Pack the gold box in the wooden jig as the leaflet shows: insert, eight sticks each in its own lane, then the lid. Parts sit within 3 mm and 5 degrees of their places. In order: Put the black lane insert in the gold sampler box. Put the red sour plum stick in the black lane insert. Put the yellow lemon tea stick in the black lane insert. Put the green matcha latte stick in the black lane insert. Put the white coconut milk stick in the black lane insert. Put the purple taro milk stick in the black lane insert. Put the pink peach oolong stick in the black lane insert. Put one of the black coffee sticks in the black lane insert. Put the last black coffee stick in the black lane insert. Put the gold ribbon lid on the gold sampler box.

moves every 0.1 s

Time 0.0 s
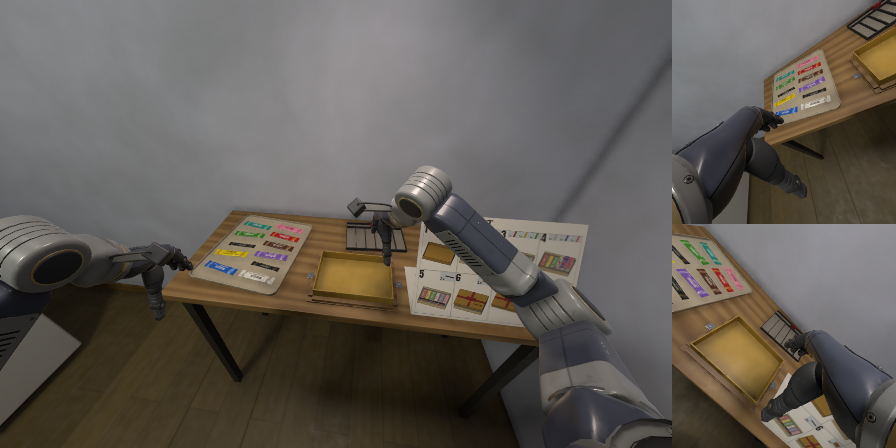C537 R527600360500600500490500600096t515488623i521606624m504606625r487607622l472604602e591589304 L417599325500600500510500400096t515512623i521394624m504394625r487393622l472396602e378592249

R501499499 L501499499
hold
Li501500500r500511501l500502501
R500500499 Li502500500m501500500r500542494l502524507
Li502500500m502500500r502563467l506554496
Lr503550448l507560468
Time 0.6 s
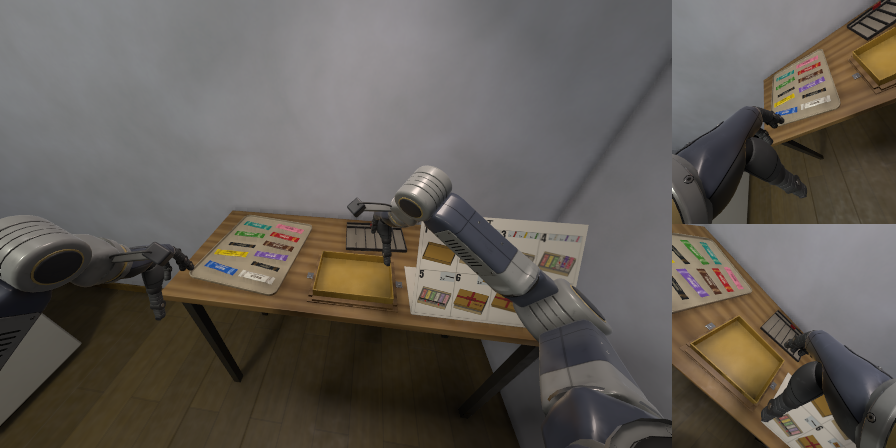C537 R527600360500600500490500600096t515488623i521606624m504606625r487607622l472604602e591589304 L417599325500600500510500400096t515512623i522395624m505394625r487424620l473412608e378592249

Ll505538455
Ll501511465
Ll500500486
Lt500499500i501502501m500501500r500499495l500499494
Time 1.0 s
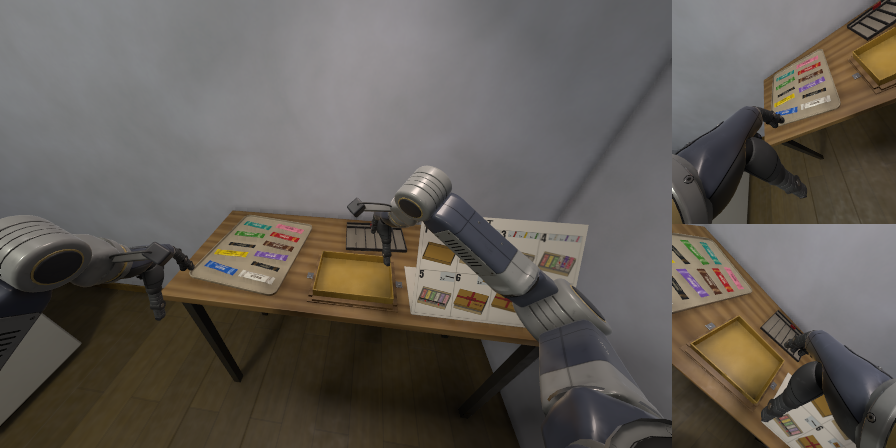C537 R527600360500600500490500600096t515488623i521606624m504606625r487607622l472604602e591589304 L417599325500600500510500400096t515512623i523394624m506394625r490461570l478462563e378592249

R506499496500501500500 Lt500491501i501512501m500509500
R516500492500503500500 Lt500489501i500514501m500512500
R528501487500506500500 Lt500486501i500511500m500512500
R538501482500509500500 Lt500488500i500510499m500512500
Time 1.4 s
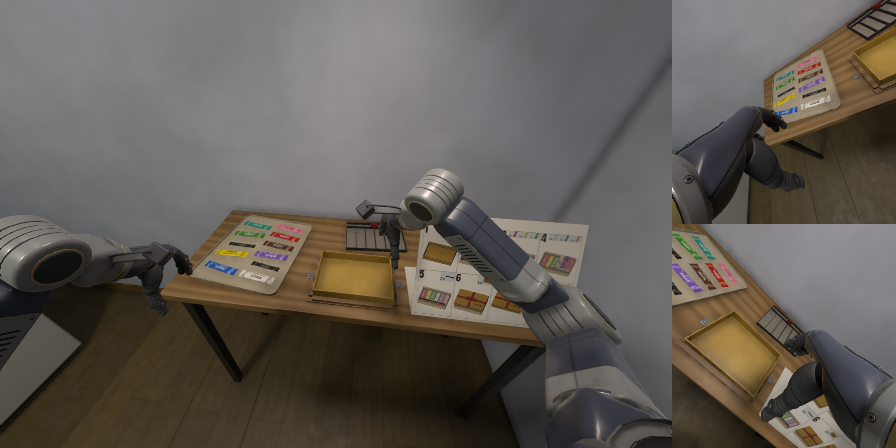C537 R534600357500600500495500600096t515488623i521606624m504606625r487607622l472604602e595591301 L417599325500600500510500400078t515500624i524409626m506405625r490460566l479461560e378592249

R544501479500510500500e524509474 Lt500487500i500511500m500512500
R547501478500510500500e528506469 Lt500487500i500512500m500512500
R548501478500511500500e531498465 L500500499t500488500i500512500m500512500
R547502478500511500500e529496463 Lt500490500i500512500m500512500
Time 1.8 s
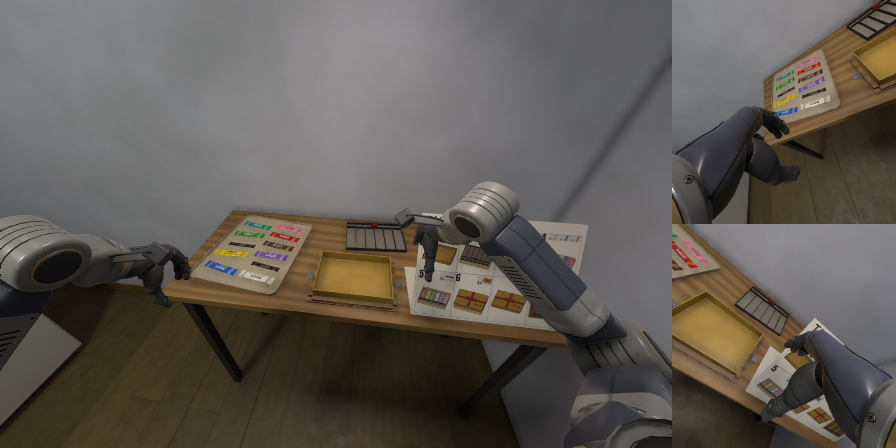C537 R554601348500600500511500599096t515488623i521606624m504606625r487607622l472604602e607593287 L417599325500600500510500400048t515485624i524423625m506421625r490460566l479461560e378592249

R547501477500510500500e528493459 Lt500491500i500511500m500512500
R547501477499510500500e523497459 Lt500491500i500505500m500505500
R547501478499511500500e516503461 Lt500497500i500504500m500505500
R547502478500511500500e510508461 Lt500496500
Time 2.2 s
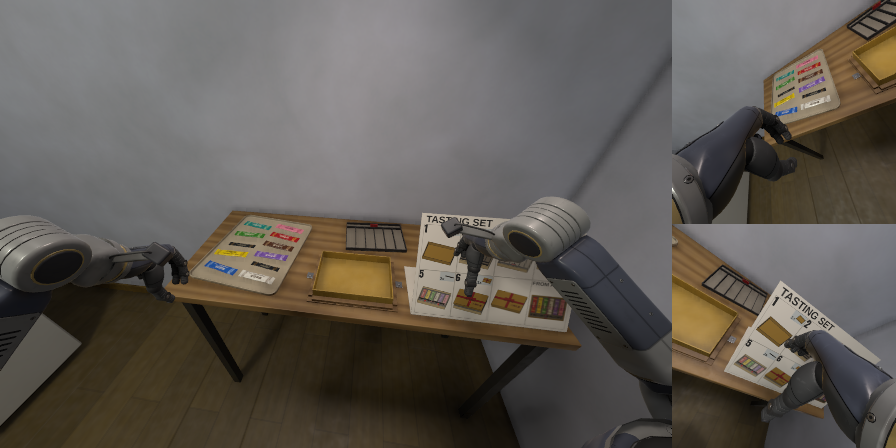C537 R574601339499600500527500596096t515488623i521606624m504606625r487607622l472604602e617593269 L417599325500600500510500400028t515475625i524433625m506431625r490460566l479461560e378592249

R547502478500510499500e507509461 Lt500498499i500502499m500502499
R547501478500510500500e504509462 Lt501490498i499505499m500505499r500500498l500499498
R547501478500511500500e502507464 Lt500498500i500501500m500501500r500500499l500499500
R547501478499511500500e501506466 Lt500494499i500503500m500503499r500500498l500500499
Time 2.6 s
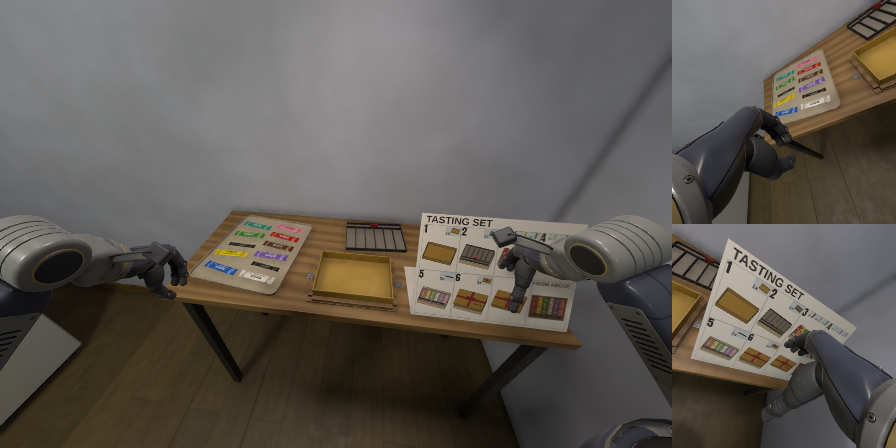C537 R592602331499600501540500592096t515488623i521606624m504606625r487607622l472604602e619597252 L417599325500600500510500400018t516469623i523437625m506435625r490460565l478461559e378592250

R545501478499510499500e499505469 Lt499503501i500497501m501499501r500500501l501500501
R543501480500510499500e496508475
R535501483500508500500e495510483 Lm500498501
R524501488500506500500 Lt500502500
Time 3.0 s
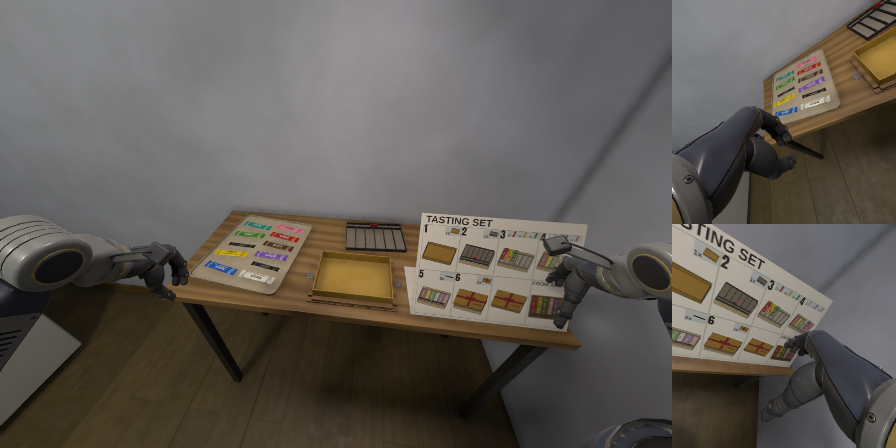C537 R613603322499600500554500584096t515488623i521606624m504606625r487607622l472604602e617600241 L417599325500600500510500400021t515471624i523434626m507435626r490460566l479461560e378592250

R513500493 Lt500501500
R506499497
hold
hold
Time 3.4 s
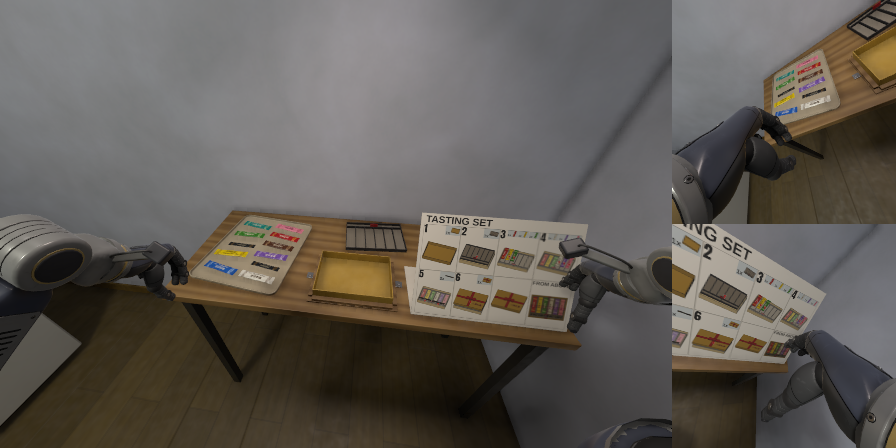C537 R617603320500600500556500583096t515488623i521606624m504606625r487607622l472604602e617601239 L417599325500600500510500400023t515472624i523434626m506434626r490460566l479461560e378592250

hold
hold
hold
R499499498 L500499498
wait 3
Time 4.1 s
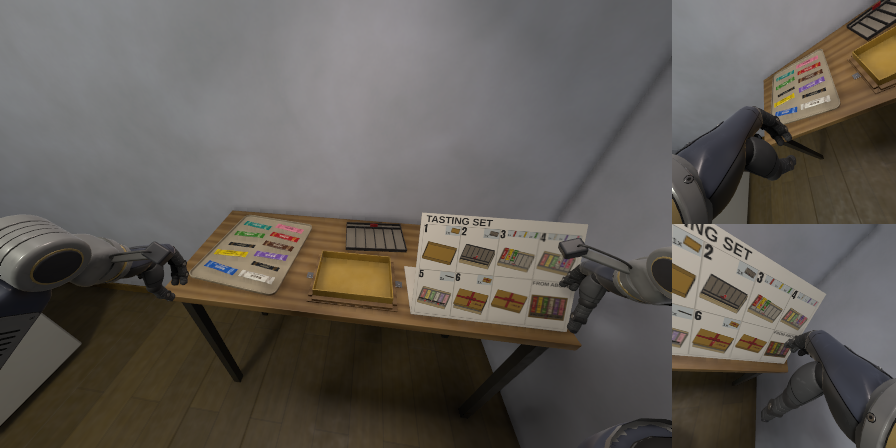C537 R616603320500600500556500583096t515488623i521606624m504606625r487607622l472604602e617601239 L417599325500600500510500400023t515472624i523434626m506434626r490460566l479461560e378592250

B503500497
B510500490
B519500479
L500501502 B529500469
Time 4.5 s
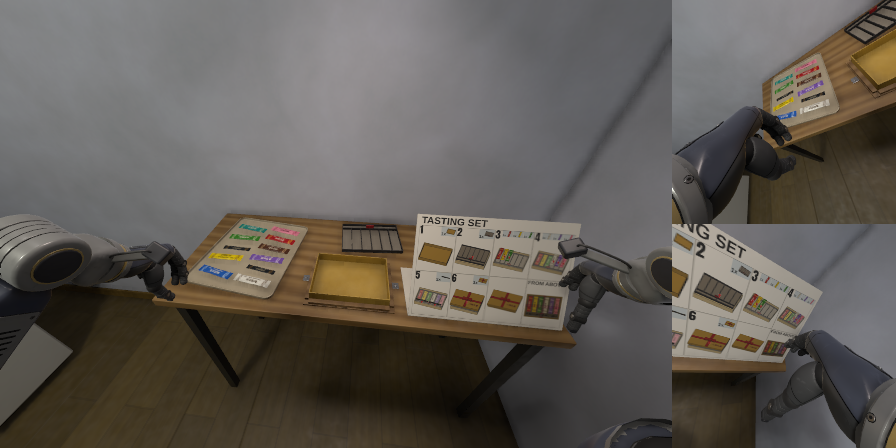C537 R616603320500600501556500583096t515488623i521606624m504606625r487607622l472604602e617601241 L417598325500600500510500400023t515472624i523434626m506434626r490460566l479461560e378592254

B538500460
B545499452
B551499445
B555498440
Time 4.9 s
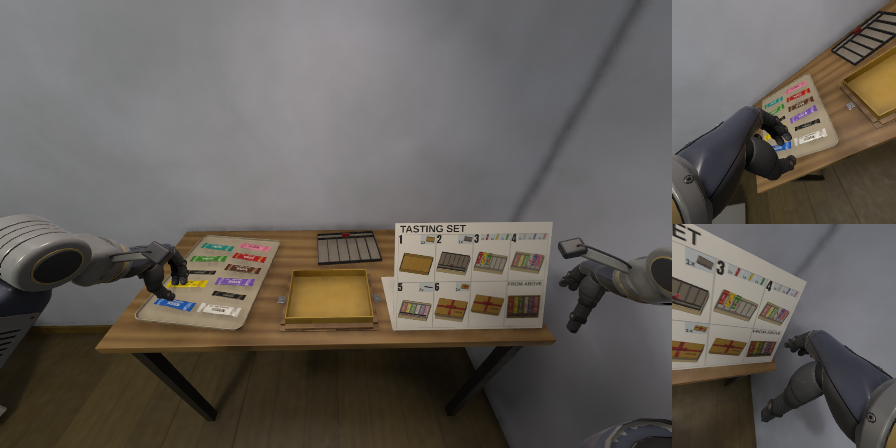C537 R617603320500600500556500583096t515488623i521606624m504606625r487607622l472604602e617601240 L417599325500600500510500400023t515472624i523434626m506434626r490460566l479461560e378592250

B558498437
B559498436
B559498437
B557498439
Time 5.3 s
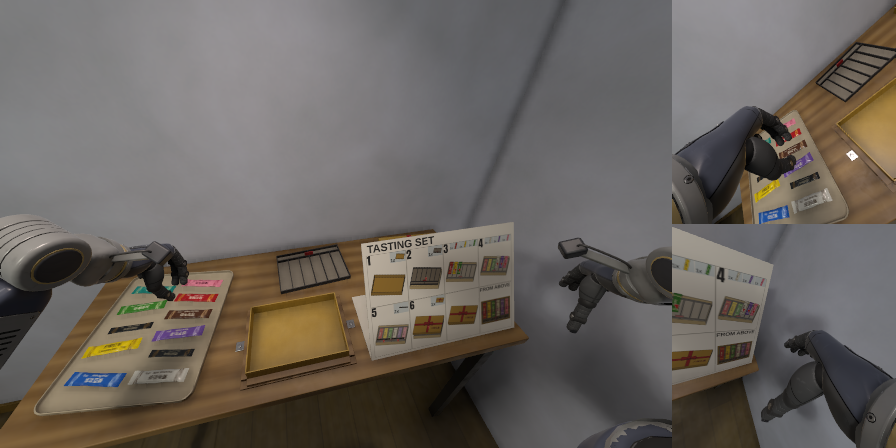C537 R617603320500600500556500583096t515488623i521606624m504606625r487607622l472604602e617601239 L417599325500600500510500400023t515472624i523434626m506434626r490460566l479461560e378592256

B553499443
B547499449
R500499497 B540499457
B533500465
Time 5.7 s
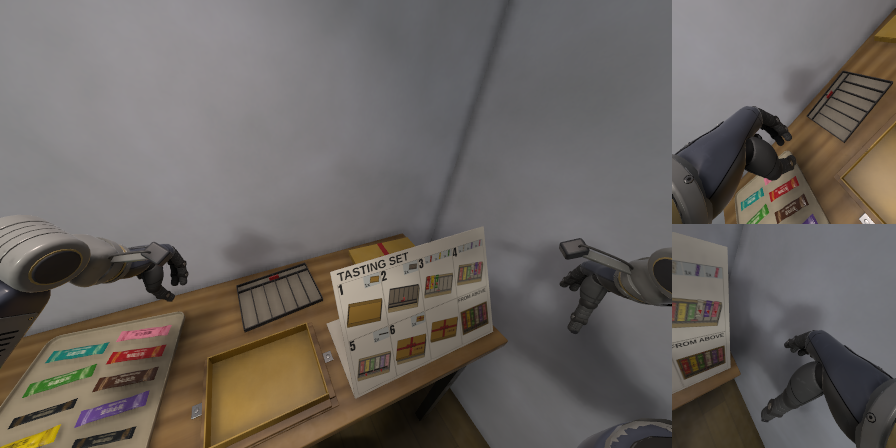C538 R616603319500600500556500583096t515488623i521606624m504606625r487607622l472604602e617601238 L417599324500600499510499400023t515472624i523434626m506434626r490460566l479461560e378592248

B524500474
B514500485
hold
hold
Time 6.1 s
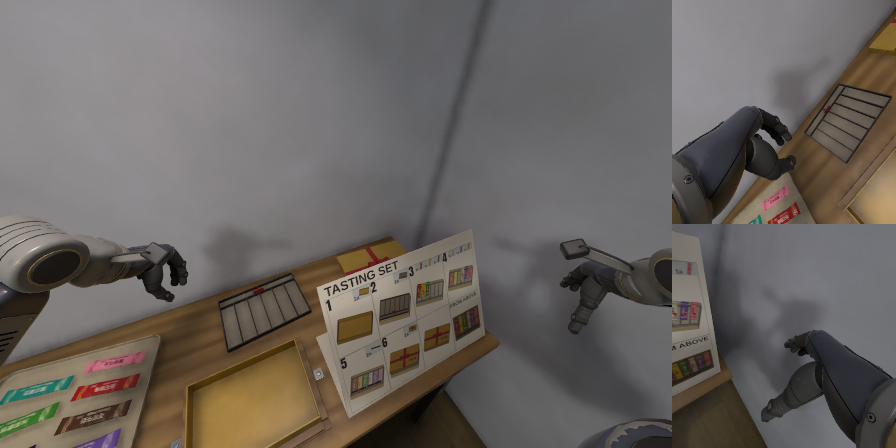C538 R616603319500600500556500583096t515488623i521606624m504606625r487607622l472604602e617601237 L417599324500600499510499400023t515472624i523434626m506434626r490460566l479461560e378592248

hold
hold
hold
hold
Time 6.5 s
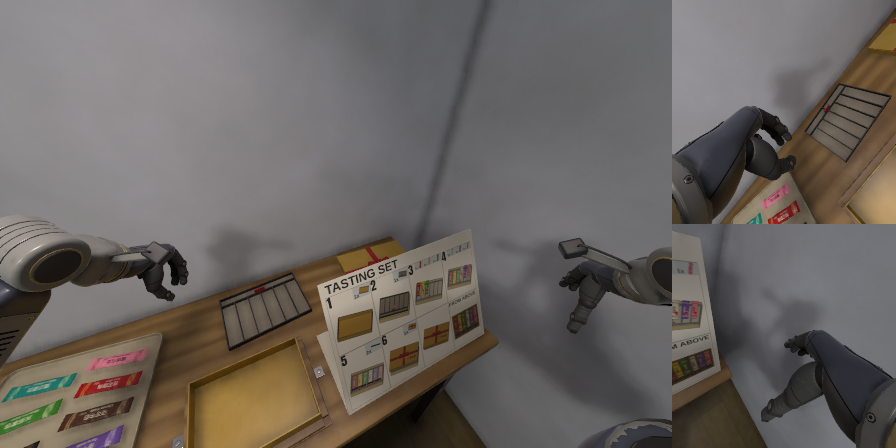C537 R616603320500600500556500583096t515488623i521606624m504606625r487607622l472604602e617601239 L417599325500600500510500400023t515472624i523434626m506434626r490460566l479461560e378592250

hold
hold
hold
hold
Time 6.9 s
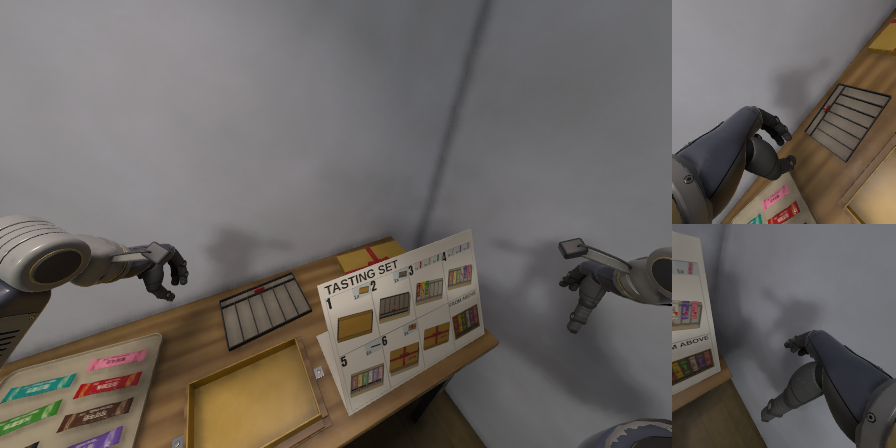C537 R616603320500600500556500583096t515488623i521606624m504606625r487607622l472604602e617601239 L417599325500600500510500400023t515472624i523434626m506434626r490460566l479461560e378592250

L503505506500498500500
L508512513500496500500
L512519521500494500500
L515524527500492500500
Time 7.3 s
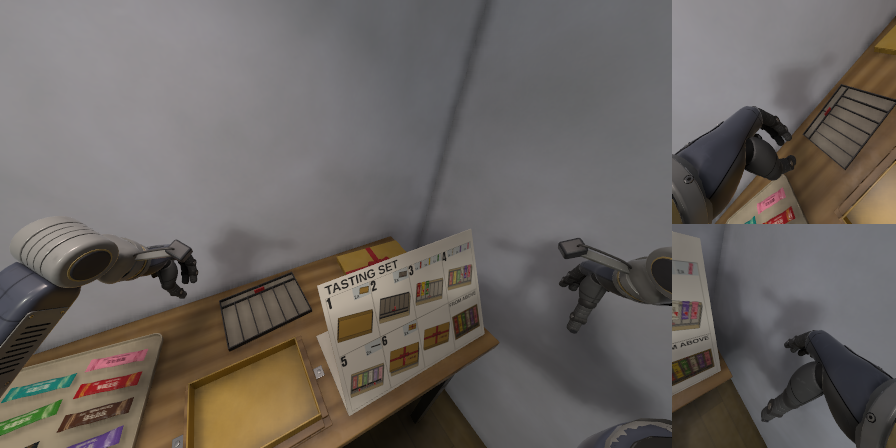C537 R616603320500600500556500583096t515488623i521606624m504606625r487607622l472604602e617601239 L420603330500600499515499401023t515472624i523434626m506434626r490460566l479461560e379593255

L517528531501490500500
L518529532501490500500
L519529532501490500500e516505529
L518529533501490500500e518503529
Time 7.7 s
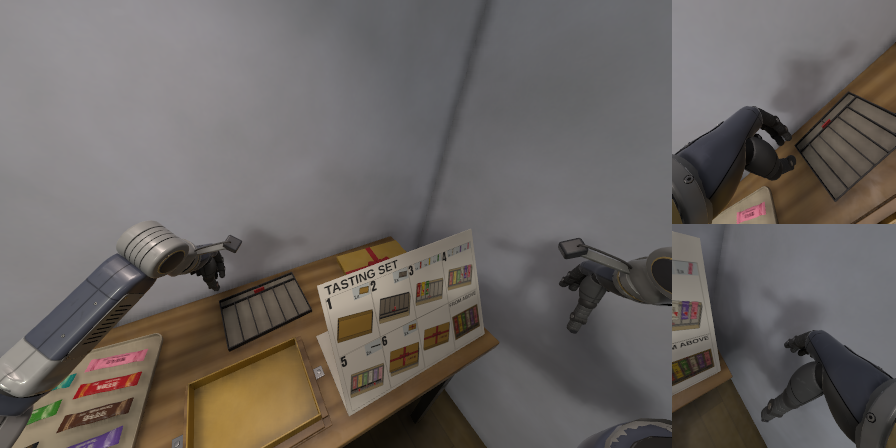C537 R616603320500600500556500583096t515488623i521606624m504606625r487607622l472604602e617601239 L427616345500600499529499404023t515472624i523434626m506434626r490460566l479461560e386596267

L518529533501490500500
L518529532501490500500
L517527530501490500500
L515524527501491500500
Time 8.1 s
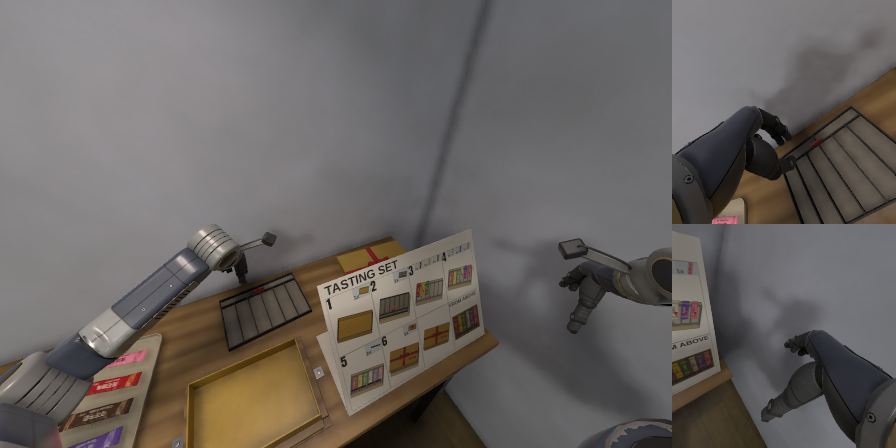C537 R616603320500600500556500583096t515488623i521606624m504606625r487607622l472604602e617601239 L435629359500600500543500410023t515472624i523434626m506434626r490460566l479461560e395599278

L511518520500494500500
L507512513500496500500
L503505506501498500500
hold
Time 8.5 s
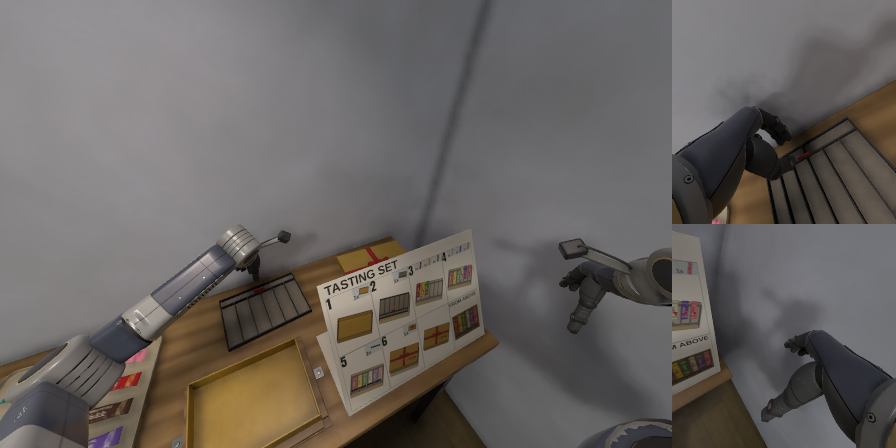C537 R616603320500600500556500583096t515488623i521606624m504606625r487607622l472604602e617601239 L439635366500600500549500413023t515472624i523434626m506434626r490460566l479461560e401600284

hold
hold
hold
L499510499e499501499
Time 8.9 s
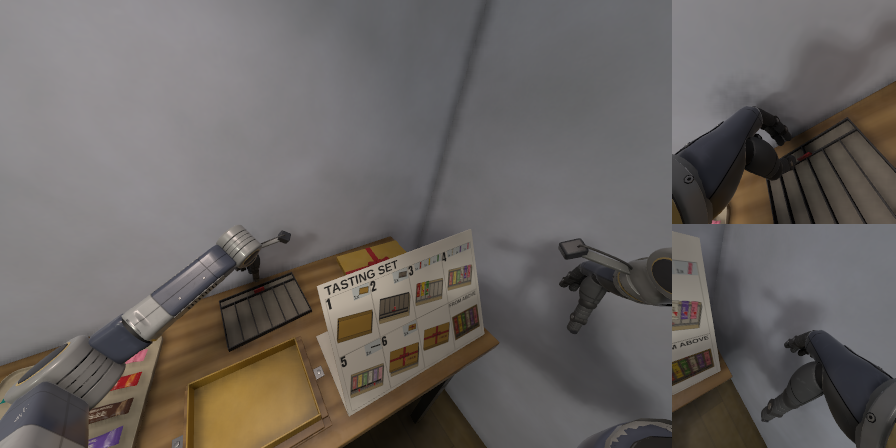C537 R616603320500600500556500583096t515488623i521606624m504606625r487607622l472604602e617601239 L439635366500600500549500413023t515472624i523434626m506434626r490460566l479461560e401600284

L499521499
L499530498
L498534498
L498528499
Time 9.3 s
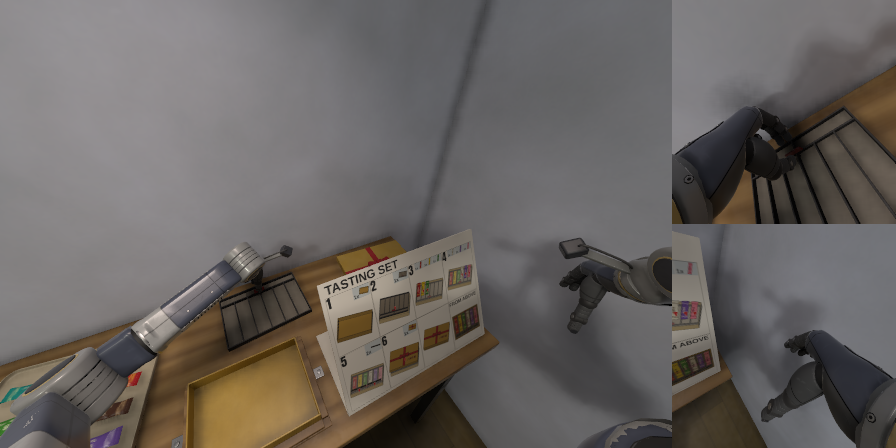C537 R616603320500600500556500583096t515488623i521606624m504606625r487607622l472604602e617601239 L438648365500600500549500413023t515472624i523434626m506434626r490460566l479461560e402605281

L499518499
L500508499
hold
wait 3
L499500499t500495500i500506500m500506500
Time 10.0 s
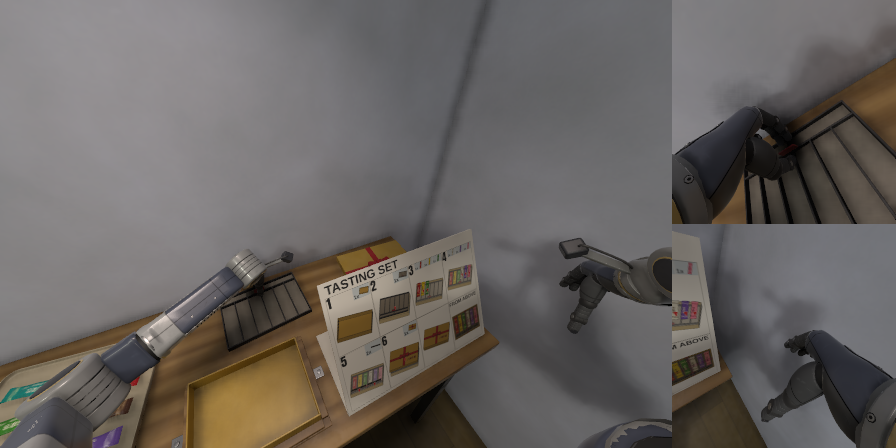C537 R616603320500600500556500583096t515488623i521606624m504606625r487607622l472604602e617601239 L438651365500600500549500413023t515472624i523434626m506434626r490460566l479461560e403607280

Le499497502
Li500507499m500506499
Lt500496500i500507499m500506499
Lt500496500m500505500
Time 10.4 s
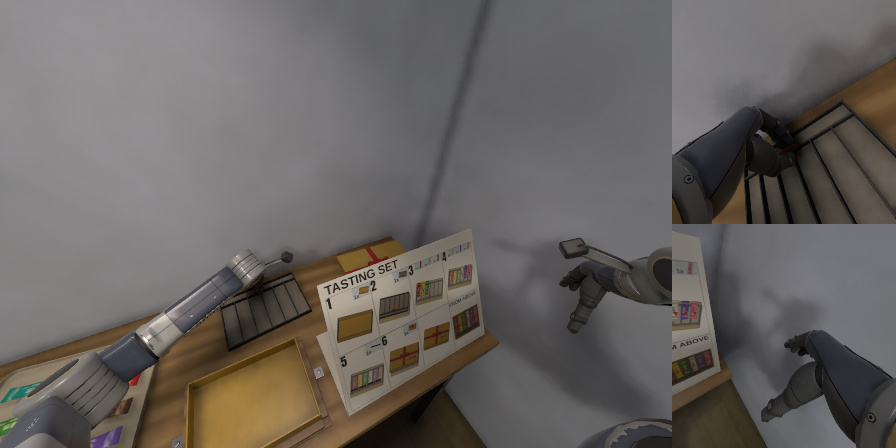C537 R616603320500600500556500583096t515488623i521606624m504606625r487607622l472604602e617601239 L438652365500600500549500413010t515467624i523442625m506441625r490460566l479461560e402606280

Lt500496500i500504500m500504500
Lt500496500i500504500m500504500
Lt500496500i500504500m500505500
Lt500496500i500504500
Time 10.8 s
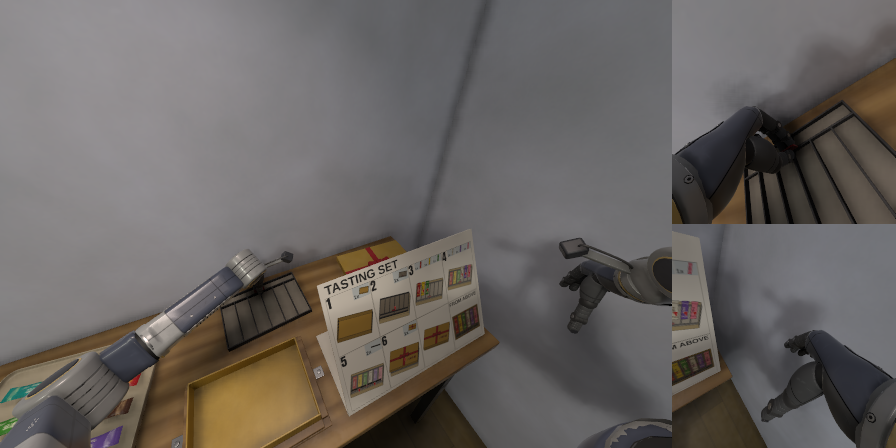C537 R616603320500600500556500583096t515488623i521606624m504606625r487607622l472604602e617601239 L438652365500600500549500413001t515463625i524447626m506447625r490460566l479461560e402606280

Lt501494498i499502499m500502499
Lt502483493i498507496m500506495r500500498l500500498
Lt503473487i497512494m499511492r500500497
Lt503472487i497513494m499512493l500500497
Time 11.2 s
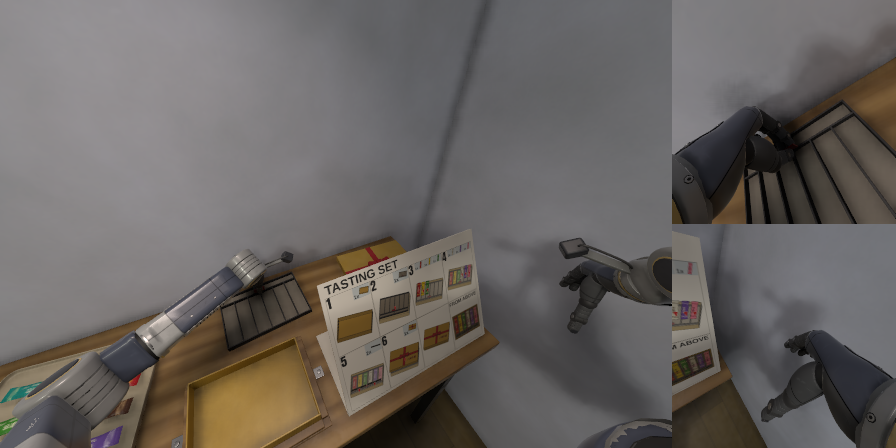C537 R616603320500600500556500583096t515488623i521606624m504606625r487607622l472604602e617601239 L438652365500600500549500413000t515461624i523447625m507447625r490460565l479461559e402606280

Li497514494m498513493r500500497
Lr500500497l501500498
Lr500500497l501499498
Lr500500497l501499498
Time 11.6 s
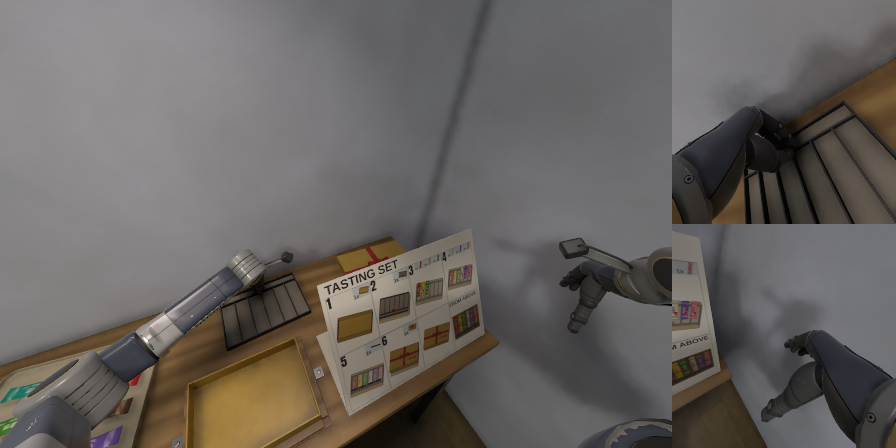C537 R616603320500600500556500583096t515488623i521606624m504606625r487607622l472604602e617601239 L438652365500600500549500413000t515460624i526449625m502448624r490460561l479460555e402606280

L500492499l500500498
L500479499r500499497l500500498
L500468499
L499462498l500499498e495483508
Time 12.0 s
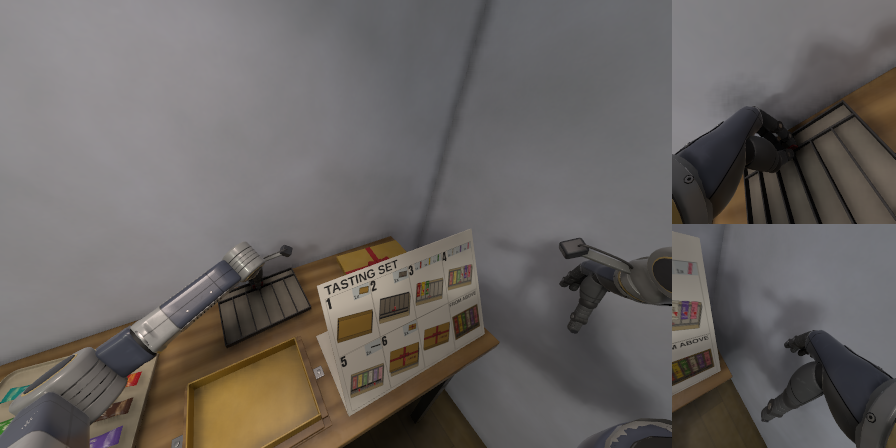C537 R616603320500600500556500583096t515488623i521606624m504606625r487607622l472604602e617601239 L438644365500600500549500413000t515461624i526449625m502448624r491459558l479460553e401604281

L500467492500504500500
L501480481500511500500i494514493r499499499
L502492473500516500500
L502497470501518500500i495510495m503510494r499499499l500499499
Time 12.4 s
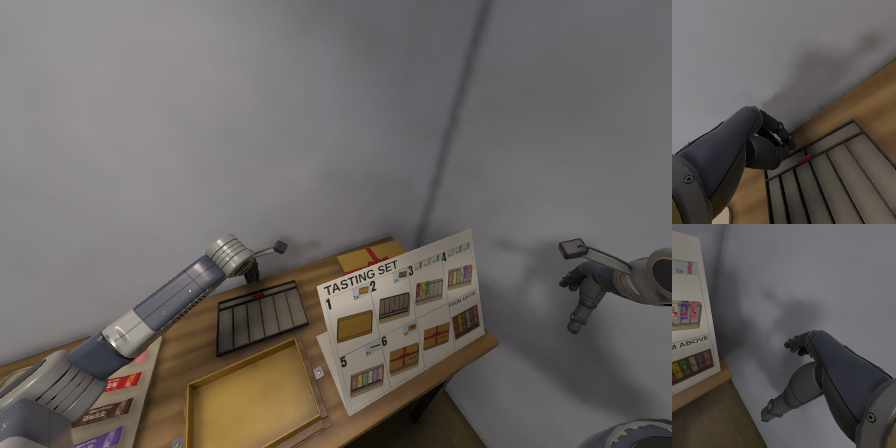C537 R616603320500600500556500583096t515488623i521606624m504606625r487607622l472604602e617601239 L439635359500600501537501407000t515447619i525454623m504455621r490458557l479459552e396602277

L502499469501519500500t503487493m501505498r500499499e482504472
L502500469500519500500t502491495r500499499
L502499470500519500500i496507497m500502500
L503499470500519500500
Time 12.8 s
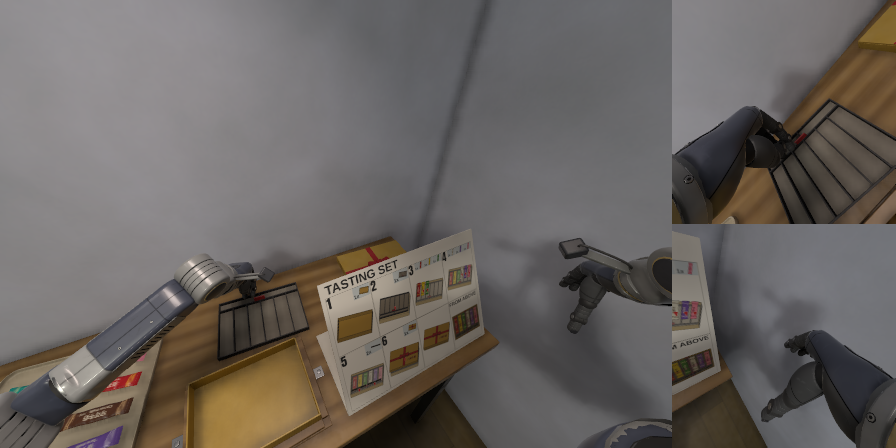C537 R616603320500600500556500583096t515488623i521606624m504606625r487607622l472604602e617601239 L440634346500600502509502400000t514443617i523453623m504458619r490457556l478458551e389604264

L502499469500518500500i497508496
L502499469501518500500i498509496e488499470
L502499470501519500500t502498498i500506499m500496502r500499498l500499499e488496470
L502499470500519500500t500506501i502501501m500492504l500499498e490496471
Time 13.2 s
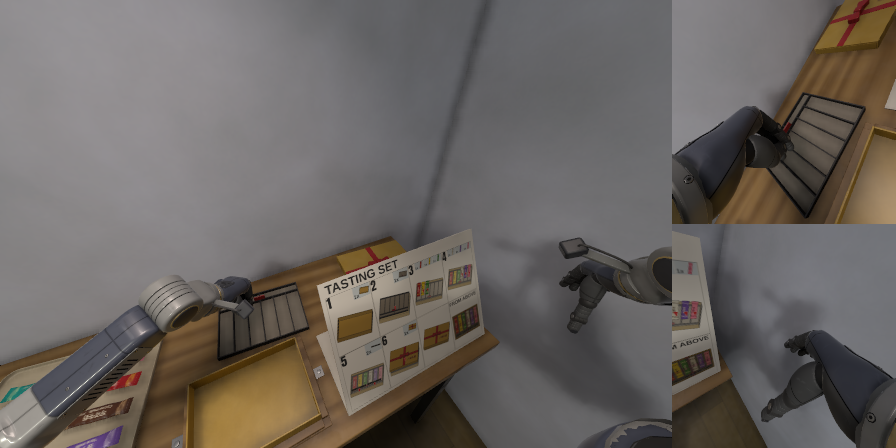C537 R616603320500600500556500583096t515488623i521606624m504606625r487607622l472604602e617601239 L442634335500600503484503401000t514443617i522453623m505460618r490457556l478458551e384604251

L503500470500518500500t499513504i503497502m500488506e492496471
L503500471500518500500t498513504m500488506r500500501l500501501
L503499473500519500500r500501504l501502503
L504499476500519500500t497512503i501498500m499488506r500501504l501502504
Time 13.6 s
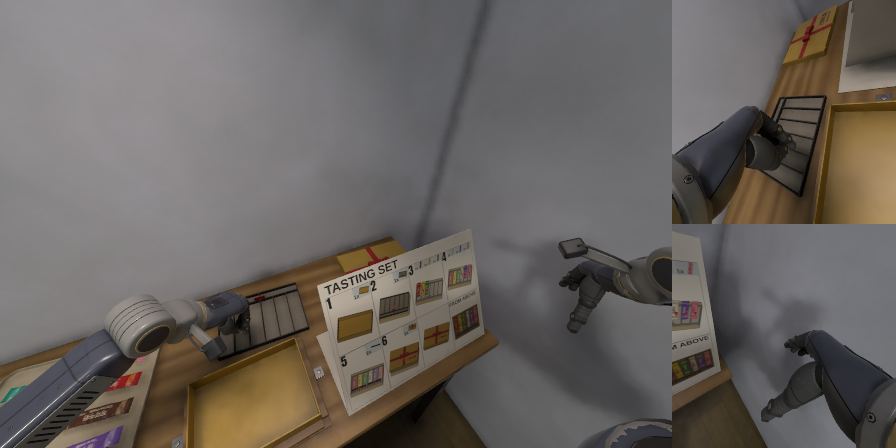C537 R616603320500600500556500583096t515488623i521606624m504606625r487607622l472604602e617601239 L443634321500600504454504411000t516446617i525451625m505459618r490457556l478458550e381602239

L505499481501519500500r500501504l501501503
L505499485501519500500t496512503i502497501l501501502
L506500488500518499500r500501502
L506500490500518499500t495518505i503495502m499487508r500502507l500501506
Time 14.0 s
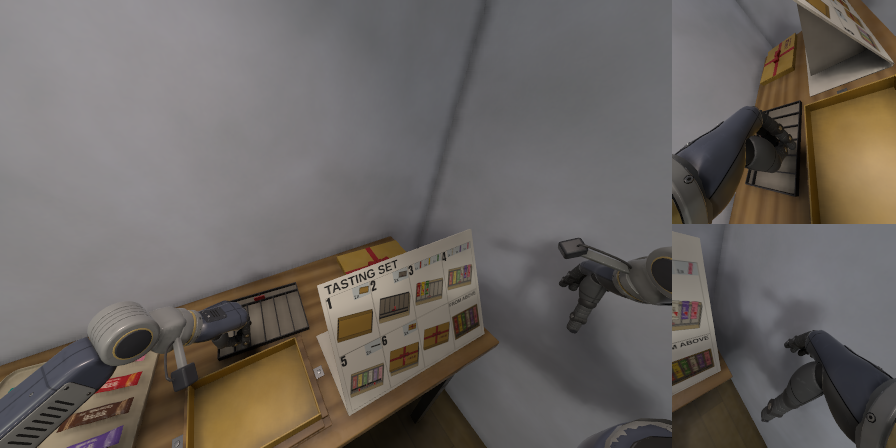C537 R616603320500600500556500583096t515488623i521606624m504606625r487607622l472604602e617601239 L446634314502600505431505427000t516447616i525452625m505459617r490458560l479460554e379599234

L507499491500519500500t495517505m498488509l500501506
L507499492500519500500t495516504m498488508
L507499492501518499500t494516504
L507499491501518499500t495512502i500499500e499496507
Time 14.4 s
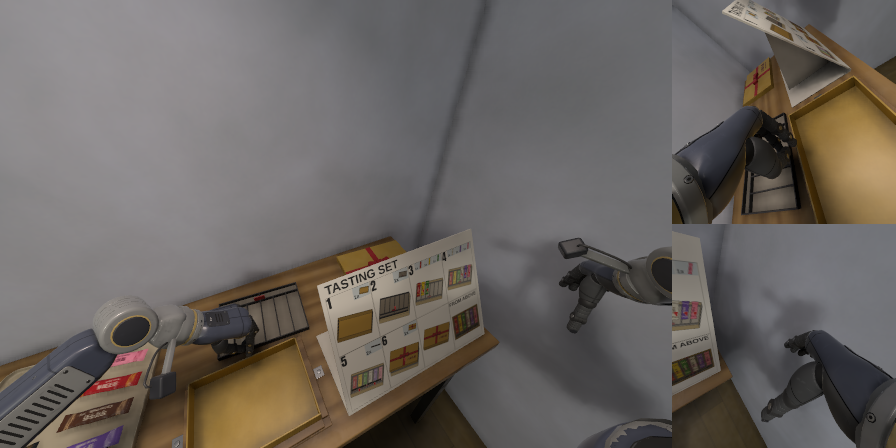C537 R616603320500600500556500583096t515488623i521606624m504606625r487607622l472604602e617601239 L449633311504600505414506449000t512460619i528448626m503449624r490460566l479461560e379598236

L506500490501519500500t499507502i499500500m501499501
L506500490500519500500t501504501i498503500m501498500
L507499490500518499500t503491498i496508498m501504497r500499498l500500498
L507499489500518499500t504479493i495513495m500509494r500500497l501500497
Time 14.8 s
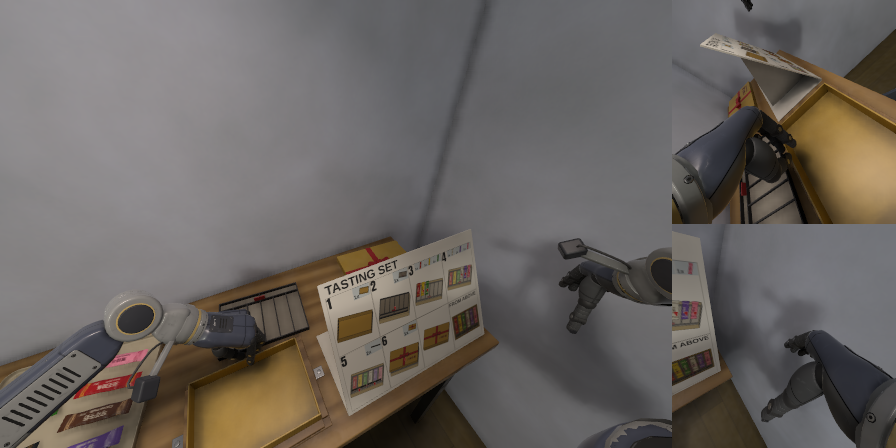C537 R616603320500600500556500583096t515488623i521606624m504606625r487607622l472604602e617601239 L452634307505600504403506475001t512465620i526451625m504448624r490460566l479461559e378597240

L506499488500519499500t504477492i495512495m500511494r500500497
L506499488500519500500r500500497l501499497
L506500488500518500500t502494498i498503499m502504499r500500497e500496514
L506500488500518499500t501502501i499499500m502501500r500500497l500500498e500496513
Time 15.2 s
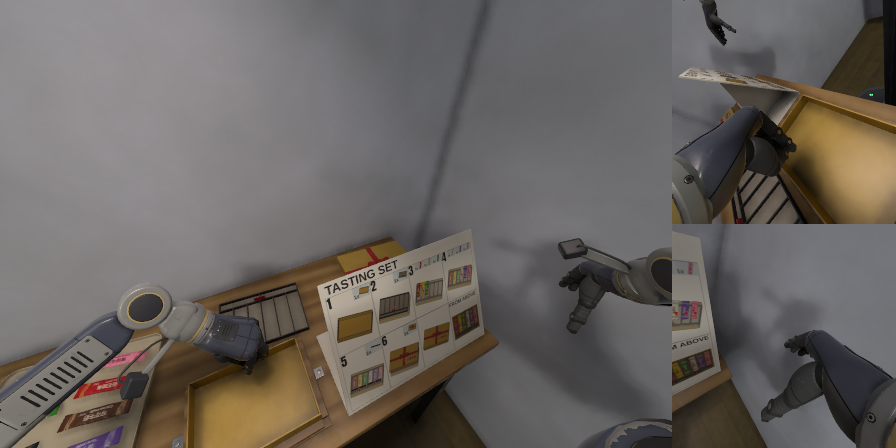C537 R616603320500600500556500583096t515488623i521606624m504606625r487607622l472604602e617601239 L455633302507600503400507503000t514454618i525456624m502452622r490460562l479460555e379597246

L506499488500519499500t500510504i501493502m503494503r500500505l500501504
L506499488500519499500t499508504m502497503
L506499488500518499500
L506499488500518500500
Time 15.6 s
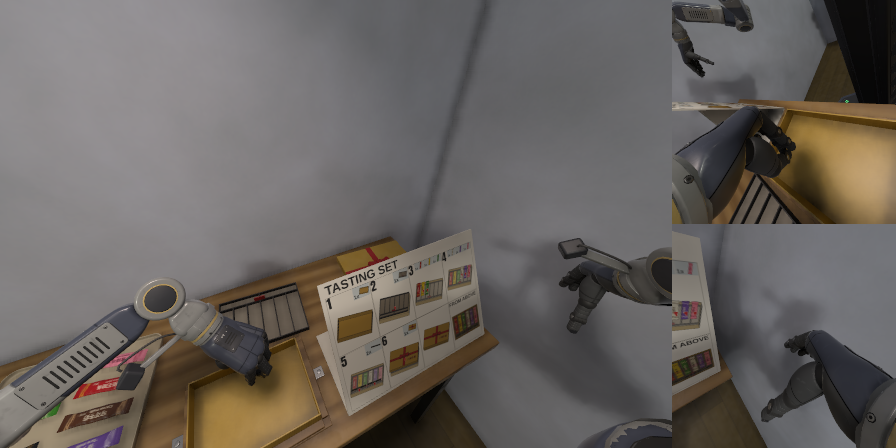C537 R616603320500600500556500583096t515488623i521606624m504606625r487607622l472604602e617601239 L458633298509600501404508528000t513462622i524453624m505448625r491460566l479461559e380596252

L506499488501518500500t501500501m500501500
L506499488500519499500i501496502e503496517
L506499488500519499500t502499500i500498501m500502499r500500499e504495519
L505499488500518499500t502488495i498505498m500507496r500500497l500499498
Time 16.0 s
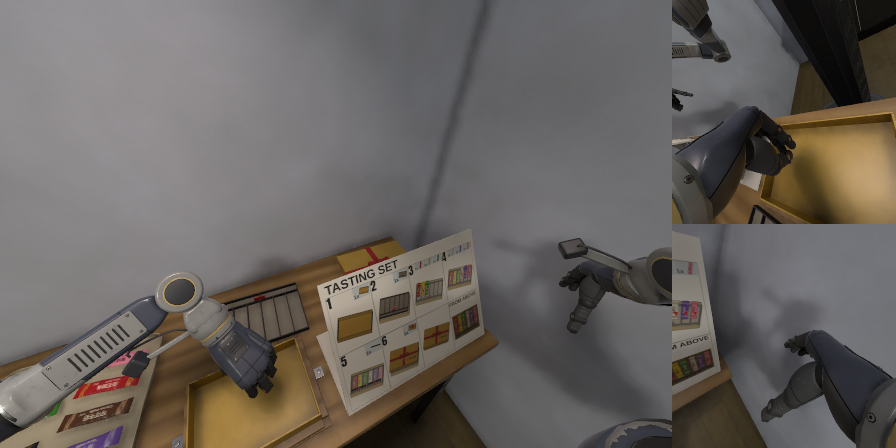C537 R616603320500600500556500583096t515488623i521606624m504606625r487607622l472604602e617601239 L461633292510600499418509557000t514462623i525450625m505449625r490460566l479461559e381595259

L505500488499518500500t503478490i496511495m500512493l500500497
L506499489499519500500t503477489i496512494m499512493r500500497l501500497
L505499491500515500500t502487495i498507497m500507496r500500497l501499497
Lt501497499i498501500m501502499l501499498
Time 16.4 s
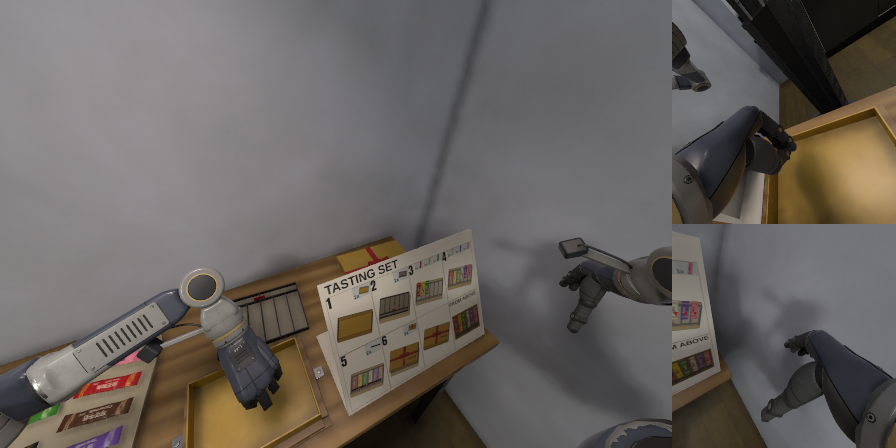C537 R616603320500600500556500583096t515488623i521606624m504606625r487607622l472604602e617601239 L463632288510599496434510574000t515456621i525455624m506453624r491460563l479461556e385594267

Lt500505502i499497502m500499501r499500497l500500498
Lt500505501m500498501r499500497l500500498
Lr500499498
L501500497500504499500
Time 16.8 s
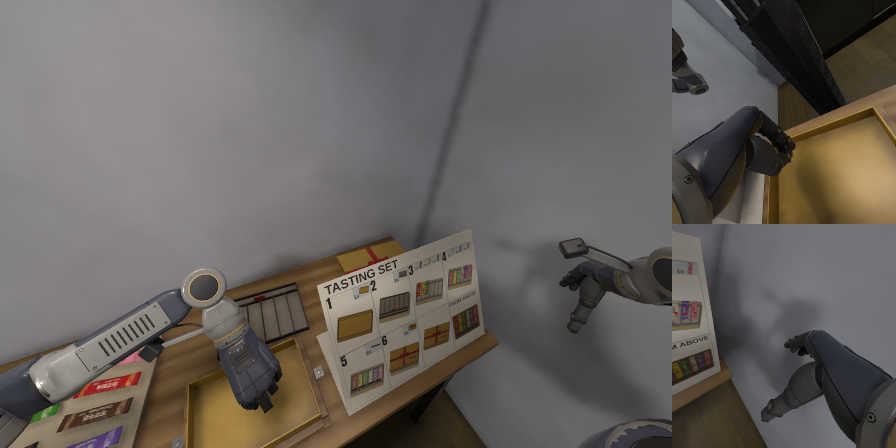C537 R616603320500600500556500583096t515488623i521606624m504606625r487607622l472604602e617601239 L463632287509599496436509576000t514461622i524452625m505451625r490460559l479460553e385594267

L504500493500512499500r500499500l500500501e506496513
L505499490500516500500t502491497i499504498m500505497r499499501
L505499490500515500500t503480492i497509496m500510494r499499500
L503499492499511499500t503479491i497509496m500510494r500499498l500499498
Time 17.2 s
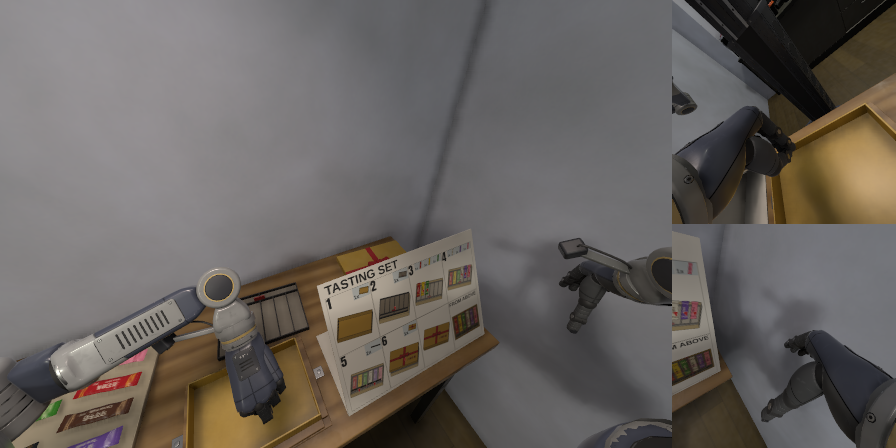C537 R616603320500600500556500583096t515488623i521606624m504606625r487607622l472604602e617601239 L465632284509599494452510587000t514459621i524455624m505453623r490459560l478460554e388593273

Lt502489496i499503499m500505498
L499500499500501500500t501499500i500498501m501500500r500499497
Lt501504501i500495502m501498501l500499498
L500500499i500497501r500499500l501500500
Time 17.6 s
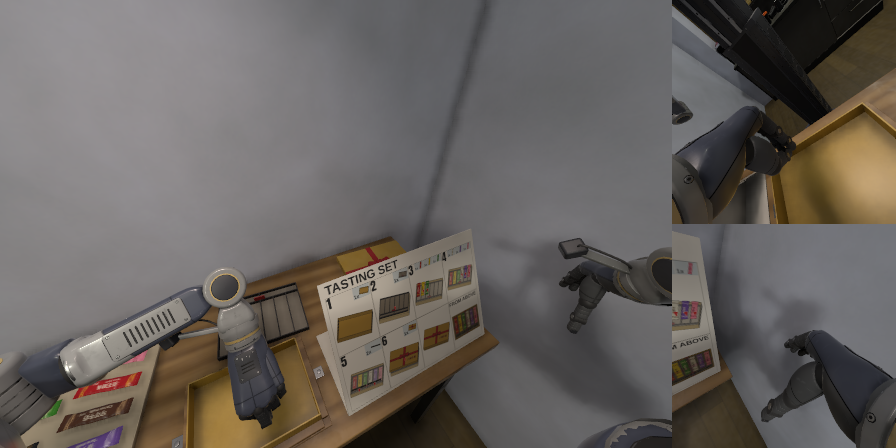C537 R616603320500600500556500583096t515488623i521606624m504606625r487607622l472604602e617601239 L466632283509599493456511589000t515459622i525453625m505452624r490458557l478459552e389593274

L499500501500497500500t500504501i500497501m500498501r500500501l500500501
L498500504500491500500t499507501i501493501m500492501r500500503l501501504
L497500508500485501500t499510501i501486501m500486501r500503505l501503504
L496501510500483501500t500509501i500485500m500485500r500501504l500501504e492500487
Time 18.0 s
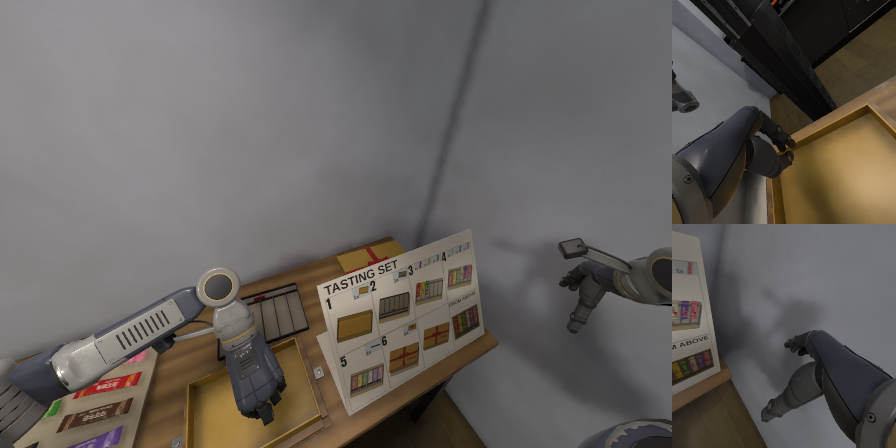C537 R616603320500600500556500583096t515488623i521606624m504606625r487607622l472604602e617601239 L465632286509599494446510583007t514467623i525445627m506443625r490458560l479460555e387594271

L496501511500482501500i500489500e491500485
L496501511501481501500t501502501i499494499m501496500r500500502l500500502e491502483
L496500511501481500500r500500502e492503483
L496500511500481500500i499500499r500500502l500500502e493502484
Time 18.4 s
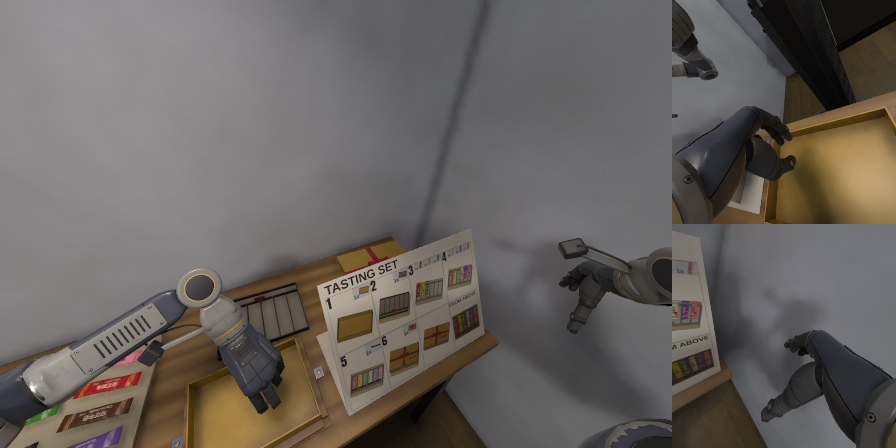C537 R616603320500600500556500583096t515488623i521606624m504606625r487607622l472604602e617601239 L464633291510599497425509565023t515472624i524434626m507434625r490459563l478461558e383594264

L496500511500481501500r500500502l500500502
L496501511500481501500
L496501511500481501500r500501501
L496501511501481500500r500501501
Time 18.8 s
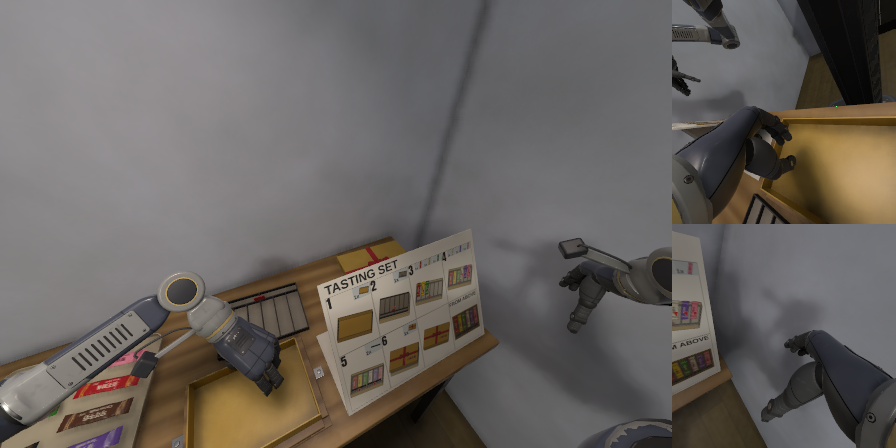C537 R616603320500600500556500583096t515488623i521606624m504606625r487607622l472604602e617601239 L462633296509600498411509544023t515472624i524434625m507434625r490459565l478461559e381596258

L496501511501482500500l501500500
L496500511500482501500e496499489
L496500512500481501500e496498490
L496501513500481501500e497500489
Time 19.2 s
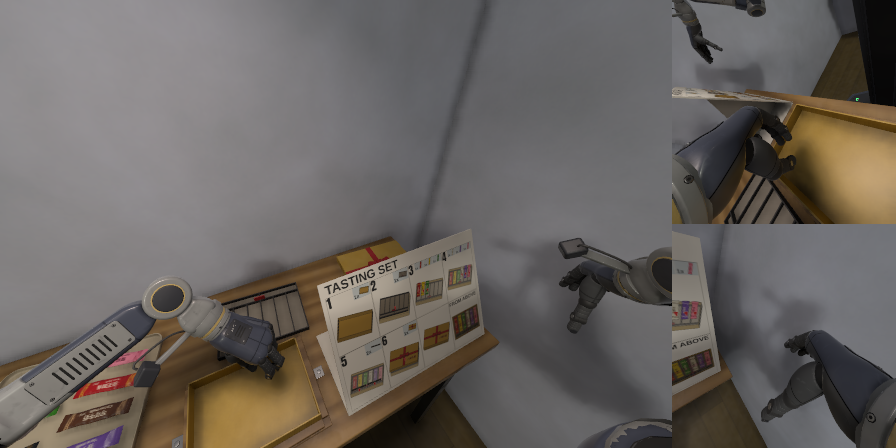C537 R616603320500600500556500583096t515488623i521606624m504606625r487607622l472604602e617601239 L460634302508600501401507513023t515472624i524434625m507434625r490460566l479461559e380596252

L496501513500481500500e498501490
L495501513500481500500
L495500513500481501500
L495500514500481501500
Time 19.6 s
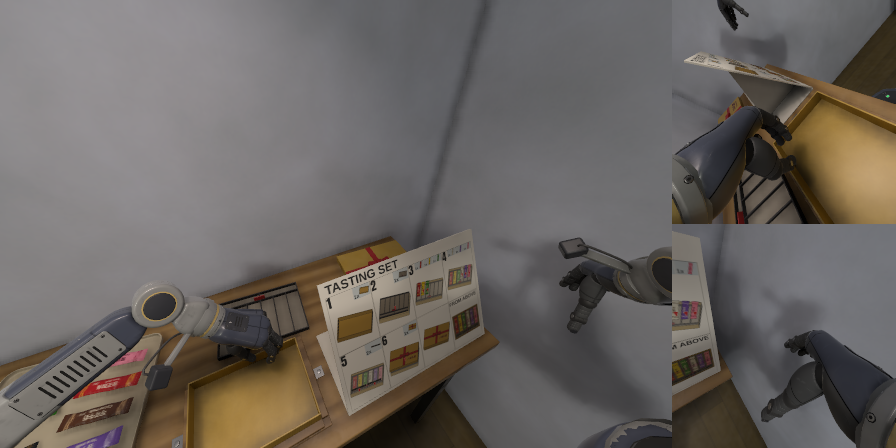C537 R616603320500600500556500583096t515488623i521606624m504606625r487607622l472604602e617601239 L458634308506600503401507484023t515472624i524434625m507434625r490460566l479461559e379597249

L495501514500482501500
L495501514500482500500
L495500514500481500500
L494500515500481500500
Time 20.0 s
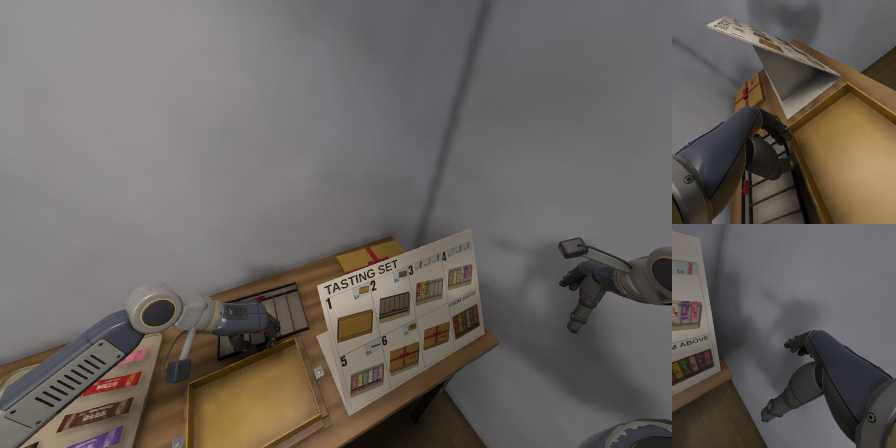C537 R616603320500600500556500583096t515488623i521606624m504606625r487607622l472604602e617601239 L456635314505600503408506461023t515472624i524434625m507434625r490460566l479461559e379597247

L494500516500481500500e499497501
L494501516500481501500
L494501516500482501500
L494501516500481500500
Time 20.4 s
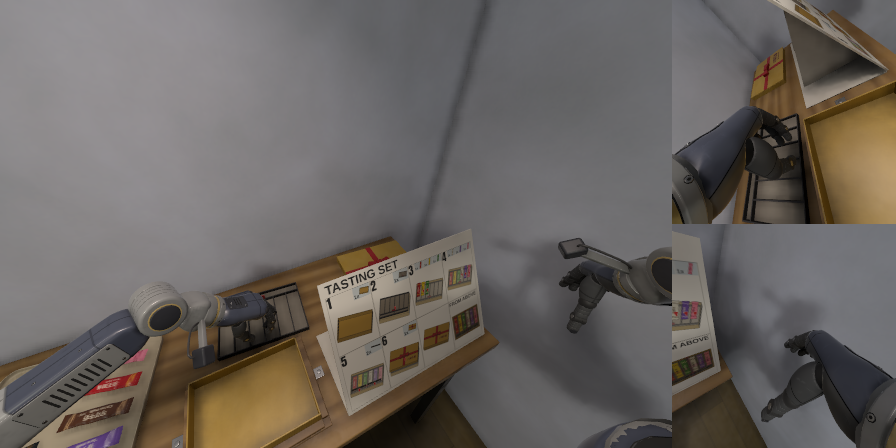C537 R616603320500600500556500583096t515488623i521606624m504606625r487607622l472604602e617601239 L454635321503600504423505436023t515472624i524434625m507434625r490460566l479461559e379597248

L494500516500481500500
L494500517500481500500
L494501518499481501500
L494501518499481501500
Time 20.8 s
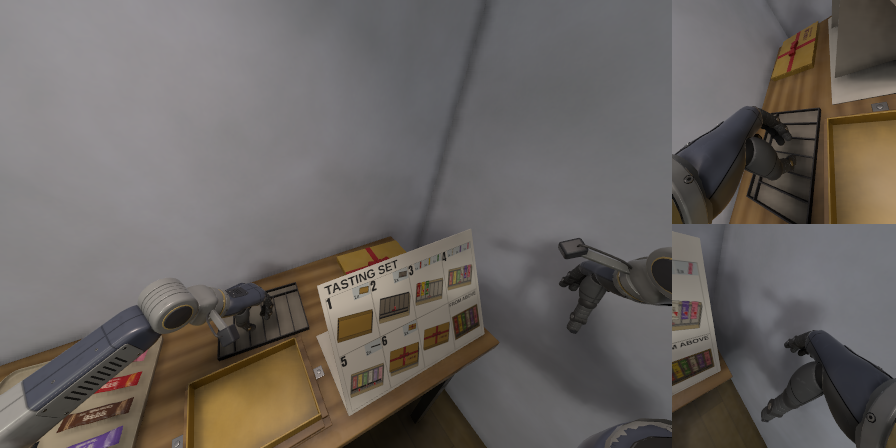C537 R616603320500600500556500583096t515488623i521606624m504606625r487607622l472604602e617601239 L451636330502600503447504415023t515472624i524434625m507434625r490460566l479461559e381599252

L493500518500481500500
L493500518500481500500
L493500518500481500500e507502517
L493501519499482500500
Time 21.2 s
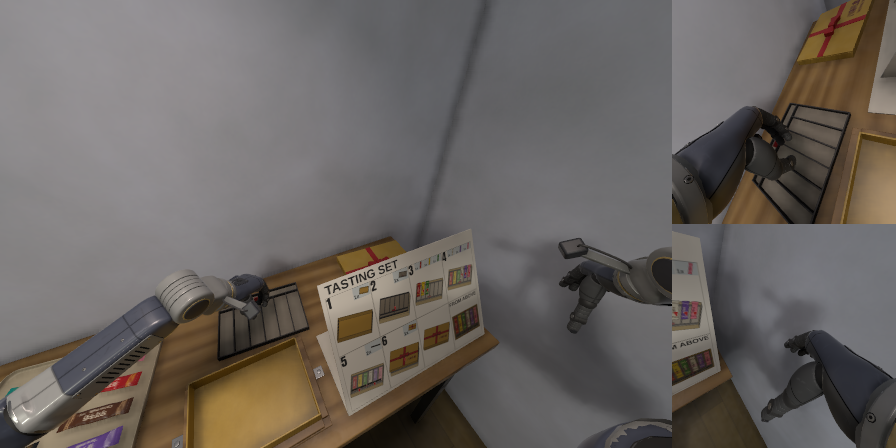C537 R616603320500600500556500583096t515488623i521606624m504606625r487607622l472604602e617601239 L448636339501600503473503404023t515472624i524434625m507434625r490460566l479461559e384601258

L493501519499482500500
L493500519500481500500
L493500519500481500500
L492501519499481500500
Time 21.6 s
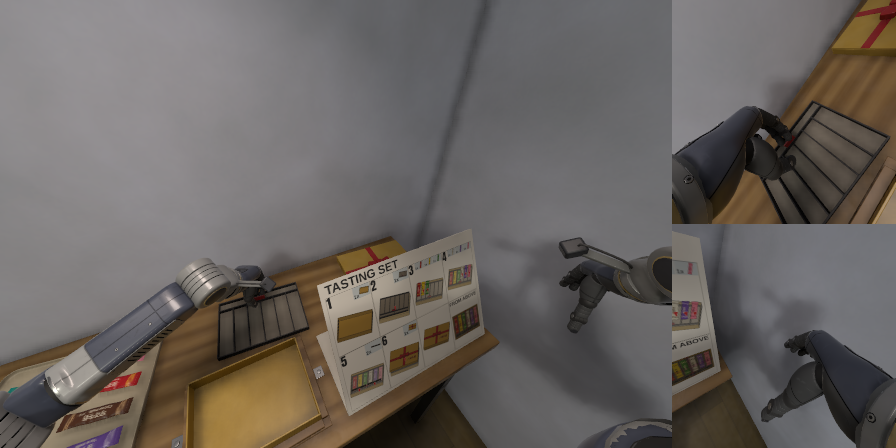C537 R616603320500600500556500583096t515488623i521606624m504606625r487607622l472604602e617601239 L445636346500600502498502400023t515472624i524434625m507434625r490460566l479461559e389602266

L492501518499481501500
L493500518500482501500e512496521
L494500517500484500500e511495519
L495500513500486500500e510496515
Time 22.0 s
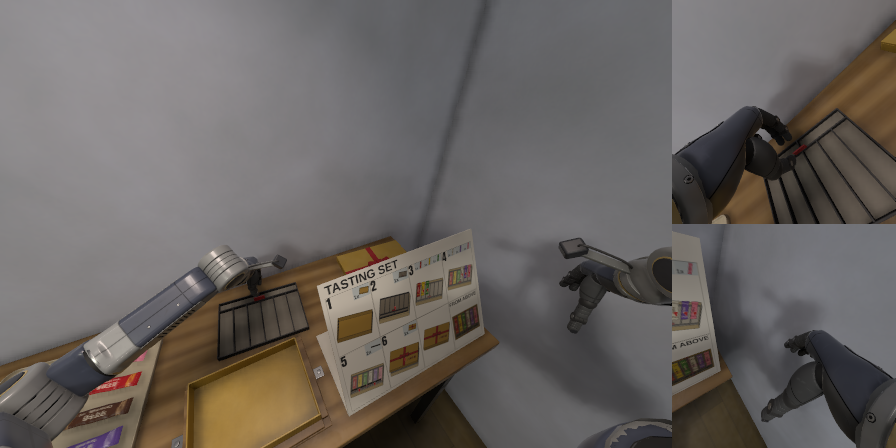C537 R616603320500600500556500583096t515488623i521606624m504606625r487607622l472604602e617601239 L442637355500600501525501403023t515472624i524434625m507434625r490460566l479461559e394601275

L496500508500491500500
hold
hold
hold
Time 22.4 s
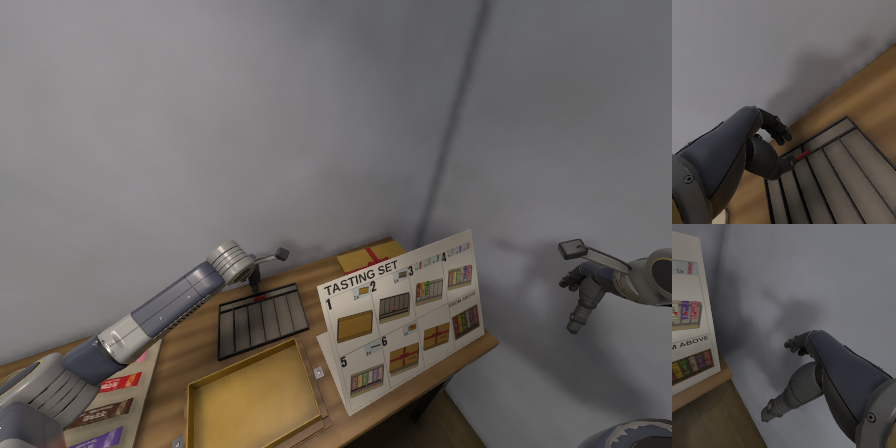C537 R616603320500600500556500583096t515488623i521606624m504606625r487607622l472604602e617601239 L441637358500600500536500407023t515472624i524434625m507434625r490460566l479461559e395601277

hold
hold
L499509499
L499519499
L499526500500499500500
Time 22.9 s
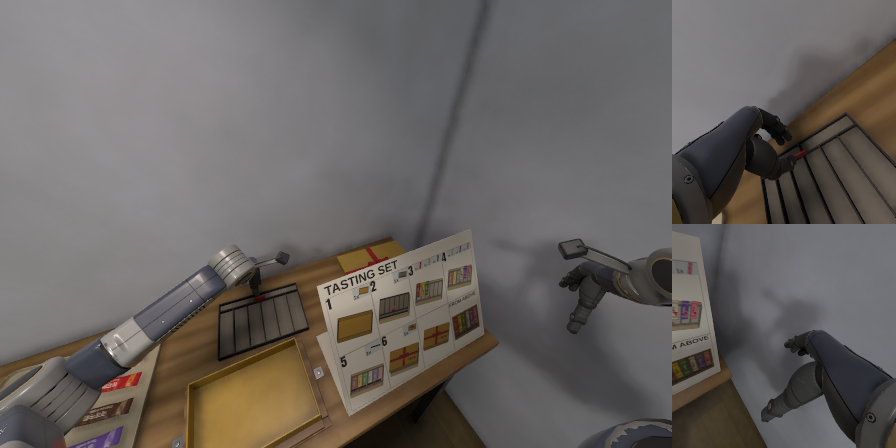C537 R616603320500600500556500583096t515488623i521606624m504606625r487607622l472604602e617601239 L441640358500600500535500406023t515472624i524434625m507434625r490460566l479461559e396603276

L499529500
L500524499e502508496
L499516498
L499508499
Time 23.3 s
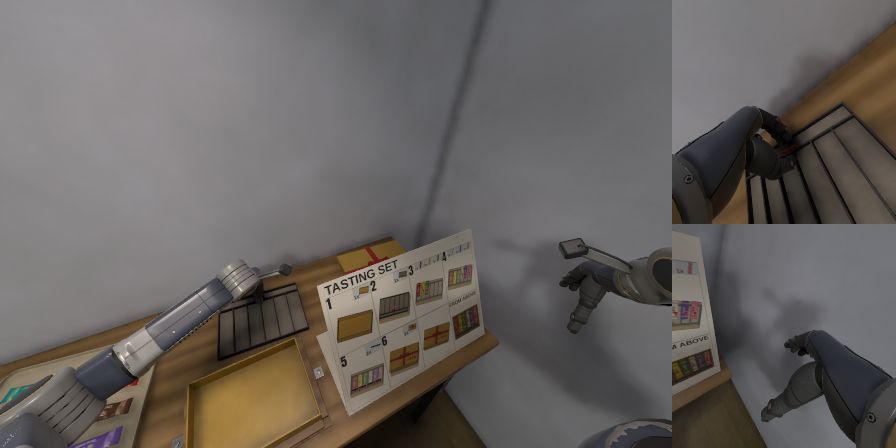C537 R616603320500600500556500583096t515488623i521606624m504606625r487607622l472604602e617601239 L441651358500600500536500407023t515472624i524434625m507434625r490460566l479461559e397607274

hold
hold
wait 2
Lt500495500i500505500m500505500
hold
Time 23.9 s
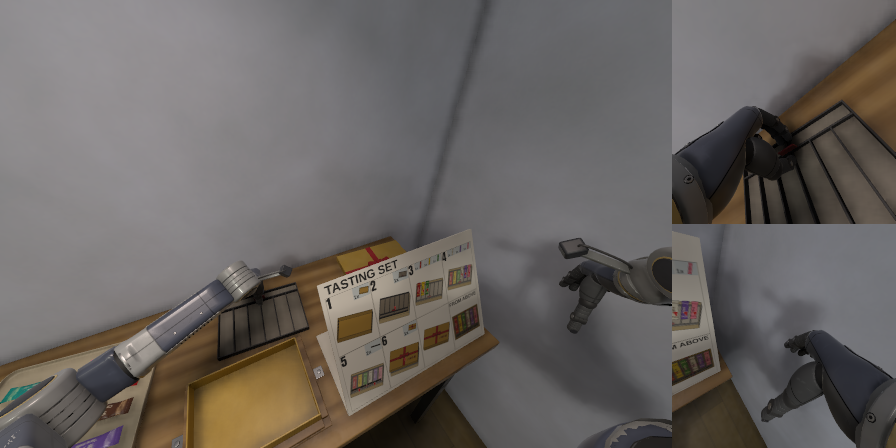C537 R616603320500600500556500583096t515488623i521606624m504606625r487607622l472604602e617601239 L441652358500600500536500407021t515472624i524436626m507435625r490460566l479461559e397607274

Li500506500m500505500
Lt500495500i500506500m500505500
L499500499t500495500i500506500m500505500
Lt500495500i500506500m500505500
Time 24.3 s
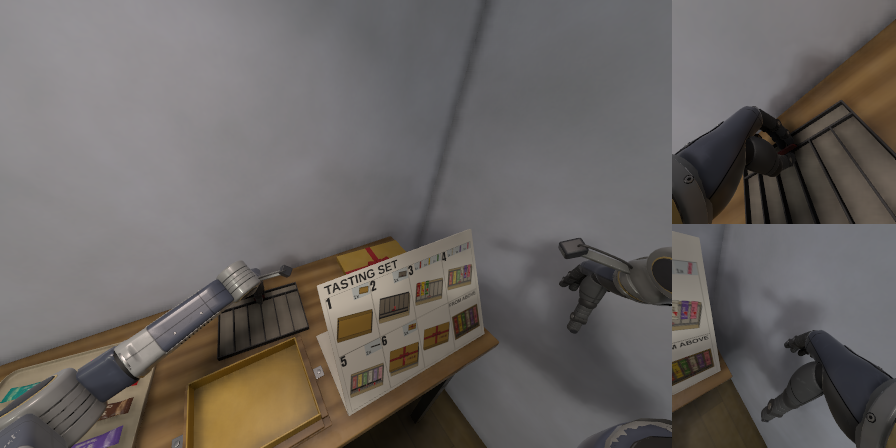C537 R616603320500600500556500583096t515488623i521606624m504606625r487607622l472604602e617601239 L441652358500600500536500407009t515467625i524443626m507442625r490460566l479461559e397607274

Lt500494500i500506500m500506500
Lt500494500m500506500
Lt500494499i499501499
Lt500494498i499505498m499503498
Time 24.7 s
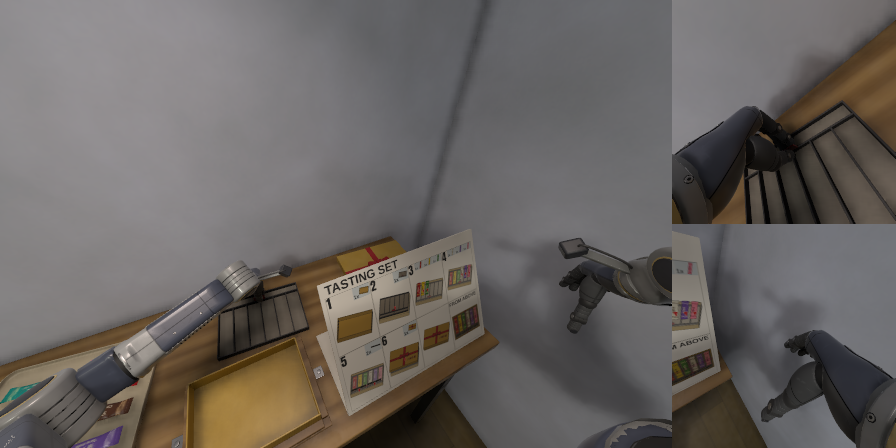C537 R616603320500600500556500583096t515488623i521606624m504606625r487607622l472604602e617601239 L441652358500600500536500407001t515463625i524447626m507447626r490460566l479461559e397607274

Lt502483493i497511496m499508495r500499498l500500498
Lt503474488i496516494m498513492r500500497
L500498499t504471486i495517493m498514492r500500497l501500497
L500493499r500500497
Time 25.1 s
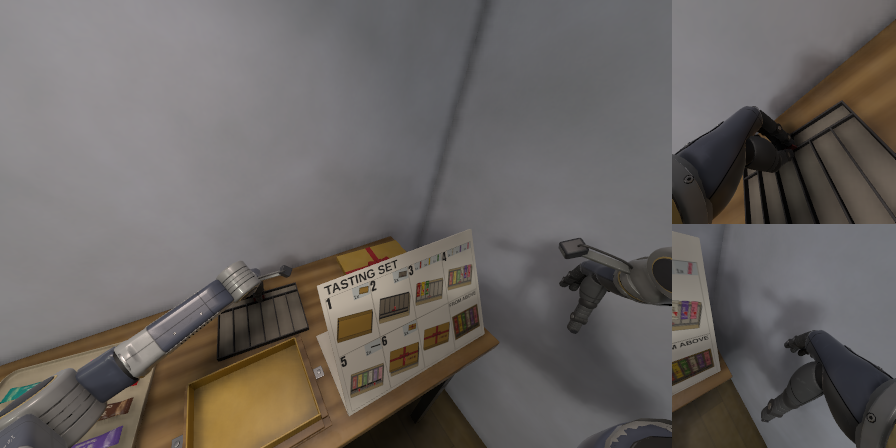C537 R616603320500600500556500583096t515488623i521606624m504606625r487607622l472604602e617601239 L441652358500600500536500407000t515461624i524449626m505448625r490460564l479461558e397607274

L499486499i495515493r500500497l501500498
L500480499i492513494r500500497l500500498
L500476499
L500474499t504470485r500500497l500500498
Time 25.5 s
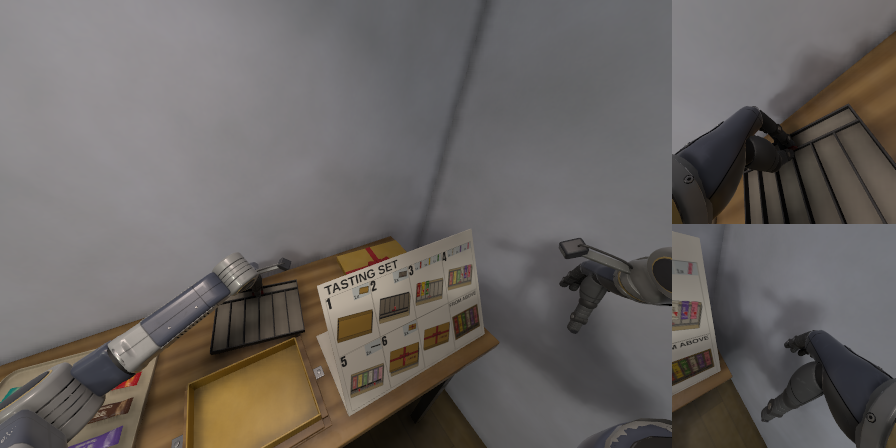C537 R616603320500600500556500583096t515488623i521606624m504606625r487607622l472604602e617601239 L441644358500600500536500407000t515461624i521449626m509449625r490460560l479461555e397604276

L499477499e497488507
L499483499t504471486i500516493m497512494r500499498l500499498e497489506
L500489499
L500495499
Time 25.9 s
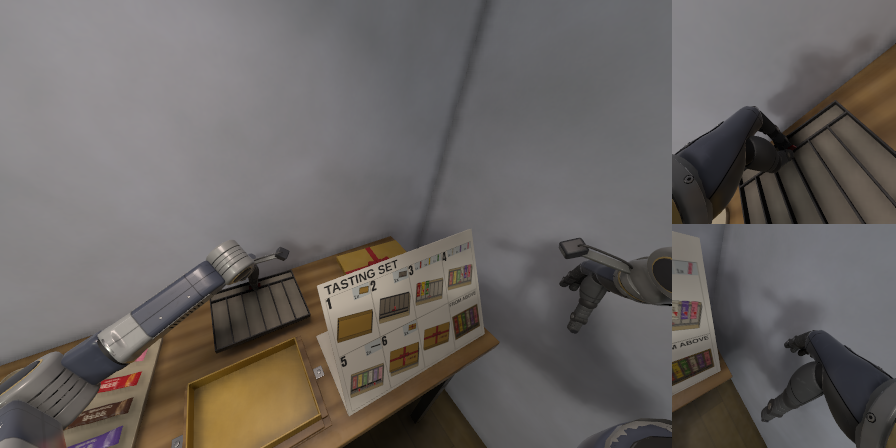C537 R616603320500600500556500583096t515488623i521606624m504606625r487607622l472604602e617601239 L441637358500600500536500407000t514462624i517450625m507451624r491459558l479460552e395600278

Li502515493m498509495r499499499l500499499
hold
Lt504469485i500515493r499499499l500499499
Lt502469485i496510495m499511493r500499499
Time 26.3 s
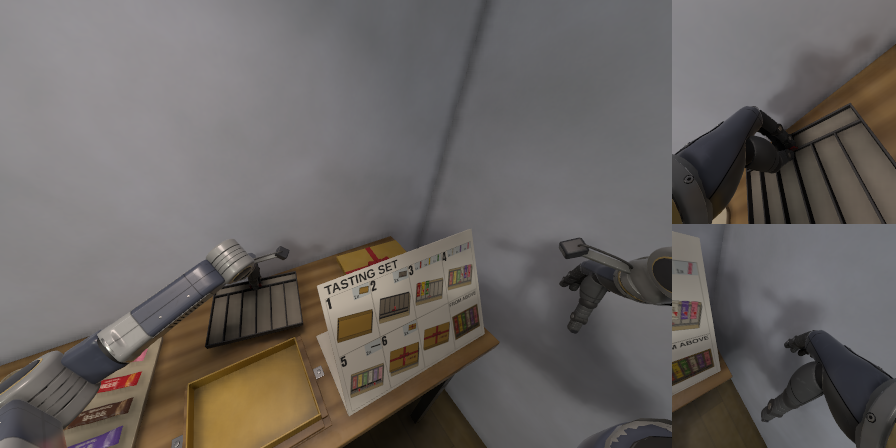C537 R616603320500600500556500583096t515488623i521606624m504606625r487607622l472604602e617601239 L441636358500600500536500407000t515462624i526452625m505449625r490458557l478459551e395600278

Li495508497r500498499
hold
Lt505469486i496513494m504510495
L500499498499501500500
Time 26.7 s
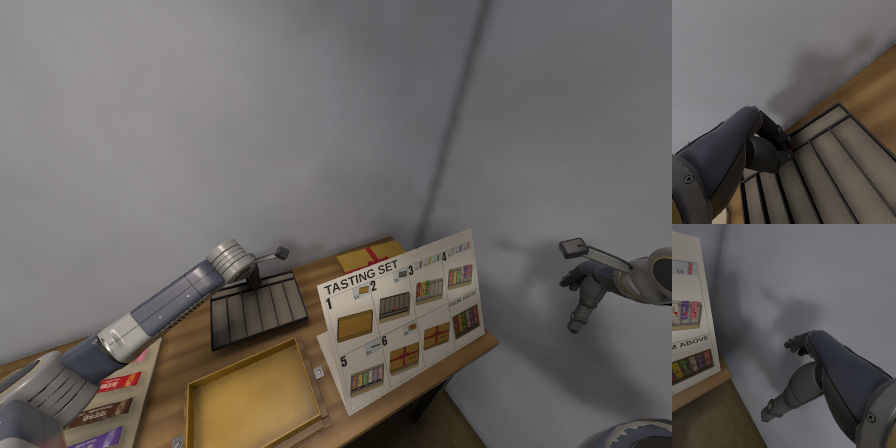C537 R616603320500600500556500583096t515488623i521606624m504606625r487607622l472604602e617601239 L441636358500600500536500407000t514461624i523449626m504449624r490457556l478458551e395600278

L501498497498503501500
L502497494497506501500t503471486i496514494m497512493
L503496489497509501500
L504496485498512501500
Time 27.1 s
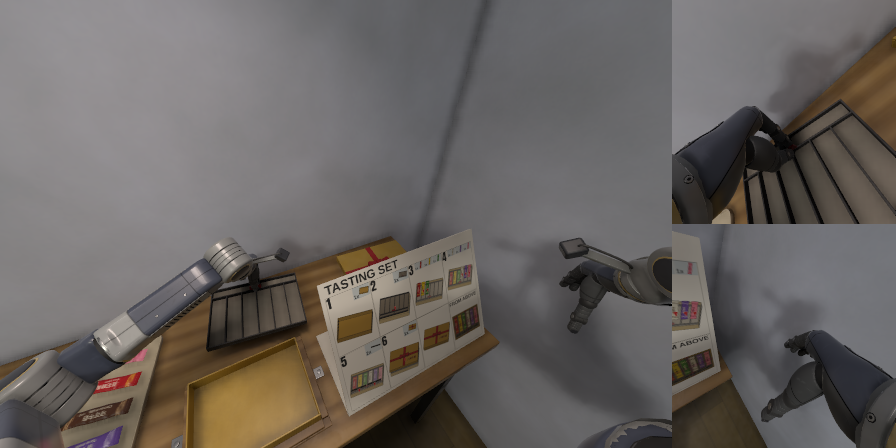C537 R616603320500600500556500583096t515488623i521606624m504606625r487607622l472604602e617601239 L442636355498600496528497404000t515461624i519449626m508449624r490457556l478458551e394599277

L505497482498514501500i500516493
L507497479498516501500
L507496478498518502500e490495489
L507497477498519502500t501470486i496511495m496513493e489495487
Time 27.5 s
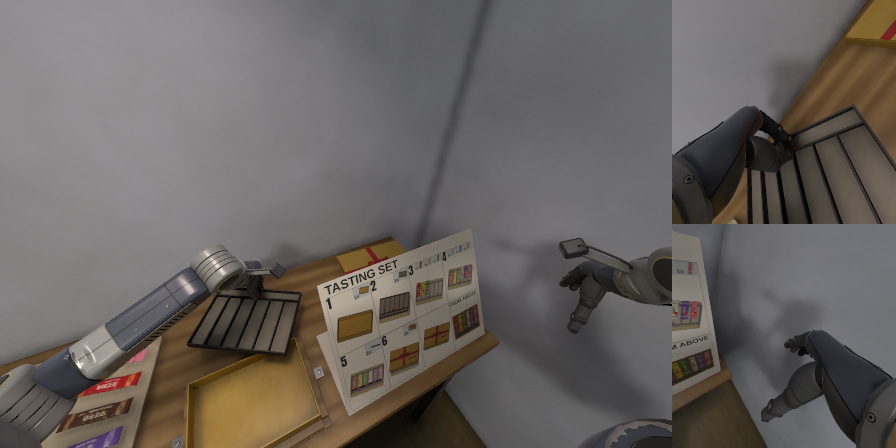C537 R616603320500600500556500583096t515488623i521606624m504606625r487607622l472604602e617601239 L444635348495600495508495400000t516461624i526451625m509448625r490457556l478458551e390599272

L507498476499519500500i495508496e489499484
L508499476500519499500e489502481
L507499476501519500500e490501481
L507498476501518500500i496512495m496514492e491500481
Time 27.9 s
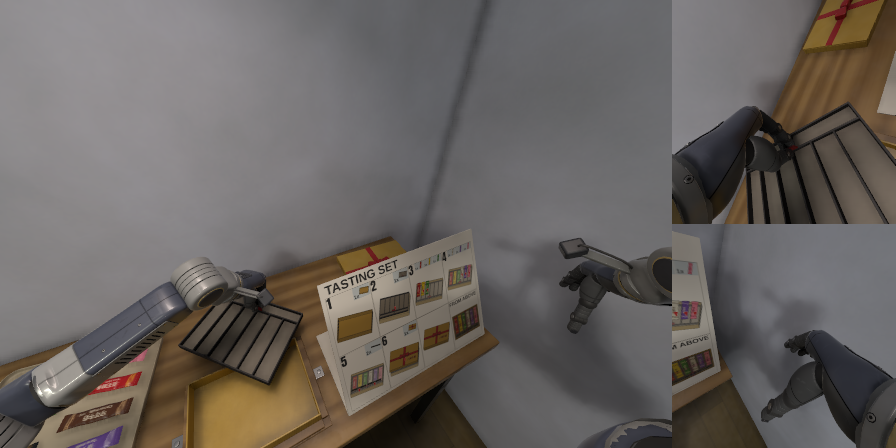C537 R616603320500600500556500583096t515488623i521606624m504606625r487607622l472604602e617601239 L448634337492600497476495403000t515461624i524449626m509448625r490457556l478458551e386599264

L507499475501518499500e492500481
L507499476501519499500
L507499476500519500500t503471486i498515493m499513493
L507498476500518500500
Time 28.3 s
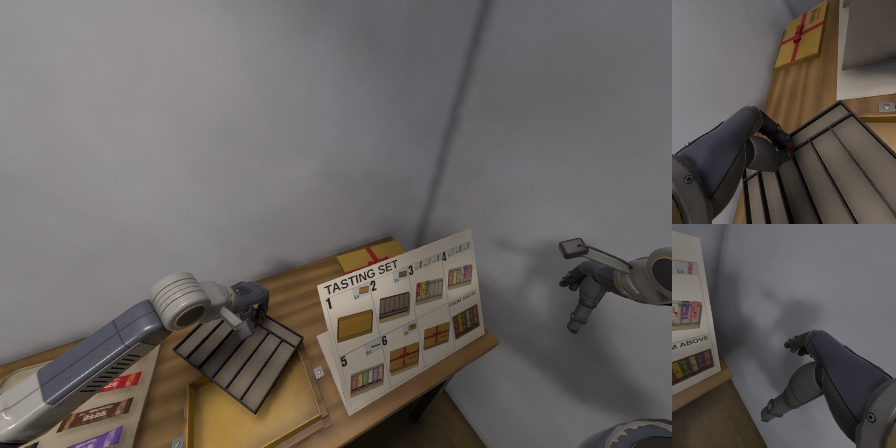C537 R616603320500600500556500583096t515488623i521606624m504606625r487607622l472604602e617601239 L452634327492600500450497414000t514461624i523449626m506448625r490457556l478458551e382599256

L507499476501518499500
L506499476501519499500i495508497
L506499475500519500500
L507498476500519500500
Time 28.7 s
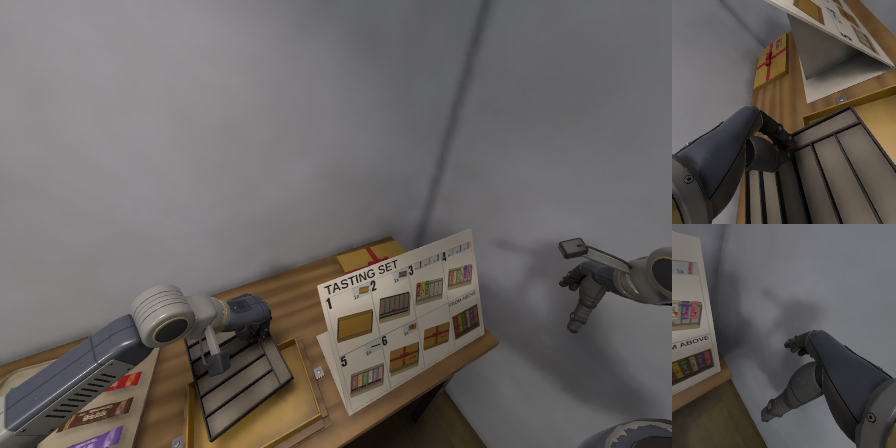C537 R616603320500600500556500583096t515488623i521606624m504606625r487607622l472604602e617601239 L455633317493600504428498431000t514461624i525450626m506448625r490457556l478458551e380598249

L507498476501518500500t504470485i495511495e495494489
L507499476501518499500
L506499477501519499500
L506499478500519500500t505471486i497513494
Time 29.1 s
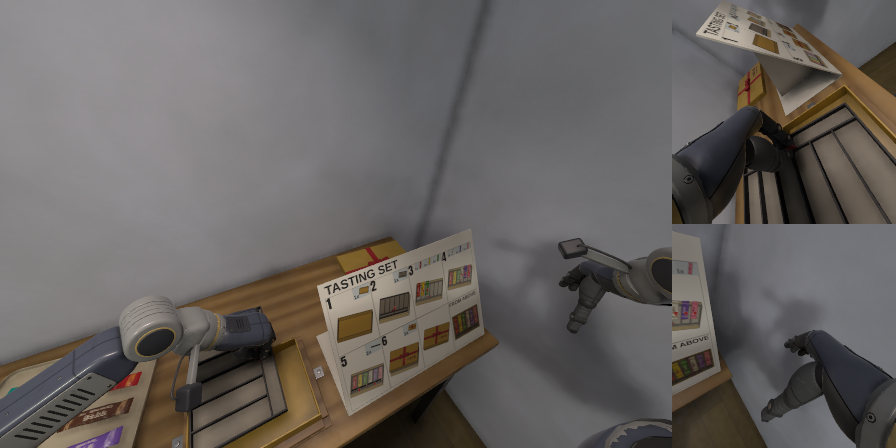C537 R616603320500600500556500583096t515488623i521606624m504606625r487607622l472604602e617601239 L458633308495600507413499451000t514460624i523449626m506448625r490457556l478458551e379597244

L505499480500519500500
L504499483500519499500
L502499486500519499500
L501499488500518499500i495511495
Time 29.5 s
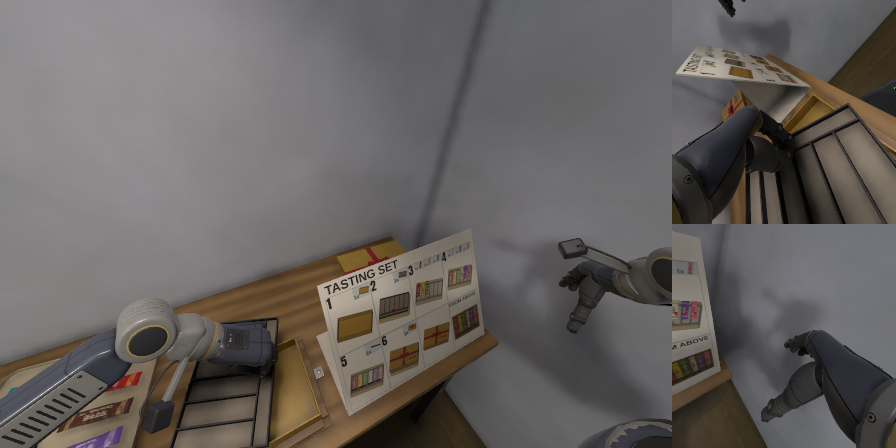C537 R616603320500600500556500583096t515488623i521606624m504606625r487607622l472604602e617601239 L460633300499600508402500481000t514461624i526450625m506448625r490457556l478458551e378596243

L501499489500518499500
L501499489500519499500e499496508
L501500489501519500500
L501500489501519500500i495513495
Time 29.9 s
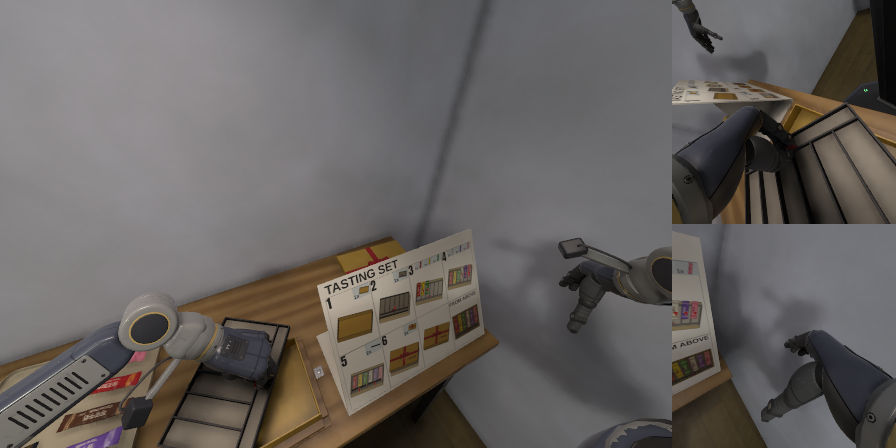C537 R616603320500600500556500583096t515488623i521606624m504606625r487607622l472604602e617601239 L461632295502600509400501509000t514460624i525449626m506448625r490457556l478458551e378595246

L502499489500519499500
L502499489499518499500
L502499490499518499500
L502499490500519499500
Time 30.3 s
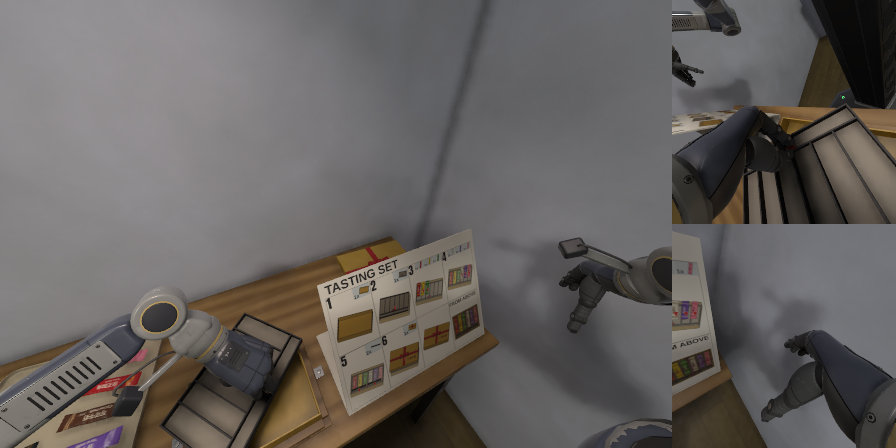C537 R616603320500600500556500583096t515488623i521606624m504606625r487607622l472604602e617601239 L462632291506600507407503537000t514460624i524449626m506448625r490457556l478458551e379595251

L502499489500519499500e503495516
L503499489500518500500
L503499490500518500500
L503499491499518499500t505471486i495514494
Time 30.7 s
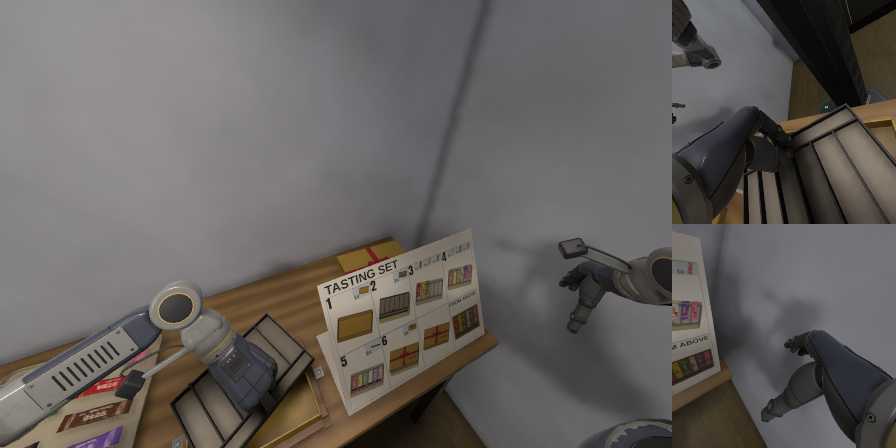C537 R616603320500600500556500583096t515488623i521606624m504606625r487607622l472604602e617601239 L463632287509599505421504561000t514460624i524449626m506448625r490457556l478458551e380594258

L504499491499518499500
L504499492500516499500
L503499493500513500500i499517492
L502500494500510500500e504495512
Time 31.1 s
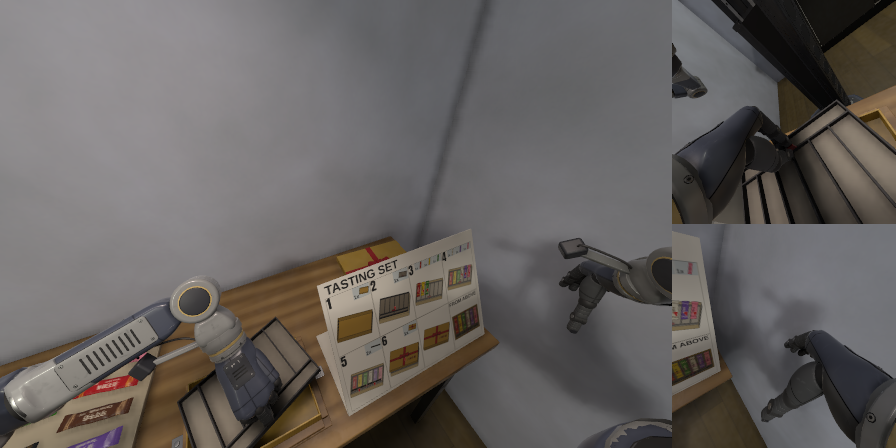C537 R616603320500600500556500583096t515488623i521606624m504606625r487607622l472604602e617601239 L465632284511599502438505578000t514460624i520448626m506449625r490457556l478458551e383594265

L501500496500508500500
L500499497
L500499498500501500500
hold
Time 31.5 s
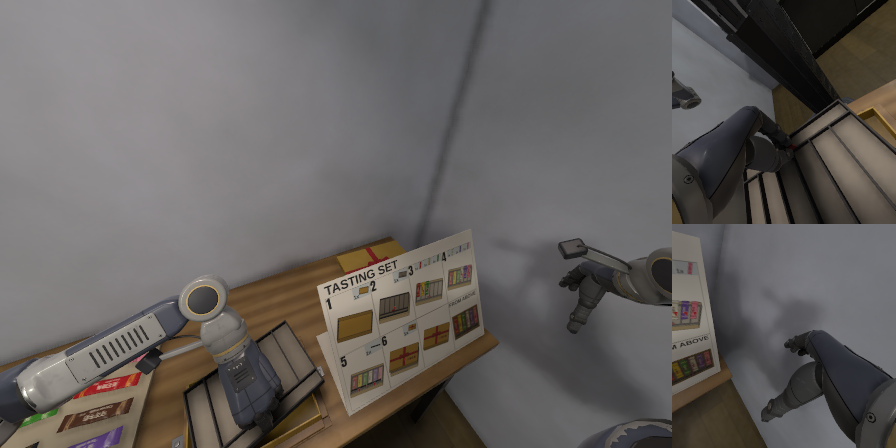C537 R616603320500600500556500583096t515488623i521606624m504606625r487607622l472604602e617601239 L466632283511599501444505582000t515460624i521448626m506449625r490457556l478458551e384592267

hold
L498501498499503500500
L497502497498506500500
L497503497498507500500t503471486i498516493m499512493
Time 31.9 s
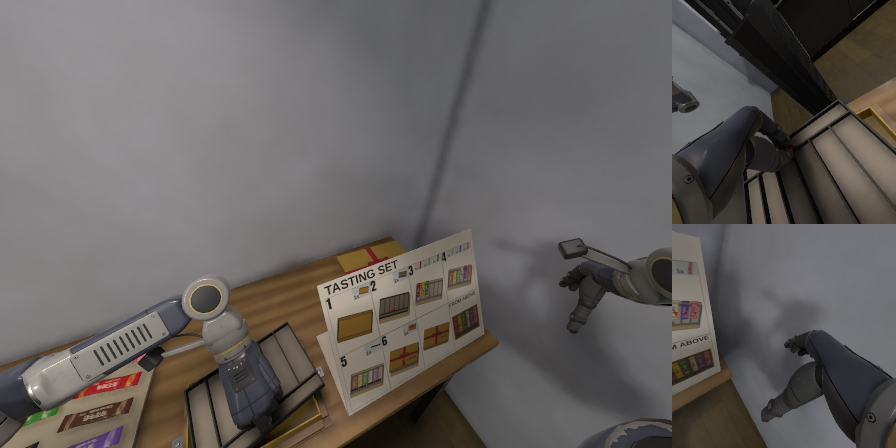C537 R616603320500600500556500583096t515488623i521606624m504606625r487607622l472604602e617601239 L465632282511599499447507585000t515460624i521448626m506449625r490457556l478458551e385593268

L497503497498507500500
L497503497497507500500i497515493
L497503497497507500500i495511495
L497503497498507500500
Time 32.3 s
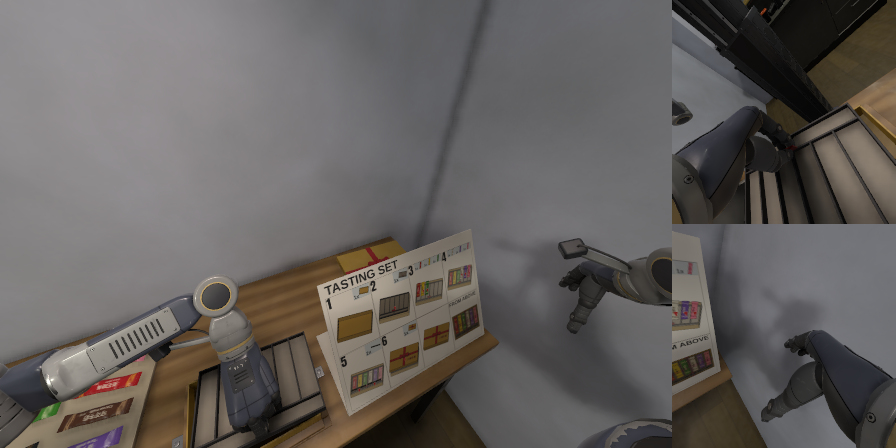C537 R616603320500600500556500583096t515488623i521606624m504606625r487607622l472604602e617601239 L464634281511599494457511590000t514461624i523449626m506448625r490457556l478458551e386593271

L496503497498507500500i497513494
L493506496
L490508495
L491507496
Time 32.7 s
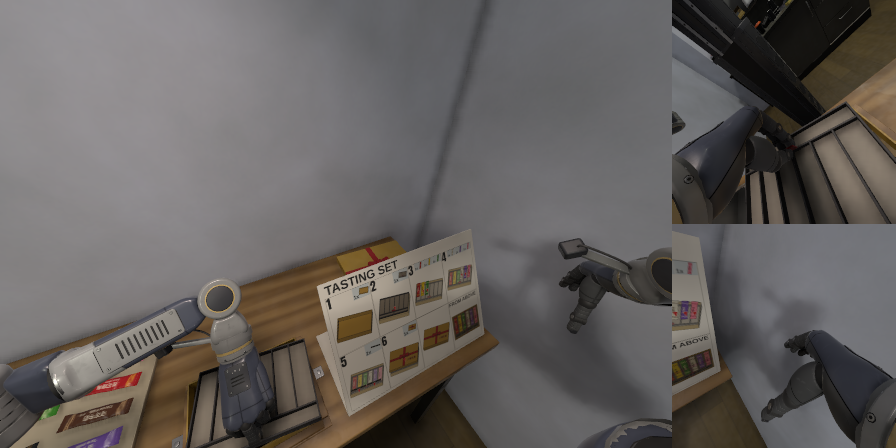C537 R616603320500600500556500583096t515488623i521606624m504606625r487607622l472604602e617601239 L461637279511599491462513592000t514461624i524449625m506448625r490457556l478458551e386594269

L493505498500500500500
L497505499499500501500e500498502
L500506500498500503500
L501506501498501504500
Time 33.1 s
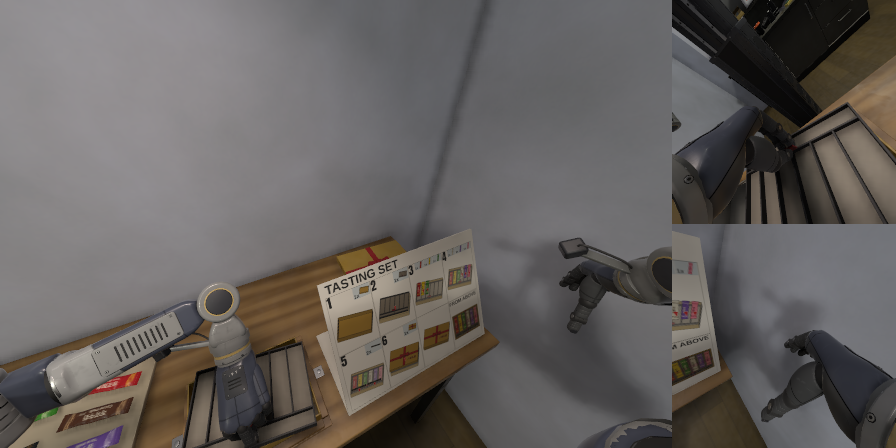C537 R616603320500600500556500583096t515488623i521606624m504606625r487607622l472604602e617601239 L460638279509599490462513592000t514460624i524449625m506448625r490457556l478458551e386594270

L501505502498501504500
L500503502
L498502502
L499504500503500501500
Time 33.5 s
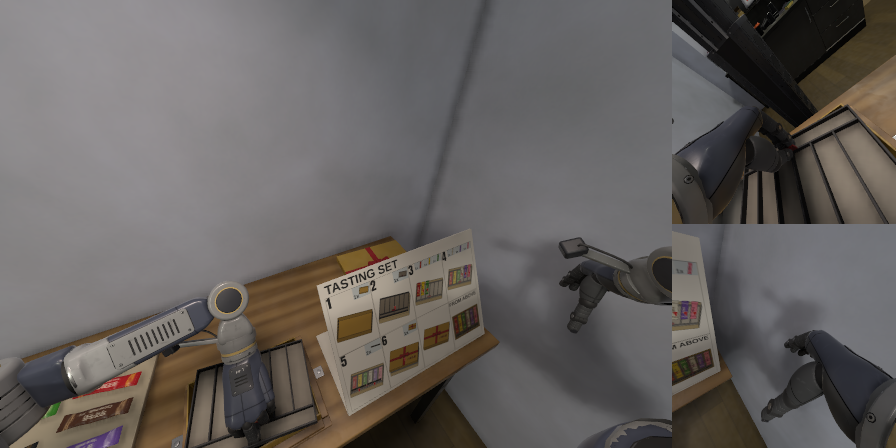C537 R616603320500600500556500583096t515488623i521606624m504606625r487607622l472604602e617601239 L460640280505599488462513592000t514460624i524449626m506447626r490457556l478458551e387594272

L500507498505500501500
L501510497506500502500
L501515496506499503500t504473487m499515492
L501520496505500502500t505473487i495516493
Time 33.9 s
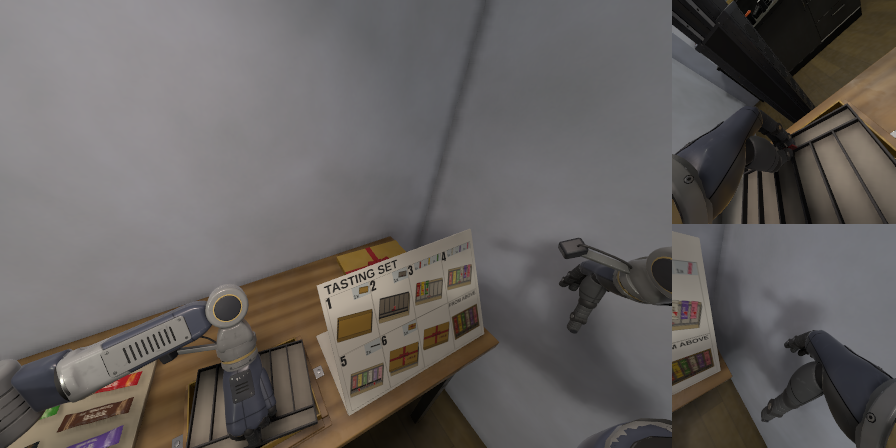C537 R616603320500600500556500583096t515488623i521606624m504606625r487607622l472604602e617601239 L460642280502600495462505592000t514459624i525449626m506447625r490457556l478458551e387593272

L501525497503500502500
L500527497501500501500
L499500500
hold
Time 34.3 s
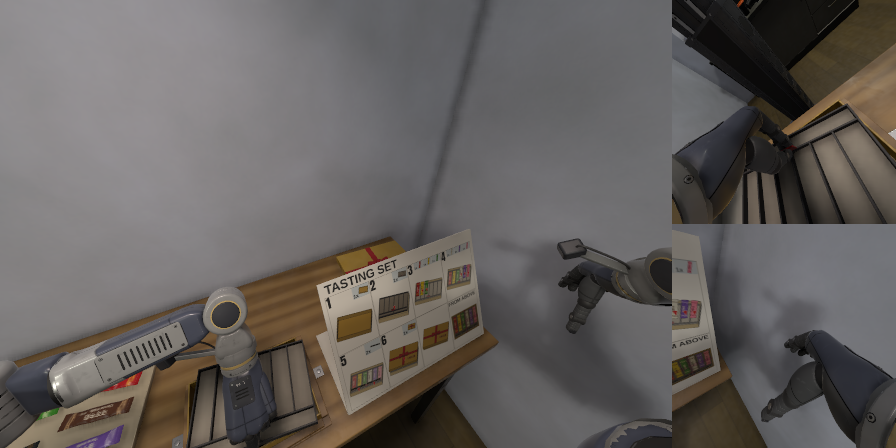C537 R616603320500600500556500583096t515488623i521606624m504606625r487607622l472604602e617601240 L460641280500600501462499592000t513461624i520449625m507448625r490457556l478458551e386593272

L499502500
hold
hold
L499501499
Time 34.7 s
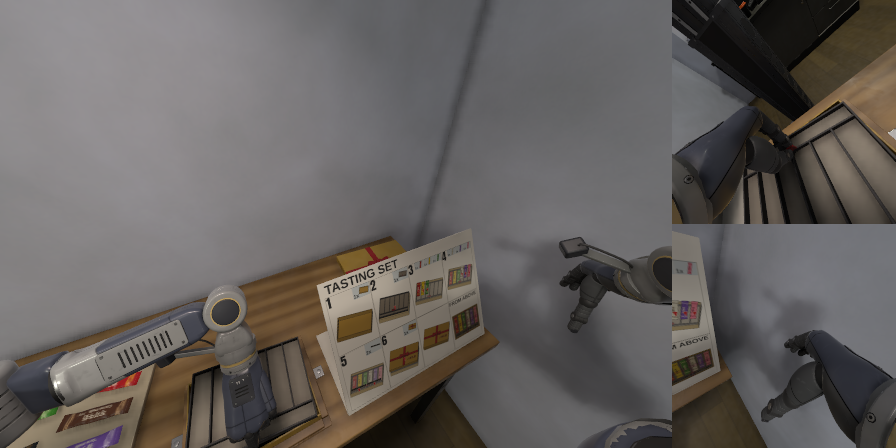C537 R616602320500600500556500583096t515488623i521606624m504606625r487607622l472604602e617601239 L460641280500600500462501592000t514461624i520449626m507449625r490457556l478458551e386593271

L499500499
L499499499
L500496499500500499500t504474489i500514494m498511494
L500490499t504476490i500513494m498510494
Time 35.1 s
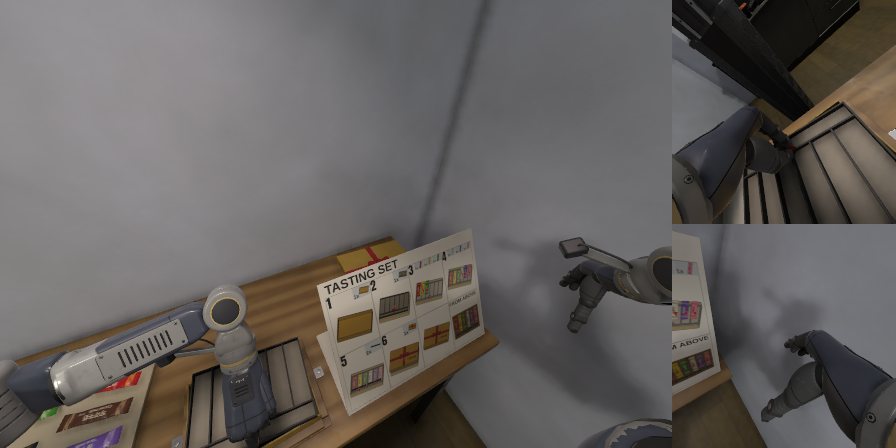C537 R616603320500600500556500583096t515488623i521606624m504606625r487607622l472604602e617601239 L460641280500600499462501592000t514461624i520449626m507449625r490457556l478458551e387593271

L501487500499499498500t504477491i499512495e499494501
L503489500497497496500t503478491m500509495e499497499
L504491500496496495500i497511495
L505492500496496495500t503479492
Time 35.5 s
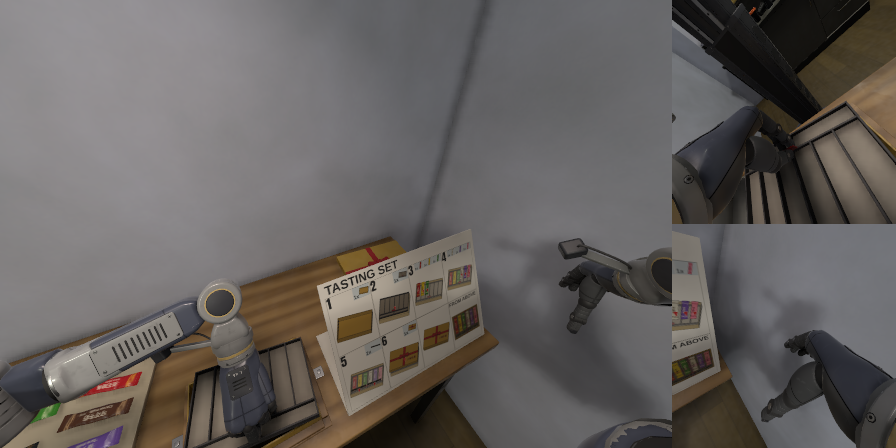C537 R616603320500600500556500583096t515488623i521606624m504606625r487607622l472604602e617601239 L461636280506600495459507591000t514461624i523450626m507448625r490457556l478458551e386593271

L504493500496497495500m498509495
L503494499497497496500t503480492
L502496499498498497500
L501498499i498510496m500508496
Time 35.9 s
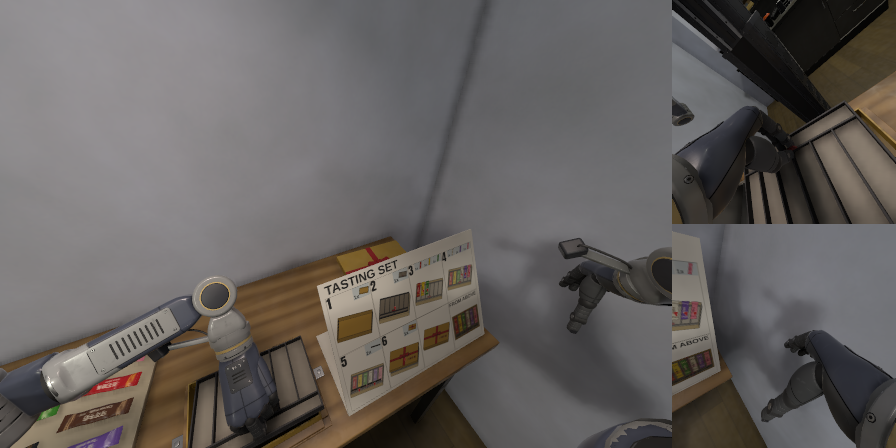C537 R616603320500600500556500583096t515488623i521606624m504606625r487607622l472604602e617601239 L463634280512599491455514588000t514462624i523449625m505448625r490457556l478458551e386594269

hold
Li498511496
Li497511495
hold
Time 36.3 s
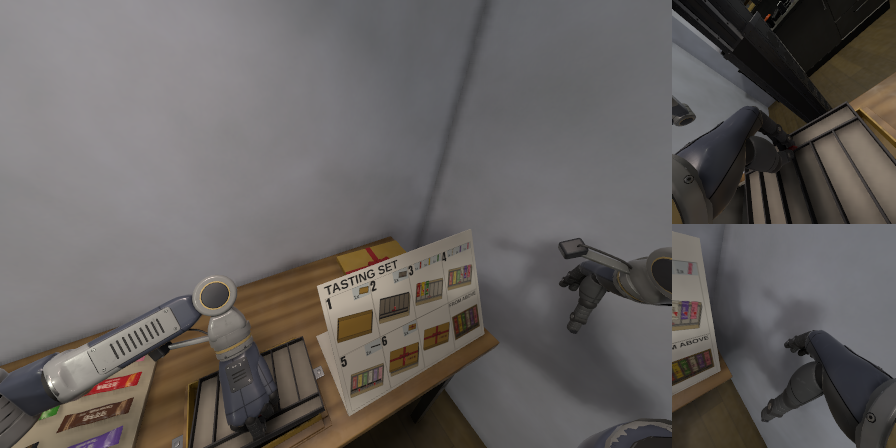C537 R616603320500600500556500583096t515488623i521606624m504606625r487607622l472604602e617601239 L464634280513599491455514588000t514462624i524450626m506448625r490457556l478458551e386594269

hold
L497502498503497500500
L495505498505494500500
L493506496505496500500
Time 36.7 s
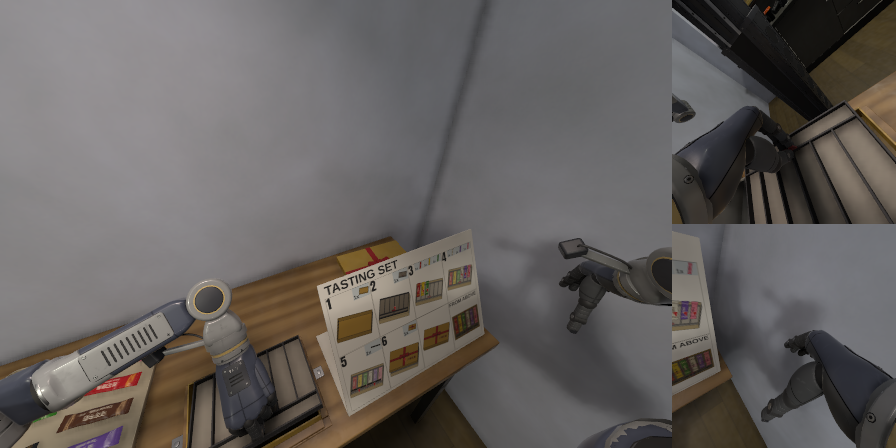C537 R616603320500600500556500583096t515488623i521606624m504606625r487607622l472604602e617601239 L463635280513599495452511587000t514462624i522449625m506448625r490457556l478458551e384595266

L492506495503499500500
L493505496502500500500
L495504498501500501500
L498505499500500503500
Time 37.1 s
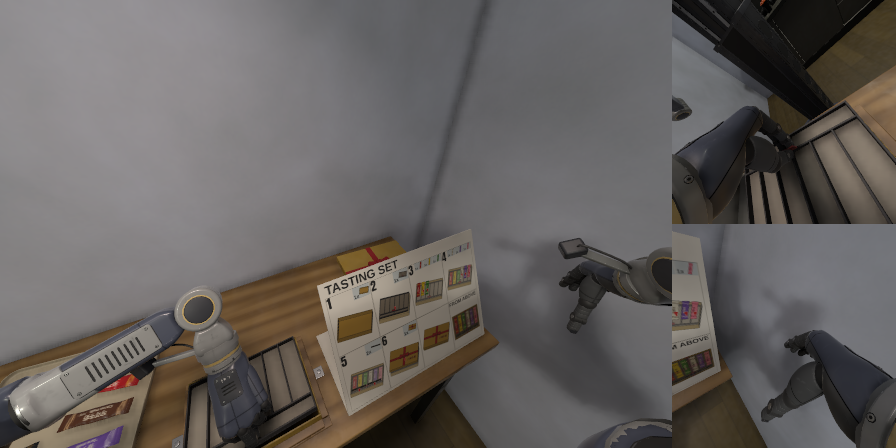C537 R616603320500600500556500583096t515488623i521606624m504606625r487607622l472604602e617601239 L460637279512599498451508587000t514462624i522449625m506448625r490457556l478458551e383596262

L500506499499500504500
L501506500499500504500
L501506501499500504500t505480493m499508496
L500504502
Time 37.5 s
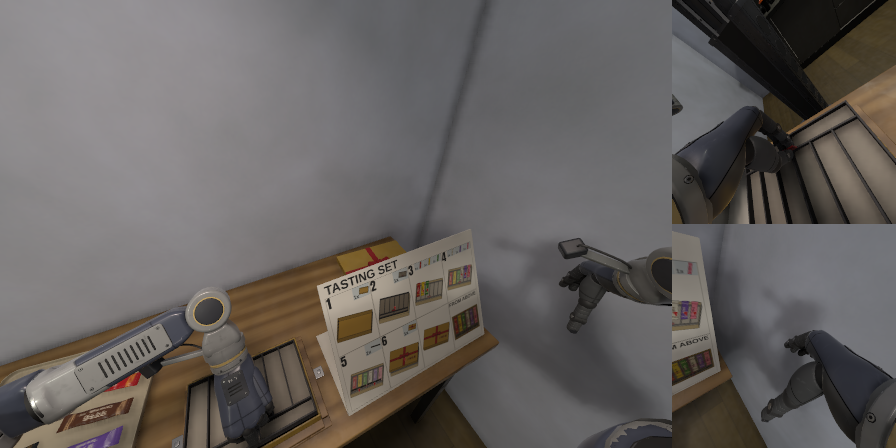C537 R616603320500600500556500583096t515488623i521606624m504606625r487607622l472604602e617601239 L460640280506600496451506587000t514462624i522449625m506448625r490457556l478458551e384596265

L499502502500500501500
L499500501
hold
hold
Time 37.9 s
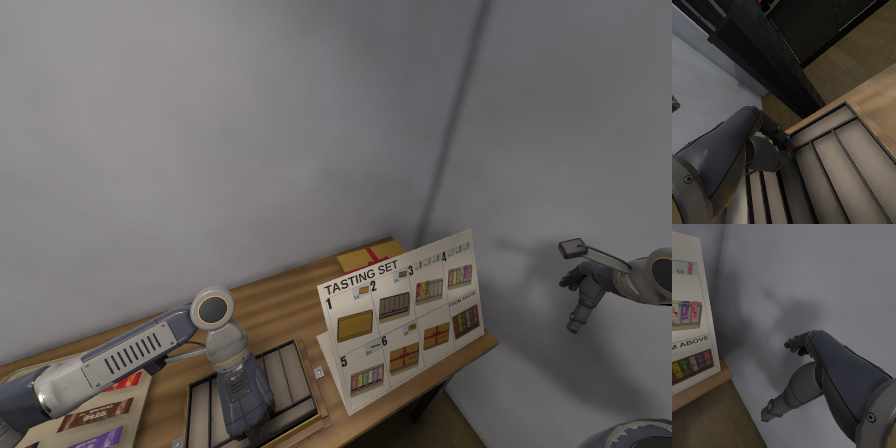C537 R616603320500600500556500583096t515488623i521606624m504606625r487607622l472604602e617601239 L460641280505600496451506587000t514461625i522449625m506448625r490457556l478458551e385596266

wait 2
L500501499501500500500
L500504498503500501500
L500505498504500501500e498497499
L500505498504500501500
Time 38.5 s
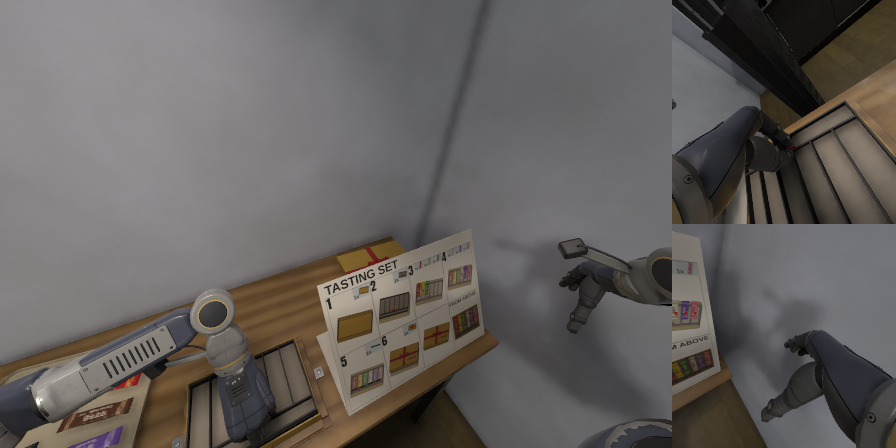C537 R616603320500600500556500583096t515488623i521606624m504606625r487607622l472604602e617601239 L460642280504600500451503587000t515461625i522449625m506448625r490457556l478458551e384595265

L500505498503500502500
L500505497503500502500
L500505497503500501500
L500505498503500501500
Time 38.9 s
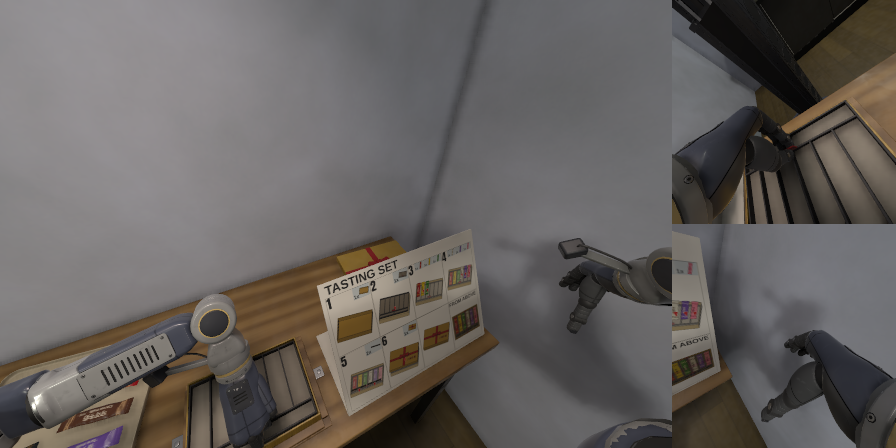C537 R616603320500600500556500583096t515488623i521606624m504606625r487607622l472604602e617601239 L460644280502600504451497587000t515461625i522449625m506448625r490457556l478458551e384595265

L500505498503500501500
L500505498
L500505498502500501500
L500505498502500501500
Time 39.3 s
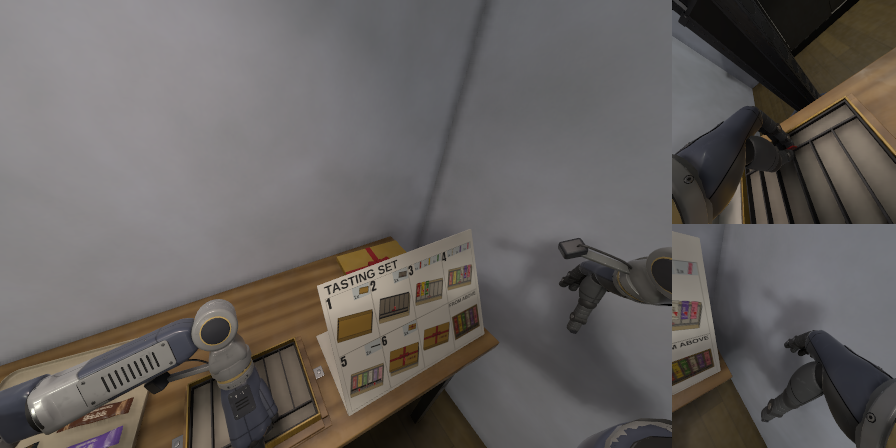C537 R616603320500600500556500583096t515488623i521606624m504606625r487607622l472604602e617601239 L460647280501600507451494587000t515461625i522449625m506448625r490457556l478458551e384596264

L500505498502500500500
L500505498502500500500
L500505499
L500503499t504479492
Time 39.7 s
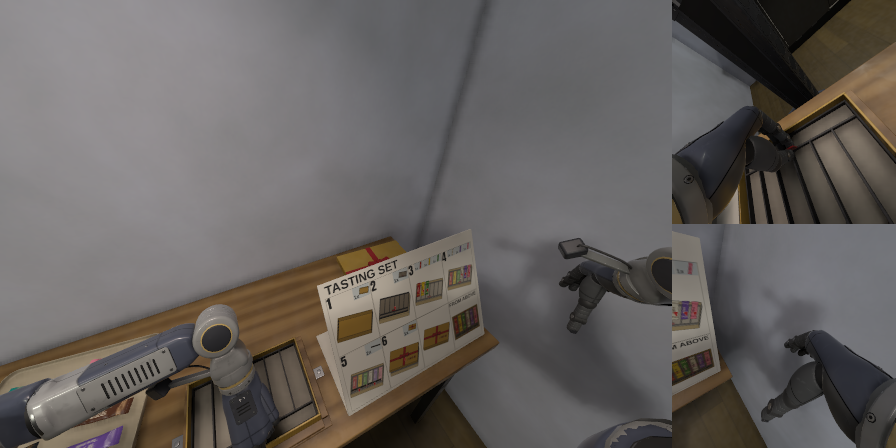C537 R616603320500600500556500583096t515488623i521606624m504606625r487607622l472604602e617601239 L461649279500600510451492587000t515462625i522449625m506448625r490457556l478458551e384597264

hold
hold
hold
hold
L500500499
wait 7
Lt504481492i498510496m500507496
Lt502491497i500505498m500503498
Lt500501500i500499500m499500500
Lt500502500i500498500m500498500
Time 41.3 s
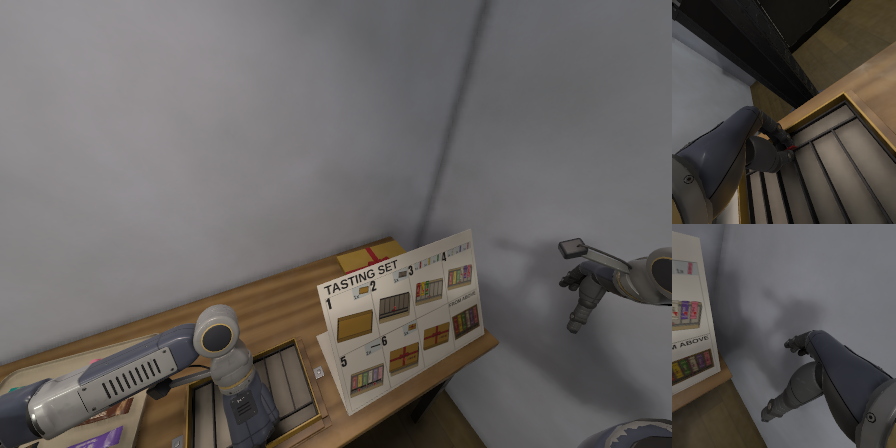C537 R616603320500600500556500583096t515488623i521606624m504606625r487607622l472604602e617601239 L461649279500600509451492587000t514463625i523448626m507448625r490457556l478458551e384597264

Lt500503500i500497500m500497500
Lt500503500i500496500m500495500
Lt500507500i500490500m500489500r500501502l500501502
Lt501504500i500492500m500487501r500502506l501503503
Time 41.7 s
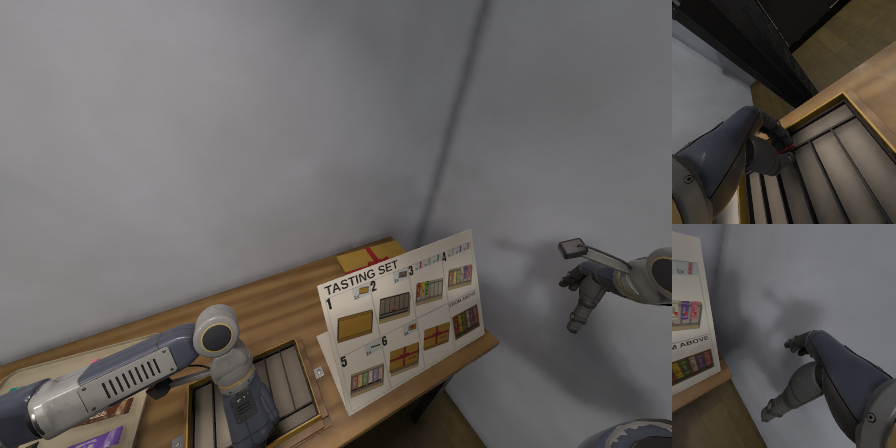C537 R616603320500600500556500583096t515488623i521606624m504606625r487607622l472604602e617601239 L460649280500600510451492587009t514467624i522441625m506446623r490458557l478459552e384597264

Lt501504500i501495500m500486502r500501504l501502505
L501500497m500486503r500503504l500501503
Lm500486503r500502504l500500502
Lm500486503l500500502
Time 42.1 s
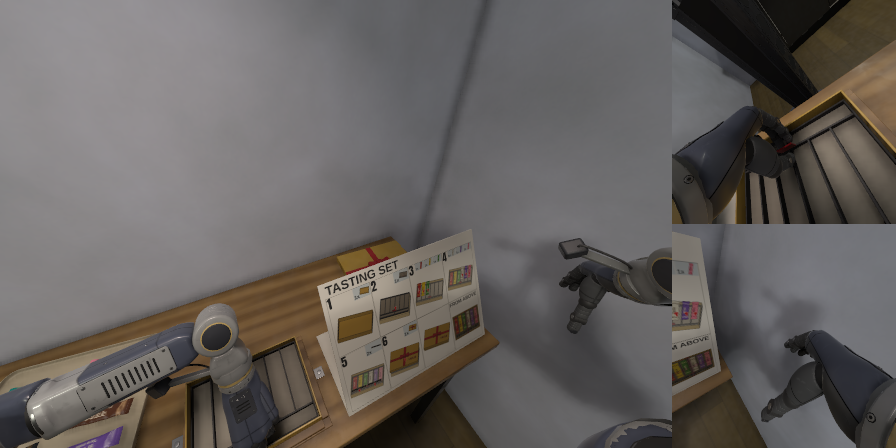C537 R616603320500600500556500583096t515488623i521606624m504606625r487607622l472604602e617601239 L460649280500600510451491587013t515468624i523438626m506442623r490461562l478461556e384596263

Lm500486503
Lt501503500m500485504r500500502l501500502
Lm500485504r500499502
L502494496m500484505l500500502
L502485496t500504501
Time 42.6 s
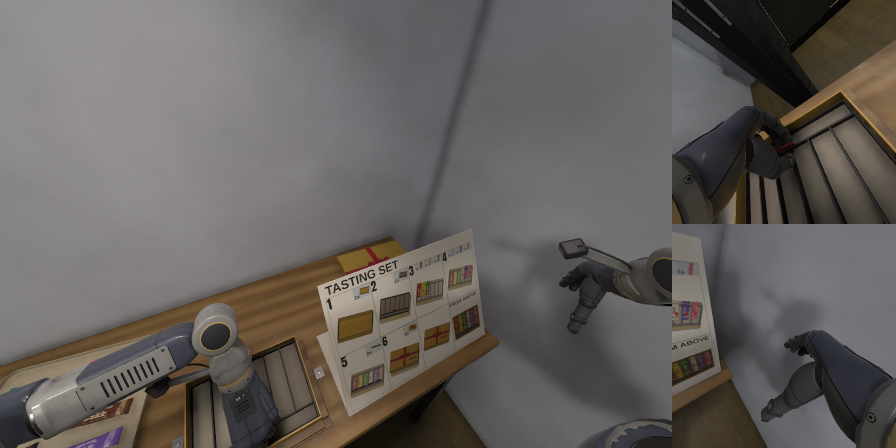C537 R616603320500600500556500583096t515488623i521606624m504606625r487607622l472604602e617601239 L460648280500600510451492586017t516470624i523438626m506437625r490460566l479461559e384596263

L501475496t500499500i500501500m500498501
L500467498t500493499i500503499m500509498r500500498l501500499
L500468499t501487497i499506498m500514496r500500497l501500497
L500476500t499501500i500499500m500502499r500500499l501500500
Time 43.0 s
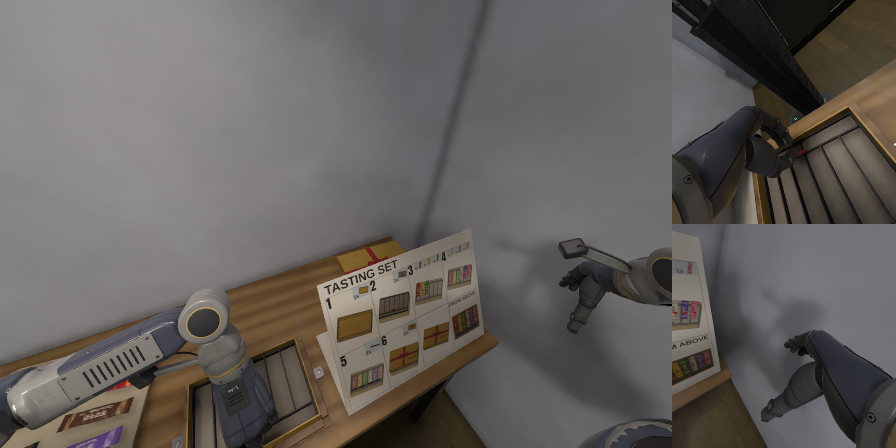C537 R616603320500600500556500583096t515488623i521606624m504606625r487607622l472604602e617601239 L461636279500600510451491587009t516464623i523441625m506439625r490460564l479461558e383592267

L499487500t499504501m500499500r500500502
L499495499i501496501r500500502l500500502
hold
hold
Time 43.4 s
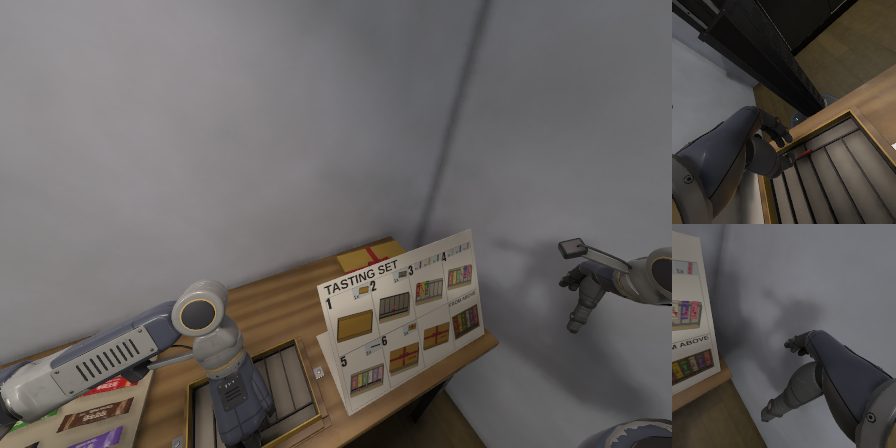C537 R616603320500600500556500583096t515488623i521606624m504606625r487607622l472604602e617601239 L461632279500600510451491587015t515468624i524438625m506438625r490460566l479461560e383591267

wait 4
L499500500
hold
hold
hold
Lt500502501i500496501m500501499
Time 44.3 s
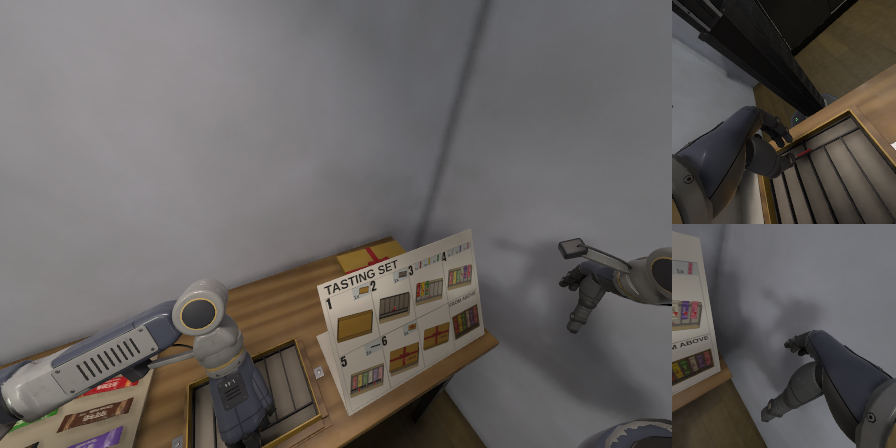C537 R616603320500600500556500583096t515488623i521606624m504606625r487607622l472604602e617601239 L460632280500600510451492587015t515468624i524438625m506438625r490460566l479461560e383591267

Lt500513503i499484503m499510491
Lt500528502i498470502m499520472
Lt500534499i492464498m500515461
Lt501527497i493474496m501506463
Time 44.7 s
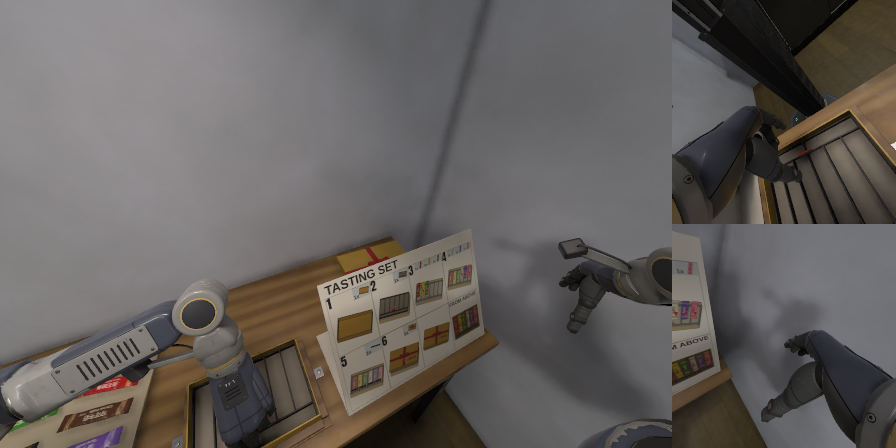C537 R616603320500600500556500583096t515488623i521606624m504606625r487607622l472604602e617601239 L460632280500600510451491587054t515499626i519402626m505457589r490460566l479461560e383591267

Lt500518496i494487496
Lm501500491
Lt500505499
hold
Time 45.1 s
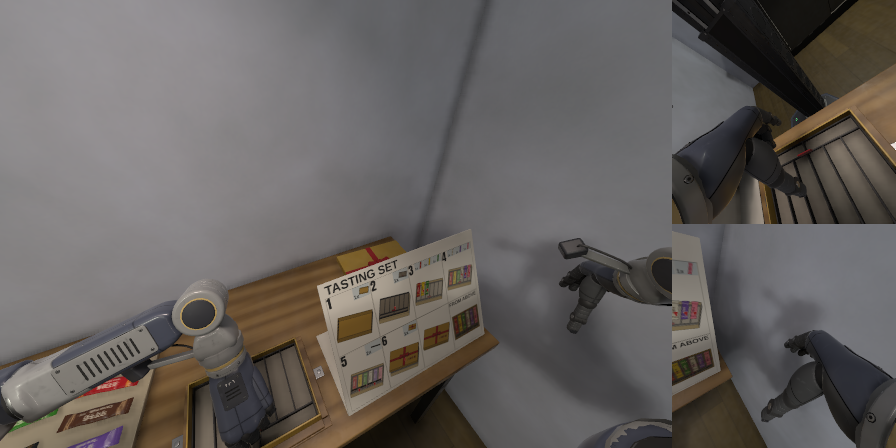C537 R616603320500600500556500583096t515488623i521606624m504606625r487607622l472604602e617601239 L460632280500600510451491587071t515512623i515395624m506457575r490460566l479461560e383591267

hold
hold
hold
B499501502
B491505511
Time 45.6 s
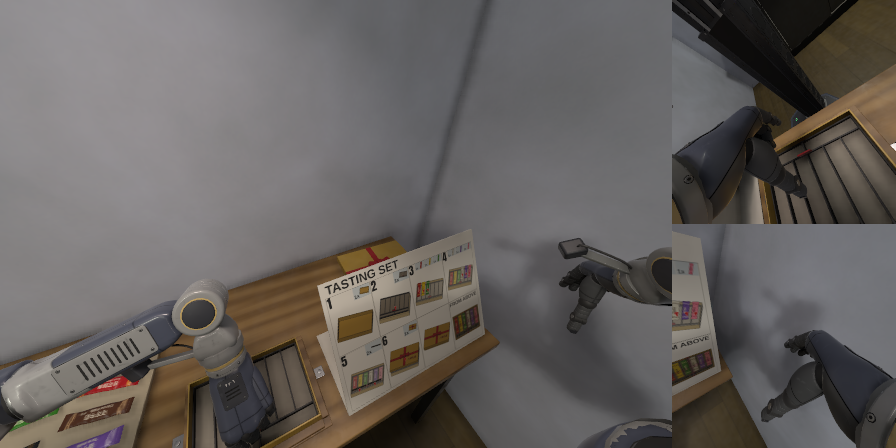C537 R616603320500600500556500583096t515488623i521606624m504606625r487607622l472604602e617601239 L460632280500600510451492587071t515512623i515395624m506457575r490460566l479461560e383591267

B479512526
B467520542
B457525554
B451528562
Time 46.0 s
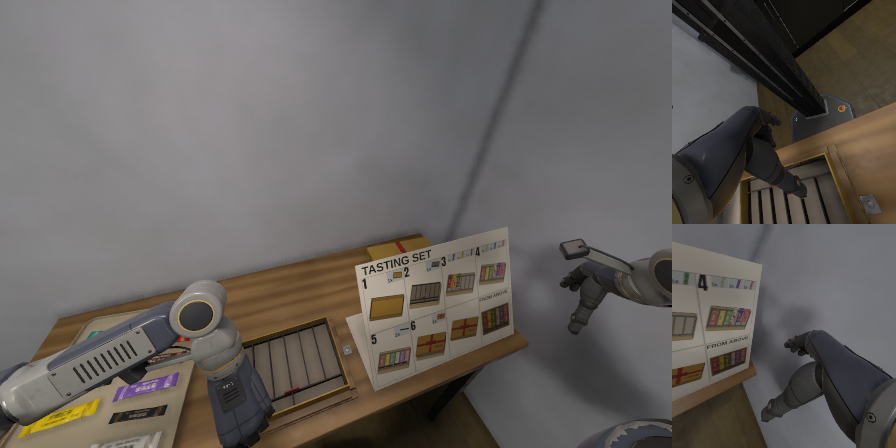C537 R616603319500600500556500583096t515488623i521606624m504606625r487607622l472604602e619601238 L460632279500600510451492587071t515512623i515395624m506457575r490460566l479461560e386591272

B449528564
L502500500 B452527561
B457524554
B467519543
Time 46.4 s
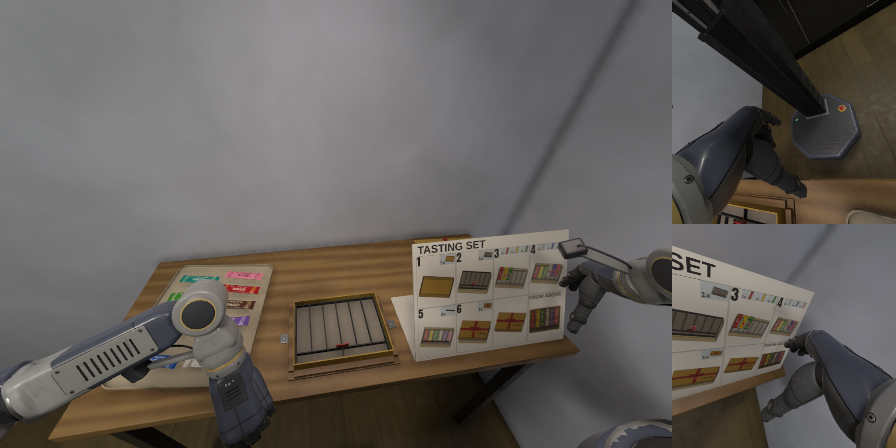C537 R617603320500600500556500583096t515488623i521606624m504606625r487607622l472604602e619601240 L461632280500600510451491587071t515512623i515395624m506457575r490460566l479461560e386591272

B478512528
B491505512
hold
R503503503
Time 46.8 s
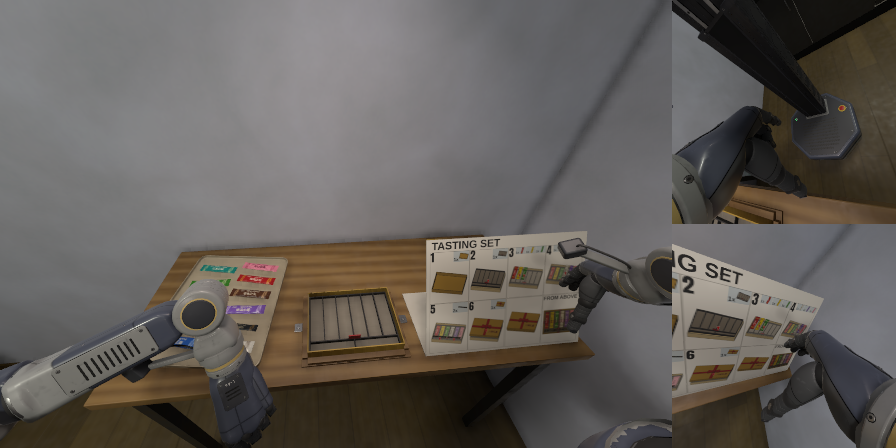C537 R616603320500600500556500583096t515488623i521606624m504606625r487607622l472604602e617601239 L461632280500600510451491587071t515512623i515395624m506457575r490460566l479461560e383591268

hold
hold
hold
hold
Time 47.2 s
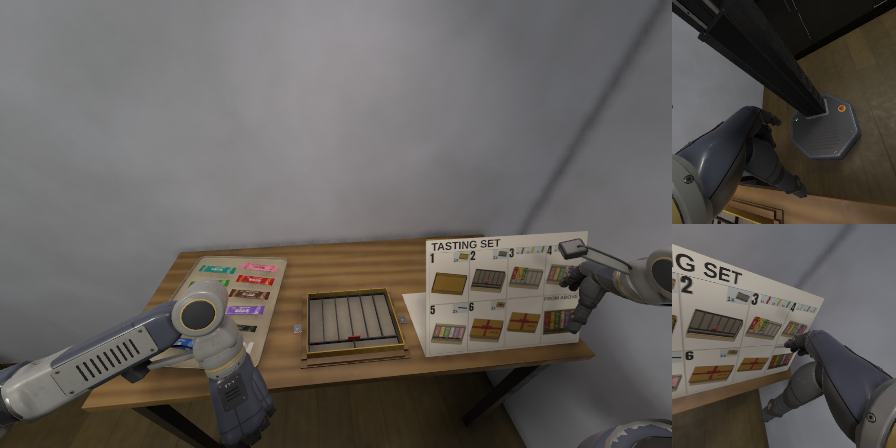C537 R616603320500600500556500583096t515488623i521606624m504606625r487607622l472604602e617601239 L461632279500600510451491587071t515512623i515395624m506457575r490460566l479461560e384591268

hold
hold
hold
hold
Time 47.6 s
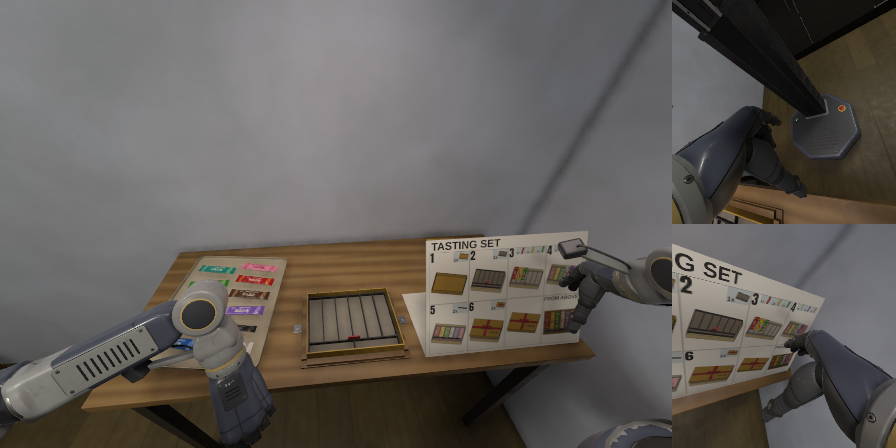C537 R616603320500600500556500583096t515488623i521606624m504606625r487607622l472604602e617601239 L460632279500600510451492587071t515512623i515395624m506457575r490460566l479461560e383591267

hold
L498501504500496500500t500498500i500504501
L496502511500492500500t500490501i500515501
L494503517500487499500t500485501i500516498
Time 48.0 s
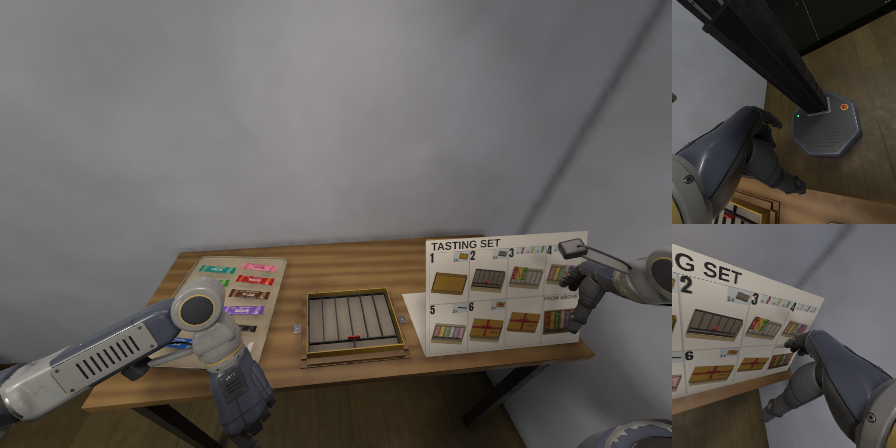C537 R616603320500600500556500583096t515488623i521606624m504606625r487607622l472604602e617601239 L460633282499600510446492584064t515508624i515401625m506457575r490460566l479461560e383591266

L492503522500483499500t500486498i500513493
L492504524499482499500t500488492i501513483
L492504525499481500500t501487483i501511486e497501493
L492504526500481500500i501510491e497500494
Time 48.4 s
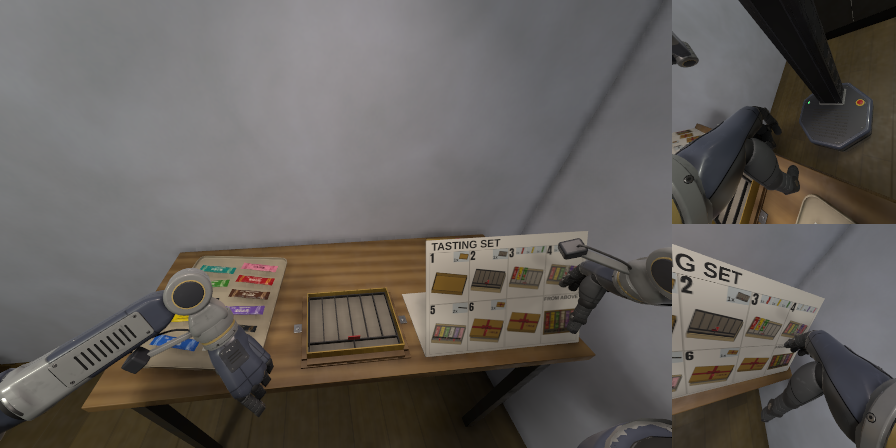C537 R616603320500600500556500583096t515488623i521606624m504606625r487607622l472604602e617601239 L456635294498600508423493564032t517487612i516423609m506457575r490460566l479461560e382593262

L492504526500481499500t500489491i500503498e498501494
L492504525500481499500t500491497i500505500
L492504525500481499500t500498500i501504499m500500499
L492504525500481499500t500500499i500503500
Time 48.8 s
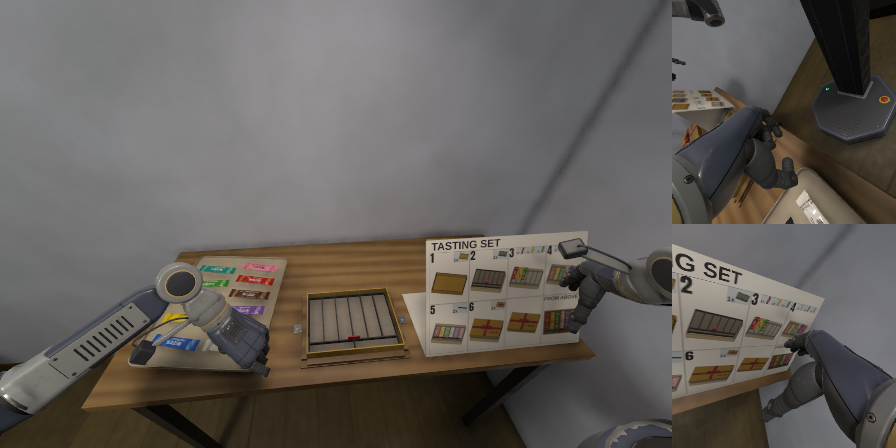C537 R616603320500600500556500583096t515488623i521606624m504606625r487607622l472604602e617601239 L453637305497600506408495539021t516479607i517429607m506457574r490460566l479461560e381594260

L492504525500481500500t500499499i500501500
L492504526500481500500t500499499i500503499
L492504526500481499500t500493498i501508497m500500498r500500498l500500498e501501501
L492504525500482499500t501498500i500499500m500500501r499500500l501500500e500499501
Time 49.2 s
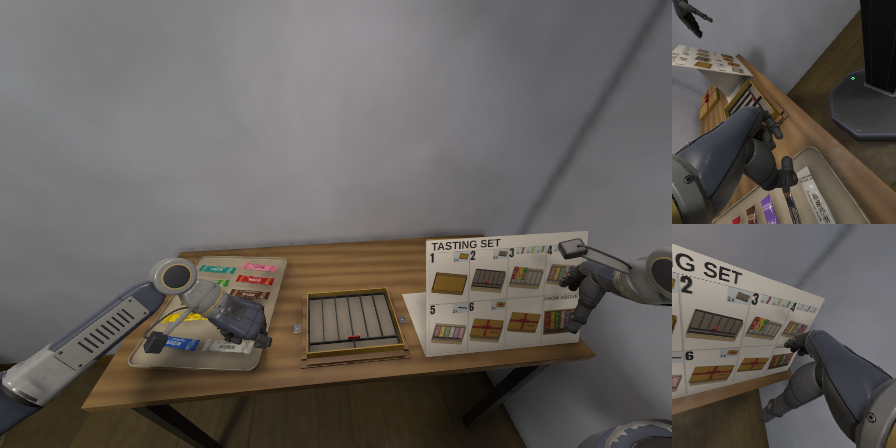C537 R616603320500600500556500583096t515488623i521606624m504606625r487607622l472604602e617601239 L449639317496600504401496511015t516476605i518434606m506457573r490460565l479461559e382595259

L491504525500482500500m500500501r500500501l500500501
L492504525500481500500t500502501r500500501l500500501
L492504525500481499500
L492503524500481499500
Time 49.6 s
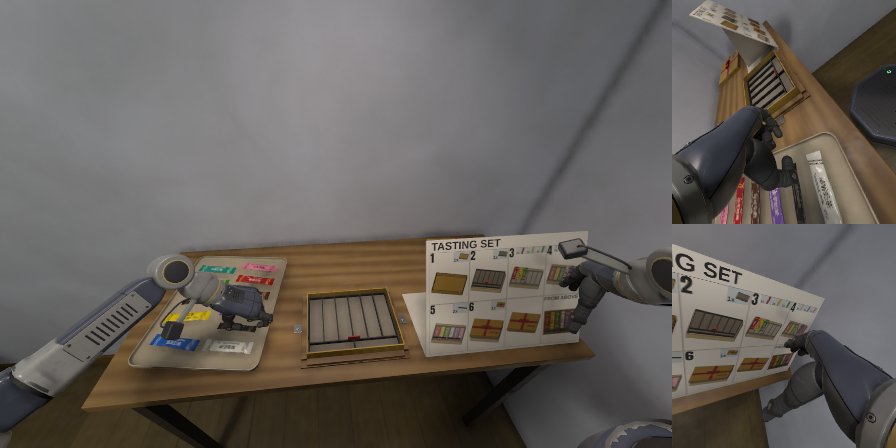C537 R616603320500600500556500583096t515488623i521606624m504606625r487607622l472604602e617601239 L446640327496600502401496487018t517477606i517429607m506457574r490460566l479461560e383596260

L493503521500481499500
L494503518500481499500e500500500
L495502515500481499500
L496501512501481500500
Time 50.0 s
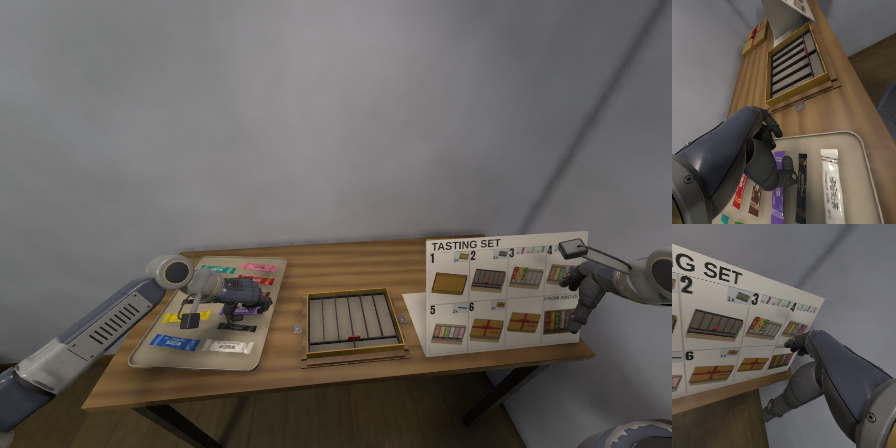C537 R616603320500600500556500583096t515488623i521606624m504606625r487607622l472604602e617601239 L443642336497600500410498456019t517477606i517429607m506457574r490460566l479461560e383597260

L496501510501481500500
L496502511501481499500
L495502514500481499500
L494503518500481499500e501499504
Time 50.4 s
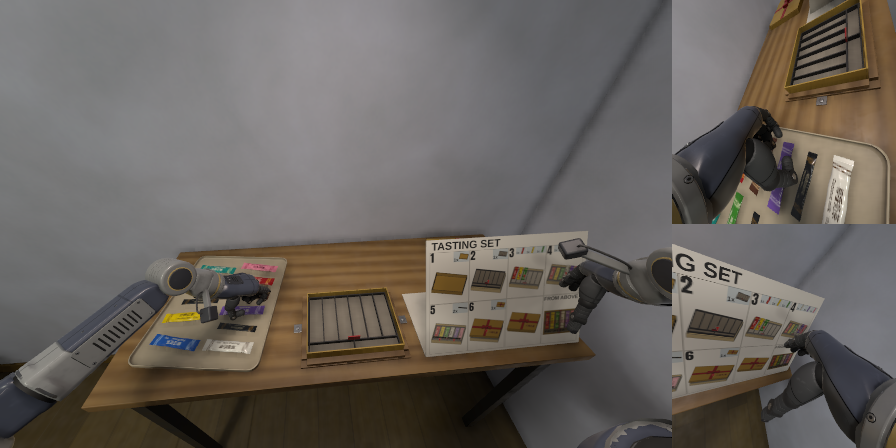C537 R616603320500600500556500583096t515488623i521606624m504606625r487607622l472604602e617601239 L442643341498600500424498435019t517477606i517429607m506457574r490460566l479461560e383598259

L493503522501481499500e502498508
L492504525501481500500
L492504527501482500500
L490505530501482499500
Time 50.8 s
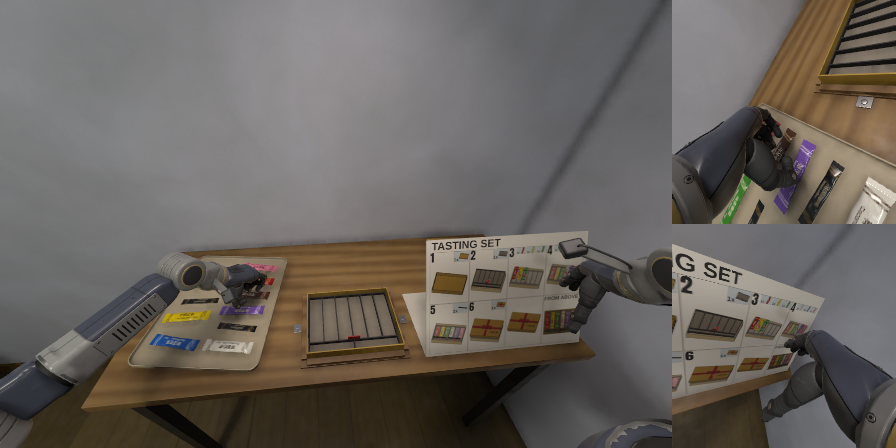C537 R616603320500600500556500583096t515488623i521606624m504606625r487607622l472604602e617601239 L438644352499600500446499416019t517477606i517429607m506457574r490460566l479461560e385598264

L489505534501481499500
L488506537501481500500e512497523
L488507540501481500500e514496525
L488510539502482500500e517498525
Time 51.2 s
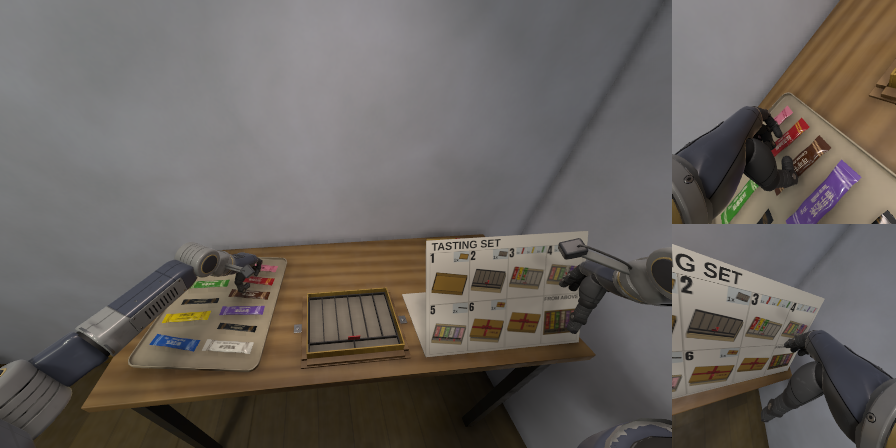C537 R616603320500600500556500583096t515488623i521606624m504606625r487607622l472604602e617601239 L433648370500600500475500403019t517477606i517429607m506457574r490460566l479461560e390597273

L489513534502485500500e517500522
L492517522501490500500
L496517509
L499510502501499500500
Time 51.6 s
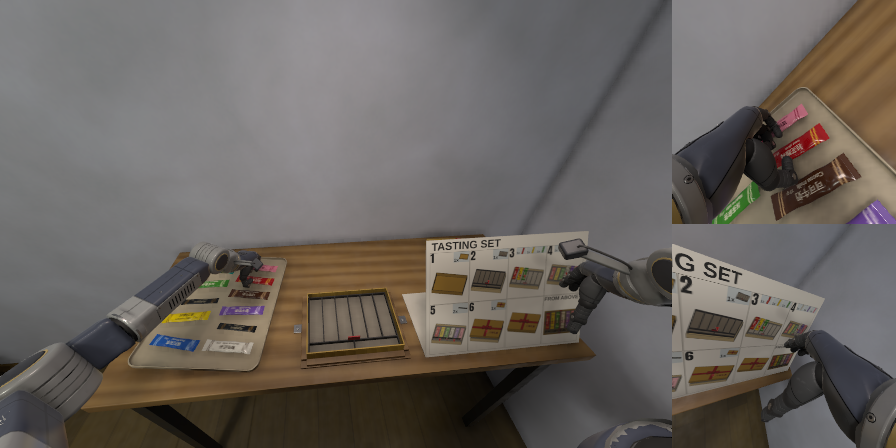C537 R616603320500600500556500583096t515488623i521606624m504606625r487607622l472604602e617601238 L430655379500600501487501401019t517477606i517429607m506457574r490460566l479461560e396598279

L499503499
hold
hold
hold
L500501497500499500500
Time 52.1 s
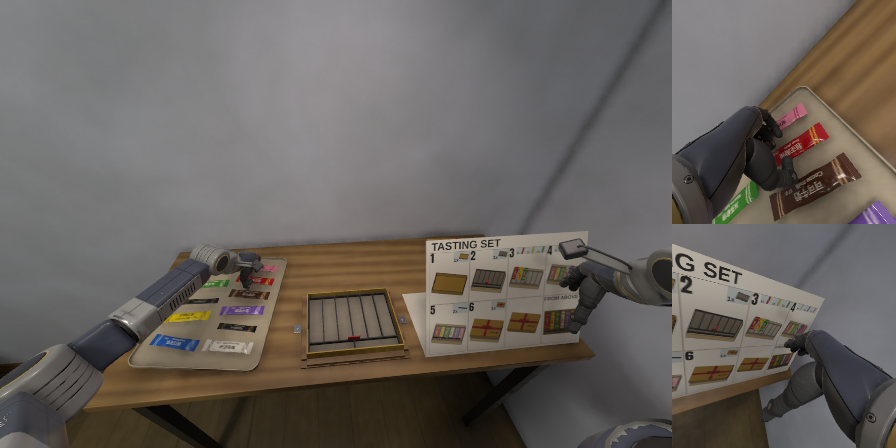C537 R616603320500600500556500583096t515488623i521606624m504606625r487607622l472604602e617601239 L430656379500600502487502401019t517477606i517429607m506457574r490460566l479461560e396599279

L499503495
L499505496500499500500
L499508498
L499508499
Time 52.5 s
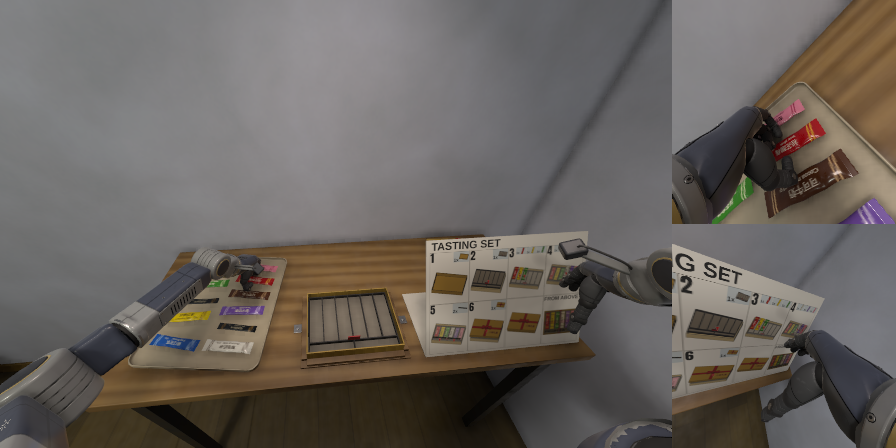C537 R616603320500600500556500583096t515488623i521606624m504606625r487607622l472604602e617601239 L430658378500600502489502401019t517477606i517429607m506457574r490460566l479461560e396600279

L499506499
L500503499
hold
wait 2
Lt501500500
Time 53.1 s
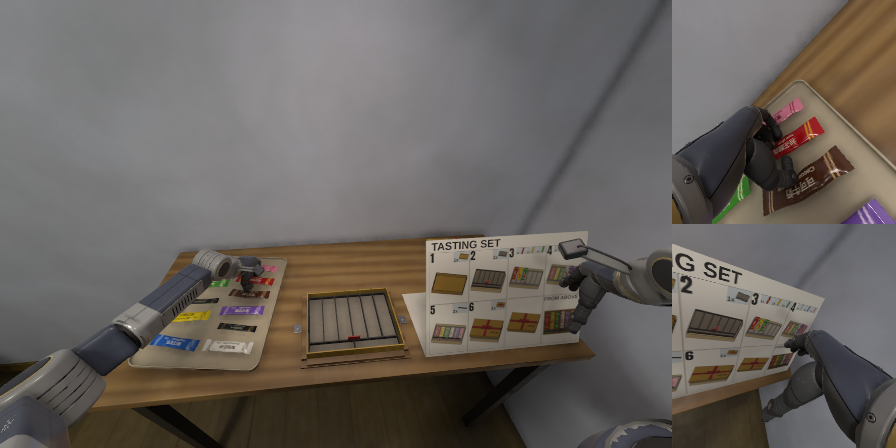C537 R616603320500600500556500583096t515488623i521606624m504606625r487607622l472604602e617601239 L430659378500600502489502401019t517477606i517429607m506457574r490460566l479461560e397601279

hold
hold
Lt501495500i501505500
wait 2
Li500504500
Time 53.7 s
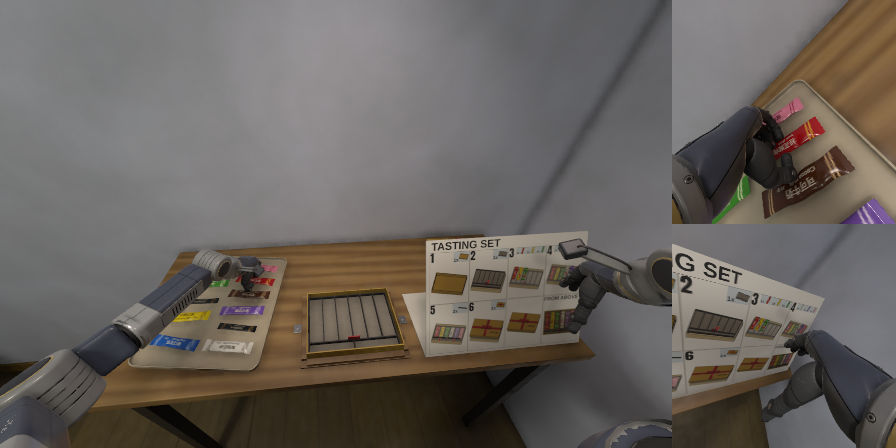C537 R616603320500600500556500583096t515488623i521606624m504606625r487607622l472604602e617601239 L430659378500600501489501401012t518472606i518434607m506457574r490460566l479461560e397601279

Li500504501
Lt500498500i500504500
Lt500497500i500505500
Lt500496500
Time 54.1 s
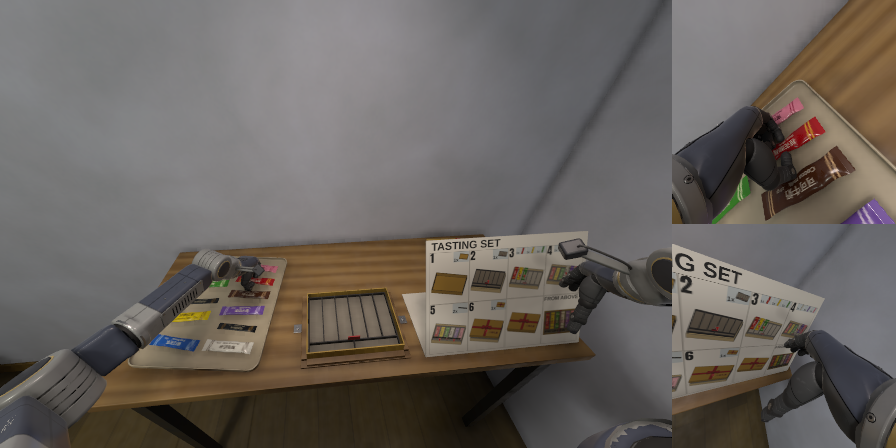C537 R616603320500600500556500583096t515488623i521606624m504606625r487607622l472604602e617601239 L430659378500600502489502401007t518470606i518439607m506457574r490460566l479461560e397601279

Lt500496500i501504500
Lt500496500i501505500
hold
Lt500497500i500505500
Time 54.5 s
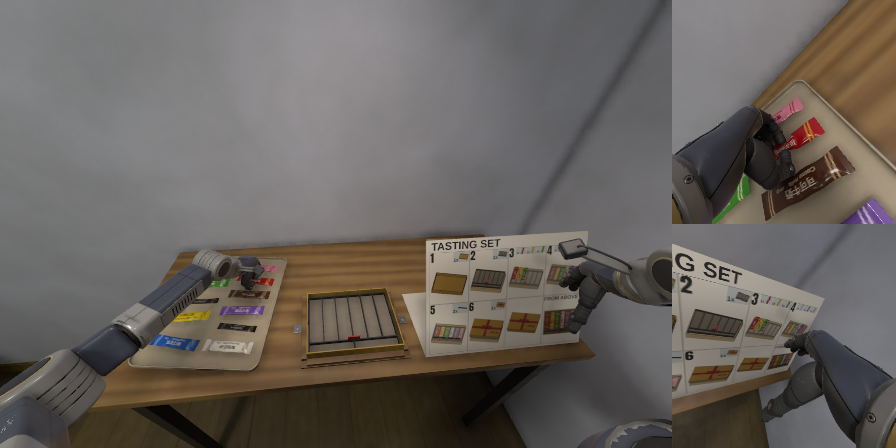C537 R616603320500600500556500583096t515488623i521606624m504606625r487607622l472604602e617601239 L430659378500600502489502401002t517467606i519443608m506457574r490460566l479461560e397601279

Lt500496500i500505500
hold
Lt500496500i501505500
Lt500496500
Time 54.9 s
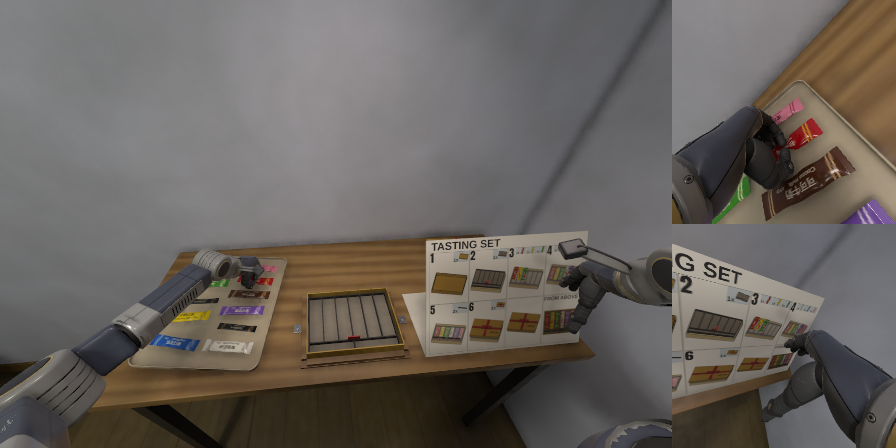C537 R616603320500600500556500583096t515488623i521606624m504606625r487607622l472604602e617601239 L430659378500600502489502401000t517464607i519447608m506457574r490460566l479461560e397601279

Li501505499
Lt500495499i500505498
Lt500495499i500502499
Lt500498499m500500499r500500499
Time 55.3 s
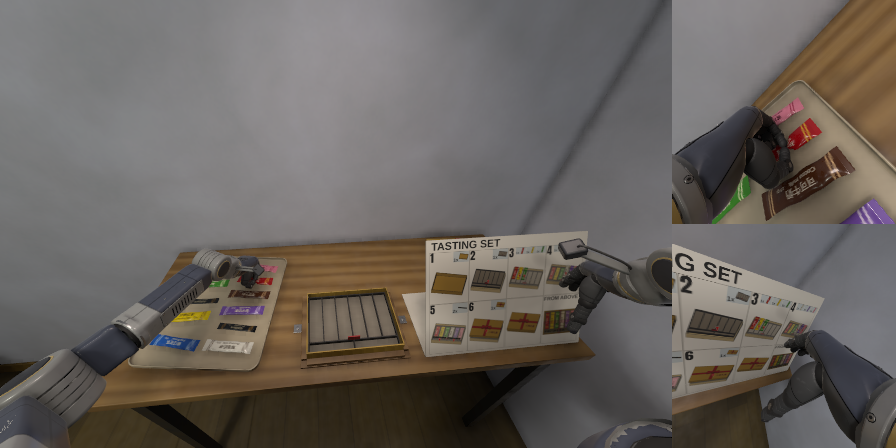C537 R616603320500600500556500583096t515488623i521606624m504606625r487607622l472604602e617601239 L430659378500600502489502401000t517463607i519448609m506457574r490460566l479461560e396601279

Lm500500498r500500498l500500499
Ll500500498
hold
hold
L499500499
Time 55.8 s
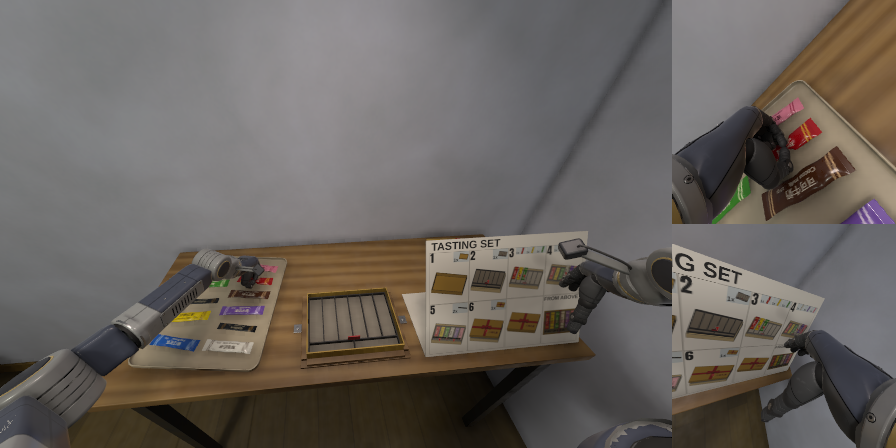C537 R616603320500600500556500583096t515488623i521606624m504606625r487607622l472604602e617601239 L430659378500600502489502401000t517463607i519448608m507457572r490460564l478461558e397601279

L499499499
L499497499m500500499r500499499
L499495499
L500493499
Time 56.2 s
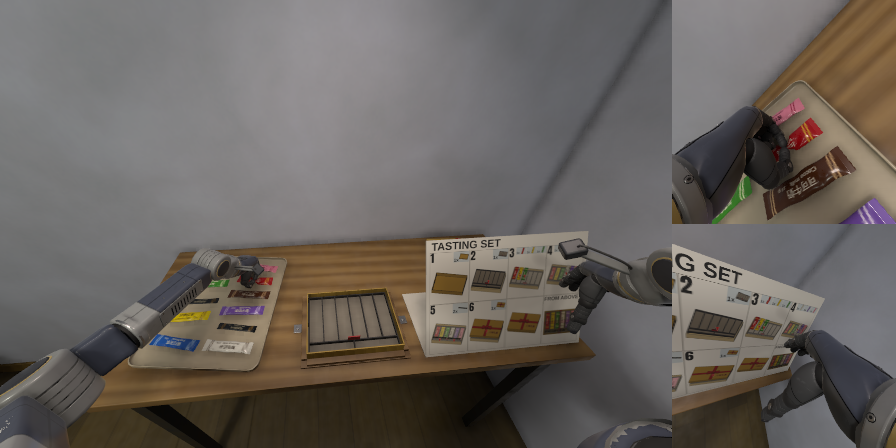C537 R616603320500600500556500583096t515488623i521606624m504606625r487607622l472604602e617601239 L430658378500600501489501401000t517463607i519448608m507457572r490459563l478461558e396601278

L500490499
L500483499
L500475499e494487503
L501466498
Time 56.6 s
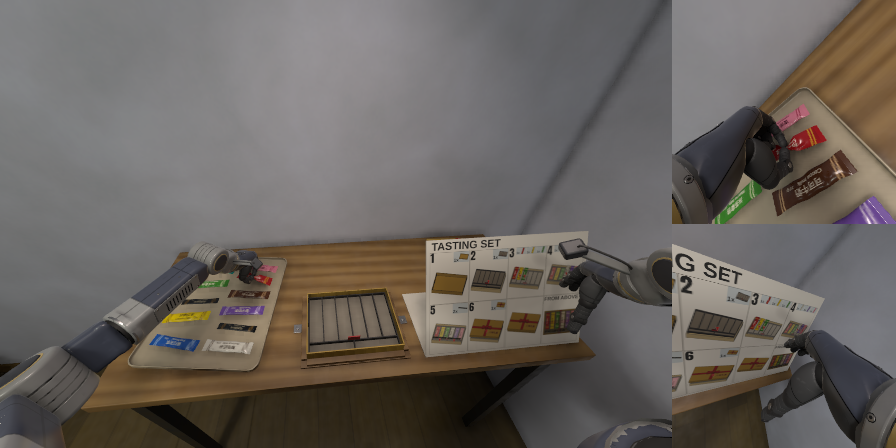C537 R616603320500600500556500583096t515488623i521606624m504606625r487607622l472604602e617601239 L430651378500600502489502401000t517463607i519448608m507457571r490459563l478461558e395598279

L503462497500502500500
L511469492500508500500
L520481486500514500500
L524491483500518500500
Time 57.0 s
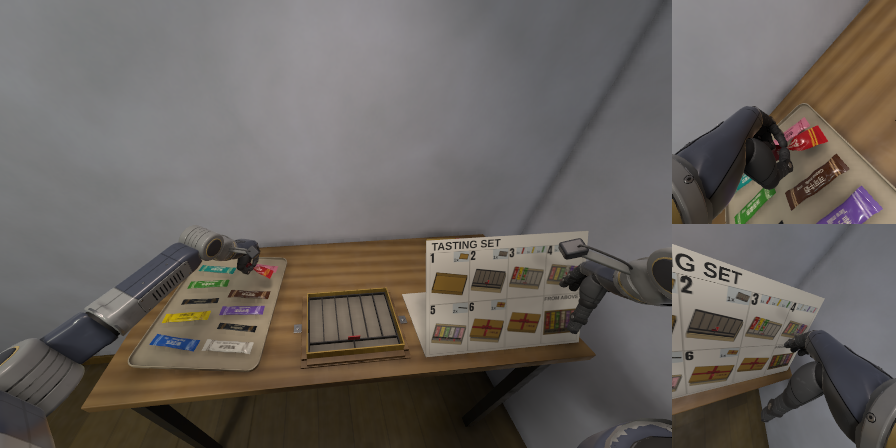C537 R616603320500600500556500583096t515488623i521606624m504606625r487607622l472604602e617601239 L435639375500600502478502403000t517463607i519448608m507457571r490459563l478461558e392593279

L525497482499518500500e499498500
L526499482499518500500
L525499483500518500500
L525500483500518500500
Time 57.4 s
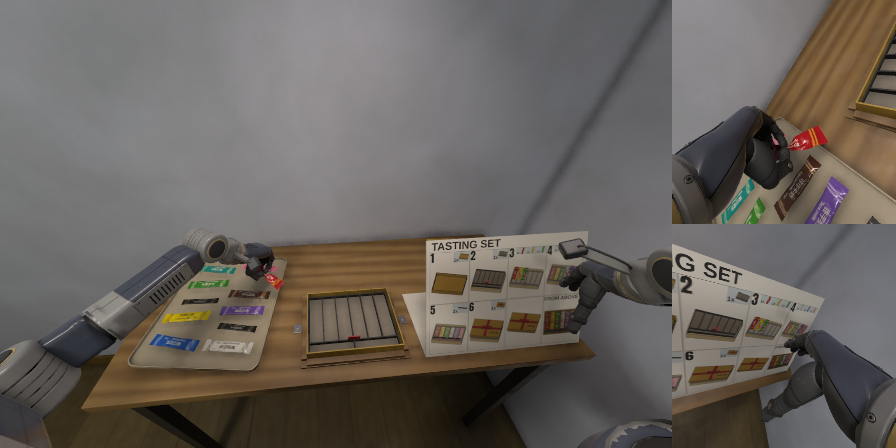C537 R616603320500600500556500583096t515488623i521606624m504606625r487607622l472604602e617601239 L446638367500600501452501412000t517463607i519448608m507457571r490459563l478461558e392593278

L526500482500518500500
L526500482500518500500
L525499482499518500500
L525499483499518500500e505499506
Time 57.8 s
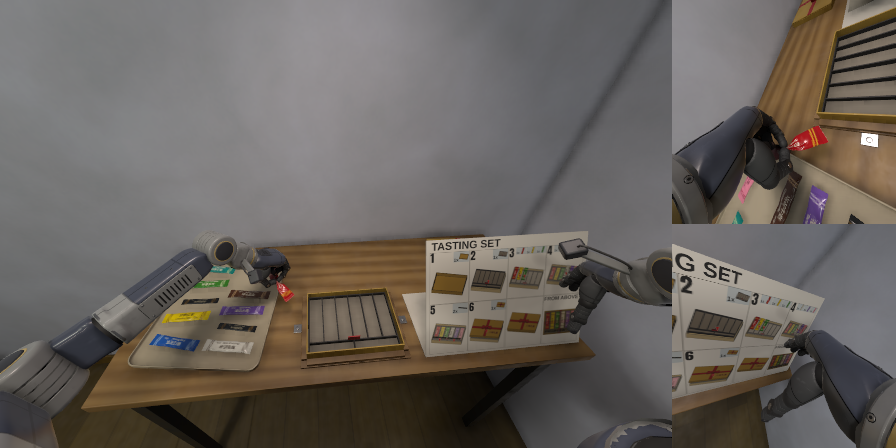C537 R616603320500600500556500583096t515488623i521606624m504606625r487607622l472604602e617601239 L457638360500600501430500429000t517463607i519448608m507457571r490459563l478461558e393595279

L525499482500518500500e505498507
L525500482500518500500
L525500482499518499500
L525499482499518499500
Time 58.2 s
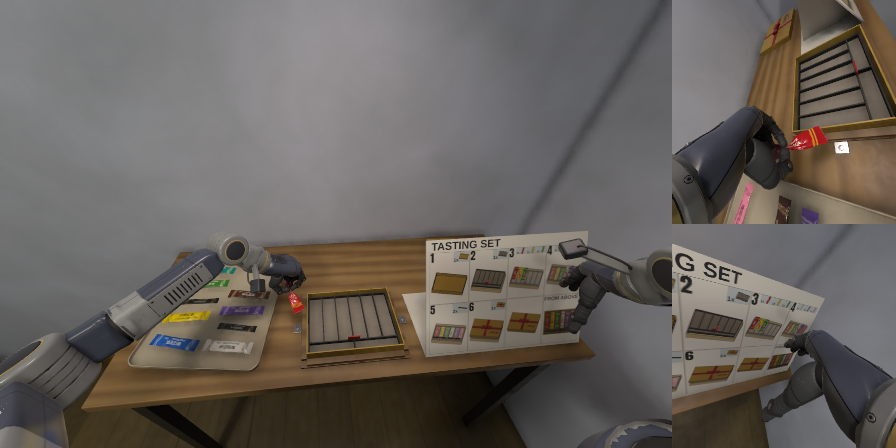C537 R616603320500600500556500583096t515488623i521606624m504606625r487607622l472604602e617601239 L469638353500600500413500450000t517463607i519448608m507457571r490459563l478461558e396595282

L525499483500518500500
L525500482500518500500
L524501482500518500500
L523504484499516500500e512499511
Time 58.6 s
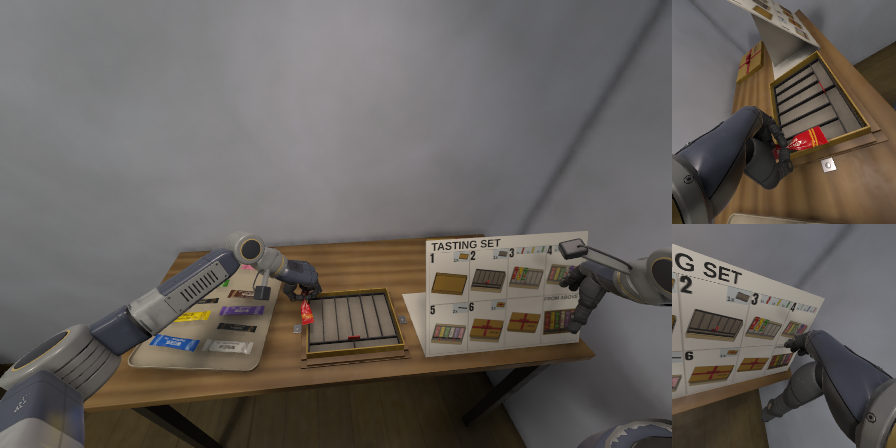C537 R616603320500600500556500583096t515488623i521606624m504606625r487607622l472604602e617601239 L478638346500600501404500472000t517463607i519448608m507457571r490459563l478461558e401596286

L520509486499514500500
L512514491500509500500
L505515495500504500500
L500510498
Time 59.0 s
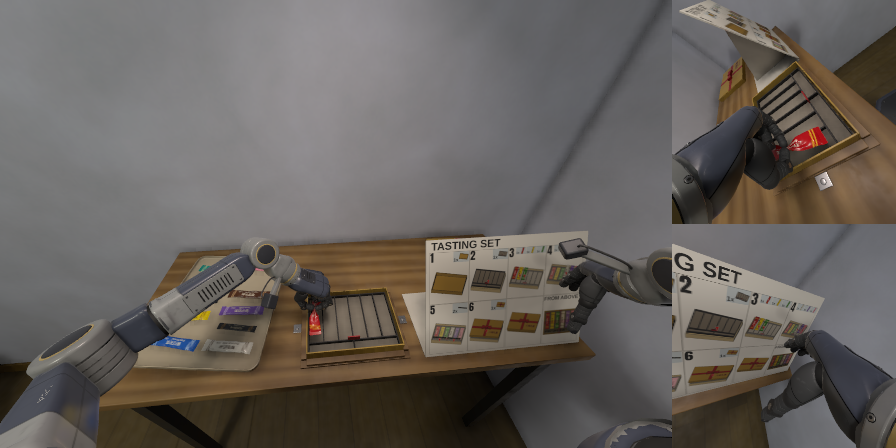C537 R616603320500600500556500583096t515488623i521606624m504606625r487607622l472604602e617601239 L486644342499600500400499490000t517463607i519448608m507457571r490459563l478461558e405598289

L499503499
hold
hold
hold
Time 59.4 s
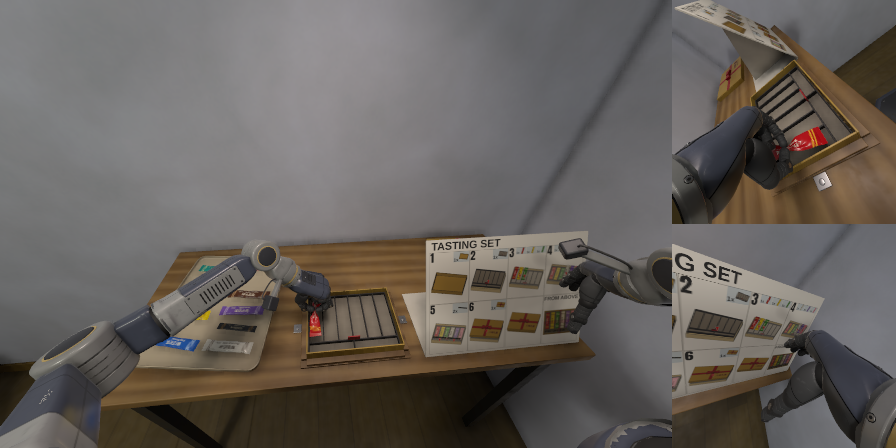C537 R616603320500600500556500583096t515488623i521606624m504606625r487607622l472604602e617601239 L486645342499600500400499490000t517463607i519448608m507457571r490459563l478461558e405598288

hold
hold
hold
L499499499
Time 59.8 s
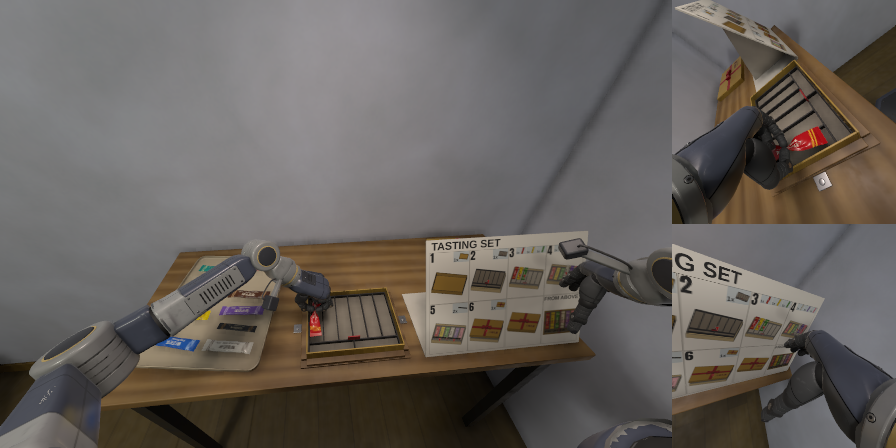C537 R616603320500600500556500583096t515488623i521606624m504606625r487607622l472604602e617601239 L486645342499600500400499490000t517463607i519448608m507457571r490459563l478461558e405598288

hold
hold
hold
hold
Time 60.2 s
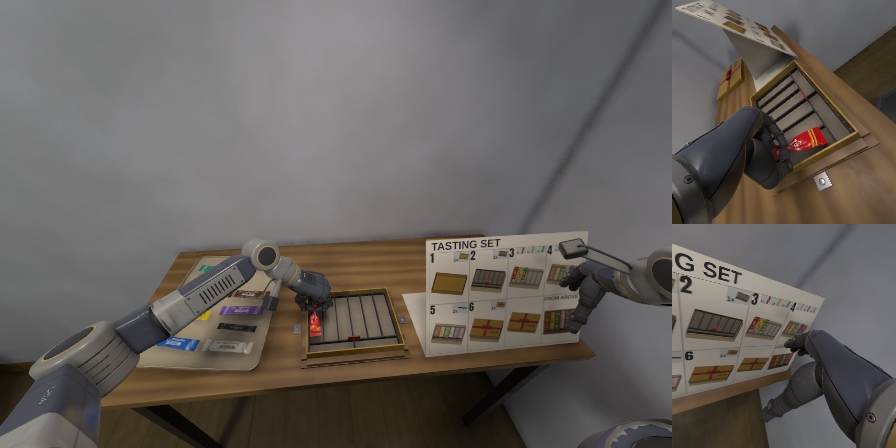C537 R616603320500600500556500583096t515488623i521606624m504606625r487607622l472604602e617601239 L486645342499600500400499490000t517463607i519448608m507457571r490459563l478461558e405598288

hold
hold
hold
hold
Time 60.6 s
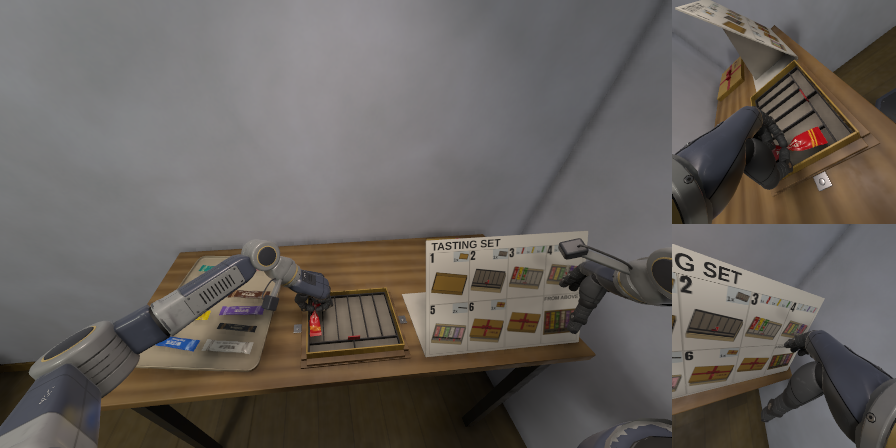C537 R616603320500600500556500583096t515488623i521606624m504606625r487607622l472604602e617601239 L486645342499600500400499490000t517463607i519448608m507457571r490459563l478461558e405598288

hold
hold
hold
hold
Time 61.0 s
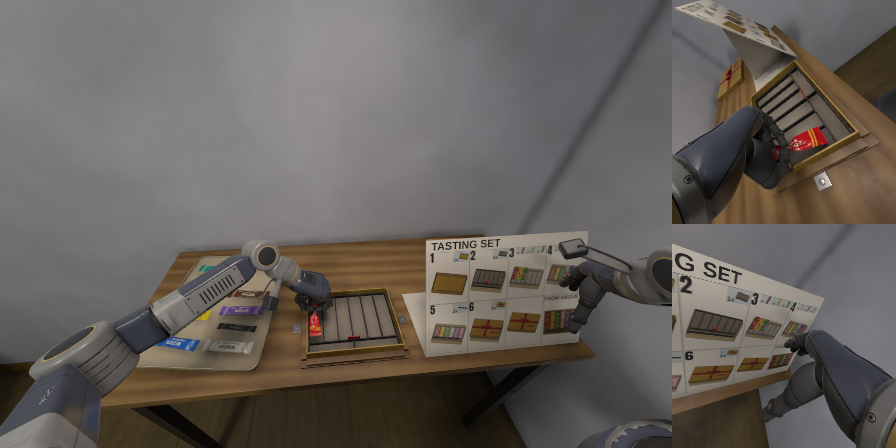C537 R616603320500600500556500583096t515488623i521606624m504606625r487607622l472604602e617601239 L486645342499600500400499490000t517463607i519448608m507457571r490459563l478461558e405598288

hold
hold
hold
hold
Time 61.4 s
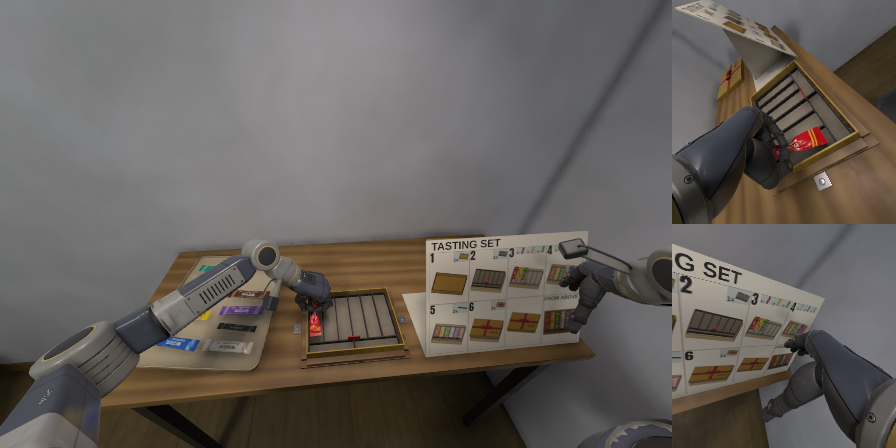C537 R616603320500600500556500583096t515488623i521606624m504606625r487607622l472604602e617601239 L486645342499600500400499490000t517463607i519448608m507457571r490459563l478461558e405598288

hold
hold
hold
hold
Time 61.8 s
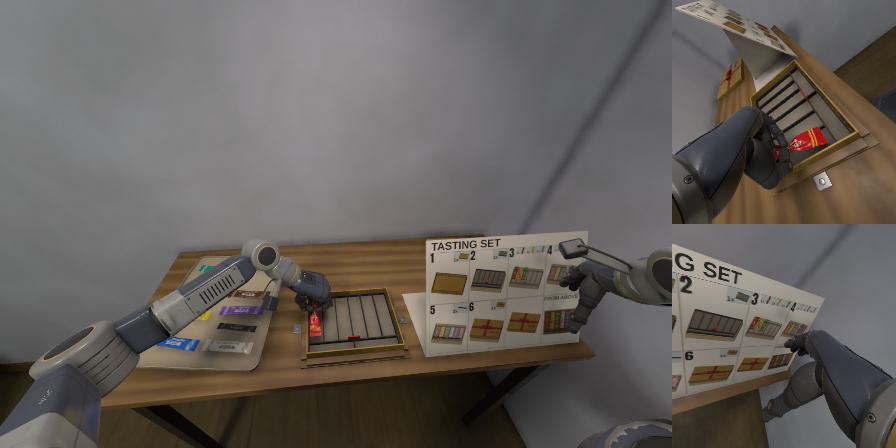C537 R616603320500600500556500583096t515488623i521606624m504606625r487607622l472604602e617601239 L486645342499600500400499490000t517463607i519448608m507457571r490459563l478461558e405598288

hold
hold
hold
hold
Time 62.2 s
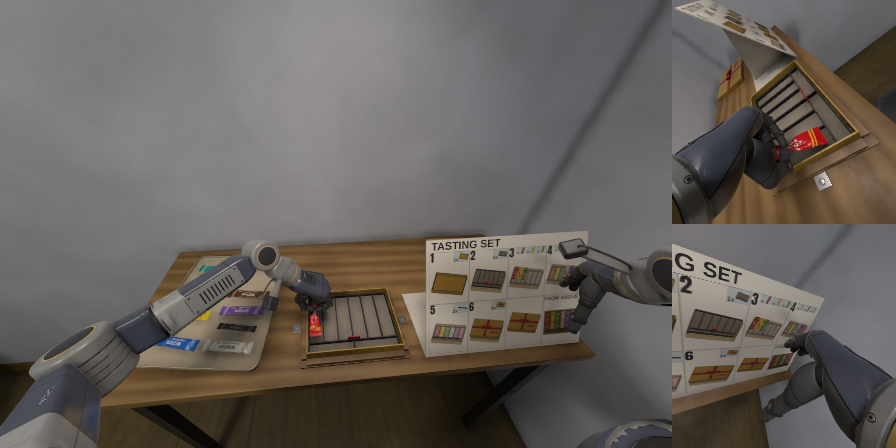C537 R616603320500600500556500583096t515488623i521606624m504606625r487607622l472604602e617601239 L486645342499600500400499490000t517463607i519448608m507457571r490459563l478461558e405598288

hold
hold
hold
hold
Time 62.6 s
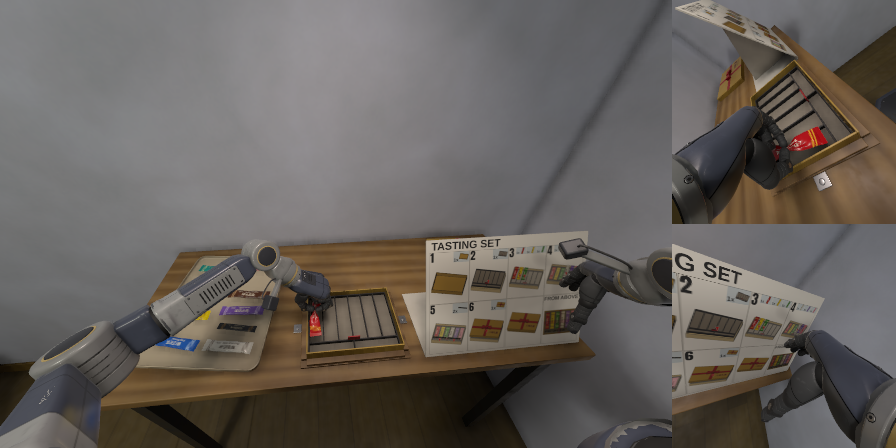C537 R616603320500600500556500583096t515488623i521606624m504606625r487607622l472604602e617601239 L486645342499600500400499490000t517463607i519448608m507457571r490459563l478461558e405598288

hold
hold
hold
hold
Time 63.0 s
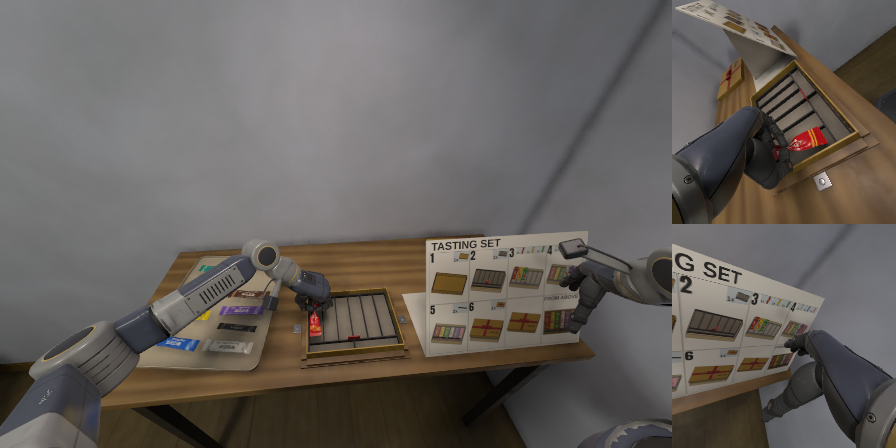C537 R616603320500600500556500583096t515488623i521606624m504606625r487607622l472604602e617601239 L486645342499600500400499490000t517463607i519448608m507457571r490459563l478461558e405598288

hold
hold
hold
hold
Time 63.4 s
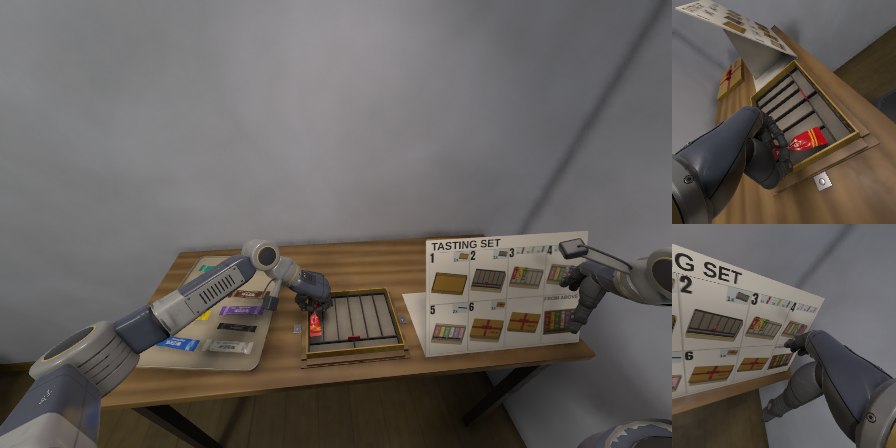C537 R616603320500600500556500583096t515488623i521606624m504606625r487607622l472604602e617601239 L486645342499600500400499490000t517463607i519448608m507457571r490459563l478461558e405598288

hold
hold
hold
hold
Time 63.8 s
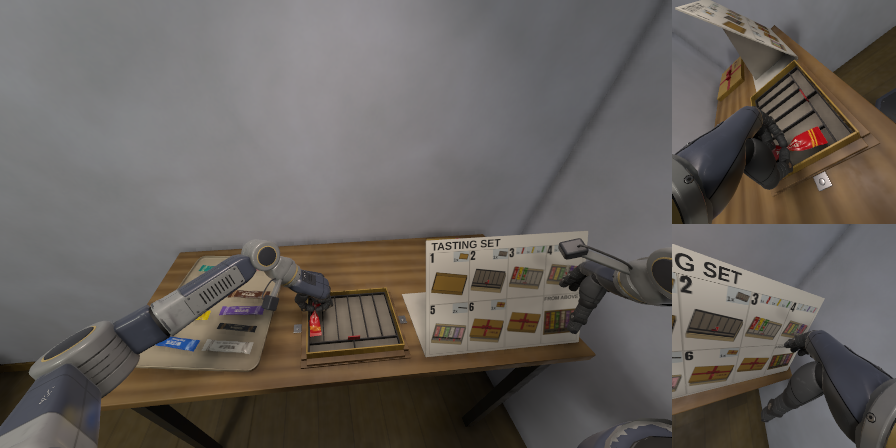C537 R616603320500600500556500583096t515488623i521606624m504606625r487607622l472604602e617601239 L486645342499600500400499490000t517463607i519448608m507457571r490459563l478461558e405598288

hold
hold
hold
hold
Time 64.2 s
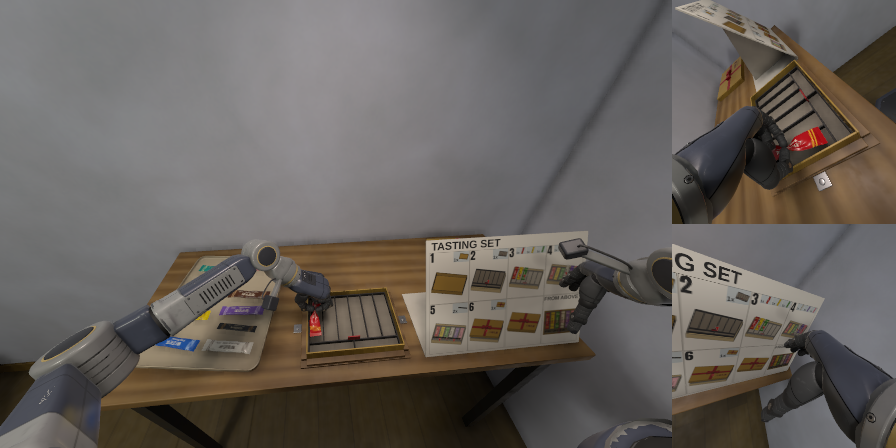C537 R616603320500600500556500583096t515488623i521606624m504606625r487607622l472604602e617601239 L486645342499600500400499490000t517463607i519448608m507457571r490459563l478461558e405598288

hold
hold
hold
hold
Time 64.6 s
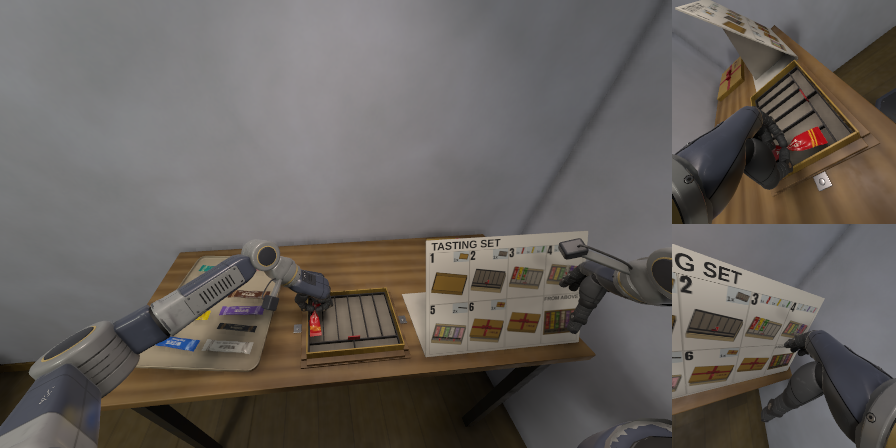C537 R616603320500600500556500583096t515488623i521606624m504606625r487607622l472604602e617601239 L486645342499600500400499490000t517463607i519448608m507457571r490459563l478461558e405598288

hold
hold
hold
hold
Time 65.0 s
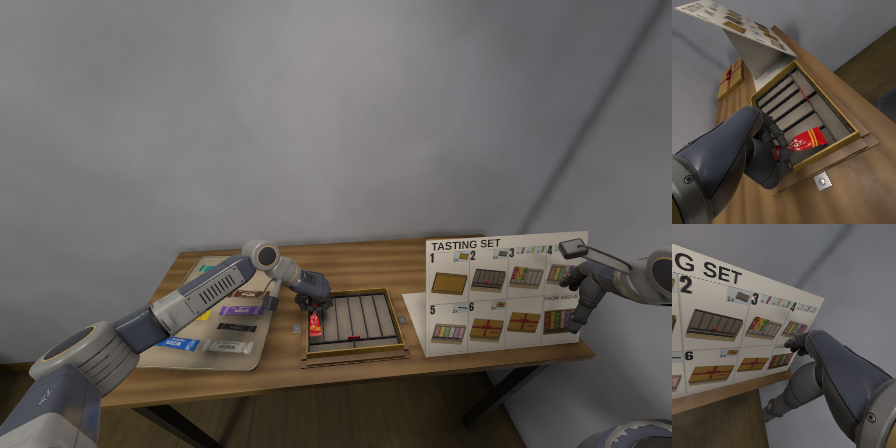C537 R616603320500600500556500583096t515488623i521606624m504606625r487607622l472604602e617601239 L486645342499600500400499490000t517463607i519448608m507457571r490459563l478461558e405598288

hold
L496502499498493499500
L494505500497488498500
L495509500495491498500
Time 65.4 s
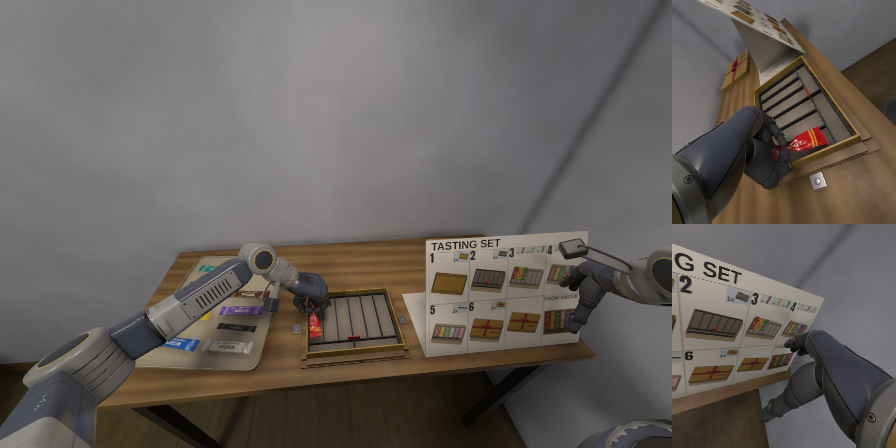C537 R616603320500600500556500583096t515488623i521606624m504606625r487607622l472604602e617601239 L484646342501600497402500481000t517463607i519448608m507457571r490459563l478461558e404600286

L498511500494496500500
L501510500495499506500e508492511
L502507499496500512500
L501505500497500515500
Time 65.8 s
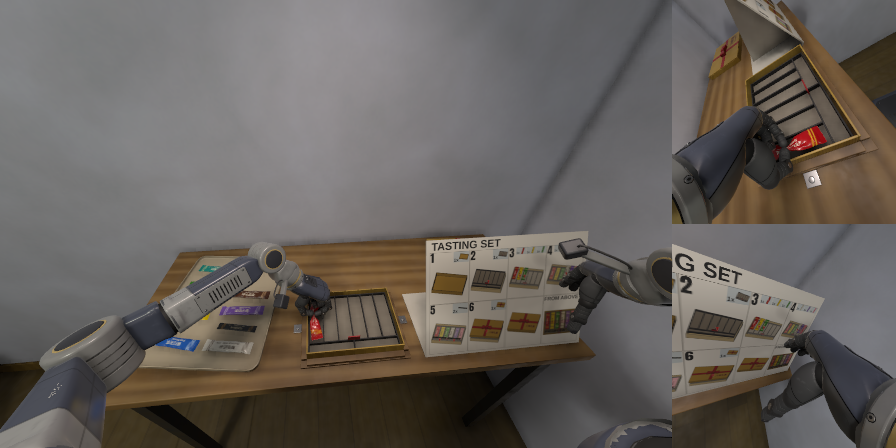C537 R616603320500600500556500583096t515488623i521606624m504606625r487607622l472604602e617601239 L484651342490599489403488478000t517463607i519448608m507457571r490459563l478461558e407597290

L501505499497501515500
L502505499497502515500
L503506499498503514500
L503503500499504509500
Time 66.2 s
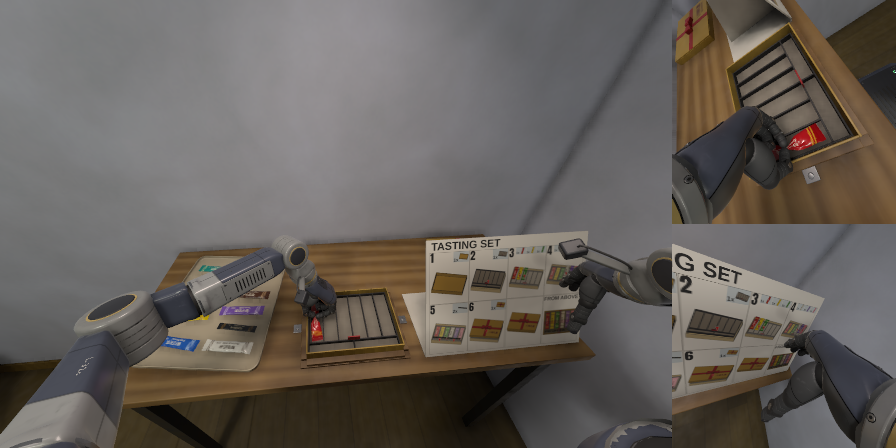C537 R616603320500600500556500583096t515488623i521606624m504606625r487607622l472604602e617601239 L485653342469594486407467482000t517463607i519448608m507457571r490459563l478461558e415591298

L502501499500504503500
hold
hold
hold
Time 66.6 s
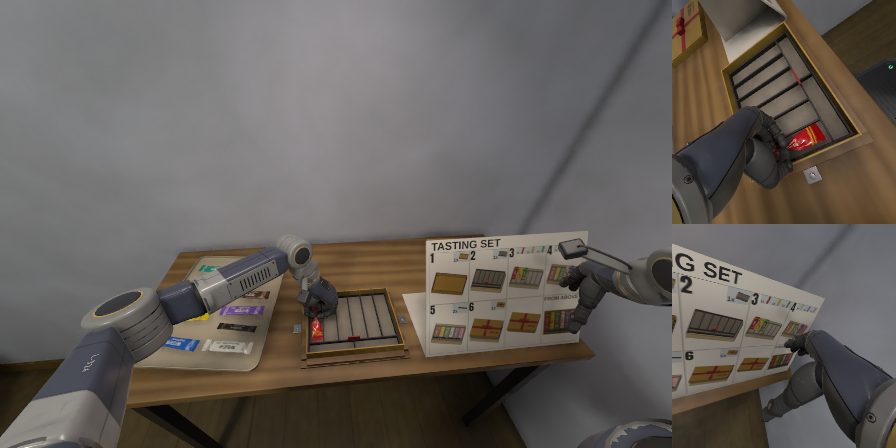C537 R616603320500600500556500583096t515488623i521606624m504606625r487607622l472604602e617601239 L485653342468594486407466485000t517463607i519448608m507457571r490459563l478461558e417590299

hold
hold
hold
hold
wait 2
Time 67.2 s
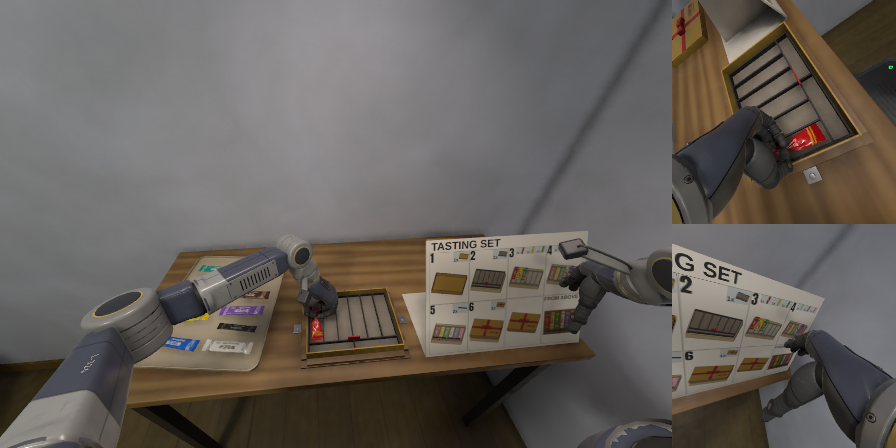C537 R616603320500600500556500583096t515488623i521606624m504606625r487607622l472604602e617601239 L485653342468594486407466485000t517463607i519448608m507457571r490459563l478461558e417590299

L499499499t501500499i500500499r500500501
L499498499t501506500i499492500m500500501l501500501
Lt500509498i498483500m500500502r500500502l501500502
L500498499t500511500i498483500
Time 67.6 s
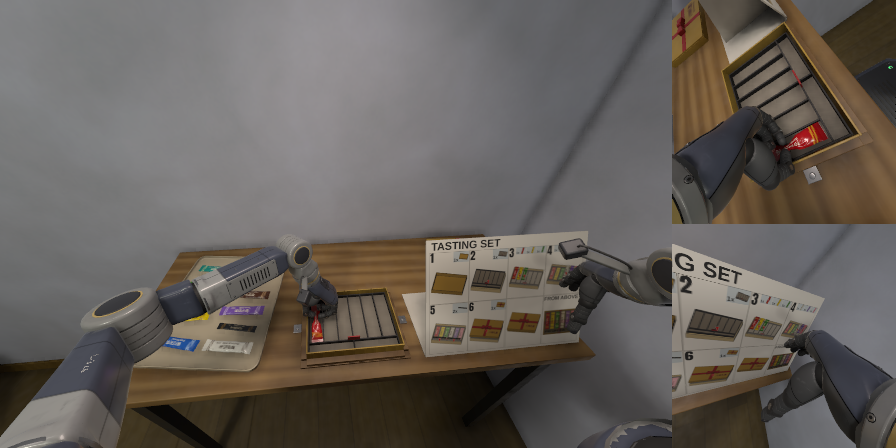C537 R616603320500600500556500583096t515488623i521606624m504606625r487607622l472604602e617601239 L485653342468594486407466485005t517468606i518440608m507457572r490459565l479461559e417590299

L500497499t499509500m500500502l500500501
L500497499500501499500i499492500r500501501
L499495500502501497500
L498491499504501495500i500499500e489497496
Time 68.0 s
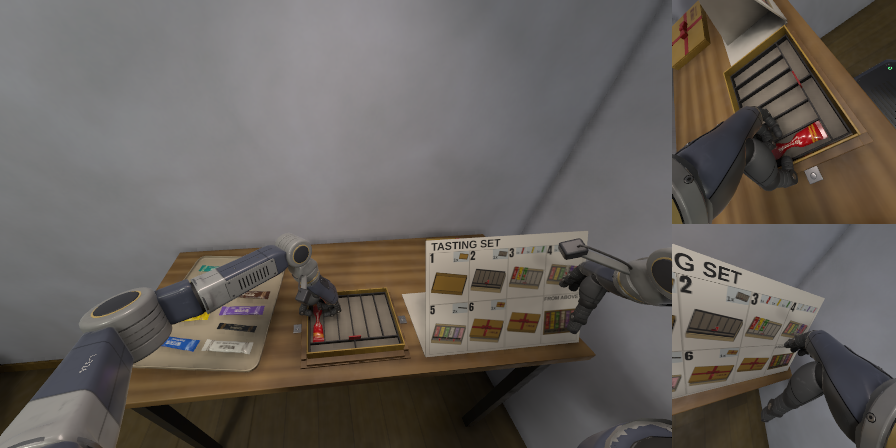C537 R616603320500600500556500583096t515488623i521606624m504606625r487607622l472604602e617601239 L485651342470594488406468485019t517477606i517428608m507457574r490460566l479461560e416590299

L498487498505501493500i500501500e485499493
L496487499506500492500i500502500
L484492500506495494500
L472496500504489496500
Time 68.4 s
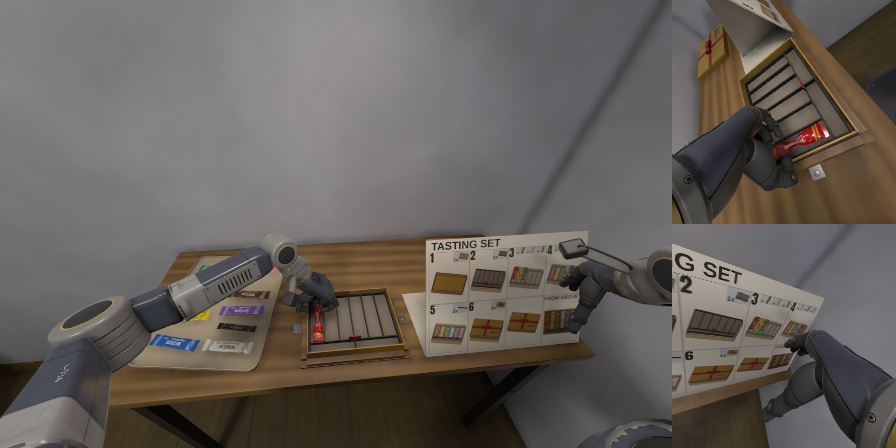C537 R616603320500600500556500583096t515488623i521606624m504606625r487607622l472604602e617601239 L483647342479598495404479481019t517477606i517429608m507457574r490460566l479461560e408591294

L463499500503484497500
L459500500503482498500e470504473
L458501501502482498500e472502472
L458501501502482498500e476503472
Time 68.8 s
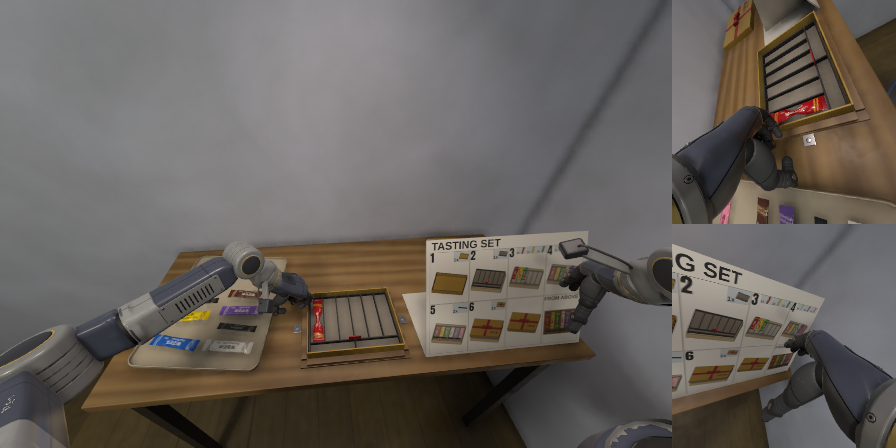C537 R616603320500600500556500583096t515488623i521606624m504606625r487607622l472604602e617601239 L469647343483598495410483459019t516477606i517429608m507457574r490460566l479461560e395593282

L458501501502482498500e479505471
L458501500502482498500e481505471
L459501500502482499500e483505471
L458501500502482499500e486504472
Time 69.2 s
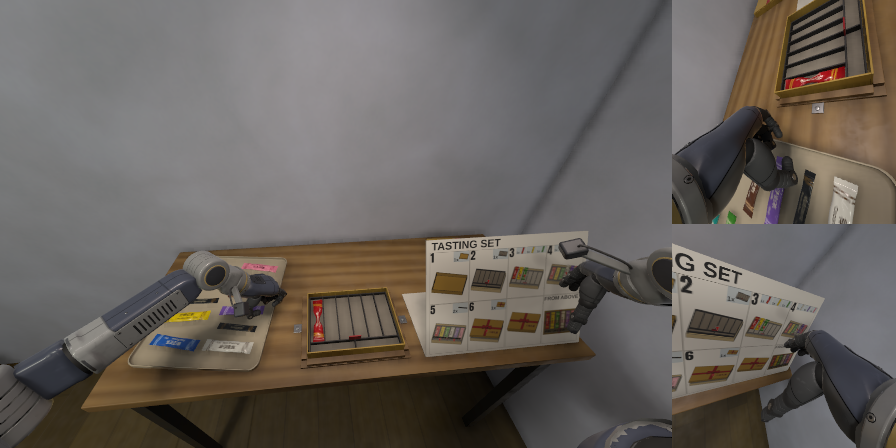C537 R616603320500600500556500583096t515488623i521606624m504606625r487607622l472604602e617601239 L448647343488599494427488433019t516477606i517429608m507457574r490460566l479461560e386595269

L459501501503482498500e488504472
L459501501503482498500
L458500500502482499500
L458500500502482499500
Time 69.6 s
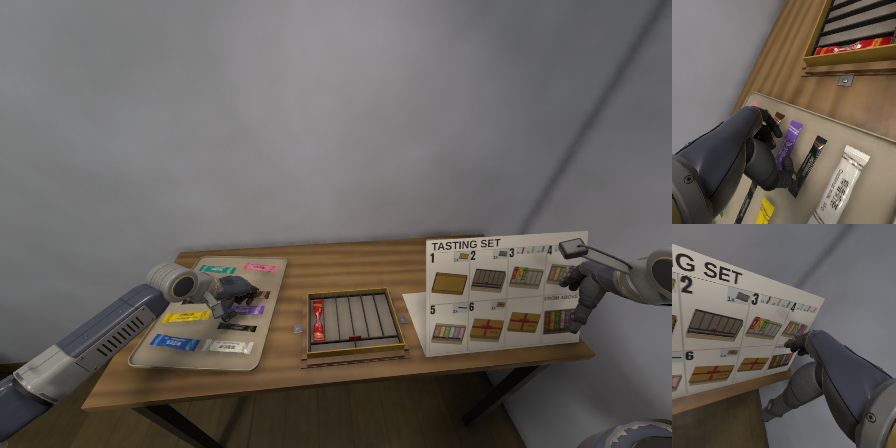C537 R616603320500600500556500583096t515488623i521606624m504606625r487607622l472604602e617601239 L433648344492600495444492417019t516477606i517429608m507457574r490460566l479461560e382598257

L459501500502482498500
L459501500502481498500e496503480
L458501501503481499500e497501482
L459501501503482499500e498502483
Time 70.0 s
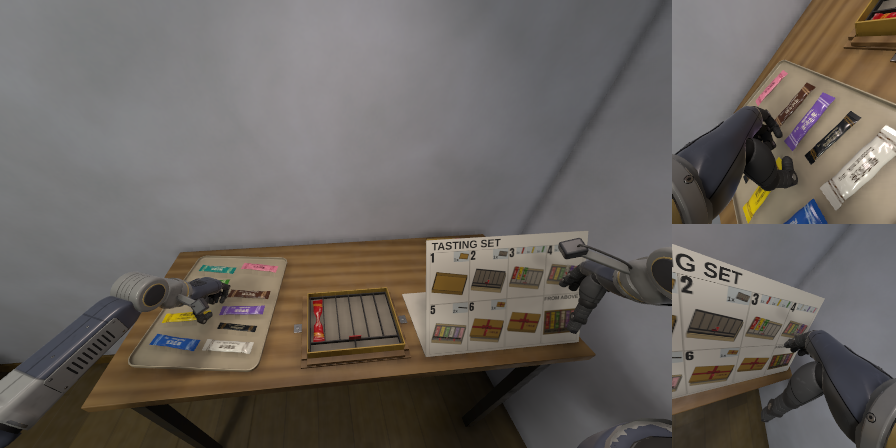C537 R616603320500600500556500583096t515488623i521606624m504606625r487607622l472604602e617601239 L413649344496600497473496404019t516477606i517429608m507457574r490460566l479461560e381600247

L459501500502482498500
L459502500502482498500
L462505500502483499500
L467509500502486499500
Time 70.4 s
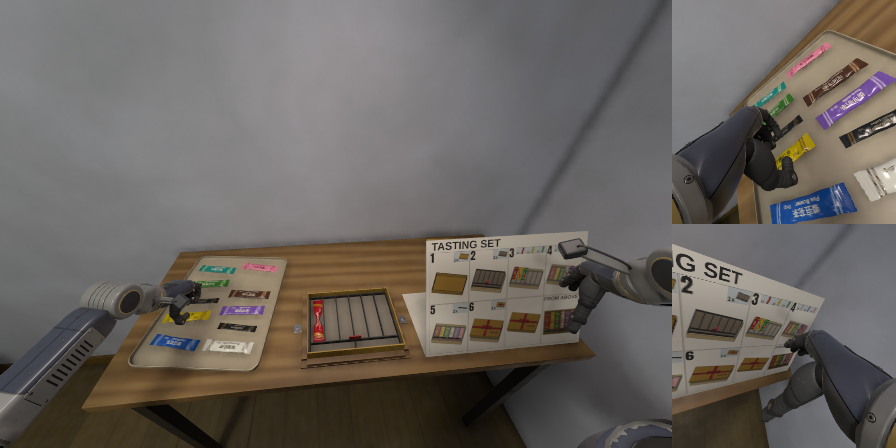C537 R616603320500600500556500583096t515488623i521606624m504606625r487607622l472604602e617601239 L397650345500600500496500400019t516477606i517429608m507457574r490460566l479461560e381602242

L479513500502491500500
L491515499501496500500e503505498
L498510499
hold
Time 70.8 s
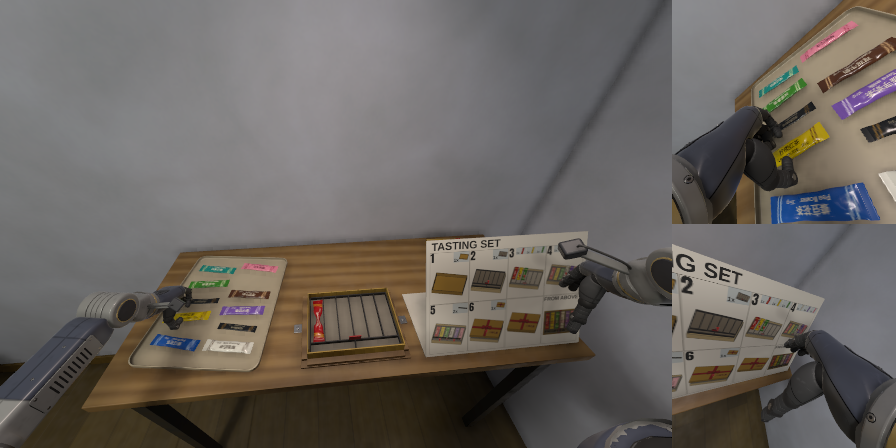C537 R616603320500600500556500583096t515488623i521606624m504606625r487607622l472604602e617601239 L390655345501600501508501400019t516477606i517429608m507457574r490460566l479461560e382604240

L500500499
hold
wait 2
L501500498500499501500
L501501496
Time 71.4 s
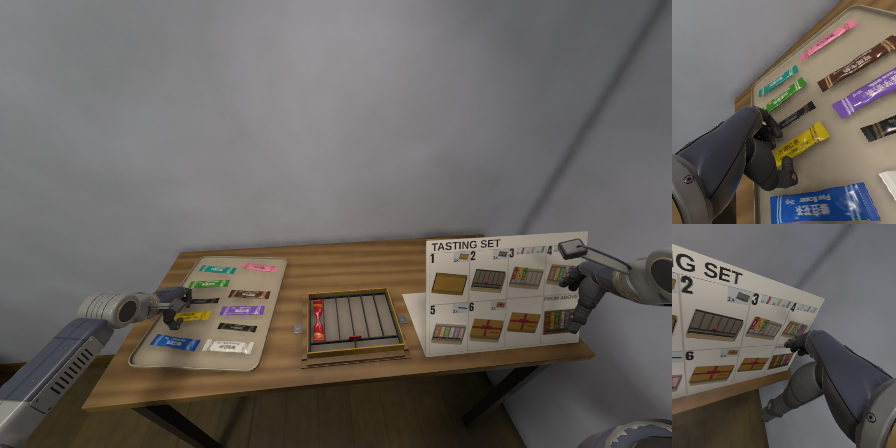C537 R616603320500600500556500583096t515488623i521606624m504606625r487607622l472604602e617601239 L390656345500600501508501400019t516477606i517429608m507457574r490460566l479461560e382605240

L501504497501499500500
L500507498
L500508499
L500507499
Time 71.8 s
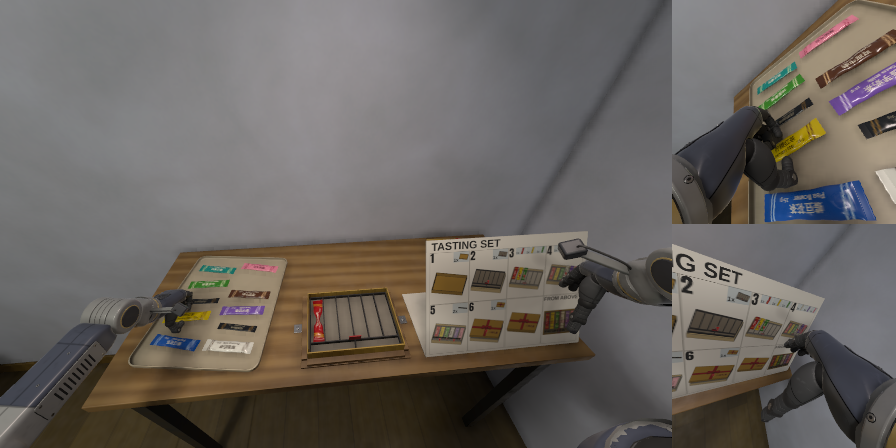C537 R616603320500600500556500583096t515488623i521606624m504606625r487607622l472604602e617601239 L390659344500600502509502400019t516477606i517429608m507457574r490460566l479461560e384606239

hold
hold
hold
Lt501499500
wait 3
Lt500496500i500504500
Lt500495500i500505500
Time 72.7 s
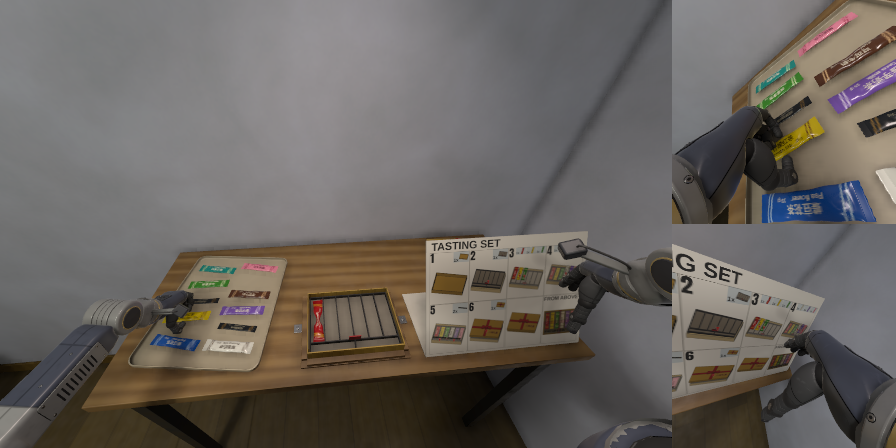C537 R616603320500600500556500583096t515488623i521606624m504606625r487607622l472604602e617601239 L390660344500600502509502400018t517476606i517430607m507457574r490460566l479461560e384607239

L500501499
Li500505500
hold
Lt500498500i500505500
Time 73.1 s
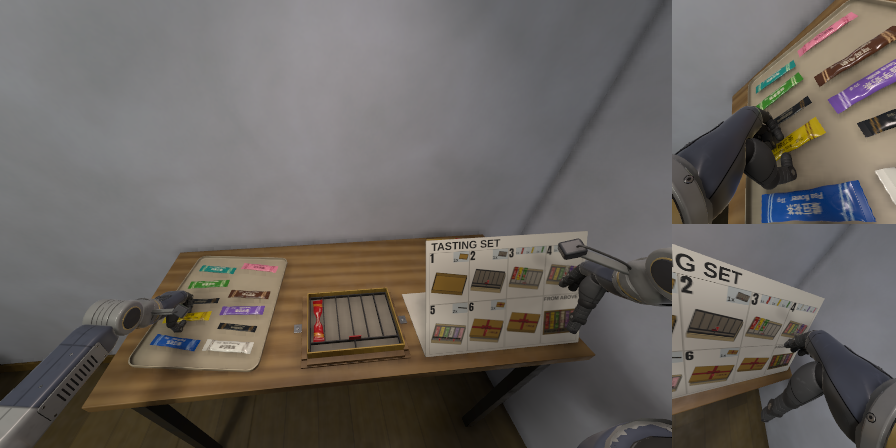C537 R616603320500600500556500583096t515488623i521606624m504606625r487607622l472604602e617601239 L390660344500600502509502400010t517472606i518436608m507457574r490460566l479461560e384607239

Lt500497500i500505500
Lt500497500
Lt501496500i501505500
Li501505500
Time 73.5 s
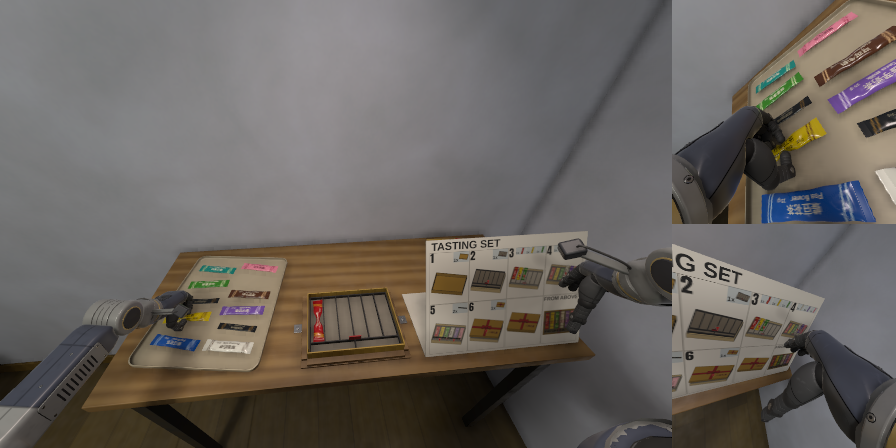C537 R616603320500600500556500583096t515488623i521606624m504606625r487607622l472604602e617601239 L390660344500600502509502400006t517469606i518440608m507457574r490460566l479461560e384607239

Lt500496500
Lt500496500i500505500
Lt500496500i500505500
Lt500496500
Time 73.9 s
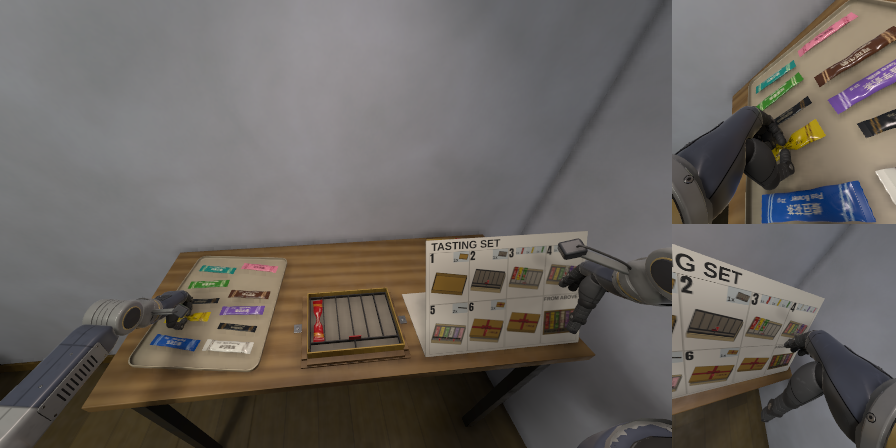C537 R616603320500600500556500583096t515488623i521606624m504606625r487607622l472604602e617601239 L390659344500600502509502400000t517466607i519446608m507457574r490460566l479461560e384607239

Lt500496500i501505500
Lt500496500i501505499
Li501505499
Lt500499499i500502499
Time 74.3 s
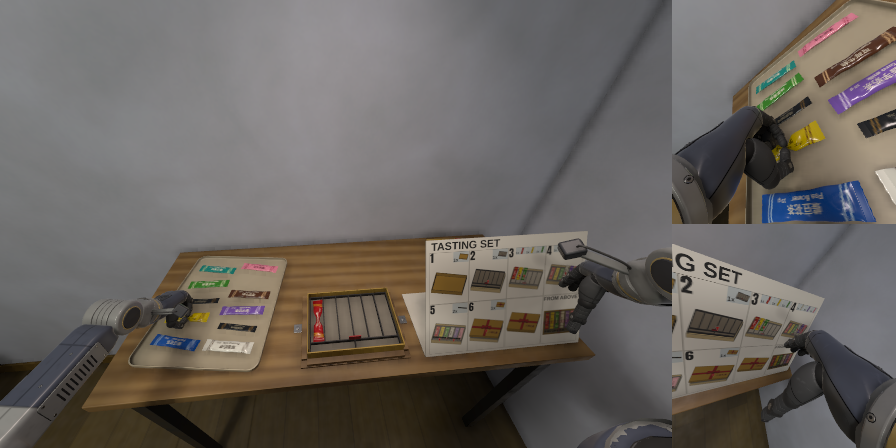C537 R616603320500600500556500583096t515488623i521606624m504606625r487607622l472604602e617601239 L390659344500600502509502400000t517464607i519448609m507457574r490460566l479461560e384607239

Lt500498498m500500499r500500499l500500499
Lm500500498r500500498
Ll500499498
Lm500500498r500499498
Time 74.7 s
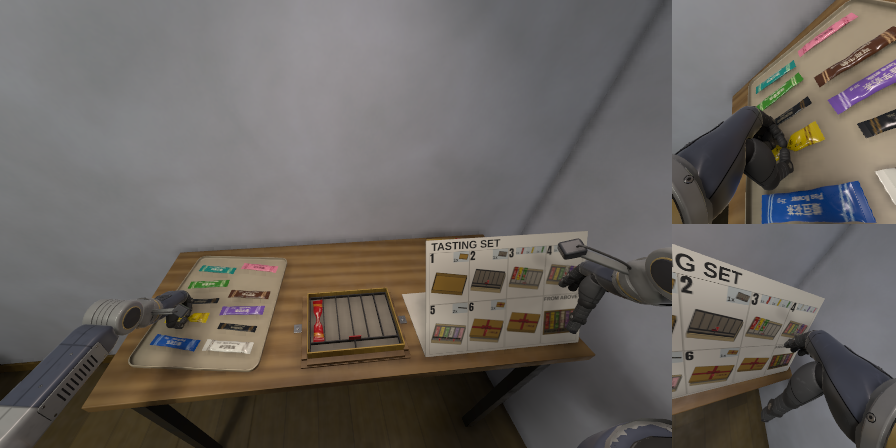C537 R616603320500600500556500583096t515488623i521606624m504606625r487607622l472604602e617601239 L390659344500600502509502400000t517464607i519448608m507457573r490460564l478461558e384607239

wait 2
L499500499
L499498499
L500497499
L500495499
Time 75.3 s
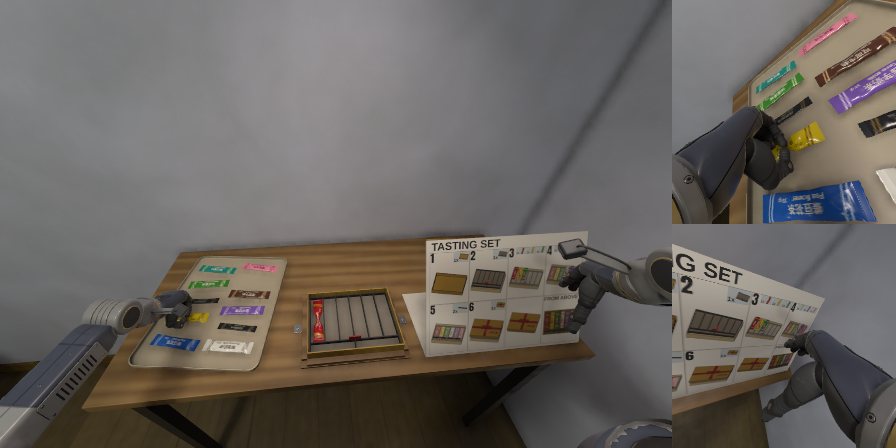C537 R616603320500600500556500583096t515488623i521606624m504606625r487607622l472604602e617601239 L390659344500600502509502400000t517464606i519448608m507457572r490459563l478460557e384607239

L500493499
L500491499
L500483499
L501474499e492487502
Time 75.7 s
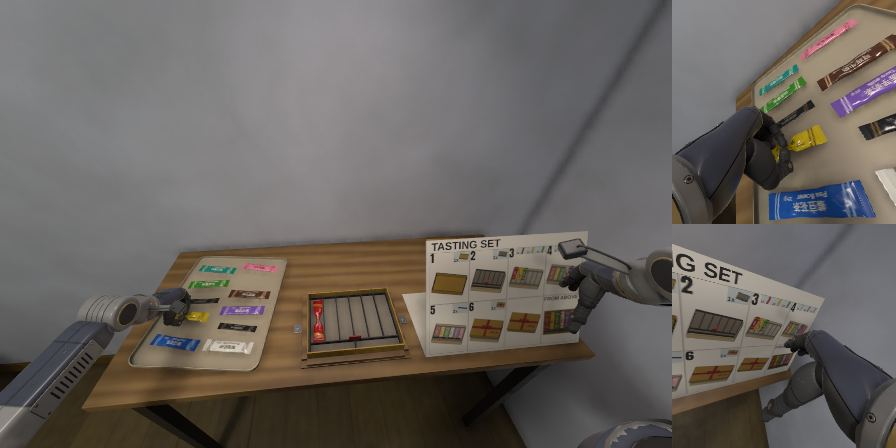C537 R616603320500600500556500583096t515488623i521606624m504606625r487607622l472604602e617601239 L390655344500600502509502400000t517464606i519448608m507457571r490459563l478460557e383605239

L502464499500501500500
L506460499500503500500
L521469499500509500500
L535483499499515500500e496490509
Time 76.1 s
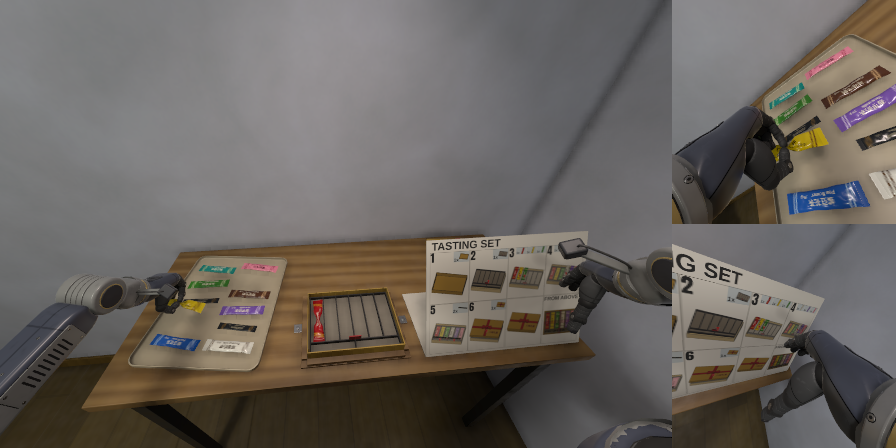C537 R616603320500600500556500583096t515488623i521606624m504606625r487607622l472604602e617601239 L394640344500600502503502400000t517464606i519448608m507457571r490459563l478460557e379599240

L542493499499518500500e498494511
L544498499500519500500e501499512
L544499499500519500500e502500513
L544499498500518500500e503500516
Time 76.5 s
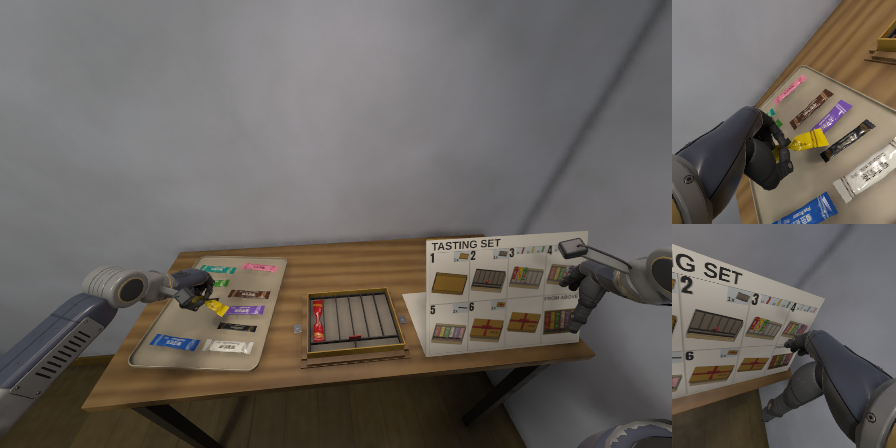C537 R616603320500600500556500583096t515488623i521606624m504606625r487607622l472604602e617601239 L413638344499600502475501403000t517464606i519448608m507457571r490459563l478460557e379597245

L544500498500519500500e504500518
L544500498500519500500e505500520
L544500499500518499500e505499521
L544500499500518499500
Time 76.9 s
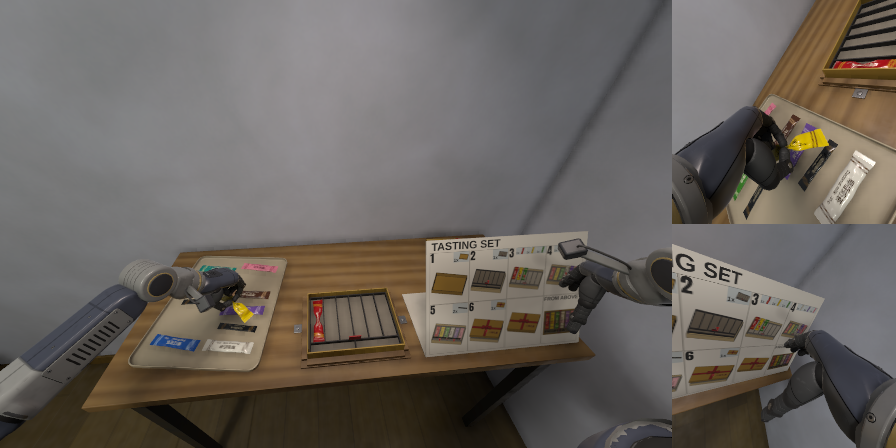C537 R616603320500600500556500583096t515488623i521606624m504606625r487607622l472604602e617601239 L432638344500600501449501414000t517464606i519448608m507457571r490459563l478460557e381597254

L543499499500519500500
L543499498500519500500
L543499498500518500500
L544500498499518500500e513496530
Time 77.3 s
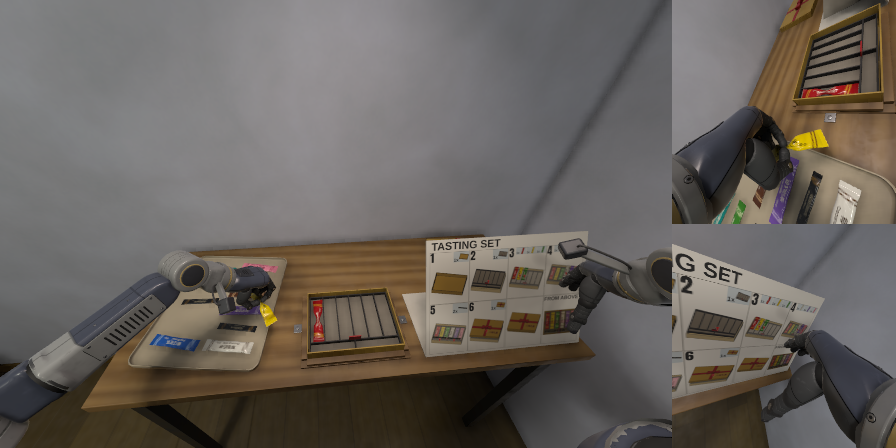C537 R616603320500600500556500583096t515488623i521606624m504606625r487607622l472604602e617601239 L451638343500600501427500431000t517464606i519448608m507457571r490459563l478460557e385597265

L544500498499519500500e515495531
L543500499500519500500e519498530
L543499499500519499500e521498529
L544499498500518499500e524497530
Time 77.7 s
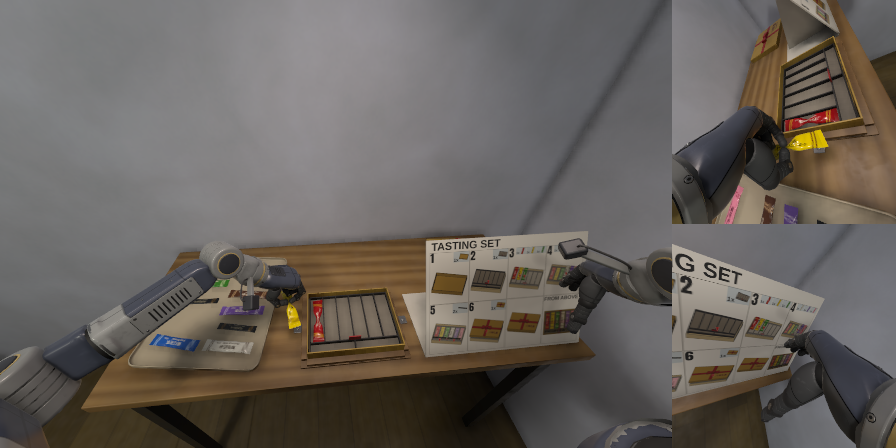C537 R616603320500600500556500583096t515488623i521606624m504606625r487607622l472604602e617601239 L470638343500600500411500455000t517464606i519448608m507457571r490459563l478460557e393595278

L544499498500518500500e527497530
L543500498500518500500e529498528
L540504498500517500500e530499525
L535509499500515499500e529502520
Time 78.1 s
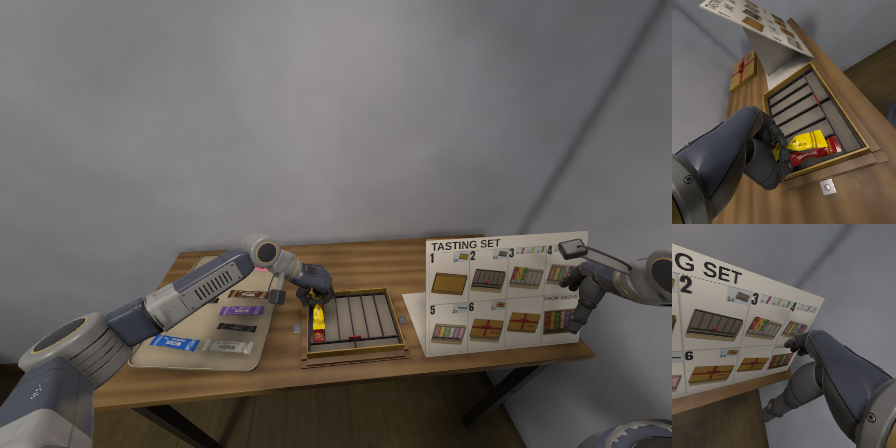C537 R616603320500600500556500583096t515488623i521606624m504606625r487607622l472604602e617601239 L487639343499600500403499478000t517464606i519448608m507457571r490459563l478460557e405594291

L522514499500510499500
L508516498501504500500
L500510498501501500500
L499503499
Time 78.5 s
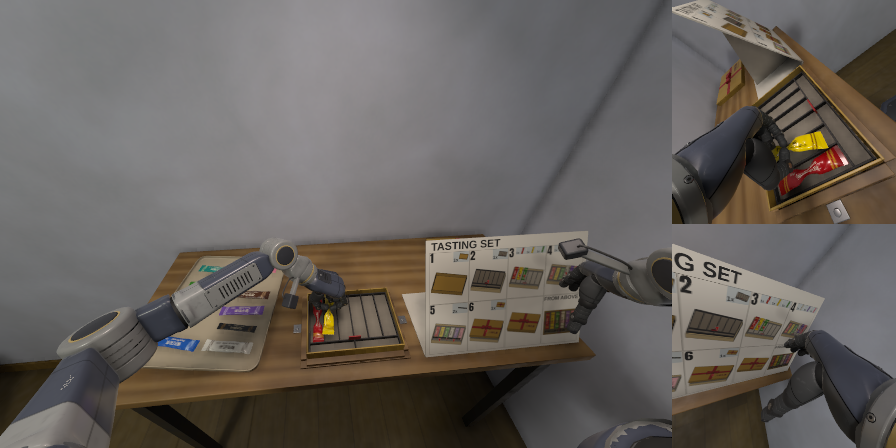C537 R616603320500600500556500583096t515488623i521606624m504606625r487607622l472604602e616601239 L495645343499600500401499490000t517464606i519448608m507457571r490459563l478460557e410596293

hold
L500499499
hold
hold
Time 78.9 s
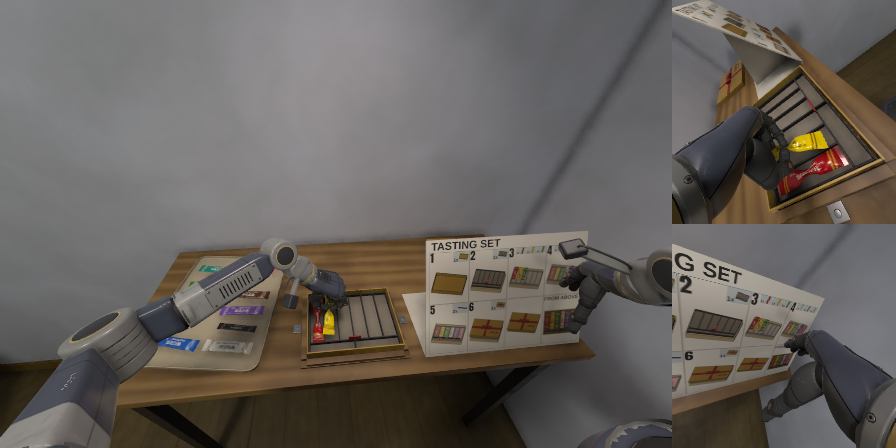C537 R616603320500600500556500583096t515488623i521606624m504606625r487607622l472604602e617601239 L495645343500600500400500490000t517464606i519448608m507457571r490459563l478460557e411596293

hold
hold
hold
hold
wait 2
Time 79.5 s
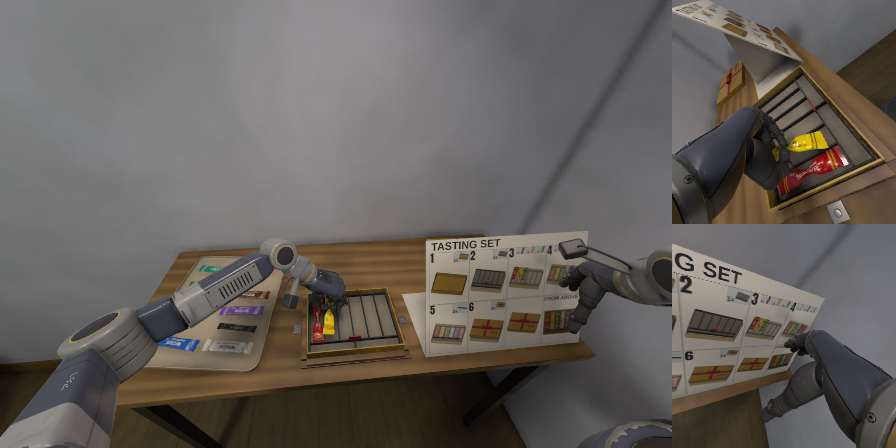C537 R616603320500600500556500583096t515488623i521606624m504606625r487607622l472604602e617601239 L495645343500600500401500490000t517464606i519448608m507457571r490459563l478460557e411596293

hold
hold
hold
hold
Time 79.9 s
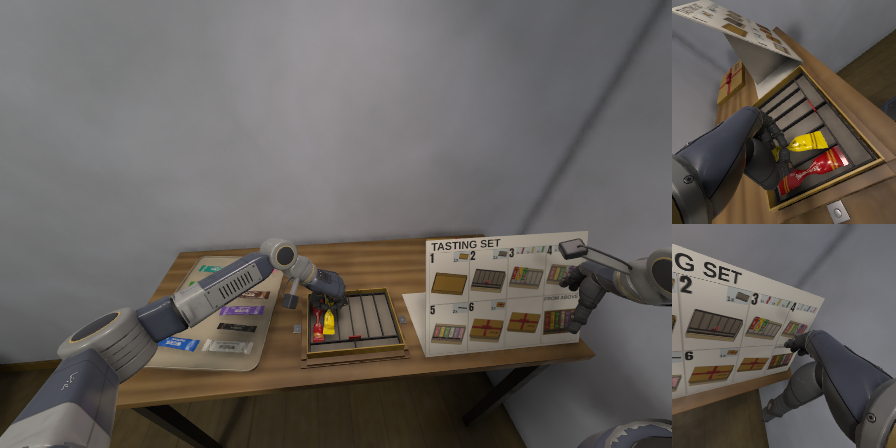C537 R616603320500600500556500583096t515488623i521606624m504606625r487607622l472604602e617601239 L495645343500600500401500490000t517464606i519448608m507457571r490459563l478460557e411596293

hold
hold
hold
hold
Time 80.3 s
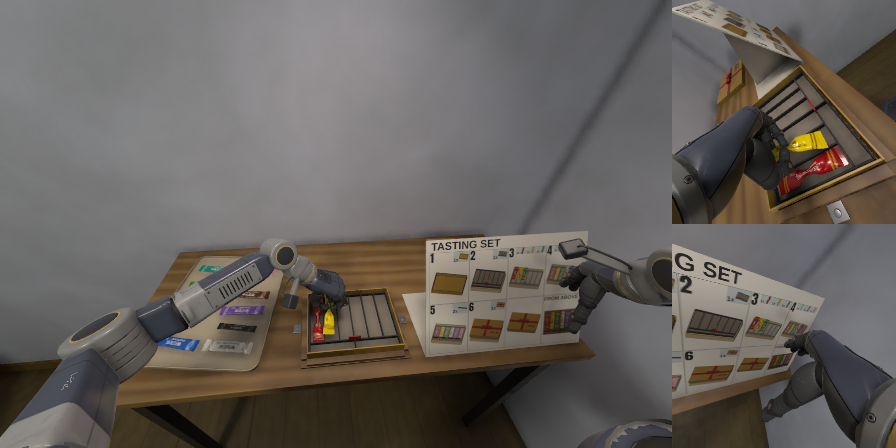C537 R616603320500600500556500583096t515488623i521606624m504606625r487607622l472604602e617601239 L495645343500600500401500490000t517464606i519448608m507457571r490459563l478460557e411596293

hold
hold
hold
hold
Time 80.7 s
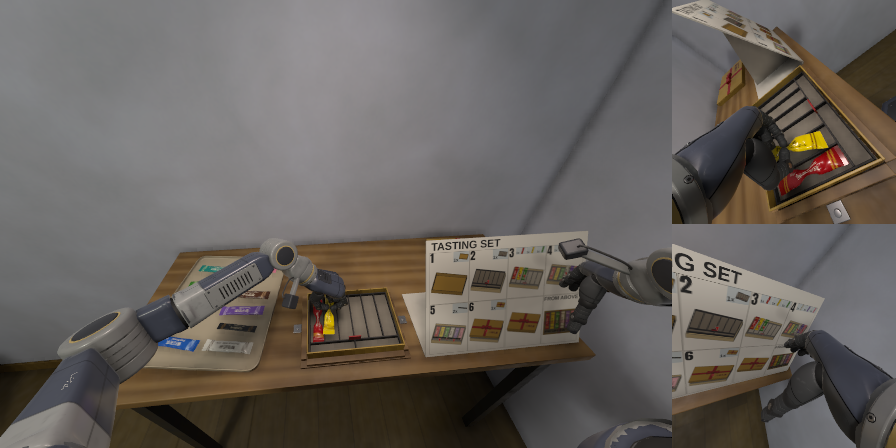C537 R616603320500600500556500583096t515488623i521606624m504606625r487607622l472604602e617601239 L495645343500600500401500490000t517464606i519448608m507457571r490459563l478460557e411596293

hold
hold
hold
hold
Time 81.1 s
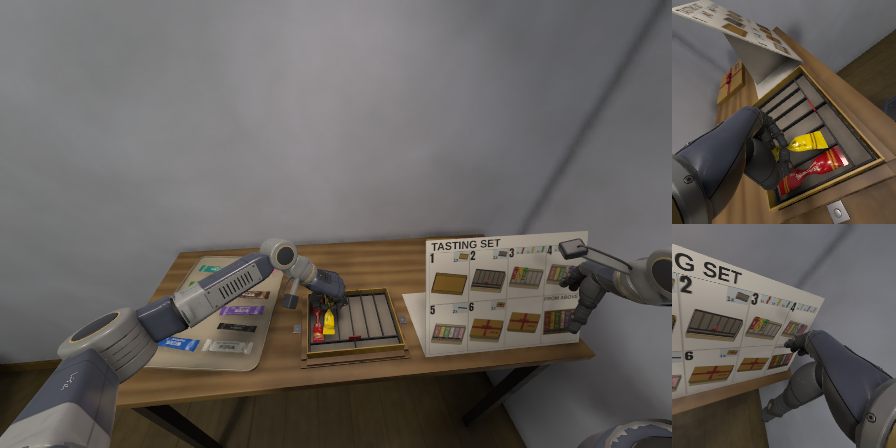C537 R616603320500600500556500583096t515488623i521606624m504606625r487607622l472604602e617601239 L495645343500600500401500490000t517464606i519448608m507457571r490459563l478460557e411596293

hold
hold
hold
hold
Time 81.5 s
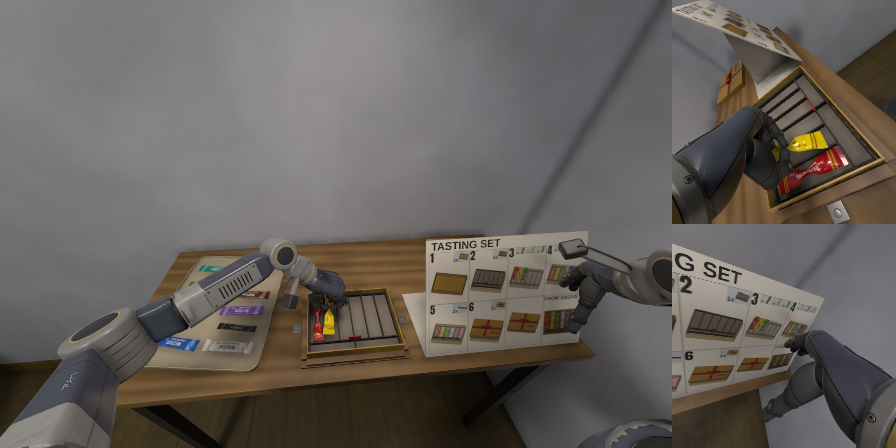C537 R616603320500600500556500583096t515488623i521606624m504606625r487607622l472604602e617601239 L495645343500600500401500490000t517464606i519448608m507457571r490459563l478460557e411596293

hold
hold
hold
hold
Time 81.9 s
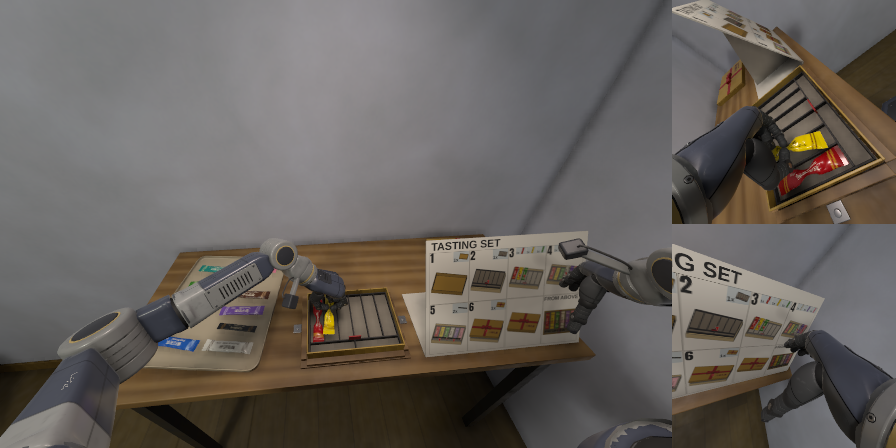C537 R616603320500600500556500583096t515488623i521606624m504606625r487607622l472604602e617601239 L495645343500600500401500490000t517464606i519448608m507457571r490459563l478460557e411596293

hold
hold
hold
hold
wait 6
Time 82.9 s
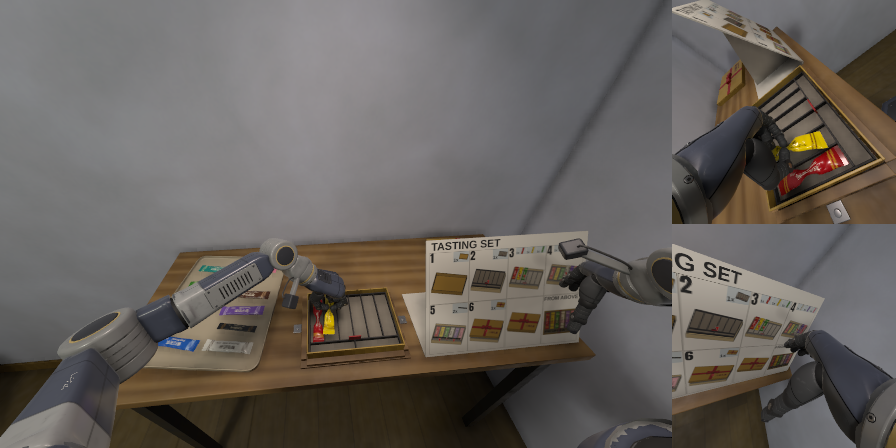C537 R616603320500600500556500583096t515488623i521606624m504606625r487607622l472604602e617601239 L495645343500600500401500490000t517464606i519448608m507457571r490459563l478460557e411596293

hold
hold
hold
hold
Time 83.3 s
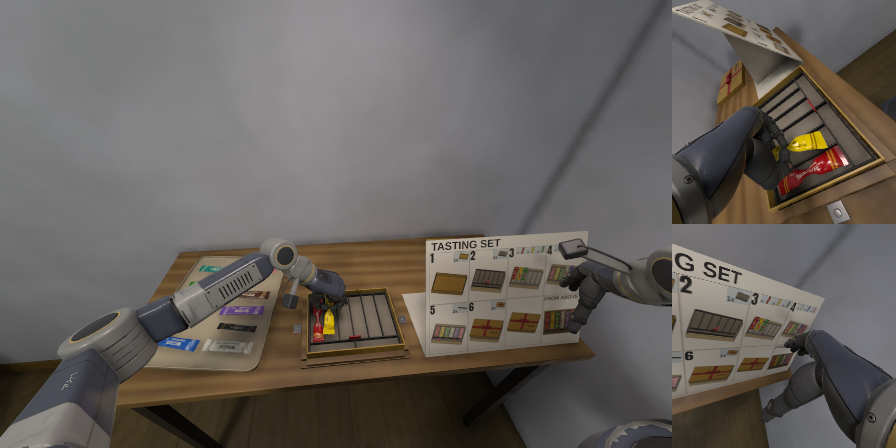C537 R616603320500600500556500583096t515488623i521606624m504606625r487607622l472604602e617601239 L495645343500600500401500490000t517464606i519448608m507457571r490459563l478460557e411596293

hold
hold
hold
hold
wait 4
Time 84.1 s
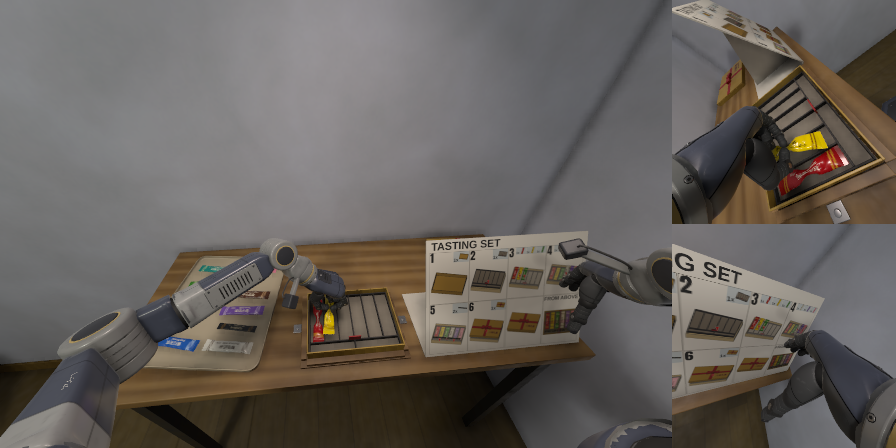C537 R616603320500600500556500583096t515488623i521606624m504606625r487607622l472604602e617601239 L495645343500600500401500490000t517464606i519448608m507457571r490459563l478460557e411596293

L499501499499495499500
L498503500497491499500
L498504500497490499500
L498504500497490499500
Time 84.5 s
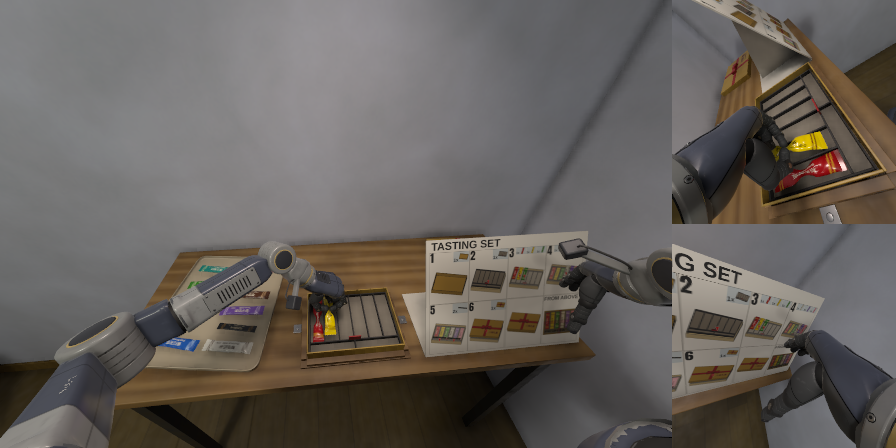C537 R616603320500600500556500583096t515488623i521606624m504606625r487607622l472604602e617601239 L495646343501600497402500480000t517464606i519448608m507457571r490459563l478460557e410598292

L499509499495494499500
L498515499494498499500
L499517499
L500514499499501499500e504504500
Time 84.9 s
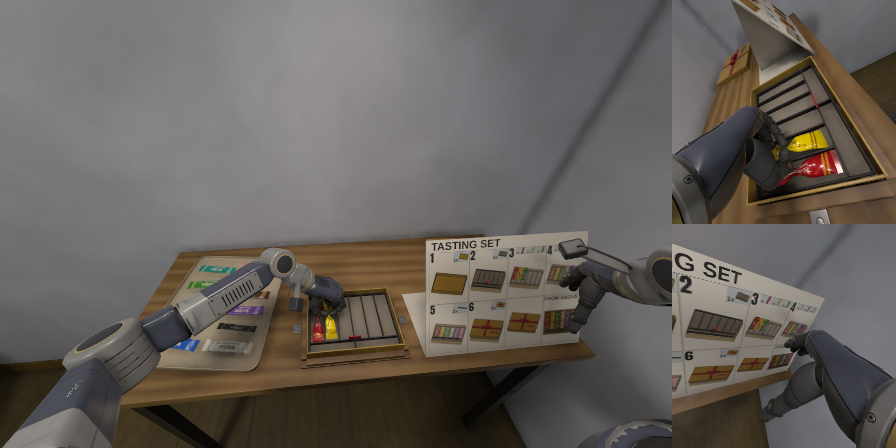C537 R616603320500600500556500583096t515488623i521606624m504606625r487607622l472604602e617601239 L495653343503599490403500474000t517464606i519448608m507457571r490459563l478460557e411601291

L503508499500506500500
L504502499501511500500
L501499499
L497499499500500500500
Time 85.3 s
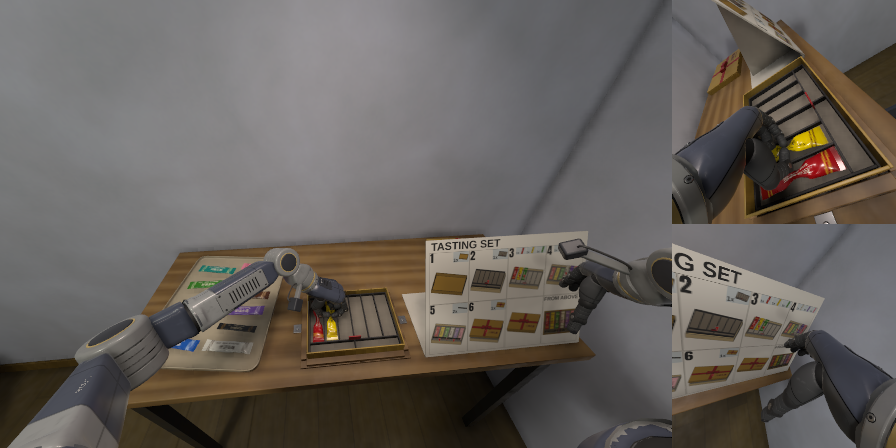C537 R616603320500600500556500583096t515488623i521606624m504606625r487607622l472604602e616601239 L496654343502599490401500484000t517464606i519448608m507457571r490459563l478460557e414601293

hold
hold
hold
hold
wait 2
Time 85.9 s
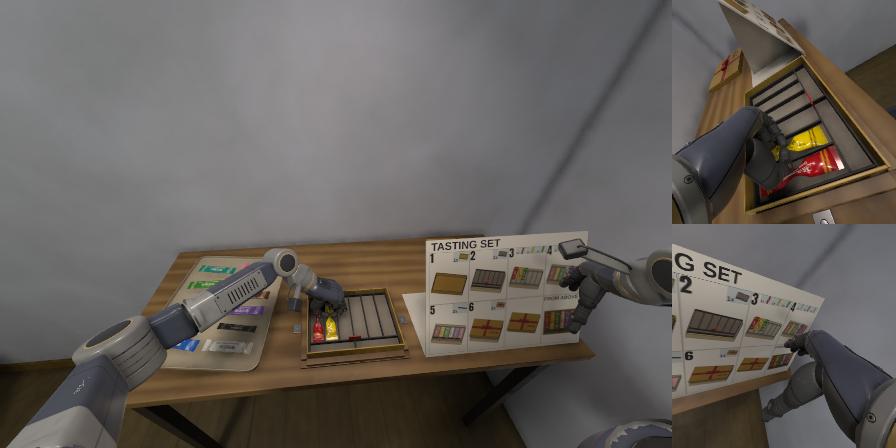C537 R616603320500600500556500583096t515488623i521606624m504606625r487607622l472604602e617601239 L496654343502599490402500483000t517464606i519448608m507457571r490459563l478460557e413601292

hold
L499498499
Lt501501500i500498499m499500501r500500501
L499498499t500507502i499490500m499500502l500500501
L499498499t500511501i498486500r500500502
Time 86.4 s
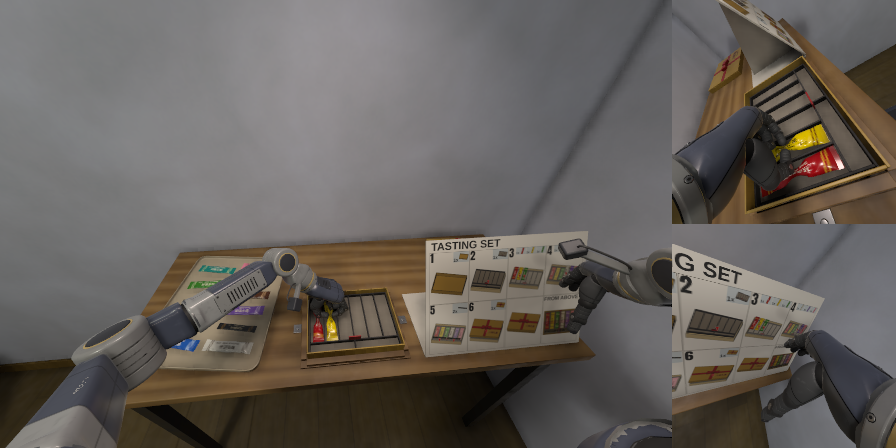C537 R616603320500600500556500583096t515488623i521606624m504606625r487607622l472604602e617601239 L495654343502599490402500483000t517466607i519445608m506457572r490459564l478460558e413601293

L499498499t499509499i498485500m500500502l500500501
L499496499t500507499
L500490499503500500500r500501501l501501501
L498484499507499501500t500502500
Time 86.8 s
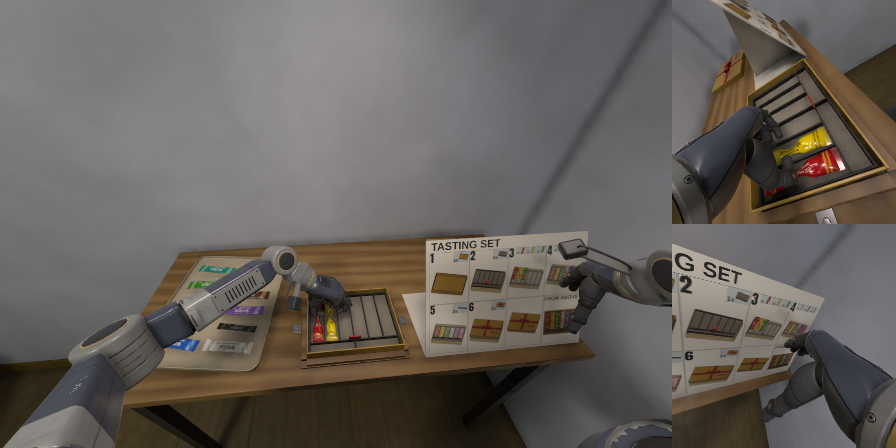C537 R616603320500600500556500583096t515488623i521606624m504606625r487607622l472604602e617601239 L496652343502600491402500482018t517476606i517430608m506457574r490459566l478460559e412600292

L489484502507496502500
L478487505506491501500e480493491
L467494509504486500500e476496485
L458499511501483500500e476500481
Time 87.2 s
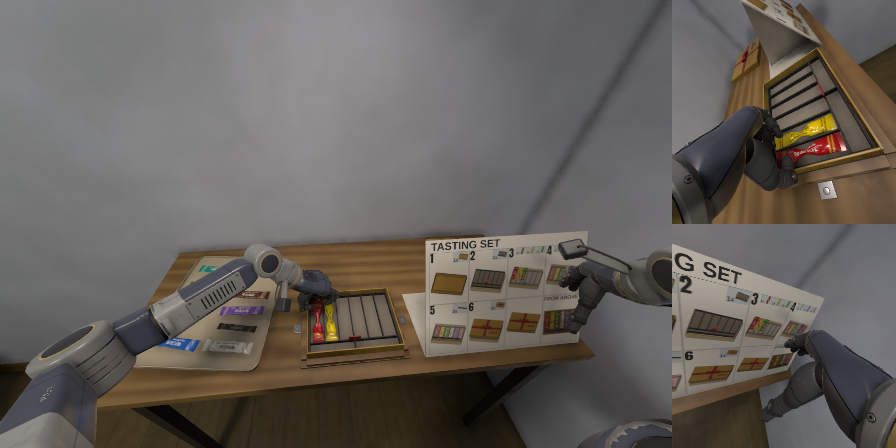C537 R616603320500600500556500583096t515488623i521606624m504606625r487607622l472604602e617601239 L485647347500600501406500467018t517477606i517430608m506457574r490460566l479461559e404597288

L454501513500482500500e478502480
L454501513500482500500e480502480
L455501512500482500500e482501481
L455501512500482500500e484500482
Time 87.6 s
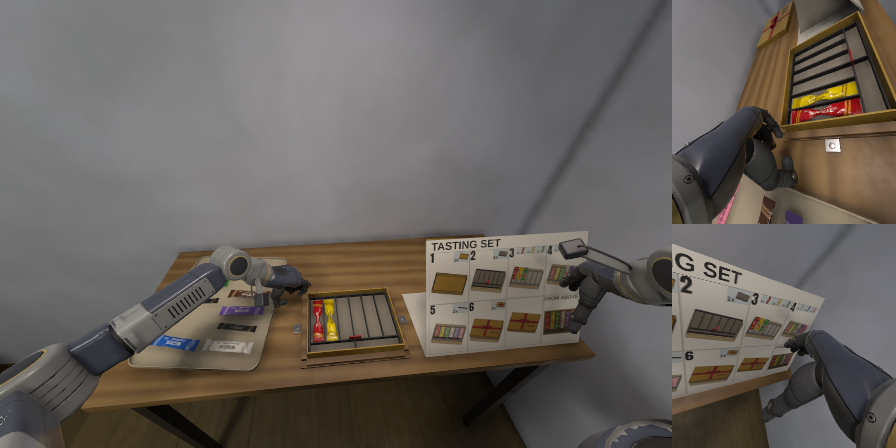C537 R616603320500600500556500583096t515488623i521606624m504606625r487607622l472604602e617601239 L465647352501600500418501442018t517477606i517430608m506457574r490460566l479461559e395598279

L454501513500482500500e486500483
L454501513500481500500e488500484
L454501513500481500500e490500485
L455501513501482500500e491499487
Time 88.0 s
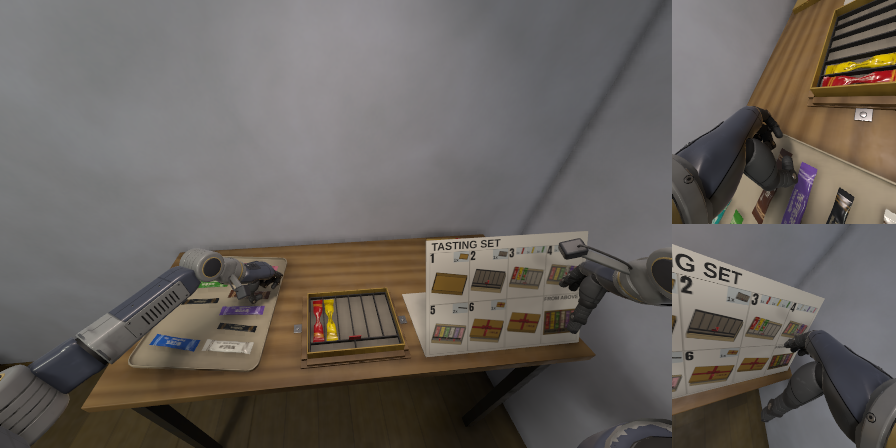C537 R616603320500600500556500583096t515488623i521606624m504606625r487607622l472604602e617601239 L445648358501600500438501422018t517477606i517430608m506457574r490460566l479461559e390598272

L455501513501482500500
L454501513500481501500
L455501513500481500500
L455501513501482500500e495496495
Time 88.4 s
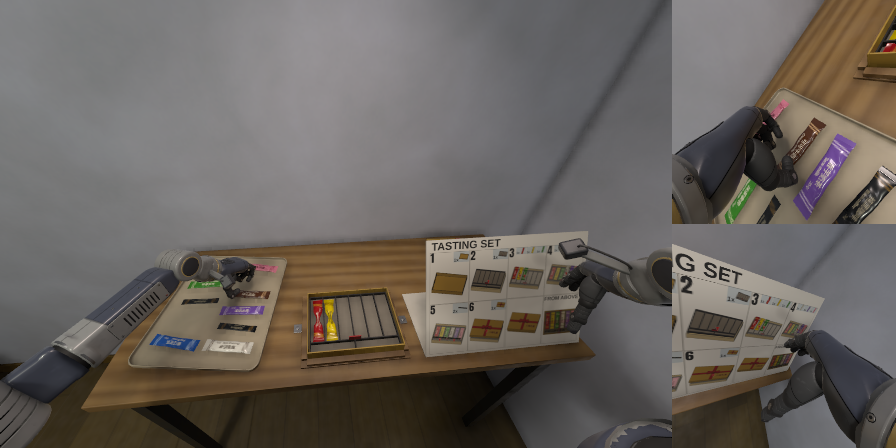C537 R616603320500600500556500583096t515488623i521606624m504606625r487607622l472604602e617601239 L425648364501600501462501408018t517477606i517430608m506457574r490460566l479461559e387598268

L455501512501482500500
L454501512500482501500
L455500513500482500500
L456501513500482500500
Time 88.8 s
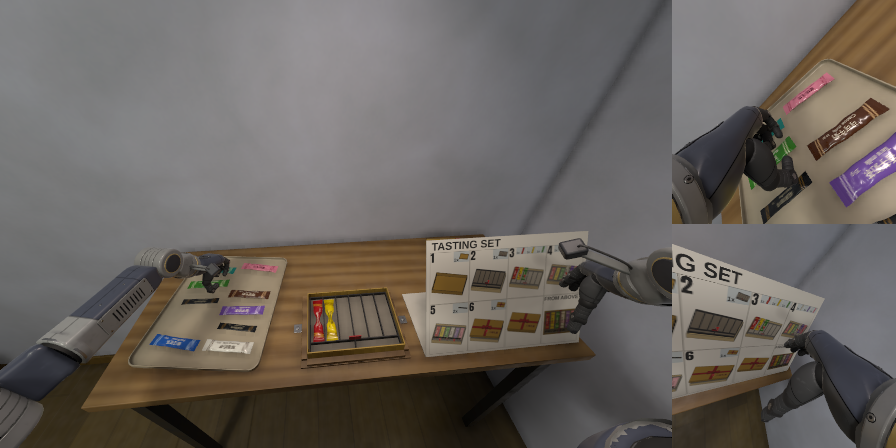C537 R616603320500600500556500583096t515488623i521606624m504606625r487607622l472604602e617601239 L406649370501600501488501401018t517477606i517430608m506457574r490460566l479461559e386597267

L459505512501483500500e501495506
L464509510501485501500
L477513506500490501500
L490516502
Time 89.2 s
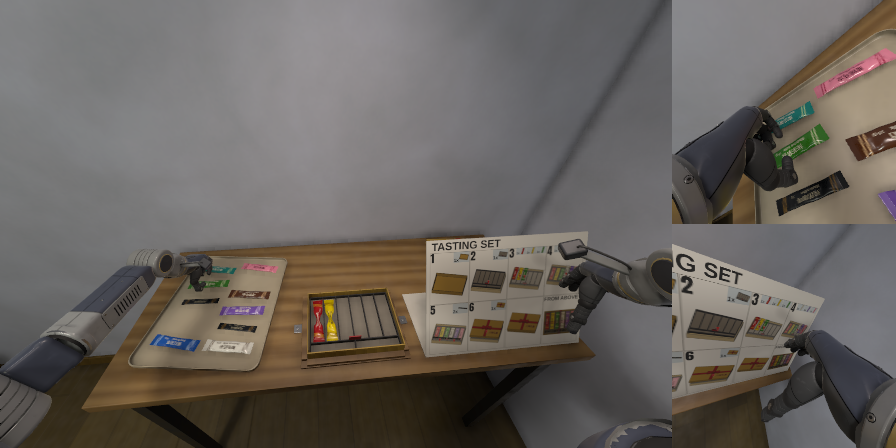C537 R616603320500600500556500583096t515488623i521606624m504606625r487607622l472604602e617601239 L393653374500600501506501400018t517477606i517430608m506457574r490460566l479461559e387596269

L498511500501499500500
hold
hold
hold
hold
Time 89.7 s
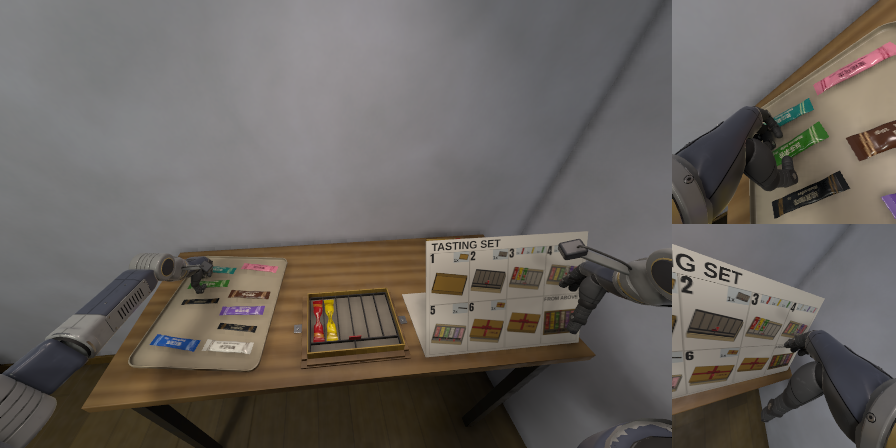C537 R616603320500600500556500583096t515488623i521606624m504606625r487607622l472604602e617601239 L393656374500600502507502400018t517477606i517430608m506457574r490460566l479461559e388598269

L500504498
L500509497499500501500
L500510497
L501506498
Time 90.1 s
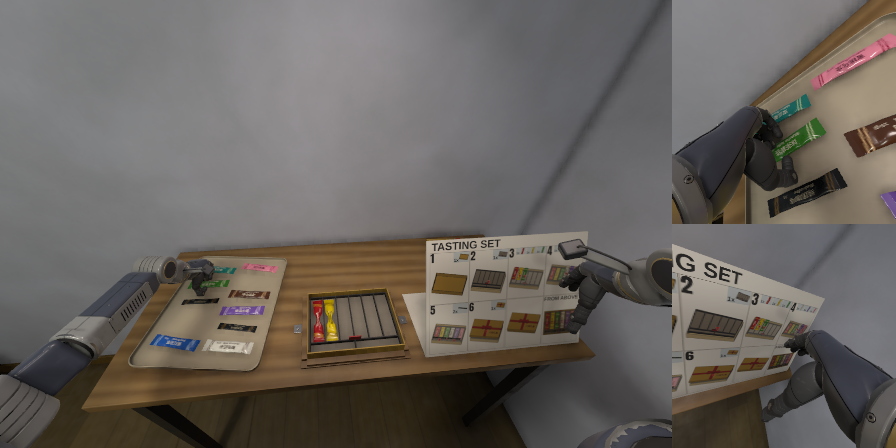C537 R616603320500600500556500583096t515488623i521606624m504606625r487607622l472604602e617601239 L393659373499600501507501400018t517477606i517430608m506457574r490460566l479461559e388599269

hold
L500501499i500499500
hold
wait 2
Lt500495500i500504500
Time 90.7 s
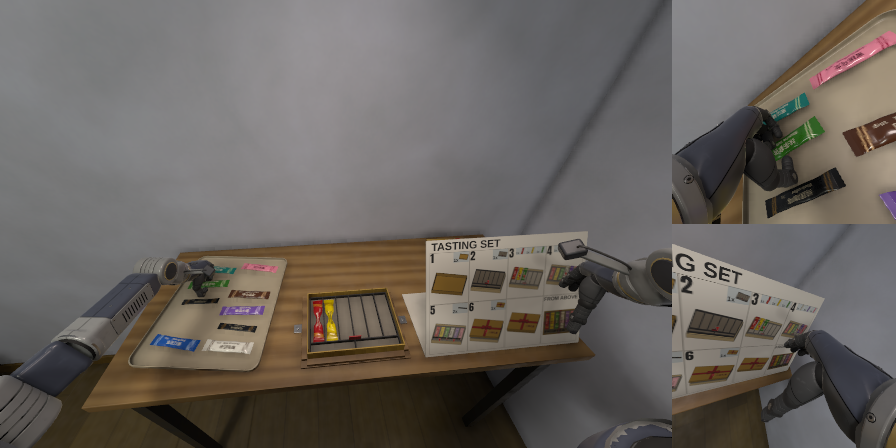C537 R616603320500600500556500583096t515488623i521606624m504606625r487607622l472604602e617601239 L393660373499600501507501400018t517477606i517430607m506457574r490460566l479461559e389599269

hold
Li500504500
Li501504500
Li501504501
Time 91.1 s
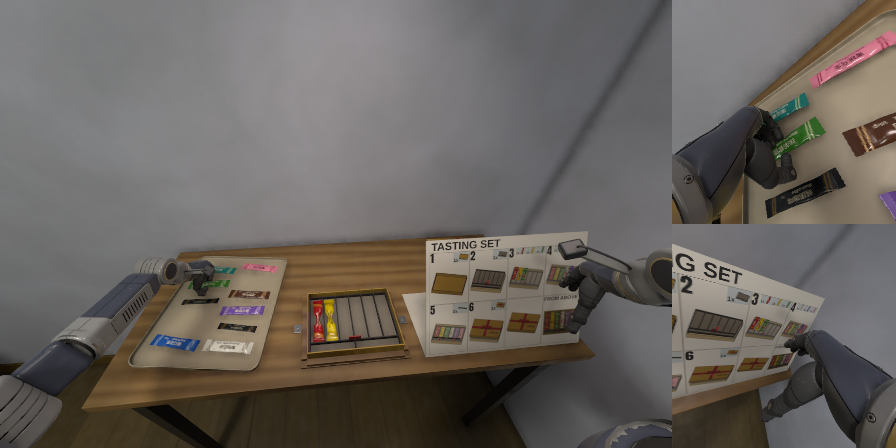C537 R616603320500600500556500583096t515488623i521606624m504606625r487607622l472604602e617601239 L393660373499600501507501400011t517472606i518435607m506457574r490460566l479461559e389599269

Lt501498501i501504501
Lt501497500i500504500
Lt500496500i500505500
Lt500496500i500505500
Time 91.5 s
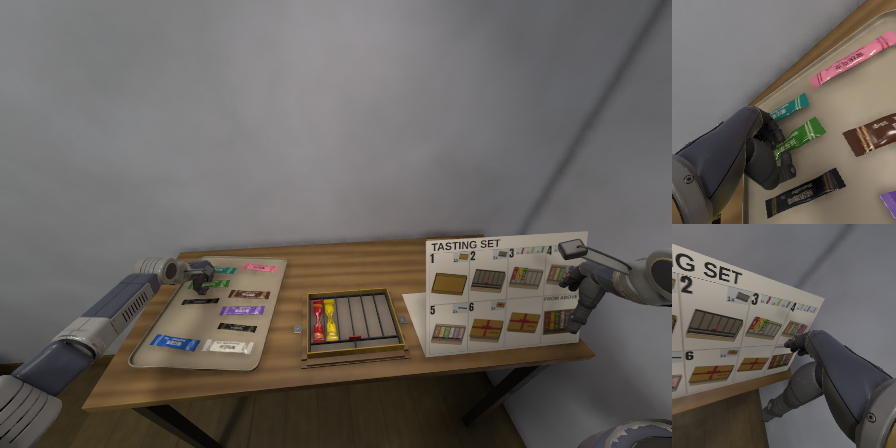C537 R616603320500600500556500583096t515488623i521606624m504606625r487607622l472604602e617601239 L393660373499600501507501400006t517469606i518440608m506457574r490460566l479461559e389599269

Li500505500
Lt500497500i500505500
Lt500497500i500505500
Lt500496500i500505500
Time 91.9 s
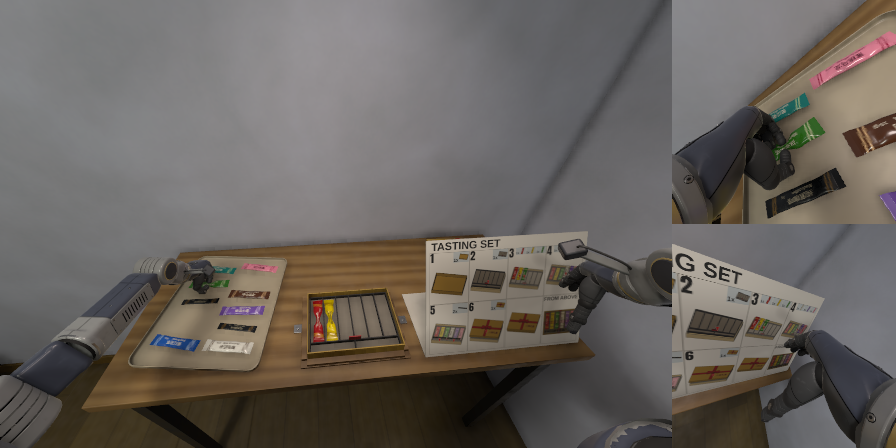C537 R616603320500600500556500583096t515488623i521606624m504606625r487607622l472604602e617601239 L393659374499600501507501400001t517466607i519444608m506457574r490460566l479461559e389599269

Lt500496500i500505500
Li501505500
Lt501496499i501505499
Li501505498
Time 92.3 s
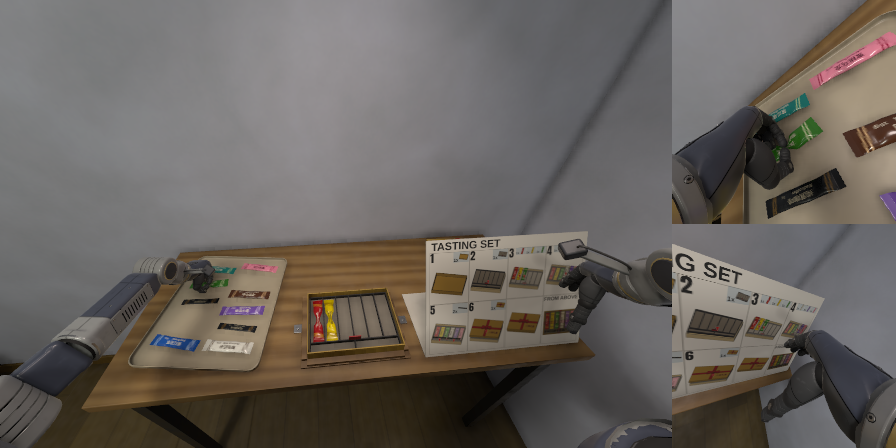C537 R616603320500600500556500583096t515488623i521606624m504606625r487607622l472604602e617601239 L393659374499600501507501400000t517464607i519448608m506457574r490460566l479461559e389599269

Lt500495499i500505498
Lt500499499i500502499
Lm500500499r500500499l500500499
Lt501498499m500500498r500499498
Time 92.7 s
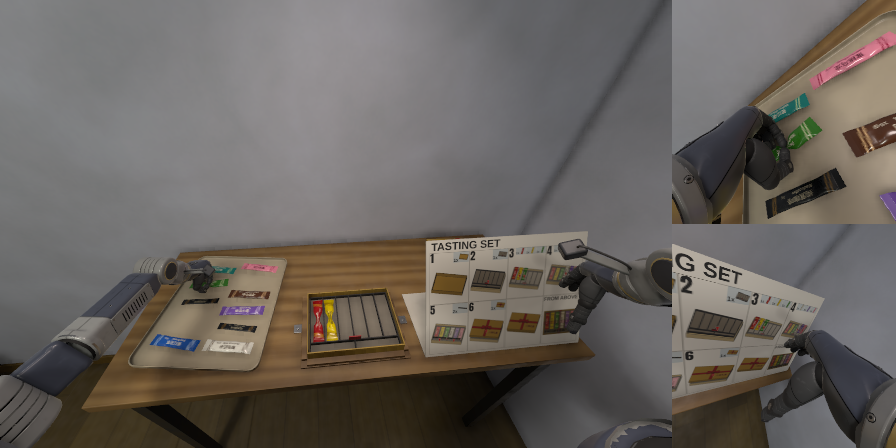C537 R616603320500600500556500583096t515488623i521606624m504606625r487607622l472604602e617601239 L393659374499600501507501400000t517464607i519448608m506457574r490460566l479461559e389599269

Ll500499498
Lm500500498r500500498
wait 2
L500500498
L500499498
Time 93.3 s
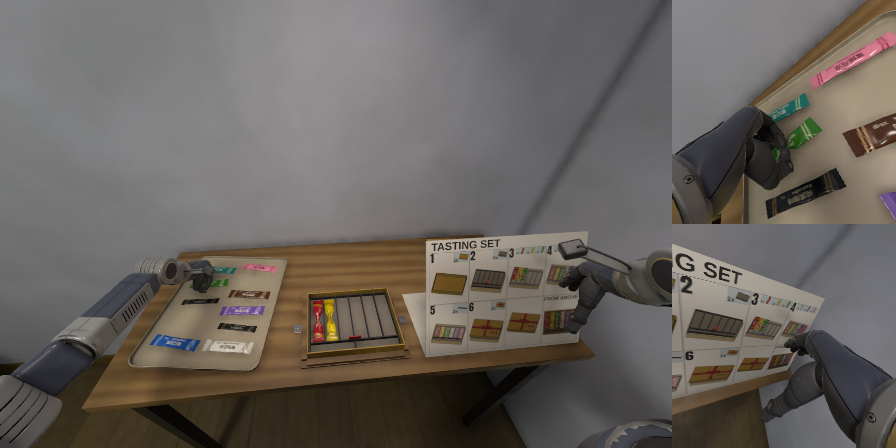C537 R616603320500600500556500583096t515488623i521606624m504606625r487607622l472604602e617601239 L393659374499600501507501400000t517464607i519448608m506457571r490460563l479460557e388599269

L500497499
L500495499
L500493499
L500490499
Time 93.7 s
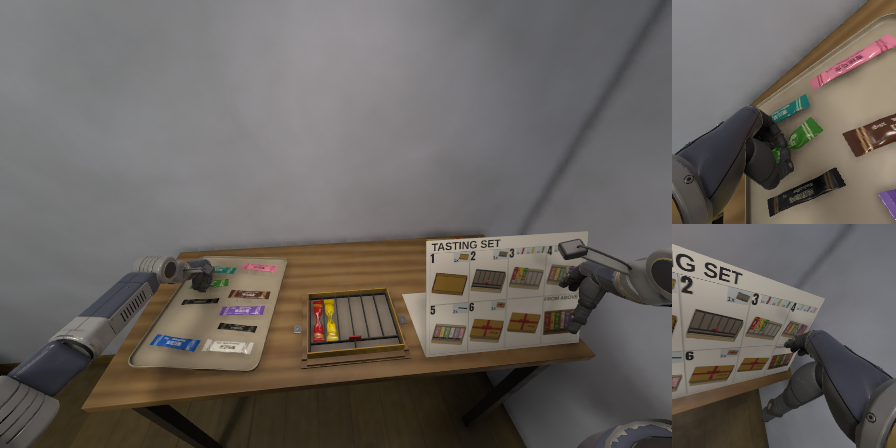C537 R616603320500600500556500583096t515488623i521606624m504606625r487607622l472604602e617601239 L393658373499600501507501400000t518464607i519448608m506457571r490460563l479460557e388599269

L500482500
L500474499e493487500
L502465499e492483501
L506461497500502500500e492483500
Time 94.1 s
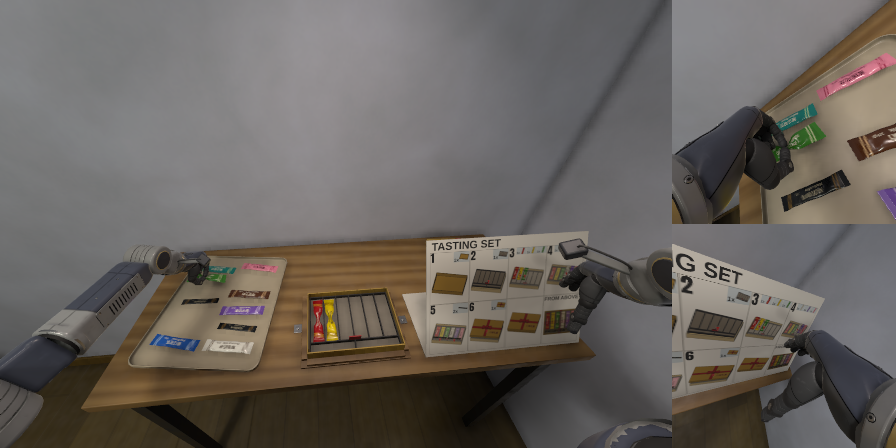C537 R616603320500600500556500583096t515488623i521606624m504606625r487607622l472604602e617601239 L393647373499600501507501400000t518463607i519449608m506457571r490460563l479460557e386594269

L521469493500509500500e494489498
L537481489500515500500e497496498
L545491488500518500500e500501499
L546497487500518500500e502504501
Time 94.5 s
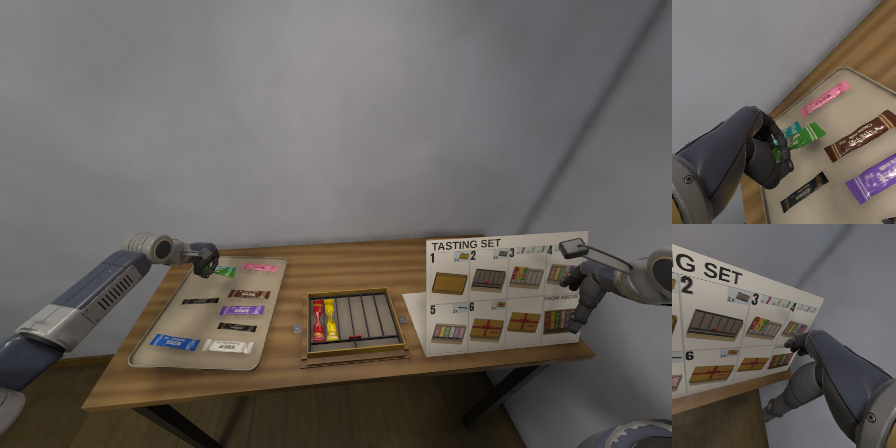C537 R616603320500600500556500583096t515488623i521606624m504606625r487607622l472604602e617601239 L407638370499600502488501401000t518463607i519449608m506457571r490460563l479460557e384591267

L547500486499518499500e504505503
L547500486499519499500e505504505
L547500486500519500500e505503507
L547500487500519500500e506503509
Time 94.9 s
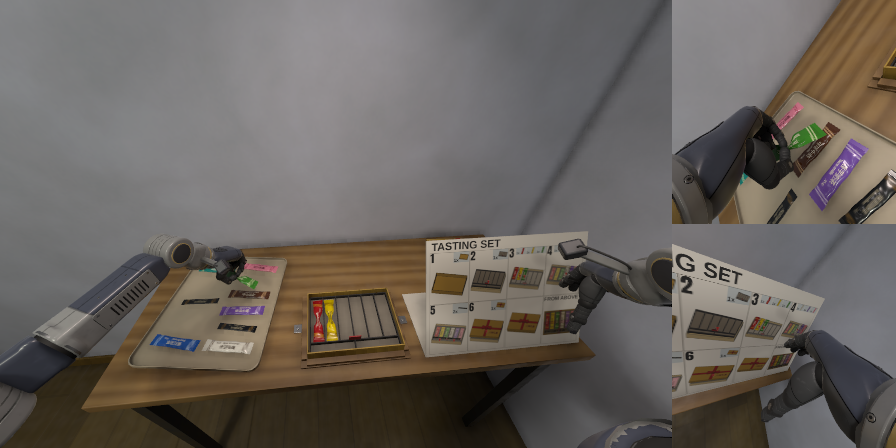C537 R616603320500600500556500583096t515488623i521606624m504606625r487607622l472604602e617601239 L427638364499600501461501408000t518463607i519449608m506457571r490460563l479460557e385593269

L547500487499519499500e508502512
L547499487499519499500e509502513
L546500486500518500500e510502514
L546500486500518500500e512501516
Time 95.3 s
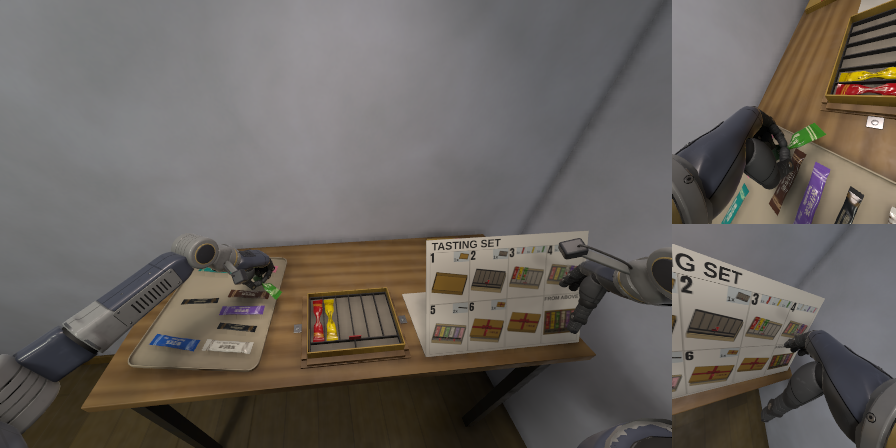C537 R616603320500600500556500583096t515488623i521606624m504606625r487607622l472604602e617601239 L448638359500600501437500422000t518463607i519449608m506457571r490460563l479460557e389593274

L547499486500519500500e514501517
L547499486500519500500e516501519
L546500486500518499500e517500520
L546500487500518499500
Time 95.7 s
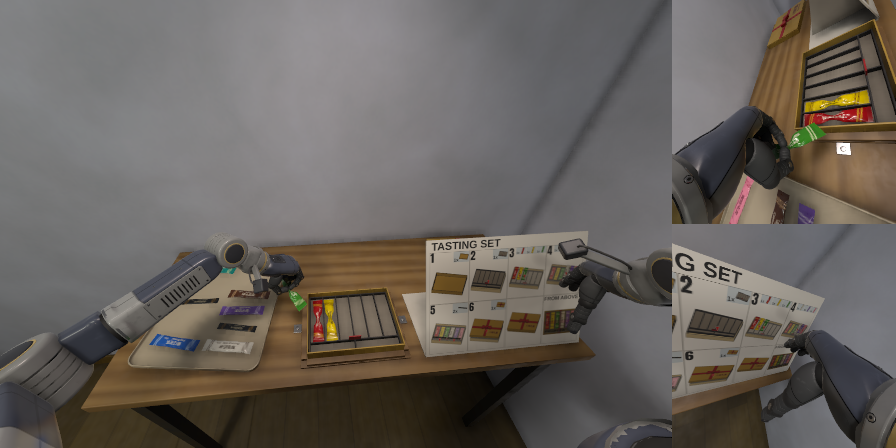C537 R616603320500600500556500583096t515488623i521606624m504606625r487607622l472604602e617601239 L468638353500600500418500443000t518463607i519449608m506457571r490460563l479460557e395593282

L546499487500518500500
L546499486499519500500
L546499486499519500500e527498522
L545501486500518500500e529497521
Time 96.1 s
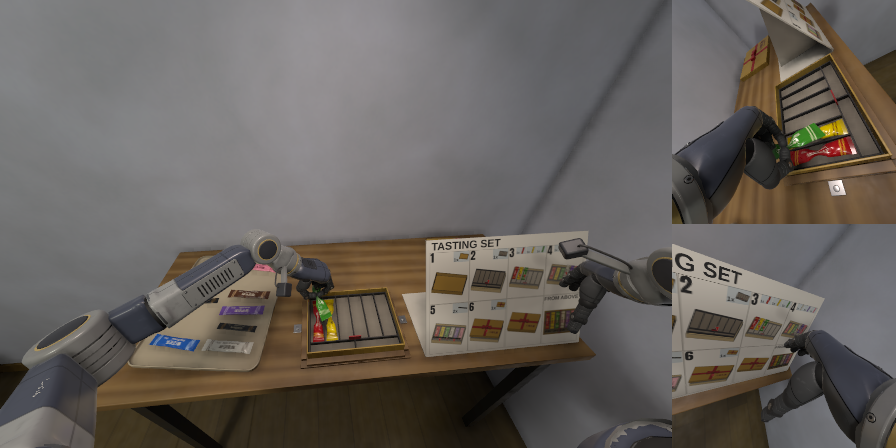C537 R616603320500600500556500583096t515488623i521606624m504606625r487607622l472604602e617601239 L489638348499600499405499469000t518463607i519449608m506457571r490460563l479460557e406593292

L542504487500517500500e529499518
L537508489500515499500e528503514
L523513493500509499500
L509516496
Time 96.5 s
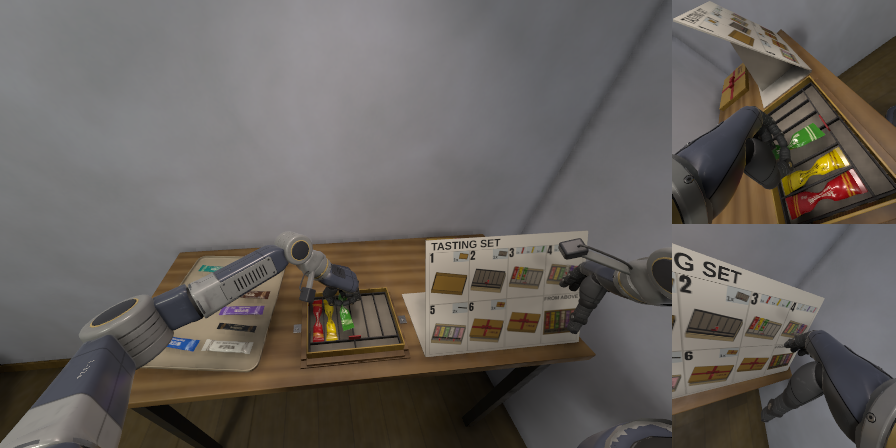C537 R616603320500600500556500583096t515488623i521606624m504606625r487607622l472604602e617601239 L504641344499600499401499489000t518463607i519449608m506457571r490460563l479460557e417594298

L501511498500501500500
hold
hold
hold
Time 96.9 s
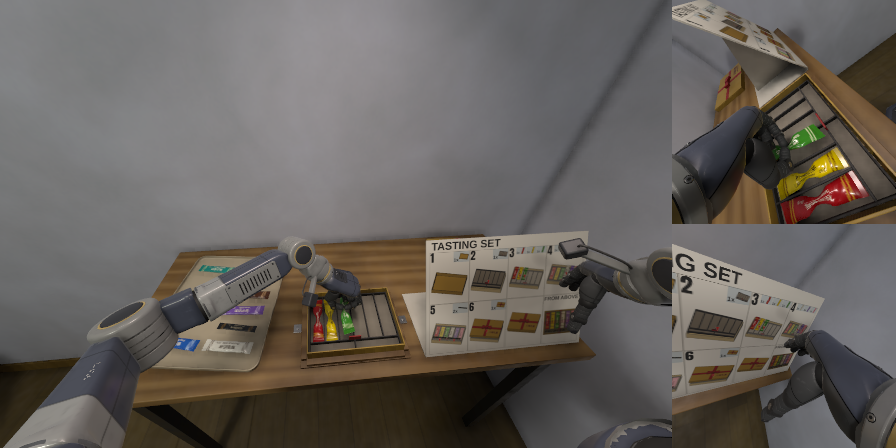C537 R616603320500600500556500583096t515488623i521606624m504606625r487607622l472604602e617601239 L505645343499600499400499490000t518463607i519449608m506457571r490460563l479460557e418595298

hold
hold
hold
hold
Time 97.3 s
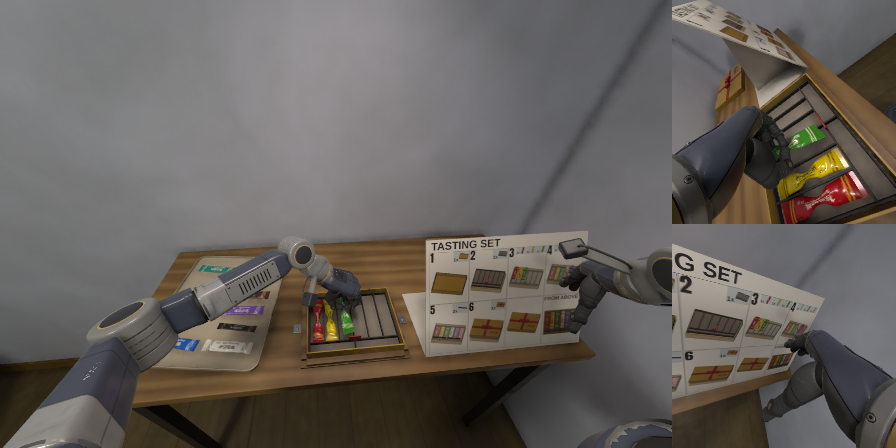C537 R616603320500600500556500583096t515488623i521606624m504606625r487607622l472604602e617601239 L505645344499600499400499490000t518463607i519449608m506457571r490460563l479460557e418595298

hold
hold
hold
hold
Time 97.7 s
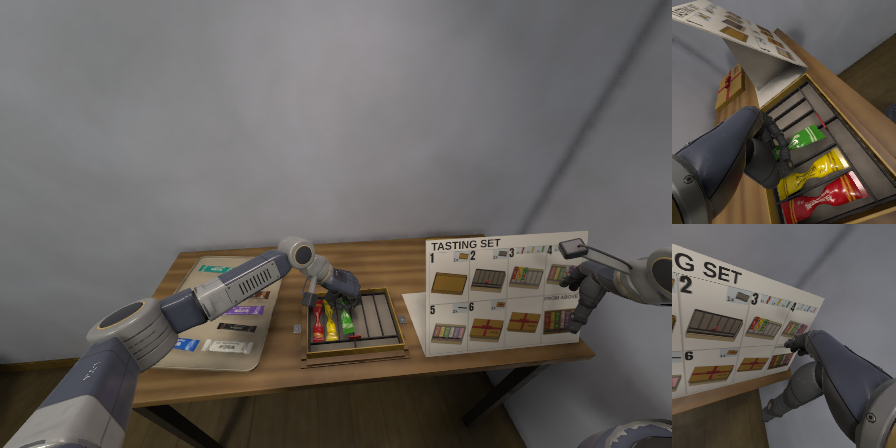C537 R616603320500600500556500583096t515488623i521606624m504606625r487607622l472604602e617601239 L505645344499600499400499490000t518463607i519449608m506457571r490460563l479460557e418595298

hold
hold
hold
hold
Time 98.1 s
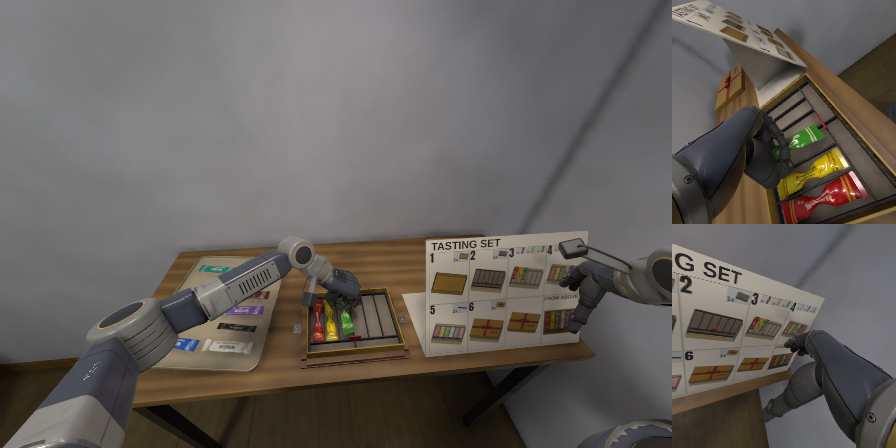C537 R616603320500600500556500583096t515488623i521606624m504606625r487607622l472604602e617601239 L505645344499600499400499490000t518463607i519449608m506457571r490460563l479460557e418595298

hold
hold
hold
hold
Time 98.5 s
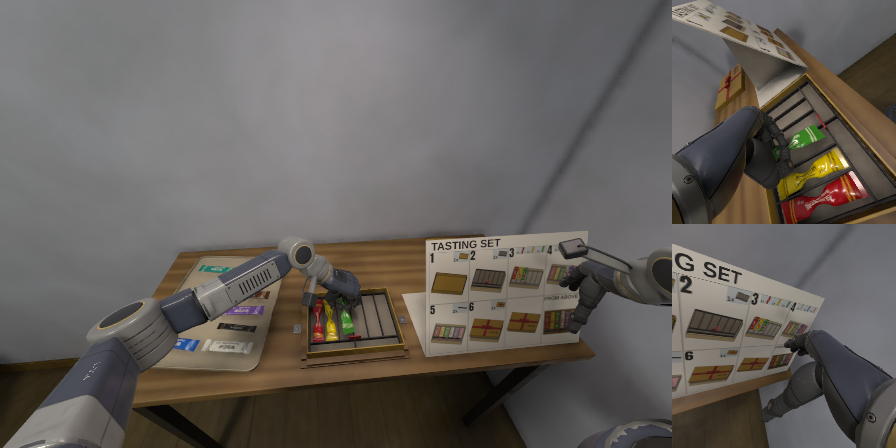C537 R616603320500600500556500583096t515488623i521606624m504606625r487607622l472604602e617601239 L505645344499600499400499490000t518463607i519449608m506457571r490460563l479460557e418595298

hold
hold
hold
hold
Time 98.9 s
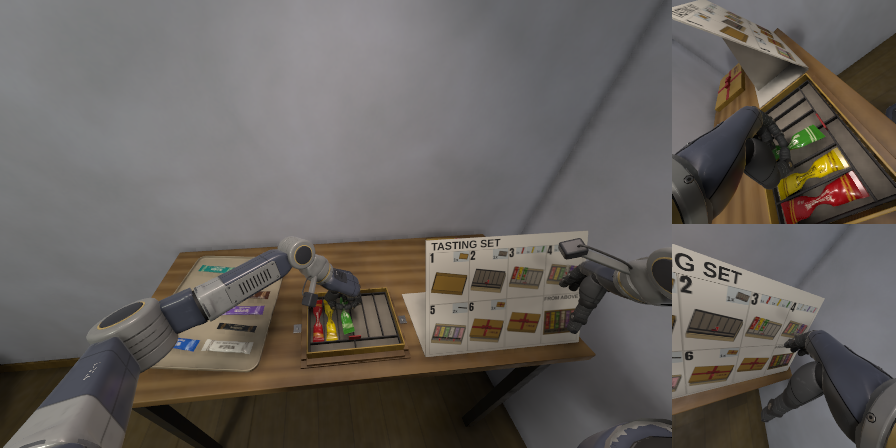C537 R616603320500600500556500583096t515488623i521606624m504606625r487607622l472604602e617601239 L505645344499600499400499490000t518463607i519449608m506457571r490460563l479460557e418595298

hold
hold
hold
hold
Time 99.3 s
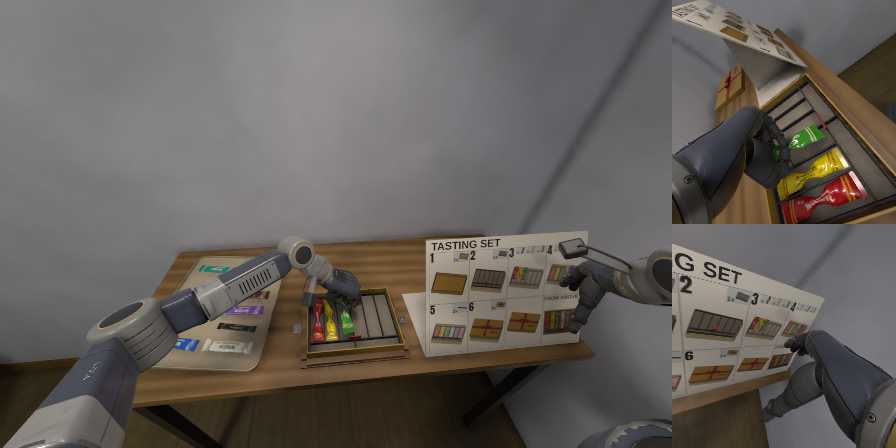C537 R616603320500600500556500583096t515488623i521606624m504606625r487607622l472604602e617601239 L505645344499600499400499490000t518463607i519449608m506457571r490460563l479460557e418595298

hold
hold
hold
hold
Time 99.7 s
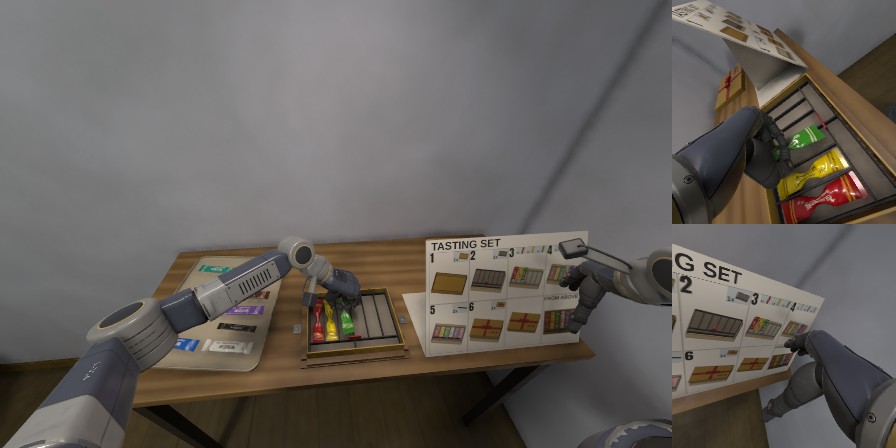C537 R616603320500600500556500583096t515488623i521606624m504606625r487607622l472604602e617601239 L505645344499600499400499490000t518463607i519449608m506457571r490460563l479460557e418595298

hold
hold
hold
hold
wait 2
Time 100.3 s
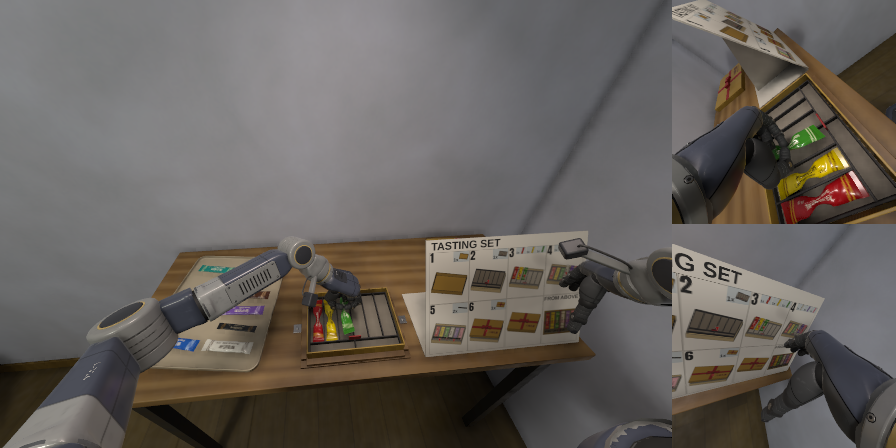C537 R616603320500600500556500583096t515488623i521606624m504606625r487607622l472604602e617601239 L505645344499600499400499490000t518463607i519449608m506457571r490460563l479460557e418595298

hold
hold
hold
hold
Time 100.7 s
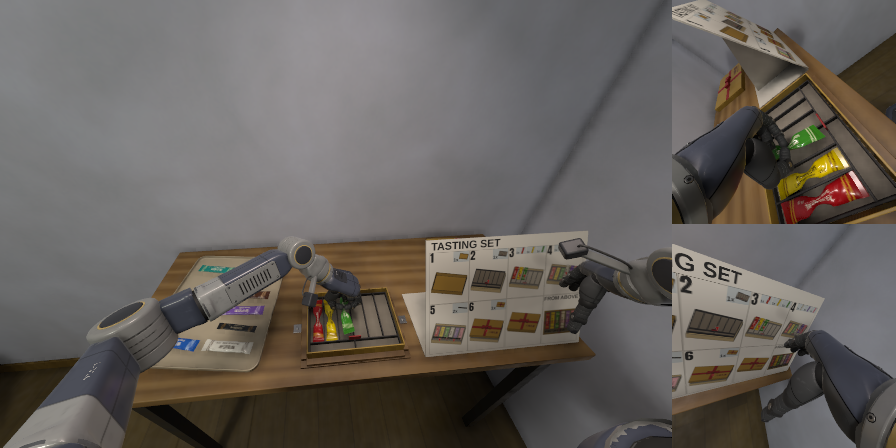C537 R616603320500600500556500583096t515488623i521606624m504606625r487607622l472604602e617601239 L505645344499600499400499490000t518463607i519449608m506457571r490460563l479460557e418595298

hold
hold
hold
hold
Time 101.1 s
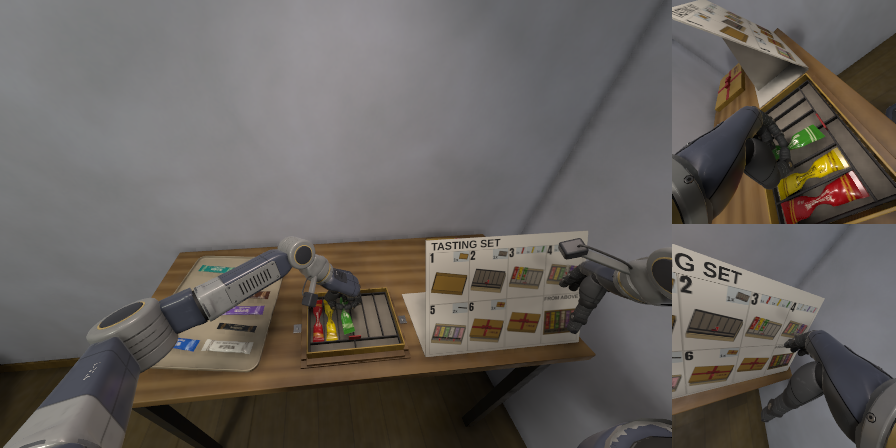C537 R616603320500600500556500583096t515488623i521606624m504606625r487607622l472604602e617601239 L505645344499600499400499490000t518463607i519449608m506457571r490460563l479460557e418595298

hold
hold
hold
hold
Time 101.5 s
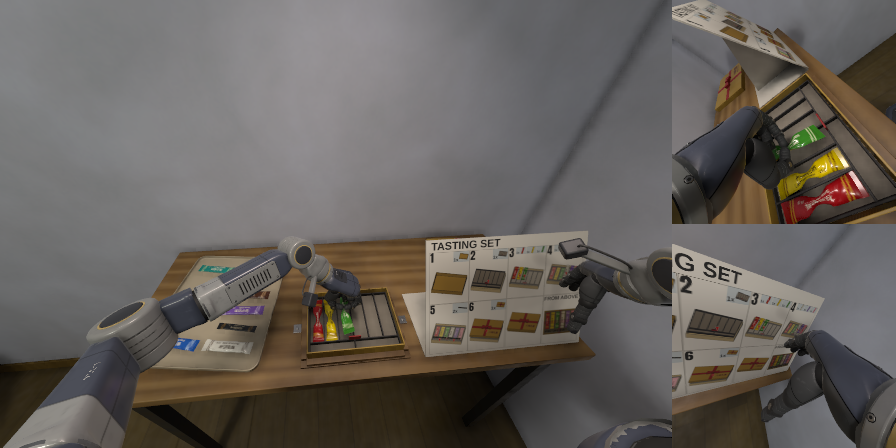C537 R616603320500600500556500583096t515488623i521606624m504606625r487607622l472604602e617601239 L505645344499600499400499490000t518463607i519449608m506457571r490460563l479460557e418595298

hold
hold
hold
hold
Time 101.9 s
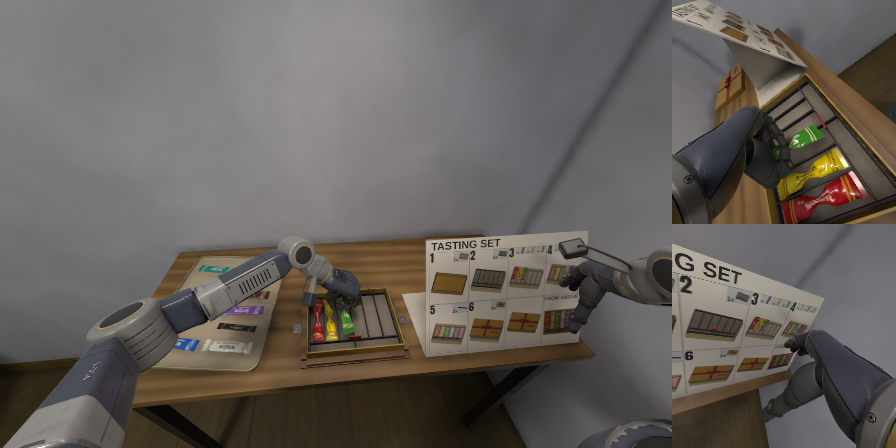C537 R616603320500600500556500583096t515488623i521606624m504606625r487607622l472604602e617601239 L505645344499600499400499490000t518463607i519449608m506457571r490460563l479460557e418595298

hold
hold
hold
L498500499
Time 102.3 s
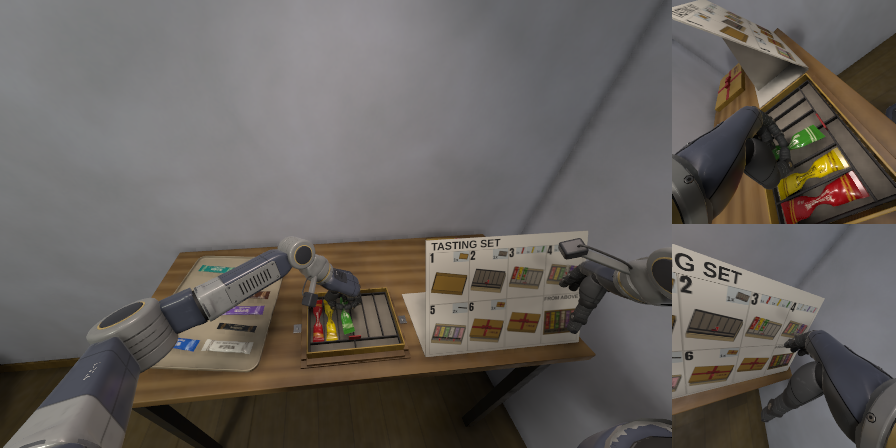C537 R616603320500600500556500583096t515488623i521606624m504606625r487607622l472604602e617601239 L505645344499600499400499490000t518463607i519449608m506457571r490460563l479460557e418595298

L494503500498498499500
L490507500496497498500
L492512500494497498500
L496516500494499499500
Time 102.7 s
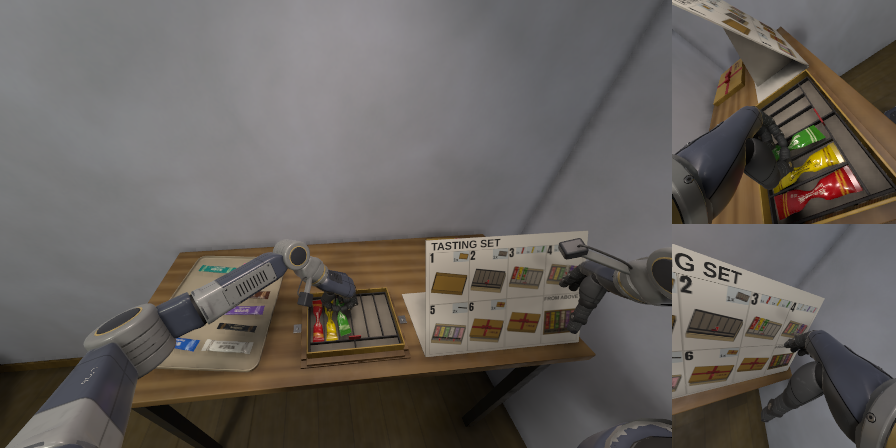C537 R616603320500600500556500583096t515488623i521606624m504606625r487607622l472604602e617601239 L502648344502600494401501487000t518463607i519449608m506457571r490460563l479460557e417598296

L500516499496500500500
L501514499498501500500
L503508499500506500500
L504502499501510500500
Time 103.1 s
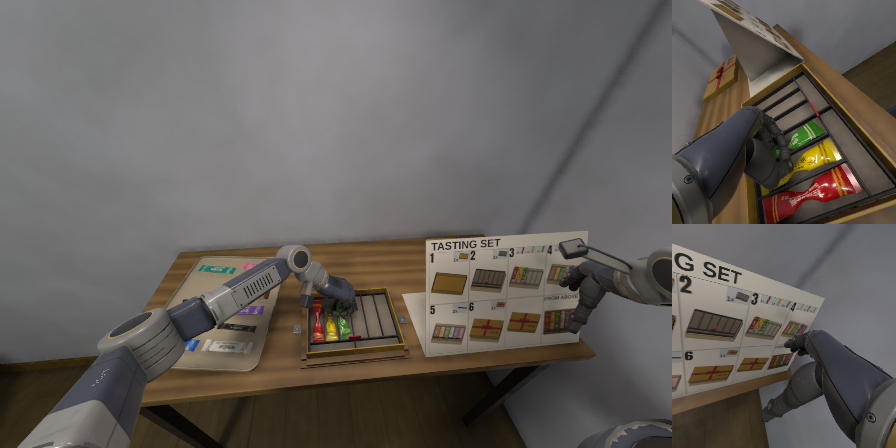C537 R616603320500600500556500583096t515488623i521606624m504606625r487607622l472604602e617601239 L503654344501599490400500490000t518463607i519449608m506457571r490460563l479460557e420600296

L504499499501505500500e507495505
L503499500500497500500
L501499500500495500500
hold
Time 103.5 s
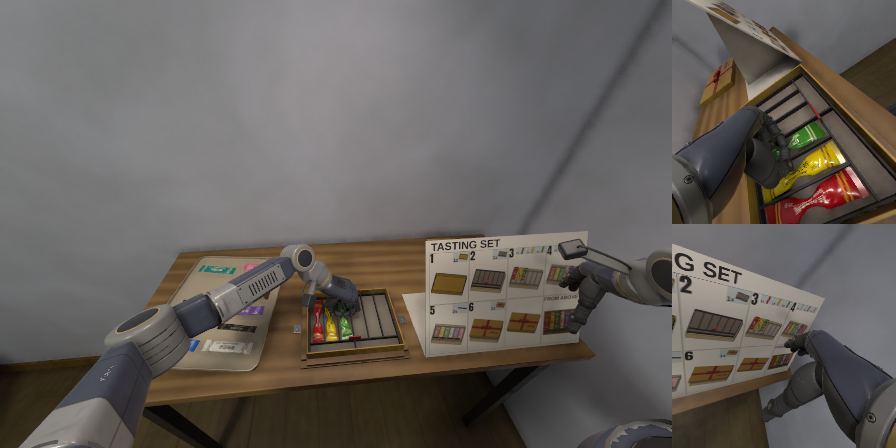C537 R616603320500600500556500583096t515488623i521606624m504606625r487607622l472604602e616601239 L505654344501599490400500492000t518463607i519449608m506457571r490460563l479460557e422599297

hold
hold
hold
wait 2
Lt500500499i500500499
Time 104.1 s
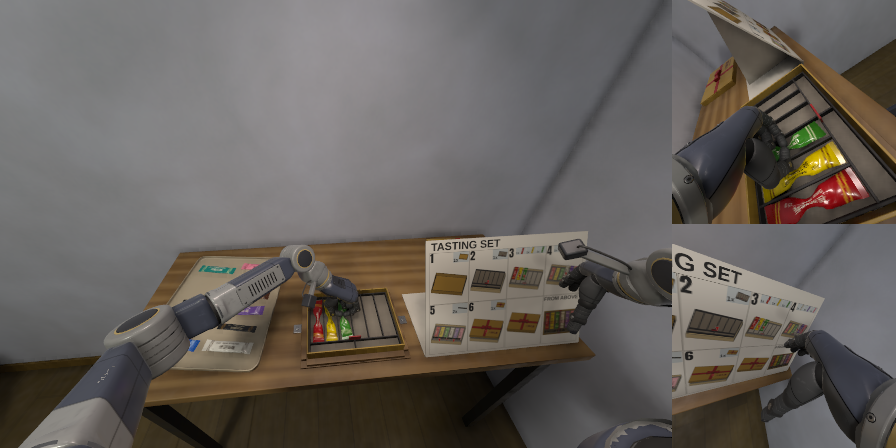C537 R616603320500600500556500583096t515488623i521606624m504606625r487607622l472604602e616601239 L505654344501600490400500491000t518463607i519449608m506457571r490460563l479460557e422599297

L500498499t499504500i499494500m500500501r500500501l500501501
Lt499510500i498485500m500500502r500500502l500500502
L499497499t499512501i498485500m500500502
Lt500509500i499487500m500500502r500500502l500500501
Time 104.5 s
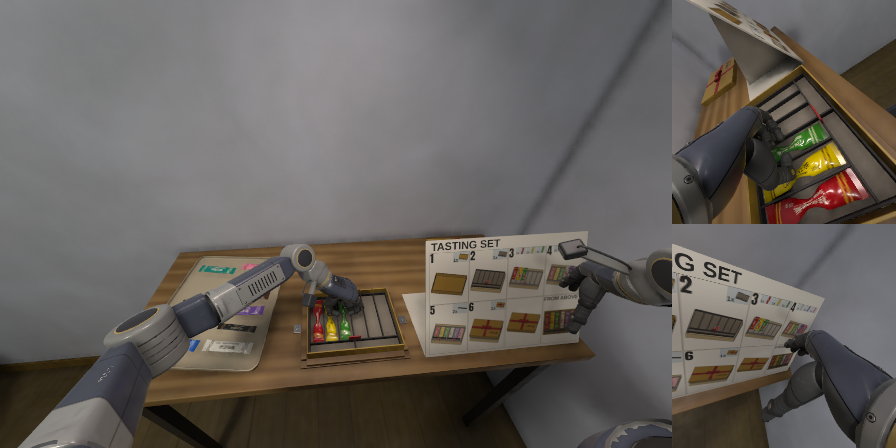C537 R616603320500600500556500583096t515488623i521606624m504606625r487607622l472604602e616601239 L505654344501600490400500491013t517474607i517434608m506457573r490460565l479460559e422599297

L499496499t500505500
L500490498503500500500
L498484498507499500500
L491484496507496501500
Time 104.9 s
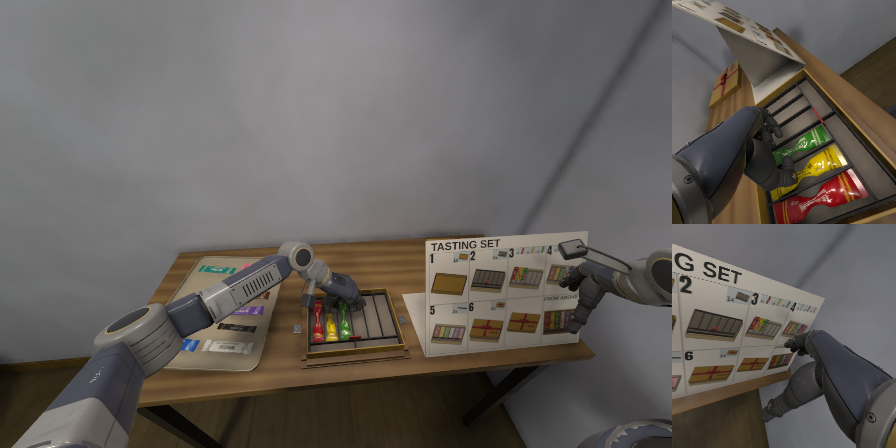C537 R616603320500600500556500583096t515488623i521606624m504606625r487607622l472604602e616601239 L504649344501600496401500490018t517476607i517429608m506457574r490460566l478461559e419598297

L483488494505492501500
L475494492503487500500e470499484
L468499490501484500500e467501479
L465500490500482500500e468504475
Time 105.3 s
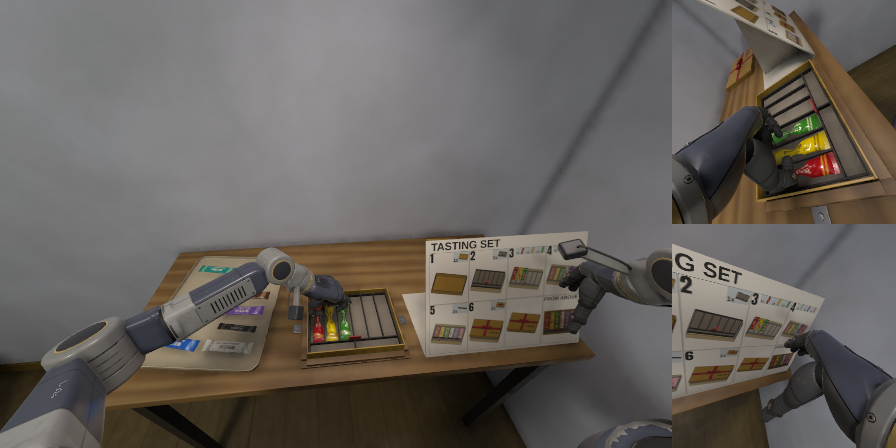C537 R616603320500600500556500583096t515488623i521606624m504606625r487607622l472604602e617601239 L493647341500600500405500470018t517477607i517429608m506457574r490460566l478461559e407598290

L466501490500482499500e471506473
L466501491500482500500e473505472
L465501491500482500500e477505472
L465501490500482500500e478505470
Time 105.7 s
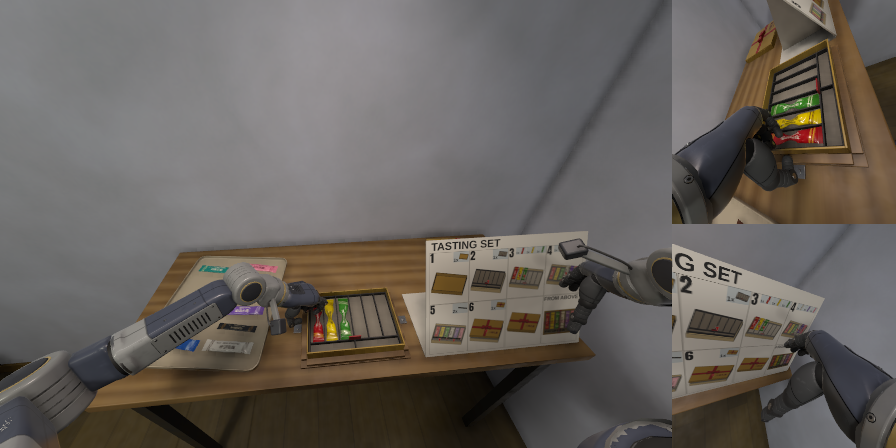C537 R616603320500600500556500583096t515488623i521606624m504606625r487607622l472604602e617601239 L478647337501600501417501445018t517477607i517429608m506457574r490460566l478461559e395600277

L466501490500482500500
L466501491500482500500
L465502490500483500500
L465501490500483500500
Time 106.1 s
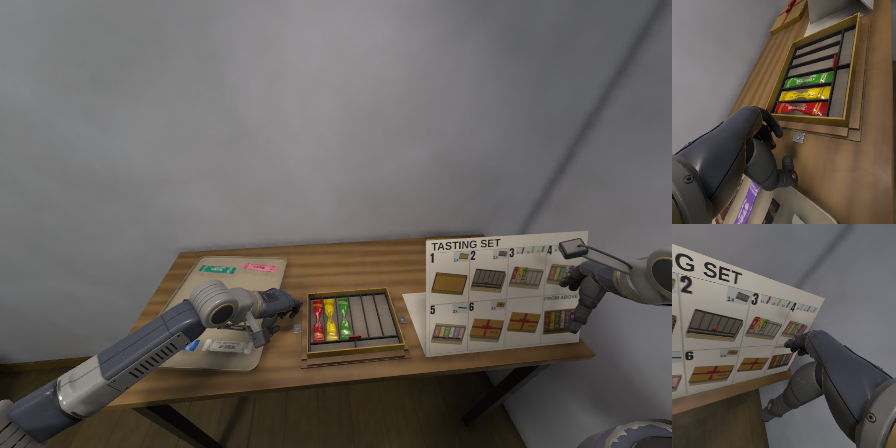C537 R616603320500600500556500583096t515488623i521606624m504606625r487607622l472604602e617601239 L463648333501600502434502424018t517477607i517429608m506457574r490460566l478461559e388603263

L466501490499482500500e490504469
L466501491500482501500
L466501491500482501500
L466501491500482500500
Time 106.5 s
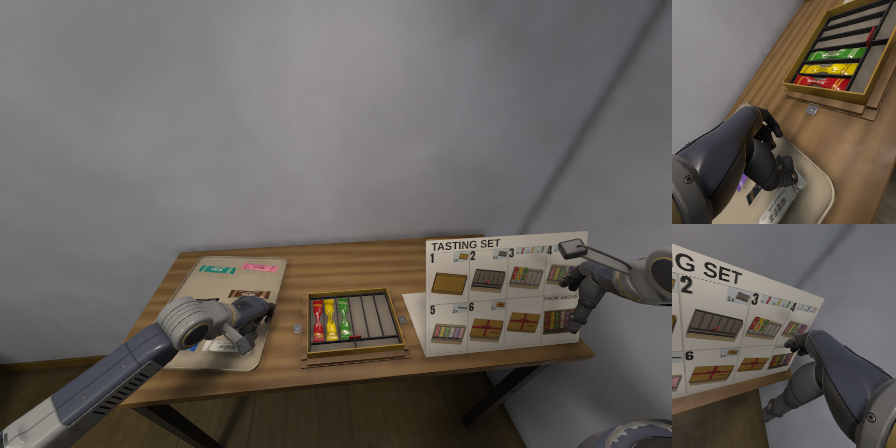C537 R616603320500600500556500583096t515488623i521606624m504606625r487607622l472604602e617601239 L448649329501600502458502409018t517477607i517429608m506457574r490460566l478461559e385606249

L466502490500482500500
L466501490500482500500
L466502491500483500500e501503474
L468506492500484500500
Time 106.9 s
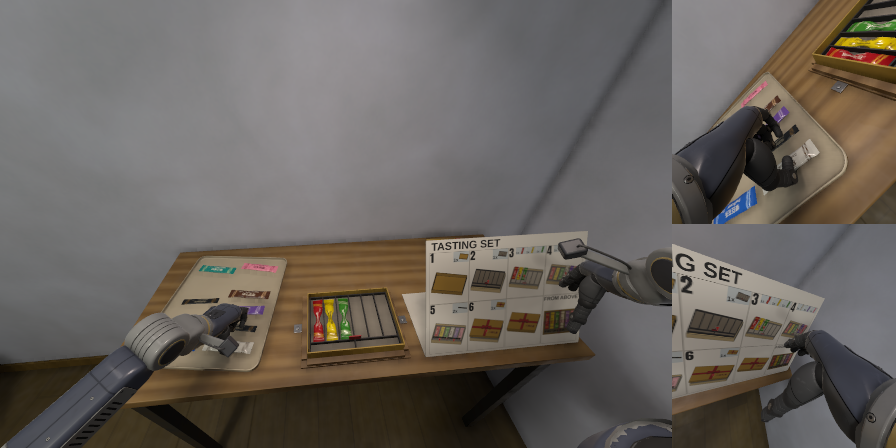C537 R616603320500600500556500583096t515488623i521606624m504606625r487607622l472604602e617601239 L434650326501600502483502401018t517477607i517429608m506457574r490460566l478461559e385609235

L472510492500486500500
L483514494499491500500
L493515497500496501500
L498510499
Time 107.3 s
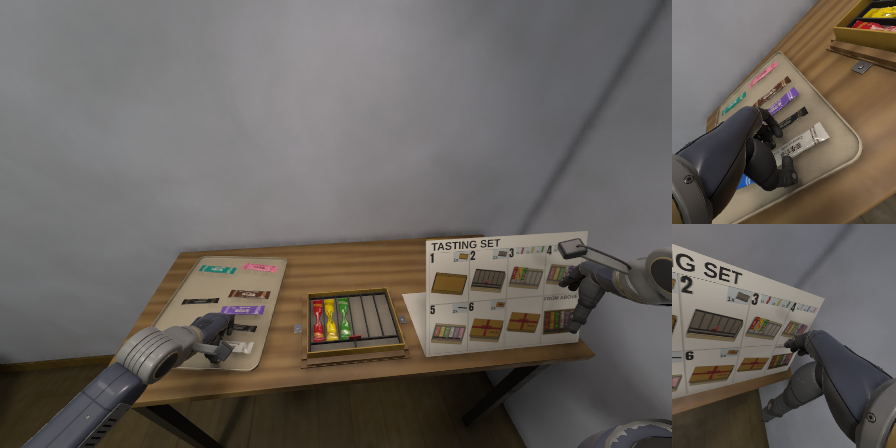C537 R616603320500600500556500583096t515488623i521606624m504606625r487607622l472604602e617601239 L428656324500600502495502400018t517477607i517429608m506457574r490460566l478461559e388612228

hold
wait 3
L500500499500501500500
L501502498499502500500
L501505498
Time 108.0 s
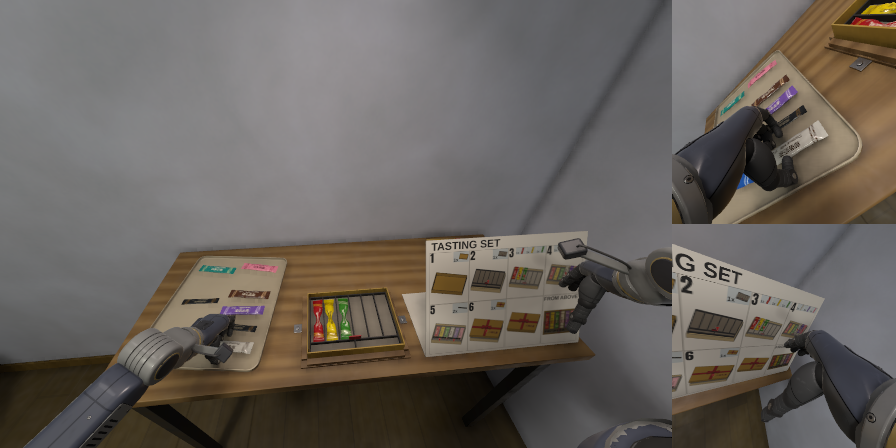C537 R616603320500600500556500583096t515488623i521606624m504606625r487607622l472604602e617601239 L428656324500600501493501400018t517477607i517429608m506457574r490460566l478461559e388612228

L500507499
L499507500
L499506499
L500504499
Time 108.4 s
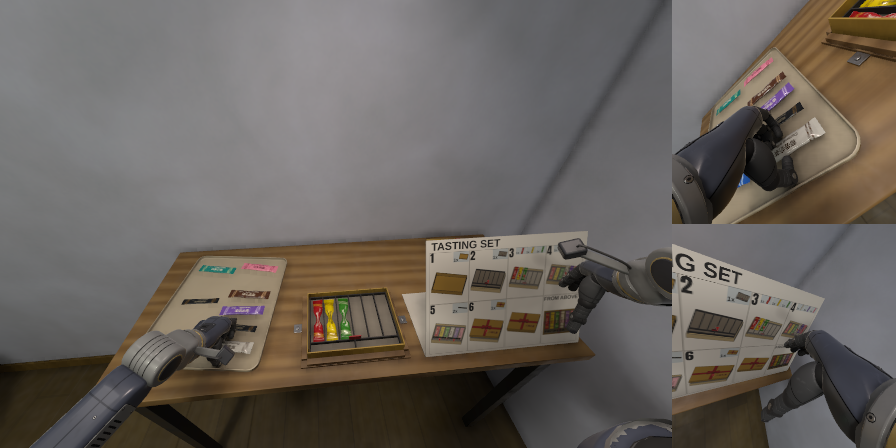C537 R616603320500600500556500583096t515488623i521606624m504606625r487607622l472604602e617601239 L428659324500600501493501400018t517477607i517429608m506457574r490460566l478461559e389613227

L500501499
Li499500500
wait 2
Lt501495500i501505500
hold
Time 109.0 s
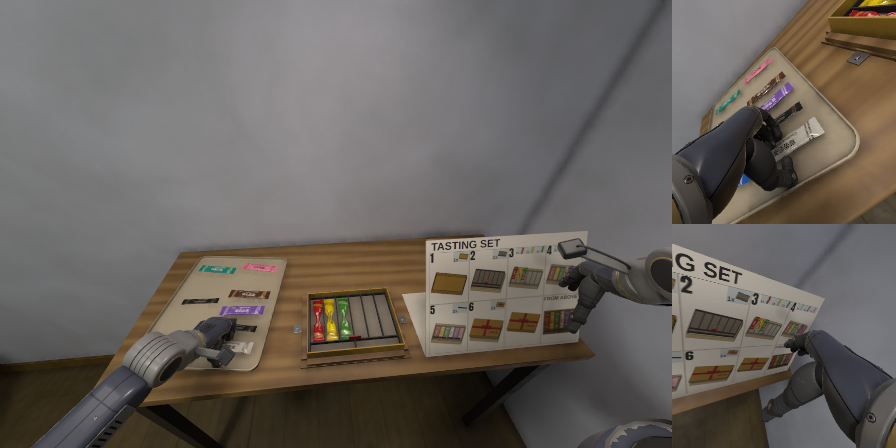C537 R616603320500600500556500583096t515488623i521606624m504606625r487607622l472604602e617601239 L428660324500600501493501400017t517476606i517430607m506457574r490460566l478461559e389613227

hold
Li500505500
hold
Lt500498500i500504500
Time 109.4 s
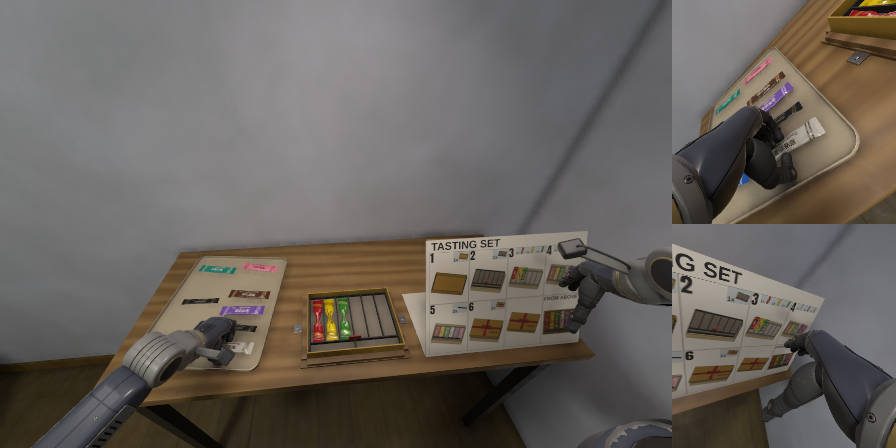C537 R616603320500600500556500583096t515488623i521606624m504606625r487607622l472604602e617601239 L428660324500600501493501400011t517472606i518436607m506457574r490460566l478461559e389613227

Lt500497500i500505500
Lt500496500
Lt500496500i500505500
Lt500496500i500505500
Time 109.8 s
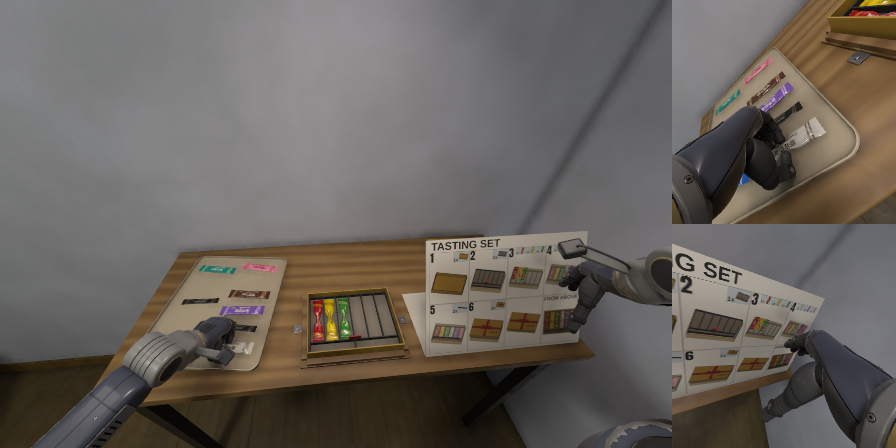C537 R616603320500600500556500583096t515488623i521606624m504606625r487607622l472604602e617601239 L428660324500600501493501400005t517469606i518441608m506457574r490460566l478461559e389613227

Lt500496500
Lt500496500i500505500
Lt500496500i500505500
Lt500496500
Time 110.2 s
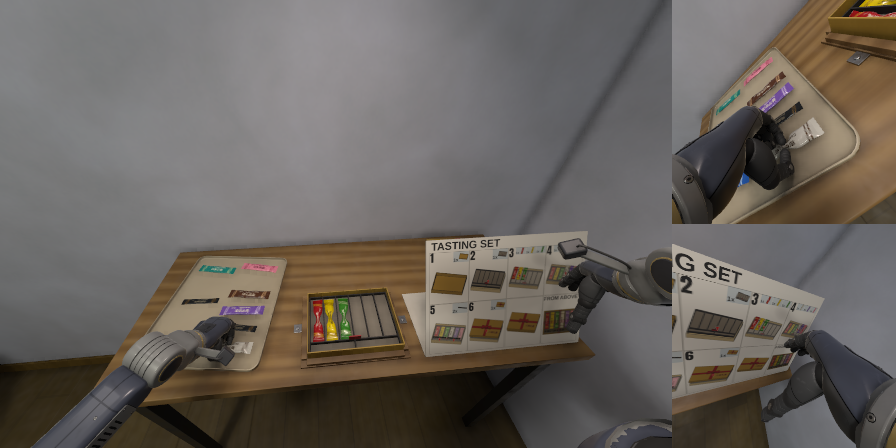C537 R616603320500600500556500583096t515488623i521606624m504606625r487607622l472604602e617601239 L428659324500600501493501400000t517465607i519445608m506457574r490460566l478461559e389613227

Li501505499
Lt501496499i501505499
Li501505499
Lt500495500i500505499
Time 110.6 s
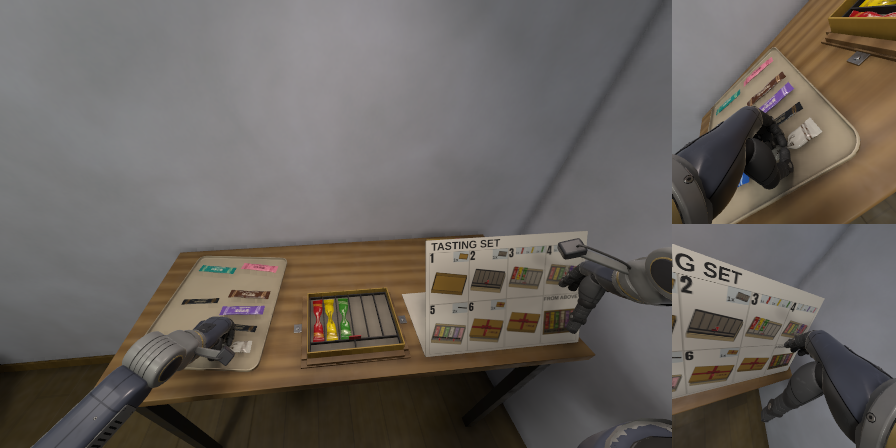C537 R616603320500600500556500583096t515488623i521606624m504606625r487607622l472604602e617601239 L428659324500600501493501400000t517464607i519448608m506457574r490460566l478461559e389613227

Lt500498499i500502499m500500499r500500499
Lr500500498l501500499
Lm500500498
Ll500500498
hold
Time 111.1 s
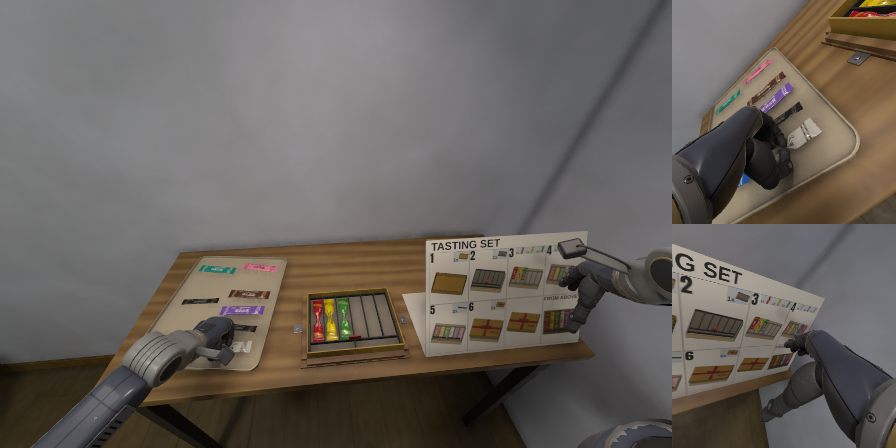C537 R616603320500600500556500583096t515488623i521606624m504606625r487607622l472604602e617601239 L428659324500600501493501400000t517464607i519448608m507457572r491460564l479461558e389613227

hold
Lm500500499r499499499
hold
hold
L499500499
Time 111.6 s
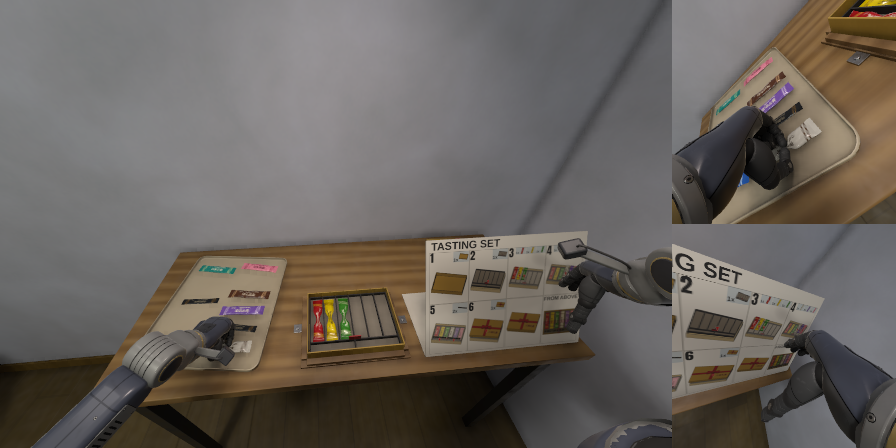C537 R616603320500600500556500583096t515488623i521606624m504606625r487607622l472604602e617601239 L428659324500600501493501400000t517464607i519448608m507457571r490459563l478461557e389613227

L499498499
L500497499
L500496499
L500494499
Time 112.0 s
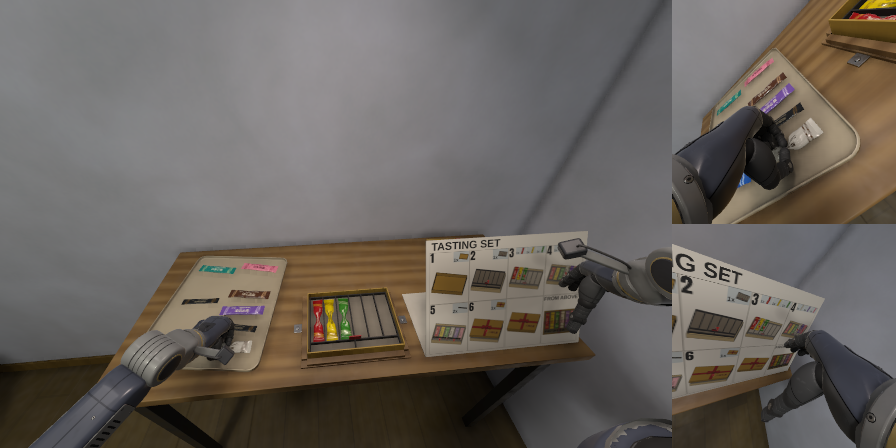C537 R616603320500600500556500583096t515488623i521606624m504606625r487607622l472604602e617601239 L428658323500600501493501400000t517464607i519448608m507457571r490459563l478461557e388613227

L500490499
L500483499
L500474500
L501466500500501500500e488485511
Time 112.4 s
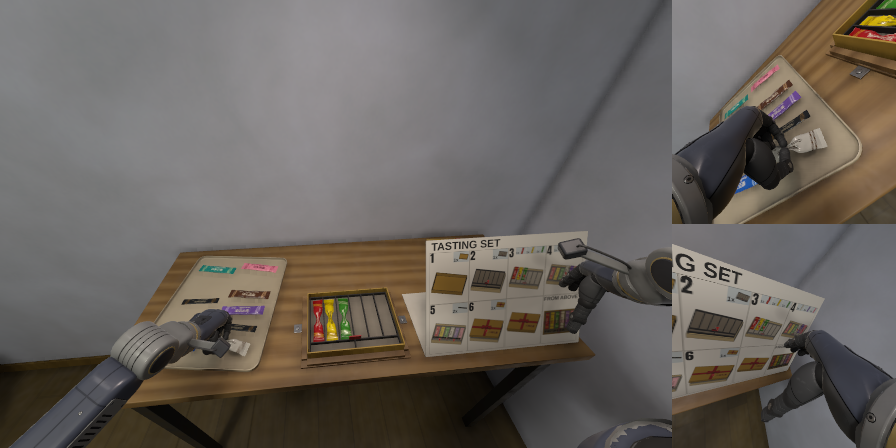C537 R616603320500600500556500583096t515488623i521606624m504606625r487607622l472604602e617601239 L428649324500600501493501400000t517464607i519448608m507457571r490459563l478461557e387611229

L505461500500503500500e486482515
L518469503500509500500e490486523
L532482507500514500500e494490531
L538492509500517500500
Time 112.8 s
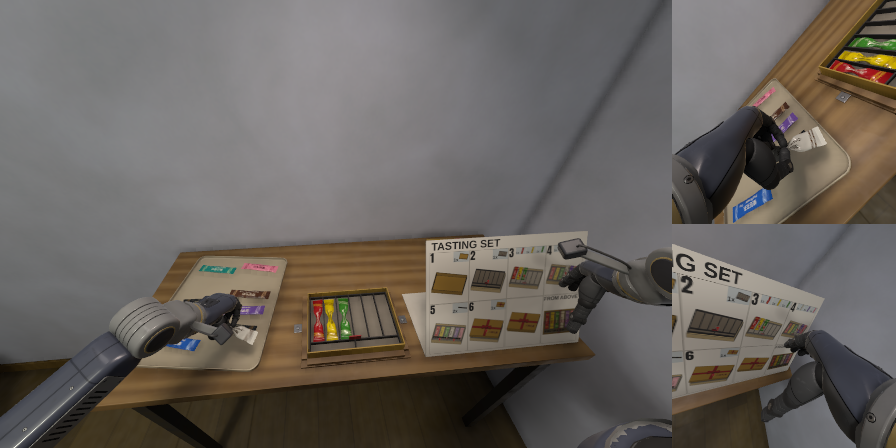C537 R616603320500600500556500583096t515488623i521606624m504606625r487607622l472604602e617601239 L438638326500600501477501403000t517464607i519448608m507457571r490459563l478461557e382605239

L539498509500519500500
L540499509500519499500
L540499508500518499500
L540499508500518500500e508493537
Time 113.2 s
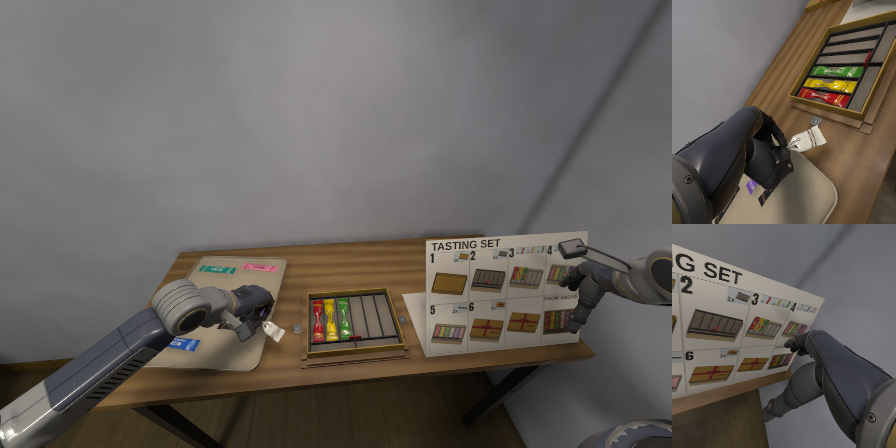C537 R616603320500600500556500583096t515488623i521606624m504606625r487607622l472604602e617601239 L455638330501600501451501413000t517464607i519448608m507457571r490459563l478461557e384603254

L539500508500518500500e509492536
L539500509500518500500e512494535
L540499509501519499500e516494535
L540499508501519499500
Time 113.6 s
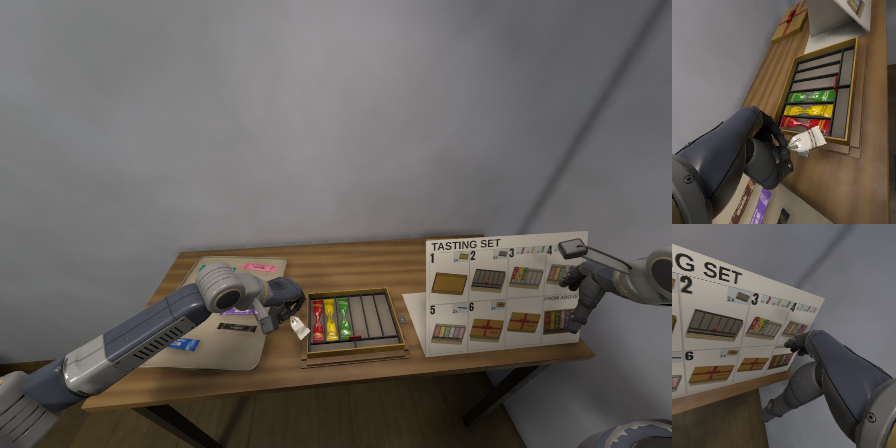C537 R616603320500600500556500583096t515488623i521606624m504606625r487607622l472604602e617601239 L470638334500600500431500428000t517464607i519448608m507457571r490459563l478461557e389599270

L539500508500518500500
L539499509500518500500
L539499509500518499500
L539499508500518499500e528493530
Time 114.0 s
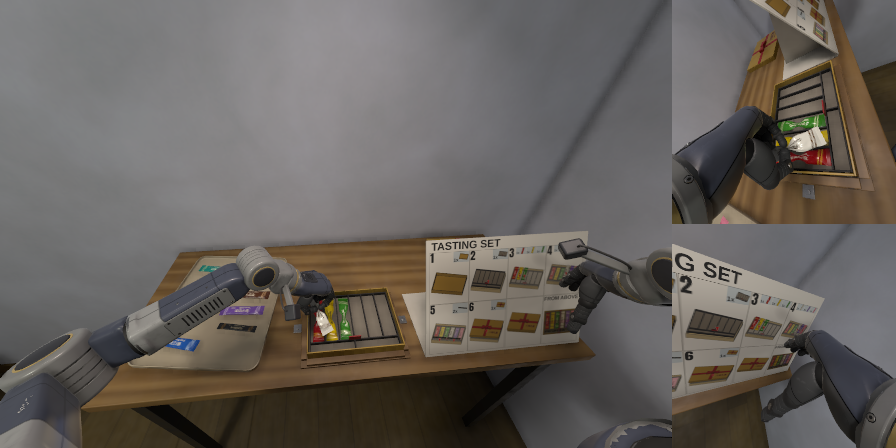C537 R616603320500600500556500583096t515488623i521606624m504606625r487607622l472604602e617601239 L490638339500600499412500452000t517464607i519448608m507457571r490459563l478461557e400597285

L539499508500518500500e531492529
L539499509501518500500e535494527
L538500508501518499500e537495524
L536504507500517499500e537496520
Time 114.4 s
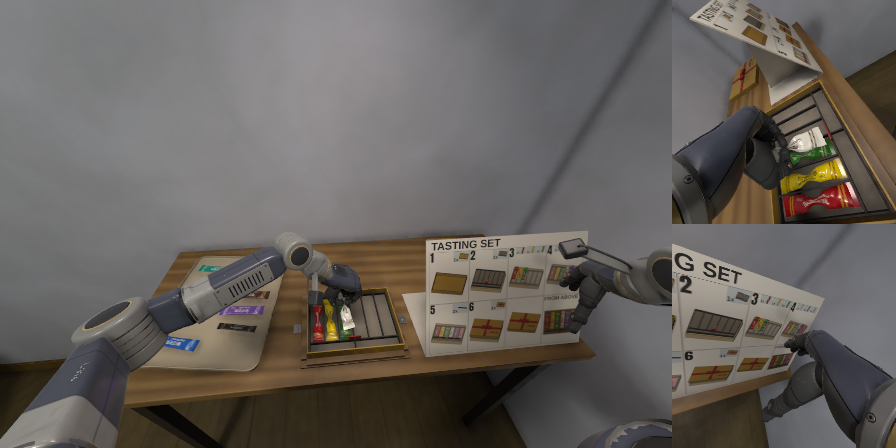C537 R616603320500600500556500583096t515488623i521606624m504606625r487607622l472604602e617601239 L507638343500600499402500478000t517464607i519448608m507457571r490459563l478461557e414594297

L531509506500515500500
L519513504501510500500
L508515501
L501510499
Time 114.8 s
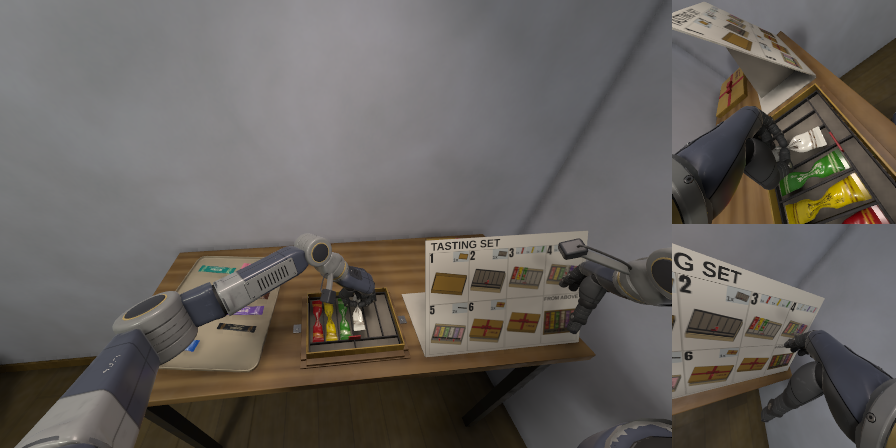C537 R616603320500600500556500583096t515488623i521606624m504606625r487607622l472604602e616601239 L514644344500600500400500490000t517464607i519448608m507457571r490459563l478461557e425595301

L499504499500500499500
hold
L499499499
hold
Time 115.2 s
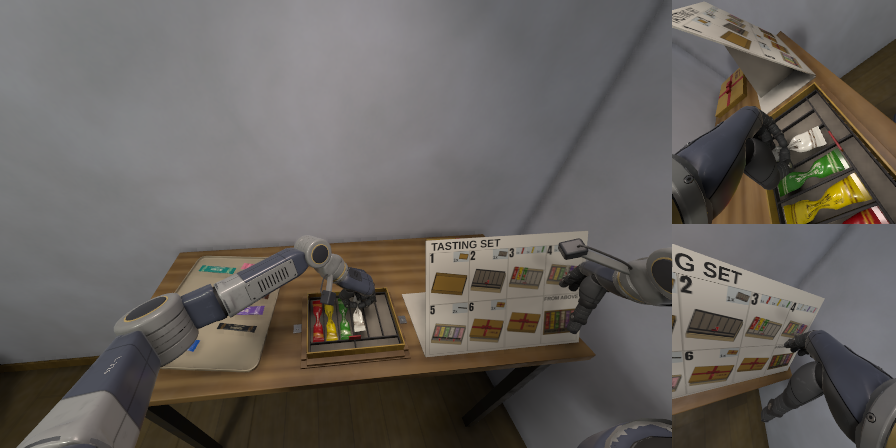C537 R616603320500600500556500583096t515488623i521606624m504606625r487607622l472604602e617601239 L515644345500600499400500490000t517464607i519448608m507457571r490459563l478461557e425596300

hold
hold
L498503499499492500500
L497508500498486500500
L497513500497490500500
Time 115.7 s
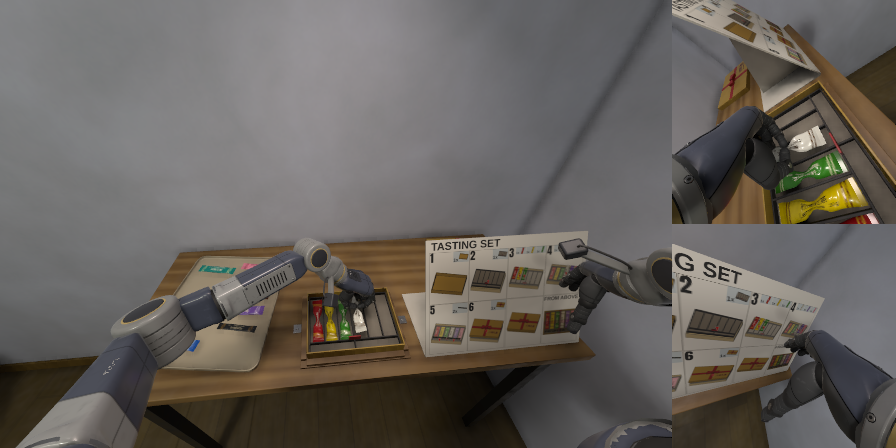C537 R616603320500600500556500583096t515488623i521606624m504606625r487607622l472604602e617601239 L514646345500600498402500480000t517464607i519448608m507457571r490459563l478461557e424597299

L498516499496496499500
L499517499
L500514499500501500500
L503508499501507500500e508499503
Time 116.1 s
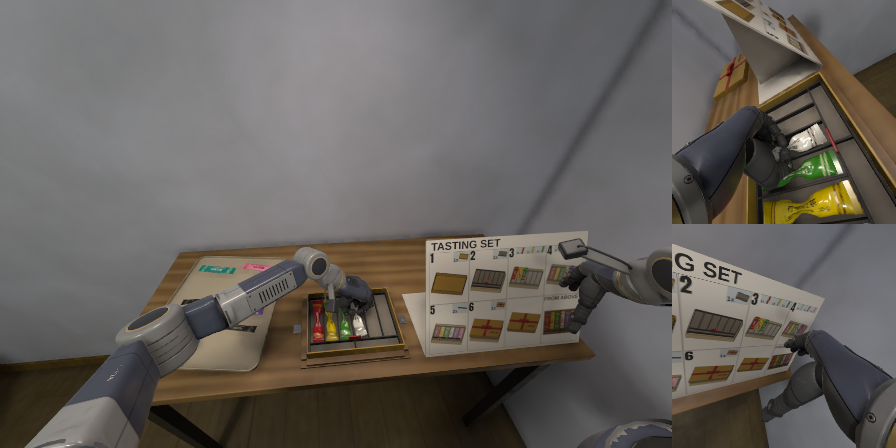C537 R616603320500600500556500583096t515488623i521606624m504606625r487607622l472604602e617601239 L514653345501600494403500477000t517464607i519448608m507457571r490459563l478461557e425600298

L505502499500511500500
L502499499500506500500
L498499499500499500500
hold
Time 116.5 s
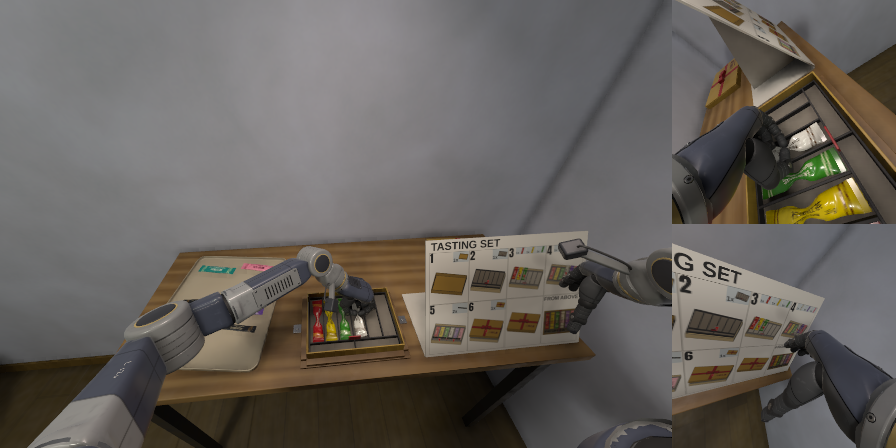C537 R616603320500600500556500583096t515488623i521606624m504606625r487607622l472604602e616601239 L515654345500600494401500485000t517464607i519448608m507457571r490459563l478461557e427599299

L498499499
hold
hold
Lt500499499i500500499
L499498499t500504500i499493500m500500501r500500501l501500501
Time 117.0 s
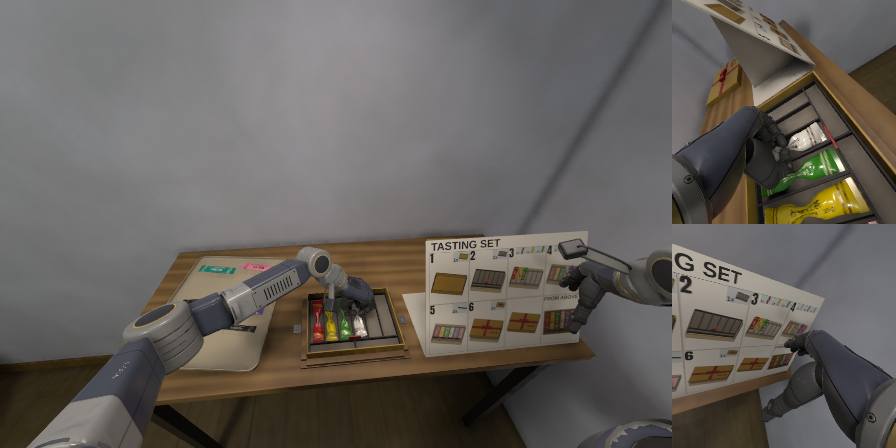C537 R616603320500600500556500583096t515488623i521606624m504606625r487607622l472604602e616601239 L515654345501600494401500484000t517464607i519448608m507457571r490459563l478461557e427599299

L499497499t500510500i498485500m500500502r500500502l500500502
L499497499t500510500i498483500
Lt500509501m500500502
L499496499t500505500r500500501l501500501
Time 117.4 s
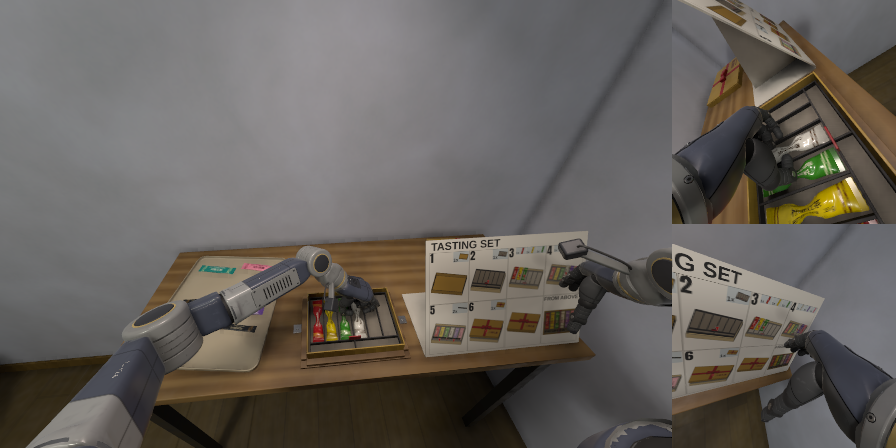C537 R616603320500600500556500583096t515488623i521606624m504606625r487607622l472604602e617601239 L515653345501600494401500484017t517475607i517430608m507457574r490459565l478461559e427599299

L499488499503500500500
L497480499505498500500t500501499
L485483500504493500500
L471491500502487500500
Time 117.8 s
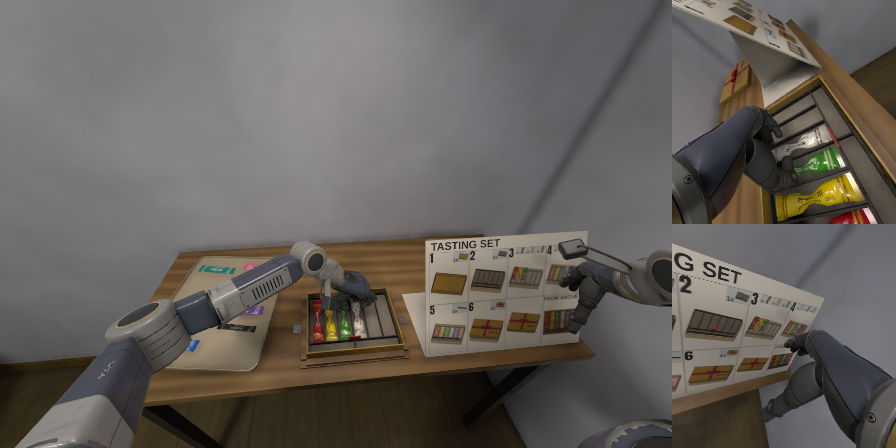C537 R616603320500600500556500583096t515488623i521606624m504606625r487607622l472604602e616601239 L510647345500600500403500477018t517477606i517429608m507457574r490459566l479461560e422597299

L462497501501483500500e466500485
L460500501501482500500e467500483
L460501502500481500500e470503480
L460501501500481500500e473506478
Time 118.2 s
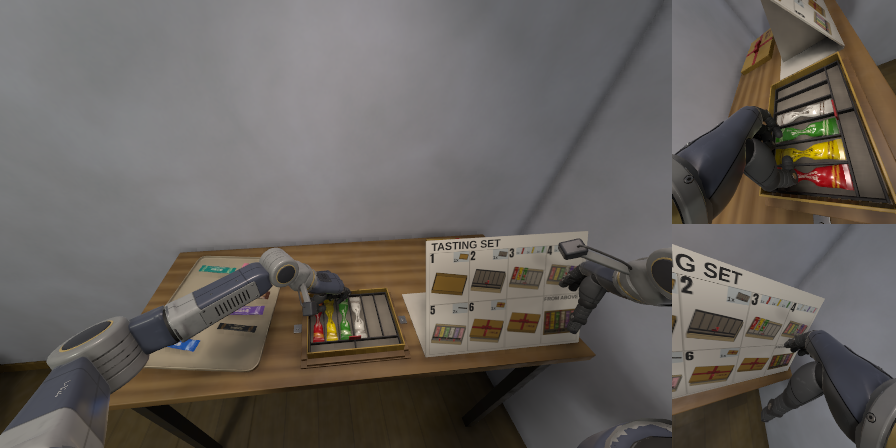C537 R616603320500600500556500583096t515488623i521606624m504606625r487607622l472604602e617601239 L496647346501600501411501454018t517477606i517429608m507457574r490459566l479461560e408598291

L459501501500481500500e474504478
L459501502500481500500e476504477
L459501502500481500500e480504477
L459501501500481500500e482505477
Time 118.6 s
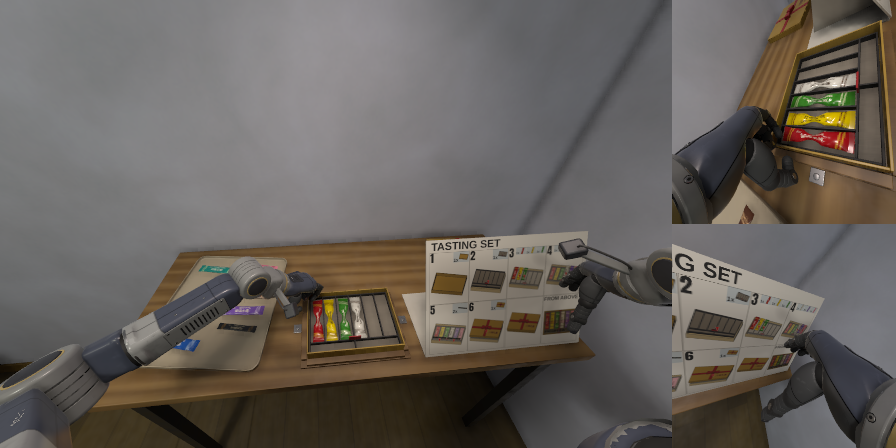C537 R616603320500600500556500583096t515488623i521606624m504606625r487607622l472604602e617601239 L478647347501600501428501430019t517477606i517429608m507457574r490459566l479461560e397600280

L459502501500481500500e484505477
L459502502500481500500
L459501502500481500500
L459501502500481501500
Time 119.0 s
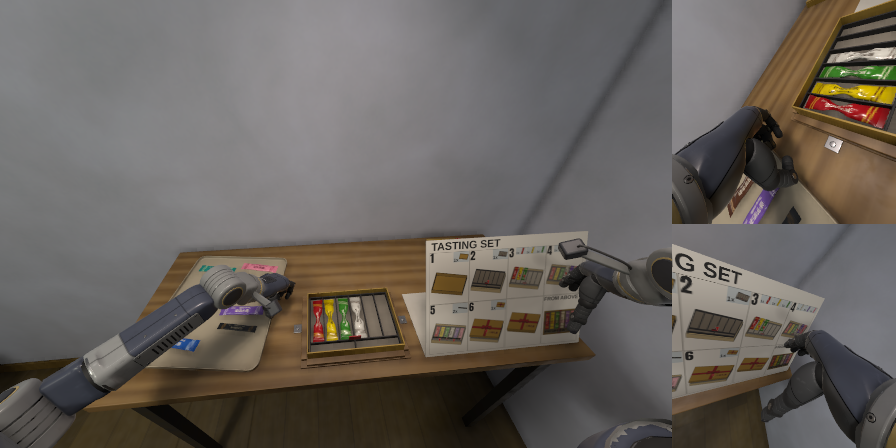C537 R616603320500600500556500583096t515488623i521606624m504606625r487607622l472604602e617601239 L458648348501600501454502411019t517477606i517429608m507457574r490459566l479461560e391603269

L460501501500481500500
L460501501500481500500e492503481
L459501502500482500500
L459502502500482500500
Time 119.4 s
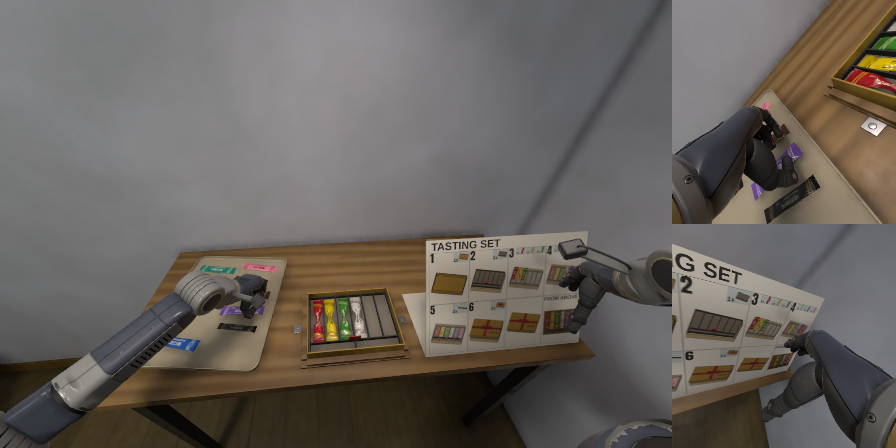C537 R616603320500600500556500583096t515488623i521606624m504606625r487607622l472604602e617601239 L440649349501600502481502402019t517477606i517429608m507457574r490459566l479461560e388605261

L462505502500482500500
L467509501500484501500
L478514500500490501500e501506492
L490516499500495500500e502505496
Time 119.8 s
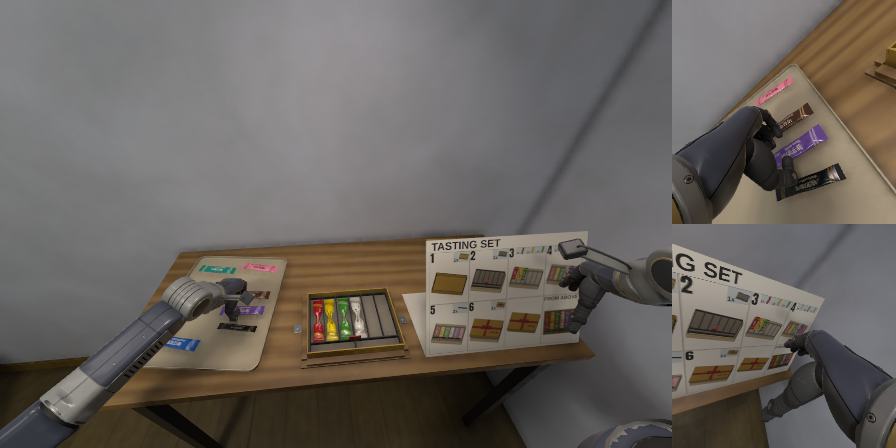C537 R616603320500600500556500583096t515488623i521606624m504606625r487607622l472604602e617601239 L429653350501600502500502400019t517477606i517429608m507457574r490459566l479461560e388609255

L497510500
hold
L500500499
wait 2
L500501498500499501500
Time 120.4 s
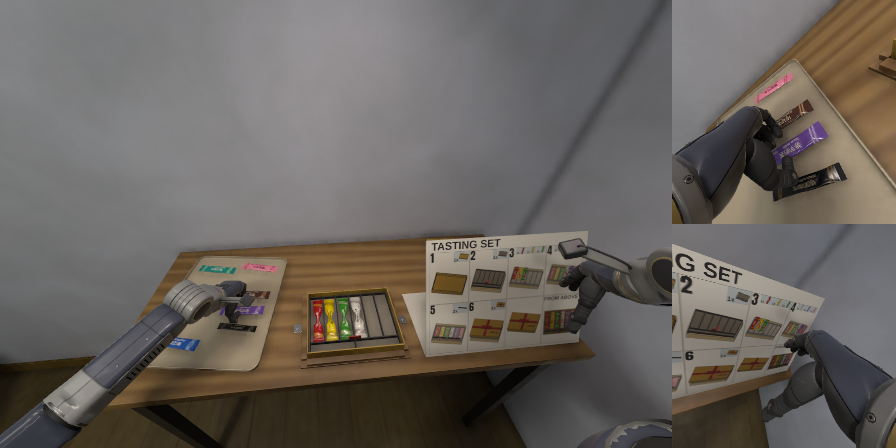C537 R616603320500600500556500583096t515488623i521606624m504606625r487607622l472604602e617601239 L428656350501600502502502400019t517477606i517429608m507457574r490459566l479461560e389610254

L500503497
L500506497
L500508498
L500507499
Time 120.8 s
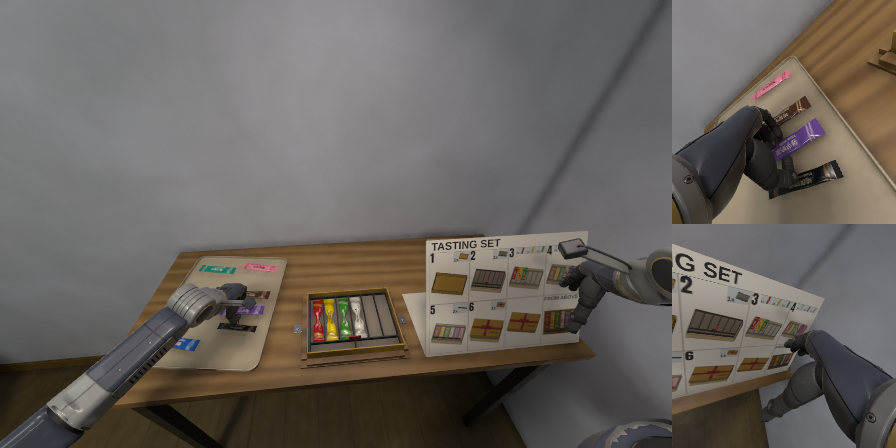C537 R616603320500600500556500583096t515488623i521606624m504606625r487607622l472604602e617601239 L428658349500600501502501400019t517477606i517429608m507457574r490459566l479461560e389611254

L499505499
L500503499
hold
hold
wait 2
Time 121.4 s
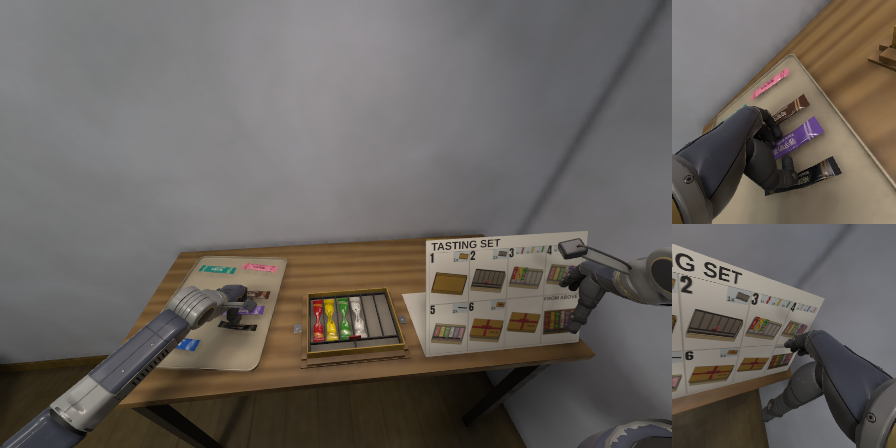C537 R616603320500600500556500583096t515488623i521606624m504606625r487607622l472604602e617601239 L428659349500600502502502400018t517477606i517429608m507457574r490459566l479461560e390612253

Lt500495500i500505500
L500501499
hold
Li501505500
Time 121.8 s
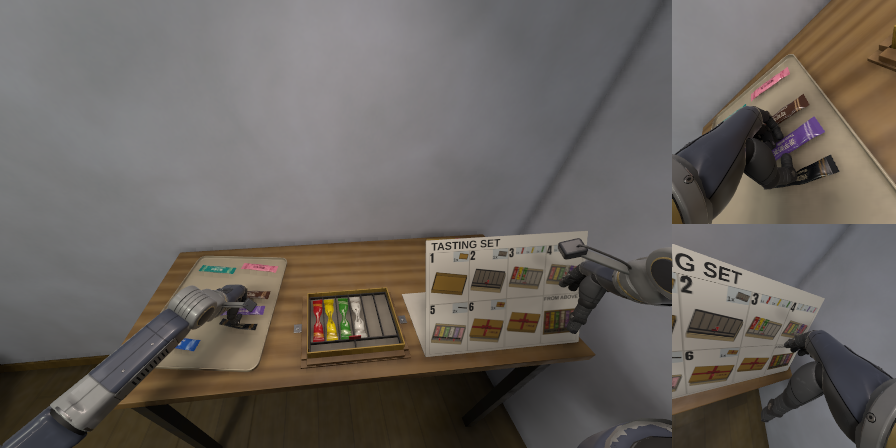C537 R616603320500600500556500583096t515488623i521606624m504606625r487607622l472604602e617601239 L428659349500600502502502400012t517473606i517434607m507457574r490459566l479461560e390612254

hold
Lt501498500i501505500
Lt500497500i500505500
Lt500496500
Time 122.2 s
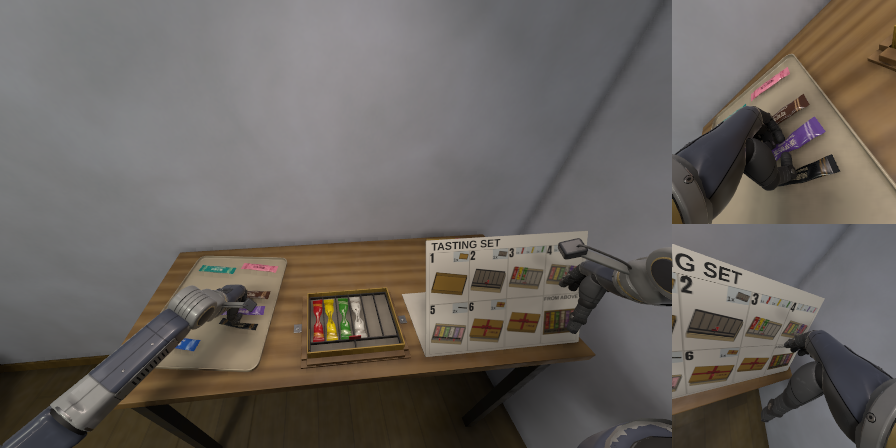C537 R616603320500600500556500583096t515488623i521606624m504606625r487607622l472604602e617601239 L428659349500600502502502400008t517471606i518439607m507457574r490459566l479461560e390612254

Lt500496500i500504500
Lt500496500i500505500
Lt500496500
Lt500496500i500505500
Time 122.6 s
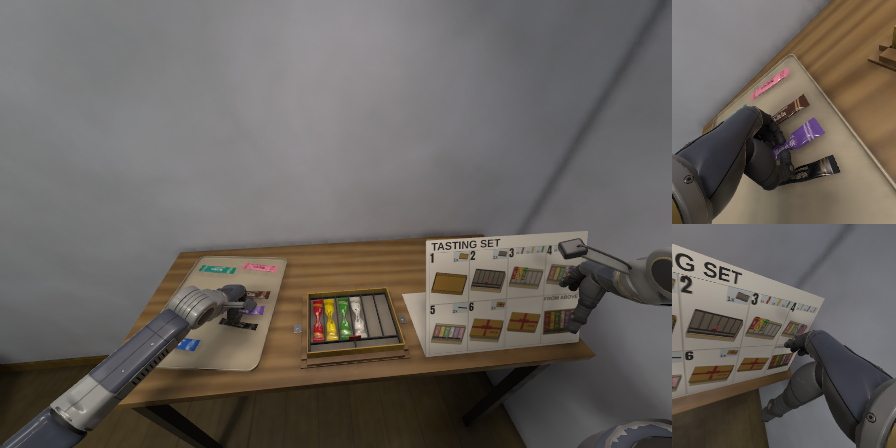C537 R616603320500600500556500583096t515488623i521606624m504606625r487607622l472604602e617601239 L428659349500600502502502400002t517467606i518443608m507457574r490459566l479461560e390612254

Lt500496500i500505500
Lt501496500i501505500
Lt501496500i501505500
Lt501496500i501505499
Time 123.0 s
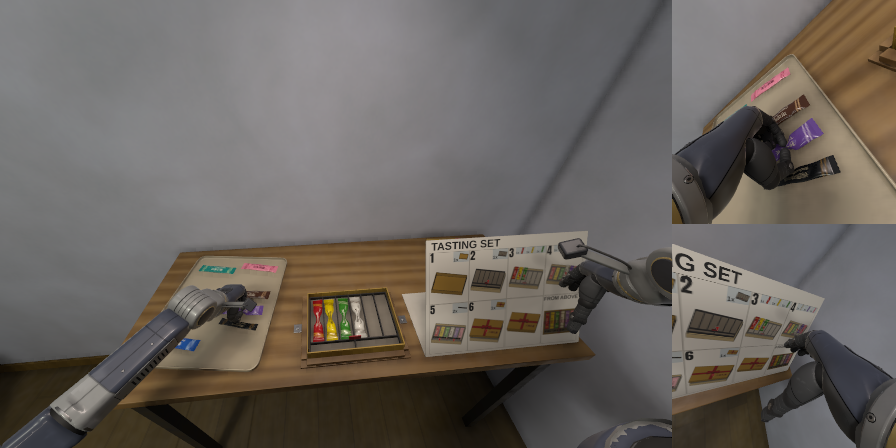C537 R616603320500600500556500583096t515488623i521606624m504606625r487607622l472604602e617601239 L428659350500600502502502400000t517464607i519448608m507457574r490459566l479461560e390612254

Lt500496499i500505498
Lt500495499i500502499
Lt500498499m500500499r500500499l500500499
Lr500500498
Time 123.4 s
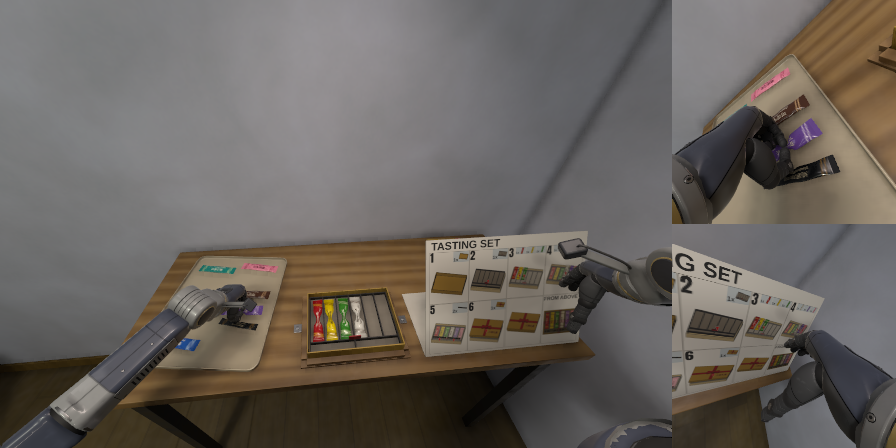C537 R616603320500600500556500583096t515488623i521606624m504606625r487607622l472604602e617601239 L428659349500600502502502400000t517464607i519448608m507457574r490459566l479461559e390612254

Lm500500498l500500498
hold
hold
hold
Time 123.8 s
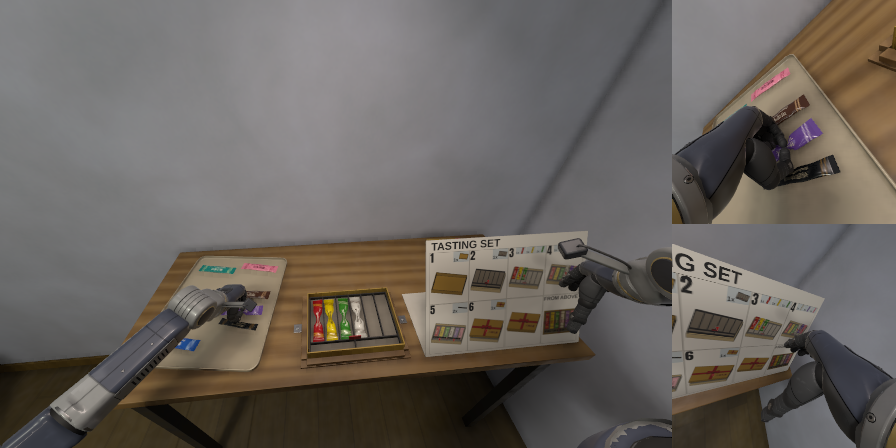C537 R616603320500600500556500583096t515488623i521606624m504606625r487607622l472604602e617601239 L428659349500600502502502400000t517464607i519448608m507457572r490459564l479461558e390612254

L499500498
L499499498
L500497499r500500499
L500495499
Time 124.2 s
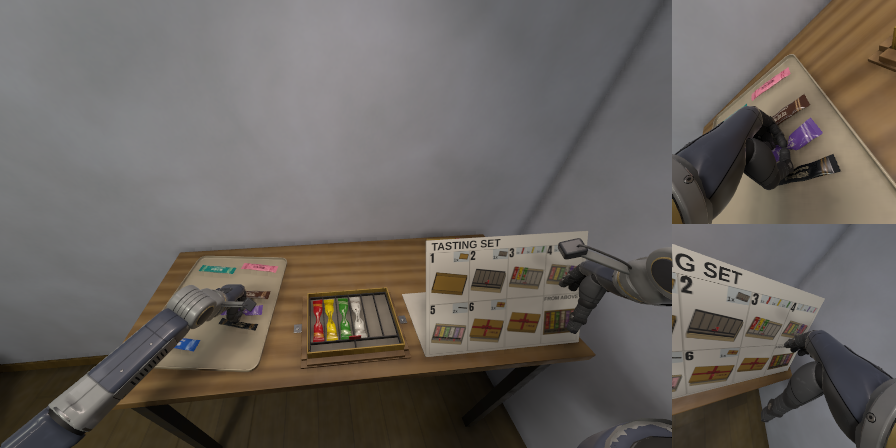C537 R616603320500600500556500583096t515488623i521606624m504606625r487607622l472604602e617601239 L428659349500600501502501400000t517464607i519448608m507457572r490459564l479461558e390611253

L500493499
L500491499
L500483500
L500475499e493488506
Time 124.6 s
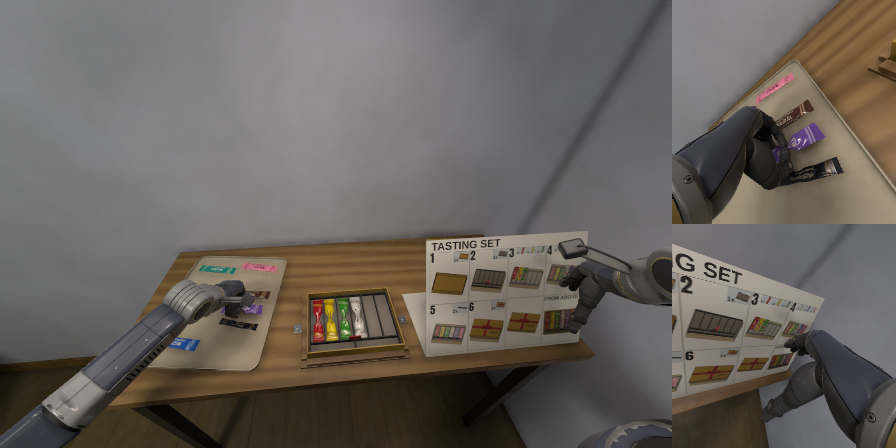C537 R616603320500600500556500583096t515488623i521606624m504606625r487607622l472604602e617601239 L428654349500600502502502400000t517464607i519449608m507457572r490459564l479461557e389610254

L501466499e491483509
L504462499500502500500
L518469498500508500500
L532481498500514500500
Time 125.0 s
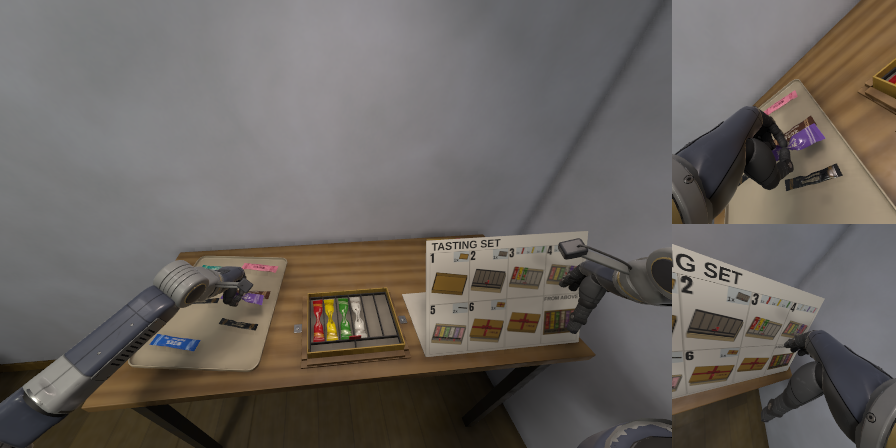C537 R616603320500600500556500583096t515488623i521606624m504606625r487607622l472604602e617601239 L434639349500600502494502400000t517464607i519449608m507457572r490459564l479461557e386603259

L538492498500517500500
L540497497500518500500e504493518
L540499497500518500500
L540500497500518500500
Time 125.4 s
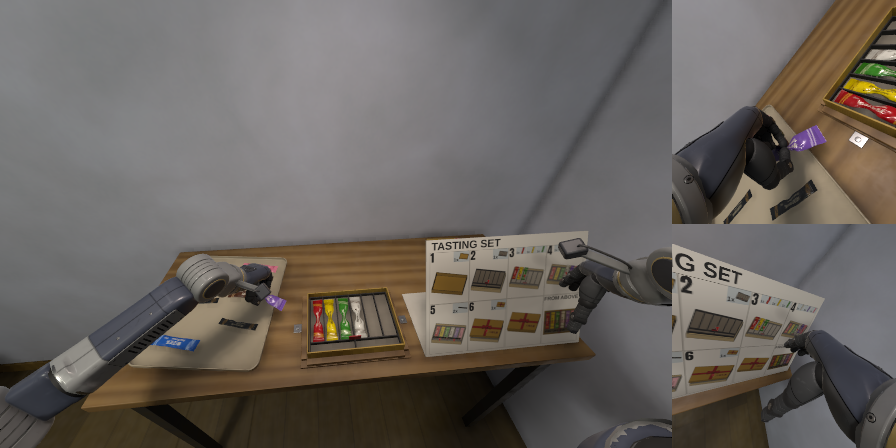C537 R616603320500600500556500583096t515488623i521606624m504606625r487607622l472604602e617601239 L451638348500600502468501405000t517464607i519449608m507457572r490459564l479461557e388601266

L539500497500518500500
L539499497500519500500
L540499497500519499500e512493522
L540500497500518499500
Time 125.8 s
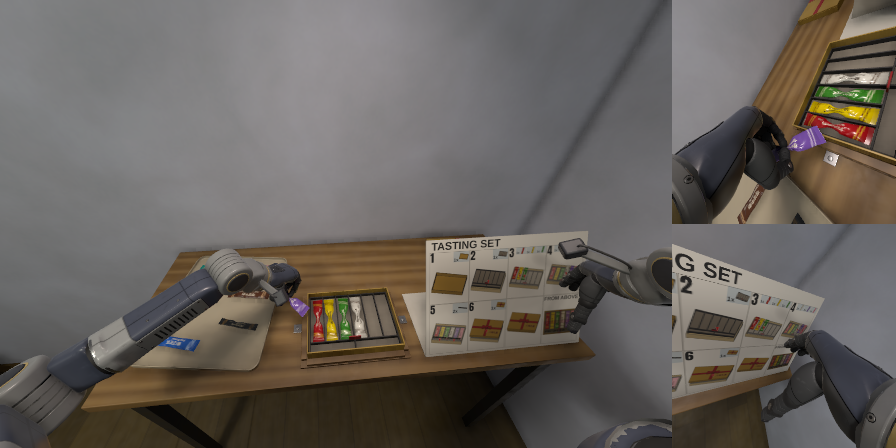C537 R616603320500600500556500583096t515488623i521606624m504606625r487607622l472604602e617601239 L467638347500600501446501416000t517464607i519449608m507457572r490459564l479461557e393599275

L539500497500517500500
L539500497500518500500
L540499497500518500500
L540499497500518500500e522493524
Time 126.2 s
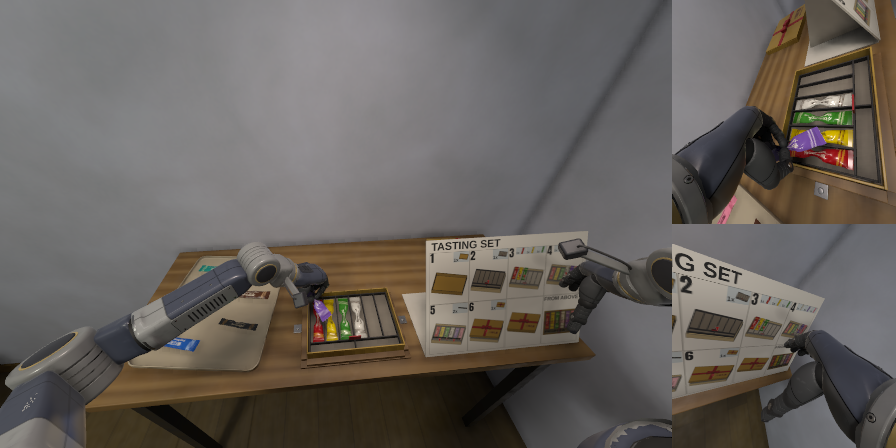C537 R616603320500600500556500583096t515488623i521606624m504606625r487607622l472604602e617601239 L484638347500600501425500434000t517464607i519449608m507457572r490459564l479461557e401597286

L539499497500518500500e524493523
L539500497500518499500e527495521
L539500497500518499500
L539499497500518500500
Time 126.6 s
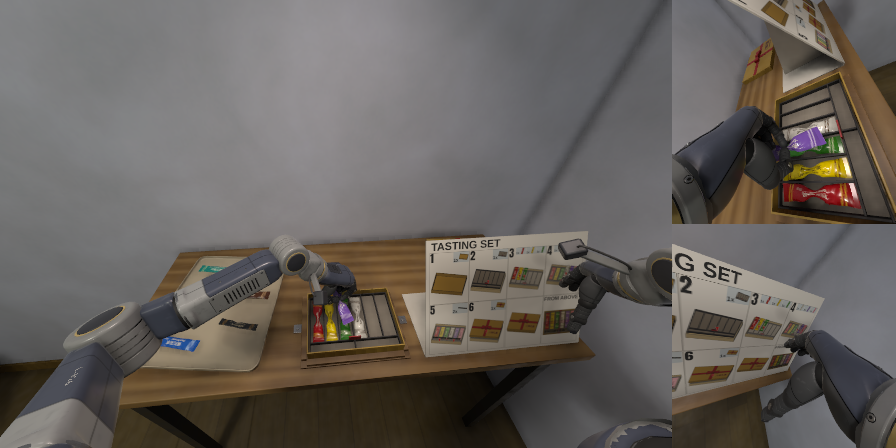C537 R616603320500600500556500583096t515488623i521606624m504606625r487607622l472604602e617601239 L504639346500600500408500460000t517464607i519449608m507457572r490459564l479461557e412595295

L539499497500518500500
L539500497500518500500
L536504497500516499500
L531509497500514499500e532499509
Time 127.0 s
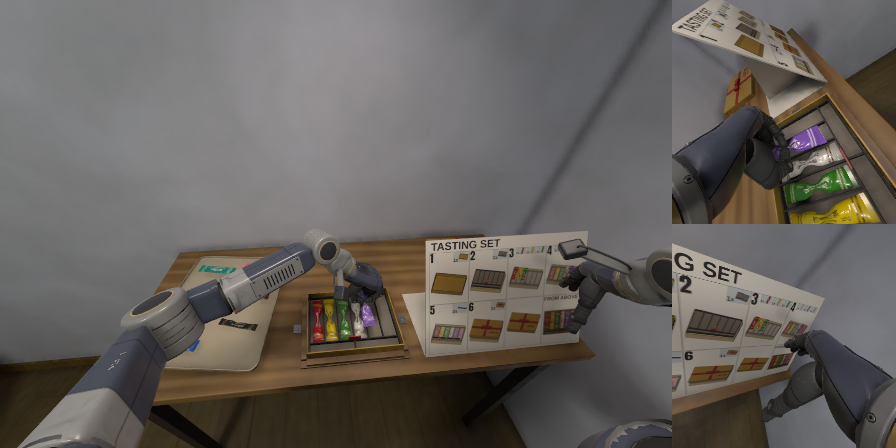C537 R616603320500600500556500583096t515488623i521606624m504606625r487607622l472604602e616601239 L519639345500600500402500482000t517464607i519449608m507457572r490459564l479461557e428594302

L519514498500509500500
L507515499501504500500
L500510499
hold
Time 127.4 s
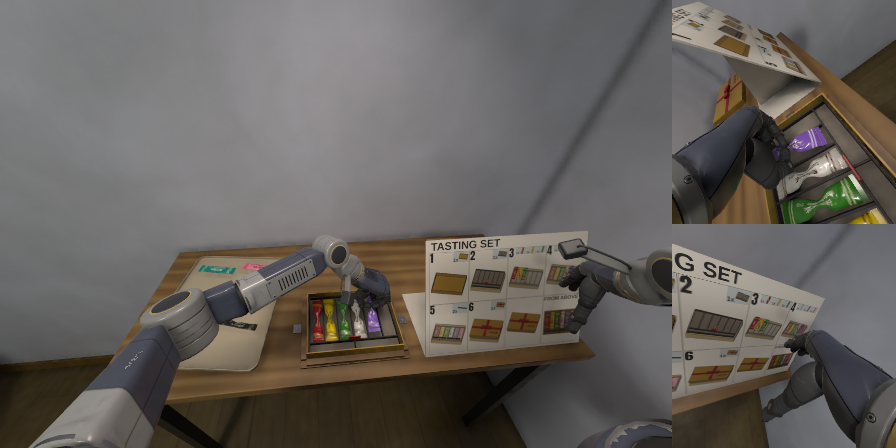C537 R616603320500600500556500583096t515488623i521606624m504606625r487607622l472604602e616601239 L524645345499600500400499491000t517463607i519449608m507457572r490459564l479461557e434595303

L499499499
hold
hold
hold
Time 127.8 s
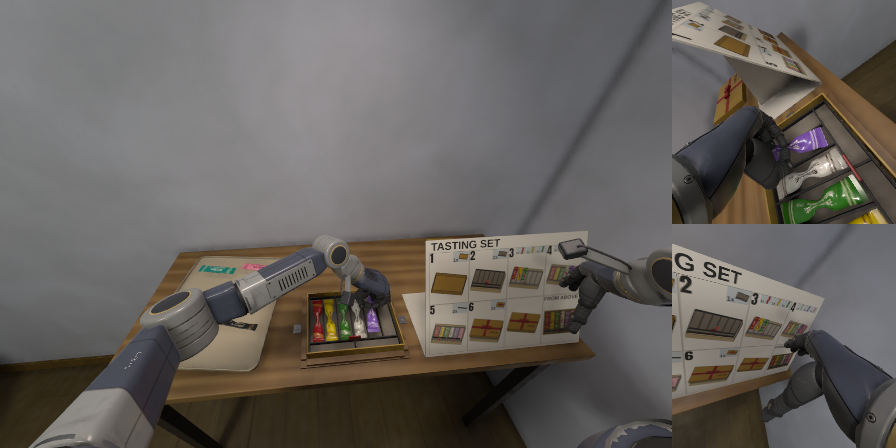C537 R616603320500600500556500583096t515488623i521606624m504606625r487607622l472604602e616601239 L524645345500600500400500491000t517463607i519449608m507457572r490459564l479461557e434595303

hold
hold
hold
hold
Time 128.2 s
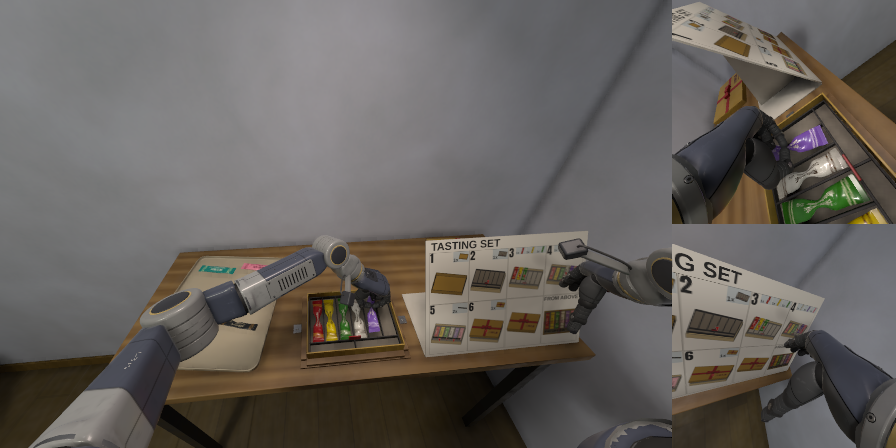C537 R616603320500600500556500583096t515488623i521606624m504606625r487607622l472604602e616601239 L524645345500600500400500491000t517463607i519449608m507457572r490459564l479461557e434595303

hold
Li500502499
hold
hold
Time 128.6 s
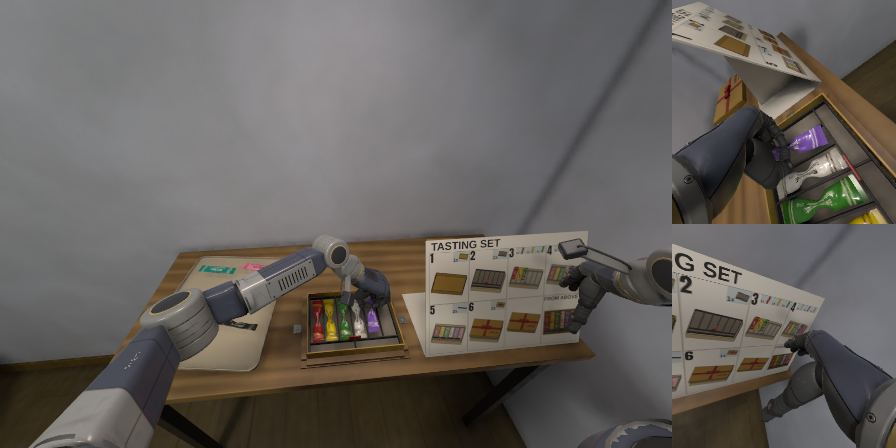C537 R616603320500600500556500583096t515488623i521606624m504606625r487607622l472604602e616601239 L524645345500600500400500491000t517463607i519449608m507457572r490459564l479461557e434595303

hold
L499502501499493499500
L498506502499486499500
L498512501500489500500
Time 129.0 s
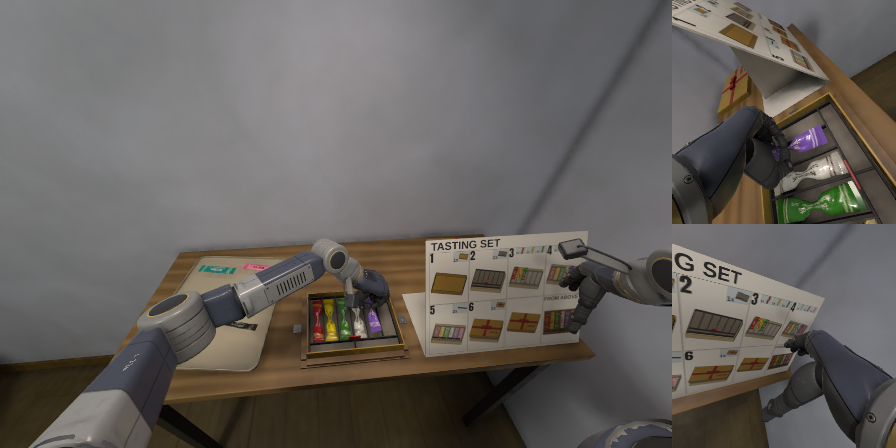C537 R616603320500600500556500583096t515488623i521606624m504606625r487607622l472604602e616601239 L524646346500600499402500481000t517463607i519449608m507457572r490459564l479461557e432596302

L499516499
L500516499
L500514499500501500500
L502508499500507500500
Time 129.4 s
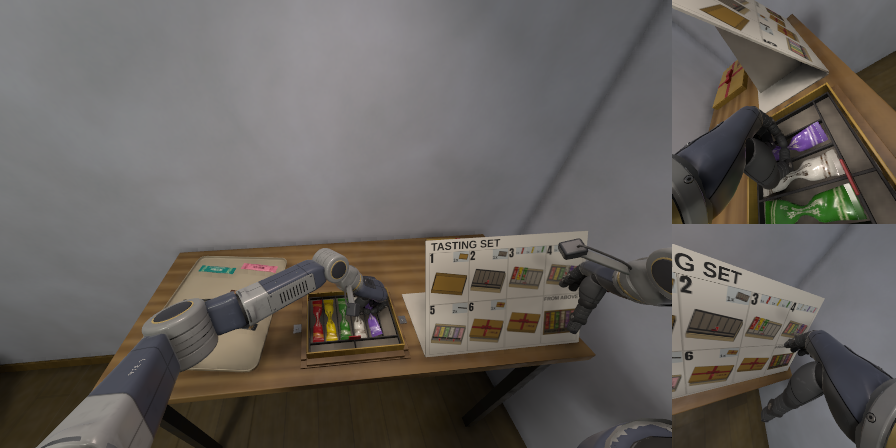C537 R616603320500600500556500583096t515488623i521606624m504606625r487607622l472604602e616601239 L524653346500600499403500478000t517463607i519449608m507457572r490459564l479461557e433599301

L504502499500511499500e511498503
L502499499500506499500
L497499499500499500500
hold
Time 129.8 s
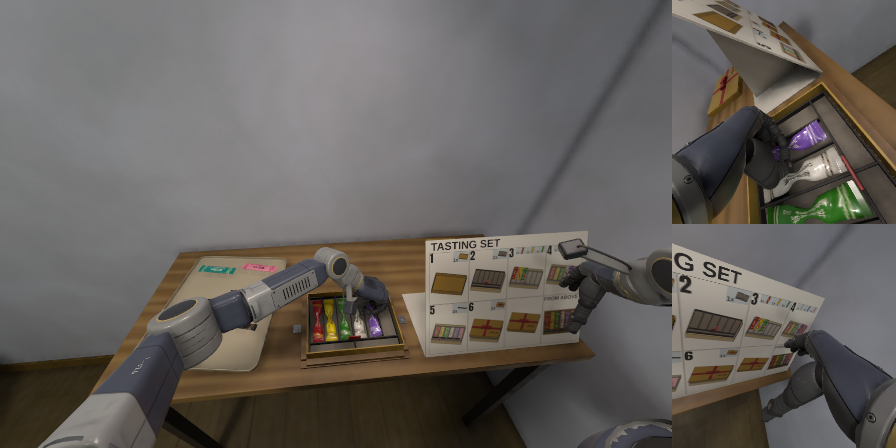C537 R616603320500600500556500583096t515488623i521606624m504606625r487607622l472604602e616601239 L525654346500600499401500485000t517463607i519449608m507457572r490459564l479461557e435599301

hold
L499499499
hold
hold
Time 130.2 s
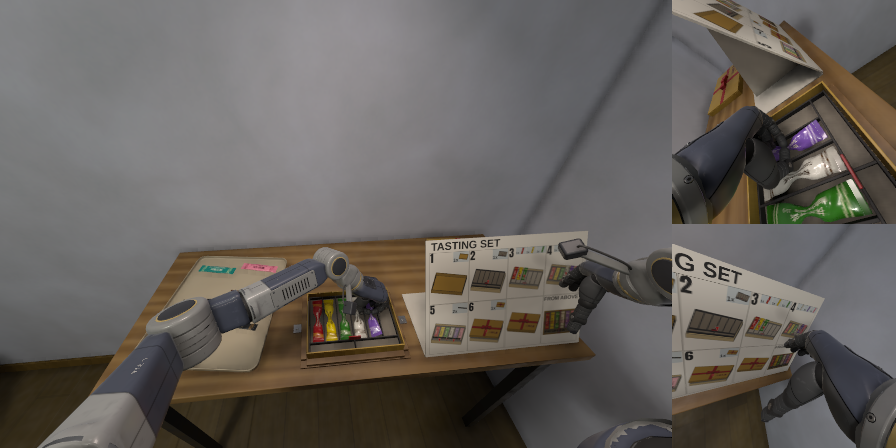C537 R616603320500600500556500583096t515488623i521606624m504606625r487607622l472604602e616601239 L525654346500600499401500485000t517463607i519449608m507457572r490459564l479461557e435599301

hold
hold
hold
hold
hold
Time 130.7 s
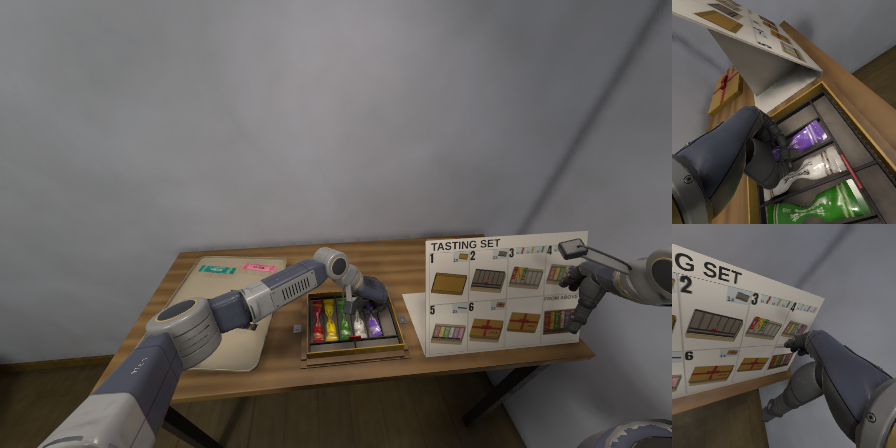C537 R616603320500600500556500583096t515488623i521606624m504606625r487607622l472604602e616601239 L525654346500600499401500485000t517463607i519449608m507457572r490459564l479461557e435599301

hold
hold
hold
hold
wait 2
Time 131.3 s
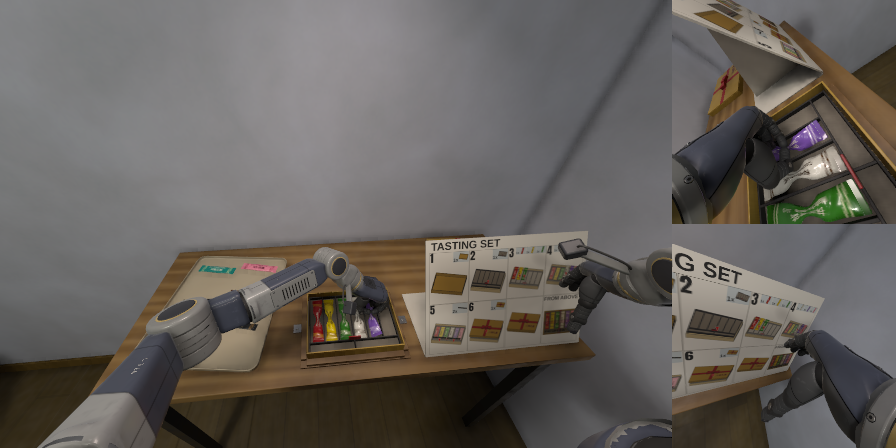C537 R616603320500600500556500583096t515488623i521606624m504606625r487607622l472604602e616601239 L525654346500600499401500485000t517463607i519449608m507457572r490459564l479461557e435599301

hold
hold
hold
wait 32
Lt500499499i500500499
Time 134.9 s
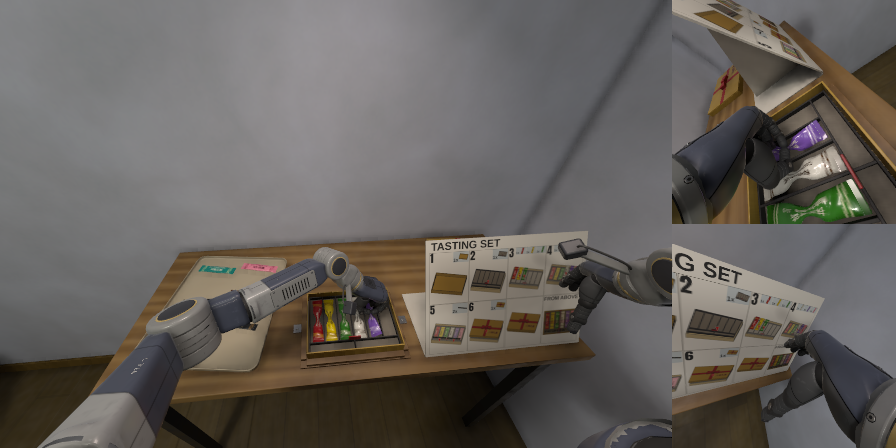C537 R616603320500600500556500583096t515488623i521606624m504606625r487607622l472604602e616601239 L525654346500600499401500485000t517463607i519449608m507457572r490459564l479461557e435599301

L499498499t500505501i499493500m499500501r500500501l500500501
L499497499t500510501i498485500m499500502r500500502l500500502
L499497499t500510499i498486500
Lt500509499i499487500
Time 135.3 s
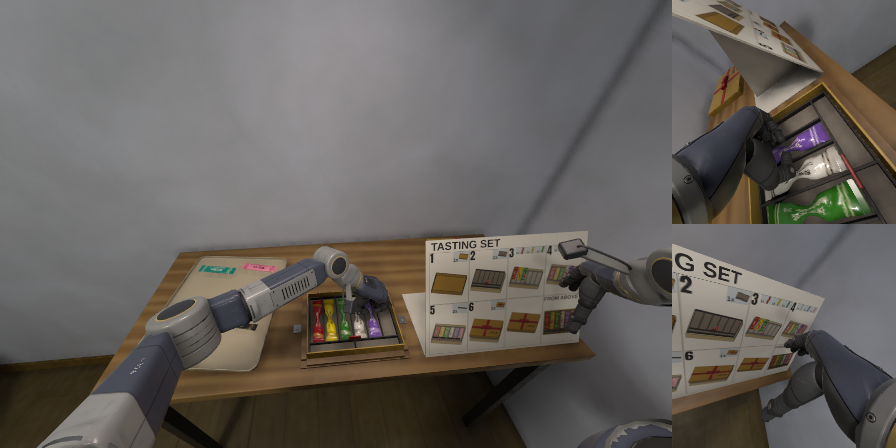C537 R616603320500600500556500583096t515488623i521606624m504606625r487607622l472604602e616601239 L525653346500600499401500485010t517472607i518436608m506457574r490460565l478461559e435599301

L499496499i499493500r500500501
L498488499501499500500
L495480501501498501500
L481483508501493501500
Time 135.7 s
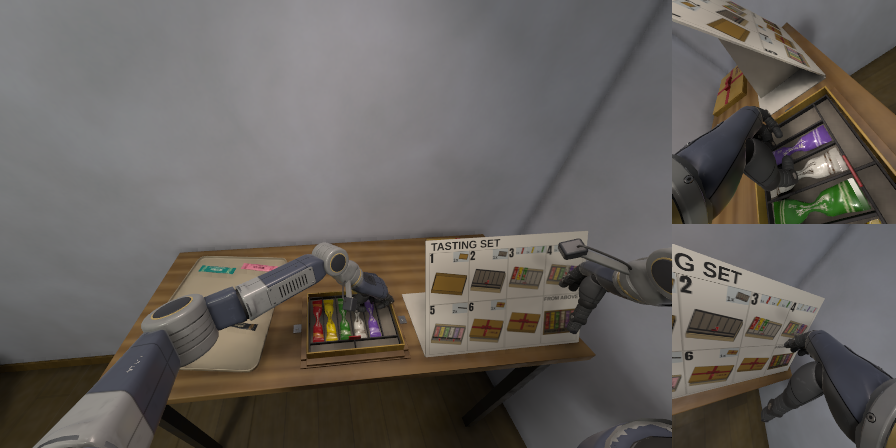C537 R616603320500600500556500583096t515488623i521606624m504606625r487607622l472604602e616601239 L524649346500600500401500483018t517477606i517430608m506457574r490460566l478461559e433597302

L466491516501487500500e474496496
L455498520500483499500e468499492
L450499522500481499500e469501489
L449501523500481500500e472502488
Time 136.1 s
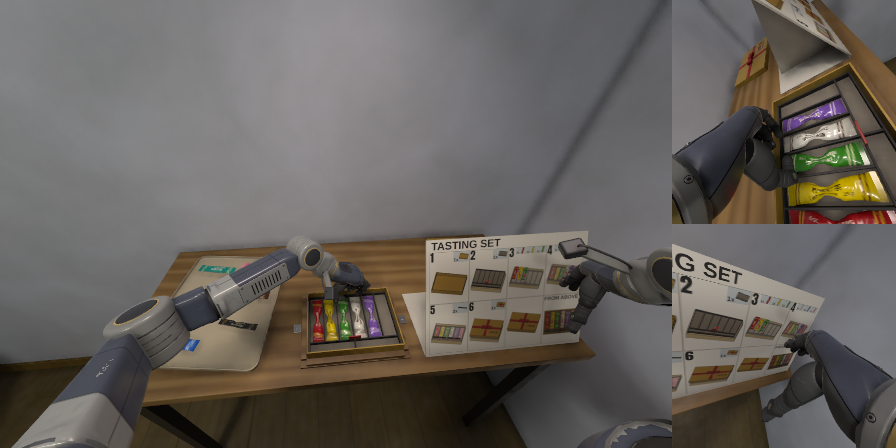C537 R616603320500600500556500583096t515488623i521606624m504606625r487607622l472604602e617601239 L506647355500600500408500461018t517477606i517429608m506457574r490460566l478461559e420596298

L450501523500481500500e475501488
L451501523500481500500e478501488
L450501523500481500500e480499489
L449501523501481500500
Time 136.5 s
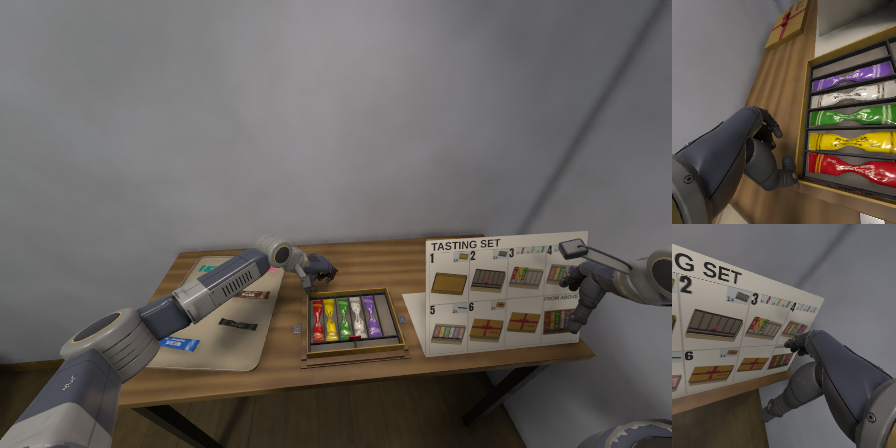C537 R616603320500600500556500583096t515488623i521606624m504606625r487607622l472604602e617601239 L485647365501600500423501436018t517477606i517429608m506457574r490460566l478461559e410596293

L449501524501481500500
L450501523500481500500
L450501523500480500500e490496495
L450500523501480500500e491494497
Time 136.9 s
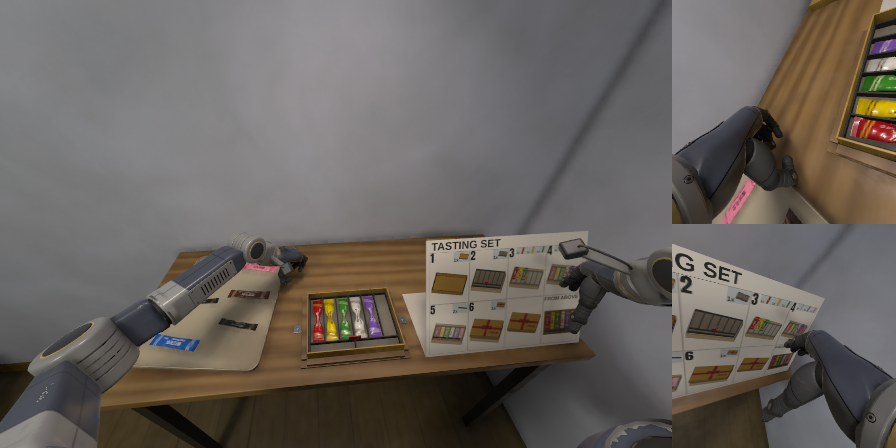C537 R616603320500600500556500583096t515488623i521606624m504606625r487607622l472604602e617601239 L463648376501600501445501416018t517477606i517429608m506457574r490460566l478461559e404596289

L450500523501481500500e494495498
L450501523501481500500e497496500
L450502523500481500500e500496502
L453504522500482500500e503496505
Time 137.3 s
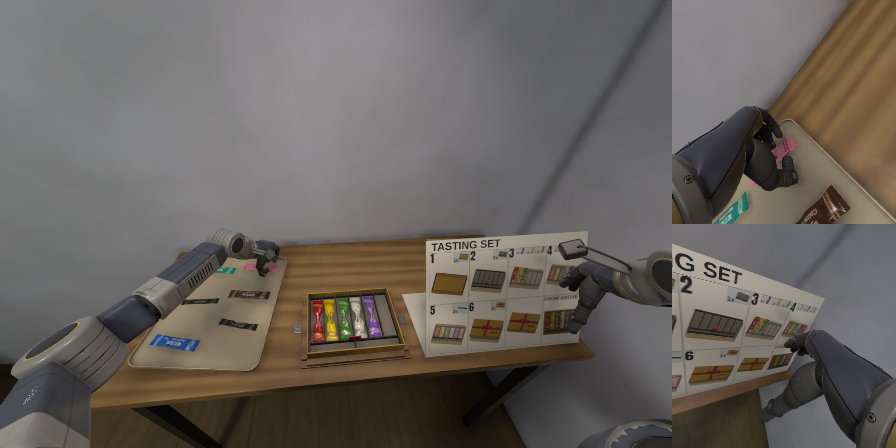C537 R616603320500600500556500583096t515488623i521606624m504606625r487607622l472604602e617601239 L444649385501600501468502405018t517477606i517429608m506457574r490460566l478461559e402594288

L460508519501485501500e506498507
L475514511501490501500e507502504
L489516504
L497511500
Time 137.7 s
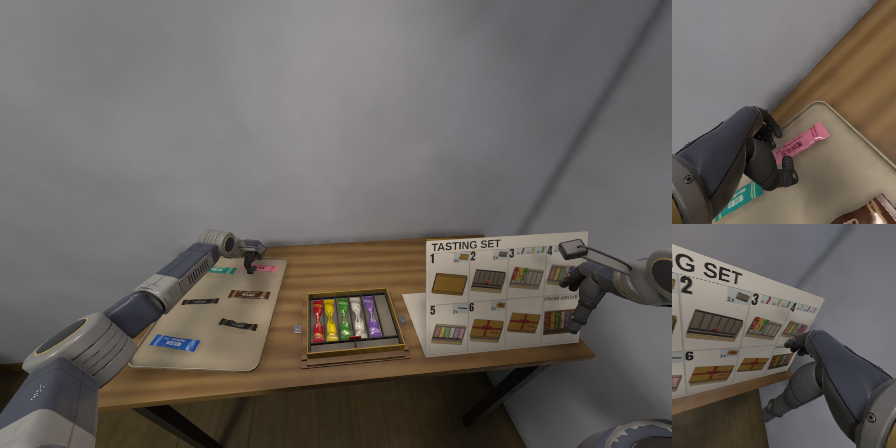C537 R616603320500600500556500583096t515488623i521606624m504606625r487607622l472604602e617601238 L429655392500600501487502401018t517477606i517429608m506457574r490460566l478461559e405595290

hold
hold
L500499499500499500500
hold
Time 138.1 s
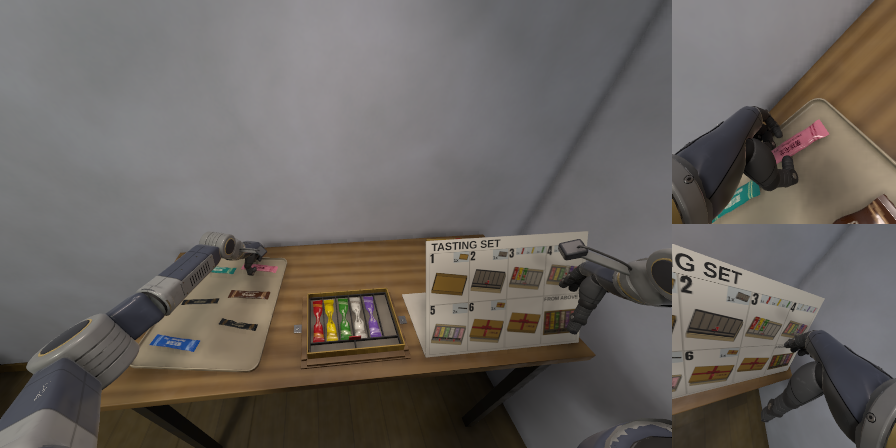C537 R616603320500600500556500583096t515488623i521606624m504606625r487607622l472604602e617601238 L429656392500600502487502401018t517477606i517429608m506457574r490460566l478461559e405595290

hold
hold
L500505499
L502511500
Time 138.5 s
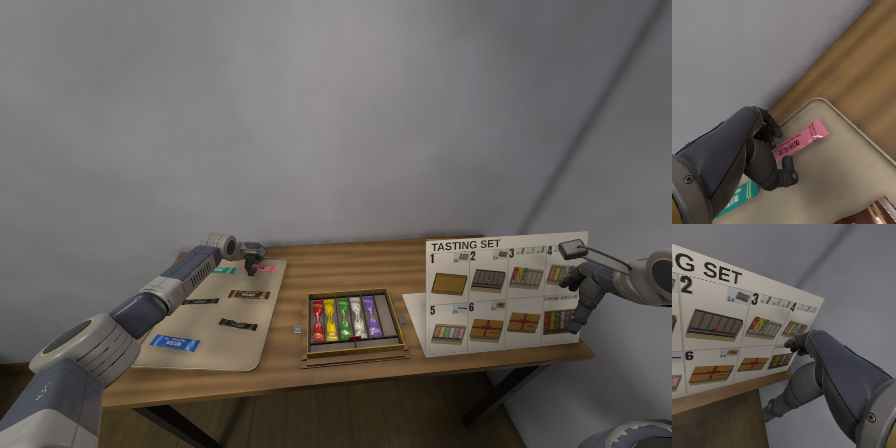C537 R616603320500600500556500583096t515488623i521606624m504606625r487607622l472604602e617601238 L429656392500600502487502401018t517477606i517429608m506457574r490460566l478461559e405596290

L502511500
L500507499501501500500
hold
R499499499
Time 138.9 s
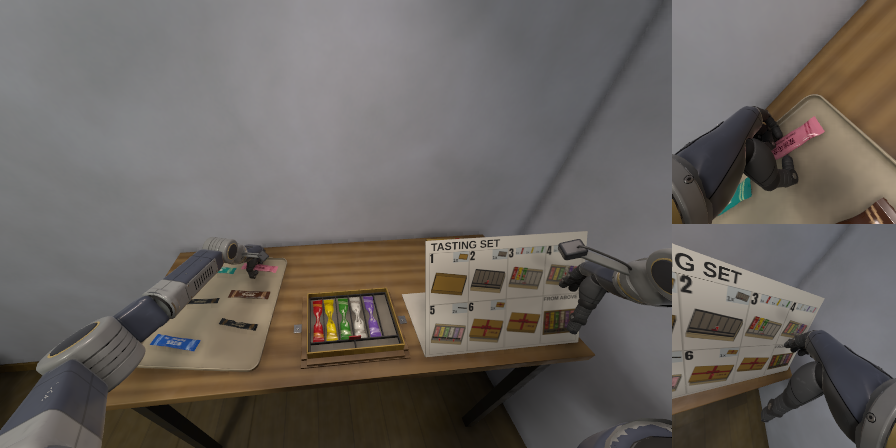C537 R616603320500600500556500583096t515488623i521606624m504606625r487607622l472604602e617601239 L430660392500600503487503401018t517477606i517430607m506457574r490460566l478461559e406597290

hold
Lt499500500
L500501499i500498500
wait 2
Lt500495501i500504501
hold
L499500499t501496500i501505500
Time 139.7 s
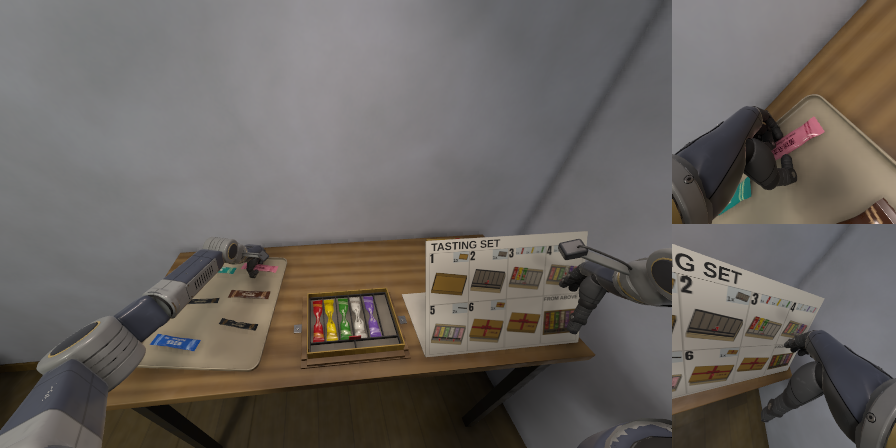C537 R616603320500600500556500583096t515488623i521606624m504606625r487607622l472604602e617601239 L430660392500600503487503401014t517473606i517433608m506457574r490460566l478461559e407597290

Lt501498500i501505500
Lt501498500i501505500
L500500499i500505500
Lt500497500i500505500
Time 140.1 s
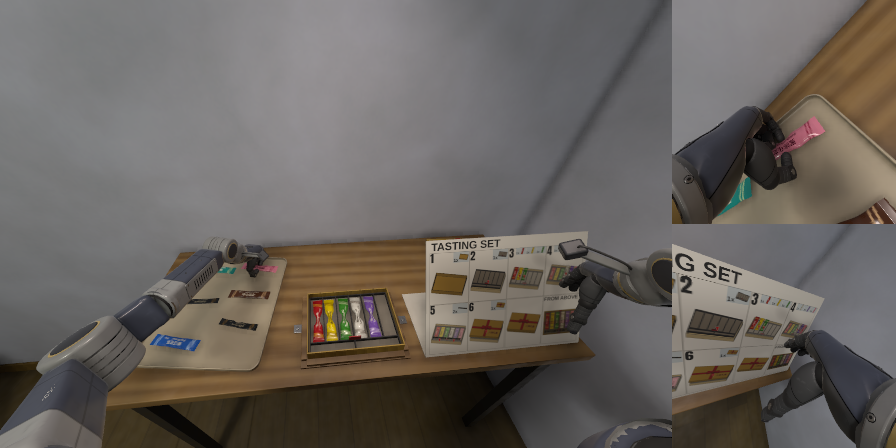C537 R616603320500600500556500583096t515488623i521606624m504606625r487607622l472604602e617601239 L430660392500600502487502401009t517471606i518438608m506457574r490460566l478461559e407597290

Lt500496500i500505500
Lt500496500i501505500
Lt500496500i501505500
Lt500496500i500505500
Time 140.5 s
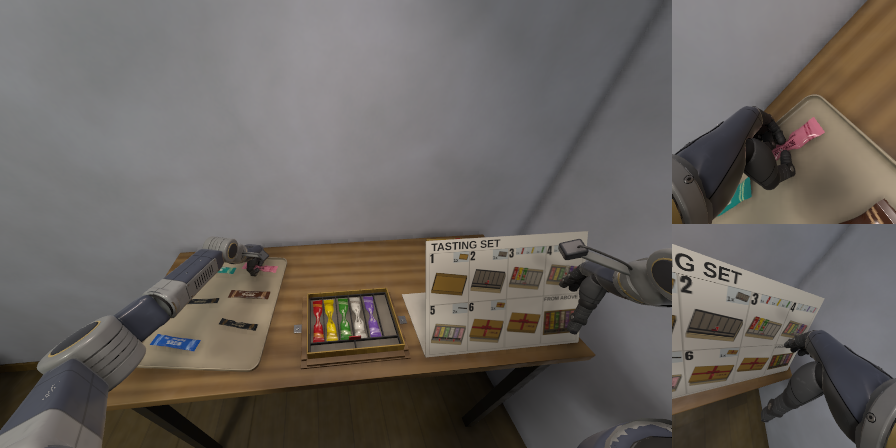C537 R616603319500600500556500583096t515488623i521606624m504606625r487607622l472604602e617601239 L430659392500600502487502401003t517468607i519443608m506457574r490460566l478461559e407597290

Lt500496500i500505500
Lt500496500i500505500
Lt500496499i501505499
Lt500496499i501505498
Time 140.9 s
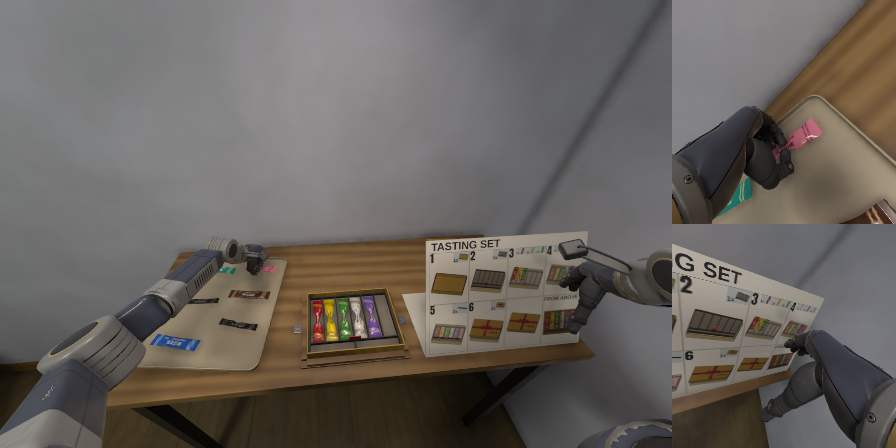C537 R616603320500600500556500583096t515488623i521606624m504606625r487607622l472604602e617601239 L430659392500600502487502401000t517465607i519446609m506457574r490460566l478461559e407597290

Lt500496499i501505498
Lt500496500
Lt501500500i500501500
Lt500499499i500502499m500499499r500500499l501500499
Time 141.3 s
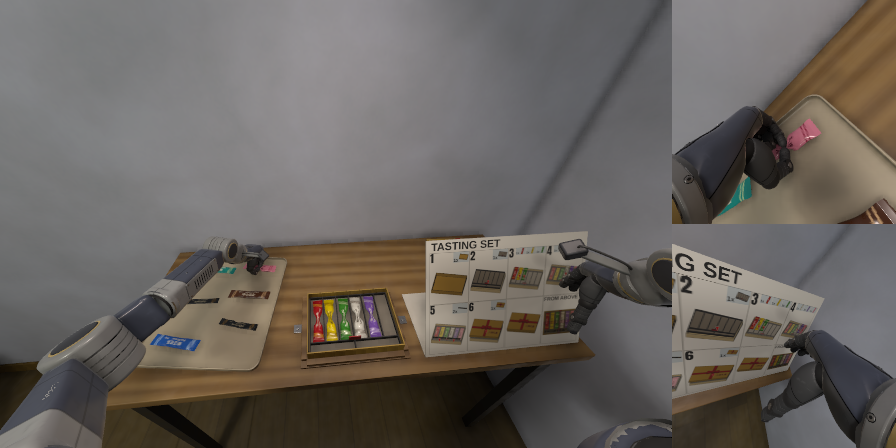C537 R616603320500600500556500583096t515488623i521606624m504606625r487607622l472604602e617601239 L430659392500600502487502401000t517463607i519448608m506457574r490460566l478461559e407597290

Lr500500498
Lt500498499m500500498l501500498
Lr500500498
Lm500500499
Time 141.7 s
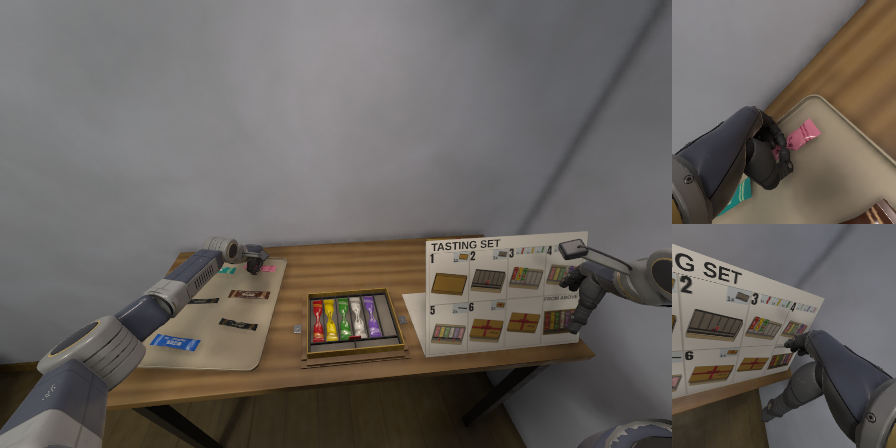C537 R616603320500600500556500583096t515488623i521606624m504606625r487607622l472604602e617601239 L430659392500600502487502401000t517464607i519448608m506457572r490460564l479461557e407597290

hold
hold
hold
L499499499
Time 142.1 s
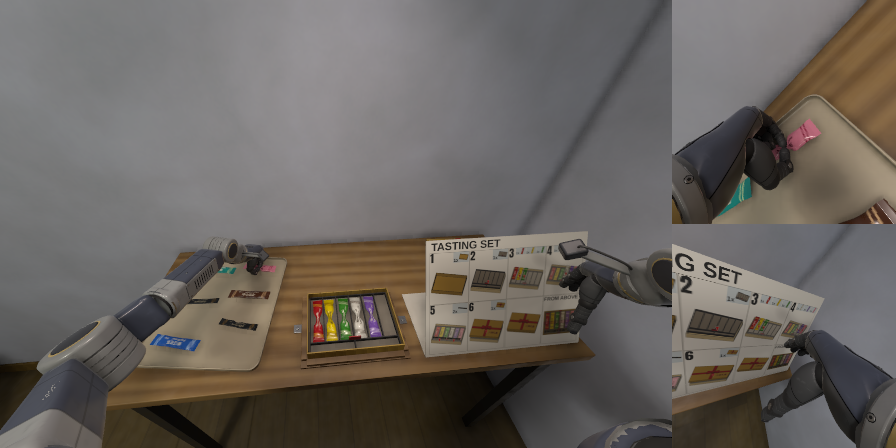C537 R616603319500600500556500583096t515488623i521606624m504606625r487607622l472604602e617601239 L430659392500600502487502401000t517464607i519448608m506457571r490460564l479461557e407597290

L499498499
L500496499
L500495499
L499493499
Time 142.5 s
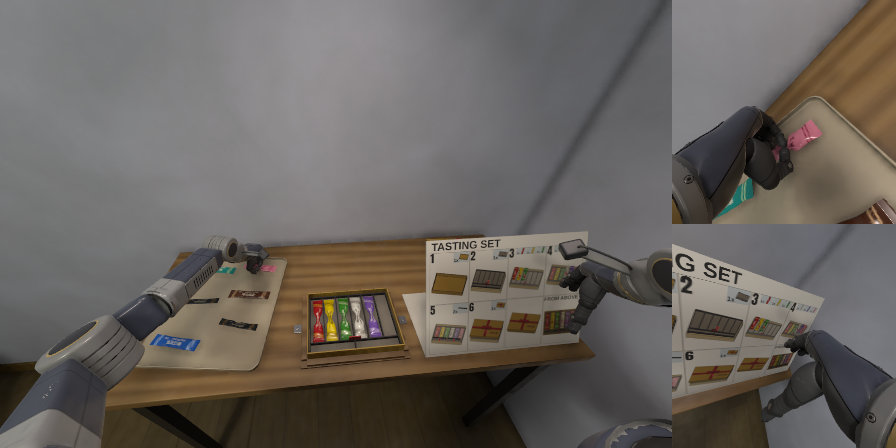C537 R616603319500600500556500583096t515488623i521606624m504606625r487607622l472604602e617601238 L430658392500600502487502401000t517464607i519448608m506457571r490460564l479461557e406597290

L499490498
L500483498
L500475499
L501465498e491483502
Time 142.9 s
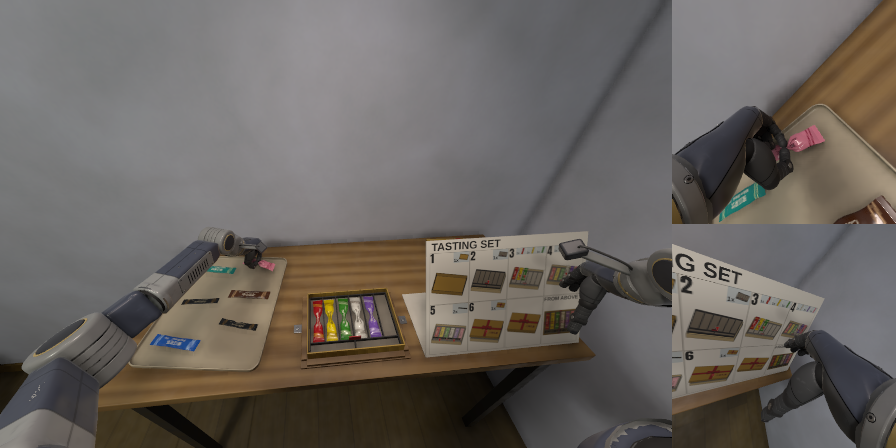C537 R616603319500600500556500583096t515488623i521606624m504606625r487607622l472604602e617601238 L430652392500600502487502401000t517464607i519448608m506457571r490460563l479461557e404594290

L506461496500502500500
L521470489499508500500
L536482483499514500500
L545491479500517500500
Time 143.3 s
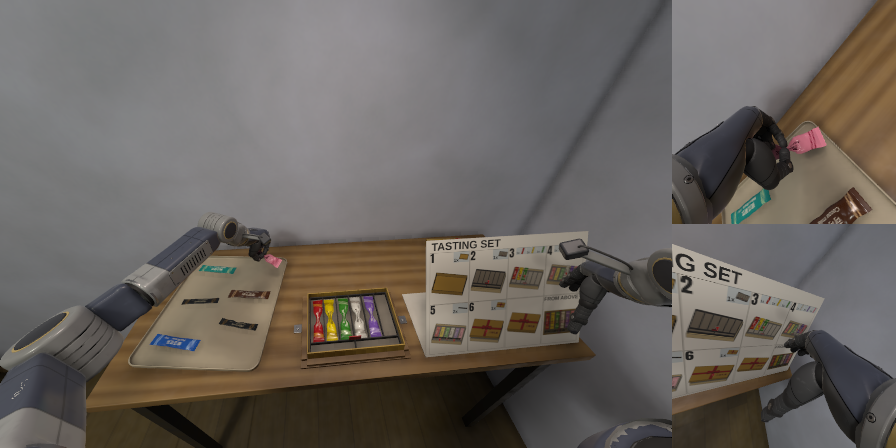C537 R616603319500600500556500583096t515488623i521606624m504606625r487607622l472604602e617601239 L441638387500600502473502404000t517464607i519449608m506457571r490460563l479461557e401590290

L547497477500518500500e502502501
L548500477499518500500e505502503
L548499478499518500500e508503504
L548499477500518499500e510504506
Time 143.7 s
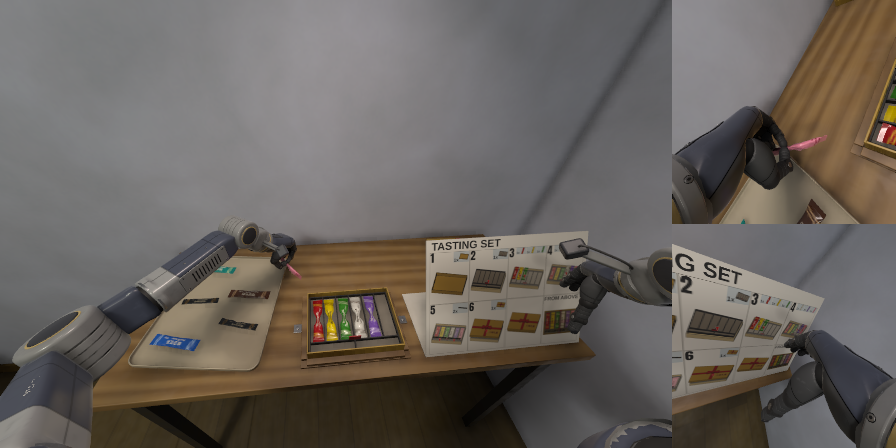C537 R616603319500600500556500583096t515488623i521606624m504606625r487607622l472604602e617601239 L460638379500600501451501413000t517463606i519449608m506457571r490460563l479461557e403591291

L547499477500518499500e511503507
L548500477500518500500e515502510
L548500477499518500500e517500511
L548500477499518500500
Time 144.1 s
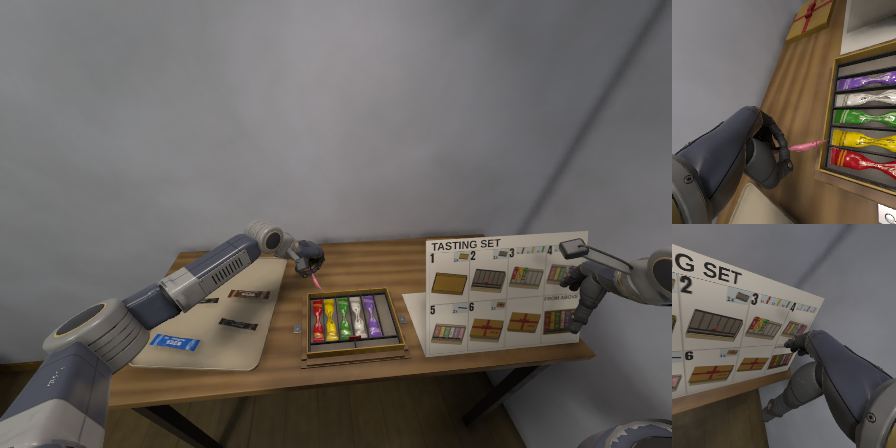C537 R616603319500600500556500583096t515488623i521606624m504606625r487607622l472604602e617601239 L481638369500600501429501430000t517463606i519449608m506457571r490460563l479461557e409591294

L547499477500518500500
L547499477500518500500
L547499477500518500500
L547500477500518500500e528498512
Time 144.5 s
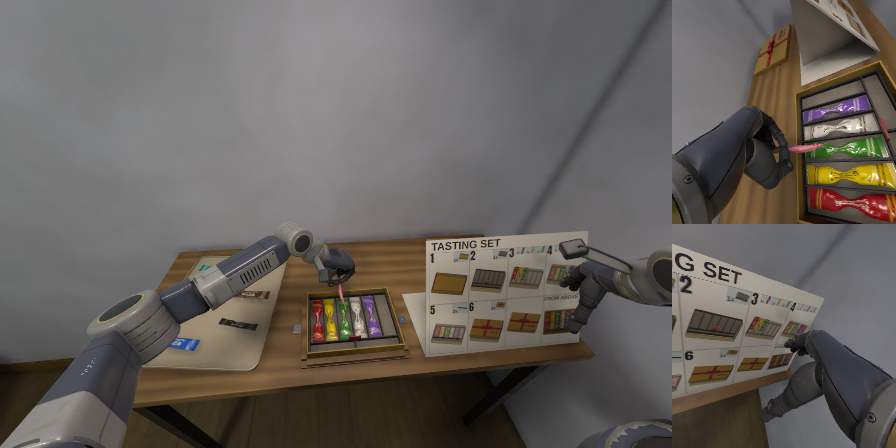C537 R616603319500600500556500583096t515488623i521606624m504606625r487607622l472604602e617601239 L504638359500600501411500455000t517463606i519449608m506457571r490460563l479461557e419592299

L547500477500518499500e530497512
L547499478500518499500e533497511
L546500478500517500500
L542504479500516500500
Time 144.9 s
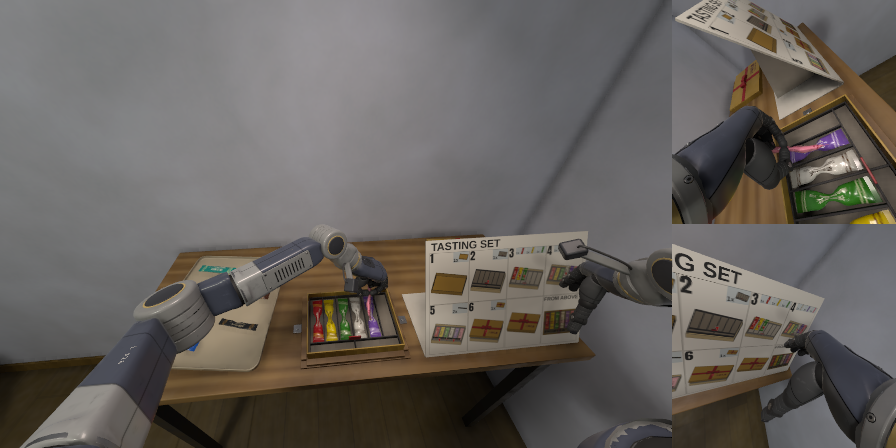C537 R616603319500600500556500583096t515488623i521606624m504606625r487607622l472604602e616601238 L525639350500600500402500480000t517463606i519449608m506457571r490460563l479461557e432591304

L536508482500514500500
L522513488500508500500
L509515494500503499500
L501510498500501499500
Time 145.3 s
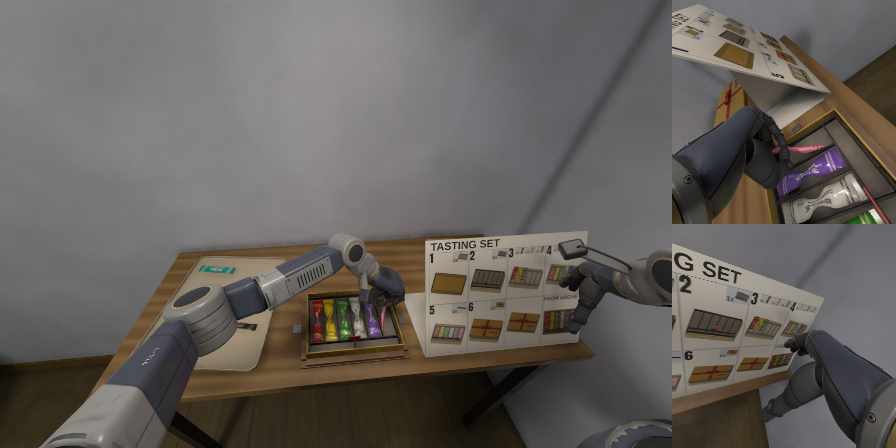C537 R616603319500600500556500583096t515488623i521606624m504606625r487607622l472604602e616601239 L533645346500600500400500491000t517463606i519449608m506457571r490460563l479461557e442594304

hold
hold
hold
hold
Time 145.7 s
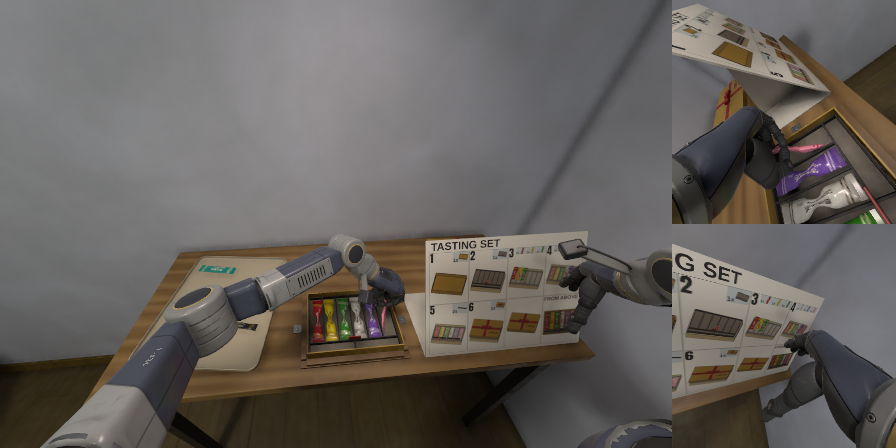C537 R616603319500600500556500583096t515488623i521606624m504606625r487607622l472604602e616601239 L534645346500600500400500491000t517463606i519449608m506457571r490460563l479461557e442594304

L500500501496495496500
L501501502491490493500
L499503501490490490500
L498504500491492487500e490516492
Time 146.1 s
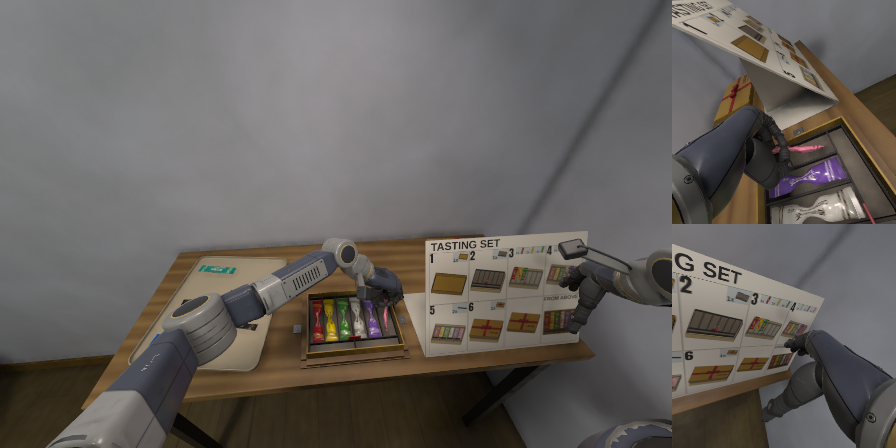C537 R616603319500600500556500583096t515488623i521606624m504606625r487607622l472604602e616601239 L534646346512599489403510478000t517463606i519449608m506457571r490460563l479461557e441598302

L498505499493493485500
L498505500494494484500
L498505500495497484500
L497506500496500485500
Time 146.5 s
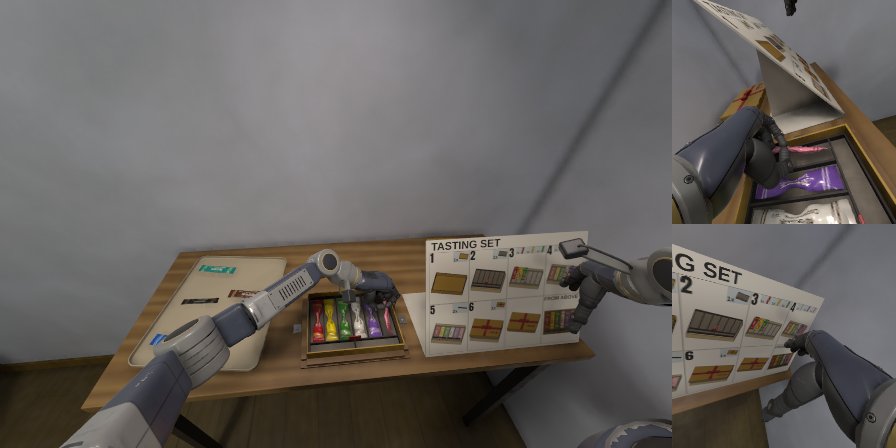C537 R616603319500600500556500583096t515488623i521606624m504606625r487607622l472604602e617601239 L535648346533593483408527471000t517463606i519449608m506457571r490460563l479461557e437607297

L498507499497501486500
L499507499497502488500
L500506498498502492500
L500504499498501496500
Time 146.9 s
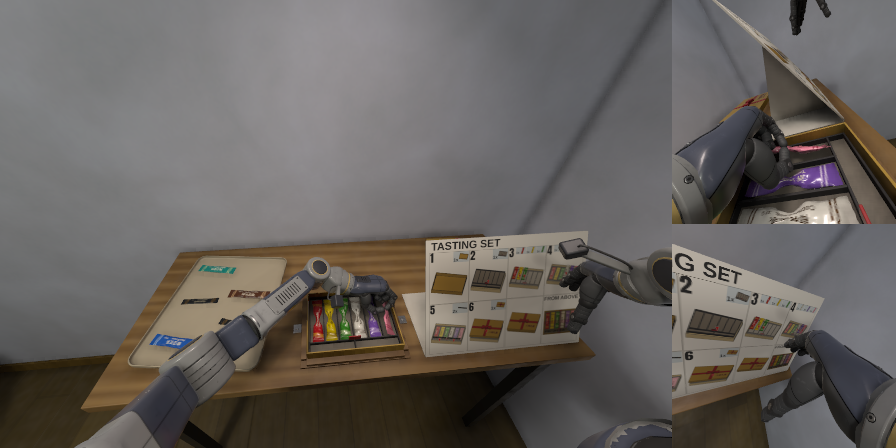C537 R616603319500600500556500583096t515488623i521606624m504606625r487607622l472604602e617601239 L535651346548585478414541471000t517463606i519449608m506457571r490460563l479461557e439613293

L499502499
L499501499498500499500
L499501499
hold
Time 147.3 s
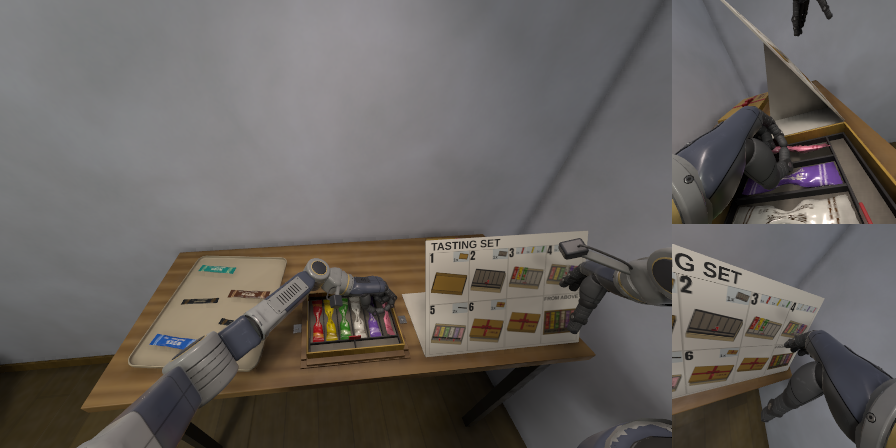C537 R616603319500600500556500583096t515488623i521606624m504606625r487607622l472604602e617601239 L535652346550583476414542470000t517463606i519449608m506457571r490460563l479461557e441613293

hold
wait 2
Lt501500500i500499500
L499498499t500504500i499494500m500500502r500500501l500500501
L499497499t500508500i498488500r500500502l500500502
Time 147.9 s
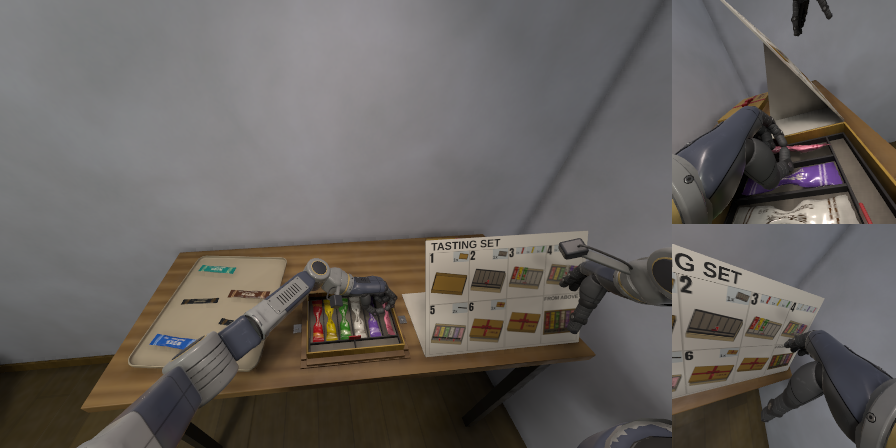C537 R616603319500600500556500583096t515488623i521606624m504606625r487607622l472604602e617601239 L535651346550583476414542470000t518464606i519447608m506457572r490460564l479461557e441613293

L499497499t500509501i498487500m500500502r500500502
Li499491500
L499498499t500502500m500500501r500500501
L499497499503499502500t500501499
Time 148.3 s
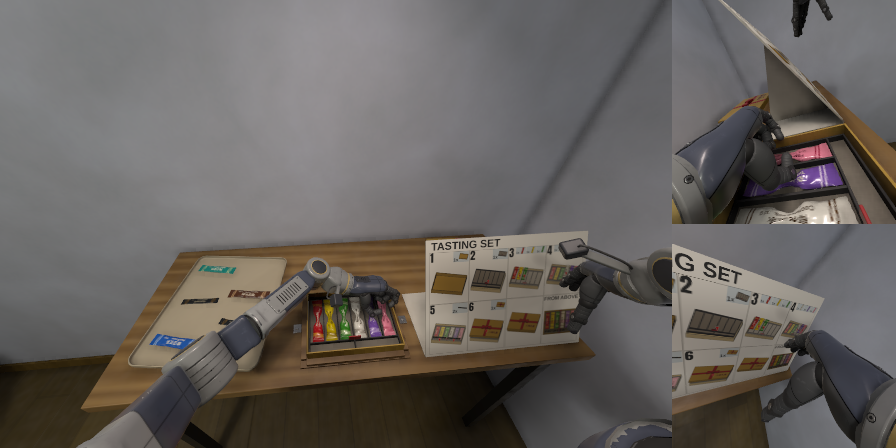C537 R616603319500600500556500583096t515488623i521606624m504606625r487607622l472604602e617601239 L535651346550583476414542470011t518472607i517434608m506457574r490460566l479461559e440613293

L499496498505499505500
L499495498507498506500
L500494498508498506500
L499494498507498507500e491492504
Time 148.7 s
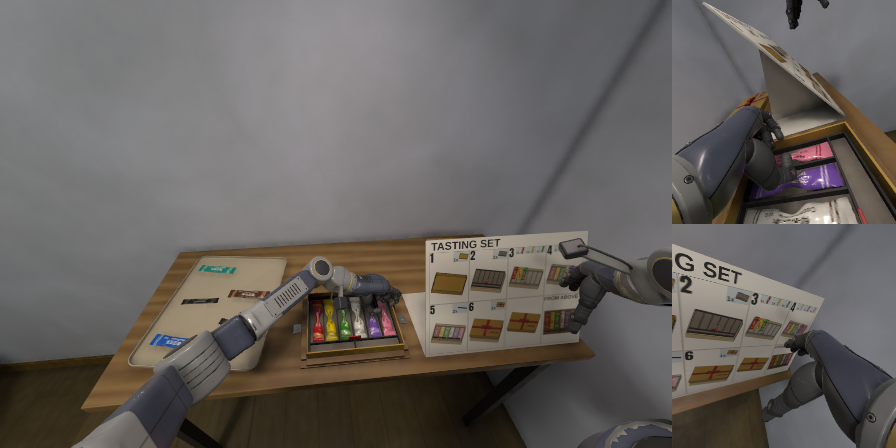C537 R616603319500600500556500583096t515488623i521606624m504606625r487607622l472604602e617601239 L535649346543589485412538472012t518472606i517434608m506457574r490460566l479461559e437613293

L500494498507498507500e491490506
L499495499508498507500
L500495498508498507500
L500494499508498507500
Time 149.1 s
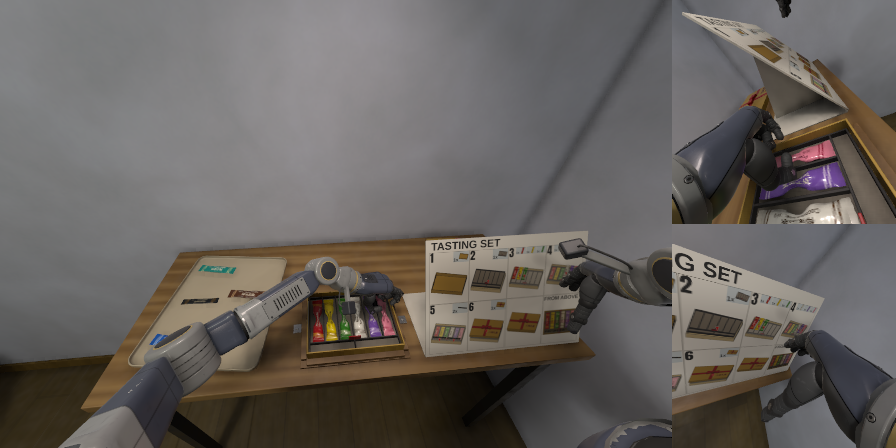C537 R616603319500600500556500583096t515488623i521606624m504606625r487607622l472604602e617601239 L535648346534594495409532473012t518472606i517434608m506457574r490460566l479461559e433609295

L498495498507497506500
L491496499506496506500
L481497500504494505500
L466498501502490504500
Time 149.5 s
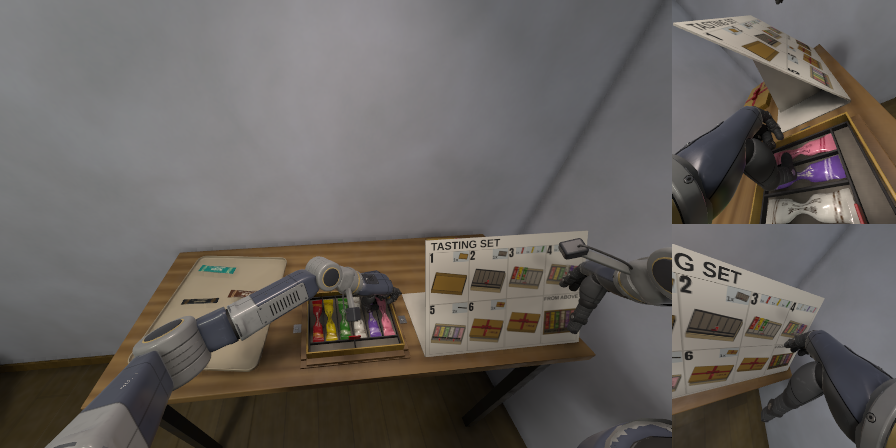C537 R616603319500600500556500583096t515488623i521606624m504606625r487607622l472604602e616601239 L531646347524597507408525469012t518472606i517434608m506457574r490460566l479461559e428606296

L453500502499487503500e465502486
L447500503498486502500e464503482
L447500503497486501500e466505478
L447501503497486501500e470505477
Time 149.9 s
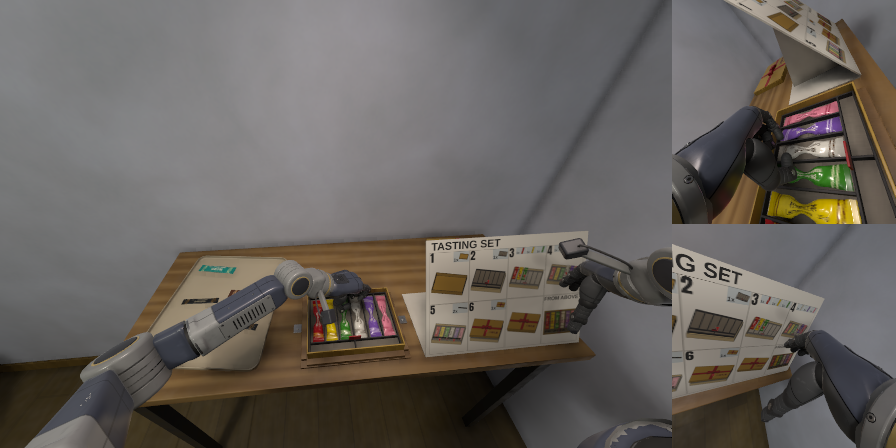C537 R616603320500600500556500583096t515488623i521606624m504606625r487607622l472604602e617601239 L509646348520598509416522451012t518472606i517434608m506457574r490460566l479461559e413608287

L447501504498486502500e472504476
L447501504498486502500e475504476
L447500504498486502500e478503476
L447501503497486502500e480502476
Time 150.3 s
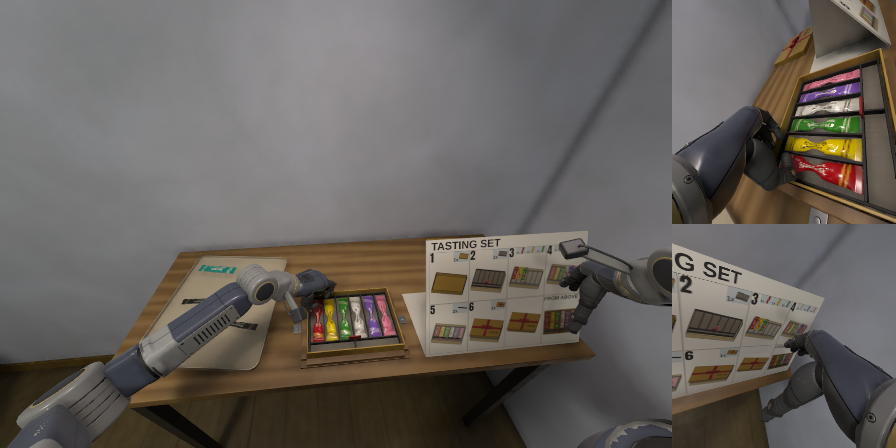C537 R616603320500600500556500583096t515488623i521606624m504606625r487607622l472604602e617601239 L486647350516598510428518433012t518472606i517434608m506457574r490460566l479461559e402610276

L447501503497485502500e482501477
L447501504498485502500e484501478
L447500504498486502500e486500479
L447500504497486502500e487498480
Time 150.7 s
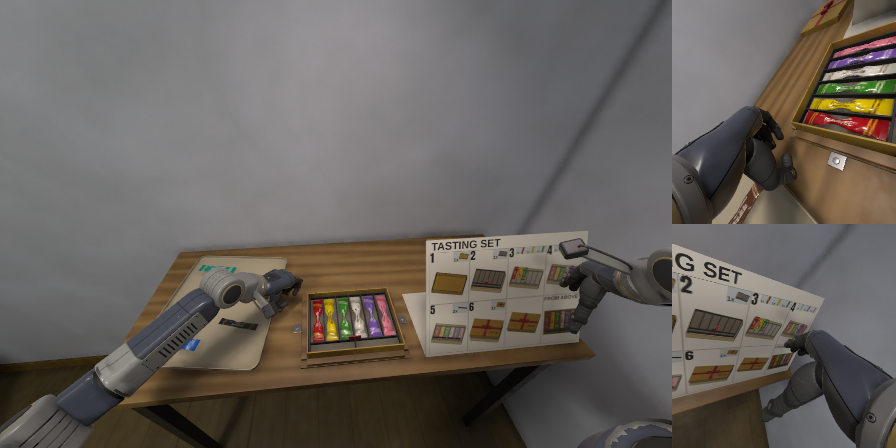C537 R616603320500600500556500583096t515488623i521606624m504606625r487607622l472604602e617601239 L463647352511599509444514418012t518472606i517434608m506457574r490460566l479461559e395611266

L447500504498486502500e488498482
L447501504498486502500e489498483
L447501504498485502500e491497485
L447500504498485502500e492496487
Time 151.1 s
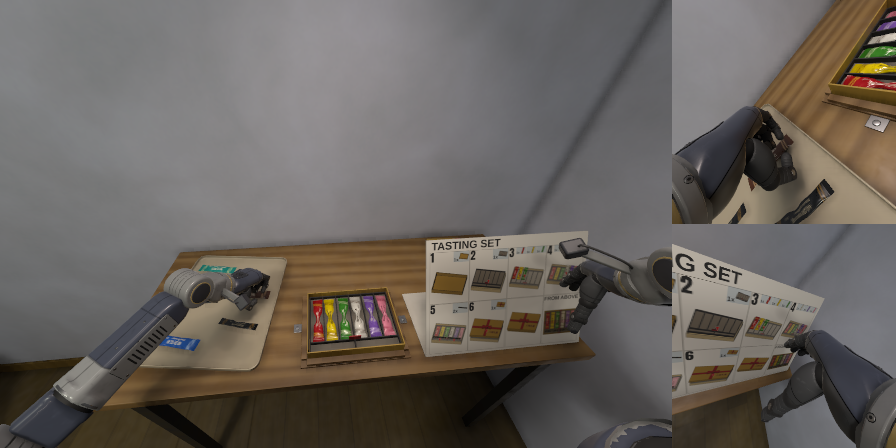C537 R616603320500600500556500583096t515488623i521606624m504606625r487607622l472604602e617601239 L440648354507599508463510408012t518472606i517434608m506457574r490460566l479461559e390610258

L447501504498486502500e493496489
L447501504497486502500e493495492
L447500504498486502500e494494494
L448500504498486502500e494494495
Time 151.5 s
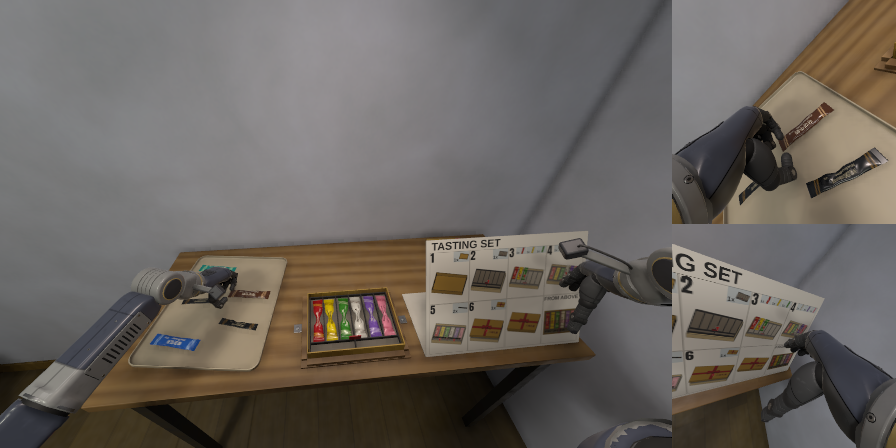C537 R616603320500600500556500583096t515488623i521606624m504606625r487607622l472604602e617601239 L420648356503600505481506402012t518472606i517434608m506457574r490460566l479461559e387608253

L448501503498486501500e495494497
L452505503498487501500e496495499
L460509503498489502500e499497501
L475513502499493502500e501501501
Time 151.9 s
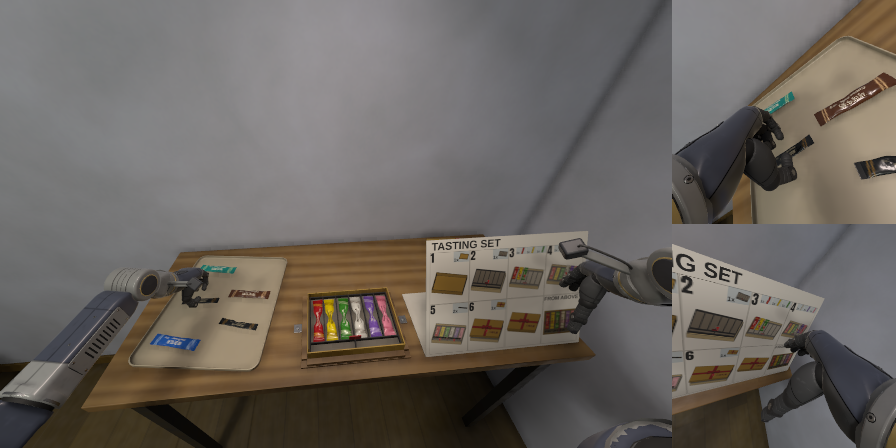C537 R616603320500600500556500583096t515488623i521606624m504606625r487607622l472604602e617601239 L396651357501600502503502400012t518472606i517434608m506457574r490460566l479461559e386606253

L489515501500496501500
L497511499
hold
hold
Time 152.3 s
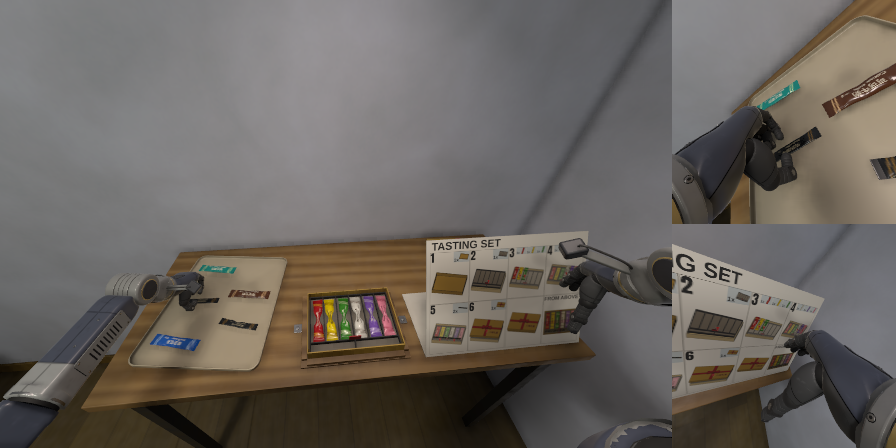C537 R616603320500600500556500583096t515488623i521606624m504606625r487607622l472604602e617601239 L393655357500600502506502400012t518472606i517434608m506457574r490460566l479461559e386607252

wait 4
L501499500
hold
hold
hold
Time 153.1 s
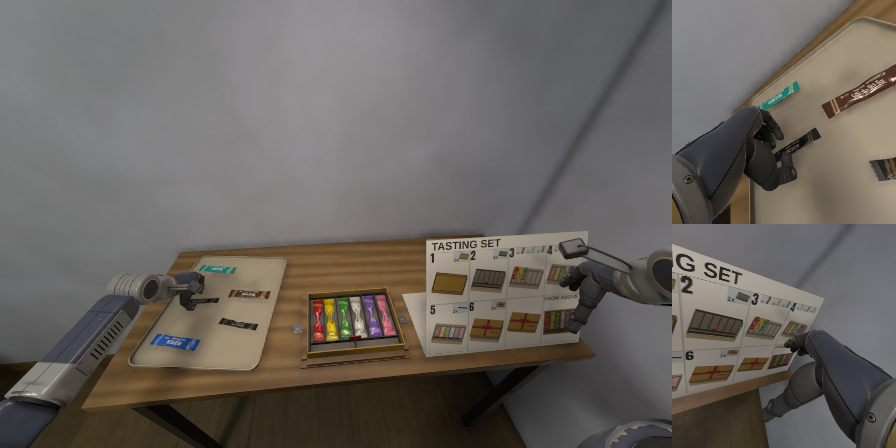C537 R616603320500600500556500583096t515488623i521606624m504606625r487607622l472604602e617601239 L393655358500600502506502400012t518472606i517434608m506457574r490460566l479461559e386607253

L500501500500501500500
L500504500500502499500
L501507500
L501508499
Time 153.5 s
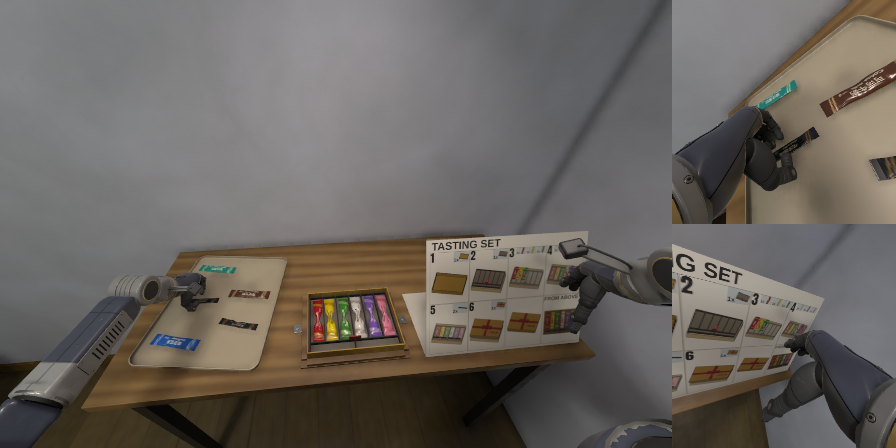C537 R616603320500600500556500583096t515488623i521606624m504606625r487607622l472604602e617601239 L394657358501600502504502400012t518472606i517434608m506457574r490460566l479461559e387608253

L500507499
L499505499
L500503499
hold
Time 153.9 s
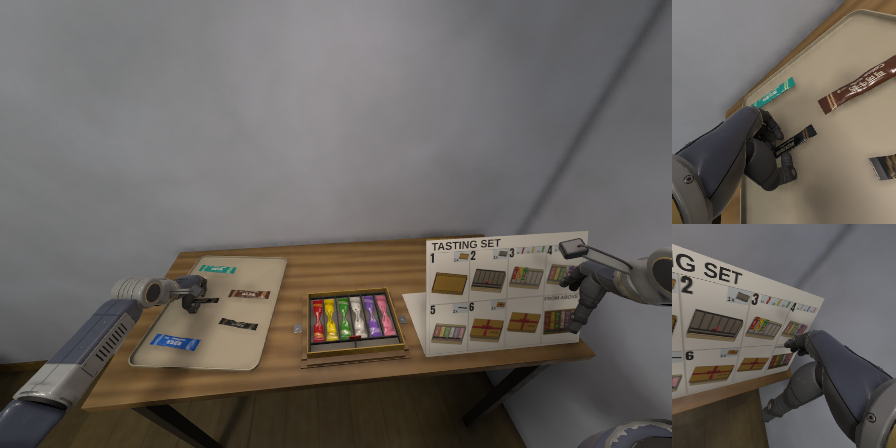C537 R616603320500600500556500583096t515488623i521606624m504606625r487607622l472604602e617601239 L394659358500600502504502400012t518472606i518434608m506457574r490460566l479461559e388609253

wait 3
Lt500495500i500505500
L500501499
hold
Li501505500
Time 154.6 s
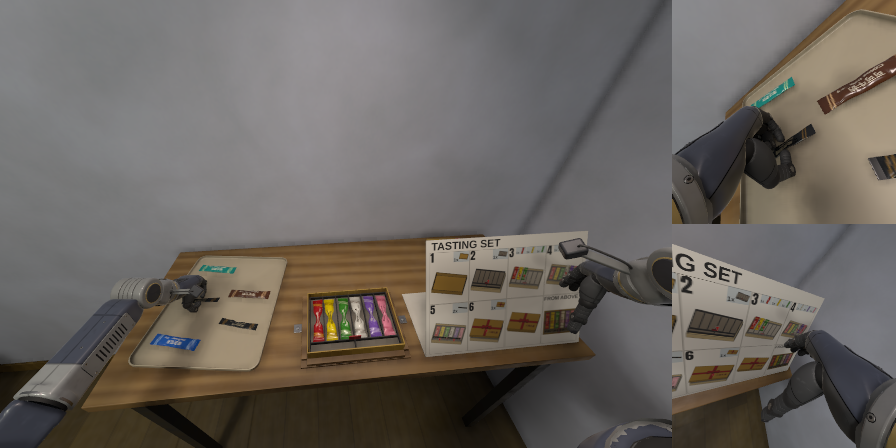C537 R616603320500600500556500583096t515488623i521606624m504606625r487607622l472604602e617601239 L394659358500600502504502400005t517468606i518439608m506457574r490460566l479461559e388609253

Lt500499501
Lt500498501i500504500
Lt500497501
hold
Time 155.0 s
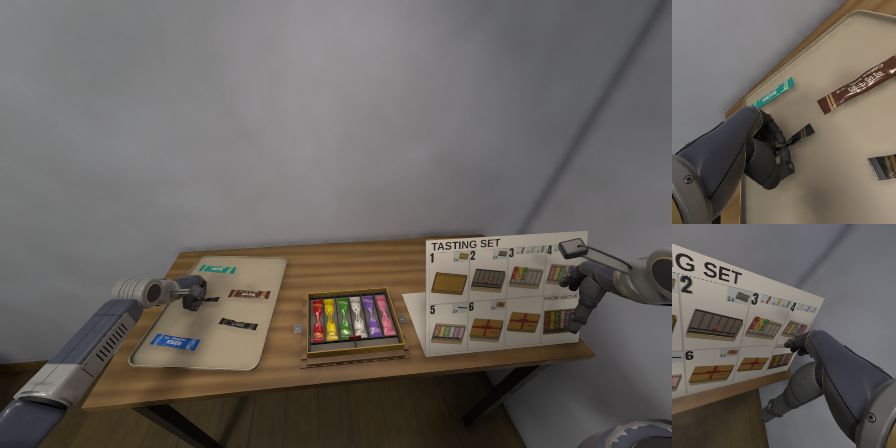C537 R616603320500600500556500583096t515488623i521606624m504606625r487607622l472604602e617601239 L394659358500600502504502400001t518465606i518442608m506457574r490460566l479461559e387609253

hold
Lt500502500i500501500m500500499r500500499l500500499
Lt500502500m500500498r500500498
Li500502499m500500498r500500497l500500498
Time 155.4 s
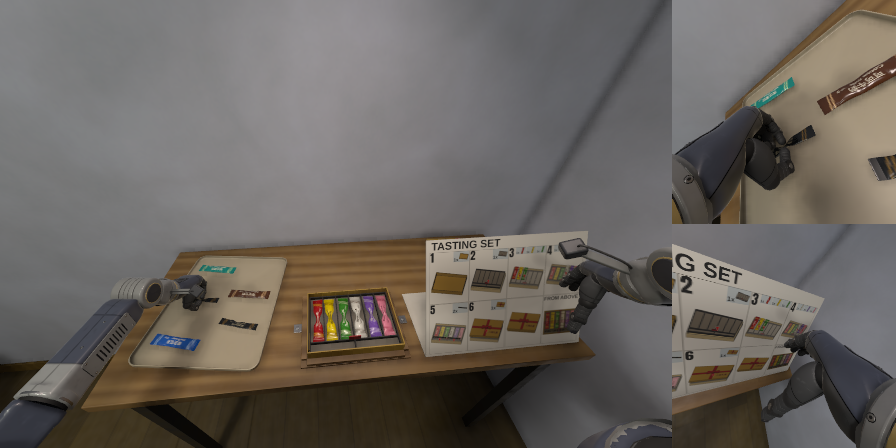C537 R616603320500600500556500583096t515488623i521606624m504606625r487607622l472604602e617601239 L394659358500600502504502400000t518464605i518443608m506457573r490460565l479461559e388609253

Lm500500498
Lt500500501i500501500
hold
hold
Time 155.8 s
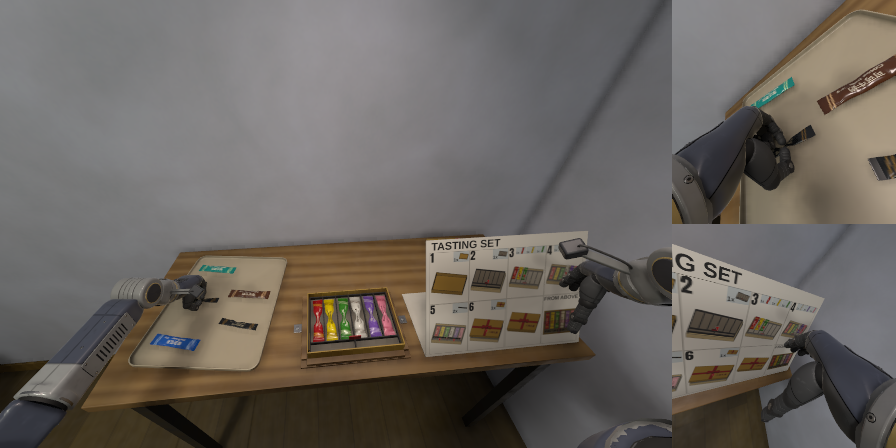C537 R616603320500600500556500583096t515488623i521606624m504606625r487607622l472604602e617601239 L394659358500600502504502400000t518464605i519444607m506457571r490460563l478461557e388609253

Li500501500
L499500499t499499500i500502499m500500499r500499499l501499499
L499499499m500500498r500499498
L499497499t500499500l500499498
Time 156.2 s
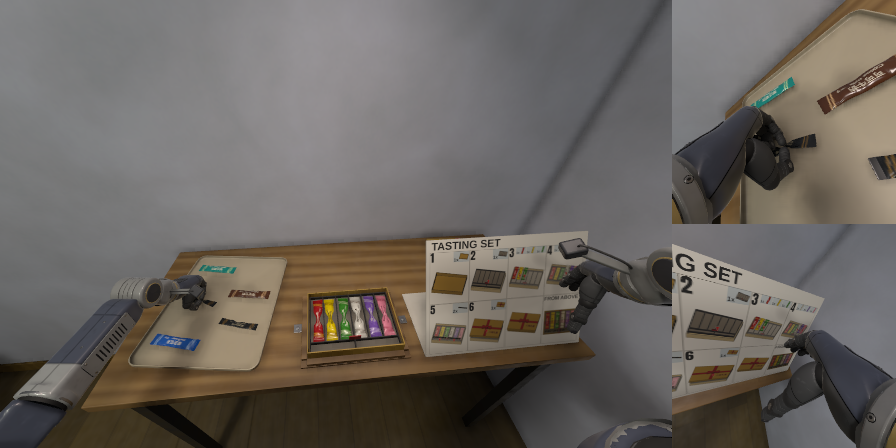C537 R616603320500600500556500583096t515488623i521606624m504606625r487607622l472604602e617601239 L394659358500600502504502400000t517463605i519446607m506457570r490459562l479460556e388609253

L500496499i500502500m500499498r500500498
L500494500
L500492500t500499500
L500487499
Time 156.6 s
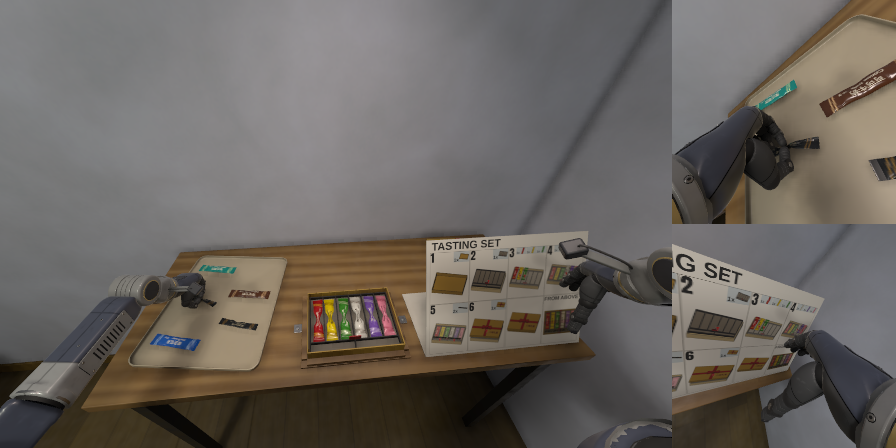C537 R616603320500600500556500583096t515488623i521606624m504606625r487607622l472604602e617601239 L394657358500600502504502400000t518463605i519447607m506456568r490459561l478460555e387608253

L500479499m500500501r500500501
L504471496500502500500l501501501e491486501
L513466492499505501500m500501502r500500502l501501502
L525471485499509501500m500501502
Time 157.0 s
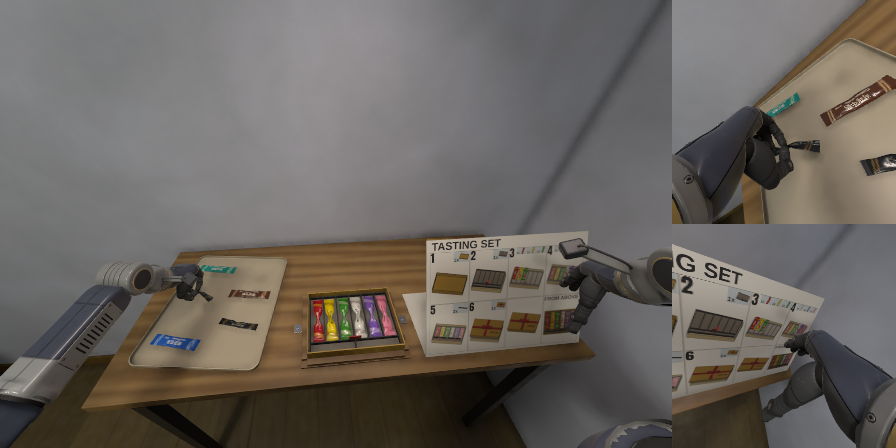C537 R616603320500600500556500583096t515488623i521606624m504606625r487607622l472604602e617601239 L398644356499600501499501400000t518463606i519447607m507457569r490459562l479461556e384603253

L538485479498513500500t500500501i500500501m500500503r500500502
L546496475498516500500l500500501
L548500474498517500500l500500501e500503494
L548500473498517500500m500500501r500500501l500500501e500501496
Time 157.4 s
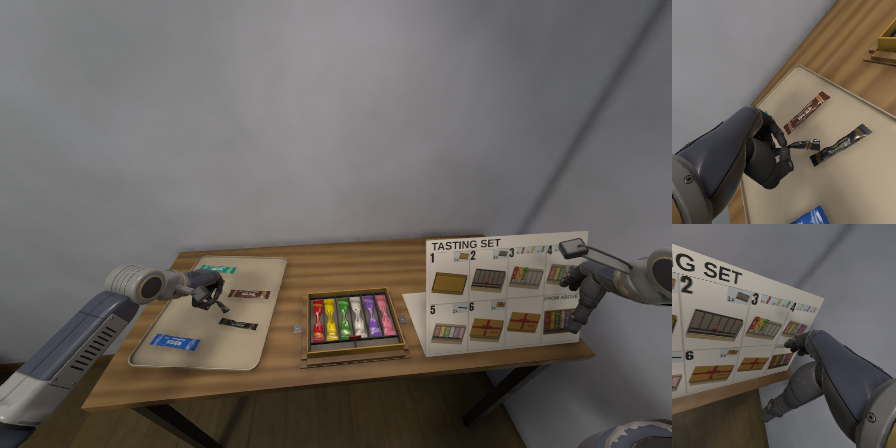C537 R616603320500600500556500583096t515488623i521606624m504606625r487607622l472604602e617601239 L417642345499600499476499403000t518463607i519447608m507456572r490459564l479461558e384604249

L548500473497518501500l500500501e501501499
L548499473498518501500e502502502
L548500473498517500500m500500501e502502505
L547500474498516500500
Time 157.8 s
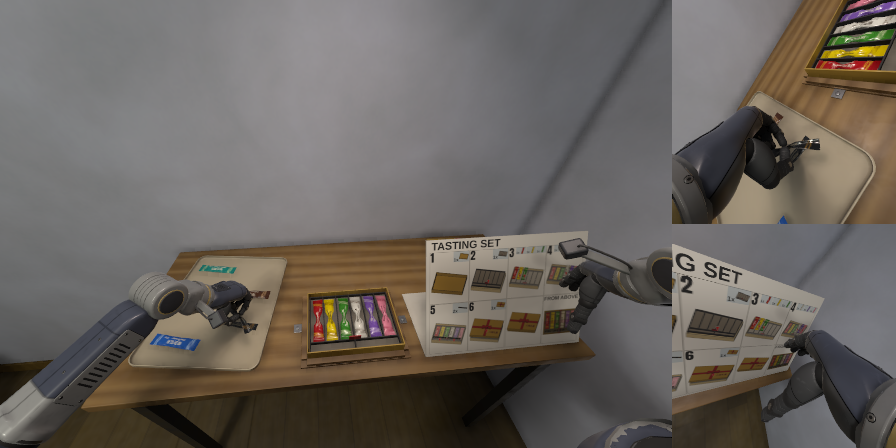C537 R616603320500600500556500583096t515488623i521606624m504606625r487607622l472604602e617601239 L438642334497600497452496412000t518463607i519447608m507457573r490459564l479461558e384605249

L545499476497516500500r500500501
L537500480498514500500
L525503485499510500500
L513503491499505500500
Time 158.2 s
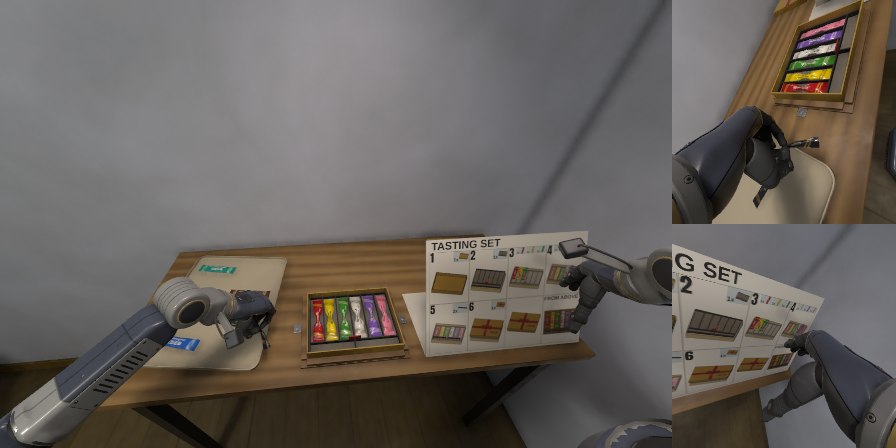C537 R616603320500600500556500583096t515488623i521606624m504606625r487607622l472604602e617601239 L452643327495600495437493423000t518463607i519447608m507457573r490459565l479461558e386606253

L505501496
hold
hold
hold
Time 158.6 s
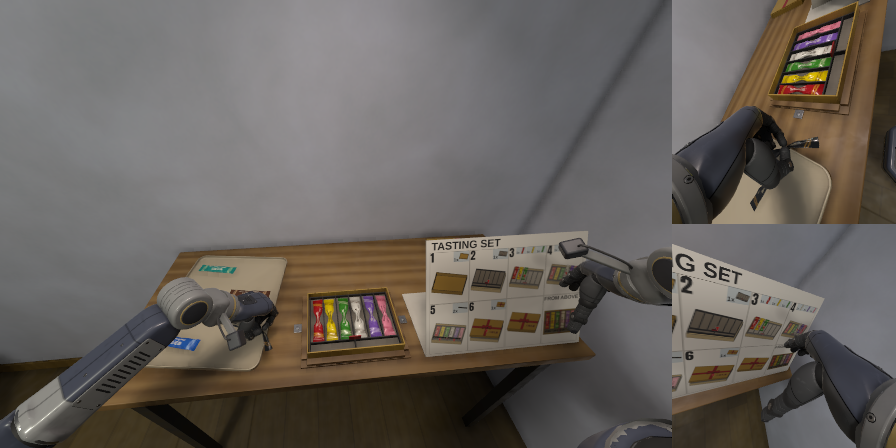C537 R616603320500600500556500583096t515488623i521606624m504606625r487607622l472604602e617601239 L453643326496600494437493423000t518463607i519447608m507457573r490459565l479461558e386606254

hold
hold
hold
hold
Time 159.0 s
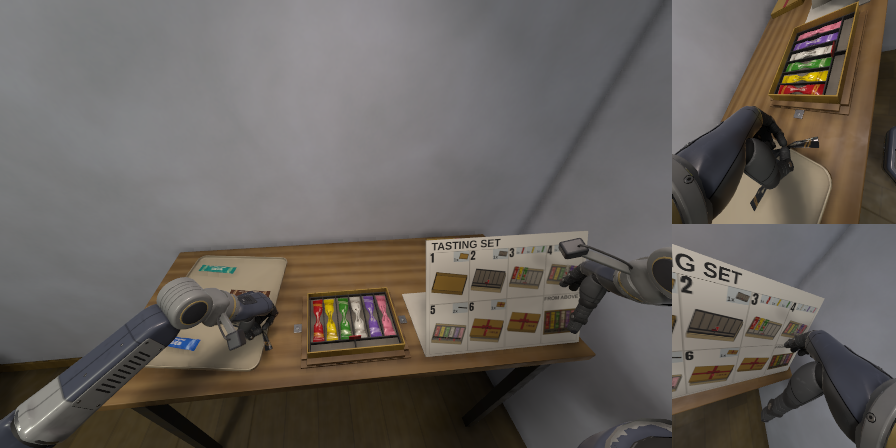C537 R616603320500600500556500583096t515488623i521606624m504606625r487607622l472604602e617601239 L453643326496600494437493423000t518463607i519447608m507457573r490459565l479461558e386606254

hold
hold
hold
hold
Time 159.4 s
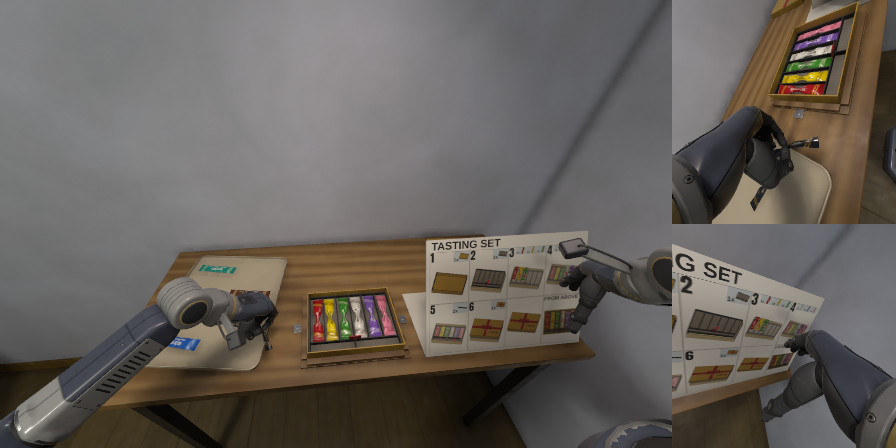C537 R616603320500600500556500583096t515488623i521606624m504606625r487607622l472604602e617601239 L453643326496600494437493423000t518463607i519447608m507457573r490459565l479461558e386606254

hold
L508500499500497500500
L517500499498492500500
L526500498497488500500e511503522
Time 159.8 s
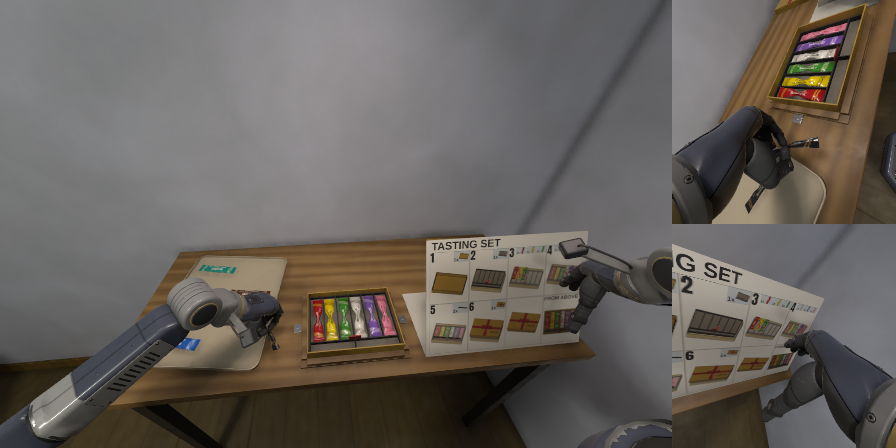C537 R616603320500600500556500583096t515488623i521606624m504606625r487607622l472604602e617601239 L458643326496600492443491418000t518463607i519447608m507457573r490459565l479461558e388607257

L533500498496485500500e517504529
L537501497496483500500e524505534
L538501497496482501500
L538500498496481501500
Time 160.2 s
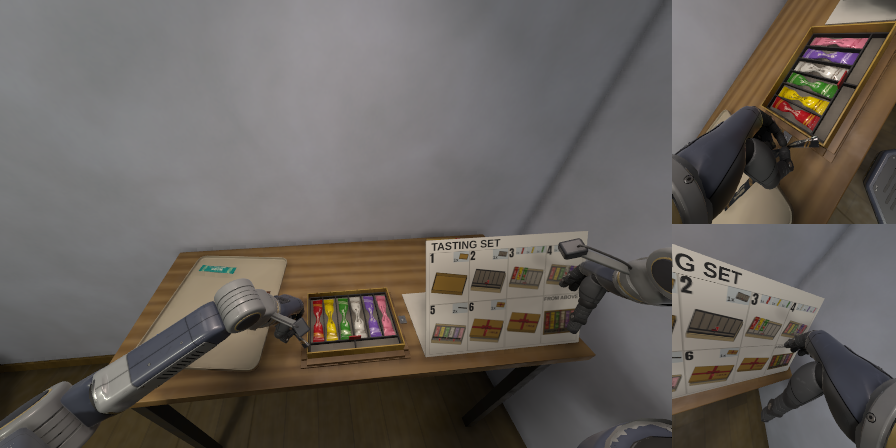C537 R616603320500600500556500583096t515488623i521606624m504606625r487607622l472604602e617601239 L474644325498599485465485407000t518463607i519447608m507457573r490459565l479461558e397609270

L538500498495481500500
L538501497495482500500
L538501497496482500500e539499531
L538501498496482500500
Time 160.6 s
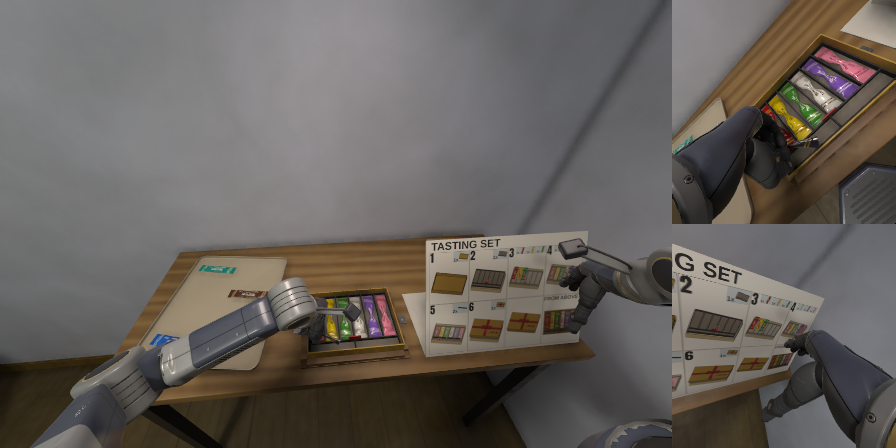C537 R616603320500600500556500583096t515488623i521606624m504606625r487607622l472604602e617601239 L491644325503598478492478403000t518463607i519447608m507457573r490459565l479461558e413611285

L537500498496482501500
L537500497496482500500
L537501497496482500500
L537501497495482500500e544493515
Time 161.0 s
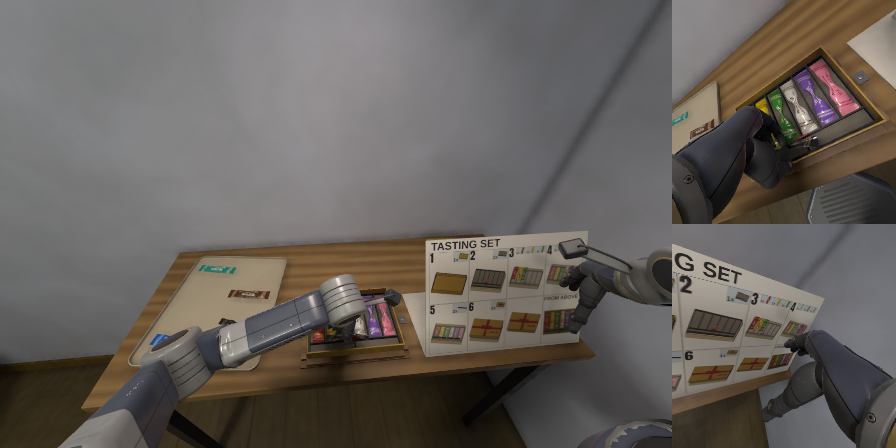C537 R616603320500600500556500583096t515488623i521606624m504606625r487607622l472604602e617601239 L508645324509596473519472406000t518463607i519447608m507457573r490459565l479461558e432610294

L537500497495482500500e544490513
L536500498496483500500
L533501498496484500500
L523506498496488499500
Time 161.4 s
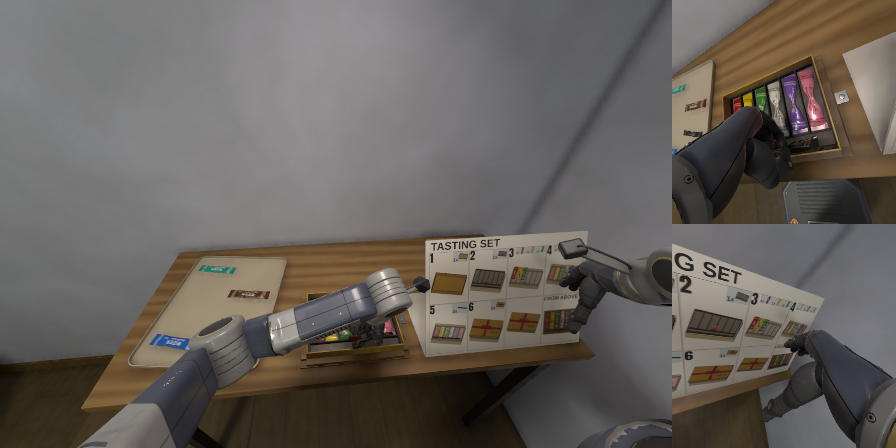C537 R616603320500600500556500583096t515488623i521606624m504606625r487607622l472604602e616601239 L523645323516594469541465416000t518463607i519447608m507457573r490459565l479461558e450607298

L513511498495493498500
L505514500496497498500
L501515501497500498500
L499511501499503499500
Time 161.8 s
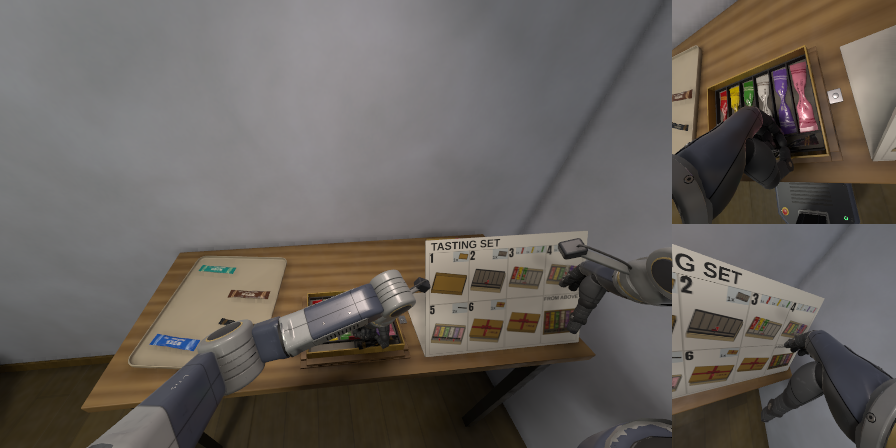C537 R616603320500600500556500583096t515488623i521606624m504606625r487607622l472604602e616601239 L526651323519592465544460419000t518463607i519447608m507457573r490459565l479461558e454608296

L499505501500504499500
L499502500500504499500
L499501500500504500500
L499501500500505500500
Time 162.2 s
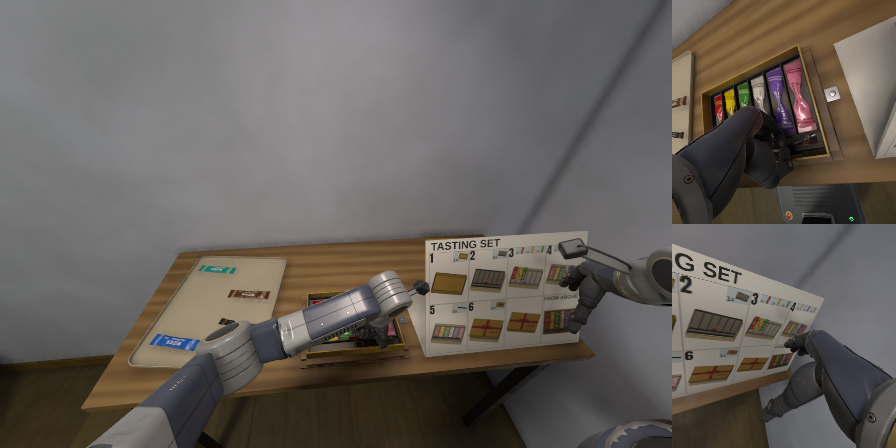C537 R616603320500600500556500583096t515488623i521606624m504606625r487607622l472604602e616601239 L526652324517591463538459417000t518463607i519447608m507457573r490459565l479461558e453609296

L499502500500504500500
hold
L499501499500501500500
hold
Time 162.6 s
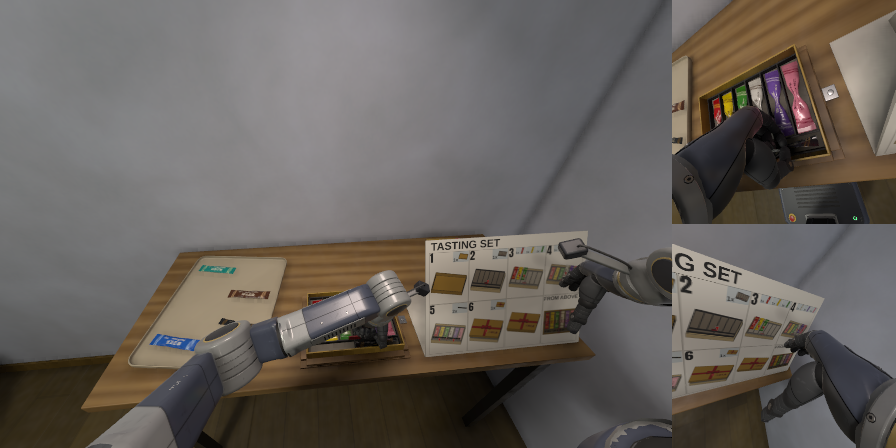C537 R616603320500600500556500583096t515488623i521606624m504606625r487607622l472604602e616601239 L525653324516591462535459416000t518463606i519447608m507457573r490459565l479461558e453609296

hold
hold
hold
hold
L499500499
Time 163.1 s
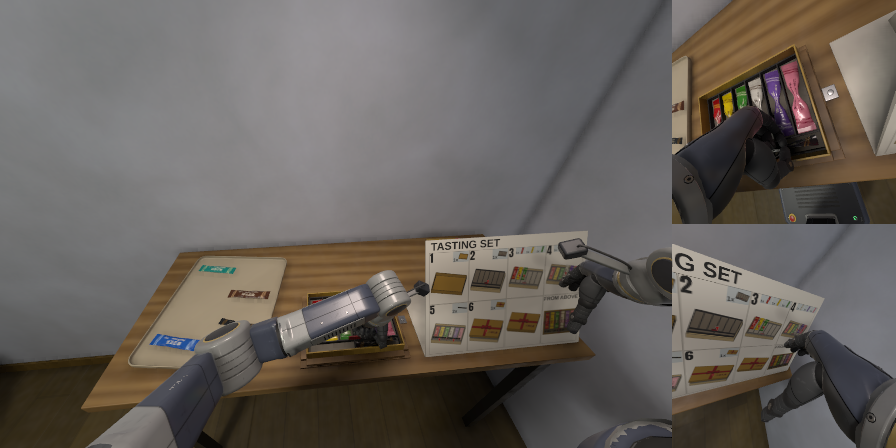C537 R616603320500600500556500583096t515488623i521606624m504606625r487607622l472604602e616601239 L525653324516591462535459416000t518463606i519447608m507457573r490459565l479461558e453609296

L499499499t499502500i499497500l500500501
Lt500506501i499491500m500500501
L500498499t499509500i498488500r500500501
L500497498i499489500
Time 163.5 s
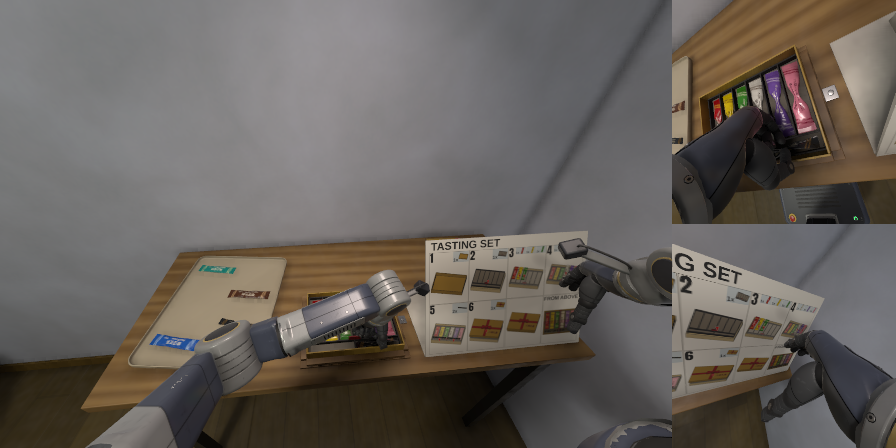C537 R616603320500600500556500583096t515488623i521606624m504606625r487607622l472604602e616601239 L525653324516591462535459416004t518467606i518440607m507457574r490459566l478461559e453608296

L499496498501500500500t500507500
L497490499503500501500t500505501i499496501
L493483499504501502500e496492506
L479486502505503502500t500499500i499500500
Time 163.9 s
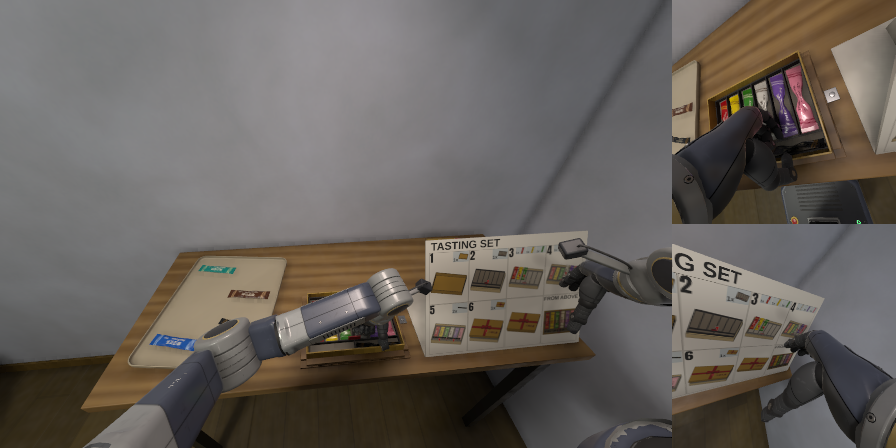C537 R616603320500600500556500583096t515488623i521606624m504606625r487607622l472604602e616601239 L524648324514593466535463414014t517474607i517433608m507457574r490459566l478461559e452607297

L463493505506506501500i500501500
L453499506506508500500
L450501506506509501500i500501500e453508489
L449501506506509501500e453506486
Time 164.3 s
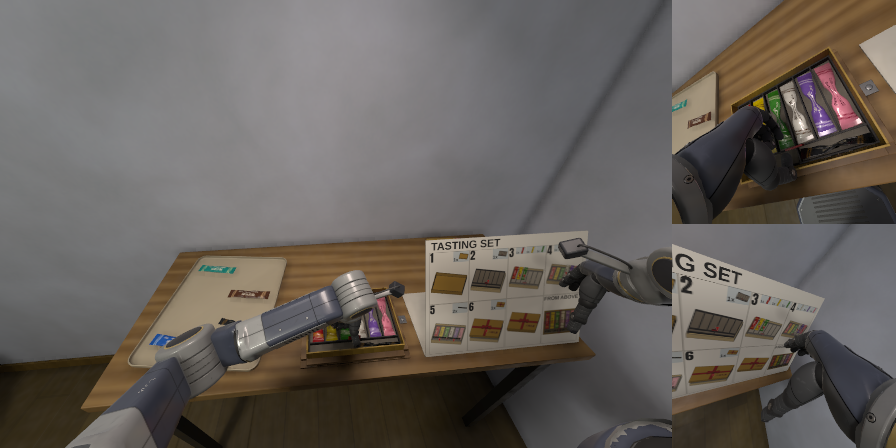C537 R616603320500600500556500583096t515488623i521606624m504606625r487607622l472604602e617601239 L506647327510596473526471408012t517472606i517434608m507457574r490459566l478461559e435610294

L450500506506508501500e453506481
L450501506506508501500e455505477
L450501507506509501500e456504474
L449501507505509501500e458503470
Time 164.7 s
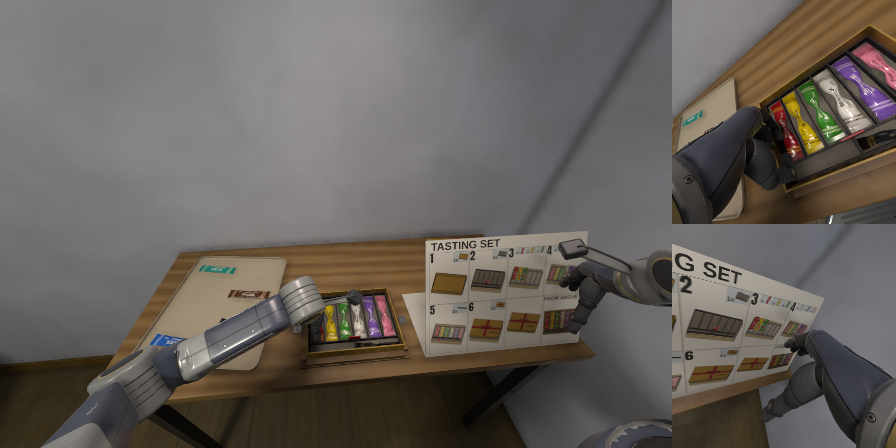C537 R616603320500600500556500583096t515488623i521606624m504606625r487607622l472604602e617601239 L484648331506598481514480403012t517472606i517434608m507457574r490459566l478461559e414613284

L449500506505508501500e460501467
L449500506506508501500e462499464
L449501506506508501500e465498462
L449501507506508500500e469497461
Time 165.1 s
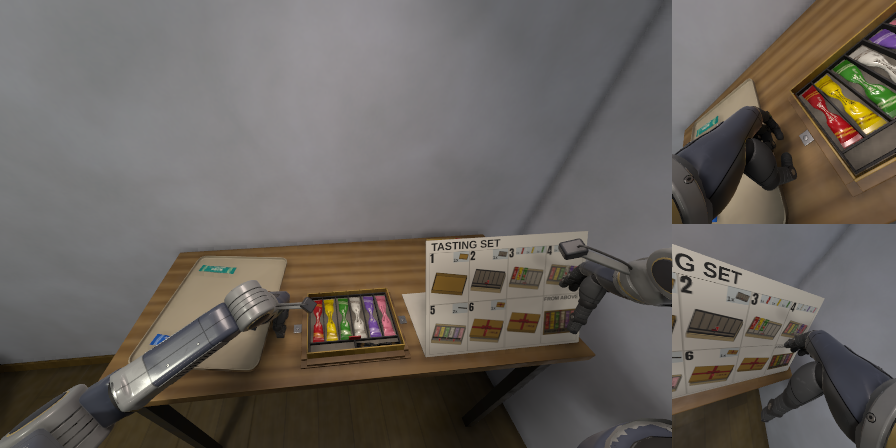C537 R616603320500600500556500583096t515488623i521606624m504606625r487607622l472604602e617601239 L462648334502599489502489401012t517472606i517434608m507457574r490459566l478461559e398613269

L449501507506509500500e473495461
L449501506506509501500e477493462
L450502506506508501500e481492464
L455506506506507501500e486493469
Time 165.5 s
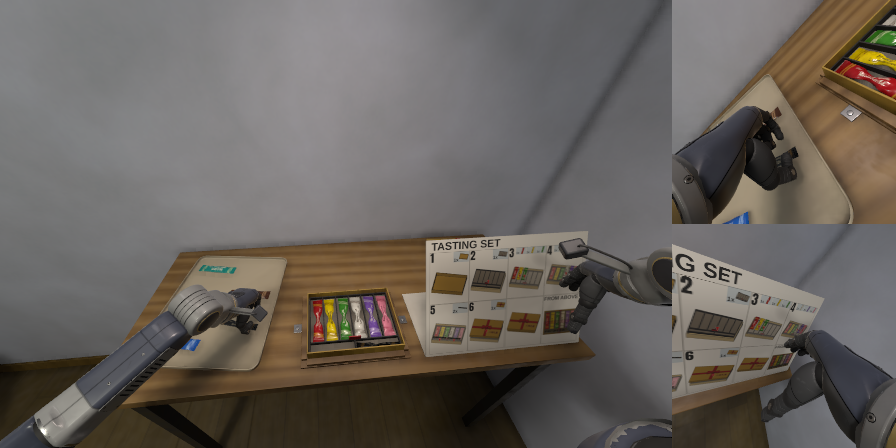C537 R616603320500600500556500583096t515488623i521606624m504606625r487607622l472604602e617601239 L443649337501600496490496401012t517472606i517434608m507457574r490459566l478461559e388610252

L462510505505506501500
L476514503503504500500
L490514501
L498509499
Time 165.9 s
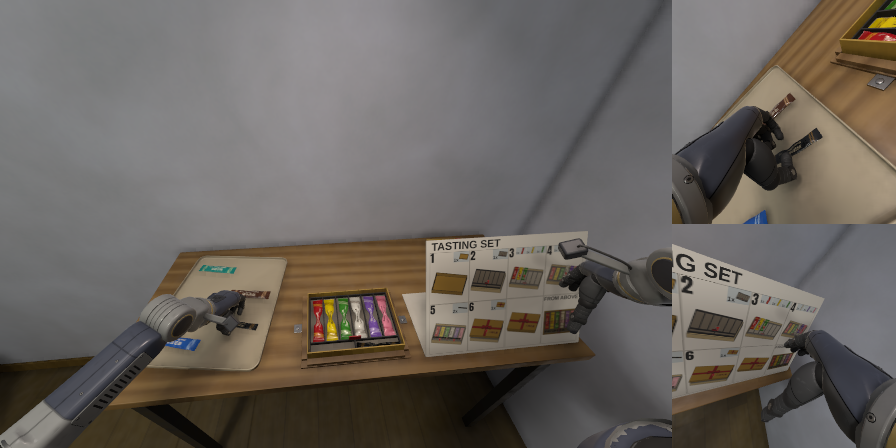C537 R616603320500600500556500583096t515488623i521606624m504606625r487607622l472604602e617601239 L429655339500600502482502402012t517472606i517434608m507457574r490459566l478461559e386610244

hold
L499500499
hold
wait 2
L500501498500498500500
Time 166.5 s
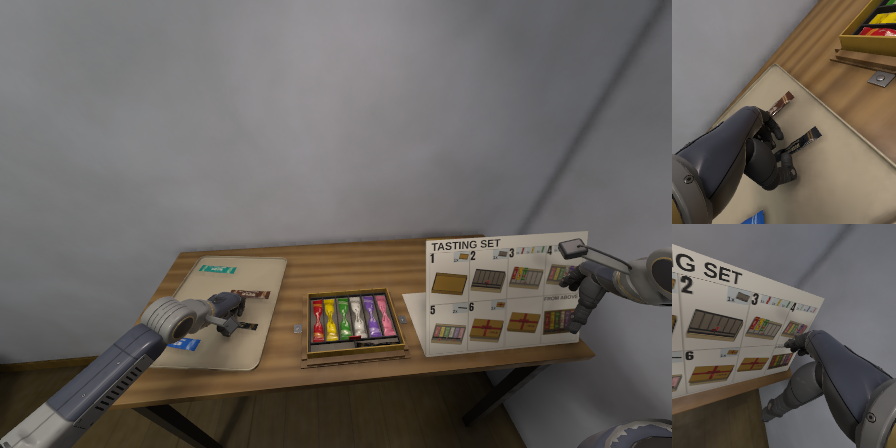C537 R616603320500600500556500583096t515488623i521606624m504606625r487607622l472604602e617601239 L429656339500600502483502401012t517472606i517434608m507457574r490459566l478461559e386610244

L500503497500496500500
L500505498
L500508499
L500508499
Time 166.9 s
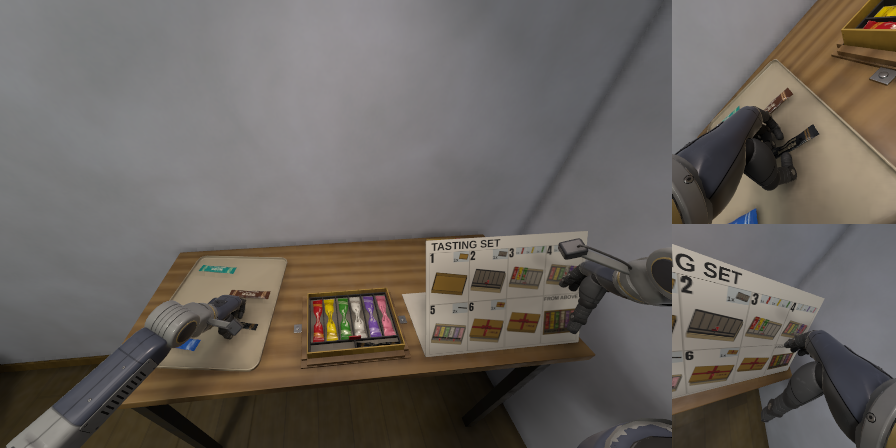C537 R616603320500600500556500583096t515488623i521606624m504606625r487607622l472604602e617601239 L429658339500600502486502401012t517472606i517434608m507457574r490459566l478461559e388612243

L500506499
hold
hold
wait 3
Lt500496500i501505500
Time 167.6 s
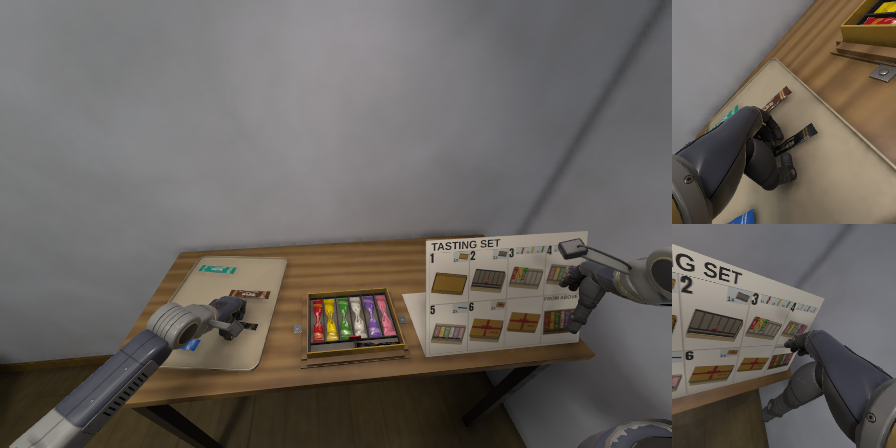C537 R616603320500600500556500583096t515488623i521606624m504606625r487607622l472604602e617601239 L429660339500600502486502401011t517472606i517434608m507457574r490459566l478461559e388613243

L500501499
Li500505500
Lt500498500i500505500
Lt500498500i500505500
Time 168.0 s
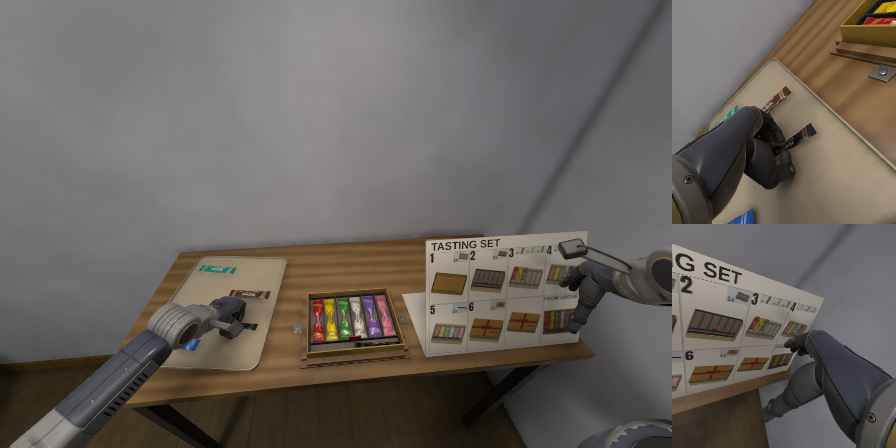C537 R616603320500600500556500583096t515488623i521606624m504606625r487607622l472604602e617601239 L429660339500600502486502401004t517468606i518440607m507457574r490459566l478461559e388613243

Lt500498500
Lt500497500
Lt500497500
Lt500499500
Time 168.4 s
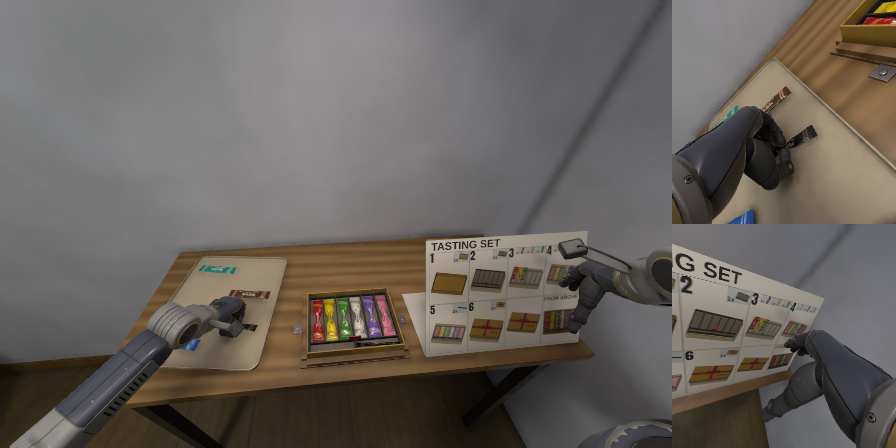C537 R616603320500600500556500583096t515488623i521606624m504606625r487607622l472604602e617601239 L429660339500600502486502401000t517465606i519443607m507457574r490459566l478461559e388613243

Li500501500m500500499r500500499l501500499
Lm500500498r500500498
Li500502500r500500497l500500498
Lm500500498
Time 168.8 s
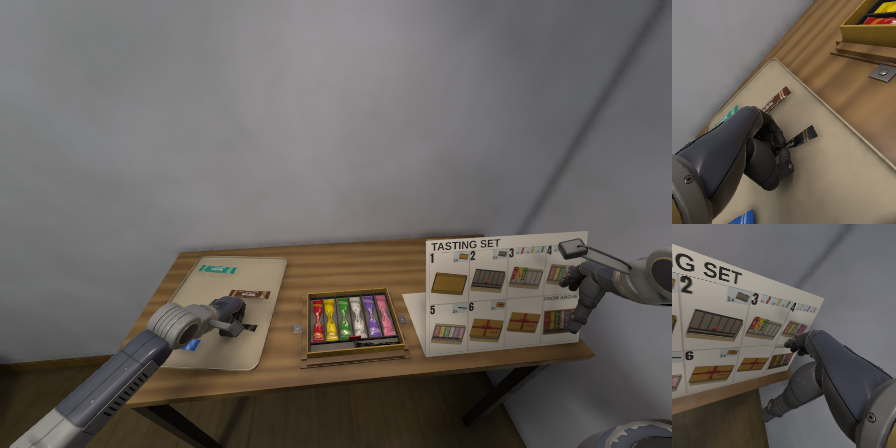C537 R616603320500600500556500583096t515488623i521606624m504606625r487607622l472604602e617601239 L429660339500600502486502401000t517465606i519445607m507457572r490459564l479461558e388613242

hold
Lt500499500
Li500501500
hold
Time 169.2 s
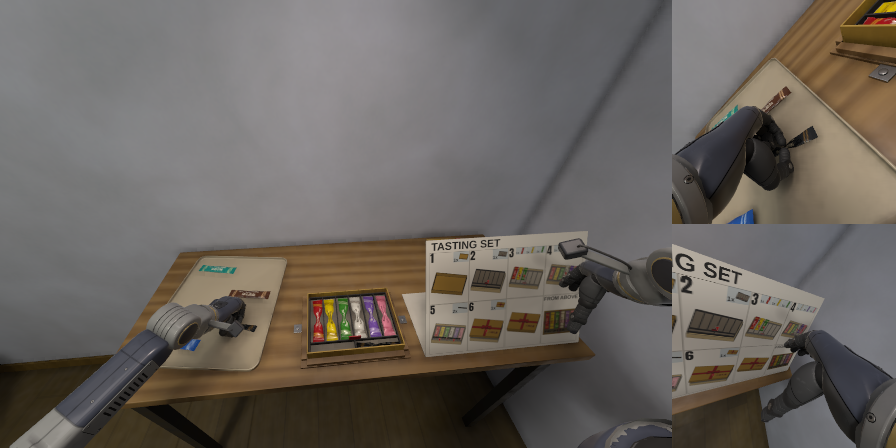C537 R616603320500600500556500583096t515488623i521606624m504606625r487607622l472604602e617601239 L429660339500600502486502401000t517464606i519445607m507457571r491459563l478461557e388613243

hold
hold
hold
L500499499
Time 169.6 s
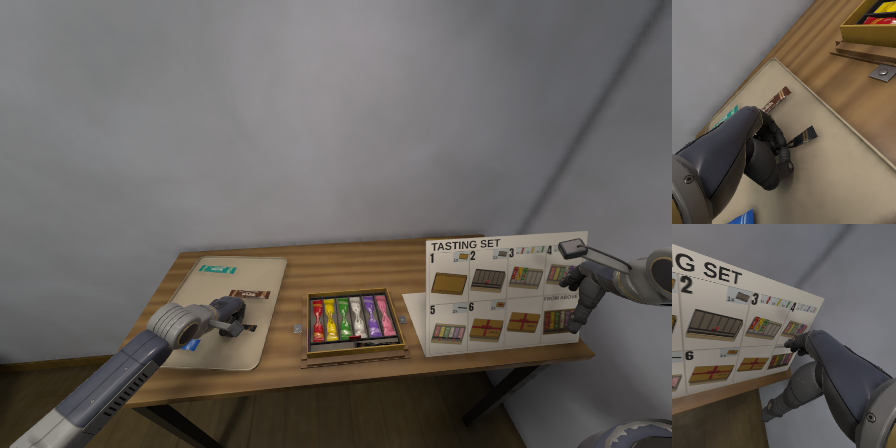C537 R616603320500600500556500583096t515488623i521606624m504606625r487607622l472604602e617601239 L429660339500600502486502401000t517464606i519446607m507457571r491459563l478461557e388613242

L500498499t500499500i500502500m500500499r499500499l501500499
L499496499t500498499m500500498r499500498
L499495499l500499498
L500493499t500499500l500500499
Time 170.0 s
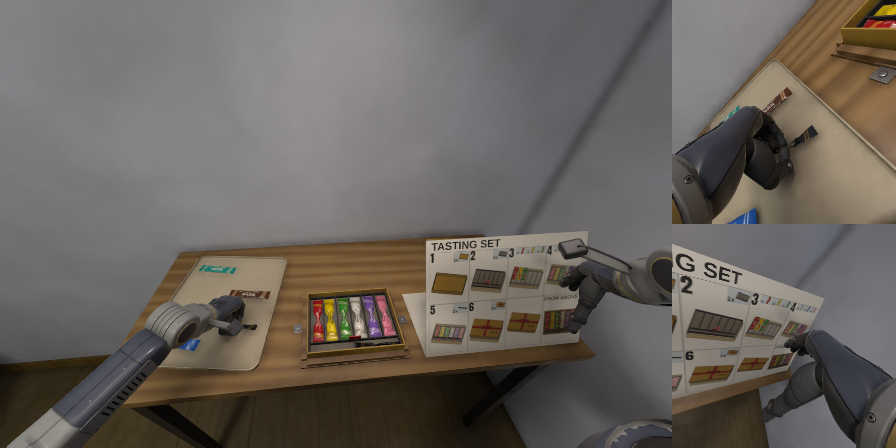C537 R616603320500600500556500583096t515488623i521606624m504606625r487607622l472604602e617601239 L429658339500600502486502401000t517463605i519447607m507457569r490460562l479460556e388612242

L500491499m499500501
L500485499r500500501l501500501
L500478499m500500502r500500502e493489507
L503470498499502500500l500500502e490484509
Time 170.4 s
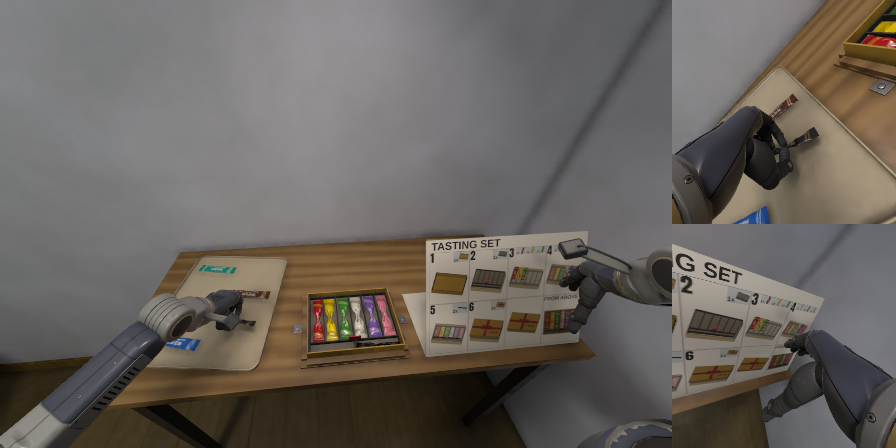C537 R616603320500600500556500583096t515488623i521606624m504606625r487607622l472604602e617601239 L429652339500600502486502401000t517463606i519447607m506457570r490460562l479460556e386610244

L507467496499505500500m500500502r500500502e490482511
L515476492499510501500
L521489488498514501500
L524497487497516501500m500499501l501500501
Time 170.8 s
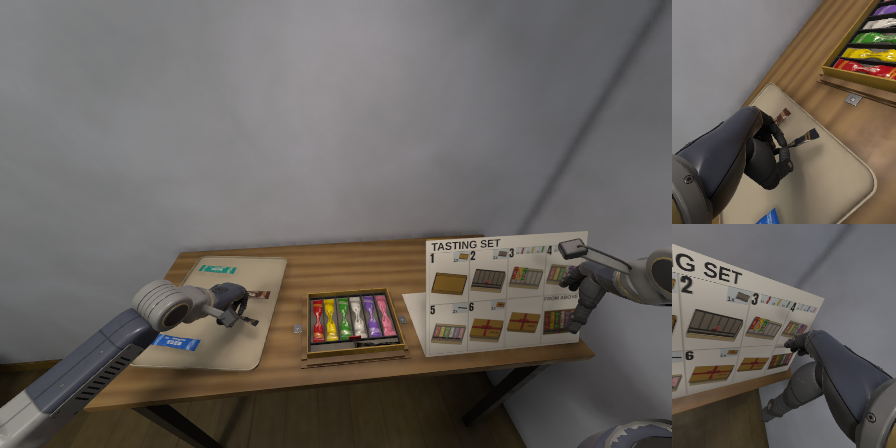C537 R616603320500600500556500583096t515488623i521606624m504606625r487607622l472604602e617601239 L437642335499600499470499405000t517463606i519447607m506457572r490460564l478460558e383604248

L524499487497517501500r500500501
L524500487498517501500
L524500487498516500500m500500501
L523499487498515500500
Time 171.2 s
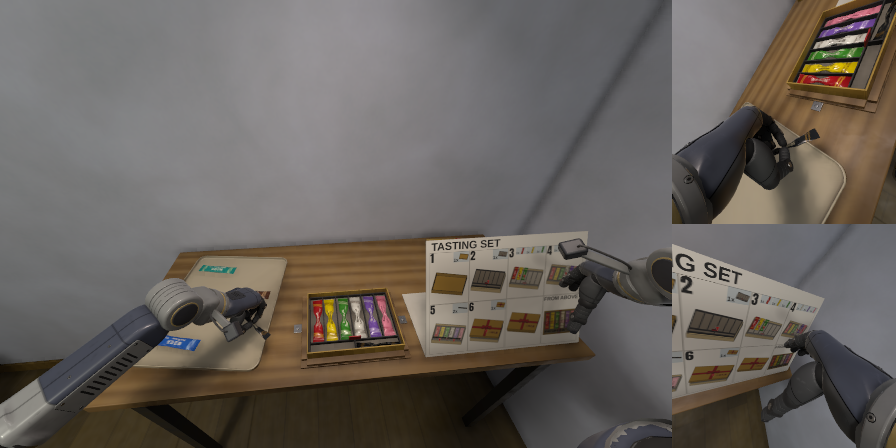C537 R616603320500600500556500583096t515488623i521606624m504606625r487607622l472604602e617601239 L447642330497600496447495415000t517463606i519447607m507457573r490460565l479460559e383602252

L520500488498514501500e500493512
L515502492498510501500
L509503495499506500500
L504502497
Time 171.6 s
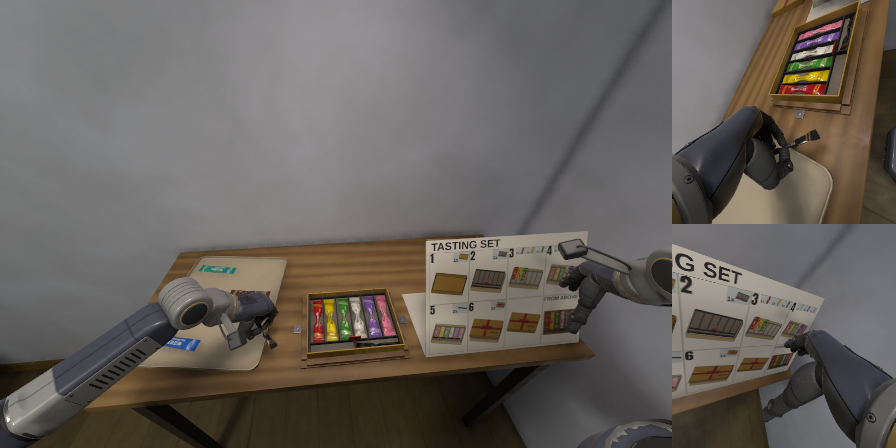C537 R616603320500600500556500583096t515488623i521606624m504606625r487607622l472604602e617601239 L453643327495600495437493423000t517463606i519447607m507457573r490460565l479460559e383600256

hold
hold
hold
hold
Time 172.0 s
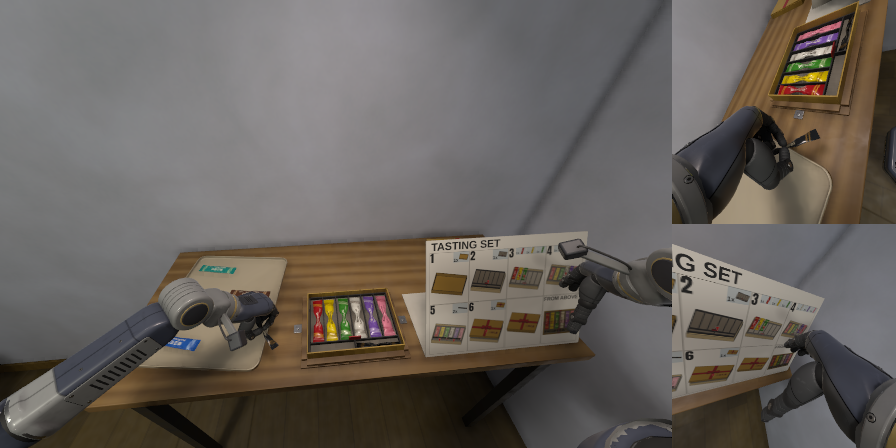C537 R616603320500600500556500583096t515488623i521606624m504606625r487607622l472604602e617601239 L453643327496600495437493423000t517463606i519447607m507457573r490460565l479460559e383600256

hold
L499500499
hold
hold
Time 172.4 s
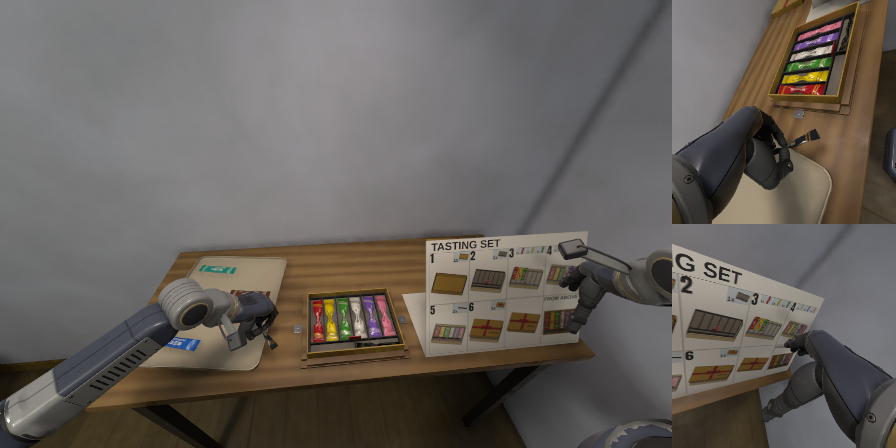C537 R616603320500600500556500583096t515488623i521606624m504606625r487607622l472604602e617601239 L453643327496600495437493423000t517463606i519447607m507457573r490460565l479460559e383600255

hold
hold
hold
hold
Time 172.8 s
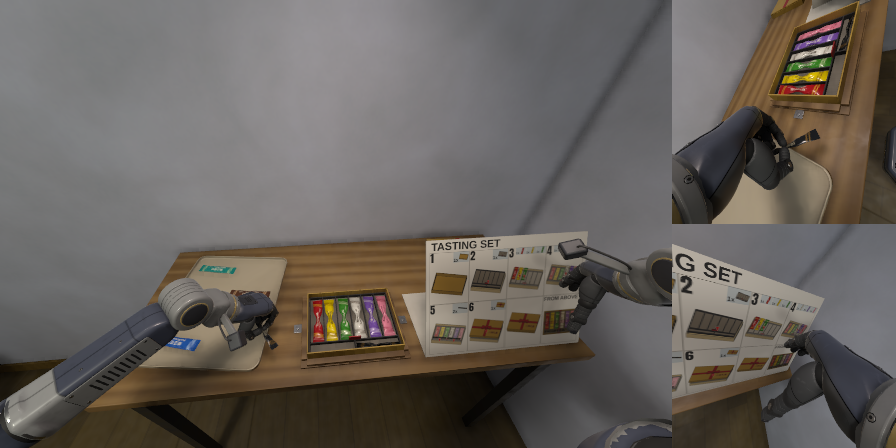C537 R616603320500600500556500583096t515488623i521606624m504606625r487607622l472604602e617601239 L453643327496600495437493423000t517463606i519447607m507457573r490460565l479460559e383600255

L506500498499497500500
L513500498497493501500
L520500497496489501500
L526501496495485501500
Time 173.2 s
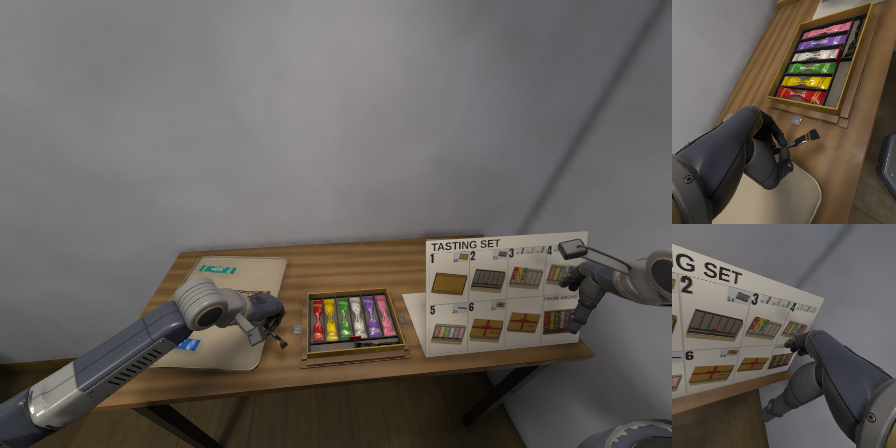C537 R616603320500600500556500583096t515488623i521606624m504606625r487607622l472604602e617601239 L459644326496599490447489416000t517463606i519447607m507457573r490460565l479460559e385601260

L529501495495484502500
L529501495495483502500e521503533
L529501495495483501500
L529501495494483502500
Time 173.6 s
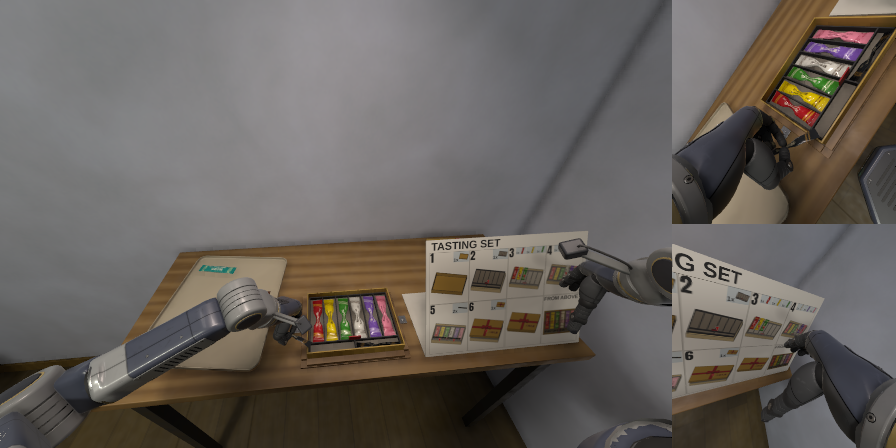C537 R616603320500600500556500583096t515488623i521606624m504606625r487607622l472604602e617601239 L472644324497598480470480407000t517463606i519447607m507457573r490460565l479460559e394603274

L530501495494483502500
L530501495495483501500
L529501495495483501500
L528501495494483502500e534500525
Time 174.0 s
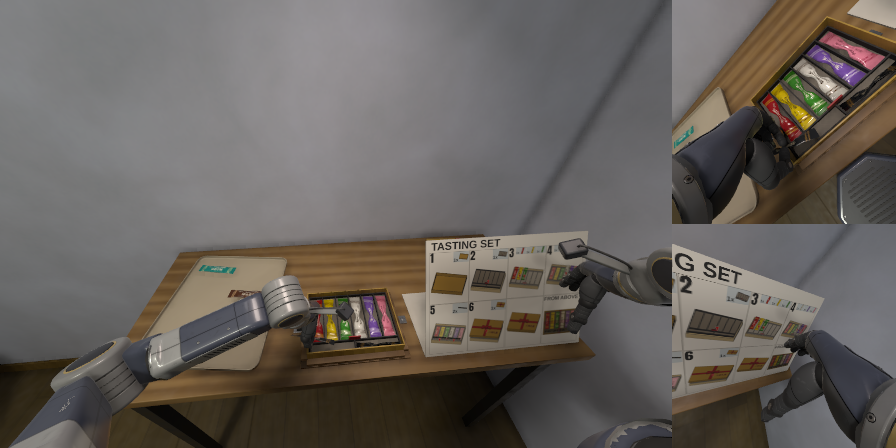C537 R616603320500600500556500583096t515488623i521606624m504606625r487607622l472604602e617601239 L486645322501596472495472404000t517463606i519447607m507457573r490460565l479460559e408606286

L527501495494483502500e534498522
L525501496495485501500e532500517
L518506497495489500500e523503509
L509512498494494500500
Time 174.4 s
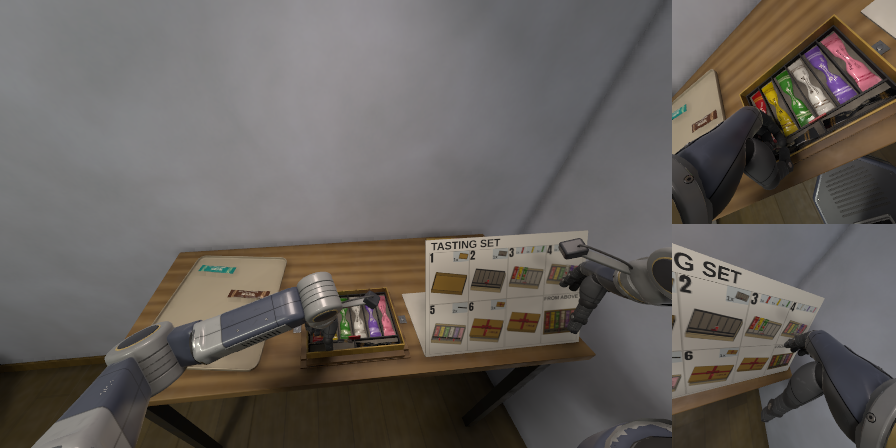C537 R616603320500600500556500583096t515488623i521606624m504606625r487607622l472604602e616601239 L495647320506593464514464408000t517463606i519447607m507457573r490460565l479460559e421606293

L503515500495497499500
L500515500497499499500
L498512501499498500500
L499508502500497500500
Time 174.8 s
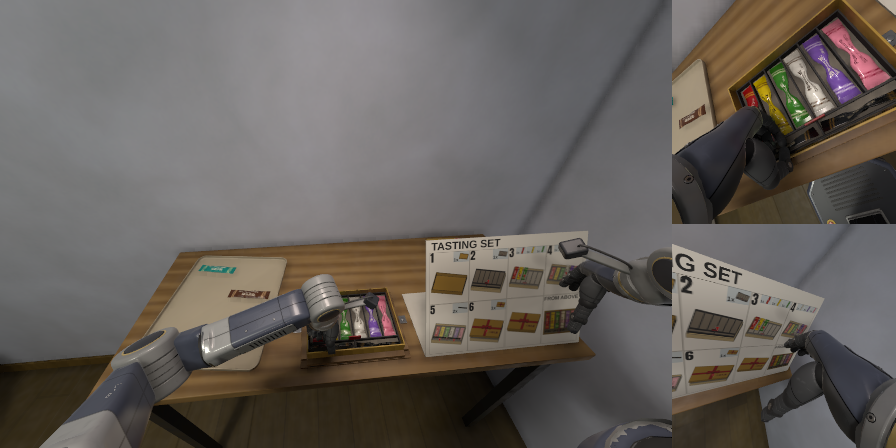C537 R616603320500600500556500583096t515488623i521606624m504606625r487607622l472604602e617601239 L496652321507591460517460410000t517463606i519447607m507457573r490460565l479460559e423608292

L499504501
L499502499t500501501i500500501
hold
L499501498500500500500
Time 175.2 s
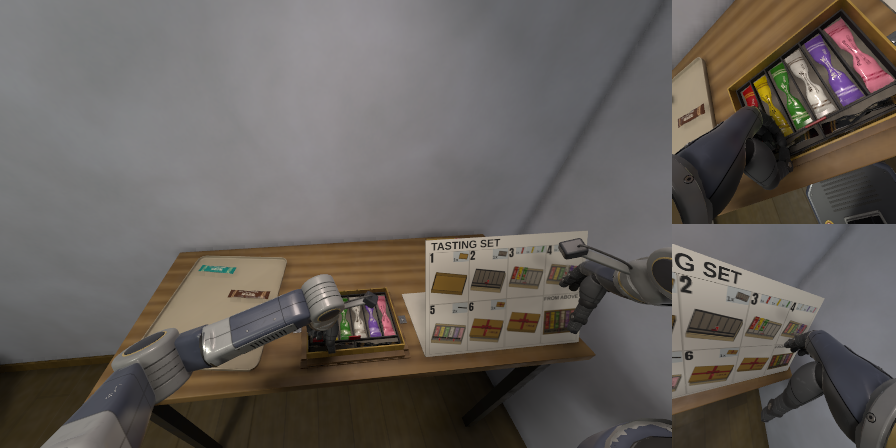C537 R616603320500600500556500583096t515488623i521606624m504606625r487607622l472604602e617601239 L496653321508591460518460410000t517463606i519447608m507457573r490460565l479460559e423609292

Lt500500501
hold
hold
hold
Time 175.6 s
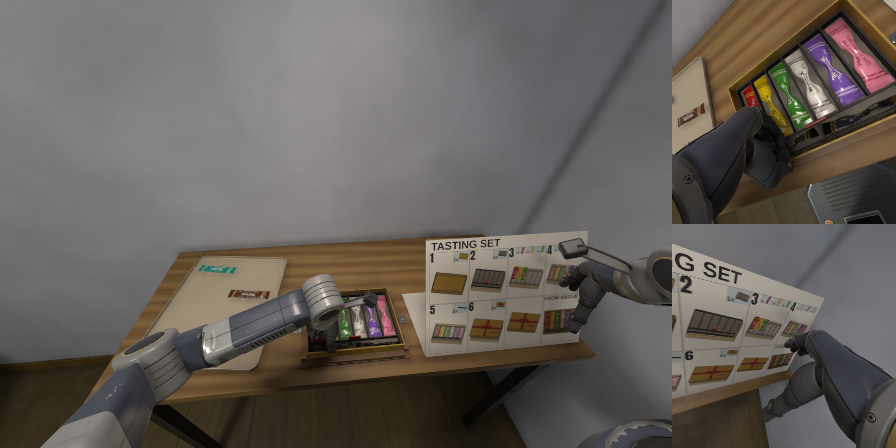C537 R616603320500600500556500583096t515488623i521606624m504606625r487607622l472604602e617601239 L496653321508591460518459410000t517463606i519447608m507457573r490460565l479460559e423609292

L499500498t500501500i500498500
L499499498t500504501i499494500m500500501r500500501l500500501
Lt500506501i499491500
L500498499i499492500
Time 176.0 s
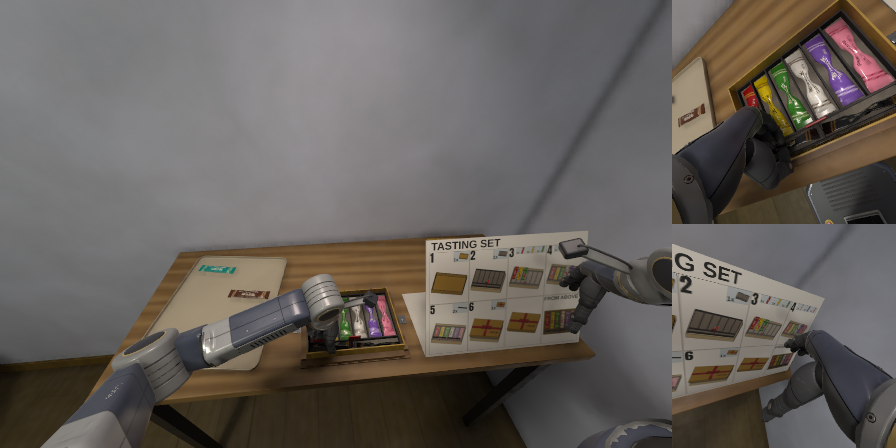C537 R616603320500600500556500583096t515488623i521606624m504606625r487607622l472604602e617601239 L496653321508591460518459410000t517464606i519443607m507457574r490460566l479460559e423609292

L500497498t500505501i499493500
L499491498502500500500t500504501i499497500
L499483498505500501500i499500500
L496480499508500501500t500501500i500501500e496491505
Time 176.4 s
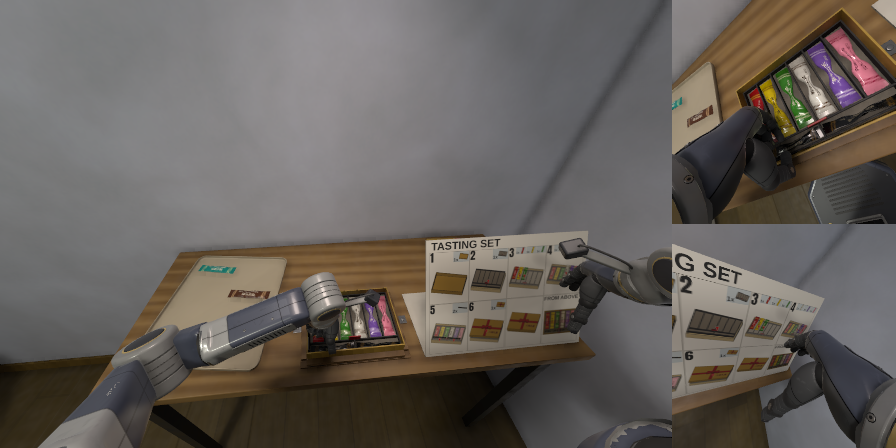C537 R616603320500600500556500583096t515488623i521606624m504606625r487607622l472604602e617601239 L496648321507593465519464409008t517470607i518437608m507457574r490460566l479460560e423608293

L491482498510502502500t500499500e491491502
L480487499510504502500e480494495
L472491500509507501500
L473494500507506501500
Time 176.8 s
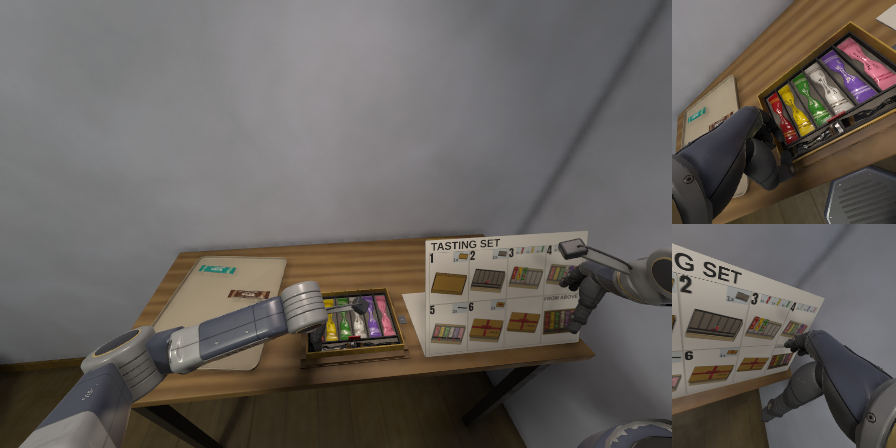C537 R616603320500600500556500583096t515488623i521606624m504606625r487607622l472604602e617601239 L487643322503597478512478403007t517469607i518437608m507457574r490460566l479460560e415605291

L481496500505504501500
L491498499
L497499500501501500500
hold
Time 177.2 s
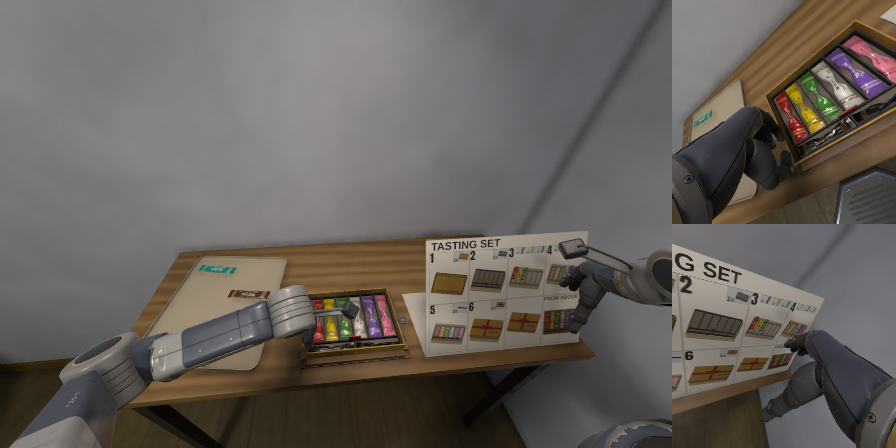C537 R616603320500600500556500583096t515488623i521606624m504606625r487607622l472604602e617601239 L483642322502598481510481402007t517469607i518437608m507457574r490460566l479460560e410605288

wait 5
L498500498
hold
L499499499
hold
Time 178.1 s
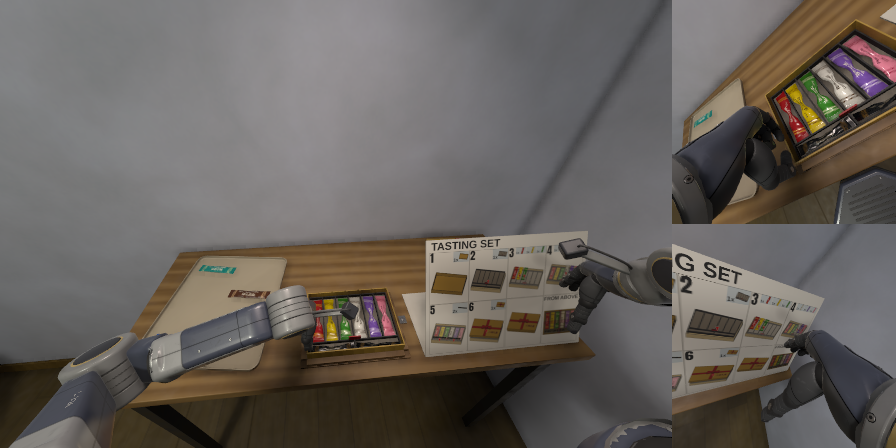C537 R616603320500600500556500583096t515488623i521606624m504606625r487607622l472604602e617601239 L483642322502598481510481402007t517469607i518437608m507457574r490460566l479460560e410605287

Li500500501
Lt512494502i499493505m499500505r500500501
L499500499t534479499i497470511m498489532r500500517l500501506
Lt545461489i504436500m496446551r497474548l497493529
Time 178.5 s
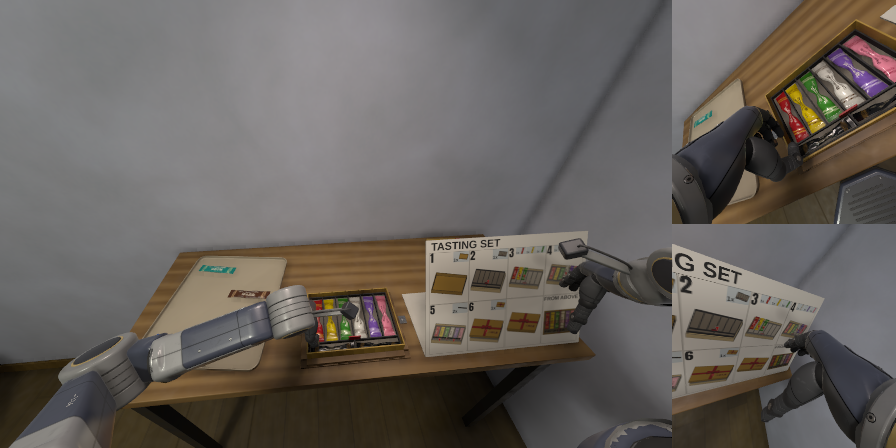C537 R616603320500600500556500583096t515488623i521606624m504606625r487607622l472604602e617601239 L483642322502598481510481402007t541457609i515416618m505453596r490461578l479461564e410605287

Lt534449475i506436487m497402528r493422546l488459543
Lt507448468i509455479m500404493r493403514l480424522
Lt490463474i507482486r496425483l482430498
Lt487481486i504496496m502489492r500476488l494463486
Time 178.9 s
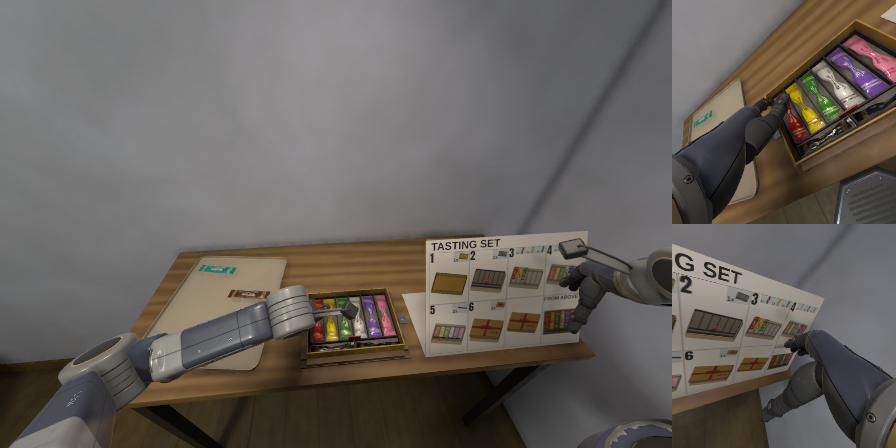C537 R616603320500600500556500583096t515488623i521606624m504606625r487607622l472604602e617601239 L483642322502598481510481402031t563402577i524359600m504351607r483366608l460392598e410605287

Lt494497500i498511511m500505504r500497497l500487490
Lt498514510i492539526m499543520r501520512l502502502
Lt492529514i491570526m500587502r504569510l507538514
Lt480541509i495573514m502592466r507592476l515574497
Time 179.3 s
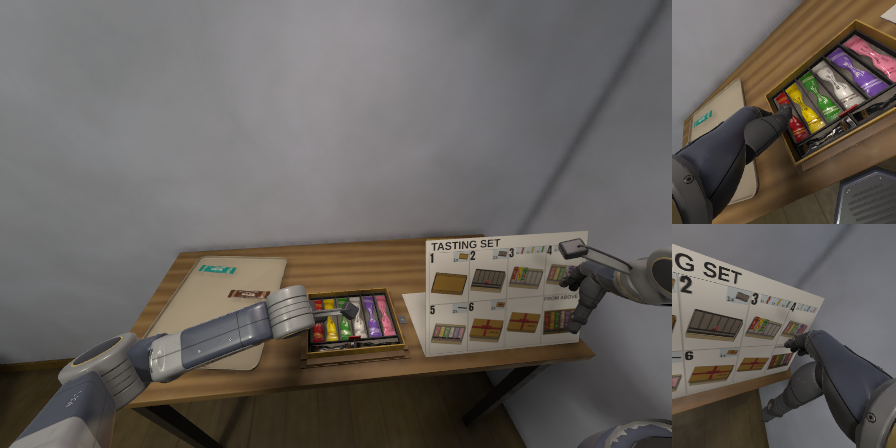C537 R616603320500600500556500583096t515488623i521606624m504606625r487607622l472604602e617601239 L483642322502598481510481402000t550417587i516413628m504422621r486412620l466407603e410605287

Lt470543496i500553500m503557449r506569450l515569467
Lt477530493i501525496m502517465r503526454l504537458
Lt485519497l504508473
Lt494504498i500505499m500500497r500500494l504500492
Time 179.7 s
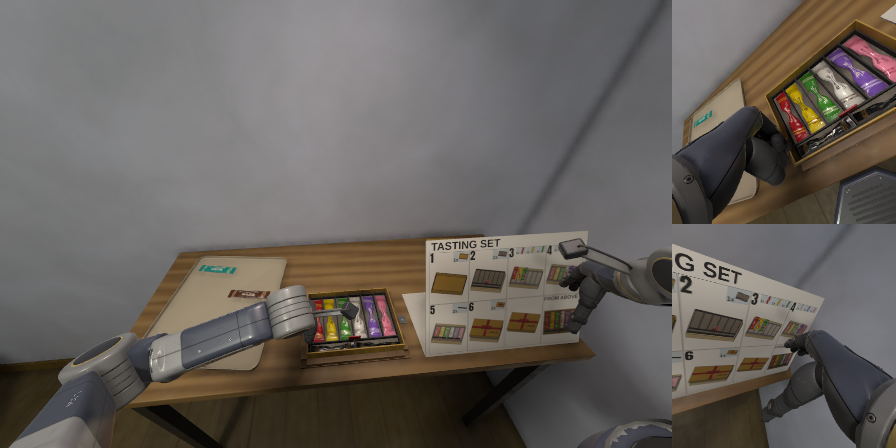C537 R616603320500600500556500583096t515488623i521606624m504606625r487607622l472604602e617601239 L483642322502598481510481402000t523454582i517450625m506456575r490460567l476462561e410605287

L500500501t497503499l502500497
L501500508501503500500
L503501516503507500500t499501499
L506502525504510500500e500492506
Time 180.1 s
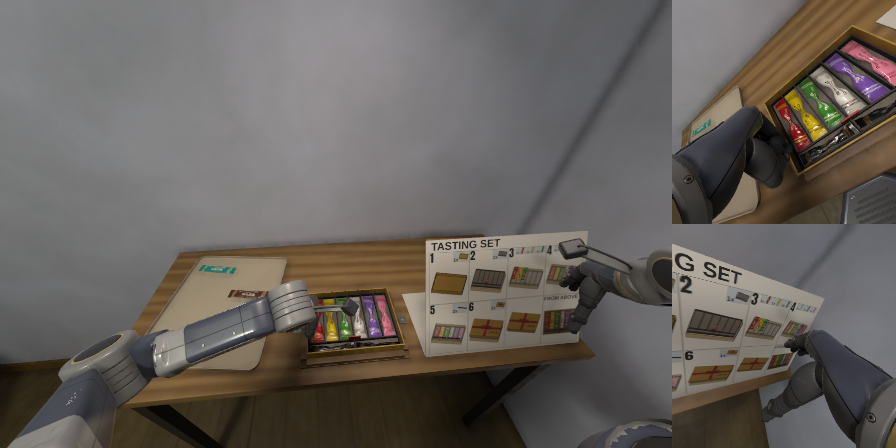C537 R616603320500600500556500583096t515488623i521606624m504606625r487607622l472604602e617601239 L484643326501599483505483402000t521456581i517453624m506456575r490460566l478461560e410604288

L508502531505512499500e501490507
L508503533505512499500e501493506
L506506529505511499500e502496504
L504513518504507499500
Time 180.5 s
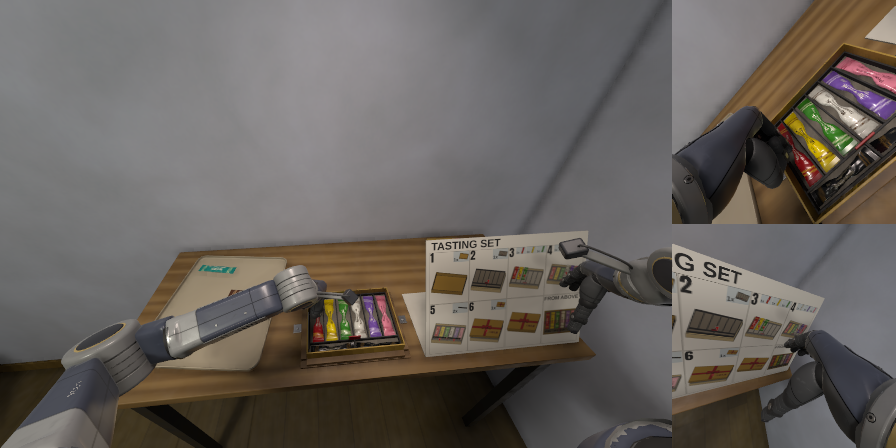C537 R616603320500600500556500583096t515488623i521606624m504606625r487607622l472604602e617601239 L487645341499599490487490401000t521456580i517453624m506456574r490460566l478461560e411601291

L501517506502503500500
L499514500501501500500
L499507499
L498504499
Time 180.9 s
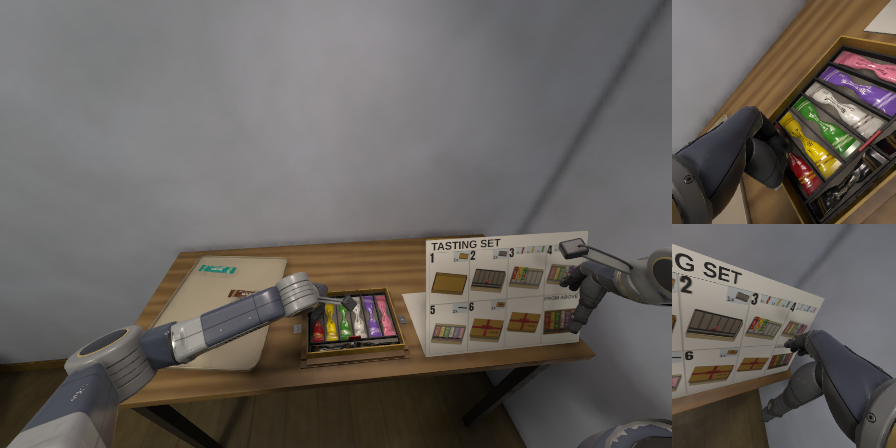C537 R616603320500600500556500583096t515488623i521606624m504606625r487607622l472604602e617601239 L487650342499600491485491402000t521456580i517453624m506456574r490460566l478461560e411603290

L497502499
L497502498
L497502498
L497502498
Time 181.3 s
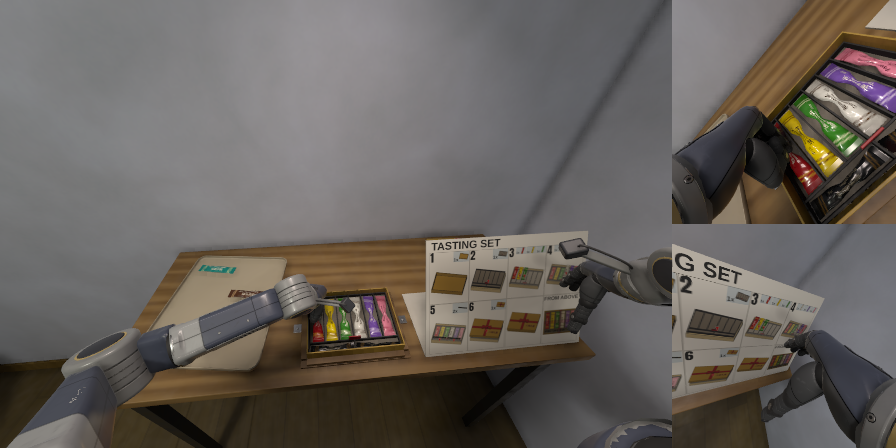C537 R616603320500600500556500583096t515488623i521606624m504606625r487607622l472604602e617601239 L487651342499600491485491402000t521456580i517454624m506456574r490460566l478461560e410604289

L497501499i500498501
L498500499
L499498499
L499494499i499498501
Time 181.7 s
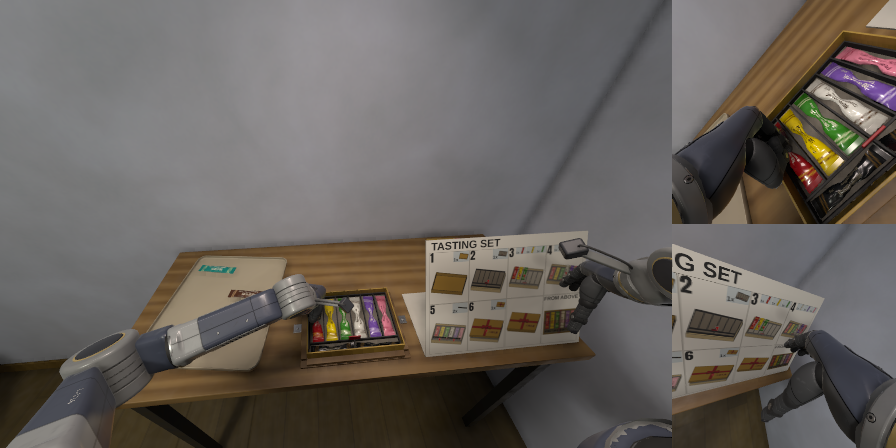C537 R616603320500600500556500583096t515488623i521606624m504606625r487607622l472604602e617601239 L486651341499600491485491402000t521456580i518452624m506456574r490460566l478461560e410604288

L500489499
L502483498
L506480496499501500500i500499500e504489509
L520486492498503500500i500499500e514489515
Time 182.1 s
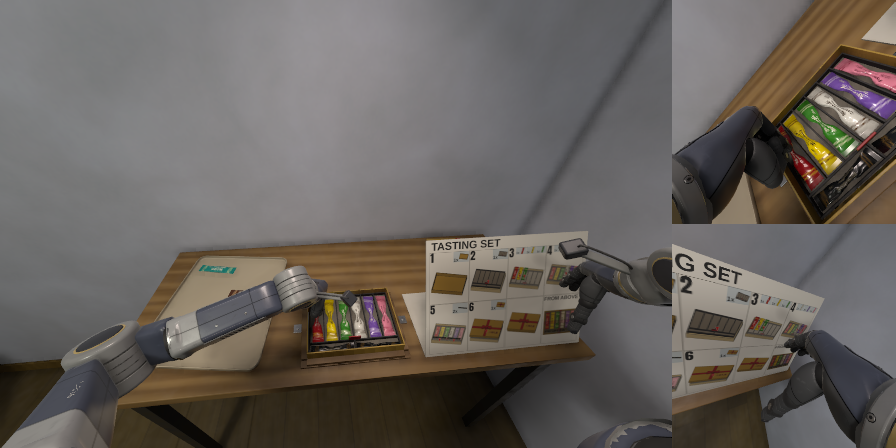C537 R616603320500600500556500583096t515488623i521606624m504606625r487607622l472604602e617601239 L488644341499600490484490402000t521456580i517453624m506456574r490460566l478461560e411601291

L535495487497506501500
L542499484496507501500i500498501
L542499483496507501500i500498501
L542499484497507501500e535494515
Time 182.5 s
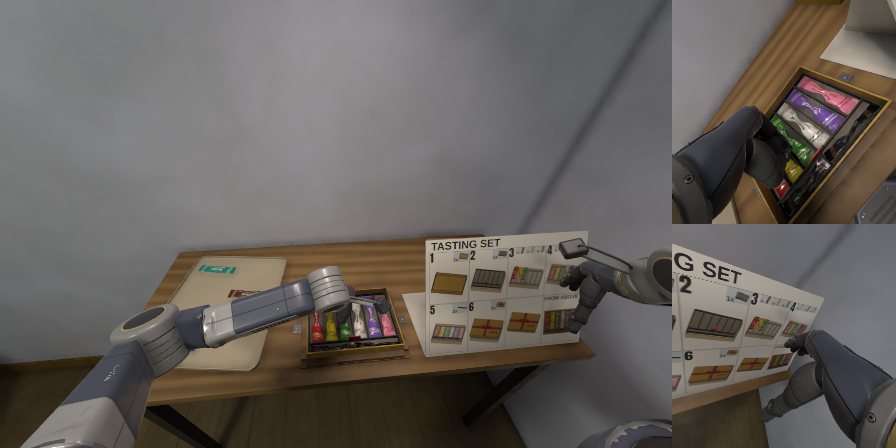C537 R616603320500600500556500583096t515488623i521606624m504606625r487607622l472604602e617601239 L506644334495599485474484405000t521456580i518452625m506456574r490460566l478461560e423599298

L542499484496507501500e537492514
L541500484496506501500e537494511
L541500483496506501500e538495508
L541500484497507500500e537495505
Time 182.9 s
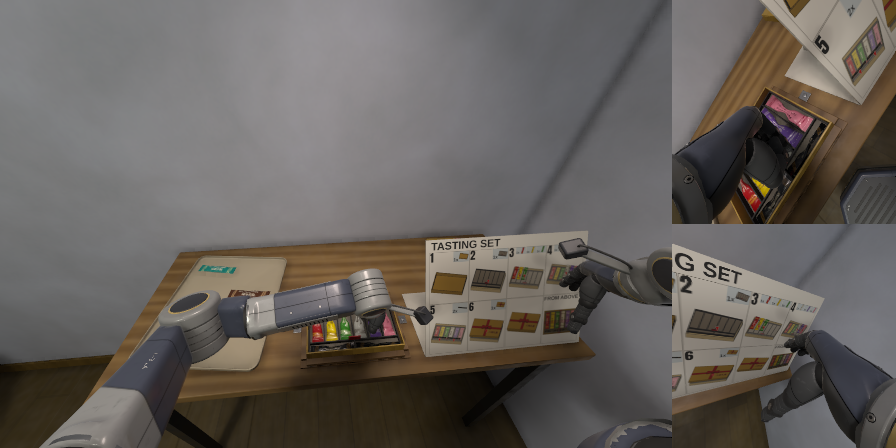C537 R616603320500600500556500583096t515488623i521606624m504606625r487607622l472604602e617601239 L522644328492598480467478408000t521456580i518452625m506456574r490460566l478461560e439596303

L537503485497506500500
L523511490498504500500
L509517495
L501515498
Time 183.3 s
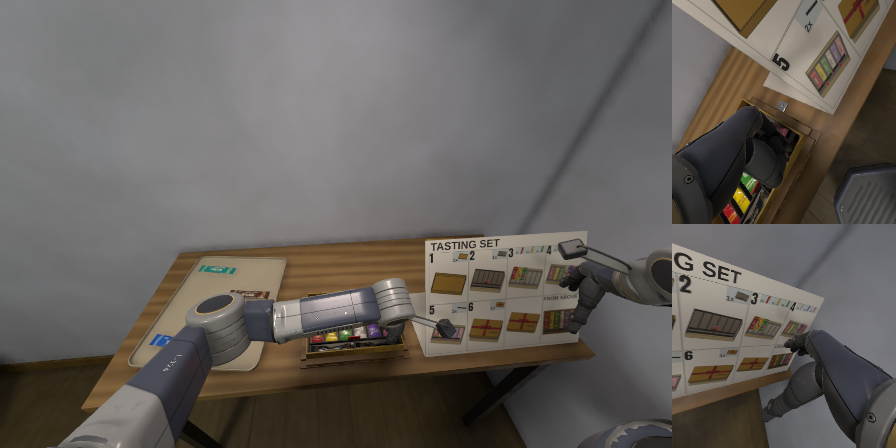C537 R616603320500600500556500583096t515488623i521606624m504606625r487607622l472604602e616601239 L533649324490597477461475411000t521456580i518452625m506456574r490460566l478461560e449597303

L499508499
L499503501
L499502501
L499501501
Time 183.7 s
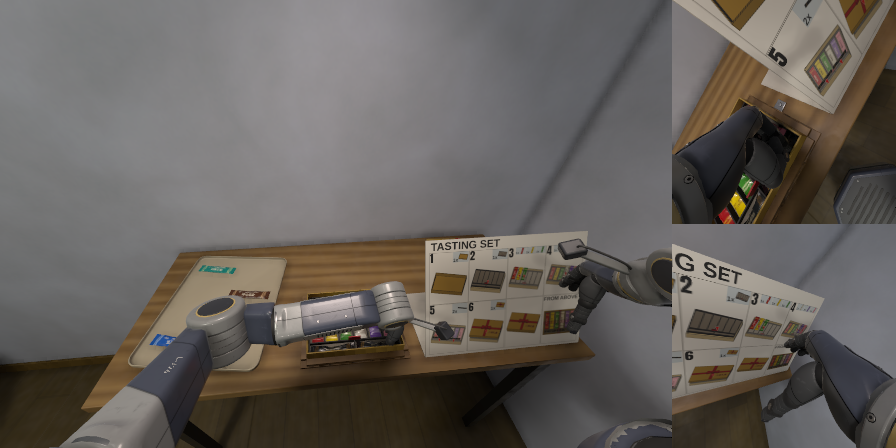C537 R616603320500600500556500583096t515488623i521606624m504606625r487607622l472604602e616601239 L534651324490597477461476411000t521456580i518452625m506456574r490460566l478461560e449599302

L498501501
L499501501
L499501501
hold
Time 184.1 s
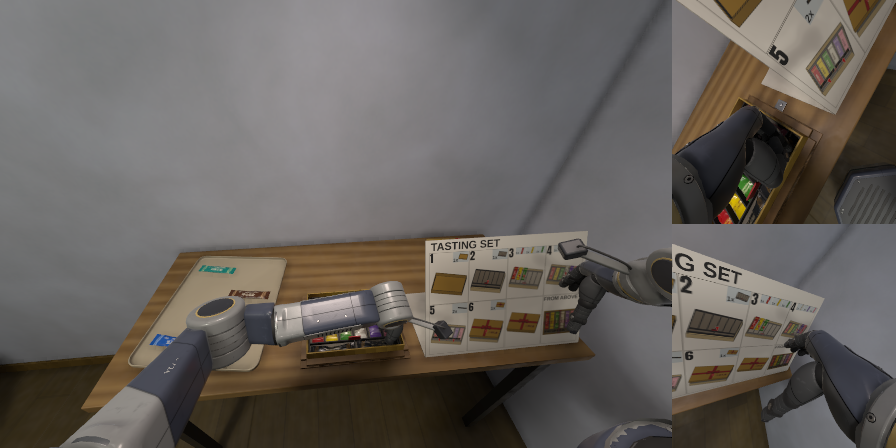C537 R616603320500600500556500583096t515488623i521606624m504606625r487607622l472604602e616601239 L533652325490597478461476411000t521456580i518452625m506456574r490460566l478461560e449599302

L499497499
L499493499
L498489499
L494485499500499500500
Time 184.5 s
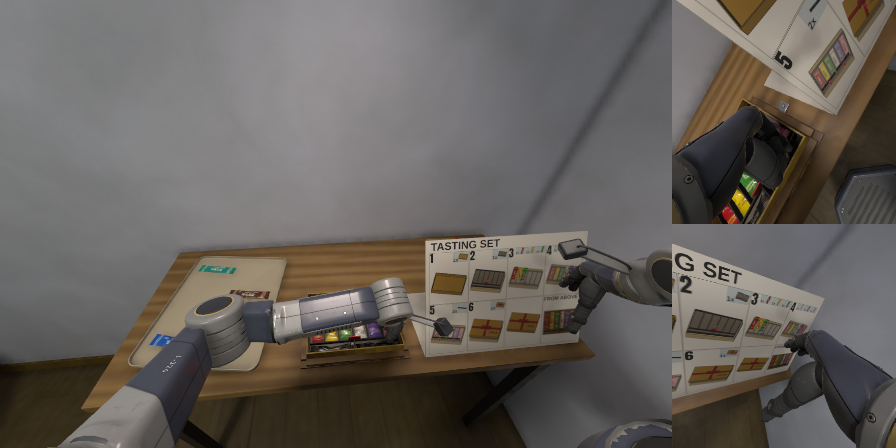C537 R616603320500600500556500583096t515488623i521606624m504606625r487607622l472604602e616601239 L533649325490597478461476411000t521456580i518452625m506456574r490460566l478461560e449598302

L490483498500497500500e493492504
L491488498
hold
L499499499
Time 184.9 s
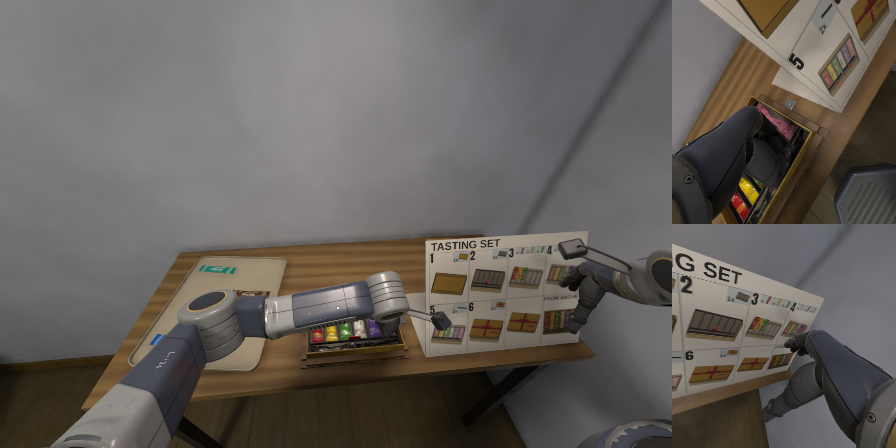C537 R616603320500600500556500583096t515488623i521606624m504606625r487607622l472604602e617601239 L530645325491597477463476410000t521456580i518452625m506456574r490460566l478461560e447596304

hold
L496499499500499500500
L478498498501494500500
L458497497502489500500
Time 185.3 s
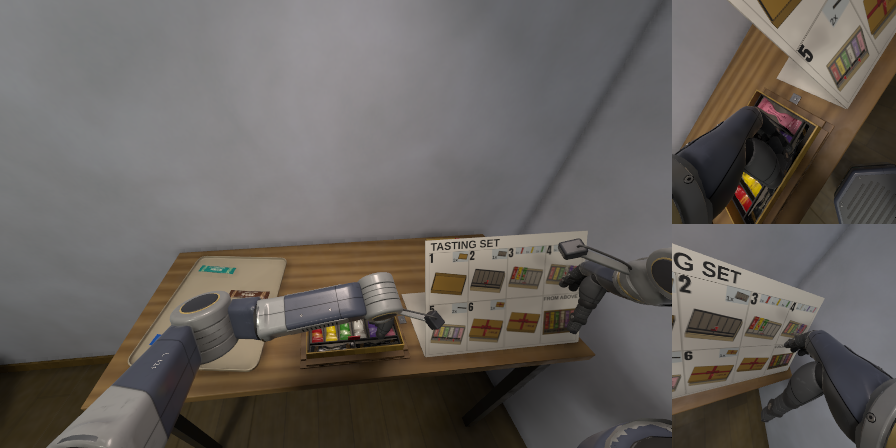C537 R616603320500600500556500583096t515488623i521606624m504606625r487607622l472604602e616601239 L524644325492597478469476408000t521456580i518452625m506456574r490460566l478461560e443597303

L447497496502486500500e457508492
L444496495501485500500e456507489
L444496495501485500500e457508485
L446497496501485500500e459507482
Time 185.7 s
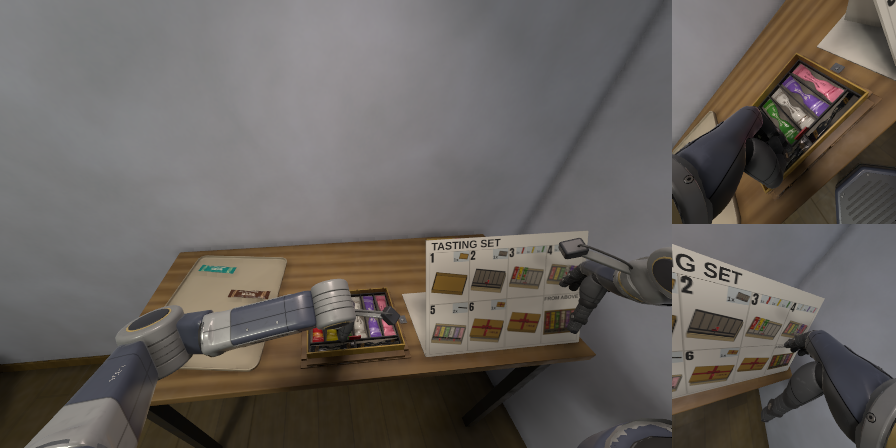C537 R616603320500600500556500583096t515488623i521606624m504606625r487607622l472604602e617601239 L504643323497598479487479403000t521456580i518452625m506456574r490460566l478461560e425600298

L448497496501485500500e462506480
L451497496501486500500e466505479
L462498496501490501500
L475498497500493501500
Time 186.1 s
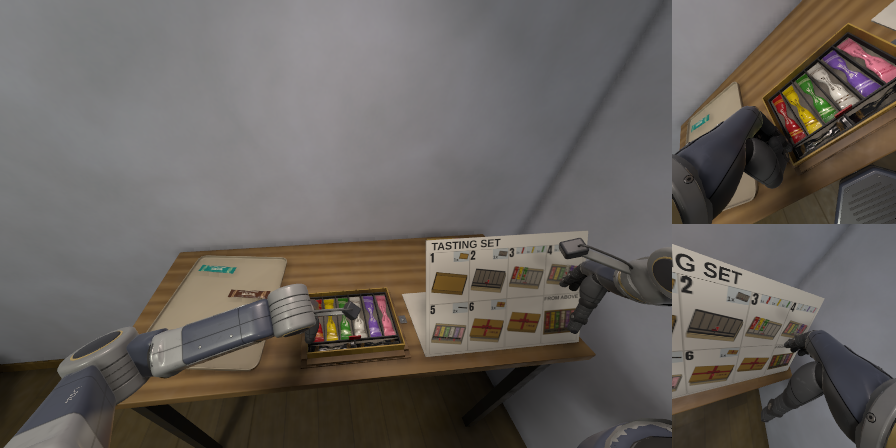C537 R616603320500600500556500583096t515488623i521606624m504606625r487607622l472604602e617601239 L484642322502598481506481402000t521456580i518452625m506456574r490460566l478461560e410603289

L488499499
hold
L499500499
hold
hold
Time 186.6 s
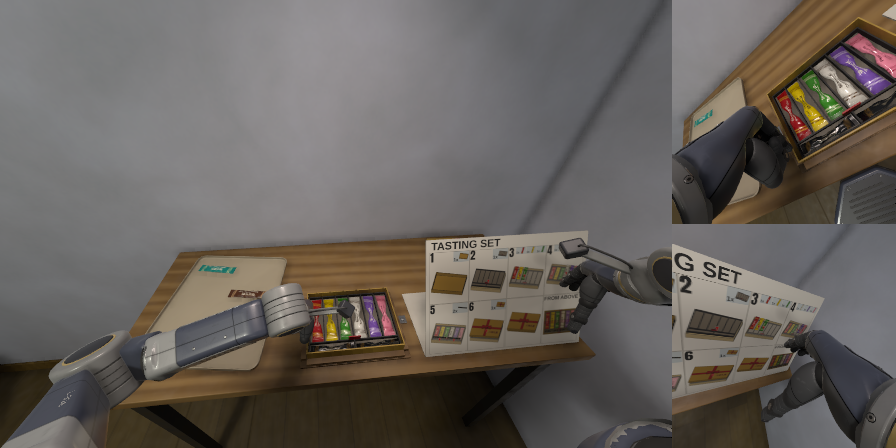C537 R616603320500600500556500583096t515488623i521606624m504606625r487607622l472604602e617601239 L481642322502598480509480402000t521456580i518452625m506456574r490460566l478461560e408603287

L509500500500503500500
L521500501500506500500
L532501502500508500500
L539501503499510500500e529493519
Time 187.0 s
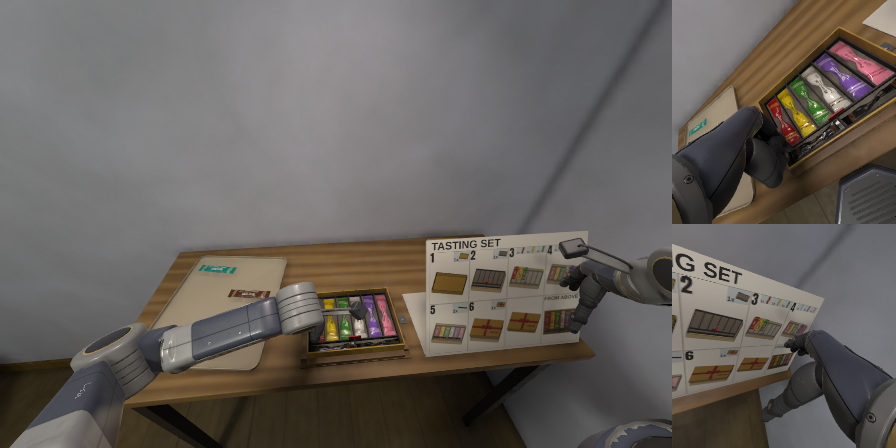C537 R616603320500600500556500583096t515488623i521606624m504606625r487607622l472604602e617601239 L490642323500598480502480402000t521456580i518452625m506456574r490460566l478461560e414603292

L542501502499511500500e532491520
L542501502499511500500e533493517
L542501502499511499500e533494514
L542501502500511499500e533493512
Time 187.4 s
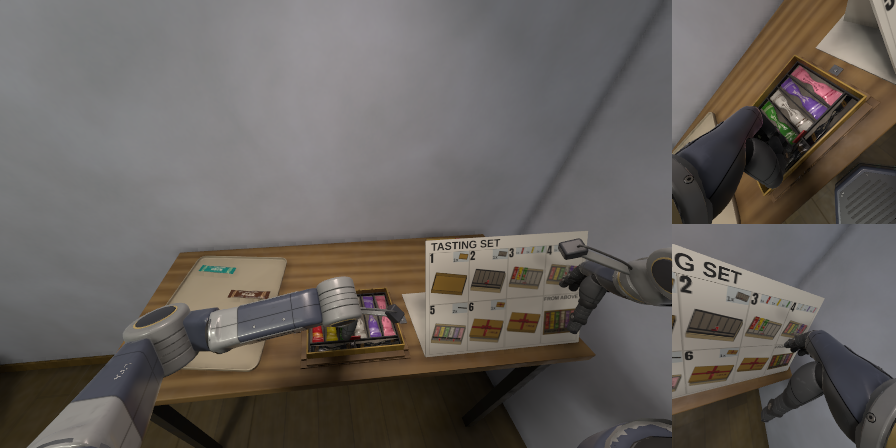C537 R616603320500600500556500583096t515488623i521606624m504606625r487607622l472604602e617601239 L508643324496597478486478404000t521456580i518452625m506456574r490460566l478461560e428600299

L541502502500511500500e534493510
L541501502499511500500e535493508
L541502502499511499500e534493506
L537504502500510499500
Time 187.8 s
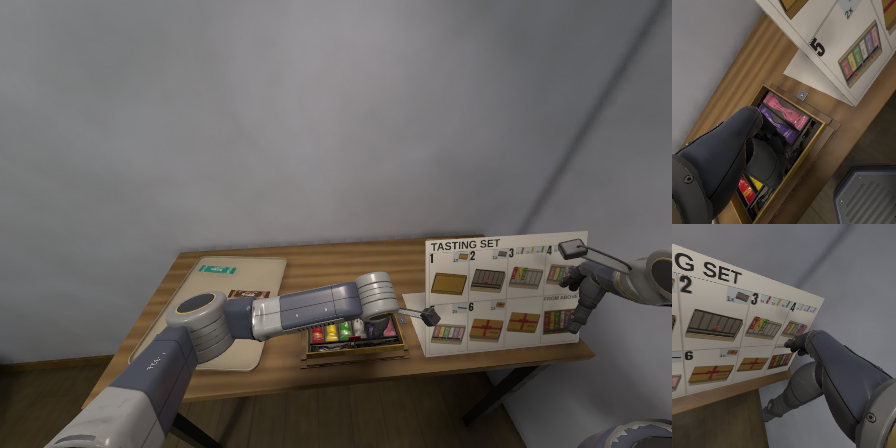C537 R616603320500600500556500583096t515488623i521606624m504606625r487607622l472604602e616601239 L524644325492597477472476407000t521456580i518452625m506456574r490460566l478461560e444596303

L523510501500506499500
L509517500
L501517499500501500500
L499512499
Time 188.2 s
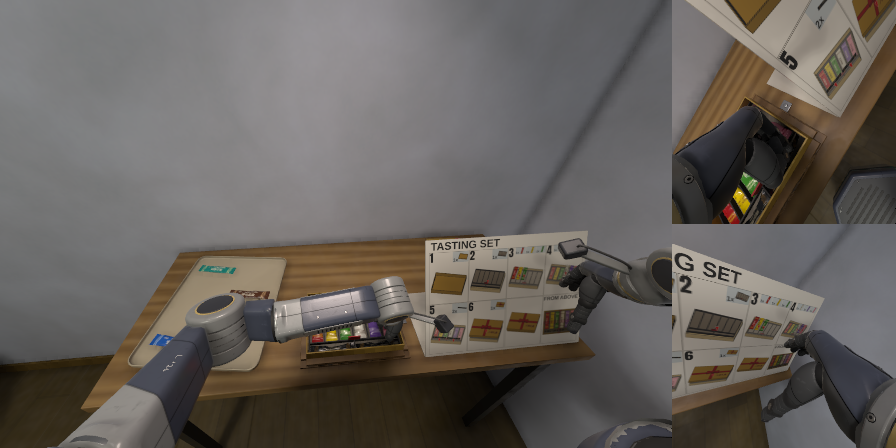C537 R616603320500600500556500583096t515488623i521606624m504606625r487607622l472604602e616601239 L533650326491597477464475410000t521456580i518452625m506456574r490460566l478461560e449598303

L499507499
L499505499
L499503499
L498501499i499499500
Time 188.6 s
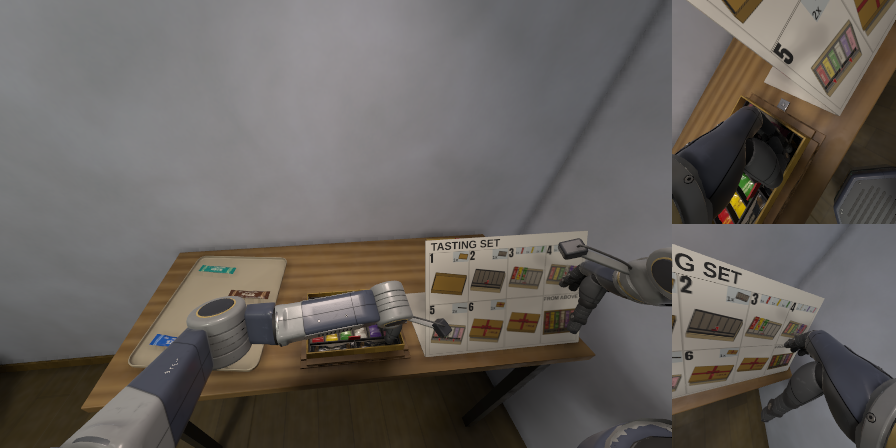C537 R616603320500600500556500583096t515488623i521606624m504606625r487607622l472604602e616601239 L533652326491597478464476410000t521456580i518453624m506456574r490460566l478461560e449599302

L498497498
L497493498
L492492499
L487494499i500501500
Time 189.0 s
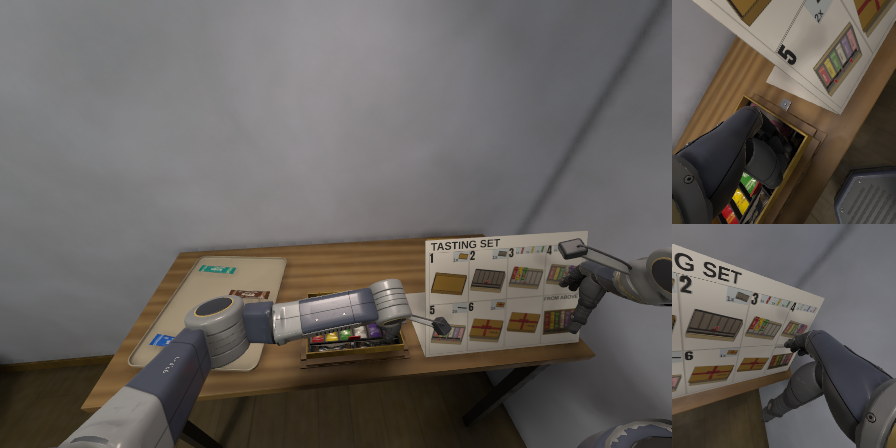C537 R616603320500600500556500583096t515488623i521606624m504606625r487607622l472604602e616601239 L531650326491597478464476410000t521456580i517452624m506456574r490460566l478461560e448599302

L489500499e491500500
L495506498i500501500e496500500
L499507498
L500505499i500499500
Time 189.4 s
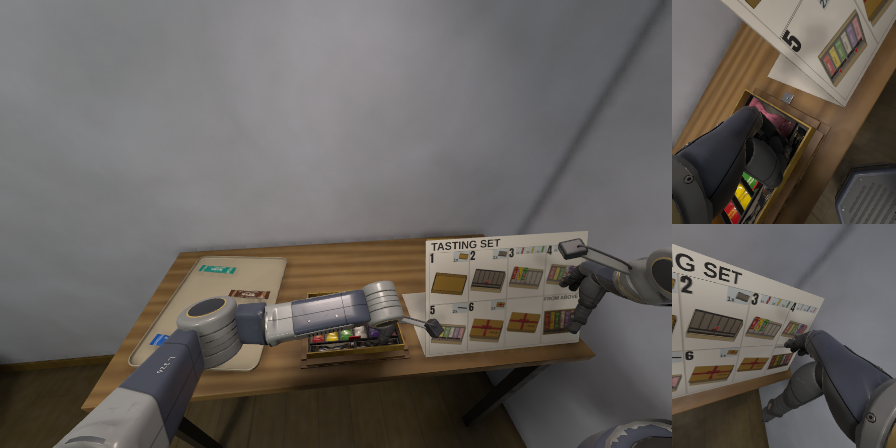C537 R616603320500600500556500583096t515488623i521606624m504606625r487607622l472604602e617601239 L529652326491597477464476410000t521456580i517453624m506456574r490460566l478461560e445599302

L500502499
hold
L499496499i500498501
L498492499
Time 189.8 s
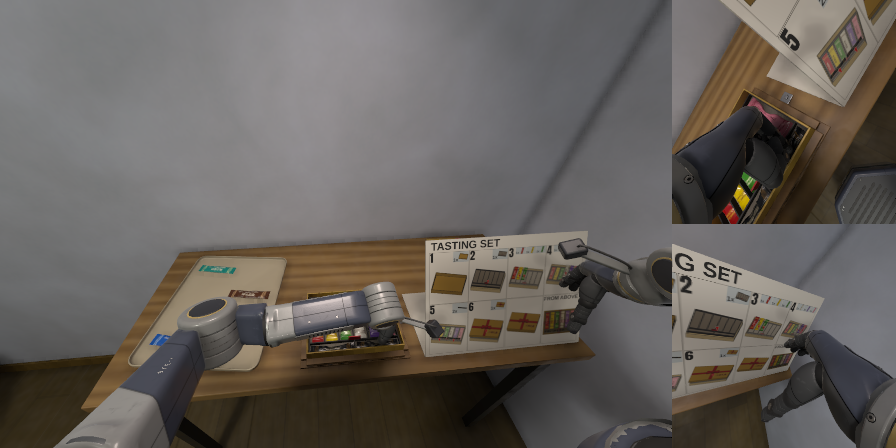C537 R616603320500600500556500583096t515488623i521606624m504606625r487607622l472604602e616601239 L529652326491597477464476410000t521456580i518454624m506456574r490460566l478461560e446599302

L492492498i499497501
L486494497
L488500497i500499500
L495506498
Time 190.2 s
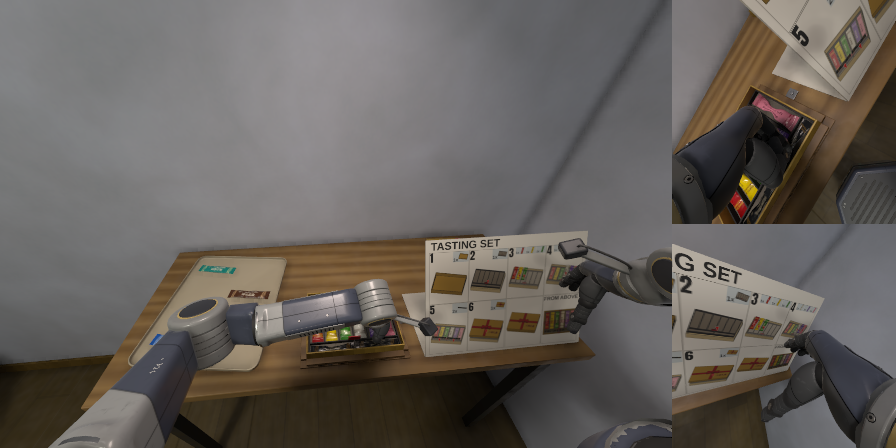C537 R616603320500600500556500583096t515488623i521606624m504606625r487607622l472604602e617601239 L525650325491597478464476410000t521456580i517452625m506456574r490460566l478461560e442599302

L499507498
L500505498
Li499498501
hold
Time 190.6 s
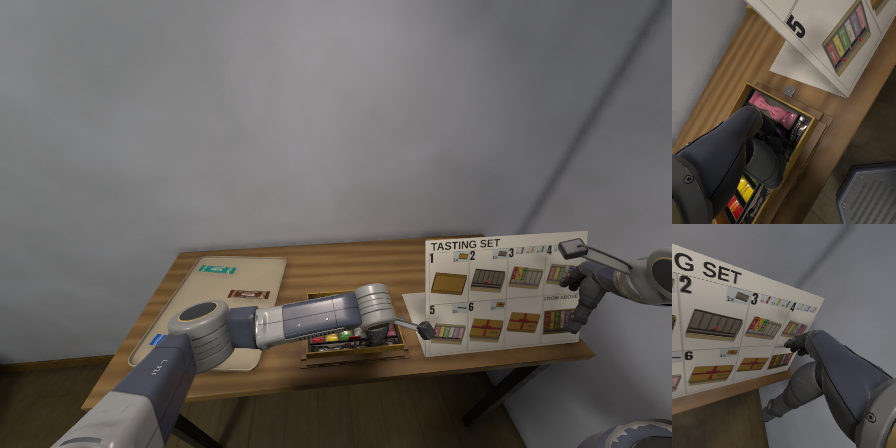C537 R616603320500600500556500583096t515488623i521606624m504606625r487607622l472604602e616601239 L525652325491597477464476410000t521456580i518455624m506456574r490460566l478461560e442601301

L499497499
L499492499i499497501
L498485499501499500500
L494480499501498499500e495491504
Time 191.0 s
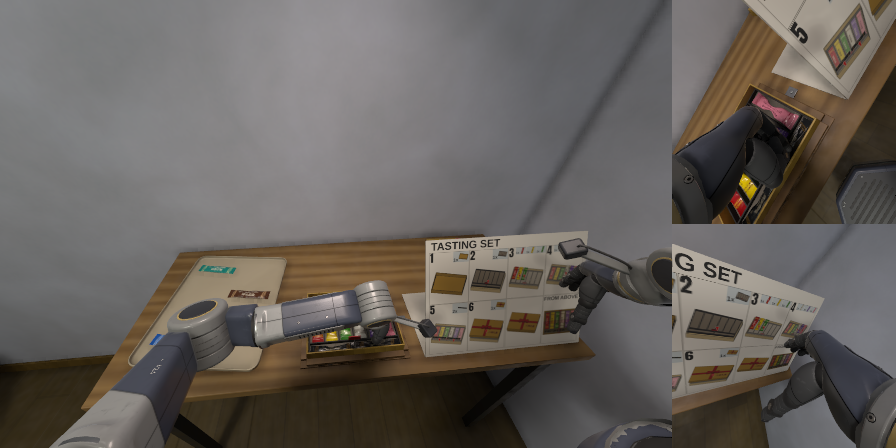C537 R616603320500600500556500583096t515488623i521606624m504606625r487607622l472604602e616601239 L525650325491597478464476410000t521456580i517452625m506456574r490460566l478461560e442599302

L479483498501494499500i500501500e483494501
L463489497501489500500e471501496
L453494496501486500500e465506491
L454495496501486500500
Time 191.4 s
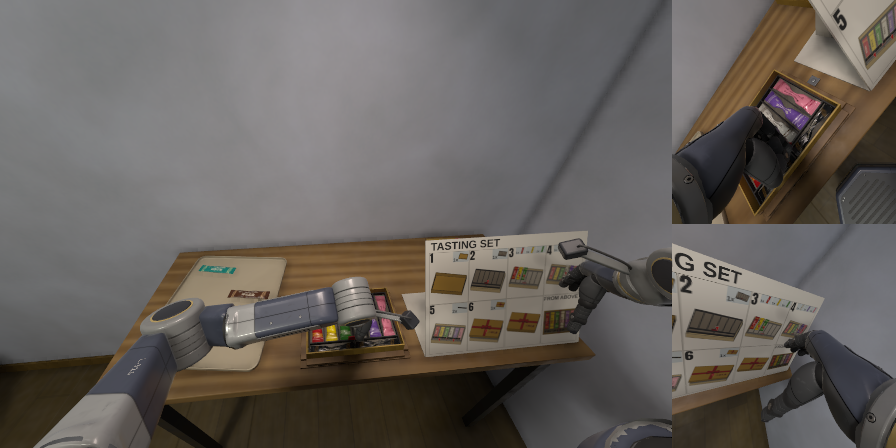C537 R616603320500600500556500583096t515488623i521606624m504606625r487607622l472604602e616601239 L512644324495598479478478405000t521456580i517452625m506456574r490460566l478461560e430599300

L471497497501491500500
L490499498
L499500499
hold
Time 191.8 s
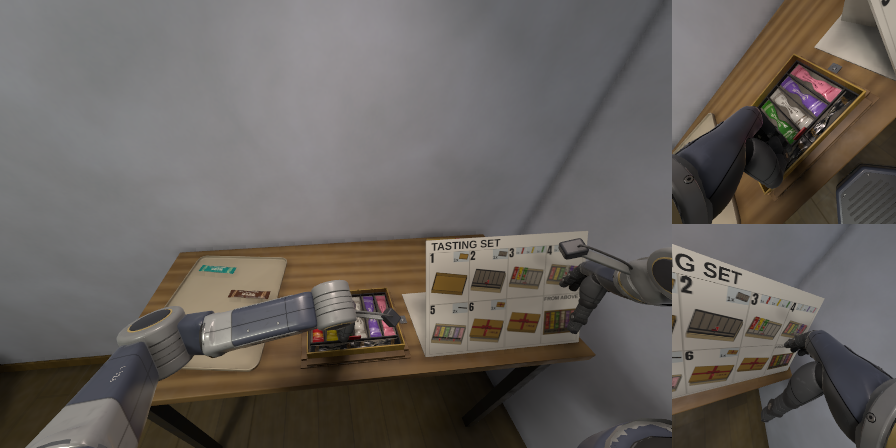C537 R616603320500600500556500583096t515488623i521606624m504606625r487607622l472604602e617601239 L504643323497598479485479403000t521456580i517452625m506456574r490460566l478461560e425601298

L496499499500499500500
L478498498500494500500
L459497497501488500500e470504485
L453497497502486500500e466504482
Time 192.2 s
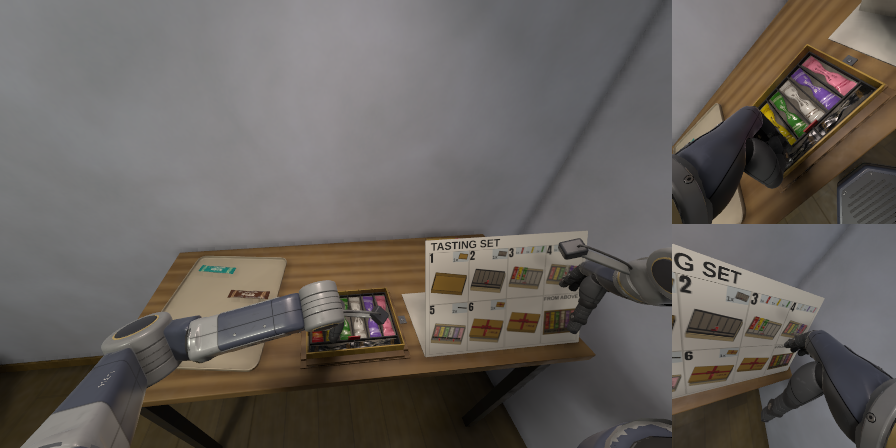C537 R616603320500600500556500583096t515488623i521606624m504606625r487607622l472604602e616601239 L496643323499598480494480402000t521456580i517452625m506456574r490460566l478461560e418602294

L457497496501488500500e470504481
L469497497501491500500e479504485
L479498498501493500500e487502490
L490499498
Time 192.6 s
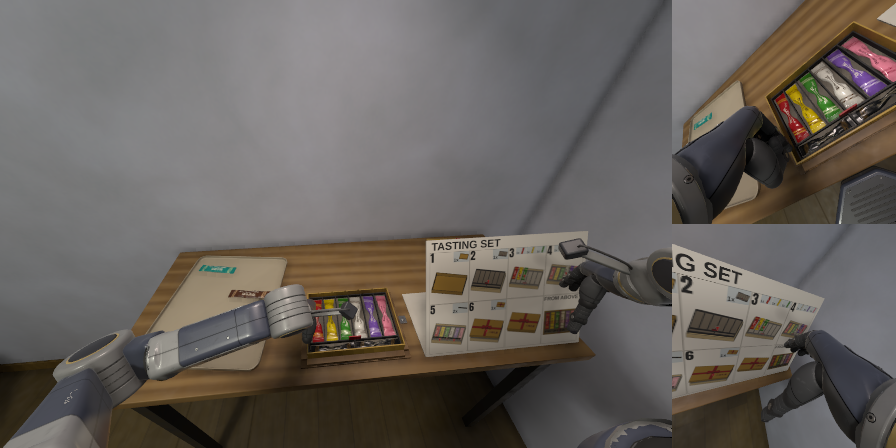C537 R616603320500600500556500583096t515488623i521606624m504606625r487607622l472604602e617601239 L482642322502598482509481402000t521456580i517452625m506456574r490460566l478461560e408603287

L496500499
hold
hold
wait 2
Ri501500500r500492501l500499501
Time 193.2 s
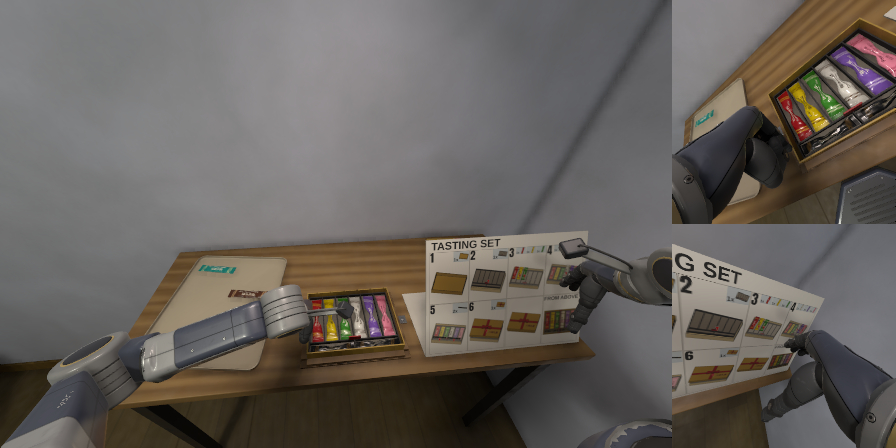C537 R616603320500600500556500583096t515488623i521606624m504606625r487607622l472604602e617601239 L481642322502598481509481402000t521456580i517452625m506456574r490460566l478461560e407603287

Ri502500500m501500500r500462496l502480507
Rm502500500r502437471l505448498
Ri502500500m502500500r502448450l507438471
Rr502475452l505460452
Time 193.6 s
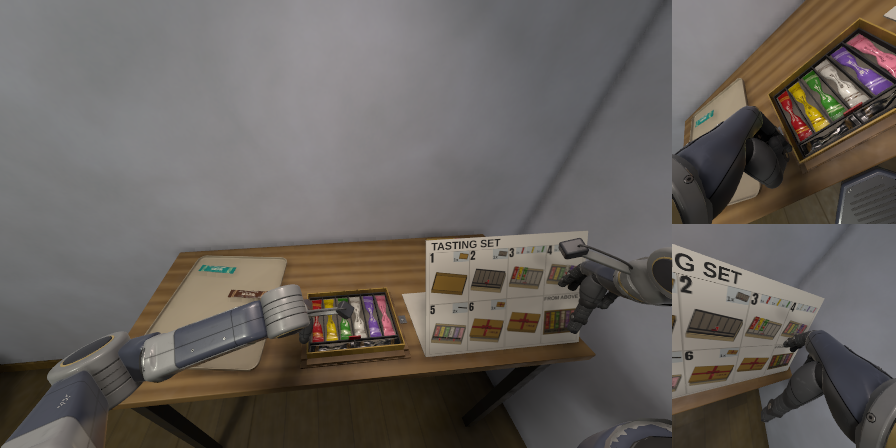C537 R616603320500600500556500583096t515488623i524605624m506606625r489541583l478542588e617601239 L481642322502598481509481402000t521456580i517452625m506456574r490460566l478461560e407603287

Rr501496474l502488464
Rl500501483
hold
R499498499r500500499 L499498499
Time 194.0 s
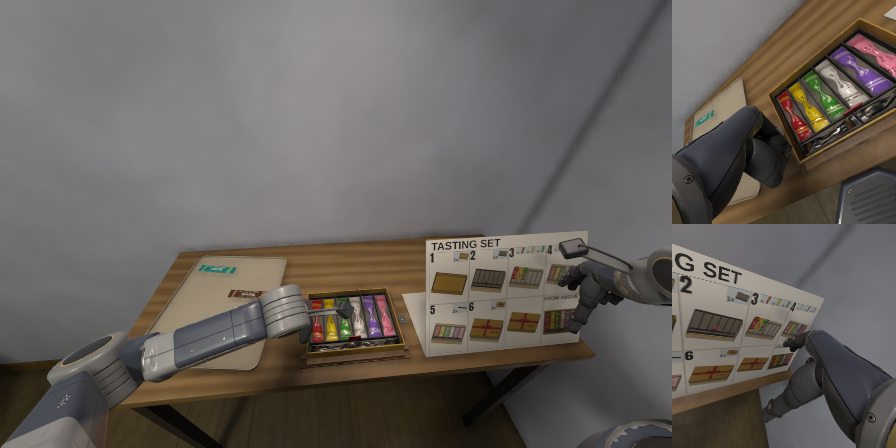C537 R616603320500600500556500583096t515488623i524605624m506606625r490540567l478539561e617601239 L481642322502598481510481402000t521456580i517452625m506456574r490460566l478461560e407603287

R499495499l500500499e500496500 L499495499e501495501
R499491499e500491500 L500491499e501490500
R499486499e499487500 L500487499e501486500
R499482498e500483500 L499483499e500483500
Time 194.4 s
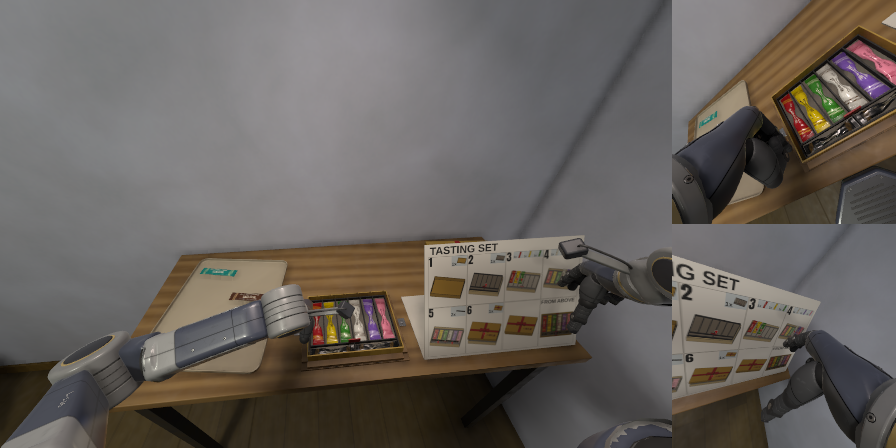C537 R616603320500600500556500583096t515488623i524605624m506606625r490540567l478539560e617602239 L481642322502598481510481402000t521456580i517452625m506456574r490460566l478461560e408604287

R499478498e501480501 L499478499e500480501
R499474499e502477503 L499474499e501479502
R499475499e502477503 L499476499e501479501
R499479499e500479501 L499479499e501480500
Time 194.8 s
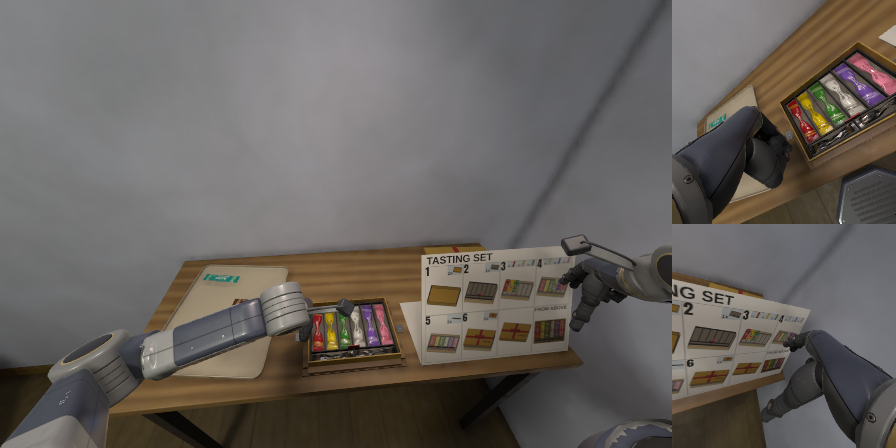C537 R616601320500600500556500583096t515488623i524605624m506606625r490540567l478539560e617601240 L481640322502598481510481402000t521456580i517452625m506456574r490460566l478461560e408604288

R499479499e500479500 L499479499e500479500
R499478499e500479501 L499478499e500479500
R499478498e500479501 L499478499e501479501
R499479498e500480500 L499480499e501480500
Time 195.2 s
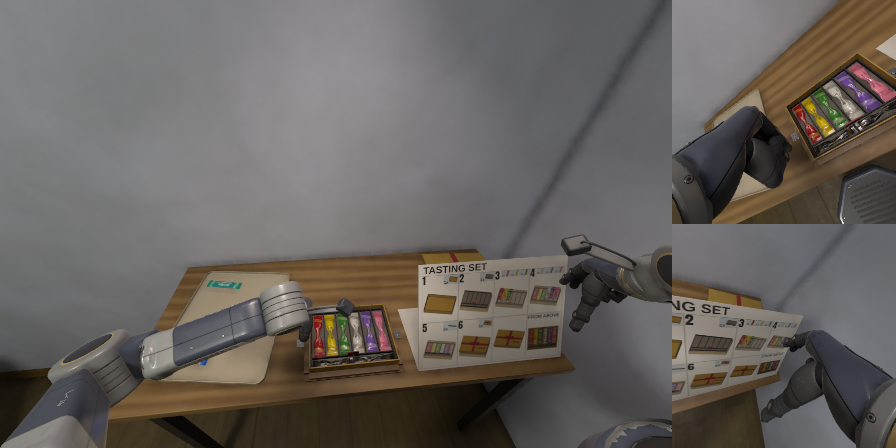C537 R616601320500600500556500583096t515488623i524605624m506606625r490540567l478539560e617601239 L481640322502598481510481402000t521456580i517452625m506456574r490460566l478461560e408604288

R499479499e500479501 L500480499e501480500
R499479499e500480501 L499480499e500479500
R499480499e500481500 L499480499e500480500
R499479499e500480501 L499479499e500480500
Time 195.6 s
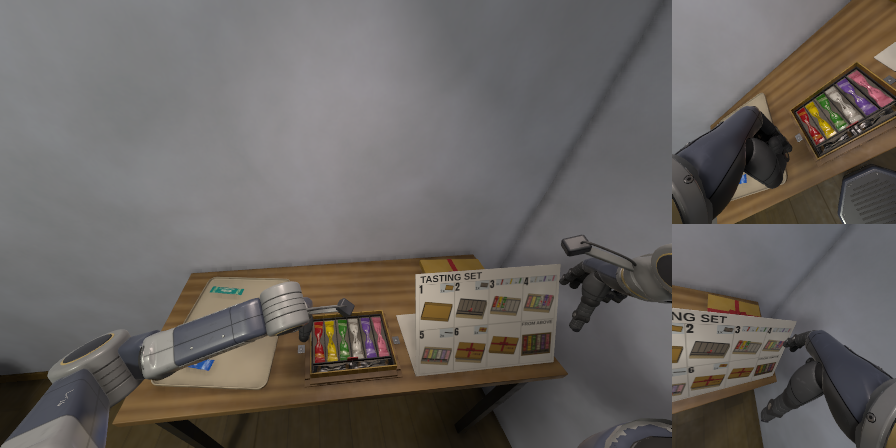C537 R616601320500600500556500583096t515488623i524605624m506606625r490540567l478539560e617600239 L481640322502598481510481402000t521456580i517452625m506456574r490460566l478461560e408603288

R499479499e500480500 L499479498e501480500
R499478498e500479501 L499479498e500479501
R499479498e500480500 L499480499e500480501
R499480499e500481501 L499481499e501481500
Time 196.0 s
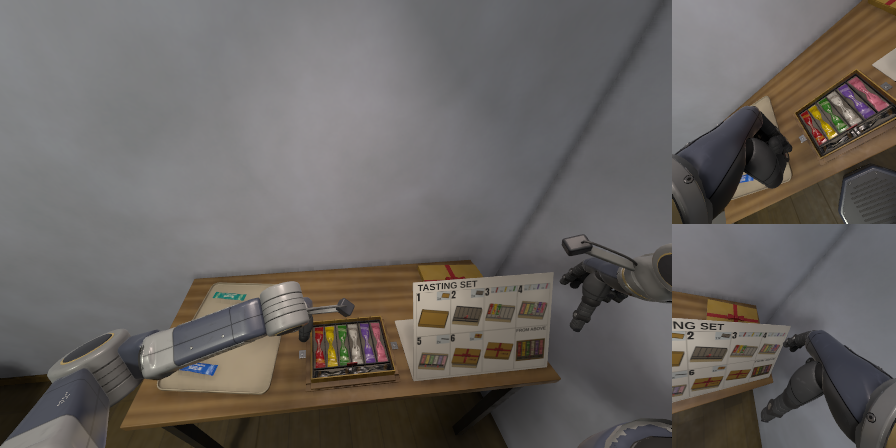C537 R616601320500600500556500583096t515488623i524605624m506606625r490540567l478539560e617601239 L481640322502598481510481402000t521456580i517452625m506456574r490460566l478461560e408604288

R499481499e499481500 L499482499e501481500
R499480499e500480500 L499480499e500480500
R499479498e500480500 L499479499e501480500
R499478498e500479501 L499478499e501479501
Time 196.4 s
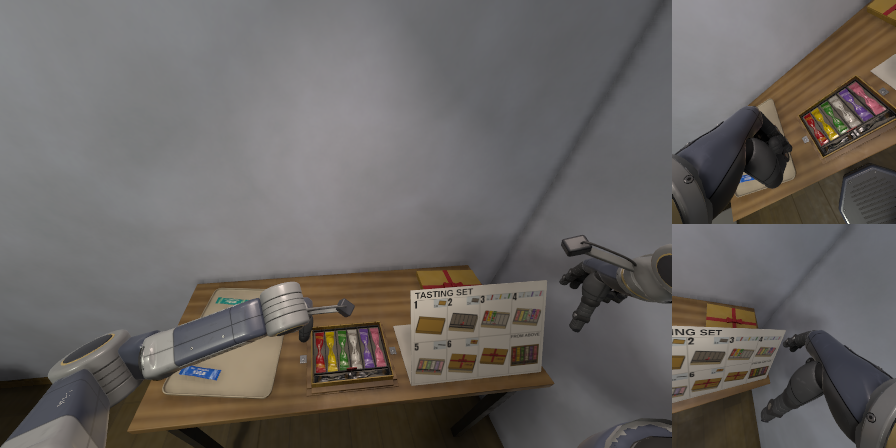C537 R616601319500600500556500583096t515488623i524605624m506606625r490540567l478539560e617601239 L481640322502598481510481402000t521456580i517452625m506456574r490460566l478461560e408604287

R499479499e500480501 L499479499e500479500
R499478499e500479501 L499479499e500479500
R498478499e500479501 L499479498e500479500
R498478499e500479501 L499479498e501479500
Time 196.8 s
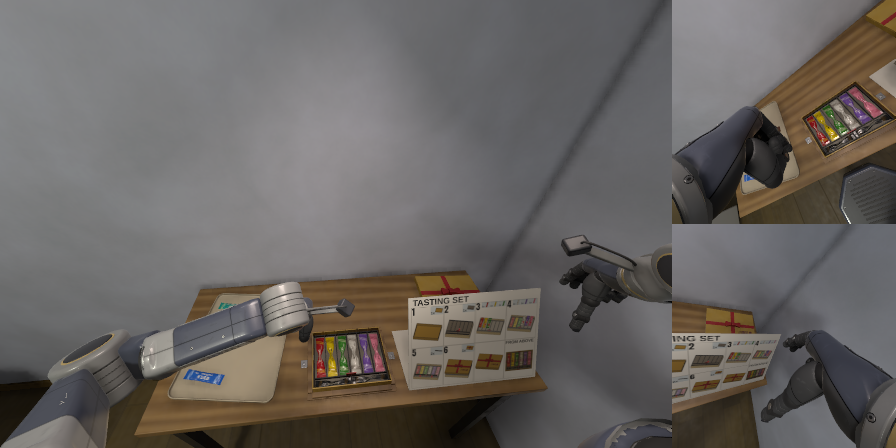C537 R616601320500600500556500583096t515488623i524605624m506606625r490540567l478539560e617601239 L481640322502598481509481402000t521456580i517452625m506456574r490460566l478461560e408604287

R499480498e500480500 L499480499e500479500
R499482498e499482499 L499483499e500481500
R499486499e498485498 L499486499e500483498
R499491499e498490499 L499491499e500489499
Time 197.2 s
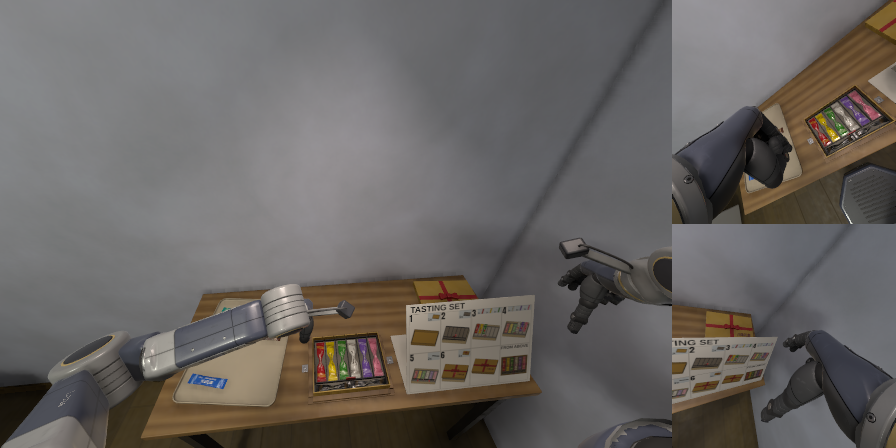C537 R616603320500600500556500583096t515488623i524605624m506606625r490540567l478539560e617601239 L481641322502598481509481402000t521456580i517452625m506456574r490460566l478461560e408603287

R499495499 L499496499
hold
R499498499 L499498499
hold
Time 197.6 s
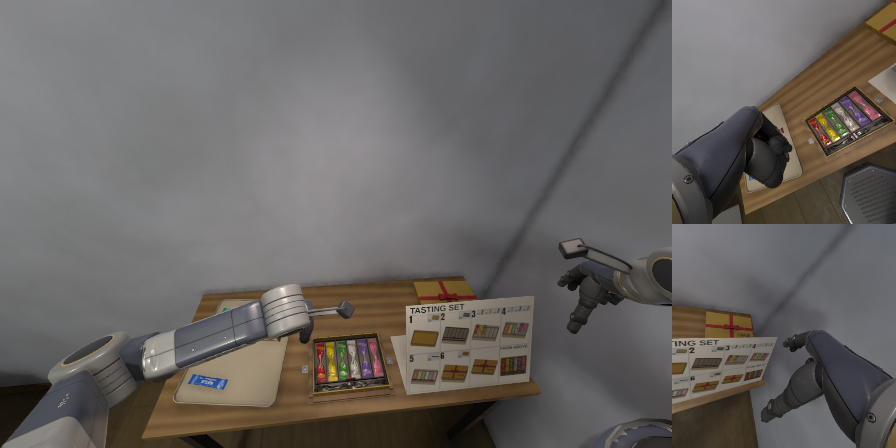C537 R616603320500600500556500583096t515488623i524605624m506606625r490540567l478539560e617601239 L481642322502598481510481402000t521456580i517452625m506456574r490460566l478461560e408603287

hold
hold
B504498506
B513494519
B524490535
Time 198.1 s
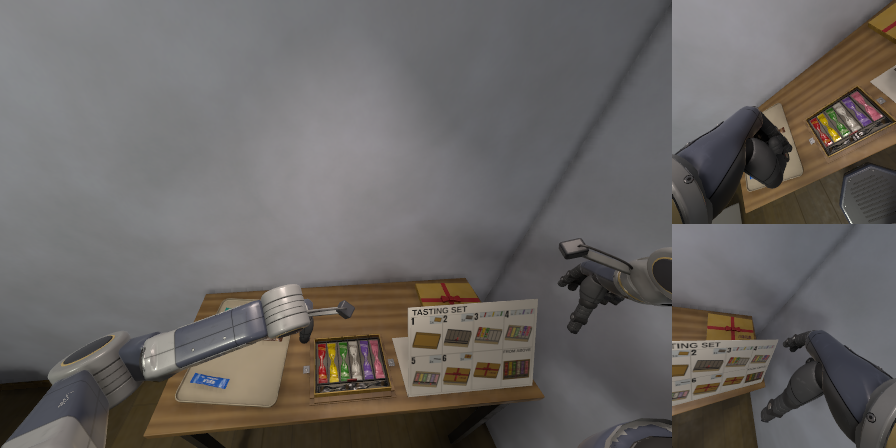C537 R616602320500600501556499583096t515488623i524605624m506606625r490540567l478539560e617601241 L481641323502598482509482402000t521456580i517452625m506456574r490460566l478461560e408603289

B533486549
B541483559
B546481566
B548481570
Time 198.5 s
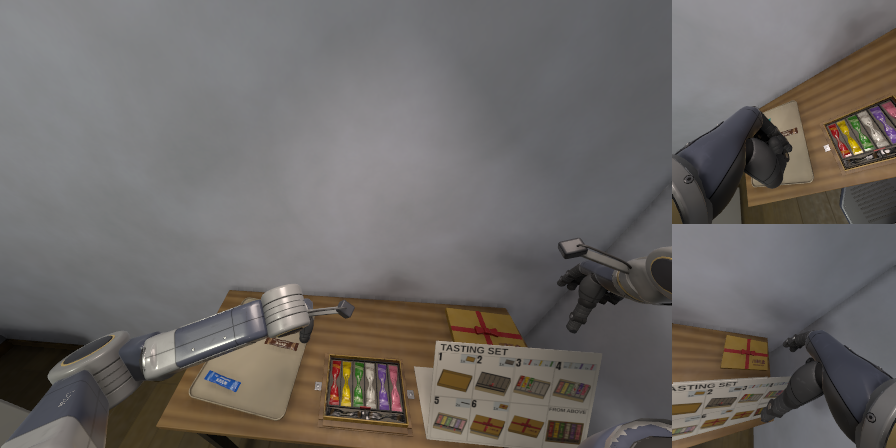C537 R616603320500600500556500583096t515488623i524605624m506606625r490540567l478539560e616601239 L481641322502598482510481402000t521456580i517452625m506456574r490460566l478461560e407603287

B547482570
L496499496 B544483565
B538484556
B531487545
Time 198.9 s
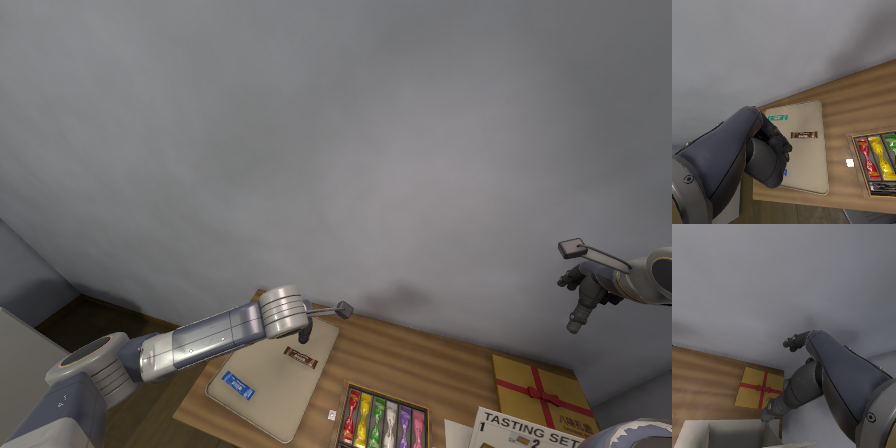C538 R616603319500600500556500583096t515488623i524605624m506606625r490540567l478539560e617601242 L480642321502598481510481402000t521456580i517452625m506456574r490460566l478461560e406603286

B521491531
B510496515
hold
hold
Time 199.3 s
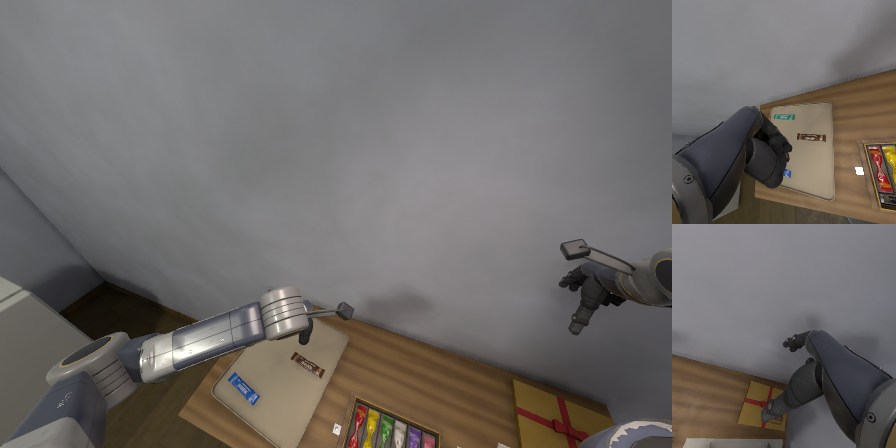C538 R616603318500600500556500583096t515488623i524605624m506606625r490540567l478539560e616601236 L481642320502598481509481402000t521456580i517452625m506456574r490460566l478461560e407603285

hold
hold
hold
hold
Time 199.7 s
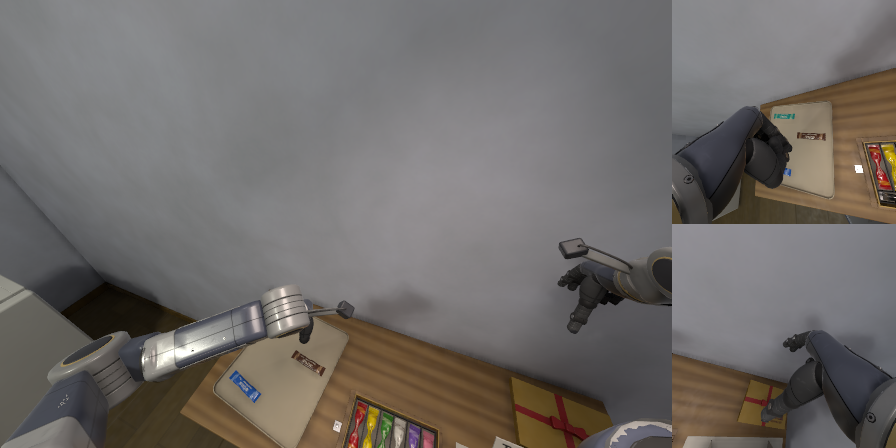C537 R616603320500600500556500583096t515488623i524605624m506606625r490540567l478539560e617601239 L481642322502598481509481402000t521456580i517452625m506456574r490460566l478461560e408603288

hold
hold
hold
R503504495500504500500
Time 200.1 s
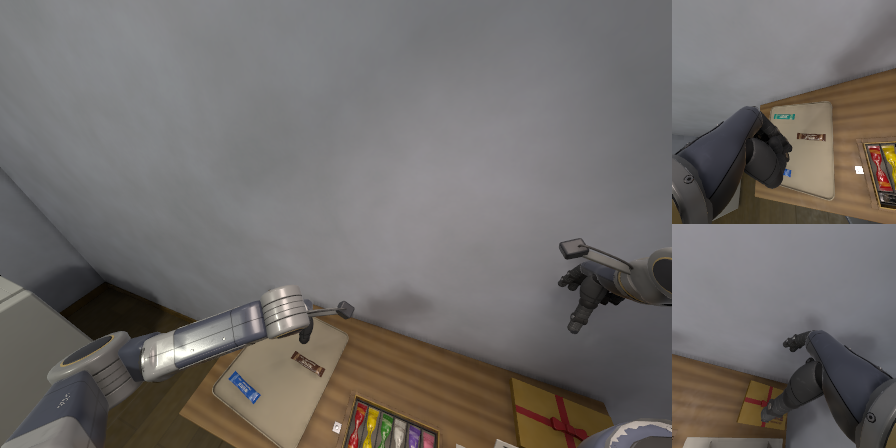C537 R616603319500600500556500583096t515488623i524605624m506606625r490540567l478539560e617601239 L481641322502598481509481402000t521456580i517452625m506456574r490460566l478461560e407603287

R508512494500508500500
R514519492500512500500
R518524489501515500500
R520527487501517500500
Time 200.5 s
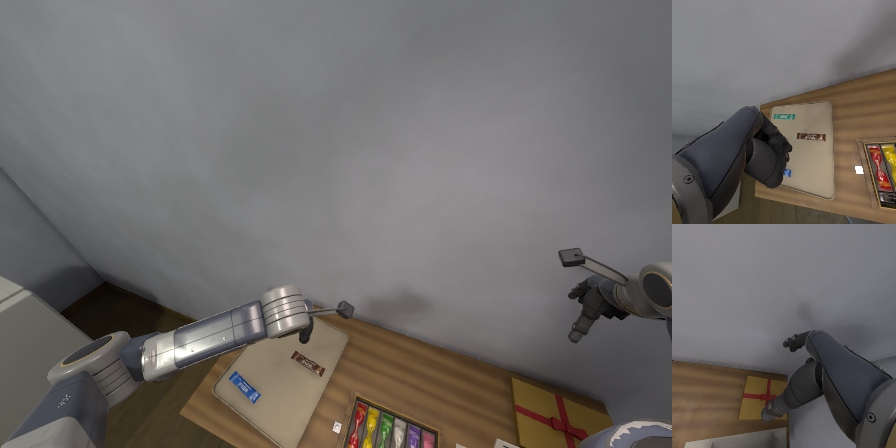C537 R622611316499600501569500572096t515488623i524605624m506606625r490540567l478539560e613607235 L481642322502598481509481402000t521456580i517452625m506456574r490460566l478461560e407603287

R520527486501518500500
R520527486500519500500e482522496
R520527486500518499500e476528503
R520528487500518499500e472531508
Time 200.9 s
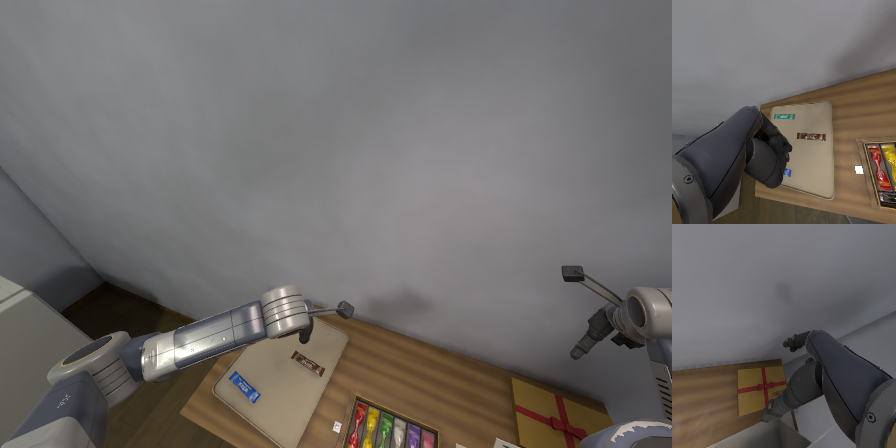C537 R632623311500600502586500551096t515488623i524605624m506606625r490540567l478539560e604617233 L481642322502598481509481402000t521456580i517452625m506456574r490460566l478461560e407603287

R521528487500518500500e471529511
R521528487500518500500e471525512
R520528487501518499500e472522513
R520527486501519499500e474519514
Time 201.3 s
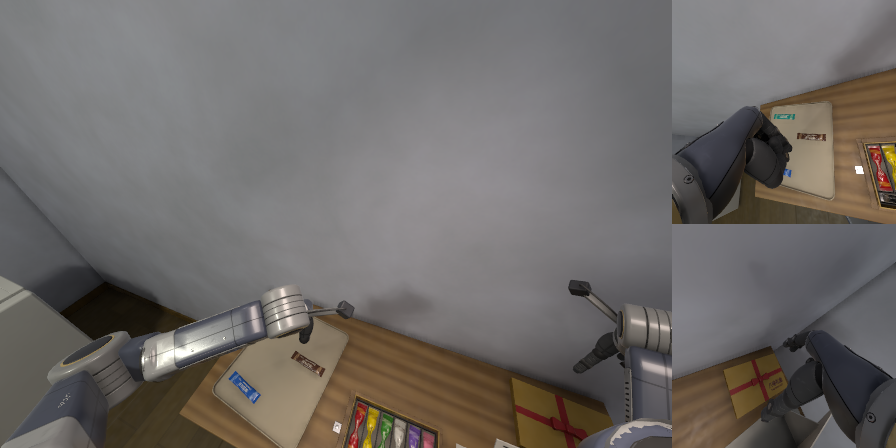C537 R641636306500600502597500525096t515488623i524605624m506606625r490540567l478539560e591628237 L481642322502598481510481402000t521456580i517452625m506456574r490460566l478461560e408603287

R521527487500519500500e478514515
R521528487500518500500e481511515
R521528487500518499500e483509514
R521528487501518499500e489506512
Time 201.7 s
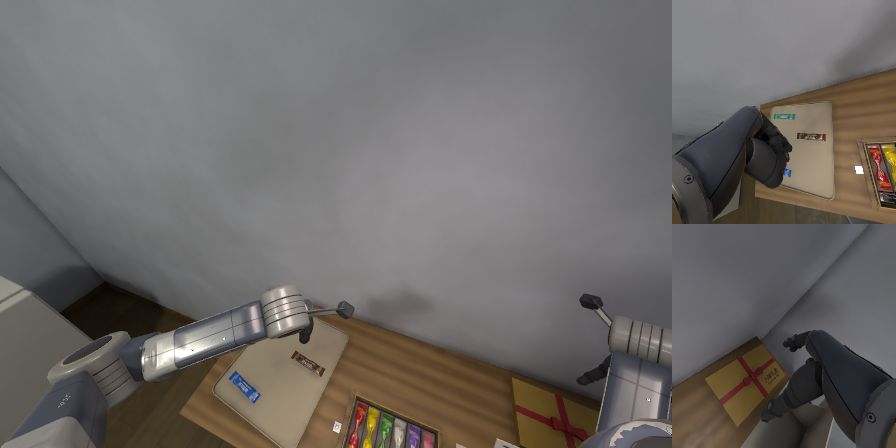C537 R651648301500600502600500497096t515488623i524605624m506606625r490540567l478539560e583634243 L481642322502598481509481402000t521456580i517452625m506456574r490460566l478461560e408603287

R520528487501518499500
R520532487500518500500
R520537488500518500500
R518543491501515499500
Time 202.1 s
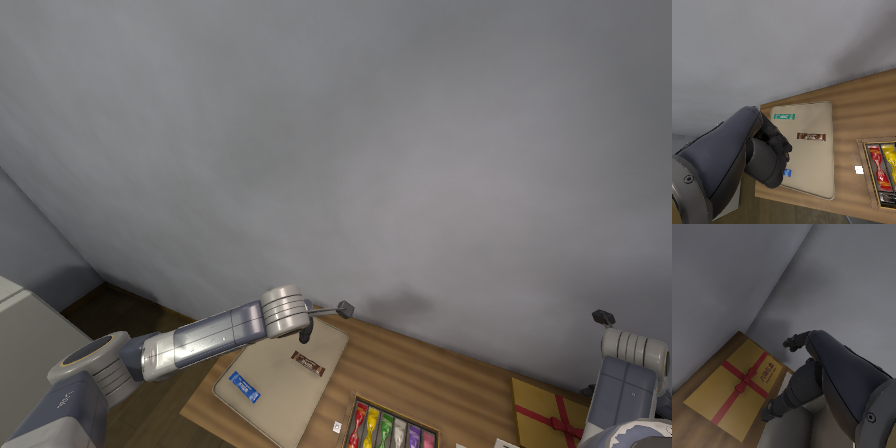C537 R660663296500600503596501471096t515488623i524605624m506606625r490540567l478539560e582634246 L481641322502598481509481402000t521456580i517452625m506456574r490460566l478461560e408603287

R513546494501511499500
R508544497500507500500
R504540499500504499500
R501531500e502499501
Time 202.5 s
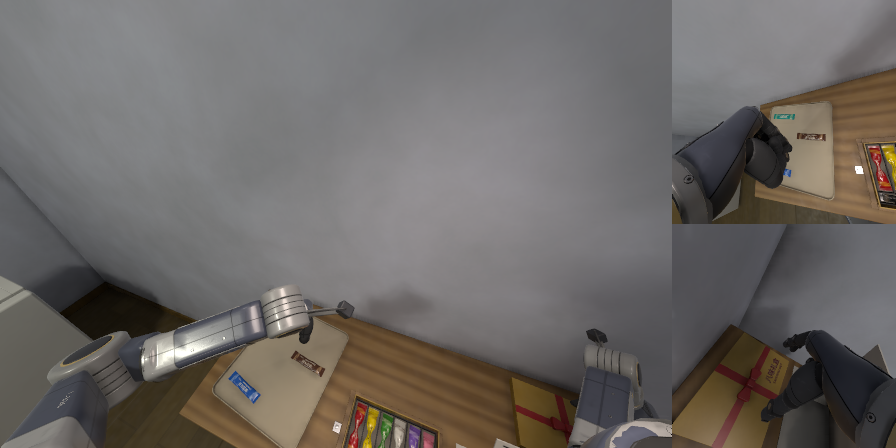C537 R665680294501600503591501460096t515488623i524605624m506606625r490540567l478539560e582634248 L481641322502598481509481402000t521456580i517452625m506456574r490460566l478461560e407603287

R499521500
R500509499
R499503499
hold
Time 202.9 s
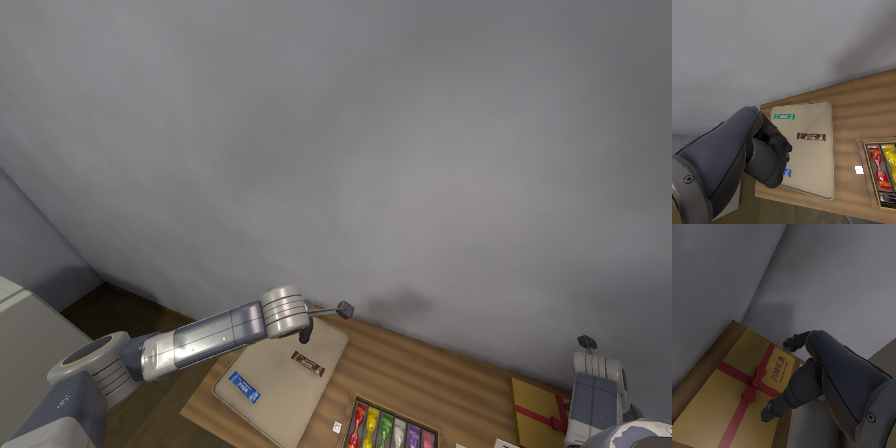C537 R665689295502600503591500459096t515488623i524605624m506606625r490540567l478539560e583634248 L481641322502598481509481402000t521456580i517452625m506456574r490460566l478461560e407603287

hold
hold
hold
R499508499
R499519499
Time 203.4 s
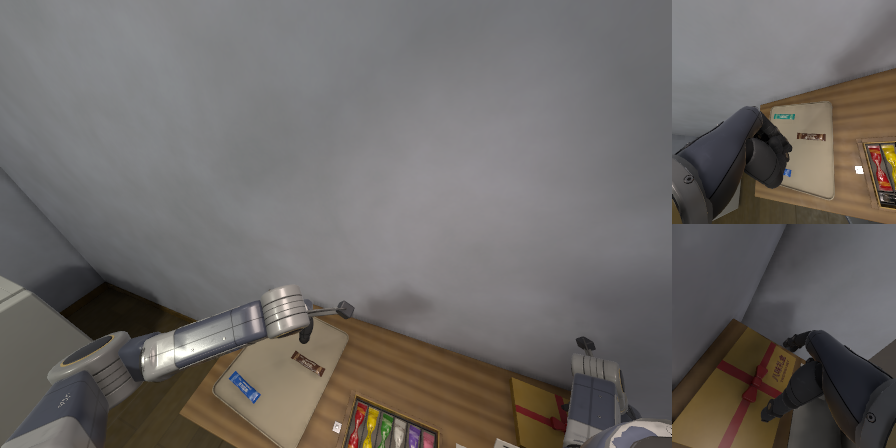C537 R665692295502600503591500459096t515488623i524605624m506606625r490540567l478539560e583634248 L481641322502598481509481402000t521456580i517452625m506456574r490460566l478461560e408603287

R500529500
R500535501500500499500
R499538501
R499535500500500499500
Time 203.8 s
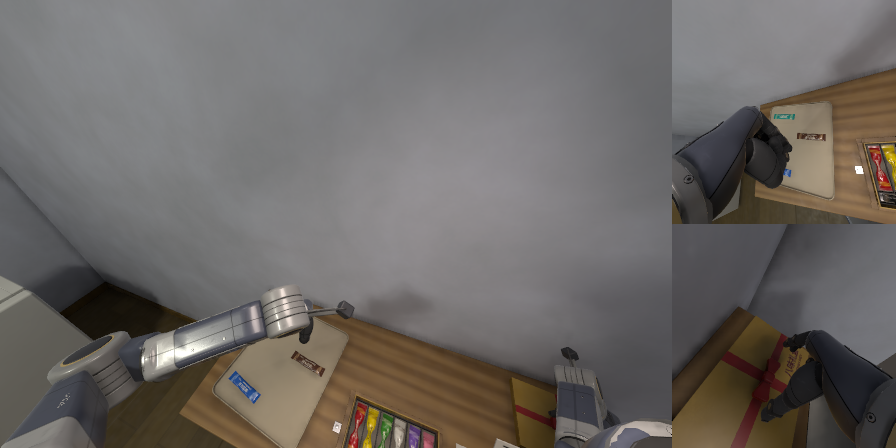C537 R665707295502600503591499459096t515488623i524605624m506606625r490540567l478539560e584633251 L481641322502598481509481402000t521456580i517452625m506456574r490460566l478461560e407603287

R499527499
R499519499
R500514499
R499511499
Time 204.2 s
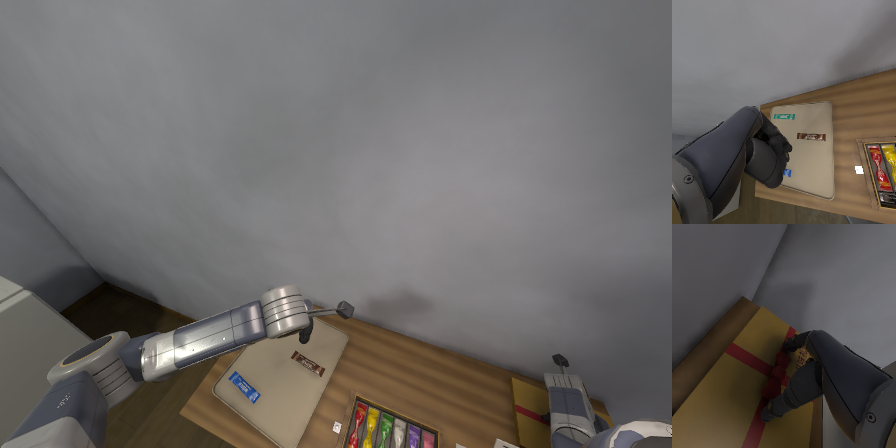C537 R665715295503600503591499459096t515488623i524605624m506606625r490540567l478539560e587631256 L481641322502598481509481402000t521456580i517452625m506456574r490460566l478461560e407603287

R499506499
hold
R498500499500500500500
R499500499
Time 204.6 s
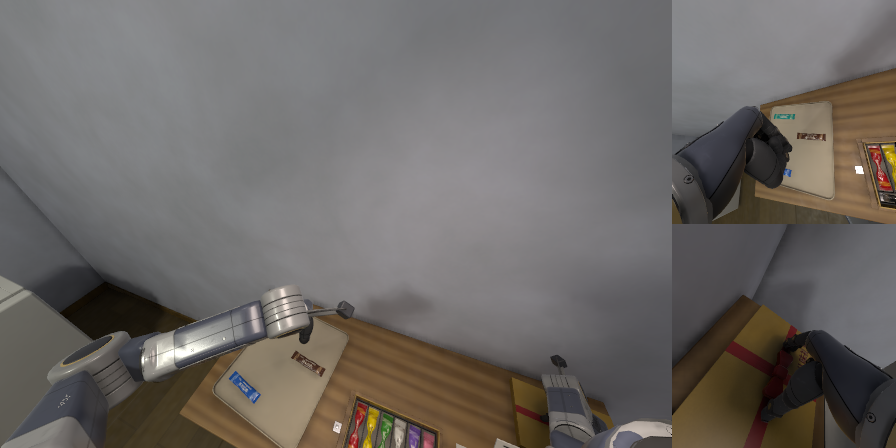C537 R665717295503600502591498459096t515488623i524605624m506607625r490540567l478539560e588630257 L481642322502598481509481402000t521456580i517452625m506456574r490460566l478461560e408603287

hold
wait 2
Rt500508501i500489501m500491500
Rt500512501i500485501m500488500
R499499499t500512501m500487500
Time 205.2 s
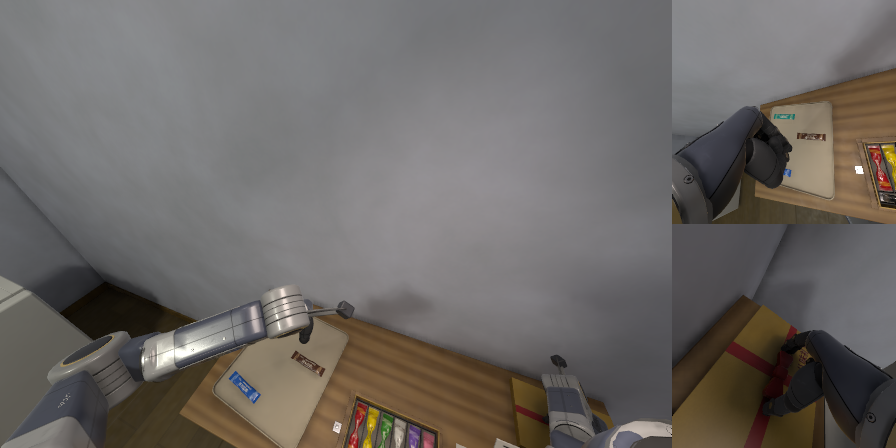C537 R665717295503600502591498459084t515496624i524593626m506599625r490540567l478539560e588630257 L481641322502598481509481402000t521456580i517452625m506456574r490460566l478461560e408603287

Rt500506501m500494501
Rt500505500i500501500m500494500
Rt500505500i500498500m500498500r500500499l501500499
Rt500510500i499494500m500495500r500501498l501500498
Rt500516501i499492500m500494500r500500497l501500497
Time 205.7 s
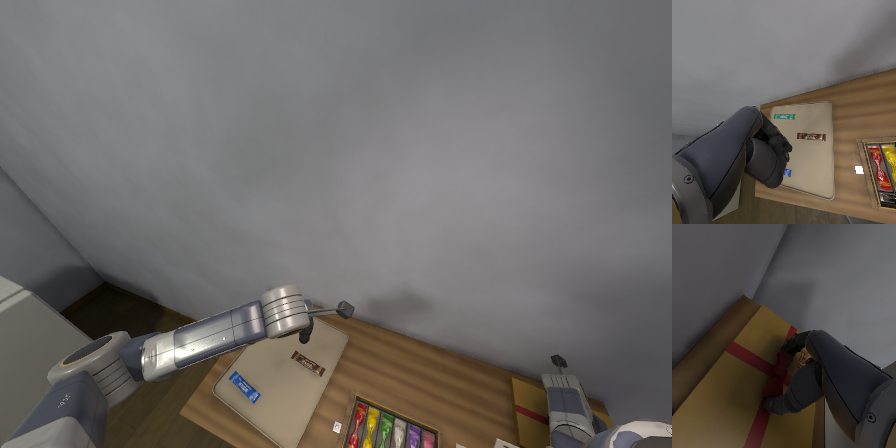C537 R665717295503600503591498459078t515500624i524592625m506594625r490540566l479539560e588630257 L481642322502598481509481402000t521456580i517452625m506456574r490460566l478461560e408603287

Ri499492501m500493500r500500497
Rt501516500i500491500m500493500r500500497l501500497
Rt501515500m500494500r500500497
Rr500500497l501500498
Rr500500497l500500498
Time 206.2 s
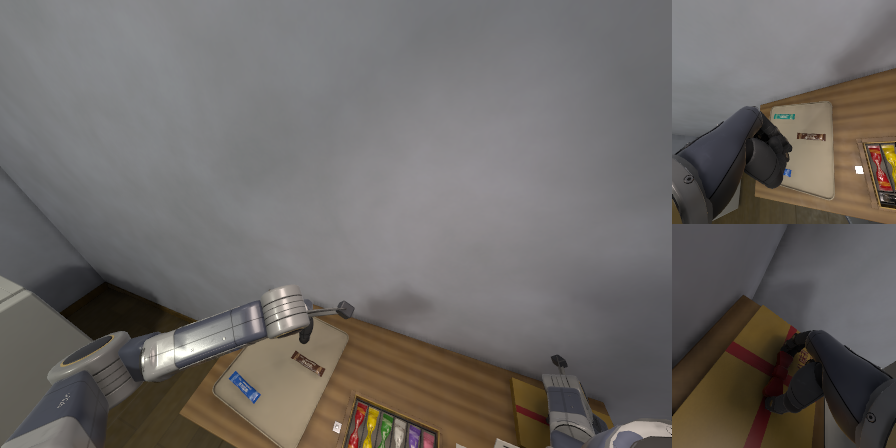C537 R665717295503600503591498459075t515501624i524591625m506592625r490540561l479539555e588630257 L481641322502598481509481402000t521456580i517452625m506456574r490460566l478461560e408603287

R499499499t500512500i499493500m500496500l500500498
R499497499t500510501i499494501r500501497l500500498
R499493499t500509501m500497501l500501498
R500488499t501508501i500495501l500501499
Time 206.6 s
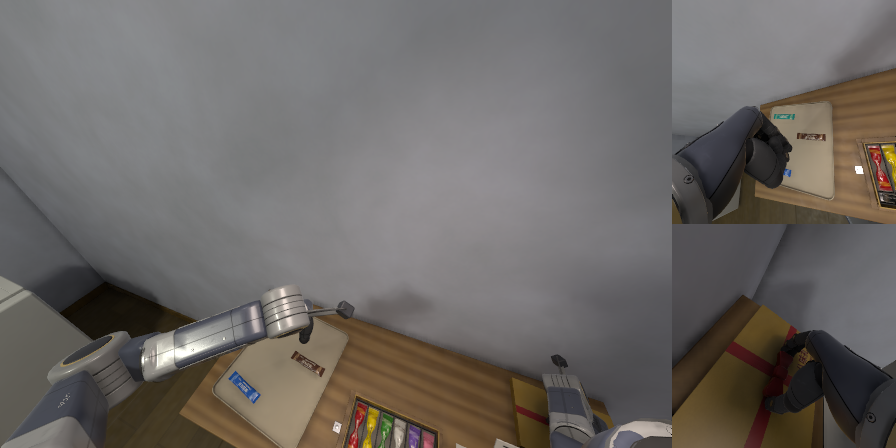C537 R665716295503600502591499459076t515501624i524591625m506592625r490540558l479539552e587631256 L481641322502598481510481402000t521456580i517452625m506456574r490460566l478461560e407603287

R500484499t501510500i500493500m500496500r499502500l500501500
R499481498t501515500i499491500m500494499r499502500l500501500
R499484499t501517500i499490500m500493499r500501499l500501499
Rt501516500i499491500m500494499r500501498l500501499
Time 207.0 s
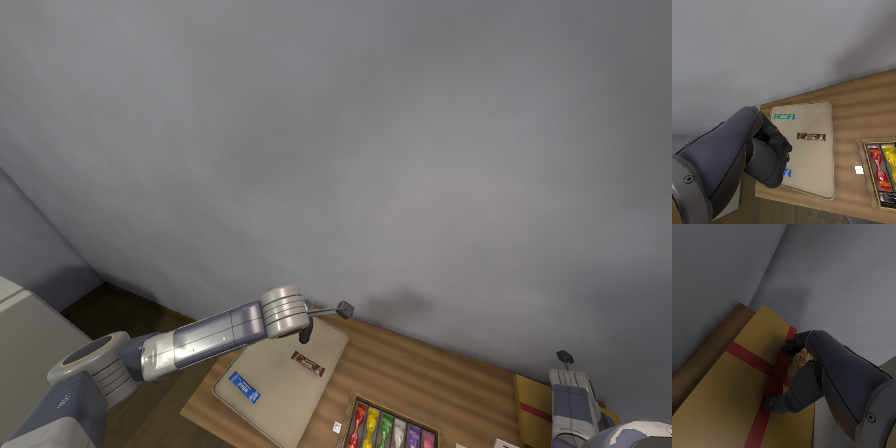C537 R665709295503600503591498459075t515501624i524591625m506591625r490542557l478541552e585632253 L481641322502598481509481402000t521456580i517452625m506456574r490460566l478461560e407603287

R499498499t501514501i500492501m500496500
Rt501513501i500493501
Rt501511500i500494500m500497500
Rt501513500i499492500m500495500
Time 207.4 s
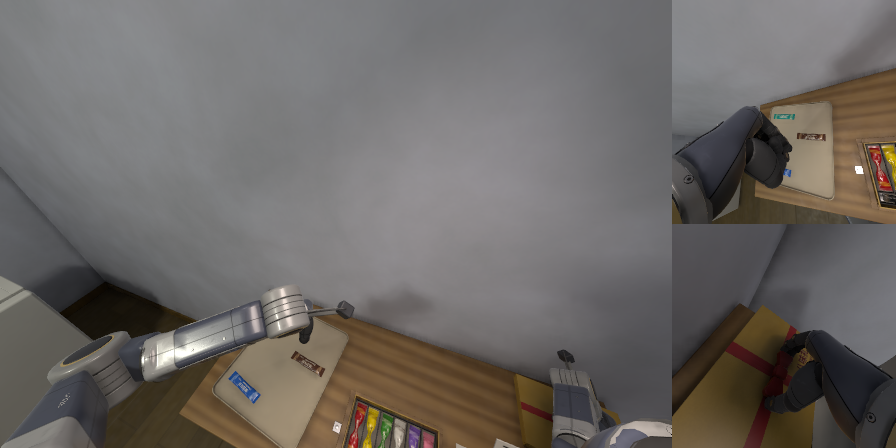C537 R665709295503600502591498459075t515501624i524591626m506592625r490543556l478541551e584632253 L481641322502598481509481402000t521456580i517452625m506456574r490460566l478461560e407603287

Rt501516500i499491500m500494500
Rt501515500
Rt500513501i499492501m500495500
R497493500t500511501i500493501m500496500e500500496
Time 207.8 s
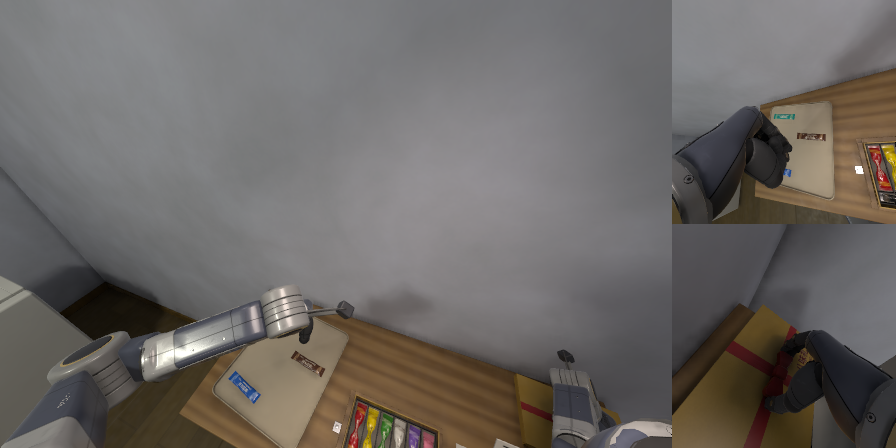C537 R665709295503600503591498459075t515501624i524591626m506592625r490543556l478541551e585632253 L481641322502598481509481402000t521456580i517452625m506456574r490460566l478461560e407603287

R491484502t500510501m500497500
R479480505t501513500m500496499
R464480511t501516500i499491500m499494499
R454482514501499500500t501517500
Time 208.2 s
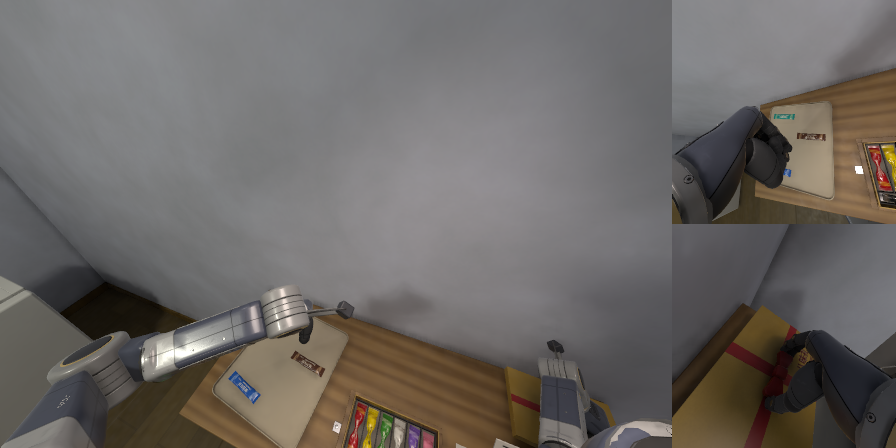C537 R656702298503600503591498459075t515502624i524591626m506592625r490543556l478541551e578635249 L481641322502598481510481402000t521456580i517452625m506456574r490460566l478461560e407603287

R449485516i499490500
R448489517t501516500m500494500
R448493517t501515500i499491500
R448496517501499500500t501514500m500495500
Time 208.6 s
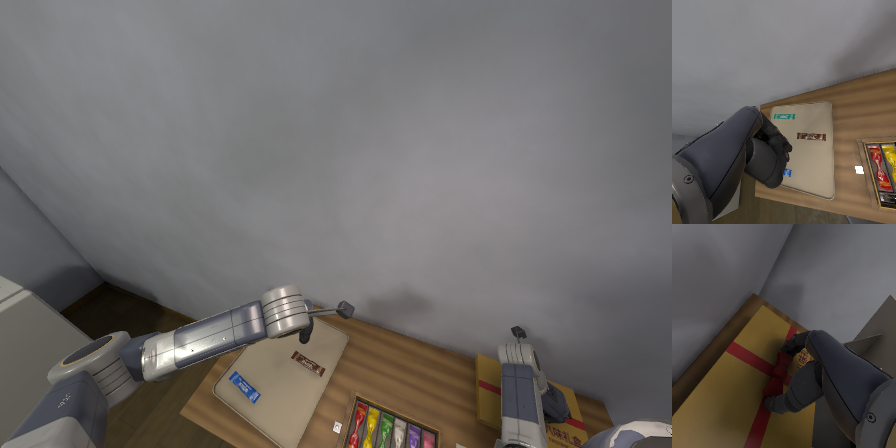C537 R635697306503600504591498460075t515502624i524591625m506592625r490543556l478541551e566639247 L481642322502598481509481402000t521456580i517452625m506456574r490460566l478461560e408603287

R447499518i500492500
R447500518t501513500i500493500m500496500e493501499
R447500517t501512500e498500500
R448500517501500501500t501510501i499494501m500497500
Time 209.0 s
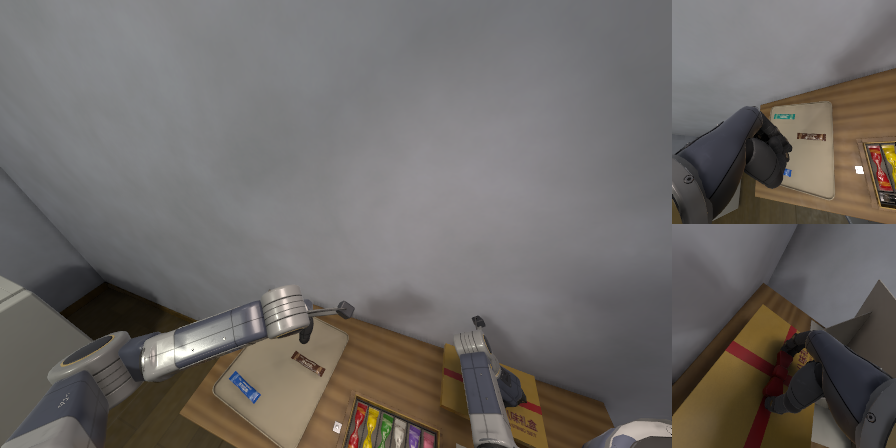C537 R609697314504600505592499460075t515502624i524591625m506592625r490543556l478541551e561640246 L481642322502598481509481402000t521456580i517452625m506456574r490460566l478461560e408603287

R448500517501499501500t501509501
R447500516t500508501m500498500
R446500513t500511500i500493500m500497500r500500501
R446501508501499501500t501516500i500491500m500494500
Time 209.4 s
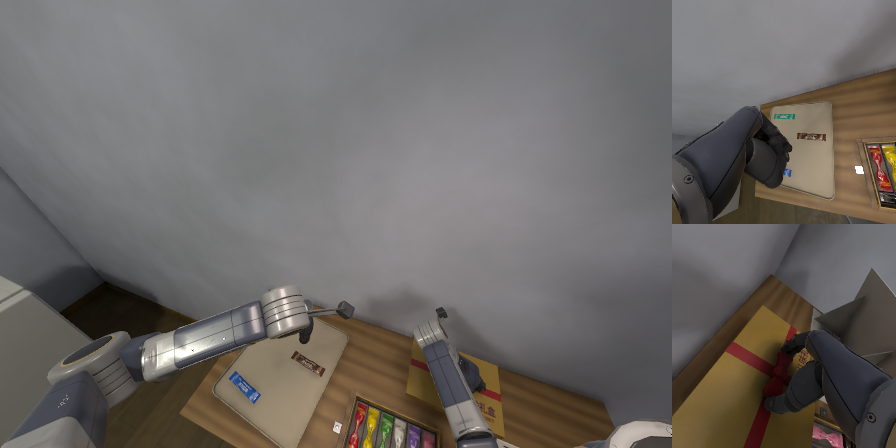C537 R585697321503600506592499461075t515501624i524591625m506592625r490543556l478542551e562640250 L481642322502598481509481402000t521456580i517452625m506456574r490460566l478461560e408603287

R446503503t501517500
R446504498501499501500t501516500r500501499
R448504493501499500500t501514500e500499508
R450504486501499500500t501513500i499492500m500495499e498500503
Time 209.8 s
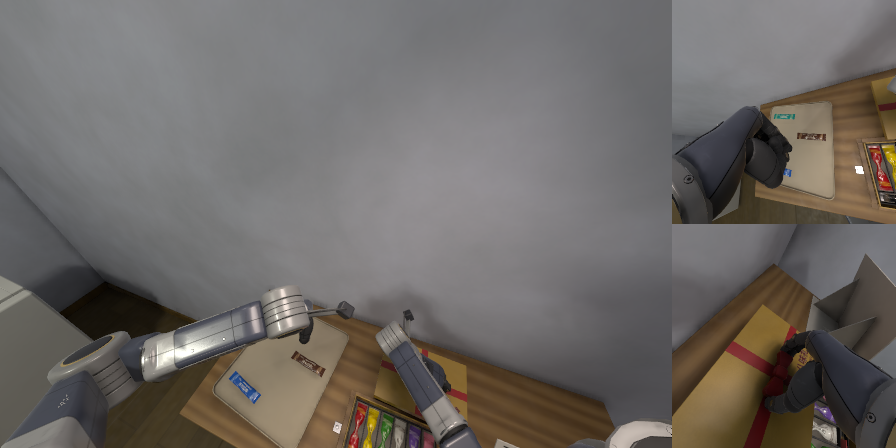C537 R562699320504600507593499463075t515502624i524591625m506592625r490543556l478542551e561640253 L481642322502598481509481402000t521456580i517452625m506456574r490460566l478461560e408603287

R454504479t501512500i499493500e494501497
R459504471501500501500t500511501m500496500e490503486
R466502464502499501500t500510500i500494500m500497500e487503475
R474501460t500509500i500495500m500498500
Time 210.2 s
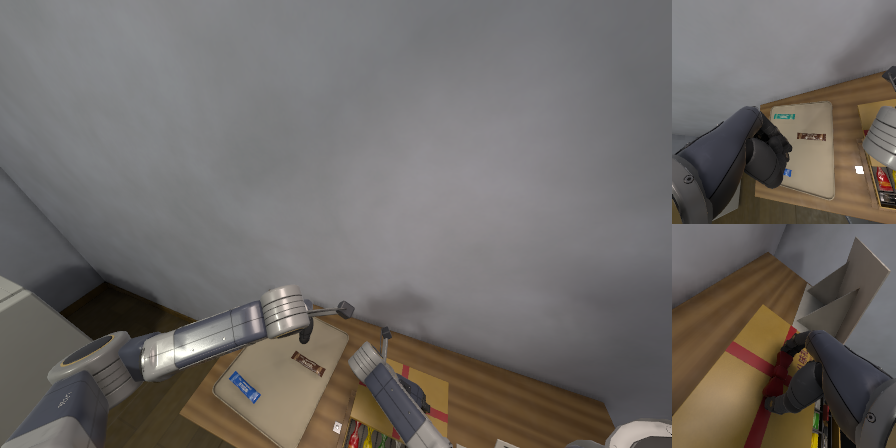C537 R547700308503600509593500463075t515501624i524591625m506592625r490543556l478541551e557641246 L481641322502598481509481402000t521456580i517452625m506456574r490460566l478461560e408603287

R482500458t501508501r500499501
R487500457m500498500l501500501e473494452
R490499457501500500500t501506501i500496501m500499500r500499502l501499502e477490453
R491499458t500508501i500495501m500498500r500499502e482487455
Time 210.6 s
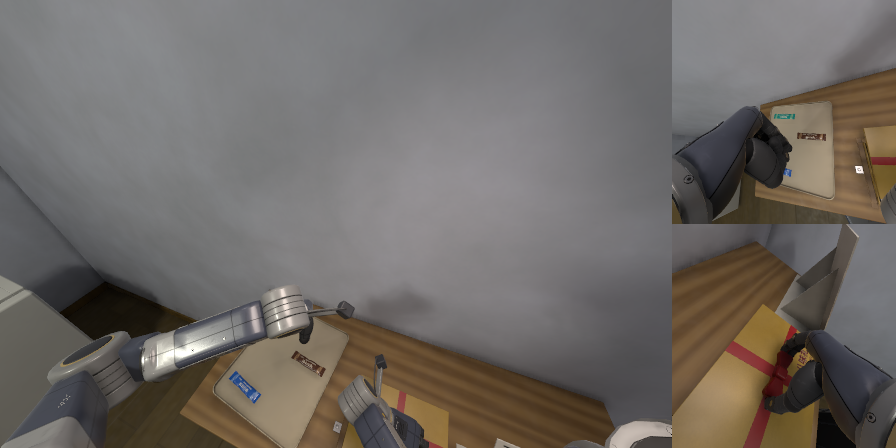C537 R540701289502599510593502464076t515501624i524592625m506592625r490542558l479541553e546638226 L481642322502598481509481402000t521456580i517452625m506456574r490460566l478461560e408603287

R491499458501499500500t500512501i499493501m500496500r500500501
R492499463t501516500i499491500m500494500r500501499l500501499
R495499471t501517500i499490500m500493500
R497499481500500499500r499501498
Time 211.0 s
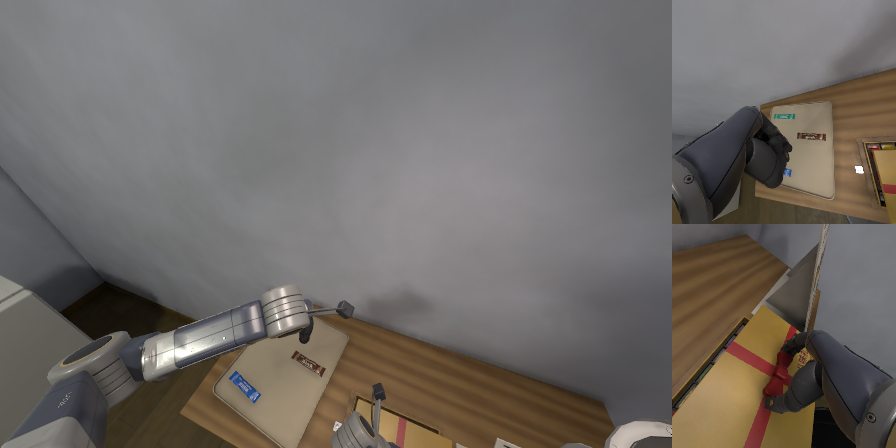C537 R537700275502599511594502465075t515502625i524591625m506592625r490543557l478541552e542632211 L481641322502598481509481402000t521456580i517452625m506456574r490460566l478461560e408603287

Rl500500499
Rt501515500
Rr500500499
Rt501514500i500491500m499495499
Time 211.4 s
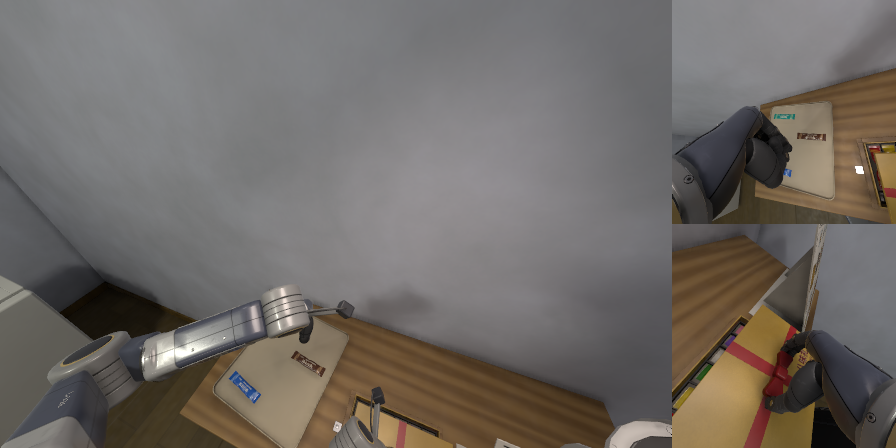C537 R537700274503599511594501465075t515502624i524591625m506591625r490543556l478541551e542631209 L481642322502598481509481402000t521456580i517452625m506456574r490460566l478461560e408603287

Ri500492500
Rt501513501m500496500
Rt501512500i499493500
Rt501511500m500497500
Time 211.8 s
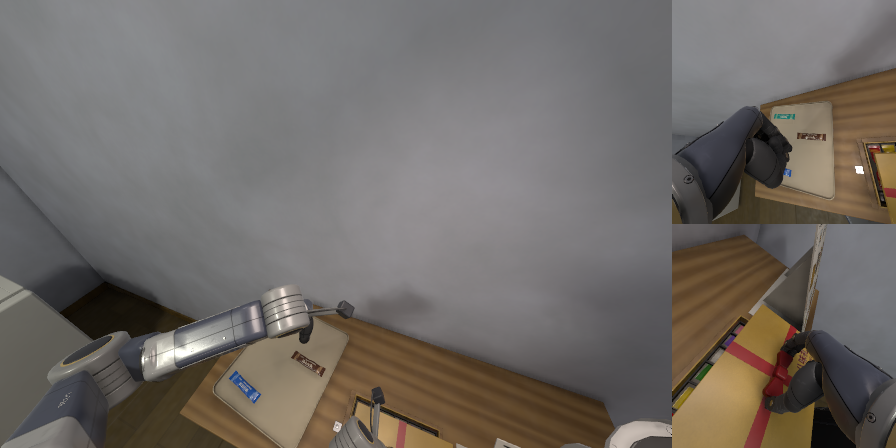C537 R537700274503599511594501465075t515501624i524591625m506592625r490543556l478541551e542631210 L481641322502598481509481402000t521456580i517452625m506456574r490460566l478461560e408603287

hold
Rt501510501i500494501
R501500499t501509501i500495501m500498500
Rt501507501r500500501l501500501
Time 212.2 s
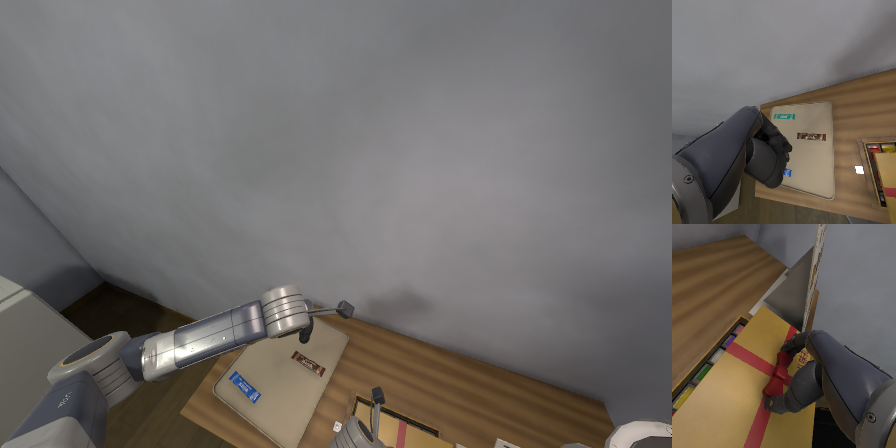C537 R537700274503599511594501465076t515501624i524592625m506592625r490543556l478541551e542631210 L481642322502598481509481402000t521456580i517452625m506456574r490460566l478461560e408603287

Rt501509500i499494500m500497500r500499502
Rt501514500i499491500m500495500r500500501
Rt501517500i499490500m500493500r500500499
Rt500514501i500491501m500495500l500500499
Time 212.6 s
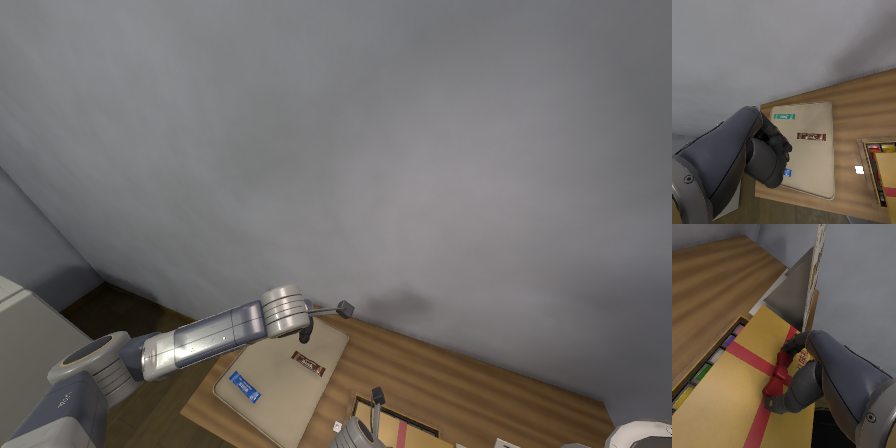C537 R537700274503599511594501465075t515501624i524591625m506591625r490543557l479541552e542631210 L481642322502598481509481402000t521456580i517452625m506456574r490460566l478461560e408603287

R501500502t500512501i500493501m500496500
R502500504t500511501m500497500
R502500505t501513500i499492500m500496500
R501500505501500500500t501516500i499491500m500494500
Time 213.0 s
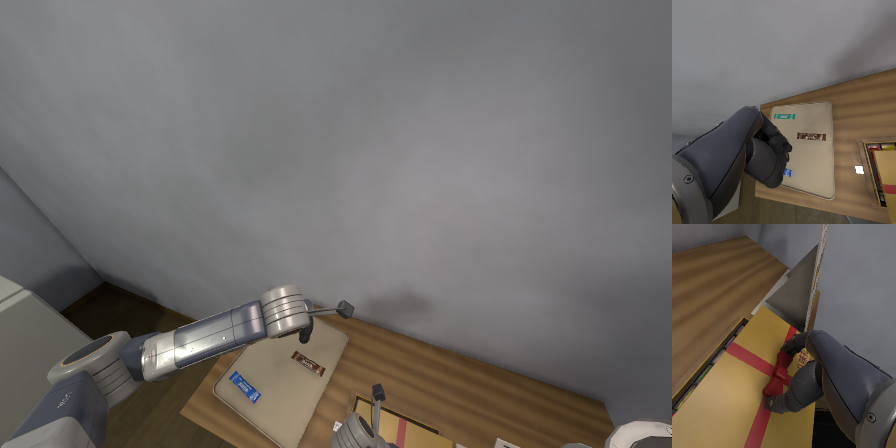C537 R537701276503599511594501465075t515502624i524591625m506592625r490542556l478541551e542632211 L481642322502598481509481402000t521456580i517452625m506456574r490460566l478461560e408603287

R501500504t501517500i499490500
R502501504t501516500r500501499
R502501505t501515500i500491500
R502500505
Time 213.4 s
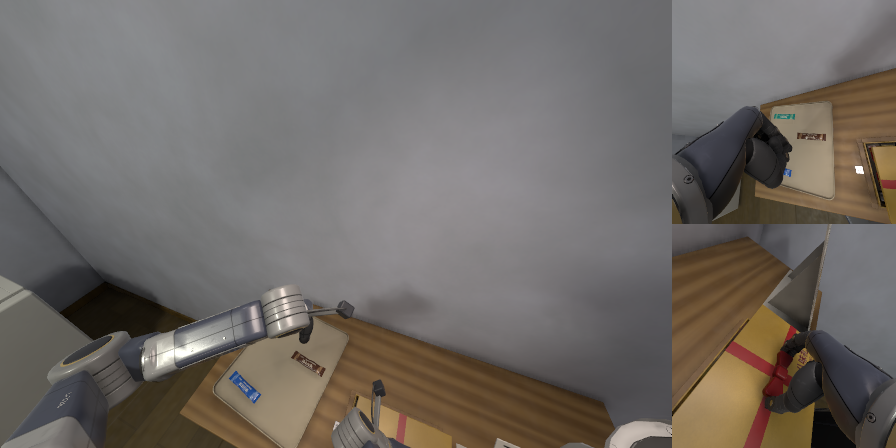C537 R538701278503599512594501465075t515502624i524591625m506592625r490543556l478541551e542633213 L481641322502598481509481402000t521456580i517452625m506456574r490460566l478461560e408603287

R501500504t501513500i500492500m500495499
R501500504501500501500t500512500i499493500
R501501504t500511501m500496500
R499503503t501510501i499494501m500497500
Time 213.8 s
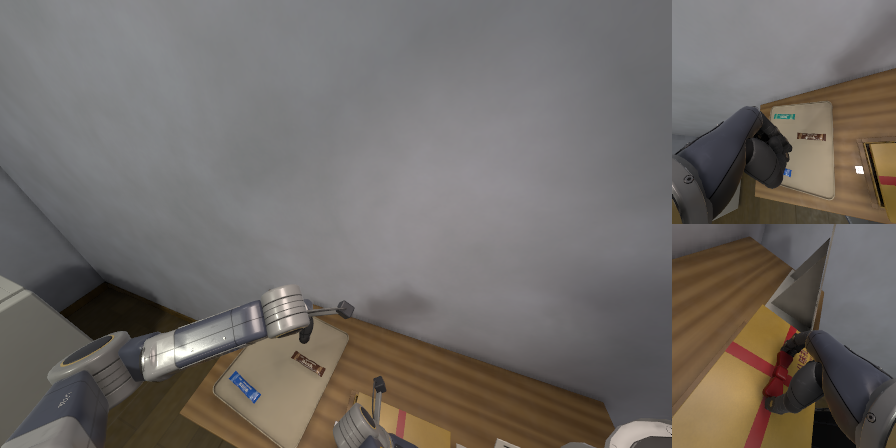C537 R538702280502599512594502465075t515501624i524591625m506592625r490543556l478541551e543634214 L481642322502598481509481402000t521456580i517452625m506456574r490460566l478461560e408603287

R498504502t501509501i500495501m500498500
R498504502i500494501r500500501
R498504501t501514500i500491500m499495500
R498503501t501517500i499490500m499493500
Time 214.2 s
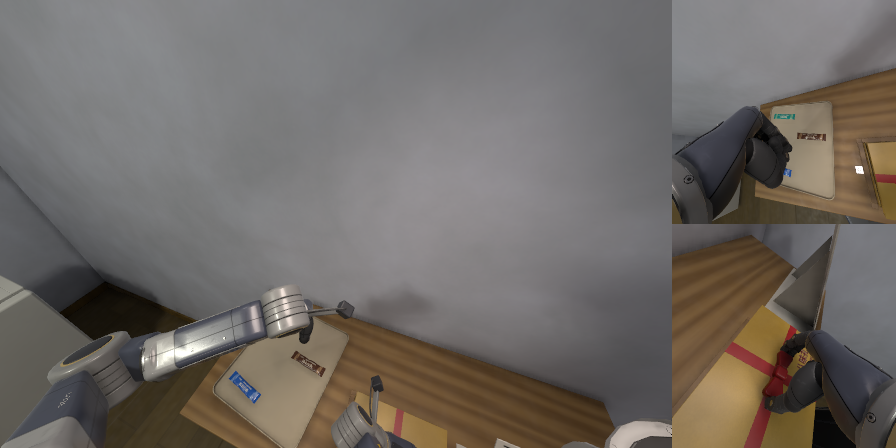C537 R537704281502599512594502465075t515501624i524591625m506592625r490543557l478541551e543635216 L481642322502598481509481402000t521456580i517452625m506456574r490460566l478461560e408603287

R498502501
R496502501t501516500r500500499
R495501501500500499500t501514500i500491500m500495499
R496502501499500498500i500492500
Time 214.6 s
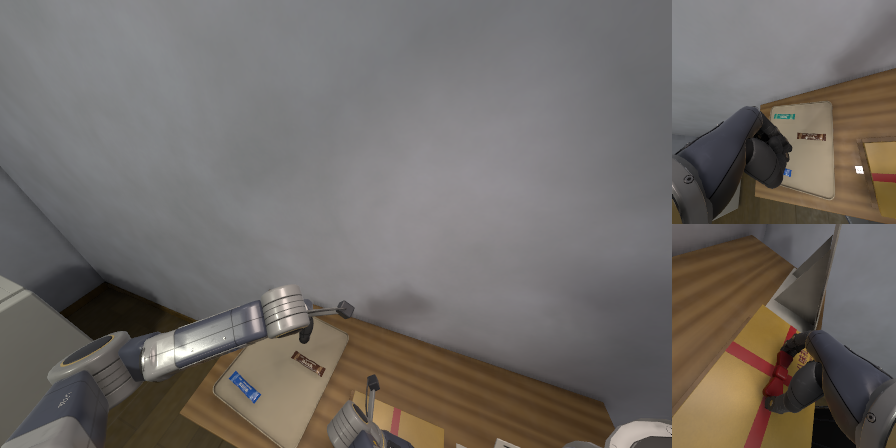C537 R535705282503599512594501465075t515502624i524591625m506592625r490543556l478541551e543636219 L481641322502598481509481402000t521456580i517452625m506456574r490460566l478461560e408603287

R498504501499500497500t501512501m500496500
R500503502499500498500t501511500i499493500
R502501503t501510500m500496500
R503500503
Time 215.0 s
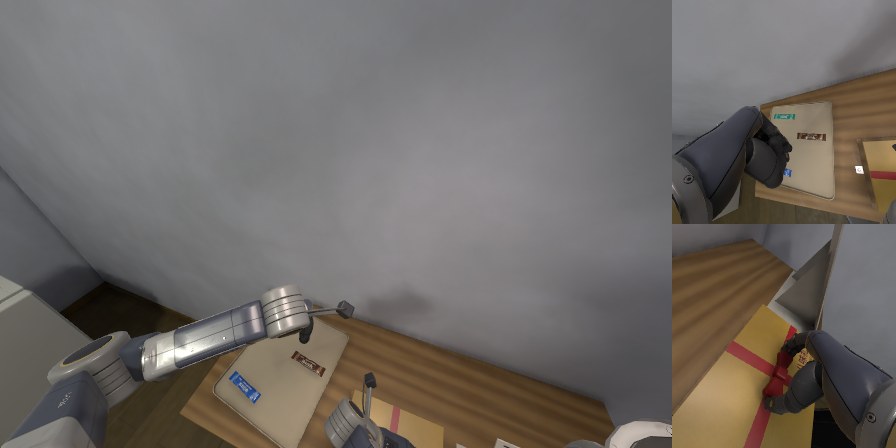C537 R536706283506599511594498465076t515501624i524591625m506592625r490543556l478541551e544637222 L481642322502598481509481402000t521456580i517452625m506456574r490460566l478461560e408603287

R503502502498500501500m500497500
R503503502496500502500t500509501i500494501m500498500
R502504502495500502500t500507501i500495501r500499501l500500501
R501505502495500502500t500506501i500496501m500499500r500499502l501500502
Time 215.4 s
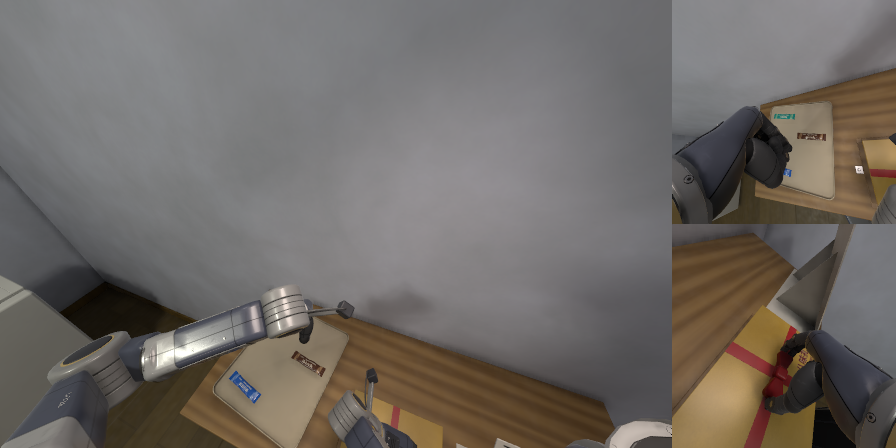C537 R536708284504600505594498465076t515500624i524591625m506592625r490542557l478541551e545638225 L481641322502598481509481402000t521456580i517452625m506456574r490460566l478461560e408603287

R501505500t500508501i500495500m500498500r500499503l501499502
R500505498t501513501i499493500m500496500r500500501
R500505497t501517500i499491500m500494500r499500499l500500499
R500504498t501517500r499501498
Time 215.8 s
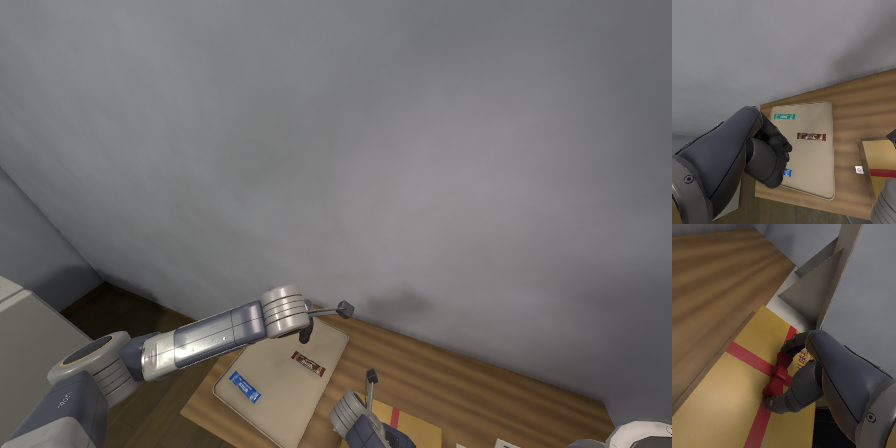C537 R536710284503600503594499465075t515501624i524591625m506592625r490542558l479540553e546638227 L481642322502598481509481402000t521456580i517452625m506456574r490460566l478461560e408603287

R500503498i500490500
Rt500516500r500501499l500501499
Rt500515500i499491500
Rt500514501i499492501m500495500r500500499
Rt500513501m500496500r500500499
Rt500512501i500493501
Rt500514500i499492500m500495500
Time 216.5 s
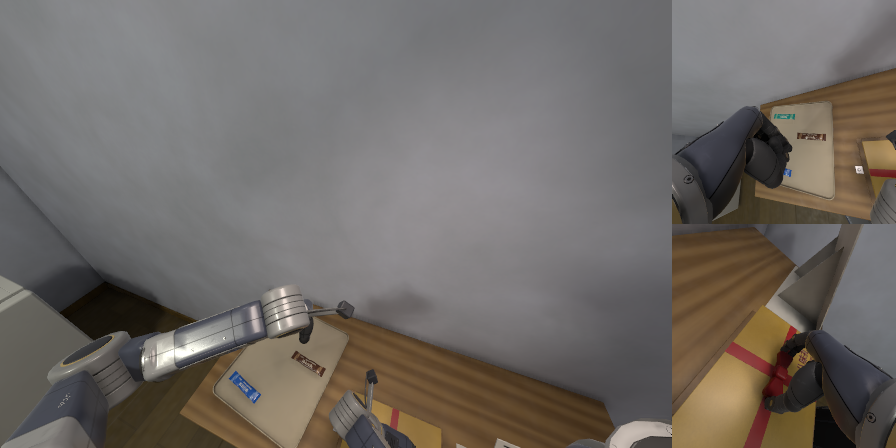C537 R536711284503600503594498465075t515501624i524591625m506592625r490543556l478542551e546639227 L481642322502598481509481402000t521456580i517452625m506456574r490460566l478461560e408603287

Rt500517500i499490500m500494500
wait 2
Rt500516500
Rt500508500i500495500m500497500
Rt500500501i500500501m500499500
Rt500499500i500502500m500502500
Rt500498500i500503500m500503500
Rt500497500i500504500m500504500
Rt500493500i500507500m500508500r500499502l500499501
Rm500508500r500497503l500500503
Rm500507500r500498506l500499503
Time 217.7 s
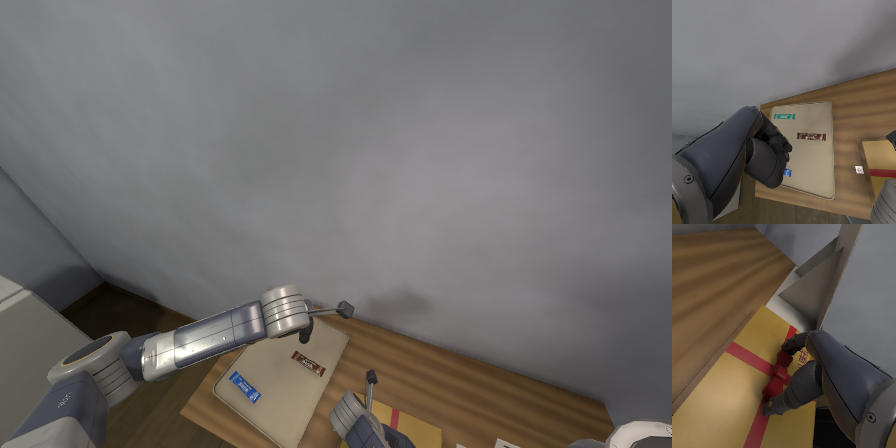C537 R536711284503600503594498465092t515493624i524600626m506599625r490541558l478541552e546639227 L481642322502598481509481402000t521456580i517452625m506456574r490460566l478461560e408603287

R501495499500500500500m501504500r500499504l501498506
R501486499
R503474500t500502500i499499500m500498500r500500505l501499504
R507463501t500507502i499497501m500495501r500500503l501500501
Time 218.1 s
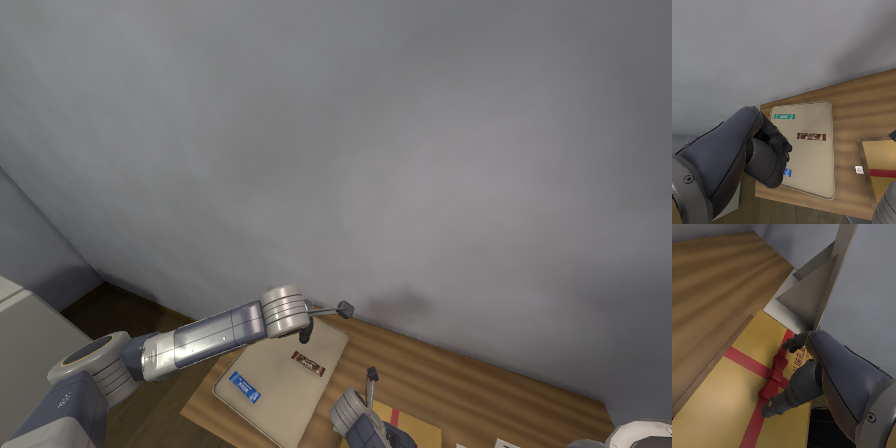C537 R536705284503600503594498465094t515493624i524600625m507603625r490540563l479539558e545638225 L481642322502598481509481402000t521456580i517452625m506456574r490460566l478461560e408603287

R512459502t500502500i500499500m500498500r500500503l500500501
R517460503t500499500i500501500l500500501
R518467503t500497499m500501500
R515477502
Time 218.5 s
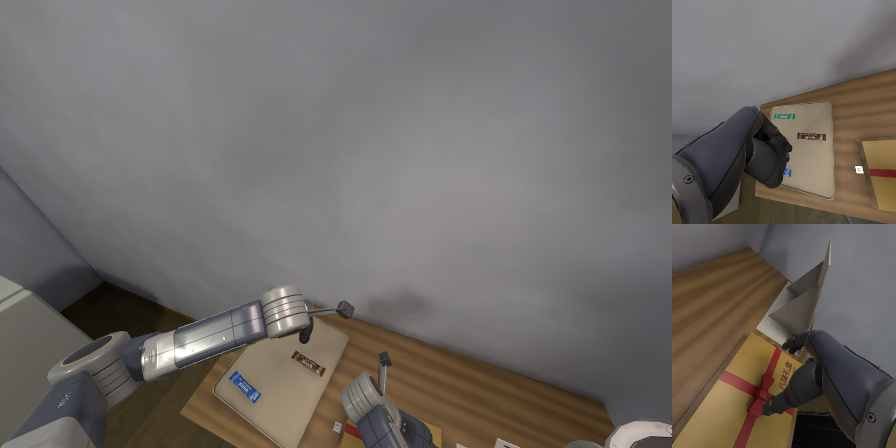C537 R542689285503600503594499465091t515494625i524600626m507600625r490540566l478539559e544637221 L481641322502598481509481402000t521456580i517452625m506456574r490460566l478461560e408603287

R509486501
R504494500
hold
hold
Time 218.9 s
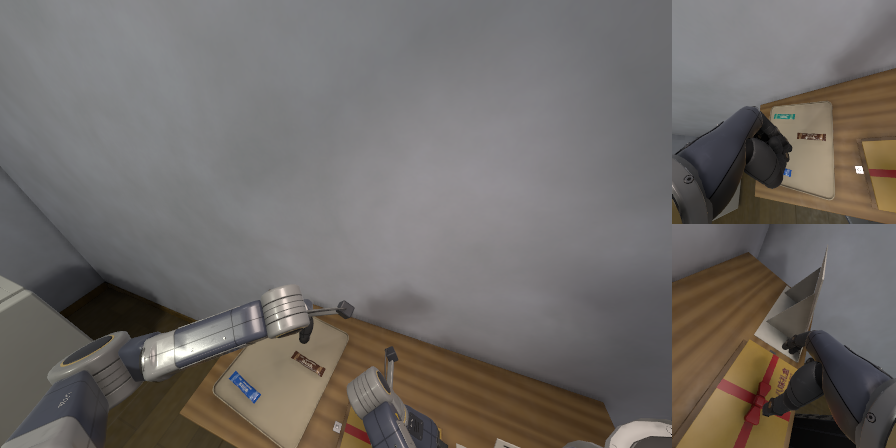C537 R545685286503600503594498465092t515494624i524600626m506600626r490540566l478539560e544636221 L481642322502598481509481402000t521456580i517452625m506456574r490460566l478461560e408603287

hold
hold
hold
hold
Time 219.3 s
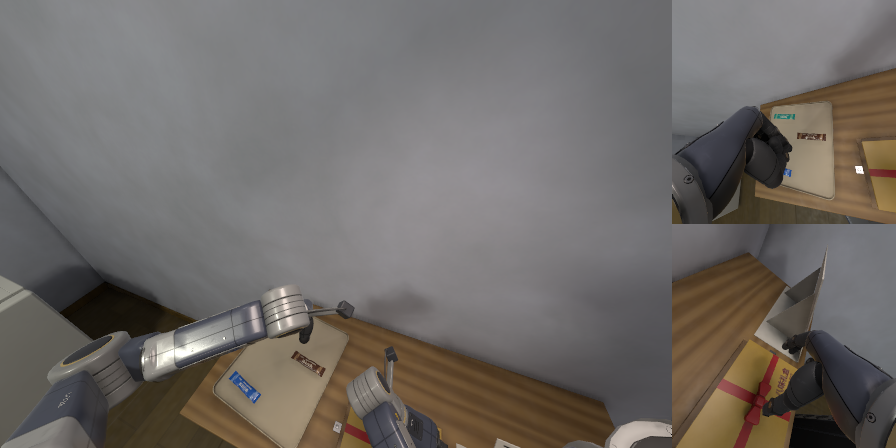C537 R545685286503600503594498465092t515494624i524600626m506600626r490540566l478539560e544636221 L481641322502598481509481402000t521456580i517452625m506456574r490460566l478461560e408603287

hold
hold
hold
hold
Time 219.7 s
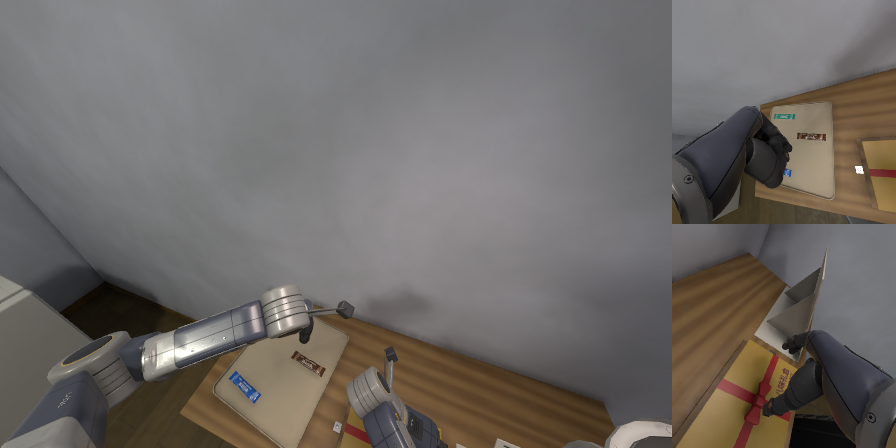C537 R545685286503600503594498465092t515494624i524600626m506600626r490540566l478539560e544636221 L481641322502598481509481402000t521456580i517452625m506456574r490460566l478461560e408603287

done
